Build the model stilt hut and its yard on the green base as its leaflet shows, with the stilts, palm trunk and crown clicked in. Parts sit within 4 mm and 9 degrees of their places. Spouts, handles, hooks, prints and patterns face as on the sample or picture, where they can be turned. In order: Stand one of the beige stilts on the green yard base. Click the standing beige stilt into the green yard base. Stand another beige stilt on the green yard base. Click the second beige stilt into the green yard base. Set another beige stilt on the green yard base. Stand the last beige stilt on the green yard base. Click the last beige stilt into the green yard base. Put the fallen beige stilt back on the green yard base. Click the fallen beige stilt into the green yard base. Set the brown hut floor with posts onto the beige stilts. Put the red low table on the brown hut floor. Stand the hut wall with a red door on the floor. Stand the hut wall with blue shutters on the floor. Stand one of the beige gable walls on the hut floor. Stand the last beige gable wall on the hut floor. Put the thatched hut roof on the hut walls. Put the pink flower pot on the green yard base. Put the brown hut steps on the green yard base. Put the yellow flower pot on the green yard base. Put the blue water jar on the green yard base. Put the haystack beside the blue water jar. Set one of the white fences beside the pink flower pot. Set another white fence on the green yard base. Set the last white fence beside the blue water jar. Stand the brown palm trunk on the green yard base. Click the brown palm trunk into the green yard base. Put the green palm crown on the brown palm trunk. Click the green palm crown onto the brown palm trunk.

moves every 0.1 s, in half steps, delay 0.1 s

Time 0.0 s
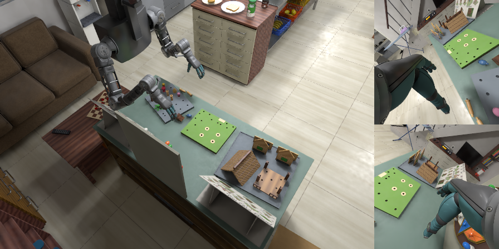C553 R452784488501600500579499438096t515488623i521606624m504606625r487607622e367795522 L492807594500600501422499562096t515512623i521394624m504394625r487393622e440810674

hold
R504492500
R511478502499500498500
R520460503499502498500
R527446502499502496500
R536432503499502496500
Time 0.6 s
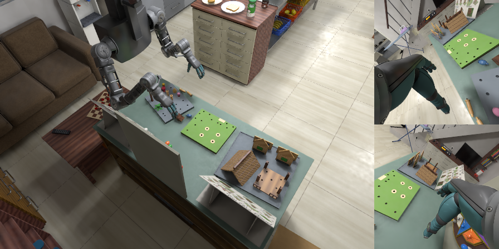C553 R455779489502600500578498438096t515488623i521606624m504606625r487607622e370794521 L492807595500600501422499562096t515512623i521394624m504394625r487393622e440810674

R540420504498502494500
R547410505498504494500
R550404506498504494500
R552400508498504494500
R552400506498502494500e559422475
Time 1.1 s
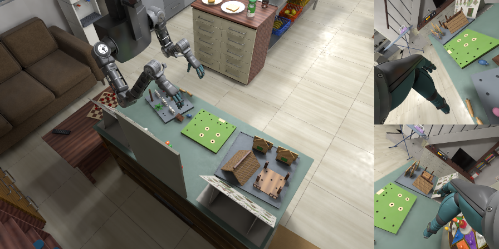C553 R466758490506600498576494436096t515488623i521606624m504606625r487607622e386782516 L492807594500600501422499562096t515512623i521394624m504394625r487393622e440810674

R552400506498504494500e549416472
R551400504497504493500e546412476
R552400506497504493500e541408478
R552400506497502493500e531400475
R552398506497502493500e526396479
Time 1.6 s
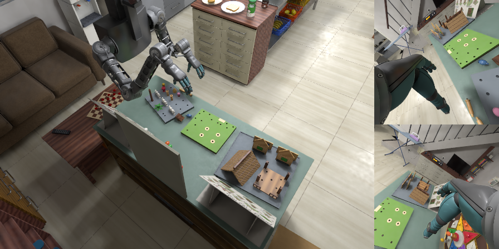C553 R479733491511599496574489434096t515488623i521606624m504606625r487607622e399761510 L492807595500600501422499562096t515512623i521394624m504394625r487393622e440810674

R552400506497504493500e526396490
R552400506498504494500e519390495
R552400506497502493500e514382497
R552400506497502493500e511378506
R552400506497504493500e507374517
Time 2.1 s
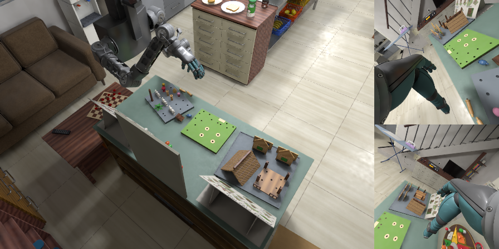C553 R492707493516599493572484432096t515488623i521606624m504606625r487607622e405733508 L492806594500600501422499562096t515512623i521394624m504394625r487393622e440810674

R550404506497504493500e513384534
R545408504497504493500e521400550
R541424506498502494500e525418559
R534434506498502494500
R529446504
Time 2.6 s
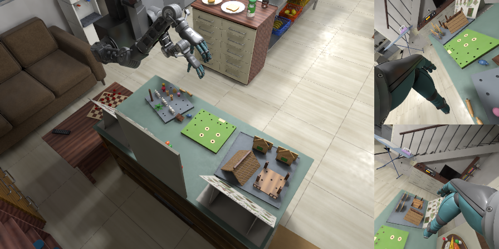C553 R504685494520598491569480430096t515488623i521606624m504606625r487607622e409706517 L492807594500600501422499562096t515512623i521394624m504394625r487393622e440810674

R522458502497500497500
R516474502
hold
R502498499
hold
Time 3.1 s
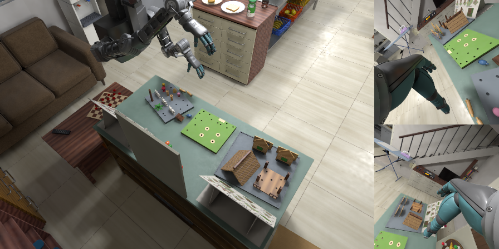C553 R508678495521597489568478431096t515488623i521606624m504606625r487607622e412694529 L492807594500600501422499562096t515512623i521394624m504394625r487393622e440810674

hold
L494504500500496500500e498500507
L485510499498490501500e498498516
L476518499496484501500e495498526
L469524497496480501500e481500522
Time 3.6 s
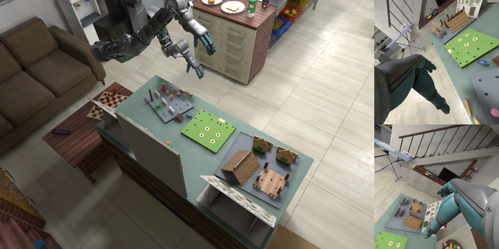C553 R508677494521597489568477431096t515488623i521606624m504606625r487607622e411694529 L490808594500600500419500559096t515512623i521394624m504394625r487393622e440810676

L461530498496476501500e462502517
L454534497494472500500e457502517
L448538494492468501500e461500522
L447540495492466501500e460498520
L449538496494466500500e456498513
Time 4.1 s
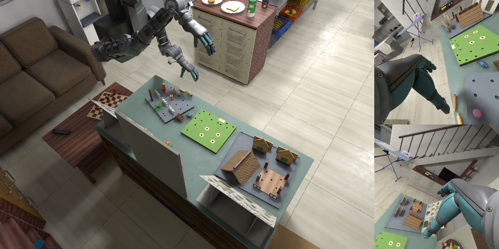C553 R508677495521597489568477431096t515488623i521606624m504606625r487607622e411694529 L480816593500600495407502538096t515512623i521394624m504394625r487393622e432810681

L451536495494470500500e468498510
L460530496496476500500e489498511
L470524499496480500500e493498509
L478518498497484499500
L481512496498488501500
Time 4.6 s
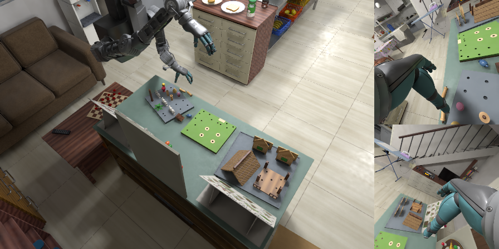C553 R508677494521597489568477430096t515488623i521606624m504606625r487607622e411694528 L470824592502600490401503516096t515512623i521394624m504394625r487393622e426810684

L489506500498494501500
hold
hold
hold
L501500497
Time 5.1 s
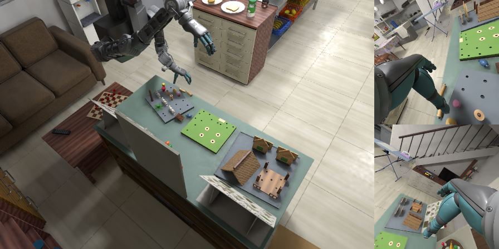C553 R508677494521597489568477431096t515488623i521606624m504606625r487607622e411694528 L467825592502599489401503512096t515512623i521394624m504394625r487393622e423810684

R500496500 L502496499
R500482500e500482500 L500482500e502482499
R501462502e500464500 L500464500e502464499
R500450500e500450500 L499450498e500452500
R502450499e500450504 L500452500e499454498
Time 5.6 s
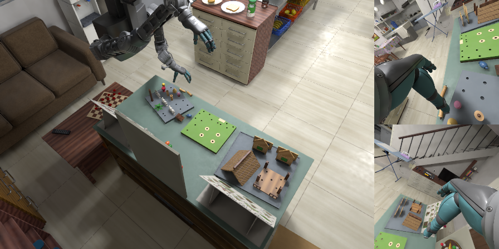C553 R508672495521597489568477431096t515488623i521606624m504606625r487607622e411690529 L468820592502599489401503512096t515512623i521394624m504394625r487393622e423807683

R500458500e499458498 L500456500e500454500
R500472500e500474494 L500472500e501464502
hold
hold
hold
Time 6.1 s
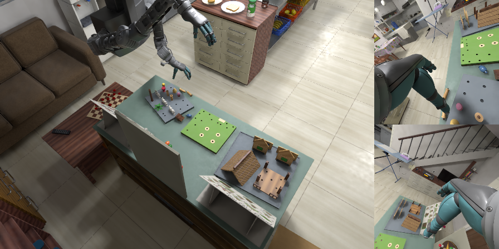C553 R508665494521597489568477431096t515488623i521606624m504606625r487607622e412682528 L468813592502599489401503512096t515512623i521394624m504394625r487393622e423797684

hold
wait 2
B501500497
B503500491
B506500483
B508500475
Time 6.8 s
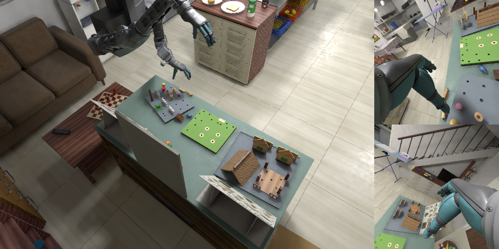C553 R507665493521597489568477430096t515488623i521606624m504606625r487607622e411682528 L468813591502599490401503513096t515512623i521394624m504394625r487393622e424797683

B511500467
B514501459
B517501453
B519502446
B521503440
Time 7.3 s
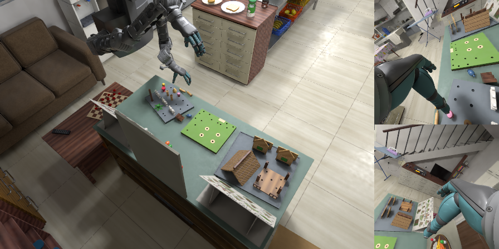C553 R495665475520597487559477422096t515488623i521606624m504606625r487607622e404682521 L468813577501599489403503525096t515512623i521394624m504394625r487393622e436797674

B524504434
B527505429
B529507425
B530510420
B531512417
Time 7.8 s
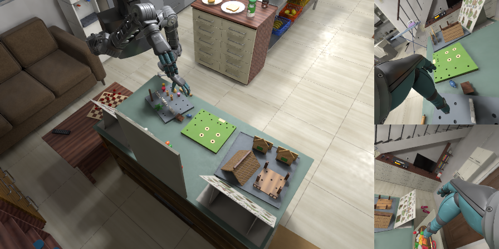C553 R469665446516597482539477411096t515488623i521606624m504606625r487607622e391682512 L466813551498599489411503546096t515512623i521394624m504394625r487393622e457797653

B532514414
B533517412
B533520410
B532522409
B530523408
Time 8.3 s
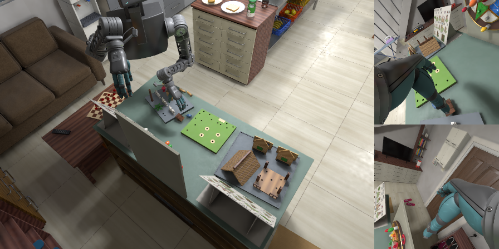C553 R430665421510597478511477403096t515488623i521606624m504606625r487607622e375682507 L459813523495599491429503570096t515512623i521394624m504394625r487393622e480797622

B528524409
B526526410
B523527412
B520527415
B518526418
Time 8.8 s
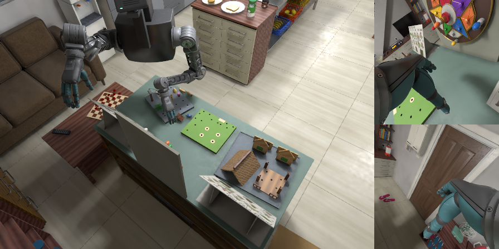C553 R388665412503597476480477405096t515488623i521606624m504606625r487607622e362682511 L447813499493599492455503589096t515512623i521394624m504394625r487393622e498797587

B515526422
B513525426
B510523431
R500500500 B508521437
B506518443
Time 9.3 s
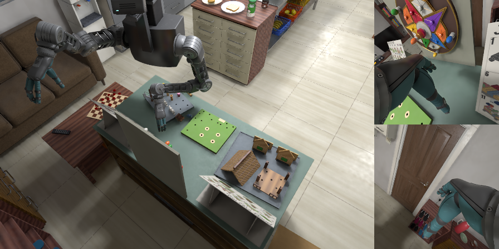C553 R354665419497597476455477413096t515488623i521606624m504606625r487607622e355682521 L434813487491599495480503598096t515512623i521394624m504394625r487393622e507797558

B505516449
B503514455
B502512463
B502508471
B501504478
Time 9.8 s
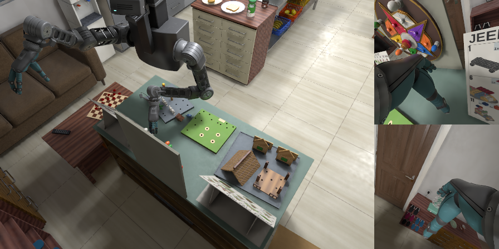C553 R334665430493597477441477422096t515488623i521606624m504606625r487607622e353682531 L424813484490599496497503600096t515512623i521394624m504394625r487393622e508797541

B500501485
hold
hold
hold
hold
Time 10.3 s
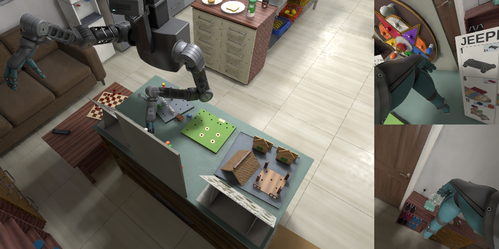C553 R328665435491597478438477425096t515488623i521606624m504606625r487607622e352682534 L421813484490599497502503600096t515512623i521394624m504394625r487393622e508797538

hold
hold
B500500504
B500500515
B500500527
B500500530
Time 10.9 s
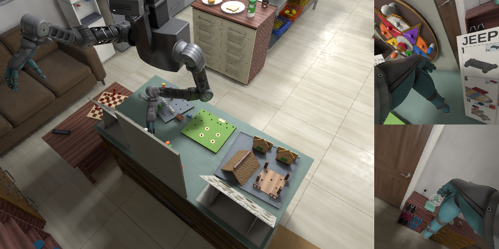C553 R330665433492597478439477424096t515488623i521606624m504606625r487607622e353682533 L422813484490599497500503600096t515512623i521394624m504394625r487393622e508797539

B500500519
hold
hold
R500500500 B500500500
Li499500500m500505500r500501500
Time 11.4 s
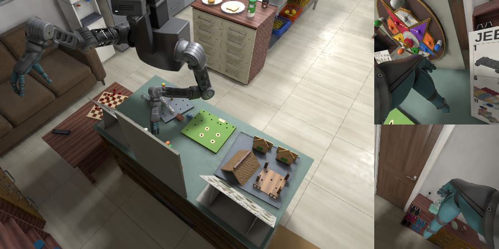C553 R338665427493597477443477421096t515488623i521606624m504606625r487607622e355682528 L427813483490599496495503600096t515512623i521394624m504394625r487393622e510797542

Li497500500m500529496r500518501
Li495500500m501554477r501547490
Li495500500m502554460r502563461
Lm502533455r502546449
Lm501511470r502520455
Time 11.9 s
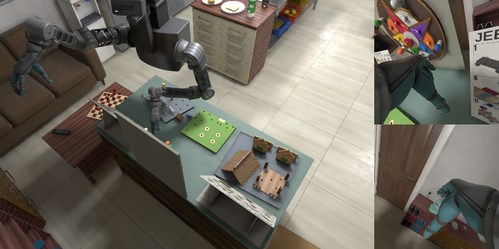C553 R338665427493597477443477421096t515488623i521606624m504606625r487607622e355682527 L427813483490599496495503600077t515512623i517395624m505445605r488440611e510797542

hold
Lm500501496
hold
hold
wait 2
L507496512t500489502i500517502
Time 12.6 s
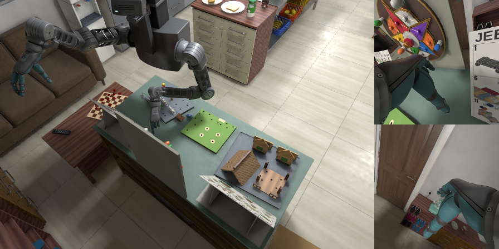C553 R338665427493597477443477421096t515488623i521606624m504606625r487607622e355682527 L427813483490599496495503600071t515512623i515395624m506457574r490460566e510797542

L515494527500502500500
L517508543501508502500t500487501i500515501
L514528553501514504500t500490500i500510500
L515546567501520504500t500491500i500511500
L520556578501522504500t500490500i500511500
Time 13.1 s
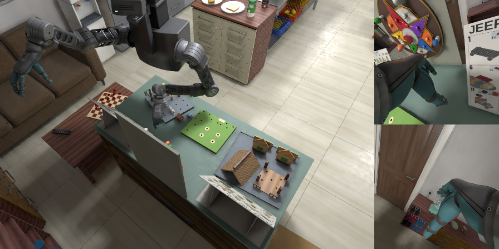C553 R338665427493597477443477421096t515488623i521606624m504606625r487607622e355682527 L430815492488599497501503600046t515497625i515415626m506457574r490460566e517795546

L528560588501524504500t500490500i500511500e596452516
L535558591500524506500t500491500i500505500e600444508
L545552594502524506500t500492500i500506500e598436503
L552546596502524506500t500491500e592430501
L557536596502524506500t500500499i500504499e587426492
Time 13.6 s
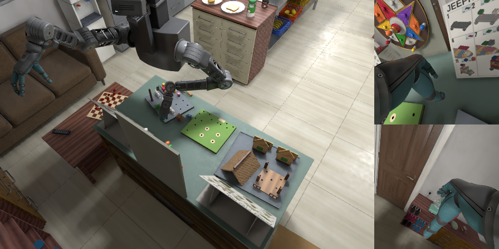C553 R338665427493597477443477421096t515488623i521606624m504606625r487607622e355682527 L439829515484599501522502598026t515483625i515427626m506457574r490460566e540783550

L561528596502526506500t500495499i500509499m500500498r500500498
L565518597503526503500t500499500i500502500m500499500r500499500
L569510595503526503500t500493499i500505499m500500499r500500499
L570500593504528505500t500497500i500497500m500500501r500500501e558422456
L570494593504530505500m500500501e547432433
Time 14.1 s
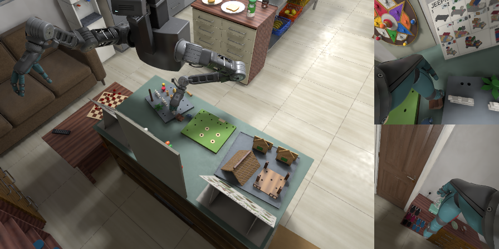C553 R338665427493597477443477421096t515488623i521606624m504606625r487607622e355682527 L455834539481598507543502590017t515477624i516434625m506457573r490460565e560764547

L566496592504530505500e533446431
L563504596506530504500e520460441
L560518599506530504500e512474463
L555528597506530504500e505486485
L551536598505528502500e501496504
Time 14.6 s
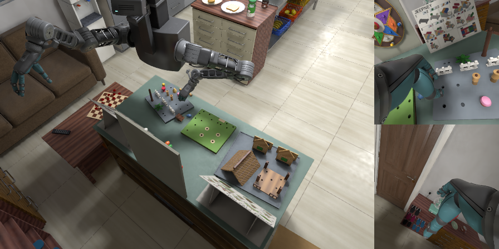C553 R338665427493597477443477421096t515488623i521606624m504606625r487607622e355682527 L471835563480597516565501576018t515476624i516431625m506457574r490460566e568751533

L548538597505528502500
L544540592505528502500
L538542582505526502500
L526542567503518503500
L518542553503512501500
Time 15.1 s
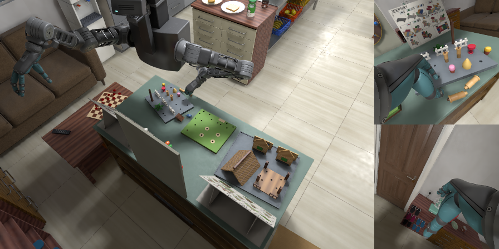C553 R338665427493597477443477421096t515488623i521606624m504606625r487607622e355682527 L482845586483595524581500559018t515476624i516431625m506457574r490460566e567752536

L507538536
L502530523
L499518509
hold
hold
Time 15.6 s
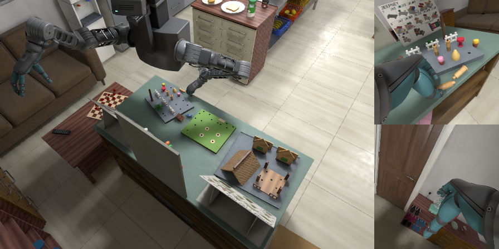C553 R338665427493597477443477421096t515488623i521606624m504606625r487607622e355682527 L484852593483595525583500556018t515476624i516431625m506457574r490460566e565756541

hold
L500500500
L499504503
L497514503500498500500
L494524507
L492530507499498503500
L493528509t500496500i500504500
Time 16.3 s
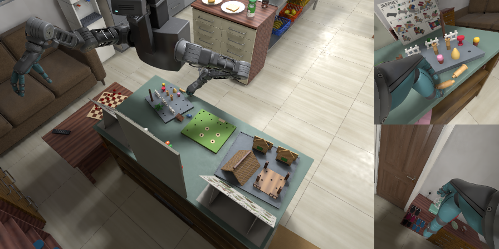C553 R338665427493597477443477421096t515488623i521606624m504606625r487607622e355682527 L483855594483595525582499557018t515476624i516431625m506457574r490460566e564758542

L496522506
L497514503t500496500
Lt500496500i500504500
Lt500496500i500504500
hold
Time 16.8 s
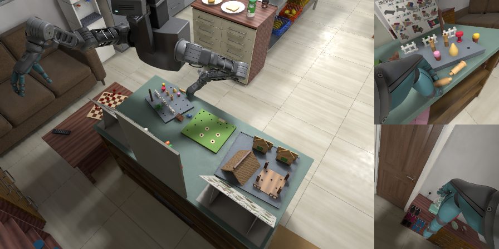C553 R338665427493597477443477421096t515488623i521606624m504606625r487607622e355682527 L482860595482595525582501558011t515472624i516435625m506457574r490460566e562761545

Lt500496500i500504500
Li500504500
Lt500501500i500501500
Lt500497499i500504499m500500499r500500499
Lt500492497i501508497m500500497r500500497
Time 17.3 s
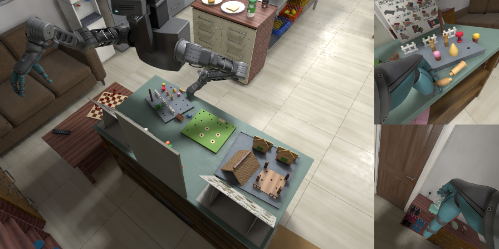C553 R338665427493597477443477421096t515488623i521606624m504606625r487607622e355682527 L482860595482595525582501558006t516469625i516438626m506457574r490460566e562761545

Lt501488497i502510497
L500498500m500500497r500500497
L500492500t501489497i502510497m500500497r500500497
L500486500m500500497
L500480500m500500497r500500497
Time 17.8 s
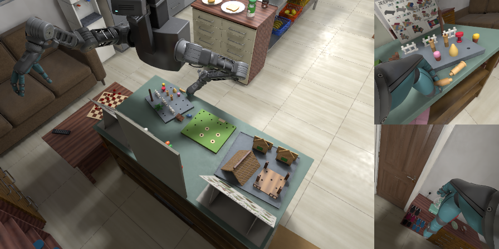C553 R338665427493597477443477421096t515488623i521606624m504606625r487607622e355682527 L482859595482595525582501558004t515467624i517439625m506456571r490460562e562761544

L500480500m500500497r500500497
L500480500
L503486501m500500497r500499498
L501492502
L500498500m500500497r500499498
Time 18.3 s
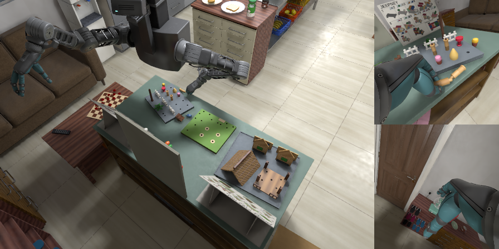C553 R338665427493597477443477421096t515488623i521606624m504606625r487607622e355682527 L482855595482595525582500557004t515467624i517439625m506456566r490460558e563758544

hold
hold
L502486493499500498500m500499499r499498499
L501472487497498497500
L505466474491498493500
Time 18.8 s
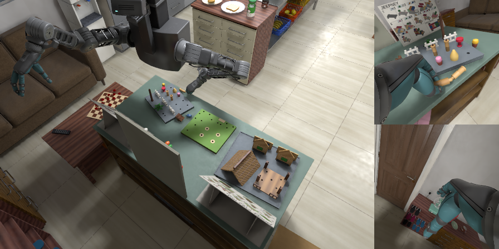C553 R338665427493597477443477421096t515488623i521606624m504606625r487607622e355682527 L482853594483595524582500558005t515467624i517439625m506456563r490458556e564758543

L507468463483498489500
L507470446476498483500e508488482
L509474434471498481500e505494479
L509480424468496478500e504494483
L511484418467496476500
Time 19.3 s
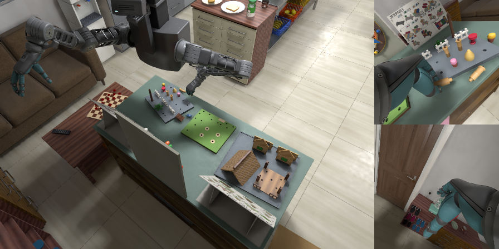C553 R338665427493597477443477421096t515488623i521606624m504606625r487607622e355682527 L484845581494600507581501559005t515467624i517439625m506455563r489457555e566754539

L512488416467496476500
L512492416465498477500
L512494416465498477500
L512494416466496474500t502490497i501511496
L512494414466496474500
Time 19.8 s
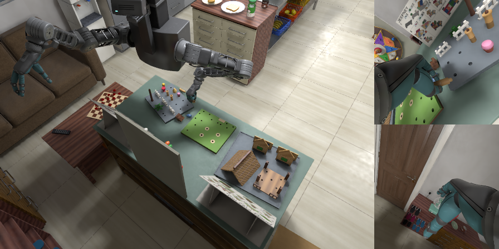C553 R338665427493597477443477421096t515488623i521606624m504606625r487607622e355682527 L488843559514597478580502560005t515467624i517439625m506455563r489457555e567752538

L512496414467496476500
L510496415467496476500
L510496415467496476500
L512496414466498474500
L514498413466498474500
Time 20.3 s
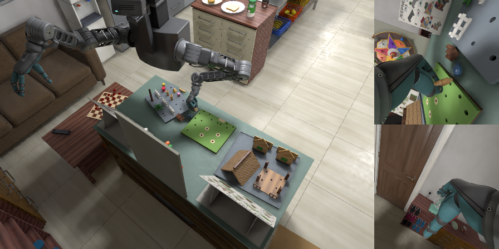C553 R338665427493597477443477421096t515488623i521606624m504606625r487607622e355682527 L492841537534582453578502562005t516468624i516440625m506455563r489457555e565755539

L512498414466498474500
L512500414466496474500
L514502413468496474500
L515506413469498476500
L516510419470498477500
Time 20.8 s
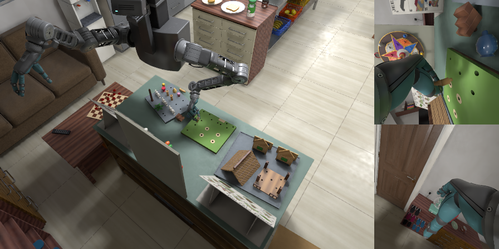C553 R338665427493597477443477421096t515488623i521606624m504606625r487607622e355682527 L496840514552556435577503563005t516468624i516440625m506455563r489457555e562761539

L516514425472498479500
L515518438478498483500
L515520449486498486500
L513522463
L511520474
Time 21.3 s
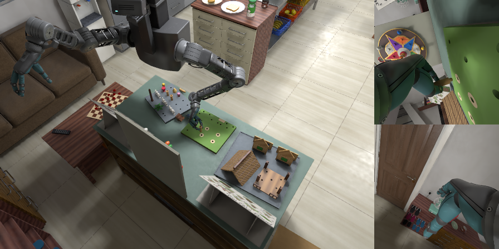C553 R338665427493597477443477421096t515488623i521606624m504606625r487607622e355682527 L500843497560534427577503564005t516468624i516440625m506455563r489457555e558767537

L508514486
hold
hold
hold
L499504503
L497508503
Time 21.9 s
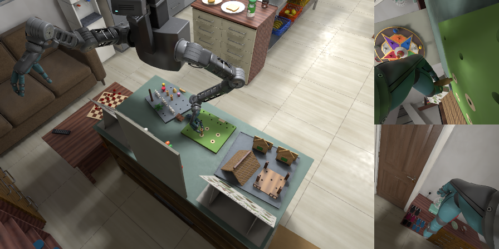C553 R338665427493597477443477421096t515488623i521606624m504606625r487607622e355682527 L501845495560534427577503564005t516468624i516440625m506455563r489457555e558767536

L497508503
L498506501
L500506500
L500506500
L500506500
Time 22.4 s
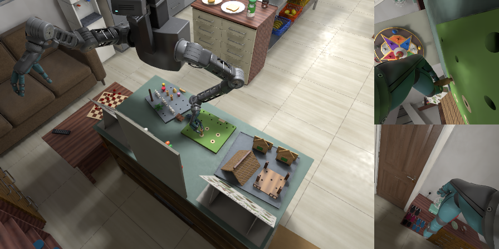C553 R338665427493597477443477421096t515488623i521606624m504606625r487607622e355682527 L501847495560534427577503564005t516468624i516440625m506455563r489457555e557768537

L500506500
hold
hold
hold
L500504500
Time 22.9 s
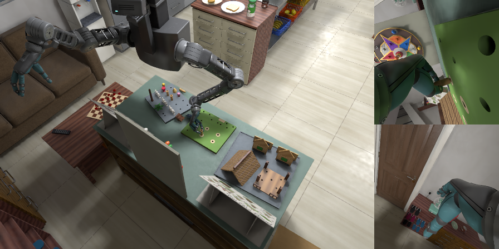C553 R338665427493597477443477421096t515488623i521606624m504606625r487607622e355682527 L501848495560534427577503564005t516468624i516440625m506455563r489457555e556769537

L500508500t500492498i501507498
Lt500497499i500502499
Lt500501500i500499500
Lt501503500i500497500
Lt501505500i500495500
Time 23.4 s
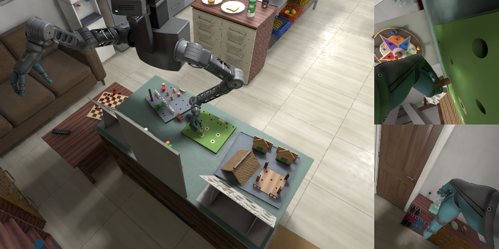C553 R338665427493597477443477421096t515488623i521606624m504606625r487607622e355682527 L501849495560534427577503564007t516469624i516438625m506455563r489457555e556770537

Lt500507500i500493500m500501505r500502504
Lt499505500i499494500m500500506r501503506
Lm500500506r501502507
Lt499501500m500500506r500501506
Lm500501505r500500505
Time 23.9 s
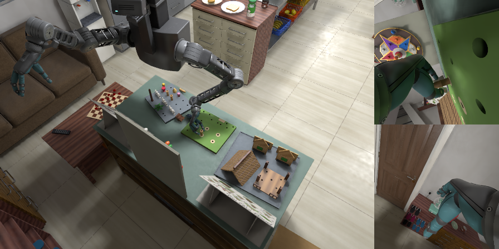C553 R338665427493597477443477421096t515488623i521606624m504606625r487607622e355682527 L501849495560534427577503564017t516476624i515431625m506456569r490459562e556770537

L503500501
L503500503503500501500m500500502
L503498503505500502500
L501496502507500506500
L500496500509500507500
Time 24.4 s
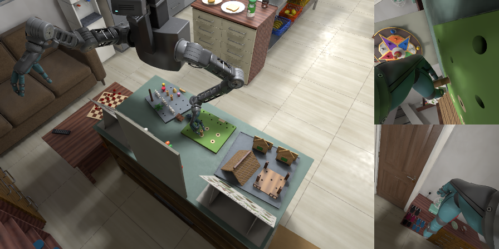C553 R338665427493597477443477421096t515488623i521606624m504606625r487607622e355682527 L502849496559536428577502564017t515476624i515430625m507456573r490459566e557769537

L499494498512500508500
L499492498513500510500m500500501
L500492500516500513500
L500492500519500516500
L502490499520500518500
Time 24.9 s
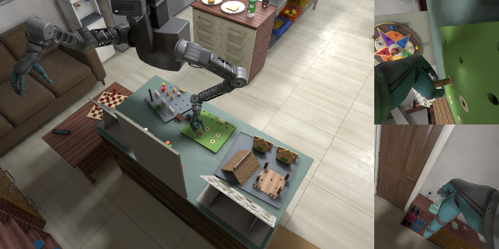C553 R338665427493597477443477421096t515488623i521606624m504606625r487607622e355682527 L501848496555549433576502564017t515476624i515430625m507457574r490459566e560764534

L501488497522500519500
L503486497525500520500
L503486497528500523500
L503486497529500525500
L503486497531500524500
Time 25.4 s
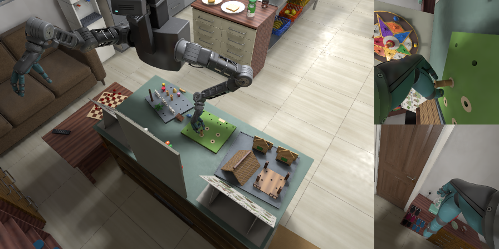C553 R338665427493597477443477421096t515488623i521606624m504606625r487607622e355682527 L501846496544572446576502565017t515476624i515430625m507457574r490459566e566753524

L503486497531500524500
L503486497531500524500
L504486494529500525500
L504488494529500525500
L506488493528500523500
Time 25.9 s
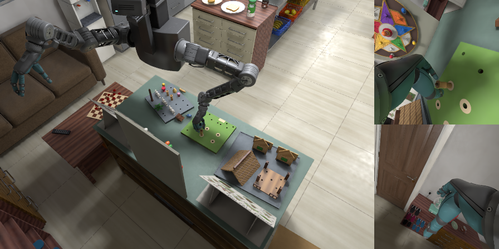C553 R338665427493597477443477421096t515488623i521606624m504606625r487607622e355682527 L501843496526591468576501565017t515476624i515430625m507457574r490459566e567735507

L506490493528500521500
L508492493524500518500
L507496491522500517500
L505498492517500515500
L505500492516500513500
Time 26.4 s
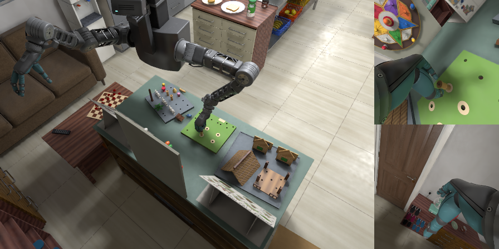C553 R338665427493597477443477421096t515488623i521606624m504606625r487607622e355682527 L502841495510599488576500565017t515476624i515430625m507457574r490459566e562720492

L504502494513500512500
L504502494513500510500t500495500i500505500
L503500497509500507500t500489500i501511500
L503500497506500504500t500489500
L502500499t500498499i500502499
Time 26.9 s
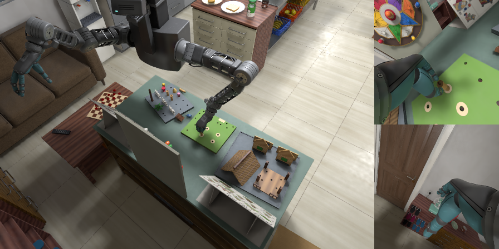C553 R338665427493597477443477421096t515488623i521606624m504606625r487607622e355682527 L502841494502600499576500565008t515470624i516437625m507457574r490459566e559715488

Lt500494498i500506498m500500498r500500498
Lt499500500i500501500m499500500r500501500
Lt500495499i501505499m500500499r500500499
Lt500496499i500504499m500500497r500500498
Lr500500497
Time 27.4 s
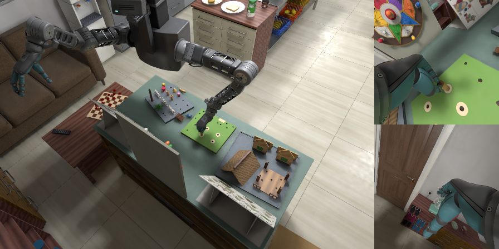C553 R338665427493597477443477421096t515488623i521606624m504606625r487607622e355682527 L502841494501600499576500565000t515464623i516443624m506456574r490460565e559714488

Li500503500m500500497r500500497
Lm500500497r500500497
L500504500m500500497r500499498
L500510500r500499498
L501516502
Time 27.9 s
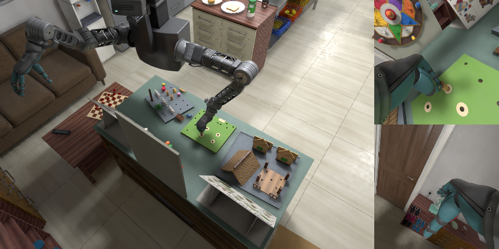C553 R338665427493597477443477421096t515488623i521606624m504606625r487607622e355682527 L502841493501600499576500565000t515462622i516445624m507456568r490459561e559714488

L503522503m500500499
L501526504t501498500i501503498
L501532504t501498500i501505498m500500498r500499499
Lt501497500i501507498m500500497r500499498
L501532504t501497500i501508498r500499497
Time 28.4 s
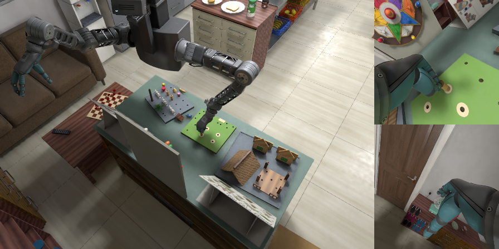C553 R339665426493597477443477421096t515488623i521606624m504606625r487607622e355682527 L502842493501600499576500565000t515460621i516443624m507456567r490458559e560716489

L502532506500500500500
Lm500499498
hold
hold
L502526506t501498500i501506498
L502518506t501505502i500499500m500501504r500501503
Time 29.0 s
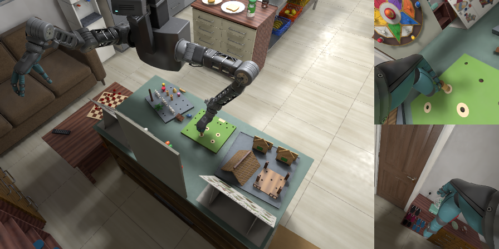C553 R339665426493597477443477421096t515488623i521606624m504606625r487607622e355682527 L502842493501600499576500565000t515461621i516443624m507455563r490457557e560716489

L502512506t500512503i499491501m500503506r500503507
L502506506t500515503i499488501m500501506r500502507
L501504504t500518503i499487501r500501506
L501500504t500520503m500500502r500500504
L500484500t500506501i499498500m500500502r500500502
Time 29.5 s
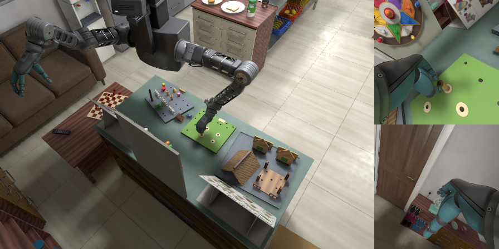C553 R338665427493597477443477421096t515488623i521606624m504606625r487607622e355682527 L502843494501600499576500565011t515471624i515433625m507457569r490460564e559716488

L501468497t500499500i500501500
L502452499m499500502
L500440500m499500502e457436461
L500436500m500500502e453428462
L499438498m500500502e455432472
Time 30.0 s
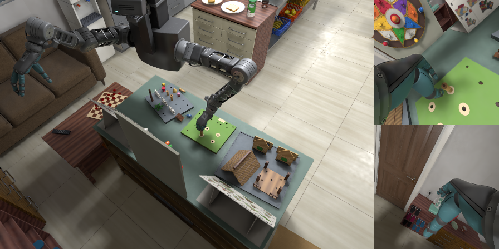C553 R338665427493597477443477421096t515488623i521606624m504606625r487607622e355682527 L503834494501600499576500565017t515476624i515431625m506457572r490460566e554706483

L500450500m500499502e462444480
L500464500e472460489
L500482500
L500492500
hold
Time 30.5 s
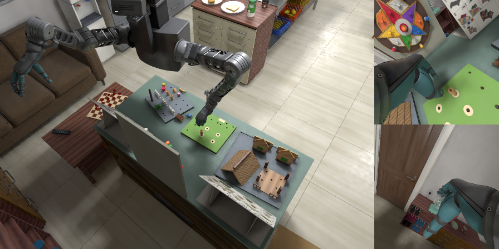C553 R338665427493597477443477421096t515488623i521606624m504606625r487607622e355682527 L502822493501600499576500565017t515476624i515431625m506456574r490460566e545694478

hold
L500502500
hold
hold
L500502500
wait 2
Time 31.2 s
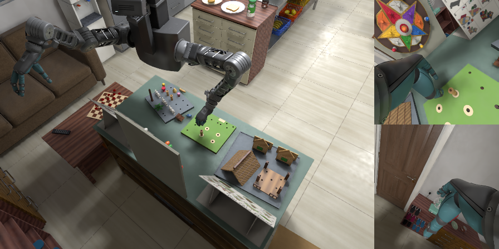C553 R338665427493597477443477421096t515488623i521606624m504606625r487607622e355682527 L502822494501600499576500565017t515476624i515431625m506456574r490460566e545694478

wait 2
L500502504503500501500
L500506511504502500500
L500512522507502502500e516512509
L499516530510504503500e523518515
L496520540514506503500e526524518
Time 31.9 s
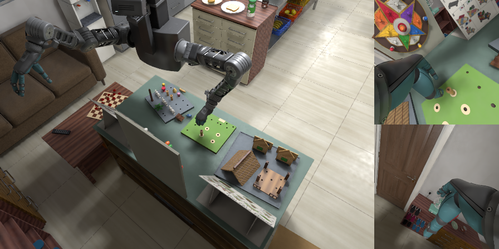C553 R338665427493597477443477421096t515488623i521606624m504606625r487607622e355682527 L502823496500600502576499565017t515476624i515431625m506456574r490460566e546695479

L494524550517508504500e529528519
L491526559519510505500e532534522
L489530571522512507500e534544526
L486530580524516508500e536548531
L480530592527518509500e537554535
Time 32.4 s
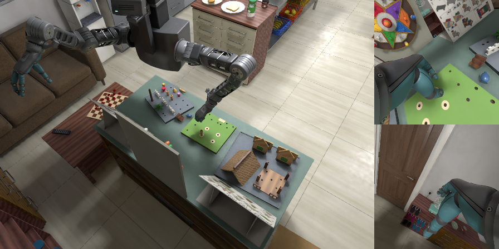C553 R338665427493597477443477421096t515488623i521606624m504606625r487607622e355682527 L501829509497599516581493558017t515476624i515431625m506456574r490460566e554702484

L476528604530520510500e536560538
L471526612530524512500e533568541
L468524622533528513500
L465520630534532515500
L461512637534534517500
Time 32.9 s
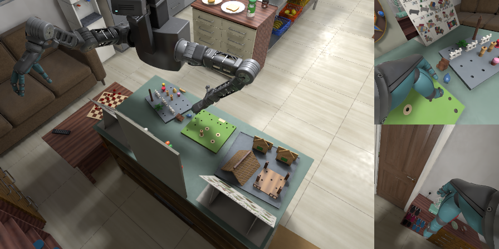C553 R338665427493597477443477421096t515488623i521606624m504606625r487607622e355682527 L494836537494591541591488539017t515476624i515431625m506456574r490460566e563718494

Re499500498 L457504643533538519500e513592549
L458498647531544520500e504596548
L457492648531548524500e492602546
L462486646529552525500
L465480642527556526500
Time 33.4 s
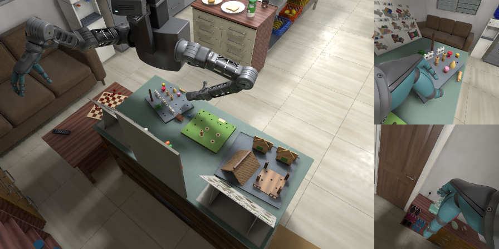C553 R338665427493597477443477421096t515488623i521606624m504606625r487607622e355682527 L485837574499575566600498503017t515476624i515431625m506456574r490460566e565742506

L471478636523560527500
L476476627520562529500e453602544
L483476616516564530500
L488478601512566532500
L494482588508568531500
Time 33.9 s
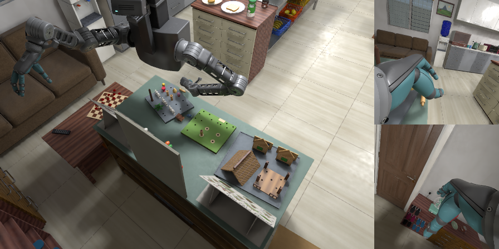C553 R338665427493597477443477421096t515488623i521606624m504606625r487607622e355682527 L479831607520563575586525456017t515476624i515431625m506456574r490460566e556767518

L496486572503568531500
L498492556499568530500
L497498542494566530500
L496502529490564530500
L491506516486562529500e412550528
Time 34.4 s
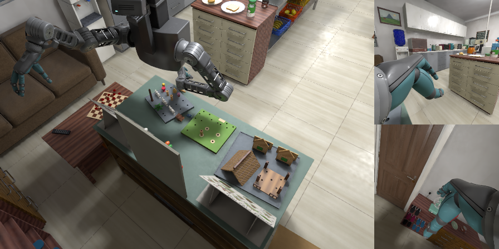C553 R338665427493597477443477421096t515488623i521606624m504606625r487607622e355682527 L479829624542570558539544419017t515476624i515431625m506456574r490460566e536787527

L486510503483558528500e414542527
L483512494480554525500e415534524
L477510485479550523500e417526519
L473508480476546522500e421520518
L472506479478542521500e425516516
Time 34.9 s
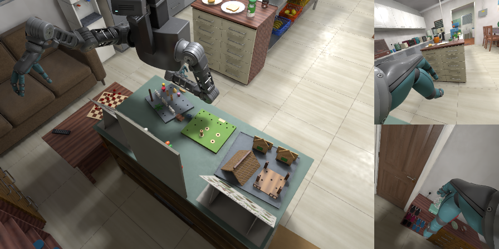C553 R338665427493597477443477421096t515488623i521606624m504606625r487607622e355682527 L475831624544586524486534407017t515476624i515431625m506456574r490460566e514797533

L472506477478536519500e432512513
L469504476479532517500e439508513
L470500477480528514500e445504513
L473498480481522512500e455502511
L478498483485518510500e464502507
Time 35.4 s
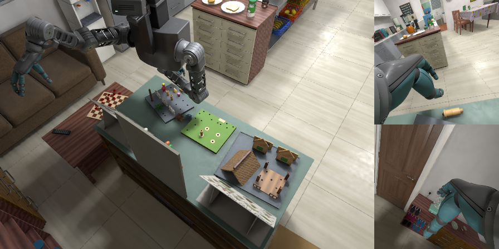C553 R338665427493597477443477421096t515488623i521606624m504606625r487607622e355682527 L467833617533594495453512413017t515476624i515431625m506456574r490460566e498799536

L483498485488514509500
L487498490491510505500
L492498495
L496500500498502501500
hold
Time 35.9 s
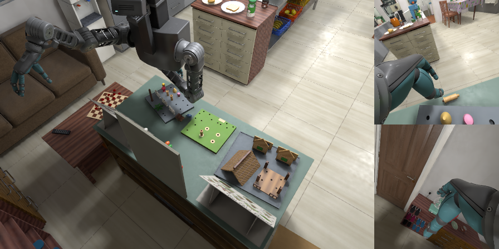C553 R338665427493597477443477421096t515488623i521606624m504606625r487607622e355682527 L463833613526595483443500418017t515476624i515431625m506456574r490460566e491800537

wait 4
L502498499
hold
hold
hold
L499502496t500495500i500505500
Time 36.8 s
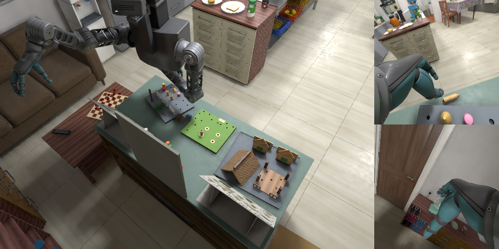C553 R338665427493597477443477421096t515488623i521606624m504606625r487607622e355682527 L463832613525595483443500418017t515476624i515431625m506456574r490460566e491800537

L499508492e489500483
L501524485i500505500e485498467
L504540481t500496500i500505500e491498467
L505552481t500496500i500505500
L505558485t500496500i500505500
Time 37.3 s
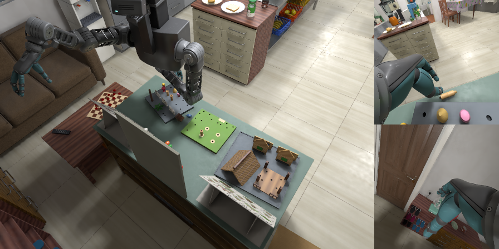C553 R338665427493597477443477421096t515488623i521606624m504606625r487607622e355682527 L463838610525595482443500418008t515470624i515437626m506456575r490460566e489799532

L503554490t500496500i501505500
L502548495499500498500t500496500i501505500
L501536497t500496500i501505500
L500524500t500496500i500505500
L500512500t500496500i500505500
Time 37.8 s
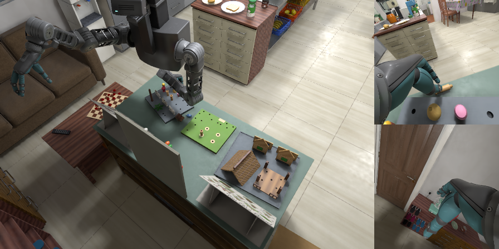C553 R338665427493597477443477421096t515488623i521606624m504606625r487607622e355682527 L464850608526595482443501418000t515464624i516445626m506456575r490460566e490799530

Lt500496500
L500500500t500495500
Lt500499499i501503499
Lt500494498i501508498m500500498r500500499
Lt500495498i501507498m500500497r500500497
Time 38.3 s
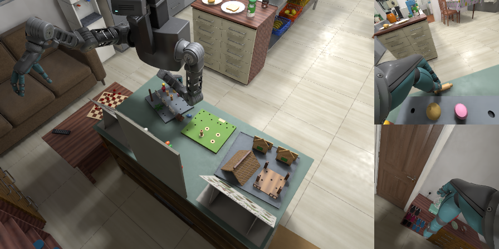C553 R338665427493597477443477421096t515488623i521606624m504606625r487607622e355682527 L464851608526595482443500418000t515460625i517448626m506456575r490460566e490799530

L500502500m500500497
L500508500m500500497r500500497
L500514500m500500497r500499498
L500518500t501495499i501504499m500500497r500499498
L500522500503500501500i501503499
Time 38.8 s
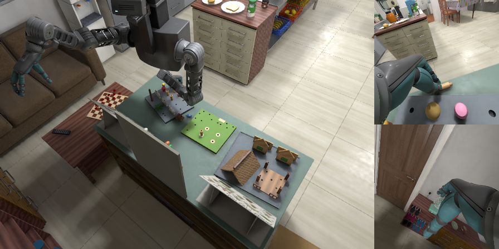C553 R338665427493597477443477421096t515488623i521606624m504606625r487607622e355682527 L464852608526595482443500418000t515461624i517450625m506456570r490459562e490799530

L500520500
L500516500t500496498
L502508506t500497499i500501500m500500501r500500501
L506504510t500494498i501504498m500500502
L510502513t500491497i501507497m500500501
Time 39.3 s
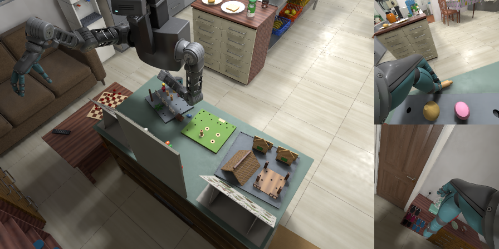C553 R338665427493597477443477421096t515488623i521606624m504606625r487607622e355682527 L464856609526595483443501418000t515461625i517450625m506456569r490459561e490799531

L510502515t500490497i501507497m500500499r500500499
L513502516t500491497i501508497m500500498
L513504516i501508497r500500498
L512508515t499490497i500509497m500500499
L511506513i500509497
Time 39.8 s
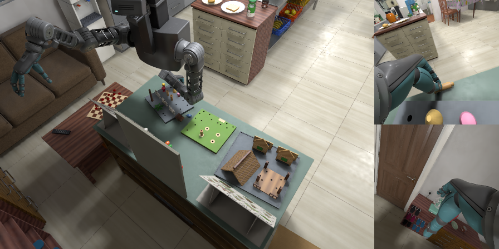C553 R338665427493597477443477421096t515488623i521606624m504606625r487607622e355682527 L466855612526595483443501418000t517461624i518450625m506456568r490459560e491799533

L509502507t499490497i501508497m500500499
L505498502r500499499
L497498497t499496498i500501499m500500501r500500501
L492498497t499507499i499488501m500500505r500501504
L490498495t499515500i498480502m500500506r500501506
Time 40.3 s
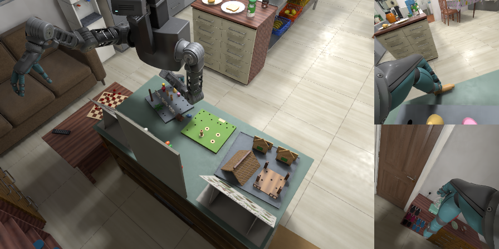C553 R338665427493597477443477421096t515488623i521606624m504606625r487607622e355682527 L467855613526595483443501418000t515462625i517451625m506456568r490459560e491799534

L492496495i498480500m500500506r500501505
L489498494m500500502
L490498495m500500501
L492498497
L494498496
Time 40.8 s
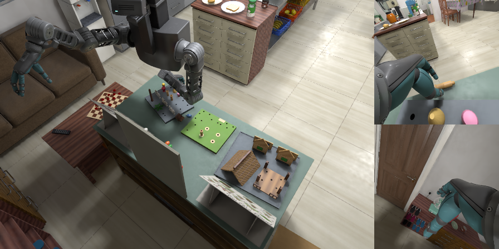C553 R338665427493597477443477421096t515488623i521606624m504606625r487607622e355682527 L465854612526595483443501418018t514476625i515430625m506456574r490460566e490799533

hold
hold
hold
L503506501500504500500
L504512500498506501500
L506518500498508501500
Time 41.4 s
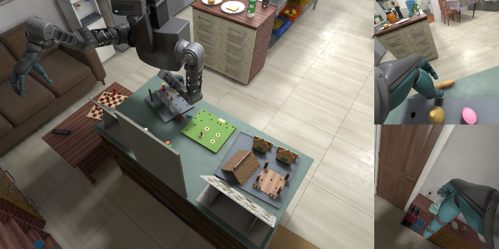C553 R338665427493597477443477421096t515488623i521606624m504606625r487607622e355682527 L464854612526595483443501418018t514477625i515430625m506456574r490460566e489799533

L508522499499508498500t501493500i500505500
L507522497
L506516498500502500500t500493500i500505500
L504510499t500494500i500505500
Lt499495500i500505500
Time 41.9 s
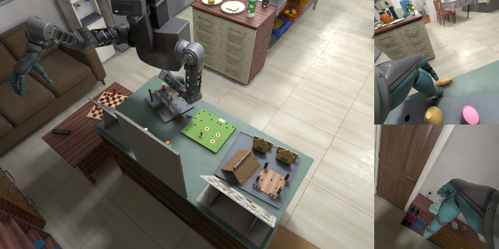C553 R338665427493597477443477421096t515488623i521606624m504606625r487607622e355682527 L466859612525595481438501421010t515470625i515434626m506456574r490460566e488799534

Lt500495500i500505500
hold
Lt500495498i501505498
Lt501490497i502509497m500500497r500499498
Lt501487496i502512496r500500497
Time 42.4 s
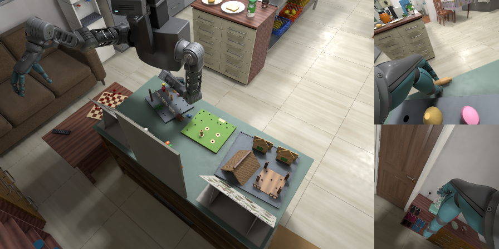C553 R338665427493597477443477421096t515488623i521606624m504606625r487607622e355682527 L466859611525595481438500421005t515467625i515438626m506456574r490460566e488799534

Lt500489496i501510497m500500497
Lt500493498i500506499m500500497r500500497
L500498500t500495498i500505499m500500497r500500497
L500494500m500500497
L500488500i501506498m500500497r500499498
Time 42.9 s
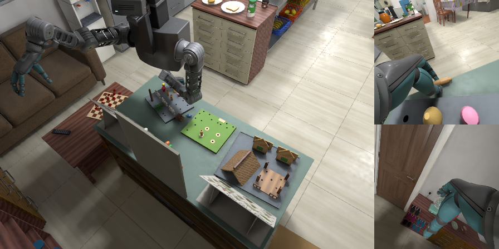C553 R338665427493597477443477421096t515488623i521606624m504606625r487607622e355682527 L466859611525595481438500421004t515466624i515438626m506456569r490460561e488799534

L500484500
L500480500
L500480500
L500480500
hold
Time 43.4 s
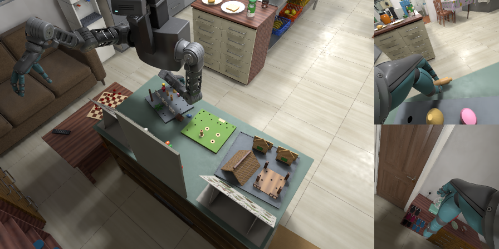C553 R338665427493597477443477421096t515488623i521606624m504606625r487607622e355682527 L466855611525595481438500421005t515467624i515438625m506456567r490459560e489799533

hold
L500500500
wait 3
Le482498488
Le467496476
L500496496
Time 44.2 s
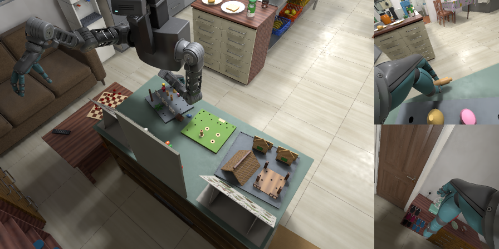C553 R338665427493597477443477421096t515488623i521606624m504606625r487607622e355682527 L466854611525595481439501421005t515467624i515438625m506456567r490459560e488799532

L503482492
L509470486503496501500
L513468473504488505500
L517474461508482510500
L525478449510476513500
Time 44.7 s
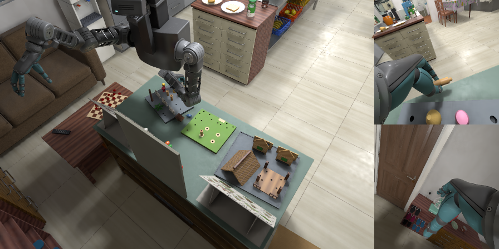C553 R338665427493597477443477421096t515488623i521606624m504606625r487607622e355682527 L467849609524596483441501419005t515467624i515438625m506456567r490459560e488799526

L527480442511472517500
L531484436509468518500t502494499
L532486434510468520500t502492498i501507498
L534490433510468520500t502491498i501508498m500500499r500499498
L532492432509468522500t501492498i501507498m500500498
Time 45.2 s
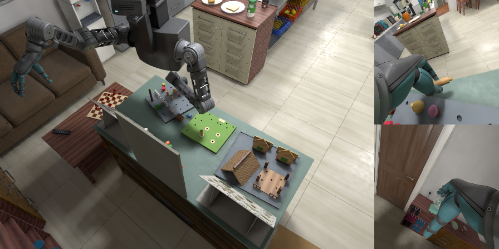C553 R338665427493597477443477421096t515488623i521606624m504606625r487607622e355682527 L474845595512599496463501407005t516467624i515438625m506456567r490459560e510792506

L532494434507466523500t500494498i501506498
L533496436504466522500t500493498i501507498
L535496435504466522500t500494498i501506498
L532496434502468523500t500495499m500500501
L532496434501468523500t500494499r500500501
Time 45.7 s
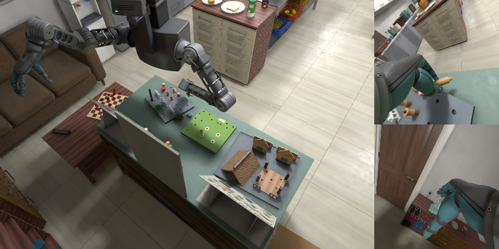C553 R338665427493597477443477421096t515488623i521606624m504606625r487607622e355682527 L481843578493600502491501400004t516466624i515438625m507456565r490458558e540770494

L533498436499468524500i500505499
L534498438499466524500m500500501
L534496438497466525500
L531496436496466523500
L528498444495470521500
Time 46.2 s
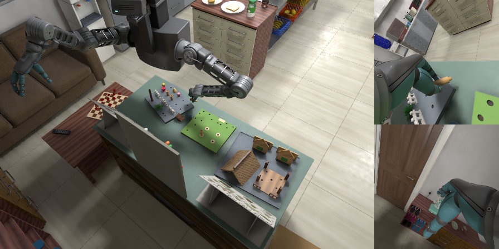C553 R338665427493597477443477421096t515488623i521606624m504606625r487607622e355682527 L488842561473596496519501402004t515466625i515437626m507456566r490458559e559742494

L518500459495480515500
L512500476497488510500
L507500484498492505500
L507498484498492505500
L507498484496492506500
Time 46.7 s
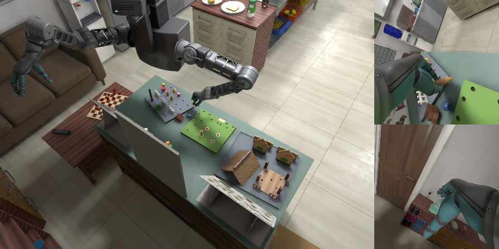C553 R338665427493597477443477421096t515488623i521606624m504606625r487607622e355682527 L493841552464592488535501406004t515466625i515437626m507456566r490458559e563730497

L509502479496490506500
L510502481498492505500
Re502500499 L512500480498490507500e504484505
L517496466497482514500e511472517
Re517500500 L527496449493472520500e522466534
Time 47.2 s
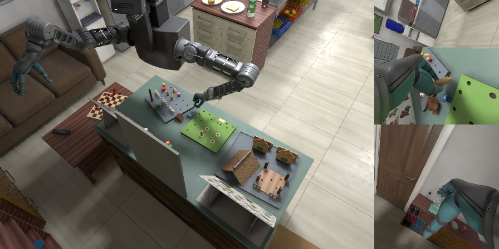C553 R338665427493597477443477421096t515488623i521606624m504606625r487607622e353682527 L495841547460590482542500409004t515466625i515437626m507456566r490458559e564727497

L535488441491466521500e520460531
L528498433486466520500e510480515
L530498435484466519500t500495498i501507498r500501501e502488506
L530498439483466517500t500494498i501508498r500501500e500498496
L529498437483466517500t500496498i501507498e497506493
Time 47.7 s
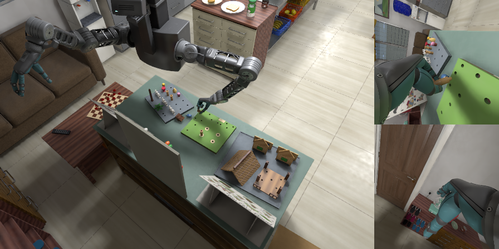C553 R338665427493597477443477421096t515488623i521606624m504606625r487607622e355682527 L501840532453580463564502423004t515466625i515437626m507456566r490458559e567720502

L527500438483466517500t500494498e496512489
L527498436481466516500e494520490
L527500438480466514500
L526500439479466512500t501492498i501507498m500500499r500499500
L526500439479466512500t501491498i501509498r500499499
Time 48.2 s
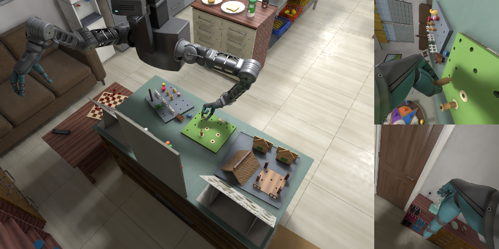C553 R338665427493597477443477421096t515488623i521606624m504606625r487607622e355682527 L509839515458566438584502445005t515467624i515438625m507456566r490459559e566723500

L523500437478468511500t501490497i501510497m500499498r500499498
L523502437478468509500t501489497i502511497m500499498e492532495
L523506437478466509500m500499498r500499498e492536497
L524508439479466506500t501492498i501508498e491540499
L517510440479468506500t501490497i501510497e490538497
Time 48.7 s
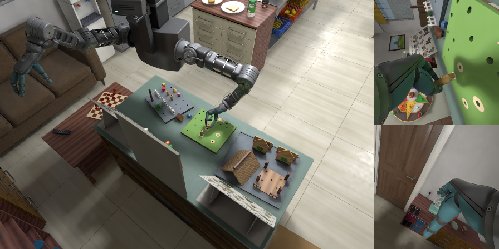C553 R338665427493597477443477421096t515488623i521606624m504606625r487607622e355682527 L516839499473549417595502470004t515466624i516438625m507455564r490457557e564731498

L514512443480472504500t501489497i501511497e488540496
L513518450486480503500t501490497i502510497
L512520454492490501500
L506522461t501494498i501506498
L504520473t500495499i500505499m500501501r500501501
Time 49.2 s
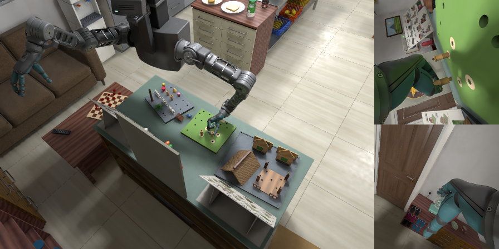C553 R338665427493597477443477421096t515488623i521606624m504606625r487607622e355682527 L520842485489536407599503490004t515466624i516438625m507455563r490457556e561739497

L499512487m500501502r500501502
L500504496m500501503r500501503
Lt501495499i501506498
L500500500500498500500
hold
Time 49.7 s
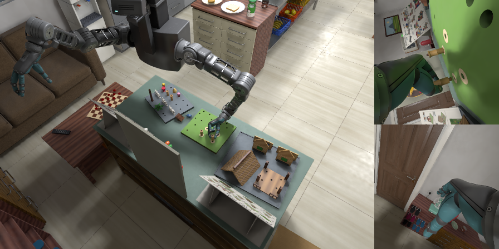C553 R338665427493597477443477421096t515488623i521606624m504606625r487607622e355682527 L521845481490536407599502490005t515467625i515438626m507456566r490458559e560741496

hold
L500502500499500498500
L500504500499498496500
L501504502499498496500
L501504502499498496500
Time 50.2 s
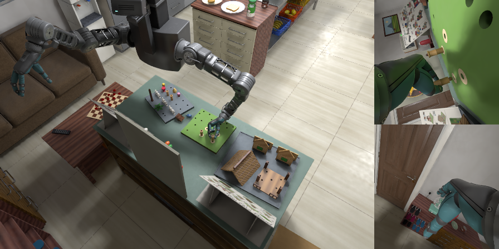C553 R338665427493597477443477421096t515488623i521606624m504606625r487607622e355682527 L521845481491536407600501491005t516467625i515438625m507456566r490458559e560741496

L500504500
L499506498
L500506500
L500508500
L498506501
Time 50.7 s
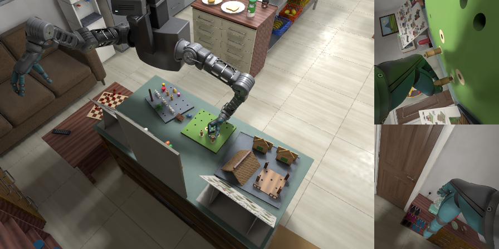C553 R338665427493597477443477421096t515488623i521606624m504606625r487607622e355682527 L521846481493535407600499492005t516467625i515438625m507456566r490458559e560743496

L498506501
hold
hold
hold
L502504499
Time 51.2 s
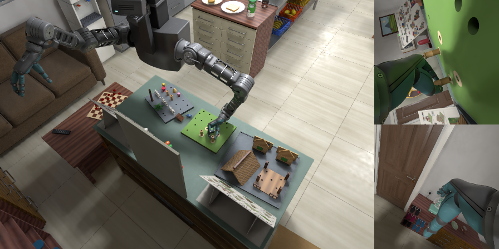C553 R338665427493597477443477421096t515488623i521606624m504606625r487607622e355682527 L521848481493535407600499492005t516467625i515438625m507456566r490458559e559744496

L500508500t500495499i501504499m500500501
L500508500t500498500i500501500m500500501
Lt500501500i500499500m500500499
Lt500503500i499497500m500500499
Lt500505500i500495500
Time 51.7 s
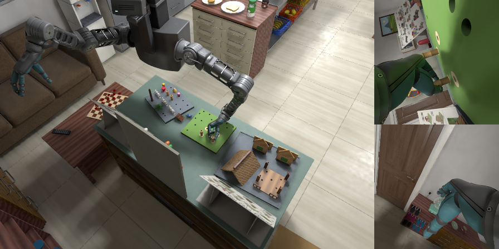C553 R338665427493597477443477421096t515488623i521606624m504606625r487607622e355682527 L521849481493535407600499492006t516468625i515437626m507456566r490458559e559745496

Lt500509500i500492500m500501503r500501503
Lt500507500i500496500m500500505r500501505
Lm499500506r500501505
Lt500501500m499500505r500501504
hold
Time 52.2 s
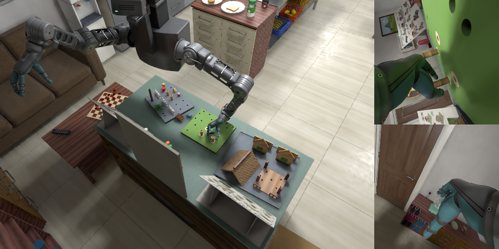C553 R338665427493597477443477421096t515488623i521606624m504606625r487607622e355682527 L521849481493535407600499492018t515476625i515430626m506457571r490459564e559745496

Lm500500502
Lr500500501
Lt500499499m500499501
L500498500502500499500
L500498500504500500500
L500496500508500499500
L500496500511500500500
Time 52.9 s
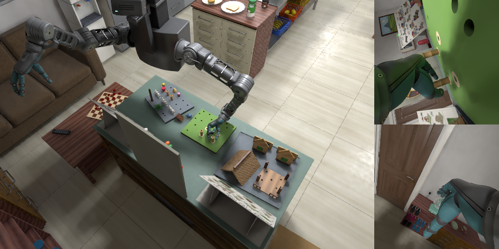C553 R338665427493597477443477421096t515488623i521606624m504606625r487607622e355682527 L521849481493536407600499492017t516475624i515430626m506456574r490460566e559744496

L500494500514500499500
L500494500519500499500
L500492500521500498500
L500490500523500498500
L499488498527500498500
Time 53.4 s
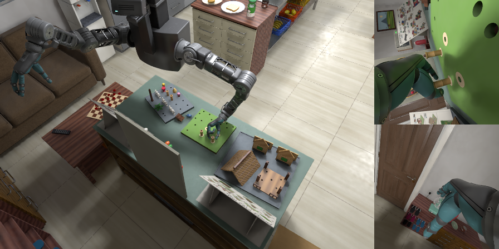C553 R338665427493597477443477421096t515488623i521606624m504606625r487607622e355682527 L521848482493549413600500492017t516475624i515430626m506456574r490460566e562737496

L499488498531500497500
L499488498533500498500
L499488498535500497500
L501486497538502498500
L500486496540502497500
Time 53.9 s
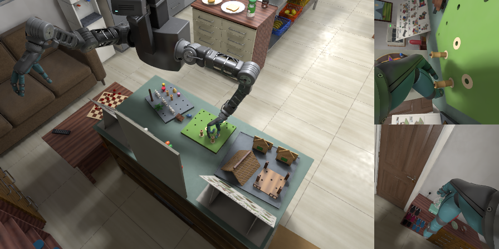C553 R338665427493597477443477421096t515488623i521606624m504606625r487607622e355682527 L521846482495570429600499492017t516475624i515431626m506456574r490460566e565724498

L500486496540500497500
L499486496540500497500
L499486496540500497500
L500488494539500496500
L500490494535500497500
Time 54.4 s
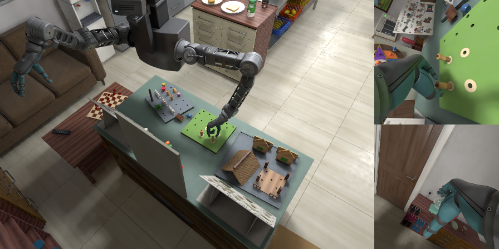C553 R338665427493597477443477421096t515488623i521606624m504606625r487607622e355682527 L521843482496590456600500492017t516475624i515431626m506456574r490460566e567712501

L500492494533500496500
L502494495525498497500
L502496493516498498500
L503498497513498499500e487492477
L501498497513500499500e481488467
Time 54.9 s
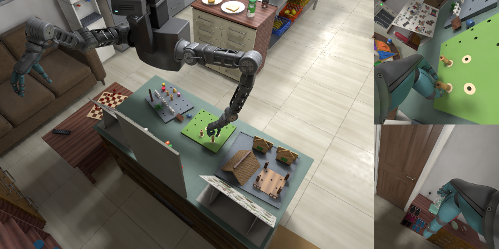C553 R338665427493597477443477421096t515488623i521606624m504606625r487607622e355682527 L521841481499598479600499492017t516475624i515431626m506456574r490460566e565708499

L503498497513500499500
L508494493510498498500e466484451
L508496493510498498500e459484445
L498500494511500500500e453492441
L494504496513500499500e452498442
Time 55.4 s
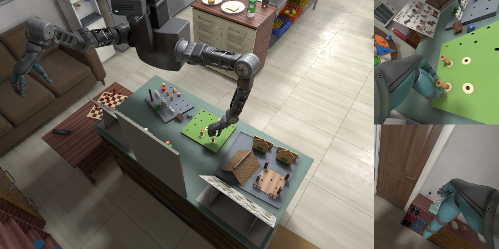C553 R338665427493597477443477421096t515488623i521606624m504606625r487607622e355682527 L522840480501599488600498493017t516475624i515431626m506456574r490460566e558704488

L495502498513500499500t500498500i500504500e448498443
L499500496511500500500t500489500i501512500e451500450
L499502498509500501500e456502459
L500500500506500500500i500506499
L500500500i500503500
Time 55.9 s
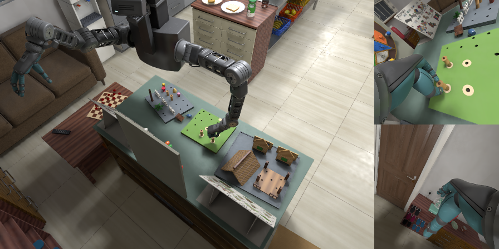C553 R338665427493597477443477421096t515488623i521606624m504606625r487607622e355682527 L520841480500600498600500492005t516468624i516439626m506456574r490460566e546704475

Lt500500499i500503499
Lt500497498i501507498m500500498r500500498
Lt500492498i501511497m500500497r500500497
Lt500492498i501510497m500500497
Lt500496499i501505498m500500497r500500497
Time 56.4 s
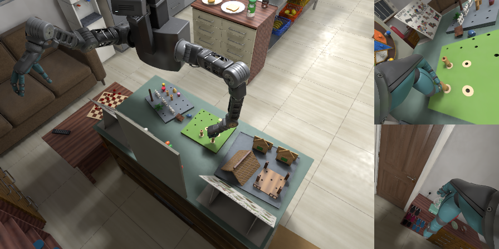C553 R338665427493597477443477421096t515488623i521606624m504606625r487607622e355682527 L520841480500600499600500492000t516462623i517447624m506456572r490460564e544704474

Lt500498500i500503499m500500497r500500497
L500504500m500500497
L502508499m500500497r500499498
L502514499t501497499i501504499
L503520501m500500498r500499498
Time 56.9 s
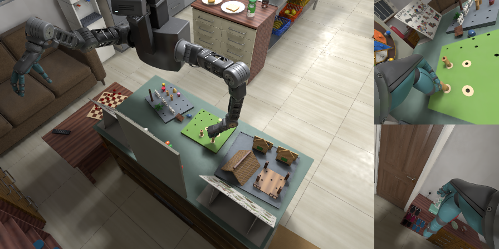C553 R338665427493597477443477421096t515488623i521606624m504606625r487607622e355682527 L520841480500600500600500492000t515462623i517448624m506456568r490459560e545704474

L503526501t500498499i500501500e504524499
L505532502t500499500e506530500
L510532503m500500501r500500501e507528502
Lt500497499i500503499
Lt500496499i500504499m501500500r500499500
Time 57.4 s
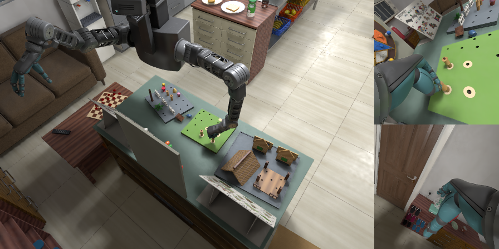C553 R338665426493597477443477421096t515488623i521606624m504606625r487607622e355682527 L519842479499600500600501492000t516462623i517448624m506456566r490458559e544706473

Lm500500499r500500499
hold
L510530503t500498500i500502500
L509524501t500499500i500501500m500500501r500500501
L509516501t500502500i500498500
L509510501t500504500i500496500
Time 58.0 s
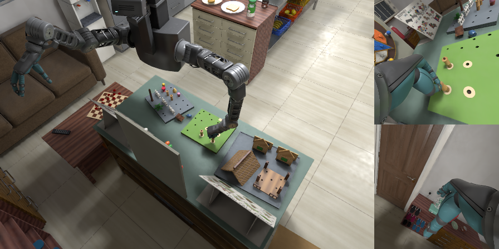C553 R338665426493597477443477421096t515488623i521606624m504606625r487607622e356682527 L519842480499600500600501492000t515462623i517448624m506456566r490458559e544705473

L509504501t500510501i499489501m500500501r500500501
L507500502t500512501i498484501m500501503r500501503
L503496503t500508501i498483501m500502504r500501505
L498486501t500505501i498485501m500501505r500501505
L500478500i500496501
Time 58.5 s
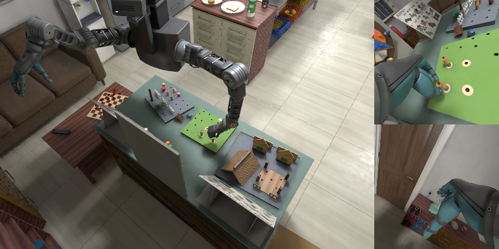C553 R338665427493597477443477421096t515488623i521606624m504606625r487607622e356682527 L521842480500600500600500492013t515473624i515433624m506457570r490459562e543705473

L499476498i500502501
L500480500i500505500m500499502r500500501
hold
hold
hold
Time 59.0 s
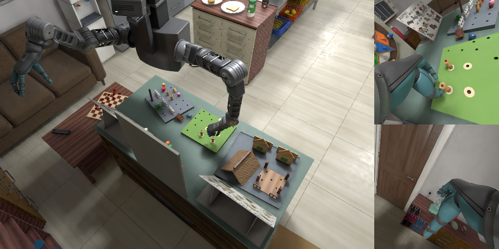C553 R338665427493597477443477421096t515488623i521606624m504606625r487607622e356682527 L520837480501600499600499492017t515475625i515430625m507456574r490459566e541700472

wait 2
Lt500503500i500497501m500500502
Lt500512502i500488502m499500516
Lt500525501i503475501m498483538
Lt500531499i505472499m496450547
Lt500526496i508476497m498441534
Lt500515497m502459514
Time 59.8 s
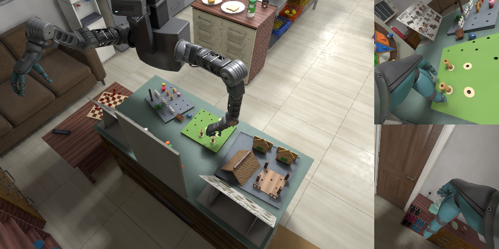C553 R338665427493597477443477421096t515488623i521606624m504606625r487607622e356682527 L520837480500600499600500492057t515497626i517408627m504442612r490459566e541700472

Lm503478501
hold
Li501499500m501494499
Lt500497501i501504501m500503499
L496492506t500489501i500516501m500511500
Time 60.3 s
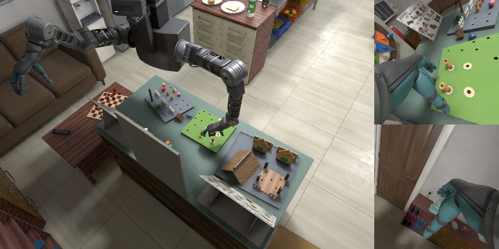C553 R338665427493597477443477421096t515488623i521606624m504606625r487607622e356682527 L520837480500600499600500492096t515512623i523394624m506395626r490459566e541700472

L489480515i500515501m500512500
L477472530t500487500i500511500m500513500
L465472543500502500500t500489500i500511500m500512500
L453474561t500487500i500512500m500512500
L445474573500502500500t500486500i500511500m500512500
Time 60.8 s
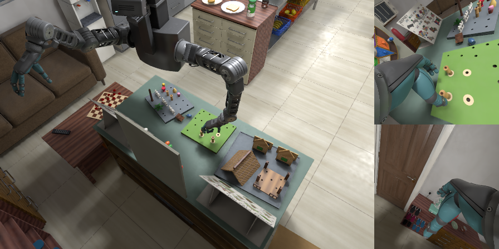C553 R338665427493597477443477421096t515488623i521606624m504606625r487607622e356682527 L517832485501600499600499492070t515497624i524412626m506411625r490459566e540696474

L436474585500502500500t500488500i500511500m500512500
L433474588501504502500t500490500i500505500m500510500e542498537
L437494587501504502500t500498500i500505500m500505500
L444522582500504500500t500498500m500503500
L448540580t500501500m500501500e565592546
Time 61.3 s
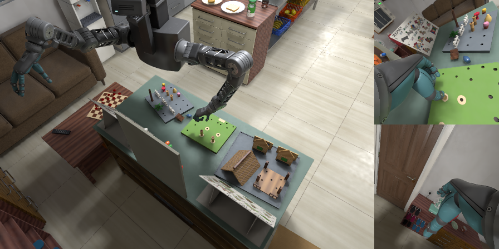C553 R338665427493597477443477421096t515488623i521606624m504606625r487607622e355682527 L502827505501600499599499489039t515481624i524426626m506427625r490459566e549695482

L448542576500504500500t500495499i500503499m500503499r500500499e545598532
L451542573500504500500t500499500i500501500m501500500r500501500e534598526
L452538570t500496500i500502500m500502500
L453534572t500501500i500499500m500499500r500500501
L446528577500502500500t500499500i500499500
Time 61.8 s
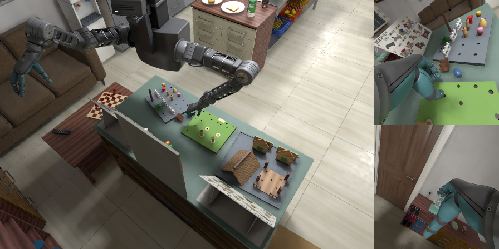C553 R338665427493597477443477421096t515488623i521606624m504606625r487607622e355682527 L489837524500600500599499487034t515479624i524429625m507429625r490460566e561718491

L439524586m500499500
L431516593500504500500
L429508594
L427498595500504500500
L429490594500504500500
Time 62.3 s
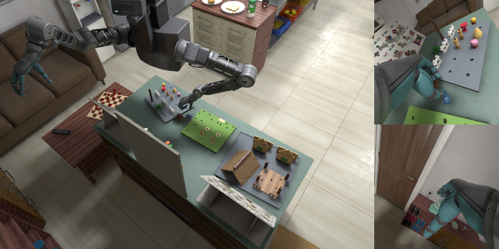C553 R338665427493597477443477421096t515488623i521606624m504606625r487607622e355682527 L474842546501600500599499486034t515478624i524429625m506428625r490460566e567744514

L428480590500504500500
L429472588
L431464582500502500500
L438460578500504500500
L449474563
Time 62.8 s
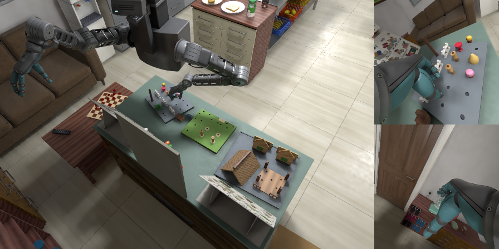C553 R338665427493597477443477421096t515488623i521606624m504606625r487607622e355682527 L456837569501600500599499484034t515478624i524429625m506428625r490460566e561763536

L461500548
L474522532
L486532518
L495526508
hold
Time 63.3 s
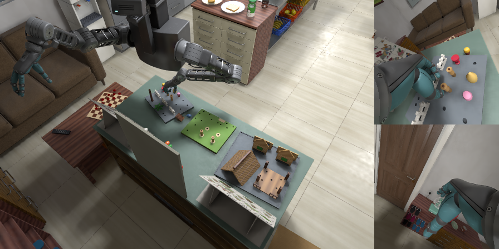C553 R338665427493597477443477421096t515488623i521606624m504606625r487607622e355682527 L447837580501600500598499482034t515478624i524429625m506428625r490460566e554770548

hold
hold
L499508498
L499516498
L499526498501502502500
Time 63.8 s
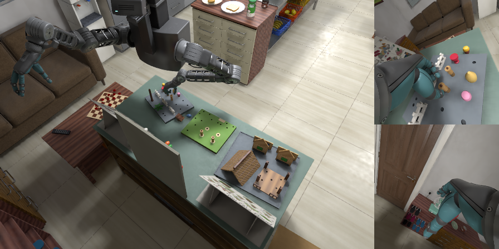C553 R338665427493597477443477421096t515488623i521606624m504606625r487607622e355682527 L447840580501600500598499482034t515478624i524429625m506428625r490460566e554771549

L502532499
L501534497
L499530498t500495500i500505500m500504500
L498522501
L500516500i500505500m500504500
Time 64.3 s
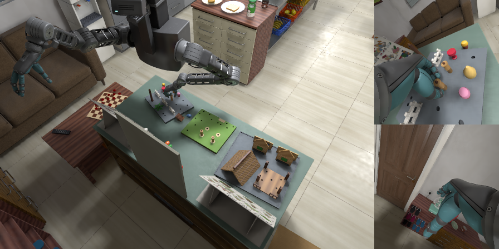C553 R338665427493597477443477421096t515488623i521606624m504606625r487607622e355682527 L447847580500600500598500481030t515476624i524431625m506430625r490460566e552773547

L500510500t500496500i500505500m500504500
L500504500t500496500i500505500m500504500
Li500505500m500504500
Lt500496500i500505500m500505500
Lt500496500i500505500m500504500
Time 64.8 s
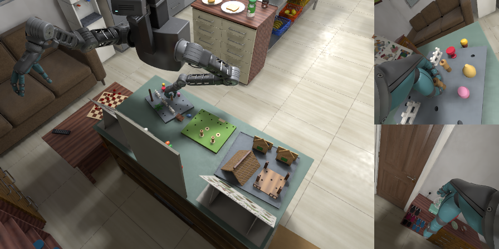C553 R338665427493597477443477421096t515488623i521606624m504606625r487607622e355682527 L447849580500600500598500481017t515470624i524438625m506436625r490460566e552773548

Li500505500m500505500
Lt500501500i500501500m500505500
Lm500505500
Lt500496499i499503499m500500499
Lt501490498i499505499m500501499r500500498
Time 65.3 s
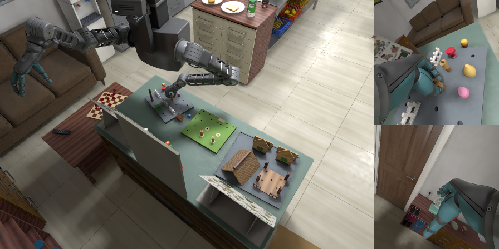C553 R338665427493597477443477421096t515488623i521606624m504606625r487607622e355682527 L447849580500600500598500481013t515470625i524441626m506442626r490460566e552773548

L502496499m500500499r500500497
L500490500m500502499
L500482500t500492498i499506498m500503499r500500497
L500478500r500500497
L500478500
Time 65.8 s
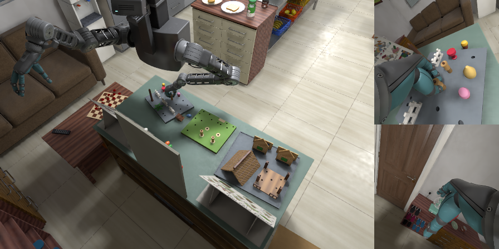C553 R338665427493597477443477421096t515488623i521606624m504606625r487607622e355682527 L447846580500600500598500481011t515467624i524442626m506441625r490460563e552773548

L500482500t501491498i499506498m500504498r500500497
L500490500
Lr500499497
Lt502490497r500499497
hold
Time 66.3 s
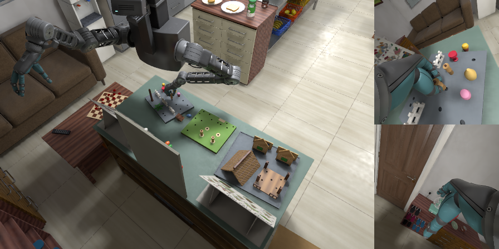C553 R338665427493597477443477421096t515488623i521606624m504606625r487607622e355682527 L447843580500600500598500481011t515467625i524442626m507441625r490459558e553772548

Lr500499498
L506494498
L516484496
L535480491500502500500i498507498r500499499
L555484487500504500500
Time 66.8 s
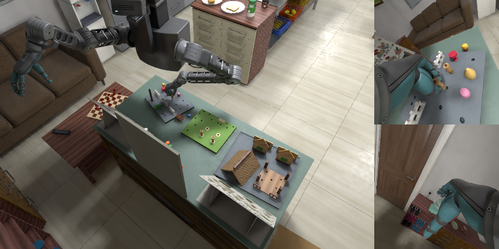C553 R338665427493597477443477421096t515488623i521606624m504606625r487607622e355682527 L449841579500600500598500481010t515467624i524442626m507441625r490458556e554771547

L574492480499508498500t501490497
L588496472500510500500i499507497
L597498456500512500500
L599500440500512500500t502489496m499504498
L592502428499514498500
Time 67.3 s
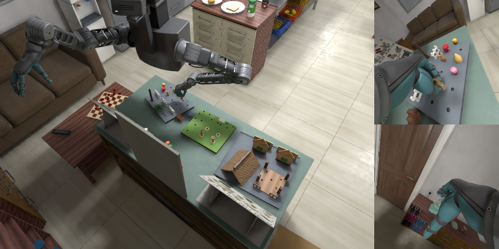C553 R338665427493597477443477421096t515488623i521606624m504606625r487607622e355682527 L469839572500600500596500473010t515467624i524442626m507441625r490457555e565756532

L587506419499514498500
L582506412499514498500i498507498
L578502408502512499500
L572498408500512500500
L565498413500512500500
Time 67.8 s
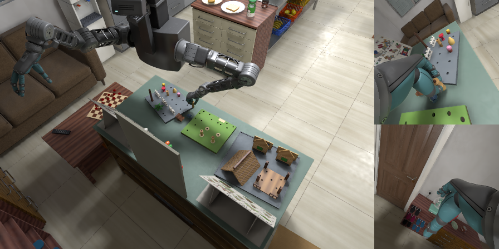C553 R338665427493597477443477421096t515488623i521606624m504606625r487607622e355682527 L490840551501600500593499462010t516467624i524442626m506441625r490457555e567733506

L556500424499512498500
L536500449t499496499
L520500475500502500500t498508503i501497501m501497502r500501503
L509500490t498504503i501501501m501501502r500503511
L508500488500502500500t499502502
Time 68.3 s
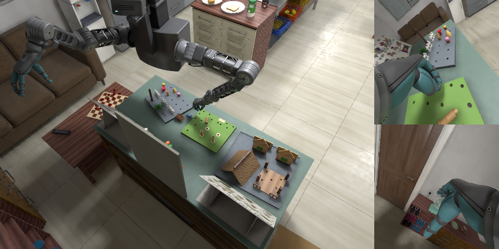C553 R338665427493597477443477421096t515488623i521606624m504606625r487607622e355682527 L500839537501600500590499456001t516462623i523447624m506444624r490458557e562719493

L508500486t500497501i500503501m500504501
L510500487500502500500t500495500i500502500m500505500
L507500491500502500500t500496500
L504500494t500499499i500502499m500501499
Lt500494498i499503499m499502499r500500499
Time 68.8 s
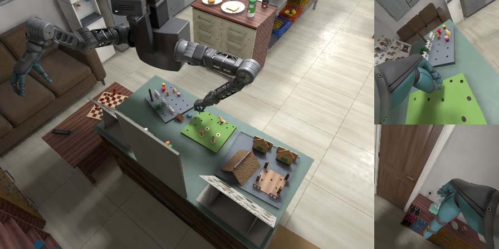C553 R338665427493597477443477421096t515488623i521606624m504606625r487607622e355682527 L502839534501600500589499455000t515460624i524449625m507449625r490460566e562717493

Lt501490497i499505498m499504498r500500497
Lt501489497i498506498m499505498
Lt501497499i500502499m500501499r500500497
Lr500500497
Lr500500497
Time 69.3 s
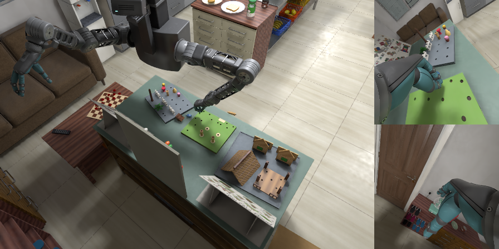C553 R338665427493597477443477421096t515488623i521606624m504606625r487607622e355682527 L502839534501600500589499455000t515458624i524450625m506449625r490460563e562717493

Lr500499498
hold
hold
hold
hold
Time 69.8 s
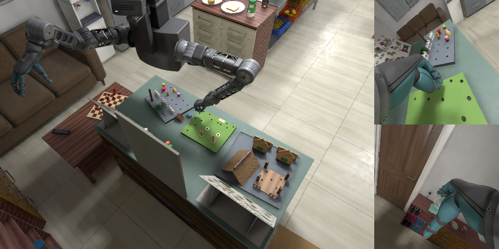C553 R338665427493597477443477421096t515488623i521606624m504606625r487607622e355682527 L502839534501600500589499455000t515458624i524450625m506449624r490459560e562717493

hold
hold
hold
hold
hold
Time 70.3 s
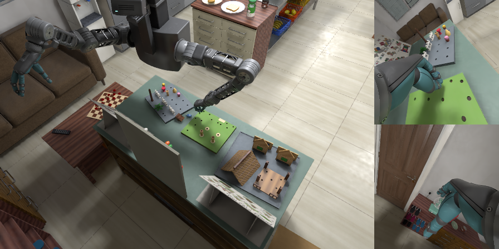C553 R338665427493597477443477421096t515488623i521606624m504606625r487607622e355682527 L502839534501600500589499455000t515458624i524450625m506449624r490459560e562717493

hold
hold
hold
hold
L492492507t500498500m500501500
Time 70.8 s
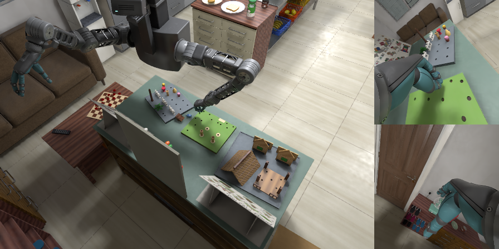C553 R338665427493597477443477421096t515488623i521606624m504606625r487607622e355682527 L502839534501600500589499455000t515458624i524450625m506449624r490459560e562717493

L481486518500498500500t500504500i500496501m500495501r500500502
L467490532500496500500t500513501i501487501m500486501r500501504
L455500543500494500500t500519500i500481500m500486500r500501505
L447510551500492500500i500484500m500484500
L443514557500490500500i499489500r500500502e528576573
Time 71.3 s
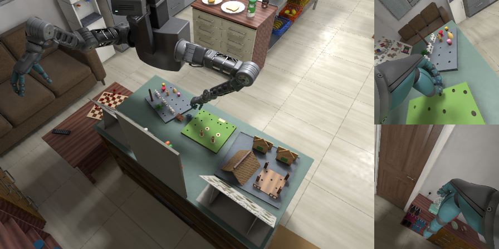C553 R338665427493597477443477421096t515488623i521606624m504606625r487607622e355682527 L494838541501600500591499458021t515472624i525436626m506436625r490460565e562721493

L435516564500490500500e529586585
L421512573500492500500e517598594
L416504582500490500500e508598602
L412494582501490502500e494594607
L412486577501488502500e486586608
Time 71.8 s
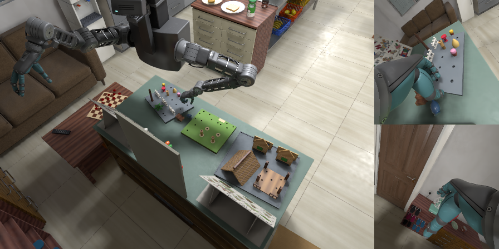C553 R338665427493597477443477421096t515488623i521606624m504606625r487607622e355682527 L476841558501600500594499466034t515478624i524429626m506428625r490460566e568743515

L414476576500488500500e479576611
L414474576500488500500
L412480577501488502500
L415490574501488502500
L421496572498488501500
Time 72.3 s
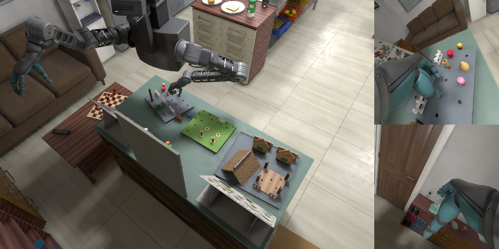C553 R338665427493597477443477421096t515488623i521606624m504606625r487607622e355682527 L455836578501600501597499476034t515478624i524429626m506428625r490460566e561762543

L430500564500490500500
L442504555500492500500
L457510538
L472514526501498502500
L484512515
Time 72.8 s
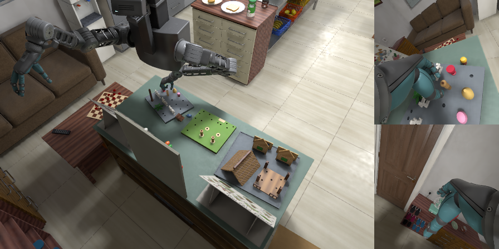C553 R338665427493597477443477421096t515488623i521606624m504606625r487607622e355682527 L440838592501600500598499482034t515478624i524428626m506428625r490460566e549769565

L493508505
L498502501
hold
hold
L500508500
L499518498
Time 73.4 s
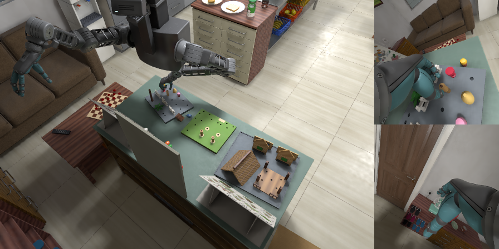C553 R338665427493597477443477421096t515488623i521606624m504606625r487607622e355682527 L438839593500600500598500483034t515478624i524428626m506428625r490460566e547771567

L499528498499498498500
L501532497
L500532500
L499530498t500496500i500506499m500505500
L500524500
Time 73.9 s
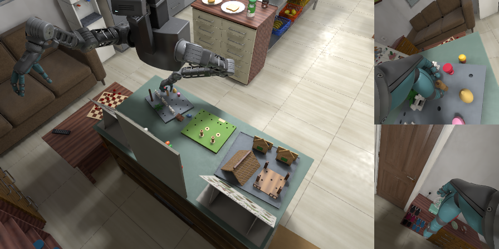C553 R338665427493597477443477421096t515488623i521606624m504606625r487607622e355682527 L439845592501600500599499483034t515478624i524428626m506428625r490460566e545772567

L500518500t500496500i500506500m500505500
Lt500496500i500504500m500505500
Li500504500m500505500
Lt500497500i500505500m500505500
Lt500497500i500504500m500505500
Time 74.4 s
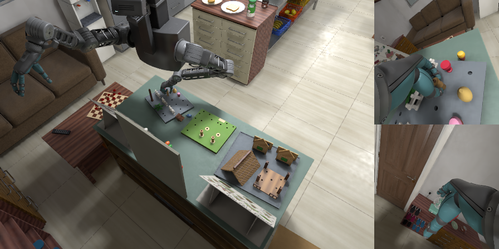C553 R338665427493597477443477421096t515488623i521606624m504606625r487607622e355682527 L438849592501600500599499483021t515472624i524436625m506436625r490460566e544773566

Lt500496500i500504500m500505500
Li500505500m500505500
Lt500496500i500505500m500505500
Lt500499500i500501500m500501500
Lt500495499i499501499m500502499
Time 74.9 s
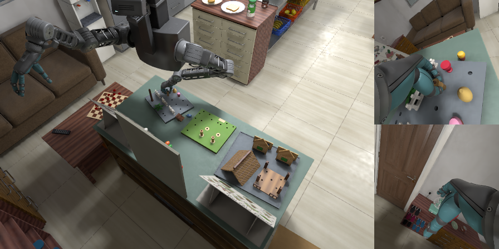C553 R338665427493597477443477421096t515488623i521606624m504606625r487607622e355682527 L438849592501600500599499483012t515470624i524442626m506442626r490460566e544773566

Lt501490497i499503498m500503497r500500497
L500496500t501488496i499505498m500505497
L500490500r500500497
L500482500i499506498m500506498r500500497
L500478500
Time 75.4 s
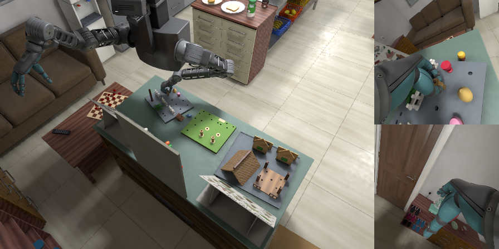C553 R338665427493597477443477421096t515488623i521606624m504606625r487607622e355682527 L438848592501600500599499483010t516468624i524442625m507442625r490460563e545773566

L500478500r500500497
L501482502r500499497
L501488502
hold
Lr500499498
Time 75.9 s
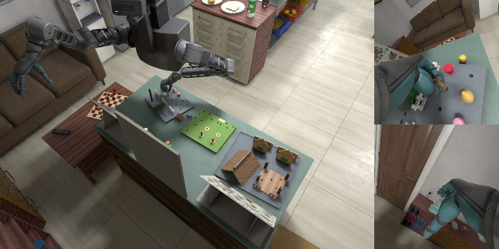C553 R338665427493597477443477421096t515488623i521606624m504606625r487607622e355682527 L438843592501600500599499483010t516468624i524442625m507442625r490459558e546772567

hold
hold
L501486497m499506497r500499499
L504470494
L509452490500502500500
L516442485500504500500
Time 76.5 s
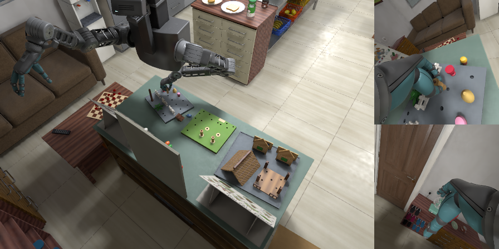C553 R338665427493597477443477421096t515488623i521606624m504606625r487607622e355682527 L439840592501600500599499483010t516468624i524442625m506443625r490457556e547771567

L525430475498508501500
L538432466498510501500
L554472462498514501500
L567518461500516500500
L572548453500516500500
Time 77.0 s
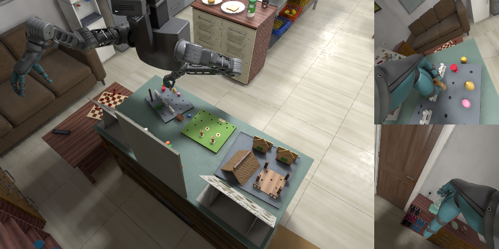C553 R338665427493597477443477421096t515488623i521606624m504606625r487607622e355682527 L448827585500600499597500475010t516468624i524442625m506443625r490457556e555765558

L574552441500512500500
L574548431500508500500
L576542425499506498500
L575532422499506498500
L574524420500506500500
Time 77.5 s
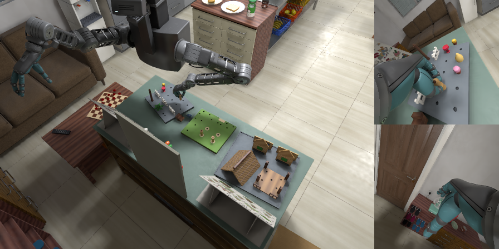C553 R338665427493597477443477421096t515488623i521606624m504606625r487607622e355682527 L466839568500600499594499466010t516468624i524442625m506443625r490457556e565756533

L574516415498506501500
L574508415498506501500
L574498415500508500500
L570490415500506500500
L561484420498506501500
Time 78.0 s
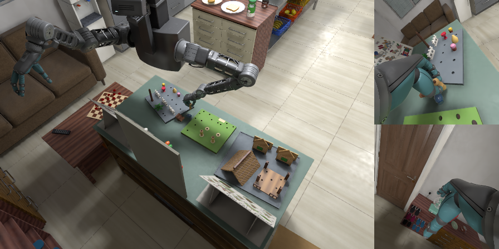C553 R338665427493597477443477421096t515488623i521606624m504606625r487607622e355682527 L485841547500600499592500461010t516468624i524442625m506443625r490457556e567737508

L554478434500506500500e470416424
Re494502500 L544478447500506500500e477426451
L533482459500504500500
L521488472500502500500
L516488481500502500500
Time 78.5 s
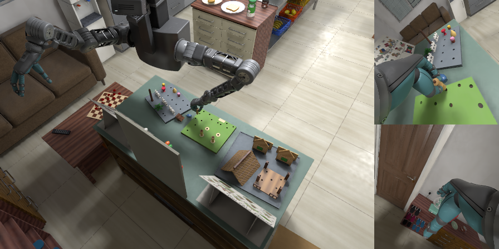C553 R338665427493597477443477421096t515488623i521606624m504606625r487607622e355682527 L496836533499600498590500456010t516468624i524442625m506443625r490457556e562717492

L514488482500504500500
Re501500502 L516488481e511474522
L514490482500502500500e514474531
L514490480500502500500e517476532
L518484476500504500500e512470532
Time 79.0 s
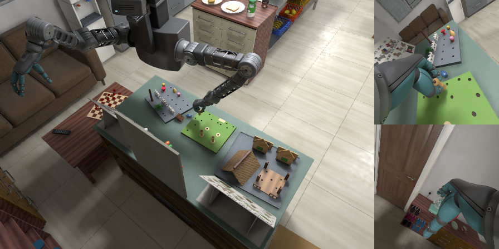C553 R338665427493597477443477421096t515488623i521606624m504606625r487607622e355682527 L500833528499600498589500455010t516468624i524442625m506443625r490457556e564710496

L535466457500508500500e509444539
L551456437500512500500e507428547
L565474423498512501500e505450541
L570506421498512501500e508486527
L570528421500512500500
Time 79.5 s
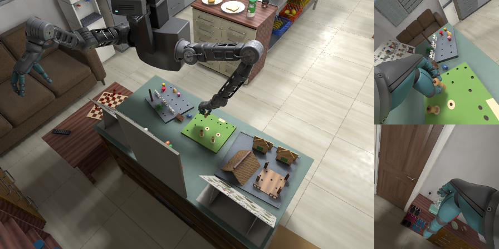C553 R338665427493597477443477421096t515488623i521606624m504606625r487607622e355682527 L511826514499600498585500448010t516468624i524442625m506443625r490457556e566697506

L569536424500510500500
L565542430500510500500
L557544442500508500500
L542544454500506500500
L530544467
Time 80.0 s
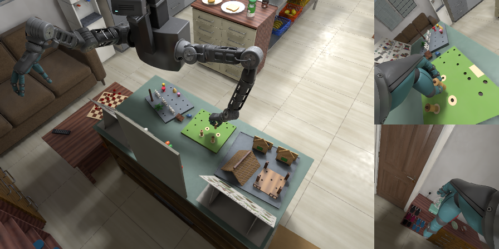C553 R338665427493597477443477421096t515488623i521606624m504606625r487607622e355682527 L527836497498600498581501441010t516468624i524442625m506443625r490457556e567705505

L518540480
L511532489
L505518496
hold
L500500500
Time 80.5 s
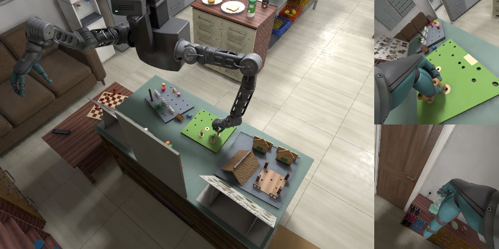C553 R338665427493597477443477421096t515488623i521606624m504606625r487607622e355682527 L530843493498600498580501440010t516468624i524442625m506443625r490457556e566712501

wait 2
L500502500
L499504498501500497500
L499506498
L497506499
L500506500
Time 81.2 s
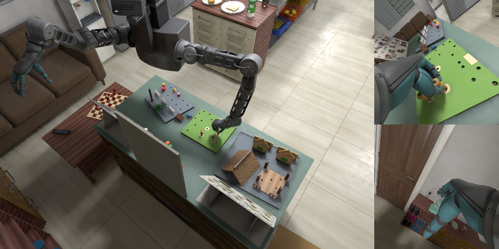C553 R338665427493597477443477421096t515488623i521606624m504606625r487607622e355682527 L530844493499600499580500440010t516468624i524442625m506443625r490457556e566713500

L500506500
L500508500
L498508501
L500508500
L500508500
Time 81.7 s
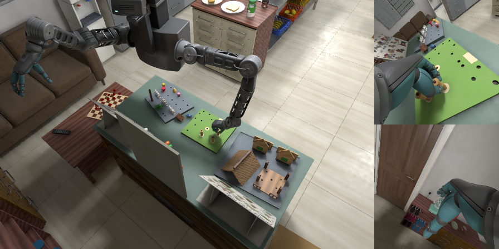C553 R338665427493597477443477421096t515488623i521606624m504606625r487607622e355682527 L530846493499600499580500440010t516468624i524442625m506443625r490457556e566715500

hold
hold
L500500500
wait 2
Lt500493499i499504499m500504499
Lt500498500i500501500m500501500
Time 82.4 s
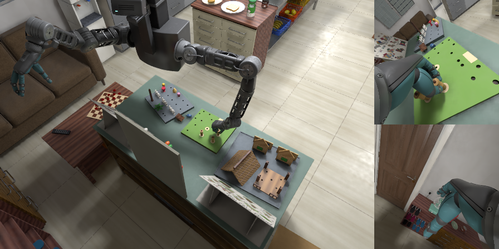C553 R338665427493597477443477421096t515488623i521606624m504606625r487607622e355682527 L530847493499600499580500440010t516468624i524442625m506443625r490457556e566716499

Lt500501500i500499500m500499500
Lt500503500i500496500m500497500
Lt500505500i500493500m500493500
Lt500509500i500489500m500488500r500502505
Lt500505500i500492500m500491500r500501505
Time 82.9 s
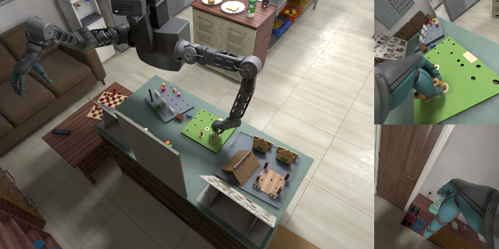C553 R338665427493597477443477421096t515488623i521606624m504606625r487607622e355682527 L530847493499600499580500440020t515472624i524437625m506438626r490457556e566716499

Lt500502500r500501506
Lr500501505
Lr500501505
hold
L502500499
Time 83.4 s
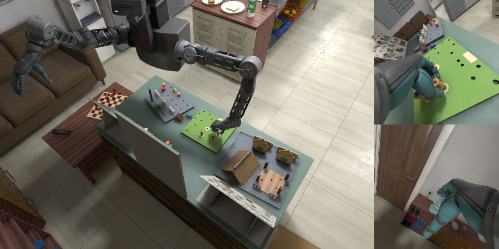C553 R338665427493597477443477421096t515488623i521606624m504606625r487607622e355682527 L530847493499600499580500440030t515476624i524431625m506430626r490460565e566716499

hold
L504496499
L502490499
L501480497502500499500
L502474499t500493500i500507500m500508500
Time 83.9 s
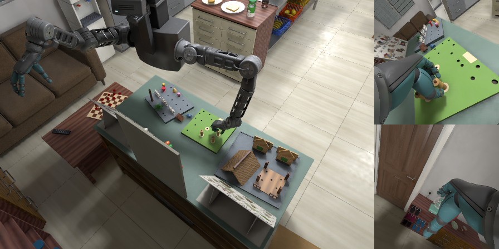C553 R338665427493597477443477421096t515488623i521606624m504606625r487607622e355682527 L530846493499600499580500440030t515476624i524431625m506430626r490460566e566715500

L502474499t500488500i500512500m500513500
L500480500499500498500t500488500i500512500
L500490500t500497499i499502499m500502499
Lt500492498i499504499m500504498r500500498
Lt500492498i499504499m500505498r500500497
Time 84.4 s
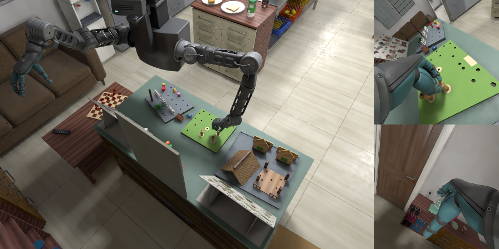C553 R338665427493597477443477421096t515488623i521606624m504606625r487607622e355682527 L531841493500600499580499440009t515465624i524441625m506441625r490460566e567710501

Lt500498501i500503501m500502501r500500501
Lt500503500i500498500m500499500r500500501
Lt500499499i500500499m500501499r500500499
Lt501494498i499504498m500505498r500500497
Lt500494499i500504499m500505499r500500497
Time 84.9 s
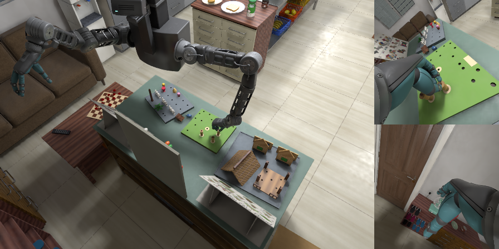C553 R338665427493597477443477421096t515488623i521606624m504606625r487607622e355682527 L531841493500600499580499440004t515462623i523443625m506443625r490460564e567710501

L500504500t500495499r500500497
L500508500t500494499r500500497
L500516500i499504499m499503499
L500522500r500499497
L501528502
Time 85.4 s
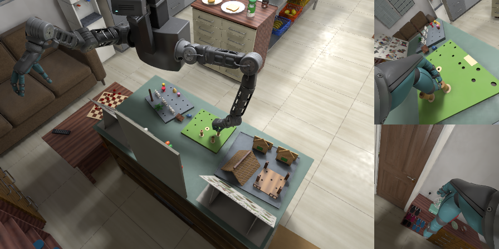C553 R338665426493597477443477421096t515488623i521606624m504606625r487607622e355682527 L531841492500600499580499440000t515459623i524444625m506446625r490460560e566711501

L501534504t501498499i499503499m500502499r500499498
Lt501500500m500501500r500499499
Lt501502500i499503499r500500501
Lt501500500i499505499m500503499r500500502
Lt502496499i499507499m500505498r500500501
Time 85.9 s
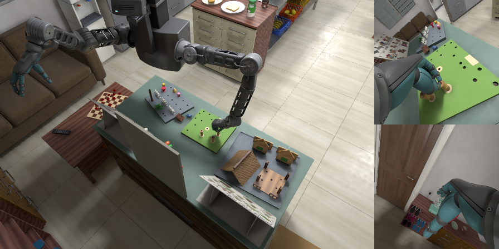C553 R338665426493597477443477421096t515488623i521606624m504606625r487607622e355682527 L530842492500600500580500441000t514458622i524442625m506445625r490458558e566712501

Lt502494499r500499499
L507528506t502497499i499505499m500503498r500500499
L507522506t501505501i500497499m501495499r500501503
L507516506t501514502i500491500m501488500r500502507
L507508506t501517502i501489500m501486500r500502507
L504502505t502521503i500488501m500489501
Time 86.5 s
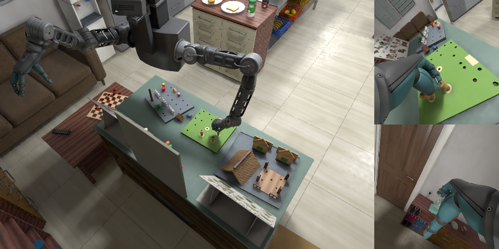C553 R338665426493597477443477421096t515488623i521606624m504606625r487607622e355682527 L530842492500600500580500441002t514458621i523441624m506441624r490459561e566712501

L505500502t503522504r500500502
L500488500t500506501i500498500m500499500
L500474500t500499500i500501500
L505464490
L515460473t500497500
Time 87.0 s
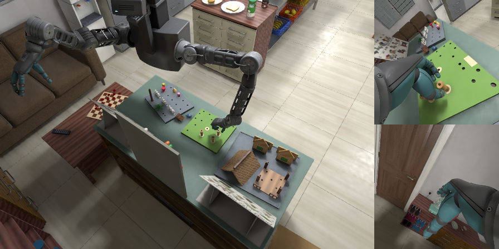C553 R338665427493597477443477421096t515488623i521606624m504606625r487607622e355682527 L531840493500600499580499440032t515478625i524430625m506431625r490460566e567709502

L525464449501504502500e502486512
L538472427501506502500e501502504
L546480407500506500500t500496499i500502500m500502500e499516492
L551482399500506500500t499499500i500501500m500501500e499528486
L552484396500506500500
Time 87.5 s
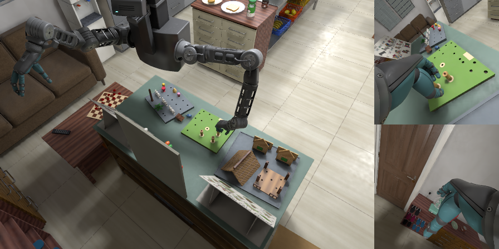C553 R338665427493597477443477421096t515488623i521606624m504606625r487607622e356682527 L538831479500600499578500438028t516475624i524431625m507431625r490460566e567707503

L552486396500508500500
L552486396499508498500t500501500
L551484394499506498500
L552484401499506498500
L547488407500506500500
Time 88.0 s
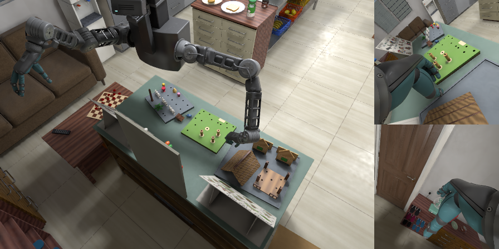C553 R338665427493597477443477421096t515488623i521606624m504606625r487607622e355682527 L551827453499600499575500433027t515475624i524432625m507432625r490460566e564718496

L540492420500506500500
L533498431499504498500
L527504447
L519510465
L510510481
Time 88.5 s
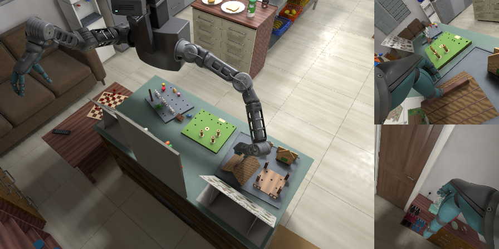C553 R338665427493597477443477421096t515488623i521606624m504606625r487607622e355682527 L560825434499600500572501431028t515475624i524432625m507432625r490460566e556732486

hold
hold
hold
L500508500
L499516498
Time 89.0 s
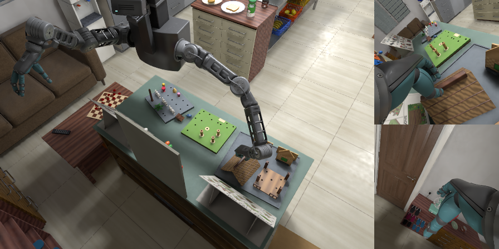C553 R338665427493597477443477421096t515488623i521606624m504606625r487607622e355682527 L562827432499600499572500431028t515475624i524432625m507432625r490460566e553735484

L499522498500502500500
L500526500
L500526500
L500524500t500495500i500504500m500504500
L500518500
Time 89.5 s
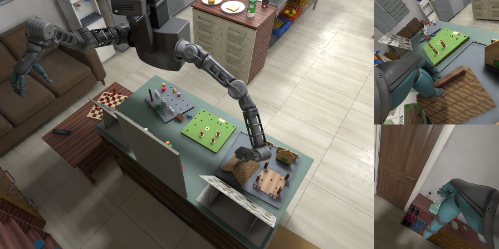C553 R338665427493597477443477421096t515488623i521606624m504606625r487607622e355682527 L562832432499600499571500430028t515475624i524432625m507432625r490460566e550739482

L500514500t500495500i500504500m500504500
Lt500495500i500505500m500504500
Lt500496500m500504500
Lt500496500i500505500m500504500
Lt500496500i500505500m500505500
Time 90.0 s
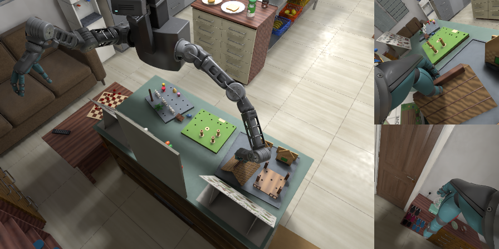C553 R338665427493597477443477421096t515488623i521606624m504606625r487607622e355682527 L562835432499600499571500430014t515468624i524439625m506438625r490460566e548742481

Lt500498500i500501500m500505500
Lt500496498i499502499m500501499
Lt501489496i499504498m499503498r500500498
Lt502483494i498508497m499506496r500500497
Lt502483494
Lm500507497r500500497
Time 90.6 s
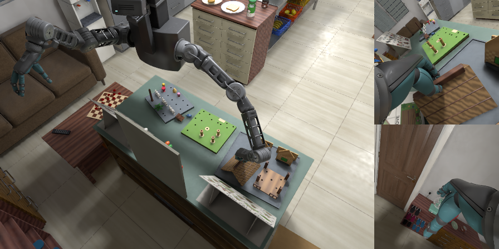C553 R338665427493597477443477421096t515488623i521606624m504606625r487607622e355682527 L562835432500600499571500430010t515465624i524441625m506441625r490460564e548742481

L500496500i499508497r500500497
L500490500
L502482499r500500497
L502478499
L502478499r500499497
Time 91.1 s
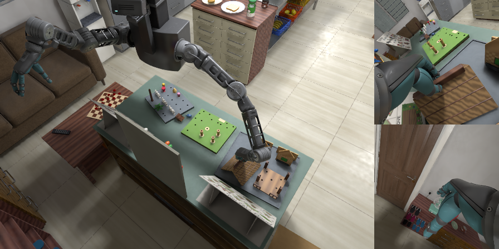C553 R338665427493597477443477421096t515488623i521606624m504606625r487607622e355682527 L562833432499600499571500430009t515465624i524441625m507441625r490460560e550740482

L500480500
hold
L500494500t501485495r500499498
hold
hold
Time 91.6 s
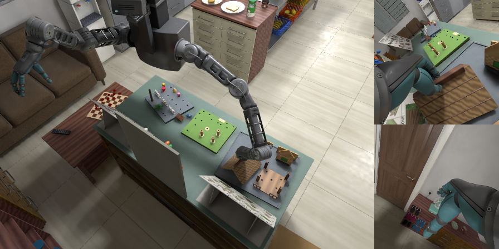C553 R338665427493597477443477421096t515488623i521606624m504606625r487607622e355682527 L562829431500600499571500430009t515465624i524441625m507441625r490459557e552737483

Lr500499499
L500494500
L500484500502504499500
L500472500502508499500
L500466500500516500500
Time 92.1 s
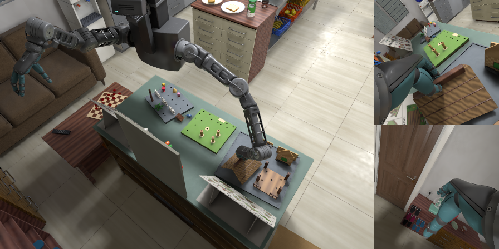C553 R338665427493597477443477421096t515488623i521606624m504606625r487607622e355682527 L562827432500600500570500429009t515465624i524441625m507441625r490457555e552736483

L502462499500522500500
L502458499501528502500
L499450498501534502500
L500444500500538500500
L502442499500538500500
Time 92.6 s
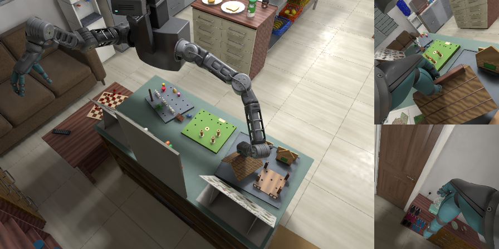C553 R338665427493597477443477421096t515488623i521606624m504606625r487607622e355682527 L562817432499600500552500415009t515465624i524441625m507441625r490457555e555731484

L502442499500538500500
L500444500501538502500
L498442501503538501500
L498456501502538499500
L496478500500538500500
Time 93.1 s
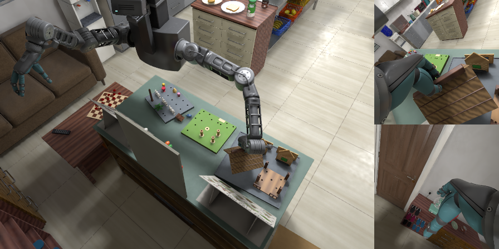C553 R338665427493597477443477421096t515488623i521606624m504606625r487607622e355682527 L562802432499600501521501402009t515465624i524441625m507441625r490457555e558725487

L494510500500538500500
L494536500501538502500
L496552501503540501500
L501556502502540499500t502485495m499508496
L500556500500538500500
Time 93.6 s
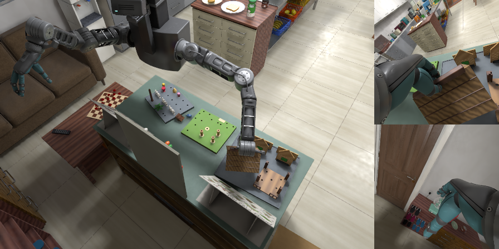C553 R338665427493597477443477421096t515488623i521606624m504606625r487607622e355682527 L561808432499600502487502401009t515465624i524441625m507441625r490457555e558725487

L500556500500538500500
L498556501500538500500
L498556501500538500500
L500552500500536500500
L502546499500532500500
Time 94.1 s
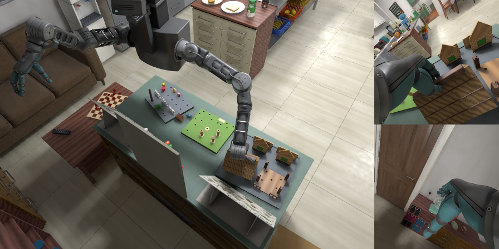C553 R338665427493597477443477421096t515488623i521606624m504606625r487607622e355682527 L561823432499600502456502410009t515465624i524441625m506441625r490457555e555730485

L500542500500524500500
L500542500500516500500
L500536500500508500500
L500528500
L500516500
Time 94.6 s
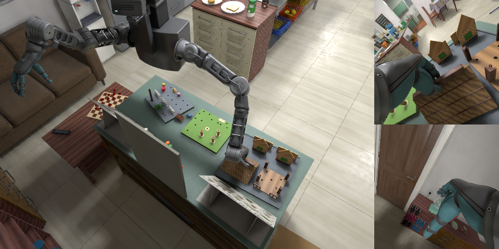C553 R338665427493597477443477421096t515488623i521606624m504606625r487607622e355682527 L561833432500600503442502419009t515465624i524441625m506441625r490457555e553734483

hold
hold
L502500499
hold
hold
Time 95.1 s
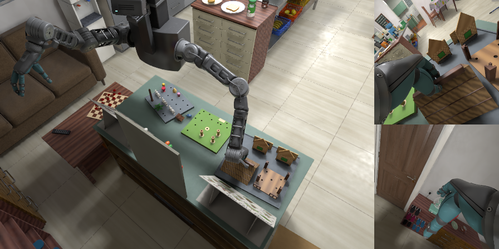C553 R338665427493597477443477421096t515488623i521606624m504606625r487607622e355682527 L561835432500600503442502418009t515465624i524441625m506441625r490457555e552736483

Lt501489496i499506498m500506497
Lt500496499i500502499m500502499
Lt500501500i500499500m500499500
Lt500503500i500497500m500497500
Lt500504500i500495500m500495500
Li500496500m500496500
Lt500503500r500501503
Lr500502506
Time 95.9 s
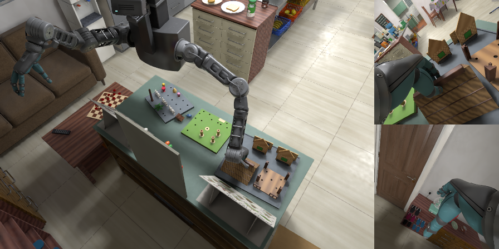C553 R338665427493597477443477421096t515488623i521606624m504606625r487607622e355682527 L561835432500600503442502418019t515470624i524436625m506436625r490457555e552736483

Lt500502500i500499500m500499500r500503507
Lr500502506
Lr500500505
hold
L500498500t501502500i500499500m500499500
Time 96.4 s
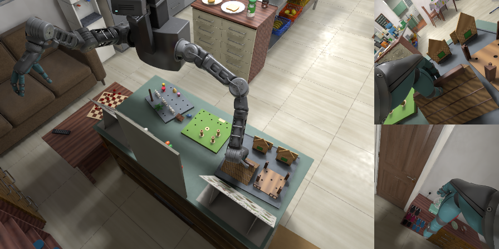C553 R338665427493597477443477421096t515488623i521606624m504606625r487607622e355682527 L561835432500600503442502418022t514472624i524435625m506435625r490460564e552736483

L500486500r500500501
L500472500
L496458501497500499500
L489454504493498498500
L481460512484492498500
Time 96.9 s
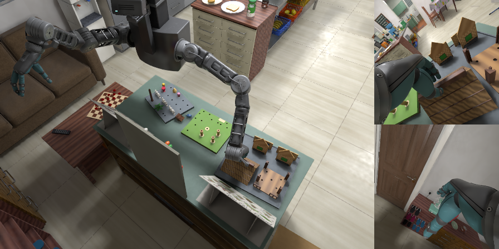C553 R338665427493597477443477421096t515488623i521606624m504606625r487607622e355682527 L560829432500600501442501418025t515473624i524434625m506434625r490460566e554733484

L472470517476488494500
L464478525471486492500
L461480526469484491500
L459482527466484490500
L458482525466484490500
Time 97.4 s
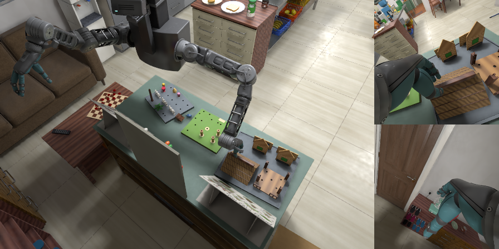C553 R338665427493597477443477421096t515488623i521606624m504606625r487607622e355682527 L553821436508597479451486414025t515473624i524434625m506434625r490460566e561723491

L456484526468484489500
L456486526468484489500
L454492526469484486500
L454496526468484484500
L454504524468484484500
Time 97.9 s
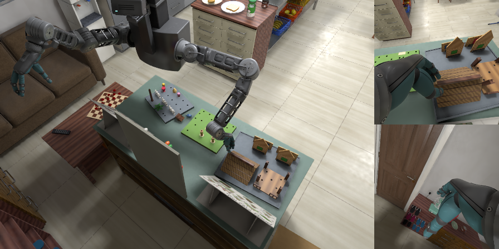C553 R338665427493597477443477421096t515488623i521606624m504606625r487607622e355682527 L542818442523586455460466415025t515473624i524434625m506434625r490460566e564717496

L456510524468484484500
L457520523469484482500
L460530520469484482500
L465538516471484481500
L473544515470484479500
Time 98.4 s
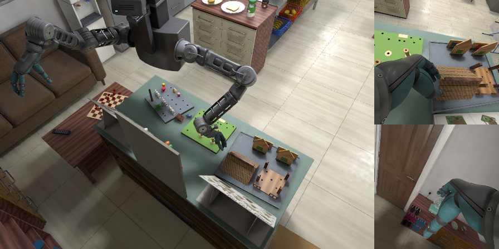C553 R338665427493597477443477421096t515488623i521606624m504606625r487607622e355682527 L532822446542566438464450422025t515473624i524434625m506434625r490460566e561724491

L478548511470484479500e460564464
L480550510472484479500
L484550504472484477500
L489554504474484476500
L492554501474484476500
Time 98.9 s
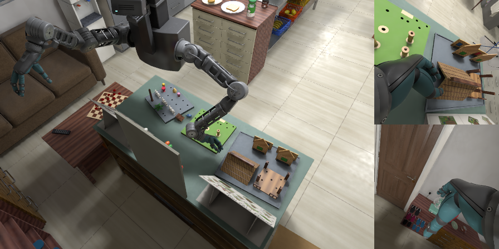C553 R338665427493597477443477421096t515488623i521606624m504606625r487607622e355682527 L529833448562540432463438430025t515473624i524434625m506434625r490460566e551741483

L497552497476484477500
L501546491476486477500
L508540488481488479500
L512530487485490482500
L516522485489492487500e469522491
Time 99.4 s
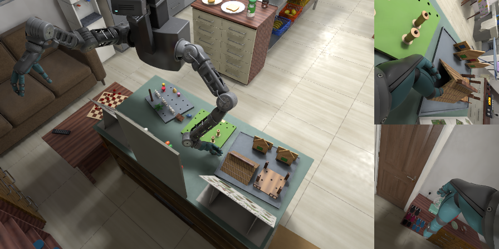C553 R338665427493597477443477421096t515488623i521606624m504606625r487607622e355682527 L529844447575513435459433438025t515473624i524434625m506434625r490460566e537757480

L517514483493496492500e480506488
L519506482e492496490
L515502488e498494494
hold
hold
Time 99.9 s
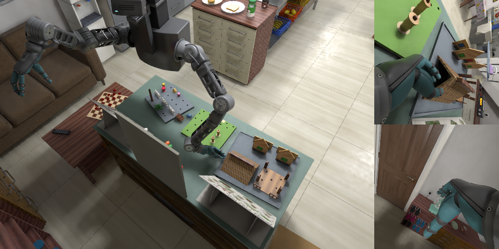C553 R338665427493597477443477421096t515488623i521606624m504606625r487607622e355682527 L533846444577506437457433440025t515473624i524434625m506434625r490460566e533759478

hold
hold
L507500495
L515502488
L522504481
L524504480500498500500t500496500i500504500m500504500
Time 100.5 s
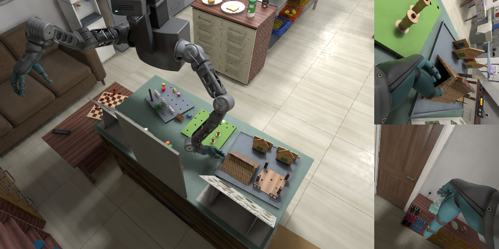C553 R338665427493597477443477421096t515488623i521606624m504606625r487607622e355682527 L535846443577507437457433440025t515473624i524434625m506434625r490460566e533759478

L521502483
L516502487i500504500m500504500
L510502492t500497500i500504500m500504500
Lt500497500i500504500m500504500
Li500504500m500504500
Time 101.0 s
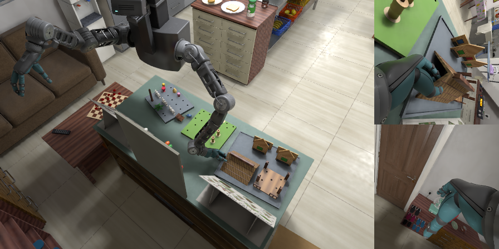C553 R338665427493597477443477421096t515488623i521606624m504606625r487607622e355682527 L539847439578507438458433439016t515469624i524438625m506438625r490460566e534759478

Lt499497500i500504500m500504500
Lt499497500i500504500m500504500
Lt500497500i500505500m500504500
Lt500496500i500505500m500505500
Lt501500500i500501500m500501500
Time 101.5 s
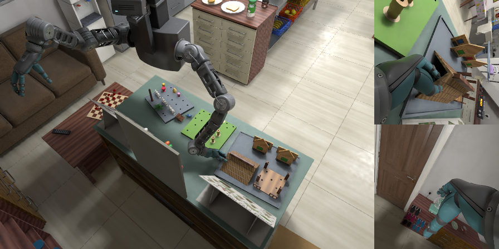C553 R338665427493597477443477421096t515488623i521606624m504606625r487607622e355682527 L539847439578507438457433439006t515466624i524444625m506444625r490460566e534759478

Lt501487496i498505498m500505497r500500499
L500498500t503474489i497511494m499510493r500500497
L496490501502500506500t504466483i496516492m499515491
L493480503505500509500t504469484r500500497
L493470505510500513500t505469485i496516493m499516492r500500497
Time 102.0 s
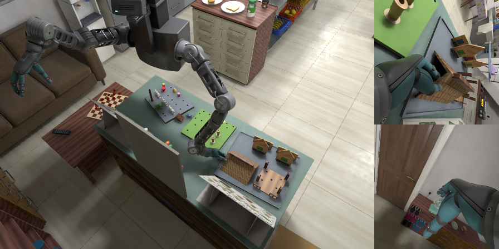C553 R338665427493597477443477421096t515488623i521606624m504606625r487607622e355682527 L539846439578509438459432439002t514463623i523446625m504445624r490460563e535758478

L491464505513500516500
L492456507515500522500i497517492r500500497
L492450507518500525500
L494444507519498527500t504469484r500499497
L495442504522498528500
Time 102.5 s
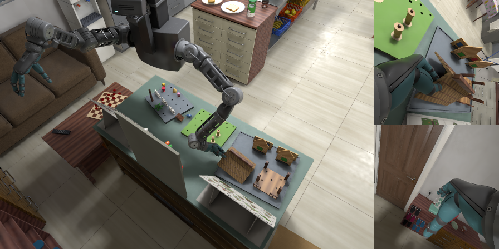C553 R338665427493597477443477421096t515488623i521606624m504606625r487607622e355682527 L536836441574530440471435430001t514463624i519447625m509446625r490460559e544747479

L498446501522500530500
L503448497522500530500t505468484r500499498
L507452495522500530500
L510454492523498532500
L513458490523498532500
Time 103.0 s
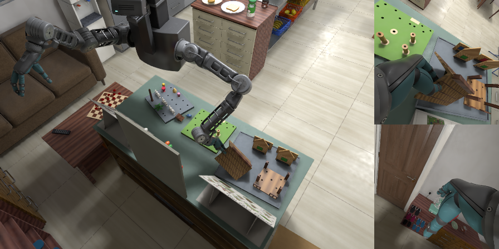C553 R338665427493597477443477421096t515488623i521606624m504606625r487607622e355682527 L536824441562559449487444418001t514463624i518447625m508446625r490458556e555732485

L519462488522500530500
L522466485520500531500
L526470484522500530500t505468484m497516490r500499500
L528474478522500530500
L532478477523500532500
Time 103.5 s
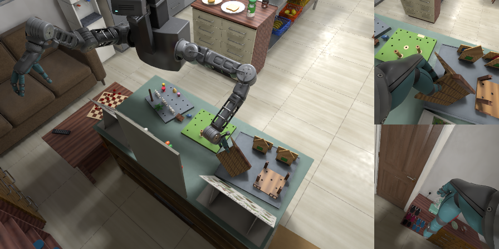C553 R338665427493597477443477421096t515488623i521606624m504606625r487607622e355682527 L540816438543582463501459409002t513463623i518447625m506446625r490457556e561722491

L534482476523498532500i502518492m500514492
L539486474522500530500
L540490470520500531500
L542490469520500531500t502468484i498513494m503512494
L543492468520500531500i497512495m504511494
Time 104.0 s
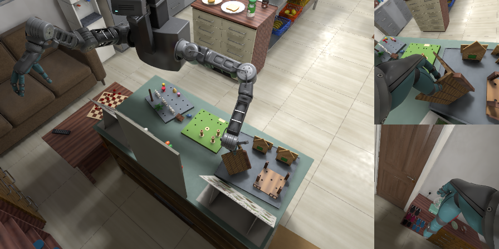C553 R338665427493597477443477421096t515488623i521606624m504606625r487607622e355682527 L548813432518596480510478403001t516464624i524447625m501447624r490457556e561721491

L542494469519500527500
L539498472518500523500t500469484m502513492
L535500474516500519500t499470485m499516491
L530502478513502516500
L523500482509500512500
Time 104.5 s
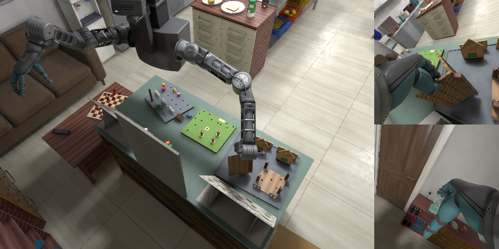C553 R338665427493597477443477421096t515488623i521606624m504606625r487607622e355682527 L557812426496600496513497401002t516462623i525446626m506445625r490457556e555729484

L513500490505500507500
L506500498
hold
hold
L499486503499502498500
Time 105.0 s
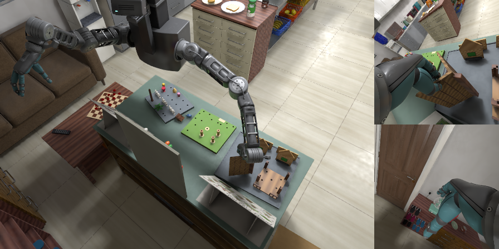C553 R338665427493597477443477421096t515488623i521606624m504606625r487607622e355682527 L559812424491600499513500401002t516462623i525446625m508445625r490457556e550733480

L496472506500506500500
L495460515500512500500
L492456524500520500500
L488452541500526500500
L484452553500530500500i496513494m497517490
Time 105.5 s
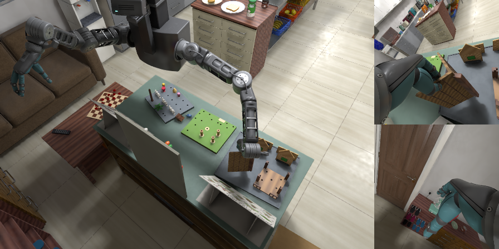C553 R338665427493597477443477421096t515488623i521606624m504606625r487607622e355682527 L558804428492600500502500400002t516462623i525446625m508445625r490457556e555728484

L482452565501534502500
L480452570501536502500
L478454575501538502500
L477458578502538499500e531460563
L477460578502538499500e525460563
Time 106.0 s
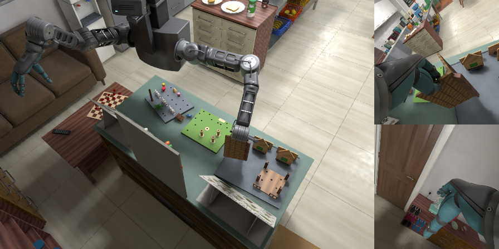C553 R338665427493597477443477421096t515488623i521606624m504606625r487607622e355682527 L553792445492600502472499404002t516462623i525446625m506445625r490457556e565714498

L474460577501538502500e519460561
L477458578503538501500e518462562
L476458576501536502500e511452560
L478462571501534502500e504444554
L482466565502530499500e493432543
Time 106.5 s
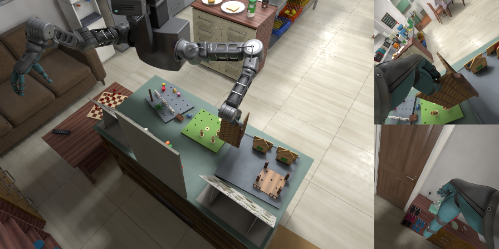C553 R338665427493597477443477421096t515488623i521606624m504606625r487607622e355682527 L547782464493600504443499418002t516462623i525446625m506445625r490457556e570704514

L486468553502524499500e490436536
L486474542502520499500e487442527
L489478532501512502500e493464526
L492484524
L497490514
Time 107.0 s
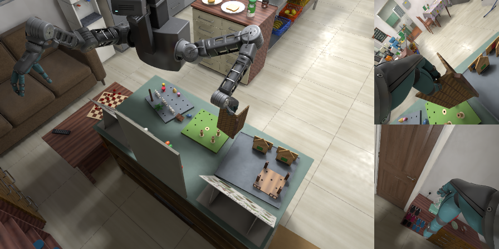C553 R338665427493597477443477421096t515488623i521606624m504606625r487607622e355682527 L543776476494600506429500429002t516462623i525446625m506445625r490457556e568689523

hold
hold
Lt499471486i496514494
hold
B500500502
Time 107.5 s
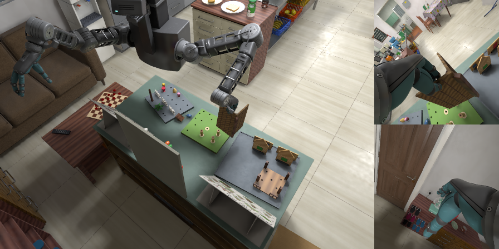C553 R338665427493597477443477421096t515488623i521606624m504606625r487607622e355682527 L543775477493600506429500429002t516462623i525446625m506445625r490457556e568689525

B500500507
B500500516
B500500526
B500500535
B500500543
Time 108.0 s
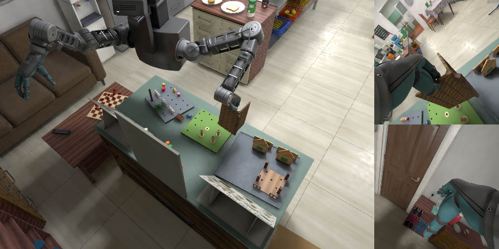C553 R346665421494597477447477418096t515488623i521606624m504606625r487607622e357682524 L548775482493600506433500426002t515462623i524446625m506445625r490457556e570689530

B500500551
B500500558
B500500565
B500500571
B500500576
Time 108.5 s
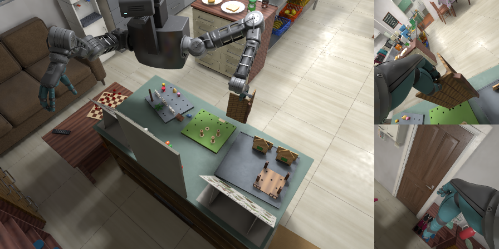C553 R377665406499597476464477409096t515488623i521606624m504606625r487607622e368682509 L564775504492600504449500414002t515462623i524446625m506445625r490457556e576689554

B500500581
B500500584
B500500587
B500500589
B500500590
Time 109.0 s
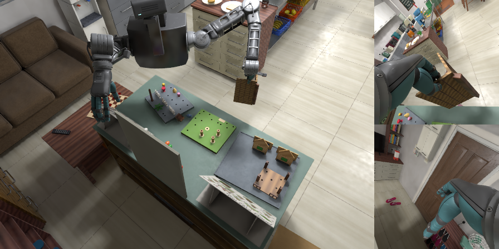C553 R428665394506597477492478403096t515488623i521606624m504606625r487607622e389682491 L579775542491600502475499403002t515462623i524446625m506445625r490457556e576689592

B500500590
B500500589
B500500587
B500500584
L500500500502500499500 B500500580
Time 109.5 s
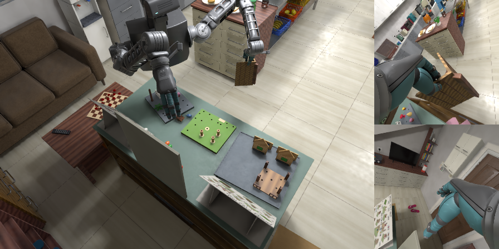C553 R484665398512597480522478405096t515488623i521606624m504606625r487607622e417682478 L582775585491600499506499400002t515462623i524446625m506445625r490457556e564689632

B500500575
B500500569
B500500563
B500500557
B500500550
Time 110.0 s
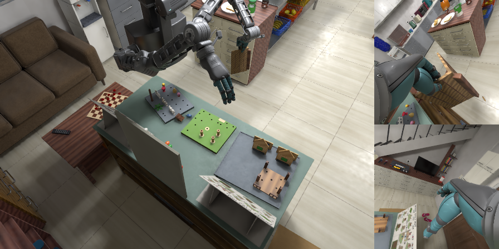C553 R526665413517597483544477413096t515488623i521606624m504606625r487607622e442682474 L575775619492600497531500405002t515462623i524446625m506445625r490457556e546689661

Li496515493 B500500541
B500500532
Lt498472487 B500500524
B500500515
hold
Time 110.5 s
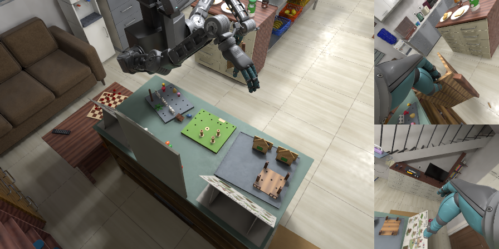C553 R545665425519597486555477419096t515488623i521606624m504606625r487607622e456682475 L568775635492600496542500409002t515463623i525446625m506445625r490457556e533689674

Lt499471486i496513494
hold
hold
L500502500
L498514501500504500500
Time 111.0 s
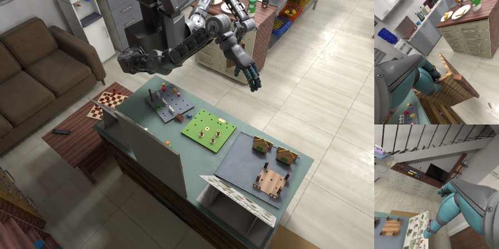C553 R546665425519597486555477420096t515488623i521606624m504606625r487607622e457682475 L568775635492600496542500409002t515463623i524447625m506445625r490457556e532689675

L494532502500510500500
L493550503503516501500
L491564505503520501500
L490578506502524499500
L486590508502528499500
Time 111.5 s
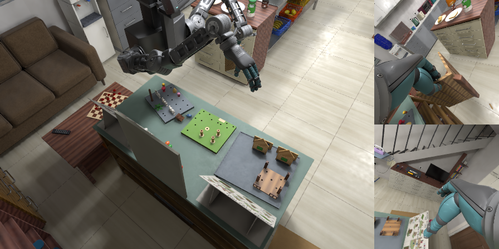C553 R546665425519597486555477420096t515488623i521606624m504606625r487607622e457682475 L567786636491600499532501405002t515463623i524447625m506445625r490457556e535690673

L483600507503530501500
L483602507503532501500e547546482
L484604508502532499500
L486604508502532499500
L486604508502532499500
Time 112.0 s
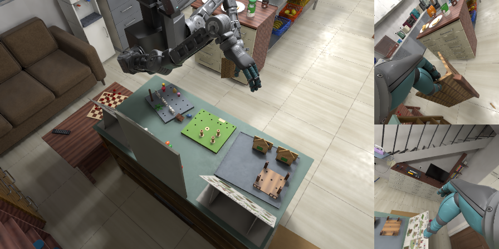C553 R546665425519597486555477420096t515488623i521606624m504606625r487607622e457682475 L563812638491600503506503400002t515463623i524447625m506445625r490457556e546699669

L486602508502532499500
L484602508502532499500t500471487m498518489
L484602508504532499500
L484604508504532499500
L484604508502532499500
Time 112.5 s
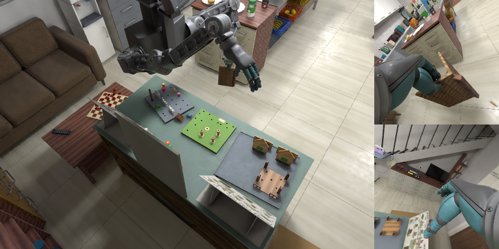C553 R546665425519597486555477420096t515488623i521606624m504606625r487607622e457682475 L559838641492599508478506403002t515463624i524447625m507445625r490457556e556716662

L484604508501532497500
L484602508501532497500
L483604507504532499500
L486604508504532499500
L484604508501532497500e490588463
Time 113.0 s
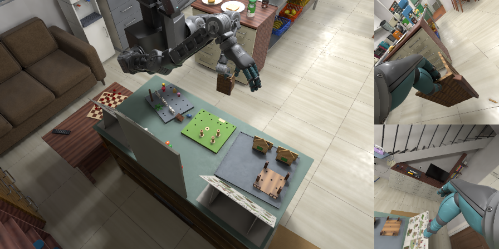C553 R546665425519597486555477420096t515488623i521606624m504606625r487607622e457682475 L556865643495599512452508413002t515463624i524447625m507445625r490457556e559739655

L484602508501532497500
L485598506501530497500
L483596507501528497500e484580442
L484594508501528497500e492578417
L491590505501530497500e488578404
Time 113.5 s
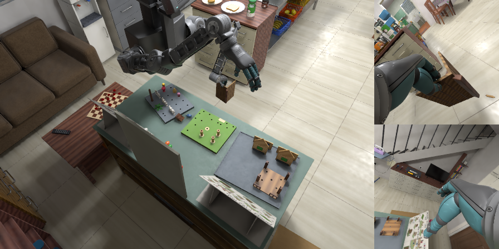C553 R546665425519597486555477420096t515488623i521606624m504606625r487607622e457682475 L551890646500599514431510428002t515463624i524447625m507445625r490457556e555760645

L493582505501526497500e474572418
L492570507502522499500e465564437
L491554505502516499500e464550458
L493538503502512499500e468538472
L496522501502508499500
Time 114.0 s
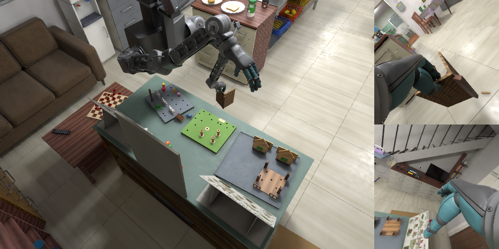C553 R546665425519597486555477420096t515488623i521606624m504606625r487607622e457682475 L549909647504599514418511443002t515463624i524447625m507445625r490457556e548777626

hold
L501500502t501471486
L501498502
hold
L500500500
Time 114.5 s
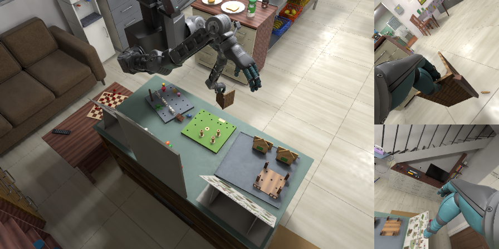C553 R546665425519597486555477420096t515488623i521606624m504606625r487607622e457682475 L549911647505599514417512446002t515463624i524447625m507445625r490457556e546780625

R500506500e501504502 L500504500e500506500
R500512500e501512502 L500512500499500498500e502512499
R500522500e501520502 L500520500e503522501
R500526500e501528502 L500526500e503528501
R500534500e500536500 L500534500e503534501
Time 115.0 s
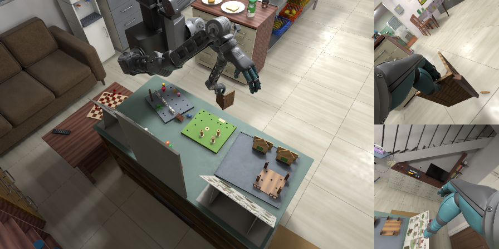C553 R546668425519597486555477420096t515488623i521606624m504606625r487607622e457684475 L549914647505599514417512446002t515463624i524447625m507445625r490457556e546783624

R500542500e499542498 L500542500e500540500
R500550500e498550494 L500550500e497548499
R500556500e498558490 L500554500e493552498
R500556500e498558490 L500554500e492552497
R500550500e500550496 L498548501e497546499
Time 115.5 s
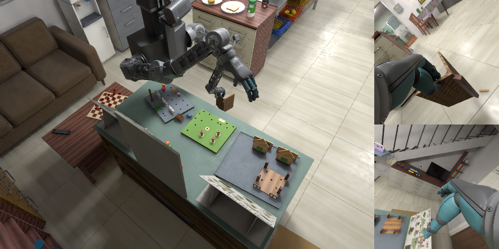C553 R546680425519597486555477420096t515488623i521606624m504606625r487607622e457696474 L549926647505599514417512445002t515463624i524447625m507445625r490457556e545794624

R501544502e499546498 L500546500e500546500
R501544502e500546500 L501544502e501544502
R500546500e500546500 L500546500e500544500
R500546500e500546500 L500544500t502471486m498519488e502544499
R500544500e501544502 L500542500e503542501
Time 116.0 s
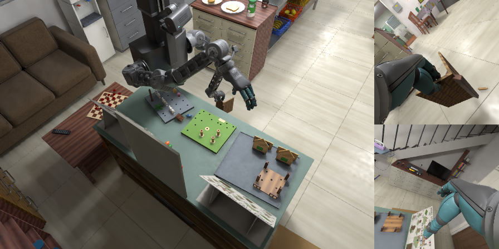C553 R546692425519597486555477420096t515488623i521606624m504606625r487607622e457708473 L549938647505599514417512446002t515463624i524447625m507445625r490457556e544806624

R500544500e500544500 L502544499e503544501
R500544500e501544502 L501544502m500518489e503544501
R500546500e500546500 L500546500e502546499
R500544500e501544502 L500544500e503544501
R500546500e500546500 L502546499m500517490e500546500
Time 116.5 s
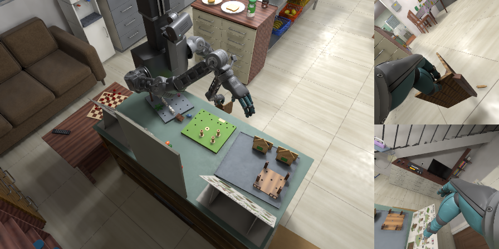C553 R546703425519597486555477420096t515488623i521606624m504606625r487607622e457720473 L549949647505599514417512446002t515463624i524446625m504446625r490457556e544817624

R501544502e500546500 L500544500e502544499
R500544500e500544500 L498544501e502544499
R500546500e500546500 L500544500t501471486i496514494m498518489e500544500
R500546500e500546500 L500544500e501544502
R500548500e499548498 L500546500e500546500
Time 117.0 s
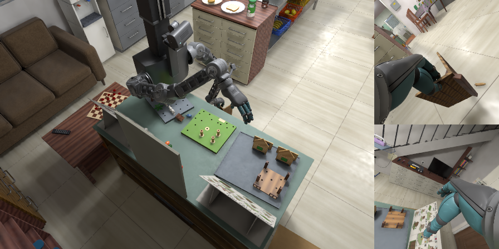C553 R546715425519597486555477420096t515488623i521606624m504606625r487607622e457731474 L549960647505599514417512446002t515463624i524446625m506446625r490457556e544829624

R500544500e501544502 L500544500i497516493m500517490e503544501
R500546500e500546500 L500546500e500546500
R501546502e500546500 L502546499e500546500
R500548500e499548498 L500548500e500546500
R500546500e500546500 L500546500t500471486i496514493m500516490e503546501
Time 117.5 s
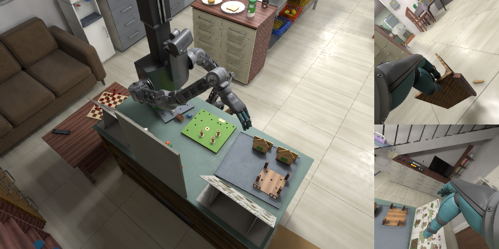C553 R546727425519597486555477420096t515488623i521606624m504606625r487607622e457743473 L549972647505599514417512446002t515463624i525446625m504446624r490457556e544840624

R500544500e501544502 L500544500e503544501
R500546500e500546500 L501544502e502544499
R500546500e499548498 L500546500m497518489e500546500
R500548500e500548500 L500546500e500546500
R500546500e500546500 L500546500e500546500
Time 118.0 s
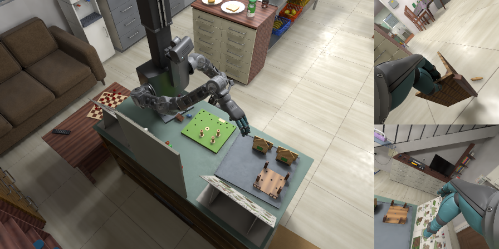C553 R546738425519597486555477420096t515488623i521606624m504606625r487607622e457754473 L549984647505599514417512446002t515463624i525446625m508445625r490457556e544852624

R500546500e500546500 L501544502e502544499
R500544500e500544500 L500544500e502544499
R500544500e501544502 L499544498e503544501
R500540500e503538507 L500540500e506540504
R500534500e503530514 L501532502e513536506
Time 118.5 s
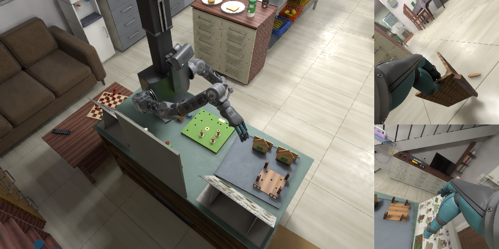C553 R546750425519597486555477420096t515488623i521606624m504606625r487607622e457766473 L549995647505599514417512445002t515463624i525446625m507445625r490457556e544863624

R501524502e502522510 L503524501e510526503
R500518500e501516504 L502518499e503518501
Re499510498 Le497510499
L499506498
R500502500
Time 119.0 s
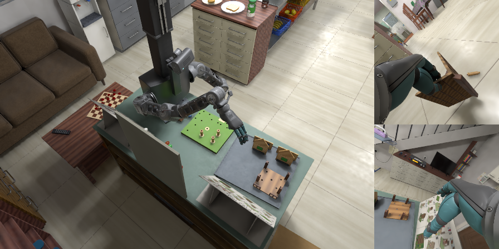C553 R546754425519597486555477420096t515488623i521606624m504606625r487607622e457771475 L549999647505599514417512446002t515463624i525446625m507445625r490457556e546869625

hold
hold
hold
L507500491
L517500483
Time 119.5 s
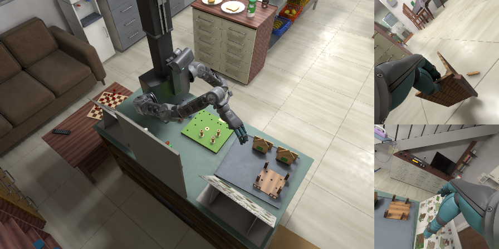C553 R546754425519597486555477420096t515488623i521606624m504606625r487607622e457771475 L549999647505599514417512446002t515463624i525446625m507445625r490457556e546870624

L531500469500502500500
L539502461500504500500
L545502455498504501500
L549502449498504501500
L553504447498504501500
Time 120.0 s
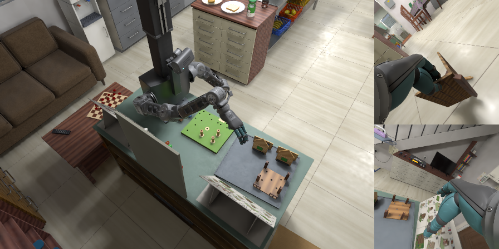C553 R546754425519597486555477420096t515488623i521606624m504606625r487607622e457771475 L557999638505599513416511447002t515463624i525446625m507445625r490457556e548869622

L553510447500504500500
L541526456500504500500
L528540468499504498500
L512548482498504501500
L502546493
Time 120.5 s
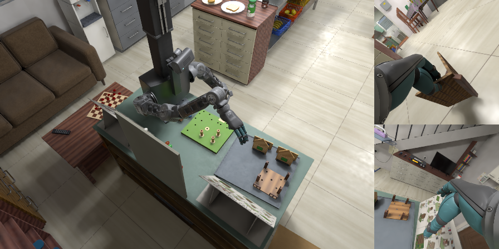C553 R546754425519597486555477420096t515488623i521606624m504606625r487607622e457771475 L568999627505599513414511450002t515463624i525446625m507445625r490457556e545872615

L500536500500502500500
L500524500
L500512500
L502504499
hold
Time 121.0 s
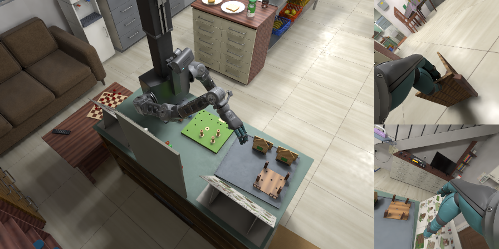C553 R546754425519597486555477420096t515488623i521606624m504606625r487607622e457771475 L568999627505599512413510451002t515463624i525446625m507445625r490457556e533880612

hold
hold
L495500510499496498500
L492502523499490498500
L489502532499484498500t502471486i496513494
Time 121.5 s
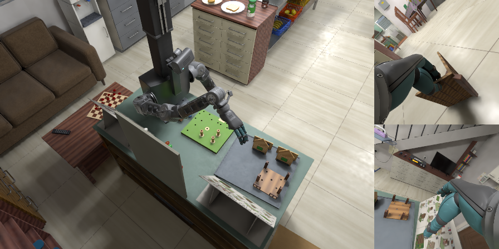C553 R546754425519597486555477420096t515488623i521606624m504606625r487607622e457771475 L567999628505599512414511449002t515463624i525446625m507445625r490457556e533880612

L486500531499482498500
L485500534500478500500
L482500537500476500500
L479500540500472500500
L474500542500468500500
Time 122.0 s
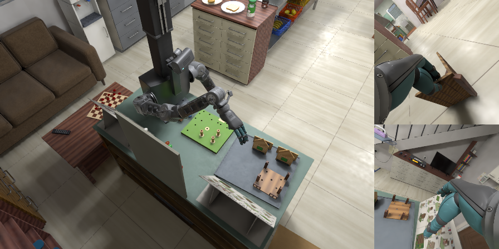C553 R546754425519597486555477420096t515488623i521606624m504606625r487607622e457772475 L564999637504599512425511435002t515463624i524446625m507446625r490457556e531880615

L472500543500464500500
L468500540500462500500
L467500536500460500500
L464500535500460500500
L462498534500460500500
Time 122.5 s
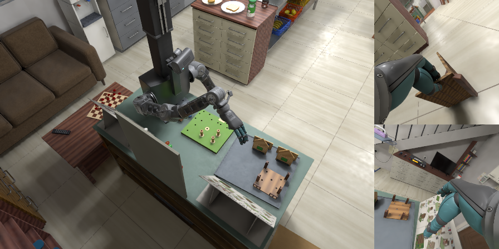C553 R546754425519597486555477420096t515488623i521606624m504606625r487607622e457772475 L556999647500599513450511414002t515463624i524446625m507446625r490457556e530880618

L461498532500460500500
L458500529500460500500
L453500527500460500500
L447500525500460500500
L445500524501460502500
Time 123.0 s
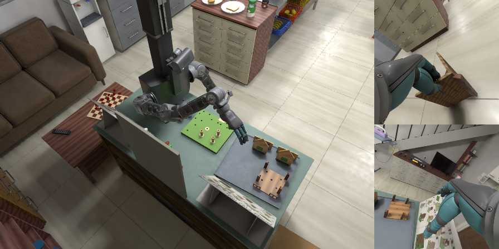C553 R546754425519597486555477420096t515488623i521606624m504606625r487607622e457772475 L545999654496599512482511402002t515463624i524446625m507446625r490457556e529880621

L444500522501462502500
L443498520500466500500
L443498518500468500500
L443500518500468500500
L442500516500470500500
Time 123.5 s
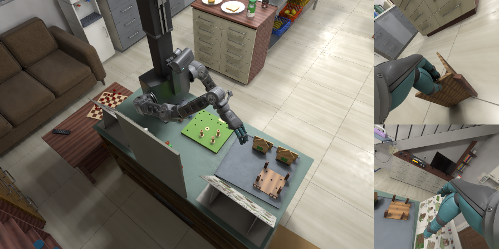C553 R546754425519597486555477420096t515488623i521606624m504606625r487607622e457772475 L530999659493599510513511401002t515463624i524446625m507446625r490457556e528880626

L441500514500472500500
L442498516500474500500
L442500516498476501500
L442500516498478501500
L440500512501480502500
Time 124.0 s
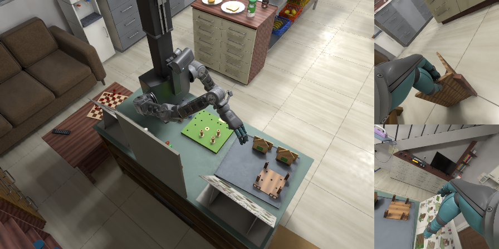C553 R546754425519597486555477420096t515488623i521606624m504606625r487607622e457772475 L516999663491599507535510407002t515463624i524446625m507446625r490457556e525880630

L439498513501484502500
L440500511500486500500
L443500514500488500500
L445500513500488500500
L449498513500490500500
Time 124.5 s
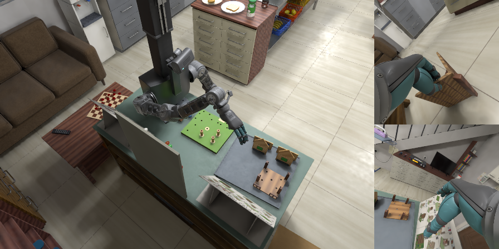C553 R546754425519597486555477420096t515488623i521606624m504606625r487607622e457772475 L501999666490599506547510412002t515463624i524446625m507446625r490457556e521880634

L455498511500494500500
L461500509500496500500
L462500508500496500500
L468500506500496500500
L472498506
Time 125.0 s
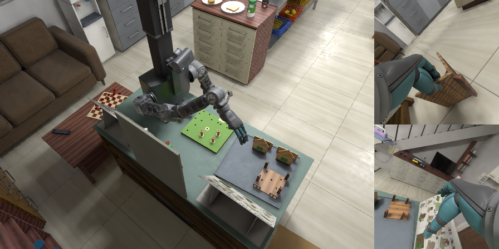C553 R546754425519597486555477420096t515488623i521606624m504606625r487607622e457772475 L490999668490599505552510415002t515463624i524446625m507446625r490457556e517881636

L477498507501498502500
L482500505
L491500504500498500500
hold
hold
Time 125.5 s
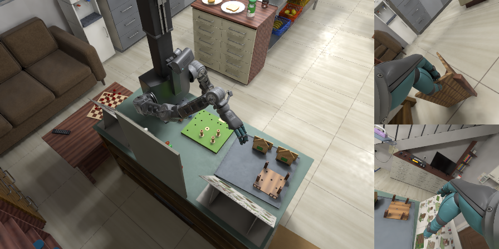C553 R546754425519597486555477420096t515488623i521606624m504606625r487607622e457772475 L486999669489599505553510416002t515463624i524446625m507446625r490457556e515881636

hold
L500500500
hold
L501500497t501471486
L504500499 B500500502
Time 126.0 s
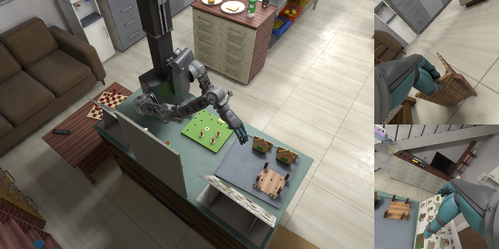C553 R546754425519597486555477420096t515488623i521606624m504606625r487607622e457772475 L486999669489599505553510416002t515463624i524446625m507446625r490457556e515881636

L506500498500502500500 B500500504
L507498497 B500500505
L509498496500504500500 B500500506
L513500495 B500500508
L513500495500504500500 B500500510
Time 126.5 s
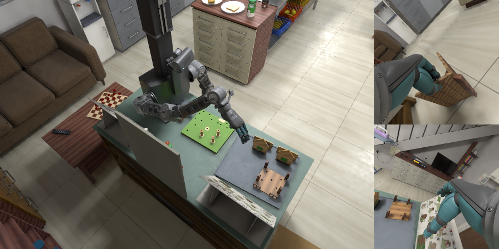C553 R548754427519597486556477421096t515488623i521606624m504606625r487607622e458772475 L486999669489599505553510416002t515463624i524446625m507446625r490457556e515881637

L515500494500504500500 B500500511
L517500493502506499500 B500500512
L518500491502506499500 B500500513
L520500490500506500500 B500500514
L522498489500506500500 B500500516
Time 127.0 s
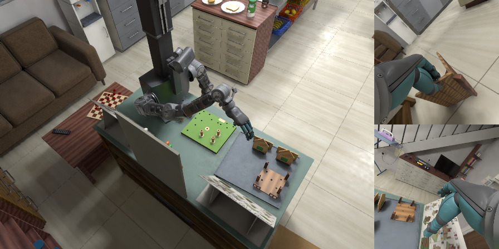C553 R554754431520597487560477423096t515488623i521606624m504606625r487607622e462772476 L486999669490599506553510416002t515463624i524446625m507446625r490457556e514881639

L522498491500506500500 B500500517
L524500489500508500500 B500500519
L525500488500508500500 B500500519
L527500485500508500500 B500500520
L529500487500508500500 B500500521
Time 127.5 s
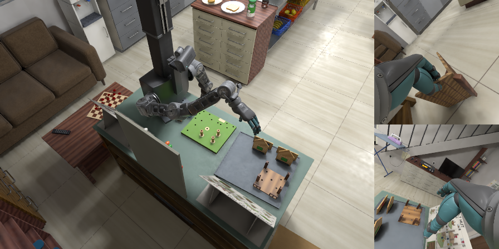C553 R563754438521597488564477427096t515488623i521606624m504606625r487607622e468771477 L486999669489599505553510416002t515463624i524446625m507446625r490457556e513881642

L532500488500510500500 B500500523
L532500488500510500500 B500500523
L531498486500510500500 B500500524
L532500483500510500500 B500500524
L534500483502510499500 B500500525
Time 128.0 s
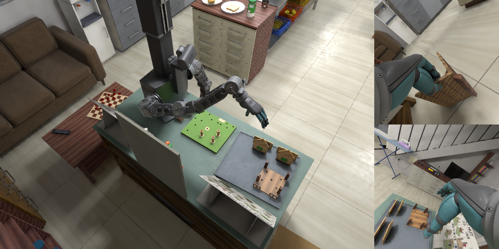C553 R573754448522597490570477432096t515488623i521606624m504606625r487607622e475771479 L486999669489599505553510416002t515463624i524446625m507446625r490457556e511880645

L535500484502510499500 B500500526
L534498483499510498500 B500500526
L535498484499510498500 B500500526
L535500486500510500500 B500500527
L537500484500512500500 B500500527
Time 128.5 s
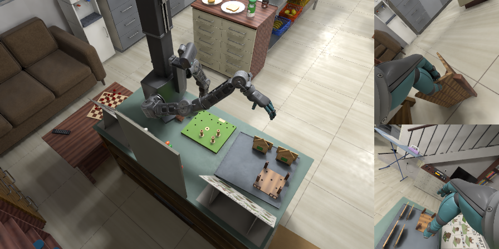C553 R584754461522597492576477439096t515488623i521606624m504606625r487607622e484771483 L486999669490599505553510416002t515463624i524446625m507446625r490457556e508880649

L536500482500512500500 B500500527
L536500482500510500500 B500500527
L536500482500510500500 B500500527
L534498483502512499500 B500500527
L536500482502512499500 B500500526
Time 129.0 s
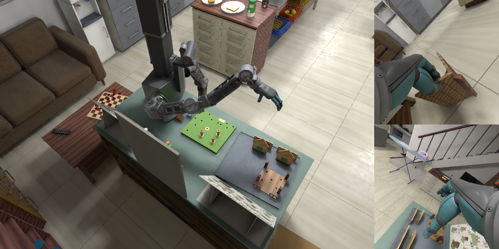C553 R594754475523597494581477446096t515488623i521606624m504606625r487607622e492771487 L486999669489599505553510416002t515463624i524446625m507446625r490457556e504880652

L536500482500510500500 B500500526
L535500484500510500500 B500500526
L535498484500510500500 B500500526
L533500485500510500500 B500500525
L530500484500510500500 B500500524
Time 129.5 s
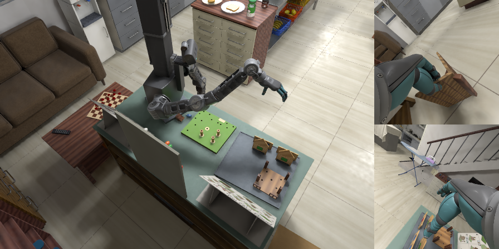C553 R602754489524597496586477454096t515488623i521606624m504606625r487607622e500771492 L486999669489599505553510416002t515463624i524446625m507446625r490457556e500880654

L530500484500510500500 B500500523
L531498486500510500500 B500500522
L530498488502508499500 B500500522
L527500487501508497500 B500500521
L527500485499508498500 B500500520
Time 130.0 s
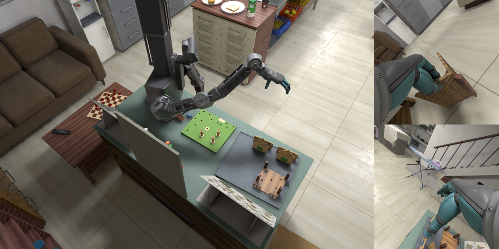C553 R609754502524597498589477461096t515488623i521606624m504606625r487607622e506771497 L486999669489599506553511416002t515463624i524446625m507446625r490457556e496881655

L525500486500508500500 B500500519
L524500489500506500500 B500500518
L522500491500506500500 B500500517
L521498492500506500500 B500500515
L518498491500506500500 B500500514
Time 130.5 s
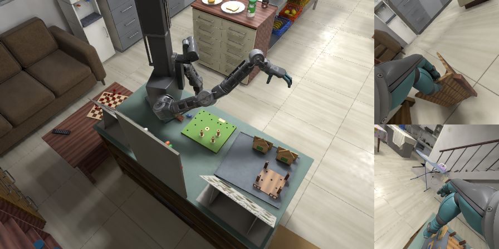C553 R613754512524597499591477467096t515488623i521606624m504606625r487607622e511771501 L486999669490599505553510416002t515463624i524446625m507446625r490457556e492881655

L516500492500506500500 B500500512
L514500492 B500500511
L515500494502504499500 B500500510
L513500495502504499500 B500500509
L509500496500504500500 B500500507
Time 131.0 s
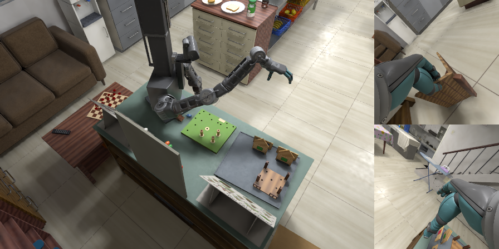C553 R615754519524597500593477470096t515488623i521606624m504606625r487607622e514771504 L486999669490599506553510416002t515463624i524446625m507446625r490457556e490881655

L507498495 B500500506
L506498498 B500500504
B500500503
L502500499
hold
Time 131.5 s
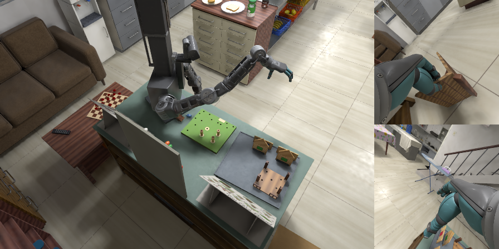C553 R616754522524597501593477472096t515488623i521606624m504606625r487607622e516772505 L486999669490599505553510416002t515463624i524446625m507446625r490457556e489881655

hold
hold
L496500501501502502500
L492502501501504502500
L482504503501504502500
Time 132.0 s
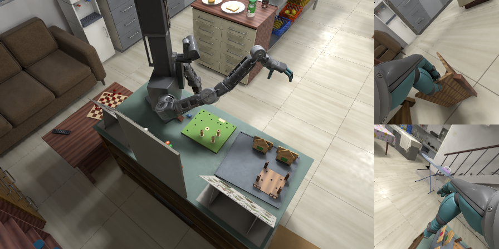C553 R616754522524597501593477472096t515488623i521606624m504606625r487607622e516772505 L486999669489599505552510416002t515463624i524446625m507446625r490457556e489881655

L475502508
L466500513t500471486i497513495
L463498516
L459500516500502500500
L457500517
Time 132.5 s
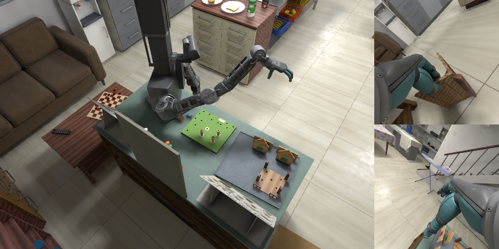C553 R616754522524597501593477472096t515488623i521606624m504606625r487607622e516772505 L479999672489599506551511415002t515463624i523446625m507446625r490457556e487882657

L453500516
L449500518
L446500521
L444498522
L443498520501502502500
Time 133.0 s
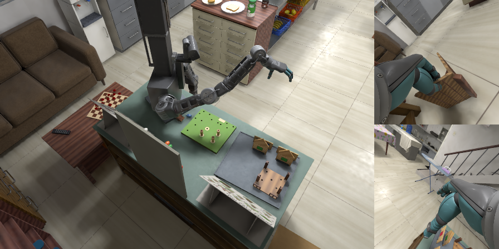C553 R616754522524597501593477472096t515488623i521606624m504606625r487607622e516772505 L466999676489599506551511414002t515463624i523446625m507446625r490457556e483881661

L443500520
L443500520
L444500522
L444500522500498500500
L444500522
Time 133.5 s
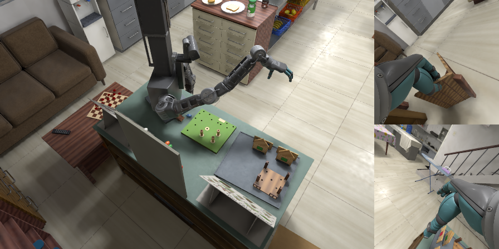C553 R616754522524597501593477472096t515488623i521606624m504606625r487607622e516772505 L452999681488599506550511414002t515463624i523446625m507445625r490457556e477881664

L443500520
L443500520500498500500
L443500518
L443500520500498500500
L444500517500498500500
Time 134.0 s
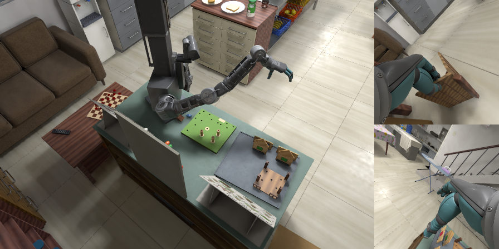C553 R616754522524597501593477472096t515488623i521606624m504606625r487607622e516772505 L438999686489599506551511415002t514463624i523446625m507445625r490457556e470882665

L449500518500498500500
L455500516500496500500
L461498515
L475500508
hold
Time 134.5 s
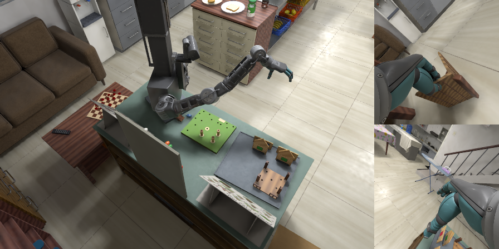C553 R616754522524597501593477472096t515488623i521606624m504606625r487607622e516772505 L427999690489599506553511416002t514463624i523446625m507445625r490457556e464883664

hold
hold
hold
hold
L487498505
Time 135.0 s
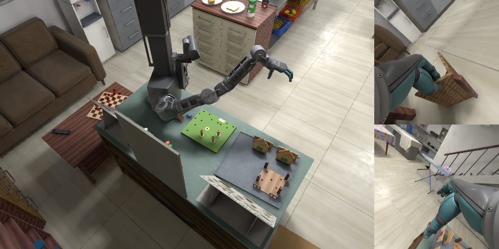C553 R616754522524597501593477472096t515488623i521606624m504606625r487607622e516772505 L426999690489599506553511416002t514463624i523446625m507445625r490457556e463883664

L474500510500498500500
L466500513
L469500510
L474500506500498500500
L481500505
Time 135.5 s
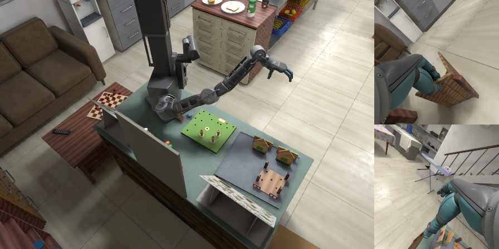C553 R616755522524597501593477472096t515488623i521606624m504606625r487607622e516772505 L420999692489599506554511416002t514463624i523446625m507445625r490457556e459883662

L483500507
L489500504
L504496500
L522492496
L545482493
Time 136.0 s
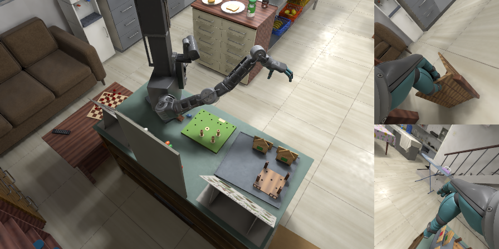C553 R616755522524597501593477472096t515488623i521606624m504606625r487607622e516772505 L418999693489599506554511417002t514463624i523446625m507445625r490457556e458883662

L560474489t502471486i498514493
L575462488
L580454486i497512494m498518490
L588444483t502470486i496508497
L592440482
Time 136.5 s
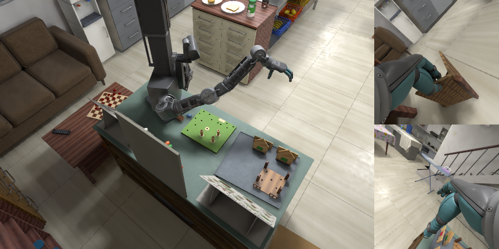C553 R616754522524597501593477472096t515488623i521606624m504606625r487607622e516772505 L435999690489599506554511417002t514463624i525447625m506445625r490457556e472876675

L594436483i497512495m500516491
L592434483i496514493m501515492
L590436482
L583438483t503471486i496513494m502513493
L573446484i497516493m505509496
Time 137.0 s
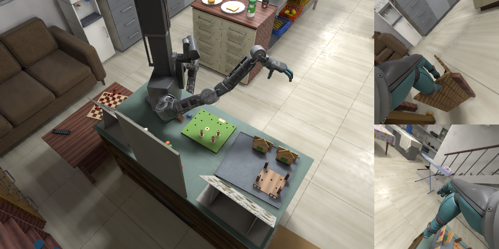C553 R616754522524597501593477472096t515488623i521606624m504606625r487607622e516772505 L458989685489599505554511417002t514462623i523445625m501446625r490457556e486863688

L561454487
L548464490t502472487i497517493m501514492
L536474493i497516493m499519489
L520486496
Lm503515491
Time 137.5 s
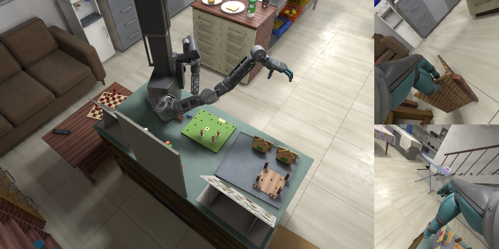C553 R616754522524597501593477472096t515488623i521606624m504606625r487607622e516772505 L471979682489599505554511417002t513462623i522445625m503445626r490457556e491855694

Li498517492m501516490
Lm499519489
Lt504472487i497513494m496522487
R500498500 L500498500t507471487i496506498m499520489
R500494500e500494500 L500492500e507494497
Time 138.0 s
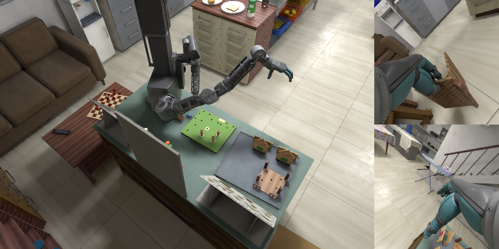C553 R616754522524597501593477472096t515488623i521606624m504606625r487607622e516772505 L472979682489599505554511417001t510463623i525449624m505444626r490457556e491854694

R500486500e500486500 L500484500t509471486i497510495m500518489e507486497
R500478500e502478499 L502478499e503478497
R500470500e502470499 L500472500t507472487i495513494e499472498
R500464500e502464499 L500464500m501517490e499464498
R500456500e500456500 L498456501e500456500
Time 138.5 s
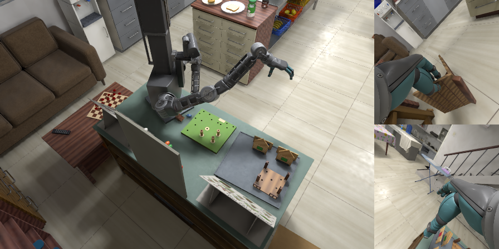C553 R616749522524597501593477472096t515488623i521606624m504606625r487607622e516767505 L471974682489599505554511417002t512462623i524445625m504445625r490457556e492850694

R500450500e498448505 L501448502i497517492m501516491e501450502
R501444502e492438512 L501442502e500446506
R501446502e494442511 L502446499t507472487i496516493m500517490e500450504
R501452502e498452505 L500452500t507471486i494508497m496522486e500456500
R502458499e502460499 L499458498e499458498
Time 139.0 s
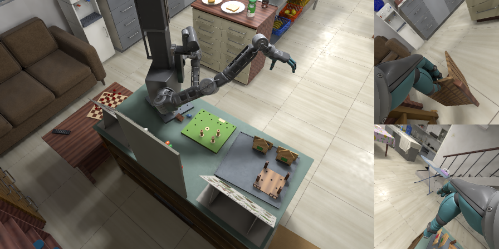C553 R616736522524597501593477472096t515488623i521606624m504606625r487607622e515754507 L472961682489599505554511417001t511462623i527449624m507444626r490457556e492838695

R500454500e500454500 L500454500t510471487i495511495m499520488e500456500
R500456500e501456497 L500456500i495515493m499518490e499456498
R500456500e501456497 L501454502e500456500
R502456499e500456500 L500454500e500456500
R500450500e499450503 L500450500t506471486i496517492m498517489e501452502
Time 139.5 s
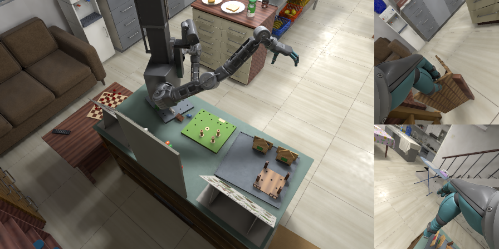C553 R616725522524597501593477472096t515488623i521606624m504606625r487607622e515743507 L472950682489599505554511417002t515463624i524445626m507446625r490457556e492827694

R500454500e500454500 L500454500e499454498
R500458500e503458497 L500458500e501458497
R500456500e500456500 L500456500i495514493m498518489e500456500
R500454500e500454500 L500454500e500454500
R500452500e499452503 L501450502e500452500
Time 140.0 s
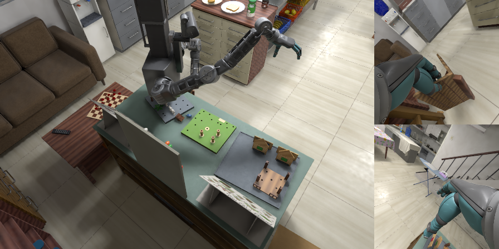C553 R616714522524597501593477472096t515488623i521606624m504606625r487607622e515731507 L472938682489599505554511417002t515463624i526446625m506446625r490457556e492815694

R500454500e500456500 L500454500t507470486m499516490e500454500
R500456500e501456497 L500456500e499456498
R500456500e499454498 L500454500e500456500
R500456500e500454500 L500454500e500456500
R501456502e500458500 L500456500e500458500
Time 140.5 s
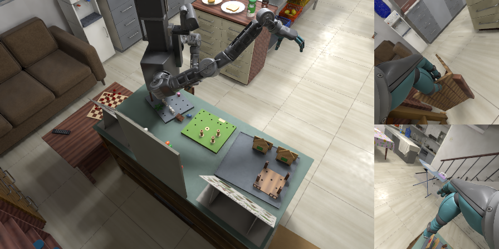C553 R616702522524597501593477472096t515488623i521606624m504606625r487607622e515720507 L472927682489599505554511417002t515463624i525446625m505446625r490457556e492803694

R500456500e501456502 L500456500i495516493e500456500
R500456500e500456500 L500456500e500456500
R500454500e500456500 L500454500e500456500
R500454500e502456499 L500454500e500456500
R500456500e500456500 L500454500e500456500
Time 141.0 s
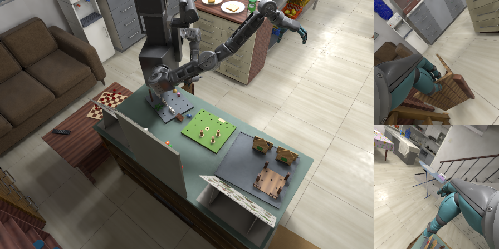C553 R616691522524597501593477472096t515488623i521606624m504606625r487607622e515709507 L472916682489599505554511417002t515463624i526446625m505446625r490457556e492792695

R500458500e500456500 L500456500e500456500
R500458500e499458498 L501456502e500458500
R500456500e500456500 L500456500e500456500
R500456500e500456500 L500456500e500456500
R500456500e502458499 L500458500e501458497
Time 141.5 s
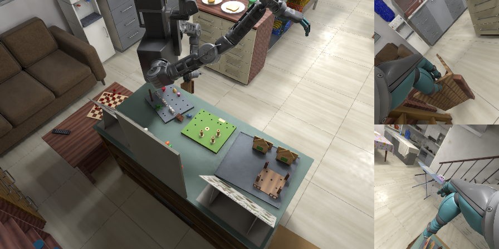C553 R616680522524597501593477472096t515488623i521606624m504606625r487607622e515698507 L472905682489599505554511417002t515463624i526446625m505446625r490457556e492781695

R500456500e501456497 L500456500e501456497
R500456500e499456498 L500454500e500454500
R500456500e499456498 L500456500e500456500
R500462500e504464494 L501462502e500462496
R500470500e508474488 L500470500e501466491
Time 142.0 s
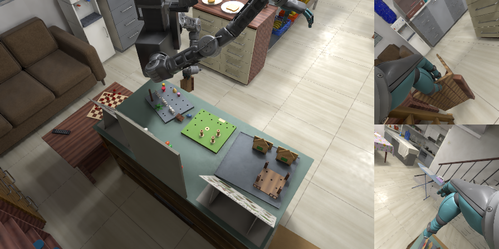C553 R616669522524597501593477472096t515488623i521606624m504606625r487607622e515687507 L472894682489599505554511417002t515463624i526446625m505446625r490457556e492770694

R500478500e506482489 L500478500e500476494
R500486500e501486497 L499484498
Re498494501
Lt508470485i494516492
L501498502
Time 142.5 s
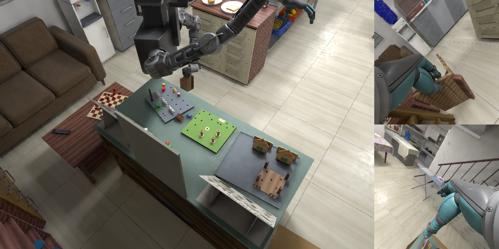C553 R616665522524597501593477472096t515488623i521606624m504606625r487607622e516682505 L471890682489599505554511417002t515463624i526446625m505446625r490457556e492765693

hold
hold
hold
L504486500501496502500
L509474501503492501500
L514460503502488499500
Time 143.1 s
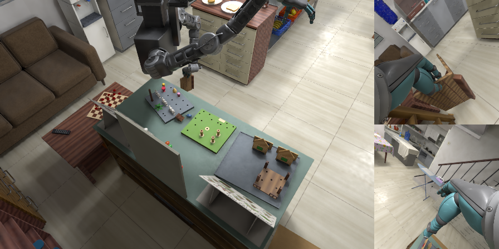C553 R616665522524597501593477472096t515488623i521606624m504606625r487607622e516682505 L472889682488599505555511417002t515463624i526446625m505446625r490457556e492764694

L517452504502486499500i493517492
L519442505502482499500
L526434505503478501500
L528422506503476501500
L532414505503474501500
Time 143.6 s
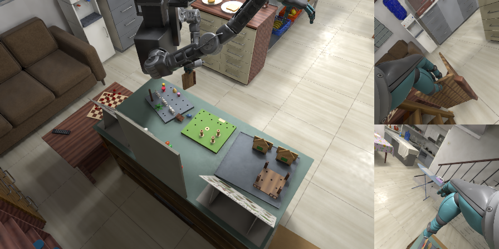C553 R616665522524597501593477472096t515488623i521606624m504606625r487607622e516682505 L476876683488599505566512426002t516464624i528448624m505446625r490457556e492754701

L533406507503470501500
L534404506503468501500
L535402508503470501500
L537402507503470501500
L536402505503470501500
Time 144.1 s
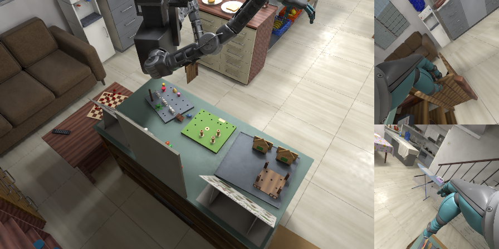C553 R616665522524597501593477472096t515488623i521606624m504606625r487607622e516682505 L485853684486599504582514445002t516464624i528448625m505446625r490457556e487737709

L534402506503468501500t507468485i491516492
L534404506501468502500
L535404508501468502500
L537402507503470503500i491517491
L535402508503470503500
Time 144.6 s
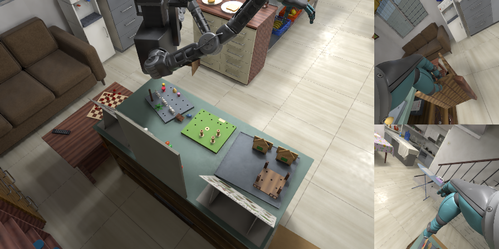C553 R616665522524597501593477472096t515488623i521606624m504606625r487607622e516682505 L494829685485599501594515469002t516464624i528448625m505446625r490457556e479721713

L537404507503470503500
L535404508501470502500
L534402506501470502500e467476502
L534404506501468504500
L534408506501470504500
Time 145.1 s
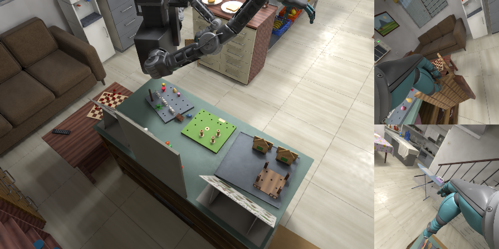C553 R616665522524597501593477472096t515488623i521606624m504606625r487607622e516682505 L502804687483599499598517494002t516464624i527447625m505447625r490457556e471711714

L533416507501472504500i492519490m500515491
L528424506503476501500
L524434506503480501500
L520444503501484502500
L518454502501486502500t508468484m502513492
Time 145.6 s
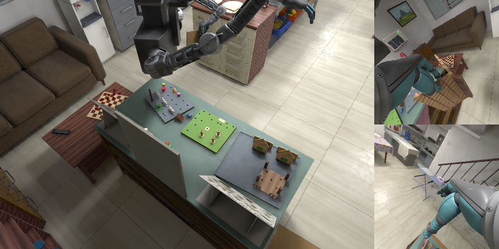C553 R616665522524597501593477472096t515488623i521606624m504606625r487607622e516682505 L510783688482598496597518517002t515464624i525447625m503448624r490457556e466708714

L514464503501488502500
L510472503501490502500
L505484502t505468484m496512493
hold
hold
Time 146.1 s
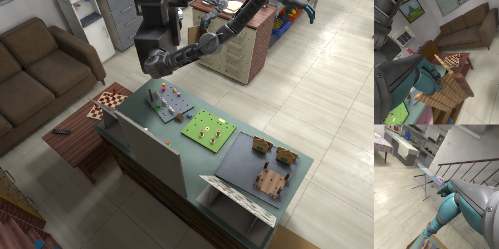C553 R616665522524597501593477472096t515488623i521606624m504606625r487607622e516682505 L513775689481598495594519526002t518464624i525447625m508448624r490457556e466708714

hold
Lt504468485i495519490m502513493
B500500497
B500500492
B500500485
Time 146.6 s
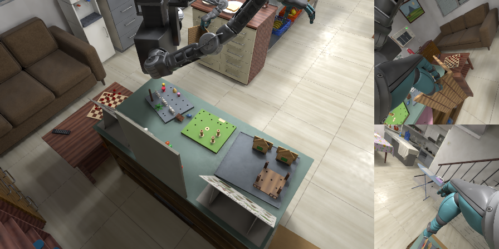C553 R616665522524597501593477472096t515488623i521606624m504606625r487607622e516682505 L513775689481598495595519526001t517464624i522446625m503449624r490457556e466708714

Lt503469484 B500500479
B500500473
B500500467
Lt502469485i498520490 B500500461
B500500455
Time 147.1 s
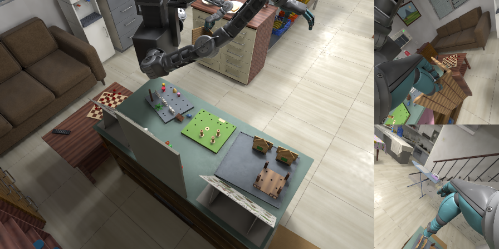C553 R612665509524597499591477465096t515488623i521606624m504606625r487607622e510682500 L522775683481598496596519519001t517463624i521445625m503449624r490457556e477708712

B500500449
Lt501469485 B500500444
B500500439
B500500435
B500500430
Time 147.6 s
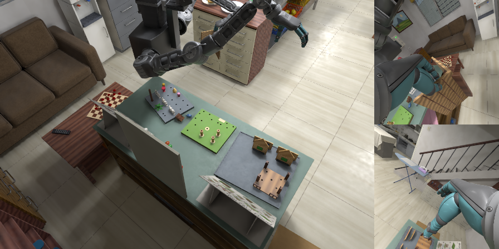C553 R597665479523597495583477449096t515488623i521606624m504606625r487607622e496682489 L540775667480598500598520501001t516463624i521445625m502449624r490457556e501708704

Lt500469485 B500500426
B500500422
B500500419
B500500416
Lt499469485 B500500414
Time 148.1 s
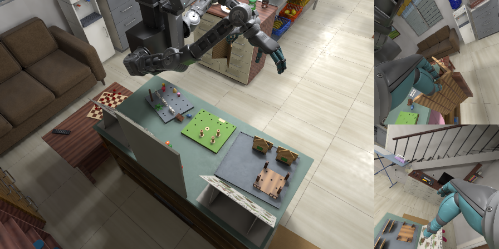C553 R567665443521597489567477429096t515488623i521606624m504606625r487607622e472682478 L561775639481598505595520476001t515463624i521445625m502448624r490457556e533708684

B500500412
B500500410
B500500408
Lt500470486i498519491m503514492 B500500407
B500500407
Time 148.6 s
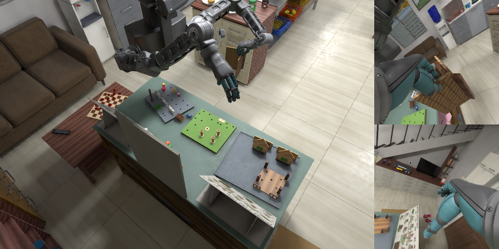C553 R521665411517597483542477412096t515488623i521606624m504606625r487607622e441682474 L575775599483598510583520448001t514463624i521446625m502447625r490457556e562708652

B500500407
B500500407
Lt500469485m502515491 B500500408
B500500409
B500500411
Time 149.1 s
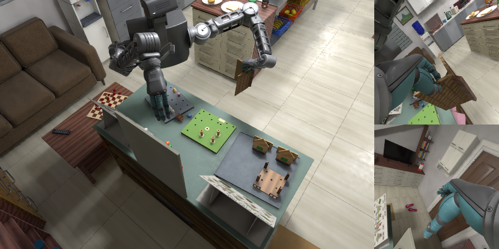C553 R465665394511597478512477403096t515488623i521606624m504606625r487607622e409682480 L576775556488598515562520424002t513464624i524448625m504446625r490457556e581708609

Lm500515492 B500500413
B500500416
B500500419
Lt505469486i496514493m501519489 B500500422
B500500426
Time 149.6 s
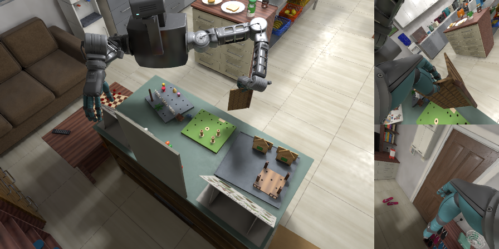C553 R411665396504597476482477404096t515488623i521606624m504606625r487607622e383682494 L565775517493598518537520409001t509463623i523450624m503444626r490457556e585708567

B500500430
Lt507469486i495513493m498517491 B500500434
B500500439
Lt510469486m497516491 B500500444
Lt511469486i498511494 B500500449
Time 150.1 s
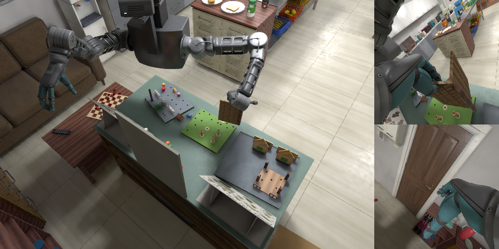C553 R369665409498597476460477411096t515488623i521606624m504606625r487607622e365682511 L548775490497598519514520403000t507463623i522452623m509444626r490457556e579708533

Lt512469486m497517490 B500500454
Lt512469485m500519488 B500500460
Lt512469485i494514492 B500500466
Lt513469485i493514492m497518489 B500500472
B500500479
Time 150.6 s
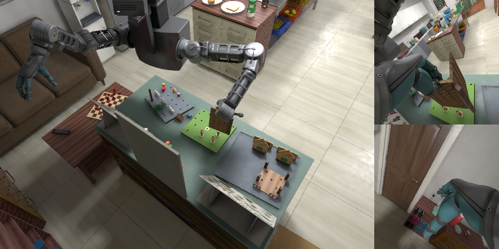C553 R344665422494597477447477419096t515488623i521606624m504606625r487607622e356682524 L533775474500598520498520402000t508462623i525452623m508444626r490457556e571708512

Lt514470486i498512494 B500500485
B500500491
Lt515469485m497519489
hold
Lt515469485i496514493
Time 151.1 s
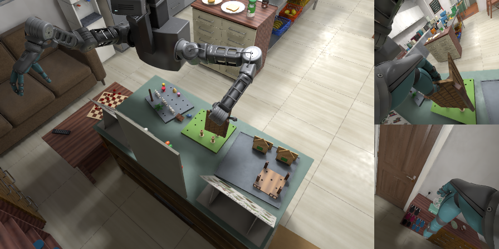C553 R337665427493597477443477421096t515488623i521606624m504606625r487607622e354682528 L528775470501598519494519402001t509463623i523450624m508444626r490457556e568708506

hold
hold
L505502492499496498500i494516491m496519488
L511504483497492497500
L515506473494488496500t515468484
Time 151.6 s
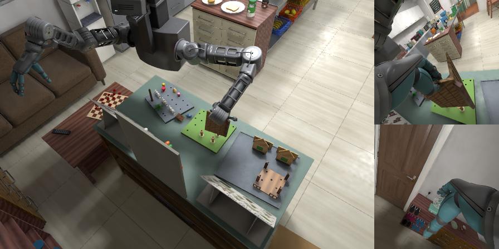C553 R337665427493597477443477421096t515488623i521606624m504606625r487607622e354682528 L529775470501598519495519402001t511463623i525450624m508445626r490457556e568708506

L517508466493486494500i496516492
L522512457493482492500
L525514449491480493500
L533516440490476491500m498515491
L535520435489474489500
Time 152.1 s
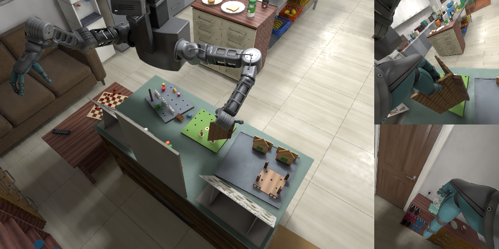C553 R337665427493597477443477421096t515488623i521606624m504606625r487607622e354682528 L534778460504599514509513401002t516464624i523446625m507448624r490457556e567710504

L535524431490470485500t507468484i496519490m498512493
L537526430490470485500
L537530430490470485500t502468484i496521489m498509494
L538536432490470485500
L535544435492476486500
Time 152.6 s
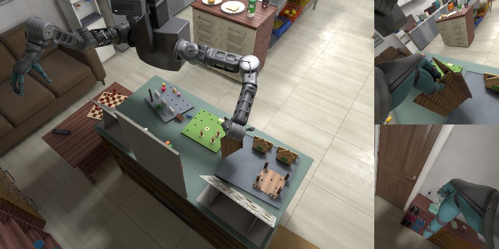C553 R337665427493597477443477421096t515488623i521606624m504606625r487607622e354682528 L543784443513599508534503406001t522464624i526446625m508450623r490457556e564715496

L533552442494484490500t500468484i497519490m497508495
L526562458t498469485i498519491
L521568472499498498500
L513568484i494520490m499509495
L509562490
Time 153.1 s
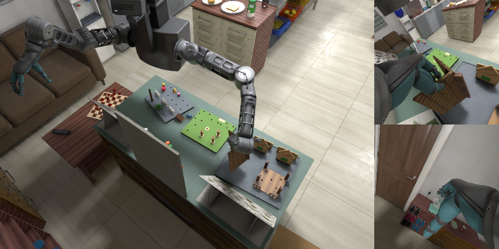C553 R337665427493597477443477421096t515488623i521606624m504606625r487607622e354682528 L551798430518598506546497411001t521464624i527447625m506448623r490457556e557724486

L506552493t499468484m500512493
L505544496
L504534499t498469485i496519491m499510495
L500524500497500499500m497508496
L488512509495500493500t497468485
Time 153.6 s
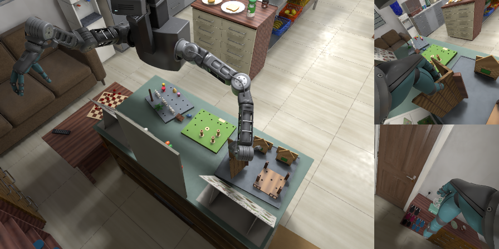C553 R337665427493597477443477421096t515488623i521606624m504606625r487607622e354682528 L553811429518598506546497411001t521464624i523446625m507449623r490457556e553730482

L475504518490500487500t497468485m500510495
L462502530485500478500
L454504535480500476500
L446508538478500472500
L445512541478500470500t498467483i496516492
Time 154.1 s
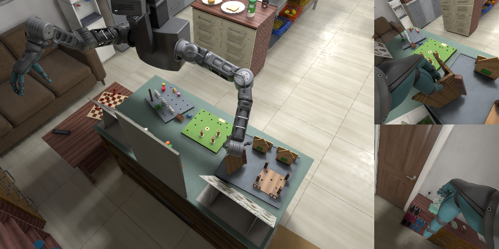C553 R337665427493597477443477421096t515488623i521606624m504606625r487607622e354682528 L547813433532595497544482412001t518464624i524447625m505448624r490457556e558725487

L443518541478500470500
L445522541476500471500
L448532544478500470500t499466484i497513494m500510495
L451538545480500469500
L458542540481500473500i499511495
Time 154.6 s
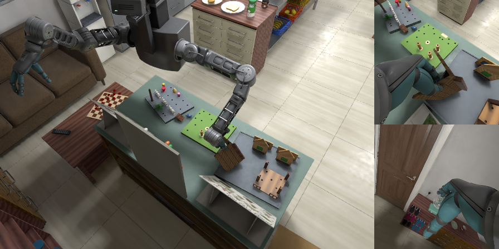C553 R337665427493597477443477421096t515488623i521606624m504606625r487607622e354682528 L534815441555580478536454419002t514466624i521450623m505449623r490457556e560722490

L469542536484498476500t506464483i500512494m499512493
L484538525488498481500
L490526513490500487500
Lt507466484m497515491
hold
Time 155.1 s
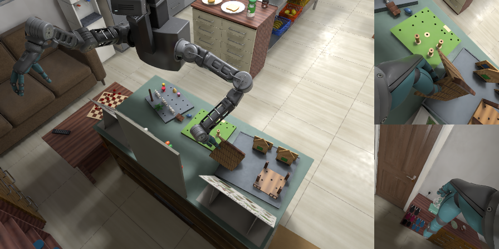C553 R337665427493597477443477421096t515488623i521606624m504606625r487607622e354682528 L526822448569565469526437427002t512465624i519450623m508447624r490457556e556729486

L502502499500500500500
hold
hold
L503498501497502497500
L503498501493504492500
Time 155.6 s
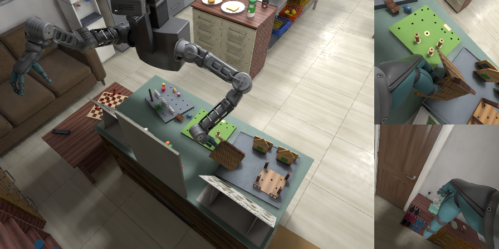C553 R337665427493597477443477421096t515488623i521606624m504606625r487607622e354682528 L526823448570564468525436427002t512465624i518450623m507447624r490457556e556730486

L504500500491506488500
L505504496488508485500
L511508489486512482500
L518514485488516479500e487514488
L521524481488518475500
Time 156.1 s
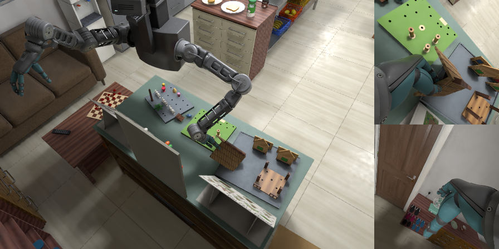C553 R337665427493597477443477421096t515488623i521606624m504606625r487607622e354682528 L528823447574553459513429431002t513466624i518450623m507448624r490457556e555732485

L523532476485518473500
L524538478485518473500
L526538479485518473500
L530538482486516475500
L528536485488514479500
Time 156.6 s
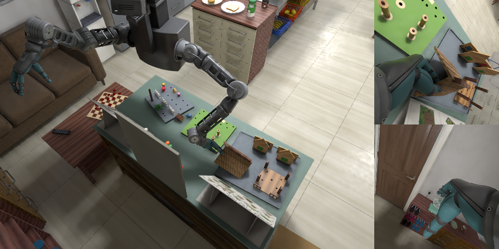C553 R337665427493597477443477421096t515488623i521606624m504606625r487607622e354682528 L534830441576530443486422440002t513466624i518450623m507448624r490457556e550740481

L525530488489514483500
L522526489492512486500
L518520491494508490500
L514516492495506491500
L509508496496504495500
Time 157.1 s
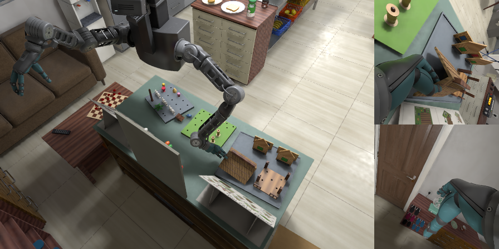C553 R337665427493597477443477421096t515488623i521606624m504606625r487607622e354682528 L540837438574514434468420448002t513466624i518450623m507448624r490457556e546746481

hold
hold
L499500496509498501500
L496504495518496502500
L493510494515494501500
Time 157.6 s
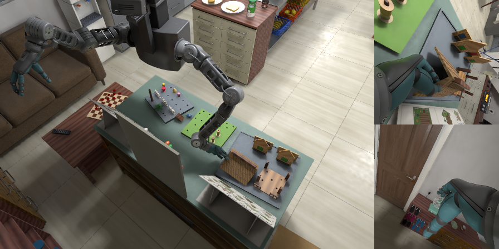C553 R337665427493597477443477421096t515488623i521606624m504606625r487607622e354682528 L541838437573512433466421449002t513466624i518450623m507448624r490457556e545747480

L493516498507492495500
L492524501498492490500m498515491
L491530504492494486500
L493530503490496487500
L494528502491498488500
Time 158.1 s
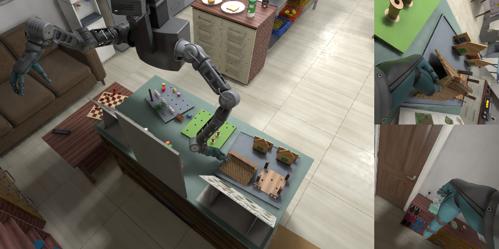C553 R337665427493597477443477421096t515488623i521606624m504606625r487607622e354682528 L539842437578511438465426443002t513466624i518449623m506448624r490457556e539753479

L496520500493498492500
L496512500495498493500
L498506501
hold
Li502514493
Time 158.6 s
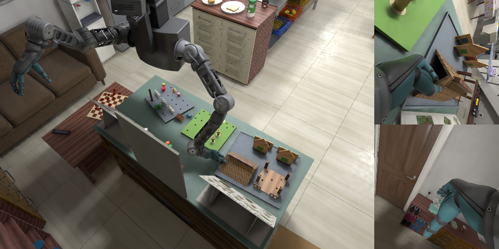C553 R337665427493597477443477421096t515488623i521606624m504606625r487607622e354682528 L538846437579502439460426446002t512465624i518449623m505448624r490457556e533759478

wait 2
Lt504482494i502509496m500508496
Lt501500500i501500500m500501500
Lt500502500i500498500m500498500
Lt500504500i498496500m500496500
Lt501508499i499488501m500488500r500501502
Lt502507500i501488502m500488501r500502506
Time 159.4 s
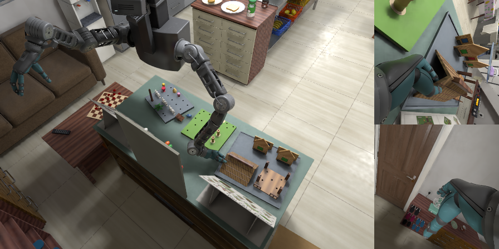C553 R337665427493597477443477421096t515488623i521606624m504606625r487607622e354682528 L539847437579502439460426446008t512469624i517446623m505445624r490457556e533759478

Lt502504500i503490502m501491501r500503507
Li505495501r500502506
Lt501499500i504497500m501499500r500501504
Li503498500r500500503
Lt501499500i502499500
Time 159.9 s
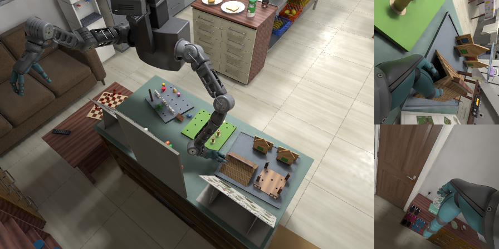C553 R337665427493597477443477421096t515488623i521606624m504606625r487607622e354682528 L539847437579502439460426446025t514474624i522434625m506434625r490460564e534759478

hold
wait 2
L493500503
L483500511
L467498521
L457496532
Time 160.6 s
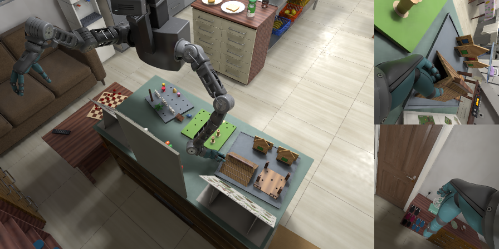C553 R337665427493597477443477421096t515488623i521606624m504606625r487607622e354682528 L536846439579502439460426446025t515473624i523433625m506433625r490460566e533759478

L462484530502498506500
L479464519508494514500
L499448509512492521500
L504444509515490528500
L501446514517490532500t500512500i500488500m500488500
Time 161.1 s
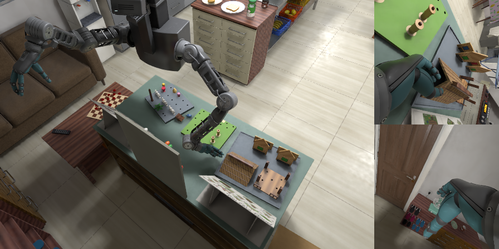C553 R337665427493597477443477421096t515488623i521606624m504606625r487607622e354682528 L530839444580514442470425440025t515473624i523433625m506433625r490460566e537755478

L502446516515488533500t500524500i500476500m500476500
L505446518515488533500t500534500i500466500m500467501
L504448520513488534500t500529499i500471499m500471500
L504450520511490534500
L504450522511490534500t500507498
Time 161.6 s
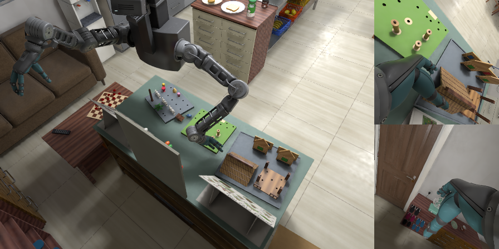C553 R337665427493597477443477421096t515488623i521606624m504606625r487607622e354682528 L530827449577544453499429430096t515508624i524396625m506398626r490460566e552738483

L505450524512490536500
L505452524510488537500
L507454523509488535500
L507452523507488536500
L508452525507490536500
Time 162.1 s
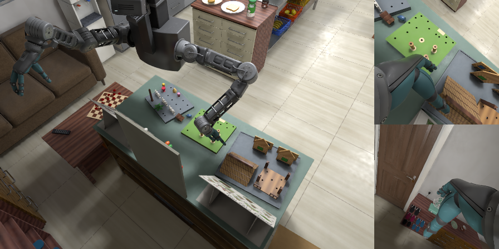C553 R337665427493597477443477421096t515488623i521606624m504606625r487607622e354682528 L531816455562570465526439425096t515512623i524395625m506394625r490460566e562720493

L508452525506490536500e528440566
L505454524506490536500e524444568
L505454524504488537500e519448570
L507456523503490535500
L508460521502490533500
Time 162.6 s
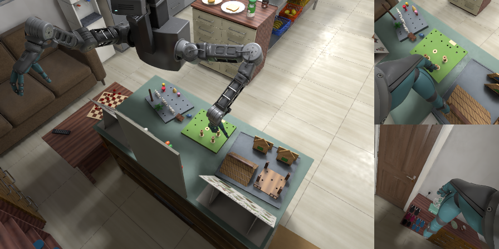C553 R337665427493597477443477421096t515488623i521606624m504606625r487607622e354682528 L531804462540587472550454427096t515512623i524395625m506394625r490460566e569704509

L505464518500492528500
L503472514501494523500
L503476514502496516500
L502476512501498508500
L502480510
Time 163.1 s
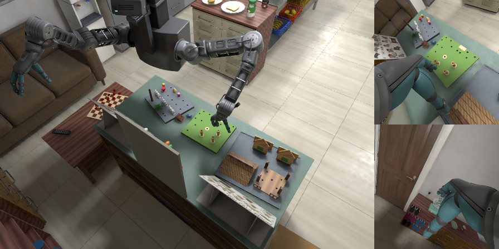C553 R337665427493597477443477421096t515488623i521606624m504606625r487607622e354682528 L532797466523594475563466430096t515512623i524395625m506394625r490460566e570697522

hold
hold
hold
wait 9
Li498499499m499512501
Li495499499m498544487
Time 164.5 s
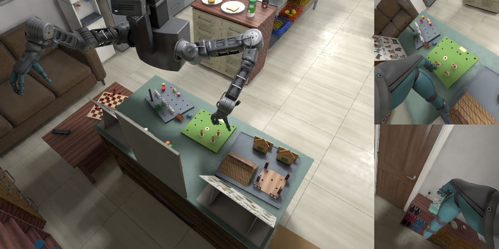C553 R337665427493597477443477421096t515488623i521606624m504606625r487607622e354682528 L532795467523594474563466430096t515512623i524395625m506394625r490460566e570695525

Li493499499m499559463
Li494497498m501547454
Lm501521465
hold
Lm501502493
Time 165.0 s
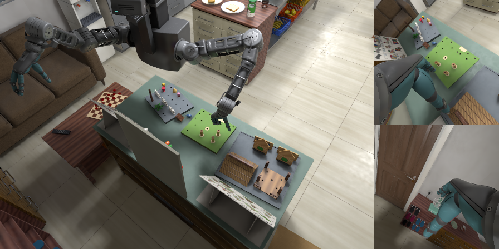C553 R337665427493597477443477421096t515488623i521606624m504606625r487607622e354682528 L532795467523594474563466430070t515513623i516399625m506456580r490460566e570695525

Lm501500495
hold
hold
B500499502
B499496507
B499492515
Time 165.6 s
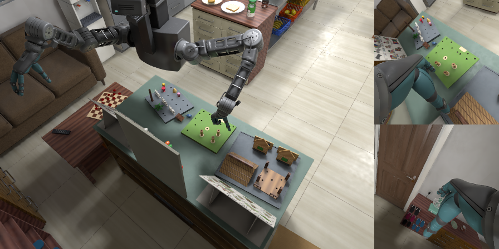C553 R337665427493597477443477421096t515488623i521606624m504606625r487607622e354682528 L532795467523594474563466430070t515512623i515399625m507457574r490460566e570695525

B498488524
B497484532
B496480540
B494476547
B492472554
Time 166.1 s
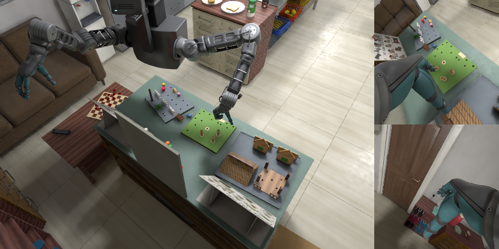C553 R346665423495597477450477416096t515488623i521606624m504606625r487607622e354682524 L536795479525594477569466436070t515512623i515399625m507457574r490460566e569695540

B490468560
B488464566
B485461571
B482458576
B478456581
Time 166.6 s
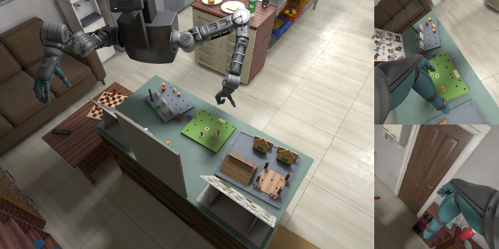C553 R367665417500597476469477408096t515488623i521606624m504606625r487607622e354682518 L541795513529594482581466452070t515512623i515399625m507457574r490460566e561695580

B473455584
B469455587
B466454589
B463455590
B459458591
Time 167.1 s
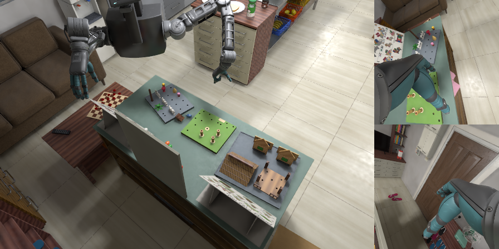C553 R399665424507597477497478403096t515488623i521606624m504606625r487607622e357682517 L538795567533594491591466477070t515512623i515399625m507457574r490460566e537695636

B456461591
B455464590
B454467588
B454471585
B454476583
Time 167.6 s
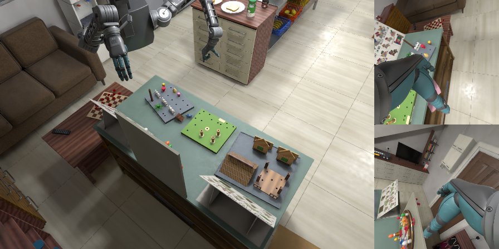C553 R432665450514597481528477407096t515488623i521606624m504606625r487607622e363682525 L520795628534594502594466507070t515512623i515399625m507457574r490460566e497695694

B455480579
B458484575
B461487569
B465491563
B469493557
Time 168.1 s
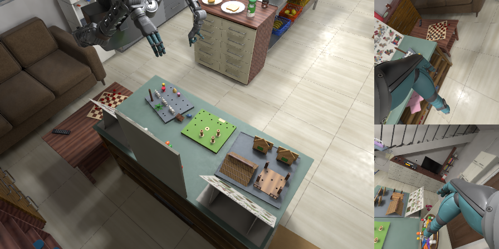C553 R458665485518597485552477417096t515488623i521606624m504606625r487607622e372682539 L494795680532594511589466532070t515512623i515399625m507457574r490460566e455695738

B473495551
B476497544
B480498536
B485499529
B490500521
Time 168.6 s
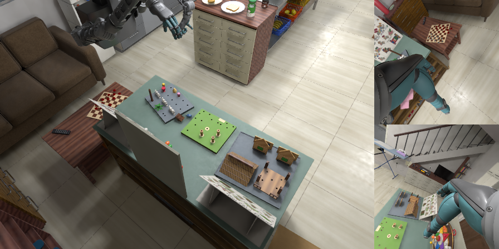C553 R472665513521597488565477427096t515488623i521606624m504606625r487607622e378682550 L475795711530594517582466546070t515512623i515398625m507457574r490460566e426695761

B494500512
hold
hold
hold
hold
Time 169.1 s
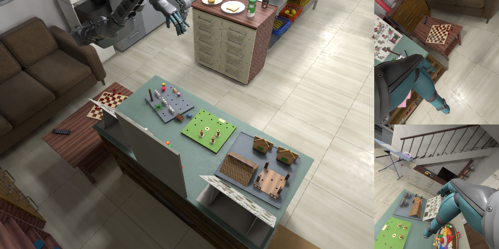C553 R475665519521597489568477430096t515488623i521606624m504606625r487607622e379682553 L470795717529594518580466550070t515512623i515398625m507457574r490460566e419695765

hold
hold
hold
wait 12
L502502499
L507508495
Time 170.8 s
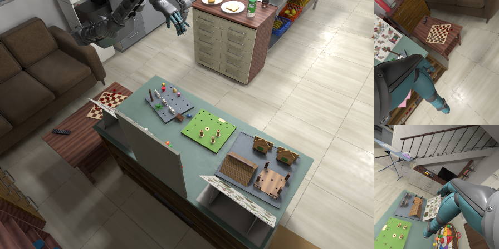C553 R475665519521597489568477430096t515488623i521606624m504606625r487607622e379682553 L470795717529594518580466550070t515512623i515398625m507457574r490460566e419695765

L513518489497498499500
L517528483495498498500e531508490
L522538479492496497500e538510487
L526548473492496497500e544520487
L529558465492496497500e552528484
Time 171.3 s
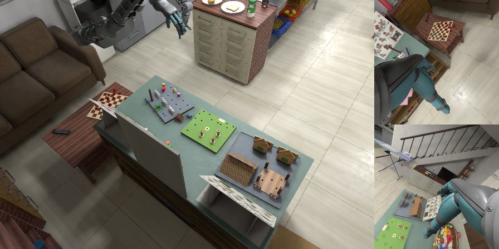C553 R475665519521597489568477430096t515488623i521606624m504606625r487607622e379682553 L474801714530594515578467552070t515512623i515398625m507457574r490460566e425697764

L529570459490494495500e557532480
L528580455488492496500e560542477
L524592452488490496500e559552475
L518604448487490494500e559562471
L511614444485488495500e554568468
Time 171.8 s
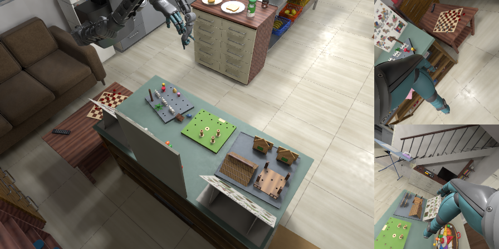C553 R475665519521597489568477430096t515488623i521606624m504606625r487607622e379682553 L481821703532594509574469560070t515512623i515398625m507457574r490460566e439707759

L501622446485484495500
L490632446486482497500
L475638447488480496500
L461642449488478496500
L446642455487476494500e501610465
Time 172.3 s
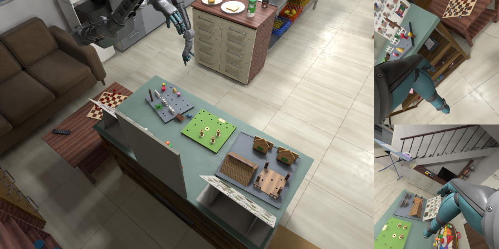C553 R475665519521597489568477430096t515488623i521606624m504606625r487607622e379682553 L479854689534594503563475574070t515512623i515398625m507457574r490460566e451728749

L429642461490476495500
L414638471490474497500
L404630473492472497500
L393624484494470496500
L382614490498472494500
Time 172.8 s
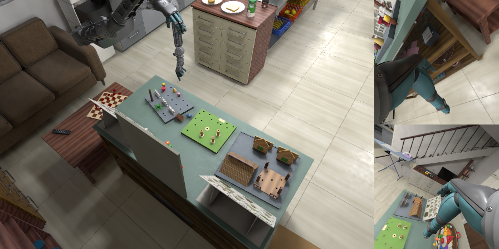C553 R475665519521597489568477430096t515488623i521606624m504606625r487607622e379682553 L460888681537593503543480588070t515512623i515398625m507457574r490460566e448756740

L375602499500472496500
L375588504500474496500
L374576508501474497500
L372564513503476497500
L379550515505478496500
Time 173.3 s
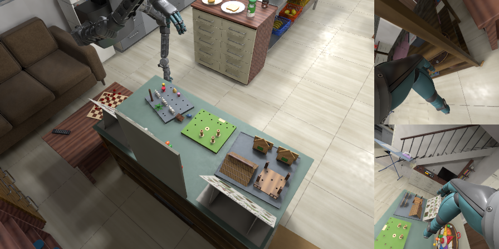C553 R475665519521597489568477430096t515488623i521606624m504606625r487607622e379682553 L429912682538592512521479595070t515512623i515397625m507457574r490460566e430778733

L388538516506480498500
L399528516506482498500
L409522514506484498500
L423516513506486498500
L438510511506490498500e463514487
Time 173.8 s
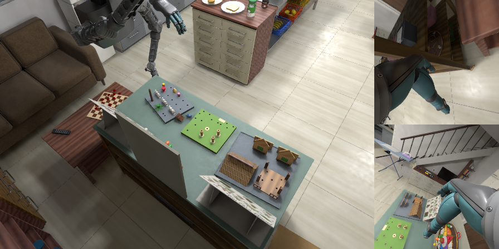C553 R475665519521597489568477430096t515488623i521606624m504606625r487607622e379682553 L402920686537590523505474596070t515512623i515397625m507457574r490460566e411788729

L456504508504492499500
L474502504
L488502502502498499500
hold
L500500500
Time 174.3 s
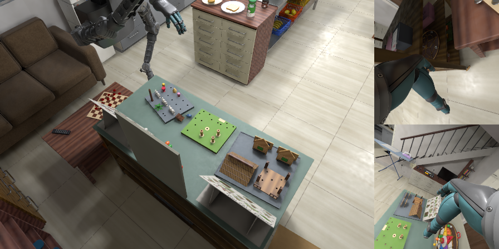C553 R475665519521597489568477430096t515488623i521606624m504606625r487607622e379682553 L394921688537589527500471596070t515512623i515397625m507457574r490460566e405790727

hold
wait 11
R500502500 L500502500
R500508500e500508500 L500508500e502508499
R500516500e501516502 L500516500e503516501
R500524500e501522502 L500522500e501524502
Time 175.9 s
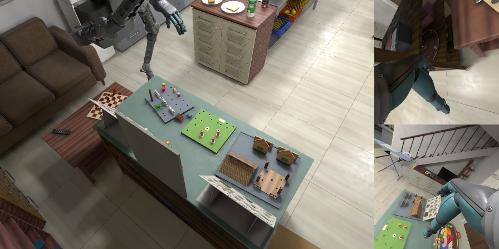C553 R475666519521597489568477430096t515488623i521606624m504606625r487607622e379683553 L394922688537589527500471596071t515512623i515396624m507457574r490460566e405790727

R500528500e501528502 L500528500e501528502
R500534500e500534500 L500536500e501536502
R500542500e500542500 L500542500e500542500
R500548500e500550494 L500548500e499546496
R500554500e499558487 L498554501e495548491
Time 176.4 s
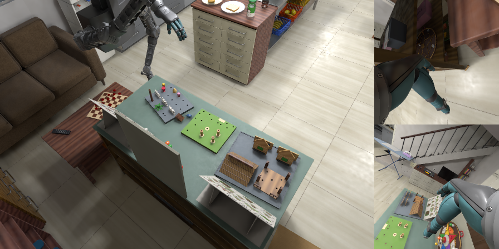C553 R475675519521597489568477430096t515488623i521606624m504606625r487607622e379691553 L394931688537589527500471596071t515512623i515396624m507457574r490460566e405798727

R500552500e499554492 L499552498e495548493
R500548500e499548496 L500548500e499546498
R500544500e501544502 L500544500e503544501
R500544500e500546500 L500546500e500546500
R500546500e500546500 L499546498e500546500
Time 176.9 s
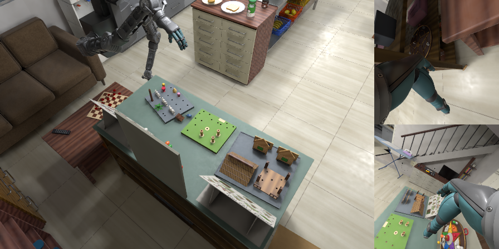C553 R475687519521597489568477430096t515488623i521606624m504606625r487607622e379704551 L394943688537589527500471596071t515512623i515396624m507457574r490460566e404810726

R500546500e500546500 L500546500e500546500
R500546500e499546498 L500546500e500544500
R501544502e500544500 L500544500e501544502
R500546500e500546500 L500544500e501544502
R500544500e501544502 L500542500e501544504
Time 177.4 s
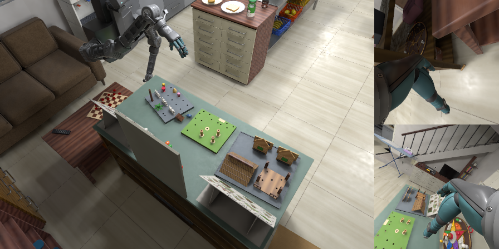C553 R475699519521597489568477430096t515488623i521606624m504606625r487607622e379715551 L394955688537589527500471596071t515512623i515396624m507457574r490460566e404822726

R500546500e500546500 L501546502e500546500
R500544500e500544500 L500546500e500546500
R500544500e500544500 L500544500e501544502
R500542500e501542502 L499542498e501544502
R500546500e500546500 L500546500e499546498
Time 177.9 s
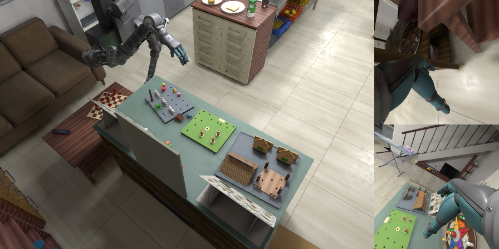C553 R475710519521597489568477430096t515488623i521606624m504606625r487607622e379727551 L394966688537589527500471596071t515512623i515396624m507457574r490460566e404833726

R500546500e500546500 L500546500e500546500
R500544500e500546500 L500544500e501544502
R500542500e501542502 L500542500e501542502
R500542500e500542500 L501542502e501544502
R500546500e499546498 L500546500e499546498
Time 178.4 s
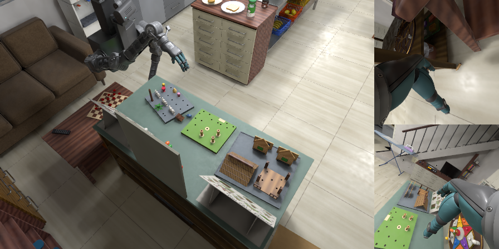C553 R475722519521597489568477430096t515488623i521606624m504606625r487607622e379738552 L394977688537589527500471596071t515512623i515396624m507457574r490460566e404844726

R498544501e499546498 L500546500e500546500
R500548500e499548498 L499548498e499546498
R500544500e501544502 L500544500e501544502
R500546500e500546500 L500544500e500544500
R500542500e501542502 L500542500e501542502
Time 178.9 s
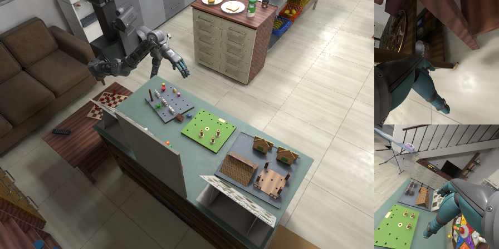C553 R475733519521597489568477430096t515488623i521606624m504606625r487607622e379749551 L394989688537589527500471596071t515512623i515396624m507457574r490460566e404856726

R500544500e500544500 L500544500e500544500
R500544500e501542502 L500544500e500544500
R500544500e500544500 L500544500e501544502
R500546500e500544500 L500544500e500544500
R501542502e501544502 L500544500e501544502
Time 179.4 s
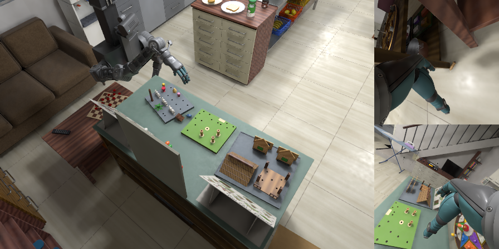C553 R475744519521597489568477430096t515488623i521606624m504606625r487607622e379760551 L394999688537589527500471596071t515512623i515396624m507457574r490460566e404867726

R500546500e500546500 L500546500e500546500
R500546500e500546500 L500546500e500546500
R500546500e500546500 L500546500e500546500
R500544500e501544502 L500544500e503544501
R500542500e501542502 L500544500e503544501
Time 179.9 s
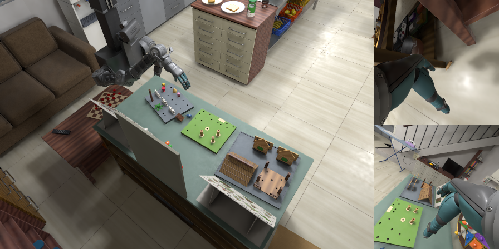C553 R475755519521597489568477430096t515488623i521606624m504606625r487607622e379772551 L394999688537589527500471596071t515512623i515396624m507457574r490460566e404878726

R500540500e500538504 L500540500e504542505
R500534500e500532511 L500534500e504540511
R500528500e500526511 L500528500e504532509
R500520500e500520504 L501520502e501522504
R500512500e499512498 L500512500e500512500
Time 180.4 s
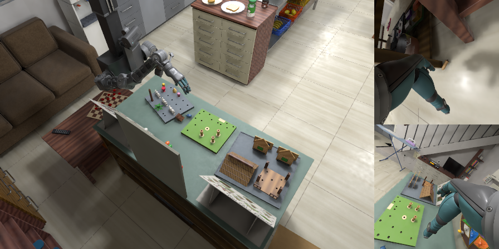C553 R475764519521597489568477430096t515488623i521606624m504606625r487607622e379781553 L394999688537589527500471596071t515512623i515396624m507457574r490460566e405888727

L499506498
hold
hold
hold
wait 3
R500506500 L500504500
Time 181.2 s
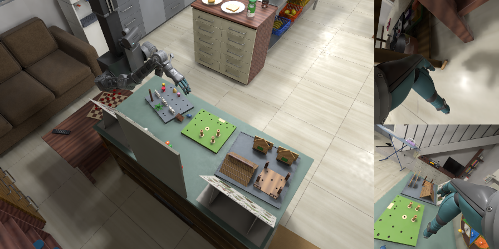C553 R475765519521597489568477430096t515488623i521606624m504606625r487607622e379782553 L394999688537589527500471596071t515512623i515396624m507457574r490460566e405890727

R500518500e500518500 L501516502e500516500
R500534500e501534502 L500534500e501534502
R500550500e500550500 L500550500e499548498
R500556500e500558489 L498556501e496552491
R500556500e500558489 L500556500e496550491
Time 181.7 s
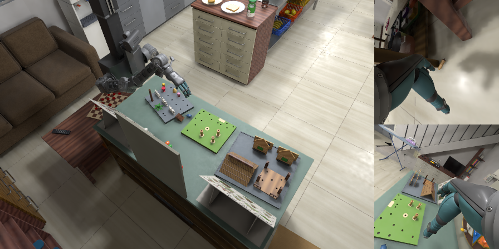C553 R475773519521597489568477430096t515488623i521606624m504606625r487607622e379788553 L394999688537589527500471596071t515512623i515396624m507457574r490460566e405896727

R500548500e500550496 L499548498e499546496
R500542500e500544500 L502544499e501544502
R500534500e500532511 L501534502e504538511
R501518502e501516514 Le507524512
Re500502511
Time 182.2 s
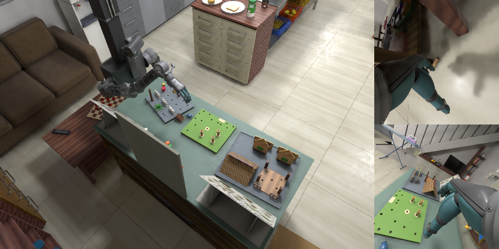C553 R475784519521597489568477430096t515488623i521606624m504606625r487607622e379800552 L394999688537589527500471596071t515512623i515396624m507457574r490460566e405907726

hold
hold
R499502498 L499502496
hold
hold
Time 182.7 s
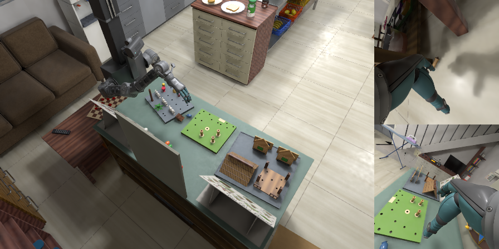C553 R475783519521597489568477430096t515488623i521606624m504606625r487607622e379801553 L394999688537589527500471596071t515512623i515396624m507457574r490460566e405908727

hold
hold
hold
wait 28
L498502490500498500500
L497504475500494500500
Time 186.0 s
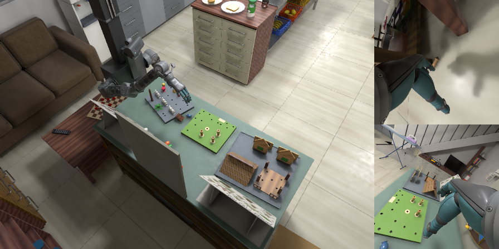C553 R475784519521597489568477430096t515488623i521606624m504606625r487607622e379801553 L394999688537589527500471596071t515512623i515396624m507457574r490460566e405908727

L495506459500490500500
L494508451500490500500
L493512443499488503500
L492514441499488503500
L492516447500488500500
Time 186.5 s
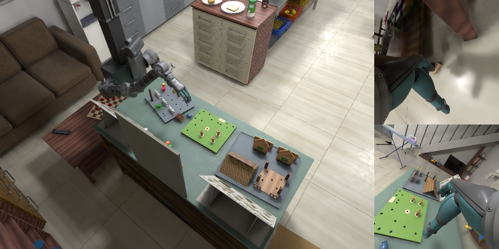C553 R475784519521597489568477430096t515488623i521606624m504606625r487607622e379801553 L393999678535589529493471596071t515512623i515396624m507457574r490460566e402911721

L493516455500488500500
L497516469
L499514481500494500500
L500510496
hold
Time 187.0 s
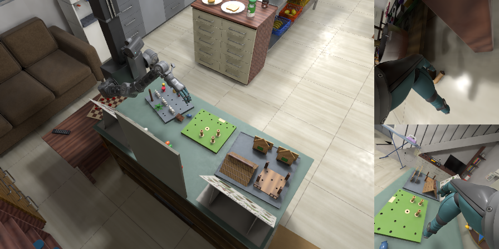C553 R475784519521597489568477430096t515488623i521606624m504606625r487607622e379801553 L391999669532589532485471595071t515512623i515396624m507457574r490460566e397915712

hold
hold
hold
hold
hold
L500500500
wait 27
L504508499
L506518500
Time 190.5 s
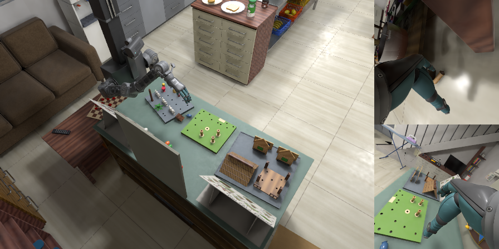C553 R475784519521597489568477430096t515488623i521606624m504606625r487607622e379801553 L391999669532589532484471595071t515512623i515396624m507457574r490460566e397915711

L510526498
L509528496501500502500
L507526497
L506520500t500498501i500501500
L505512502500502500500
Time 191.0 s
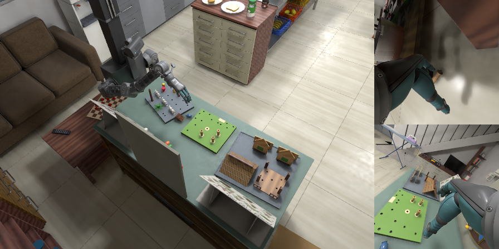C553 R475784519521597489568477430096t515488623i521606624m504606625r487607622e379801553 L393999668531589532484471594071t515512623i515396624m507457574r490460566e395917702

L501506504500504500500t500495501i500501500
L500502506500506500500t500497501i499499500
L499502509500506500500t500495501i499500500
L499502509500508500500t500495501i500501500
L500502511500508500500i500502500
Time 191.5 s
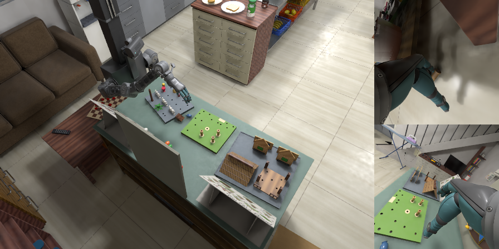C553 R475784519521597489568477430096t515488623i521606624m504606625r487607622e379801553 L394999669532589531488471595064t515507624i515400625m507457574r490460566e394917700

L500500511500508500500t500499500
L501500513500510500500t500496501i500503501m500500499
L499502513500510500500t500497500i500503500m499500500
L499502513500510500500t500498500
L498502511500508500500t500500499i500500499
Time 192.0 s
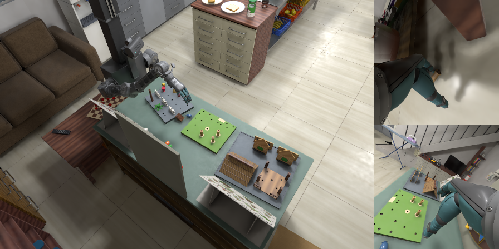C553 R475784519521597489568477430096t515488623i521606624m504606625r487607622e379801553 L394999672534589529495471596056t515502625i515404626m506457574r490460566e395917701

L501502513500508500500t500499499i500501499
L501502514500508500500t500498499i500503499
L501502514500510500500t500496500i500505500
L501502514500510500500t500495500i500506500
L501502513500510500500t500497500i500504500
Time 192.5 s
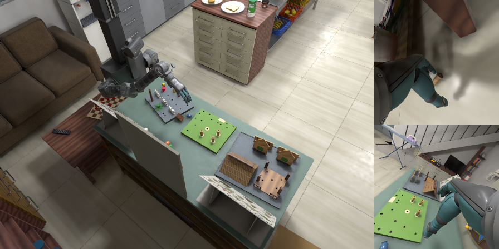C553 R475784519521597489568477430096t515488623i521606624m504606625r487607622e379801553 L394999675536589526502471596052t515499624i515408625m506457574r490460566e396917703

L500502511500508500500t500493500i501507500m501500499r500500499
L500502511500508500500t500491500i501509500m501500497r500500497
L501502513500510500500t500487500i501512500
L501502514500510500500t500488500i500512500m500500497r500500497
L501500514500508500500t500501500i499498500m500500503r500500503
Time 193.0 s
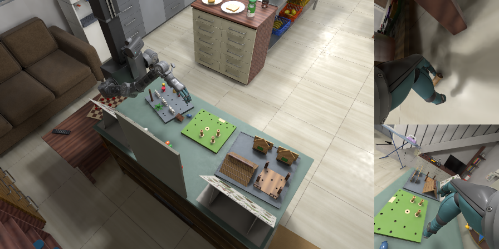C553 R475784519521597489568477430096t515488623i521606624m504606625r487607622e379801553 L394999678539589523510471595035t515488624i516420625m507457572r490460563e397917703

L501500514500508500500
L501500514501508502500
L501500514501508502500i500497500
L502500512500506500500
L502500510500504500500
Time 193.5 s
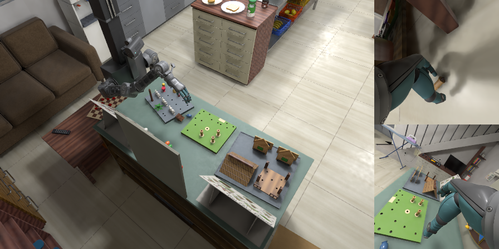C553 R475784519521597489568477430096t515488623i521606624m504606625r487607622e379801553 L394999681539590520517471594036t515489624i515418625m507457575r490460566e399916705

L501500508500504500500
L501500508500504500500
L500500506500504500500
L502500506
L501500504500502500500
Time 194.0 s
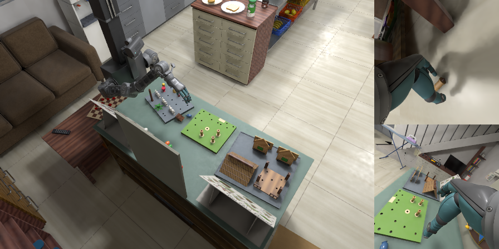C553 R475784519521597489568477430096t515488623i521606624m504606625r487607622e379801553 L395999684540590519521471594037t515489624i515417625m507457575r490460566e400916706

L501500504500502500500
hold
hold
hold
L499502498t500496500i500503500m500500499
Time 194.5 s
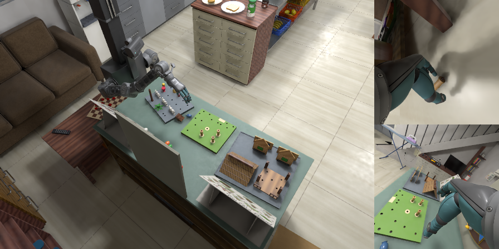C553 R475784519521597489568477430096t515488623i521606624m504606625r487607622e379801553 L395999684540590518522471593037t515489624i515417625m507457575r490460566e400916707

L501502497499498503500t500492500i500508500m500500497r500500498
Lt500498500i500502500m499500500r499500500
L504502500499498503500t500494500i500506500m500500499r500500499
L504504499499498503500t500490499i501510499m500500497r500500497
L503504497t500497500i500505500m500500501r500500501
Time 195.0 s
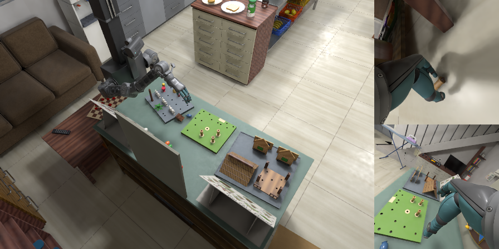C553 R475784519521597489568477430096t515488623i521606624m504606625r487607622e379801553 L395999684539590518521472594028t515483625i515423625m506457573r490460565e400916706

L502502495499498503500i500501500
L501502497497498503500t500497500i500504500m500500502r500500501
L504502499t501491498i501509498m500500497r500500497
L504502499499498503500t501492499i501507499
L502502499499496503500t501491498i501509498m500500497r500500497
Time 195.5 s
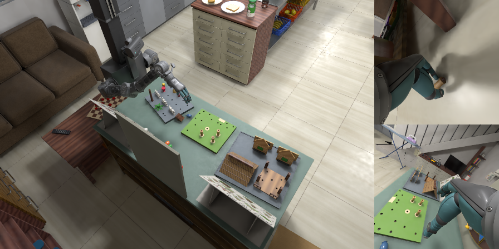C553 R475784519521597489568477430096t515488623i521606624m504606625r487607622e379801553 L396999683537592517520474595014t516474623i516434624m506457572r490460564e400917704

L501502497t500497500i500503500m500500497r500500497
L501502497t499500501i499499501m500499504r500500504
L499502498t499501502i499498502
L500502500t499499501i499499501
Lt500496501i500502501
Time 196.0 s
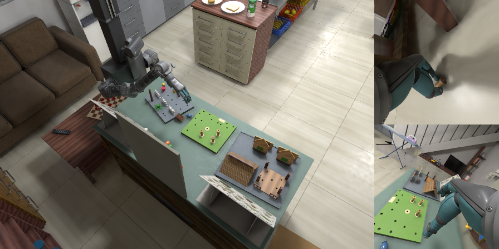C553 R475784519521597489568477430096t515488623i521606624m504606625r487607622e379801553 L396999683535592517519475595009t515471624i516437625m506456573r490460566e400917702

L503504501t500495500i500503501
L503502503500500500500t500495500
Lt500496499i500499500
Lt501491497i501502498m500500499r500500498
Lt501488496i501508497m500500497r500500497
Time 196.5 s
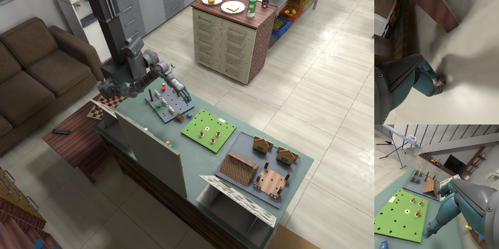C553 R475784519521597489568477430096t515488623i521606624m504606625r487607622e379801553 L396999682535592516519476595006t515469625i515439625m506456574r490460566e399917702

Li502511497
Li502510497m500500497r500500497
Lm500500497r500500497
L502498506m500500497
L500494506m500500497r500500497
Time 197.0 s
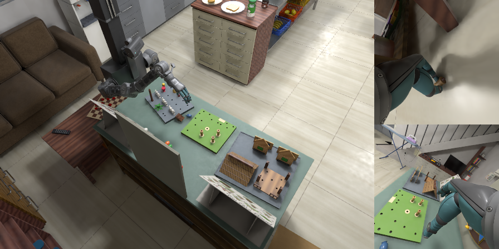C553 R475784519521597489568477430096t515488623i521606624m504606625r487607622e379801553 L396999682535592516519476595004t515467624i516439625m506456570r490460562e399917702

L500486504t501492498i500508498m500500497
L501480502t501495499i500505499m500500497r500499497
L500476500t501497499i500504499m500500497
L500476500m500500499r500498499
L500478500t501496499
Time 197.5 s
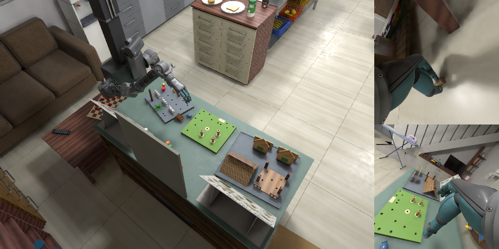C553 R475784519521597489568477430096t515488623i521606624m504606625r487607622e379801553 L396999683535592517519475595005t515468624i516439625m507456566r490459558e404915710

L500482500m500500501r500500501
hold
hold
L500500500
hold
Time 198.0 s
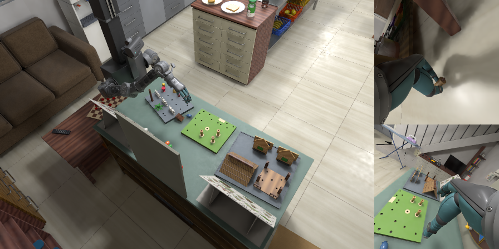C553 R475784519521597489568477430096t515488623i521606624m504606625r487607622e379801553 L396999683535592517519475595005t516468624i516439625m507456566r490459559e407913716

hold
R500498500 L500498500
R500494500 L500494500e504494500
R500486500e500486500 L500486500e504486499
R500480500e499480498 L500480500e501478497
R500472500e499474498 L500472500e499472498
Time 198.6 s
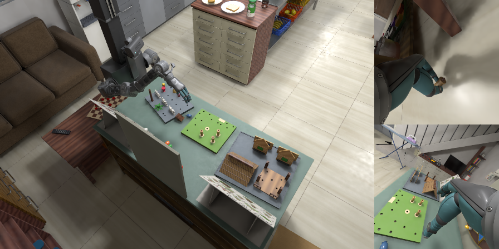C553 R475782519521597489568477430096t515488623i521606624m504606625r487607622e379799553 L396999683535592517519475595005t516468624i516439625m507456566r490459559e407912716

R500466500e499466498 L500466500e499466498
R500458500e500458500 L500458500e500458500
R500454500e501452504 L500454500e501454504
R502448499e501446513 L500448500e505452513
R501446502e501442514 L500446500e506452515
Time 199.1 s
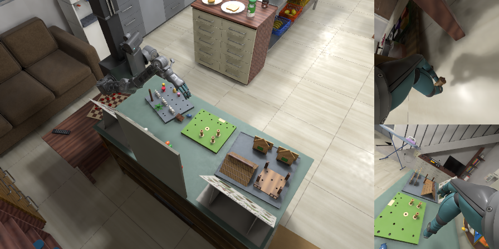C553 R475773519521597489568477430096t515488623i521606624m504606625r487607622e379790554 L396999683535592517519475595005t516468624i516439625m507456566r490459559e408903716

R501452502e500450506 L500452500e502454506
R500456500e500456500 L500456500e501456502
R499460498e500460496 L501460497e499458496
R500458500e499458498 L499458498e499456498
R502458499e500458500 L500456500e500456500
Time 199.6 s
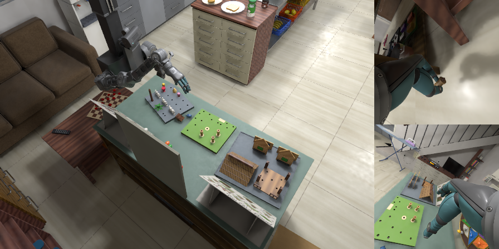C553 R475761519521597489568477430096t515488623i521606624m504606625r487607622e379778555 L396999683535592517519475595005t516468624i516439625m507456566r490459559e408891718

R500454500e501454502 L501454502e501454502
R500456500e499458498 L501456502e499456498
R500456500e500456500 L500456500e499456498
R500458500e500458500 L499456498e499456498
R501454502e501452504 L500454500e501454502
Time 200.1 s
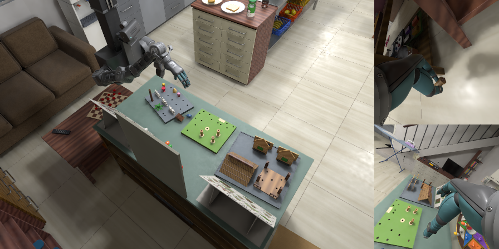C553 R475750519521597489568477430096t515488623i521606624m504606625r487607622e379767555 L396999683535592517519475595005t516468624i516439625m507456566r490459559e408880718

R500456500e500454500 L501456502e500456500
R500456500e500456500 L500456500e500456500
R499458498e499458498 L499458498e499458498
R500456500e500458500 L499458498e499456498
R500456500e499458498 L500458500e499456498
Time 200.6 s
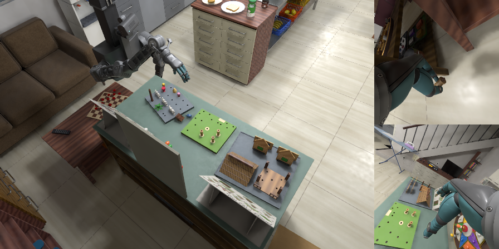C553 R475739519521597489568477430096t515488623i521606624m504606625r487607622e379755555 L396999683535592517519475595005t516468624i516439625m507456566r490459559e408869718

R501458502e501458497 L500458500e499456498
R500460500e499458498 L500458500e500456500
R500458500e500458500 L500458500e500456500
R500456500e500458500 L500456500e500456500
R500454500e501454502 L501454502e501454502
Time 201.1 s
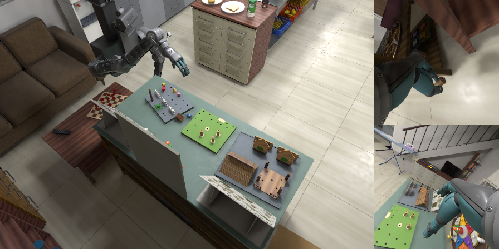C553 R475728519521597489568477430096t515488623i521606624m504606625r487607622e379745555 L396994683535592517519475595005t516468624i516439625m507456566r490459559e408858718

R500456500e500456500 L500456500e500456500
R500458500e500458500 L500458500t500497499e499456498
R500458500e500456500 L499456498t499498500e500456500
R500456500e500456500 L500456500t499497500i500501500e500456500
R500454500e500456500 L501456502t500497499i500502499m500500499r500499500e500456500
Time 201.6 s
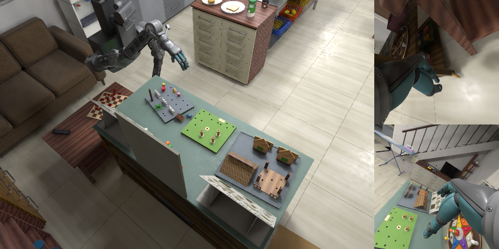C553 R475717519521597489568477430096t515488623i521606624m504606625r487607622e379734555 L396983683535592517519475595000t516463623i516443624m507456566r490459559e408847718

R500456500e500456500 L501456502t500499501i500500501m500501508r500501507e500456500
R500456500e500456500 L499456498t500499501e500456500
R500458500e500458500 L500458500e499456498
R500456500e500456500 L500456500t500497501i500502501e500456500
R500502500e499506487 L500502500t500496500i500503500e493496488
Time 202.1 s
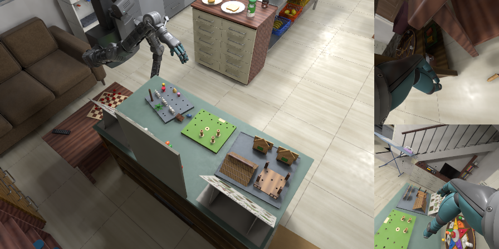C553 R475706519521597489568477430096t515488623i521606624m504606625r487607622e379723555 L396972683535592517519475595000t515461624i516443625m507457574r490460565e408836718

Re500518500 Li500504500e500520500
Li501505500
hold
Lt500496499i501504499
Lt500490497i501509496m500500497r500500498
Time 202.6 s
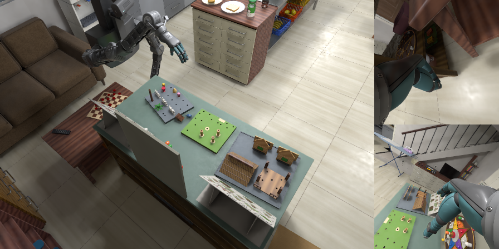C553 R475706519521597489568477430096t515488623i521606624m504606625r487607622e379723555 L396972683535592517519475595000t515458625i517446626m507457574r490460566e408837718

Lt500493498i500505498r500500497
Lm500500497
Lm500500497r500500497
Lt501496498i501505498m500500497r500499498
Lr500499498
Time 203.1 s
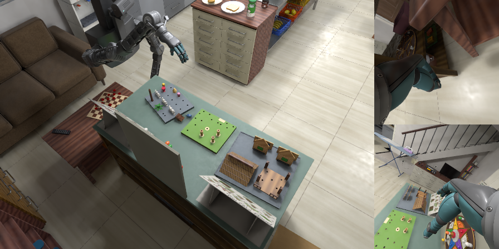C553 R475706519521597489568477430096t515488623i521606624m504606625r487607622e379723555 L396972683535592517519475595000t515457624i516446626m507457571r490460563e408837718

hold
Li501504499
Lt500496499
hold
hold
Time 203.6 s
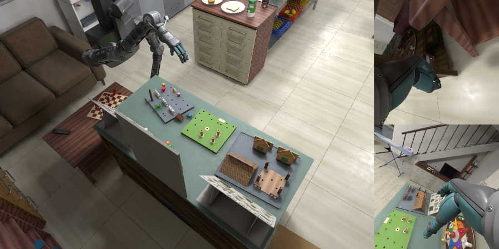C553 R475706519521597489568477430096t515488623i521606624m504606625r487607622e379723555 L396972683535592517519475595000t515458624i517446626m507457568r490459561e408837718

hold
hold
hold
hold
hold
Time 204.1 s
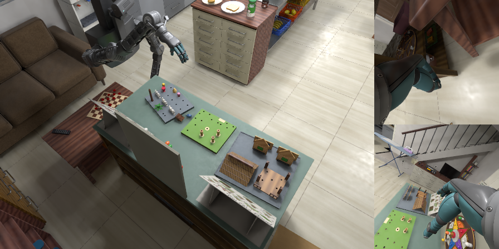C553 R475706519521597489568477430096t515488623i521606624m504606625r487607622e379723555 L396972683535592517519475595000t515458624i517446626m507457568r490459561e408837718

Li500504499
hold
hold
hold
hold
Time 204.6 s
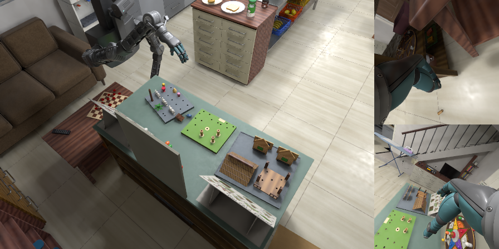C553 R475706519521597489568477430096t515488623i521606624m504606625r487607622e379723555 L396972683535592517519475595000t515458624i516446626m507457568r490459561e408837718

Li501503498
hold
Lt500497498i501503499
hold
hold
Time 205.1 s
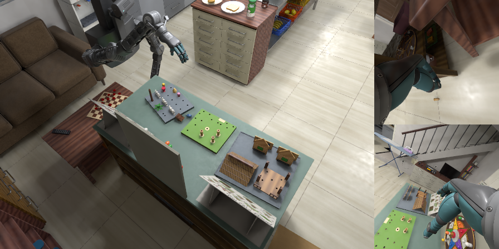C553 R475706519521597489568477430096t515488623i521606624m504606625r487607622e379723555 L396972683535592517519475595000t515457624i517446625m507457568r490459561e408837718

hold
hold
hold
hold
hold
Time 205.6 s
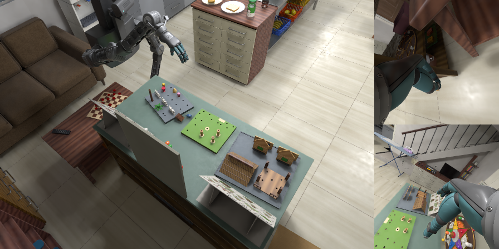C553 R475706519521597489568477430096t515488623i521606624m504606625r487607622e379723555 L396972683535592517519475595000t515458623i517446626m507457568r490459561e408837718

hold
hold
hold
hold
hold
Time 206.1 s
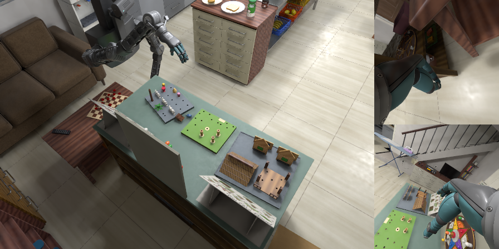C553 R475706519521597489568477430096t515488623i521606624m504606625r487607622e379723555 L396972683535592517519475595000t515458623i517446626m507457568r490459561e408837718

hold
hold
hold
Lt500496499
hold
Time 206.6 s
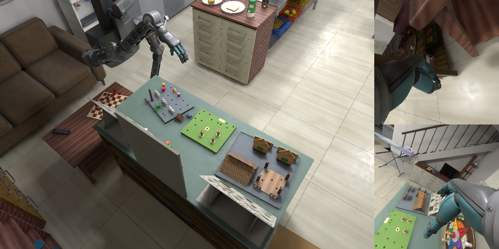C553 R475706519521597489568477430096t515488623i521606624m504606625r487607622e379723555 L396972683535592517519475595000t515458623i517446626m507457568r490459561e408837718

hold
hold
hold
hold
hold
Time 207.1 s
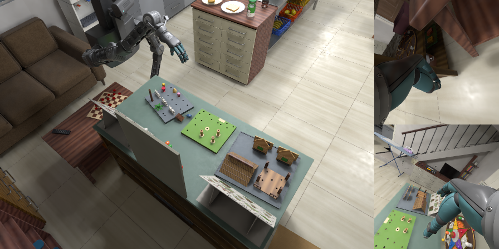C553 R475706519521597489568477430096t515488623i521606624m504606625r487607622e379723555 L396972683535592517519475595000t515458624i517446626m507457568r490459561e408837718

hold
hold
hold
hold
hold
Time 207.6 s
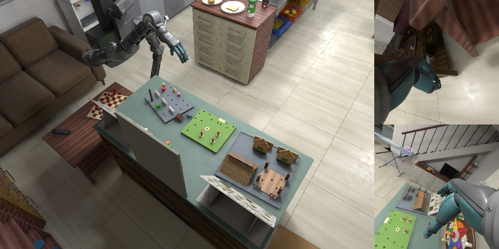C553 R475706519521597489568477430096t515488623i521606624m504606625r487607622e379723555 L396972683535592517519475595000t515458624i517446626m507457568r490459561e408837718

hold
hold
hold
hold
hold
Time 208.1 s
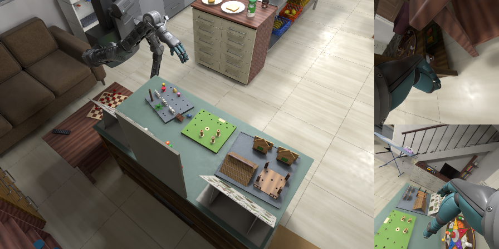C553 R475706519521597489568477430096t515488623i521606624m504606625r487607622e379723555 L396972683535592517519475595000t515458624i517446626m507457568r490459561e408837718

L511496506499502496500
L524494517496506495500
L542488525494510490500
L553484527492512486500
L568480527489516483500
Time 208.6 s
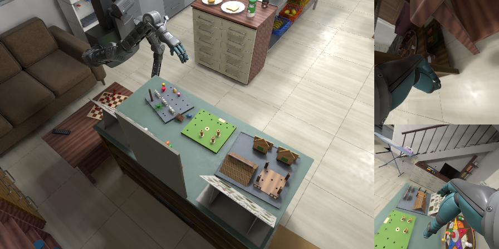C553 R475706519521597489568477430096t515488623i521606624m504606625r487607622e379723555 L400971685539591513522477595000t515458624i517446626m507457568r490459561e411835720

L581478526486520480500
L596476521484522476500
L602478514484522476500
L607480504482522477500
L606480496481522478500
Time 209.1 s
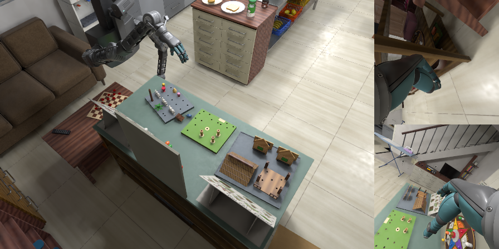C553 R475706519521597489568477430096t515488623i521606624m504606625r487607622e379723555 L422965690556583495534483593000t515458624i517446626m507457568r490459561e420831723

L598482488481522479500
L588488483484520481500
L572492481485516484500
L557494480487512488500
L541496484490510491500
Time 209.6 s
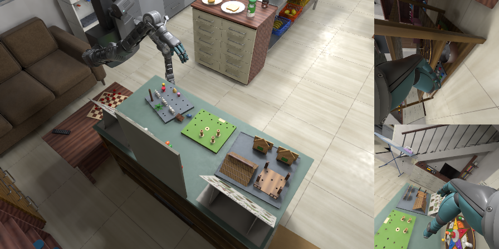C553 R475706519521597489568477430096t515488623i521606624m504606625r487607622e379723555 L446960687566570473547489587000t515458624i517446626m507457568r490459561e423833716

L532496488493506494500
L516498492
L506500498499500498500
L501500502
hold
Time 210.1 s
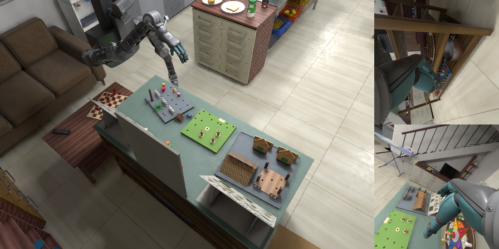C553 R475706519521597489568477430096t515488623i521606624m504606625r487607622e379723555 L453959684568565466551492585000t515458624i517446626m507457568r490459561e419837708

hold
hold
R500502500 L500502500e500502500
R500508500 L500508500t500497499e500506500
R500516500e500516500 L500516500e500516500
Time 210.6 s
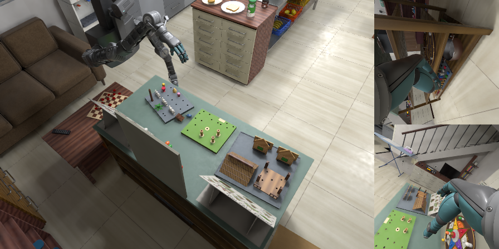C553 R475707519521597489568477430096t515488623i521606624m504606625r487607622e379723555 L453960684568565466551491585000t515458624i517446626m507457568r490459561e419837708

R500524500e501526502 L498526501e500524500
R500534500e501534502 L498534501e503534501
R500542500e500542500 L500542500e496544495
R500550500e500552494 L502550499e468558474
R500556500e499560487 L499558498e466562473
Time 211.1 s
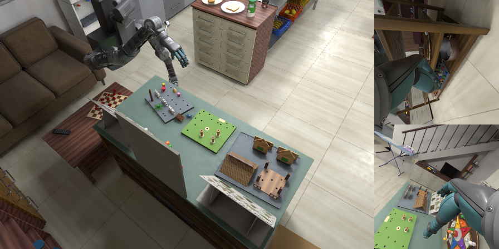C553 R475715519521597489568477430096t515488623i521606624m504606625r487607622e379730555 L453967684568565466551491586000t515458624i517446626m507457568r490459561e419844708

R497558499e500560489 L497560497e481556484
R497552499e500554494 L501556502e497548497
R501550502e501550497 L505554507e500548500
R500550500e500548500 L503552503e500548500
R500548500e501546502 L500552500e500548500
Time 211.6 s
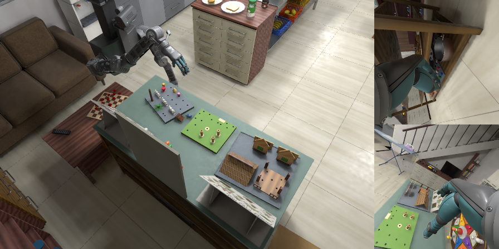C553 R475728519521597489568477430096t515488623i521606624m504606625r487607622e379744553 L452981684568566467551490586000t515458624i517446626m507457568r490459561e414858704

R500550500e500550500 L500556500e499548498
R500550500e501552497 L501556502e500548500
R500550500e501552497 L503554501e500548500
R500546500e501544502 L503550501e500548500
R500546500e501546502 L502550499e500548500
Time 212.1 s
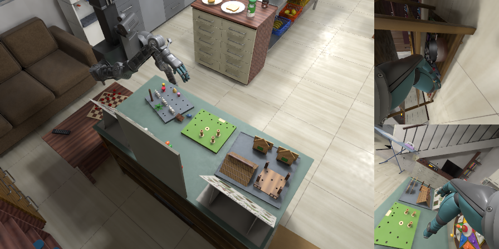C553 R475741519521597489568477430096t515488623i521606624m504606625r487607622e379757553 L452993684568566467551490586000t515458624i517446626m507457568r490459561e414871704

R500548500e501548502 L500552500e500548500
R500550500e500550500 L500554500e500548500
R500550500e500548500 L501552502e500548500
R500550500e500552496 L501554502e500548500
R500550500e501552497 L501554502e500548500
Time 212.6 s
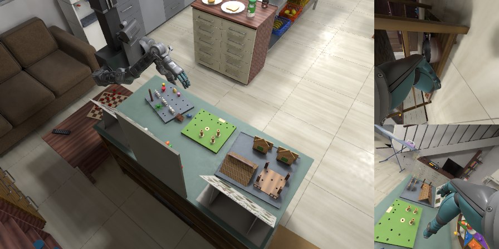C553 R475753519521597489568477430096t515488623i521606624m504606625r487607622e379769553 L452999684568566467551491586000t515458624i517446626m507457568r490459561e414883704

R500548500e500548500 L500552500e500548500
R500548500e501548502 L502552499e500548500
R500548500e500548500 L503552501e499548498
R500552500e501552497 L501554502e499548498
R500550500e499550498 L500554500e500548500
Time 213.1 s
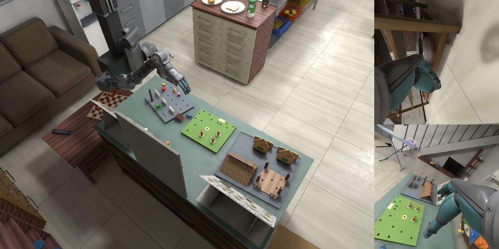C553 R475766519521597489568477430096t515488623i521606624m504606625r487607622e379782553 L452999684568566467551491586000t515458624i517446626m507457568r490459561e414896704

R500550500e502550499 L500554500e500548500
R500548500e500548500 L503552501e500548500
R500546500e501544504 L501548502e500548500
R500538500e501536513 L500542500e525538520
R500530500e501526514 L500534500e538522532
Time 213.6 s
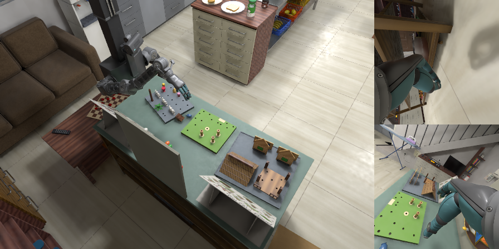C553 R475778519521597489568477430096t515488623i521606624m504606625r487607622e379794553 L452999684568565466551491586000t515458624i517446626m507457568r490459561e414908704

R501520502e501518508 L503520501e528514521
R503512501e500510500 L503510501e507508506
Re499504498 Le499504496
hold
hold
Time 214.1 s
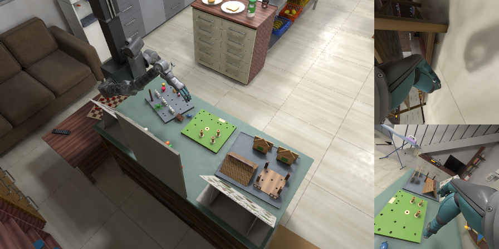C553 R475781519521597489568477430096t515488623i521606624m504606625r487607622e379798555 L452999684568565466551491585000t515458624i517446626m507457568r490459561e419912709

hold
hold
B501500500
B509500500
B521500500
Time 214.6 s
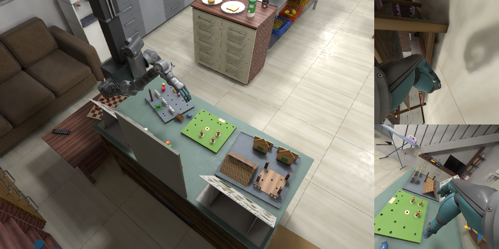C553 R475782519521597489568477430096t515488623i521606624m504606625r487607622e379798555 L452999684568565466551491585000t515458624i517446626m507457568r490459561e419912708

B529500500
B526500500
Li500502499
hold
hold
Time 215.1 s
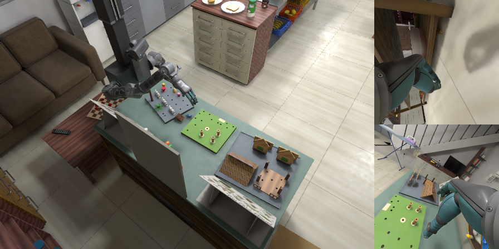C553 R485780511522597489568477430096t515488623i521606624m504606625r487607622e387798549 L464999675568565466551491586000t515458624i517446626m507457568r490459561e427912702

Li501503499
hold
hold
hold
hold
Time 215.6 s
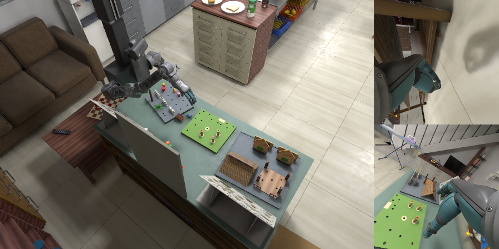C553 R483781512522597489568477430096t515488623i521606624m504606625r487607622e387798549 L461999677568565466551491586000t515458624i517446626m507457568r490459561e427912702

hold
hold
L514502503503494501500
L524504508504486500500
L528506517507480502500
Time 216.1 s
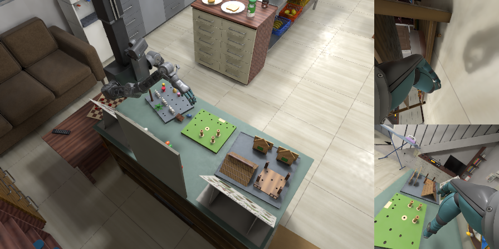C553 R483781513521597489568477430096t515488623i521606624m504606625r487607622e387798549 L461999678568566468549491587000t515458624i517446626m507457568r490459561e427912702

L524508523509476501500
L528510528510472503500i500503499
L531510531511468502500
L535510534512464504500
L532510537513462506500
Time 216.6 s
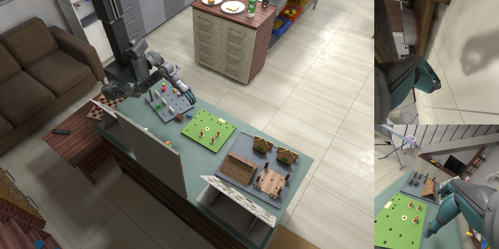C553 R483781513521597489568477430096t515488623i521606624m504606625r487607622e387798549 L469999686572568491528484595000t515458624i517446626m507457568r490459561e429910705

L527510541513462506500
L524510544513462506500
L517510545511462506500
L513510544511462506500
L508508544512462508500
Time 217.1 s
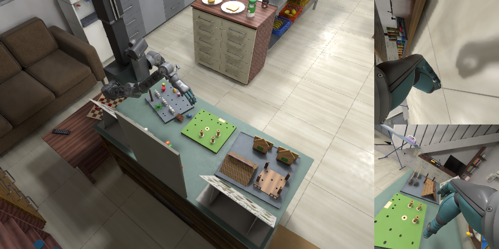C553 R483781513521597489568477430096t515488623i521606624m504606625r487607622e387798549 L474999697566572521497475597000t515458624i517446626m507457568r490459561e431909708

L506508543512464508500
L500508545510464509500
L495508543510462509500
L490506540508462510500
L487506539509462512500
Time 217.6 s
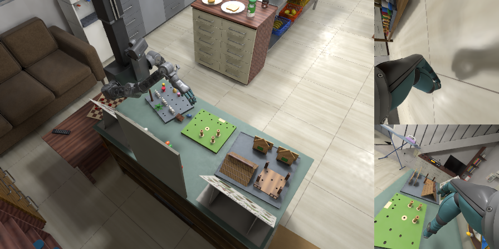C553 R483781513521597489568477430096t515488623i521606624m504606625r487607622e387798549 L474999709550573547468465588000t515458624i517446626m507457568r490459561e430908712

L485506538509462512500
L481504535507462512500
L476504533506462510500
L474504532506462510500
L470506527505462513500
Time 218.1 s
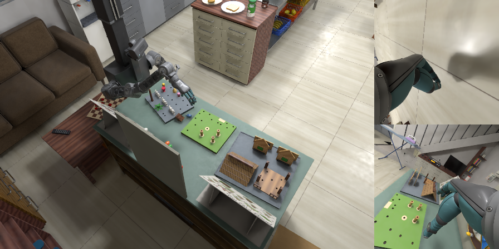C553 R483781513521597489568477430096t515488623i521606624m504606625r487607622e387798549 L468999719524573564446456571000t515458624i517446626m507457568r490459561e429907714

L468504523503462514500
L465502520503462514500
L464502518503462514500
L460502513503462514500
L460502507501462514500
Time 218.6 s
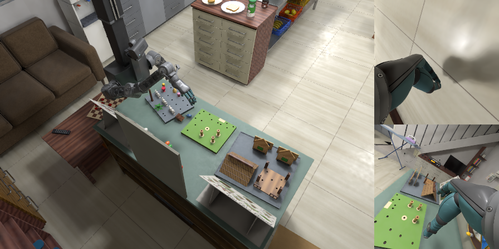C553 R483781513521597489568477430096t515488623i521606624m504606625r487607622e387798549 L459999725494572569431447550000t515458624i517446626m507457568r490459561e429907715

L458502501499462515500
L461500500499464513500
L473500502501478508500t500496499
hold
L497500499500498500500
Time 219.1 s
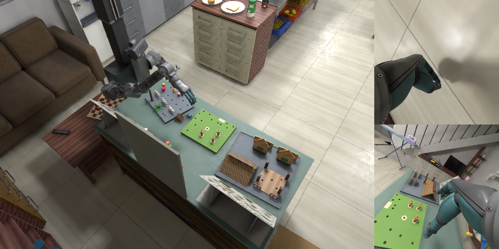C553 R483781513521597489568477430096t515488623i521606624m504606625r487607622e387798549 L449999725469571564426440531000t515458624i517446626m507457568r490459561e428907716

hold
Lt501497499
L491500499500492504500
L475500497499478509500e506498498
L463500488498468511500e506498498
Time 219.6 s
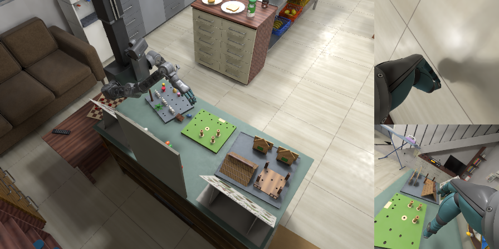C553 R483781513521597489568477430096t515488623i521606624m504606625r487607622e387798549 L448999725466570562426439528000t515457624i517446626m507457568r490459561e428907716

L459500484496464512500t500497499
L460498479496462512500
L460498479497462514500
L462498474495462515500
L462498470492462514500
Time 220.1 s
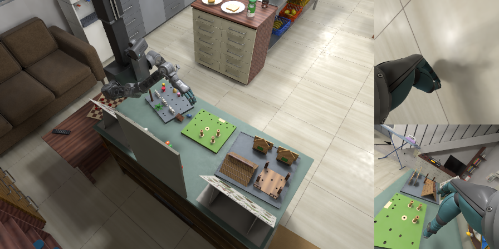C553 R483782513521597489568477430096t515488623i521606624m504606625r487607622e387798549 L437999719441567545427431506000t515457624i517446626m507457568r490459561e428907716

L465496466494462511500
L468496463494462511500
L471496460492464512500
L476496456491464510500
L477494453491462510500
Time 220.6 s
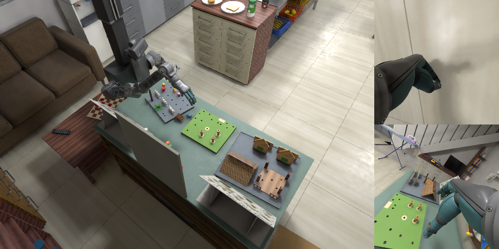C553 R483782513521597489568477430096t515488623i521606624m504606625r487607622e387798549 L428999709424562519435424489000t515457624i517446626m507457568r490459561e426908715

L481494452489462511500
L485494450489462511500
L491494448488462509500
L494492445488462509500
L496492446488464507500
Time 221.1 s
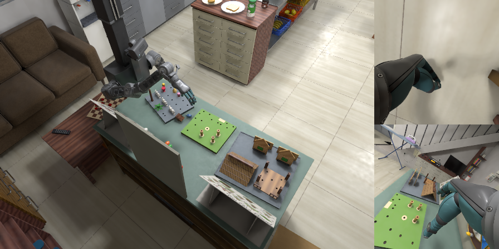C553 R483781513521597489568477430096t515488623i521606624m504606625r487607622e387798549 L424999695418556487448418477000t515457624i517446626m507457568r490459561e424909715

L501492446488464507500
L507492446488462507500
L512492444487462505500
L515492445489462504500
L518490446488464502500
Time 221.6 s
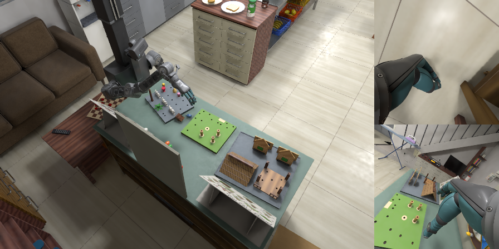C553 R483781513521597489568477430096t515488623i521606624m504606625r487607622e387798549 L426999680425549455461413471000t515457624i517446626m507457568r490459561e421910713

L521490449486464503500
L524490456488468502500
L520492464490472502500
L520494469492478501500
L516494475492482501500
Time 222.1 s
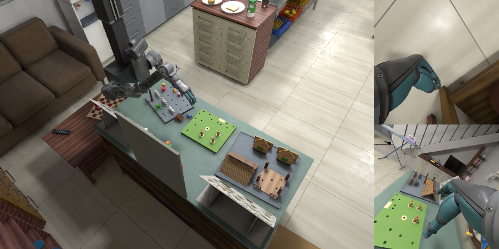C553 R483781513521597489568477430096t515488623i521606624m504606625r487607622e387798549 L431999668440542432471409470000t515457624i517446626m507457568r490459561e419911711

L512496482496486500500
L505498492
hold
hold
Lt500499499i500500501
Lt500511502i499486503m499501511r500502504
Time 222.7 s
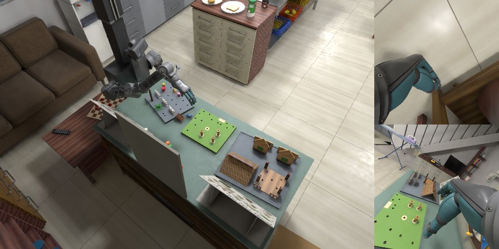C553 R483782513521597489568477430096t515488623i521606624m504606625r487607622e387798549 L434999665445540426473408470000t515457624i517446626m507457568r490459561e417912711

Lt499529503i499468502m498491535r500503524
Lt500544502i503457499m497464553r498476555
Lt501541499i504459495m498439544r497440556
Lt501528497i505473495m499445523r498437536
Lt500517496
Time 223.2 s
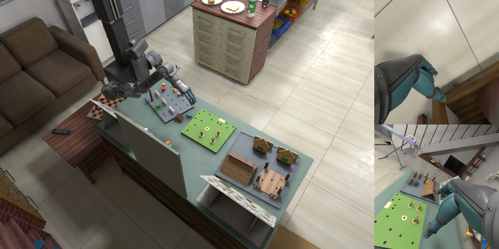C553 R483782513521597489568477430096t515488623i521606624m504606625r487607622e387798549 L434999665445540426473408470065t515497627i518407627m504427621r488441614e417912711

Lm500489499r500485498
Lr500491498
L496502495498500501500t500501500
L487504490499500503500i500501500
L481508479r500499500
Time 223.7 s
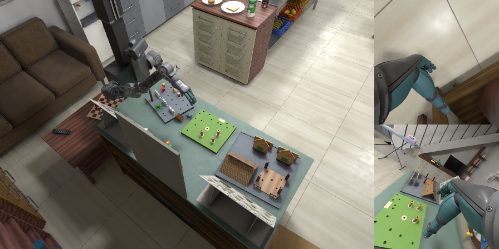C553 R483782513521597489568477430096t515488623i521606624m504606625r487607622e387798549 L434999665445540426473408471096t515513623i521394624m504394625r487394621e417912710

L477510475501500502500
L478510470501500502500t500499500i500499500
L474512465501500504500
L472512461
L468514457501500504500
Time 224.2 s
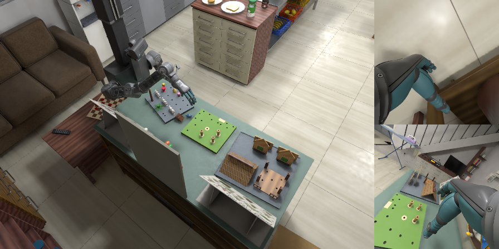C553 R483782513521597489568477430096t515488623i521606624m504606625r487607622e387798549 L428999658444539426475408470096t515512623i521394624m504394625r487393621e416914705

L465516454501502504500
L464516452
L467516455501500502500
L470514460
L472512466
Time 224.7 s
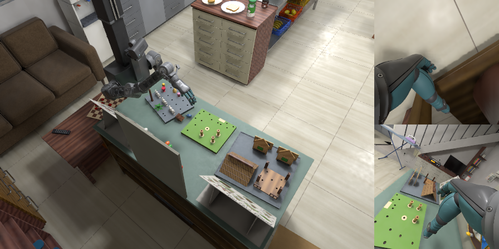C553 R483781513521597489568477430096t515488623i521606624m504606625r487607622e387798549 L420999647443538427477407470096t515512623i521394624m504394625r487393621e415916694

L475508469
L478506472
L482506477
L486504482
L490504487
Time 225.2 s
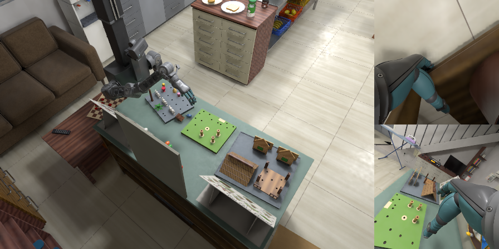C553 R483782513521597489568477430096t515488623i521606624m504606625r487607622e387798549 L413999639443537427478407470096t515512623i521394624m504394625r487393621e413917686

L492502490
hold
hold
hold
hold
hold
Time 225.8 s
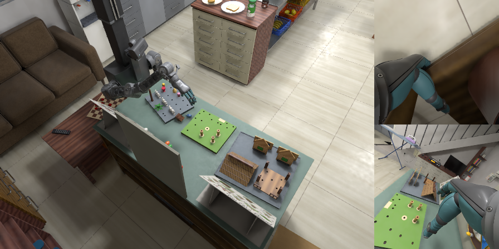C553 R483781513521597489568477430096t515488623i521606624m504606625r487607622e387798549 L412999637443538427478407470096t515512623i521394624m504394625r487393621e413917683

Li500501500
hold
hold
Li500499500
hold
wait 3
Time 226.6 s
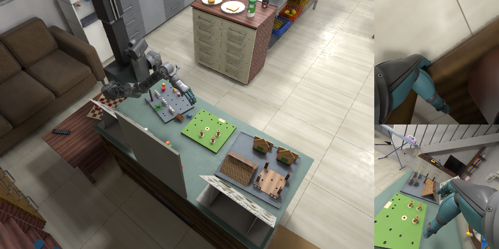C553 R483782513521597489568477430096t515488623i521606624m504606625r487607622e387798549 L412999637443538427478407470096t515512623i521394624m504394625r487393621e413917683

hold
Li500501500
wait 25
L502502499502500499500
L503504497
L504502494502500499500
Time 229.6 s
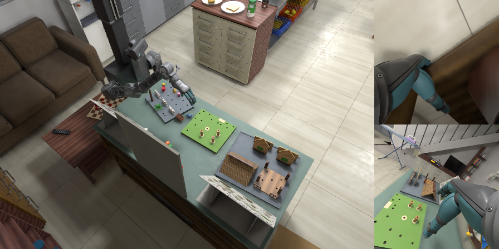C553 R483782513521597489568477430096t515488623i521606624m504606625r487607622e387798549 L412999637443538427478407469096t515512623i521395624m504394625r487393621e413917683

L507502491502500499500
L508500493503500497500
L508500493
L509500495
L510500494502498499500
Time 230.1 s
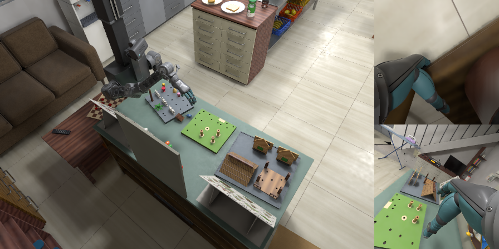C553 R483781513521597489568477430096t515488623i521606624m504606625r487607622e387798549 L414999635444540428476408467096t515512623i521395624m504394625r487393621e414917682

L513500490502496499500
L514500492502494499500
L515500494502492499500
L516500496502492499500
L516500498502490499500
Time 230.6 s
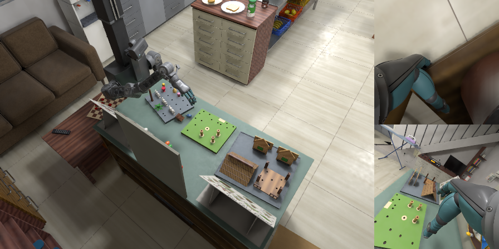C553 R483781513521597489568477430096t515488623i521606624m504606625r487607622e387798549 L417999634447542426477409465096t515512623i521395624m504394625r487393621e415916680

L518500495502490499500
L518500497501490497500
L520500496501492497500
L518500497502492499500
L520500496502492499500
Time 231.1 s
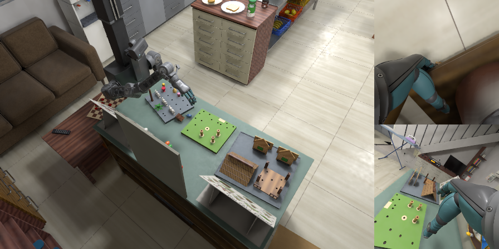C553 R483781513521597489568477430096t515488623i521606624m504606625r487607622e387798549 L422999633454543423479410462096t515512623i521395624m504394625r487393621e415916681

L518500497502492499500
L516500498502492499500
L510500498
hold
hold
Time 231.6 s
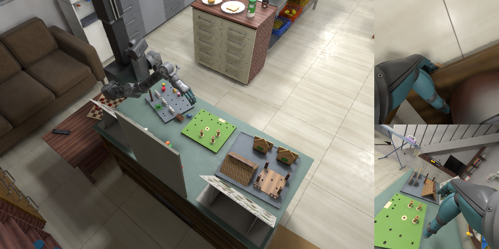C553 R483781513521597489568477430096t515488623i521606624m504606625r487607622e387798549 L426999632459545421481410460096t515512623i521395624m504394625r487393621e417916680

hold
hold
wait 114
L502500499500498500500
L504500500500496500500
L507500502500494500500
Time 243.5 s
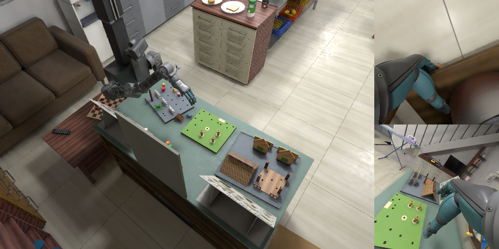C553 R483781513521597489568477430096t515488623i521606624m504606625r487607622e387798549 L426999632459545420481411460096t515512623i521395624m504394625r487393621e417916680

L507500502500492500500
L509500501500490500500
L509502501500488500500
L511502502500488500500
L513500499500486500500
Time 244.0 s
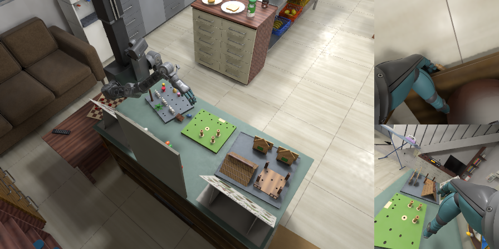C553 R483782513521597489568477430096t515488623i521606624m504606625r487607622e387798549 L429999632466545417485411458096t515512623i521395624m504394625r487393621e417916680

L514498499498482501500
L513500501498480501500
L513500501498480501500
L515500501498478501500
L517500500497478499500
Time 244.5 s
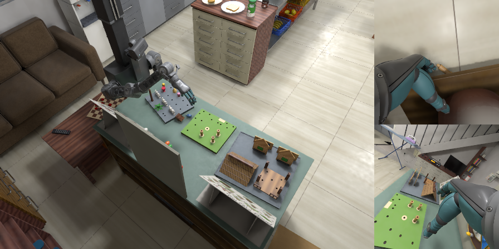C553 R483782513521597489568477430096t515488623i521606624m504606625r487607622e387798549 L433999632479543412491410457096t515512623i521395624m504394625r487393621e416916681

L517500500497478499500
L517500500500478500500
L518500502500478500500
L518500502500480500500
L515500501498484501500
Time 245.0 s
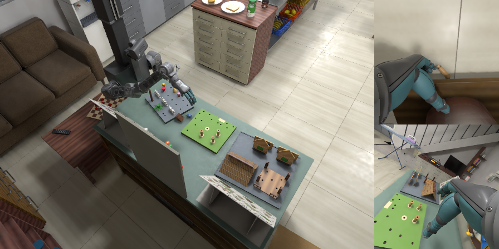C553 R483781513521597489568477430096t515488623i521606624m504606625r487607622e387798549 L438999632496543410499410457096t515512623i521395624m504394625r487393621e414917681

L513500501500486500500
L508500499500490500500
hold
hold
L500500500
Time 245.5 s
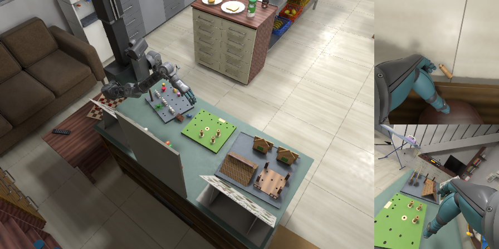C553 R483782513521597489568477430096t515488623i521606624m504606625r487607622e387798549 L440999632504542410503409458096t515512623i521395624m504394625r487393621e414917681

hold
hold
hold
hold
hold
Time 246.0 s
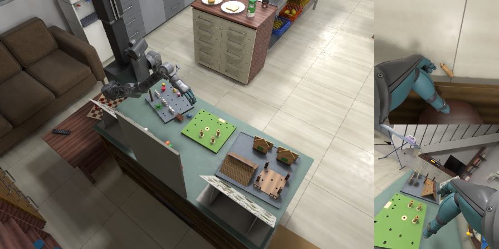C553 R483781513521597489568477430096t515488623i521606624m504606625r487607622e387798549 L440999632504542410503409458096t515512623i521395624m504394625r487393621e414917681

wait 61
L507492506500498500500e499502535
L507484506501496502500e493500565
L505476507501496504500e497498576
L505472502502494506500
L510474494502494506500
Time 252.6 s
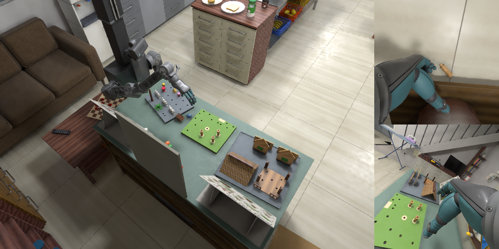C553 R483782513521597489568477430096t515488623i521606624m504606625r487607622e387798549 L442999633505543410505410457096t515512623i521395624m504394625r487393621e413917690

L520480486502494506500
L526488479502494506500
L530494478500494506500
L529500480502494506500
L525504482502494506500
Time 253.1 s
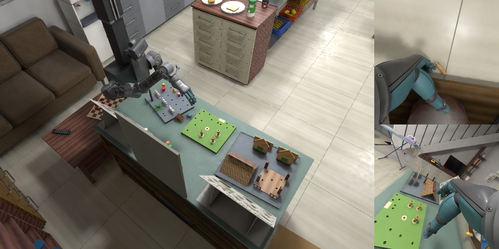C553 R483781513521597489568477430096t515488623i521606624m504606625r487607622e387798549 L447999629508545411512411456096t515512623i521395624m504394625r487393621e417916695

L519506484
L514510486
L512512491
L508514493
L505512496
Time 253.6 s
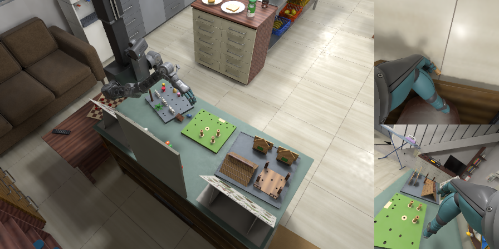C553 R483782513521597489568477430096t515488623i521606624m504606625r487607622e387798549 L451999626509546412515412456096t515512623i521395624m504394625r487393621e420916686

L501508497
Li500502501
L498504501
L498502501m501499500
Li500497499m501498500
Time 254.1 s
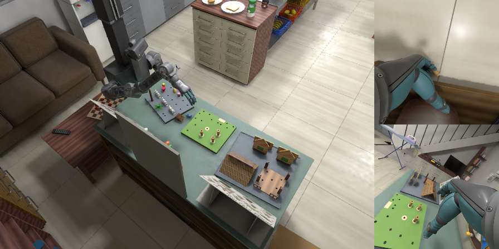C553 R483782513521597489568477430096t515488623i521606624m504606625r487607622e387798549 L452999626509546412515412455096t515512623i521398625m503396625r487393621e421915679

Li499495498m501497500
Lm501496500
Lm502496500
Li499497499m502496500
Li499496499
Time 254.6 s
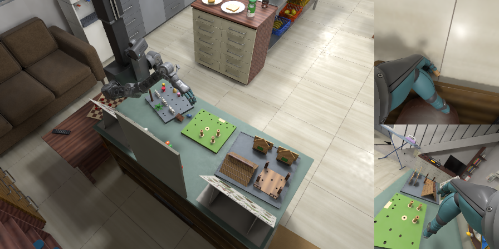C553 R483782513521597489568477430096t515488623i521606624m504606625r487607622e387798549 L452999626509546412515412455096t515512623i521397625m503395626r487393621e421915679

Lm503495499
Li499495498
Li500493497
Lm503494499
Li500492496m503494499
Li499491496
Li499490496m503493499
Lm504493499
Li499489495
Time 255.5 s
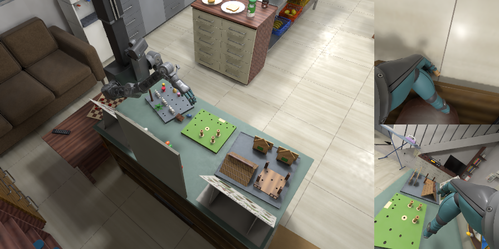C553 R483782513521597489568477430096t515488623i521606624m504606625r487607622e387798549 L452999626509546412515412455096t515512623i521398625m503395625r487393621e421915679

Lm504492499
Li499488495
Li499487494
hold
Li499486494m505491498
hold
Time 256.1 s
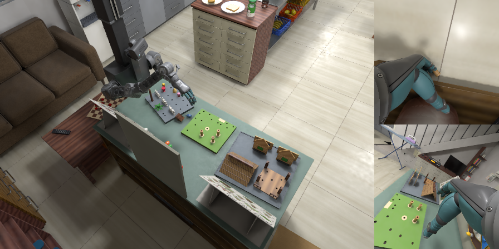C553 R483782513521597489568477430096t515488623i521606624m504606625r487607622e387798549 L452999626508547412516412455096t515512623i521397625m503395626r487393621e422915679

Li499485493
hold
Li498485493m505490498
hold
Lm505488498
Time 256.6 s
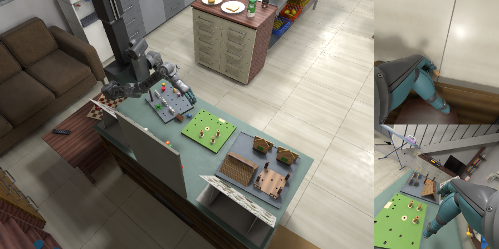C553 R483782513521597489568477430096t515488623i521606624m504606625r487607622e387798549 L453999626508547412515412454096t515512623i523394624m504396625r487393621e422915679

hold
Li496488494m505487498
Li496489494
Li495490495m505486498
Lm504485497
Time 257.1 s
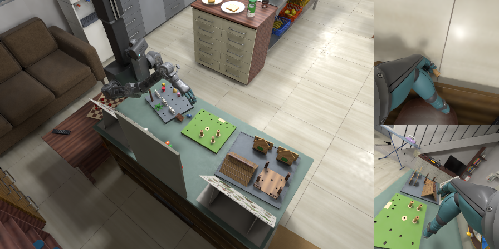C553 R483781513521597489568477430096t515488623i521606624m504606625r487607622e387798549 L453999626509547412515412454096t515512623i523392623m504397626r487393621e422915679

hold
Li494494497m503484497
Li494496497m502483496
Li493497498
Li493498498m502482496
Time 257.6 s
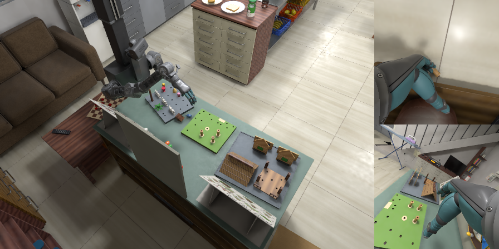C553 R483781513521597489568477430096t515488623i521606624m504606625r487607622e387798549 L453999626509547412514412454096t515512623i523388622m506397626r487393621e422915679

Li493496498m502482496
Li493498498m502481495
L484502502i493499498m501480495
L481502507i493503500
L481502512i494507503m501479495
L481502516i494508503
L482504520i495510503m502479494
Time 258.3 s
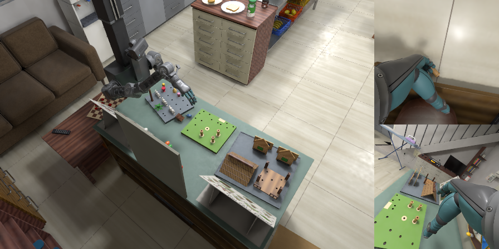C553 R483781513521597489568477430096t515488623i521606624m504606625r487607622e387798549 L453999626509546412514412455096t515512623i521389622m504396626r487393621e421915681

L486502520i496507501m504479494
Li498504500
L503498507i498502500
Li504495500m499504501
Li506493499m498507502
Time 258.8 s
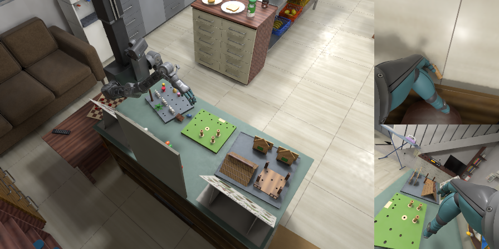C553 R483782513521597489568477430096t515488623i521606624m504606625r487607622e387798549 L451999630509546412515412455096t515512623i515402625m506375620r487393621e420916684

Lm498515504
Li503495498m499515504
Li502493498m500512503
Li501492497m500505501
Li501491497
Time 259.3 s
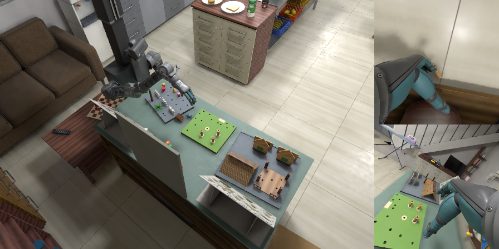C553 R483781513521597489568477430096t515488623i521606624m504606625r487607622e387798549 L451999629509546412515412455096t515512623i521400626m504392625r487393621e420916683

Li501491496
Li501490496
Li501489496
hold
Li501488495
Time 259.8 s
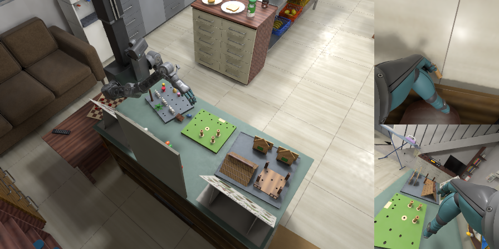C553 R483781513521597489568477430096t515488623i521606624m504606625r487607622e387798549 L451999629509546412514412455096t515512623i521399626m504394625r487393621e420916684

Li501487495
Li501486494
hold
Li501485494
Li502484493
hold
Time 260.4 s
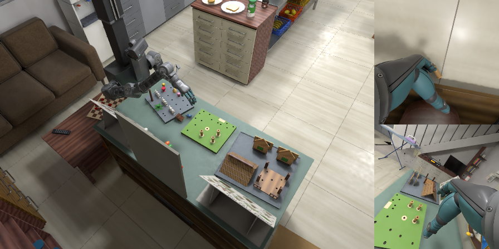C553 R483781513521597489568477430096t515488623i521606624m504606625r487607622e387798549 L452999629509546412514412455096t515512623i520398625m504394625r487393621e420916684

Li502483493
Li503483492
Li503482492
Li503484493
hold
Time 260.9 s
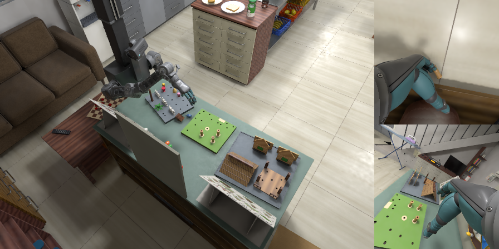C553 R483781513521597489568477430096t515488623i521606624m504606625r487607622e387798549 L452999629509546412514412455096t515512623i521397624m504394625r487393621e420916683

hold
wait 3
Li502486495
Li502487495
Li502489496
Li501491497
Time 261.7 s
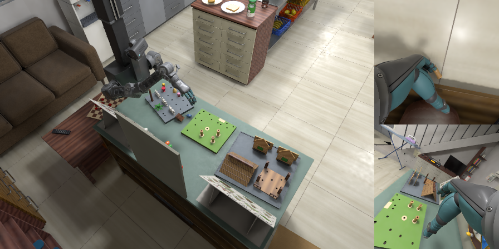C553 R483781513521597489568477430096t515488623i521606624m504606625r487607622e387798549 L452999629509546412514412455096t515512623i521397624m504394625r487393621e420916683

Li501492498
Li501494498
Li501495499
Li500496499
Li500497500
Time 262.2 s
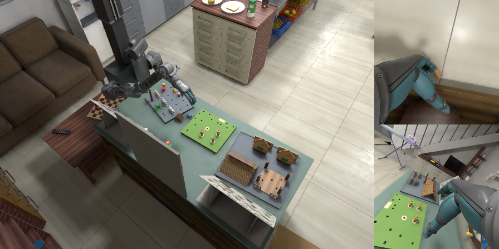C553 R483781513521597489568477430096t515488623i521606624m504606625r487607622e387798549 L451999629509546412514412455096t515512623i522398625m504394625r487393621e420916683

Li500498500
Li500499499
Li500496498
Li500495498
Li500498500
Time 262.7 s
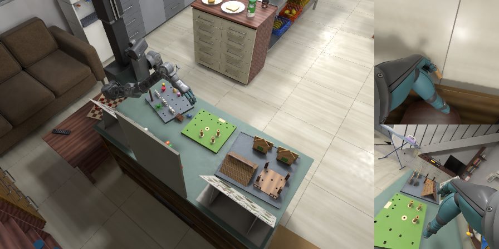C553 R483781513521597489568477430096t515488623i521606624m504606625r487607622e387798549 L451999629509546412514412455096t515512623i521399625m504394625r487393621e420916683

Li500500501
Li500501500
Li500499499
Li500497498
Li500497499
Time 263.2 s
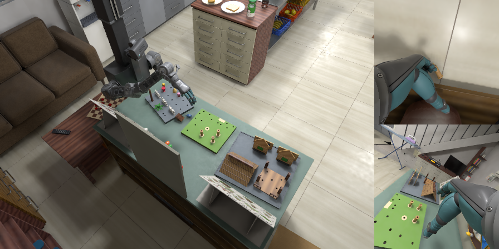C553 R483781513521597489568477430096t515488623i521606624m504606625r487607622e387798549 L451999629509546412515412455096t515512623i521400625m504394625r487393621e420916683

Li500498500
Li500498500
hold
Li500497499
hold
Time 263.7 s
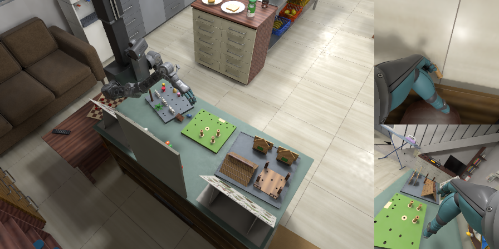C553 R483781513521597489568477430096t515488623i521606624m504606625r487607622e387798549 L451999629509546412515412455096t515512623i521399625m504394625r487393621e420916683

Li500496499
hold
hold
Li500497499
hold
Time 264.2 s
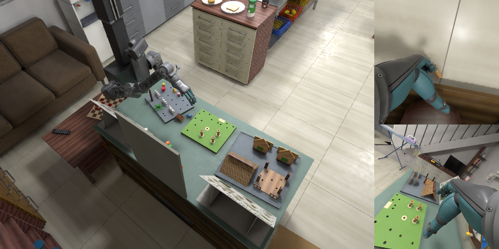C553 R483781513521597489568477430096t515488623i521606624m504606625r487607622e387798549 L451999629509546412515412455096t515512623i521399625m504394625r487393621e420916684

hold
Li501498499
hold
Li501499500
Li500500501
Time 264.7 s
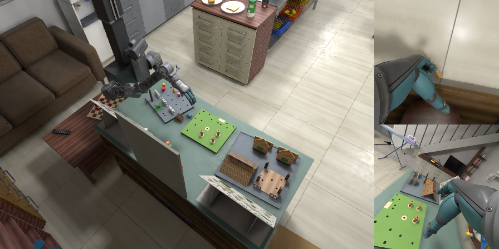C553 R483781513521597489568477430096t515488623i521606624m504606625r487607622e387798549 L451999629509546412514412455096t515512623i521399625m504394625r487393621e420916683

Li500501501
hold
Li500498499
Li500495498
hold
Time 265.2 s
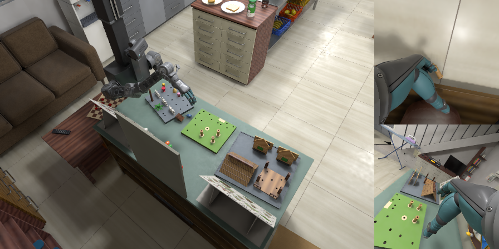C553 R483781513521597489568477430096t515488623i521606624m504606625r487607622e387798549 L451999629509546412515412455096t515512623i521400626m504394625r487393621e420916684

Li500497499
Li500497499
Li500496499
L501494502
L501478504i500495499
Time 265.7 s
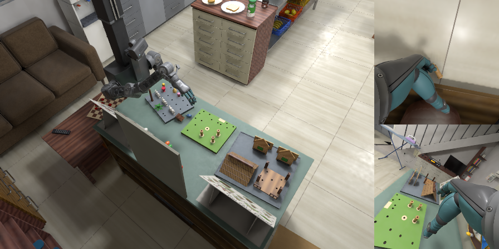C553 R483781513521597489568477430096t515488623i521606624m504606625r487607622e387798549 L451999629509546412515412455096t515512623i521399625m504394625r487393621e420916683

L499468509i500494498
L495466510i500498499
L496474506i500501500e506492549
hold
L500494496
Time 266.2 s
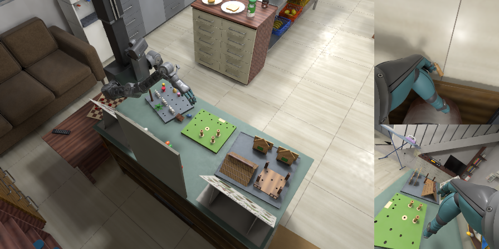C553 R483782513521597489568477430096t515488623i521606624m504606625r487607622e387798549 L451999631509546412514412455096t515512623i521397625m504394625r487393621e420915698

hold
hold
hold
hold
hold
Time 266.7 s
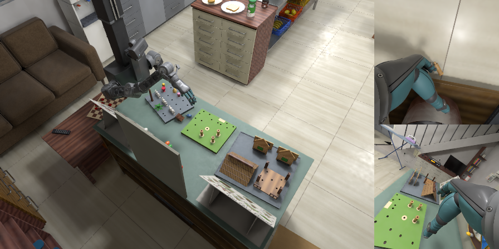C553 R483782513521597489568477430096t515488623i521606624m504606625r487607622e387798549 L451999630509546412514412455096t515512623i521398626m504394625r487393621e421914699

hold
hold
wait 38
Lt500501500i500495498
Lt500505499i500492497m500497499r500499500
Lt498512494i500484492m500489494r500493496
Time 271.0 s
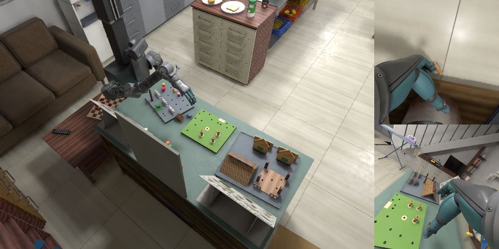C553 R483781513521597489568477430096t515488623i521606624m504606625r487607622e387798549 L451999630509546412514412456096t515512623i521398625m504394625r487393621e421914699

Lt501518489i501474485m500485491r500485491
Lt501518487i501476483m500479485r500483488
Lt501512490i500486489m500486489r500483487
Lt501507493i500494493m500491492
Lt499503497i500497496r500494495
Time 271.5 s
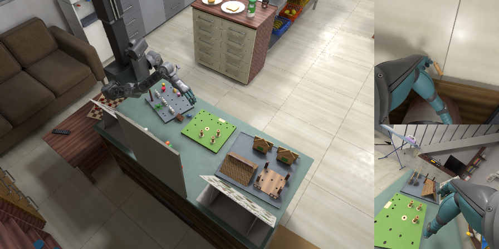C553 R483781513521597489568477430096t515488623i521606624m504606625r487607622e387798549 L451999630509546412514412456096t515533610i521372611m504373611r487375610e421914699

Lt497501498i500499497
L497502499t500501499i500500499r500499499
L493504494499504498500
L487506488498506494500
L483508485497508493500
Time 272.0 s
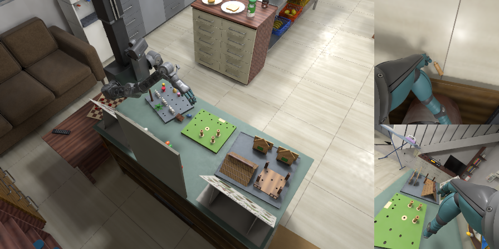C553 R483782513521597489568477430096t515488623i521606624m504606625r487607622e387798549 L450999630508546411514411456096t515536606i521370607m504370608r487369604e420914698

L480512486497508493500
L482514488497510493500
L486516492498508494500
L493516494498506494500
L494516496
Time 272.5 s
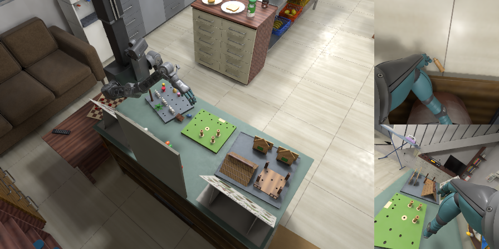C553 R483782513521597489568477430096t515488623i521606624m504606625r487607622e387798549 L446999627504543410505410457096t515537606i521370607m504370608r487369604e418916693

L497514497
L499510498
L506504500
L509502501
L511500502
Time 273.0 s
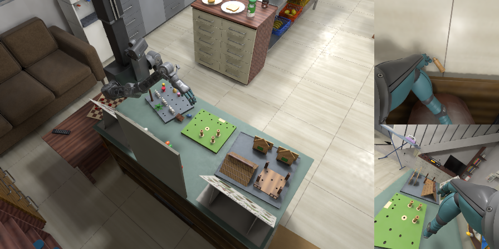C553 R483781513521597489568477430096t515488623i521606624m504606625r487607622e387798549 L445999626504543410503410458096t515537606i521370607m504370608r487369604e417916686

L511500500
L513500499
L513500499
L513500499
L513500499
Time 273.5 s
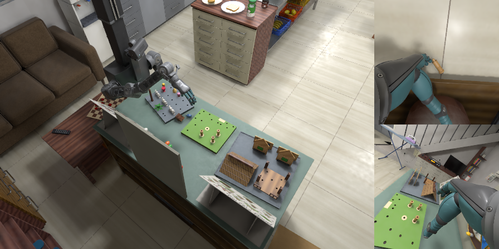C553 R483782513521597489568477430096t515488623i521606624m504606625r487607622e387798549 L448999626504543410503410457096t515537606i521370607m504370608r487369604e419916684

L513500499
L511498500
L504496511
L497494525
L489488539
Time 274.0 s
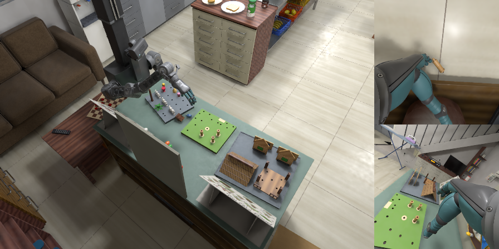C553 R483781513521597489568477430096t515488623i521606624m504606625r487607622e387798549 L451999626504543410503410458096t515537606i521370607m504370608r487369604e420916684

L488480547
L488474556
L487470561e502480594
L486470557e503478585
L490474545
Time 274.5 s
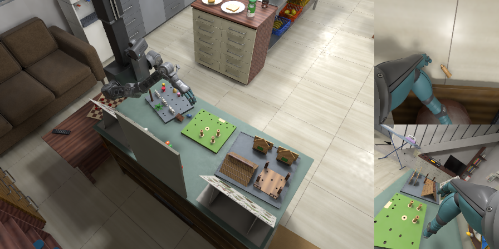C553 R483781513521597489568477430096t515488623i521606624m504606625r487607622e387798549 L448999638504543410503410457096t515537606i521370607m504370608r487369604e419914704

L494486524
hold
hold
hold
L498498501499508498500
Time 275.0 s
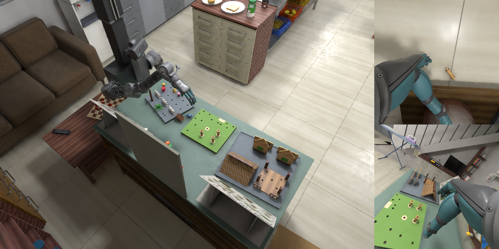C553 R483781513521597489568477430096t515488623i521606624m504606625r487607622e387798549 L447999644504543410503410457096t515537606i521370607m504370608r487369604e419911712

L494498502501514497500
L492498501502520495500
L489500500503524492500
L488500502502530489500
L487500505502534489500
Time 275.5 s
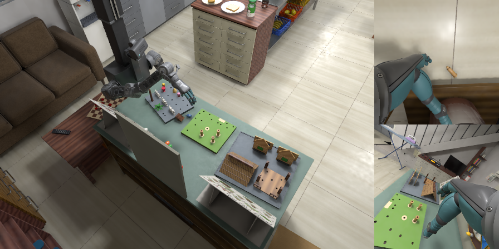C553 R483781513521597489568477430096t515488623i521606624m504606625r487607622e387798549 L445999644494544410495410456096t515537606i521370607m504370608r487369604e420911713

L486500508502536489500
L486500508504538488500
L486500508503538486500
L486500508503538486500
L485500510503538486500
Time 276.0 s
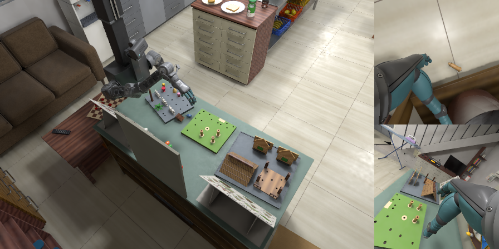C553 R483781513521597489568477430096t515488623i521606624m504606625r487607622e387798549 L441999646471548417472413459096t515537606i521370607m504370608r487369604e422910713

L485502510504538488500
L488502513504538488500
L490502513504538488500
L490502513503538486500e520494501
L490504513503538486500
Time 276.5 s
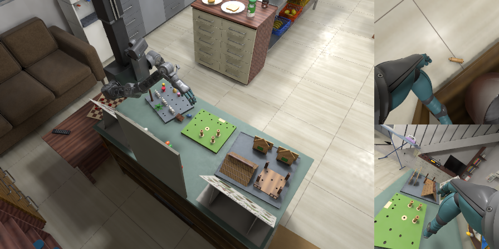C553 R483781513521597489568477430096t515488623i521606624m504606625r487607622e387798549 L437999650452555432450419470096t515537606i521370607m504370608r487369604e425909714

L492504514503538486500
L494504513504538488500
L492504514504538488500
L494504513504538488500
L496504512503538486500
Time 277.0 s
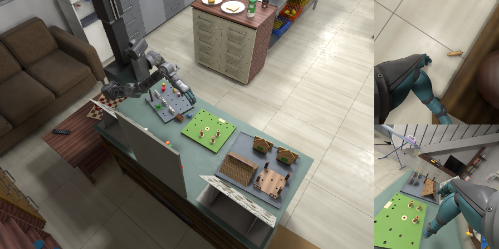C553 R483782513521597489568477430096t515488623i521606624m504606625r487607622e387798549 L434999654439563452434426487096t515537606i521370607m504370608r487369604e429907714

L499504513503540486500
L499504513504540488500
L501504513504538488500
L502504512503538486500
L501504513503538486500
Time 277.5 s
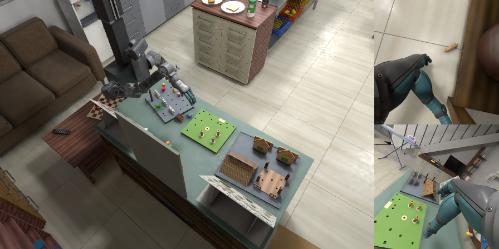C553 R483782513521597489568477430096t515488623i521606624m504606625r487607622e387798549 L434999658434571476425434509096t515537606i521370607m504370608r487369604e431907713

L502504512504538488500
L504504511504538488500
L508504510505538485500
L507504508503538486500
L507504508504538488500
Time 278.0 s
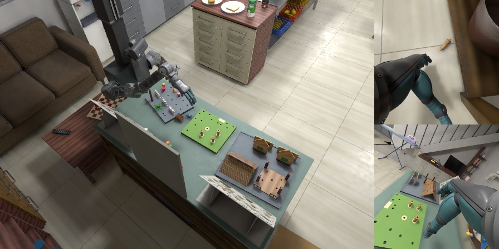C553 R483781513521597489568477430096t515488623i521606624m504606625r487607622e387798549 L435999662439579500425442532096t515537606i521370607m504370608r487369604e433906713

L509504507504538488500
L513504506503538486500
L512504504503538486500e513498490
L513504501503538486500
L515502501504538488500
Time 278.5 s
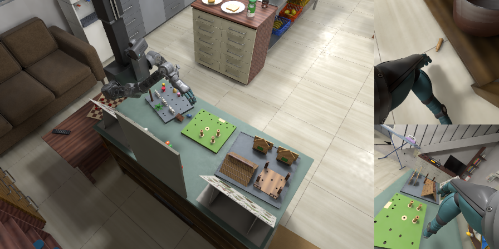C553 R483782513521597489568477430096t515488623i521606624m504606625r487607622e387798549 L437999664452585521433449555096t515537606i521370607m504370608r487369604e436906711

L515502501504538488500
L515502501503538486500
L514502499503538486500
L516500496506538487500
L517500493506538487500
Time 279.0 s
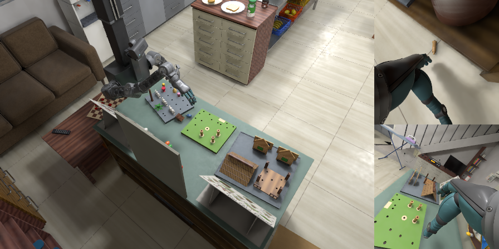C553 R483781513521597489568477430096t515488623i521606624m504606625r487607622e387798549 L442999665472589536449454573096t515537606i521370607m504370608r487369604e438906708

L519500493503538486500
L519500493501536487500
L519500493502534489500
L514500492503530490500
L512500491503526492500
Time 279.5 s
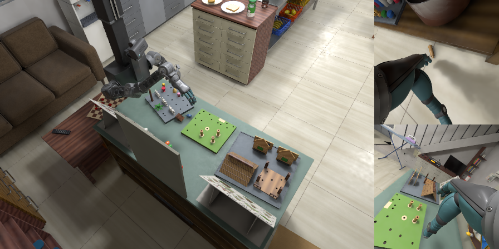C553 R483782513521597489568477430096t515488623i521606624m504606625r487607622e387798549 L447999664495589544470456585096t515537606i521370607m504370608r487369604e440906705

L510498492503520492500
L509498495502516493500
hold
hold
L501500502
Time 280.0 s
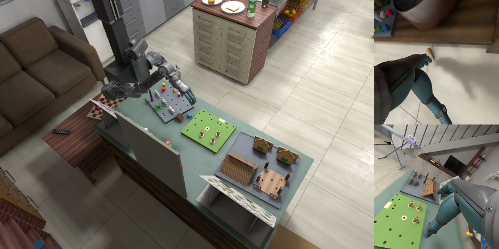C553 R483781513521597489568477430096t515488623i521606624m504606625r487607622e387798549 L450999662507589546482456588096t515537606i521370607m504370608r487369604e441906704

L502500499500500500500
L502500499
Lt504497502i500499499
Lt532477510i502495497m500496500r500499500
Lt559445506i503492495m500488500r499495499
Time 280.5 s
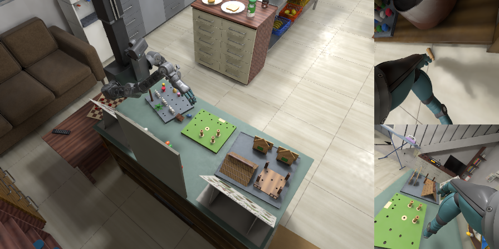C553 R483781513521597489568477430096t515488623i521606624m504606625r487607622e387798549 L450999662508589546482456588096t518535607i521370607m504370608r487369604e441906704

Lt563413488i505491493m500483498r497493498
Lt531396466i504491492m500482493r496489495
Lt491409459m500490495r496493496
Lt471442473
Lt473474490m500499499r499498498
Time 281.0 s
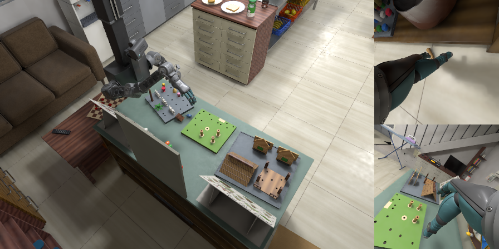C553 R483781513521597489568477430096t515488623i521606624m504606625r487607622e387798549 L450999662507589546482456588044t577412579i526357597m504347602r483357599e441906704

Lt487492499
L501500502502504499500t493497501
L503500501502510499500
L507500502503516497500t498499500
L511500502503520497500t501500500
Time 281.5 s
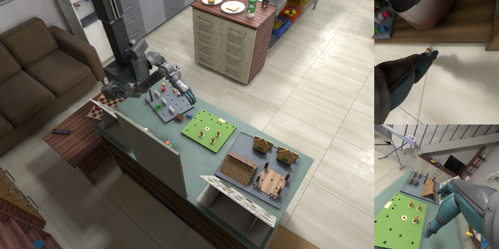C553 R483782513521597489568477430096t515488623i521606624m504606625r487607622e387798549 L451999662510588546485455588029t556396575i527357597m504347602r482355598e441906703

L514502503502524495500
L517502504502530495500
L517502506504534494500t499499500
L520502507504536494500
L519502505503532492500
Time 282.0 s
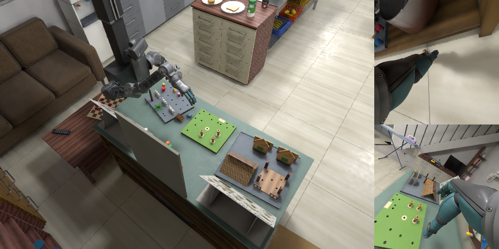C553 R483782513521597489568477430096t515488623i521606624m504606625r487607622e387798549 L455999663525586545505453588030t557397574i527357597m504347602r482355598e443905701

L515500505502528495500t496499500
L510500505500522496500t495498500
L508500505501518497500t495498500
L505502502501510497500t501500500
L504500500
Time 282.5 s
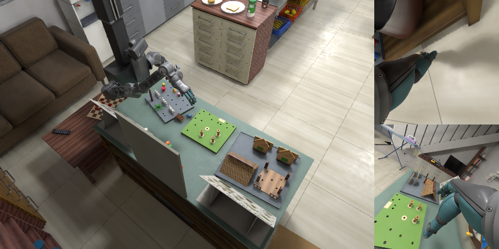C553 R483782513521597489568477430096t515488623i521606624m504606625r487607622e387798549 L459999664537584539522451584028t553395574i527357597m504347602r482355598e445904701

Lt501501500
Lt501501500
hold
Lt501500500
L500500500500502500500 B501500497
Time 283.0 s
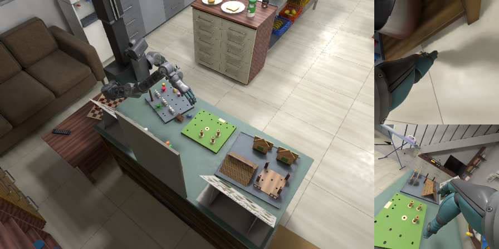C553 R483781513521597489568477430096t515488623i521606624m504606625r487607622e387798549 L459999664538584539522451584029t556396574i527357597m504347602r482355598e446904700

B501500492
B502500488
Lt501500500 B502500487
B502500490
hold
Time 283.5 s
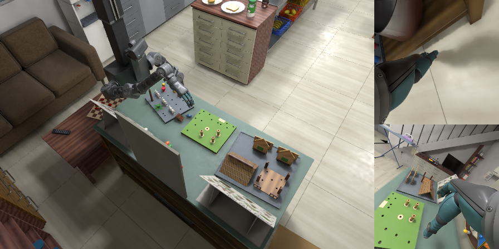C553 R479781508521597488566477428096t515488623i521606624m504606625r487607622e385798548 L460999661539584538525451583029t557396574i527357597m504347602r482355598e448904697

hold
Lt498499500
hold
hold
Lt501500500
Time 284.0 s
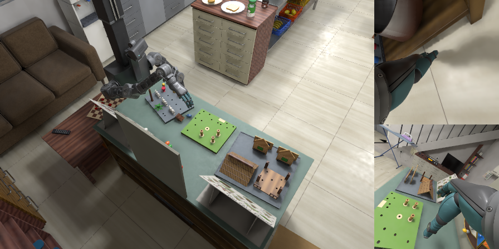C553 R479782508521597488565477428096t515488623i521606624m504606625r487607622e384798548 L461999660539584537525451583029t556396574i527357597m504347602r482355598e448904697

hold
hold
Lt499500500
hold
Lt498499500
Lt499499500
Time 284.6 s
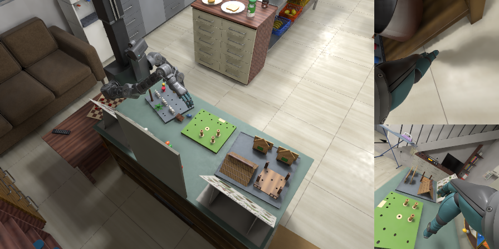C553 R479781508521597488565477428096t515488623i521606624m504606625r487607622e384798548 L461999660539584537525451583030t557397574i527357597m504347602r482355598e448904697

Lt499499500
Lt499500500
hold
Lt497499500
Lt499500500
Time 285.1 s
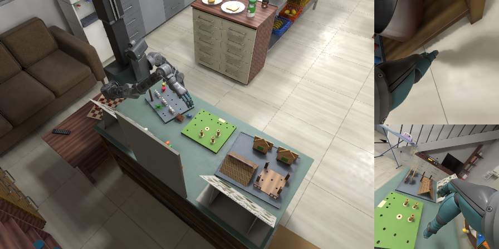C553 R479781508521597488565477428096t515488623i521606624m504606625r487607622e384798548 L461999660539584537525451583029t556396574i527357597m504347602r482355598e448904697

hold
hold
Lt501500500
hold
hold
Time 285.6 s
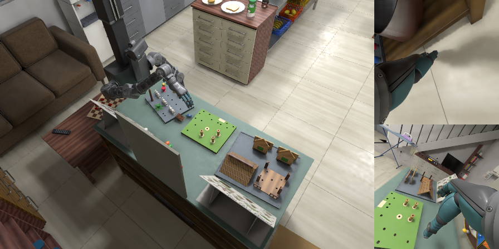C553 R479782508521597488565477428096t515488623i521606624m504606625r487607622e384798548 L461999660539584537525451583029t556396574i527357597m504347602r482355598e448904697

hold
hold
L502502493499500498500
L502506484499502496500
L502508478500504494500
L501510474500504494500
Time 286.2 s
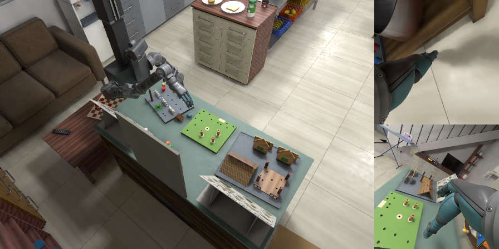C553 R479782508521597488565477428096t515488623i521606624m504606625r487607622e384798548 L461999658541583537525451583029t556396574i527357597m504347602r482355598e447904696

L502510471500504494500
L504512471497504493500
L505510468
L502510467499502496500
L503508464
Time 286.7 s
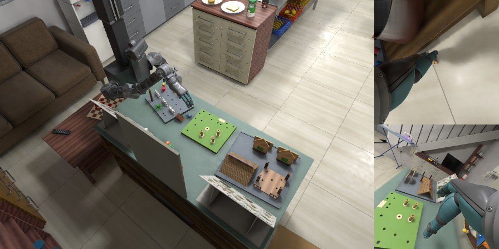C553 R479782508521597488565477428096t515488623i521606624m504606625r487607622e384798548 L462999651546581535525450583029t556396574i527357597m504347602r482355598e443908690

L502508467
L502510471
L502512478
L501516485
L498516488m500501501
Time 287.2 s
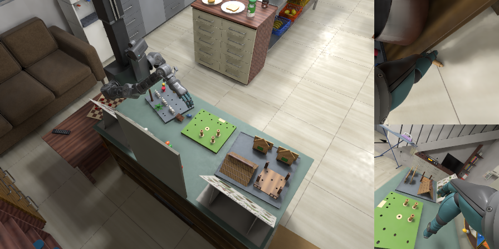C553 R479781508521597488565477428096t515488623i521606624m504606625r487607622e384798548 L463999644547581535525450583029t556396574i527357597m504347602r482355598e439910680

L496516491
L496512495i500501501m501500501
L497510497
L497508499i500499500m501499499
Lm500499498
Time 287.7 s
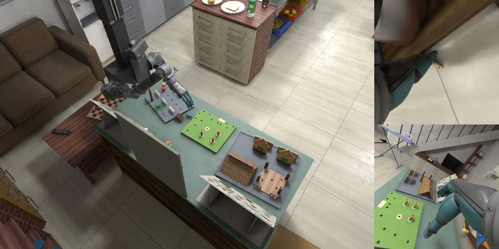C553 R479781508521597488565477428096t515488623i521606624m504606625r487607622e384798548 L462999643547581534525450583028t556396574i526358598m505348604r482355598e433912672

hold
Li500500499m500498498
Li500501500
hold
Li500501500
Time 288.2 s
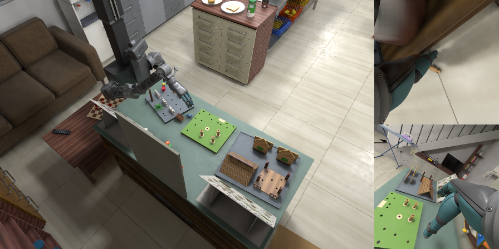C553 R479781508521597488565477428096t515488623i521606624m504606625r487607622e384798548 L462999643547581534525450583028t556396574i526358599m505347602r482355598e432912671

Li500501500
Li501497496
hold
hold
L500500500500498500500
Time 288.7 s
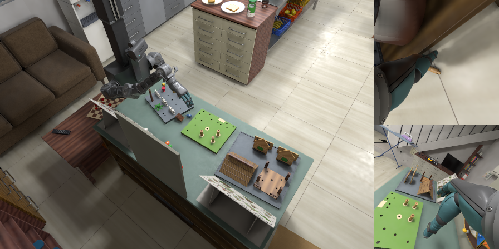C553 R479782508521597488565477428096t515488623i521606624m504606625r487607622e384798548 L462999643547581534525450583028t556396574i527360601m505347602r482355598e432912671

L501500497500494500500i500497496
L501502497500492500500
L503502497500492500500
L500500500500490500500i500501500
L499500503499488503500i500497496
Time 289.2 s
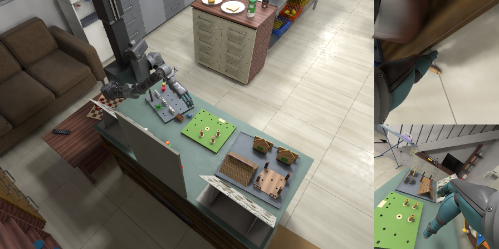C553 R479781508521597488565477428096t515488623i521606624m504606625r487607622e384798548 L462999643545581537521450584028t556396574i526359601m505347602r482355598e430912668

L498502505499488503500
L497502503499486503500
L492502501498484501500
L493502503498484501500
L495502504499484503500
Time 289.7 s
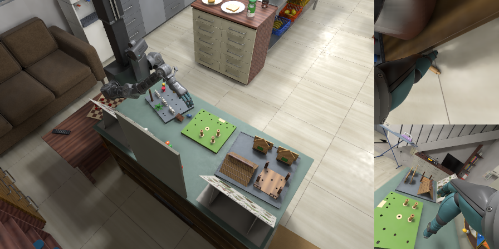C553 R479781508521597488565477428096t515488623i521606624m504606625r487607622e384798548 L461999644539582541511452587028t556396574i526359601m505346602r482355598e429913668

L495502504499482503500i500501500
L496500500498482501500i501497496
L493502498498482501500
L494502500499484503500
L492502501499484503500
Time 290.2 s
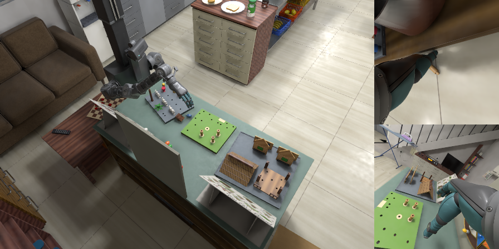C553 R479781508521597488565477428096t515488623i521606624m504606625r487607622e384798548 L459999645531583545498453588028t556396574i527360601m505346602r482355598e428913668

L493500498498486501500i500497496
L494500500498488501500i500501500
L496500500498490501500i500497496
L495500498498490501500
L497502497498492501500
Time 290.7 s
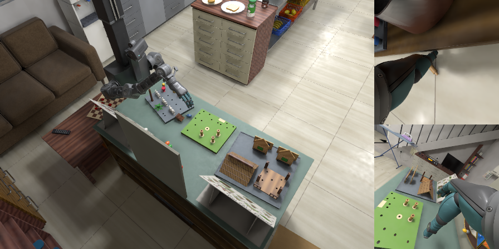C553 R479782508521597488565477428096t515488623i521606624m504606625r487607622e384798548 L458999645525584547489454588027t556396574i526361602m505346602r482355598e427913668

L497502497498494501500
L498500494498494501500i500501500
L497500497i500497496
L499500496500496500500
L499500496
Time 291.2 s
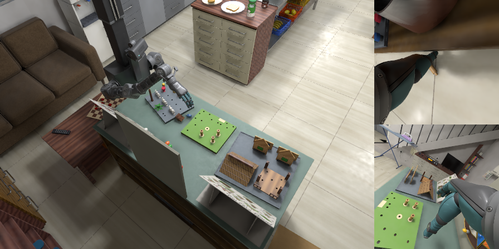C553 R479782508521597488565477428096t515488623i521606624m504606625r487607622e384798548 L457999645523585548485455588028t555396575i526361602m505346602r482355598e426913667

hold
hold
Li500501500
L497500499t500500498i501497496
L497500503
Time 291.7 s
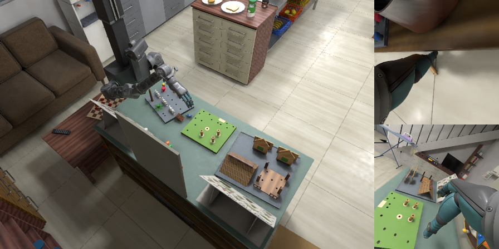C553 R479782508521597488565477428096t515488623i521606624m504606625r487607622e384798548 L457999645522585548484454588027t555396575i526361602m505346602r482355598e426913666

L497500508t501500498
L496500512t503500499i500497496
L495500515t505501499i500501500
L496500519i500497496
L498500522t499500501
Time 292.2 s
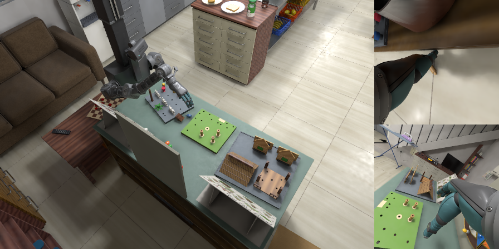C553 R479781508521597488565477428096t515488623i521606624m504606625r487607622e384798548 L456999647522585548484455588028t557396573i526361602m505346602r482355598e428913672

L499500524
L497500525
L494500524i500501500
L495500521i500497497
L497502520i500501500
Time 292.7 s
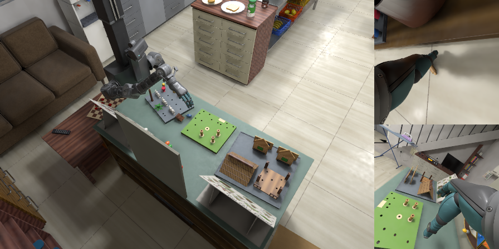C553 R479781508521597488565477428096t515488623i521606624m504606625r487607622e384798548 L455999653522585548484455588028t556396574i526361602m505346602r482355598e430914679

L496502519i501496495
L498500516
L498500511
Li500496495
L499500503
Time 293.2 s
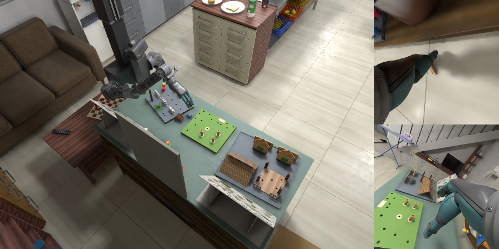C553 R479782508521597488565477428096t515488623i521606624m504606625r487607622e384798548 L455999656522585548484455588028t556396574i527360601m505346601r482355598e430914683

hold
hold
Li500501500
Li500497496
L500500504
L497500510
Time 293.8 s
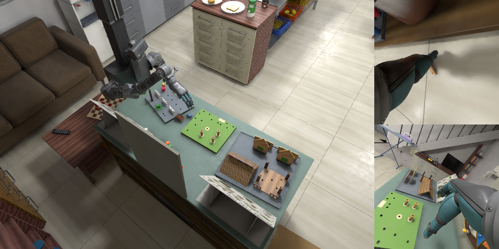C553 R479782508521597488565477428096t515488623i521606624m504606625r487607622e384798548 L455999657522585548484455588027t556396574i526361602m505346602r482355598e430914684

L497500514
L497500514i501497496
L497500514i500501500
L496500517i501497496
L496500519
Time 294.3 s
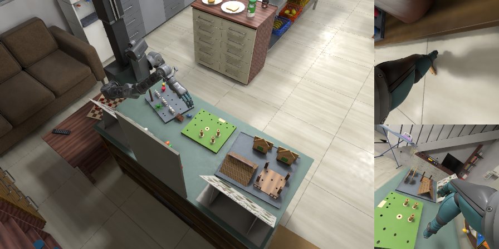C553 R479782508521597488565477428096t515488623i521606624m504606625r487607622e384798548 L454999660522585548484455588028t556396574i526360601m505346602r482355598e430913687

L495502521
L494502524
L492500524i500501500
L494500528i500497497
L494500530i500501500
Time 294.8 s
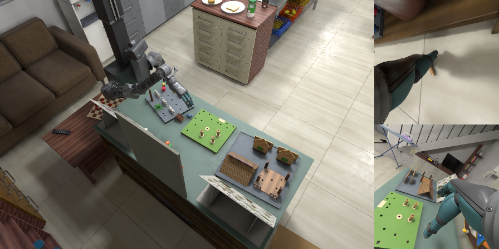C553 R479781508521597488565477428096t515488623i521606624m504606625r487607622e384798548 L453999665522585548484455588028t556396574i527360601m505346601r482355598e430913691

L494500528i500496495
L495500526
L494500524
L495500521
L495500519
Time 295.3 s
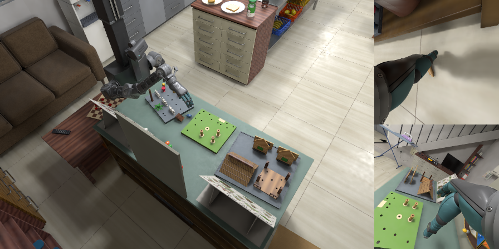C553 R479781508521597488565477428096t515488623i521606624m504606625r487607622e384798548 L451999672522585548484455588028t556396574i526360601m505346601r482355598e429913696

L496502519
L496500517
L497500514
L497500510
hold
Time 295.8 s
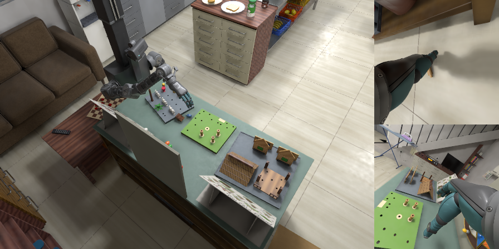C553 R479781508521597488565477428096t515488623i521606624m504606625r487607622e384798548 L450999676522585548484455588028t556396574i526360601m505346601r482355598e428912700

hold
hold
hold
L500492494e517494506
L498480488e527486520
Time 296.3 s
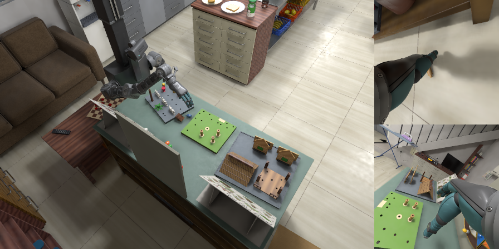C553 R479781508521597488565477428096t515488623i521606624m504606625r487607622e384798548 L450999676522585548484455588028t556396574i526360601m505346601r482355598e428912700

L500460489e536476542
L500450496499498503500
L500462500500488504500
L499484498498476505500
L497496493496466506500
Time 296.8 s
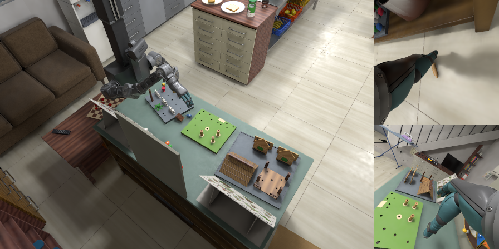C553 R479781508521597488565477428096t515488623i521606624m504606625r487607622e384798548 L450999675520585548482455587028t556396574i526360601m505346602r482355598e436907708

L496498489494462507500
L501498491494462507500
L503498492494460507500
L503498492493460505500
L502498489493460505500
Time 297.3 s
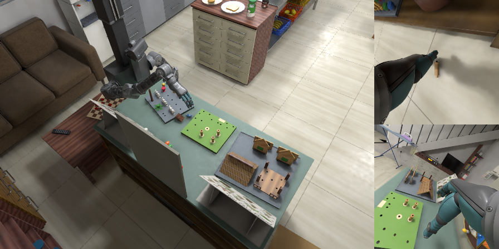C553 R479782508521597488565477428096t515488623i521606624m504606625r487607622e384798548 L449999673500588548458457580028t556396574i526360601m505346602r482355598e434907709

L503498486493462505500
L505496485493462505500
L508496486493462503500
L509496486493462503500
L509496486492460501500
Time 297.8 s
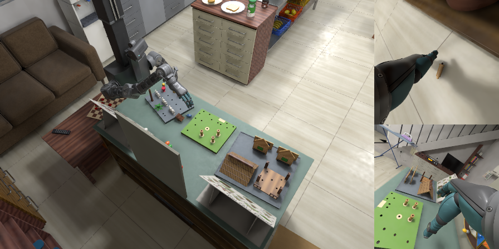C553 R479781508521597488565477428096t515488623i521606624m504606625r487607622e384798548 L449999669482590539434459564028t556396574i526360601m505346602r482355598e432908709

L509496484492460501500e493502498
L509496486492464501500
L511496485492468501500
L511496489494472500500
L509498490496476500500
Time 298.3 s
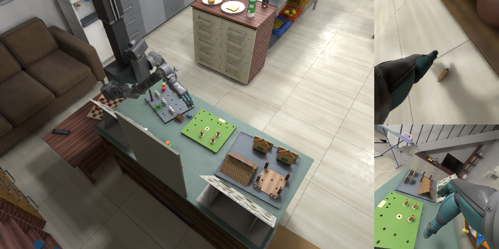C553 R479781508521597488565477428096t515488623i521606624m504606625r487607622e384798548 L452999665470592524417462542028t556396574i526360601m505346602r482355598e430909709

L506498493496482500500
L504498494498488501500
L503498497498494501500
hold
hold
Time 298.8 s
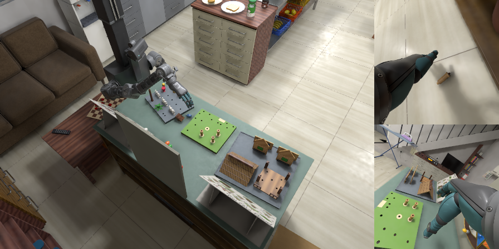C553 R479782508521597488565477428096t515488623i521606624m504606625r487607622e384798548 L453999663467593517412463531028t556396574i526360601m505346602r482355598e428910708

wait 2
Lt510507504i499501502m499508508r500501502
Lt522531520i494513512m499546524r501520515
Lt515561538i491524518m500592509r504573519
Lt482585546i491526518m502597470r507599485
Lt444588532m503564450r506579456
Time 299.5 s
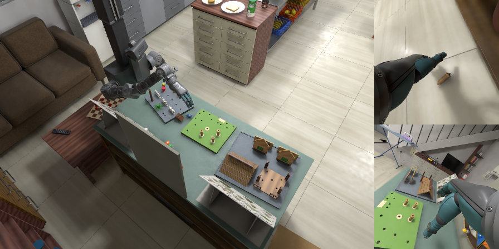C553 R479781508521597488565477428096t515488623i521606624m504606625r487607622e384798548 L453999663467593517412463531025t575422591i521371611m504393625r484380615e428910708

Lt444562514i497514506m502522461r504536453
Lt466528501
Lt490513497m500501496
L500502500t494496499i500504501r500500495
L500510500i500505501m500500499
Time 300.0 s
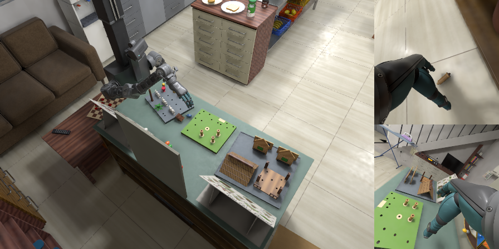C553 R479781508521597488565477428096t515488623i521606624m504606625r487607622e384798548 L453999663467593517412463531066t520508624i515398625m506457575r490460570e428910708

L500518500t496493500i500504500
L500524500t499495500i500500499
L501528502
L500530500499502498500i500496498
L503530501i500496498
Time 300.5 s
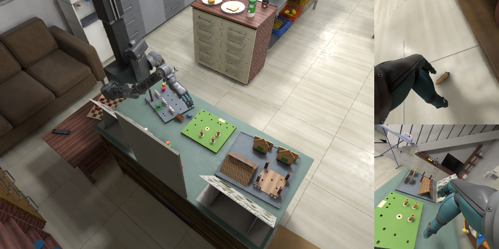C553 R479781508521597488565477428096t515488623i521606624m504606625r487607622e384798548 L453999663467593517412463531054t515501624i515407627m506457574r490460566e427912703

L501528502t500497500i500493498
L502524499500502500500t500492501i500498500m500500499r500500498
L500520500t500500501i500496498m500499500r501500500
L503518501t500502500m500500501
L501516502i500499499m500500501r500500501
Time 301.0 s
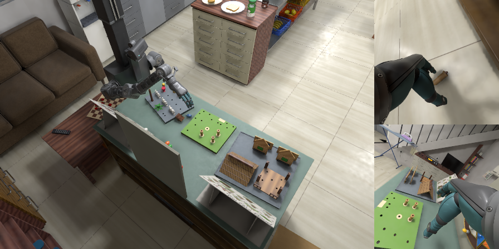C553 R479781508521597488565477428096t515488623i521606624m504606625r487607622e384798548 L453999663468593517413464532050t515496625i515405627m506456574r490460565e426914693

L500514500t500503500i500501500
L494508502500502500500t500496500i500505501m500500499r499500499
L490502502499504498500t500500499i500503500r499500500
L483500507t500497500r500500499
L483500507499504498500t500493500i500506500m500500498r500500498
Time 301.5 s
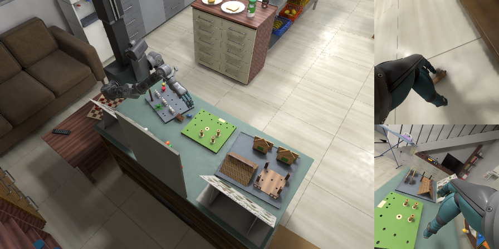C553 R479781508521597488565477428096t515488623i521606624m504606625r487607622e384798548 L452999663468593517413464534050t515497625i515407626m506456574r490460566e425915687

L485502506t500502500i500499499m500500501r501500500
L486500503499504498500t500503500m500500501
L484500504499504498500
L481500507499506498500i500499500r500500501
L478502509497508499500
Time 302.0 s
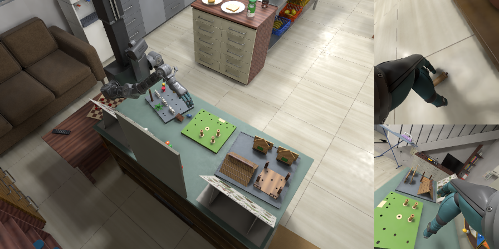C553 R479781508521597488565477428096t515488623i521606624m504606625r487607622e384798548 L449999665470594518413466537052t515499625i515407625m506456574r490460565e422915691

L476502509497510499500
L476502509499510498500
L476500509499510496500
L473500513499512496500
L469500514499512496500
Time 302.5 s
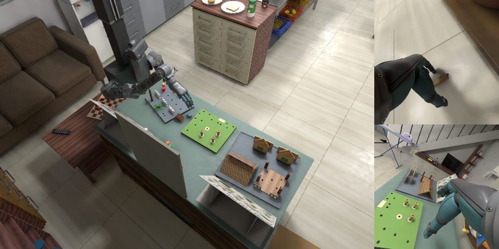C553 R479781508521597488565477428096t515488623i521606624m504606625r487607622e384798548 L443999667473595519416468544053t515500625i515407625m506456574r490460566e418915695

L469502519499512496500
L468502517497512497500
L469502519497514497500
L469502519499514496500e473498515
L470502522499514496500e473498513
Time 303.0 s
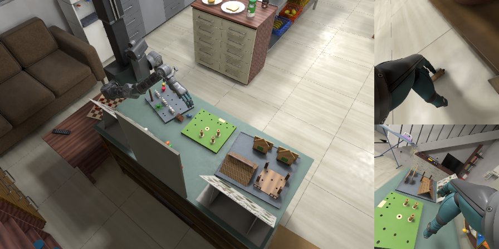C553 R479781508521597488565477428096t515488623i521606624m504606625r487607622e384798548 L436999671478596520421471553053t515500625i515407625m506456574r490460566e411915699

L472500522498514494500e469498510
L472502522498514494500e472498511
L472502522500514496500e485498512
L476502520500514496500e499496513
L479500523499514496500e506496515
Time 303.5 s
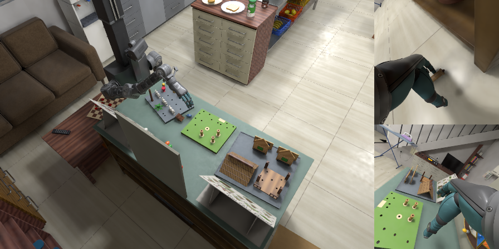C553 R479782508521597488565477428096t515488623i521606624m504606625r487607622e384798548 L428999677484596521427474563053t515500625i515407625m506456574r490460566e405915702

L481502522499512496500e507496512
L482502520499510496500e506498510
L482500515500510496500e505498507
L484500515500510496500e505498507
L487500516500508496500e501498504
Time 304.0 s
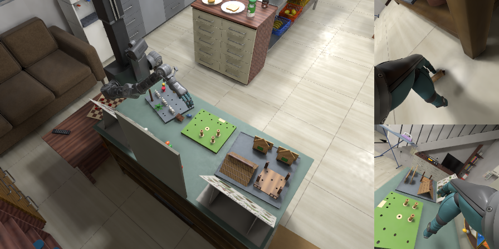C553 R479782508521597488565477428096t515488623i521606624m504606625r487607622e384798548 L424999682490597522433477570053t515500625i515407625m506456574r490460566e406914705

L489502515499508496500
L488502513501506497500
L489500511501506497500
L489500511501506497500
L492500512501506497500
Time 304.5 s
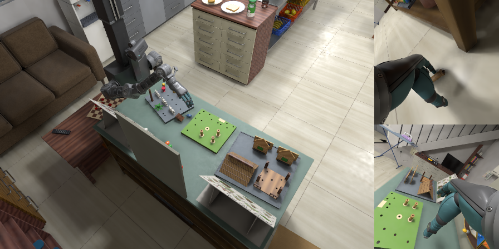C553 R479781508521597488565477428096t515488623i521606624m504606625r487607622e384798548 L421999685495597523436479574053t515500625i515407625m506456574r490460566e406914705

L495502510501504497500
L495500508499504498500
hold
L498500501499502498500
hold
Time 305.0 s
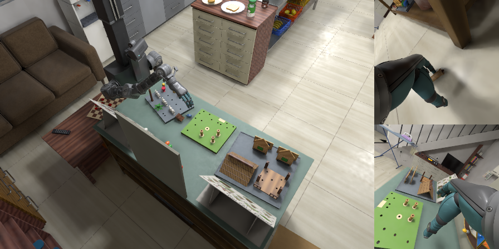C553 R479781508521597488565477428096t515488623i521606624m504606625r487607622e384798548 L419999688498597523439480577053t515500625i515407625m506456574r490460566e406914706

hold
hold
hold
hold
L501500497502500499500t500498500i500503500
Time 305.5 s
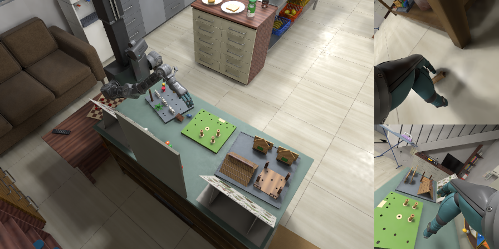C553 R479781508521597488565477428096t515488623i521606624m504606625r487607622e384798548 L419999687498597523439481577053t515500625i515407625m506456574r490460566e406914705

L502500495503502497500t500497500i500504500
L503500490t500492501i500509501m500500497r500500498
L503498490502502495500t500496500i500506500m499500500r499500500
L503498490502502495500t500497500m500500501r500500501
L502500493502502495500t500494499i500503499m500500502r500500501
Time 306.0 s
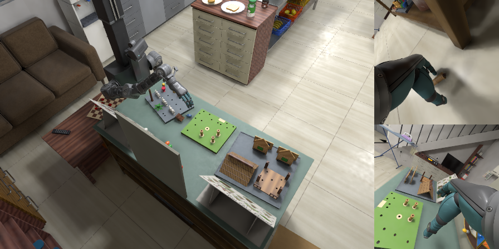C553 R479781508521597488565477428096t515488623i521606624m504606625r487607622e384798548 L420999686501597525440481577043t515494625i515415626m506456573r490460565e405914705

L503502492502502495500t500498500i500503500
L503502492502502495500t500497500i500505500
L502502493503502497500t500496500i500505500
L500502496503504497500t500491500i500505500
L500502496502504495500t500501500i500501500
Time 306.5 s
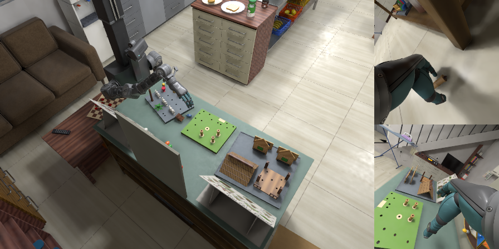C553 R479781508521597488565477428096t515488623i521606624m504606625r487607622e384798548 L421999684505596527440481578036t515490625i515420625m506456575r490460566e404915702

L500502496t500497500i500506500m500500498r500500499
L500504496502502495500t500497500i500504500m500500499r500499500
L500504496502502495500t500490500i500505500r500499500
L500506496502502495500t500494500i500504500m500500501r500500501
L499506498t500495500i500504500
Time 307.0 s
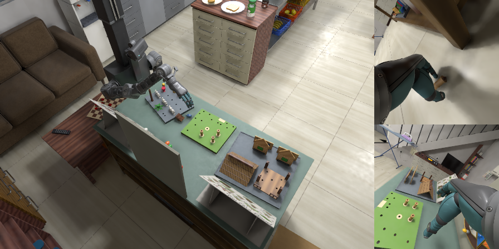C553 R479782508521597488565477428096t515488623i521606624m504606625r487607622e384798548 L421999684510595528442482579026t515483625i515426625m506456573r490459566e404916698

L499504498501502497500t500499500i500501500
L498502501t500495499i500504500m500500499r500500499
Lt500490498i501508499m500500497r500500497
Lt500488497i501510498
Lt501490498i502511498m500500497r500500497
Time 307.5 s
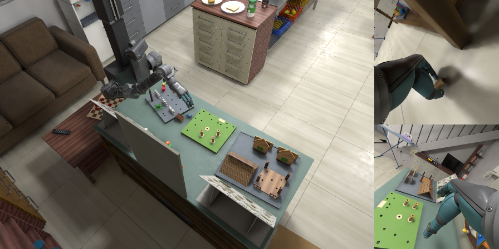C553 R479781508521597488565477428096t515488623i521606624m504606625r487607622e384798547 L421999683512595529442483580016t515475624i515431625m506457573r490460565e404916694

Lt500505501i499495501m500500502r500500502
Lt500509502i499492502
Lt499510502i498490502m500500502
Lt500504501i499494501m500500502
Li499494501
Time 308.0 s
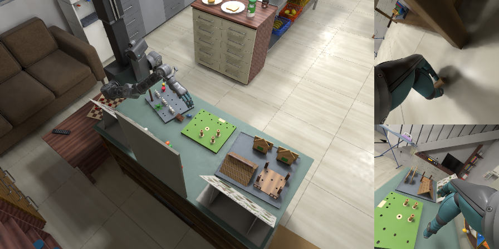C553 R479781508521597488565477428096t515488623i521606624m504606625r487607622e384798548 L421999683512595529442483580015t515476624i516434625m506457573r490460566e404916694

L502504499t500499500i499494501
L504504499i499494501
Lt500499500i499493501
Li499491502
Li499490502
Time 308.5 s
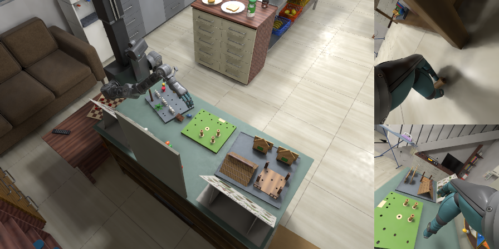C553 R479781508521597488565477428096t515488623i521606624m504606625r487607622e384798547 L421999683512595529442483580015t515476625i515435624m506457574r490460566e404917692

Li499489502
Li499488502
hold
L502504499t500494500i499496502
Li500501501
Lt500494500i500502501
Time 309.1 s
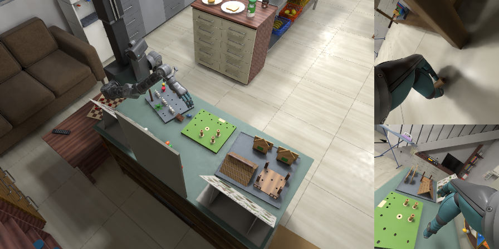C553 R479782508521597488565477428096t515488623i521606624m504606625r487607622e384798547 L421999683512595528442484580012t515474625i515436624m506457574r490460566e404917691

Lt500495500i500501501
Lt500499500i500501501
Lt500496499i500499501
Lt500493498i500501500m500500497r500500497
hold
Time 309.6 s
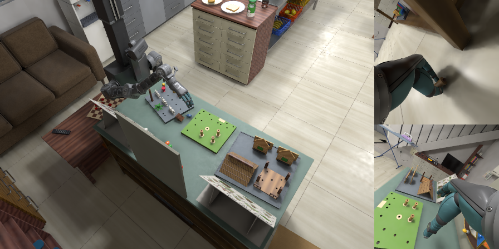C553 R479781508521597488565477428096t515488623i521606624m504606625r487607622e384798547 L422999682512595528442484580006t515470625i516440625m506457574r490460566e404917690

Lt500492498i500503499m500500497r500500497
Lm500500497r500500497
Lm500500497r500500497
hold
Lt501494499m500500497r500499498
hold
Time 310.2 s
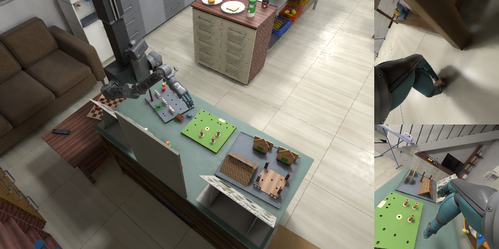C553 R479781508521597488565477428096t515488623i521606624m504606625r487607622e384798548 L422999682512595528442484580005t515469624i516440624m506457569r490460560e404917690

L493500509
L493496509
L495490508
L498484505t501496499m500499499
L502486499m500499500
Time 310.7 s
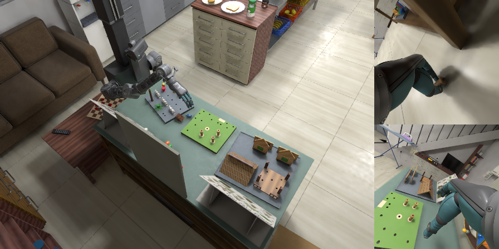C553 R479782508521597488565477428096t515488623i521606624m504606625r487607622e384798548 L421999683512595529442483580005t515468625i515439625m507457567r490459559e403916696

L503492497m500500501
Lr500500501
hold
hold
hold
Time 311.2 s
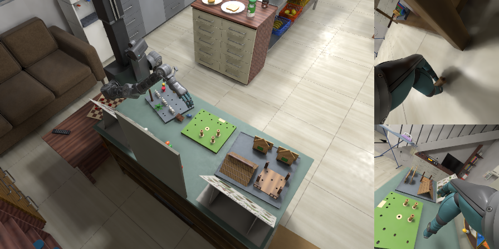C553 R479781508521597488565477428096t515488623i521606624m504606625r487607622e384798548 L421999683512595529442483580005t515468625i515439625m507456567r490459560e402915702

R500498500 L500496500
R500492500e500492500 L500490500e496490501
R500484500e500484500 L500484500e499484498
R500476500e499476498 L498476501e502476493
R500470500e499470498 L501470497e501470497
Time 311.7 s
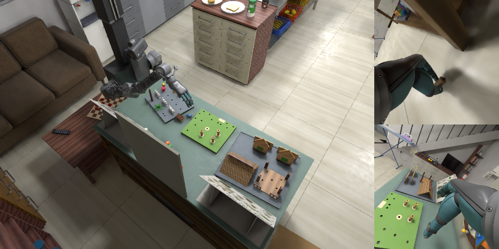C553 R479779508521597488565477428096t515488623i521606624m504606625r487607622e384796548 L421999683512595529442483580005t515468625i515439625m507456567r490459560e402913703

R500462500e499464498 L500462500e499462498
R500456500e501456502 L500456500e499456503
R502452499e501448508 L498450501e495452510
R500444500e500440517 L500444500e492448523
R500448500e501444513 L501448502e494450517
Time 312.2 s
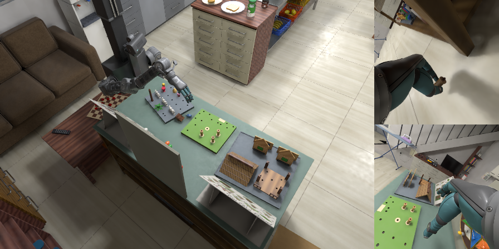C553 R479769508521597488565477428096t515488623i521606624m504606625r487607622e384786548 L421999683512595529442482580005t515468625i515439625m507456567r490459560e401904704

R500450500e499448509 L501450502e497452510
R502458499e500456500 L500456500e502456499
R500454500e499456498 L501456497e501456497
R500458500e499458498 L502456499e501456497
R500454500e500456500 L500454500e498454501
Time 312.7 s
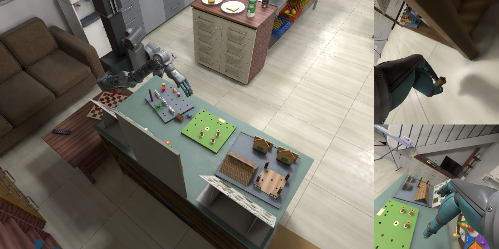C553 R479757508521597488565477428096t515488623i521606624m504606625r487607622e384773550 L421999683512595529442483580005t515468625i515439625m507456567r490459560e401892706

R500454500e501454502 L499454503e499454503
R500456500e500456500 L500456500e501456497
R500454500e501454502 L502456499e500456500
R500456500e500456500 L501456497e500456500
R501456502e499458498 L500456500e500456500
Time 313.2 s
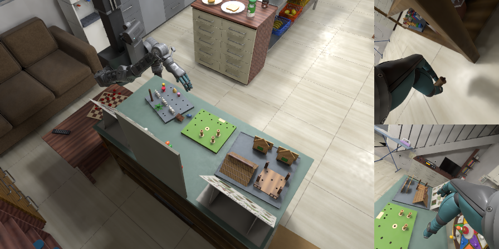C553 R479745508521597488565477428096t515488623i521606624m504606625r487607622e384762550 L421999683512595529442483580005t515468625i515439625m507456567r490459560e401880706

R500460500e500460496 L498458501e502456495
R500454500e501454502 L500454500t500497499e500454500
R500454500e500454500 L501454497e500454500
R500454500e499456498 L501456502e502454499
R500460500e500460496 L501458502e502458495
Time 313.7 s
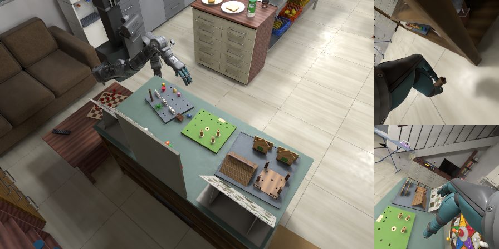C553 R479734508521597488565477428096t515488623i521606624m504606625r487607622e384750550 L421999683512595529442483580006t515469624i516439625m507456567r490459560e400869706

R500454500e499452503 L500454500e499454503
R500454500e501452502 L500454500e499454503
R500456500e500456500 L498456501e499456498
R502460499e500460496 L500458500e502458495
R500454500e500456500 L499456498e500456500
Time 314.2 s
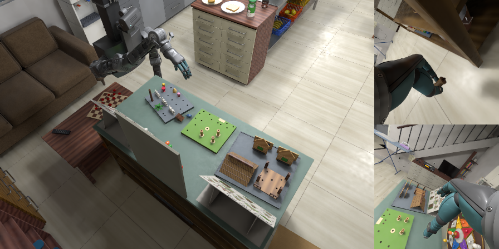C553 R479723508521597488565477428096t515488623i521606624m504606625r487607622e384739550 L421995683512595529442483580006t515469624i516439625m507456567r490459560e401858706

R500454500e500456500 L500456500e500456500
R500454500e501454502 L501454502e499454503
R500456500e500454500 L500454500e499454503
R500456500e499458498 L500456500e501456497
R500454500e500454500 L500454500e500456500
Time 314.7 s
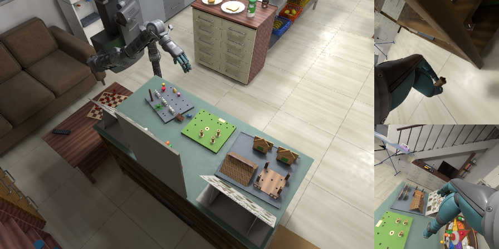C553 R479712508521597488565477428096t515488623i521606624m504606625r487607622e384728550 L421984683512595529442483580006t515469624i516439625m507456567r490459560e401847706

R500454500e500454500 L500454500e500454500
R500454500e501452502 L500454500e499454503
R500458500e499458498 L500458500e501456497
R500456500e499458498 L501458497e501456497
R500456500e500456500 L500456500e500456500
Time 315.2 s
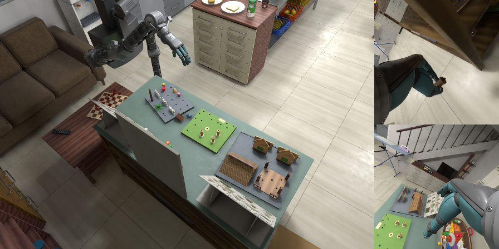C553 R479700508521597488565477428096t515488623i521606624m504606625r487607622e384717550 L421973683512595529442483580006t515469624i516439625m507456567r490459560e401835706

R500456500e501456502 L500454500e499454503
R500456500e500456500 L499456503e500456500
R500456500e499458498 L500456500e501456497
R500460500e499462492 L501460497e505458490
R500466500e500472483 L500466500e509462479
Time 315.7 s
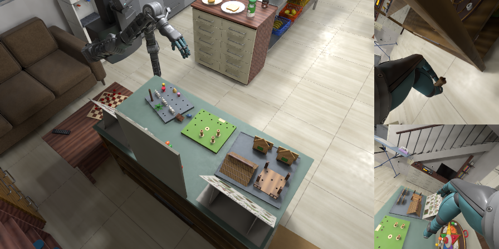C553 R479689508521597488565477428096t515488623i521606624m504606625r487607622e384706550 L421962683512595529442483580006t515469624i516439625m507456567r490459560e401824706

R500474500e500478483 L500474500e510470475
R499480498e501482491 L500480500e505478485
R500488500e499488498 L499488498e499488496
Le499494503
hold
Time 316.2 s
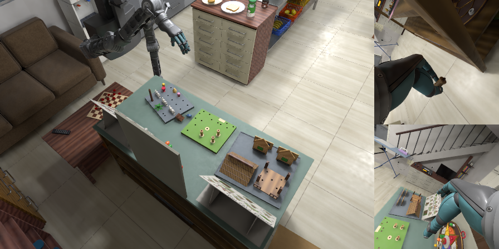C553 R479684508521597488565477428096t515488623i521606624m504606625r487607622e384701547 L421956683512595529442483580006t515469624i516439625m507456567r490459560e402817702

hold
hold
hold
L516494498499496503500
L536490493496494506500
L557484486492492507500
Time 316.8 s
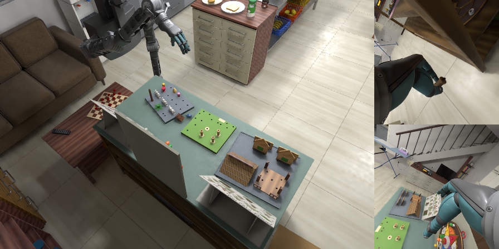C553 R479684508521597488565477428096t515488623i521606624m504606625r487607622e384700547 L422956683511595529442482579006t515469624i516439625m507456567r490459560e402817703

L570482481491490510500
L582478474488488513500
L592474473486486514500
L588474477487488511500
L571476479489490511500
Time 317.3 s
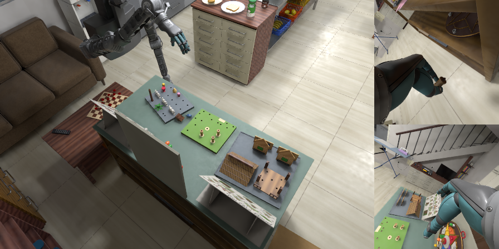C553 R479684508521597488565477428096t515488623i521606624m504606625r487607622e384700547 L439952677500598521436483575006t515469624i516439625m507456567r490459560e409815709

L557480480490490508500e530494506
L562474478490490508500e558486512
L580462475487488511500e594474521
L595448474484486513500
L595436474482482515500
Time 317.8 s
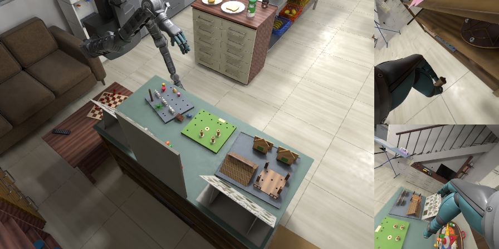C553 R479684508521597488565477428096t515488623i521606624m504606625r487607622e384700547 L456945671490599511431485571006t515469624i516439625m507456567r490459560e422812712

L585428471482482515500
L579418471482482515500
L571410472480482514500
L559404475480482514500
L551400476479484512500
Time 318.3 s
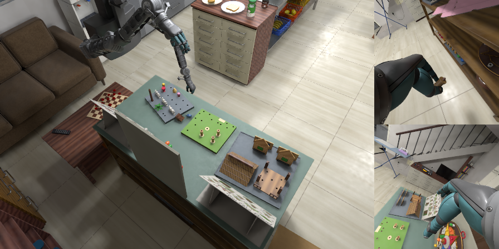C553 R479684508521597488565477428096t515488623i521606624m504606625r487607622e384700547 L478926663478597493422487562006t515469624i516439625m507456567r490459560e446799719

L547394477479484512500
L541392478478484511500
L535390480478482511500
L529390480478482511500
L531390481478484511500t500495499
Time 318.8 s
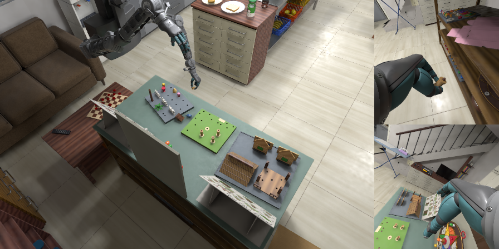C553 R479684508521597488565477428096t515488623i521606624m504606625r487607622e384700547 L488899656471592472415489552006t515469624i516439625m507456567r490459560e456782730

L531390481479484508500i501505499
L531390481478484509500r500500499
L531390480478482509500t500496499i500504499
L531390481477482507500i500504499
L531390481476482505500r500500501
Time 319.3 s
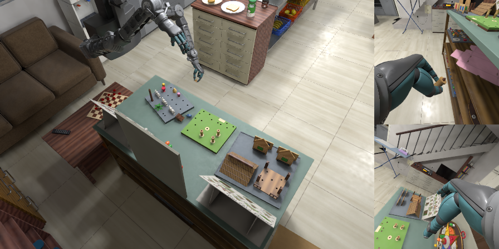C553 R479684508521597488565477428096t515488623i521606624m504606625r487607622e384700547 L496871651470582452409491541006t515469624i516439625m507456567r490459560e457766739

L530392482476484505500t501496499
L528392478476484505500
L525390471478484504500
L515394460478482504500i501505498
L502400445475482503500e487492511
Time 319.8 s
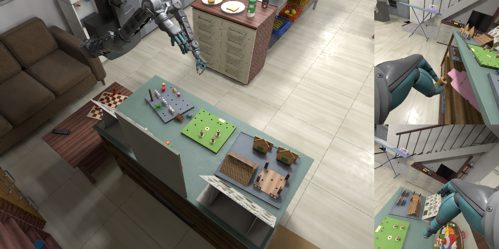C553 R479684508521597488565477428096t515488623i521606624m504606625r487607622e384700547 L503843644475570433405494529005t515468624i516439625m507456567r490459561e453756746

L487410432475482501500i500504499e486512508
L471426419475484501500e485538499
L455446412477484501500e477572492
L442466405477484501500e467604481
L432482402477482501500e450632466
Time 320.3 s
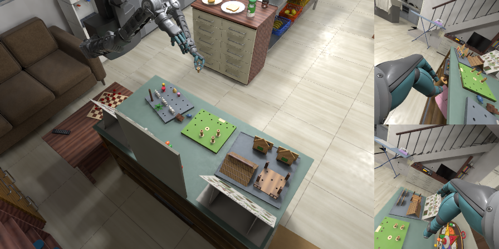C553 R479684508521597488565477428096t515488623i521606624m504606625r487607622e384700547 L499822626485554417401496516005t515468624i516440625m507456568r490459561e450761746

L426494402475484501500e431648450
L424502403476484499500e412652433
L423508406478484498500e396642420
L423508406480486497500e394622410
L426508409487492499500
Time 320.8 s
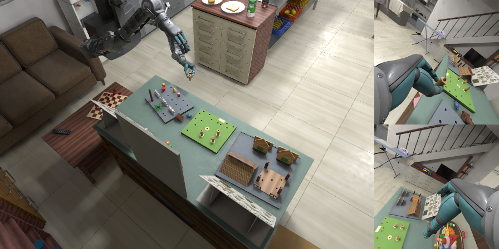C553 R479684508521597488565477428096t515488623i521606624m504606625r487607622e384700547 L481820602498537407400499501005t515468624i516440625m507456568r490459561e432796733

L433506416494496500500
L444502427
L453504439e472530444
L460504453e481520458
L472504466e487514471
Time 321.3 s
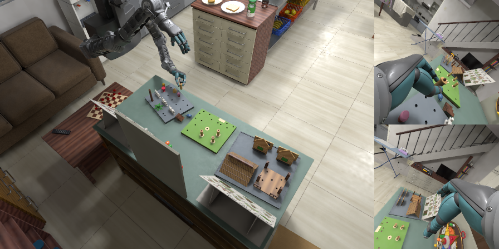C553 R479684508521597488565477428096t515488623i521606624m504606625r487607622e384700547 L466822582502531405400499497005t515468624i516440625m507456568r490459561e417813714

hold
L496500495
hold
hold
hold
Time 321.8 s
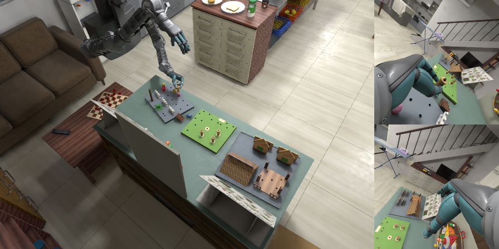C553 R479684508521597488565477428096t515488623i521606624m504606625r487607622e384700547 L462822578502531405400499497005t515468624i516440625m507456568r490459561e415814709

B504500499
L500500500 B513501496
B525501492
B537502489
B548502485
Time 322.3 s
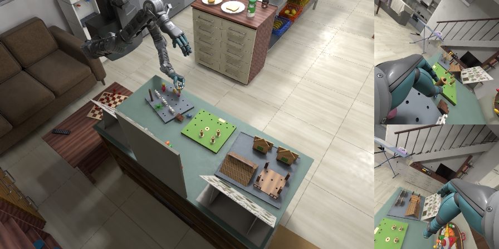C553 R482684503521597488564477427096t515488623i521606624m504606625r487607622e387700544 L466822573501531405400499499005t515468624i516440625m507456568r490459561e419814706

B557503483
B564504480
B568506479
B570507478
B570508478
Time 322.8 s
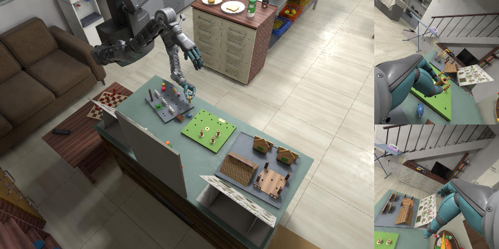C553 R497684476520597487559477423096t515488623i521606624m504606625r487607622e403700525 L485822547495531405400499505005t515468624i516440625m507456568r490459561e446815685

B568509479
B564509480
B557509482
B549508485
B538507488
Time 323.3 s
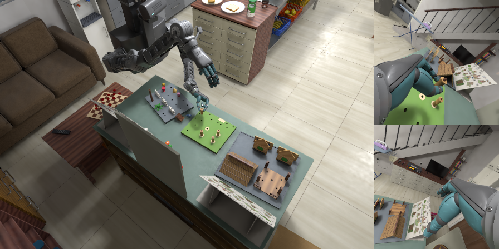C553 R512684448519597485554477419096t515488623i521606624m504606625r487607622e423700503 L506822519488531406401499512005t515468624i516440625m507456568r490459561e476815659

B527505491
B515503495
hold
hold
hold
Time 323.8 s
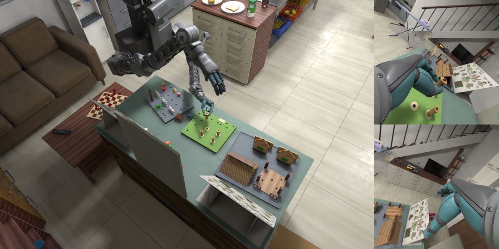C553 R517684440519597485552477418096t515488623i521606624m504606625r487607622e430700495 L512822511486531406401499514005t515468624i516440625m507456568r490459561e488814650

hold
hold
hold
R500500500
hold
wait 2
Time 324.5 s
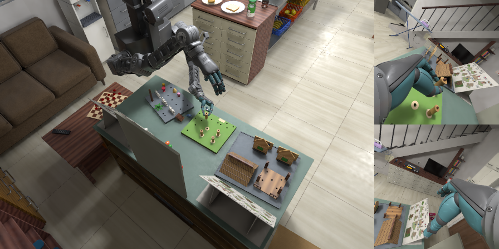C553 R516684440519597485552477418096t515488623i521606624m504606625r487607622e430700495 L511822512486531406401499514005t515468624i516440625m507456568r490459561e488814650

L501508504
L505520507
L506540510
L506556510
L504570505e470504501
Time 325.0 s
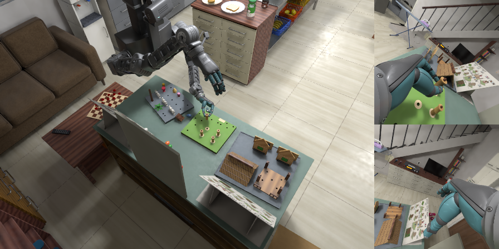C553 R517684440519597485552477418096t515488623i521606624m504606625r487607622e430700495 L512827513486531406401499514005t515468624i516440625m507456568r490459561e486814651

L504576499e466508490
L503570490500502500500e464510480
L501558485
L498540484
L499528486
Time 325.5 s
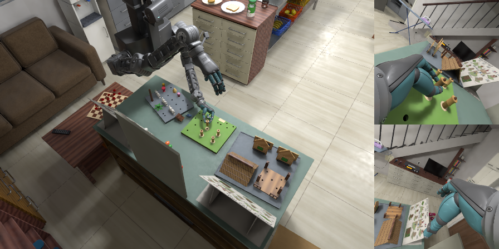C553 R516684440519597485552477418096t515488623i521606624m504606625r487607622e430700495 L513844512485531406401499515005t515468624i516440625m507456568r490459561e477816648

L499514492
L499506498501500502500
hold
hold
hold
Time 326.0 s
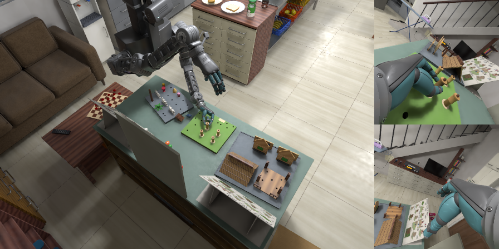C553 R516684440519597485552477418096t515488623i521606624m504606625r487607622e430700495 L513847511485531406401498515005t515468624i516440625m507456568r490459561e474817645

L500502500497500499500
L500506500
L500510500
L500508500500498500500
L502506499
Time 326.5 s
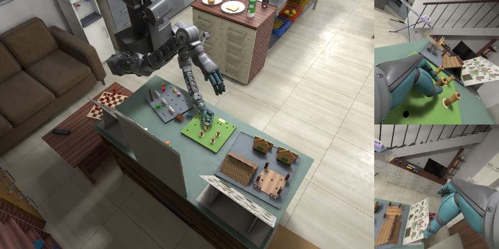C553 R516684440519597485552477418096t515488623i521606624m504606625r487607622e430700495 L513848510485530406401499515005t515468624i516440625m507456568r490459561e472817644

L500506500
L500506500
L500506500
L500504500
hold
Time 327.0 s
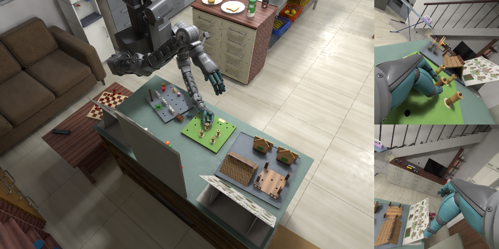C553 R516684440519597485552477418096t515488623i521606624m504606625r487607622e430700495 L513849510486530406401499514005t515468624i516440625m507456568r490459561e469818643

hold
hold
L500504500
L500508500t500497499i501503499
Lt500499500i500501500
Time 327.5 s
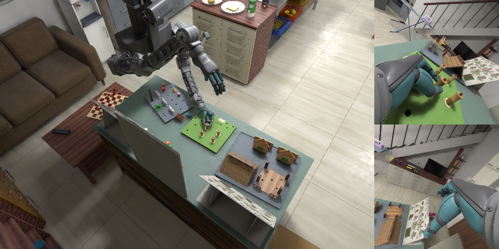C553 R516684440519597485552477418096t515488623i521606624m504606625r487607622e430700495 L513850511486530406401499514005t515468624i516440625m507456568r490459561e469818643

Lt500501500i500499500
Lt500503500i499497500
Lt500505500i500495500
Lt500507500i500492500m500500502r500501502
Lt500505500i500494500m500500505r500501504
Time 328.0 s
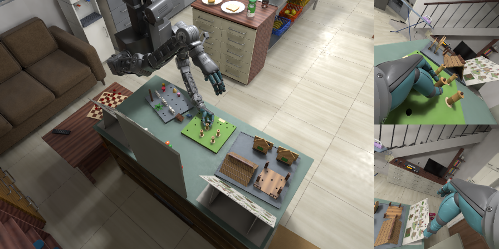C553 R516684440519597485552477418096t515488623i521606624m504606625r487607622e430700495 L513851511486530406401499514011t515472624i516436625m507456568r490459561e468818642

Lm500500505r500501504
Lm500501503r500500503
Lm500500502r500500502
hold
L498498501502500499500
L498498501504500499500
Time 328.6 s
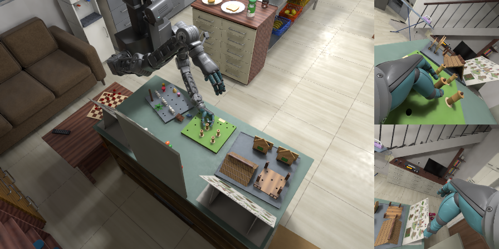C553 R516684440519597485552477418096t515488623i521606624m504606625r487607622e430700495 L513851511486530406401499514017t515476624i515431625m507457573r490460566e468818642

L500496500508500499500
L500494500513500499500e562498515
L502492499516500498500m499500501
L500494500518500497500
L498492501522500496500
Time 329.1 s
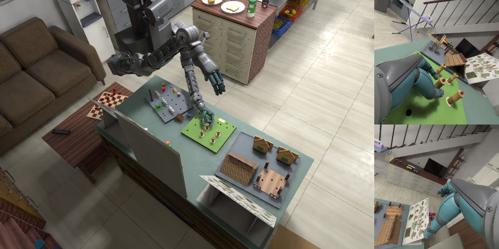C553 R517684440519597485552477418096t515488623i521606624m504606625r487607622e430700495 L513850511487538408401499514017t515476624i515431625m507457574r490460566e478817645

L498490501525502497500e559492498
L500488500528502495500e559492492
L501488497533500496500e551494482
L499486496536500494500e540496471
L499484496538500494500e534498465
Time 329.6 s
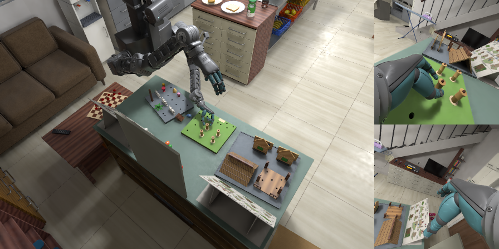C553 R517684440519597485552477418096t515488623i521606624m504606625r487607622e430700495 L513848511488558419401499514017t515476624i516431625m506457574r490460566e491816643

L499484498538500494500
L499486498541500495500
L499484496541500495500
L500484494541500495500
L500486494541500495500
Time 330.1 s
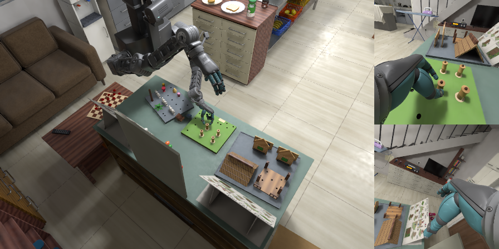C553 R516684440519597485552477418096t515488623i521606624m504606625r487607622e430700495 L513845511491582443401499514017t515476624i516431625m506457574r490460566e497816633

L499486492540500493500
L498488490538502494500e511494429
L498490490536500494500
L500492489533500496500
L498494488528500495500
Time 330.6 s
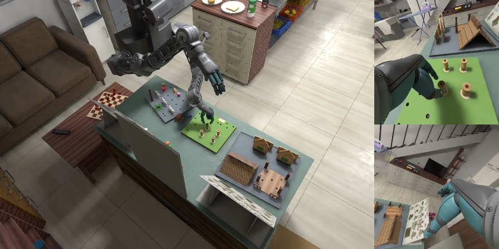C553 R516684440519597485552477418096t515488623i521606624m504606625r487607622e430700495 L513843511495596473401499514017t515476624i516431625m506457574r490460566e499815616

L498498490526500494500
L499500492522500496500
L499502492518500497500
L497502493514500499500t500494500i500504500
L499500496512500498500t500488500i500510500
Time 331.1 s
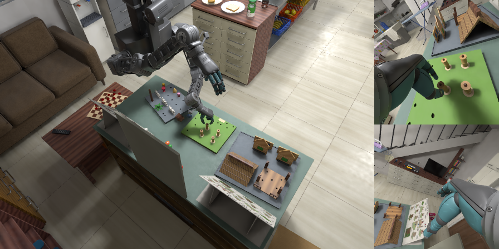C553 R516684440519597485552477418096t515488623i521606624m504606625r487607622e430700495 L512842509499600494401499514017t515476624i516431625m506457574r490460566e498813604

L499500496510500498500i500510500
Lt500498499i500501499
Lt501493498i501506498m500500498r500500498
Lt500499500i500501500m501500500r500501500
Lt500495499i500505500m500500499r500500499
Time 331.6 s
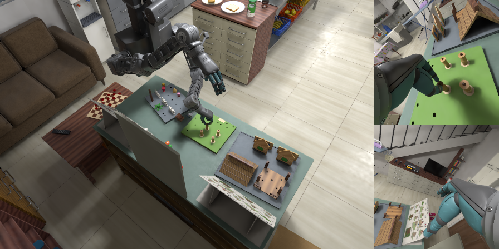C553 R516684440519597485552477418096t515488623i521606624m504606625r487607622e430700495 L512842508500600501401500514003t515466624i516439624m506457574r490460566e498812600

Lt500493498i501507498m500500497r500500497
Lt500491497i501509497r500500497
Lt500502501i500498501m500500501r500500502
Lt501500500i500500501m500500502r500500502
L500504500t500498500i500501500m500500499r500499500
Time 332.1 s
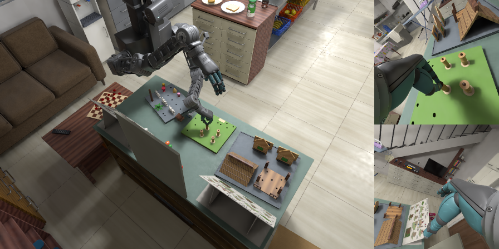C553 R516684440519597485552477418096t515488623i521606624m504606625r487607622e430700495 L512842508500600501401500514000t515461623i516445624m506457571r490460563e498812600

L500510500t500496499i500504499m500500497r500500497
L500516500m500500497r500500497
L499524503m500500497r500500497
L500530504r500499498
L500534504m500500498r500499498
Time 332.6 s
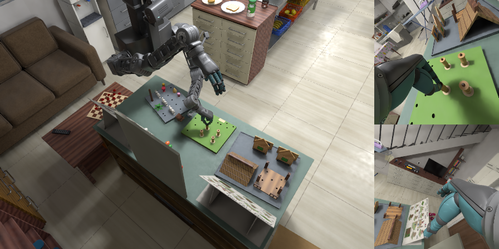C553 R517684440519597485552477418096t515488623i521606624m504606625r487607622e430700495 L512843508500600500401500513000t514462623i516446624m506456570r490460562e498812600

L500536504
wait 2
L499528509
L499520509t501499500
L499514509t500501500i500499500
L498508507t500503500i500496500
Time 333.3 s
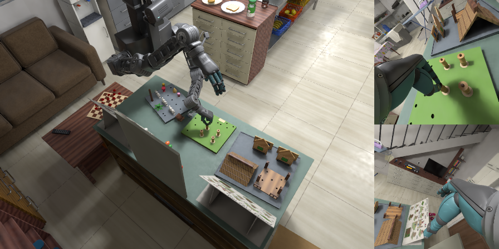C553 R517684440519597485552477418096t515488623i521606624m504606625r487607622e430700495 L512843508499600500401499514000t512462623i517447624m506456568r490459560e497812600

L498504507t500506500i499494500
L500500504t501513501i498485501m500500502r500501503
L501488504t502510501i498483502m500501503r500501504e510496498
L501478502t502507501i498484502m500501504r500501505
L500474500i500495501m500501503
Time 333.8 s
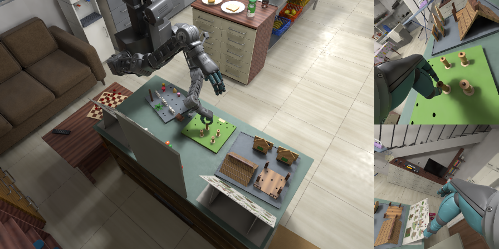C553 R516684440519597485552477418096t515488623i521606624m504606625r487607622e430700495 L512842509500600501401499513012t513473624i515434624m506457569r490460562e498812600

L498480501i500501500m500500502r500500502
L500488500m500499502
Lt501500500r500500501
hold
Lm500500501
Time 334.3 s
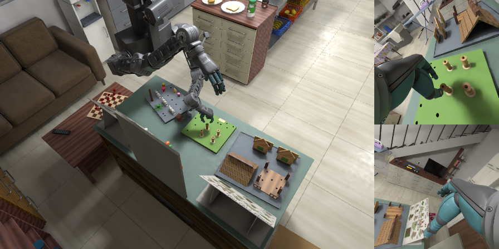C553 R516684440519597485552477418096t515488623i521606624m504606625r487607622e430700496 L512838509500600501401500513016t515475624i515430625m506457573r490460566e499811599

Lm500500501
L498498507498500501500
L495496521496500500500
L493496542492500501500
L490496557487500501500
L488492573484500502500
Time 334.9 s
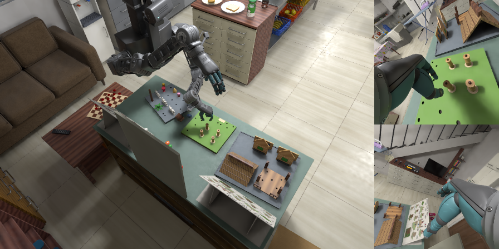C553 R516684440519597485552477418096t515488623i521606624m504606625r487607622e430700495 L511837514499600497401500514016t515475624i515430625m506457574r490460566e499813604

L485490587481500501500
L484490596478500500500e508504621
L484492596478500500500
L485492587481500501500
L486492574486500501500
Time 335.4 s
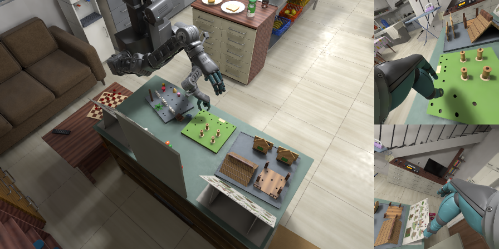C553 R516684440519597485552477418096t515488623i521606624m504606625r487607622e430700495 L507834535499598480401502514016t515475624i515430625m506457574r490460566e500815631

L490494557487500501500
L494496541492500501500
L497498525494500500500
L498498511
hold
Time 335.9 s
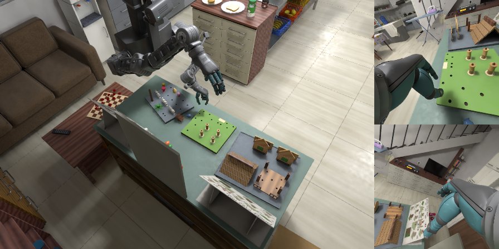C553 R516684440519597485552477418096t515488623i521606624m504606625r487607622e430700495 L505833546499596471401503514016t515475624i515430625m506457574r490460566e500811649

L500500500
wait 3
B500500498
B501500492
B503501483
B504501473
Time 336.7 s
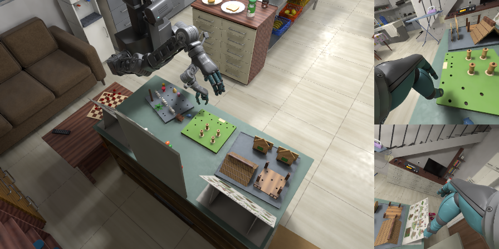C553 R515684440519597485552477417096t515488623i521606624m504606625r487607622e429700495 L505833546499596471401503515016t515475624i515430625m506457574r490460566e501811649

B506501464
B507502455
B509503446
B510503439
B512504432
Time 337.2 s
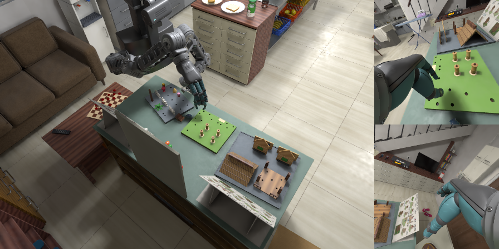C553 R497684426516597483540477411096t515488623i521606624m504606625r487607622e419700493 L500833533495596472404503527016t515475624i515430625m506457574r490460566e510811636

B512505426
B513506421
B513507417
B514509414
B514510412
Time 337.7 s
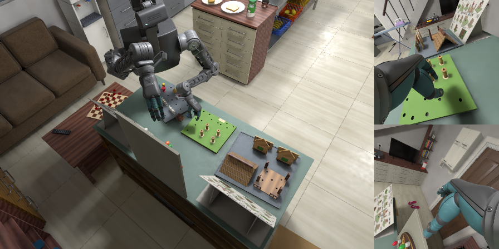C553 R457684408511597479516477404096t515488623i521606624m504606625r487607622e399700493 L488833511488596474414503551016t515475624i515430625m506457574r490460566e524811607

B514511411
B513511411
B511512412
B510512414
B509512418
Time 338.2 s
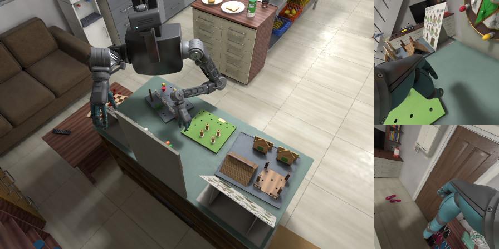C553 R408684402505597476486477404096t515488623i521606624m504606625r487607622e378700501 L469833490480596479434503575016t515475624i515430625m506457574r490460566e533811572

B508512422
B507512427
B506511433
B504509440
B503508447
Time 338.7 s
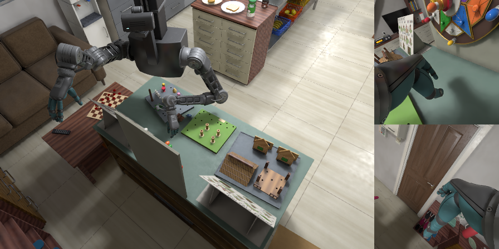C553 R367684411498597476461477411096t515488623i521606624m504606625r487607622e364700514 L449833480475596485456503590016t515475624i515430625m506457574r490460566e532811541

B503507456
B502506465
B501504474
B501502483
hold
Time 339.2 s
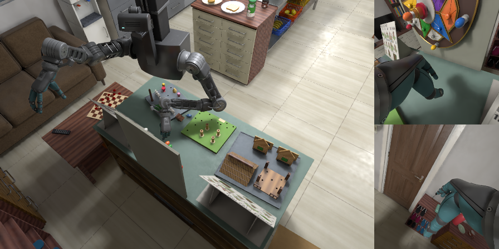C553 R347684421495597477448477418096t515488623i521606624m504606625r487607622e359700523 L437833477473596489470503595016t515475624i515430625m506457574r490460566e529811526

hold
hold
hold
hold
hold
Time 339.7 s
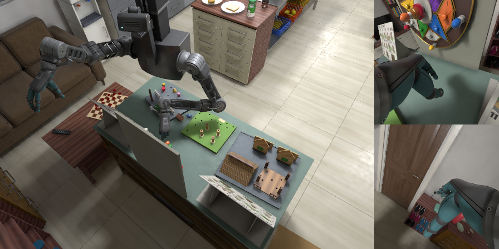C553 R345684422494597477447477418096t515488623i521606624m504606625r487607622e358700524 L436833477473596489471503596016t515475624i515430625m506457574r490460566e528811525

Lt500504501i500495501m500500504
Lt500515502i500483502m499496520
Lt500528501i504475501m498475542
Lt500531499i506473499m498448546
Lt500524497m501442530
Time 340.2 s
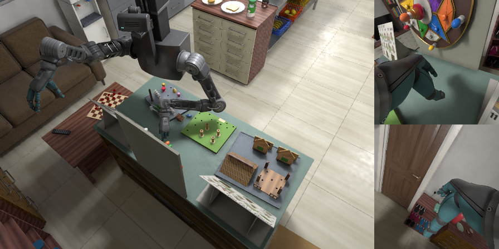C553 R345684422494597477447477418096t515488623i521606624m504606625r487607622e358700524 L436833477473596489471503596039t515488626i516415627m505453595r490460566e528811525

Li505488498m502464510
Lm502481500
hold
L501498497t500495501i501505500m500506499
L505492490t500489501i501512500m500511499
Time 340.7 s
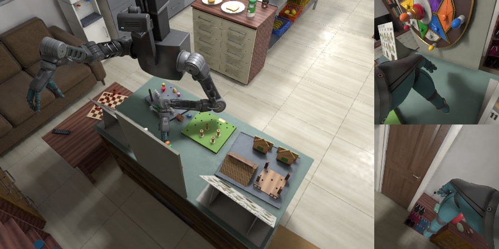C553 R345684422494597477447477418096t515488623i521606624m504606625r487607622e358700524 L436833477473596489471503596096t515512623i523396625m506395626r490460566e528811525

L512484480501498497500t500485501m500512500
L526482468502494493500t500487500m500513500
L542486458504492488500t500488500i500508499m500513500
L560490449507490484500t500487500i500513500m500512500
L575492445506488483500t500487500i500513500m500512500e529478476
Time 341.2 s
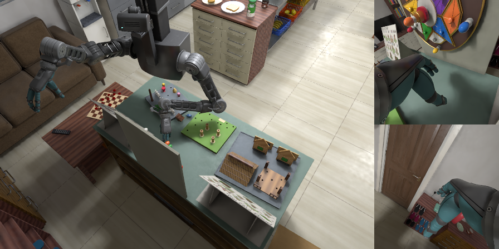C553 R345684422494597477447477418096t515488623i521606624m504606625r487607622e358700524 L441830472478597490468503595068t515494624i524410625m506414625r490460566e529810522

L590492444506488483500t500489500i500512500m500512500e543470477
L599492445508488482500t500491500i500510500m500505500e548466481
L603490449508488482500t500498500i500505500m500505500e550466489
L603486456508488482500t500498500i500504500e551462493
L606484463509488484500i500501500m500501500e553458499
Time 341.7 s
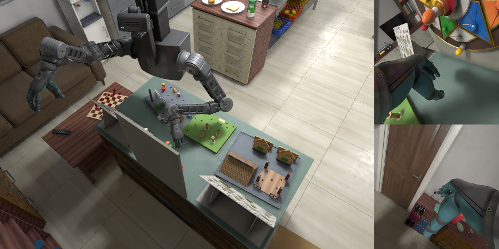C553 R345684422494597477447477418096t515488623i521606624m504606625r487607622e358700524 L464828458493600495459502591037t515479624i524428625m506427625r490460566e539803518

L608482469509488484500t501491498i499505499m500504499r500500498e555456502
L610480474509488484500t500496500i500501500m500502500r500499500
L609476481509488484500t501489498i499505499m500506499r500500498
L610474490511488483500t499503501i500498501m500499501r500500501
L611474493510486481500
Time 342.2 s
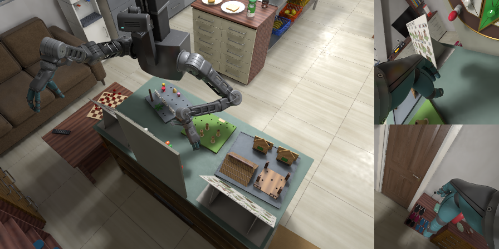C553 R345684422494597477447477418096t515488623i521606624m504606625r487607622e358700524 L491822451506600502450501587027t515473624i523431625m506432625r490459565e552792519

L610478485510486481500i501497501
L606484474512486482500m500498500e529466508
L606488463512486482500
L606490457512486482500
L606494457513488484500
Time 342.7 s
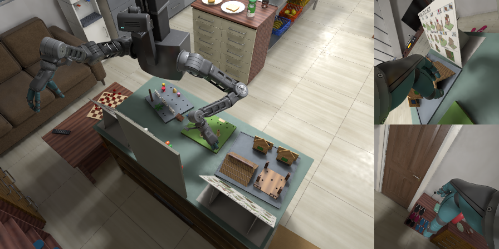C553 R345684422494597477447477418096t515488623i521606624m504606625r487607622e358700524 L519817446520597513441501581032t515477625i524430626m506430625r490460566e560784523

L606496457515488483500e514472482
L607498454515486483500e514468475
L606500452513486484500e510466470
L605504455513488484500e507468469
L606510457513488484500e506468466
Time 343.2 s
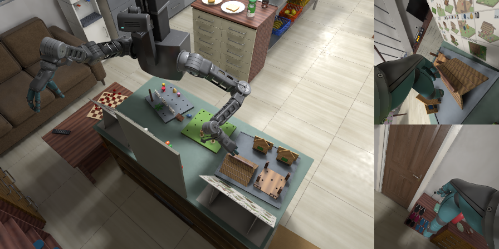C553 R345684422494597477447477418096t515488623i521606624m504606625r487607622e358700524 L546816436530591528432500573032t515477625i524430626m506429625r490460566e563777518

L605516455516488485500
L602520454516488485500
L600530455516488485500
L598538460514488486500
L591544469515488488500
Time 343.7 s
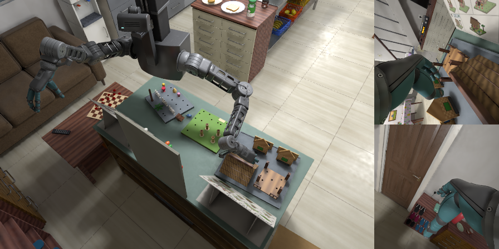C553 R345684422494597477447477418096t515488623i521606624m504606625r487607622e359700524 L572820425537582544424499565032t515477625i524430626m506429625r490460566e562769507

L581548477513490489500
L565550490508494493500
L550548502
L534540510
L522532513
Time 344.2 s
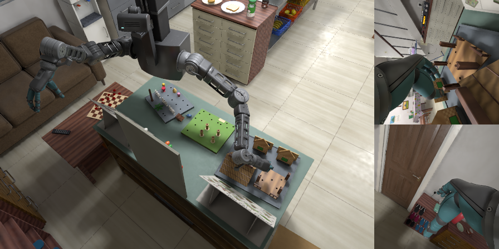C553 R345684422494597477447477418096t515488623i521606624m504606625r487607622e359700524 L592830421539574554419499559032t515477625i524430626m506429625r490460566e556773498

L508518510
L501508504500500500500
hold
hold
hold
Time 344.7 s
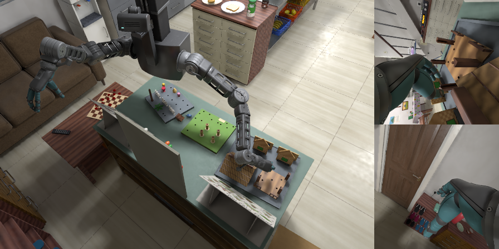C553 R345684422494597477447477418096t515488623i521606624m504606625r487607622e359700524 L595835423539575554419499559032t515477625i524430626m506429625r490460566e556774500

L504506505
L508512510
L513518516
L514522518501500497500
L514524518
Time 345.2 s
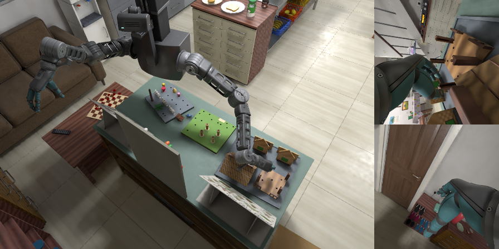C553 R345684422494597477447477418096t515488623i521606624m504606625r487607622e359700524 L596837425539575554419499559032t515477625i524430626m506429625r490460566e557774501

L511524517500500500500t500494500i500506500m500505500
L510518513
L508512510t500494500i500506500m500505500
L504506505t500495500i500506500m500505500
Lt500496500i500506500m500505500
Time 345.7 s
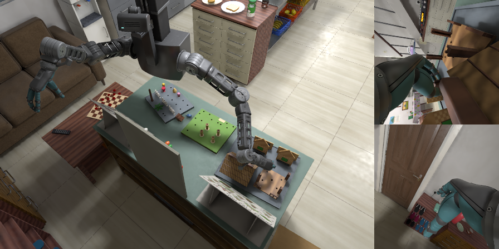C553 R345684422494597477447477418096t515488623i521606624m504606625r487607622e359700524 L599841429539574554419500559022t515472625i524435626m506434625r490460566e558775503

Lt500496500i500506500m500505500
Lt500495500i500501500m500505500
Lt500499500m500505500
Lt500498499i499504499m500501500
Lt501490497i499508498m500504498r500500499
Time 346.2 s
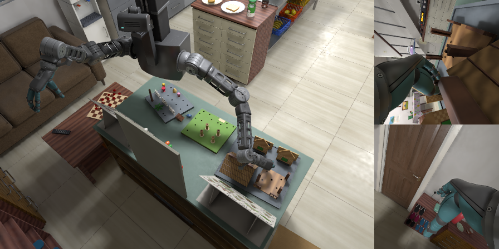C553 R345684422494597477447477418096t515488623i521606624m504606625r487607622e359700524 L599842429539574554419500559013t515468625i524439626m506440626r490460566e558775503

Lt502481494i498511497m500507496r500500497
Lt503476491i498512496m499509495
Lr500500497
L502500499500504500500i498513496m499509496r500500497
L504500500500506500500t502478492i497513495
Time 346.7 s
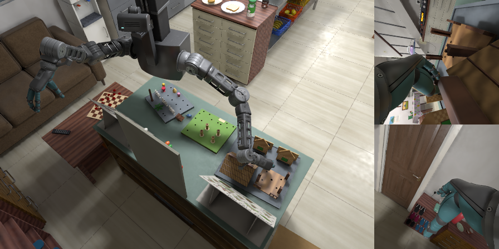C553 R345684422494597477447477418096t515488623i521606624m504606625r487607622e359700524 L599842429539574554419500559010t515467624i524441626m506441625r490460563e558775503

L507500502500508500500r500500497
L510500503500510500500
L510500503500514500500r500499497e517478511
L512500504500516500500
L514500503500518500500
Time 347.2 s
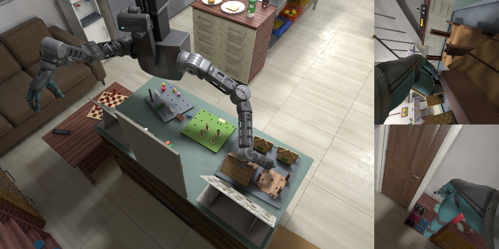C553 R345684422494597477447477418096t515488623i521606624m504606625r487607622e358700524 L601842429544574551424500565010t515467624i523441626m506441625r490459559e560772506

L516500502500520500500r500499498
L518500502500522500500
L520500503500524500500
L522500500500528500500
L525500499500530500500
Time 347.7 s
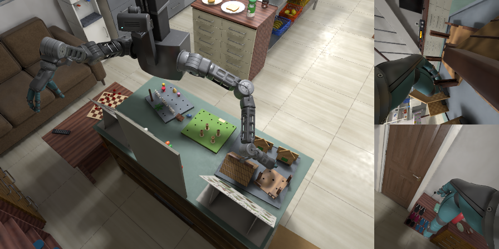C553 R345684422494597477447477418096t515488623i521606624m504606625r487607622e358700524 L605842429552574542437500578010t515467624i523441626m506442625r490458556e565766510

L528498495500532500500
L526500494500532500500
L524500495500530500500
L521500492500528500500
L522500491498524501500
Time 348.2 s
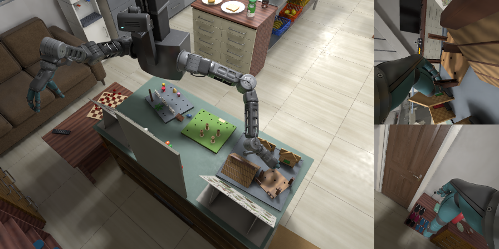C553 R345684422494597477447477418096t515488623i521606624m504606625r487607622e358700524 L610842428561574528459499591010t516468625i523441626m506443625r490458556e569762517

L519500488498522501500t500476491m500506497r500499500e502508523
L516500492500520500500e501516523
L510500494500518500500e500514522
L509500496500516500500
L509500496500514500500
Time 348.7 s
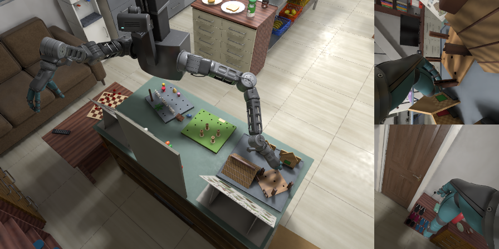C553 R345684422494597477447477418096t515488623i521606624m504606625r487607622e359700524 L615842426565574516476499597010t515467624i523441626m506442625r490457556e570763522

L509500495500510500500
L505500496500508500500e498510507
hold
L500502500
hold
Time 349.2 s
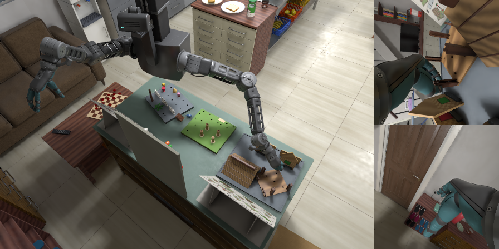C553 R345684422494597477447477418096t515488623i521606624m504606625r487607622e358700524 L616842425566574511485499599010t514467624i523441626m506442625r490457556e570765524

hold
hold
Lt500488497i499506498m500504498
Lt501500500i500501500m500501500
Lt500502500i500498500m500498500
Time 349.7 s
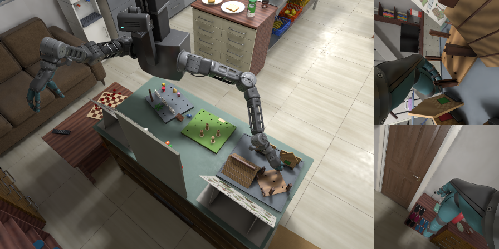C553 R345684422494597477447477418096t515488623i521606624m504606625r487607622e358700524 L616842425566574511485500599011t514468625i523441626m506441625r490457556e570765524

Lt500504500i500496500m500496500
Lt500507500i500490500m500491500r500501502
Li500491499r500502506
Lt501503499i500495499r500503507
Lr500502506
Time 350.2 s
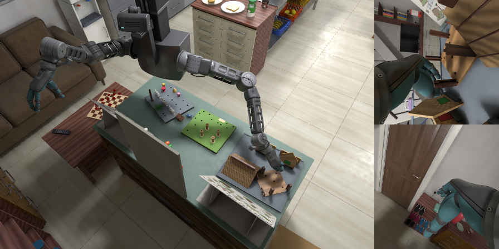C553 R345684422494597477447477418096t515488623i521606624m504606625r487607622e358700524 L616842425566574511485499599028t514475625i523432626m506433625r490459559e570765524

Lt500499500r500501505
Lr500500503
hold
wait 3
L496494500
L489486498e500506511
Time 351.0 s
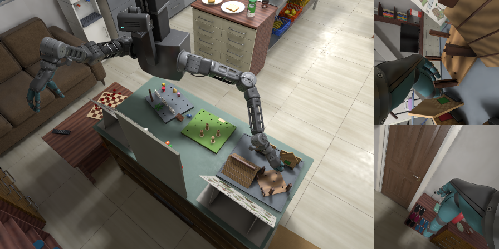C553 R345684422494597477447477418096t515488623i521606624m504606625r487607622e358700524 L616842425566574511485499599027t515474625i523432625m506432625r490460566e570765524

L480476497e498514518
L471468496e497516520
L468458495e497512520
L472450494e496516519
L481448495
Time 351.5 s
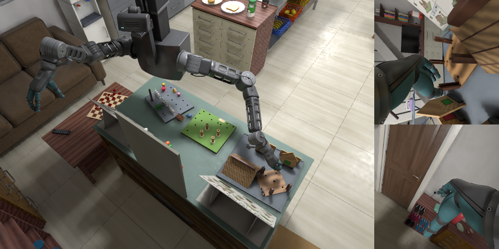C553 R345684422494597477447477418096t515488623i521606624m504606625r487607622e358700524 L611835424566574511485499599027t515474625i523432625m506432625r490460566e569767528

L490450497e499506515
L497456499e498508511
L500466500e495514510
L500480500e496512506
L500490500
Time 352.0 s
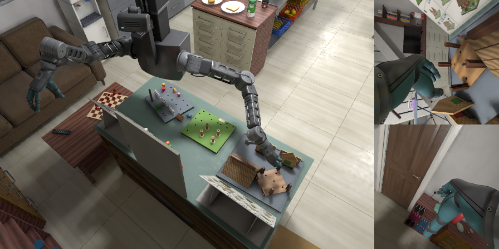C553 R345684422494597477447477418096t515488623i521606624m504606625r487607622e359700524 L608824423566574511485499599027t515474625i523432625m506432625r490460566e569770531

hold
hold
hold
B499500499
B499500491
B500500480
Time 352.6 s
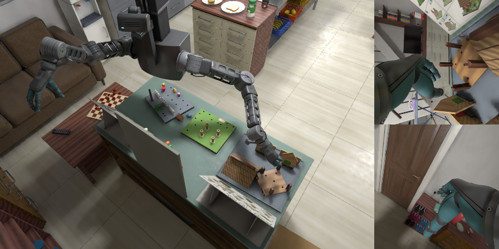C553 R345684423494597477447477418096t515488623i521606624m504606625r487607622e359700524 L608823423566574511485499599027t515474625i523432625m506432625r490460566e569771532

B501500474
B500500481
hold
hold
hold
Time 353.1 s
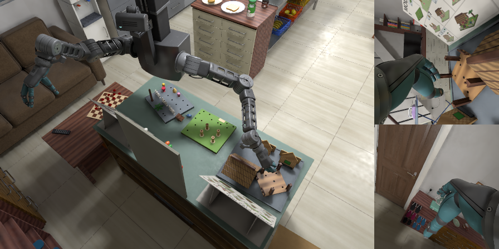C553 R336684429493597477442477421096t515488623i521606624m504606625r487607622e356700529 L599823414567574507490499600027t515474625i523432625m506432625r490460566e566770524

hold
hold
L501490502
L500478500
L500474500
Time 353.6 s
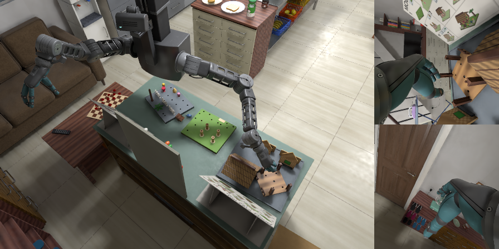C553 R336684428493597477443477421096t515488623i521606624m504606625r487607622e356700529 L600821415567574507490499600027t515474625i523432625m506432625r490460566e566770525

L500478500
L500486500
hold
hold
hold
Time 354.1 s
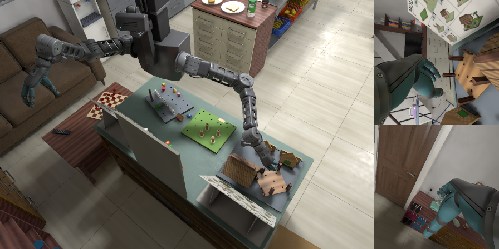C553 R336684428493597477443477421096t515488623i521606624m504606625r487607622e356700529 L599818414567574507490499600027t515474625i523432625m506432625r490460566e566770525

hold
L499502496
L496506491502500499500
L491510482503500497500e494506479
L485512472502500495500e490512468
L481510462503500492500e486514458
L481506456503498492500e483510451
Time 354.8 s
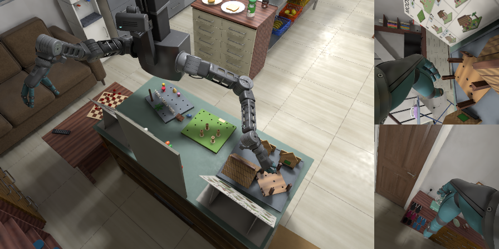C553 R336684428493597477443477421096t515488623i521606624m504606625r487607622e356700529 L597820410569572508490498600027t515474625i523432625m506432625r490460566e565771521

L483500451504498488500e481506445
L485490450503498486500e480502443
L489482450502498484500e481498445
L495474455502498484500e482492449
L501468459500496483500e484490455
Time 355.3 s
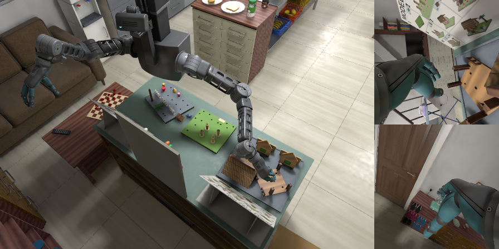C553 R336684428493597477443477421096t515488623i521606624m504606625r487607622e356700529 L594817399576564512488496599027t515474625i523432625m506432625r490460566e561772508

L506466466501496485500e487486462
L507470474499496487500e490488468
L506476483500498489500e492492479
L503486490500498494500
hold
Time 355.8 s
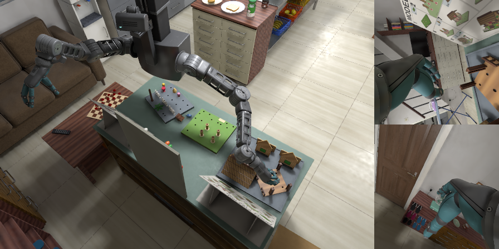C553 R336684428493597477443477421096t515488623i521606624m504606625r487607622e356700529 L596810392583554514484498599027t515474625i523432625m506432625r490460566e558769499

hold
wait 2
L497502499
L492510495499500503500
L481518490500500504500e495498491
L473526487500500504500e493494481
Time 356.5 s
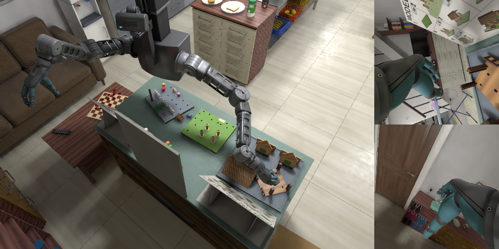C553 R336684428493597477443477421096t515488623i521606624m504606625r487607622e356700529 L596810391582555515484498599027t515474625i523432625m506432625r490460566e557770498

L469528482500500506500e489492476
L467532481498498507500e485494473
L467530481498498507500e485492472
L471528481498496505500e485490473
L478520483498496505500e485488473
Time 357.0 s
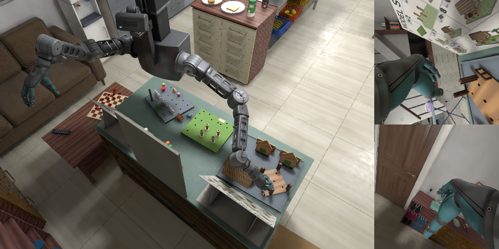C553 R336684428493597477443477421096t515488623i521606624m504606625r487607622e356700529 L588818387579559515483498598027t515474625i523432625m506432625r490460566e554768492

L483516485497496503500e487490477
L491510488496496501500e490486480
L495508491496496501500e493488483
L498502494498496501500e495488487
L499502496
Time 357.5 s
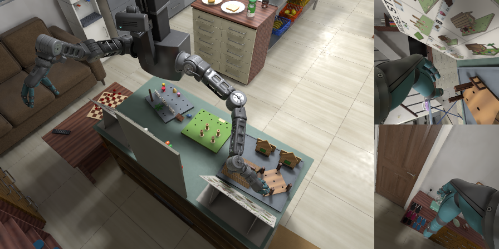C553 R336684428493597477443477421096t515488623i521606624m504606625r487607622e356700529 L585822384577561517479500598027t515474625i523432625m506432625r490460566e551765486

hold
hold
hold
hold
L489504498t500502500i500498500m500498500
L479510495
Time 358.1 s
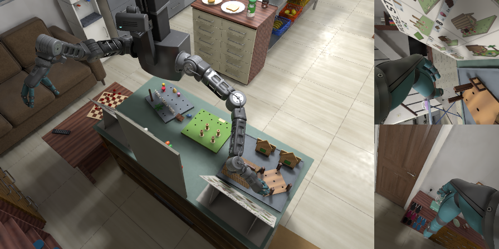C553 R336684428493597477443477421096t515488623i521606624m504606625r487607622e356700529 L584822384577561518478500598027t515474625i523432625m506432625r490460566e550765485

L474532493498500501500m500498500
L483550496
L503560501
L521552505
L526538505
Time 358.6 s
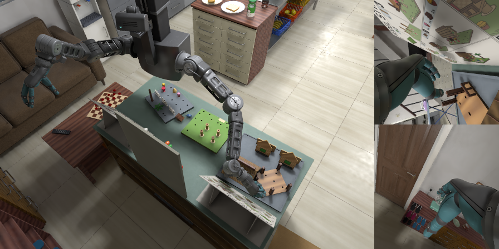C553 R336684428493597477443477421096t515488623i521606624m504606625r487607622e356700529 L581831383577562517478500598031t514476625i523430625m506430625r490460566e546770484

L521524505
L511512502
hold
hold
hold
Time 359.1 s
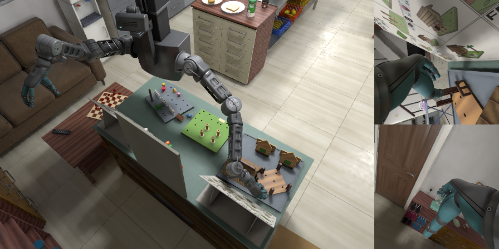C553 R336684428493597477443477421096t515488623i521606624m504606625r487607622e356700529 L585836384577562517478500598031t514476625i523430625m506430625r490460566e545773484

hold
L508506503
L516512507
L525520510
L531524509503500501500
L538530509
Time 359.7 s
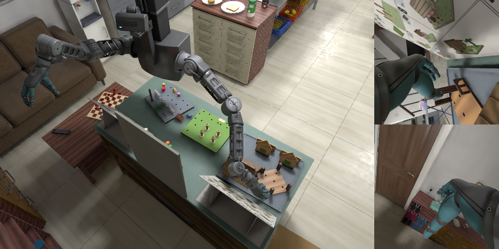C553 R336684428493597477443477421096t515488623i521606624m504606625r487607622e356700529 L589839385577562517478501597031t514476625i523430625m506430625r490460566e545773484

L540532508
L535530508
L530524506t501494500i500504500m500505500
L521518505
L516514502t500494500i500504500m500505500
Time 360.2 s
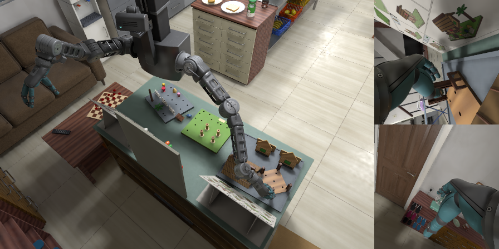C553 R336684428493597477443477421096t515488623i521606624m504606625r487607622e356700529 L598846387577562518478499597027t515474625i523431625m506432625r490460566e541776483

L510506503t500495500i500504500m500505500
Lt500496500i500504500m500505500
L500500500t500495500i500504500m500505500
Lt500501500i500504500m500505500
Li500504500m500503500
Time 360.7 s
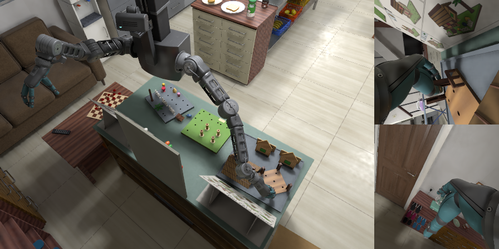C553 R336684428493597477443477421096t515488623i521606624m504606625r487607622e356700529 L599847388577562518478499597014t515468625i523437625m506439626r490460566e540777482

Li500504500m500500499
Li500504500
Li500505500m500499500
Lt501490498i500503499m500505499
Lt502481494i499506497m500509497r500500497
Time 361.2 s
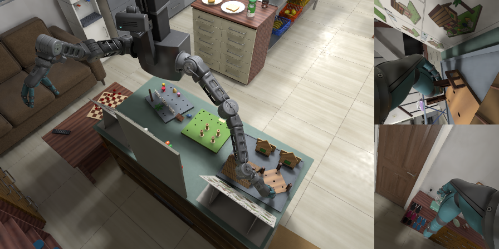C553 R336684428493597477443477421096t515488623i521606624m504606625r487607622e356700529 L599847387577562518478499597014t515470625i524442626m506439625r490460566e540777482

L500496500501500497500t502474491i498509496m499511495
L500490500503500497500i498510496r500500497
L499484498505500496500t502478492i498511496m499511495r500500497
L500480500507500495500
L499476498507500495500r500500497
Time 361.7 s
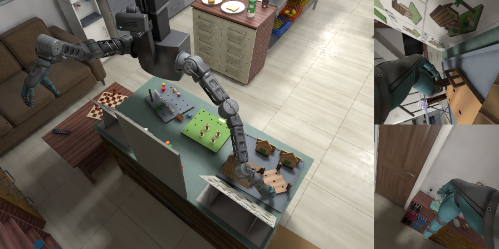C553 R336684428493597477443477421096t515488623i521606624m504606625r487607622e356700529 L599845387578560519478498597010t516467624i524442625m506442625r490460561e540776482

L499476498509500495500
L502478499507498495500t499477491m500508496r500499497
L500482500507500495500
hold
L499496498502500499500t498477491r500499498
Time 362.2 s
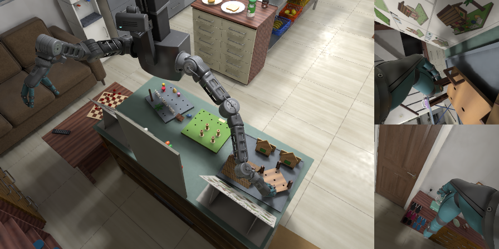C553 R336684428493597477443477421096t515488623i521606624m504606625r487607622e356700529 L599840388580555523477493597010t517467624i524441625m506443624r490459558e542774482

hold
hold
Lr500499499
L501490502
L501476502
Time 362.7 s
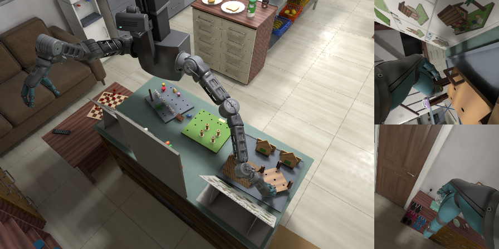C553 R336684428493597477443477421096t515488623i521606624m504606625r487607622e356700529 L599840387580555523477493597010t517467624i524441625m506443624r490458556e541774482

L502456506500504500500
L504442509502512499500t497478491
L504432520502520499500
L503426529503526501500
L498424533503530501500
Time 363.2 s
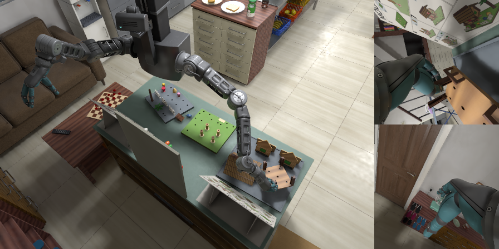C553 R336684428493597477443477421096t515488623i521606624m504606625r487607622e356700529 L599827390582555515487493599010t518467624i524441625m506444624r490457555e553764488

Re498500501 L493426537503532501500e527308509
L492432546503532501500t495478491m500507497e500316506
L496430562503532501500
L496430572503534501500
L491430581503538501500
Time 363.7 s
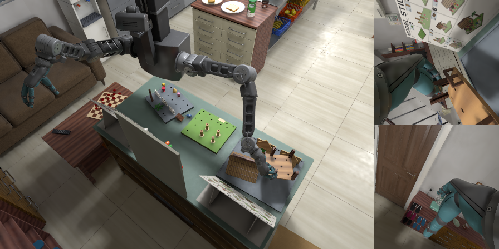C553 R336684428493597477443477421096t515488623i521606624m504606625r487607622e356700529 L596809400583554491516492598010t515467624i524441625m507442625r490457555e559722493

L484438586503540501500t499479492m499510495
L473448592503540501500
L465458593503540501500
L458468591503540501500
L451478590502542499500
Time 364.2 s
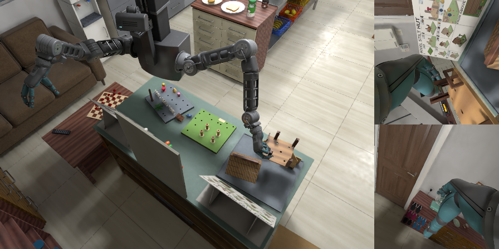C553 R336684428493597477443477421096t515488623i521606624m504606625r487607622e356700529 L590796421575555464548491587010t515467624i524442625m507442625r490457555e560699514

L447486589502542499500
L442494589500542500500
L450498571500534500500
L464502546500524500500e506550592
L478502526502516499500e502536559
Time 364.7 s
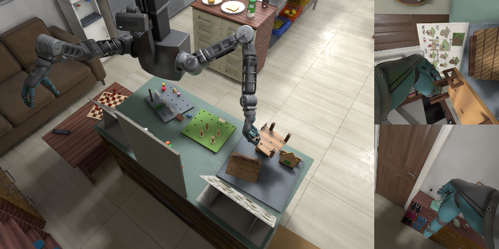C553 R336684428493597477443477421096t515488623i521606624m504606625r487607622e356700529 L577793441560555443573490568010t515467624i524442625m507442625r490457555e565704550

L484502519502512499500e500532545
L487502522499510498500e497514531
L485502523499510498500e491486510
L485502523500512500500e484454487
L477504530502516499500e475424458
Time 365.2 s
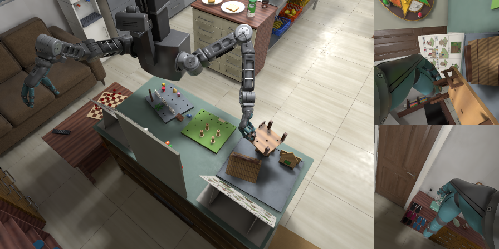C553 R336684428493597477443477421096t515488623i521606624m504606625r487607622e356700529 L572794446555555437579490560010t515467624i524442625m507442625r490457555e564709560

L465506543502522499500e464402435
L455508556502528499500t500479492m498511495e456400420
L449512567500534500500e456418420
L443512574500538500500e462442431
L438512578499540498500e471460441
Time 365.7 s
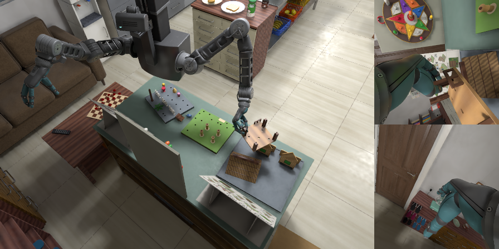C553 R336684428493597477443477421096t515488623i521606624m504606625r487607622e356700529 L562796458539555426591489540010t515467624i524442625m506442625r490457555e555688545

L436512578499540498500e473468431
L438512578499540498500e476478415
L438514578499540498500e478488404
L438514578499540498500e484500410
L437514576499542498500e492508436
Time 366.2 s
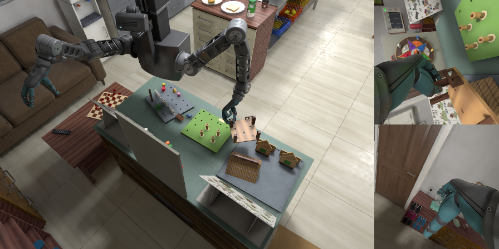C553 R336684428493597477443477421096t515488623i521606624m504606625r487607622e356700529 L544800478512555417599488507010t515467624i524442625m506442625r490457555e548681526

L439512575499542498500e501512465
L439514575499542498500e508514482
L440520573499540498500
L444528571499540498500
L446536570499542498500
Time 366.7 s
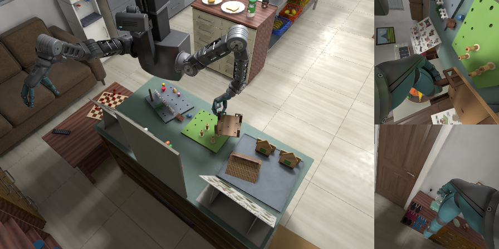C553 R336684428493597477443477421096t515488623i521606624m504606625r487607622e356700529 L528804497483555418595487472010t515467624i524442625m506443625r490457555e549684516

L447542568499542498500
L447550561499540498500e533552481
L447552553499538498500e533556485
L459556539499528498500
L472558526499514498500
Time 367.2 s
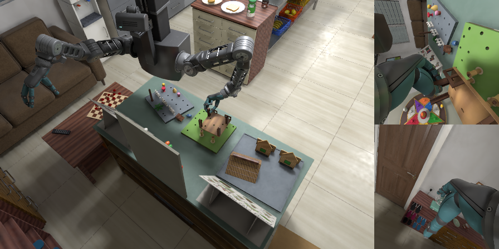C553 R336684428493597477443477421096t515488623i521606624m504606625r487607622e356700529 L514816513457555428580486442010t515467624i524442625m506443625r490457555e556696510

L484554515
L493544509
L499528503
hold
hold
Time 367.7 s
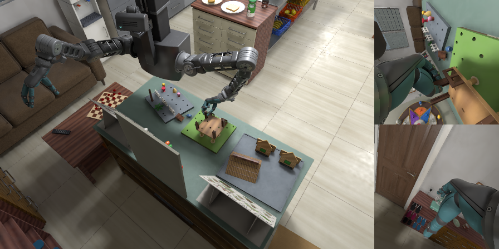C553 R336684428493597477443477421096t515488623i521606624m504606625r487607622e356700529 L511827516455555429578486439010t515467624i524442625m506443625r490457555e563709507

L500498500
hold
hold
L502502499499500503500
L502504499498500505500
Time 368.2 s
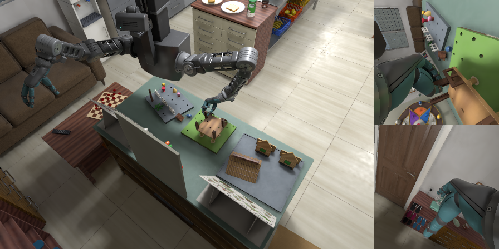C553 R336684428493597477443477421096t515488623i521606624m504606625r487607622e356700529 L511827516456555429578486439010t515467624i524442625m506443625r490457555e563710507

L502508499497500508500
L499508498497500508500
L499508498498500507500
hold
L502502499499500503500
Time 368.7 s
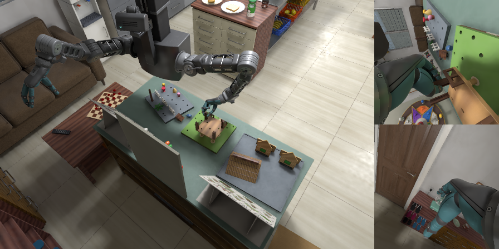C553 R336684428493597477443477421096t515488623i521606624m504606625r487607622e356700529 L511828515452551429579490440010t515467624i524442625m506443625r490457555e564714506

hold
hold
L500502500499498498500
L500506500
L500506500
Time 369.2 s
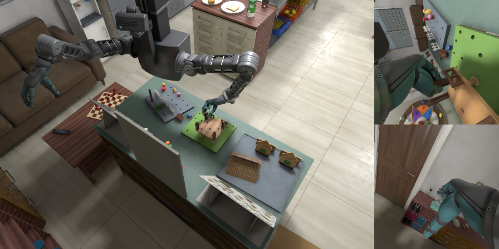C553 R336684428493597477443477421096t515488623i521606624m504606625r487607622e356700529 L511829515453551428580490440010t515467624i524442625m506443625r490457555e564715506

L500506500t499479493m499511494
L500506500
L501506502
L500506500
L502506499
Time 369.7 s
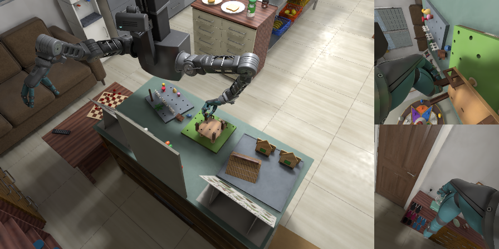C553 R336684428493597477443477421096t515488623i521606624m504606625r487607622e356700529 L511830515453551428580490440010t515467625i524442625m505443625r490457555e564717505

L500508500
L500506500
hold
hold
L500500500
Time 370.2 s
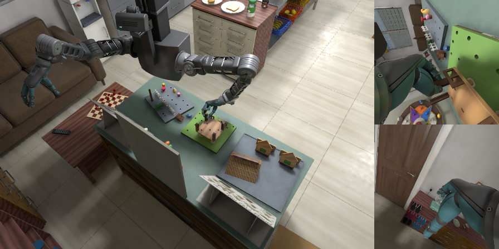C553 R336684428493597477443477421096t515488623i521606624m504606625r487607622e356700529 L511832515453551428580490440010t515467625i524442625m505443625r490457555e565719505

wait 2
Lt499489496i499505498m500505497
Lt501500500i500500501m500501500
Lt500502500i500498500m500498500
Lt500504500i500496500m500496500
Lt499507500i500492500m500491500r500501503
Li500492500m501491501r500501505
Lt500503500r500501506
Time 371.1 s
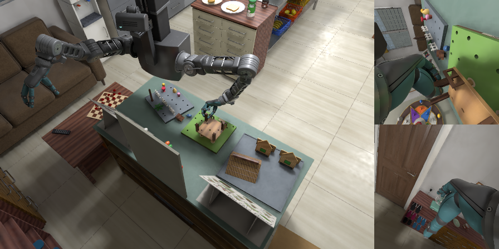C553 R336684428493597477443477421096t515488623i521606624m504606625r487607622e356700529 L511832515453551428580490440022t515474625i524436626m505437625r490458557e565719505

Li500498500r500501506
Lt500499500r500501505
Lr500501504
hold
hold
Lr500500501
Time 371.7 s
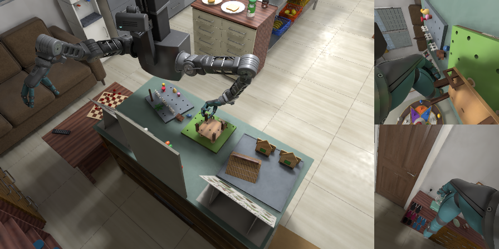C553 R336684428493597477443477421096t515488623i521606624m504606625r487607622e356700529 L511832515453551428580489440027t515475625i524432626m506432626r490460566e565719505

hold
L504498505
L510490513
L518482525e499486509
L524474534e497484508
L526472539e493488494
L527472541e491496482
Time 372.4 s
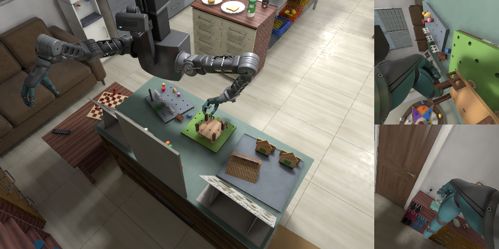C553 R336684428493597477443477421096t515488623i521606624m504606625r487607622e356700529 L514829519453551428580489440027t515475625i524432626m506432626r490460566e564717506

L524476534e492500479
L519480527e493502483
L513486516
L505494509
hold
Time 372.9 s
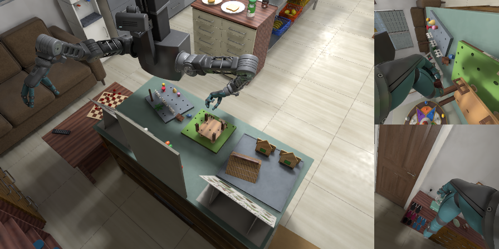C553 R336684428493597477443477421096t515488623i521606624m504606625r487607622e356700529 L519823527453551428579489440027t515475625i524432626m506432626r490460566e563716502

hold
hold
R500496500 L500496500
R500484500e502484499 L500484500e500486500
R500466500e500468500 L500468500e500468500
R500450500e504450500 L499452498e500452500
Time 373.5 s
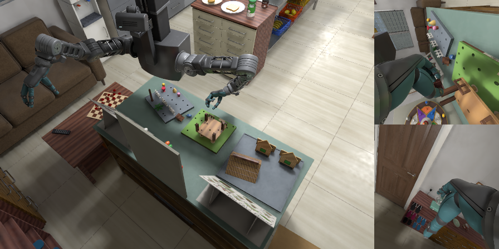C553 R336683428493597477443477421096t515488623i521606624m504606625r487607622e356699529 L519822528453551428579489440027t515475625i524432626m506432626r490460566e563715502

R499442498e519436504 L499444498e496444500
R502444499e519436504 L500444500e496444500
R500452500e507448502 L500450500e498452501
R500458500e497460499 L500458500e500458500
R500460500e492464497 L500460500e502462499
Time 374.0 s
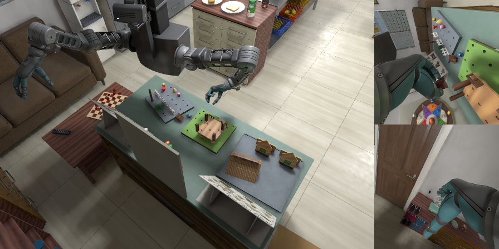C553 R336670428493597477443477421096t515488623i521606624m504606625r487607622e359685530 L519809527453551428579489440027t515475625i524432626m506432626r490460566e562702502

R500470500e477476496 L500470500e506470500
R500484500e480490497
hold
L501500502
hold
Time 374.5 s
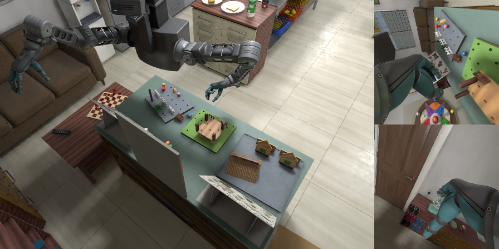C553 R336664428493597477443477421096t515488623i521606624m504606625r487607622e356680529 L519803527452551428579490440027t515475625i524432626m506432626r490460566e563696502

hold
hold
B500500505
B500500518
R500500500 B500500536
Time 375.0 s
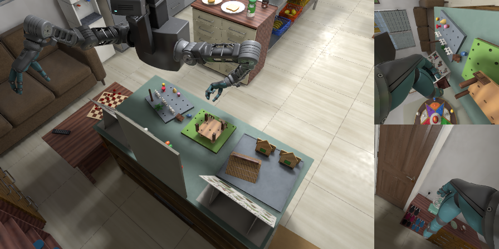C553 R337664427493597477443477421096t515488623i521606624m504606625r487607622e356680529 L520803528453551428580489441027t515475625i524432626m506432626r490460566e563696502

B500500553
B500500563
B500500565
B500500558
B500500544
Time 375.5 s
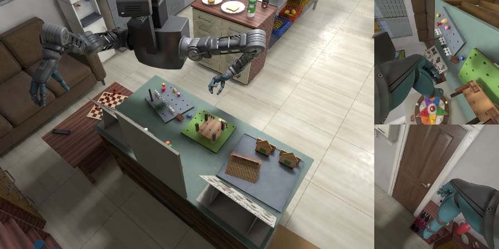C553 R368664410498597476459477411096t515488623i521606624m504606625r487607622e365680515 L527803544468551420590489457027t515475625i524432626m506432626r490460566e574696525

L499500498 B500500525
hold
hold
hold
hold
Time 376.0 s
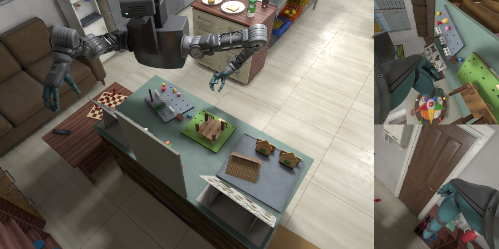C553 R378664406499597476465477409096t515488623i521606624m504606625r487607622e371680508 L529803549473551418592489463027t515475625i524432626m506432626r490460566e577696536

hold
L492498512t500506500i500494500m500494500
L483498524502500499500t500510500i500489500m500489500e503518492
L467504532507502497500e503526486
L453510533513504495500
L435516536518504495500
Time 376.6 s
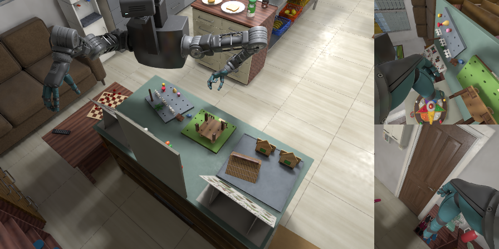C553 R378664406499597476465477409096t515488623i521606624m504606625r487607622e370680508 L526803553473553419592489462044t515483625i524423626m506423626r490460566e578699534

L424520542521506494500
L417530547524508491500
L420538553526508490500
L424548558526508490500
L427554561526506490500
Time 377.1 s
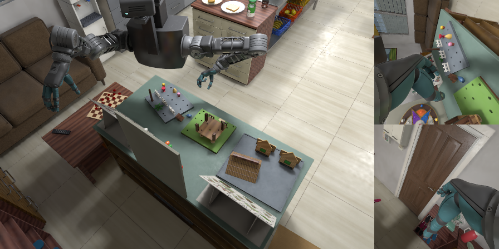C553 R378664406499597476465477409096t515488623i521606624m504606625r487607622e371680508 L508810564474568431589490456048t515484625i524421626m506421626r490460566e580710534

L426554559524506491500
L421550556524506491500
L415546552524508489500
L409540548524506489500
L404534546525506488500
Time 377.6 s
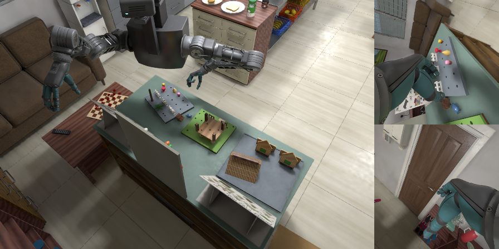C553 R378664406499597476465477409096t515488623i521606624m504606625r487607622e371680508 L488824579477582448586493450048t515484625i524421626m506421626r490460566e578739536

L402528540525506488500
L397518533525508488500
L394508530527508485500
L393496529528510485500
L395490528530510484500e392606497
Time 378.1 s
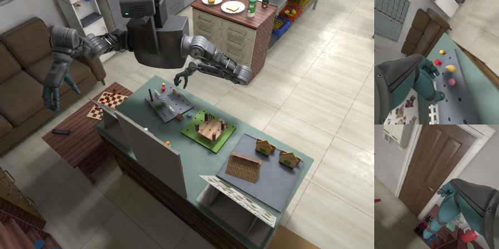C553 R378664406499597476465477409096t515488623i521606624m504606625r487607622e371680508 L463830590483593468583495444048t515484625i524421626m506421626r490460566e564769541

L401502532530510482500e383596496
L406520539530508482500e381582503
L415536541526508484500e391564508
L426542537523506487500e407546508
L442542527515504490500e429530506
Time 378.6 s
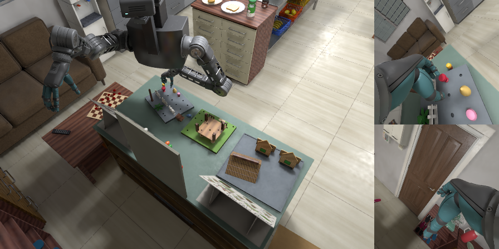C553 R378664406499597476465477409096t515488623i521606624m504606625r487607622e371680508 L439833599496600492578498437048t515484625i524421626m506421626r490460566e536791542

L459540520510502494500
L475538514
L488532507
L495518504
hold
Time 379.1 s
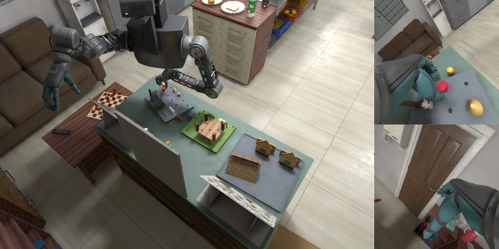C553 R378664406499597476465477409096t515488623i521606624m504606625r487607622e371680508 L429843604501600500576499435048t515484625i524421626m506421626r490460566e524796543

hold
L502500499
hold
L501504497
L499510498
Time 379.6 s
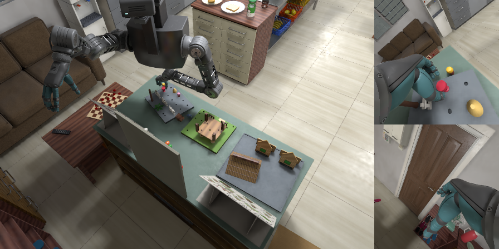C553 R378664406499597476465477409096t515488623i521606624m504606625r487607622e371680508 L429844604501600500576500435048t515484625i524421626m506421626r490460566e524796543

L499518498
L500520500
L500520500t500492500i500505500m500506500
L500516500
L500510500i500505500m500506500
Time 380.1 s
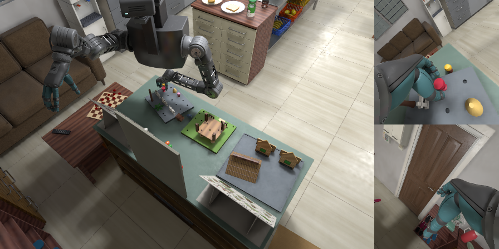C553 R378664406499597476465477409096t515488623i521606624m504606625r487607622e371680508 L429848604501600500576500435042t515481625i524423626m506424626r490460566e524796543

L500504500t500494500i500506500m500506500
Lt500495500i500506500m500506500
Lt500495500i500506500m500506500
Lt500494500i500506500m500506500
Lt500497499i500502499m500502499
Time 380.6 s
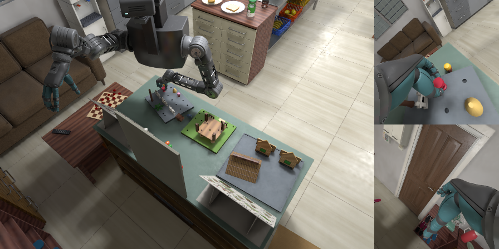C553 R378664406499597476465477409096t515488623i521606624m504606625r487607622e371680508 L429849604500600500576500435027t515474625i524431626m506432626r490460566e524796543

Lt501493498i500503499m500503498r500500499
Lt501488496i499504498m500504497r500500497
Lt501486496i499506499m500505498
Lt501488497m500506498r500500497
L500498500r500500497
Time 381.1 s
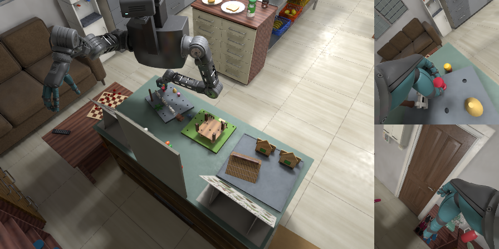C553 R378664406499597476465477409096t515488623i521606624m504606625r487607622e371680508 L429849604501600500576500435025t515472624i524431625m506432625r490460563e524796543

L500492500
L500486500r500500497
L500480500
L500478500r500499497
L500480500
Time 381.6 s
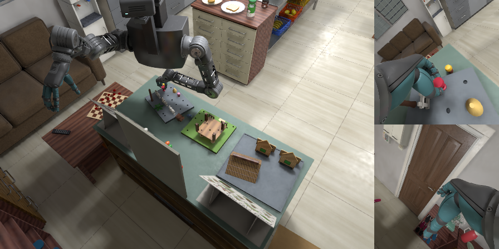C553 R378664406499597476465477409096t515488623i521606624m504606625r487607622e371680508 L429846604500600500576500435025t515472624i524432626m506433625r490460560e524796543

L500486500
L500492500r500499498
hold
hold
hold
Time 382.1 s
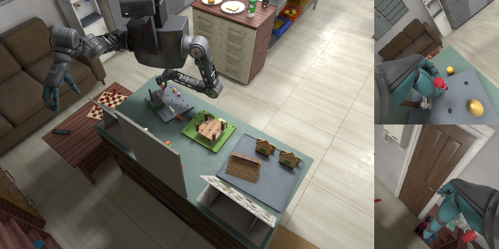C553 R378664406499597476465477409096t515488623i521606624m504606625r487607622e371680508 L429843604500600500576500435025t515472624i524432626m506433625r490458556e524796543

L503488492
L511474483
L517464466
L524460452
L532458434
L539456423502498499500
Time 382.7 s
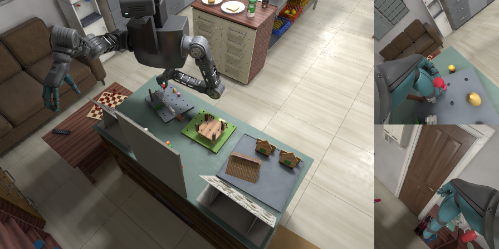C553 R378664406499597476465477409096t515488623i521606624m504606625r487607622e371680508 L432837598500600500576500436025t515472624i524432626m506433625r490458556e528794539

L540460409
L534468401
L524484392
L516500387499498498500
L515508385
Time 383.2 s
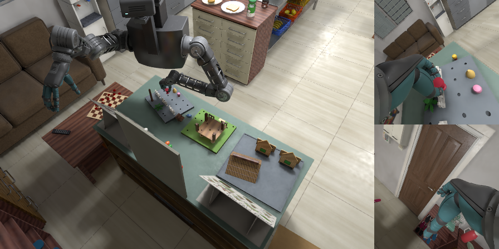C553 R378664406499597476465477409096t515488623i521606624m504606625r487607622e370680508 L441828576500600501577500436025t515472624i524432626m506433625r490458556e540784524

L524506385
L536502389502498499500
L546496392
L555492397
L563488403
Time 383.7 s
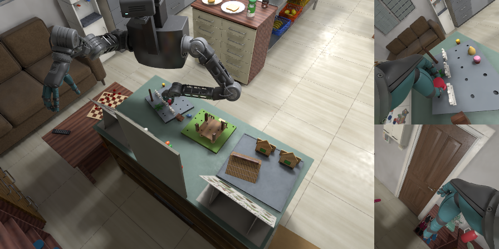C553 R378664406499597476465477409096t515488623i521606624m504606625r487607622e370680508 L448829547501600502578500438025t515472624i524432626m506433625r490458556e551769511

L572486410
L579482416499498498500
L587476425
L592472434
L599472445502498499500
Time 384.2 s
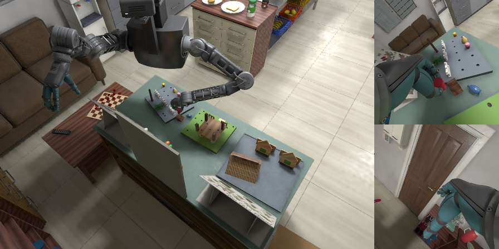C553 R378664406499597476465477409096t515488623i521606624m504606625r487607622e370680508 L466824525501600501579500438025t515472624i524432626m506433625r490458556e566747512

L602472454
L603478460
L603488460
L596506448500498500500
L589522437i499507498m500505499r500499499
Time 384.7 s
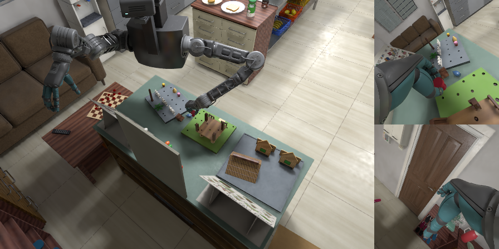C553 R378664406499597476465477409096t515488623i521606624m504606625r487607622e370680508 L491818513501600502579500439025t515472624i524432626m506433625r490458556e577724525

L582532434
L572532438
L561530448501500497500
L549530460
L534530472
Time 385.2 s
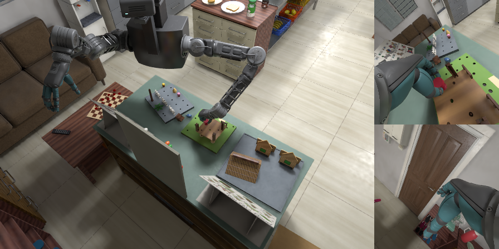C553 R378664406499597476465477409096t515488623i521606624m504606625r487607622e371680508 L511824498501600502580500440025t515472624i524432625m506433626r490457555e578722527

L521526483
L510516492
hold
L500502500
hold
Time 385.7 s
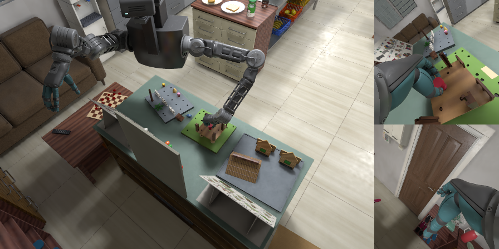C553 R378664406499597476465477409096t515488623i521606624m504606625r487607622e371680508 L516830493502600502580500440025t515472624i524432625m506433626r490457555e577724525

hold
hold
L502502499499498503500
L501506497497498503500
L501508497
L497506499
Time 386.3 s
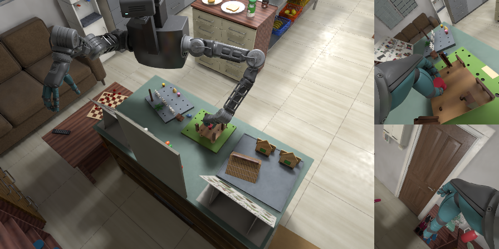C553 R378664406499597476465477409096t515488623i521606624m504606625r487607622e371680508 L517830493501600501581500441025t515472624i524432625m506433626r490457555e578724525

L498506501
L500506500
L500506500
L500506500
L500508500
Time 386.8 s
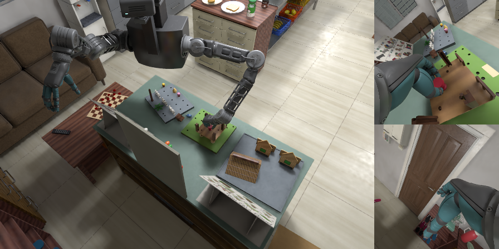C553 R378664406499597476465477409096t515488623i521606624m504606625r487607622e371680508 L516832493500600501581500441025t515472624i524432625m506433626r490457555e577725524

L500508500
hold
hold
hold
R508490503498500501500
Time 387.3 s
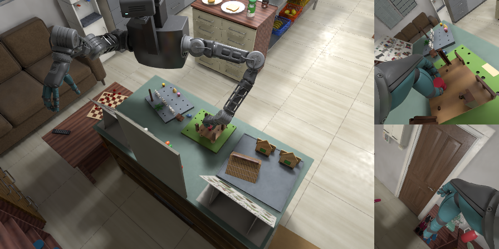C553 R378664406499597476465477409096t515488623i521606624m504606625r487607622e371680508 L516833493500600501581500441025t515472624i524432625m506433626r490457555e577726524

R518480508494502502500e500488504
R530466512493502505500e507482512
R534460515491502505500e509476512
R539458517491502505500e514474514
R536462516491504504500e514476514
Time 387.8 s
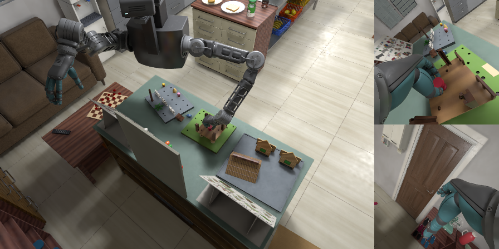C553 R384657408496596471465471411096t515488623i521606624m504606625r487607622e372677510 L516833493500600501581500441025t515472624i524432625m506433626r490457555e577726524

R528468513493502503500e515480511
R520478507494502502500e510486509
R510488503
hold
hold
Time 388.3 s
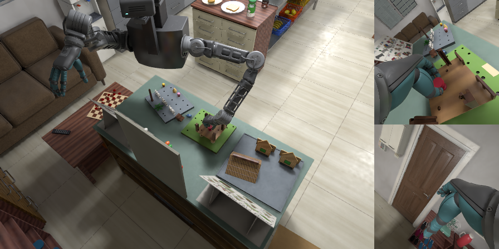C553 R389651410493594467463467413096t515488623i521606624m504606625r487607622e375672513 L516833493500600501581500441025t515472624i524432625m506433626r490457555e577726524

hold
Lt501492499i499505499m500504499
Lt500497500i500502500m500501500
Lt500501500i500499500m500499500
Lt500503500i500497500m500497500
Lt500505500i500495500m500495500
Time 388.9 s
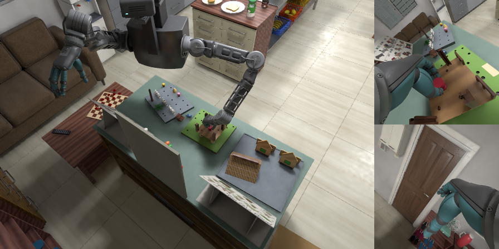C553 R389651410493594467464467413096t515488623i521606624m504606625r487607622e375672513 L516833493500600501581500441027t515474625i524431626m506432626r490457555e577726524

Lt500509500i500491500m500491500r500502504
Li500495500m500493500r500503506
Lt500505500m500496500r500503507
Lr500501506
Lr500500505
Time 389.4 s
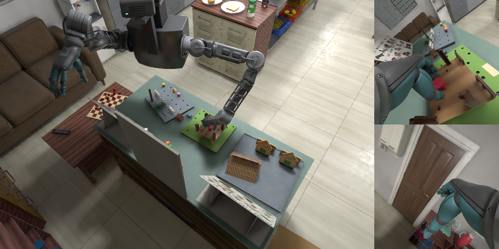C553 R389651410493594467464467413096t515488623i521606624m504606625r487607622e375672513 L516833493500600501581500441044t515483625i524424626m506423626r490460561e577726524

hold
hold
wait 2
L500498500
L500490500
L500476500
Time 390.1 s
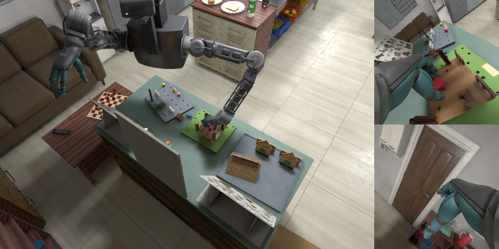C553 R389651410493594467464467413096t515488623i521606624m504606625r487607622e375672513 L516833493500600501581500441045t515483625i524424626m506423626r490460566e577726524

L500462500
L500452500
L502450499
L500452500
L500462500
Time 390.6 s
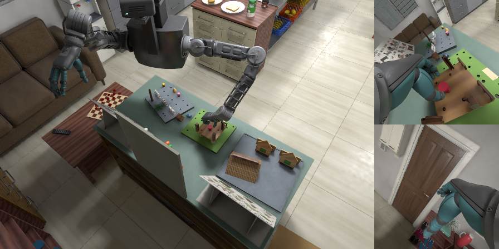C553 R389651410493594467464467413096t515488623i521606624m504606625r487607622e375672513 L516824493500600501581500441045t515483625i524424626m506423626r490460566e578720527

L500472500
hold
hold
L500500500
hold
hold
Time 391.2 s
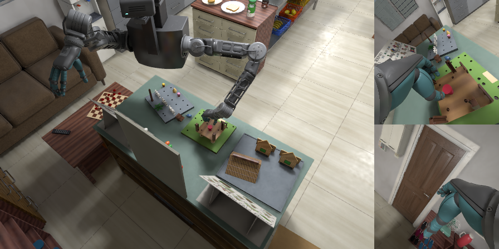C553 R389651410493594467464467413096t515488623i521606624m504606625r487607622e375672513 L516818493500600501581500441045t515483625i524424626m506423626r490460566e579717529

B500500505
B500500518
B500500537
B500500553
B500500563
B500500564
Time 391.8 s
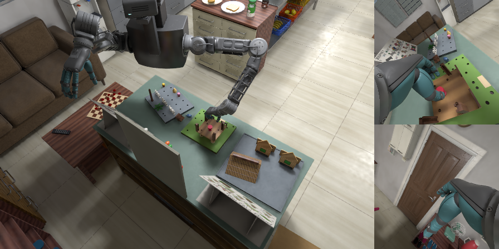C553 R403651406496594466471467410096t515488623i521606624m504606625r487607622e381672507 L523818500500600501585500448045t515483625i524424626m506423626r490460566e582717541

B500500557
R498500501 B500500542
B500500523
hold
hold
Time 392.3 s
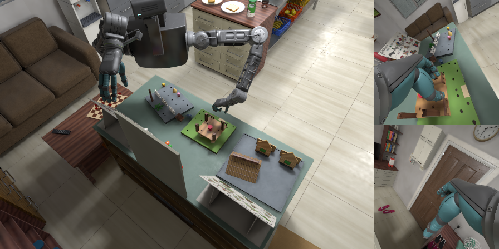C553 R433651402502594466487467407096t515488623i521606624m504606625r487607622e393672497 L535818515500600501593500463045t515483625i524424626m506423626r490460566e586717566

B500500500
R500502500
R500504500
R500510500e503508501 L500498500e500504504
R500514500e506514504 Le500506506
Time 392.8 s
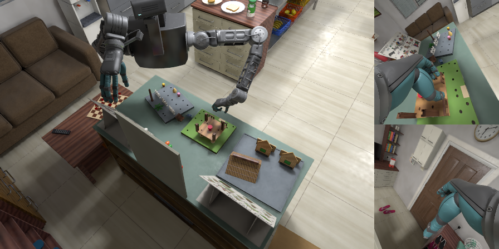C553 R433651402502594466487467407096t515488623i521606624m504606625r487607622e392673497 L535818515500600501593500463045t515483625i524424626m506423626r490460566e586717566

R500518500e505518502 Le499510509
R500520500e500520500 Le500510511
R500526500e500526500 Le500512511
R500532500e500532500 Le498514511
R501534502e503534501 Le499516513
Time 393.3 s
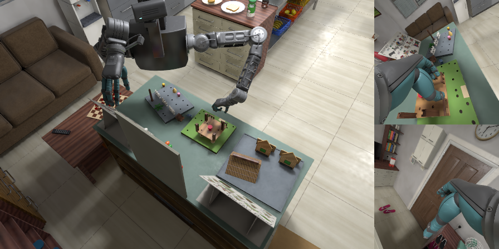C553 R433656402502594466487467407096t515488623i521606624m504606625r487607622e393677497 L535818515500600501593500464045t515483625i524424626m506423626r490460566e586719568

R500536500e503536501 Le498520516
R500538500e503540501 Le498522516
R500542500e500542500 Le496522519
R500546500e500544500 Le496526519
R498546501e500546500 Le496528519
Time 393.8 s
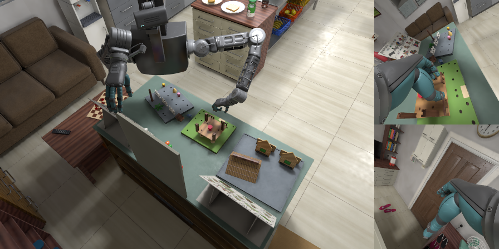C553 R433666402502594466487467407096t515488623i521606624m504606625r487607622e393687497 L535818515500600501593500463045t515483625i524424626m506423626r490460566e585724572

R501546502e500546500 Le496528519
R500550500e497548499 L502498499e495528519
R500550500e499548498 Le495532519
R500548500e499550498 Le495534519
R500548500e499548498 Le496534517
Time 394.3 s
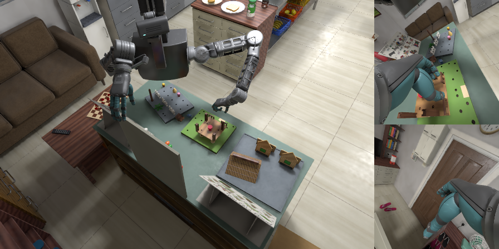C553 R433678402502594466487466407096t515488623i521606624m504606625r487607622e392699497 L535817515500600501593500463045t515483625i524424626m506423626r490460566e584732577

R500548500e497548499 Le495532515
R498548501e500546500 L500502500e495534515
R500544500e505544502 Le495538515
R500542500e506542504 Le495538515
R500540500e505540502 Le496536512
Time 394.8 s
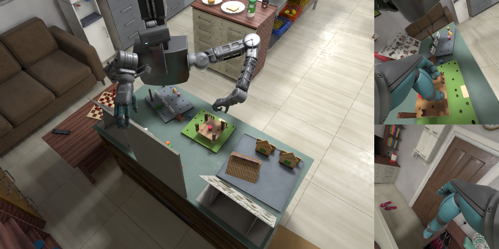C553 R433690402502594466487467407096t515488623i521606624m504606625r487607622e392711497 L535818515500600501593500463045t515483625i524424626m506423626r490460566e583740581

R500538500e503538501 Le495532510
R500534500e502534499 Le497530510
R500530500e500530500 Le498526507
R500526500e500526500 Le498524507
R500522500e500522500 L500502500e498520505
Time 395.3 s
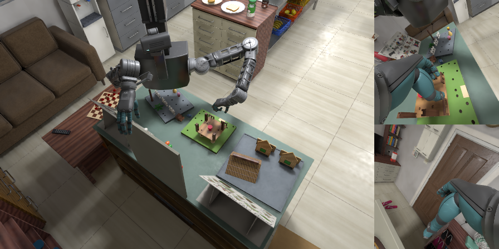C553 R433699402502594466487467407096t515488623i521606624m504606625r487607622e393720497 L535817515500600501593500463045t515483625i524424626m506423626r490460566e582748583

R500518500e500518500 Le500516504
R500514500e500514500
R500510500e499508498
hold
hold
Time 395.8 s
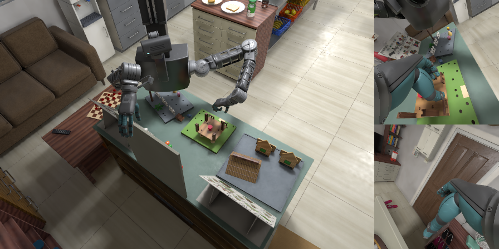C553 R433703402502594466487467407096t515488623i521606624m504606625r487607622e393724497 L535818515500600501593500463045t515483625i524424626m506423626r490460566e582752584

hold
L500490500
L500478500
L502464499
L502456499
L500452500
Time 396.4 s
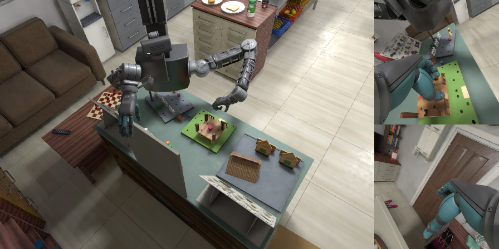C553 R433703402502594466487467407096t515488623i521606624m504606625r487607622e393725497 L535814515500600501593500463045t515483625i524424626m506423626r490460566e581752585

L500456500
L500464500
L500474500
L500484500
hold
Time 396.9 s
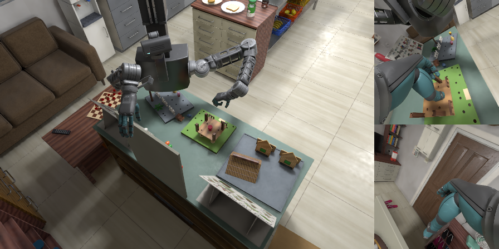C553 R433703402502594466487467407096t515488623i521606624m504606625r487607622e393725497 L535803515500600501593500463045t515483625i524424626m506423626r490460566e581752586

hold
hold
L501502497
L505500490497498499500
L511494472492498495500
L520488452486496492500
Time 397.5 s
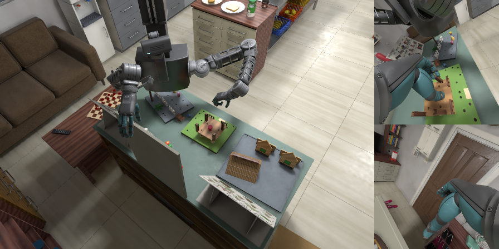C553 R433703402502594466487467407096t515488623i521606624m504606625r487607622e393725497 L535803514500600500593500464045t515483625i524424626m506423626r490460566e581752586

L528484429481494490500e510508464
L538478410474490489500e510510460
L544468393468488489500e512518453
L548456381464484490500e512526448
L555448371460480492500e511534440
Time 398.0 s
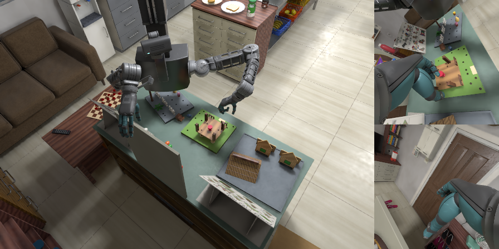C553 R433703402502594466487467407096t515488623i521606624m504606625r487607622e392725497 L544797492510597480595485472045t515483625i524424626m506423626r490460566e584755577

L564440366457476495500e508538439
L575436366457470500500e505544442
L587436372457464506500
L603442383459460511500e500558444
Re505500502 L619454398463456514500e496566450
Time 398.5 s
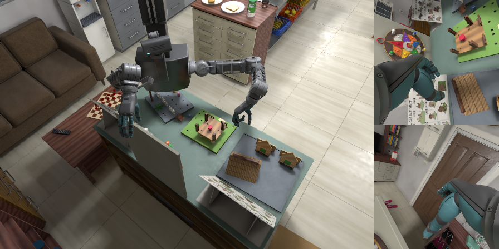C553 R433703402502594466487467407096t515488623i521606624m504606625r487607622e393725497 L563781459519585451598481503045t515483625i524424626m506423626r490460566e586766562

L635474417469450519500e492572456
L648500438473448525500e490570468
L654526460479446528500e488568475
L655554480485448527500e484572481
L647578499492450529500e482570486
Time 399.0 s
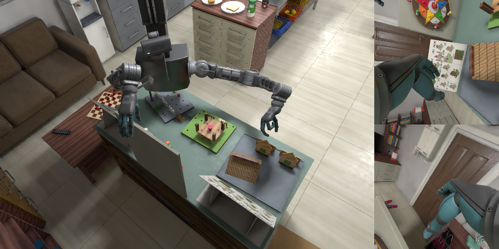C553 R433703402502594466487467407096t515488623i521606624m504606625r487607622e393725497 L598779442525578442589505546045t515483625i524424626m506423626r490460566e584783551

L634596512498452527500e481566490
L615604524501456525500e483558496
L593602530502464523500e484550502
L572590532505470518500e486540501
L553572527505478513500e488530502
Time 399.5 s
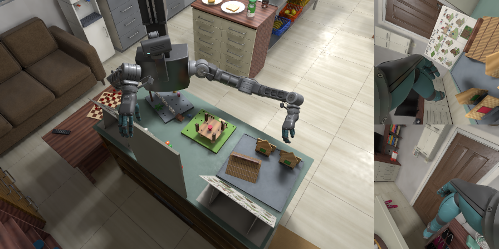C553 R433703402502594466487467407096t515488623i521606624m504606625r487607622e393725497 L628803447526583451563524574044t515483625i524424626m506423626r490460566e579799549

L533550517504486509500e492520501
L516524509501492504500
hold
L500500500
hold
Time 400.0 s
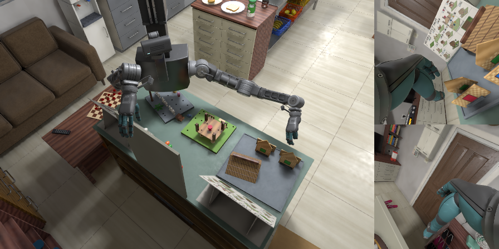C553 R433703402502594466487467407096t515488623i521606624m504606625r487607622e393725497 L634812450526585455555526580044t515483625i524424626m506423626r490460566e578803549

hold
L497506508t500493500i500507500m500507500
L494514513t500487500i500513500m500513500
L494536517t500487500i500512500m500513500
L495554515t501495499i500503499m500503499
L497572510t500496499i500503499m500503499
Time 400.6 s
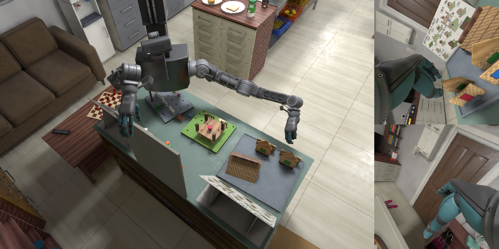C553 R433703402502594466487467407096t515488623i521606624m504606625r487607622e393725497 L633815452526585455555525580023t515473625i524435626m506434626r490460566e577806551

L501578502t501497499i500503500m500503499
L506572493t501493499i499506500m500506499r500500497
L508560488t500499500i500501500m500501500r500500501
L508540486t500498500i500501500m500501500r499500500
L506528489t499503501i500498500m500498501r500500502
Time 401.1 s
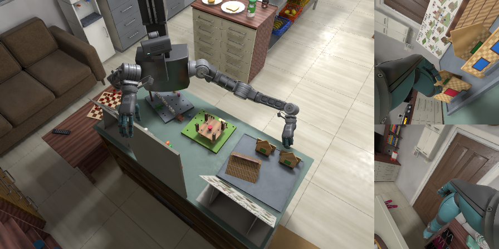C553 R433703402502594466487467407096t515488623i521606624m504606625r487607622e393725497 L634832453526585455555525580012t516466624i523440625m506439625r490460564e573812551

L504516494
hold
hold
hold
L502506495
L505512492
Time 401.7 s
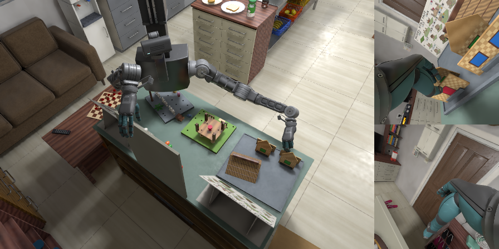C553 R433703402502594466487467407096t515488623i521606624m504606625r487607622e393725497 L635836451526585455555525580017t515469625i523438625m506437625r490460566e573813549

L508518486
L509522484501500497500
L508530482
L508532482t500494500i500504500m500505500
L509530484
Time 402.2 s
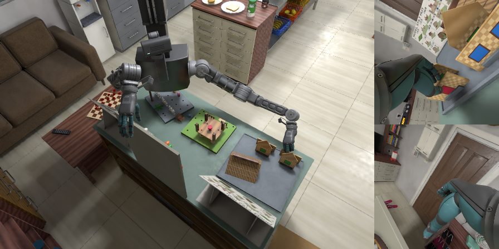C553 R433703402502594466487467407096t515488623i521606624m504606625r487607622e393725497 L637841448527585455555524580017t515469625i523438625m506437625r490460566e572811544

L509524486t500494500i500504500m500506500
L507518491t500494500i500504500m500506500
L504514494t500495500i500504500m500505500
Lt500500499i500505500m500501499
L501504497i500505500
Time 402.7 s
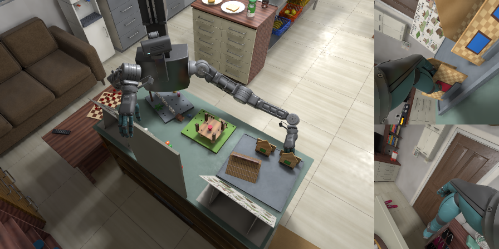C553 R433703402502594466487467407096t515488623i521606624m504606625r487607622e393725497 L638847445527585455555524580004t515463625i523443625m506444627r490460566e572809539

Li500505500
Lt501493499i500500499m500504499r500500499
Lt501488498i499501499m500505499r500500497
hold
Li499502499m500506498r500500497
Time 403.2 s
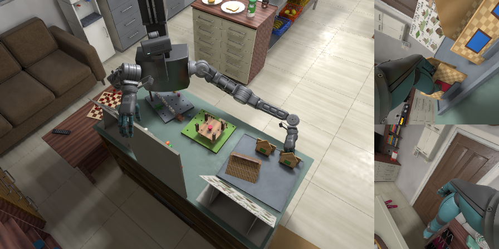C553 R433703402502594466487467407096t515488623i521606624m504606625r487607622e393725497 L639848445527585455555524580002t514462625i524446625m506444626r490460565e572808538

Lt501492497r500500497
Lm499507497
Lr500500497
L499496498502500499500
L499492498504500499500
L499488498505500496500m500506497r500499498
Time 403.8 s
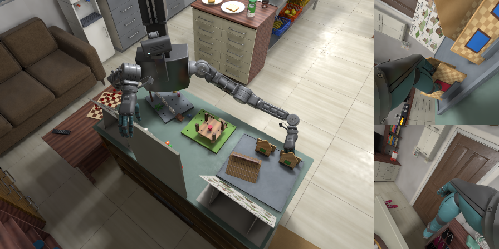C553 R433703402502594466487467407096t515488623i521606624m504606625r487607622e393725497 L639847445528585456555524580002t514462624i523446625m506444626r490460560e572808538

L499486498507500495500
L500484500509500495500
L499480498510500494500r500499499
L499478498510500494500
L499478498510498492500
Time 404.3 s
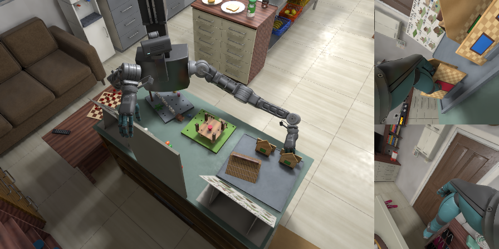C553 R433703402502594466487467407096t515488623i521606624m504606625r487607622e393725497 L639844445531587462556516581001t515462624i523446625m506445626r490459558e573807539

L499480498510498492500
L500484500509500495500
L499486498507500495500
L499488498505500496500
hold
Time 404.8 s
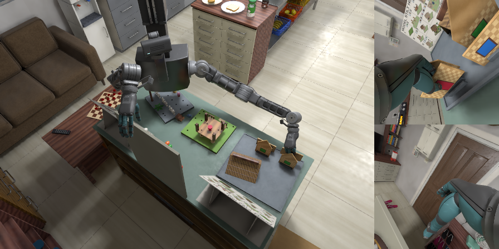C553 R433703402502594466487467407096t515488623i521606624m504606625r487607622e393725497 L639839445536588469556506583001t515462625i523445625m506446625r490458557e574805539

hold
hold
hold
L497486503
L490472508
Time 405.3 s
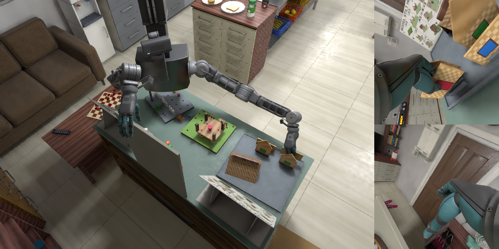C553 R433703402502594466487467407096t515488623i521606624m504606625r487607622e393725497 L638839444537588470556505583001t515462625i523445625m506446625r490458557e574805539

L481462518
L470460529501502502500
L454462542
L442464550499504503500t499492498
L436470555
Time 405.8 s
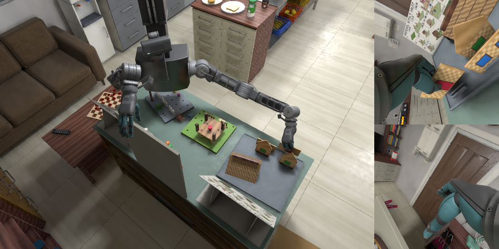C553 R433703402502594466487467407096t515488623i521606624m504606625r487607622e393725497 L632830450537588470557505582001t515462625i523445625m506446625r490458557e575807549

L437474554
L444480550500502500500
L454486542
L465490531501502502500
L475492523
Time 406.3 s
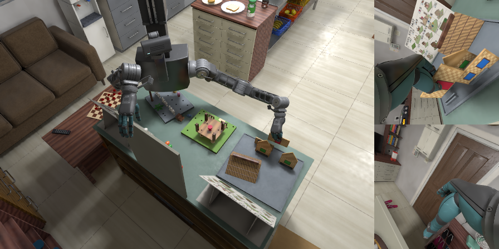C553 R433703402502594466487467407096t515488623i521606624m504606625r487607622e393725497 L617824462536588468559505581001t515462625i523445625m506446625r490458557e572816564

L487496511
L495500504
hold
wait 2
R500496500e500496500
R500492500e500492500
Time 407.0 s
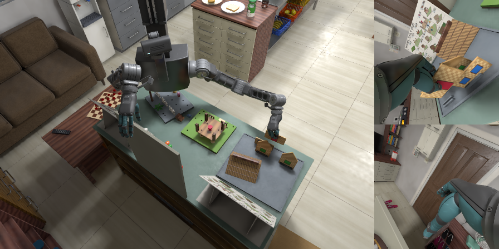C553 R433703402502594466487467407096t515488623i521606624m504606625r487607622e393725497 L614823465535588468559505581001t515462625i523445625m506446625r490458557e571818566

R500488500e500488500 Le497492503
R500486500e500486500 Le495490504
R500482500e500482500 Le495488504
R502478499e500478500 L500502500e493486503
R502476499e499474498 Le491484504
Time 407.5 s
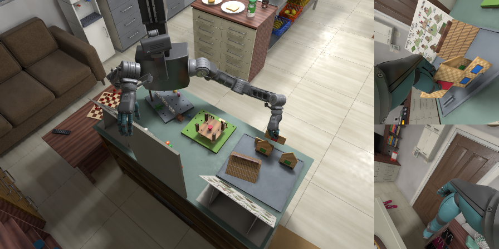C553 R433700402502594466487467407096t515488623i521606624m504606625r487607622e393722497 L614823465535588468559506581001t515462625i523445625m506446625r490458557e570816567

R500472500e497470499 Le491482504
R500470500e497468499 Le491480504
R500464500e500466500 Le489478504
R500462500e500462500 Le489476504
R500460500e500460500 L497500499e489472504
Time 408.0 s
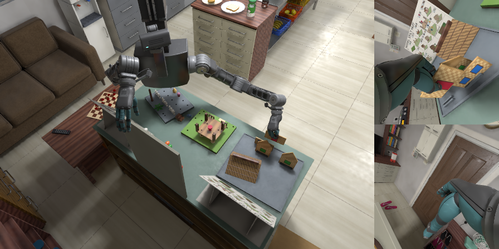C553 R433693402502594466487466407096t515488623i521606624m504606625r487607622e393714497 L614823465535588468559505581001t515462625i523445625m506446625r490458557e568811568

R500458500e499458498 Le489472504
R500456500e500456500 Le487470505
R500456500e503454501 Le488470502
R500452500e506452504 Le488470502
R500452500e508452505 Le488470502
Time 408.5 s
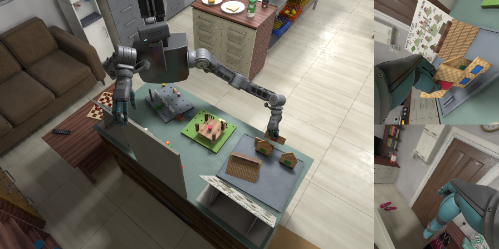C553 R433682402502594466487467407096t515488623i521606624m504606625r487607622e393703498 L614823465535588468559505581001t515462625i523445625m506446625r490458557e565804569

R500450500e511450506 Lt498492497e490468502
R500450500e514450508 Le489468500
R500454500e506454504 Le489468500
R500458500e500458500 Le489468498
R500460500e499458498 Le489468498
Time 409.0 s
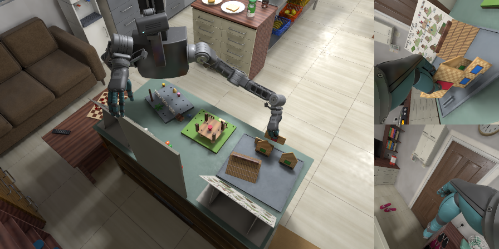C553 R433670402502594466487467407096t515488623i521606624m504606625r487607622e396691499 L614823465535588468559505581001t514462625i523445625m506446625r490458557e563796569

R500458500e499458498 Le489468498
R500458500e499458498 L497500499500502500500e490466497
R500458500e499458498 Le490466497
R500458500e500458500 Le490466495
R500458500e500456500 Le490466495
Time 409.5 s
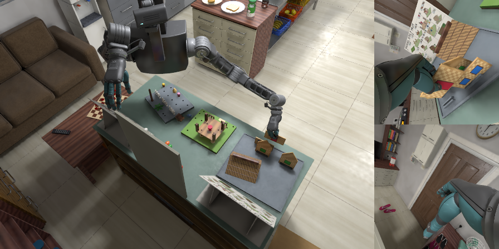C553 R433659402502594466487467407096t515488623i521606624m504606625r487607622e395681499 L614823465535588468559506580001t514462625i523445625m506446625r490458557e560788568

R500458500e500456500 Le490466495
R500458500e499458498 Le490466495
R500460500e496460495 L500498500e489466494
R500464500e491462493 Le491464493
R499466498e486466491 Le490464491
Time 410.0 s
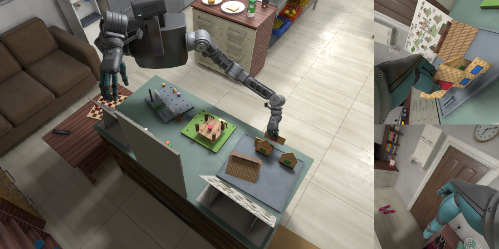C553 R433649402502594466487467407096t515488623i521606624m504606625r487607622e395670499 L614823465535588468559505580001t514462625i523445625m506446625r490458557e558780567

R499470498e488468492 Le491468493
R500472500e494472496 Le493474492
R500476500e499476498 Le496480495
R501478502e500480500 L500498500e496482495
R500484500e500482500 Le497486497
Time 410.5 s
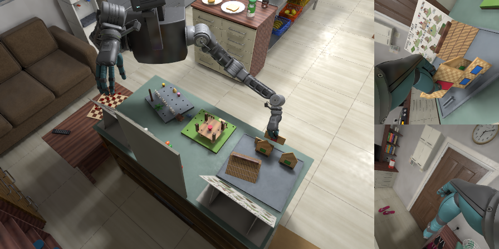C553 R433641402502594466487467407096t515488623i521606624m504606625r487607622e393663497 L614823465535588468559505580001t514462625i523445625m506446625r490458557e556772565

R500486500e500486500
R500490500e502490499
Re502494499
R500498500
hold
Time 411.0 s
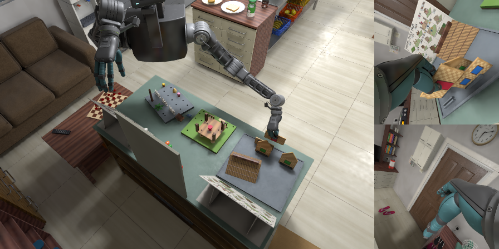C553 R433639402502594466487467407096t515488623i521606624m504606625r487607622e393660497 L614823465535588468559506580001t514462625i523445625m506446625r490458557e555770564

hold
L500498500
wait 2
L496488501
L491474504
L476464511
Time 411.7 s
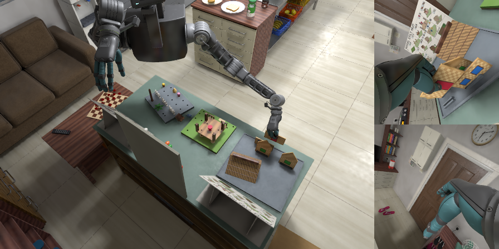C553 R433638402502594466487467407096t515488623i521606624m504606625r487607622e393660497 L614822465535588468559505580001t514462625i523445625m506446625r490458557e555770564

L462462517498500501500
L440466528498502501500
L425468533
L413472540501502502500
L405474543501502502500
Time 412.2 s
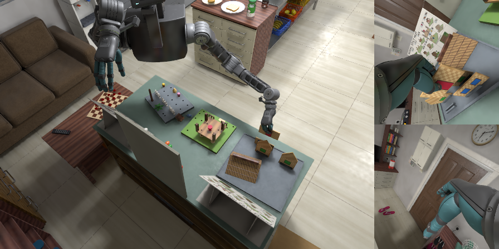C553 R433638402502594466487467407096t515488623i521606624m504606625r487607622e393660497 L602813470535588467560506580001t514462625i523445625m506446625r490458557e551772576

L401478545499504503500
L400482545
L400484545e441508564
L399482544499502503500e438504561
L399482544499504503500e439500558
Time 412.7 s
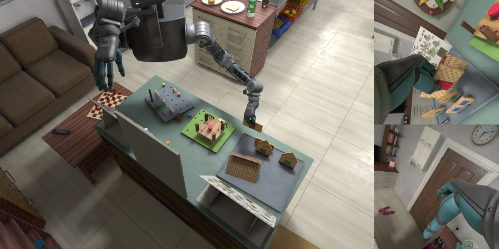C553 R433638402502594466487467407096t515488623i521606624m504606625r487607622e393660497 L578808481533588467561507579001t514462625i523445625m506446625r490458557e539774594

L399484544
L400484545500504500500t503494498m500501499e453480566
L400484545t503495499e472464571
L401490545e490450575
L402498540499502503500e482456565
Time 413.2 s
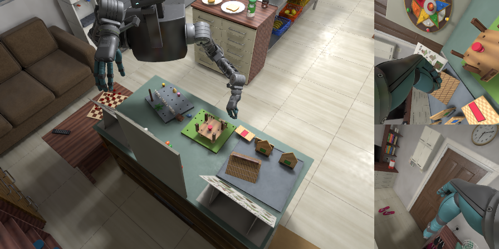C553 R433638402502594466487467407096t515488623i521606624m504606625r487607622e393660497 L552804492532588465564507577000t514457623i523447625m506447624r490458557e526771610

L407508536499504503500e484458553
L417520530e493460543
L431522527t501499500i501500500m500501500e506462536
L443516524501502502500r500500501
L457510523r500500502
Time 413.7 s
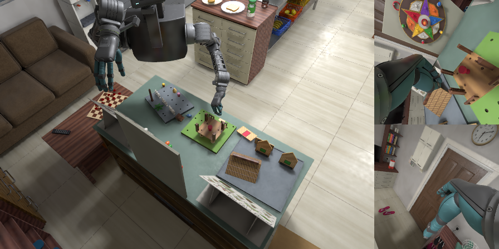C553 R433638402502594466487467407096t515488623i521606624m504606625r487607622e393660497 L530807501531588465565508576000t514457623i523447625m506447624r490458557e524760623

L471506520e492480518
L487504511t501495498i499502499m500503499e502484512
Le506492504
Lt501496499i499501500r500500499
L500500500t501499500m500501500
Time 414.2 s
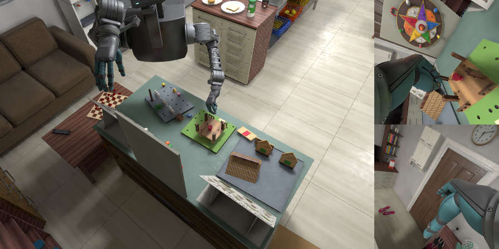C553 R433638402502594466487467407096t515488623i521606624m504606625r487607622e393660497 L524808505530589465565508575000t515456623i523447624m507447625r490458559e522756627

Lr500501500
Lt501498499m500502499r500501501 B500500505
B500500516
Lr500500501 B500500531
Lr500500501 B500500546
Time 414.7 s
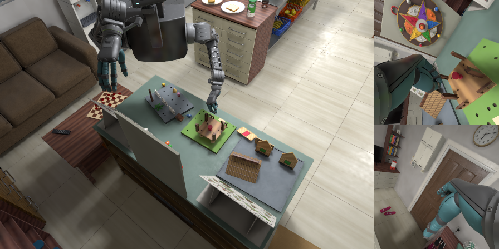C553 R437638402503594466490467406096t515488623i521606624m504606625r487607622e394660496 L525808507531589465563508577000t515457624i523447625m507447625r490459559e521756628

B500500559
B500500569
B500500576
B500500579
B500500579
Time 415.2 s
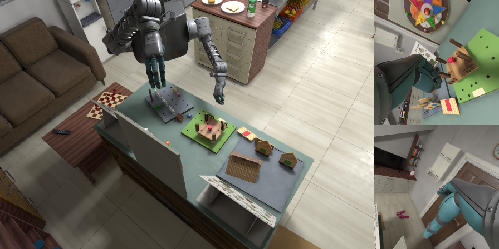C553 R476638405510594468511467406096t515488623i521606624m504606625r487607622e411659488 L538808527538589473545508589000t515457623i523447625m507447625r490459560e509756644

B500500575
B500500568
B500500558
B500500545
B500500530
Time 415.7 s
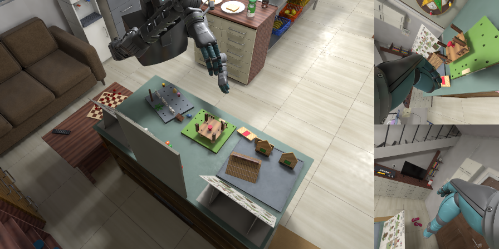C553 R515638418517594471533467412096t515488623i521606624m504606625r487607622e433659483 L547808551543589483522508597000t515457623i523447625m507447625r490459560e490756658

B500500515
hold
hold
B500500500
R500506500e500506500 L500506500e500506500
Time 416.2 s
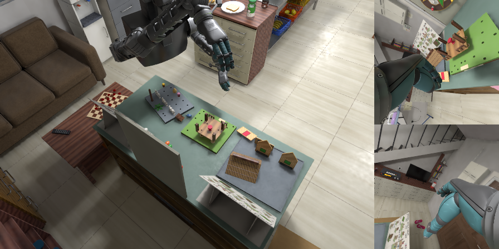C553 R521638421519594472536467413096t515488623i521606624m504606625r487607622e439660483 L548808556544589484518508598000t515457623i523447625m507447625r490459560e485756660

R500520500e500520500 L500520500e500520500
R500538500e499538498 L500538500e500536500
R500552500e496550491 L500552500e500544500
R500554500e493554488 L500554500e500546500
R498550501e495550491 L500550500e500544500
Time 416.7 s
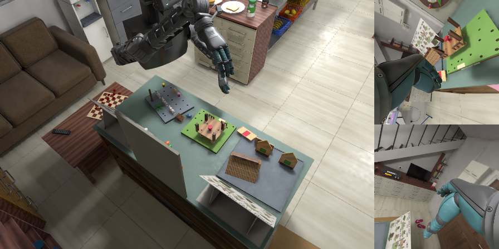C553 R522646421519594472536467413096t515488623i521606624m504606625r487607622e438666482 L548817556544589485518508598000t515457623i523447625m507447625r490459560e485762660

R500546500e499546498 L500546500e500544500
R500544500e501544502 L500544500e501544502
R500544500e501544502 L500542500e501544502
R500542500e502542506 L500540500e500544500
R500532500e509532518 L500530500e498542501
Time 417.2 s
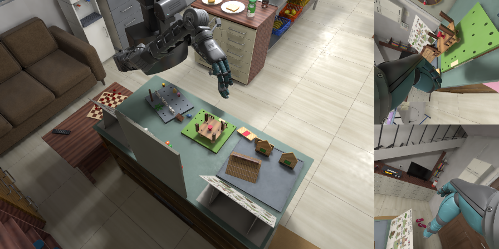C553 R522658421519594472536467413096t515488623i521606624m504606625r487607622e438678480 L548828556544589485518508598000t515457623i523447625m507447625r490459560e485773660

Re508516516 L500516500e498526501
hold
hold
hold
hold
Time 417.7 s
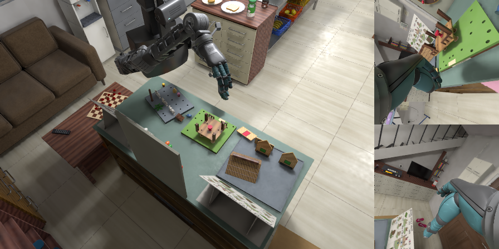C553 R522661421519594472536467413096t515488623i521606624m504606625r487607622e439682483 L548831556544589485518508598000t515457623i523447625m507447625r490459560e485779660

hold
L504500494t500502501i501497501m500497501r500500501
L508502488t500521504i503479504m501481504r500500503
L511500483499504503500t500542502i503462502m502461502r500501505
L511498479500506504500t500546499i501459499m499460500r500501505
L512496476500508504500i498471497
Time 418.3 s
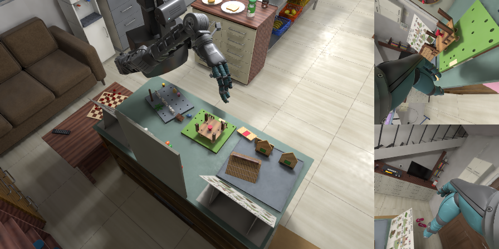C553 R522661421519594472536467413096t515488623i521606624m504606625r487607622e439682483 L549831553542589484519509598048t515484627i526420629m508421628r490460564e487781659

L514496471498510505500m498485497
L516500468498514507500
L523502465497514510500t500502500m500496499
L526506458498516511500i500499500e578524474
L529510454498518511500
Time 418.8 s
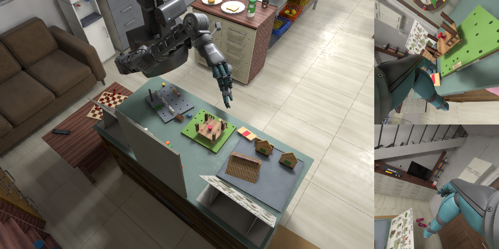C553 R522661421519594472536467413096t515488623i521606624m504606625r487607622e439682483 L553831545535591478528512595093t515508624i524399626m506399625r490460566e501785657

L532510451500520511500
L534510450500520511500
L534512448498520511500
L534512448498520511500
L532512449501520513500e567514442
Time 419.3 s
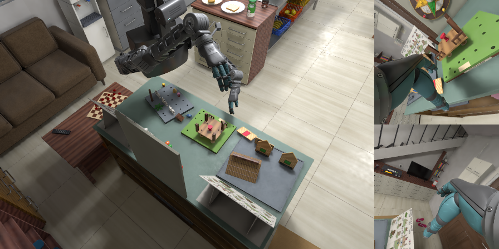C553 R522661421519594472536466413096t515488623i521606624m504606625r487607622e439682483 L561834532522594473543516589094t515508624i524399626m506399625r490460566e523790647

L534512448501520513500
L533512446501520513500
L534512448501520513500
L533514446502518512500
L533516446502518512500
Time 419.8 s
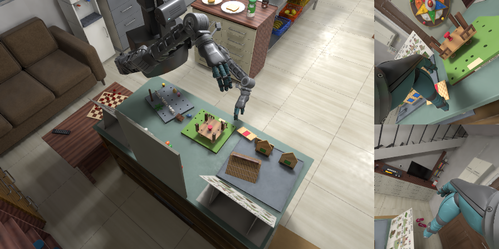C553 R522661421519594472536467413096t515488623i521606624m504606625r487607622e439682483 L569837519506595471555521581094t515508624i524399626m506399625r490460566e539793631

L533516446502520510500
L534518448502520510500
L531520454504518509500
L528520457504516509500
L523520461504516509500
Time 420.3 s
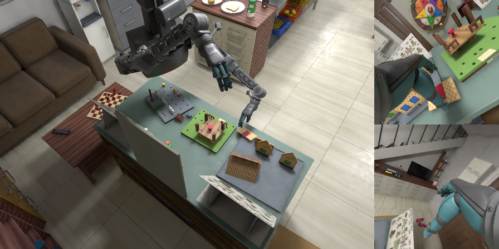C553 R522661421519594472536466413096t515488623i521606624m504606625r487607622e439682483 L577842507493596473565525571094t515508624i524399626m506399625r490460566e549793610

L521520466503514507500
L517522472503512507500
L514522480502510506500
L509522484
L506522489
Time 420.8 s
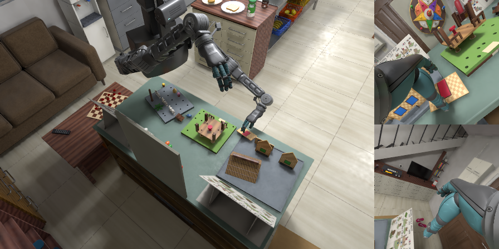C553 R522661421519594472536467413096t515488623i521606624m504606625r487607622e439682483 L581847500483596476571528564094t515508624i524399626m506399625r490460566e553790591

L504520494502500499500
L503514497
hold
L500504500
hold
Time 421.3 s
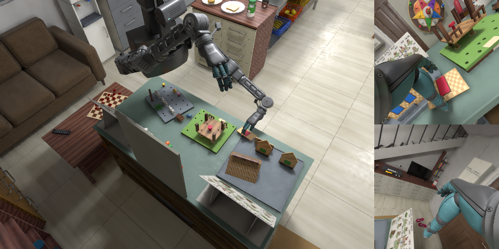C553 R522661421519594472536467413096t515488623i521606624m504606625r487607622e439682483 L582850498483596477571528564094t515508624i524399626m506399625r490460566e553789586

hold
hold
L499506498t500495500i500504500m500505500
L499514498
L496522495497500499500m500504500
L496524495t500498500i500499499m500502500
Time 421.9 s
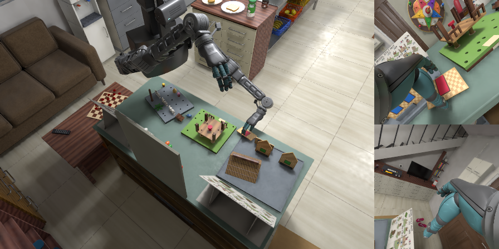C553 R522661421519594472536467413096t515488623i521606624m504606625r487607622e439682483 L581852498483596477571528564086t515504625i524402626m506402625r490460566e553789586

L496524495t500501500i500501500m500500501
L499518496t500501500i500501500m500500501
Lm500499500
hold
Lt499499500
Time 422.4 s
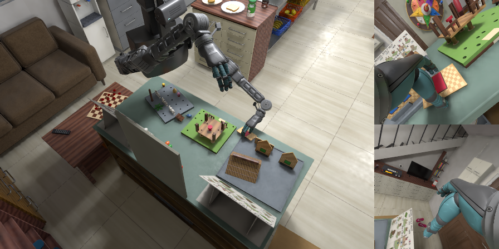C553 R522661421519594472536467413096t515488623i521606624m504606625r487607622e439682483 L581856497484596476571528564085t516503624i524403626m506403626r490460566e552790583

Lt499495500i500504500m500505500
L498504501
Li500504500m500505500
Lt500495500i500504500m500505500
Lt500495500i500504500m500505500
Lt500495500i500504500m500505500
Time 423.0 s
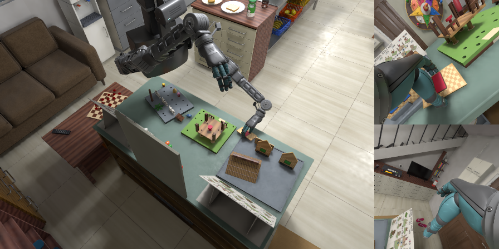C553 R522661421519594472536467413096t515488623i521606624m504606625r487607622e439682483 L581857497484596476571528564075t515499624i524408626m506409625r490460566e552790583

L500502500t500495500i500504500m500505500
Lt501500500i500504500m501500500
Li500504500m500499500
Lt500501500i500504500
Lt500494501i500501500m500503500r500500499
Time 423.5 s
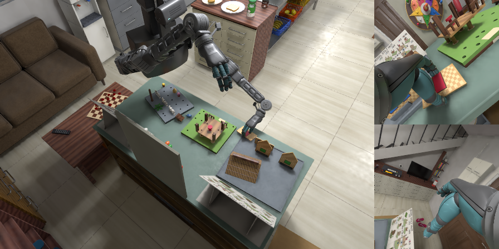C553 R522661421519594472536467413096t515488623i521606624m504606625r487607622e439682483 L581857497484596476571528564068t515496624i524414626m507413625r490460566e552790583

Lt500490500i500501500m500505499r500500497
hold
Li500502500r500500497
L497502499t501494500i500503500m500505500r500500497
hold
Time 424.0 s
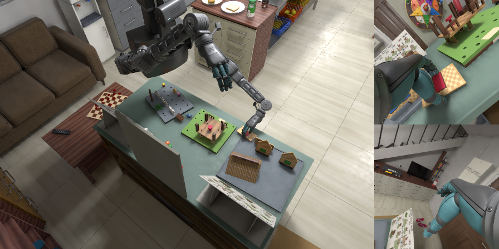C553 R522661421519594472536467413096t515488623i521606624m504606625r487607622e439682483 L581857497484596476571528564065t515494624i524414625m506413625r490460562e552790583

Lr500500497
hold
hold
Lt500493500m500505499r500499498
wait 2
Lt501493500r500499499
hold
L500500500
L500498500
hold
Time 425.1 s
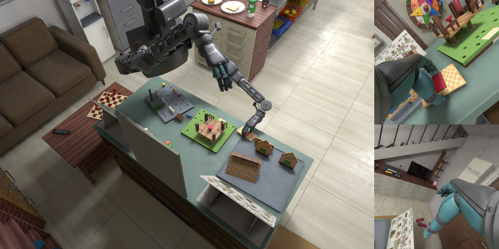C553 R522661421519594472536467413096t515488623i521606624m504606625r487607622e439682483 L581857497484596476571528564065t515494624i524415625m506413625r490458557e552790583

L500498500
L500498500
Lt500492500i500503500m500506500
Lt500494500i500505500m500505500
Lt499497500r500502509
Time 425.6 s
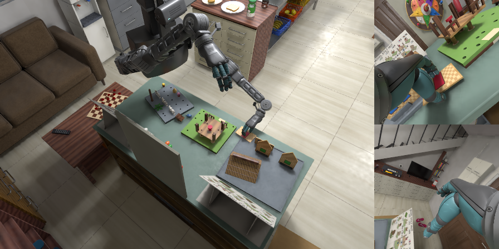C553 R522661421519594472536467413096t515488623i521606624m504606625r487607622e439682483 L581856497484596476571528564053t516487624i524418625m506419625r490458557e552790583

Lt499496500i500505500m500505500
Lt499497500i500505500m500504500
Lt500496500i500505500m500504500
Lt500496500i500505500m500504500
Lt500496500i500505500m500504500
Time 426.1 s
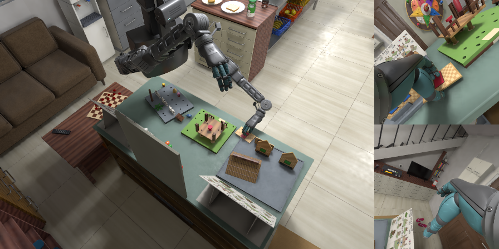C553 R522661421519594472536467413096t515488623i521606624m504606625r487607622e439682483 L581856497484596476571528564041t515481624i524425625m506426625r490460566e552790583

Lt500496500i500505500m500504500
Lt500496500i500505500m500504500
Lt500496500i500506500m500504500
Lt500496500i500505500m500504500
Lt500496500i500506500m500504500
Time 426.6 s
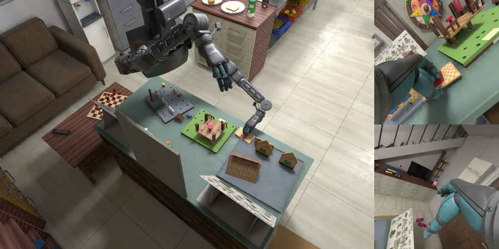C553 R522661421519594472536467413096t515488623i521606624m504606625r487607622e439682483 L581856497484596476571528564028t515476624i524433626m506432625r490460566e552790583

Lt500501500i500506500m500504501
Lt500512499i500484499m500486500
Lt500528499i499473499m500475501
L498500501502500499500t500533499i499458497m500467500
L499496498504500499500t500522499i499478499
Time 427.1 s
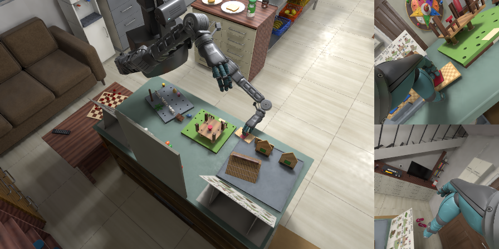C553 R522661421519594472536467413096t515488623i521606624m504606625r487607622e439682483 L581856497484596476571528564060t515492625i524416626m506417626r490460566e552790583

L499494498507498495500t500508500i500490500m500488499
L498490494508498493500i500501501
L496488491512498491500
L494488485515496490500
L493490481517496489500
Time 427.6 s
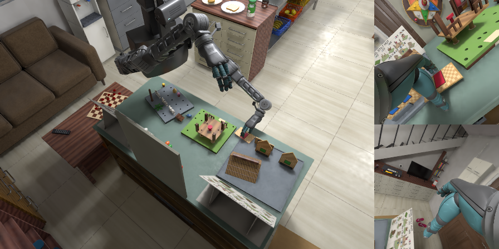C553 R522661421519594472536467413096t515488623i521606624m504606625r487607622e439682483 L580854496489598483572519567092t515507625i523399626m506400625r490460566e552790585

L493494481517496489500
L493496481515498490500
L493496483513498490500
L493498488510498494500
L495500491509498495500
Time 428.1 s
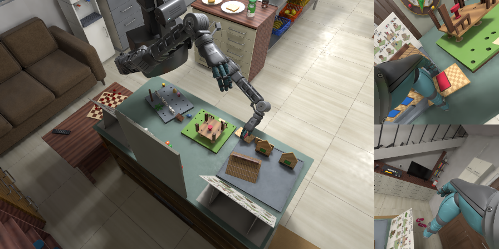C553 R522661421519594472536467413096t515488623i521606624m504606625r487607622e439682483 L579853492498600496571504570092t515507625i523399626m506400625r490460566e553788582

hold
hold
L500500500
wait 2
L502510495t500497500i500504500m500503500
L505520492503500501500
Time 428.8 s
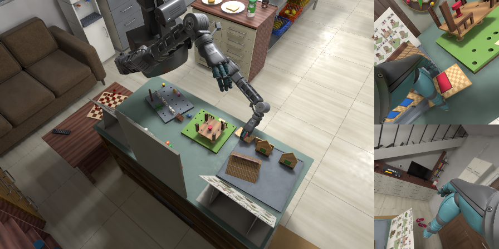C553 R522661421519594472536467413096t515488623i521606624m504606625r487607622e439682483 L578853492500600499570501571092t515507625i523400626m506400625r490460566e553788580

L505524490t500497500m500503500
L503520490t500497500m500502500r500500499
L502512495t500501500i500499500m500501500r500499500
Lt500497500i500502500m500502500r500500499
L500502500t500501500i501500500m500499500r500500501
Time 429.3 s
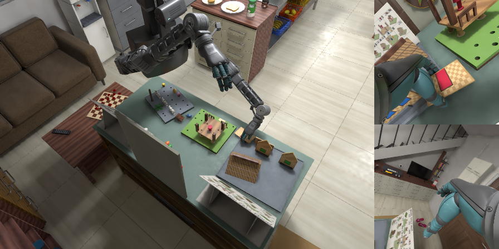C553 R522661421519594472536467413096t515488623i521606624m504606625r487607622e439682483 L579858490499600500570500571084t515503625i523403626m506404625r490460566e552787575

Lt500497500i500504500m500505500
Lt500497500i500504500m500505500
Lt500497500
Lt500498499i500504499m500505500
Lt500498499i500504499m500505500
Lt500497500i500505500m500505500
Lt499500500i500501500m500505500
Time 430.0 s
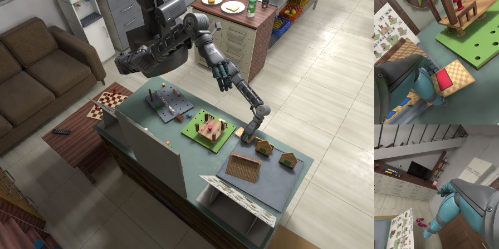C553 R522661421519594472536467413096t515488623i521606624m504606625r487607622e439682483 L579858490499600500570500571074t515499624i523410625m506409625r490460567e552787575

Lm500505500
Lt500494500i500503500m500501500r500500499
Lt501491500i500505500m500501500r500500497
hold
Lm500503500r500500497
Lr500500497
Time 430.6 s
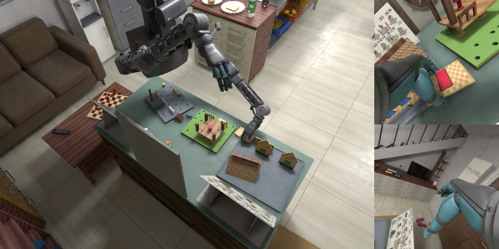C553 R522661421519594472536467413096t515488623i521606624m504606625r487607622e439682483 L579858490499600500570500571071t515498624i524412625m506411625r490460564e552787575

Lr500500497
Lr500500497
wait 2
Lr500499499
L500500500
hold
L500498500
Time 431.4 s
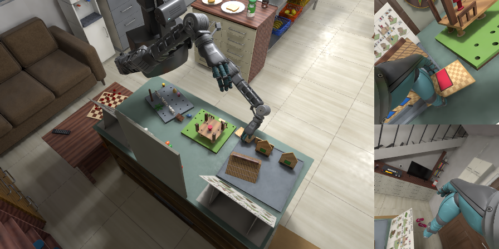C553 R522661421519594472536467413096t515488623i521606624m504606625r487607622e439682483 L579858490499600500570500571071t515498624i524412625m506411625r490459559e552787575

L500496500
L500494500
L500492500
L500490500
hold
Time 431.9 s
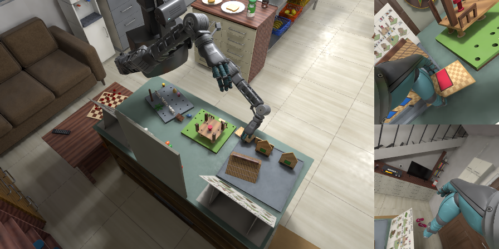C553 R522661421519594472536467413096t515488623i521606624m504606625r487607622e439682483 L579857490500600500570500571071t515498624i524412625m506411625r490459559e552787576

hold
hold
L504498505
L508496510498498501500
L514496518
L516498524499496503500
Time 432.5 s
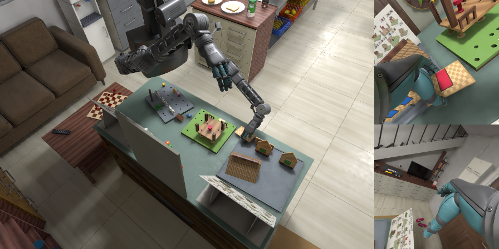C553 R522661421519594472536467413096t515488623i521606624m504606625r487607622e439682483 L580856490499600500570501571071t515498624i524412625m506411625r490459559e553787577

L518498530497496503500
L519500533497494503500
L520502541497494503500
L524500544495492504500
L524504546496492506500
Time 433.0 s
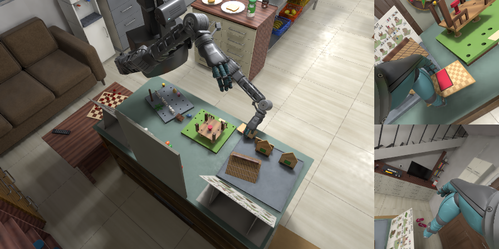C553 R522661421519594472536467413096t515488623i521606624m504606625r487607622e439682483 L584855498497600498567504574071t515498624i524412625m506411625r490459559e554788584

L524506544495492504500
L522512539497494503500
L519514533497494503500
L514518525497496503500
L511518517
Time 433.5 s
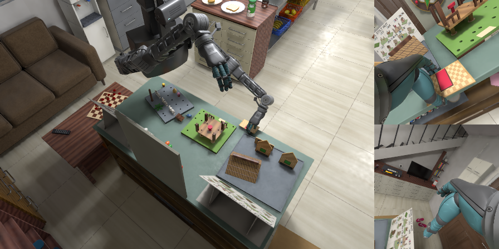C553 R522661421519594472536467413096t515488623i521606624m504606625r487607622e439682483 L590857508494600494562509578071t515498624i524412625m506411625r490459559e555789592

L507518512498498501500
L505514507
L501508504500498500500
hold
hold
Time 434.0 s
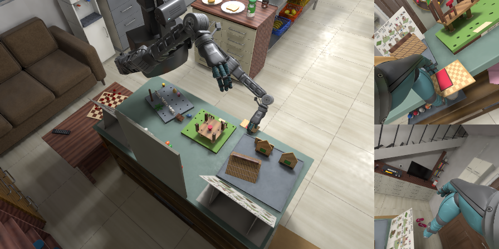C553 R522661421519594472536467413096t515488623i521606624m504606625r487607622e439682483 L592861511493599492560510579071t515498624i524412625m507411625r490459559e554789593

Lt501496500i500502500m500501500
Lt500501500i500501500m500501500
Lt500502500i500498500m500498500
L500502500t500504500i500496500m500496500
Lt500508500i500490500m500490500r500500502
Lt500506500m500489500r500501504
Lt500502500m500490500r500501505
Li500499500r500501504
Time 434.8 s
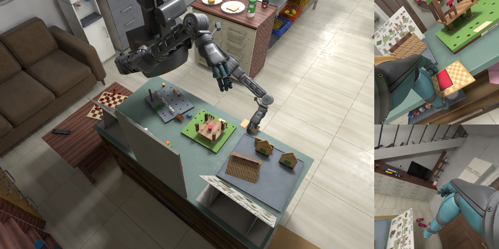C553 R522661421519594472536467413096t515488623i521606624m504606625r487607622e439682483 L592861511493599492560510579088t515506624i524403625m507403625r490459561e554789593

Lm500501500r500500503
Lm500503500
Lm500504500
Lr500500501
L501494502
L501484504
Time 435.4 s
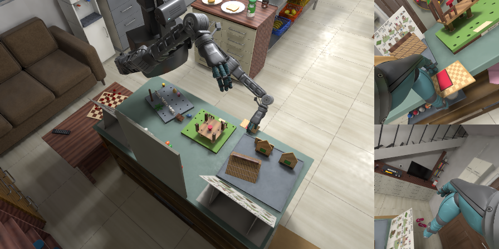C553 R522661421519594472536467413096t515488623i521606624m504606625r487607622e439682483 L592861511493599492560510579088t515505624i524402625m507401625r490460566e554789593

L502480506502494499500
L501484504504486499500
L501490502507480495500t500486500i500514500m500513500
L498492501510474494500
L501492502512470493500t500487500i500513500m500512500
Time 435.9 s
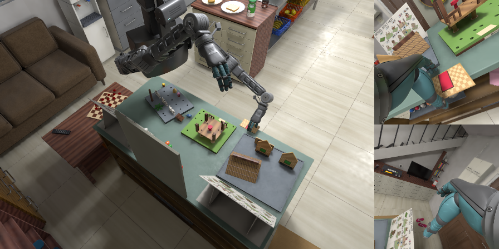C553 R522661421519594472536467413096t515488623i521606624m504606625r487607622e439682483 L592858512495600494554507584083t515502624i524404625m507404625r490460566e554790598

L501492504515466494500t500488500i500513500m500512500
L501492502515466494500t500487500i500513500m500512500
L500492500515464494500t500488500i500512500m500512500
L503492501516464496500t500490500i500511500m500512500
L503492503516464496500t500491500i500505500m500505500
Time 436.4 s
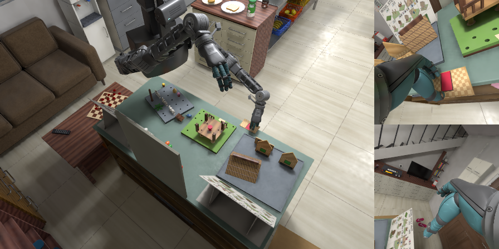C553 R522661421519594472536467413096t515488623i521606624m504606625r487607622e439682483 L592856513501600507528494596039t515481624i524427625m507425625r490460566e553791604

L505492502516464498500t500498500i500505500m500505500
L503494503516464498500t500497500i500502500m500503500
L503492503517464500500t500500499m500501500
L503494503518464502500t500495499i499502499m500502499r500500497
L506494504516464502500t500499500i500501500m500501500r500500499
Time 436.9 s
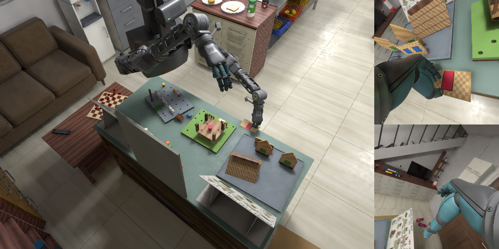C553 R522661421519594472536467413096t515488623i521606624m504606625r487607622e439682483 L593854514498598521498479598025t515474624i524434625m507433625r490460566e553791605

L506496504516464502500t500496500i500502500m500503500r500500498
L505494507517464504500r500499498
L505496507517464506500t500502500i500499500m500499500r500500502
L507496506516464507500t500502500
L507498506516466507500
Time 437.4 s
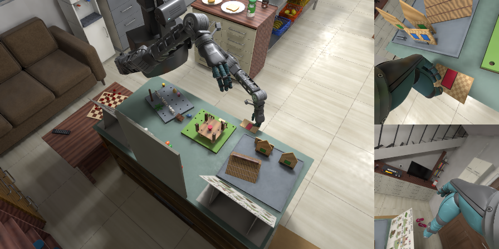C553 R522661421519594472536467413096t515488623i521606624m504606625r487607622e439682483 L594852516486594532469465588019t515470624i524436625m507436625r490459563e553791601

L507498508516466507500
L507498508514464509500
L507498508514464509500
L507500508513464510500
L507500506510472509500
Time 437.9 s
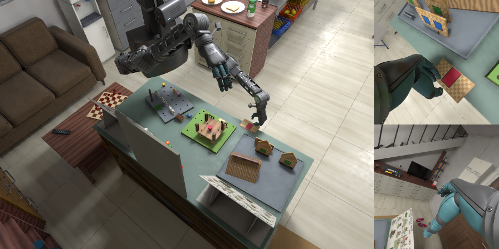C553 R522661421519594472536467413096t515488623i521606624m504606625r487607622e439682483 L595852518469587537447451570023t515472624i524434625m507434625r490460566e553791595

L504500505506486504500
hold
L498500501
hold
L500500500501498502500
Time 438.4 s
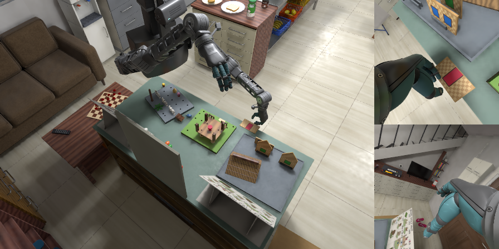C553 R522661421519594472536467413096t515488623i521606624m504606625r487607622e439682483 L595851519461584537441446560023t515472624i524434625m507434625r490460566e553790593

L503500503504486505500
L507500506508474510500
L508502510510466513500
L509502512510464513500
L509502512510464513500
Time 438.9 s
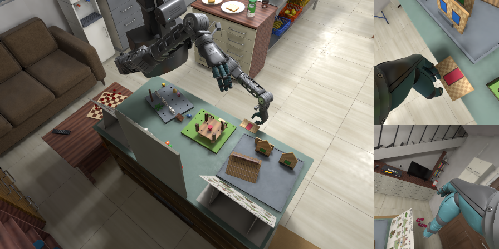C553 R522661421519594472536467413096t515488623i521606624m504606625r487607622e439682483 L596851520451580534436440549023t515472624i524434625m507434625r490460566e553790590

L507504512508464514500
L506504510507464517500
L507504512507464517500
L507504512506464515500
L507504512504464516500
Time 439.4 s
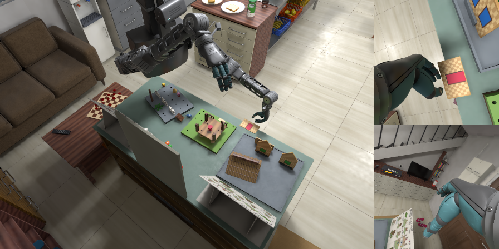C553 R522661421519594472536467413096t515488623i521606624m504606625r487607622e439682483 L597852523432570520434429523023t515472624i524434625m507434625r490460566e554788586

L505506513504464516500
L505506513502466516500
L504508511500466517500
L504510511500464517500
L502510512500464517500
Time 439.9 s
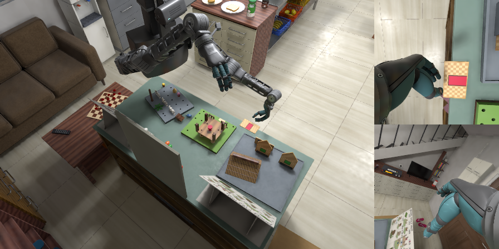C553 R522661421519594472536467413096t515488623i521606624m504606625r487607622e439682483 L598853525420559498441420502023t515472624i524434625m507434625r490460566e555788585

L502510512498464516500
L502510512496464517500
L502512510496464517500
L501512508495466515500
L498512507495466515500
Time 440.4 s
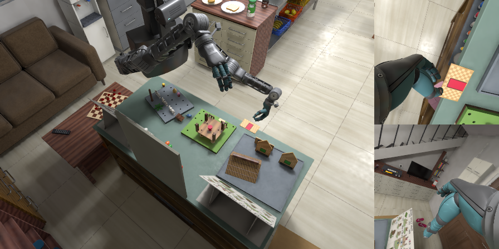C553 R522661421519594472536467413096t515488623i521606624m504606625r487607622e439682483 L598855527416547471455412487023t515472624i524434625m507434625r490460566e554789586

L497512508492464514500e487516527
L496512506491464514500
L497512508491464514500
L497514503491464514500
L494514502490464513500
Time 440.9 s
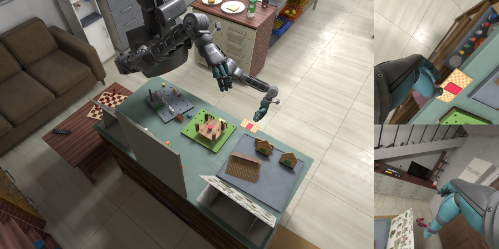C553 R522661421519594472536467413096t515488623i521606624m504606625r487607622e439682483 L598857527425534444472406482023t515472624i524434625m507434625r490460566e550793592

L494512502487464511500
L495512504489468511500
L497510503488470509500
L496508501490474508500
L496508501491478505500
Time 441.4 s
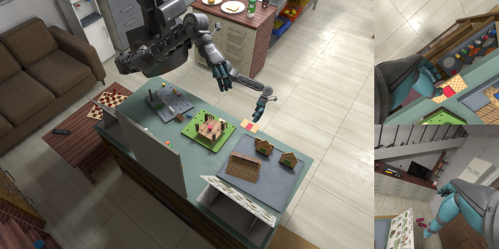C553 R522661421519594472536467413096t515488623i521606624m504606625r487607622e439682483 L598860527442521421486402485023t515472624i524434625m507434625r490460566e542798596

L496510500495486504500
L497510499496492501500
L497508499
hold
hold
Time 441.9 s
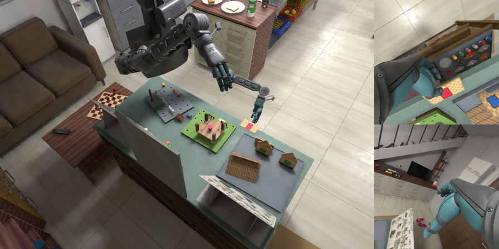C553 R522661421519594472536467413096t515488623i521606624m504606625r487607622e439682483 L598862527451515414491401488023t515472624i524434625m507434625r490460566e537801597

hold
L495500491
L486498482t500495499i500502499m500502499r500500498
L481498473t500500501i499500500m499500500r500500499
L479498474t500496500i500502500m500502500r500500498
L482498477t500498501i500502501m500503501r500500501
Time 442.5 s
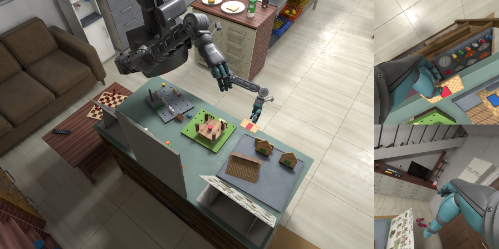C553 R522661421519594472536467413096t515488623i521606624m504606625r487607622e439682483 L595862524451515414490401488020t515470623i524436625m506435624r490460565e536802596

L485500482t500496500i500503500
L492500490t500497500i500504500m500504500
Lt500496500i500505500m500505500
Lm500505500
L500500500t500497500i500505500m500505500
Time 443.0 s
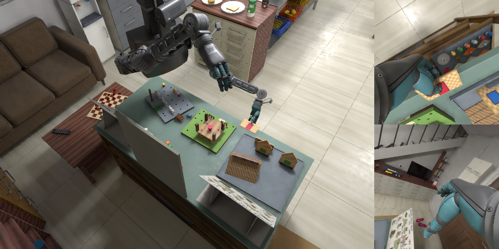C553 R522661421519594472536467413096t515488623i521606624m504606625r487607622e439682483 L592862520451515414490401488012t515466624i524440625m506439625r490460566e534803595

Lt500496500i500505500m500505500
Li500505500m500505500
Lt500496500i500505500m500505500
Lt500498499i500502499m500501499
Lt500493497i499503498m500502498r500500498
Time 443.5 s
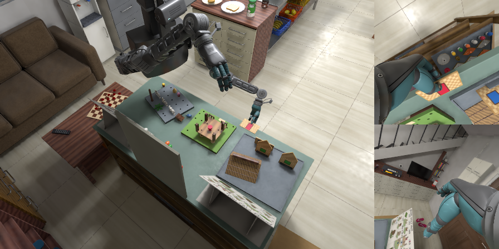C553 R522661421519594472536467413096t515488623i521606624m504606625r487607622e439682483 L592862520451515414491401488002t515463625i524445626m507445626r490460566e534803595

Lt501491496i499503498m499503497r500500497
L500494500t501492497
L500488500t501492498i499504499r500500497
L500482500m500504499r500500497
L500476500
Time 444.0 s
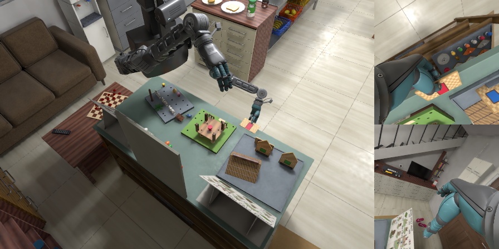C553 R522661421519594472536467413096t515488623i521606624m504606625r487607622e439682483 L592861520451515414490401488001t515462624i524445625m506446625r490460563e533803596

L497474497r500500497
L495472493
L495476493r500499497
L496480495
L499488498
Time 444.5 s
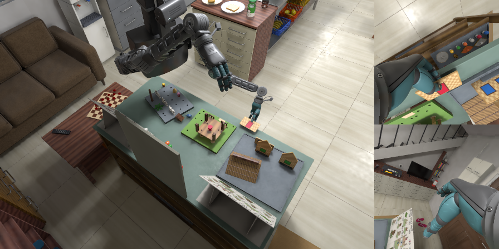C553 R522661421519594472536467413096t515488623i521606624m504606625r487607622e439682483 L591854519451515414490401488001t515462624i524446626m506446625r490459559e532803597

Lr500499498
hold
hold
L496490495500502500500r499499499
L492478490502504499500
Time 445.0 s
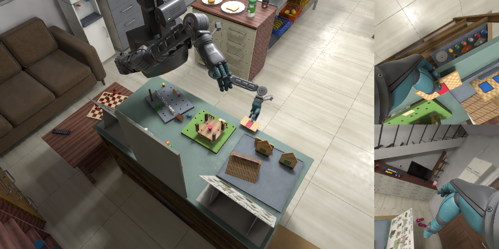C553 R522661421519594472536467413096t515488623i521606624m504606625r487607622e439682483 L591853519451515414490401488001t515462624i524446626m506446625r490458556e531804597

L491474488505512496500
L494478490507518495500
L496476489508526493500
L495474487509530490500
L492470486510534487500
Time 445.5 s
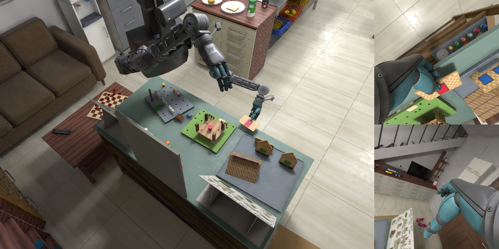C553 R522661421519594472536467413096t515488623i521606624m504606625r487607622e439682483 L589848517442520421486402485001t515462624i524446626m506446625r489457555e534802596

L490470485510536487500
L488468485510536487500
L488470485509536486500
L486470486509536486500
L485470484507538484500
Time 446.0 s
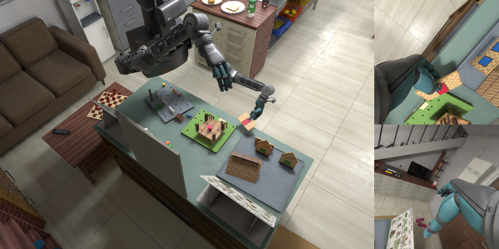C553 R522661421519594472536467413096t515488623i521606624m504606625r487607622e439682483 L586841514424534444470406483001t515462624i524446626m506446625r489457555e542798593

L483468485505538485500
L482470486505536485500
L480472488504536483500
L482470488502536484500
L480470488502536484500
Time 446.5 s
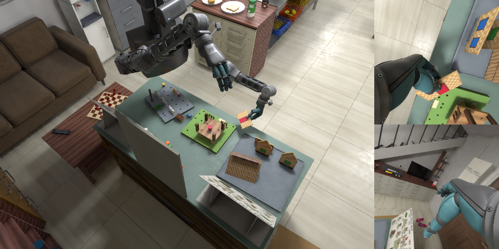C553 R522661421519594472536467413096t515488623i521606624m504606625r487607622e439682483 L581834511416547472453412491001t515462624i524446626m506446625r489457555e547794589

L480470488500536483500e522484500
L479472489500536483500e528480511
L477474492498536484500e533476513
L477472492498536484500e531474514
L476474492496536484500e531474514
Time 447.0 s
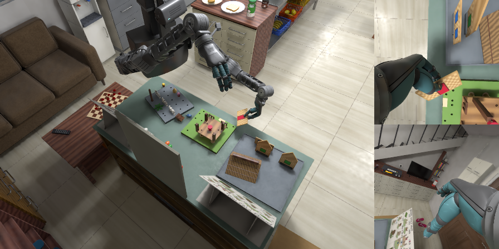C553 R522661421519594472536467413096t515488623i521606624m504606625r487607622e439682483 L576827510420560499440420507001t515462624i524446626m506446625r489457555e553790589

L476474492494536485500e528474513
L474474495495536487500e521480509
L474474495492536486500
L472474494492536486500
L472474494490536487500
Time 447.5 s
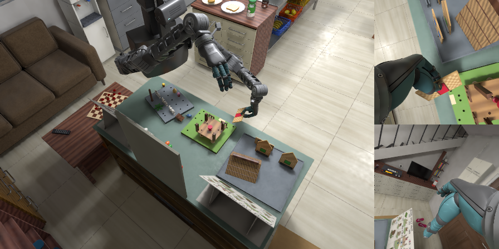C553 R522661421519594472536467413096t515488623i521606624m504606625r487607622e439682483 L570821509432570520436429530001t515462624i524446626m506446625r489457555e559784592

L474476495491534488500
L484486498495522493500
hold
L500500500500500500500
L500500500
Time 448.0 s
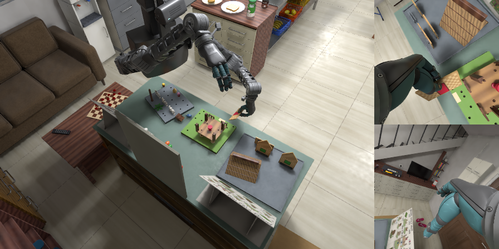C553 R522661421519594472536467413096t515488623i521606624m504606625r487607622e439682483 L566817508444577530439437548001t515462624i524446626m506446625r489457555e560783592

hold
L493496498497508497500
L484486498493520492500
L473480498489532489500
L471478496487536490500
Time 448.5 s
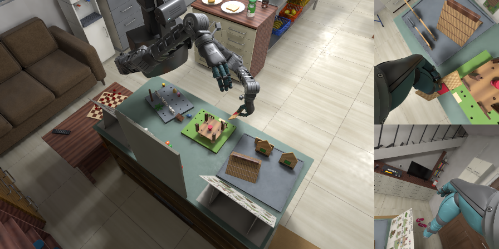C553 R522661421519594472536467413096t515488623i521606624m504606625r487607622e439682483 L564815508449580532441441555001t515462624i524446626m506446625r489457555e560783593

L469478497487536490500
L469478497486536492500
L469480497486536492500
L469482497484536493500
L469482497484536493500
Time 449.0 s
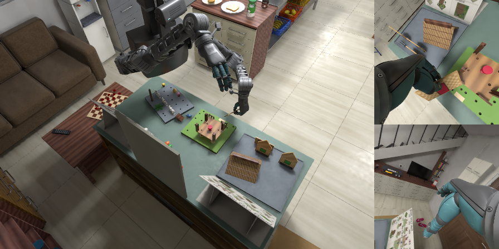C553 R522661421519594472536467413096t515488623i521606624m504606625r487607622e439682483 L557811507467587536458453578001t515462624i524446626m506446625r489457555e561782596

L468482500485536495500
L468484500484536498500
L468484500484536498500
L468486500482536498500
L467486498483536500500
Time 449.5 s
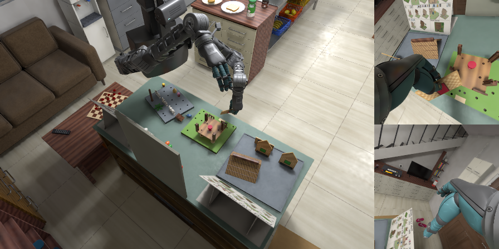C553 R522661421519594472536467413096t515488623i521606624m504606625r487607622e439682483 L549807507481593531484466593001t515462624i524446626m506446625r489457555e562782599

L467488498483536500500
L467490498484536502500
L466492500484536502500
L466494500484536504500
L468494500484536504500
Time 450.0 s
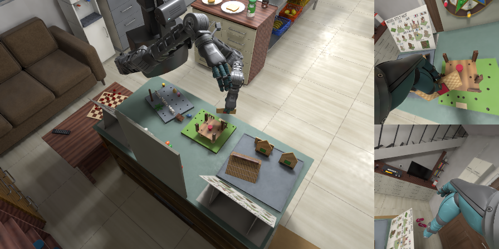C553 R522661421519594472536467413096t515488623i521606624m504606625r487607622e439682483 L541804506489597522515480597001t515462624i524446626m506446625r489457555e562782602

L467494498483536507500
L467494498483536507500
L466496500486536508500
L468498500487534510500
L471500498488532509500
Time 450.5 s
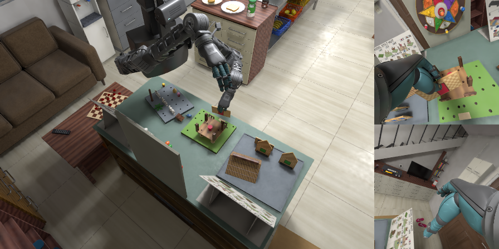C553 R522661421519594472536467413096t515488623i521606624m504606625r487607622e439682483 L533803506489599512545494589001t515462624i524446626m506446625r489457555e561783604

L473502498490528508500
L473502498491522505500
L473506498495514504500
L476512499
L482514498
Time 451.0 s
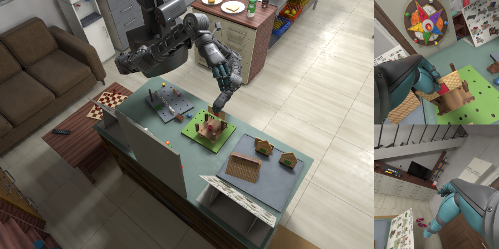C553 R522661421519594472536467413096t515488623i521606624m504606625r487607622e439682483 L526804505486599507561503579001t515462624i524446626m506446625r489457555e559785603

hold
hold
hold
L502504499499500503500
L502506499500500506500
L502508499
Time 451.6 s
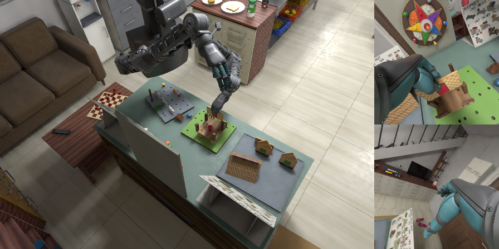C553 R522661421519594472536467413096t515488623i521606624m504606625r487607622e439682483 L524806505485599507561504579001t515462624i524446626m506446625r489457555e558786603

L502506499502498506500
L502508499
L502508499
L499508498
L501506497
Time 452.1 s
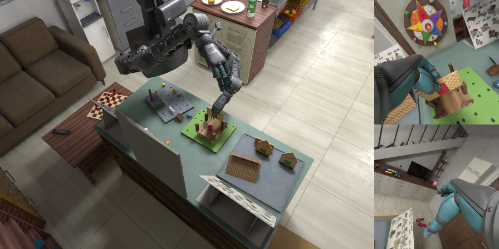C553 R522661421519594472536467413096t515488623i521606624m504606625r487607622e439682483 L524808504481598508560505580001t515462624i524446626m506446625r489457555e558786603

L502506499
L502504499
L500504500
L500506500497500499500
L497508503496500495500
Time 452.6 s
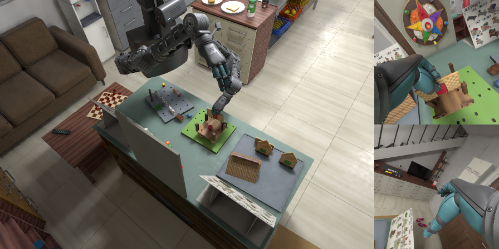C553 R522661421519594472536467413096t515488623i521606624m504606625r487607622e439682483 L525809504481598508560505579001t516462624i524445626m506446625r489457555e557786603

L495508504495500493500
L495506504
L498504501
hold
hold
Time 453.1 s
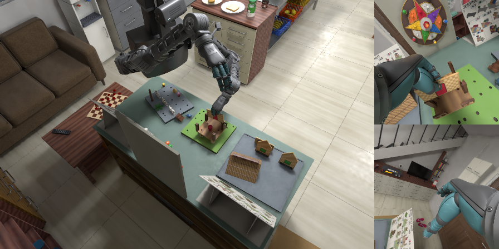C553 R522661421519594472536467413096t515488623i521606624m504606625r487607622e439682483 L524810505485599505561505579001t516462624i524445626m506446625r489457555e557787605

hold
L500490500
L500478500i499505498
L500472500
L500474500
L500482500
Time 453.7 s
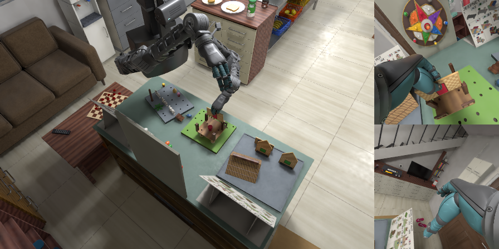C553 R522661421519594472536467413096t515488623i521606624m504606625r487607622e439682483 L524807505485599505561506579001t516462624i524446625m506446625r489457555e558786604

hold
hold
hold
L500504500503500501500
L502506499503500503500
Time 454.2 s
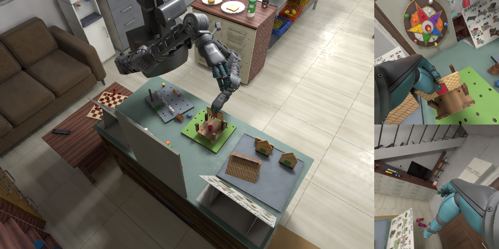C553 R522661421519594472536467413096t515488623i521606624m504606625r487607622e439682483 L524805505484599505561505579001t516462624i524446625m506446625r489457555e558785604

L502508499506502504500
L502508499507502506500
L502508499507500506500
L501506497
L500504500503500501500
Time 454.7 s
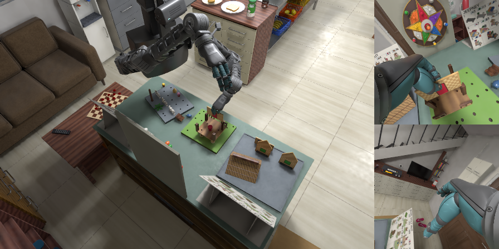C553 R522661421519594472536467413096t515488623i521606624m504606625r487607622e439682483 L524807505480597510561504579001t516462624i524446625m506446625r489457555e558786602

hold
L500500500
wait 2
L502500499501500502500
L503498497502500506500
L503498497504498505500
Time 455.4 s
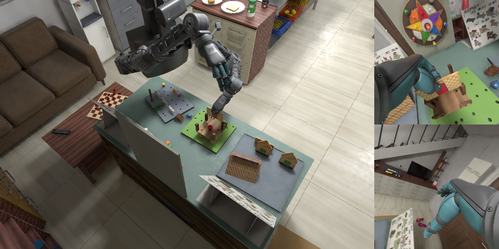C553 R522661421519594472536467413096t515488623i521606624m504606625r487607622e439682483 L524807505480597511561504579001t516462624i524446625m506446625r489457555e558786602

L501498497504498505500
L500502500
L500506500
L502508499
L502508499
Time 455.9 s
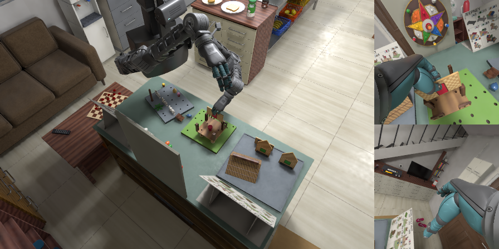C553 R522661421519594472536467413096t515488623i521606624m504606625r487607622e439682483 L524807504476596513560504580001t516462624i524446625m506446625r489457555e558786601

L504506499
L502504499
L500504500499500498500
L498506501497500497500
L497508503496500495500
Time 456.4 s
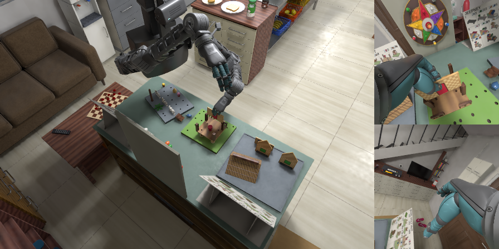C553 R522661421519594472536467413096t515488623i521606624m504606625r487607622e439682483 L525809504477596513560504580001t515462624i524446625m506446625r489457555e557786601

L495508504496500495500
hold
hold
L500500500
hold
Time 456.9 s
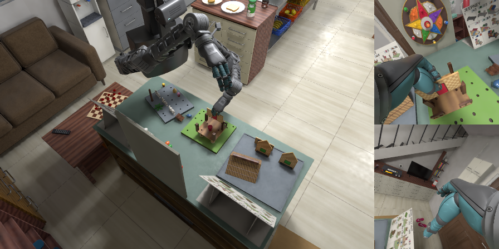C553 R522661421519594472536467413096t515488623i521606624m504606625r487607622e439682483 L524810504480597510560504580001t515462624i524446625m506446625r489457555e557787603

hold
L500508500
L500516500
L498524501499500498500
L498526501
L500532500
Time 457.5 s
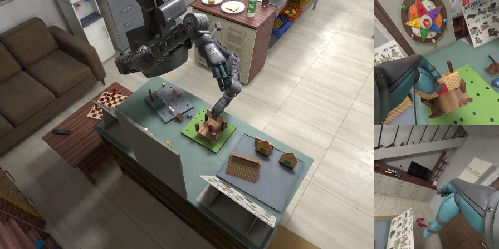C553 R522661421519594472536467413096t515488623i521606624m504606625r487607622e439682483 L524814504480597510560504580001t515462624i524446625m506446625r489457555e557787603

L500536500
L500538500
L500536500
L500532500
L500526500499500498500
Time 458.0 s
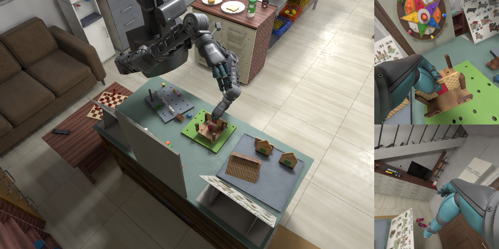C553 R522661421519594472536467413096t515488623i521606624m504606625r487607622e439682483 L524823505480598510560504580001t515462624i524446625m506446625r489457555e555789605

L498522501
L500518500
L500510500
hold
hold
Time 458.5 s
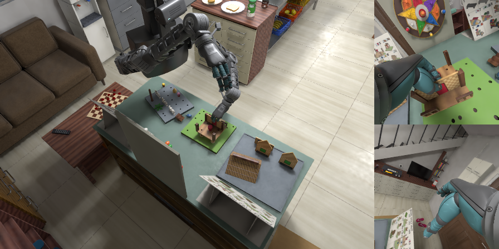C553 R522661421519594472536467413096t515488623i521606624m504606625r487607622e439682483 L524827505481598510560504580001t515462624i524446625m506446625r489457555e553790605

Lt500494498i499503499m500503498
Lt500498500i500501500m500501500
Lt500501500i500499500m500499500
Lt500503500i500497500m500497500
Lt500505500i500495500m500495500
Lt500507500i500493500m500493500r500502505
Lt500504500r500501505
Li500497500r501501505
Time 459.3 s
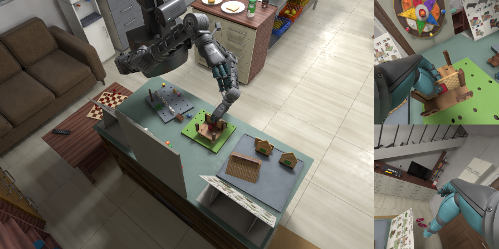C553 R522661421519594472536467413096t515488623i521606624m504606625r487607622e439682483 L524827505481598510560504580013t515468624i524440625m507439626r489458558e554790606

Lr501501506
hold
Lr500501504
Lr500500502
L500498500
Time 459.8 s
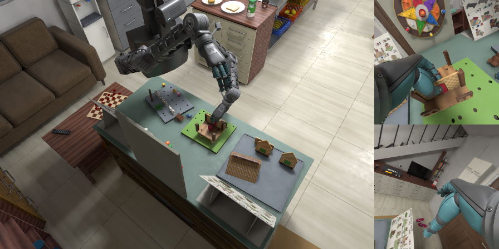C553 R522661421519594472536467413096t515488623i521606624m504606625r487607622e439682483 L524827505481598510560504580016t515469624i524438625m507437626r490460565e554790606

L502488499e497502497
L506474498
L507456495
L509446496
L507440497
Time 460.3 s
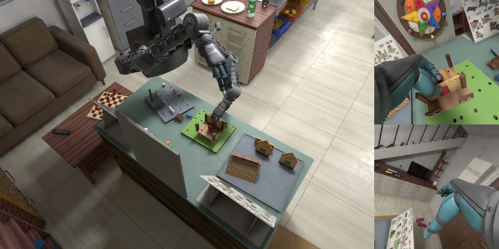C553 R522661421519594472536467413096t515488623i521606624m504606625r487607622e439682482 L525821504481598510560504580016t515469624i524438625m507437626r490460566e554789605

L504446499
L500456500
L498468501
L500482500
hold
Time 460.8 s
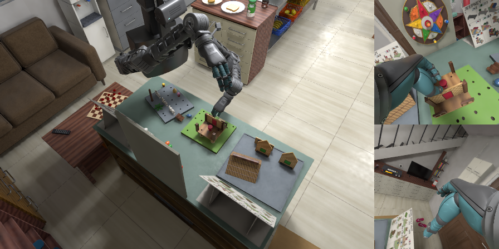C553 R522661421519594472536467413096t515488623i521606624m504606625r487607622e439682482 L526809504481598510560504580016t515469624i524438625m507437626r490460566e557787602

hold
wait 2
B500500497
B500500487
B500500472
B500500456
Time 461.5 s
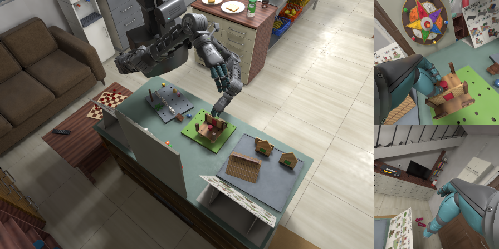C553 R518661419518594471534467412096t515488623i521606624m504606625r487607622e438682483 L524809502481598510562504578016t515469624i524438625m507437626r490460566e558786601

B500500443
B500500432
B500500425
B500500421
B500500421
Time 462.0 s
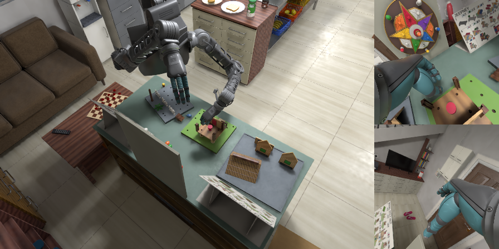C553 R483661406512594468514466407096t515488623i521606624m504606625r487607622e419682485 L506809486484598514578504563016t515469624i524438625m506437626r490460566e560786577

B500500424
B500500431
B500500440
B500500452
B500500466
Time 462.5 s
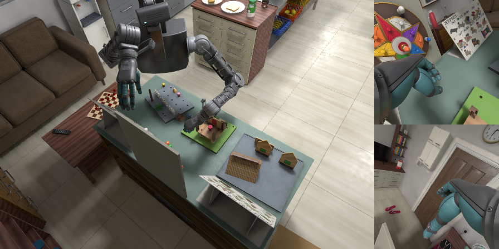C553 R441661402504594466492466406096t515488623i521606624m504606625r487607622e397682494 L483809473488598518591503542016t515469624i524438625m507437626r490460566e557786547

B500500482
hold
hold
hold
hold
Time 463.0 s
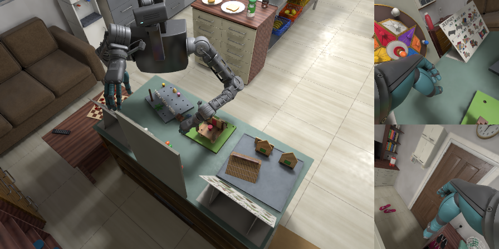C553 R433661402502594466487467407096t515488623i521606624m504606625r487607622e393682497 L478809471489598518592504538016t515469624i524438625m507437626r490460566e555786540

hold
R500506500e500506500 L500506500
R500520500e500520500 L500520500e500520500
R500538500e500536500 L500536500e500536500
R500546500e500546500 L500546500e500546500
R500542500e503542501 L500542500e500544500
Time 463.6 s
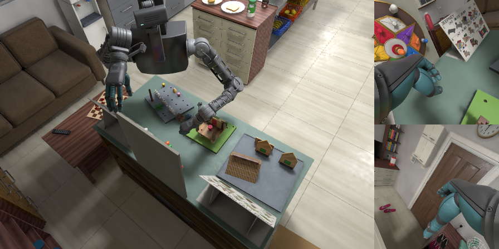C553 R433665402502594466487467407096t515488623i521606624m504606625r487607622e392686497 L478813471489598518592504538016t515469624i524438625m507437626r490460566e555790540

R500528500e503530501 L500528500e500532500
Re501512502
hold
hold
R500502500 L500502500
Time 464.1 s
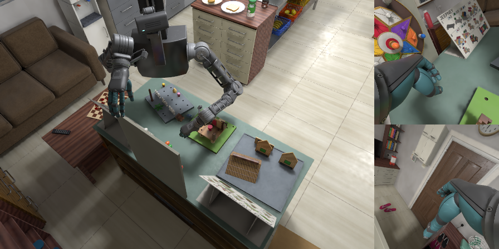C553 R433671402502594466487466407096t515488623i521606624m504606625r487607622e393692497 L478819471489598518592504538016t515469624i524438625m507437626r490460566e555796540

hold
Lt500502500i500497500m500498500
L509492501
L522482502i500498500
L541478506498496501500
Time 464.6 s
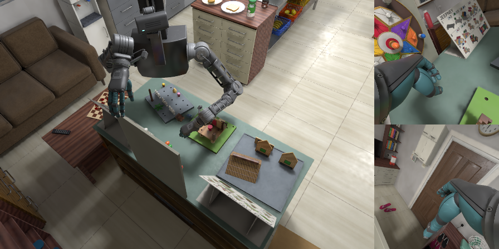C553 R433671402502594466487467407096t515488623i521606624m504606625r487607622e392692497 L479819471489598518592504538019t515470624i524436625m507436626r490460566e556796540

L558480512498492501500
L580484518496490500500
L597486523496488500500
L606488525496484500500
L612488528496484500500e550452590
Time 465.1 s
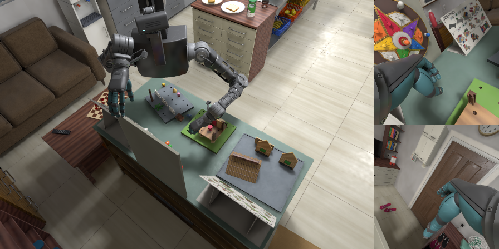C553 R433671402502594466487467407096t515488623i521606624m504606625r487607622e392692497 L495814474487598514590505544020t515471624i524435625m507435626r490460566e566789551

L616490528493484498500e535458591
L617492525495484498500e520472589
L618496523495484498500
L618500516496484500500
L618504512495482498500
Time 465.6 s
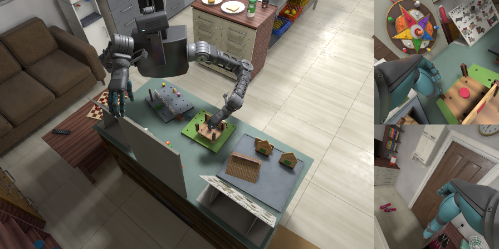C553 R433671402502594466487467407096t515488623i521606624m504606625r487607622e392692497 L523811481487599507583507556020t515471624i524435625m507435626r490460566e574781573

L618506506495482498500
L618512501495484498500
L618518495495484498500
L614522490494484496500
L613524486494484496500
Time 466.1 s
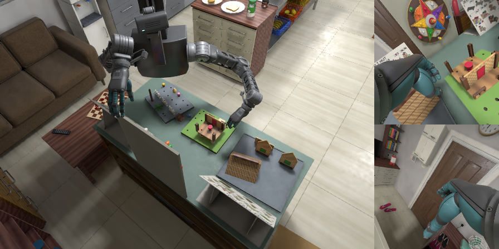C553 R433671402502594466487467407096t515488623i521606624m504606625r487607622e392692497 L553813482487599500574510567020t515471624i524435625m507435626r490460566e570783582

L612528480494484496500
L611530476495484498500
L608534475494484496500
L606538474494484496500e513490467
L598544475494484496500
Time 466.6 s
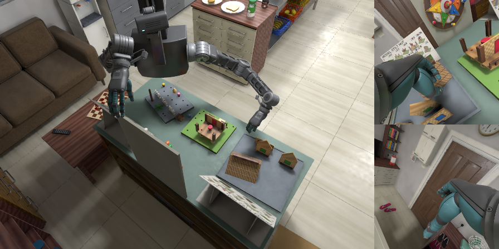C553 R433671402502594466487467407096t515488623i521606624m504606625r487607622e392692497 L581820477489599493564512576020t515471624i524435625m507435626r490460566e571783578

L589546476496486495500
L569548480497488497500
L552548484497492497500
L532544488
L516536492
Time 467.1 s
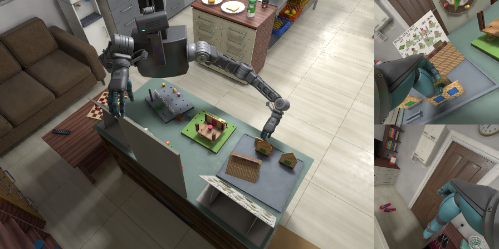C553 R433671402502594466487467407096t515488623i521606624m504606625r487607622e392692497 L602831471492599489556514582020t515471624i524435625m507435626r490460566e573783568

L504522494
hold
L500502500
hold
hold
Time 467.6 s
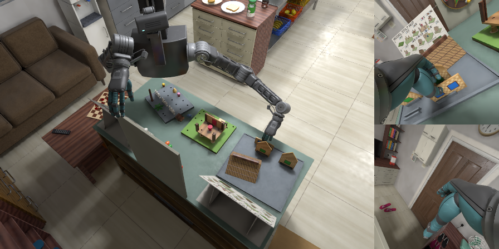C553 R433671402502594466487467407096t515488623i521606624m504606625r487607622e392692497 L604836470493599488555514582020t515471624i524435625m507435626r490460566e572784565

hold
L500508500
L499518498
L499530496502500499500
L496534495t500495500i500505500m500506500
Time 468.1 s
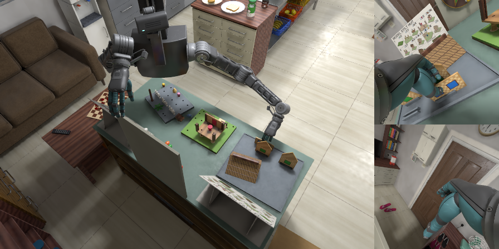C553 R433671402502594466487467407096t515488623i521606624m504606625r487607622e392692497 L604839470493599488555514582020t515471624i524435625m507435626r490460566e572784564

L496534495
L496532495t500495500i500505500m500506500
L499526496t500495500i500506500m500506500
L499518498t500496500i500505500m500506500
L500510500t500496500i500506500m500506500
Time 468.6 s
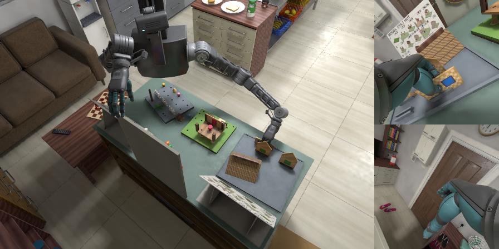C553 R433671402502594466487467407096t515488623i521606624m504606625r487607622e392692497 L603846469493599489555513582006t515464624i524442626m507443626r490460566e570787561

Lt500495500i500506500m500505499
Lt500497499i499502499m500502498
Lt501492497i499502498m499504497r500500497
hold
Lt501491497i499504498m499506498r500500497
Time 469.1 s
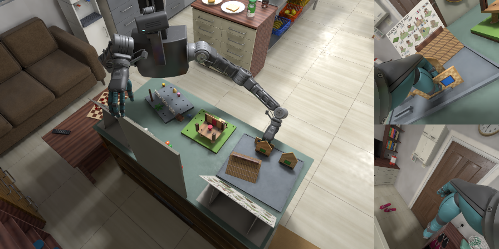C553 R433671402502594466487467407096t515488623i521606624m504606625r487607622e392692497 L603847469493599489555513582001t515462624i524446625m506446625r490460564e569787561

Li499505499r500500497
hold
hold
Lr500500497
L500494500502500499500
L499488498503500497500
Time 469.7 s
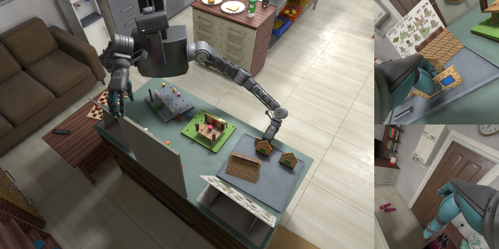C553 R433671402502594466487467407096t515488623i521606624m504606625r487607622e392692497 L603847469493599489555513582001t515463624i523446626m506447626r490460560e569787561

L499480498505500496500r500499499
L499476498507500495500
L499472498509500495500
L499470498509500495500
L502474499507500495500t500492498r500499499
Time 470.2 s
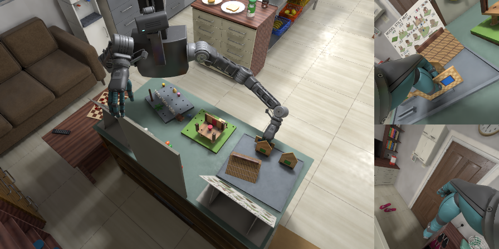C553 R433671402502594466487467407096t515488623i521606624m504606625r487607622e392692497 L603843469497600494556507583001t515463624i523446626m506447626r490459558e571785562

L500480500506500498500
L500488500
hold
hold
hold
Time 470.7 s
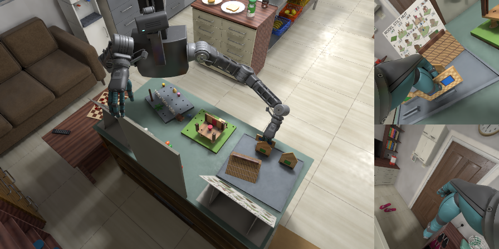C553 R433671402502594466487467407096t515488623i521606624m504606625r487607622e392692497 L603838469499600498556502583001t515463625i523447626m506447626r490458557e573782562

L498486501e507490508
L497470503
L494454511
L486444518
L471436531498502501500
L460430541
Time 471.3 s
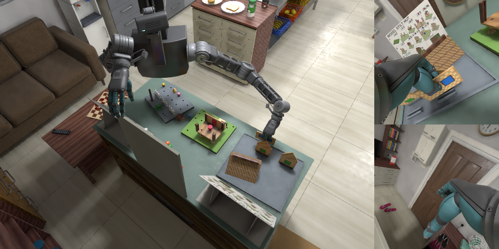C553 R433671402502594466487467407096t515488623i521606624m504606625r487607622e393692497 L602830470499600498556502583001t515463625i523447626m506447626r490458557e575779567

L447432551499504503500
L433436554
L417446545499504503500
L406454534
L397462521499504503500
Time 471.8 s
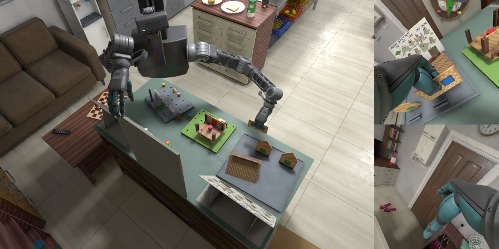C553 R433671402502594466487467407096t515488623i521606624m504606625r487607622e393692497 L587814482498600496558504581001t515463625i523447626m506447626r490458557e572781583

L394468513499504503500
L391474508499504503500
L390476504499504503500
L389478500497504503500e495502508
L390480498
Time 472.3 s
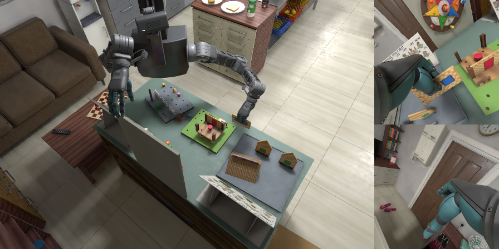C553 R433671402502594466487467407096t515488623i521606624m504606625r487607622e393692497 L560806485497600495561505579001t515463625i523447626m506447626r490458557e567784590

L389482496499504503500t500491497i500503499m500504498
L388484494499504503500
L388486494499504503500
L390492493497502503500
L399500488497504503500
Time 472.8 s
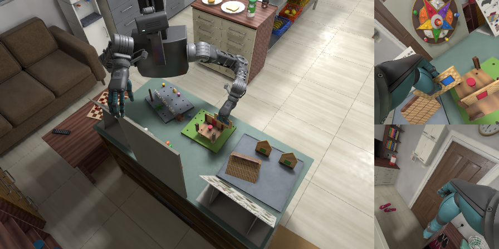C553 R433671402502594466487467407096t515488623i521606624m504606625r487607622e393692497 L532802484496600494563507578001t515463625i524447626m506447626r490458557e569784587

L410510483
L427518490
L442522501498502501500
L461526509e499500498
L476522511
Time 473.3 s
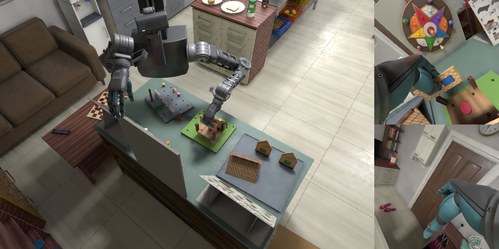C553 R433671402502594466487467407096t515488623i521606624m504606625r487607622e393692497 L511805482495600493564509576001t515463624i524447626m506447626r490458557e572782579

L490514508
hold
hold
hold
L500504500499498498500
L500508500497498497500
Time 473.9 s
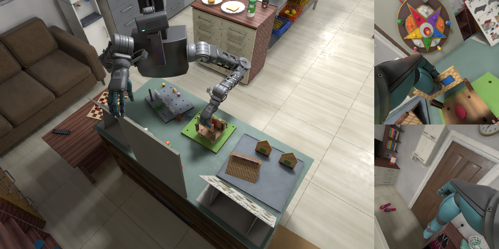C553 R433671402502594466487467407096t515488623i521606624m504606625r487607622e393692497 L508808484494600493565509576001t515463624i524447626m506447626r490458557e571783580

L498508501496498495500
L498508501496498495500
L498506501
L500506500
L500506500
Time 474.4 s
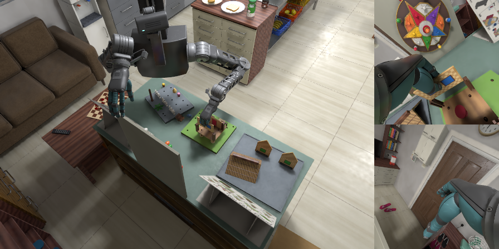C553 R433671402502594466487467407096t515488623i521606624m504606625r487607622e393692497 L508810484498599490564509577001t515463624i524447626m506447626r490458557e571783581

L500508500
L498506501
L499504503
L499504503
L500506500503500501500
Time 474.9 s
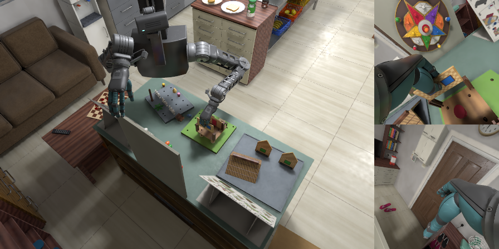C553 R433671402502594466487467407096t515488623i521606624m504606625r487607622e393692497 L507812484498599490564509577001t515463625i524447626m506447626r490458557e570784581

L503508497504500505500
L505508496505500507500
hold
L500502500
hold
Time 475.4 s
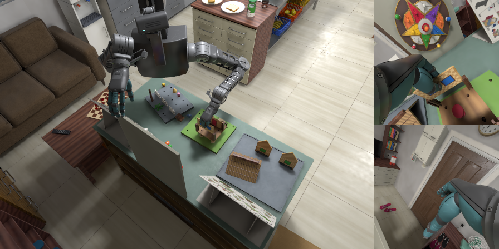C553 R433671402502594466487467407096t515488623i521606624m504606625r487607622e393692497 L508813484494600493563509577001t515463624i524447626m506447626r490458557e570784582

hold
L500508500
L500516500
L500524500
L500528500
L500532500
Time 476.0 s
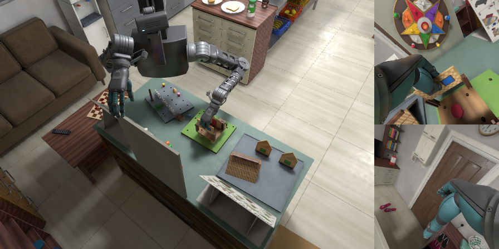C553 R433671402502594466487467407096t515488623i521606624m504606625r487607622e393692497 L508816484494600493563509577001t515463624i524447626m506447626r490458557e570784582

L500536500
L500536500
L500536500
L500530500
L500526500
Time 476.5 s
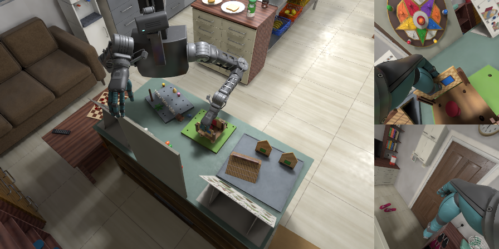C553 R433671402502594466487467407096t515488623i521606624m504606625r487607622e393692497 L508825484494600493563509577001t515463624i524447626m506447626r490458557e568786584

L498522501
L500518500t501490497
L500510500
hold
L500500500
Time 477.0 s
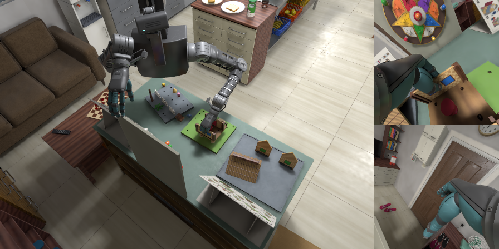C553 R433671402502594466487467407096t515488623i521606624m504606625r487607622e393692497 L508830484494600493563509577001t515463625i524446626m506447626r490458557e567787585

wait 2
Lt500495498i499502499m500502499
Lt500501500i500501500m500501500
Lt500502500i500498500m500498500
Lt500504500i500496500m500496500
Lt500507499i500489500m500490499r500501502
Lt500505500i500493500r500501505
Lt500502500m500495500r500501505
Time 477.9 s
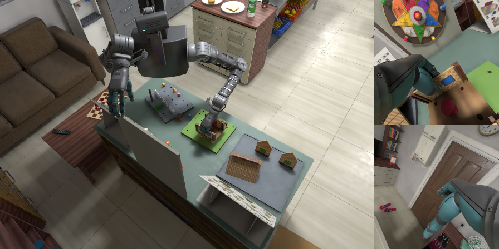C553 R433671402502594466487467407096t515488623i521606624m504606625r487607622e393692497 L508830484494600493563509577009t515467624i524442626m507443626r490458557e567787585

Lr500501506
hold
Lr500501503
Lr500500502
hold
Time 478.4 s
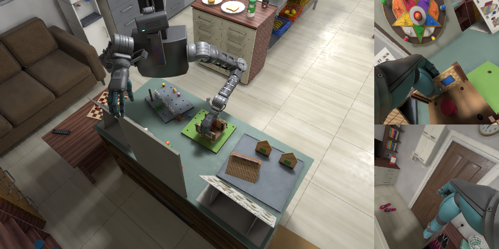C553 R433671402502594466487467407096t515488623i521606624m504606625r487607622e393692497 L508830484494600493563509577016t515469624i524438626m507437626r490460565e567787585

L500492500
L501478502
L503460503
L504444505
L520434501
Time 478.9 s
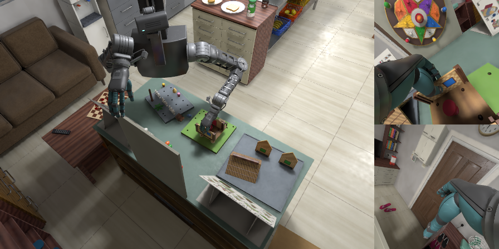C553 R433671402502594466487467407096t515488623i521606624m504606625r487607622e393692497 L508826484494600493563509577016t515469624i524438626m507437626r490459566e568786585

L547434493500498500500e515480505
L578450485t500502500i500498500m500498500e509484512
L599470479500496500500
L609488473
L612498469500496500500
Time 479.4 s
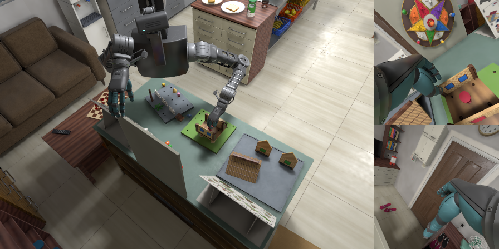C553 R433671402502594466487467407096t515488623i521606624m504606625r487607622e393692497 L521812482494600492562510578019t515470624i524436626m507436626r490459566e571782586

L614504468
L612508469500496500500
L612508469
L612508469500496500500
L612508469
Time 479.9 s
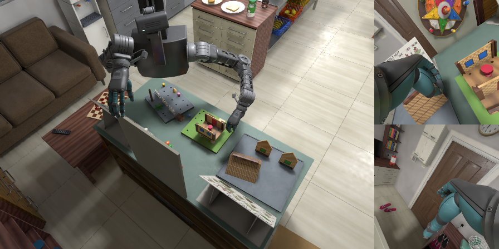C553 R433671402502594466487467407096t515488623i521606624m504606625r487607622e393692497 L550813474494599492560510579020t515471624i524436626m507436626r490459566e572780584

L612508469499496498500
L612508469
L612508469500496500500e519476456
L607508471e519474454
L601508472e515476451
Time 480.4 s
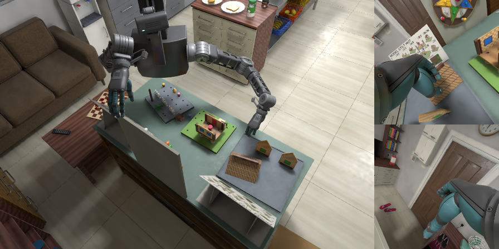C553 R433671402502594466487467407096t515488623i521606624m504606625r487607622e393692497 L578815466494599491558511581020t515471624i524436626m507436626r490459566e576777574

L587510475499498498500e512480453
L573512478
L554516483499498498500
L534518489
L519516493
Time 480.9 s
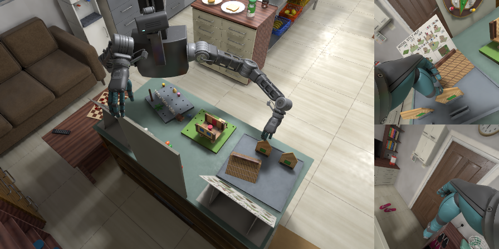C553 R433671402502594466487467407096t515488623i521606624m504606625r487607622e393692497 L599817460494599491556511582020t515471624i524436626m507436626r490459566e579772562

hold
hold
hold
L500508500
L499518498
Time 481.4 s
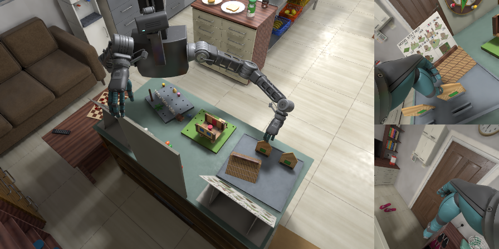C553 R433671402502594466487467407096t515488623i521606624m504606625r487607622e393692497 L601819460494599491556511582020t515471624i524436626m507436626r490459566e578773560

L497528497
L496534495
L497538497
L499540496t500495500i500506500m500506500
L497538497500502500500
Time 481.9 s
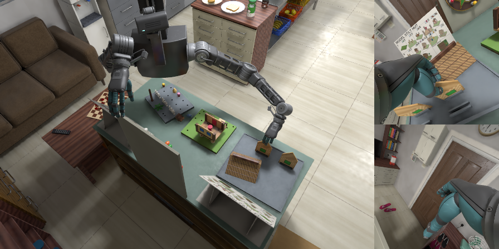C553 R433671402502594466487467407096t515488623i521606624m504606625r487607622e393692497 L601827459494599491556511582020t515471624i524436626m507436626r490459566e577776559

L497532497t500495500i500506500m500506500
L497524497t500495500i499507500m500506500
L499518498t500496500i500506500m500506500
Lt500496500i500507499m500506499
Lt500495500m500505499
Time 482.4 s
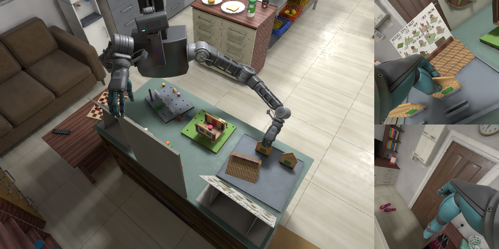C553 R433671402502594466487467407096t515488623i521606624m504606625r487607622e393692497 L600834458494599491557511582003t515464625i524445626m507445626r490459566e575779556

Lt500496499i499503499m499502499
Lt501492497i498504498m499503498r500500497
hold
Lt501490497i499506498m500505498
Lr500500497
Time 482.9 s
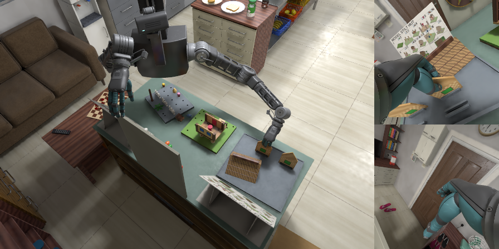C553 R433671402502594466487467407096t515488623i521606624m504606625r487607622e393692497 L600834458494599491557511582001t515463624i524447626m506447625r490459563e575779556

hold
hold
Lt501491497r500500497
L500494500
L500488500
L502480499r500499498
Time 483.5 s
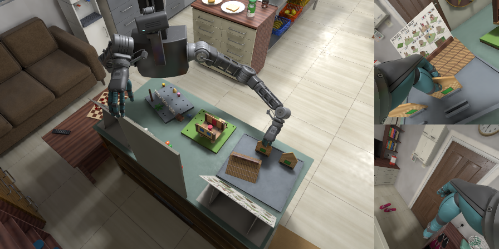C553 R433671402502594466487467407096t515488623i521606624m504606625r487607622e393692497 L600833458494599491557511582001t515463625i525447626m507447626r490459559e575779556

L502476499
L501472502
L499472503
L500474500e509484507
L502480499
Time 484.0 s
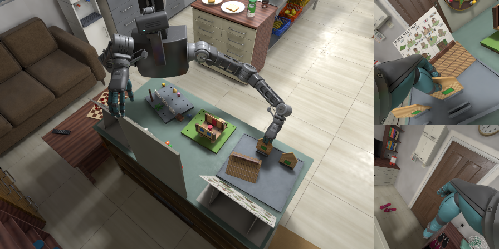C553 R433671402502594466487467407096t515488623i521606624m504606625r487607622e393692497 L600827458494599491557511582001t515463625i525447626m507447626r490458557e576777558

L502488499
hold
hold
hold
L496486501
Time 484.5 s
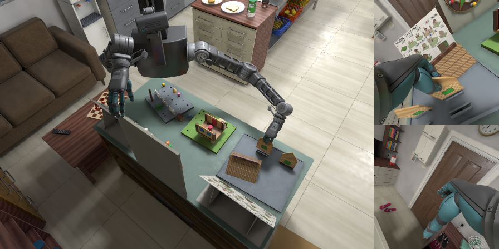C553 R433671402502594466487467407096t515488623i521606624m504606625r487607622e393692497 L600825458494599491557511582001t515463625i525447626m507447626r490458557e577775558

L491470505500502500500
L484456508500510500500
L475452512500518500500
L460448518502526499500
L448446527502532499500
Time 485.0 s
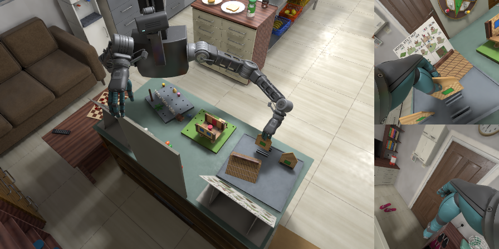C553 R433671402502594466487467407096t515488623i521606624m504606625r487607622e393692497 L596816460494599491563511577001t515463625i525447626m507447626r490458557e578772560

L437446531502536499500
L429448534502538499500
L424448536502540499500
L425450538502540499500
L422454537500540500500e504490509
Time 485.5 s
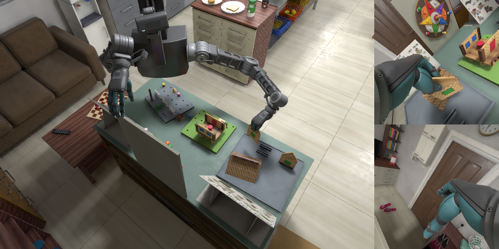C553 R433671402502594466487467407096t515488623i521606624m504606625r487607622e393692497 L579803468493600495585508553001t515463625i525447626m507447626r490458557e580769564

L420458537500540500500
L418460538502540499500
L418464538502540499500
L416466539502540499500
L415470540500540500500
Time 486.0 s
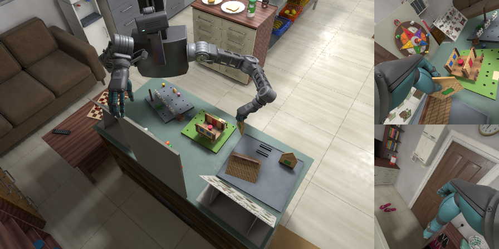C553 R433671402502594466487467407096t515488623i521606624m504606625r487607622e393692497 L559793478494600498598507521001t515463625i525447626m507447626r490458557e581767566

L413472540500540500500e505486496
L415476540499540498500e508480493
L415480541501540497500e508476488
L413484542500538500500e507478484
L411488541500538500500
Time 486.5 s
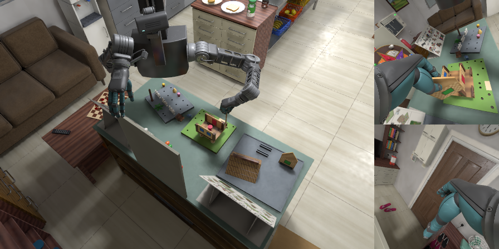C553 R433671402502594466487467407096t515488623i521606624m504606625r487607622e393692497 L537787488495600500599504486001t515463625i525447626m507447626r490458557e582764565

L411492541500540500500
L411496541500540500500
L411502541500538500500e496496457
L416508539498536501500
L423514534498534501500
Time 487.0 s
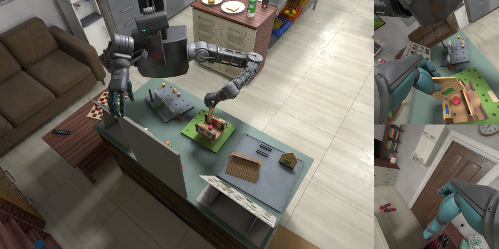C553 R433671402502594466487467407096t515488623i521606624m504606625r487607622e393692497 L515786499497600501589503454001t515463625i525447626m507447626r490458557e584757558

L438524528500526500500
L452530521500516500500t502490497r499499500
L471532513
L486530508500502500500
L494520502
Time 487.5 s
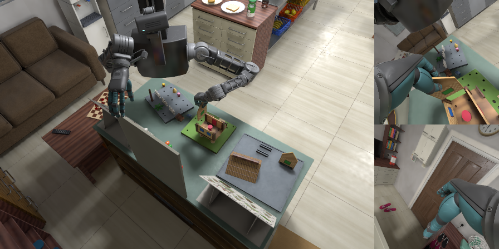C553 R433671402502594466487467407096t515488623i521606624m504606625r487607622e393692497 L503793505497600501580503440001t515463625i525447626m507447626r489458557e579768549

hold
hold
hold
L505502502496500501500
L506506504495500504500
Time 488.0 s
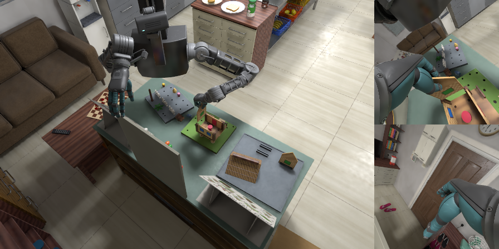C553 R433671402502594466487467407096t515488623i521606624m504606625r487607622e393692497 L502794505497600501580503440001t516463625i525447626m507447626r489457557e578769550

L507508506493500505500
L506508504495500504500
L503506503497500503500
L503506501
L500508500
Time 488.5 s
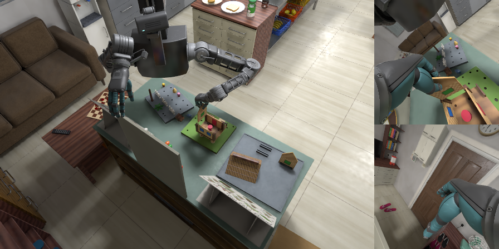C553 R433671402502594466487467407096t515488623i521606624m504606625r487607622e393692497 L504796506494600497580503440001t516463625i525447626m507447626r489457557e581766554

L500508500
L501506502
hold
L500504500502500499500
L497506497503500497500
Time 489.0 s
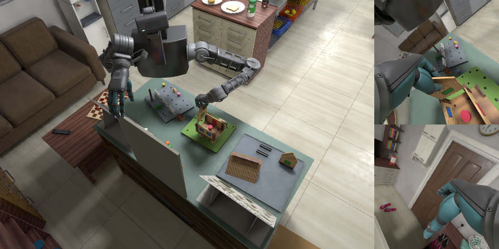C553 R433671402502594466487467407096t515488623i521606624m504606625r487607622e393692497 L504798506494600497580503440001t516463625i525447626m507447626r489457557e581765555

L495508493505500496500
L493508492507500495500
L495506493
hold
hold
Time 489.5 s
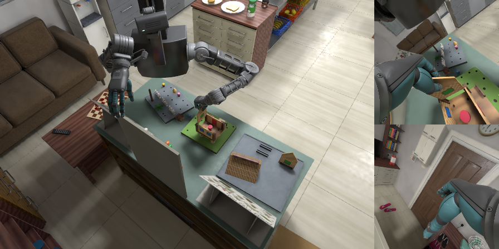C553 R433671402502594466487467407096t515488623i521606624m504606625r487607622e393692497 L503799505496600501580504440001t516463625i525447626m507447626r489457557e578770552

hold
hold
L500508500
L500516500
L500524500501500497500
L500526500
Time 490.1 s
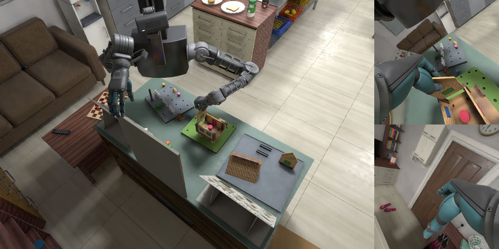C553 R433671402502594466487467407096t515488623i521606624m504606625r487607622e393692497 L503801505496600501580504440001t516463625i525447626m507447626r489457557e578770552

L498532501
L500536500
L498538501
L500534500
L498530501
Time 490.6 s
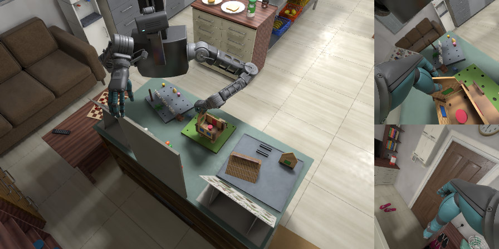C553 R433671402502594466487467407096t515488623i521606624m504606625r487607622e393692497 L503809505497600502580503440001t516463625i525447626m507447626r489457557e577772553

L500526500
L500522500
L500518500
L500510500499498498500
hold
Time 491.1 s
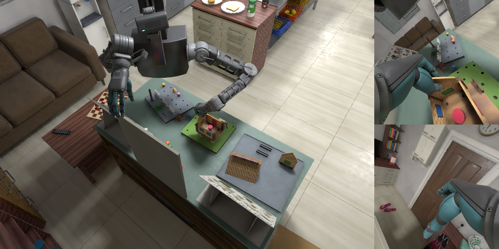C553 R433671402502594466487467407096t515488623i521606624m504606625r487607622e393692497 L503815505497600501580503440001t516463625i525447626m507447626r489457557e577774554

L500500500
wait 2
Lt501495498i499503499m500502499
Lt499500500i500501500m500501500
Lt500502500i500498500m500498500
Lt500504500i500496500m500495500
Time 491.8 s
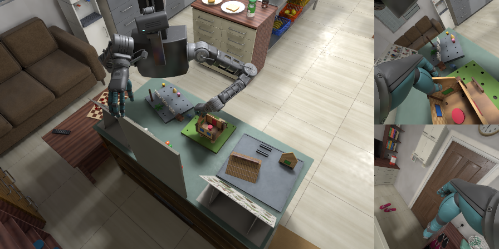C553 R433671402502594466487467407096t515488623i521606624m504606625r487607622e393692497 L503816505498600501581502441002t515464625i525447626m507447626r489457557e577774554

Lt500507499i501488500m500490499r500501502
Lt500505500i500491500r500501505
Lt500502500i499495500m499495500r501502506
Lt500499500r501501505
Lm500501500r500501504
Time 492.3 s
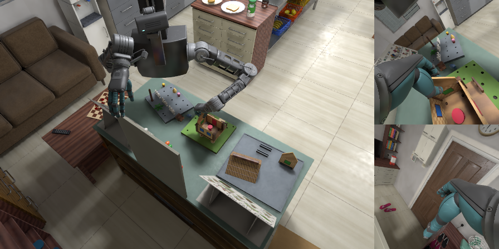C553 R433671402502594466487467407096t515488623i521606624m504606625r487607622e393692497 L503816505498600501581502441018t515470624i525437626m507437625r490459561e577774554

Lm500501500
Lr500500502
hold
L500492500
L500478500
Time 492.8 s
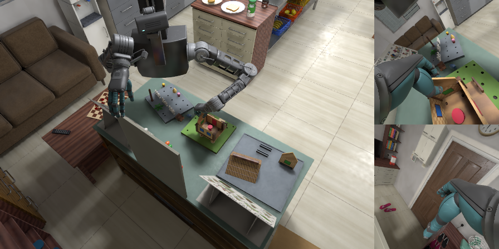C553 R433671402502594466487467407096t515488623i521606624m504606625r487607622e393692497 L503816505498600501581502441016t515469624i524438626m506438626r490460566e577774554

L502460499
L502444499
L513438495
L529438487499498503500
L547454477497490503500t500502500i500497500m500497500
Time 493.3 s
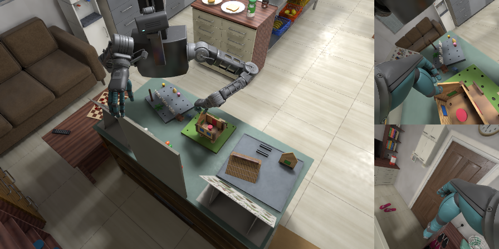C553 R433671402502594466487467407096t515488623i521606624m504606625r487607622e393692497 L504804504498600501581502441016t515469624i524438626m506438626r490460566e578771553

L560478472496480506500
L566498472494474507500e534396549
L559506475493476505500e526410546
L547506477493482503500e509470535
L536506482493484505500e492542535
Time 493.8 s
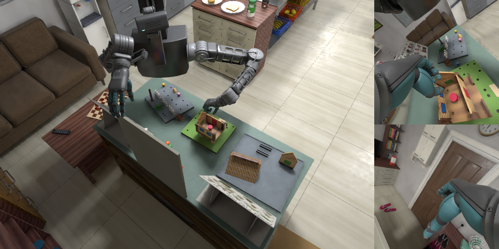C553 R433671402502594466487467407096t515488623i521606624m504606625r487607622e392692497 L518800497494600495589503455021t515471624i524435626m506435626r490460566e585752561

L535506484493484505500e485562534
L543506483493482503500e484558536
L562510472491476504500e482556537
L579512465489468504500e479556540
L586514462487464505500e478548538
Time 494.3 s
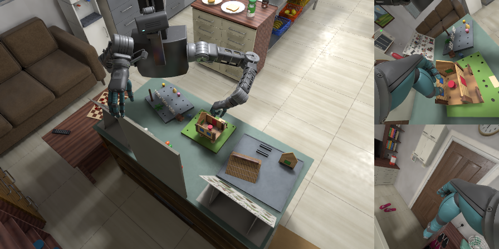C553 R433671402502594466487467407096t515488623i521606624m504606625r487607622e393692497 L530802491491599487595505471021t515471624i524435626m506435626r490460566e582764570

L586512462486464503500
L585512460486464501500
L585512460486464501500
L585514460486464501500
L583512459483464500500
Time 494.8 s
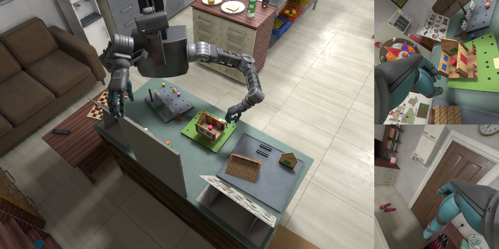C553 R433671402502594466487467407096t515488623i521606624m504606625r487607622e393692497 L552805481494596473600506501021t515471624i524435626m506435626r490460566e577774577

L583512459484464498500
L583512459484464498500e491512505
L585512460484464498500
L584512461484464498500
L581514460485464495500
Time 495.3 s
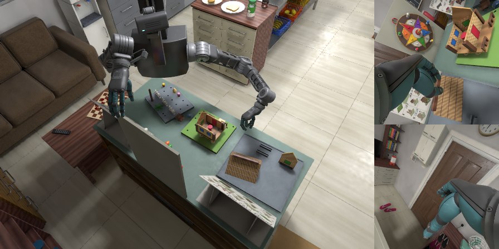C553 R433671402502594466487467407096t515488623i521606624m504606625r487607622e393692497 L574807471506591460595508531021t515471624i524435626m506435626r490460566e574779579

L580514458484464493500
L582514457486464492500
L583512459486464492500e499504487
L580512458486464492500e501502485
L580514458486464491500e499504481
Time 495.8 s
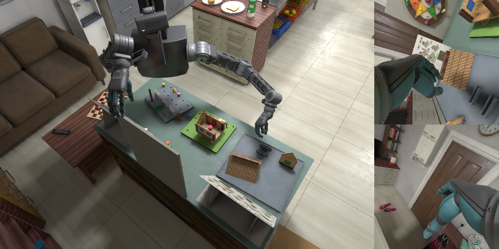C553 R433671402502594466487467407096t515488623i521606624m504606625r487607622e393692497 L595810460524585454581509558021t515471624i524435626m506435626r490460566e573782576

L580518456487464490500e499506477
L578520457487466490500e500506472
L571522457489468489500
L562522461490472491500
L551524465493480494500
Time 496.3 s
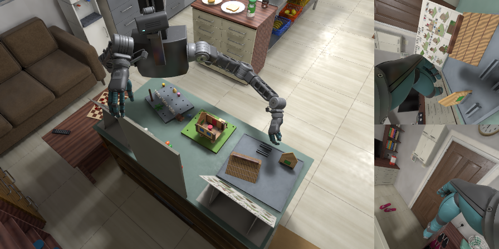C553 R433671402502594466487467407096t515488623i521606624m504606625r487607622e393692497 L615815450544578455562510578021t515471624i524435626m506435626r490460566e573783569

L542524471496488495500
L532522477
L519518484
L508512493
hold
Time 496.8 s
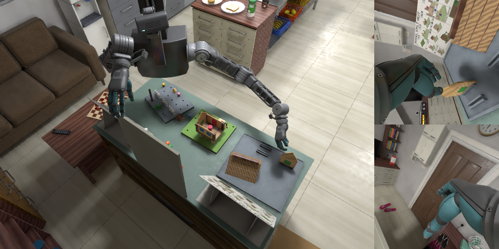C553 R433671402502594466487467407096t515488623i521606624m504606625r487607622e393692497 L624820444549576457556511582021t515471624i524435626m506435626r490460566e572784561

hold
L500500500
hold
L505504496
L508510493
L514520486
L519528482
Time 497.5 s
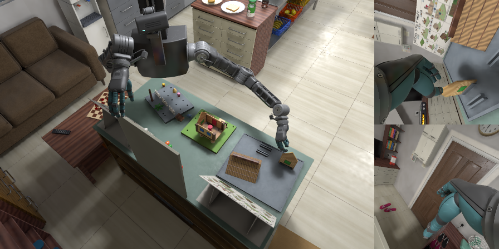C553 R433671402502594466487467407096t515488623i521606624m504606625r487607622e393692497 L625821443549576457556511582021t515471624i524435626m506435626r490460566e572784559

L522534479
L524536478t500498500i500504500m500503500
L522536479500502500500t500495500i500506500m500506500
L521532481i500507500
L516524485t500495500i500507499m500506499
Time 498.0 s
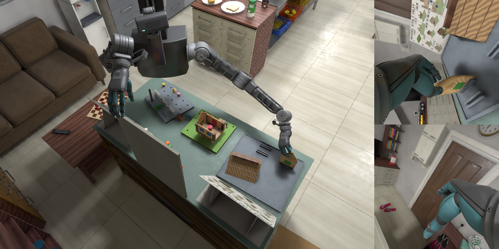C553 R433671402502594466487467407096t515488623i521606624m504606625r487607622e393692497 L631830438549576457556511582016t515469624i524438626m506437626r490460566e569785548

L511518489t500496500i500507499m500506499
L507510495t500496500i500506500m500505500
Lt500496500i500505500m500504500
L500500500t500501500i499500500m500504500
Lt500497499i499502499m500501499
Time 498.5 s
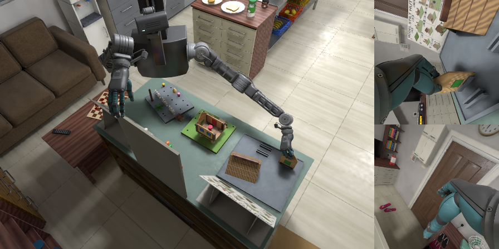C553 R433671402502594466487467407096t515488623i521606624m504606625r487607622e393692497 L633834436548576456557511582003t515464625i524446626m506445625r490460566e567784541

Lt501492497i499504498m500502498r500500498
Lt501491497m500501499r500500497
Lm500502499
Lr500500497
Lr500500497
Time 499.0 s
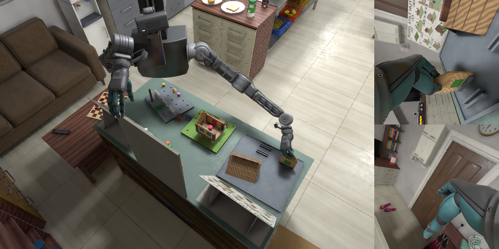C553 R433671402502594466487467407096t515488623i521606624m504606625r487607622e393692497 L633834436549576456556511582001t515463624i524447625m507446625r490459563e567784541

hold
L500496500i499505499r500500497
L500490500
L500482500
L502476499r500499498
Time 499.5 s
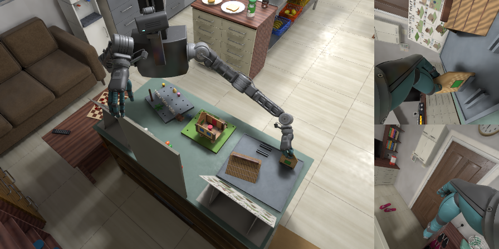C553 R433671402502594466487467407096t515488623i521606624m504606625r487607622e393692497 L633833436549576456556511582001t515463624i524447626m507446625r490459559e567784541

L502472499
L500472500
L501474502
L501478502
L500484500
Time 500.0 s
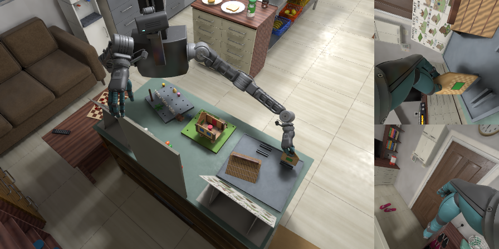C553 R433671402502594466487467407096t515488623i521606624m504606625r487607622e393692497 L633826436549576456556511582001t515463624i524447626m507446625r490458557e569783544

hold
L500500500
hold
hold
L494486502
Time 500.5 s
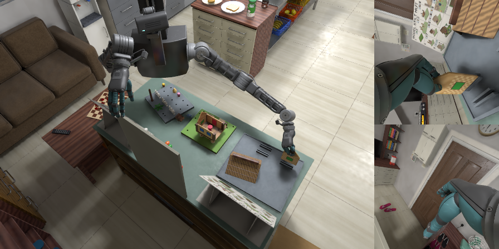C553 R433671402502594466487467407096t515488623i521606624m504606625r487607622e393692497 L633825436549576456557511582001t515463624i524447626m507446625r490458557e570782544

L489472504500502500500
L479462512500510500500
L467462519501520502500
L451464528501528502500
L440466534501534502500e513494549
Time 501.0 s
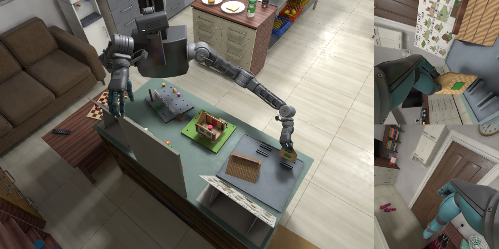C553 R433671402502594466487467407096t515488623i521606624m504606625r487607622e393692497 L628817439544576452564511576001t515463624i524447626m507446625r490458557e572782549

L429470538500536500500
L426470542500540500500
L420476542501540502500
L420478542499540503500
L420480542499540503500
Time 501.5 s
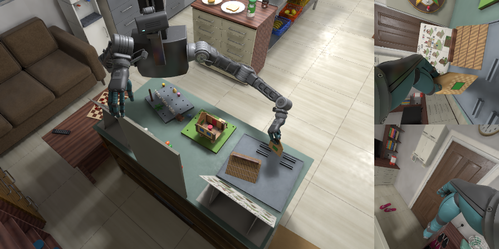C553 R433671402502594466487467407096t515488623i521606624m504606625r487607622e393692497 L609810448527576441585511552001t515463624i524447626m507446625r490458557e573782562

L420480542501542502500
L419478540501542502500
L419480540501542502500
L419480540501540502500
L418480538501540502500
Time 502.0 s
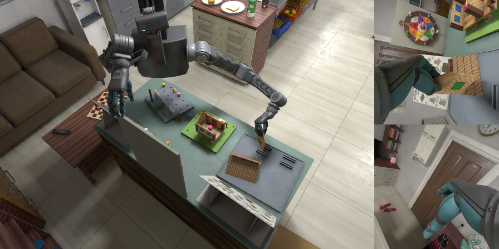C553 R433671402502594466487467407096t515488623i521606624m504606625r487607622e393692497 L587805458504576436597511520001t515463624i524447626m507446625r490458557e572784569

L418478538501542502500e502494512
L418480538501542502500
L421480539503540501500
L420480537501540502500
L418478538501542502500
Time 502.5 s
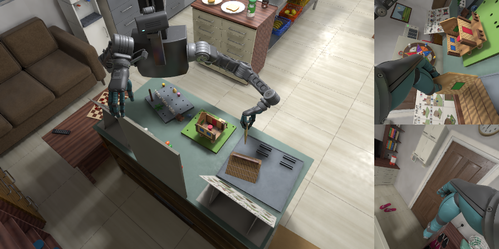C553 R433671402502594466487467407096t515488623i521606624m504606625r487607622e392692497 L566800468482577439598512486001t515463624i524447626m507446625r490458557e572783572

L418478538501542502500
L419478536503540501500e507490495
L421480535503540501500e509488495
L425482533500538500500e507490491
L429484532500534500500e505494492
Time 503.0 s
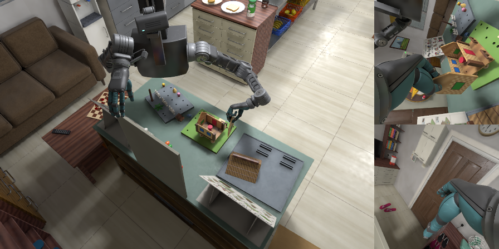C553 R433671402502594466487467407096t515488623i521606624m504606625r487607622e392692497 L545795478461577450587513453001t515463624i524447626m507446625r490458557e573782571

L438488528501526502500t501494499i498505498r500499500e502498495
L447492525501518502500
L460502518
L469508514
L484508508
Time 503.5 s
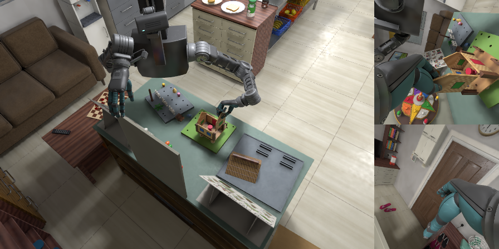C553 R433671402502594466487467407096t515488623i521606624m504606625r487607622e393692497 L531793484453577457578513439001t515463625i523448626m507446625r490458557e573782571

hold
hold
hold
hold
L500502500499498498500
L497504499499496498500i499503498
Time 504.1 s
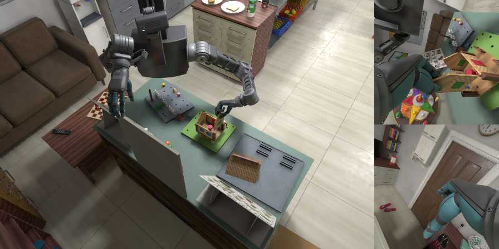C553 R433671402502594466487467407096t515488623i521606624m504606625r487607622e393692497 L530794485453577457578513439001t515463625i523448626m507446625r490458557e572783572

L497508499497492497500
L498508501497490497500t502493498
L498508501497492497500
L498504501497494497500
L498502501
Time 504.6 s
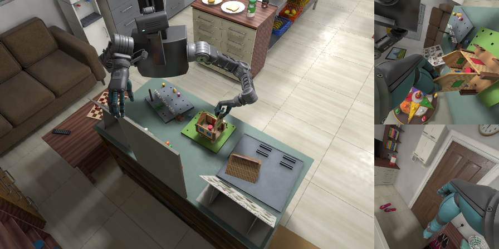C553 R433671402502594466487467407096t515488623i521606624m504606625r487607622e393692497 L529796485458577453582510443001t515463625i523447625m507446625r490458557e571785574

hold
hold
hold
L499500496499500496500
L498500494498502494500
L496500495497502493500
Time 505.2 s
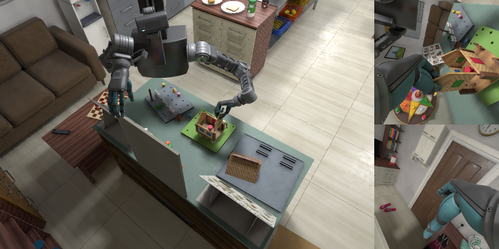C553 R433671402502594466487467407096t515488623i521606624m504606625r487607622e393692497 L529796484460577451583508444001t515463624i523447625m507446625r490458557e571785575

L497500497497502493500
L497504499
L499506498
L499508498
L499506498
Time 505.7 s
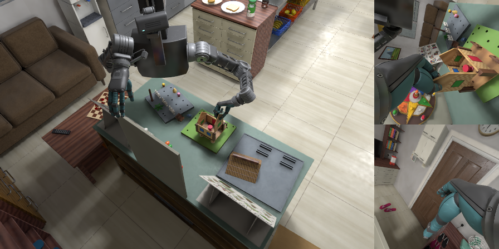C553 R433671402502594466487467407096t515488623i521606624m504606625r487607622e393692497 L529797483463578450582503443001t515463624i523447625m507446625r490458557e571784574

L497504499
L499504498
L500504500
L503506503496500501500
L505508507495500504500
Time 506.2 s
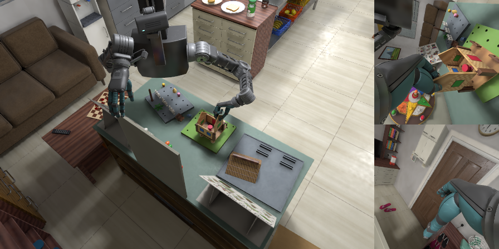C553 R433671402502594466487467407096t515488623i521606624m504606625r487607622e393692497 L528798483463578450582503443001t515463624i523447625m507446625r490458557e571784574

L506510510494500507500
L505508507495500504500
hold
hold
hold
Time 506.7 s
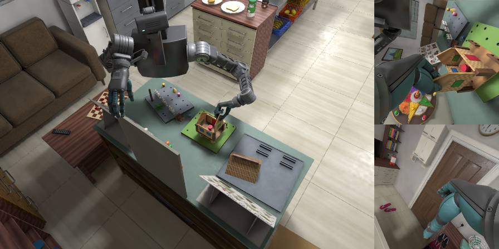C553 R433671402502594466487467407096t515488623i521606624m504606625r487607622e393692497 L529800484460575447582503443001t515463624i523447625m507446625r490458557e569787577

hold
L500508500t500493498i500503499
L500516500
L500522500
L500526500
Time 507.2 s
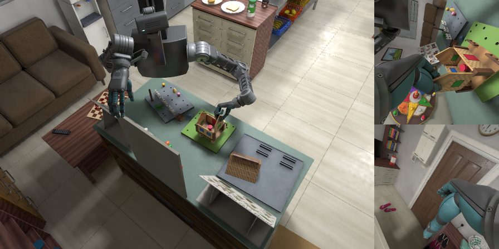C553 R433671402502594466487467407096t515488623i521606624m504606625r487607622e393692497 L529802484460575447582503443001t515463624i524447625m507446625r490458557e568788578

L500532500
L498536501e497502508
L498536501
L500534500
L500530500
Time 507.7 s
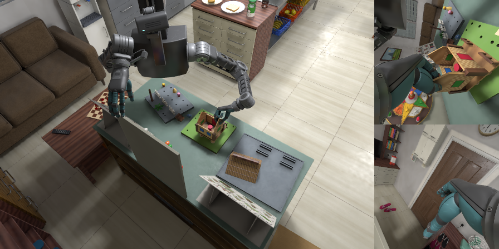C553 R433671402502594466487467407096t515488623i521606624m504606625r487607622e393692497 L529810484460575447582503443001t515463624i524447625m507446625r490458557e567789579

L500526500
L500522500
L500518500
hold
L500504500
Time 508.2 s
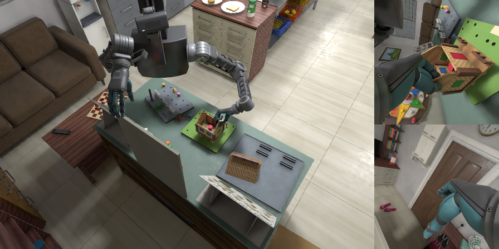C553 R433671402502594466487467407096t515488623i521606624m504606625r487607622e393692497 L529816484460575447582503443001t515463624i524447625m507446625r490458557e566790580

hold
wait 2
Lt501496499i500501500m500502500
Lt501500500i500501500m500501500
Lt500502500i500498500m500498500
Lt500504500i500496500m500496500
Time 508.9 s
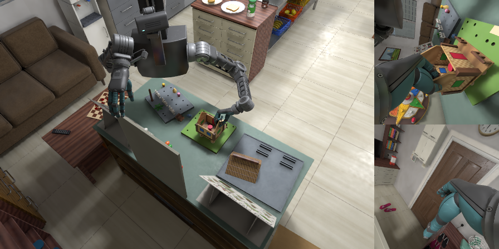C553 R433671402502594466487467407096t515488623i521606624m504606625r487607622e393692497 L529816484461575447582503443002t515463625i525446626m507445626r490458557e566790580

Lt500506499i501490500m500492499r500501502
Lt500504500i500493500m500494500r500501505
Lr500502506
Li499499500r500501505
Lr500501504
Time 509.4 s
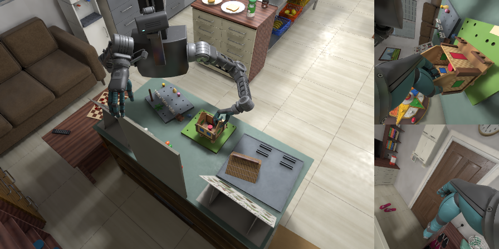C553 R433671402502594466487467407096t515488623i521606624m504606625r487607622e393692497 L529816484461575447582503443016t515469624i525438625m507438625r490459562e566790580

hold
hold
Lr500500501
L504494505
L509484512
L514474520
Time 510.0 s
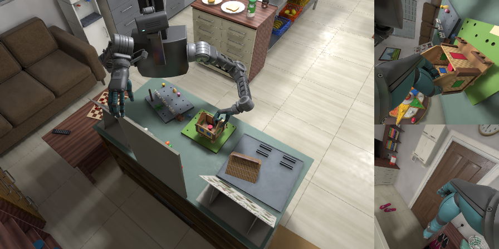C553 R433671402502594466487467407096t515488623i521606624m504606625r487607622e393692497 L529815485461575447582503443016t515469625i524438625m507438625r490460566e566790581

L518464525
L522460528
L522458528
L519464527
L515472522
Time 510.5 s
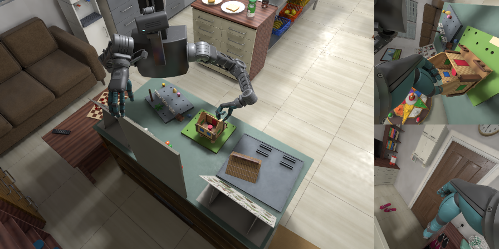C553 R433671402502594466487467407096t515488623i521606624m504606625r487607622e393692497 L534807491461575447582503443016t515469625i524438625m507438625r490460566e566789585

L510482513
L504490505
hold
hold
hold
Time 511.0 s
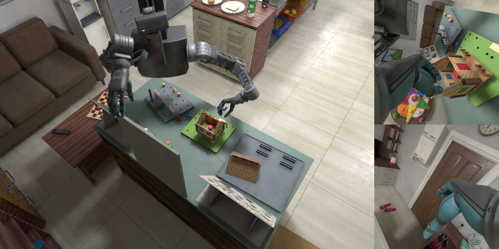C553 R433671402502594466487467407096t515488623i521606624m504606625r487607622e393692497 L536802494460575447582503443016t515469625i524438625m507438625r490460566e565788587

R500498500 L500498500
R500488500e500488500 L500490500e503484501
R500474500e499476498 L500476500e503470501
R500460500e497460499 L500462500e500458500
R500452500e506452504 L500450500e501456497
R500444500e518444512 L500444500e503454497
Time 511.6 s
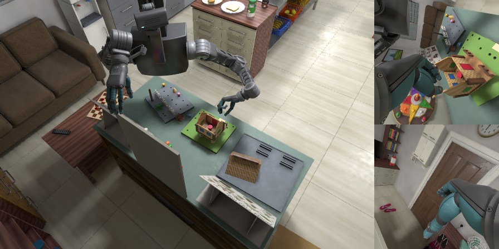C553 R433665402502594466487467407096t515488623i521606624m504606625r487607622e393688497 L536797494460575447582503443016t515469625i524438625m507438625r490460566e566783587

R502448499e516448509 L500448500e503454497
R502454499e505454502 L500454500e500456500
R499456498e497456499 L500456500e500456500
R500456500e497456499 L500456500e500454500
R500454500e498454501 L500456500e500454500
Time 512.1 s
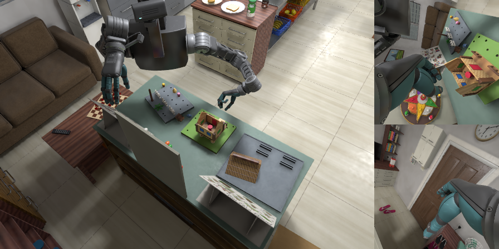C553 R433652402502594466487467407096t515488623i521606624m504606625r487607622e395675499 L536784494460575447582503443016t515469625i524438625m507438625r490460566e566772587

R500456500e497456499 L500456500e500454500
R498456501e497456499 L500456500e500456500
R500458500e499458498 L500458500e500456500
R500456500e500456500 L500458500e500456500
R500456500e503456501 L500456500e500456500
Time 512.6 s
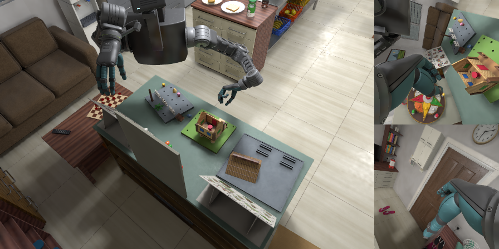C553 R433641402502594466487467407096t515488623i521606624m504606625r487607622e395664499 L536773494460575447582503443016t515469625i524438625m507438625r490460566e566760587

R500456500e500456500 L500456500e499458498
R500458500e497460497 L500458500e500458500
R500466500e485466489 L500466500e498458501
R500478500e480478488 L500478500e499466503
Le498484501
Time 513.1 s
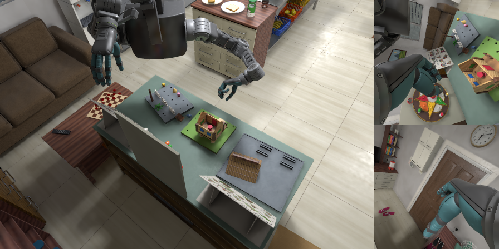C553 R433631402502594466487467407096t515488623i521606624m504606625r487607622e394653498 L536763494460575447582503443016t515469625i524438625m507438625r490460566e566750587

hold
hold
R500498500
hold
Lt500502500i500498500m500498500
L507502495t500506500i500494500m500494500
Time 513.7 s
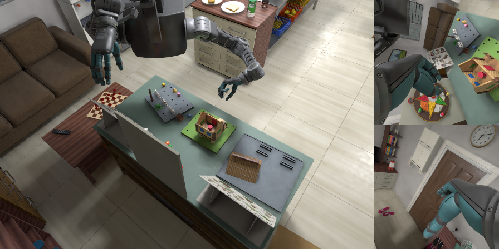C553 R433631402502594466487467407096t515488623i521606624m504606625r487607622e393652497 L536763494460575447582503443016t515469625i524438625m507438625r490460566e566748587

L515506490501498497500
L519512482503492497500
L517516478505484496500
L513524473507476495500
L513530467510472494500
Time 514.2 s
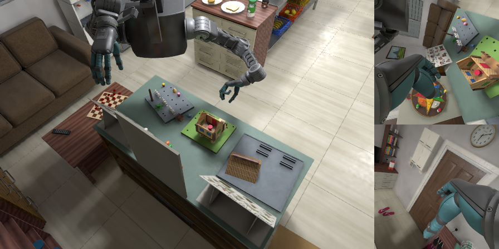C553 R433631402502594466487467407096t515488623i521606624m504606625r487607622e393652497 L539765491465577446585503447027t515475625i524432625m507432625r490460566e567747586

L515534462513468495500
L518536459513466495500
L518538457513464495500
L518540457513464495500
L519538454514464497500e509494479
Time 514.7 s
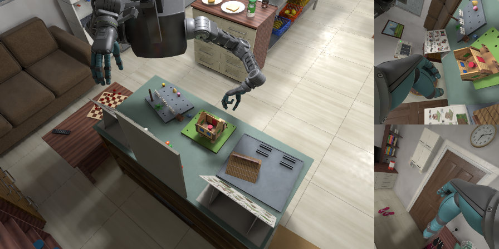C553 R433631402502594466487467407096t515488623i521606624m504606625r487607622e393652497 L544774481483584448596503473027t515475625i524432625m507432625r490460566e567748583

L519540456514464497500
L519538454514464499500
L517540455514464499500
L519540454515464501500
L519540454515464501500
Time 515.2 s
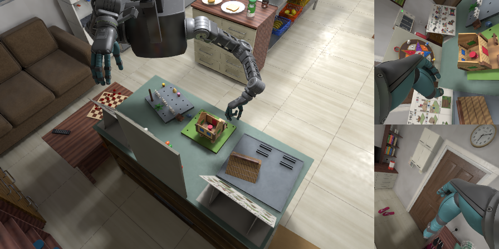C553 R433631402502594466487467407096t515488623i521606624m504606625r487607622e393652497 L549784470500590456600502504027t515475625i524432625m507432625r490460566e569747577

L519540454515464501500
L519538454514464503500
L519538454514466503500
L519540454513466506500
L519540454513464506500
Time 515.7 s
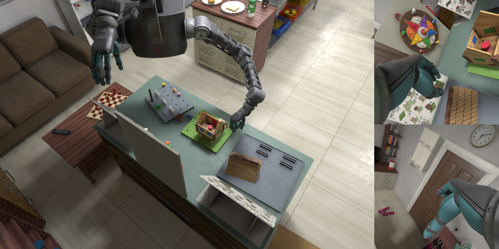C553 R433631402502594466487467407096t515488623i521606624m504606625r487607622e393652497 L555794459509595470594502535027t515475625i524432625m507432625r490460566e568749567

L519540456513464506500
L521540453513464506500
L521542453512464508500
L519542456512464508500
L520542458512464508500
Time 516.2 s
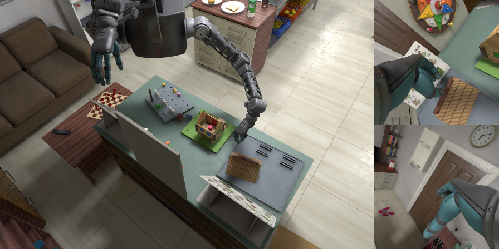C553 R433631402502594466487467407096t515488623i521606624m504606625r487607622e393652497 L560805448510598485578501562027t515475625i524432625m507432625r490460566e564753556

L520544458510466509500
L518546459508466510500
L518546463508466510500
L516542468508468510500
L514540475505476509500
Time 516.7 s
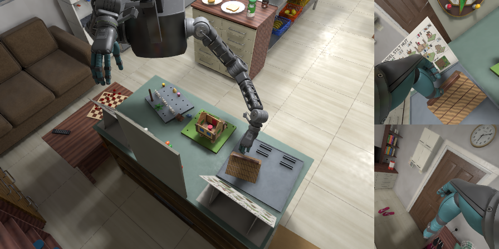C553 R433631402502594466487467407096t515488623i521606624m504606625r487607622e393652497 L565817439504600497556500583027t515475625i524432625m507432625r490460566e558756544

L510538481504482505500
L506536487
L503530490500496500500
L502520495
hold
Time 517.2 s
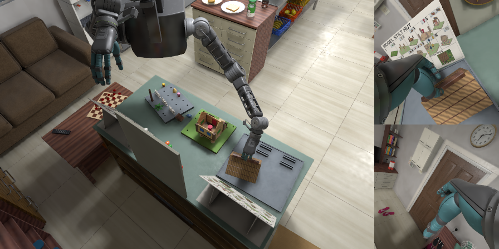C553 R433631402502594466487467407096t515488623i521606624m504606625r487607622e393652497 L567826434500600500544500590027t515475625i524432625m507432625r490460566e553757536

L500502500500500500500
hold
hold
L500504500500498500500
L501512497500494500500
L501520497500492500500
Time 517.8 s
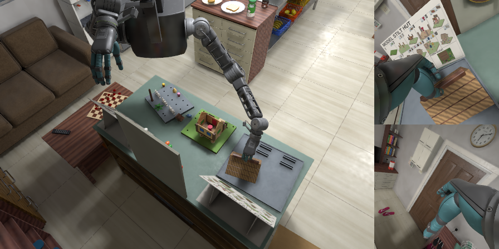C553 R433631402502594466487467407096t515488623i521606624m504606625r487607622e393652497 L567828434500600500543500590027t515475625i524432625m507432625r490460566e552757536

L501524497498492501500
L500524500498494501500
L500524500t500493500i500505500m500505500
L499520498
L499516498t500493500i500505500m500505500
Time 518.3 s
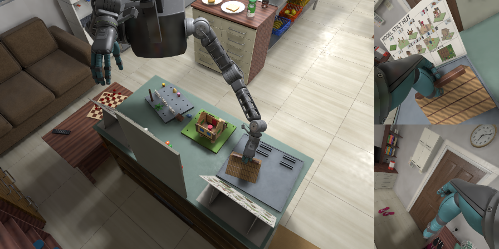C553 R433631402502594466487467407096t515488623i521606624m504606625r487607622e393652497 L567834434499600500538501593023t515472625i524434626m507434625r490460566e550758535

Lt500495500i500506500m500505500
Lt500495500i500505500m500505500
Lt500495500i500506500m500505500
Lt500499500i499502500m499501500
Lt500492497i499504498m499503498r500500499
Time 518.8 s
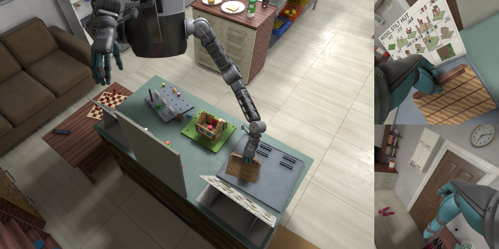C553 R433631402502594466487467407096t515488623i521606624m504606625r487607622e393652497 L567835434499600499538501593011t515467625i524440626m507440626r490460566e549758533

Lt501485495i498506497m499506497r500500497
Lt502481493i498509497m500508496
Lr500500497
Lr500500497
hold
L500494500r500500497
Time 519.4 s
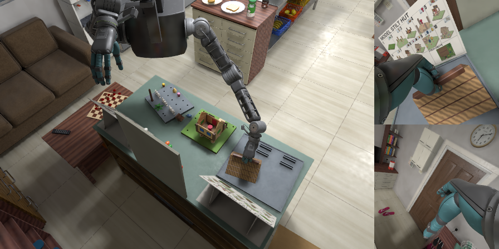C553 R433631402502594466487467407096t515488623i521606624m504606625r487607622e393652497 L567835434499600499538501593009t515465624i523441626m507441625r490460562e549758533

L500488500
L502482499r500499497
L502480499
L500478500
L500480500i499510496r500499498
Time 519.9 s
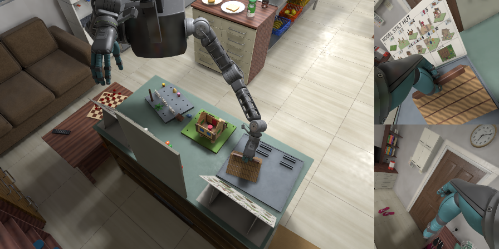C553 R433631402502594466487467407096t515488623i521606624m504606625r487607622e393652497 L568832434500600499538501592009t515464624i523441626m507440625r490459558e550758535

L500488500
hold
Li498509497r499499499
hold
hold
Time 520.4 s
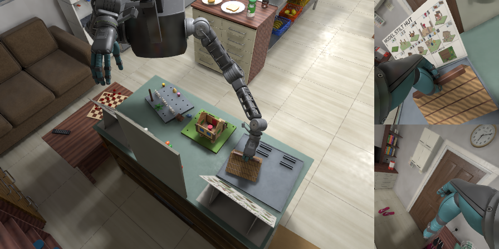C553 R433631402502594466487467407096t515488623i521606624m504606625r487607622e393652497 L567830434499600500538501592009t515465624i524441625m507440625r490458556e551758536

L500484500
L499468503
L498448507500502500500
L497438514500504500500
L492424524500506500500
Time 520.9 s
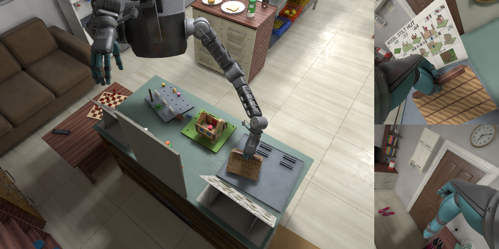C553 R433631402502594466487467407096t515488623i521606624m504606625r487607622e393652497 L567824434500600499538501592009t515465624i523441626m507440625r489457556e553757539

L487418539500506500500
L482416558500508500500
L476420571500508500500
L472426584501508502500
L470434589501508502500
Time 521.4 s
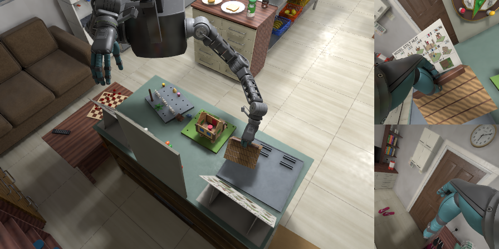C553 R433631402502594466487467407096t515488623i521606624m504606625r487607622e393652497 L563804445500600499544501590009t515465624i523441626m507440625r489457556e563754554

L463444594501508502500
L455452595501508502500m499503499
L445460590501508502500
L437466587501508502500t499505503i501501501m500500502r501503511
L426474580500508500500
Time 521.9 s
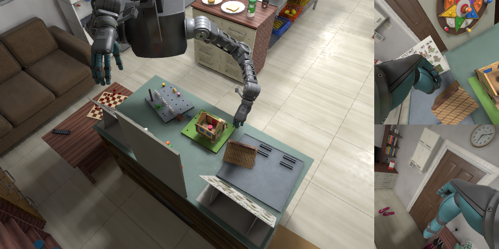C553 R433631402502594466487467407096t515488623i521606624m504606625r487607622e393652497 L553790468500600499550501587000t516454621i523446624m506447623r489457556e567749577

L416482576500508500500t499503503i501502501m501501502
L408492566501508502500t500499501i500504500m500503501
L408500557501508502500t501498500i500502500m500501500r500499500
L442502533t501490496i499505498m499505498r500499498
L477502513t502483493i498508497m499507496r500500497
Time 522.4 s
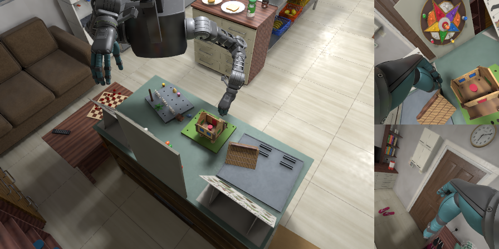C553 R433631402502594466487467407096t515488623i521606624m504606625r487607622e393652497 L532786486500600499556501583000t515459625i524448626m506448625r490460566e562749592

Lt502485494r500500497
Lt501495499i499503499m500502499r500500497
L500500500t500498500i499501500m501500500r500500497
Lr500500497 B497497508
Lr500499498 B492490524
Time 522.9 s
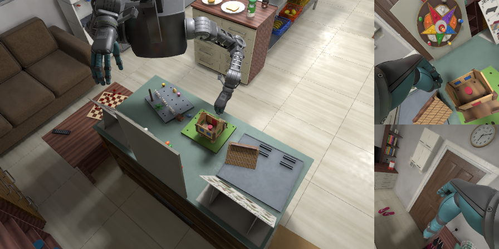C553 R433631402502594466487467407096t515488623i521606624m504606625r487607622e393652497 L529787487499600499557501582000t515456624i524449625m506449625r490459562e561750594

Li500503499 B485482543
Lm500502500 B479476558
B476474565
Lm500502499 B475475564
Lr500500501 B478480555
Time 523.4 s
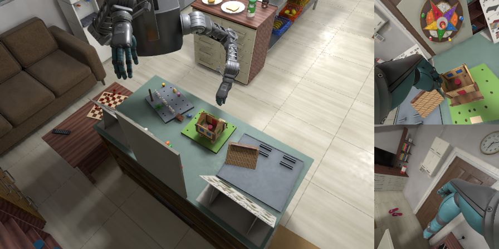C553 R450631410507594467501467406096t515488623i521606624m504606625r487607622e396652498 L532787509499600499544501590000t515457624i524449626m507448626r490459560e548750618

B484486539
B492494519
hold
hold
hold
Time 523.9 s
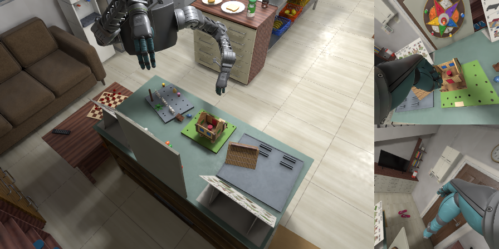C553 R463631419511594468512467407096t515488623i521606624m504606625r487607622e398652500 L532787527500600498533502594000t515457624i524449626m507448625r490459561e536750637

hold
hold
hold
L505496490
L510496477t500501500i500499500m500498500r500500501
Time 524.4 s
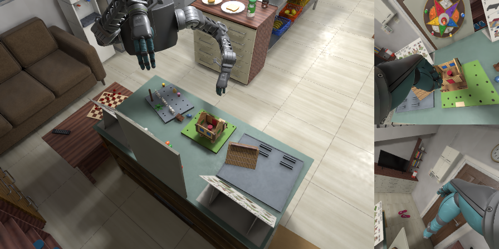C553 R462631418511594468512467407096t515488623i521606624m504606625r487607622e398652499 L532787526500600499533501594000t515457624i524449626m507448625r490459561e536750637

L517502461499498498500t500510500i500491500m500490500r500501503
L520514452499498496500t500517500i501486501m500485500r500501505
L526524439498498494500t500516500i501483501m500486500
L529532426499498492500i499490499
L534538416499498492500
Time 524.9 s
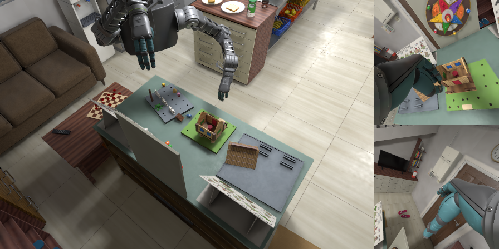C553 R462631418511594468512467407096t515488623i521606624m504606625r487607622e398652499 L537789516502600498532501595020t515470624i525436626m507435625r490460565e541751628

L534542412497496493500i499499499
L535544409497496493500
L535544409496496491500
L537542408498498490500
L535542409498498490500
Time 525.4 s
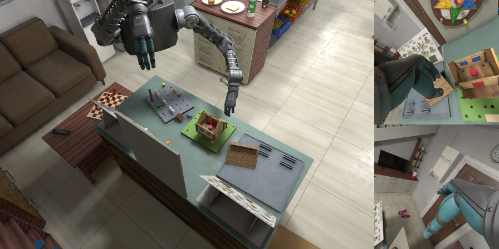C553 R462631418511594468512467407096t515488623i521606624m504606625r487607622e398652499 L546799494509600497529500596028t515475624i524432625m507432625r490460566e545756607

L537544408496496491500
L535544409496496491500
L537548413498496490500
L536548415498498490500
L533550425497498493500
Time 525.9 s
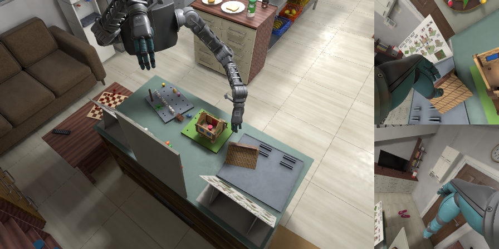C553 R462631418511594468512467407096t515488623i521606624m504606625r487607622e398652499 L556810472516599496527499596028t515475624i524432625m507432625r490460566e541760583

L530550435497496493500
L526548451498496494500
L519544465498498494500
L514536480
L509528490
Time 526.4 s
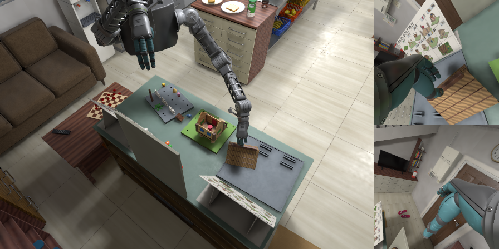C553 R462631418511594468512466407096t515488623i521606624m504606625r487607622e398652499 L564822457522598496524499597028t515475624i524432625m507432625r490460566e535758565

L505516496
hold
hold
hold
hold
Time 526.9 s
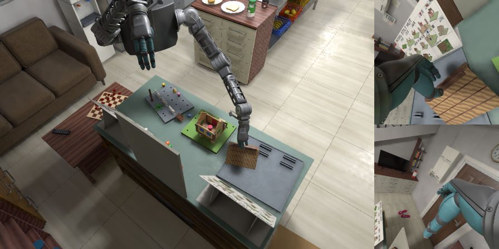C553 R462631418511594468512467407096t515488623i521606624m504606625r487607622e398652499 L565826455522597495524499597028t515475624i524432625m507432625r490460566e534757562

L504506499502500499500
L505514496
L506522493504500499500
L507526495504500499500
L507526497
L506524498t500495500i500504500m500504500
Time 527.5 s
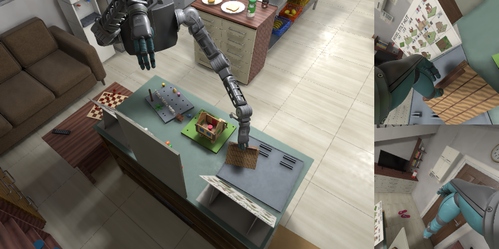C553 R462631418511594468512467407096t515488623i521606624m504606625r487607622e398652499 L566830455523597497524497597028t515475624i524432625m507432625r490460566e532756558

L506518500
L504514499t500495500i500505500m500505500
Lt500496500i500505500m500505500
Lt500496500i500505500m500505500
Lt500496500i500505500m500505500
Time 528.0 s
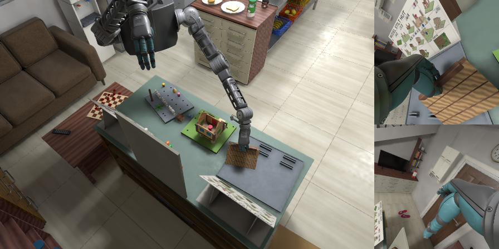C553 R462631418511594468512467407096t515488623i521606624m504606625r487607622e398652499 L567834454523597498524497597017t515469624i524437625m507437625r490460566e531755554

Lt500501500i500505500m500505500
Li500505500m500502500
Lt500493498i499502499m499502499
Lt501485496i499503498m499503498r500500497
Lt502479493i499505497m499506496
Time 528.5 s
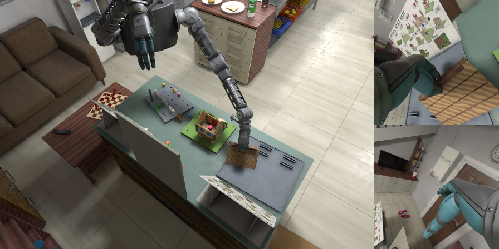C553 R462631418511594468512467407096t515488623i521606624m504606625r487607622e398652499 L567834454523597498524497597012t515469625i524443626m507442625r490460566e531755555

Lt502483494r500500497
Li498508497m500508496r500500497
L500494500r500500497
L500488500
L500482500r500500497
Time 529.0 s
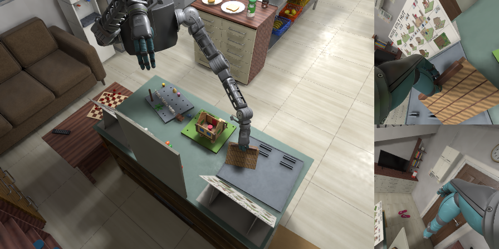C553 R462631418511594468512467407096t515488623i521606624m504606625r487607622e398652499 L567834454523597498524497597009t515465624i523441625m506441625r490459561e531755555

L500478500
L500478500
L502480499t501485495r500499498
hold
L500494500
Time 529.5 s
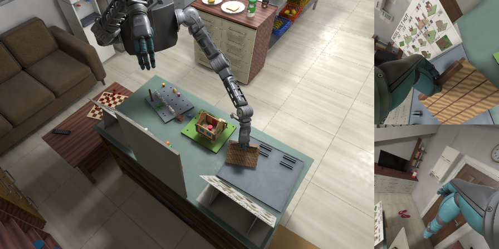C553 R462631418511594468512467407096t515488623i521606624m504606625r487607622e398652499 L567830454523597497524497597009t515465624i523441625m507441625r490459558e533755557

Lr500499499
hold
hold
hold
L499500498
hold
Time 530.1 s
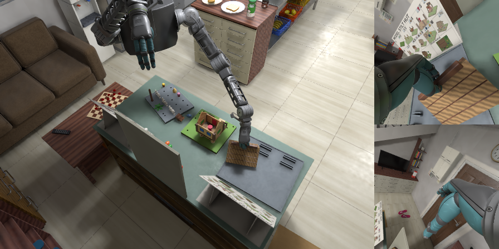C553 R462631418511594468512467407096t515488623i521606624m504606625r487607622e398652499 L567829454523597498524497597009t515465624i523441625m507441625r490458556e533755558

hold
hold
L500484500
L501468502
L501450508500504500500
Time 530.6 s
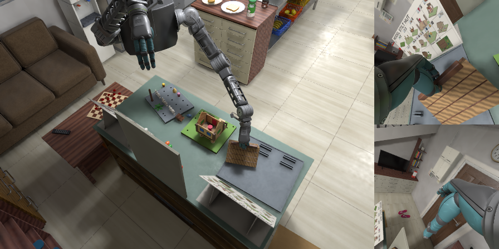C553 R462631418511594468512467407096t515488623i521606624m504606625r487607622e398652499 L567827454523597497524497597009t515465624i523441625m507441625r490458556e533755558

L500438517500508500500
L500420528500512500500
L500410539500514500500
L498402550498514501500
L494402556498516501500
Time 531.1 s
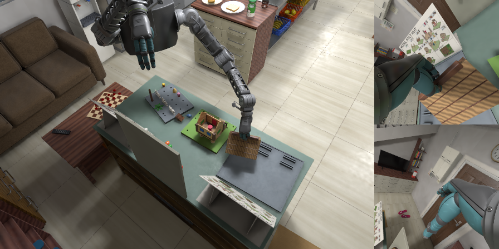C553 R462631418511594468512467407096t515488623i521606624m504606625r487607622e398652499 L567809460523597495532497595009t515465624i523441625m507441625r490458556e540755568

L480408564498516501500
L461416565500516500500
L436436568500516500500e519496570
L418454564501516502500
L403476559499516503500
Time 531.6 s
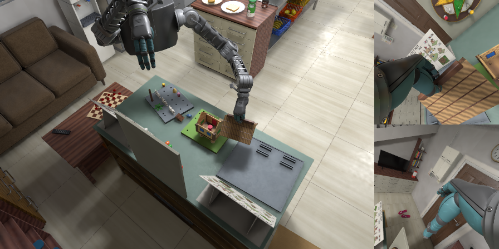C553 R462631418511594468512467407096t515488623i521606624m504606625r487607622e398652499 L557788476523597490545498589009t515465624i523441625m507441625r490458556e549753586

L396488553498516501500
L393500550498516501500
L393506546498516501500
L401516543501514502500
L409524537501514502500
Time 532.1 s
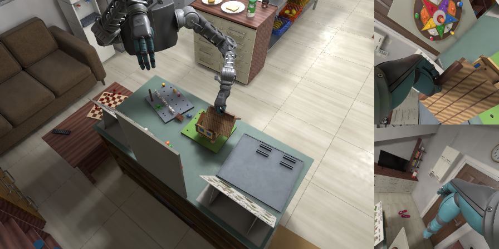C553 R462631418511594468512467407096t515488623i521606624m504606625r487607622e399652500 L531787488522597486557499582009t515465624i523441625m507441625r490458556e548754600

L430532529500512500500
L449536522498508501500
L470536512
L483530507
L494518502t500485495m499508497r499499500
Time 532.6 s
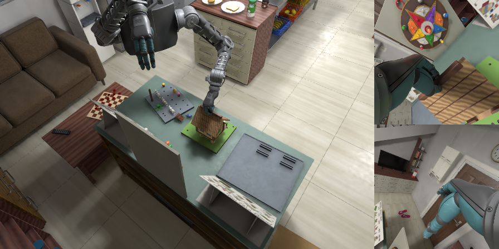C553 R462631418511594468512467407096t515488623i521606624m504606625r487607622e399652500 L517795494520597484563500578009t515465624i523441625m507441625r490458556e544757605

hold
hold
hold
hold
L502502499
L502506499497500499500
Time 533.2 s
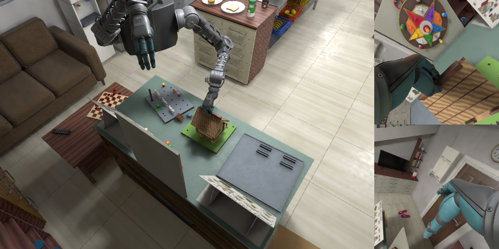C553 R462631418511594468512467407096t515488623i521606624m504606625r487607622e399652500 L516797494520597484563500578009t515465624i523441625m506441625r489457556e543758606

L501508502
L501506502
L500504500
L500506500
L498510501
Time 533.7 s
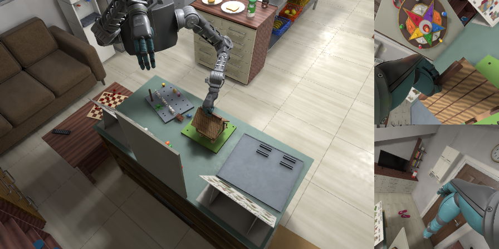C553 R462631418511594468512467407096t515488623i521606624m504606625r487607622e399652500 L517798494520596483563501578009t514465624i523441625m506441625r489457556e543758607

L500514500e491508504
L500516500
L500516500
L500510500
hold
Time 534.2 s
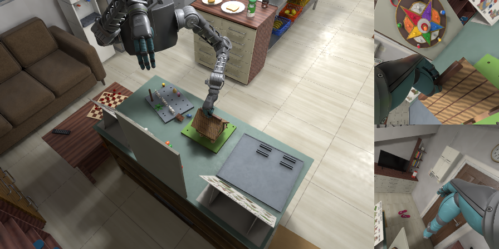C553 R462631418511594468512467407096t515488623i521606624m504606625r487607622e399652500 L517802495520596483563500578009t514465624i523441625m506441625r489457556e541759607

hold
hold
Lt500493498i500504499m500504498
Lt501500500i500500501m500501500
Lt500502500i500498500m500498500
Lt500504500i500496500m500496500
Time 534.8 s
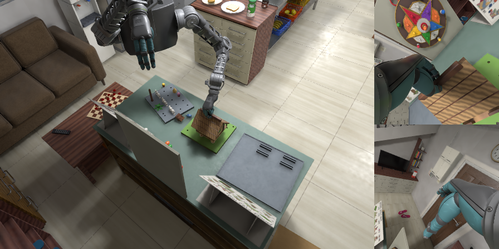C553 R462631418511594468512467407096t515488623i521606624m504606625r487607622e399652500 L517802495520596483563501578010t515466624i523440625m506441625r489457556e541759607

L500500500t500504500i500496500m500495500
Li500497500m500497500
Li500498500m500497500r500502504
Lt500501500r500501505
Lt500501500i500499500r501501505
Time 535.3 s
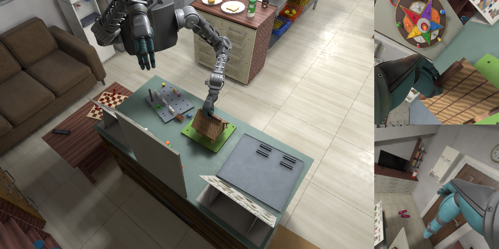C553 R462631418511594468512467407096t515488623i521606624m504606625r487607622e399652500 L517802494520596483563501578020t515471624i523436625m506436625r489457557e541759607

Li500499500r501501505
Lt500501500r501501504
Lr500501504
L498492501
L495480504
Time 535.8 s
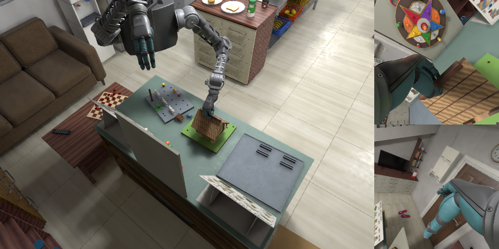C553 R462631418511594468512467407096t515488623i521606624m504606625r487607622e398652500 L517802494520596483563501578022t515472624i523435625m506434625r490459565e541759607

L492462507
L489448511
L483436522500502500500
L472432539501506502500
L462442562504510505500t500509500i500491500m500492500
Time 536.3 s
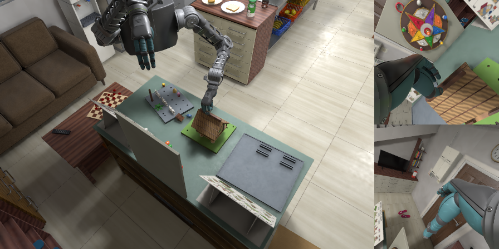C553 R462631418511594468512467407096t515488623i521606624m504606625r487607622e398652500 L514792497520596483563501578022t515472624i523435625m506434625r490459566e543757608

L453466583507514506500e512472553
L450502588507516506500m500493500
L451540583507516506500
L454566576507516506500
L455576573506514504500
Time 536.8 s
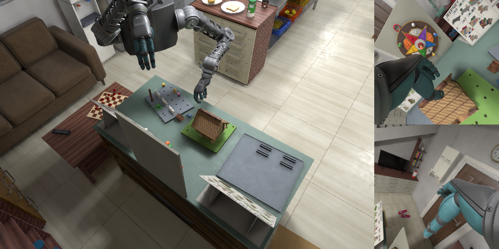C553 R462631418511594468512467407096t515488623i521606624m504606625r487607622e399652500 L503787515514598485571500570039t514480624i523426625m506426625r490459566e546750621

L456574575506514504500
L455570578506514504500e482482554
L455564582506514504500
L452560585506512504500
L450554588506512504500
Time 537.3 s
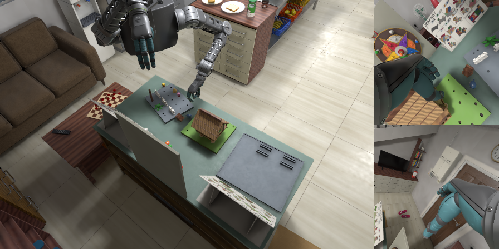C553 R463631418511594468512467407096t515488623i521606624m504606625r487607622e398652499 L491805535509599488580500561039t514481624i523426625m506426625r490459566e542746635

L449548590506514504500
L448542593506514504500e487472539
L449536595506514504500e485472538
L446534594508514503500
L446532594508514503500
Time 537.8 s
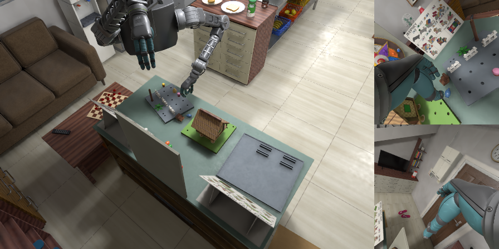C553 R462631418511594468512467407096t515488623i521606624m504606625r487607622e398652499 L478817558504600492586500551039t514481624i523426625m506426625r490459566e539738645

L449540590508514503500
L452552585506514504500
L456562575505514502500
L459566565505514502500e475520508
L467564554505512502500
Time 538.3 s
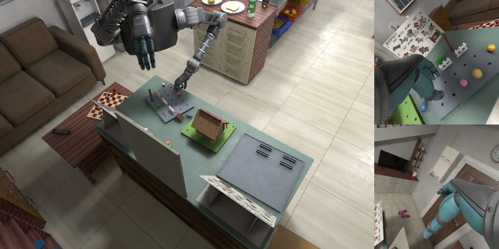C553 R462631418511594468512467407096t515488623i521606624m504606625r487607622e398652499 L466829580501600497592500540039t515481624i523426625m506426625r490459566e535736650

L475558540
L484550525503504501500
L491540514
L498526505
L501512502
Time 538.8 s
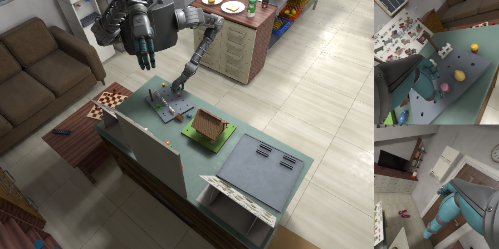C553 R462631418511594468512467407096t515488623i521606624m504606625r487607622e398652499 L460842590500600500594500535039t515481624i523426625m506426625r490459566e531742649

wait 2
L500500500
hold
L500506500
L500514500
L500522500
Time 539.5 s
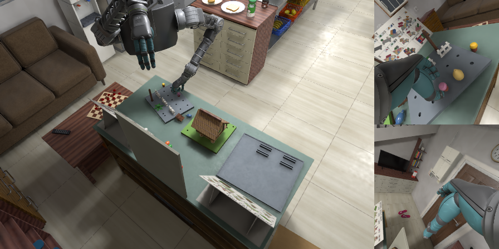C553 R462631418511594468512467407096t515488623i521606624m504606625r487607622e398652499 L460844590500600500594500535039t515481624i523426625m506426625r490459566e531743649

L499526498
L497526499
L498524501t500495500i500505500m500505500
L500518500
L500514500i500505500m500505500
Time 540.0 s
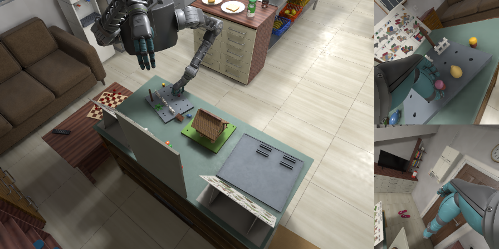C553 R462631418511594468512467407096t515488623i521606624m504606625r487607622e398652499 L460850590500600500594500535038t515480624i523426625m506427625r490459566e529746647

Lt500496500i500505500m500505500
Li500505500m500505500
Lt500497500i500505500m500505500
Lt500497500i500505500m500505500
Lt500496500i500505500m500505500
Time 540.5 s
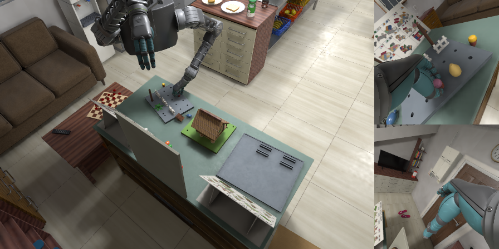C553 R462631418511594468512467407096t515488623i521606624m504606625r487607622e398652499 L460852590500600500594500535023t515474624i523435626m506435625r490459566e529747646

Li500505500m500505500
Lt501500500i500501500m500501500
Lt501496499i500503499m500502499r500500499
Lt501492498i500503498m500502498r500500497
hold
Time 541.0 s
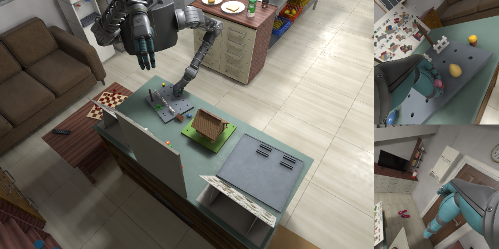C553 R462631418511594468512467407096t515488623i521606624m504606625r487607622e398652499 L460852590500600500594500535019t515473624i524438626m506439626r490459566e529747646

L501496502t500492498i499504499m500504499r500500497
L500488500i499505499r500500497
L500482500
L502478499r500500497
L501480502
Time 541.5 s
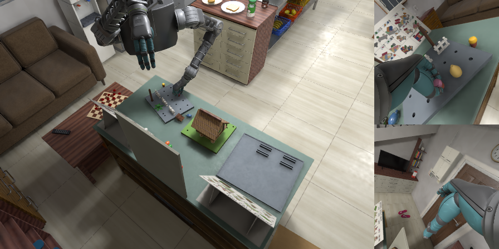C553 R462631418511594468512467407096t515488623i521606624m504606625r487607622e398652499 L460850590500600500594500535017t515471624i524439625m506439626r490459561e530746647

L500482500
L500490500r500499498
hold
hold
hold
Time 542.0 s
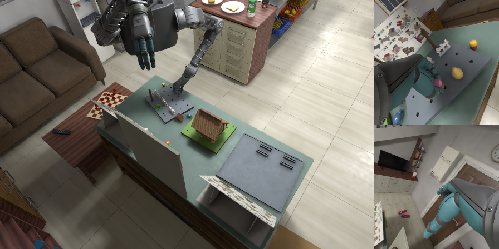C553 R462631418511594468512467407096t515488623i521606624m504606625r487607622e398652499 L460847590500600500594500535017t515471624i524439625m506439626r490458558e530744648

hold
L509490495
L518482486502498499500e508490503
L533482479502490499500e509484507
L539488474500480500500e509482507
L550492468497472499500
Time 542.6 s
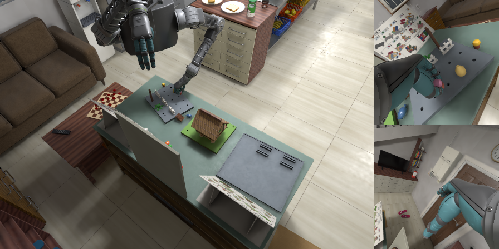C553 R462631418511594468512467407096t515488623i521606624m504606625r487607622e398652499 L464844587500600501592499539017t515472624i524439625m506439626r490458557e532742648

L558496462498468501500
L565498458500464500500
L570500454500460500500
L569500452498460501500
L570502454498460501500
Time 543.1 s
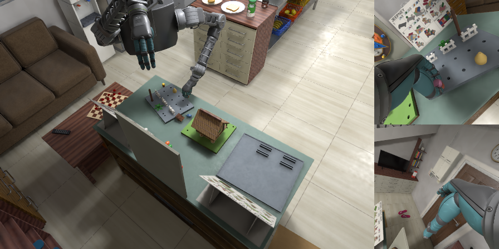C553 R462631418511594468512467407096t515488623i521606624m504606625r487607622e398652499 L480843577500600500576500565017t515472624i524439625m506439626r490458557e534738650

L572502453499460498500
L570502454499460498500
L568502454499460498500e460516518
L572500453497460499500e455522516
L570500454497460499500e449528511
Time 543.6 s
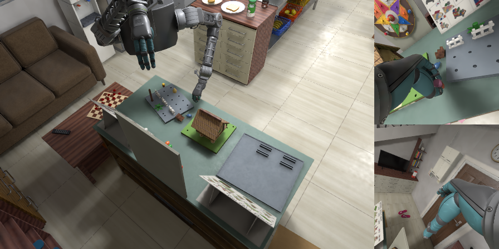C553 R462631418511594468512467407096t515488623i521606624m504606625r487607622e398652499 L497843565500600499550500587017t515472624i524439625m506439626r490458557e529739653

L570500454498462501500e446534506
L569500452500462500500e442540499
L569502452499460498500e439546492
L567502451499460498500e438548485
L566502449499460498500
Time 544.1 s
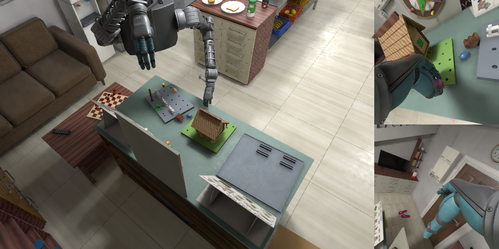C553 R462631418511594468512467407096t515488623i521606624m504606625r487607622e398652499 L515843553501600498518501598017t515472624i524439625m506439626r490458557e516748654

L567500446499460498500
L564500445499460498500
L564500443499460498500
L560498440499462498500
L557500437499462498500e461550433
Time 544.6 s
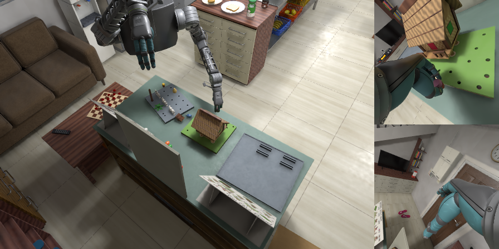C553 R462631418511594468512467407096t515488623i521606624m504606625r487607622e398652499 L531844540502600498483502599017t515472624i524439625m506439626r490458557e501762644

L555500436499460498500e480544433
L549500432499460496500e490540429
L540498426499460496500e493536426
L527500427499464498500e496530424
L520502430499468498500e502524428
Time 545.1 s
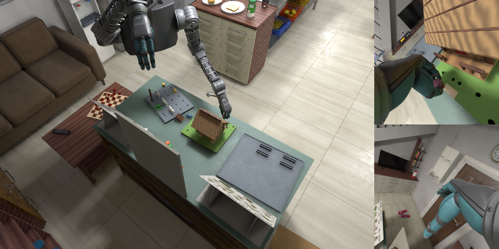C553 R462631418511594468512467407096t515488623i521606624m504606625r487607622e398652500 L543844523504600499451503587017t515471624i524439625m506439626r490458557e495773627

L517506440499476498500e513518439
L514508447499484498500e522512451
L512514463e527506464
L507518474e523502476
L504514488500500500500e515500488
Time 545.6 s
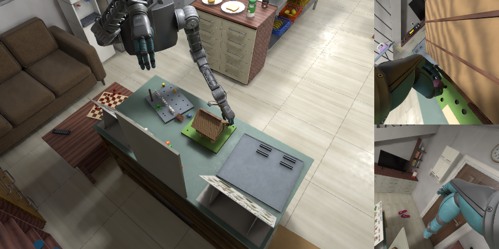C553 R463631418511594468512466407096t515488623i521606624m504606625r487607622e398652499 L547846510505600499438504578017t515471624i524439625m506439626r490458557e499777613

hold
hold
hold
hold
L500504500498500501500e508498503
L500508500e515498505
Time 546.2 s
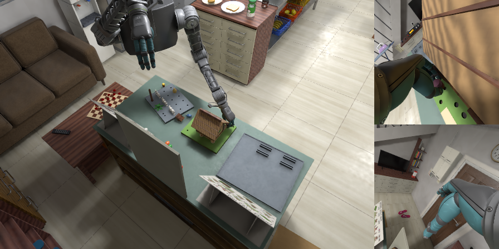C553 R462631418511594468512467407096t515488623i521606624m504606625r487607622e398652499 L548848509505600499438504578017t515471624i524439625m506439626r490458557e501777611

L501510502498500501500e517496506
L500506500e517496504
L498506501
L500506500
L500508500
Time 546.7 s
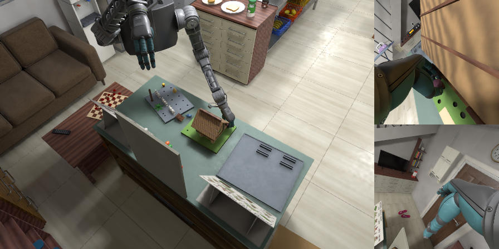C553 R462631418511594468512467407096t515488623i521606624m504606625r487607622e398652499 L548849509505600498438505578017t515471624i524439625m506439626r490458557e504776612

L500510500
L500510500t501493499i499504499m500504498r500499500
L500510500
hold
hold
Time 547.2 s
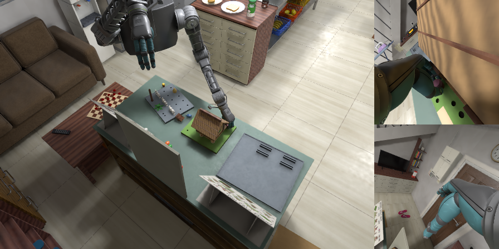C553 R462631418511594468512467407096t515488623i521606624m504606625r487607622e398652499 L548852509505600498438505578017t515472624i524439625m506440625r490458557e504776611

hold
L500502500t501496499i500502499m500502499
Lt500501500i500501500m500501500
Lt500502500i500498500m500498500
Lt500504500i500495500m500495500
Lt500508500i500489500m500488500r500501502
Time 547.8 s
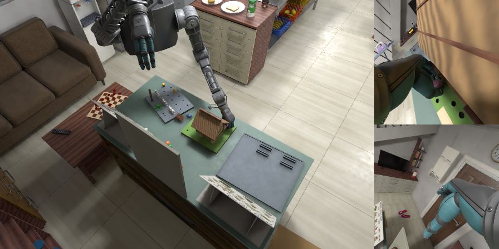C553 R462631418511594468512467407096t515488623i521606624m504606625r487607622e398652499 L548852509504600498438504578020t515474625i524438626m506439625r490457557e504777611

Lt500506500m500490500r500501505
Lt500502500i500494500r500501505
Li500499500r500501505
Lr500501504
Lt500499500
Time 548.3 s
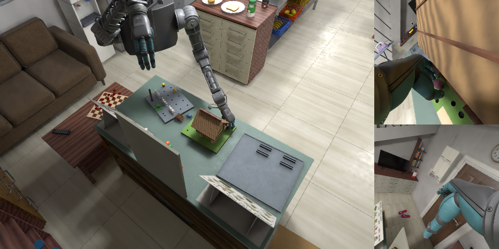C553 R462631418511594468512467407096t515488623i521606624m504606625r487607622e398652499 L548852509504600498438504578035t515479624i524428626m506428625r490459563e504777611

hold
Lr500500501
L500492500
L498480501
L499462503
L498448507
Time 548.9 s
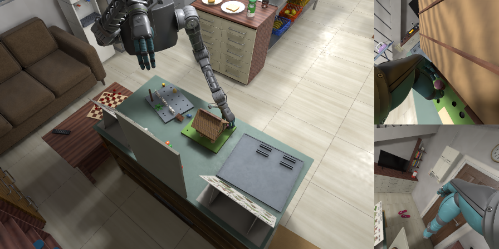C553 R462631418511594468512467407096t515488623i521606624m504606625r487607622e398652499 L547849509505600498438505578035t515478624i524429626m506428625r490460566e504776612

L494440524500506500500
L490440551500514500500
L485444579503522501500t500512500i500488500m500489500
L485448594503530501500m500488500
L474450594501534502500
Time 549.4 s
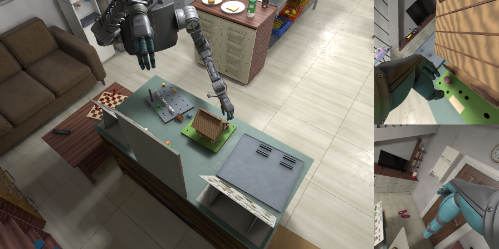C553 R462631418511594468512467407096t515488623i521606624m504606625r487607622e398652499 L545835520504600498447504585045t515483625i524423626m507423625r490460566e508771625

L463450592501534502500
L442454578501534502500
L423458562503534501500i500499500
L406464541503534501500e523440547
L395468523503534501500
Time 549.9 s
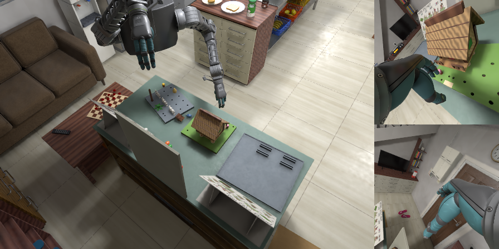C553 R462631418511594468512467407096t515488623i521606624m504606625r487607622e398652499 L531823540503600498474503597059t515490624i524416626m507416625r490460566e517752649

L392474510500536500500
L389480502500534500500
L389482496501534502500
L388484488503534501500
L389488485503536501500
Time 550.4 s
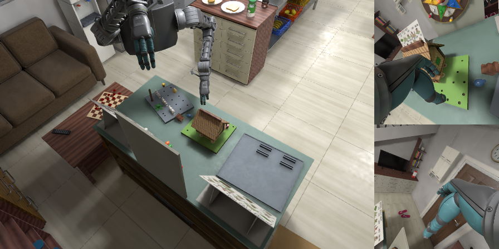C553 R462631418511594468512467407096t515488623i521606624m504606625r487607622e398652499 L504817541502600498504502600059t515490624i524416626m507416625r490460566e520747653

L387494484500536500500
L389508485500534500500
L391522484503534501500
L400542485503534501500
L413562486501536502500
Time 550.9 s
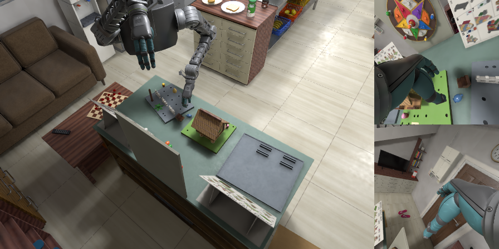C553 R462631418511594468512467407096t515488623i521606624m504606625r487607622e398652499 L476819537502600499534500594059t515490624i524416626m507416625r490460566e519756643

L431580493500534500500
L452586493500532500500
L472582494501524502500
L488572496501516502500
L493558498500508500500
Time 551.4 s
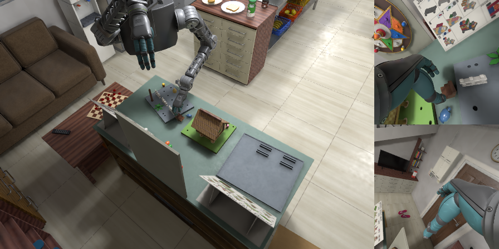C553 R462631418511594468512467407096t515488623i521606624m504606625r487607622e398652499 L463839535502600499557499582059t515490624i524416626m507416625r490460566e519765630

L496544500500504500500
L497528499
L502512499
hold
hold
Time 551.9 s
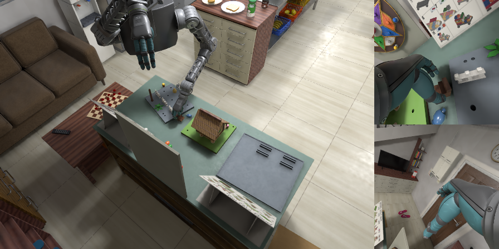C553 R462631418511594468512467407096t515488623i521606624m504606625r487607622e398652499 L462847535502600499559499581059t515490624i524416626m507416625r490460566e519767626

L500506500
L501514502
L501524502
L500526500
L500528500
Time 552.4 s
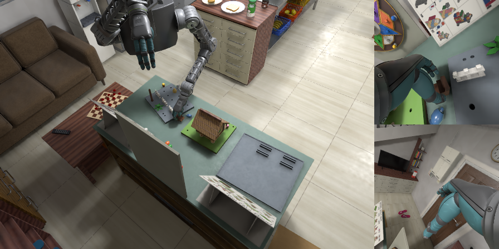C553 R462631418511594468512467407096t515488623i521606624m504606625r487607622e398652499 L462850536502600499559499581059t515490624i524416626m507416625r490460566e518767626

L500524500t500495500i500505500m500505500
L501520502
L500514500t500495500i500505500m500505500
L500508500t500496500i500505500m500505500
Lt500496500i500505500m500505500
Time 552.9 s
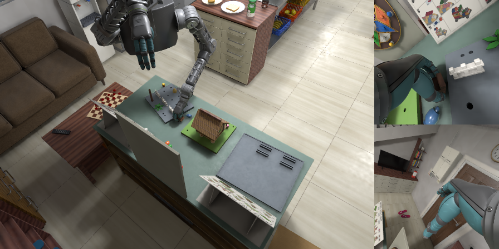C553 R462631418511594468512467407096t515488623i521606624m504606625r487607622e398652499 L462855536502600499559499581049t515485625i524421626m506421625r490460566e517768624

Lt500496500i500505500m500505500
Lt500496500i500506500m500505500
Lt500496500i500506500m500505500
Lt500501500i500503500m500505500
Lt500492499i499503499m500503499r500500499
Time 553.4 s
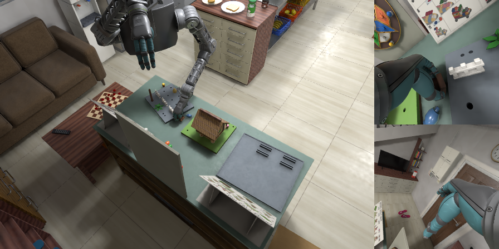C553 R462631418511594468512467407096t515488623i521606624m504606625r487607622e398652499 L462855536502600499559499581039t515482625i524428626m506428626r490460566e517768624

Lt501482496i499507498m500506497r500500497
Lt502474493i499510497m499508496
Lt502476494m499509497r500500497
L500494500t502477494i499513497m499511497r500500497
L500488500m500512497
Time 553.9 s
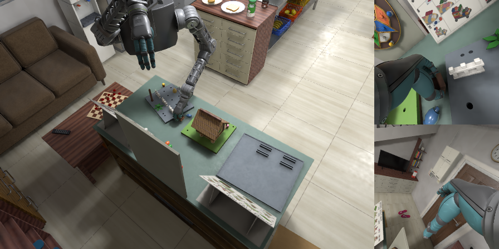C553 R462631418511594468512467407096t515488623i521606624m504606625r487607622e398652499 L462855536502600499559499581036t515479624i524428625m506428625r490460563e517768624

L502482499r500500497
L502480499
L500480500r500499497
L498482501
L498490501
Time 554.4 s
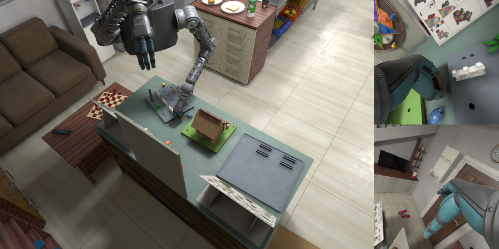C553 R462631418511594468512467407096t515488623i521606624m504606625r487607622e398652499 L462851535502600499559499581036t515480624i524428625m507428625r490459558e518768625

L500496500r500499498
hold
hold
L503486501501498502500
L508472503501496502500
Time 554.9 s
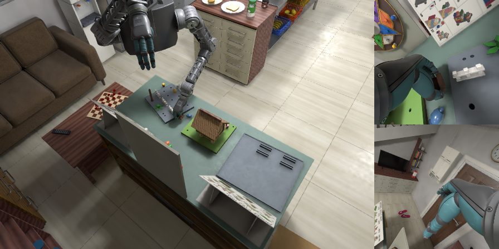C553 R462631418511594468512467407096t515488623i521606624m504606625r487607622e398652499 L462850536502600499559499581036t515480624i524428625m507428625r490458556e518767626

L518466508503488503500
L528470513504480505500
L542476520505474507500
L553480527504470509500
L562486532504464509500
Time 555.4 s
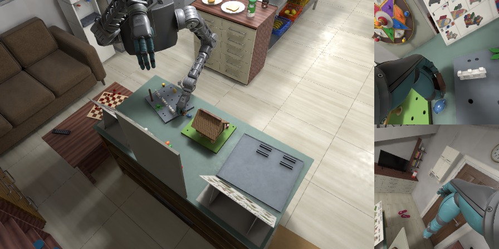C553 R462631418511594468512467407096t515488623i521606624m504606625r487607622e398652499 L469842539498600502546499589036t515480624i524428625m507428625r490458556e520763632

L567490534504462511500
L567496534504462511500e489464556
L571500533502462512500
L569502533502462512500
L572504530502462510500
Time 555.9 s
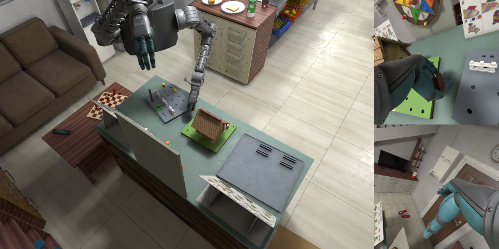C553 R462631418511594468512467407096t515488623i521606624m504606625r487607622e398652499 L485840547486599502515500599036t515480624i524429625m507428625r490458556e519754646

L575504522500462511500
L574504514498462511500
L576504503498462511500
L574504491498462511500
L569504480498462511500
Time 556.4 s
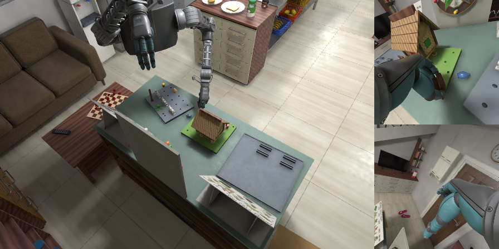C553 R462631418511594468512467407096t515488623i521606624m504606625r487607622e398652499 L503841550477597496482500598036t515480624i524429625m507428625r490458556e517748653

L566504470497462510500
L559504460495462510500
L554504451494462511500
L550502446494462511500
L546502441495462508500
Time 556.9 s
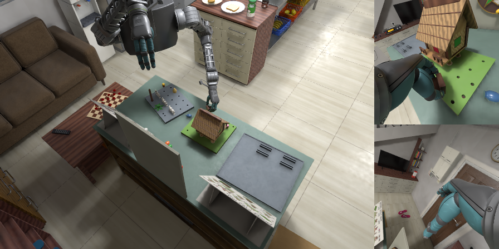C553 R462631418511594468512467407096t515488623i521606624m504606625r487607622e398652499 L519842541470594483451500587036t515480624i524429625m507428625r490458556e511754650

L541504441493462509500
L541504441492462507500
L539504446492464507500e446544448
L534506448493468505500e461536449
L529508454493476505500e483526457
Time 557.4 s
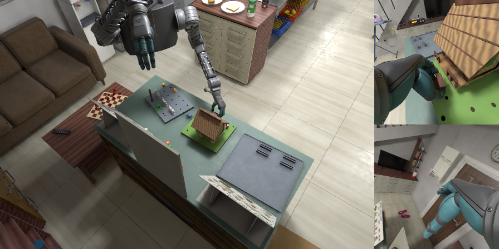C553 R462631418511594468512467407096t515488623i521606624m504606625r487607622e398652499 L529843526471590468426500567036t515480624i524429625m507428625r490458556e496767639

L523510461494482502500e498520462
L518514469e511514472
L511516479500496500500e515510479
L506512489e512506487
Lt503477494r500499500e505502496
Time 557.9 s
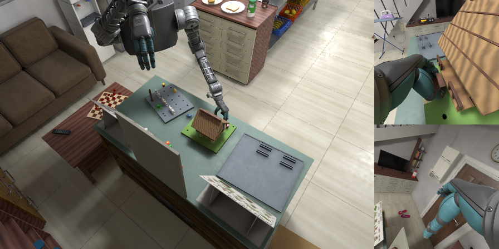C553 R462631418511594468512467407096t515488623i521606624m504606625r487607622e398652499 L534846518473589462419501559036t515480624i524429625m507428625r490458556e496771630

hold
L500500500
hold
L500502500
L500506500499502498500
L500508500
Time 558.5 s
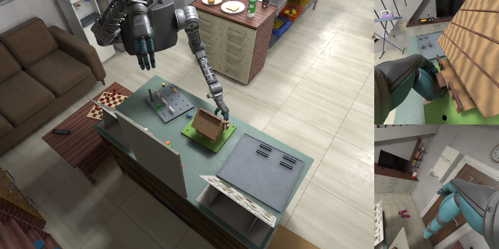C553 R462631418511594468512467407096t515488623i521606624m504606625r487607622e399652500 L534847518473589462419501559036t516480624i524428625m507428625r490457556e497772629

L500508500
L498506501
L498506501
L500506500
L500508500
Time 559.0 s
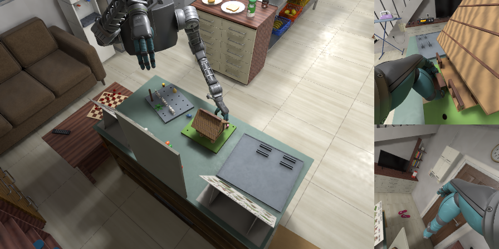C553 R462631418511594468512467407096t515488623i521606624m504606625r487607622e399652500 L534848518474589462420502559036t516480624i524429625m507428625r490457556e497772629

L499510498
L500510500
L500508500
L500504500
hold
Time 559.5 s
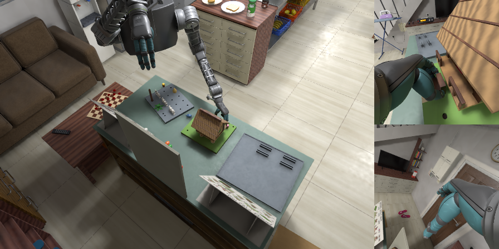C553 R462631418511594468512467407096t515488623i521606624m504606625r487607622e399652500 L534851518474589462420502559036t516480624i524429625m507428625r490457556e497772628

hold
Lt501488498i499506499m500506498
Lt500501500i500501500m500501500
Lt500502500i500498500m500498500
Lt500504500i500496500m500496500
Lt500507500i500491500m500490500r500501502
Li500492500r500502506
Lt499504500m500495500r500503507
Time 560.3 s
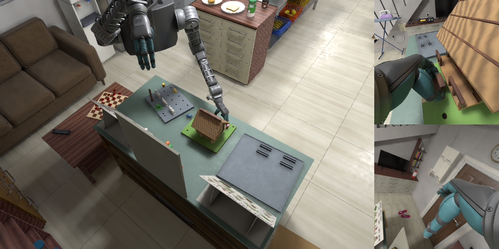C553 R462631418511594468512467407096t515488623i521606624m504606625r487607622e399652500 L534851518474589462420501559045t516485624i524424625m507424625r490457556e497772628

Lt499501500r500502506
Lr500501504
Lt500499500r500500503
hold
hold
L503494503
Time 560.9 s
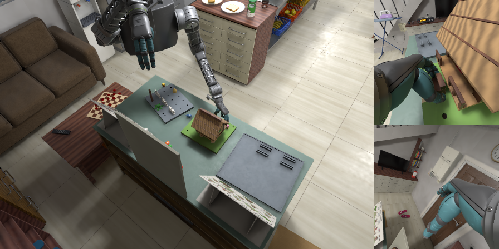C553 R462631418511594468512467407096t515488623i521606624m504606625r487607622e399652500 L534851518474589462420502559054t515488624i524418625m507419625r490460565e497772628

L505482509
L513464516
L516450524
L520436529502504499500
L519424533504510499500
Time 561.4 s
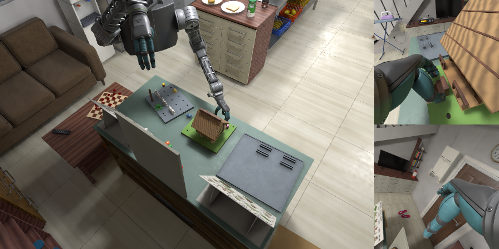C553 R462631418511594468512467407096t515488623i521606624m504606625r487607622e399652500 L536844521474589462420502559054t515488624i524418625m507419625r490460566e499770632

L516416535507518495500t500495500i499505500m499505500
L506416538508528493500
L490422536509534490500t500495500i500505500m500505500
L473426534511538489500t500496500i500504500m500504500
L454434531511538489500t500497500i500502500m500502500
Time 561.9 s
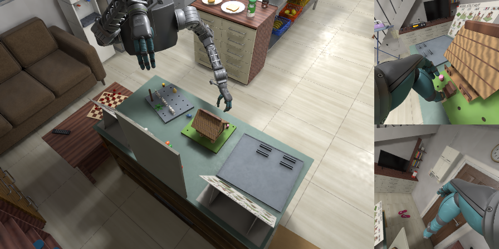C553 R462631418511594468512467407096t515488623i521606624m504606625r487607622e398652500 L538825530473592472432502573045t515483624i523423625m506423625r490460566e514757646

L438446528509538490500i500502500
L426460525506536489500t500497500i500502500m500502500e538450520
L417472517506538489500t500501500i500501500m500501500e530466510
L413482512506538487500t499500500e522482500
L409490509506538487500t500501500m500499500
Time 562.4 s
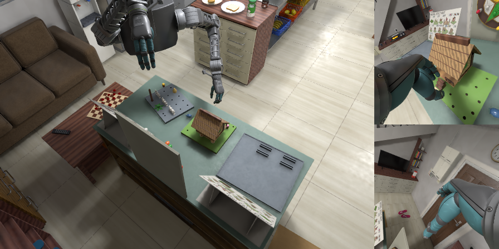C553 R462631418511594468512467407096t515488623i521606624m504606625r487607622e399652500 L522812537476596488459501591038t515480624i524426625m506427625r490460566e525743652

L407496508506538487500
L410502505504538488500
L410508501503536486500
L410514501501536487500
L406514500501538487500
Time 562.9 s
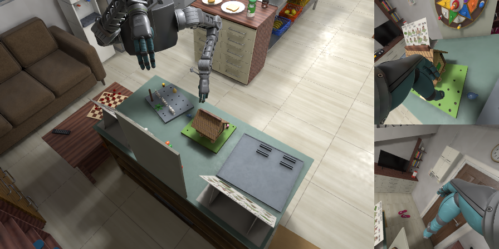C553 R462631418511594468512467407096t515488623i521606624m504606625r487607622e399652500 L500812539486599499490500600040t515481624i524426625m506426625r490460566e528745649

L407512504499538487500
L424508504498530490500
L458504503500516494500
hold
hold
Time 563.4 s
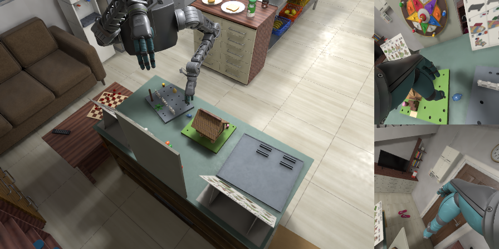C553 R462631418511594468512467407096t515488623i521606624m504606625r487607622e399652500 L481815540496600501517500599040t515481624i524426625m506426625r490460566e525752644

hold
L465502509499514496500
L428504519498528490500
L406504530497538486500
L409504537495538487500
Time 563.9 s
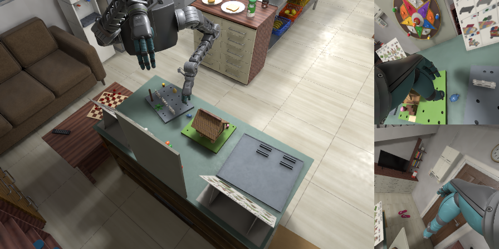C553 R463631418511594468512467407096t515488623i521606624m504606625r487607622e399652500 L475815541499600501526499597040t515481624i524426625m506426625r490460566e524754643

L417502547495538487500
L423502556493538488500
L432504563493538488500
L441506568494538490500
L447512572492536490500
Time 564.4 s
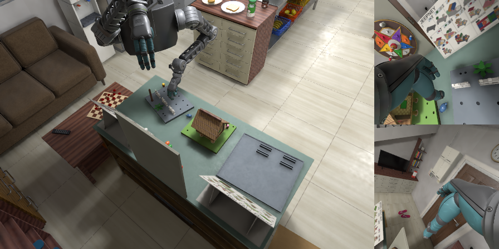C553 R462631418511594468512467407096t515488623i521606624m504606625r487607622e399652500 L455816553510599494556499583040t515481624i524426625m506426625r490460566e520755644

L451518577492536490500
L459524582490538491500
L465524582490538491500
L473526586488538492500
L476526587488536492500
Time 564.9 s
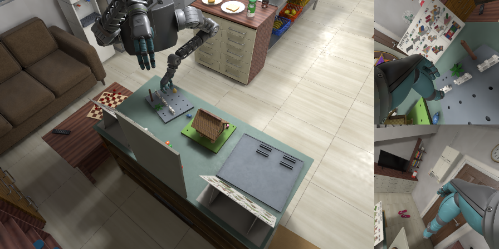C553 R462631418511594468512467407096t515488623i521606624m504606625r487607622e399652500 L444820572515597482579499561040t515481624i524426625m506426625r490460566e523749649

L478528588489538494500
L480526587489538494500
L482526586487538494500
L483526588487536494500
L483528588486536497500
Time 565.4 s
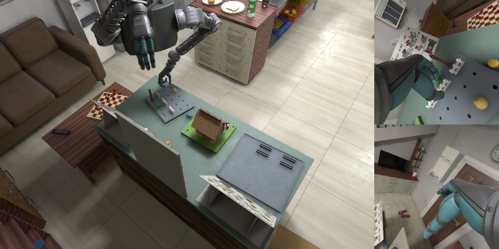C553 R462631418511594468512467407096t515488623i521606624m504606625r487607622e399652500 L438826593513594467595498532040t515481624i524426625m506426625r490460566e527742652

L482528586487538499500
L482532586487538499500e503492503
L483534584487538499500e502502495
L483536577487536501500e500508494
L484538569489532500500e498518490
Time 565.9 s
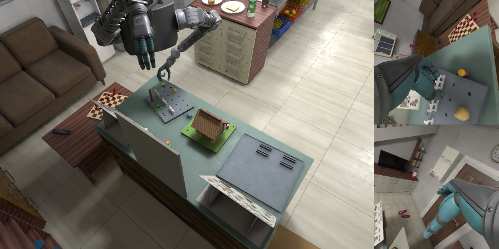C553 R463631418511594468512467407096t515488623i521606624m504606625r487607622e398652499 L433834615502589454600498500040t515481624i524426625m506426625r490460566e527739654

L483542556492520501500e492528486
L484546543e485532484
L489542521
L493536503
L497522497
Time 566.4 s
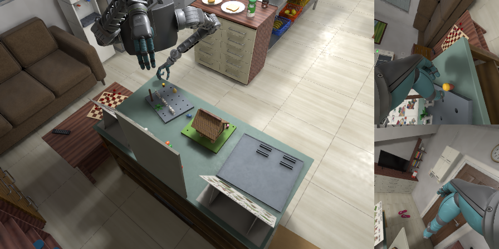C553 R463631418511594468512467407096t515488623i521606624m504606625r487607622e398652499 L429844627494586449599498485040t515481624i524426625m506426625r490460566e525744651

hold
hold
hold
hold
L499506496
L498514490
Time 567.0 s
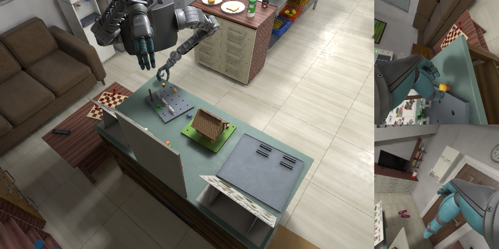C553 R462631418511594468512467407096t515488623i521606624m504606625r487607622e398652499 L429847627494586449599498485040t515481624i524426625m506426625r490460566e524746651

L498522484
L497526482502502499500
L498528484
L499526486t500495500i500505500m500505500
L498518488
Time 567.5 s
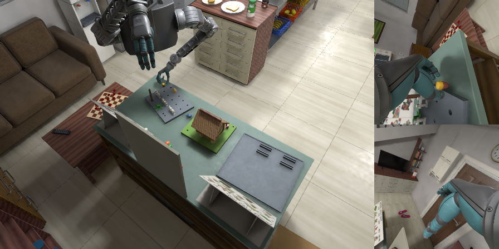C553 R462631418511594468512467407096t515488623i521606624m504606625r487607622e398652499 L428852624494586450599498485040t515481624i524426625m506426625r490460566e521749650

L499514492t500495500i500505500m500505500
Lt500496500i500505500m500505500
Lt500496500i500505500m500505500
L500500500t500496500i500505500m500505500
Lt500496500i500505500m500505500
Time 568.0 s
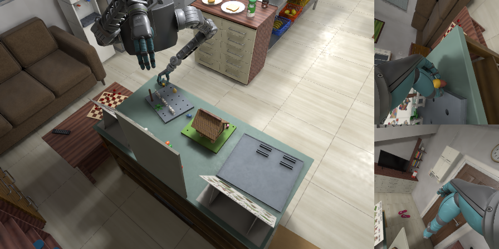C553 R462631418511594468512467407096t515488623i521606624m504606625r487607622e398652499 L428855622494586450599498485026t515475624i524434625m506433625r490460566e520751648

Lt500495500i500505500m500505500
Lt500498500i500505500m500505500
Lt500497499i500501499m500501499
Lt501492498i499502499m500503498r500500498
Lm500502498r500500497
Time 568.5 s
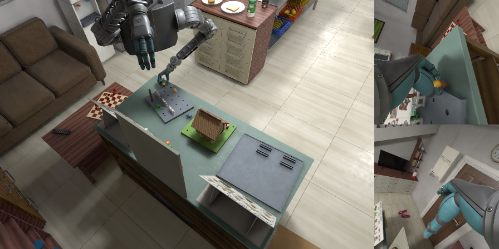C553 R462631418511594468512467407096t515488623i521606624m504606625r487607622e398652499 L428855622494586450599498485019t515473625i524439626m506438626r490460566e520751648

Lt501494498
L498494501t501495499i500504499r500500497
L500488500
L500482500t500495499r500499498
L502480499
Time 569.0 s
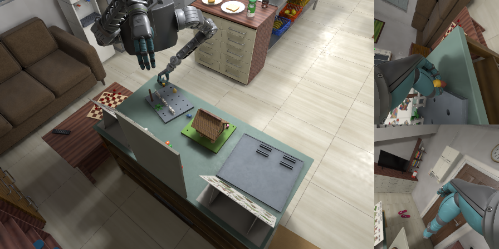C553 R462631418511594468512467407096t515488623i521606624m504606625r487607622e398652499 L428854622494586450599498485018t515472624i524438625m506438625r490460562e520751649

L500480500
L500482500
L500488500
hold
L500500500
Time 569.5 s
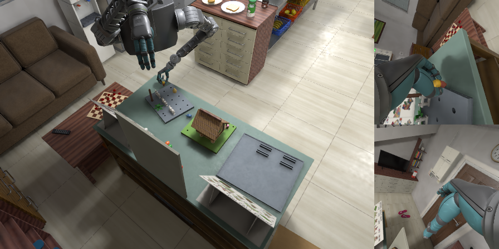C553 R462631418511594468512467407096t515488623i521606624m504606625r487607622e398652499 L428850622494586450599498485018t515472624i524439625m506438625r490459561e522748650

hold
hold
L504488494
L513474489
L524464478
L535460467500498500500
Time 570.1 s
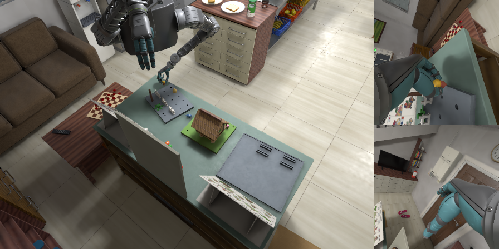C553 R462631418511594468512467407096t515488623i521606624m504606625r487607622e398652499 L429846620494586450599498485018t515472624i524439625m506438625r490459561e524747649

L547456454
L557456443
L569462435
L574470426502498499500
L577478423
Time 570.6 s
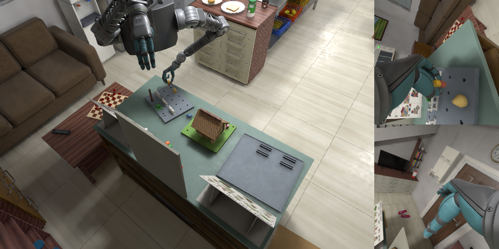C553 R462631418511594468512466407096t515488623i521606624m504606625r487607622e398652499 L443836607494586450599498485018t515472624i524439625m506438625r490459561e540742641

L578486420
L579492422
L581496421500500500500
L581500421502498499500
L581504421
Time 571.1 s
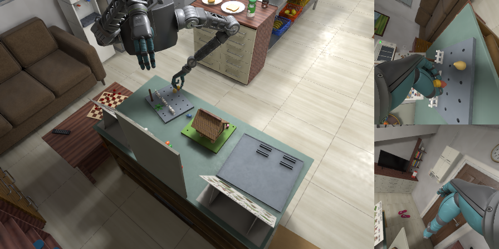C553 R462631418511594468512467407096t515488623i521606624m504606625r487607622e398652499 L463833587495587451599498486018t515472624i524439625m506438625r490459561e555734626

L577506423
L576508425
L570506432502500499500
L562506439
L557506443
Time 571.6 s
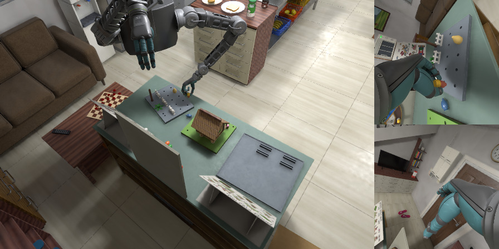C553 R462631418511594468512467407096t515488623i521606624m504606625r487607622e398652499 L482835569496588452599498488018t515472624i524439625m506438625r490459561e563726613

L556504444
L559504443
L562504437502498499500
L568508431
L575510424e508480454
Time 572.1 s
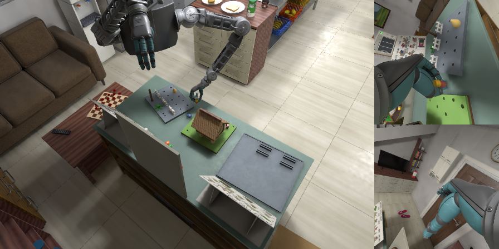C553 R462631418511594468512467407096t515488623i521606624m504606625r487607622e398652499 L496836555496588453599498489018t515472624i524439625m506438625r490459561e567720601

L580512419502500499500e503490458
L577516421t502494499m500502500r500500499e499500460
L570522426502498499500e496506457
L558526434
L544530448
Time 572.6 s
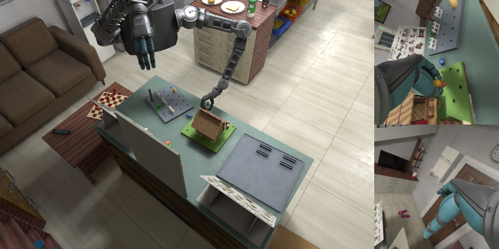C553 R463631418511594468512466407096t515488623i521606624m504606625r487607622e398652499 L515840536496589454599499490018t516471624i524438625m506438626r490459560e567719590

L530534461
L518534474
L509526484
L504514494
hold
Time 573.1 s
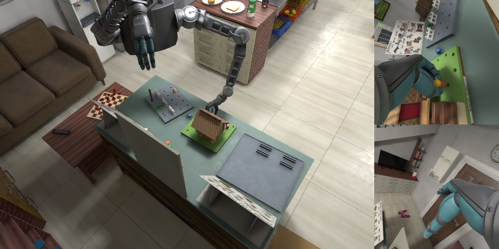C553 R462631418511594468512467407096t515488623i521606624m504606625r487607622e398652499 L521847528496589454599499490018t516471624i524438625m506438626r490459560e565724583

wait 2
L497504499499500498500t500495499i499504499
L497508499499500496500
L497508499
L499506498
L501506497
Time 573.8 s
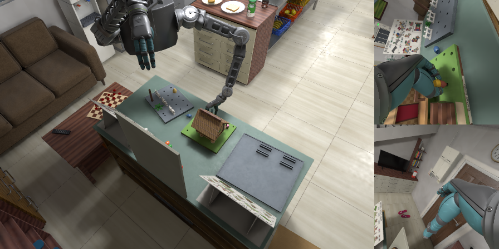C553 R462631418511594468512467407096t515488623i521606624m504606625r487607622e398652499 L520849528498588453599497490018t515472624i524438626m506438626r490459560e564725583

L502508499
L502508499
L500510500
L499510498
L499510498
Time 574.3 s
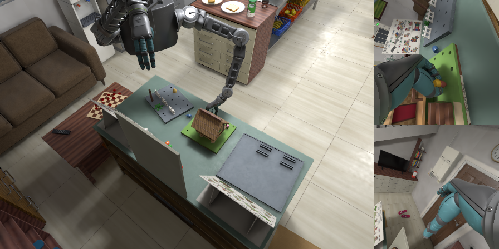C553 R462631418511594468512467407096t515488623i521606624m504606625r487607622e398652499 L521850528498588453599497490018t515472624i524438626m506438626r490459560e564727582

hold
hold
hold
Lt500497500i500502500m500501500
Lt499500500i500501500m500501500
Lt500502500i500498500m500498500
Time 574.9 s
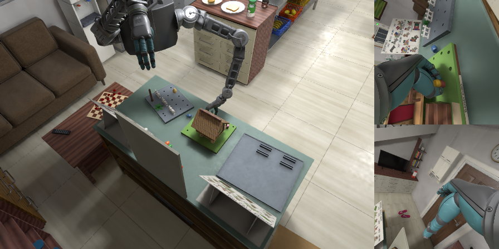C553 R462631418511594468512467407096t515488623i521606624m504606625r487607622e398652499 L520852528498588453599497490019t515472624i524438626m506438626r490459560e563728582

Lt500504500i500496500m500496500
Lt501508499i500489499m500490499r500500502
Lt500506500i500491500r500501503
Lt500502500i500494500m500495500r500501506
Lm500499500r500501506
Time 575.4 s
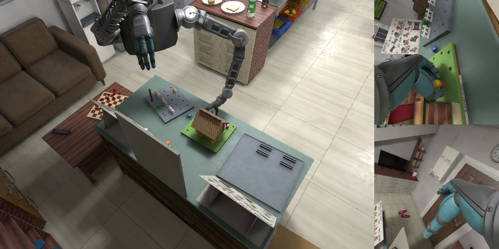C553 R462631418511594468512467407096t515488623i521606624m504606625r487607622e398652499 L521852528498588453599497490034t515479624i524430625m506429625r490459561e563728582

hold
Lr500500504
hold
Lr500499502
L499494503
L500482511
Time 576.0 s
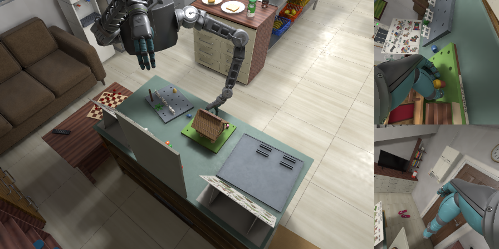C553 R462631418511594468512467407096t515488623i521606624m504606625r487607622e398652499 L521852528498588453599497490035t515478625i524428626m506428625r490460568e563728582

L501466519r500500499
L503450529502498499500r500500498
L501448530507492502500r500500497
L499460524516484502500
L492474518523476504500t500506500i500494500m500494500
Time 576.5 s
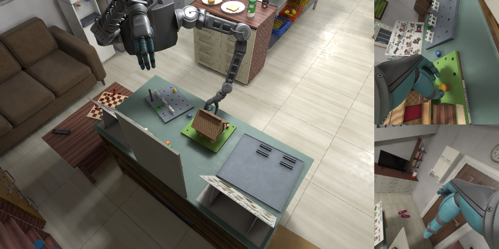C553 R462631418511594468512467407096t515488623i521606624m504606625r487607622e398652499 L521843533499589454600497492035t515478625i524428626m506428625r490459567e567720587

L487480516526472505500e506476500
L484486519526470507500e504486505
L482490520526470507500e502494506
L479496519527470509500e501498502
L479500517526470511500e499502498
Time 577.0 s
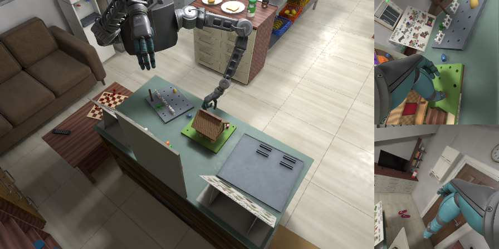C553 R462631418511594468512467407096t515488623i521606624m504606625r487607622e398652500 L518838538503597474599501515046t515484625i524422626m506422625r490459566e568715588

L477504518525470514500e499506496
L476508516523470515500e498508494
L479510517523470515500e497514497
L478512515523470515500e496516501
L477512513522472517500
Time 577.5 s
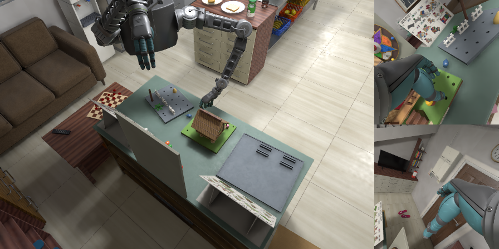C553 R462631418511594468512467407096t515488623i521606624m504606625r487607622e399652500 L512839543496600495591506541046t515484625i524422626m506422625r490459566e568716587

L475512514521472520500
L477514513519470521500
L478514511519470521500
L476514509517470521500
L476514505515470522500
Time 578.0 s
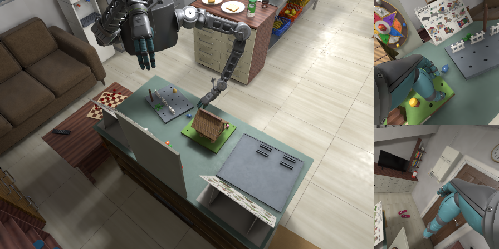C553 R462631418511594468512467407096t515488623i521606624m504606625r487607622e399652500 L505843547478597510576510564046t515484625i524422626m506422625r490459566e566722589

L475514503515470522500
L475514497513470523500
L474512489511470524500
L477512485510470526500
L481510479510470526500
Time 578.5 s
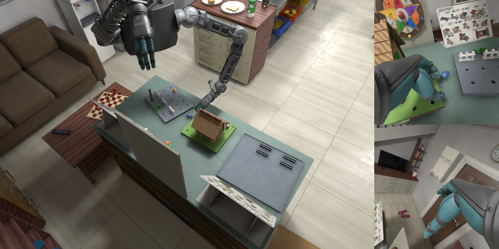C553 R462631418511594468512467407096t515488623i521606624m504606625r487607622e399652500 L499846547457589513555514583046t515484625i524422626m506422625r490459566e563730592

L485510478508470527500
L485510478508472525500
L485512482505474524500
L485510484504478520500
L486510491502480516500
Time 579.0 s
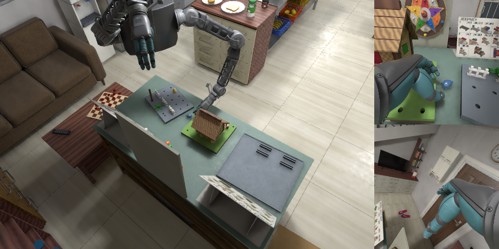C553 R462631418511594468512467407096t515488623i521606624m504606625r487607622e398652500 L494848542436576506529518594046t515484625i524422626m506422625r490459566e559739593

L486510492501486513500
L484514493
L485512495499498503500
hold
L498500501
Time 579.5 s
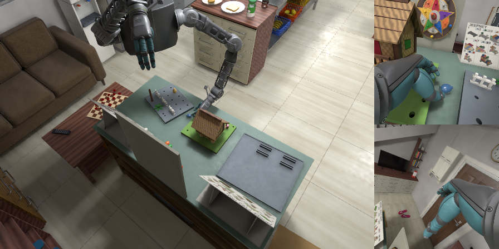C553 R462631418511594468512467407096t515488623i521606624m504606625r487607622e398652500 L490850539428570499517519597046t515484625i524422626m506422625r490459566e555745594

hold
hold
L494506500
L487514501
L478522500
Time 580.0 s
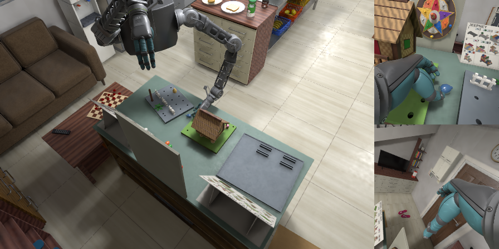C553 R462631418511594468512467407096t515488623i521606624m504606625r487607622e398652500 L489851539428570499517519597046t515484625i524422626m506422625r490459566e555745594

L474526499500498500500
L474526499
L477524501t500493500i500506500m500505500
L481518501
L487512501t500493500i500506500m500505500
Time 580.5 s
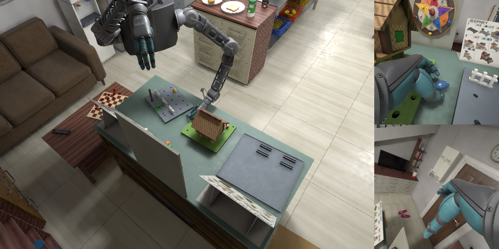C553 R462631418511594468512467407096t515488623i521606624m504606625r487607622e398652500 L483857539428570498516519597045t515483625i524423626m506423625r490459566e550751593

L493506498t500495500i500506500m500505500
Lt500496500i500506500m500505500
Lt500496500i500506500m500505500
Lt500495500i500506500m500505500
Lt500499500i500506500m500505500
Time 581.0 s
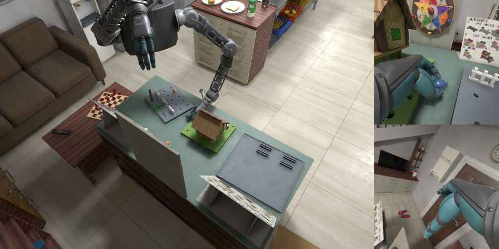C553 R463631418511594468512467407096t515488623i521606624m504606625r487607622e398652499 L482858539429570498516520597027t515474625i524433626m506431625r490460565e549753593

Lt500497499i499502499m500501499
Lt500492498i499503499m500502499r500500499
Lt500490498r500500497
Li499504499m500503499
L498504505t501492498i499505499m500504499r500500497
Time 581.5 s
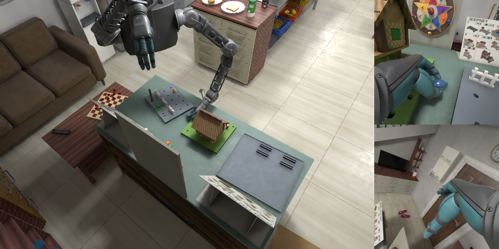C553 R462631418511594468512467407096t515488623i521606624m504606625r487607622e398652500 L482858539429570498516520597024t515473624i524435626m506433625r490459564e549753593

L498500505r500500497
L498494505
L500486504r500500497
L500478500t501495499i500504499m500503499r500499498
L501478497
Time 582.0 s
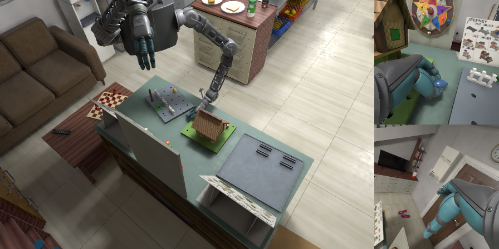C553 R462631418511594468512467407096t515488623i521606624m504606625r487607622e399652500 L482857540429570498517519597024t515473624i524435626m507433625r490459560e550752593

L500480500
hold
hold
L500500500
hold
hold
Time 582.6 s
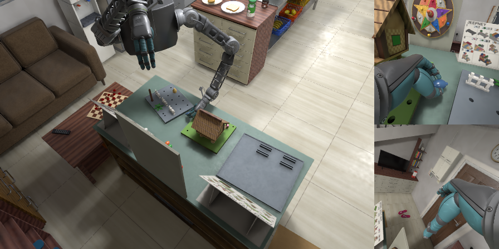C553 R462631418511594468512467407096t515488623i521606624m504606625r487607622e399652500 L482853539428570498516519597024t515473624i524435626m507433625r490458559e552749594

L500494500499502496500
L500486500499504492500e513484499
L502482499497504486500
L501482497497506482500
L502480499495506476500
L502478495493508471500
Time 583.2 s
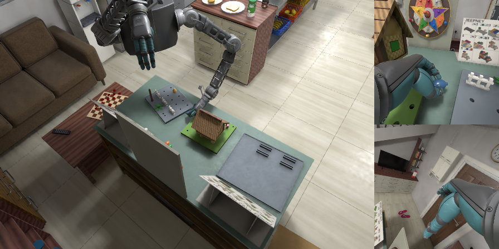C553 R462631418511594468512467407096t515488623i521606624m504606625r487607622e399652500 L482850539435576499521519596024t515473624i524435626m507433625r490458559e555746596

L505478496491508467500
L506478493491510465500
L506478493491510465500
L510480492491512465500
L512484491489510466500
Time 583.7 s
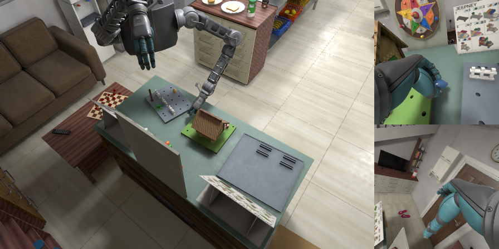C553 R462631418511594468512467407096t515488623i521606624m504606625r487607622e398652500 L484845538458591498534518592024t515473624i524435626m507433625r490458559e555743607

L517486489486510465500
L518490491486510465500
L519490488484510465500t501493499i499504499
L517492489484510465500t501494499r500500501
L517494489485510467500
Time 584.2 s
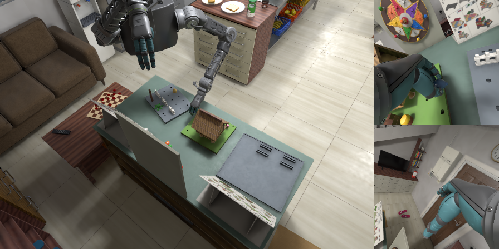C553 R462631418511594468512467407096t515488623i521606624m504606625r487607622e398652500 L489842536487599491548514587024t515473624i524435626m507433625r490458559e548747622

L517496489483510468500
L517498489483510466500
L516500492483510466500
L516502492481510467500
L517504489481510469500
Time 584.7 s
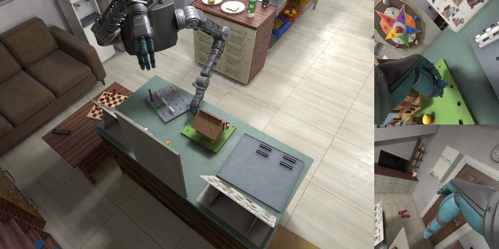C553 R462631418511594468512467407096t515488623i521606624m504606625r487607622e399652500 L494841533514596477559510580024t515473625i524435626m507433625r490458560e540751630

L516508492480510469500
L515512490480510469500
L514516492480510469500
L510516492481510473500
L508516493482510475500
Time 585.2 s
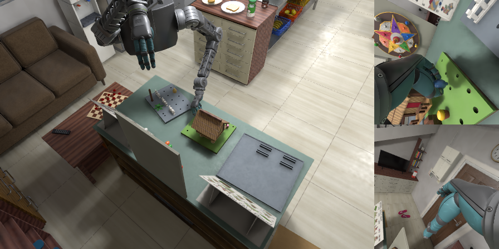C553 R462631418511594468512467407096t515488623i521606624m504606625r487607622e399652500 L500843530536584459568506573024t515473625i524435626m507433625r490458560e527756637

L507514495484508481500
L505514496487506484500
L505514496492502490500
L504514494495502493500
L503510497
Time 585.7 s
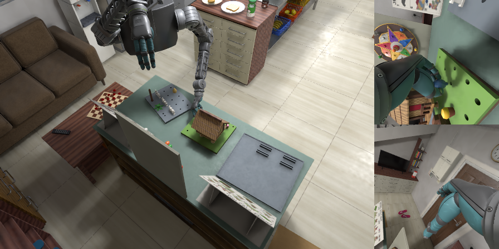C553 R462631418511594468512467407096t515488623i521606624m504606625r487607622e399652500 L502847528545572447574504568024t515473625i524435626m507433625r490458560e512761641

hold
hold
hold
L499502498502498499500
L499506496
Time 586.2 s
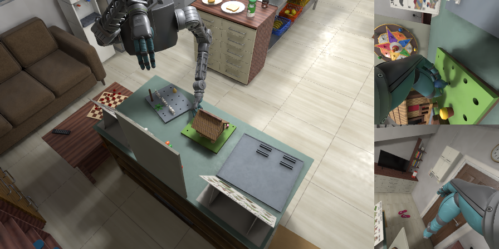C553 R462631418511594468512467407096t515488623i521606624m504606625r487607622e398652500 L502848528546571446574503567024t515473625i524435626m507433625r490458560e511762641

L499508496
L499506498
L500506500
L500508500
L500510500
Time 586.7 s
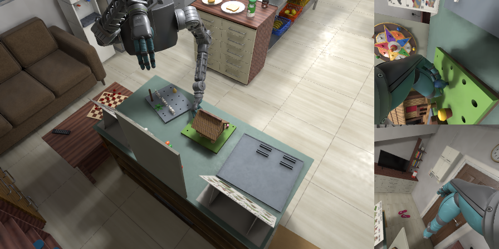C553 R462631418511594468512467407096t515488623i521606624m504606625r487607622e398652500 L502850527546571447574502568024t515473625i524435626m507433625r490458560e510763640

L500510500
L500512500t502493499
L500508500t501494499i499503499
L500506500
hold
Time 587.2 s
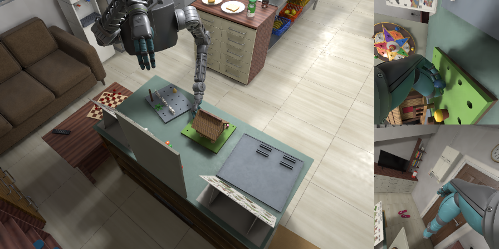C553 R462631418511594468512467407096t515488623i521606624m504606625r487607622e399652500 L502852527547571447573502568024t516474625i524435626m507433625r490458560e508764639

hold
Lt501493498
Lt501492498i500504499r500500499
Lt501496499i500502499m500502499
Lt500500501i499500500m500501500r500500501
Lt500503500i500498500m500498500r500500501
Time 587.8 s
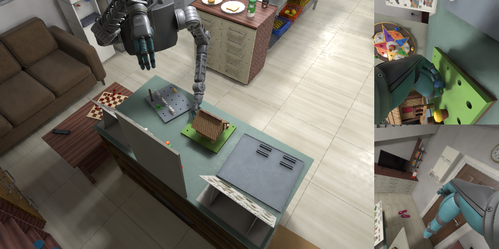C553 R462631418511594468512467407096t515488623i521606624m504606625r487607622e399652500 L502852527547571447573502568024t515473624i524435626m507433625r490458559e508764639

Lt500504500i500495500m500495500
Lt500508499i500489500m500490500r500501501
Li500491500m500493500r500501504
Lt500504500i500495500r500501505
hold
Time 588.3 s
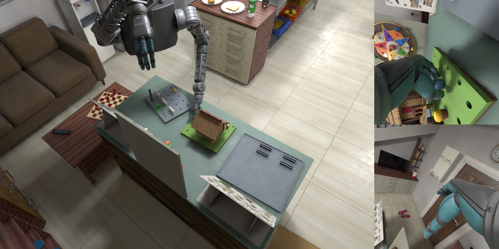C553 R462631418511594468512467407096t515488623i521606624m504606625r487607622e399652500 L502852527547571447573502568041t515481624i524426626m507425625r490459561e508764639

Lm500501500r500500503
hold
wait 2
L497494503
L491486510
L483474522
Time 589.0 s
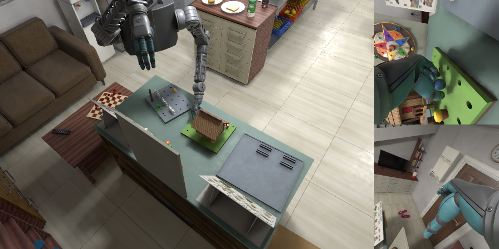C553 R462631418511594468512467407096t515488623i521606624m504606625r487607622e399652500 L502852527546571447573502568042t515482625i524425626m507425625r490459566e508764639

L477464530
L470456539502502499500
L463452549503506503500
L454456565508512505500t500503500i500497500m500496500
L449466580512518508500
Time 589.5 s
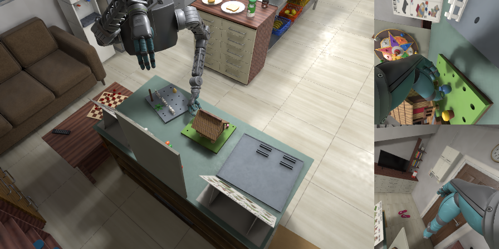C553 R462631418511594468512467407096t515488623i521606624m504606625r487607622e399652500 L495843535545572447575502566042t515482625i524425626m507425625r490459566e508757648

L449476589514522509500i500497500
L447484591517524511500
L447488591517524511500
L447492591517524511500
L446494594519524510500
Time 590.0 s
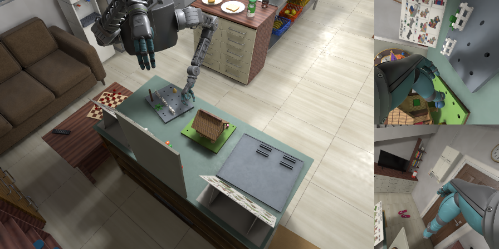C553 R462631418511594468512467407096t515488623i521606624m504606625r487607622e398652500 L481837557530581450585501552048t515485625i524422625m507421625r490459566e524742654

L448496593518526508500
L447496591519526505500
L446496592519524505500
L446496592519524505500
L447498589519524505500
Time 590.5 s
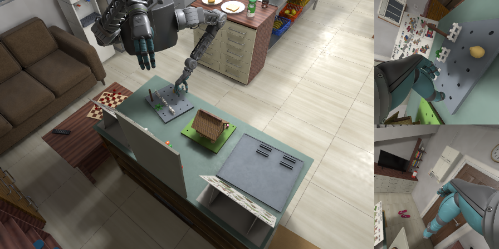C553 R462631418511594468512467407096t515488623i521606624m504606625r487607622e399652500 L467836580514590459594500533048t515485625i524422625m507421625r490459566e536734651

L449504584519524505500
L452510576519522504500
L459516565516518502500
L466522550511514502500
L476528531507508502500
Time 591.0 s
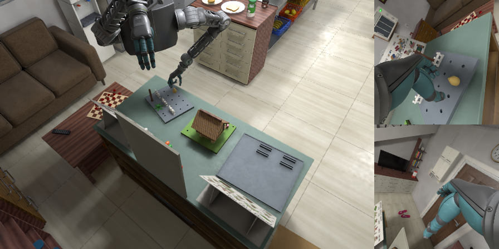C553 R462631418511594468512467407096t515488623i521606624m504606625r487607622e399652500 L455837601505596472599499514048t515485625i524422625m507421625r490459566e541736645

L486528514
L493522503
hold
hold
hold
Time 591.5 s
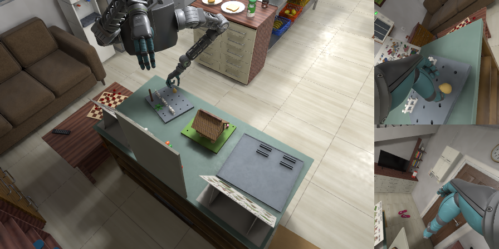C553 R462631418511594468512467407096t515488623i521606624m504606625r487607622e399652500 L451843605503597475599499511048t515485625i524422625m507421625r490459566e539740644

L501508497
L502518495
L503528492500502500500
L501532491
L501534491
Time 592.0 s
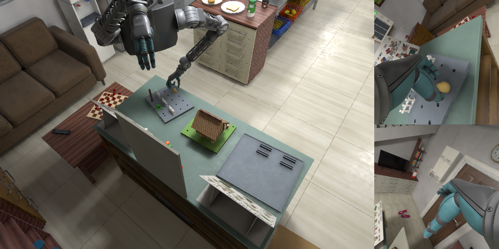C553 R462631418511594468512467407096t515488623i521606624m504606625r487607622e399652500 L451847604503597475599499510048t515485625i524422625m507421625r490459566e538742643

L499532492t500494500i500505500m500505500
L502526493
L502518495t500494500i500505500m500505500
Lt500495500i500505500m500505500
Lt500495500i500505500m500505500
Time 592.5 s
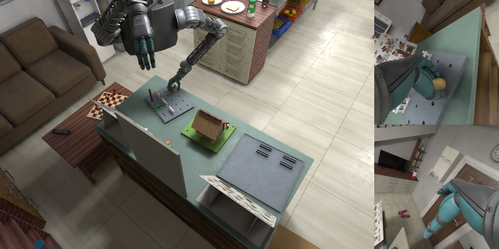C553 R462631418511594468512467407096t515488623i521606624m504606625r487607622e399652500 L452853603503597475599499510037t515479625i524427625m507426625r490459566e537747640

Li500506500m500505500
Lt500495500i500506500m500505500
Lt500495500i500506500m500505500
L500502500t500499500i500502500m500501500
Lt500495498i499503499m500502499r500500499
Lt501490497i499505498m499504498r500500497
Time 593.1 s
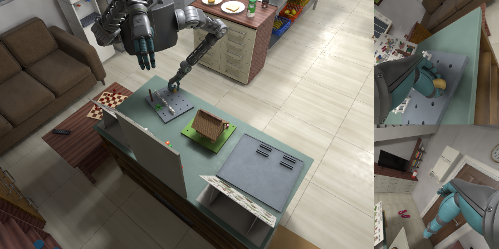C553 R462631418511594468512467407096t515488623i521606624m504606625r487607622e398652500 L451853603503597475599500510027t515475625i524433626m507432626r490459566e536747640

hold
L500498500r500500497
L500494500m500504499r500500497
L500488500i499506499
L500482500r500500497
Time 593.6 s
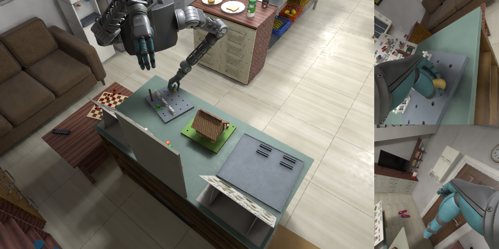C553 R462631418511594468512467407096t515488623i521606624m504606625r487607622e399652500 L452853603503597475599499510026t515474624i524433625m506433625r490459562e536747640

L500478500
L500480500r500499497
L501482502
hold
L500496500r500499498
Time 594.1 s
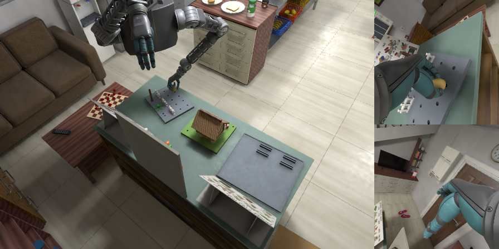C553 R462631418511594468512467407096t515488623i521606624m504606625r487607622e399652500 L452848603503597475599499510026t515474624i524433626m506433625r490458558e538744640

hold
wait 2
L505492490500498500500
L510484477500496500500
L520484458500488500500
L526490445500480500500
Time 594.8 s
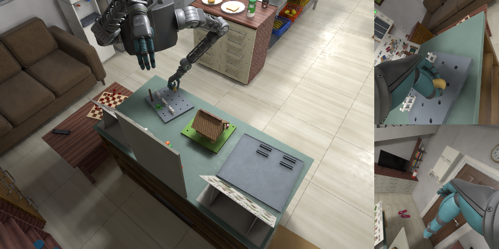C553 R462631418511594468512467407096t515488623i521606624m504606625r487607622e398652500 L452847601503597475599499511026t515474624i524433626m506433625r490457556e539743640

L533496429500472500500
L538498415500466500500
L542500404500462500500
L544500399501460502500
L546500396501460502500
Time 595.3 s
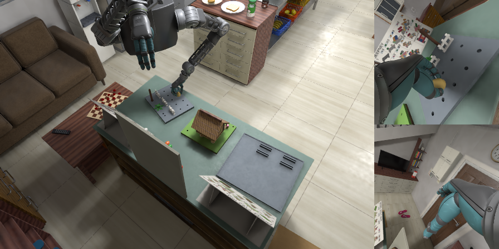C553 R462631418511594468512467407096t515488623i521606624m504606625r487607622e399652500 L461845582509597477594499535026t515474624i524433626m506433625r490457556e539744640

L547500396500460500500
L546500396498460501500
L546502396498460501500
L546502396500460500500t500491499
L545500395500460500500
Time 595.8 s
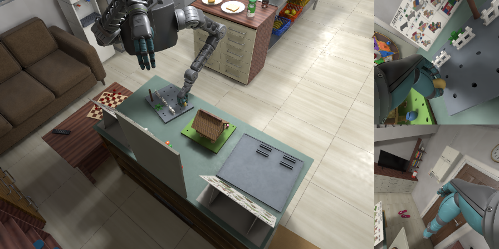C553 R462631418511594468512467407096t515488623i521606624m504606625r487607622e398652500 L473846557516597481576501565026t515474624i524433626m506433625r490457556e533751638

L546500396498460501500
L546500398498460501500
L542500404500462500500
L538502410500466500500
L533506425499474498500
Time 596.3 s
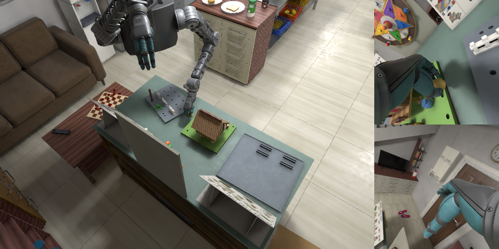C553 R462631418511594468512467407096t515488623i521606624m504606625r487607622e398652500 L485846531521597487549501587026t515474625i524433626m506433625r490457556e523762632

L528508440497482499500
L520512458500490500500
L513514473500496500500
L508510486
hold
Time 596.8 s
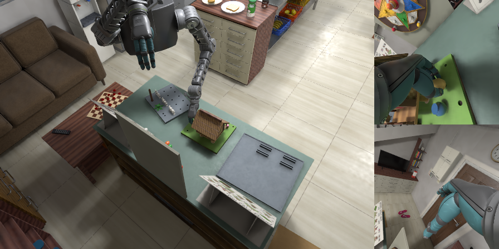C553 R462631418511594468512467407096t515488623i521606624m504606625r487607622e398652500 L491848518522597491536501593026t515474625i524433626m506433625r490457556e517769624

hold
hold
L500504500
L498508501502500499500
L498508501
L498506501
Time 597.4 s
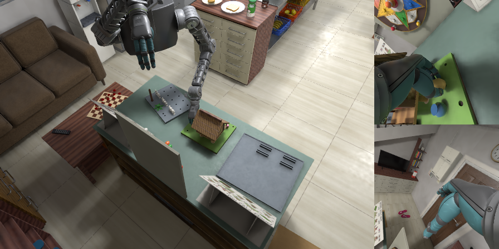C553 R462631418511594468512467407096t515488623i521606624m504606625r487607622e399652500 L491850517523597491536501593026t515474625i524433626m506433625r490457556e517769623

L500506500
L500508500
L500508500
L500510500
L500510500
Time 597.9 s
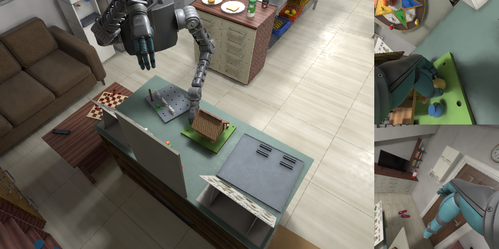C553 R462631418511594468512467407096t515488623i521606624m504606625r487607622e399652500 L491851517523597491536500593026t515474625i524433626m506433625r490457556e516770622

L500510500
hold
hold
hold
Lt501495499i499503499m500502499
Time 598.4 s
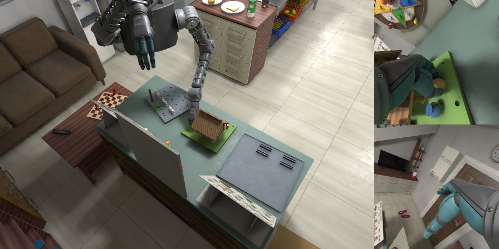C553 R462631418511594468512467407096t515488623i521606624m504606625r487607622e399652500 L491853517523597491536500593026t514474625i524433626m506433625r490457556e516770622

Lt500499500i500501500m500501500
Lt500502500i500498500m500498500
Lt500504500i500496500m500496500
Lt500510500i500490500m500490500r500501502
Lr500501505
Lt501505500i500495500m500495500r500502506
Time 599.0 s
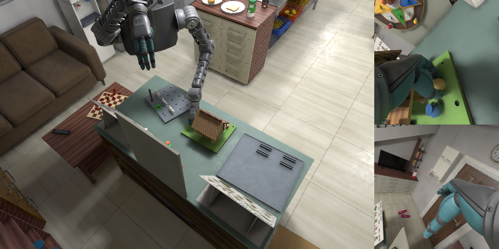C553 R462631418511594468512467407096t515488623i521606624m504606625r487607622e399652500 L491853517523597491536500593039t514481625i524427626m506426625r490458557e516770622

Lr500502506
Lt501499500r500501505
hold
Lr500500502
Lr500500501
Lt500499499
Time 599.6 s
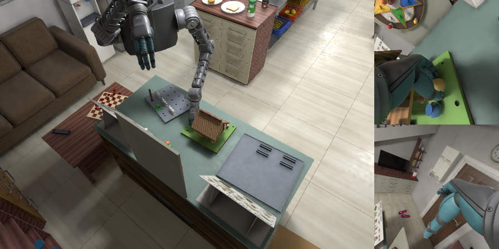C553 R462631418511594468512467407096t515488623i521606624m504606625r487607622e399652500 L491853517523597491536500593044t515483625i524424626m506423625r490460566e516770622

hold
L498494501
L496482501
L493464503
L489450504501500502500
L480442510501504504500
L472440517502512506500
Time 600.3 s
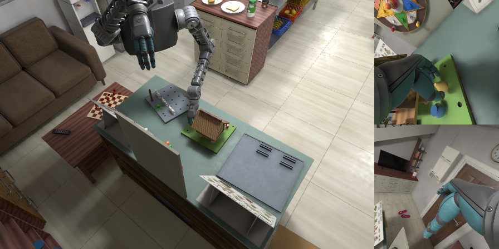C553 R462631418511594468512467407096t515488623i521606624m504606625r487607622e399652500 L490847518522597491536500593044t515482624i524424626m506423625r490460566e517769624

L457448532505520507500t500496500i500506500m500505500
L440464545505528509500
L429482553507532512500t500496500i500506500m500505500
L426496557510534513500t500496500i500504500m500505500
L427504556509534512500
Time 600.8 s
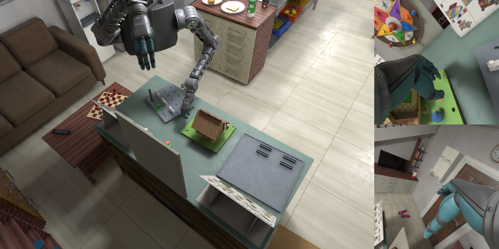C553 R462631418511594468512467407096t515488623i521606624m504606625r487607622e399652500 L477836526514599491553500585035t515479624i524429626m506428625r490460566e525764626

L427508554509534512500t499500500m501500500
L430510553511532511500t500497499i500503499m500502499
L437512548510530509500t500498500i500500499m500501500
L447512540509526507500t500497500i500502500m500503500
L455514533507520506500t500494499i499503499m500503499r500499498
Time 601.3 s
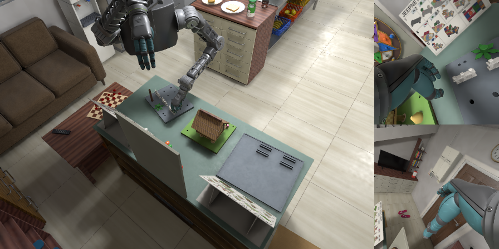C553 R462631418511594468512467407096t515488623i521606624m504606625r487607622e399652500 L459838540504600497574499567027t515475624i524433625m506432625r490460566e530763622

L466514524506514504500t501490498i499505499m500505498r500500497
L477516518t500501500i500498500m500498500r500500501
L488512509
L495508504
L498502501
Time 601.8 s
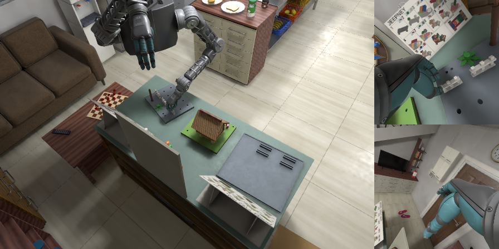C553 R462631418511594468512467407096t515488623i521606624m504606625r487607622e399652500 L451842546501600501581499559023t515472623i523433625m506433625r490460566e529764620

hold
hold
L500508500
L502520499
L500528500
L500530500t500497500i500504500m500504500
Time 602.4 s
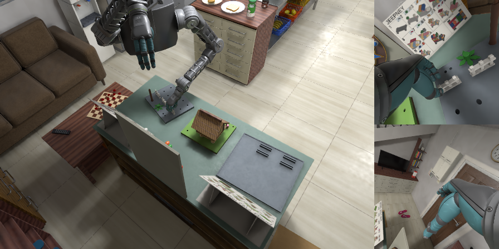C553 R462631418511594468512467407096t515488623i521606624m504606625r487607622e399652500 L451844546500600501581499559027t515474624i524432625m506431625r490460566e529765620

L500526500
L500520500i500504500m500504500
L500512500500502500500t500497500i500504500m500504500
Li500504500m500504500
Li500504500m500504500
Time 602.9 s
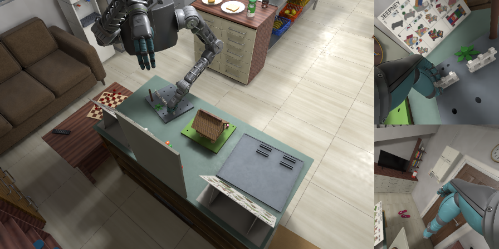C553 R462631418511594468512467407096t515488623i521606624m504606625r487607622e399652500 L451849546500600501581499559019t515471624i524437625m506436625r490460566e527766618

Lt500497500i500505500m500504500
Li500505500m500504500
Lt500497500i500505500m500504500
Lt500497500i500505500m500505500
Lt500502500i500500499m500505500
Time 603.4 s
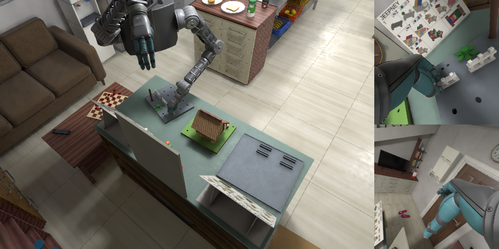C553 R462631418511594468512467407096t515488623i521606624m504606625r487607622e399652500 L451849546500600501581499558010t515468624i524443626m506442625r490460566e528766618

Lt500498499i499502499m500500499
Lt500493498i499503499m500501499r500500498
L500496500t501487497i499506499m500502498r500500497
L500488500i499506498m500504498
L502482499i499507497m499505498r500500497
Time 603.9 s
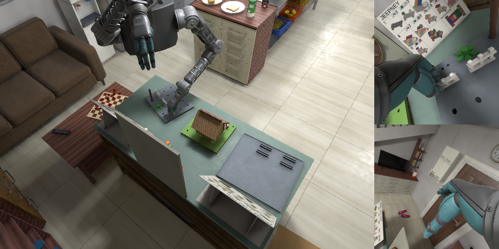C553 R462631418511594468512467407096t515488623i521606624m504606625r487607622e399652500 L451849546500600501581499558008t515467624i524444626m507443625r490460565e528766618

L502478499r500500497
L500480500
L498482501t501489497r500500497
L500490500
Lr500499497
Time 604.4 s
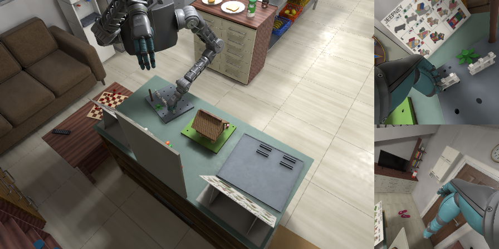C553 R462631418511594468512467407096t515488623i521606624m504606625r487607622e399652500 L451845546500600501581499558008t515467624i524445625m506444625r490460561e529765619

L500498500
hold
Lr500499498
hold
L502498499
L508490499
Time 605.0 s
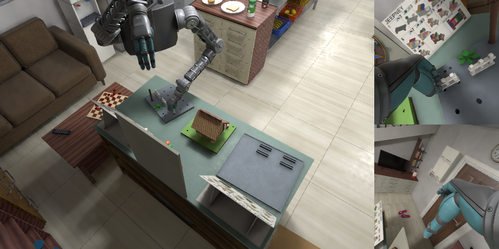C553 R462631418511594468512467407096t515488623i521606624m504606625r487607622e398652500 L451844546500600501581499558008t515467624i524445625m506444625r490458556e529765619

L517478500500498500500
L533468498
L547462499500496500500
L565460496500494500500
L578458497500492500500
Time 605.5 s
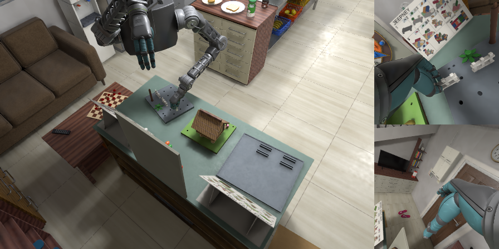C553 R462631418511594468512467407096t515488623i521606624m504606625r487607622e398652500 L459837545501600501580499560008t515467624i524445625m506444625r490458556e535761620

L592456494500490500500
L598454494500490500500
L600456493500490500500
L602458492499490498500
L604464487501490497500
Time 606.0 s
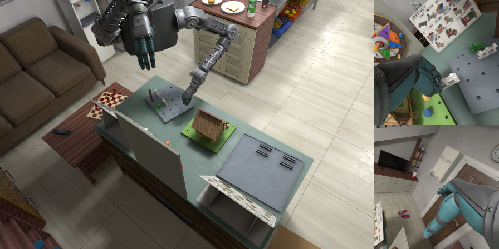C553 R462631418511594468512467407096t515488623i521606624m504606625r487607622e398652500 L482826544500600500575500566008t515467624i524445625m506444625r490458556e552743621

L605470483502490499500
L606480476500490500500
L608490473500490500500
L605500466499490498500
L603510460499490498500
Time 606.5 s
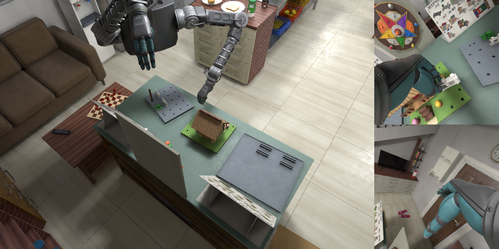C553 R462631418511594468512467407096t515488623i521606624m504606625r487607622e398652500 L508820539501600501569499572008t515467624i524445625m506444625r490458556e564721616

L597522456499490498500
L595530452502490499500
L587538449502490499500e486552492
L584544446500490500500
L582548447499490498500
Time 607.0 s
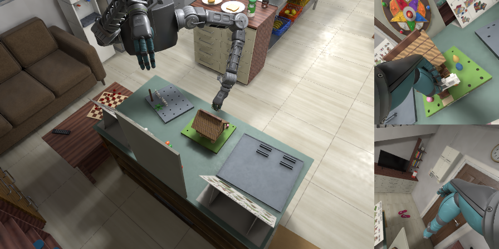C553 R462631418511594468512467407096t515488623i521606624m504606625r487607622e399652500 L532826527502600501562498578008t515467624i524445625m506444625r490458556e564722613

L582546445499490498500
L574544448499492498500t502489497i498507498m500504498r500499500
L566544455500492500500
L554540462
L544536470499496498500
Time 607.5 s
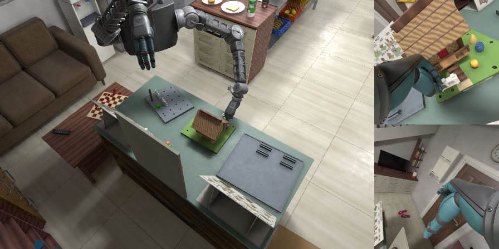C553 R462631418511594468512467407096t515488623i521606624m504606625r487607622e399652500 L551838514502600501556498583008t515467624i524445625m506444625r490457556e558739607

L529530480
L517526489
L507516495
hold
hold
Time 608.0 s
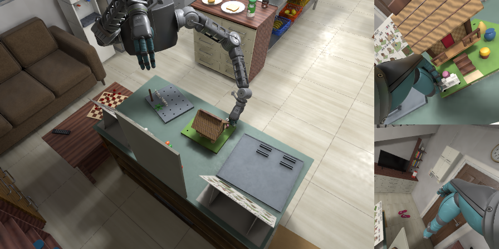C553 R462631418511594468512467407096t515488623i521606624m504606625r487607622e399652500 L557844510502600501555498583008t515467624i524445625m506444625r490457556e554747601

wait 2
L500500500501500502500
L502500499502500506500
L502500499501500508500
L502502499500500511500
L501502502499500509500
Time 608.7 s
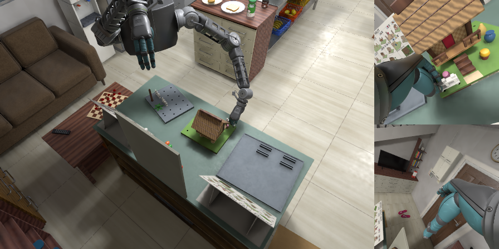C553 R462631418511594468512467407096t515488623i521606624m504606625r487607622e399652500 L557844511499600501555500583007t515467624i524445625m506444625r490457556e553748600

L500502500500500506500
hold
L502500499501500502500
hold
hold
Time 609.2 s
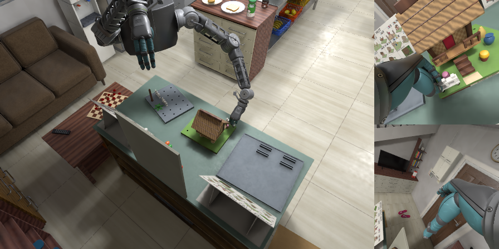C553 R462631418511594468512467407096t515488623i521606624m504606625r487607622e399652500 L557844511494600501555502583007t515467624i524445625m506444625r490457556e552749599

hold
L499502498
hold
L499504498
L500504500
L500506500i498508497m500503499
L498508501
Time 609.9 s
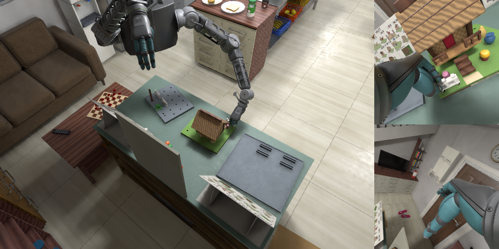C553 R462631418511594468512467407096t515488623i521606624m504606625r487607622e399652500 L557845510494600501555502583007t515467624i524445625m506444625r490457556e552750599

L500508500
L500510500
L502510499
L500510500
hold
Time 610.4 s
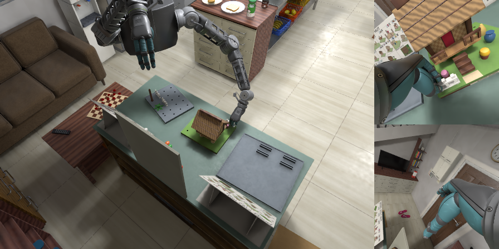C553 R462631418511594468512467407096t515488623i521606624m504606625r487607622e399652500 L557847511494600501555502583008t515467624i523445625m506444625r490457556e551751598

hold
hold
Lt501494499i499504499m500502500
Lt501500500i500501500m500501500
Lt500502500i500498500m500498500
Lt500504500i500496500m500495500
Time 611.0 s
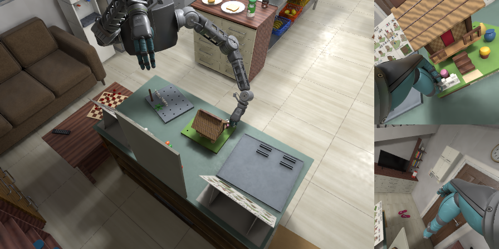C553 R462631418511594468512467407096t515488623i521606624m504606625r487607622e399652500 L557848510494600501555502583009t515468625i523445626m506443626r490457556e550751598

Lt500506499i501488500m500490499r500501502
Lt500505500i500490500m500492500r500501505
Lt500501500i500494500r500501505
Lr500501506
Lr500501505
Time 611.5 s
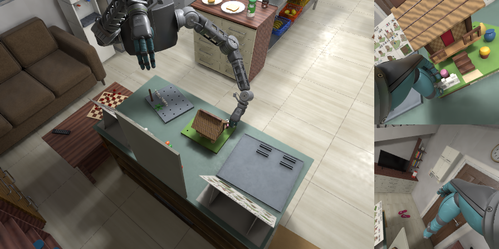C553 R462631418511594468512467407096t515488623i521606624m504606625r487607622e399652500 L557848511494600501555502583024t515474624i523434626m506434625r490458561e550751598

Lr500501504
hold
hold
L500494500
L500480500
L501464502
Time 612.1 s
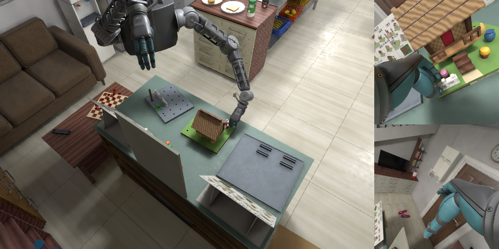C553 R462631418511594468512467407096t515488623i521606624m504606625r487607622e399652500 L557848511494600501555502583023t515472624i523434626m506434625r490459565e551751598

L499450509
L487454527
L467468554500502500500e527448554
L445486575500506500500t500502500i500497500m500498500
L435494586500508500500
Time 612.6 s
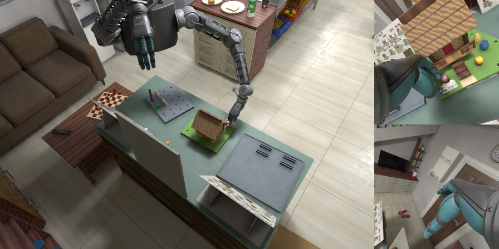C553 R463631418511594468512467407096t515488623i521606624m504606625r487607622e399652500 L554838515495600501555502583023t515472624i523434626m506434625r490459565e556743606

L425498583500510500500t500502500m500498500
L416500576500510500500
L409500563499510498500
L403502555499510498500
L399500550500510500500
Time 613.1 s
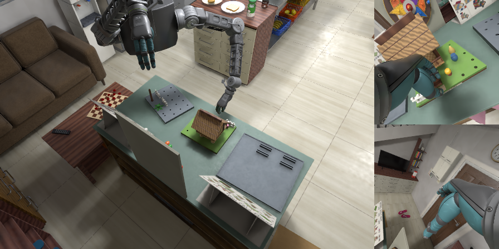C553 R462631418511594468512467407096t515488623i521606624m504606625r487607622e398652499 L535837535496600501562501578028t515475624i523431626m506432625r490459565e560731618

L396500547500508500500
L395500545500508500500
L394500541500510500500
L392502538500510500500
L393500535499510498500
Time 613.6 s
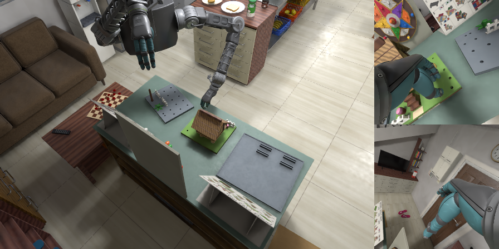C553 R462631418511594468512467407096t515488623i521606624m504606625r487607622e398652499 L509837546497600502568501573028t515475624i523431626m506432625r490459565e559730620

L393500535499510498500
L395500532499510498500
L393502535499508498500
L393500535499508498500
L392500536499510498500
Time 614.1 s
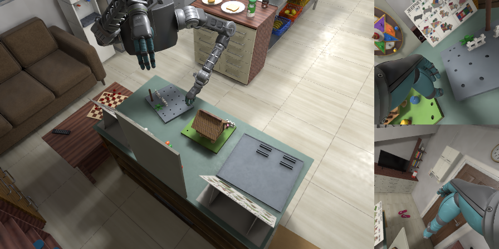C553 R462631418511594468512467407096t515488623i521606624m504606625r487607622e398652499 L482838555499600501574500567028t515475624i523431626m506432625r490459565e547743630

L393500535499510498500
L393500535499510498500
L393500535500510500500
L397500533498510501500
L405502531498508501500
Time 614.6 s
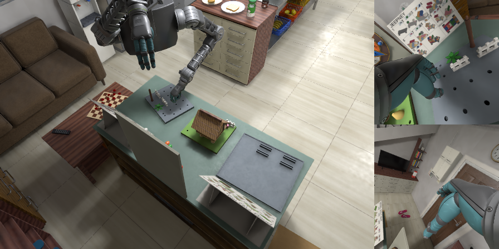C553 R462631418511594468512467407096t515488623i521606624m504606625r487607622e398652499 L455838564500600501579499561028t515475624i523431626m506432625r490459565e528754639

L418504527499506498500
L431508522
L449514518500502500500
L465518514
L481516507
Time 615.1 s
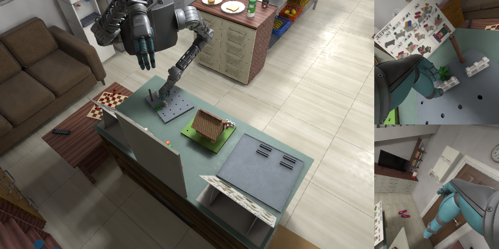C553 R462631418511594468512467407096t515488623i521606624m504606625r487607622e398652499 L436840571501600500582499557028t515475624i523431626m506432625r490459565e513759644

L492508501
hold
hold
L500500500
L500502500
L500510500
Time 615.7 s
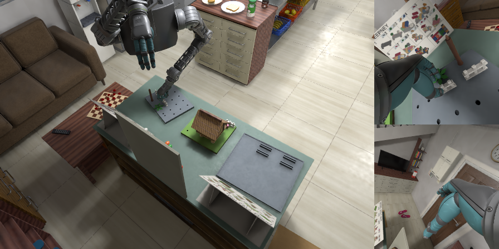C553 R462631418511594468512467407096t515488623i521606624m504606625r487607622e398652499 L433842572500600501582499557028t515475624i523431626m506432625r490459565e511760644

L500518500500502500500
L500528500
L500532500t500495500i500506500m500505500e491508493
L500528500
L498520501t500495500i500507500m500505500
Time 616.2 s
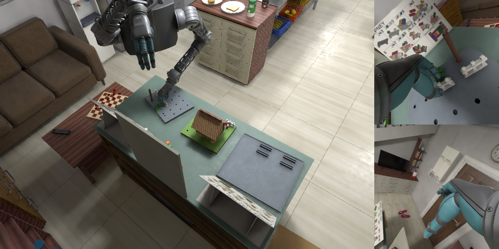C553 R462631418511594468512467407096t515488623i521606624m504606625r487607622e398652499 L433847572500600500583499556026t515474624i523432626m506432625r490459565e510761642

L502510499t500496500i500507500m500505500
Lt500496500i500507500m500505500
Lt500496500i500507500m500505500
Lt500496500i500507499m500506500
Lt500501500i500502499m500506500
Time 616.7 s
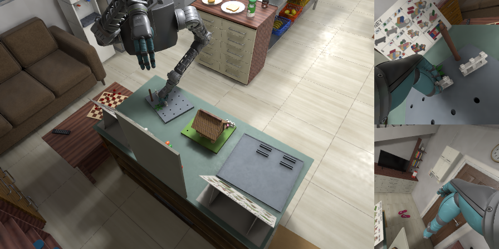C553 R462631418511594468512467407096t515488623i521606624m504606625r487607622e398652499 L433849572500600501583499556011t515467625i524442626m506441626r490459565e509762641

Lm500506500
Lt500494499i499504499m500501499
Lt501487497i499506499m500501498r500500499
Lt501483495i499508498m500503497r500500497
Lm500505497
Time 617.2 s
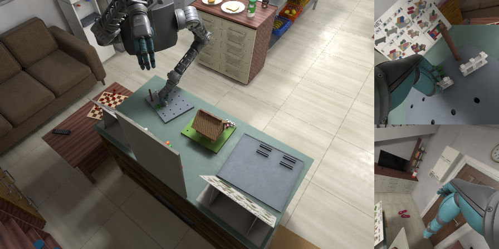C553 R462631418511594468512467407096t515488623i521606624m504606625r487607622e398652499 L433849572500600501583499556008t515468625i524445626m506444626r490459565e509762641

L500496500t501487496i498509496r500500497
L501490502m499506497r500500497
L501482502
L500478500r500500497
L500478500
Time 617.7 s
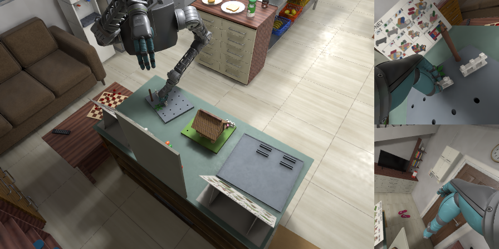C553 R462631418511594468512467407096t515488623i521606624m504606625r487607622e398652499 L433848572500600500583499556007t515467625i525445626m506444625r490459561e510761642

L500482500m500505498r500499497
L500488500
hold
Lt502487496r500499498
hold
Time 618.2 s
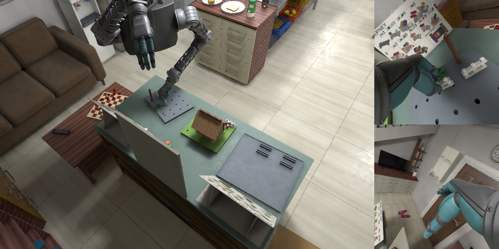C553 R462631418511594468512467407096t515488623i521606624m504606625r487607622e398652499 L433844572500600501583499556007t515467625i525445626m507443626r490458556e510760643

hold
L509492496
L522486491500498500500
L543486483500494500500
L560490479501490497500
L577494472501488497500
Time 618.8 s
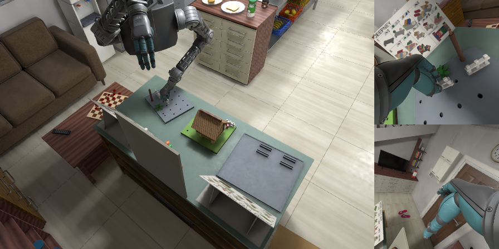C553 R462631418511594468512467407096t515488623i521606624m504606625r487607622e398652499 L439842569500600501581499559007t515467625i525445626m507443626r490458556e513759643

L589498470499486498500
L600502465499484498500
L606502463500484500500t503487496r500499500
L609500460500482500500
L611500459499482498500
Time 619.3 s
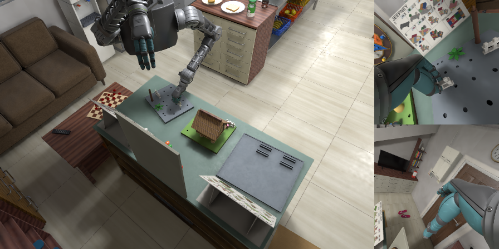C553 R462631418511594468512467407096t515488623i521606624m504606625r487607622e398652499 L463841561501600501573498568007t515467625i525445626m507443626r490457555e527754640

L608502462501482497500
L609502460501484497500
L609500460499484498500e548470479
L608502462499482498500
L598504466501484497500
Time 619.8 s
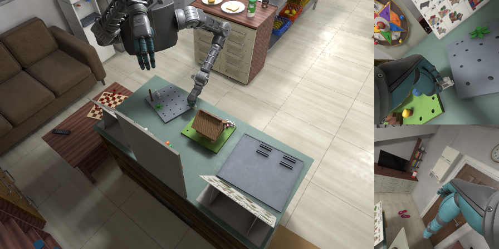C553 R462631418511594468512467407096t515488623i521606624m504606625r487607622e398652499 L490841551503600501562498579007t515467625i525445626m507443626r490457556e541746635

L592504466501486497500
L578504470499488498500
L562508478500490500500
L540514487
L526516490
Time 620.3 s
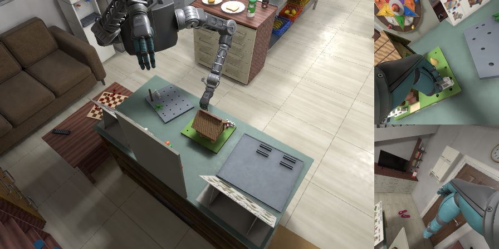C553 R462631418511594468512467407096t515488623i521606624m504606625r487607622e399652500 L510842544503600502553497585007t515467625i525445626m507443626r490457556e550740629

L514512497
hold
Lt504487496i497509497
hold
hold
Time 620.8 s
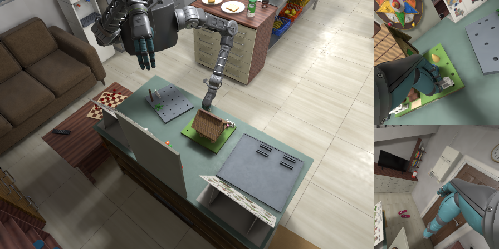C553 R462631418511594468512467407096t515488623i521606624m504606625r487607622e399652500 L512844543503600502553497585007t516467625i524445626m507444625r490457556e551740627

L497504499
L497508497
L497508497
L500506500
L501506502
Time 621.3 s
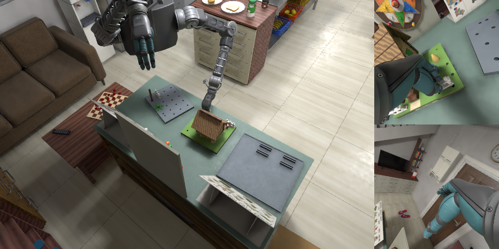C553 R462631418511594468512467407096t515488623i521606624m504606625r487607622e399652500 L512845542503600502553497585007t516467625i524444626m507444625r490457556e550741626

L498508501
L498508501
L498510501
L501514502
L499516503
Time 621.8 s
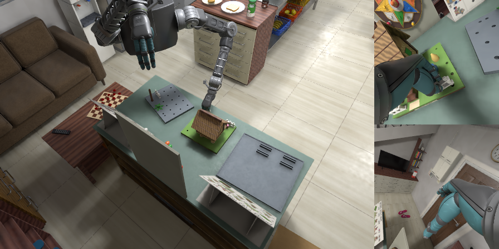C553 R463631418511594468512467407096t515488623i521606624m504606625r487607622e399652500 L512847542503600502553497585007t516467625i523445626m507444625r490457556e550742626

hold
Lt502487496
hold
hold
L496500506
L496494506i499509497m499503499
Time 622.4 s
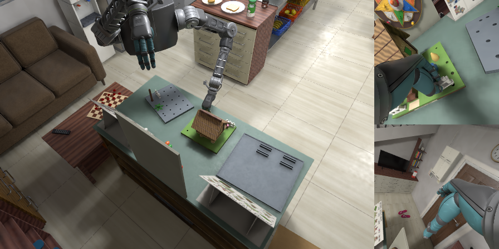C553 R463631418511594468512467407096t515488623i521606624m504606625r487607622e399652500 L513848542504600501553497585007t516467625i523446626m507445625r490457556e550742626

L496488506
L499486503
L500488500
hold
hold
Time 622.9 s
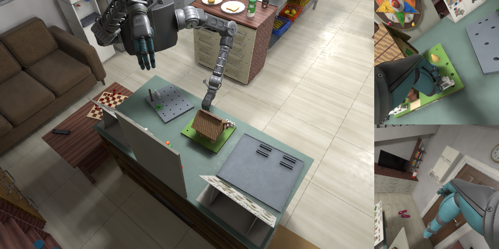C553 R462631418511594468512467407096t515488623i521606624m504606625r487607622e399652500 L512845543503600502553497585007t516467625i524446626m506444626r490457556e551741627

hold
L500500500497502497500
L500500500494502496500
L499502503489502494500
L498502501486502492500t501487496
L497502503489502494500
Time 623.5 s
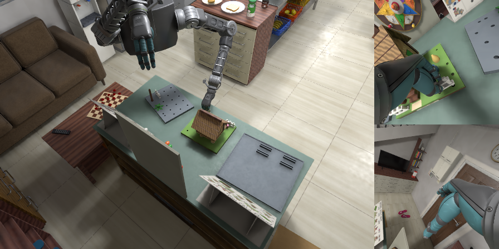C553 R462631418511594468512467407096t515488623i521606624m504606625r487607622e399652500 L512845543506600498554498584007t516467625i524446626m506444626r490457556e549741628

L501500502492502495500
hold
hold
hold
L497504499500498500500
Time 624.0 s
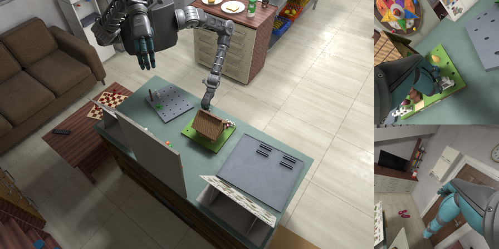C553 R462631418511594468512467407096t515488623i521606624m504606625r487607622e399652500 L512845543510599491555502584007t515467625i524446626m506444626r490457556e547742632

L497506499500496500500
L497506499
L500506500
L500506500
L500508500
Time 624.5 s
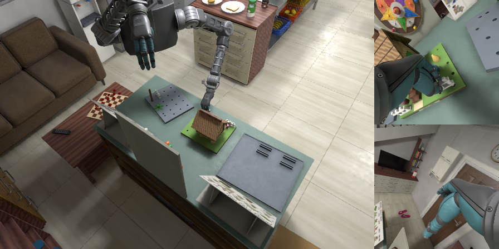C553 R462631418511594468512467407096t515488623i521606624m504606625r487607622e399652500 L512847543510599492553502585007t515467625i524446626m506444626r490457556e545744632

L500508500
L500510500
L499510498
L499510498
hold
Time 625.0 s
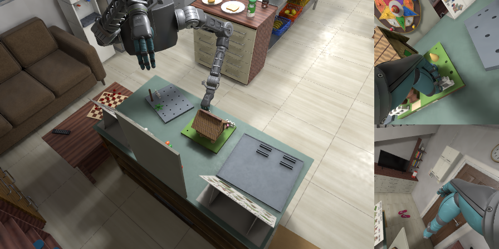C553 R462631418511594468512467407096t515488623i521606624m504606625r487607622e399652500 L512849543510599492553502585007t515467625i524446626m506444626r490457556e544745632

hold
Lt501490498i498507498m500503499
Lt500497499i499502499m500501499
Lt500501500i500499500m500499500
Lt500503500i500496500m500496500
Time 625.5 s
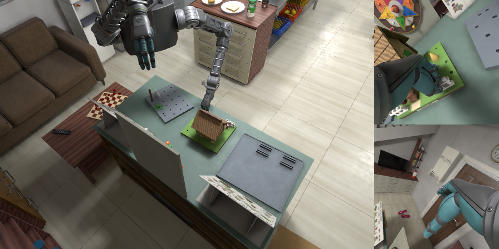C553 R462631418511594468512467407096t515488623i521606624m504606625r487607622e399652500 L512849543510599492553502585008t515468625i524446626m506444625r490457556e544745631

Lt500504500i500495500m500494500
Lt500507499i500487499m500491500r500502504
Lt500503500i500491500r500503506
Lt500500499i500494500m500496500r500502507
Lt500498500r500501506
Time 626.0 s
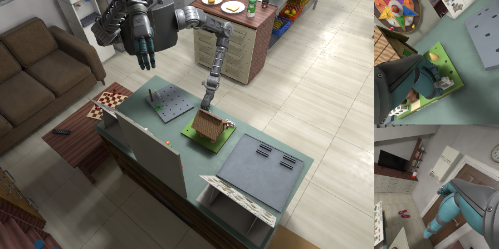C553 R462631418511594468512467407096t515488623i521606624m504606625r487607622e399652500 L512849543510599492553502585025t515474624i524434626m506434626r490459560e544745631

Lr500500505
hold
hold
L500498500
L499486503
L497472503
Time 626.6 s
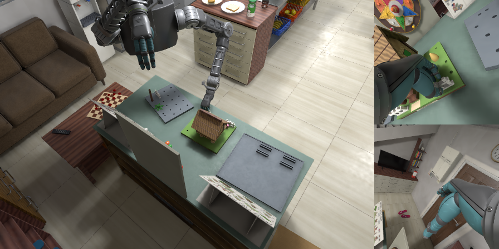C553 R462631418511594468512467407096t515488623i521606624m504606625r487607622e399652500 L512849543510599492553502585023t515472624i524434626m506434625r490459566e544745631

L496454506
L493440505
L484426504500502500500
L469416503499506498500t500502500i500498500m500498500
L452412499499508498500
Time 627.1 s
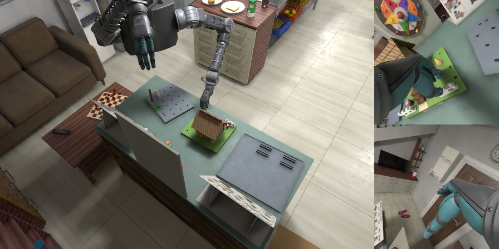C553 R462631418511594468512467407096t515488623i521606624m504606625r487607622e399652500 L510837544510599492554502584023t515472624i524434626m506434625r490459566e546739636

L439412498499510498500t500502500e491488521
L426418497499510498500e481506518
L416430500499510498500e472522515
L405464509499510498500
L396498519499512498500
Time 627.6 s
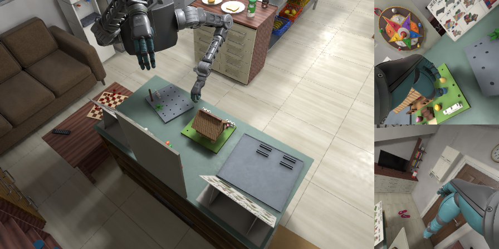C553 R462631418511594468512467407096t515488623i521606624m504606625r487607622e398652499 L494816543511599490561501580027t515475624i524432626m506432625r490459566e543737641

L393518535499512498500
L400520547499510498500
L406516562499510498500
L408510568499510498500
L412508573499510498500
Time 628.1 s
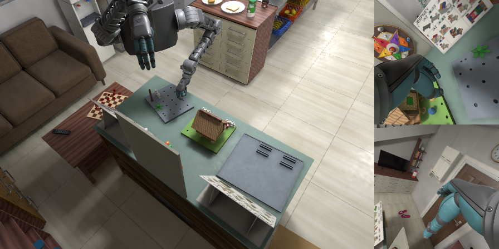C553 R462631418511594468512467407096t515488623i521606624m504606625r487607622e398652500 L469818553512599489568500574027t515475624i524432626m506432625r490459566e527747648

L417510573500510500500
L419522572500512500500
L417534569497512499500
L416540567497510499500
L416540565499510498500e449498518
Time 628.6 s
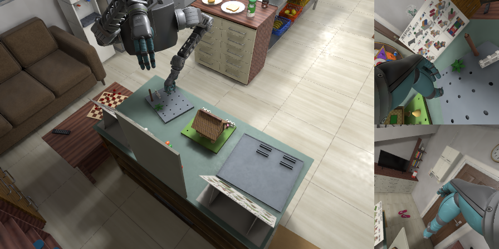C553 R462631418511594468512467407096t515488623i521606624m504606625r487607622e398652499 L448823571512598486574500567027t515475624i524432626m506432625r490459566e512744659

L418540564499510498500e470510501
L418540564499512498500e484518491
L423538562499510498500e483520489
L431536555500508500500e474516493
L444534543500506500500e466508500
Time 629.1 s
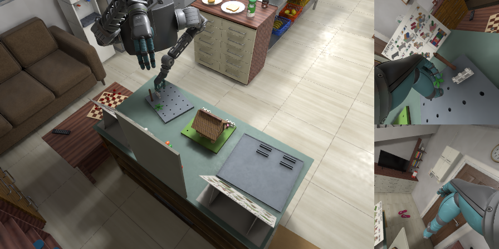C553 R462631418511594468512467407096t515488623i521606624m504606625r487607622e398652499 L427833587513598485580499560027t515475624i524432626m506432625r490459566e502745660

L455534534500504500500e468508500
L470530522e481512495
L484526513e492514490
L493516505
hold
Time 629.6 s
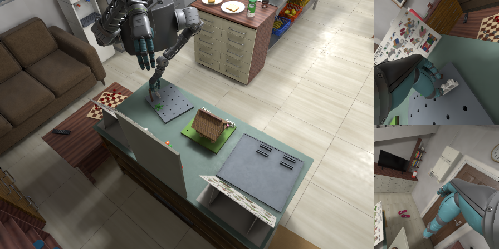C553 R462631418511594468512467407096t515488623i521606624m504606625r487607622e398652500 L417841595513598484582499558027t515475624i524432626m506432625r490459566e496748659

hold
L502500499
hold
hold
L501506497
L502514495
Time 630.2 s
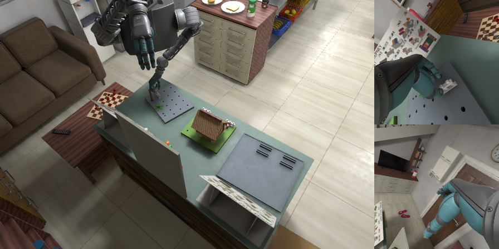C553 R462631418511594468512467407096t515488623i521606624m504606625r487607622e398652499 L417842595513598484582499558027t515475624i524432626m506432625r490459566e496749659

L504522494498502501500
L504524494
L503524497
L502522495t500495500i500507500m500505500
L503518497
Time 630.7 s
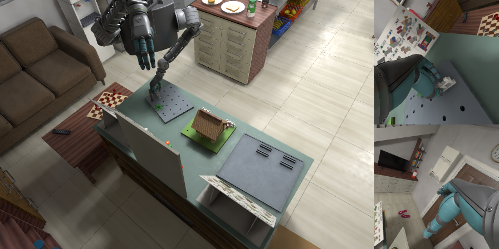C553 R462631418511594468512467407096t515488623i521606624m504606625r487607622e398652499 L418847594512598483582500557027t515475624i524432626m506432625r490459566e495751657

L504514499t500495500i500507500m500505500
Lt500496500i499507499m500505500
Lt500496500i500507500m500505500
Lt500496500i500507500m500505500
Lt500498500i500502500m500506500
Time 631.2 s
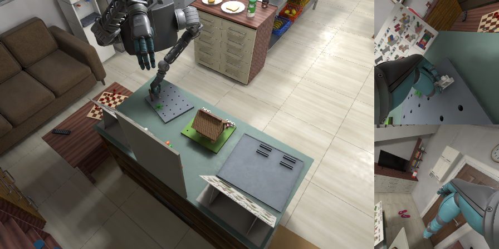C553 R462631418511594468512467407096t515488623i521606624m504606625r487607622e398652499 L418850594512598483582500557012t515468624i524442626m506440626r490459566e495752656

Lt500501500i499500499m500506500
L500502500m500506500
Lt500494499i499505499m500501499
Lt501487497i499507499m500501498r500500498
Lt501483495i499509498m500503497r500500497
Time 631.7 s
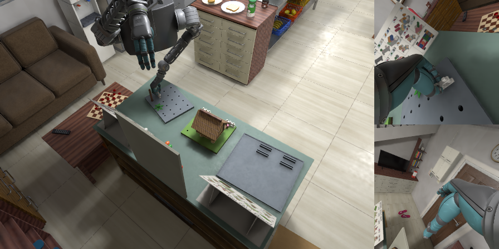C553 R462631418511594468512467407096t515488623i521606624m504606625r487607622e398652499 L418850594512598483582500557010t515470625i523444625m506445626r490459566e495752656

L500500500t501486496m500505497
L500494500r500500497
L501488502t501488496r500500497
L501482502
L503480501r500500497
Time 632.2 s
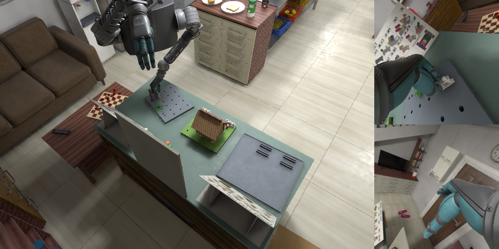C553 R462631418511594468512467407096t515488623i521606624m504606625r487607622e398652499 L418848594512598483582500557007t515467625i524445626m507444625r490459562e495752656

L502480499
L500482500
L497488499t502487497i498508497r500499497
hold
hold
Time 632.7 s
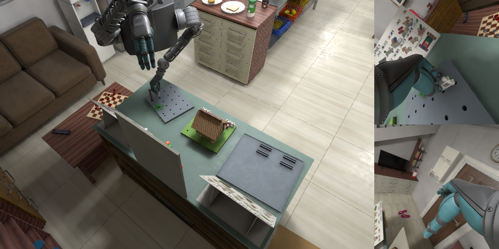C553 R462631418511594468512467407096t515488623i521606624m504606625r487607622e398652499 L418844594512598483582500557007t515467624i524445626m507444625r490459558e496750657

Lt503487496r500499499
hold
L506496498
L513488490
L527486481500506500500
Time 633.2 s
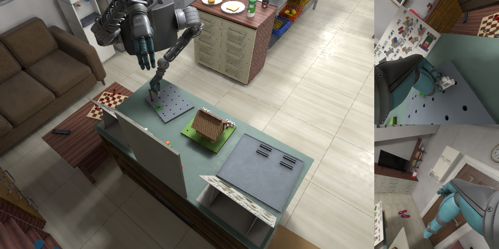C553 R462631418511594468512467407096t515488623i521606624m504606625r487607622e398652499 L418844593512598483582500557007t515467625i524445626m507444625r490458556e497750657

L539488472500514500500
L553492465500524500500
L563496458502530499500
L575500450502534499500
L580500445502536499500
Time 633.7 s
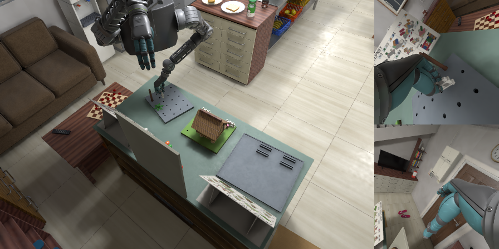C553 R462631418511594468512467407096t515488623i521606624m504606625r487607622e398652499 L428841586510598482589499545007t515467625i524445626m507444625r490458556e515755647

L583500442500538500500t503487496i498509496r500499500
L585502441501538502500
L585502441503538501500
L586502441502538499500
L584500440502538499500
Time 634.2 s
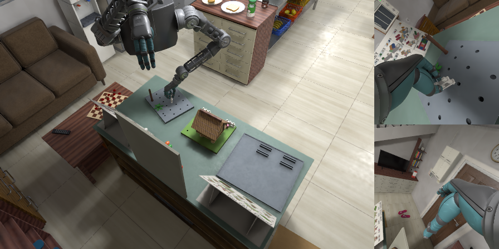C553 R462631418511594468512466407096t515488623i521606624m504606625r487607622e398652499 L449841572504598480599499514007t515467625i525446626m507444625r490457556e543754619

L586502439502538499500
L586500439502538499500
L586502439502538499500
L583500438502538499500t504487496i497509497e526460439
L583500438500538500500
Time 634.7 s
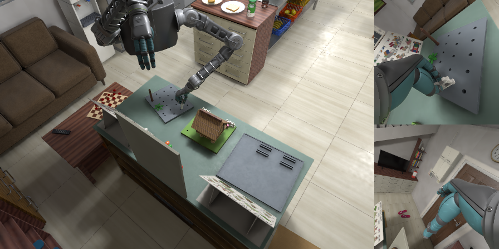C553 R462631418511594468512466407096t515488623i521606624m504606625r487607622e398652499 L470841557498598480598498482007t515467625i525446626m507444625r490457556e557742594

L578500442501538502500
L573502446501536502500
L560502451500528500500
L549506462500520500500
L540510470500512500500
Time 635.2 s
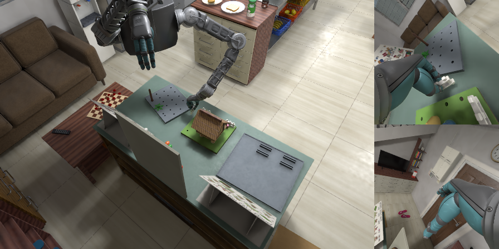C553 R462631418511594468512466407096t515488623i521606624m504606625r487607622e399652500 L489841543491598482588499453007t516467625i524445626m507444625r490457556e560737586

L528516478502506499500
L516514487
hold
L502502499499500498500
hold
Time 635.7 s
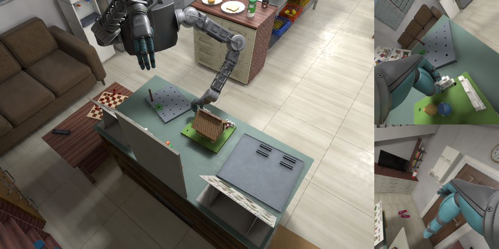C553 R462631418511594468512467407096t515488623i521606624m504606625r487607622e399652500 L495844538490598483586500448007t516467625i524445626m507444625r490457556e559738583

hold
L498502501500502500500i498510496m499504498
L498506501
L500508500500502500500
L500506500
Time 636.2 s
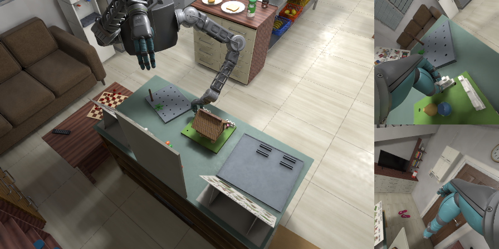C553 R462631418511594468512467407096t515488623i521606624m504606625r487607622e399652500 L495845538491598483585499447007t516467625i524446626m506444625r490457556e558739583

L500506500
L498508501
L500508500
L500508500
L500510500
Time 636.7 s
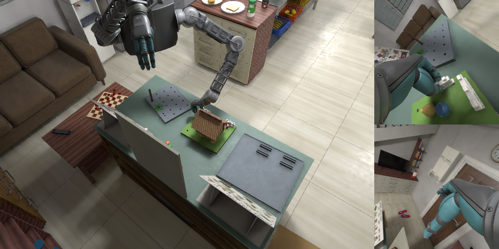C553 R462631418511594468512467407096t515488623i521606624m504606625r487607622e399652500 L495847538491598483585499447007t516467625i524446626m506444625r490457556e558740582

L500510500
L500506500
hold
hold
L500500500t502493498i499505498m500502499
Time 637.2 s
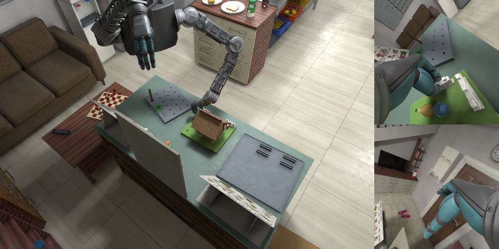C553 R462631418511594468512467407096t515488623i521606624m504606625r487607622e399652500 L495848538491598483585499447007t516467625i524446626m506444625r490457556e557741582

Lt501500500i500501500m500501500
Lt500502500i500498500m500498500
Lt500504500i500496500m500495500
Lt500507500i500487500m500490500r500501502
Li499489499m500492500r500501505
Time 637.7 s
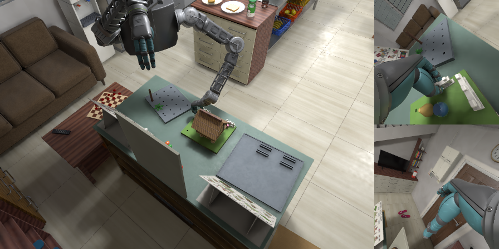C553 R462631418511594468512467407096t515488623i521606624m504606625r487607622e399652500 L495848538491598483585499447014t515471625i525443626m506441625r490457556e557741582

Lt500501499i499493499r500501505
Lr500501505
Lr500501505
Lr500501504
Lr500501503
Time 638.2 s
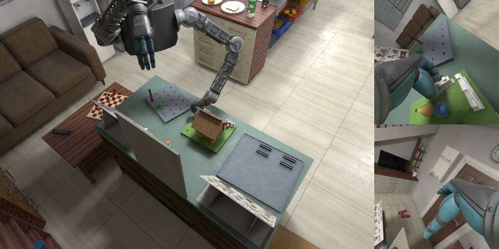C553 R462631418511594468512467407096t515488623i521606624m504606625r487607622e399652500 L495848538491598483585499447024t516473624i524434625m506434625r490459564e557741582

hold
L501494502
L501482504
L503464507
L504450509
L489442517500504500500
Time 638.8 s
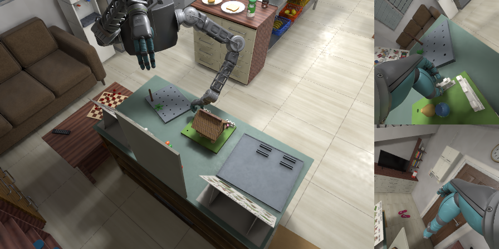C553 R462631418511594468512467407096t515488623i521606624m504606625r487607622e399652500 L495845538491598483585499447024t516473624i524434625m506434625r490459566e558739583

L467440526502510499500
L438444535504516499500t499504500i500496500m500496500e505486490
L421452539506520498500
L409460542506522498500
L403468544507522495500
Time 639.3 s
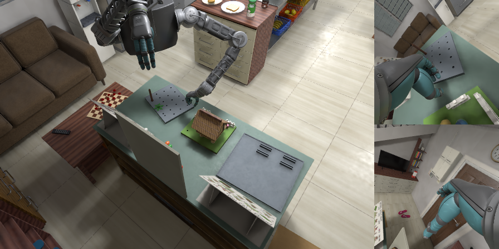C553 R463631418511594468512467407096t515488623i521606624m504606625r487607622e398652499 L485831545491599486579499439029t515475624i524431625m506431625r490459566e561734584

L401472545507522495500
L402474540505524496500
L403476542505524496500
L401478543505522496500
L399476544505522496500
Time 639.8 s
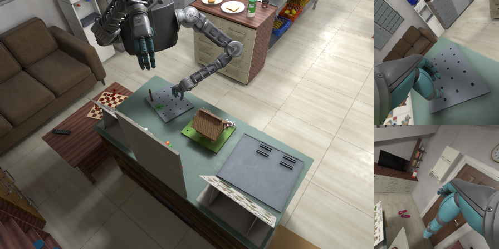C553 R462631418511594468512467407096t515488623i521606624m504606625r487607622e398652499 L461824556492599492565499424031t515477624i524430625m506430625r490459566e553743572

L401476543505522496500e426546436
L401476543505522496500e417544436
L401478543505522496500e406542440
L401478543503522497500
L401480543502522495500
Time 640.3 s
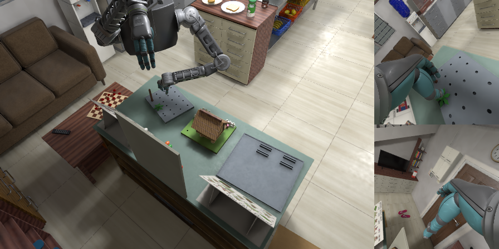C553 R462631418511594468512467407096t515488623i521606624m504606625r487607622e399652500 L436818567495600498550500413031t515477624i524430625m506430625r490459566e533755557

L404486541502520495500
L410492539502520495500
L425502533503516497500
L439512526502512499500
L460522518502506499500
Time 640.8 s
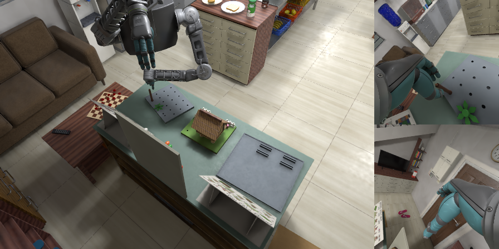C553 R462631418511594468512467407096t515488623i521606624m504606625r487607622e398652499 L413815577499600500534501406031t515477624i524430625m506430625r490459566e506762549

L476526511
L490520506500500500500
L496510501
hold
hold
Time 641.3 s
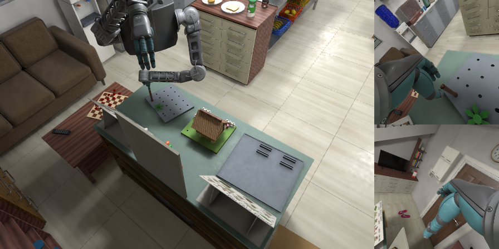C553 R462631418511594468512467407096t515488623i521606624m504606625r487607622e398652499 L406820580500600501531501405031t515477624i524430625m506430625r490459566e499765549

hold
L500510500
L500520500
L500532500
L500538500
L500546500
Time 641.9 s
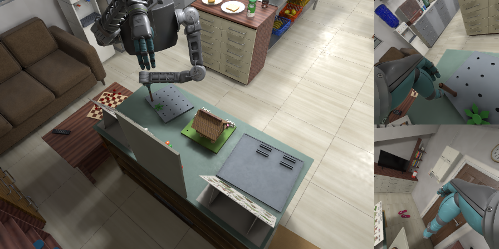C553 R462631418511594468512467407096t515488623i521606624m504606625r487607622e398652499 L406823580499600501531501405031t515477624i524430625m506430625r490459566e499765550

L500548500
L500544500
L500536500t500496500i500504500m500505500
L500528500
L500520500i500504500m500505500
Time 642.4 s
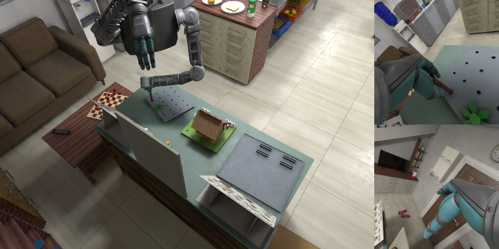C553 R462631418511594468512467407096t515488623i521606624m504606625r487607622e398652499 L406834580499600501531501405030t515476624i524430625m506431625r490459566e497767553

L500510500t500497501i500504501m500505500
Li500504500m500505500
Lt500497500i500505500m500505500
Lt500495500i500506500m500505500
Lt500494500i500505500m500505500
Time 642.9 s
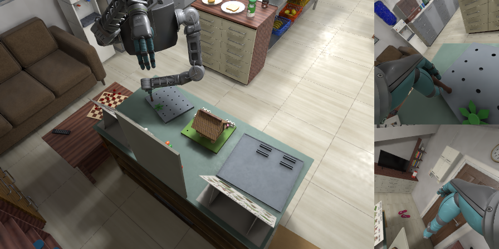C553 R462631418511594468512467407096t515488623i521606624m504606625r487607622e398652499 L407837580499600501531501405018t515471625i524437625m506439625r490459566e497768554

Li500505500m500505500
Li500506500m500505500
Lt500497499i500502499m500501499
Lt501492497i499503498m500502498r500500499
Lt501487496i499503498m500504497r500500497
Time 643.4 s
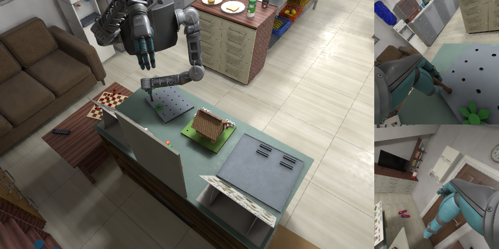C553 R462631418511594468512467407096t515488623i521606624m504606625r487607622e398652499 L406837580499600501531501405009t515468625i524443626m506444626r490459566e497768554

L500496500t501487496i499505498m500505497
L500488500r500500497
L500482500i498506498m500506498r500500497
L500480500
L500480500m500505498r500500497
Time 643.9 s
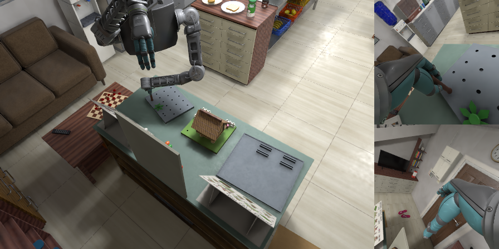C553 R462631418511594468512467407096t515488623i521606624m504606625r487607622e398652499 L406835580499600501531501405007t515465624i524442625m506444625r490459562e497767553

L500482500
L500488500i499507498r500499497
hold
hold
Lr500499498
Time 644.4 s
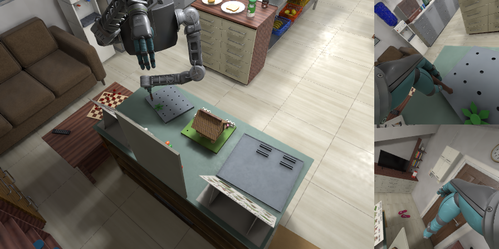C553 R462631418511594468512467407096t515488623i521606624m504606625r487607622e398652499 L406831580499600501531501405007t515465624i524442626m506444625r490459558e498767553

hold
L502492499
L503480497
L510466487
L521456477500502500500
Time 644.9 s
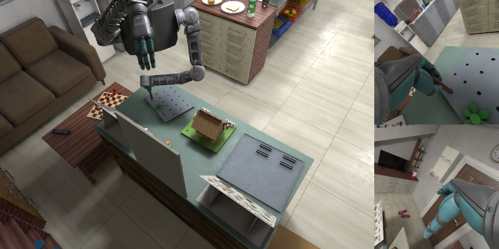C553 R462631418511594468512467407096t515488623i521606624m504606625r487607622e398652499 L407830580499600501531501405007t515466624i524442626m506444625r490458556e498766552

L538456460500504500500
L553464443
L567476429502504499500
L575488422502506499500
L577498416500506500500
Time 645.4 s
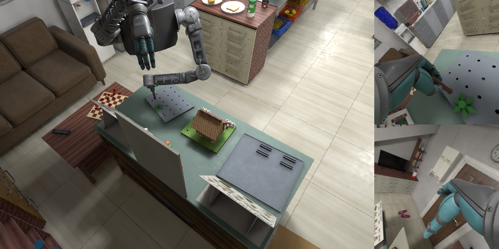C553 R462631418511594468512467407096t515488623i521606624m504606625r487607622e398652499 L417820569499600501529501404007t515466624i524442626m506444625r490458556e508761547

L579506416500506500500
L579510416500506500500
L578512414500506500500
L579512416500504500500
L579512416500504500500
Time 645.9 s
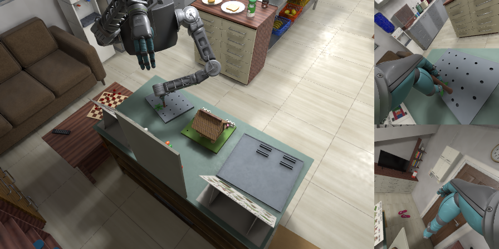C553 R462631418511594468512467407096t515488623i521606624m504606625r487607622e398652499 L437822548498600502524502403007t515466624i524442626m506444625r490458556e522753545

L579514416500506500500e529470491
L578514414500506500500t502489497r500499500e523472487
L578514414500506500500e517474489
L577512416500506500500e511480489
L574512420e506480489
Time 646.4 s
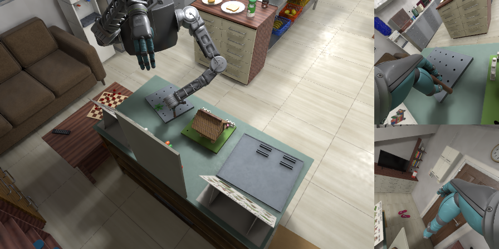C553 R462631418511594468512467407096t515488623i521606624m504606625r487607622e398652500 L456825526497600502520502402007t515466624i524442626m506444625r490457556e529746543

L572512425500504500500
L563512435500504500500
L550514446
L535516458
L525518471
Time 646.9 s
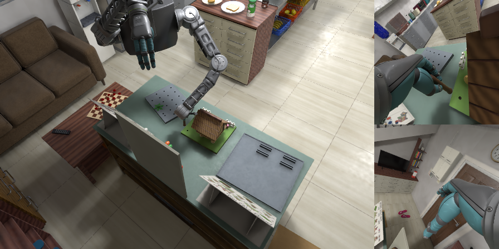C553 R462631418511594468512467407096t515488623i521606624m504606625r487607622e398652499 L473828509497600502516503401007t516465624i524442626m506444625r490457556e529743540

L515516483
hold
hold
L498500501498502501500
hold
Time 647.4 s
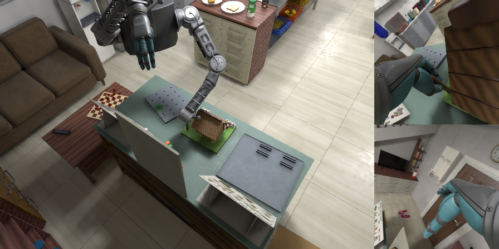C553 R462631418511594468512467407096t515488623i521606624m504606625r487607622e398652499 L477831505497600502516503401007t516465624i524442626m506444625r490457556e527743539

hold
L500510500
L500518500
L500518500
L500510500
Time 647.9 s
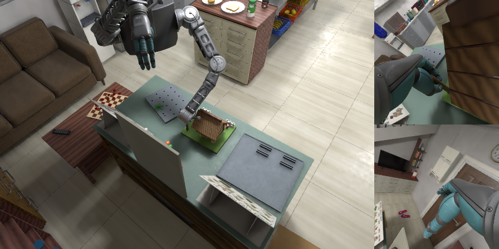C553 R462631418511594468512467407096t515488623i521606624m504606625r487607622e398652499 L477833505497600502516502401007t516465624i524442626m506444625r490457556e526744540

L500506500
L498506501
L498508501
L500508500
L502508499
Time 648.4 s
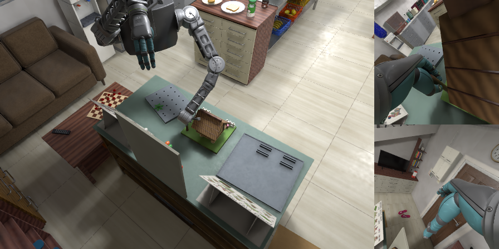C553 R462631418511594468512467407096t515488623i521606624m504606625r487607622e398652499 L476835505497600501516502401007t516465624i524442626m506444625r490457556e525745540

L502508499
Li498508497m500504498
hold
hold
L500500500t501492498i498506498m500503499
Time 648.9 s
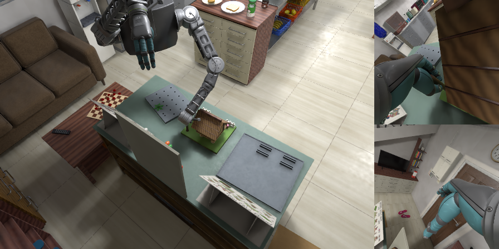C553 R462631418511594468512467407096t515488623i521606624m504606625r487607622e398652499 L477836505497600502516502401007t516466624i524442625m507444625r490457556e524746540

Lt500497499i499502499m500501499
Lt500501500i500499500m500499500
Lt500503500i500497500m500497500
Lt500505500i500495500m500495500
Lt500508500i500491500m500489500r500502504
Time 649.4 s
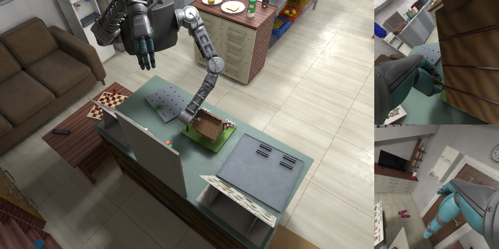C553 R462631418511594468512467407096t515488623i521606624m504606625r487607622e398652499 L477836505497600501516502401010t515467625i524441626m507443625r490457556e524746540

Lt500505500i500494500m500491500r500501505
Lt500502500m500495500r500501505
Lr500501506
hold
Lr500501504
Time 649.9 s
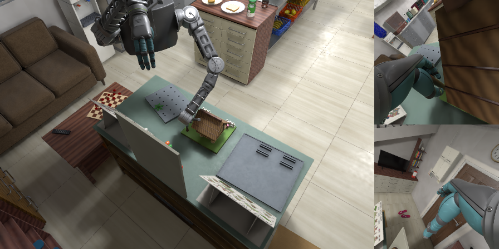C553 R462631418511594468512467407096t515488623i521606624m504606625r487607622e398652499 L477836505497600501516502401025t515473624i524433626m507434625r490458562e524746540

L499494498
L499486498
L499474498499500498500
L500466500
L501460502499500496500e519478495
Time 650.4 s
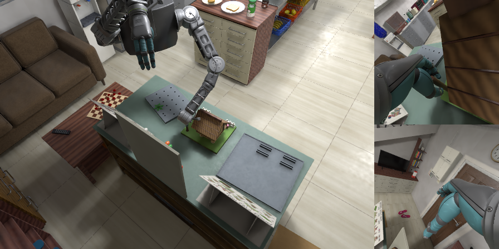C553 R462631418511594468512467407096t515488623i521606624m504606625r487607622e398652499 L476834505497600501516502401024t515473624i524433626m507434625r490459565e525745539

L501458502t500495500i499506500m500504500
L500464500
L500474500t500495500i500506500m500504500
L498486501t500495500i500506500m500505500
Lt500496500i500506500
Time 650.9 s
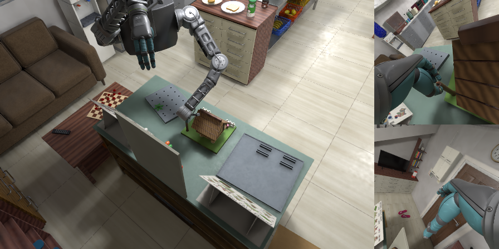C553 R462631418511594468512467407096t515488623i521606624m504606625r487607622e398652499 L477825505499600501516501401015t515469624i523439626m507437625r490459565e530740539

Lt500495500i500506500m500505500
Lt500495500i500507500m500505500
Lt499495500m500505500
Li500504499m500502500
Lt500495498i499503498m499501499
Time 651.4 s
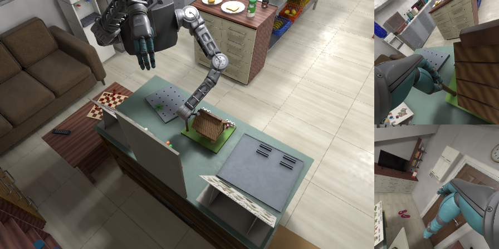C553 R462631418511594468512467407096t515488623i521606624m504606625r487607622e398652499 L476824505499600501516501401003t515463625i524447626m507444626r490459565e530740539

L500502500499500498500t501491496i499504498m499503498r500500498
L500506500t502488495i498504498m499506497r500500497
L500508500t501493497i499502499m500505498
L500516500t501493498i499503499r500500497
L500520500t501492497i499505498r500500497
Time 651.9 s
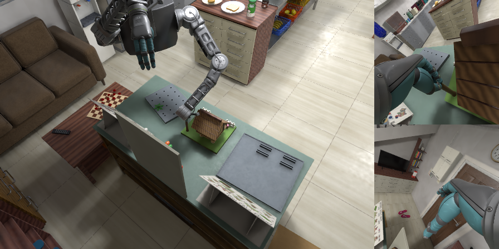C553 R462631418511594468512467407096t515488623i521606624m504606625r487607622e398652499 L476824505499600501516501401001t515461624i524448625m506443625r490459563e529740539

L501528502500500500500t501490497
L500532500r500500497
L501534502
Lr500499497
hold
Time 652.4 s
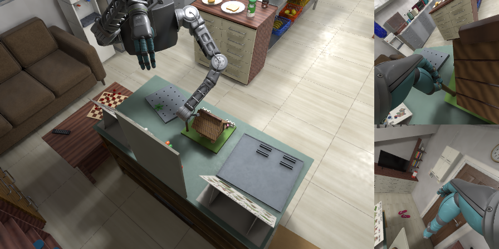C553 R463631418511594468512466407096t515488623i521606624m504606625r487607622e398652499 L476825505499600502516502401000t515461624i524449625m506443625r490459558e528741539

hold
L501526502t501492497i499503499m500504498
L501518502t500500499i500496500m500498499r500501504
L501512502t500509501i500488501m500492500r500500507
L501506502t500512501i501486501m500490500r500500507
L499502503t500513501i501484501m500490501r500501506
L498494501t500507500i499488500m500495500r500501503
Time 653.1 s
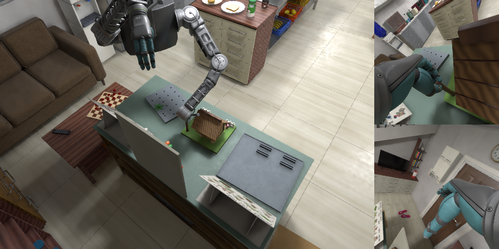C553 R462631418511594468512467407096t515488623i521606624m504606625r487607622e398652499 L477826505500600501516501401014t515468624i524441625m506437625r490459563e529741539

L499482498i499496500m500499500
L500470500i499500500
L494458507t500499500i500502500
L485452517i500502500
L463466538e511492502
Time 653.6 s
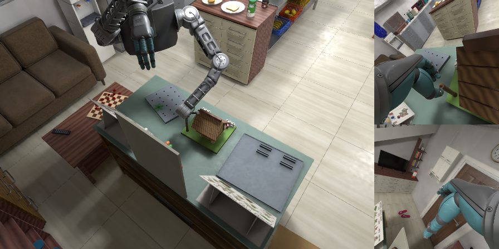C553 R462631418511594468512467407096t515488623i521606624m504606625r487607622e398652499 L476820505499600501516501401027t515474624i524432625m506432625r490460566e531739539

L443488558t500505500i500495500m500495500e501504504
L429510572i500495500
L425522576
L421530578
L423532577
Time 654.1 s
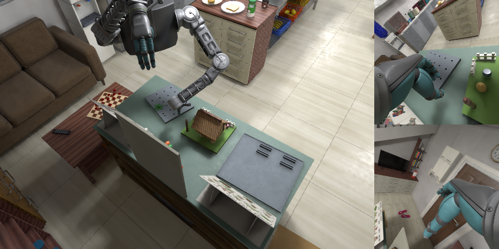C553 R462631418511594468512467407096t515488623i521606624m504606625r487607622e398652500 L462818519500600501516501401035t515478624i524428625m506428625r490460566e531742541

L423534577
L425536576e461534504
L425536576
L425536576
L425538576501498502500
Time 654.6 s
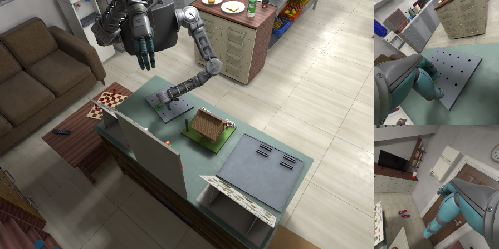C553 R462631418511594468512467407096t515488623i521606624m504606625r487607622e399652500 L443826538500600501515501401036t515479624i524428625m506428625r490460566e521751542

L428542573
L435544566
L443544557
L455544545
L467542532
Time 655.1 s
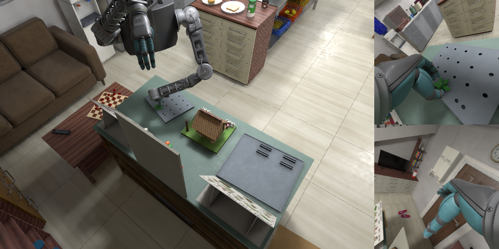C553 R462631418511594468512467407096t515488623i521606624m504606625r487607622e399652500 L426837556500600501516501401036t515479624i524428625m506428625r490460566e508760546

L481538518
L491530510
L497518503
hold
hold
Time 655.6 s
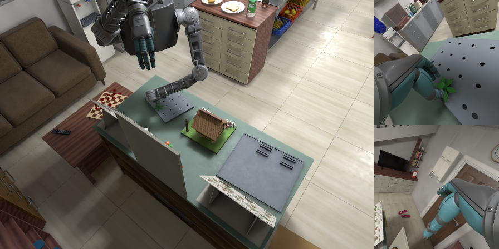C553 R462631418511594468512467407096t515488623i521606624m504606625r487607622e399652500 L421845561500600501516502401036t515479624i524428625m506428625r490460566e502764549

hold
L502508499
L499516498
L500522500
L498524501t500495500i500505500m500505500
L500522500
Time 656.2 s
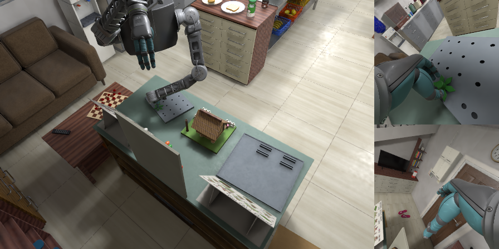C553 R462631418511594468512467407096t515488623i521606624m504606625r487607622e398652500 L421848561499600501516501401036t515479624i524428625m506428625r490460566e501765550

L500516500i500505500
L500508500t500497500i500505500m500505500
Lt500497500i500505500m500505500
Li500505500m500505500
Lt500497500i500505500m500505500
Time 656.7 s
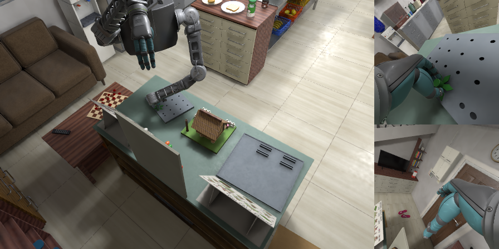C553 R462631418511594468512467407096t515488623i521606624m504606625r487607622e398652500 L421851561499600501516501401023t515473624i524435625m506435625r490460566e499766551

Lt500497500i500505500m500505500
Lt500496500i500505500m500505500
Lt500499500i500501500m500501500
Lt500494499i499502499m500501499r500500499
Lt501489497i499504498m500503498r500500497
L500500500t501488497i499505498m500505498
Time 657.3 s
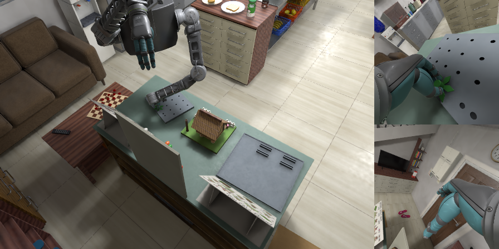C553 R462631418511594468512467407096t515488623i521606624m504606625r487607622e398652500 L421851561499600501516501401016t515471625i524440626m506439626r490460565e499766551

L500494500t501488497i499507498m500507498r500500497
L500488500r500500497e503492490
L500482500
L500480500r500500497
L500480500
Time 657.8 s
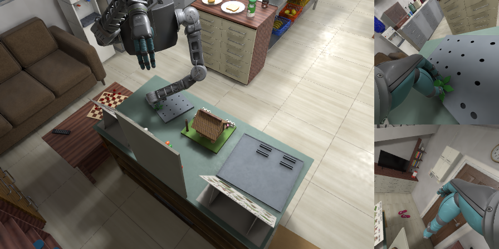C553 R463631418511594468512466407096t515488623i521606624m504606625r487607622e398652499 L421849561499600501516501401015t515470624i524441625m506440626r490460561e500764549

L500482500i499506498r500499497
hold
L500496500
Lr500499498
hold
hold
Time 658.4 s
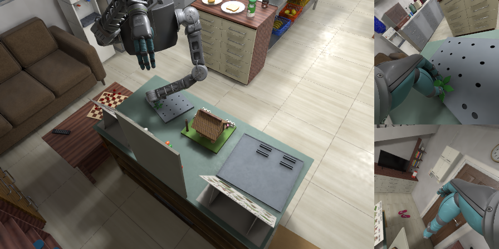C553 R462631418511594468512467407096t515488623i521606624m504606625r487607622e398652499 L421846561499600501516501401014t515470624i524441625m506440626r490459557e501764549

L504488499r500499499
L507474495
L518462485
L525458475
L538454460
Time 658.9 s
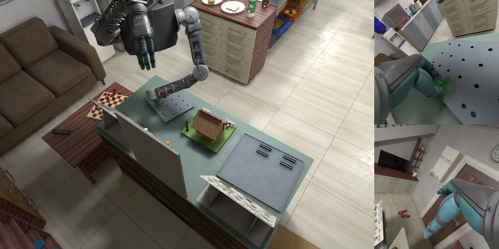C553 R462631418511594468512467407096t515488623i521606624m504606625r487607622e398652499 L422842559499600501516501401014t515470624i524441625m506440626r490457555e504762548

L550452451499500498500
L562452439
L566454433
L571458429
L571462429
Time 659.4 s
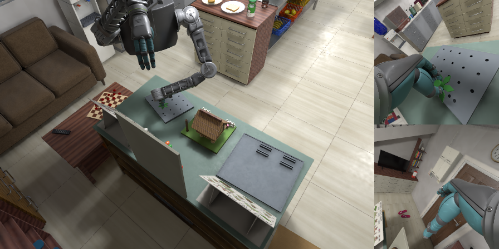C553 R462631418511594468512467407096t515488623i521606624m504606625r487607622e398652499 L435830546500600501516501401014t515470624i524441625m506440626r490457555e516755544

L573462429499502498500
L571462428e539458485
L571462428
L572462427501500497500
L573464429
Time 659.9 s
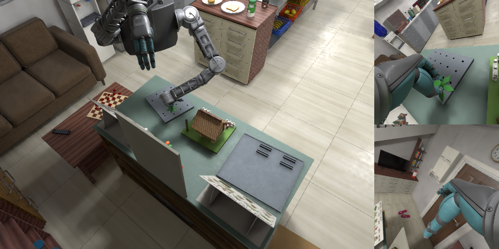C553 R462631418511594468512467407096t515488623i521606624m504606625r487607622e398652499 L453820528500600500516500401014t515470624i524441625m506440626r490457555e528745541

L571468428
L566476433499500498500
L560484438
L550498451
L540508459
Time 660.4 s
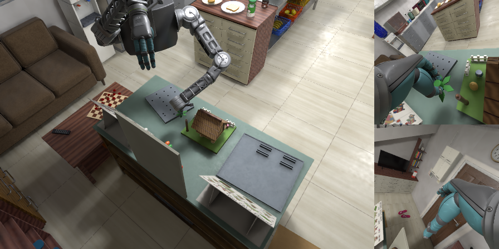C553 R462631418511594468512467407096t515488623i521606624m504606625r487607622e398652499 L470813511501600501516500401014t515470624i524441625m506440626r490457555e533738540

L525518475
L512522487t502488497m499506497e493498494
L505516496
hold
hold
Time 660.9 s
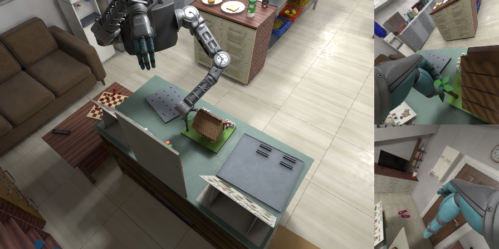C553 R462631418511594468512467407096t515488623i521606624m504606625r487607622e398652499 L476816505501600500516500401014t516470624i524441625m506441625r490457555e532737539

hold
L499504503497500499500
L499506503495500498500
L497506503495502498500
L496504501496502500500
L498504501
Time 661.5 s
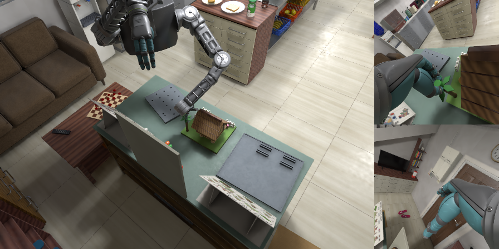C553 R462631418511594468512467407096t515488623i521606624m504606625r487607622e398652499 L476817506503600498515497401014t516470624i524441625m505441625r490457555e533737539

L500506500
L500506500
L500508500
L500508500t500488497
L500510500
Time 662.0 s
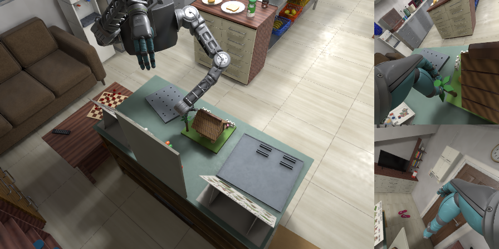C553 R462631418511594468512467407096t515488623i521606624m504606625r487607622e398652499 L476819506502600497515496401014t516470624i524441625m505441625r490457555e533738539

L500508500
L500508500
L500506500
hold
hold
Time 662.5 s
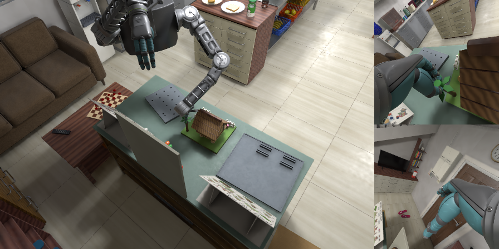C553 R462631418511594468512467407096t515488623i521606624m504606625r487607622e398652499 L476821506502600497515496401014t515470625i524441625m505441625r490457555e532738539

hold
Lt500494498i499502499m500502499
Lt500499500i500500501m500501500
Lt500502500i500498500m500498500
Lt500504500i500496500m500496500
Lt500506500i500490499m500490500r500501503
Lr500502506
Lt500501500i500494500r500502508
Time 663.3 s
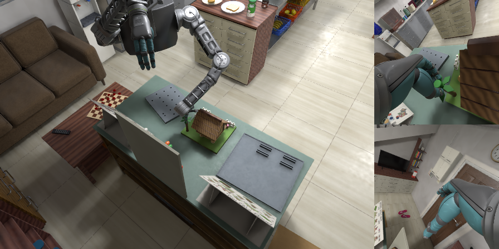C553 R462631418511594468512467407096t515488623i521606624m504606625r487607622e398652499 L476821506502600497515496401026t515476625i524434625m506435625r490458557e532738539

Li500499500m501498500r500502506
Lr500501505
L501500497
L500498496
L500494496
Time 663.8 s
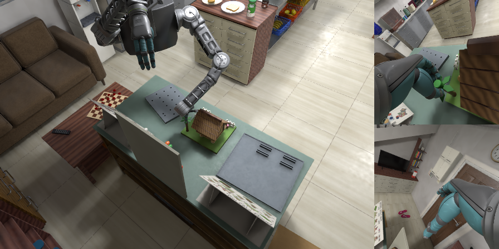C553 R462631418511594468512467407096t515488623i521606624m504606625r487607622e398652499 L476821505502600497515496401030t515476625i524431625m506431625r490460565e532738539

L499488496503500501500
L501484497504500505500
L502484499506500504500t500494500i500504500m500505500
L503486501505500502500
L500490500503500503500t500494500i500504500
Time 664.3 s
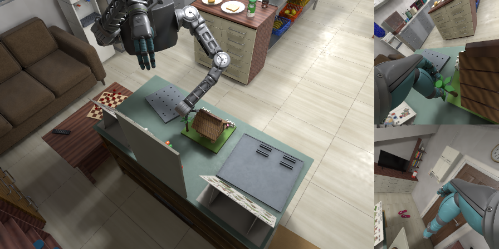C553 R463631418511594468512467407096t515488623i521606624m504606625r487607622e398652499 L476818505500600500515500401025t515473625i524433625m506433625r490460566e532738539

Lt500495500i500505500m500505500
Lt499495500m500505500
Lt499495500i500505500m500505500
Lt500495500i500505500m500505500
Lt500495500i500505500m500505500
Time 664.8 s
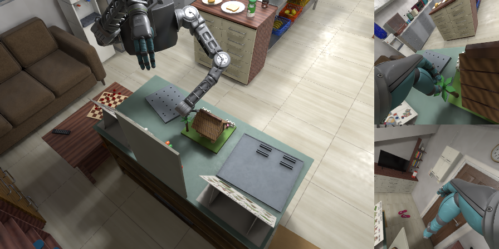C553 R462631418511594468512467407096t515488623i521606624m504606625r487607622e398652499 L476817505499600500515501401010t515466625i524440625m506440625r490460566e532737539

Lt500495500i500505500m499500500
Lt500495500i500505500m500499500
L500502500t500499500i500505500
L500506500t500498499i500503500m500501500
L500512500t500494498i499502499m500503499
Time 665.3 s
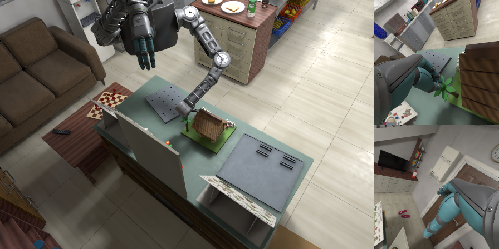C553 R462631418511594468512467407096t515488623i521606624m504606625r487607622e398652499 L476817505499600500515501401002t515461625i524446626m506441625r490460566e532737539

L500520500t501491497i499502498m500504498r500499498
L501526502t501491497i498503498m500505498r500500497
L499532503t501490497i498505498m500506498
L500532504t501489496m500508497r500500497
L500532504
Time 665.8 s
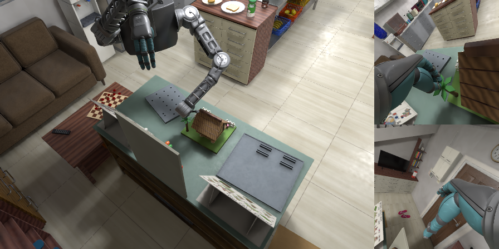C553 R463631418511594468512466407096t515488623i521606624m504606625r487607622e398652499 L476817504499600500515501401003t515459624i524443626m506439626r490460563e532738539

Lt502488496i498508497r500500497
hold
Lr500499497
Lt501489497i498507498r500499498
L500526506t501496498i498503498m500505497r500500501
L500518506t500508500i499494499m500497498r500501505
L500512504t500517500i500488500m500492499r500501506
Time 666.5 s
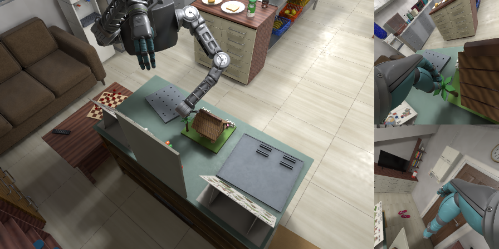C553 R463631418511594468512466407096t515488623i521606624m504606625r487607622e398652499 L476817504499600500515501401003t515458624i525443626m507438626r490459559e532738539

L500506504t501519501i501488500m500492499r500500506
L499500503t501521502i500490501
L502496499t501520502i499496500m500497500
L499482498t500514500i499492500m500492500
L500468500t500506500
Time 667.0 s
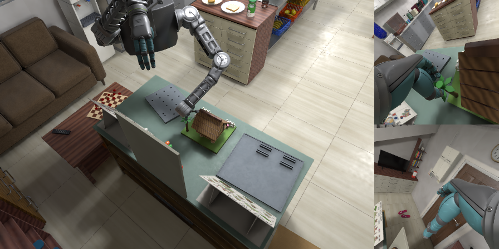C553 R462631418511594468512467407096t515488623i521606624m504606625r487607622e398652500 L476818505499600500515500401034t515479624i524429626m507430625r490460566e532738539

L500450500t500502500
L497438503e518472495
L490420508t500499500e519466495
L485408512e519466495
L481406516e516470496
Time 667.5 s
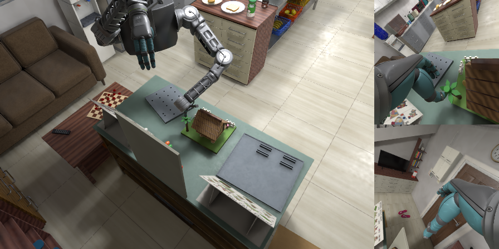C553 R462631418511594468512467407096t515488623i521606624m504606625r487607622e398652499 L475804505499600500515500401047t515485624i524423625m507423625r490460566e536733539

L476414520e510472494
L477426518
L481440516
L484456513
L488470509
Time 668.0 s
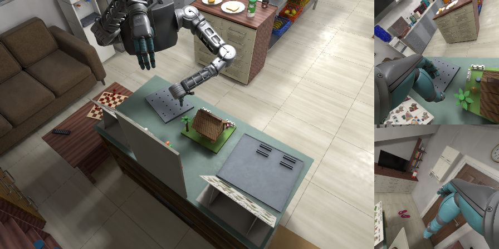C553 R462631418511594468512467407096t515488623i521606624m504606625r487607622e398652499 L470784510499600500515500401047t515485624i524423625m507423625r490460566e539726538

L493486505
L498496501
hold
hold
hold
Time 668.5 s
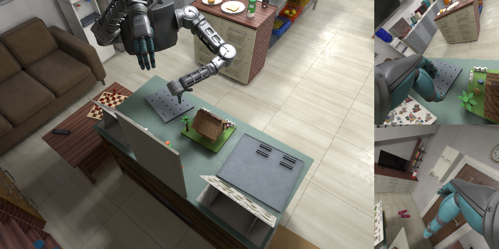C553 R462631418511594468512467407096t515488623i521606624m504606625r487607622e398652499 L469780511499600500515500401047t515485624i524423625m507423625r490460566e539725537

hold
hold
hold
hold
hold
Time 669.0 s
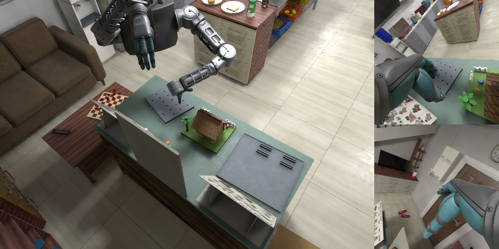C553 R462631418511594468512467407096t515488623i521606624m504606625r487607622e398652499 L469780511499600500515501401047t515485624i524423625m507423625r490460566e539725537

done
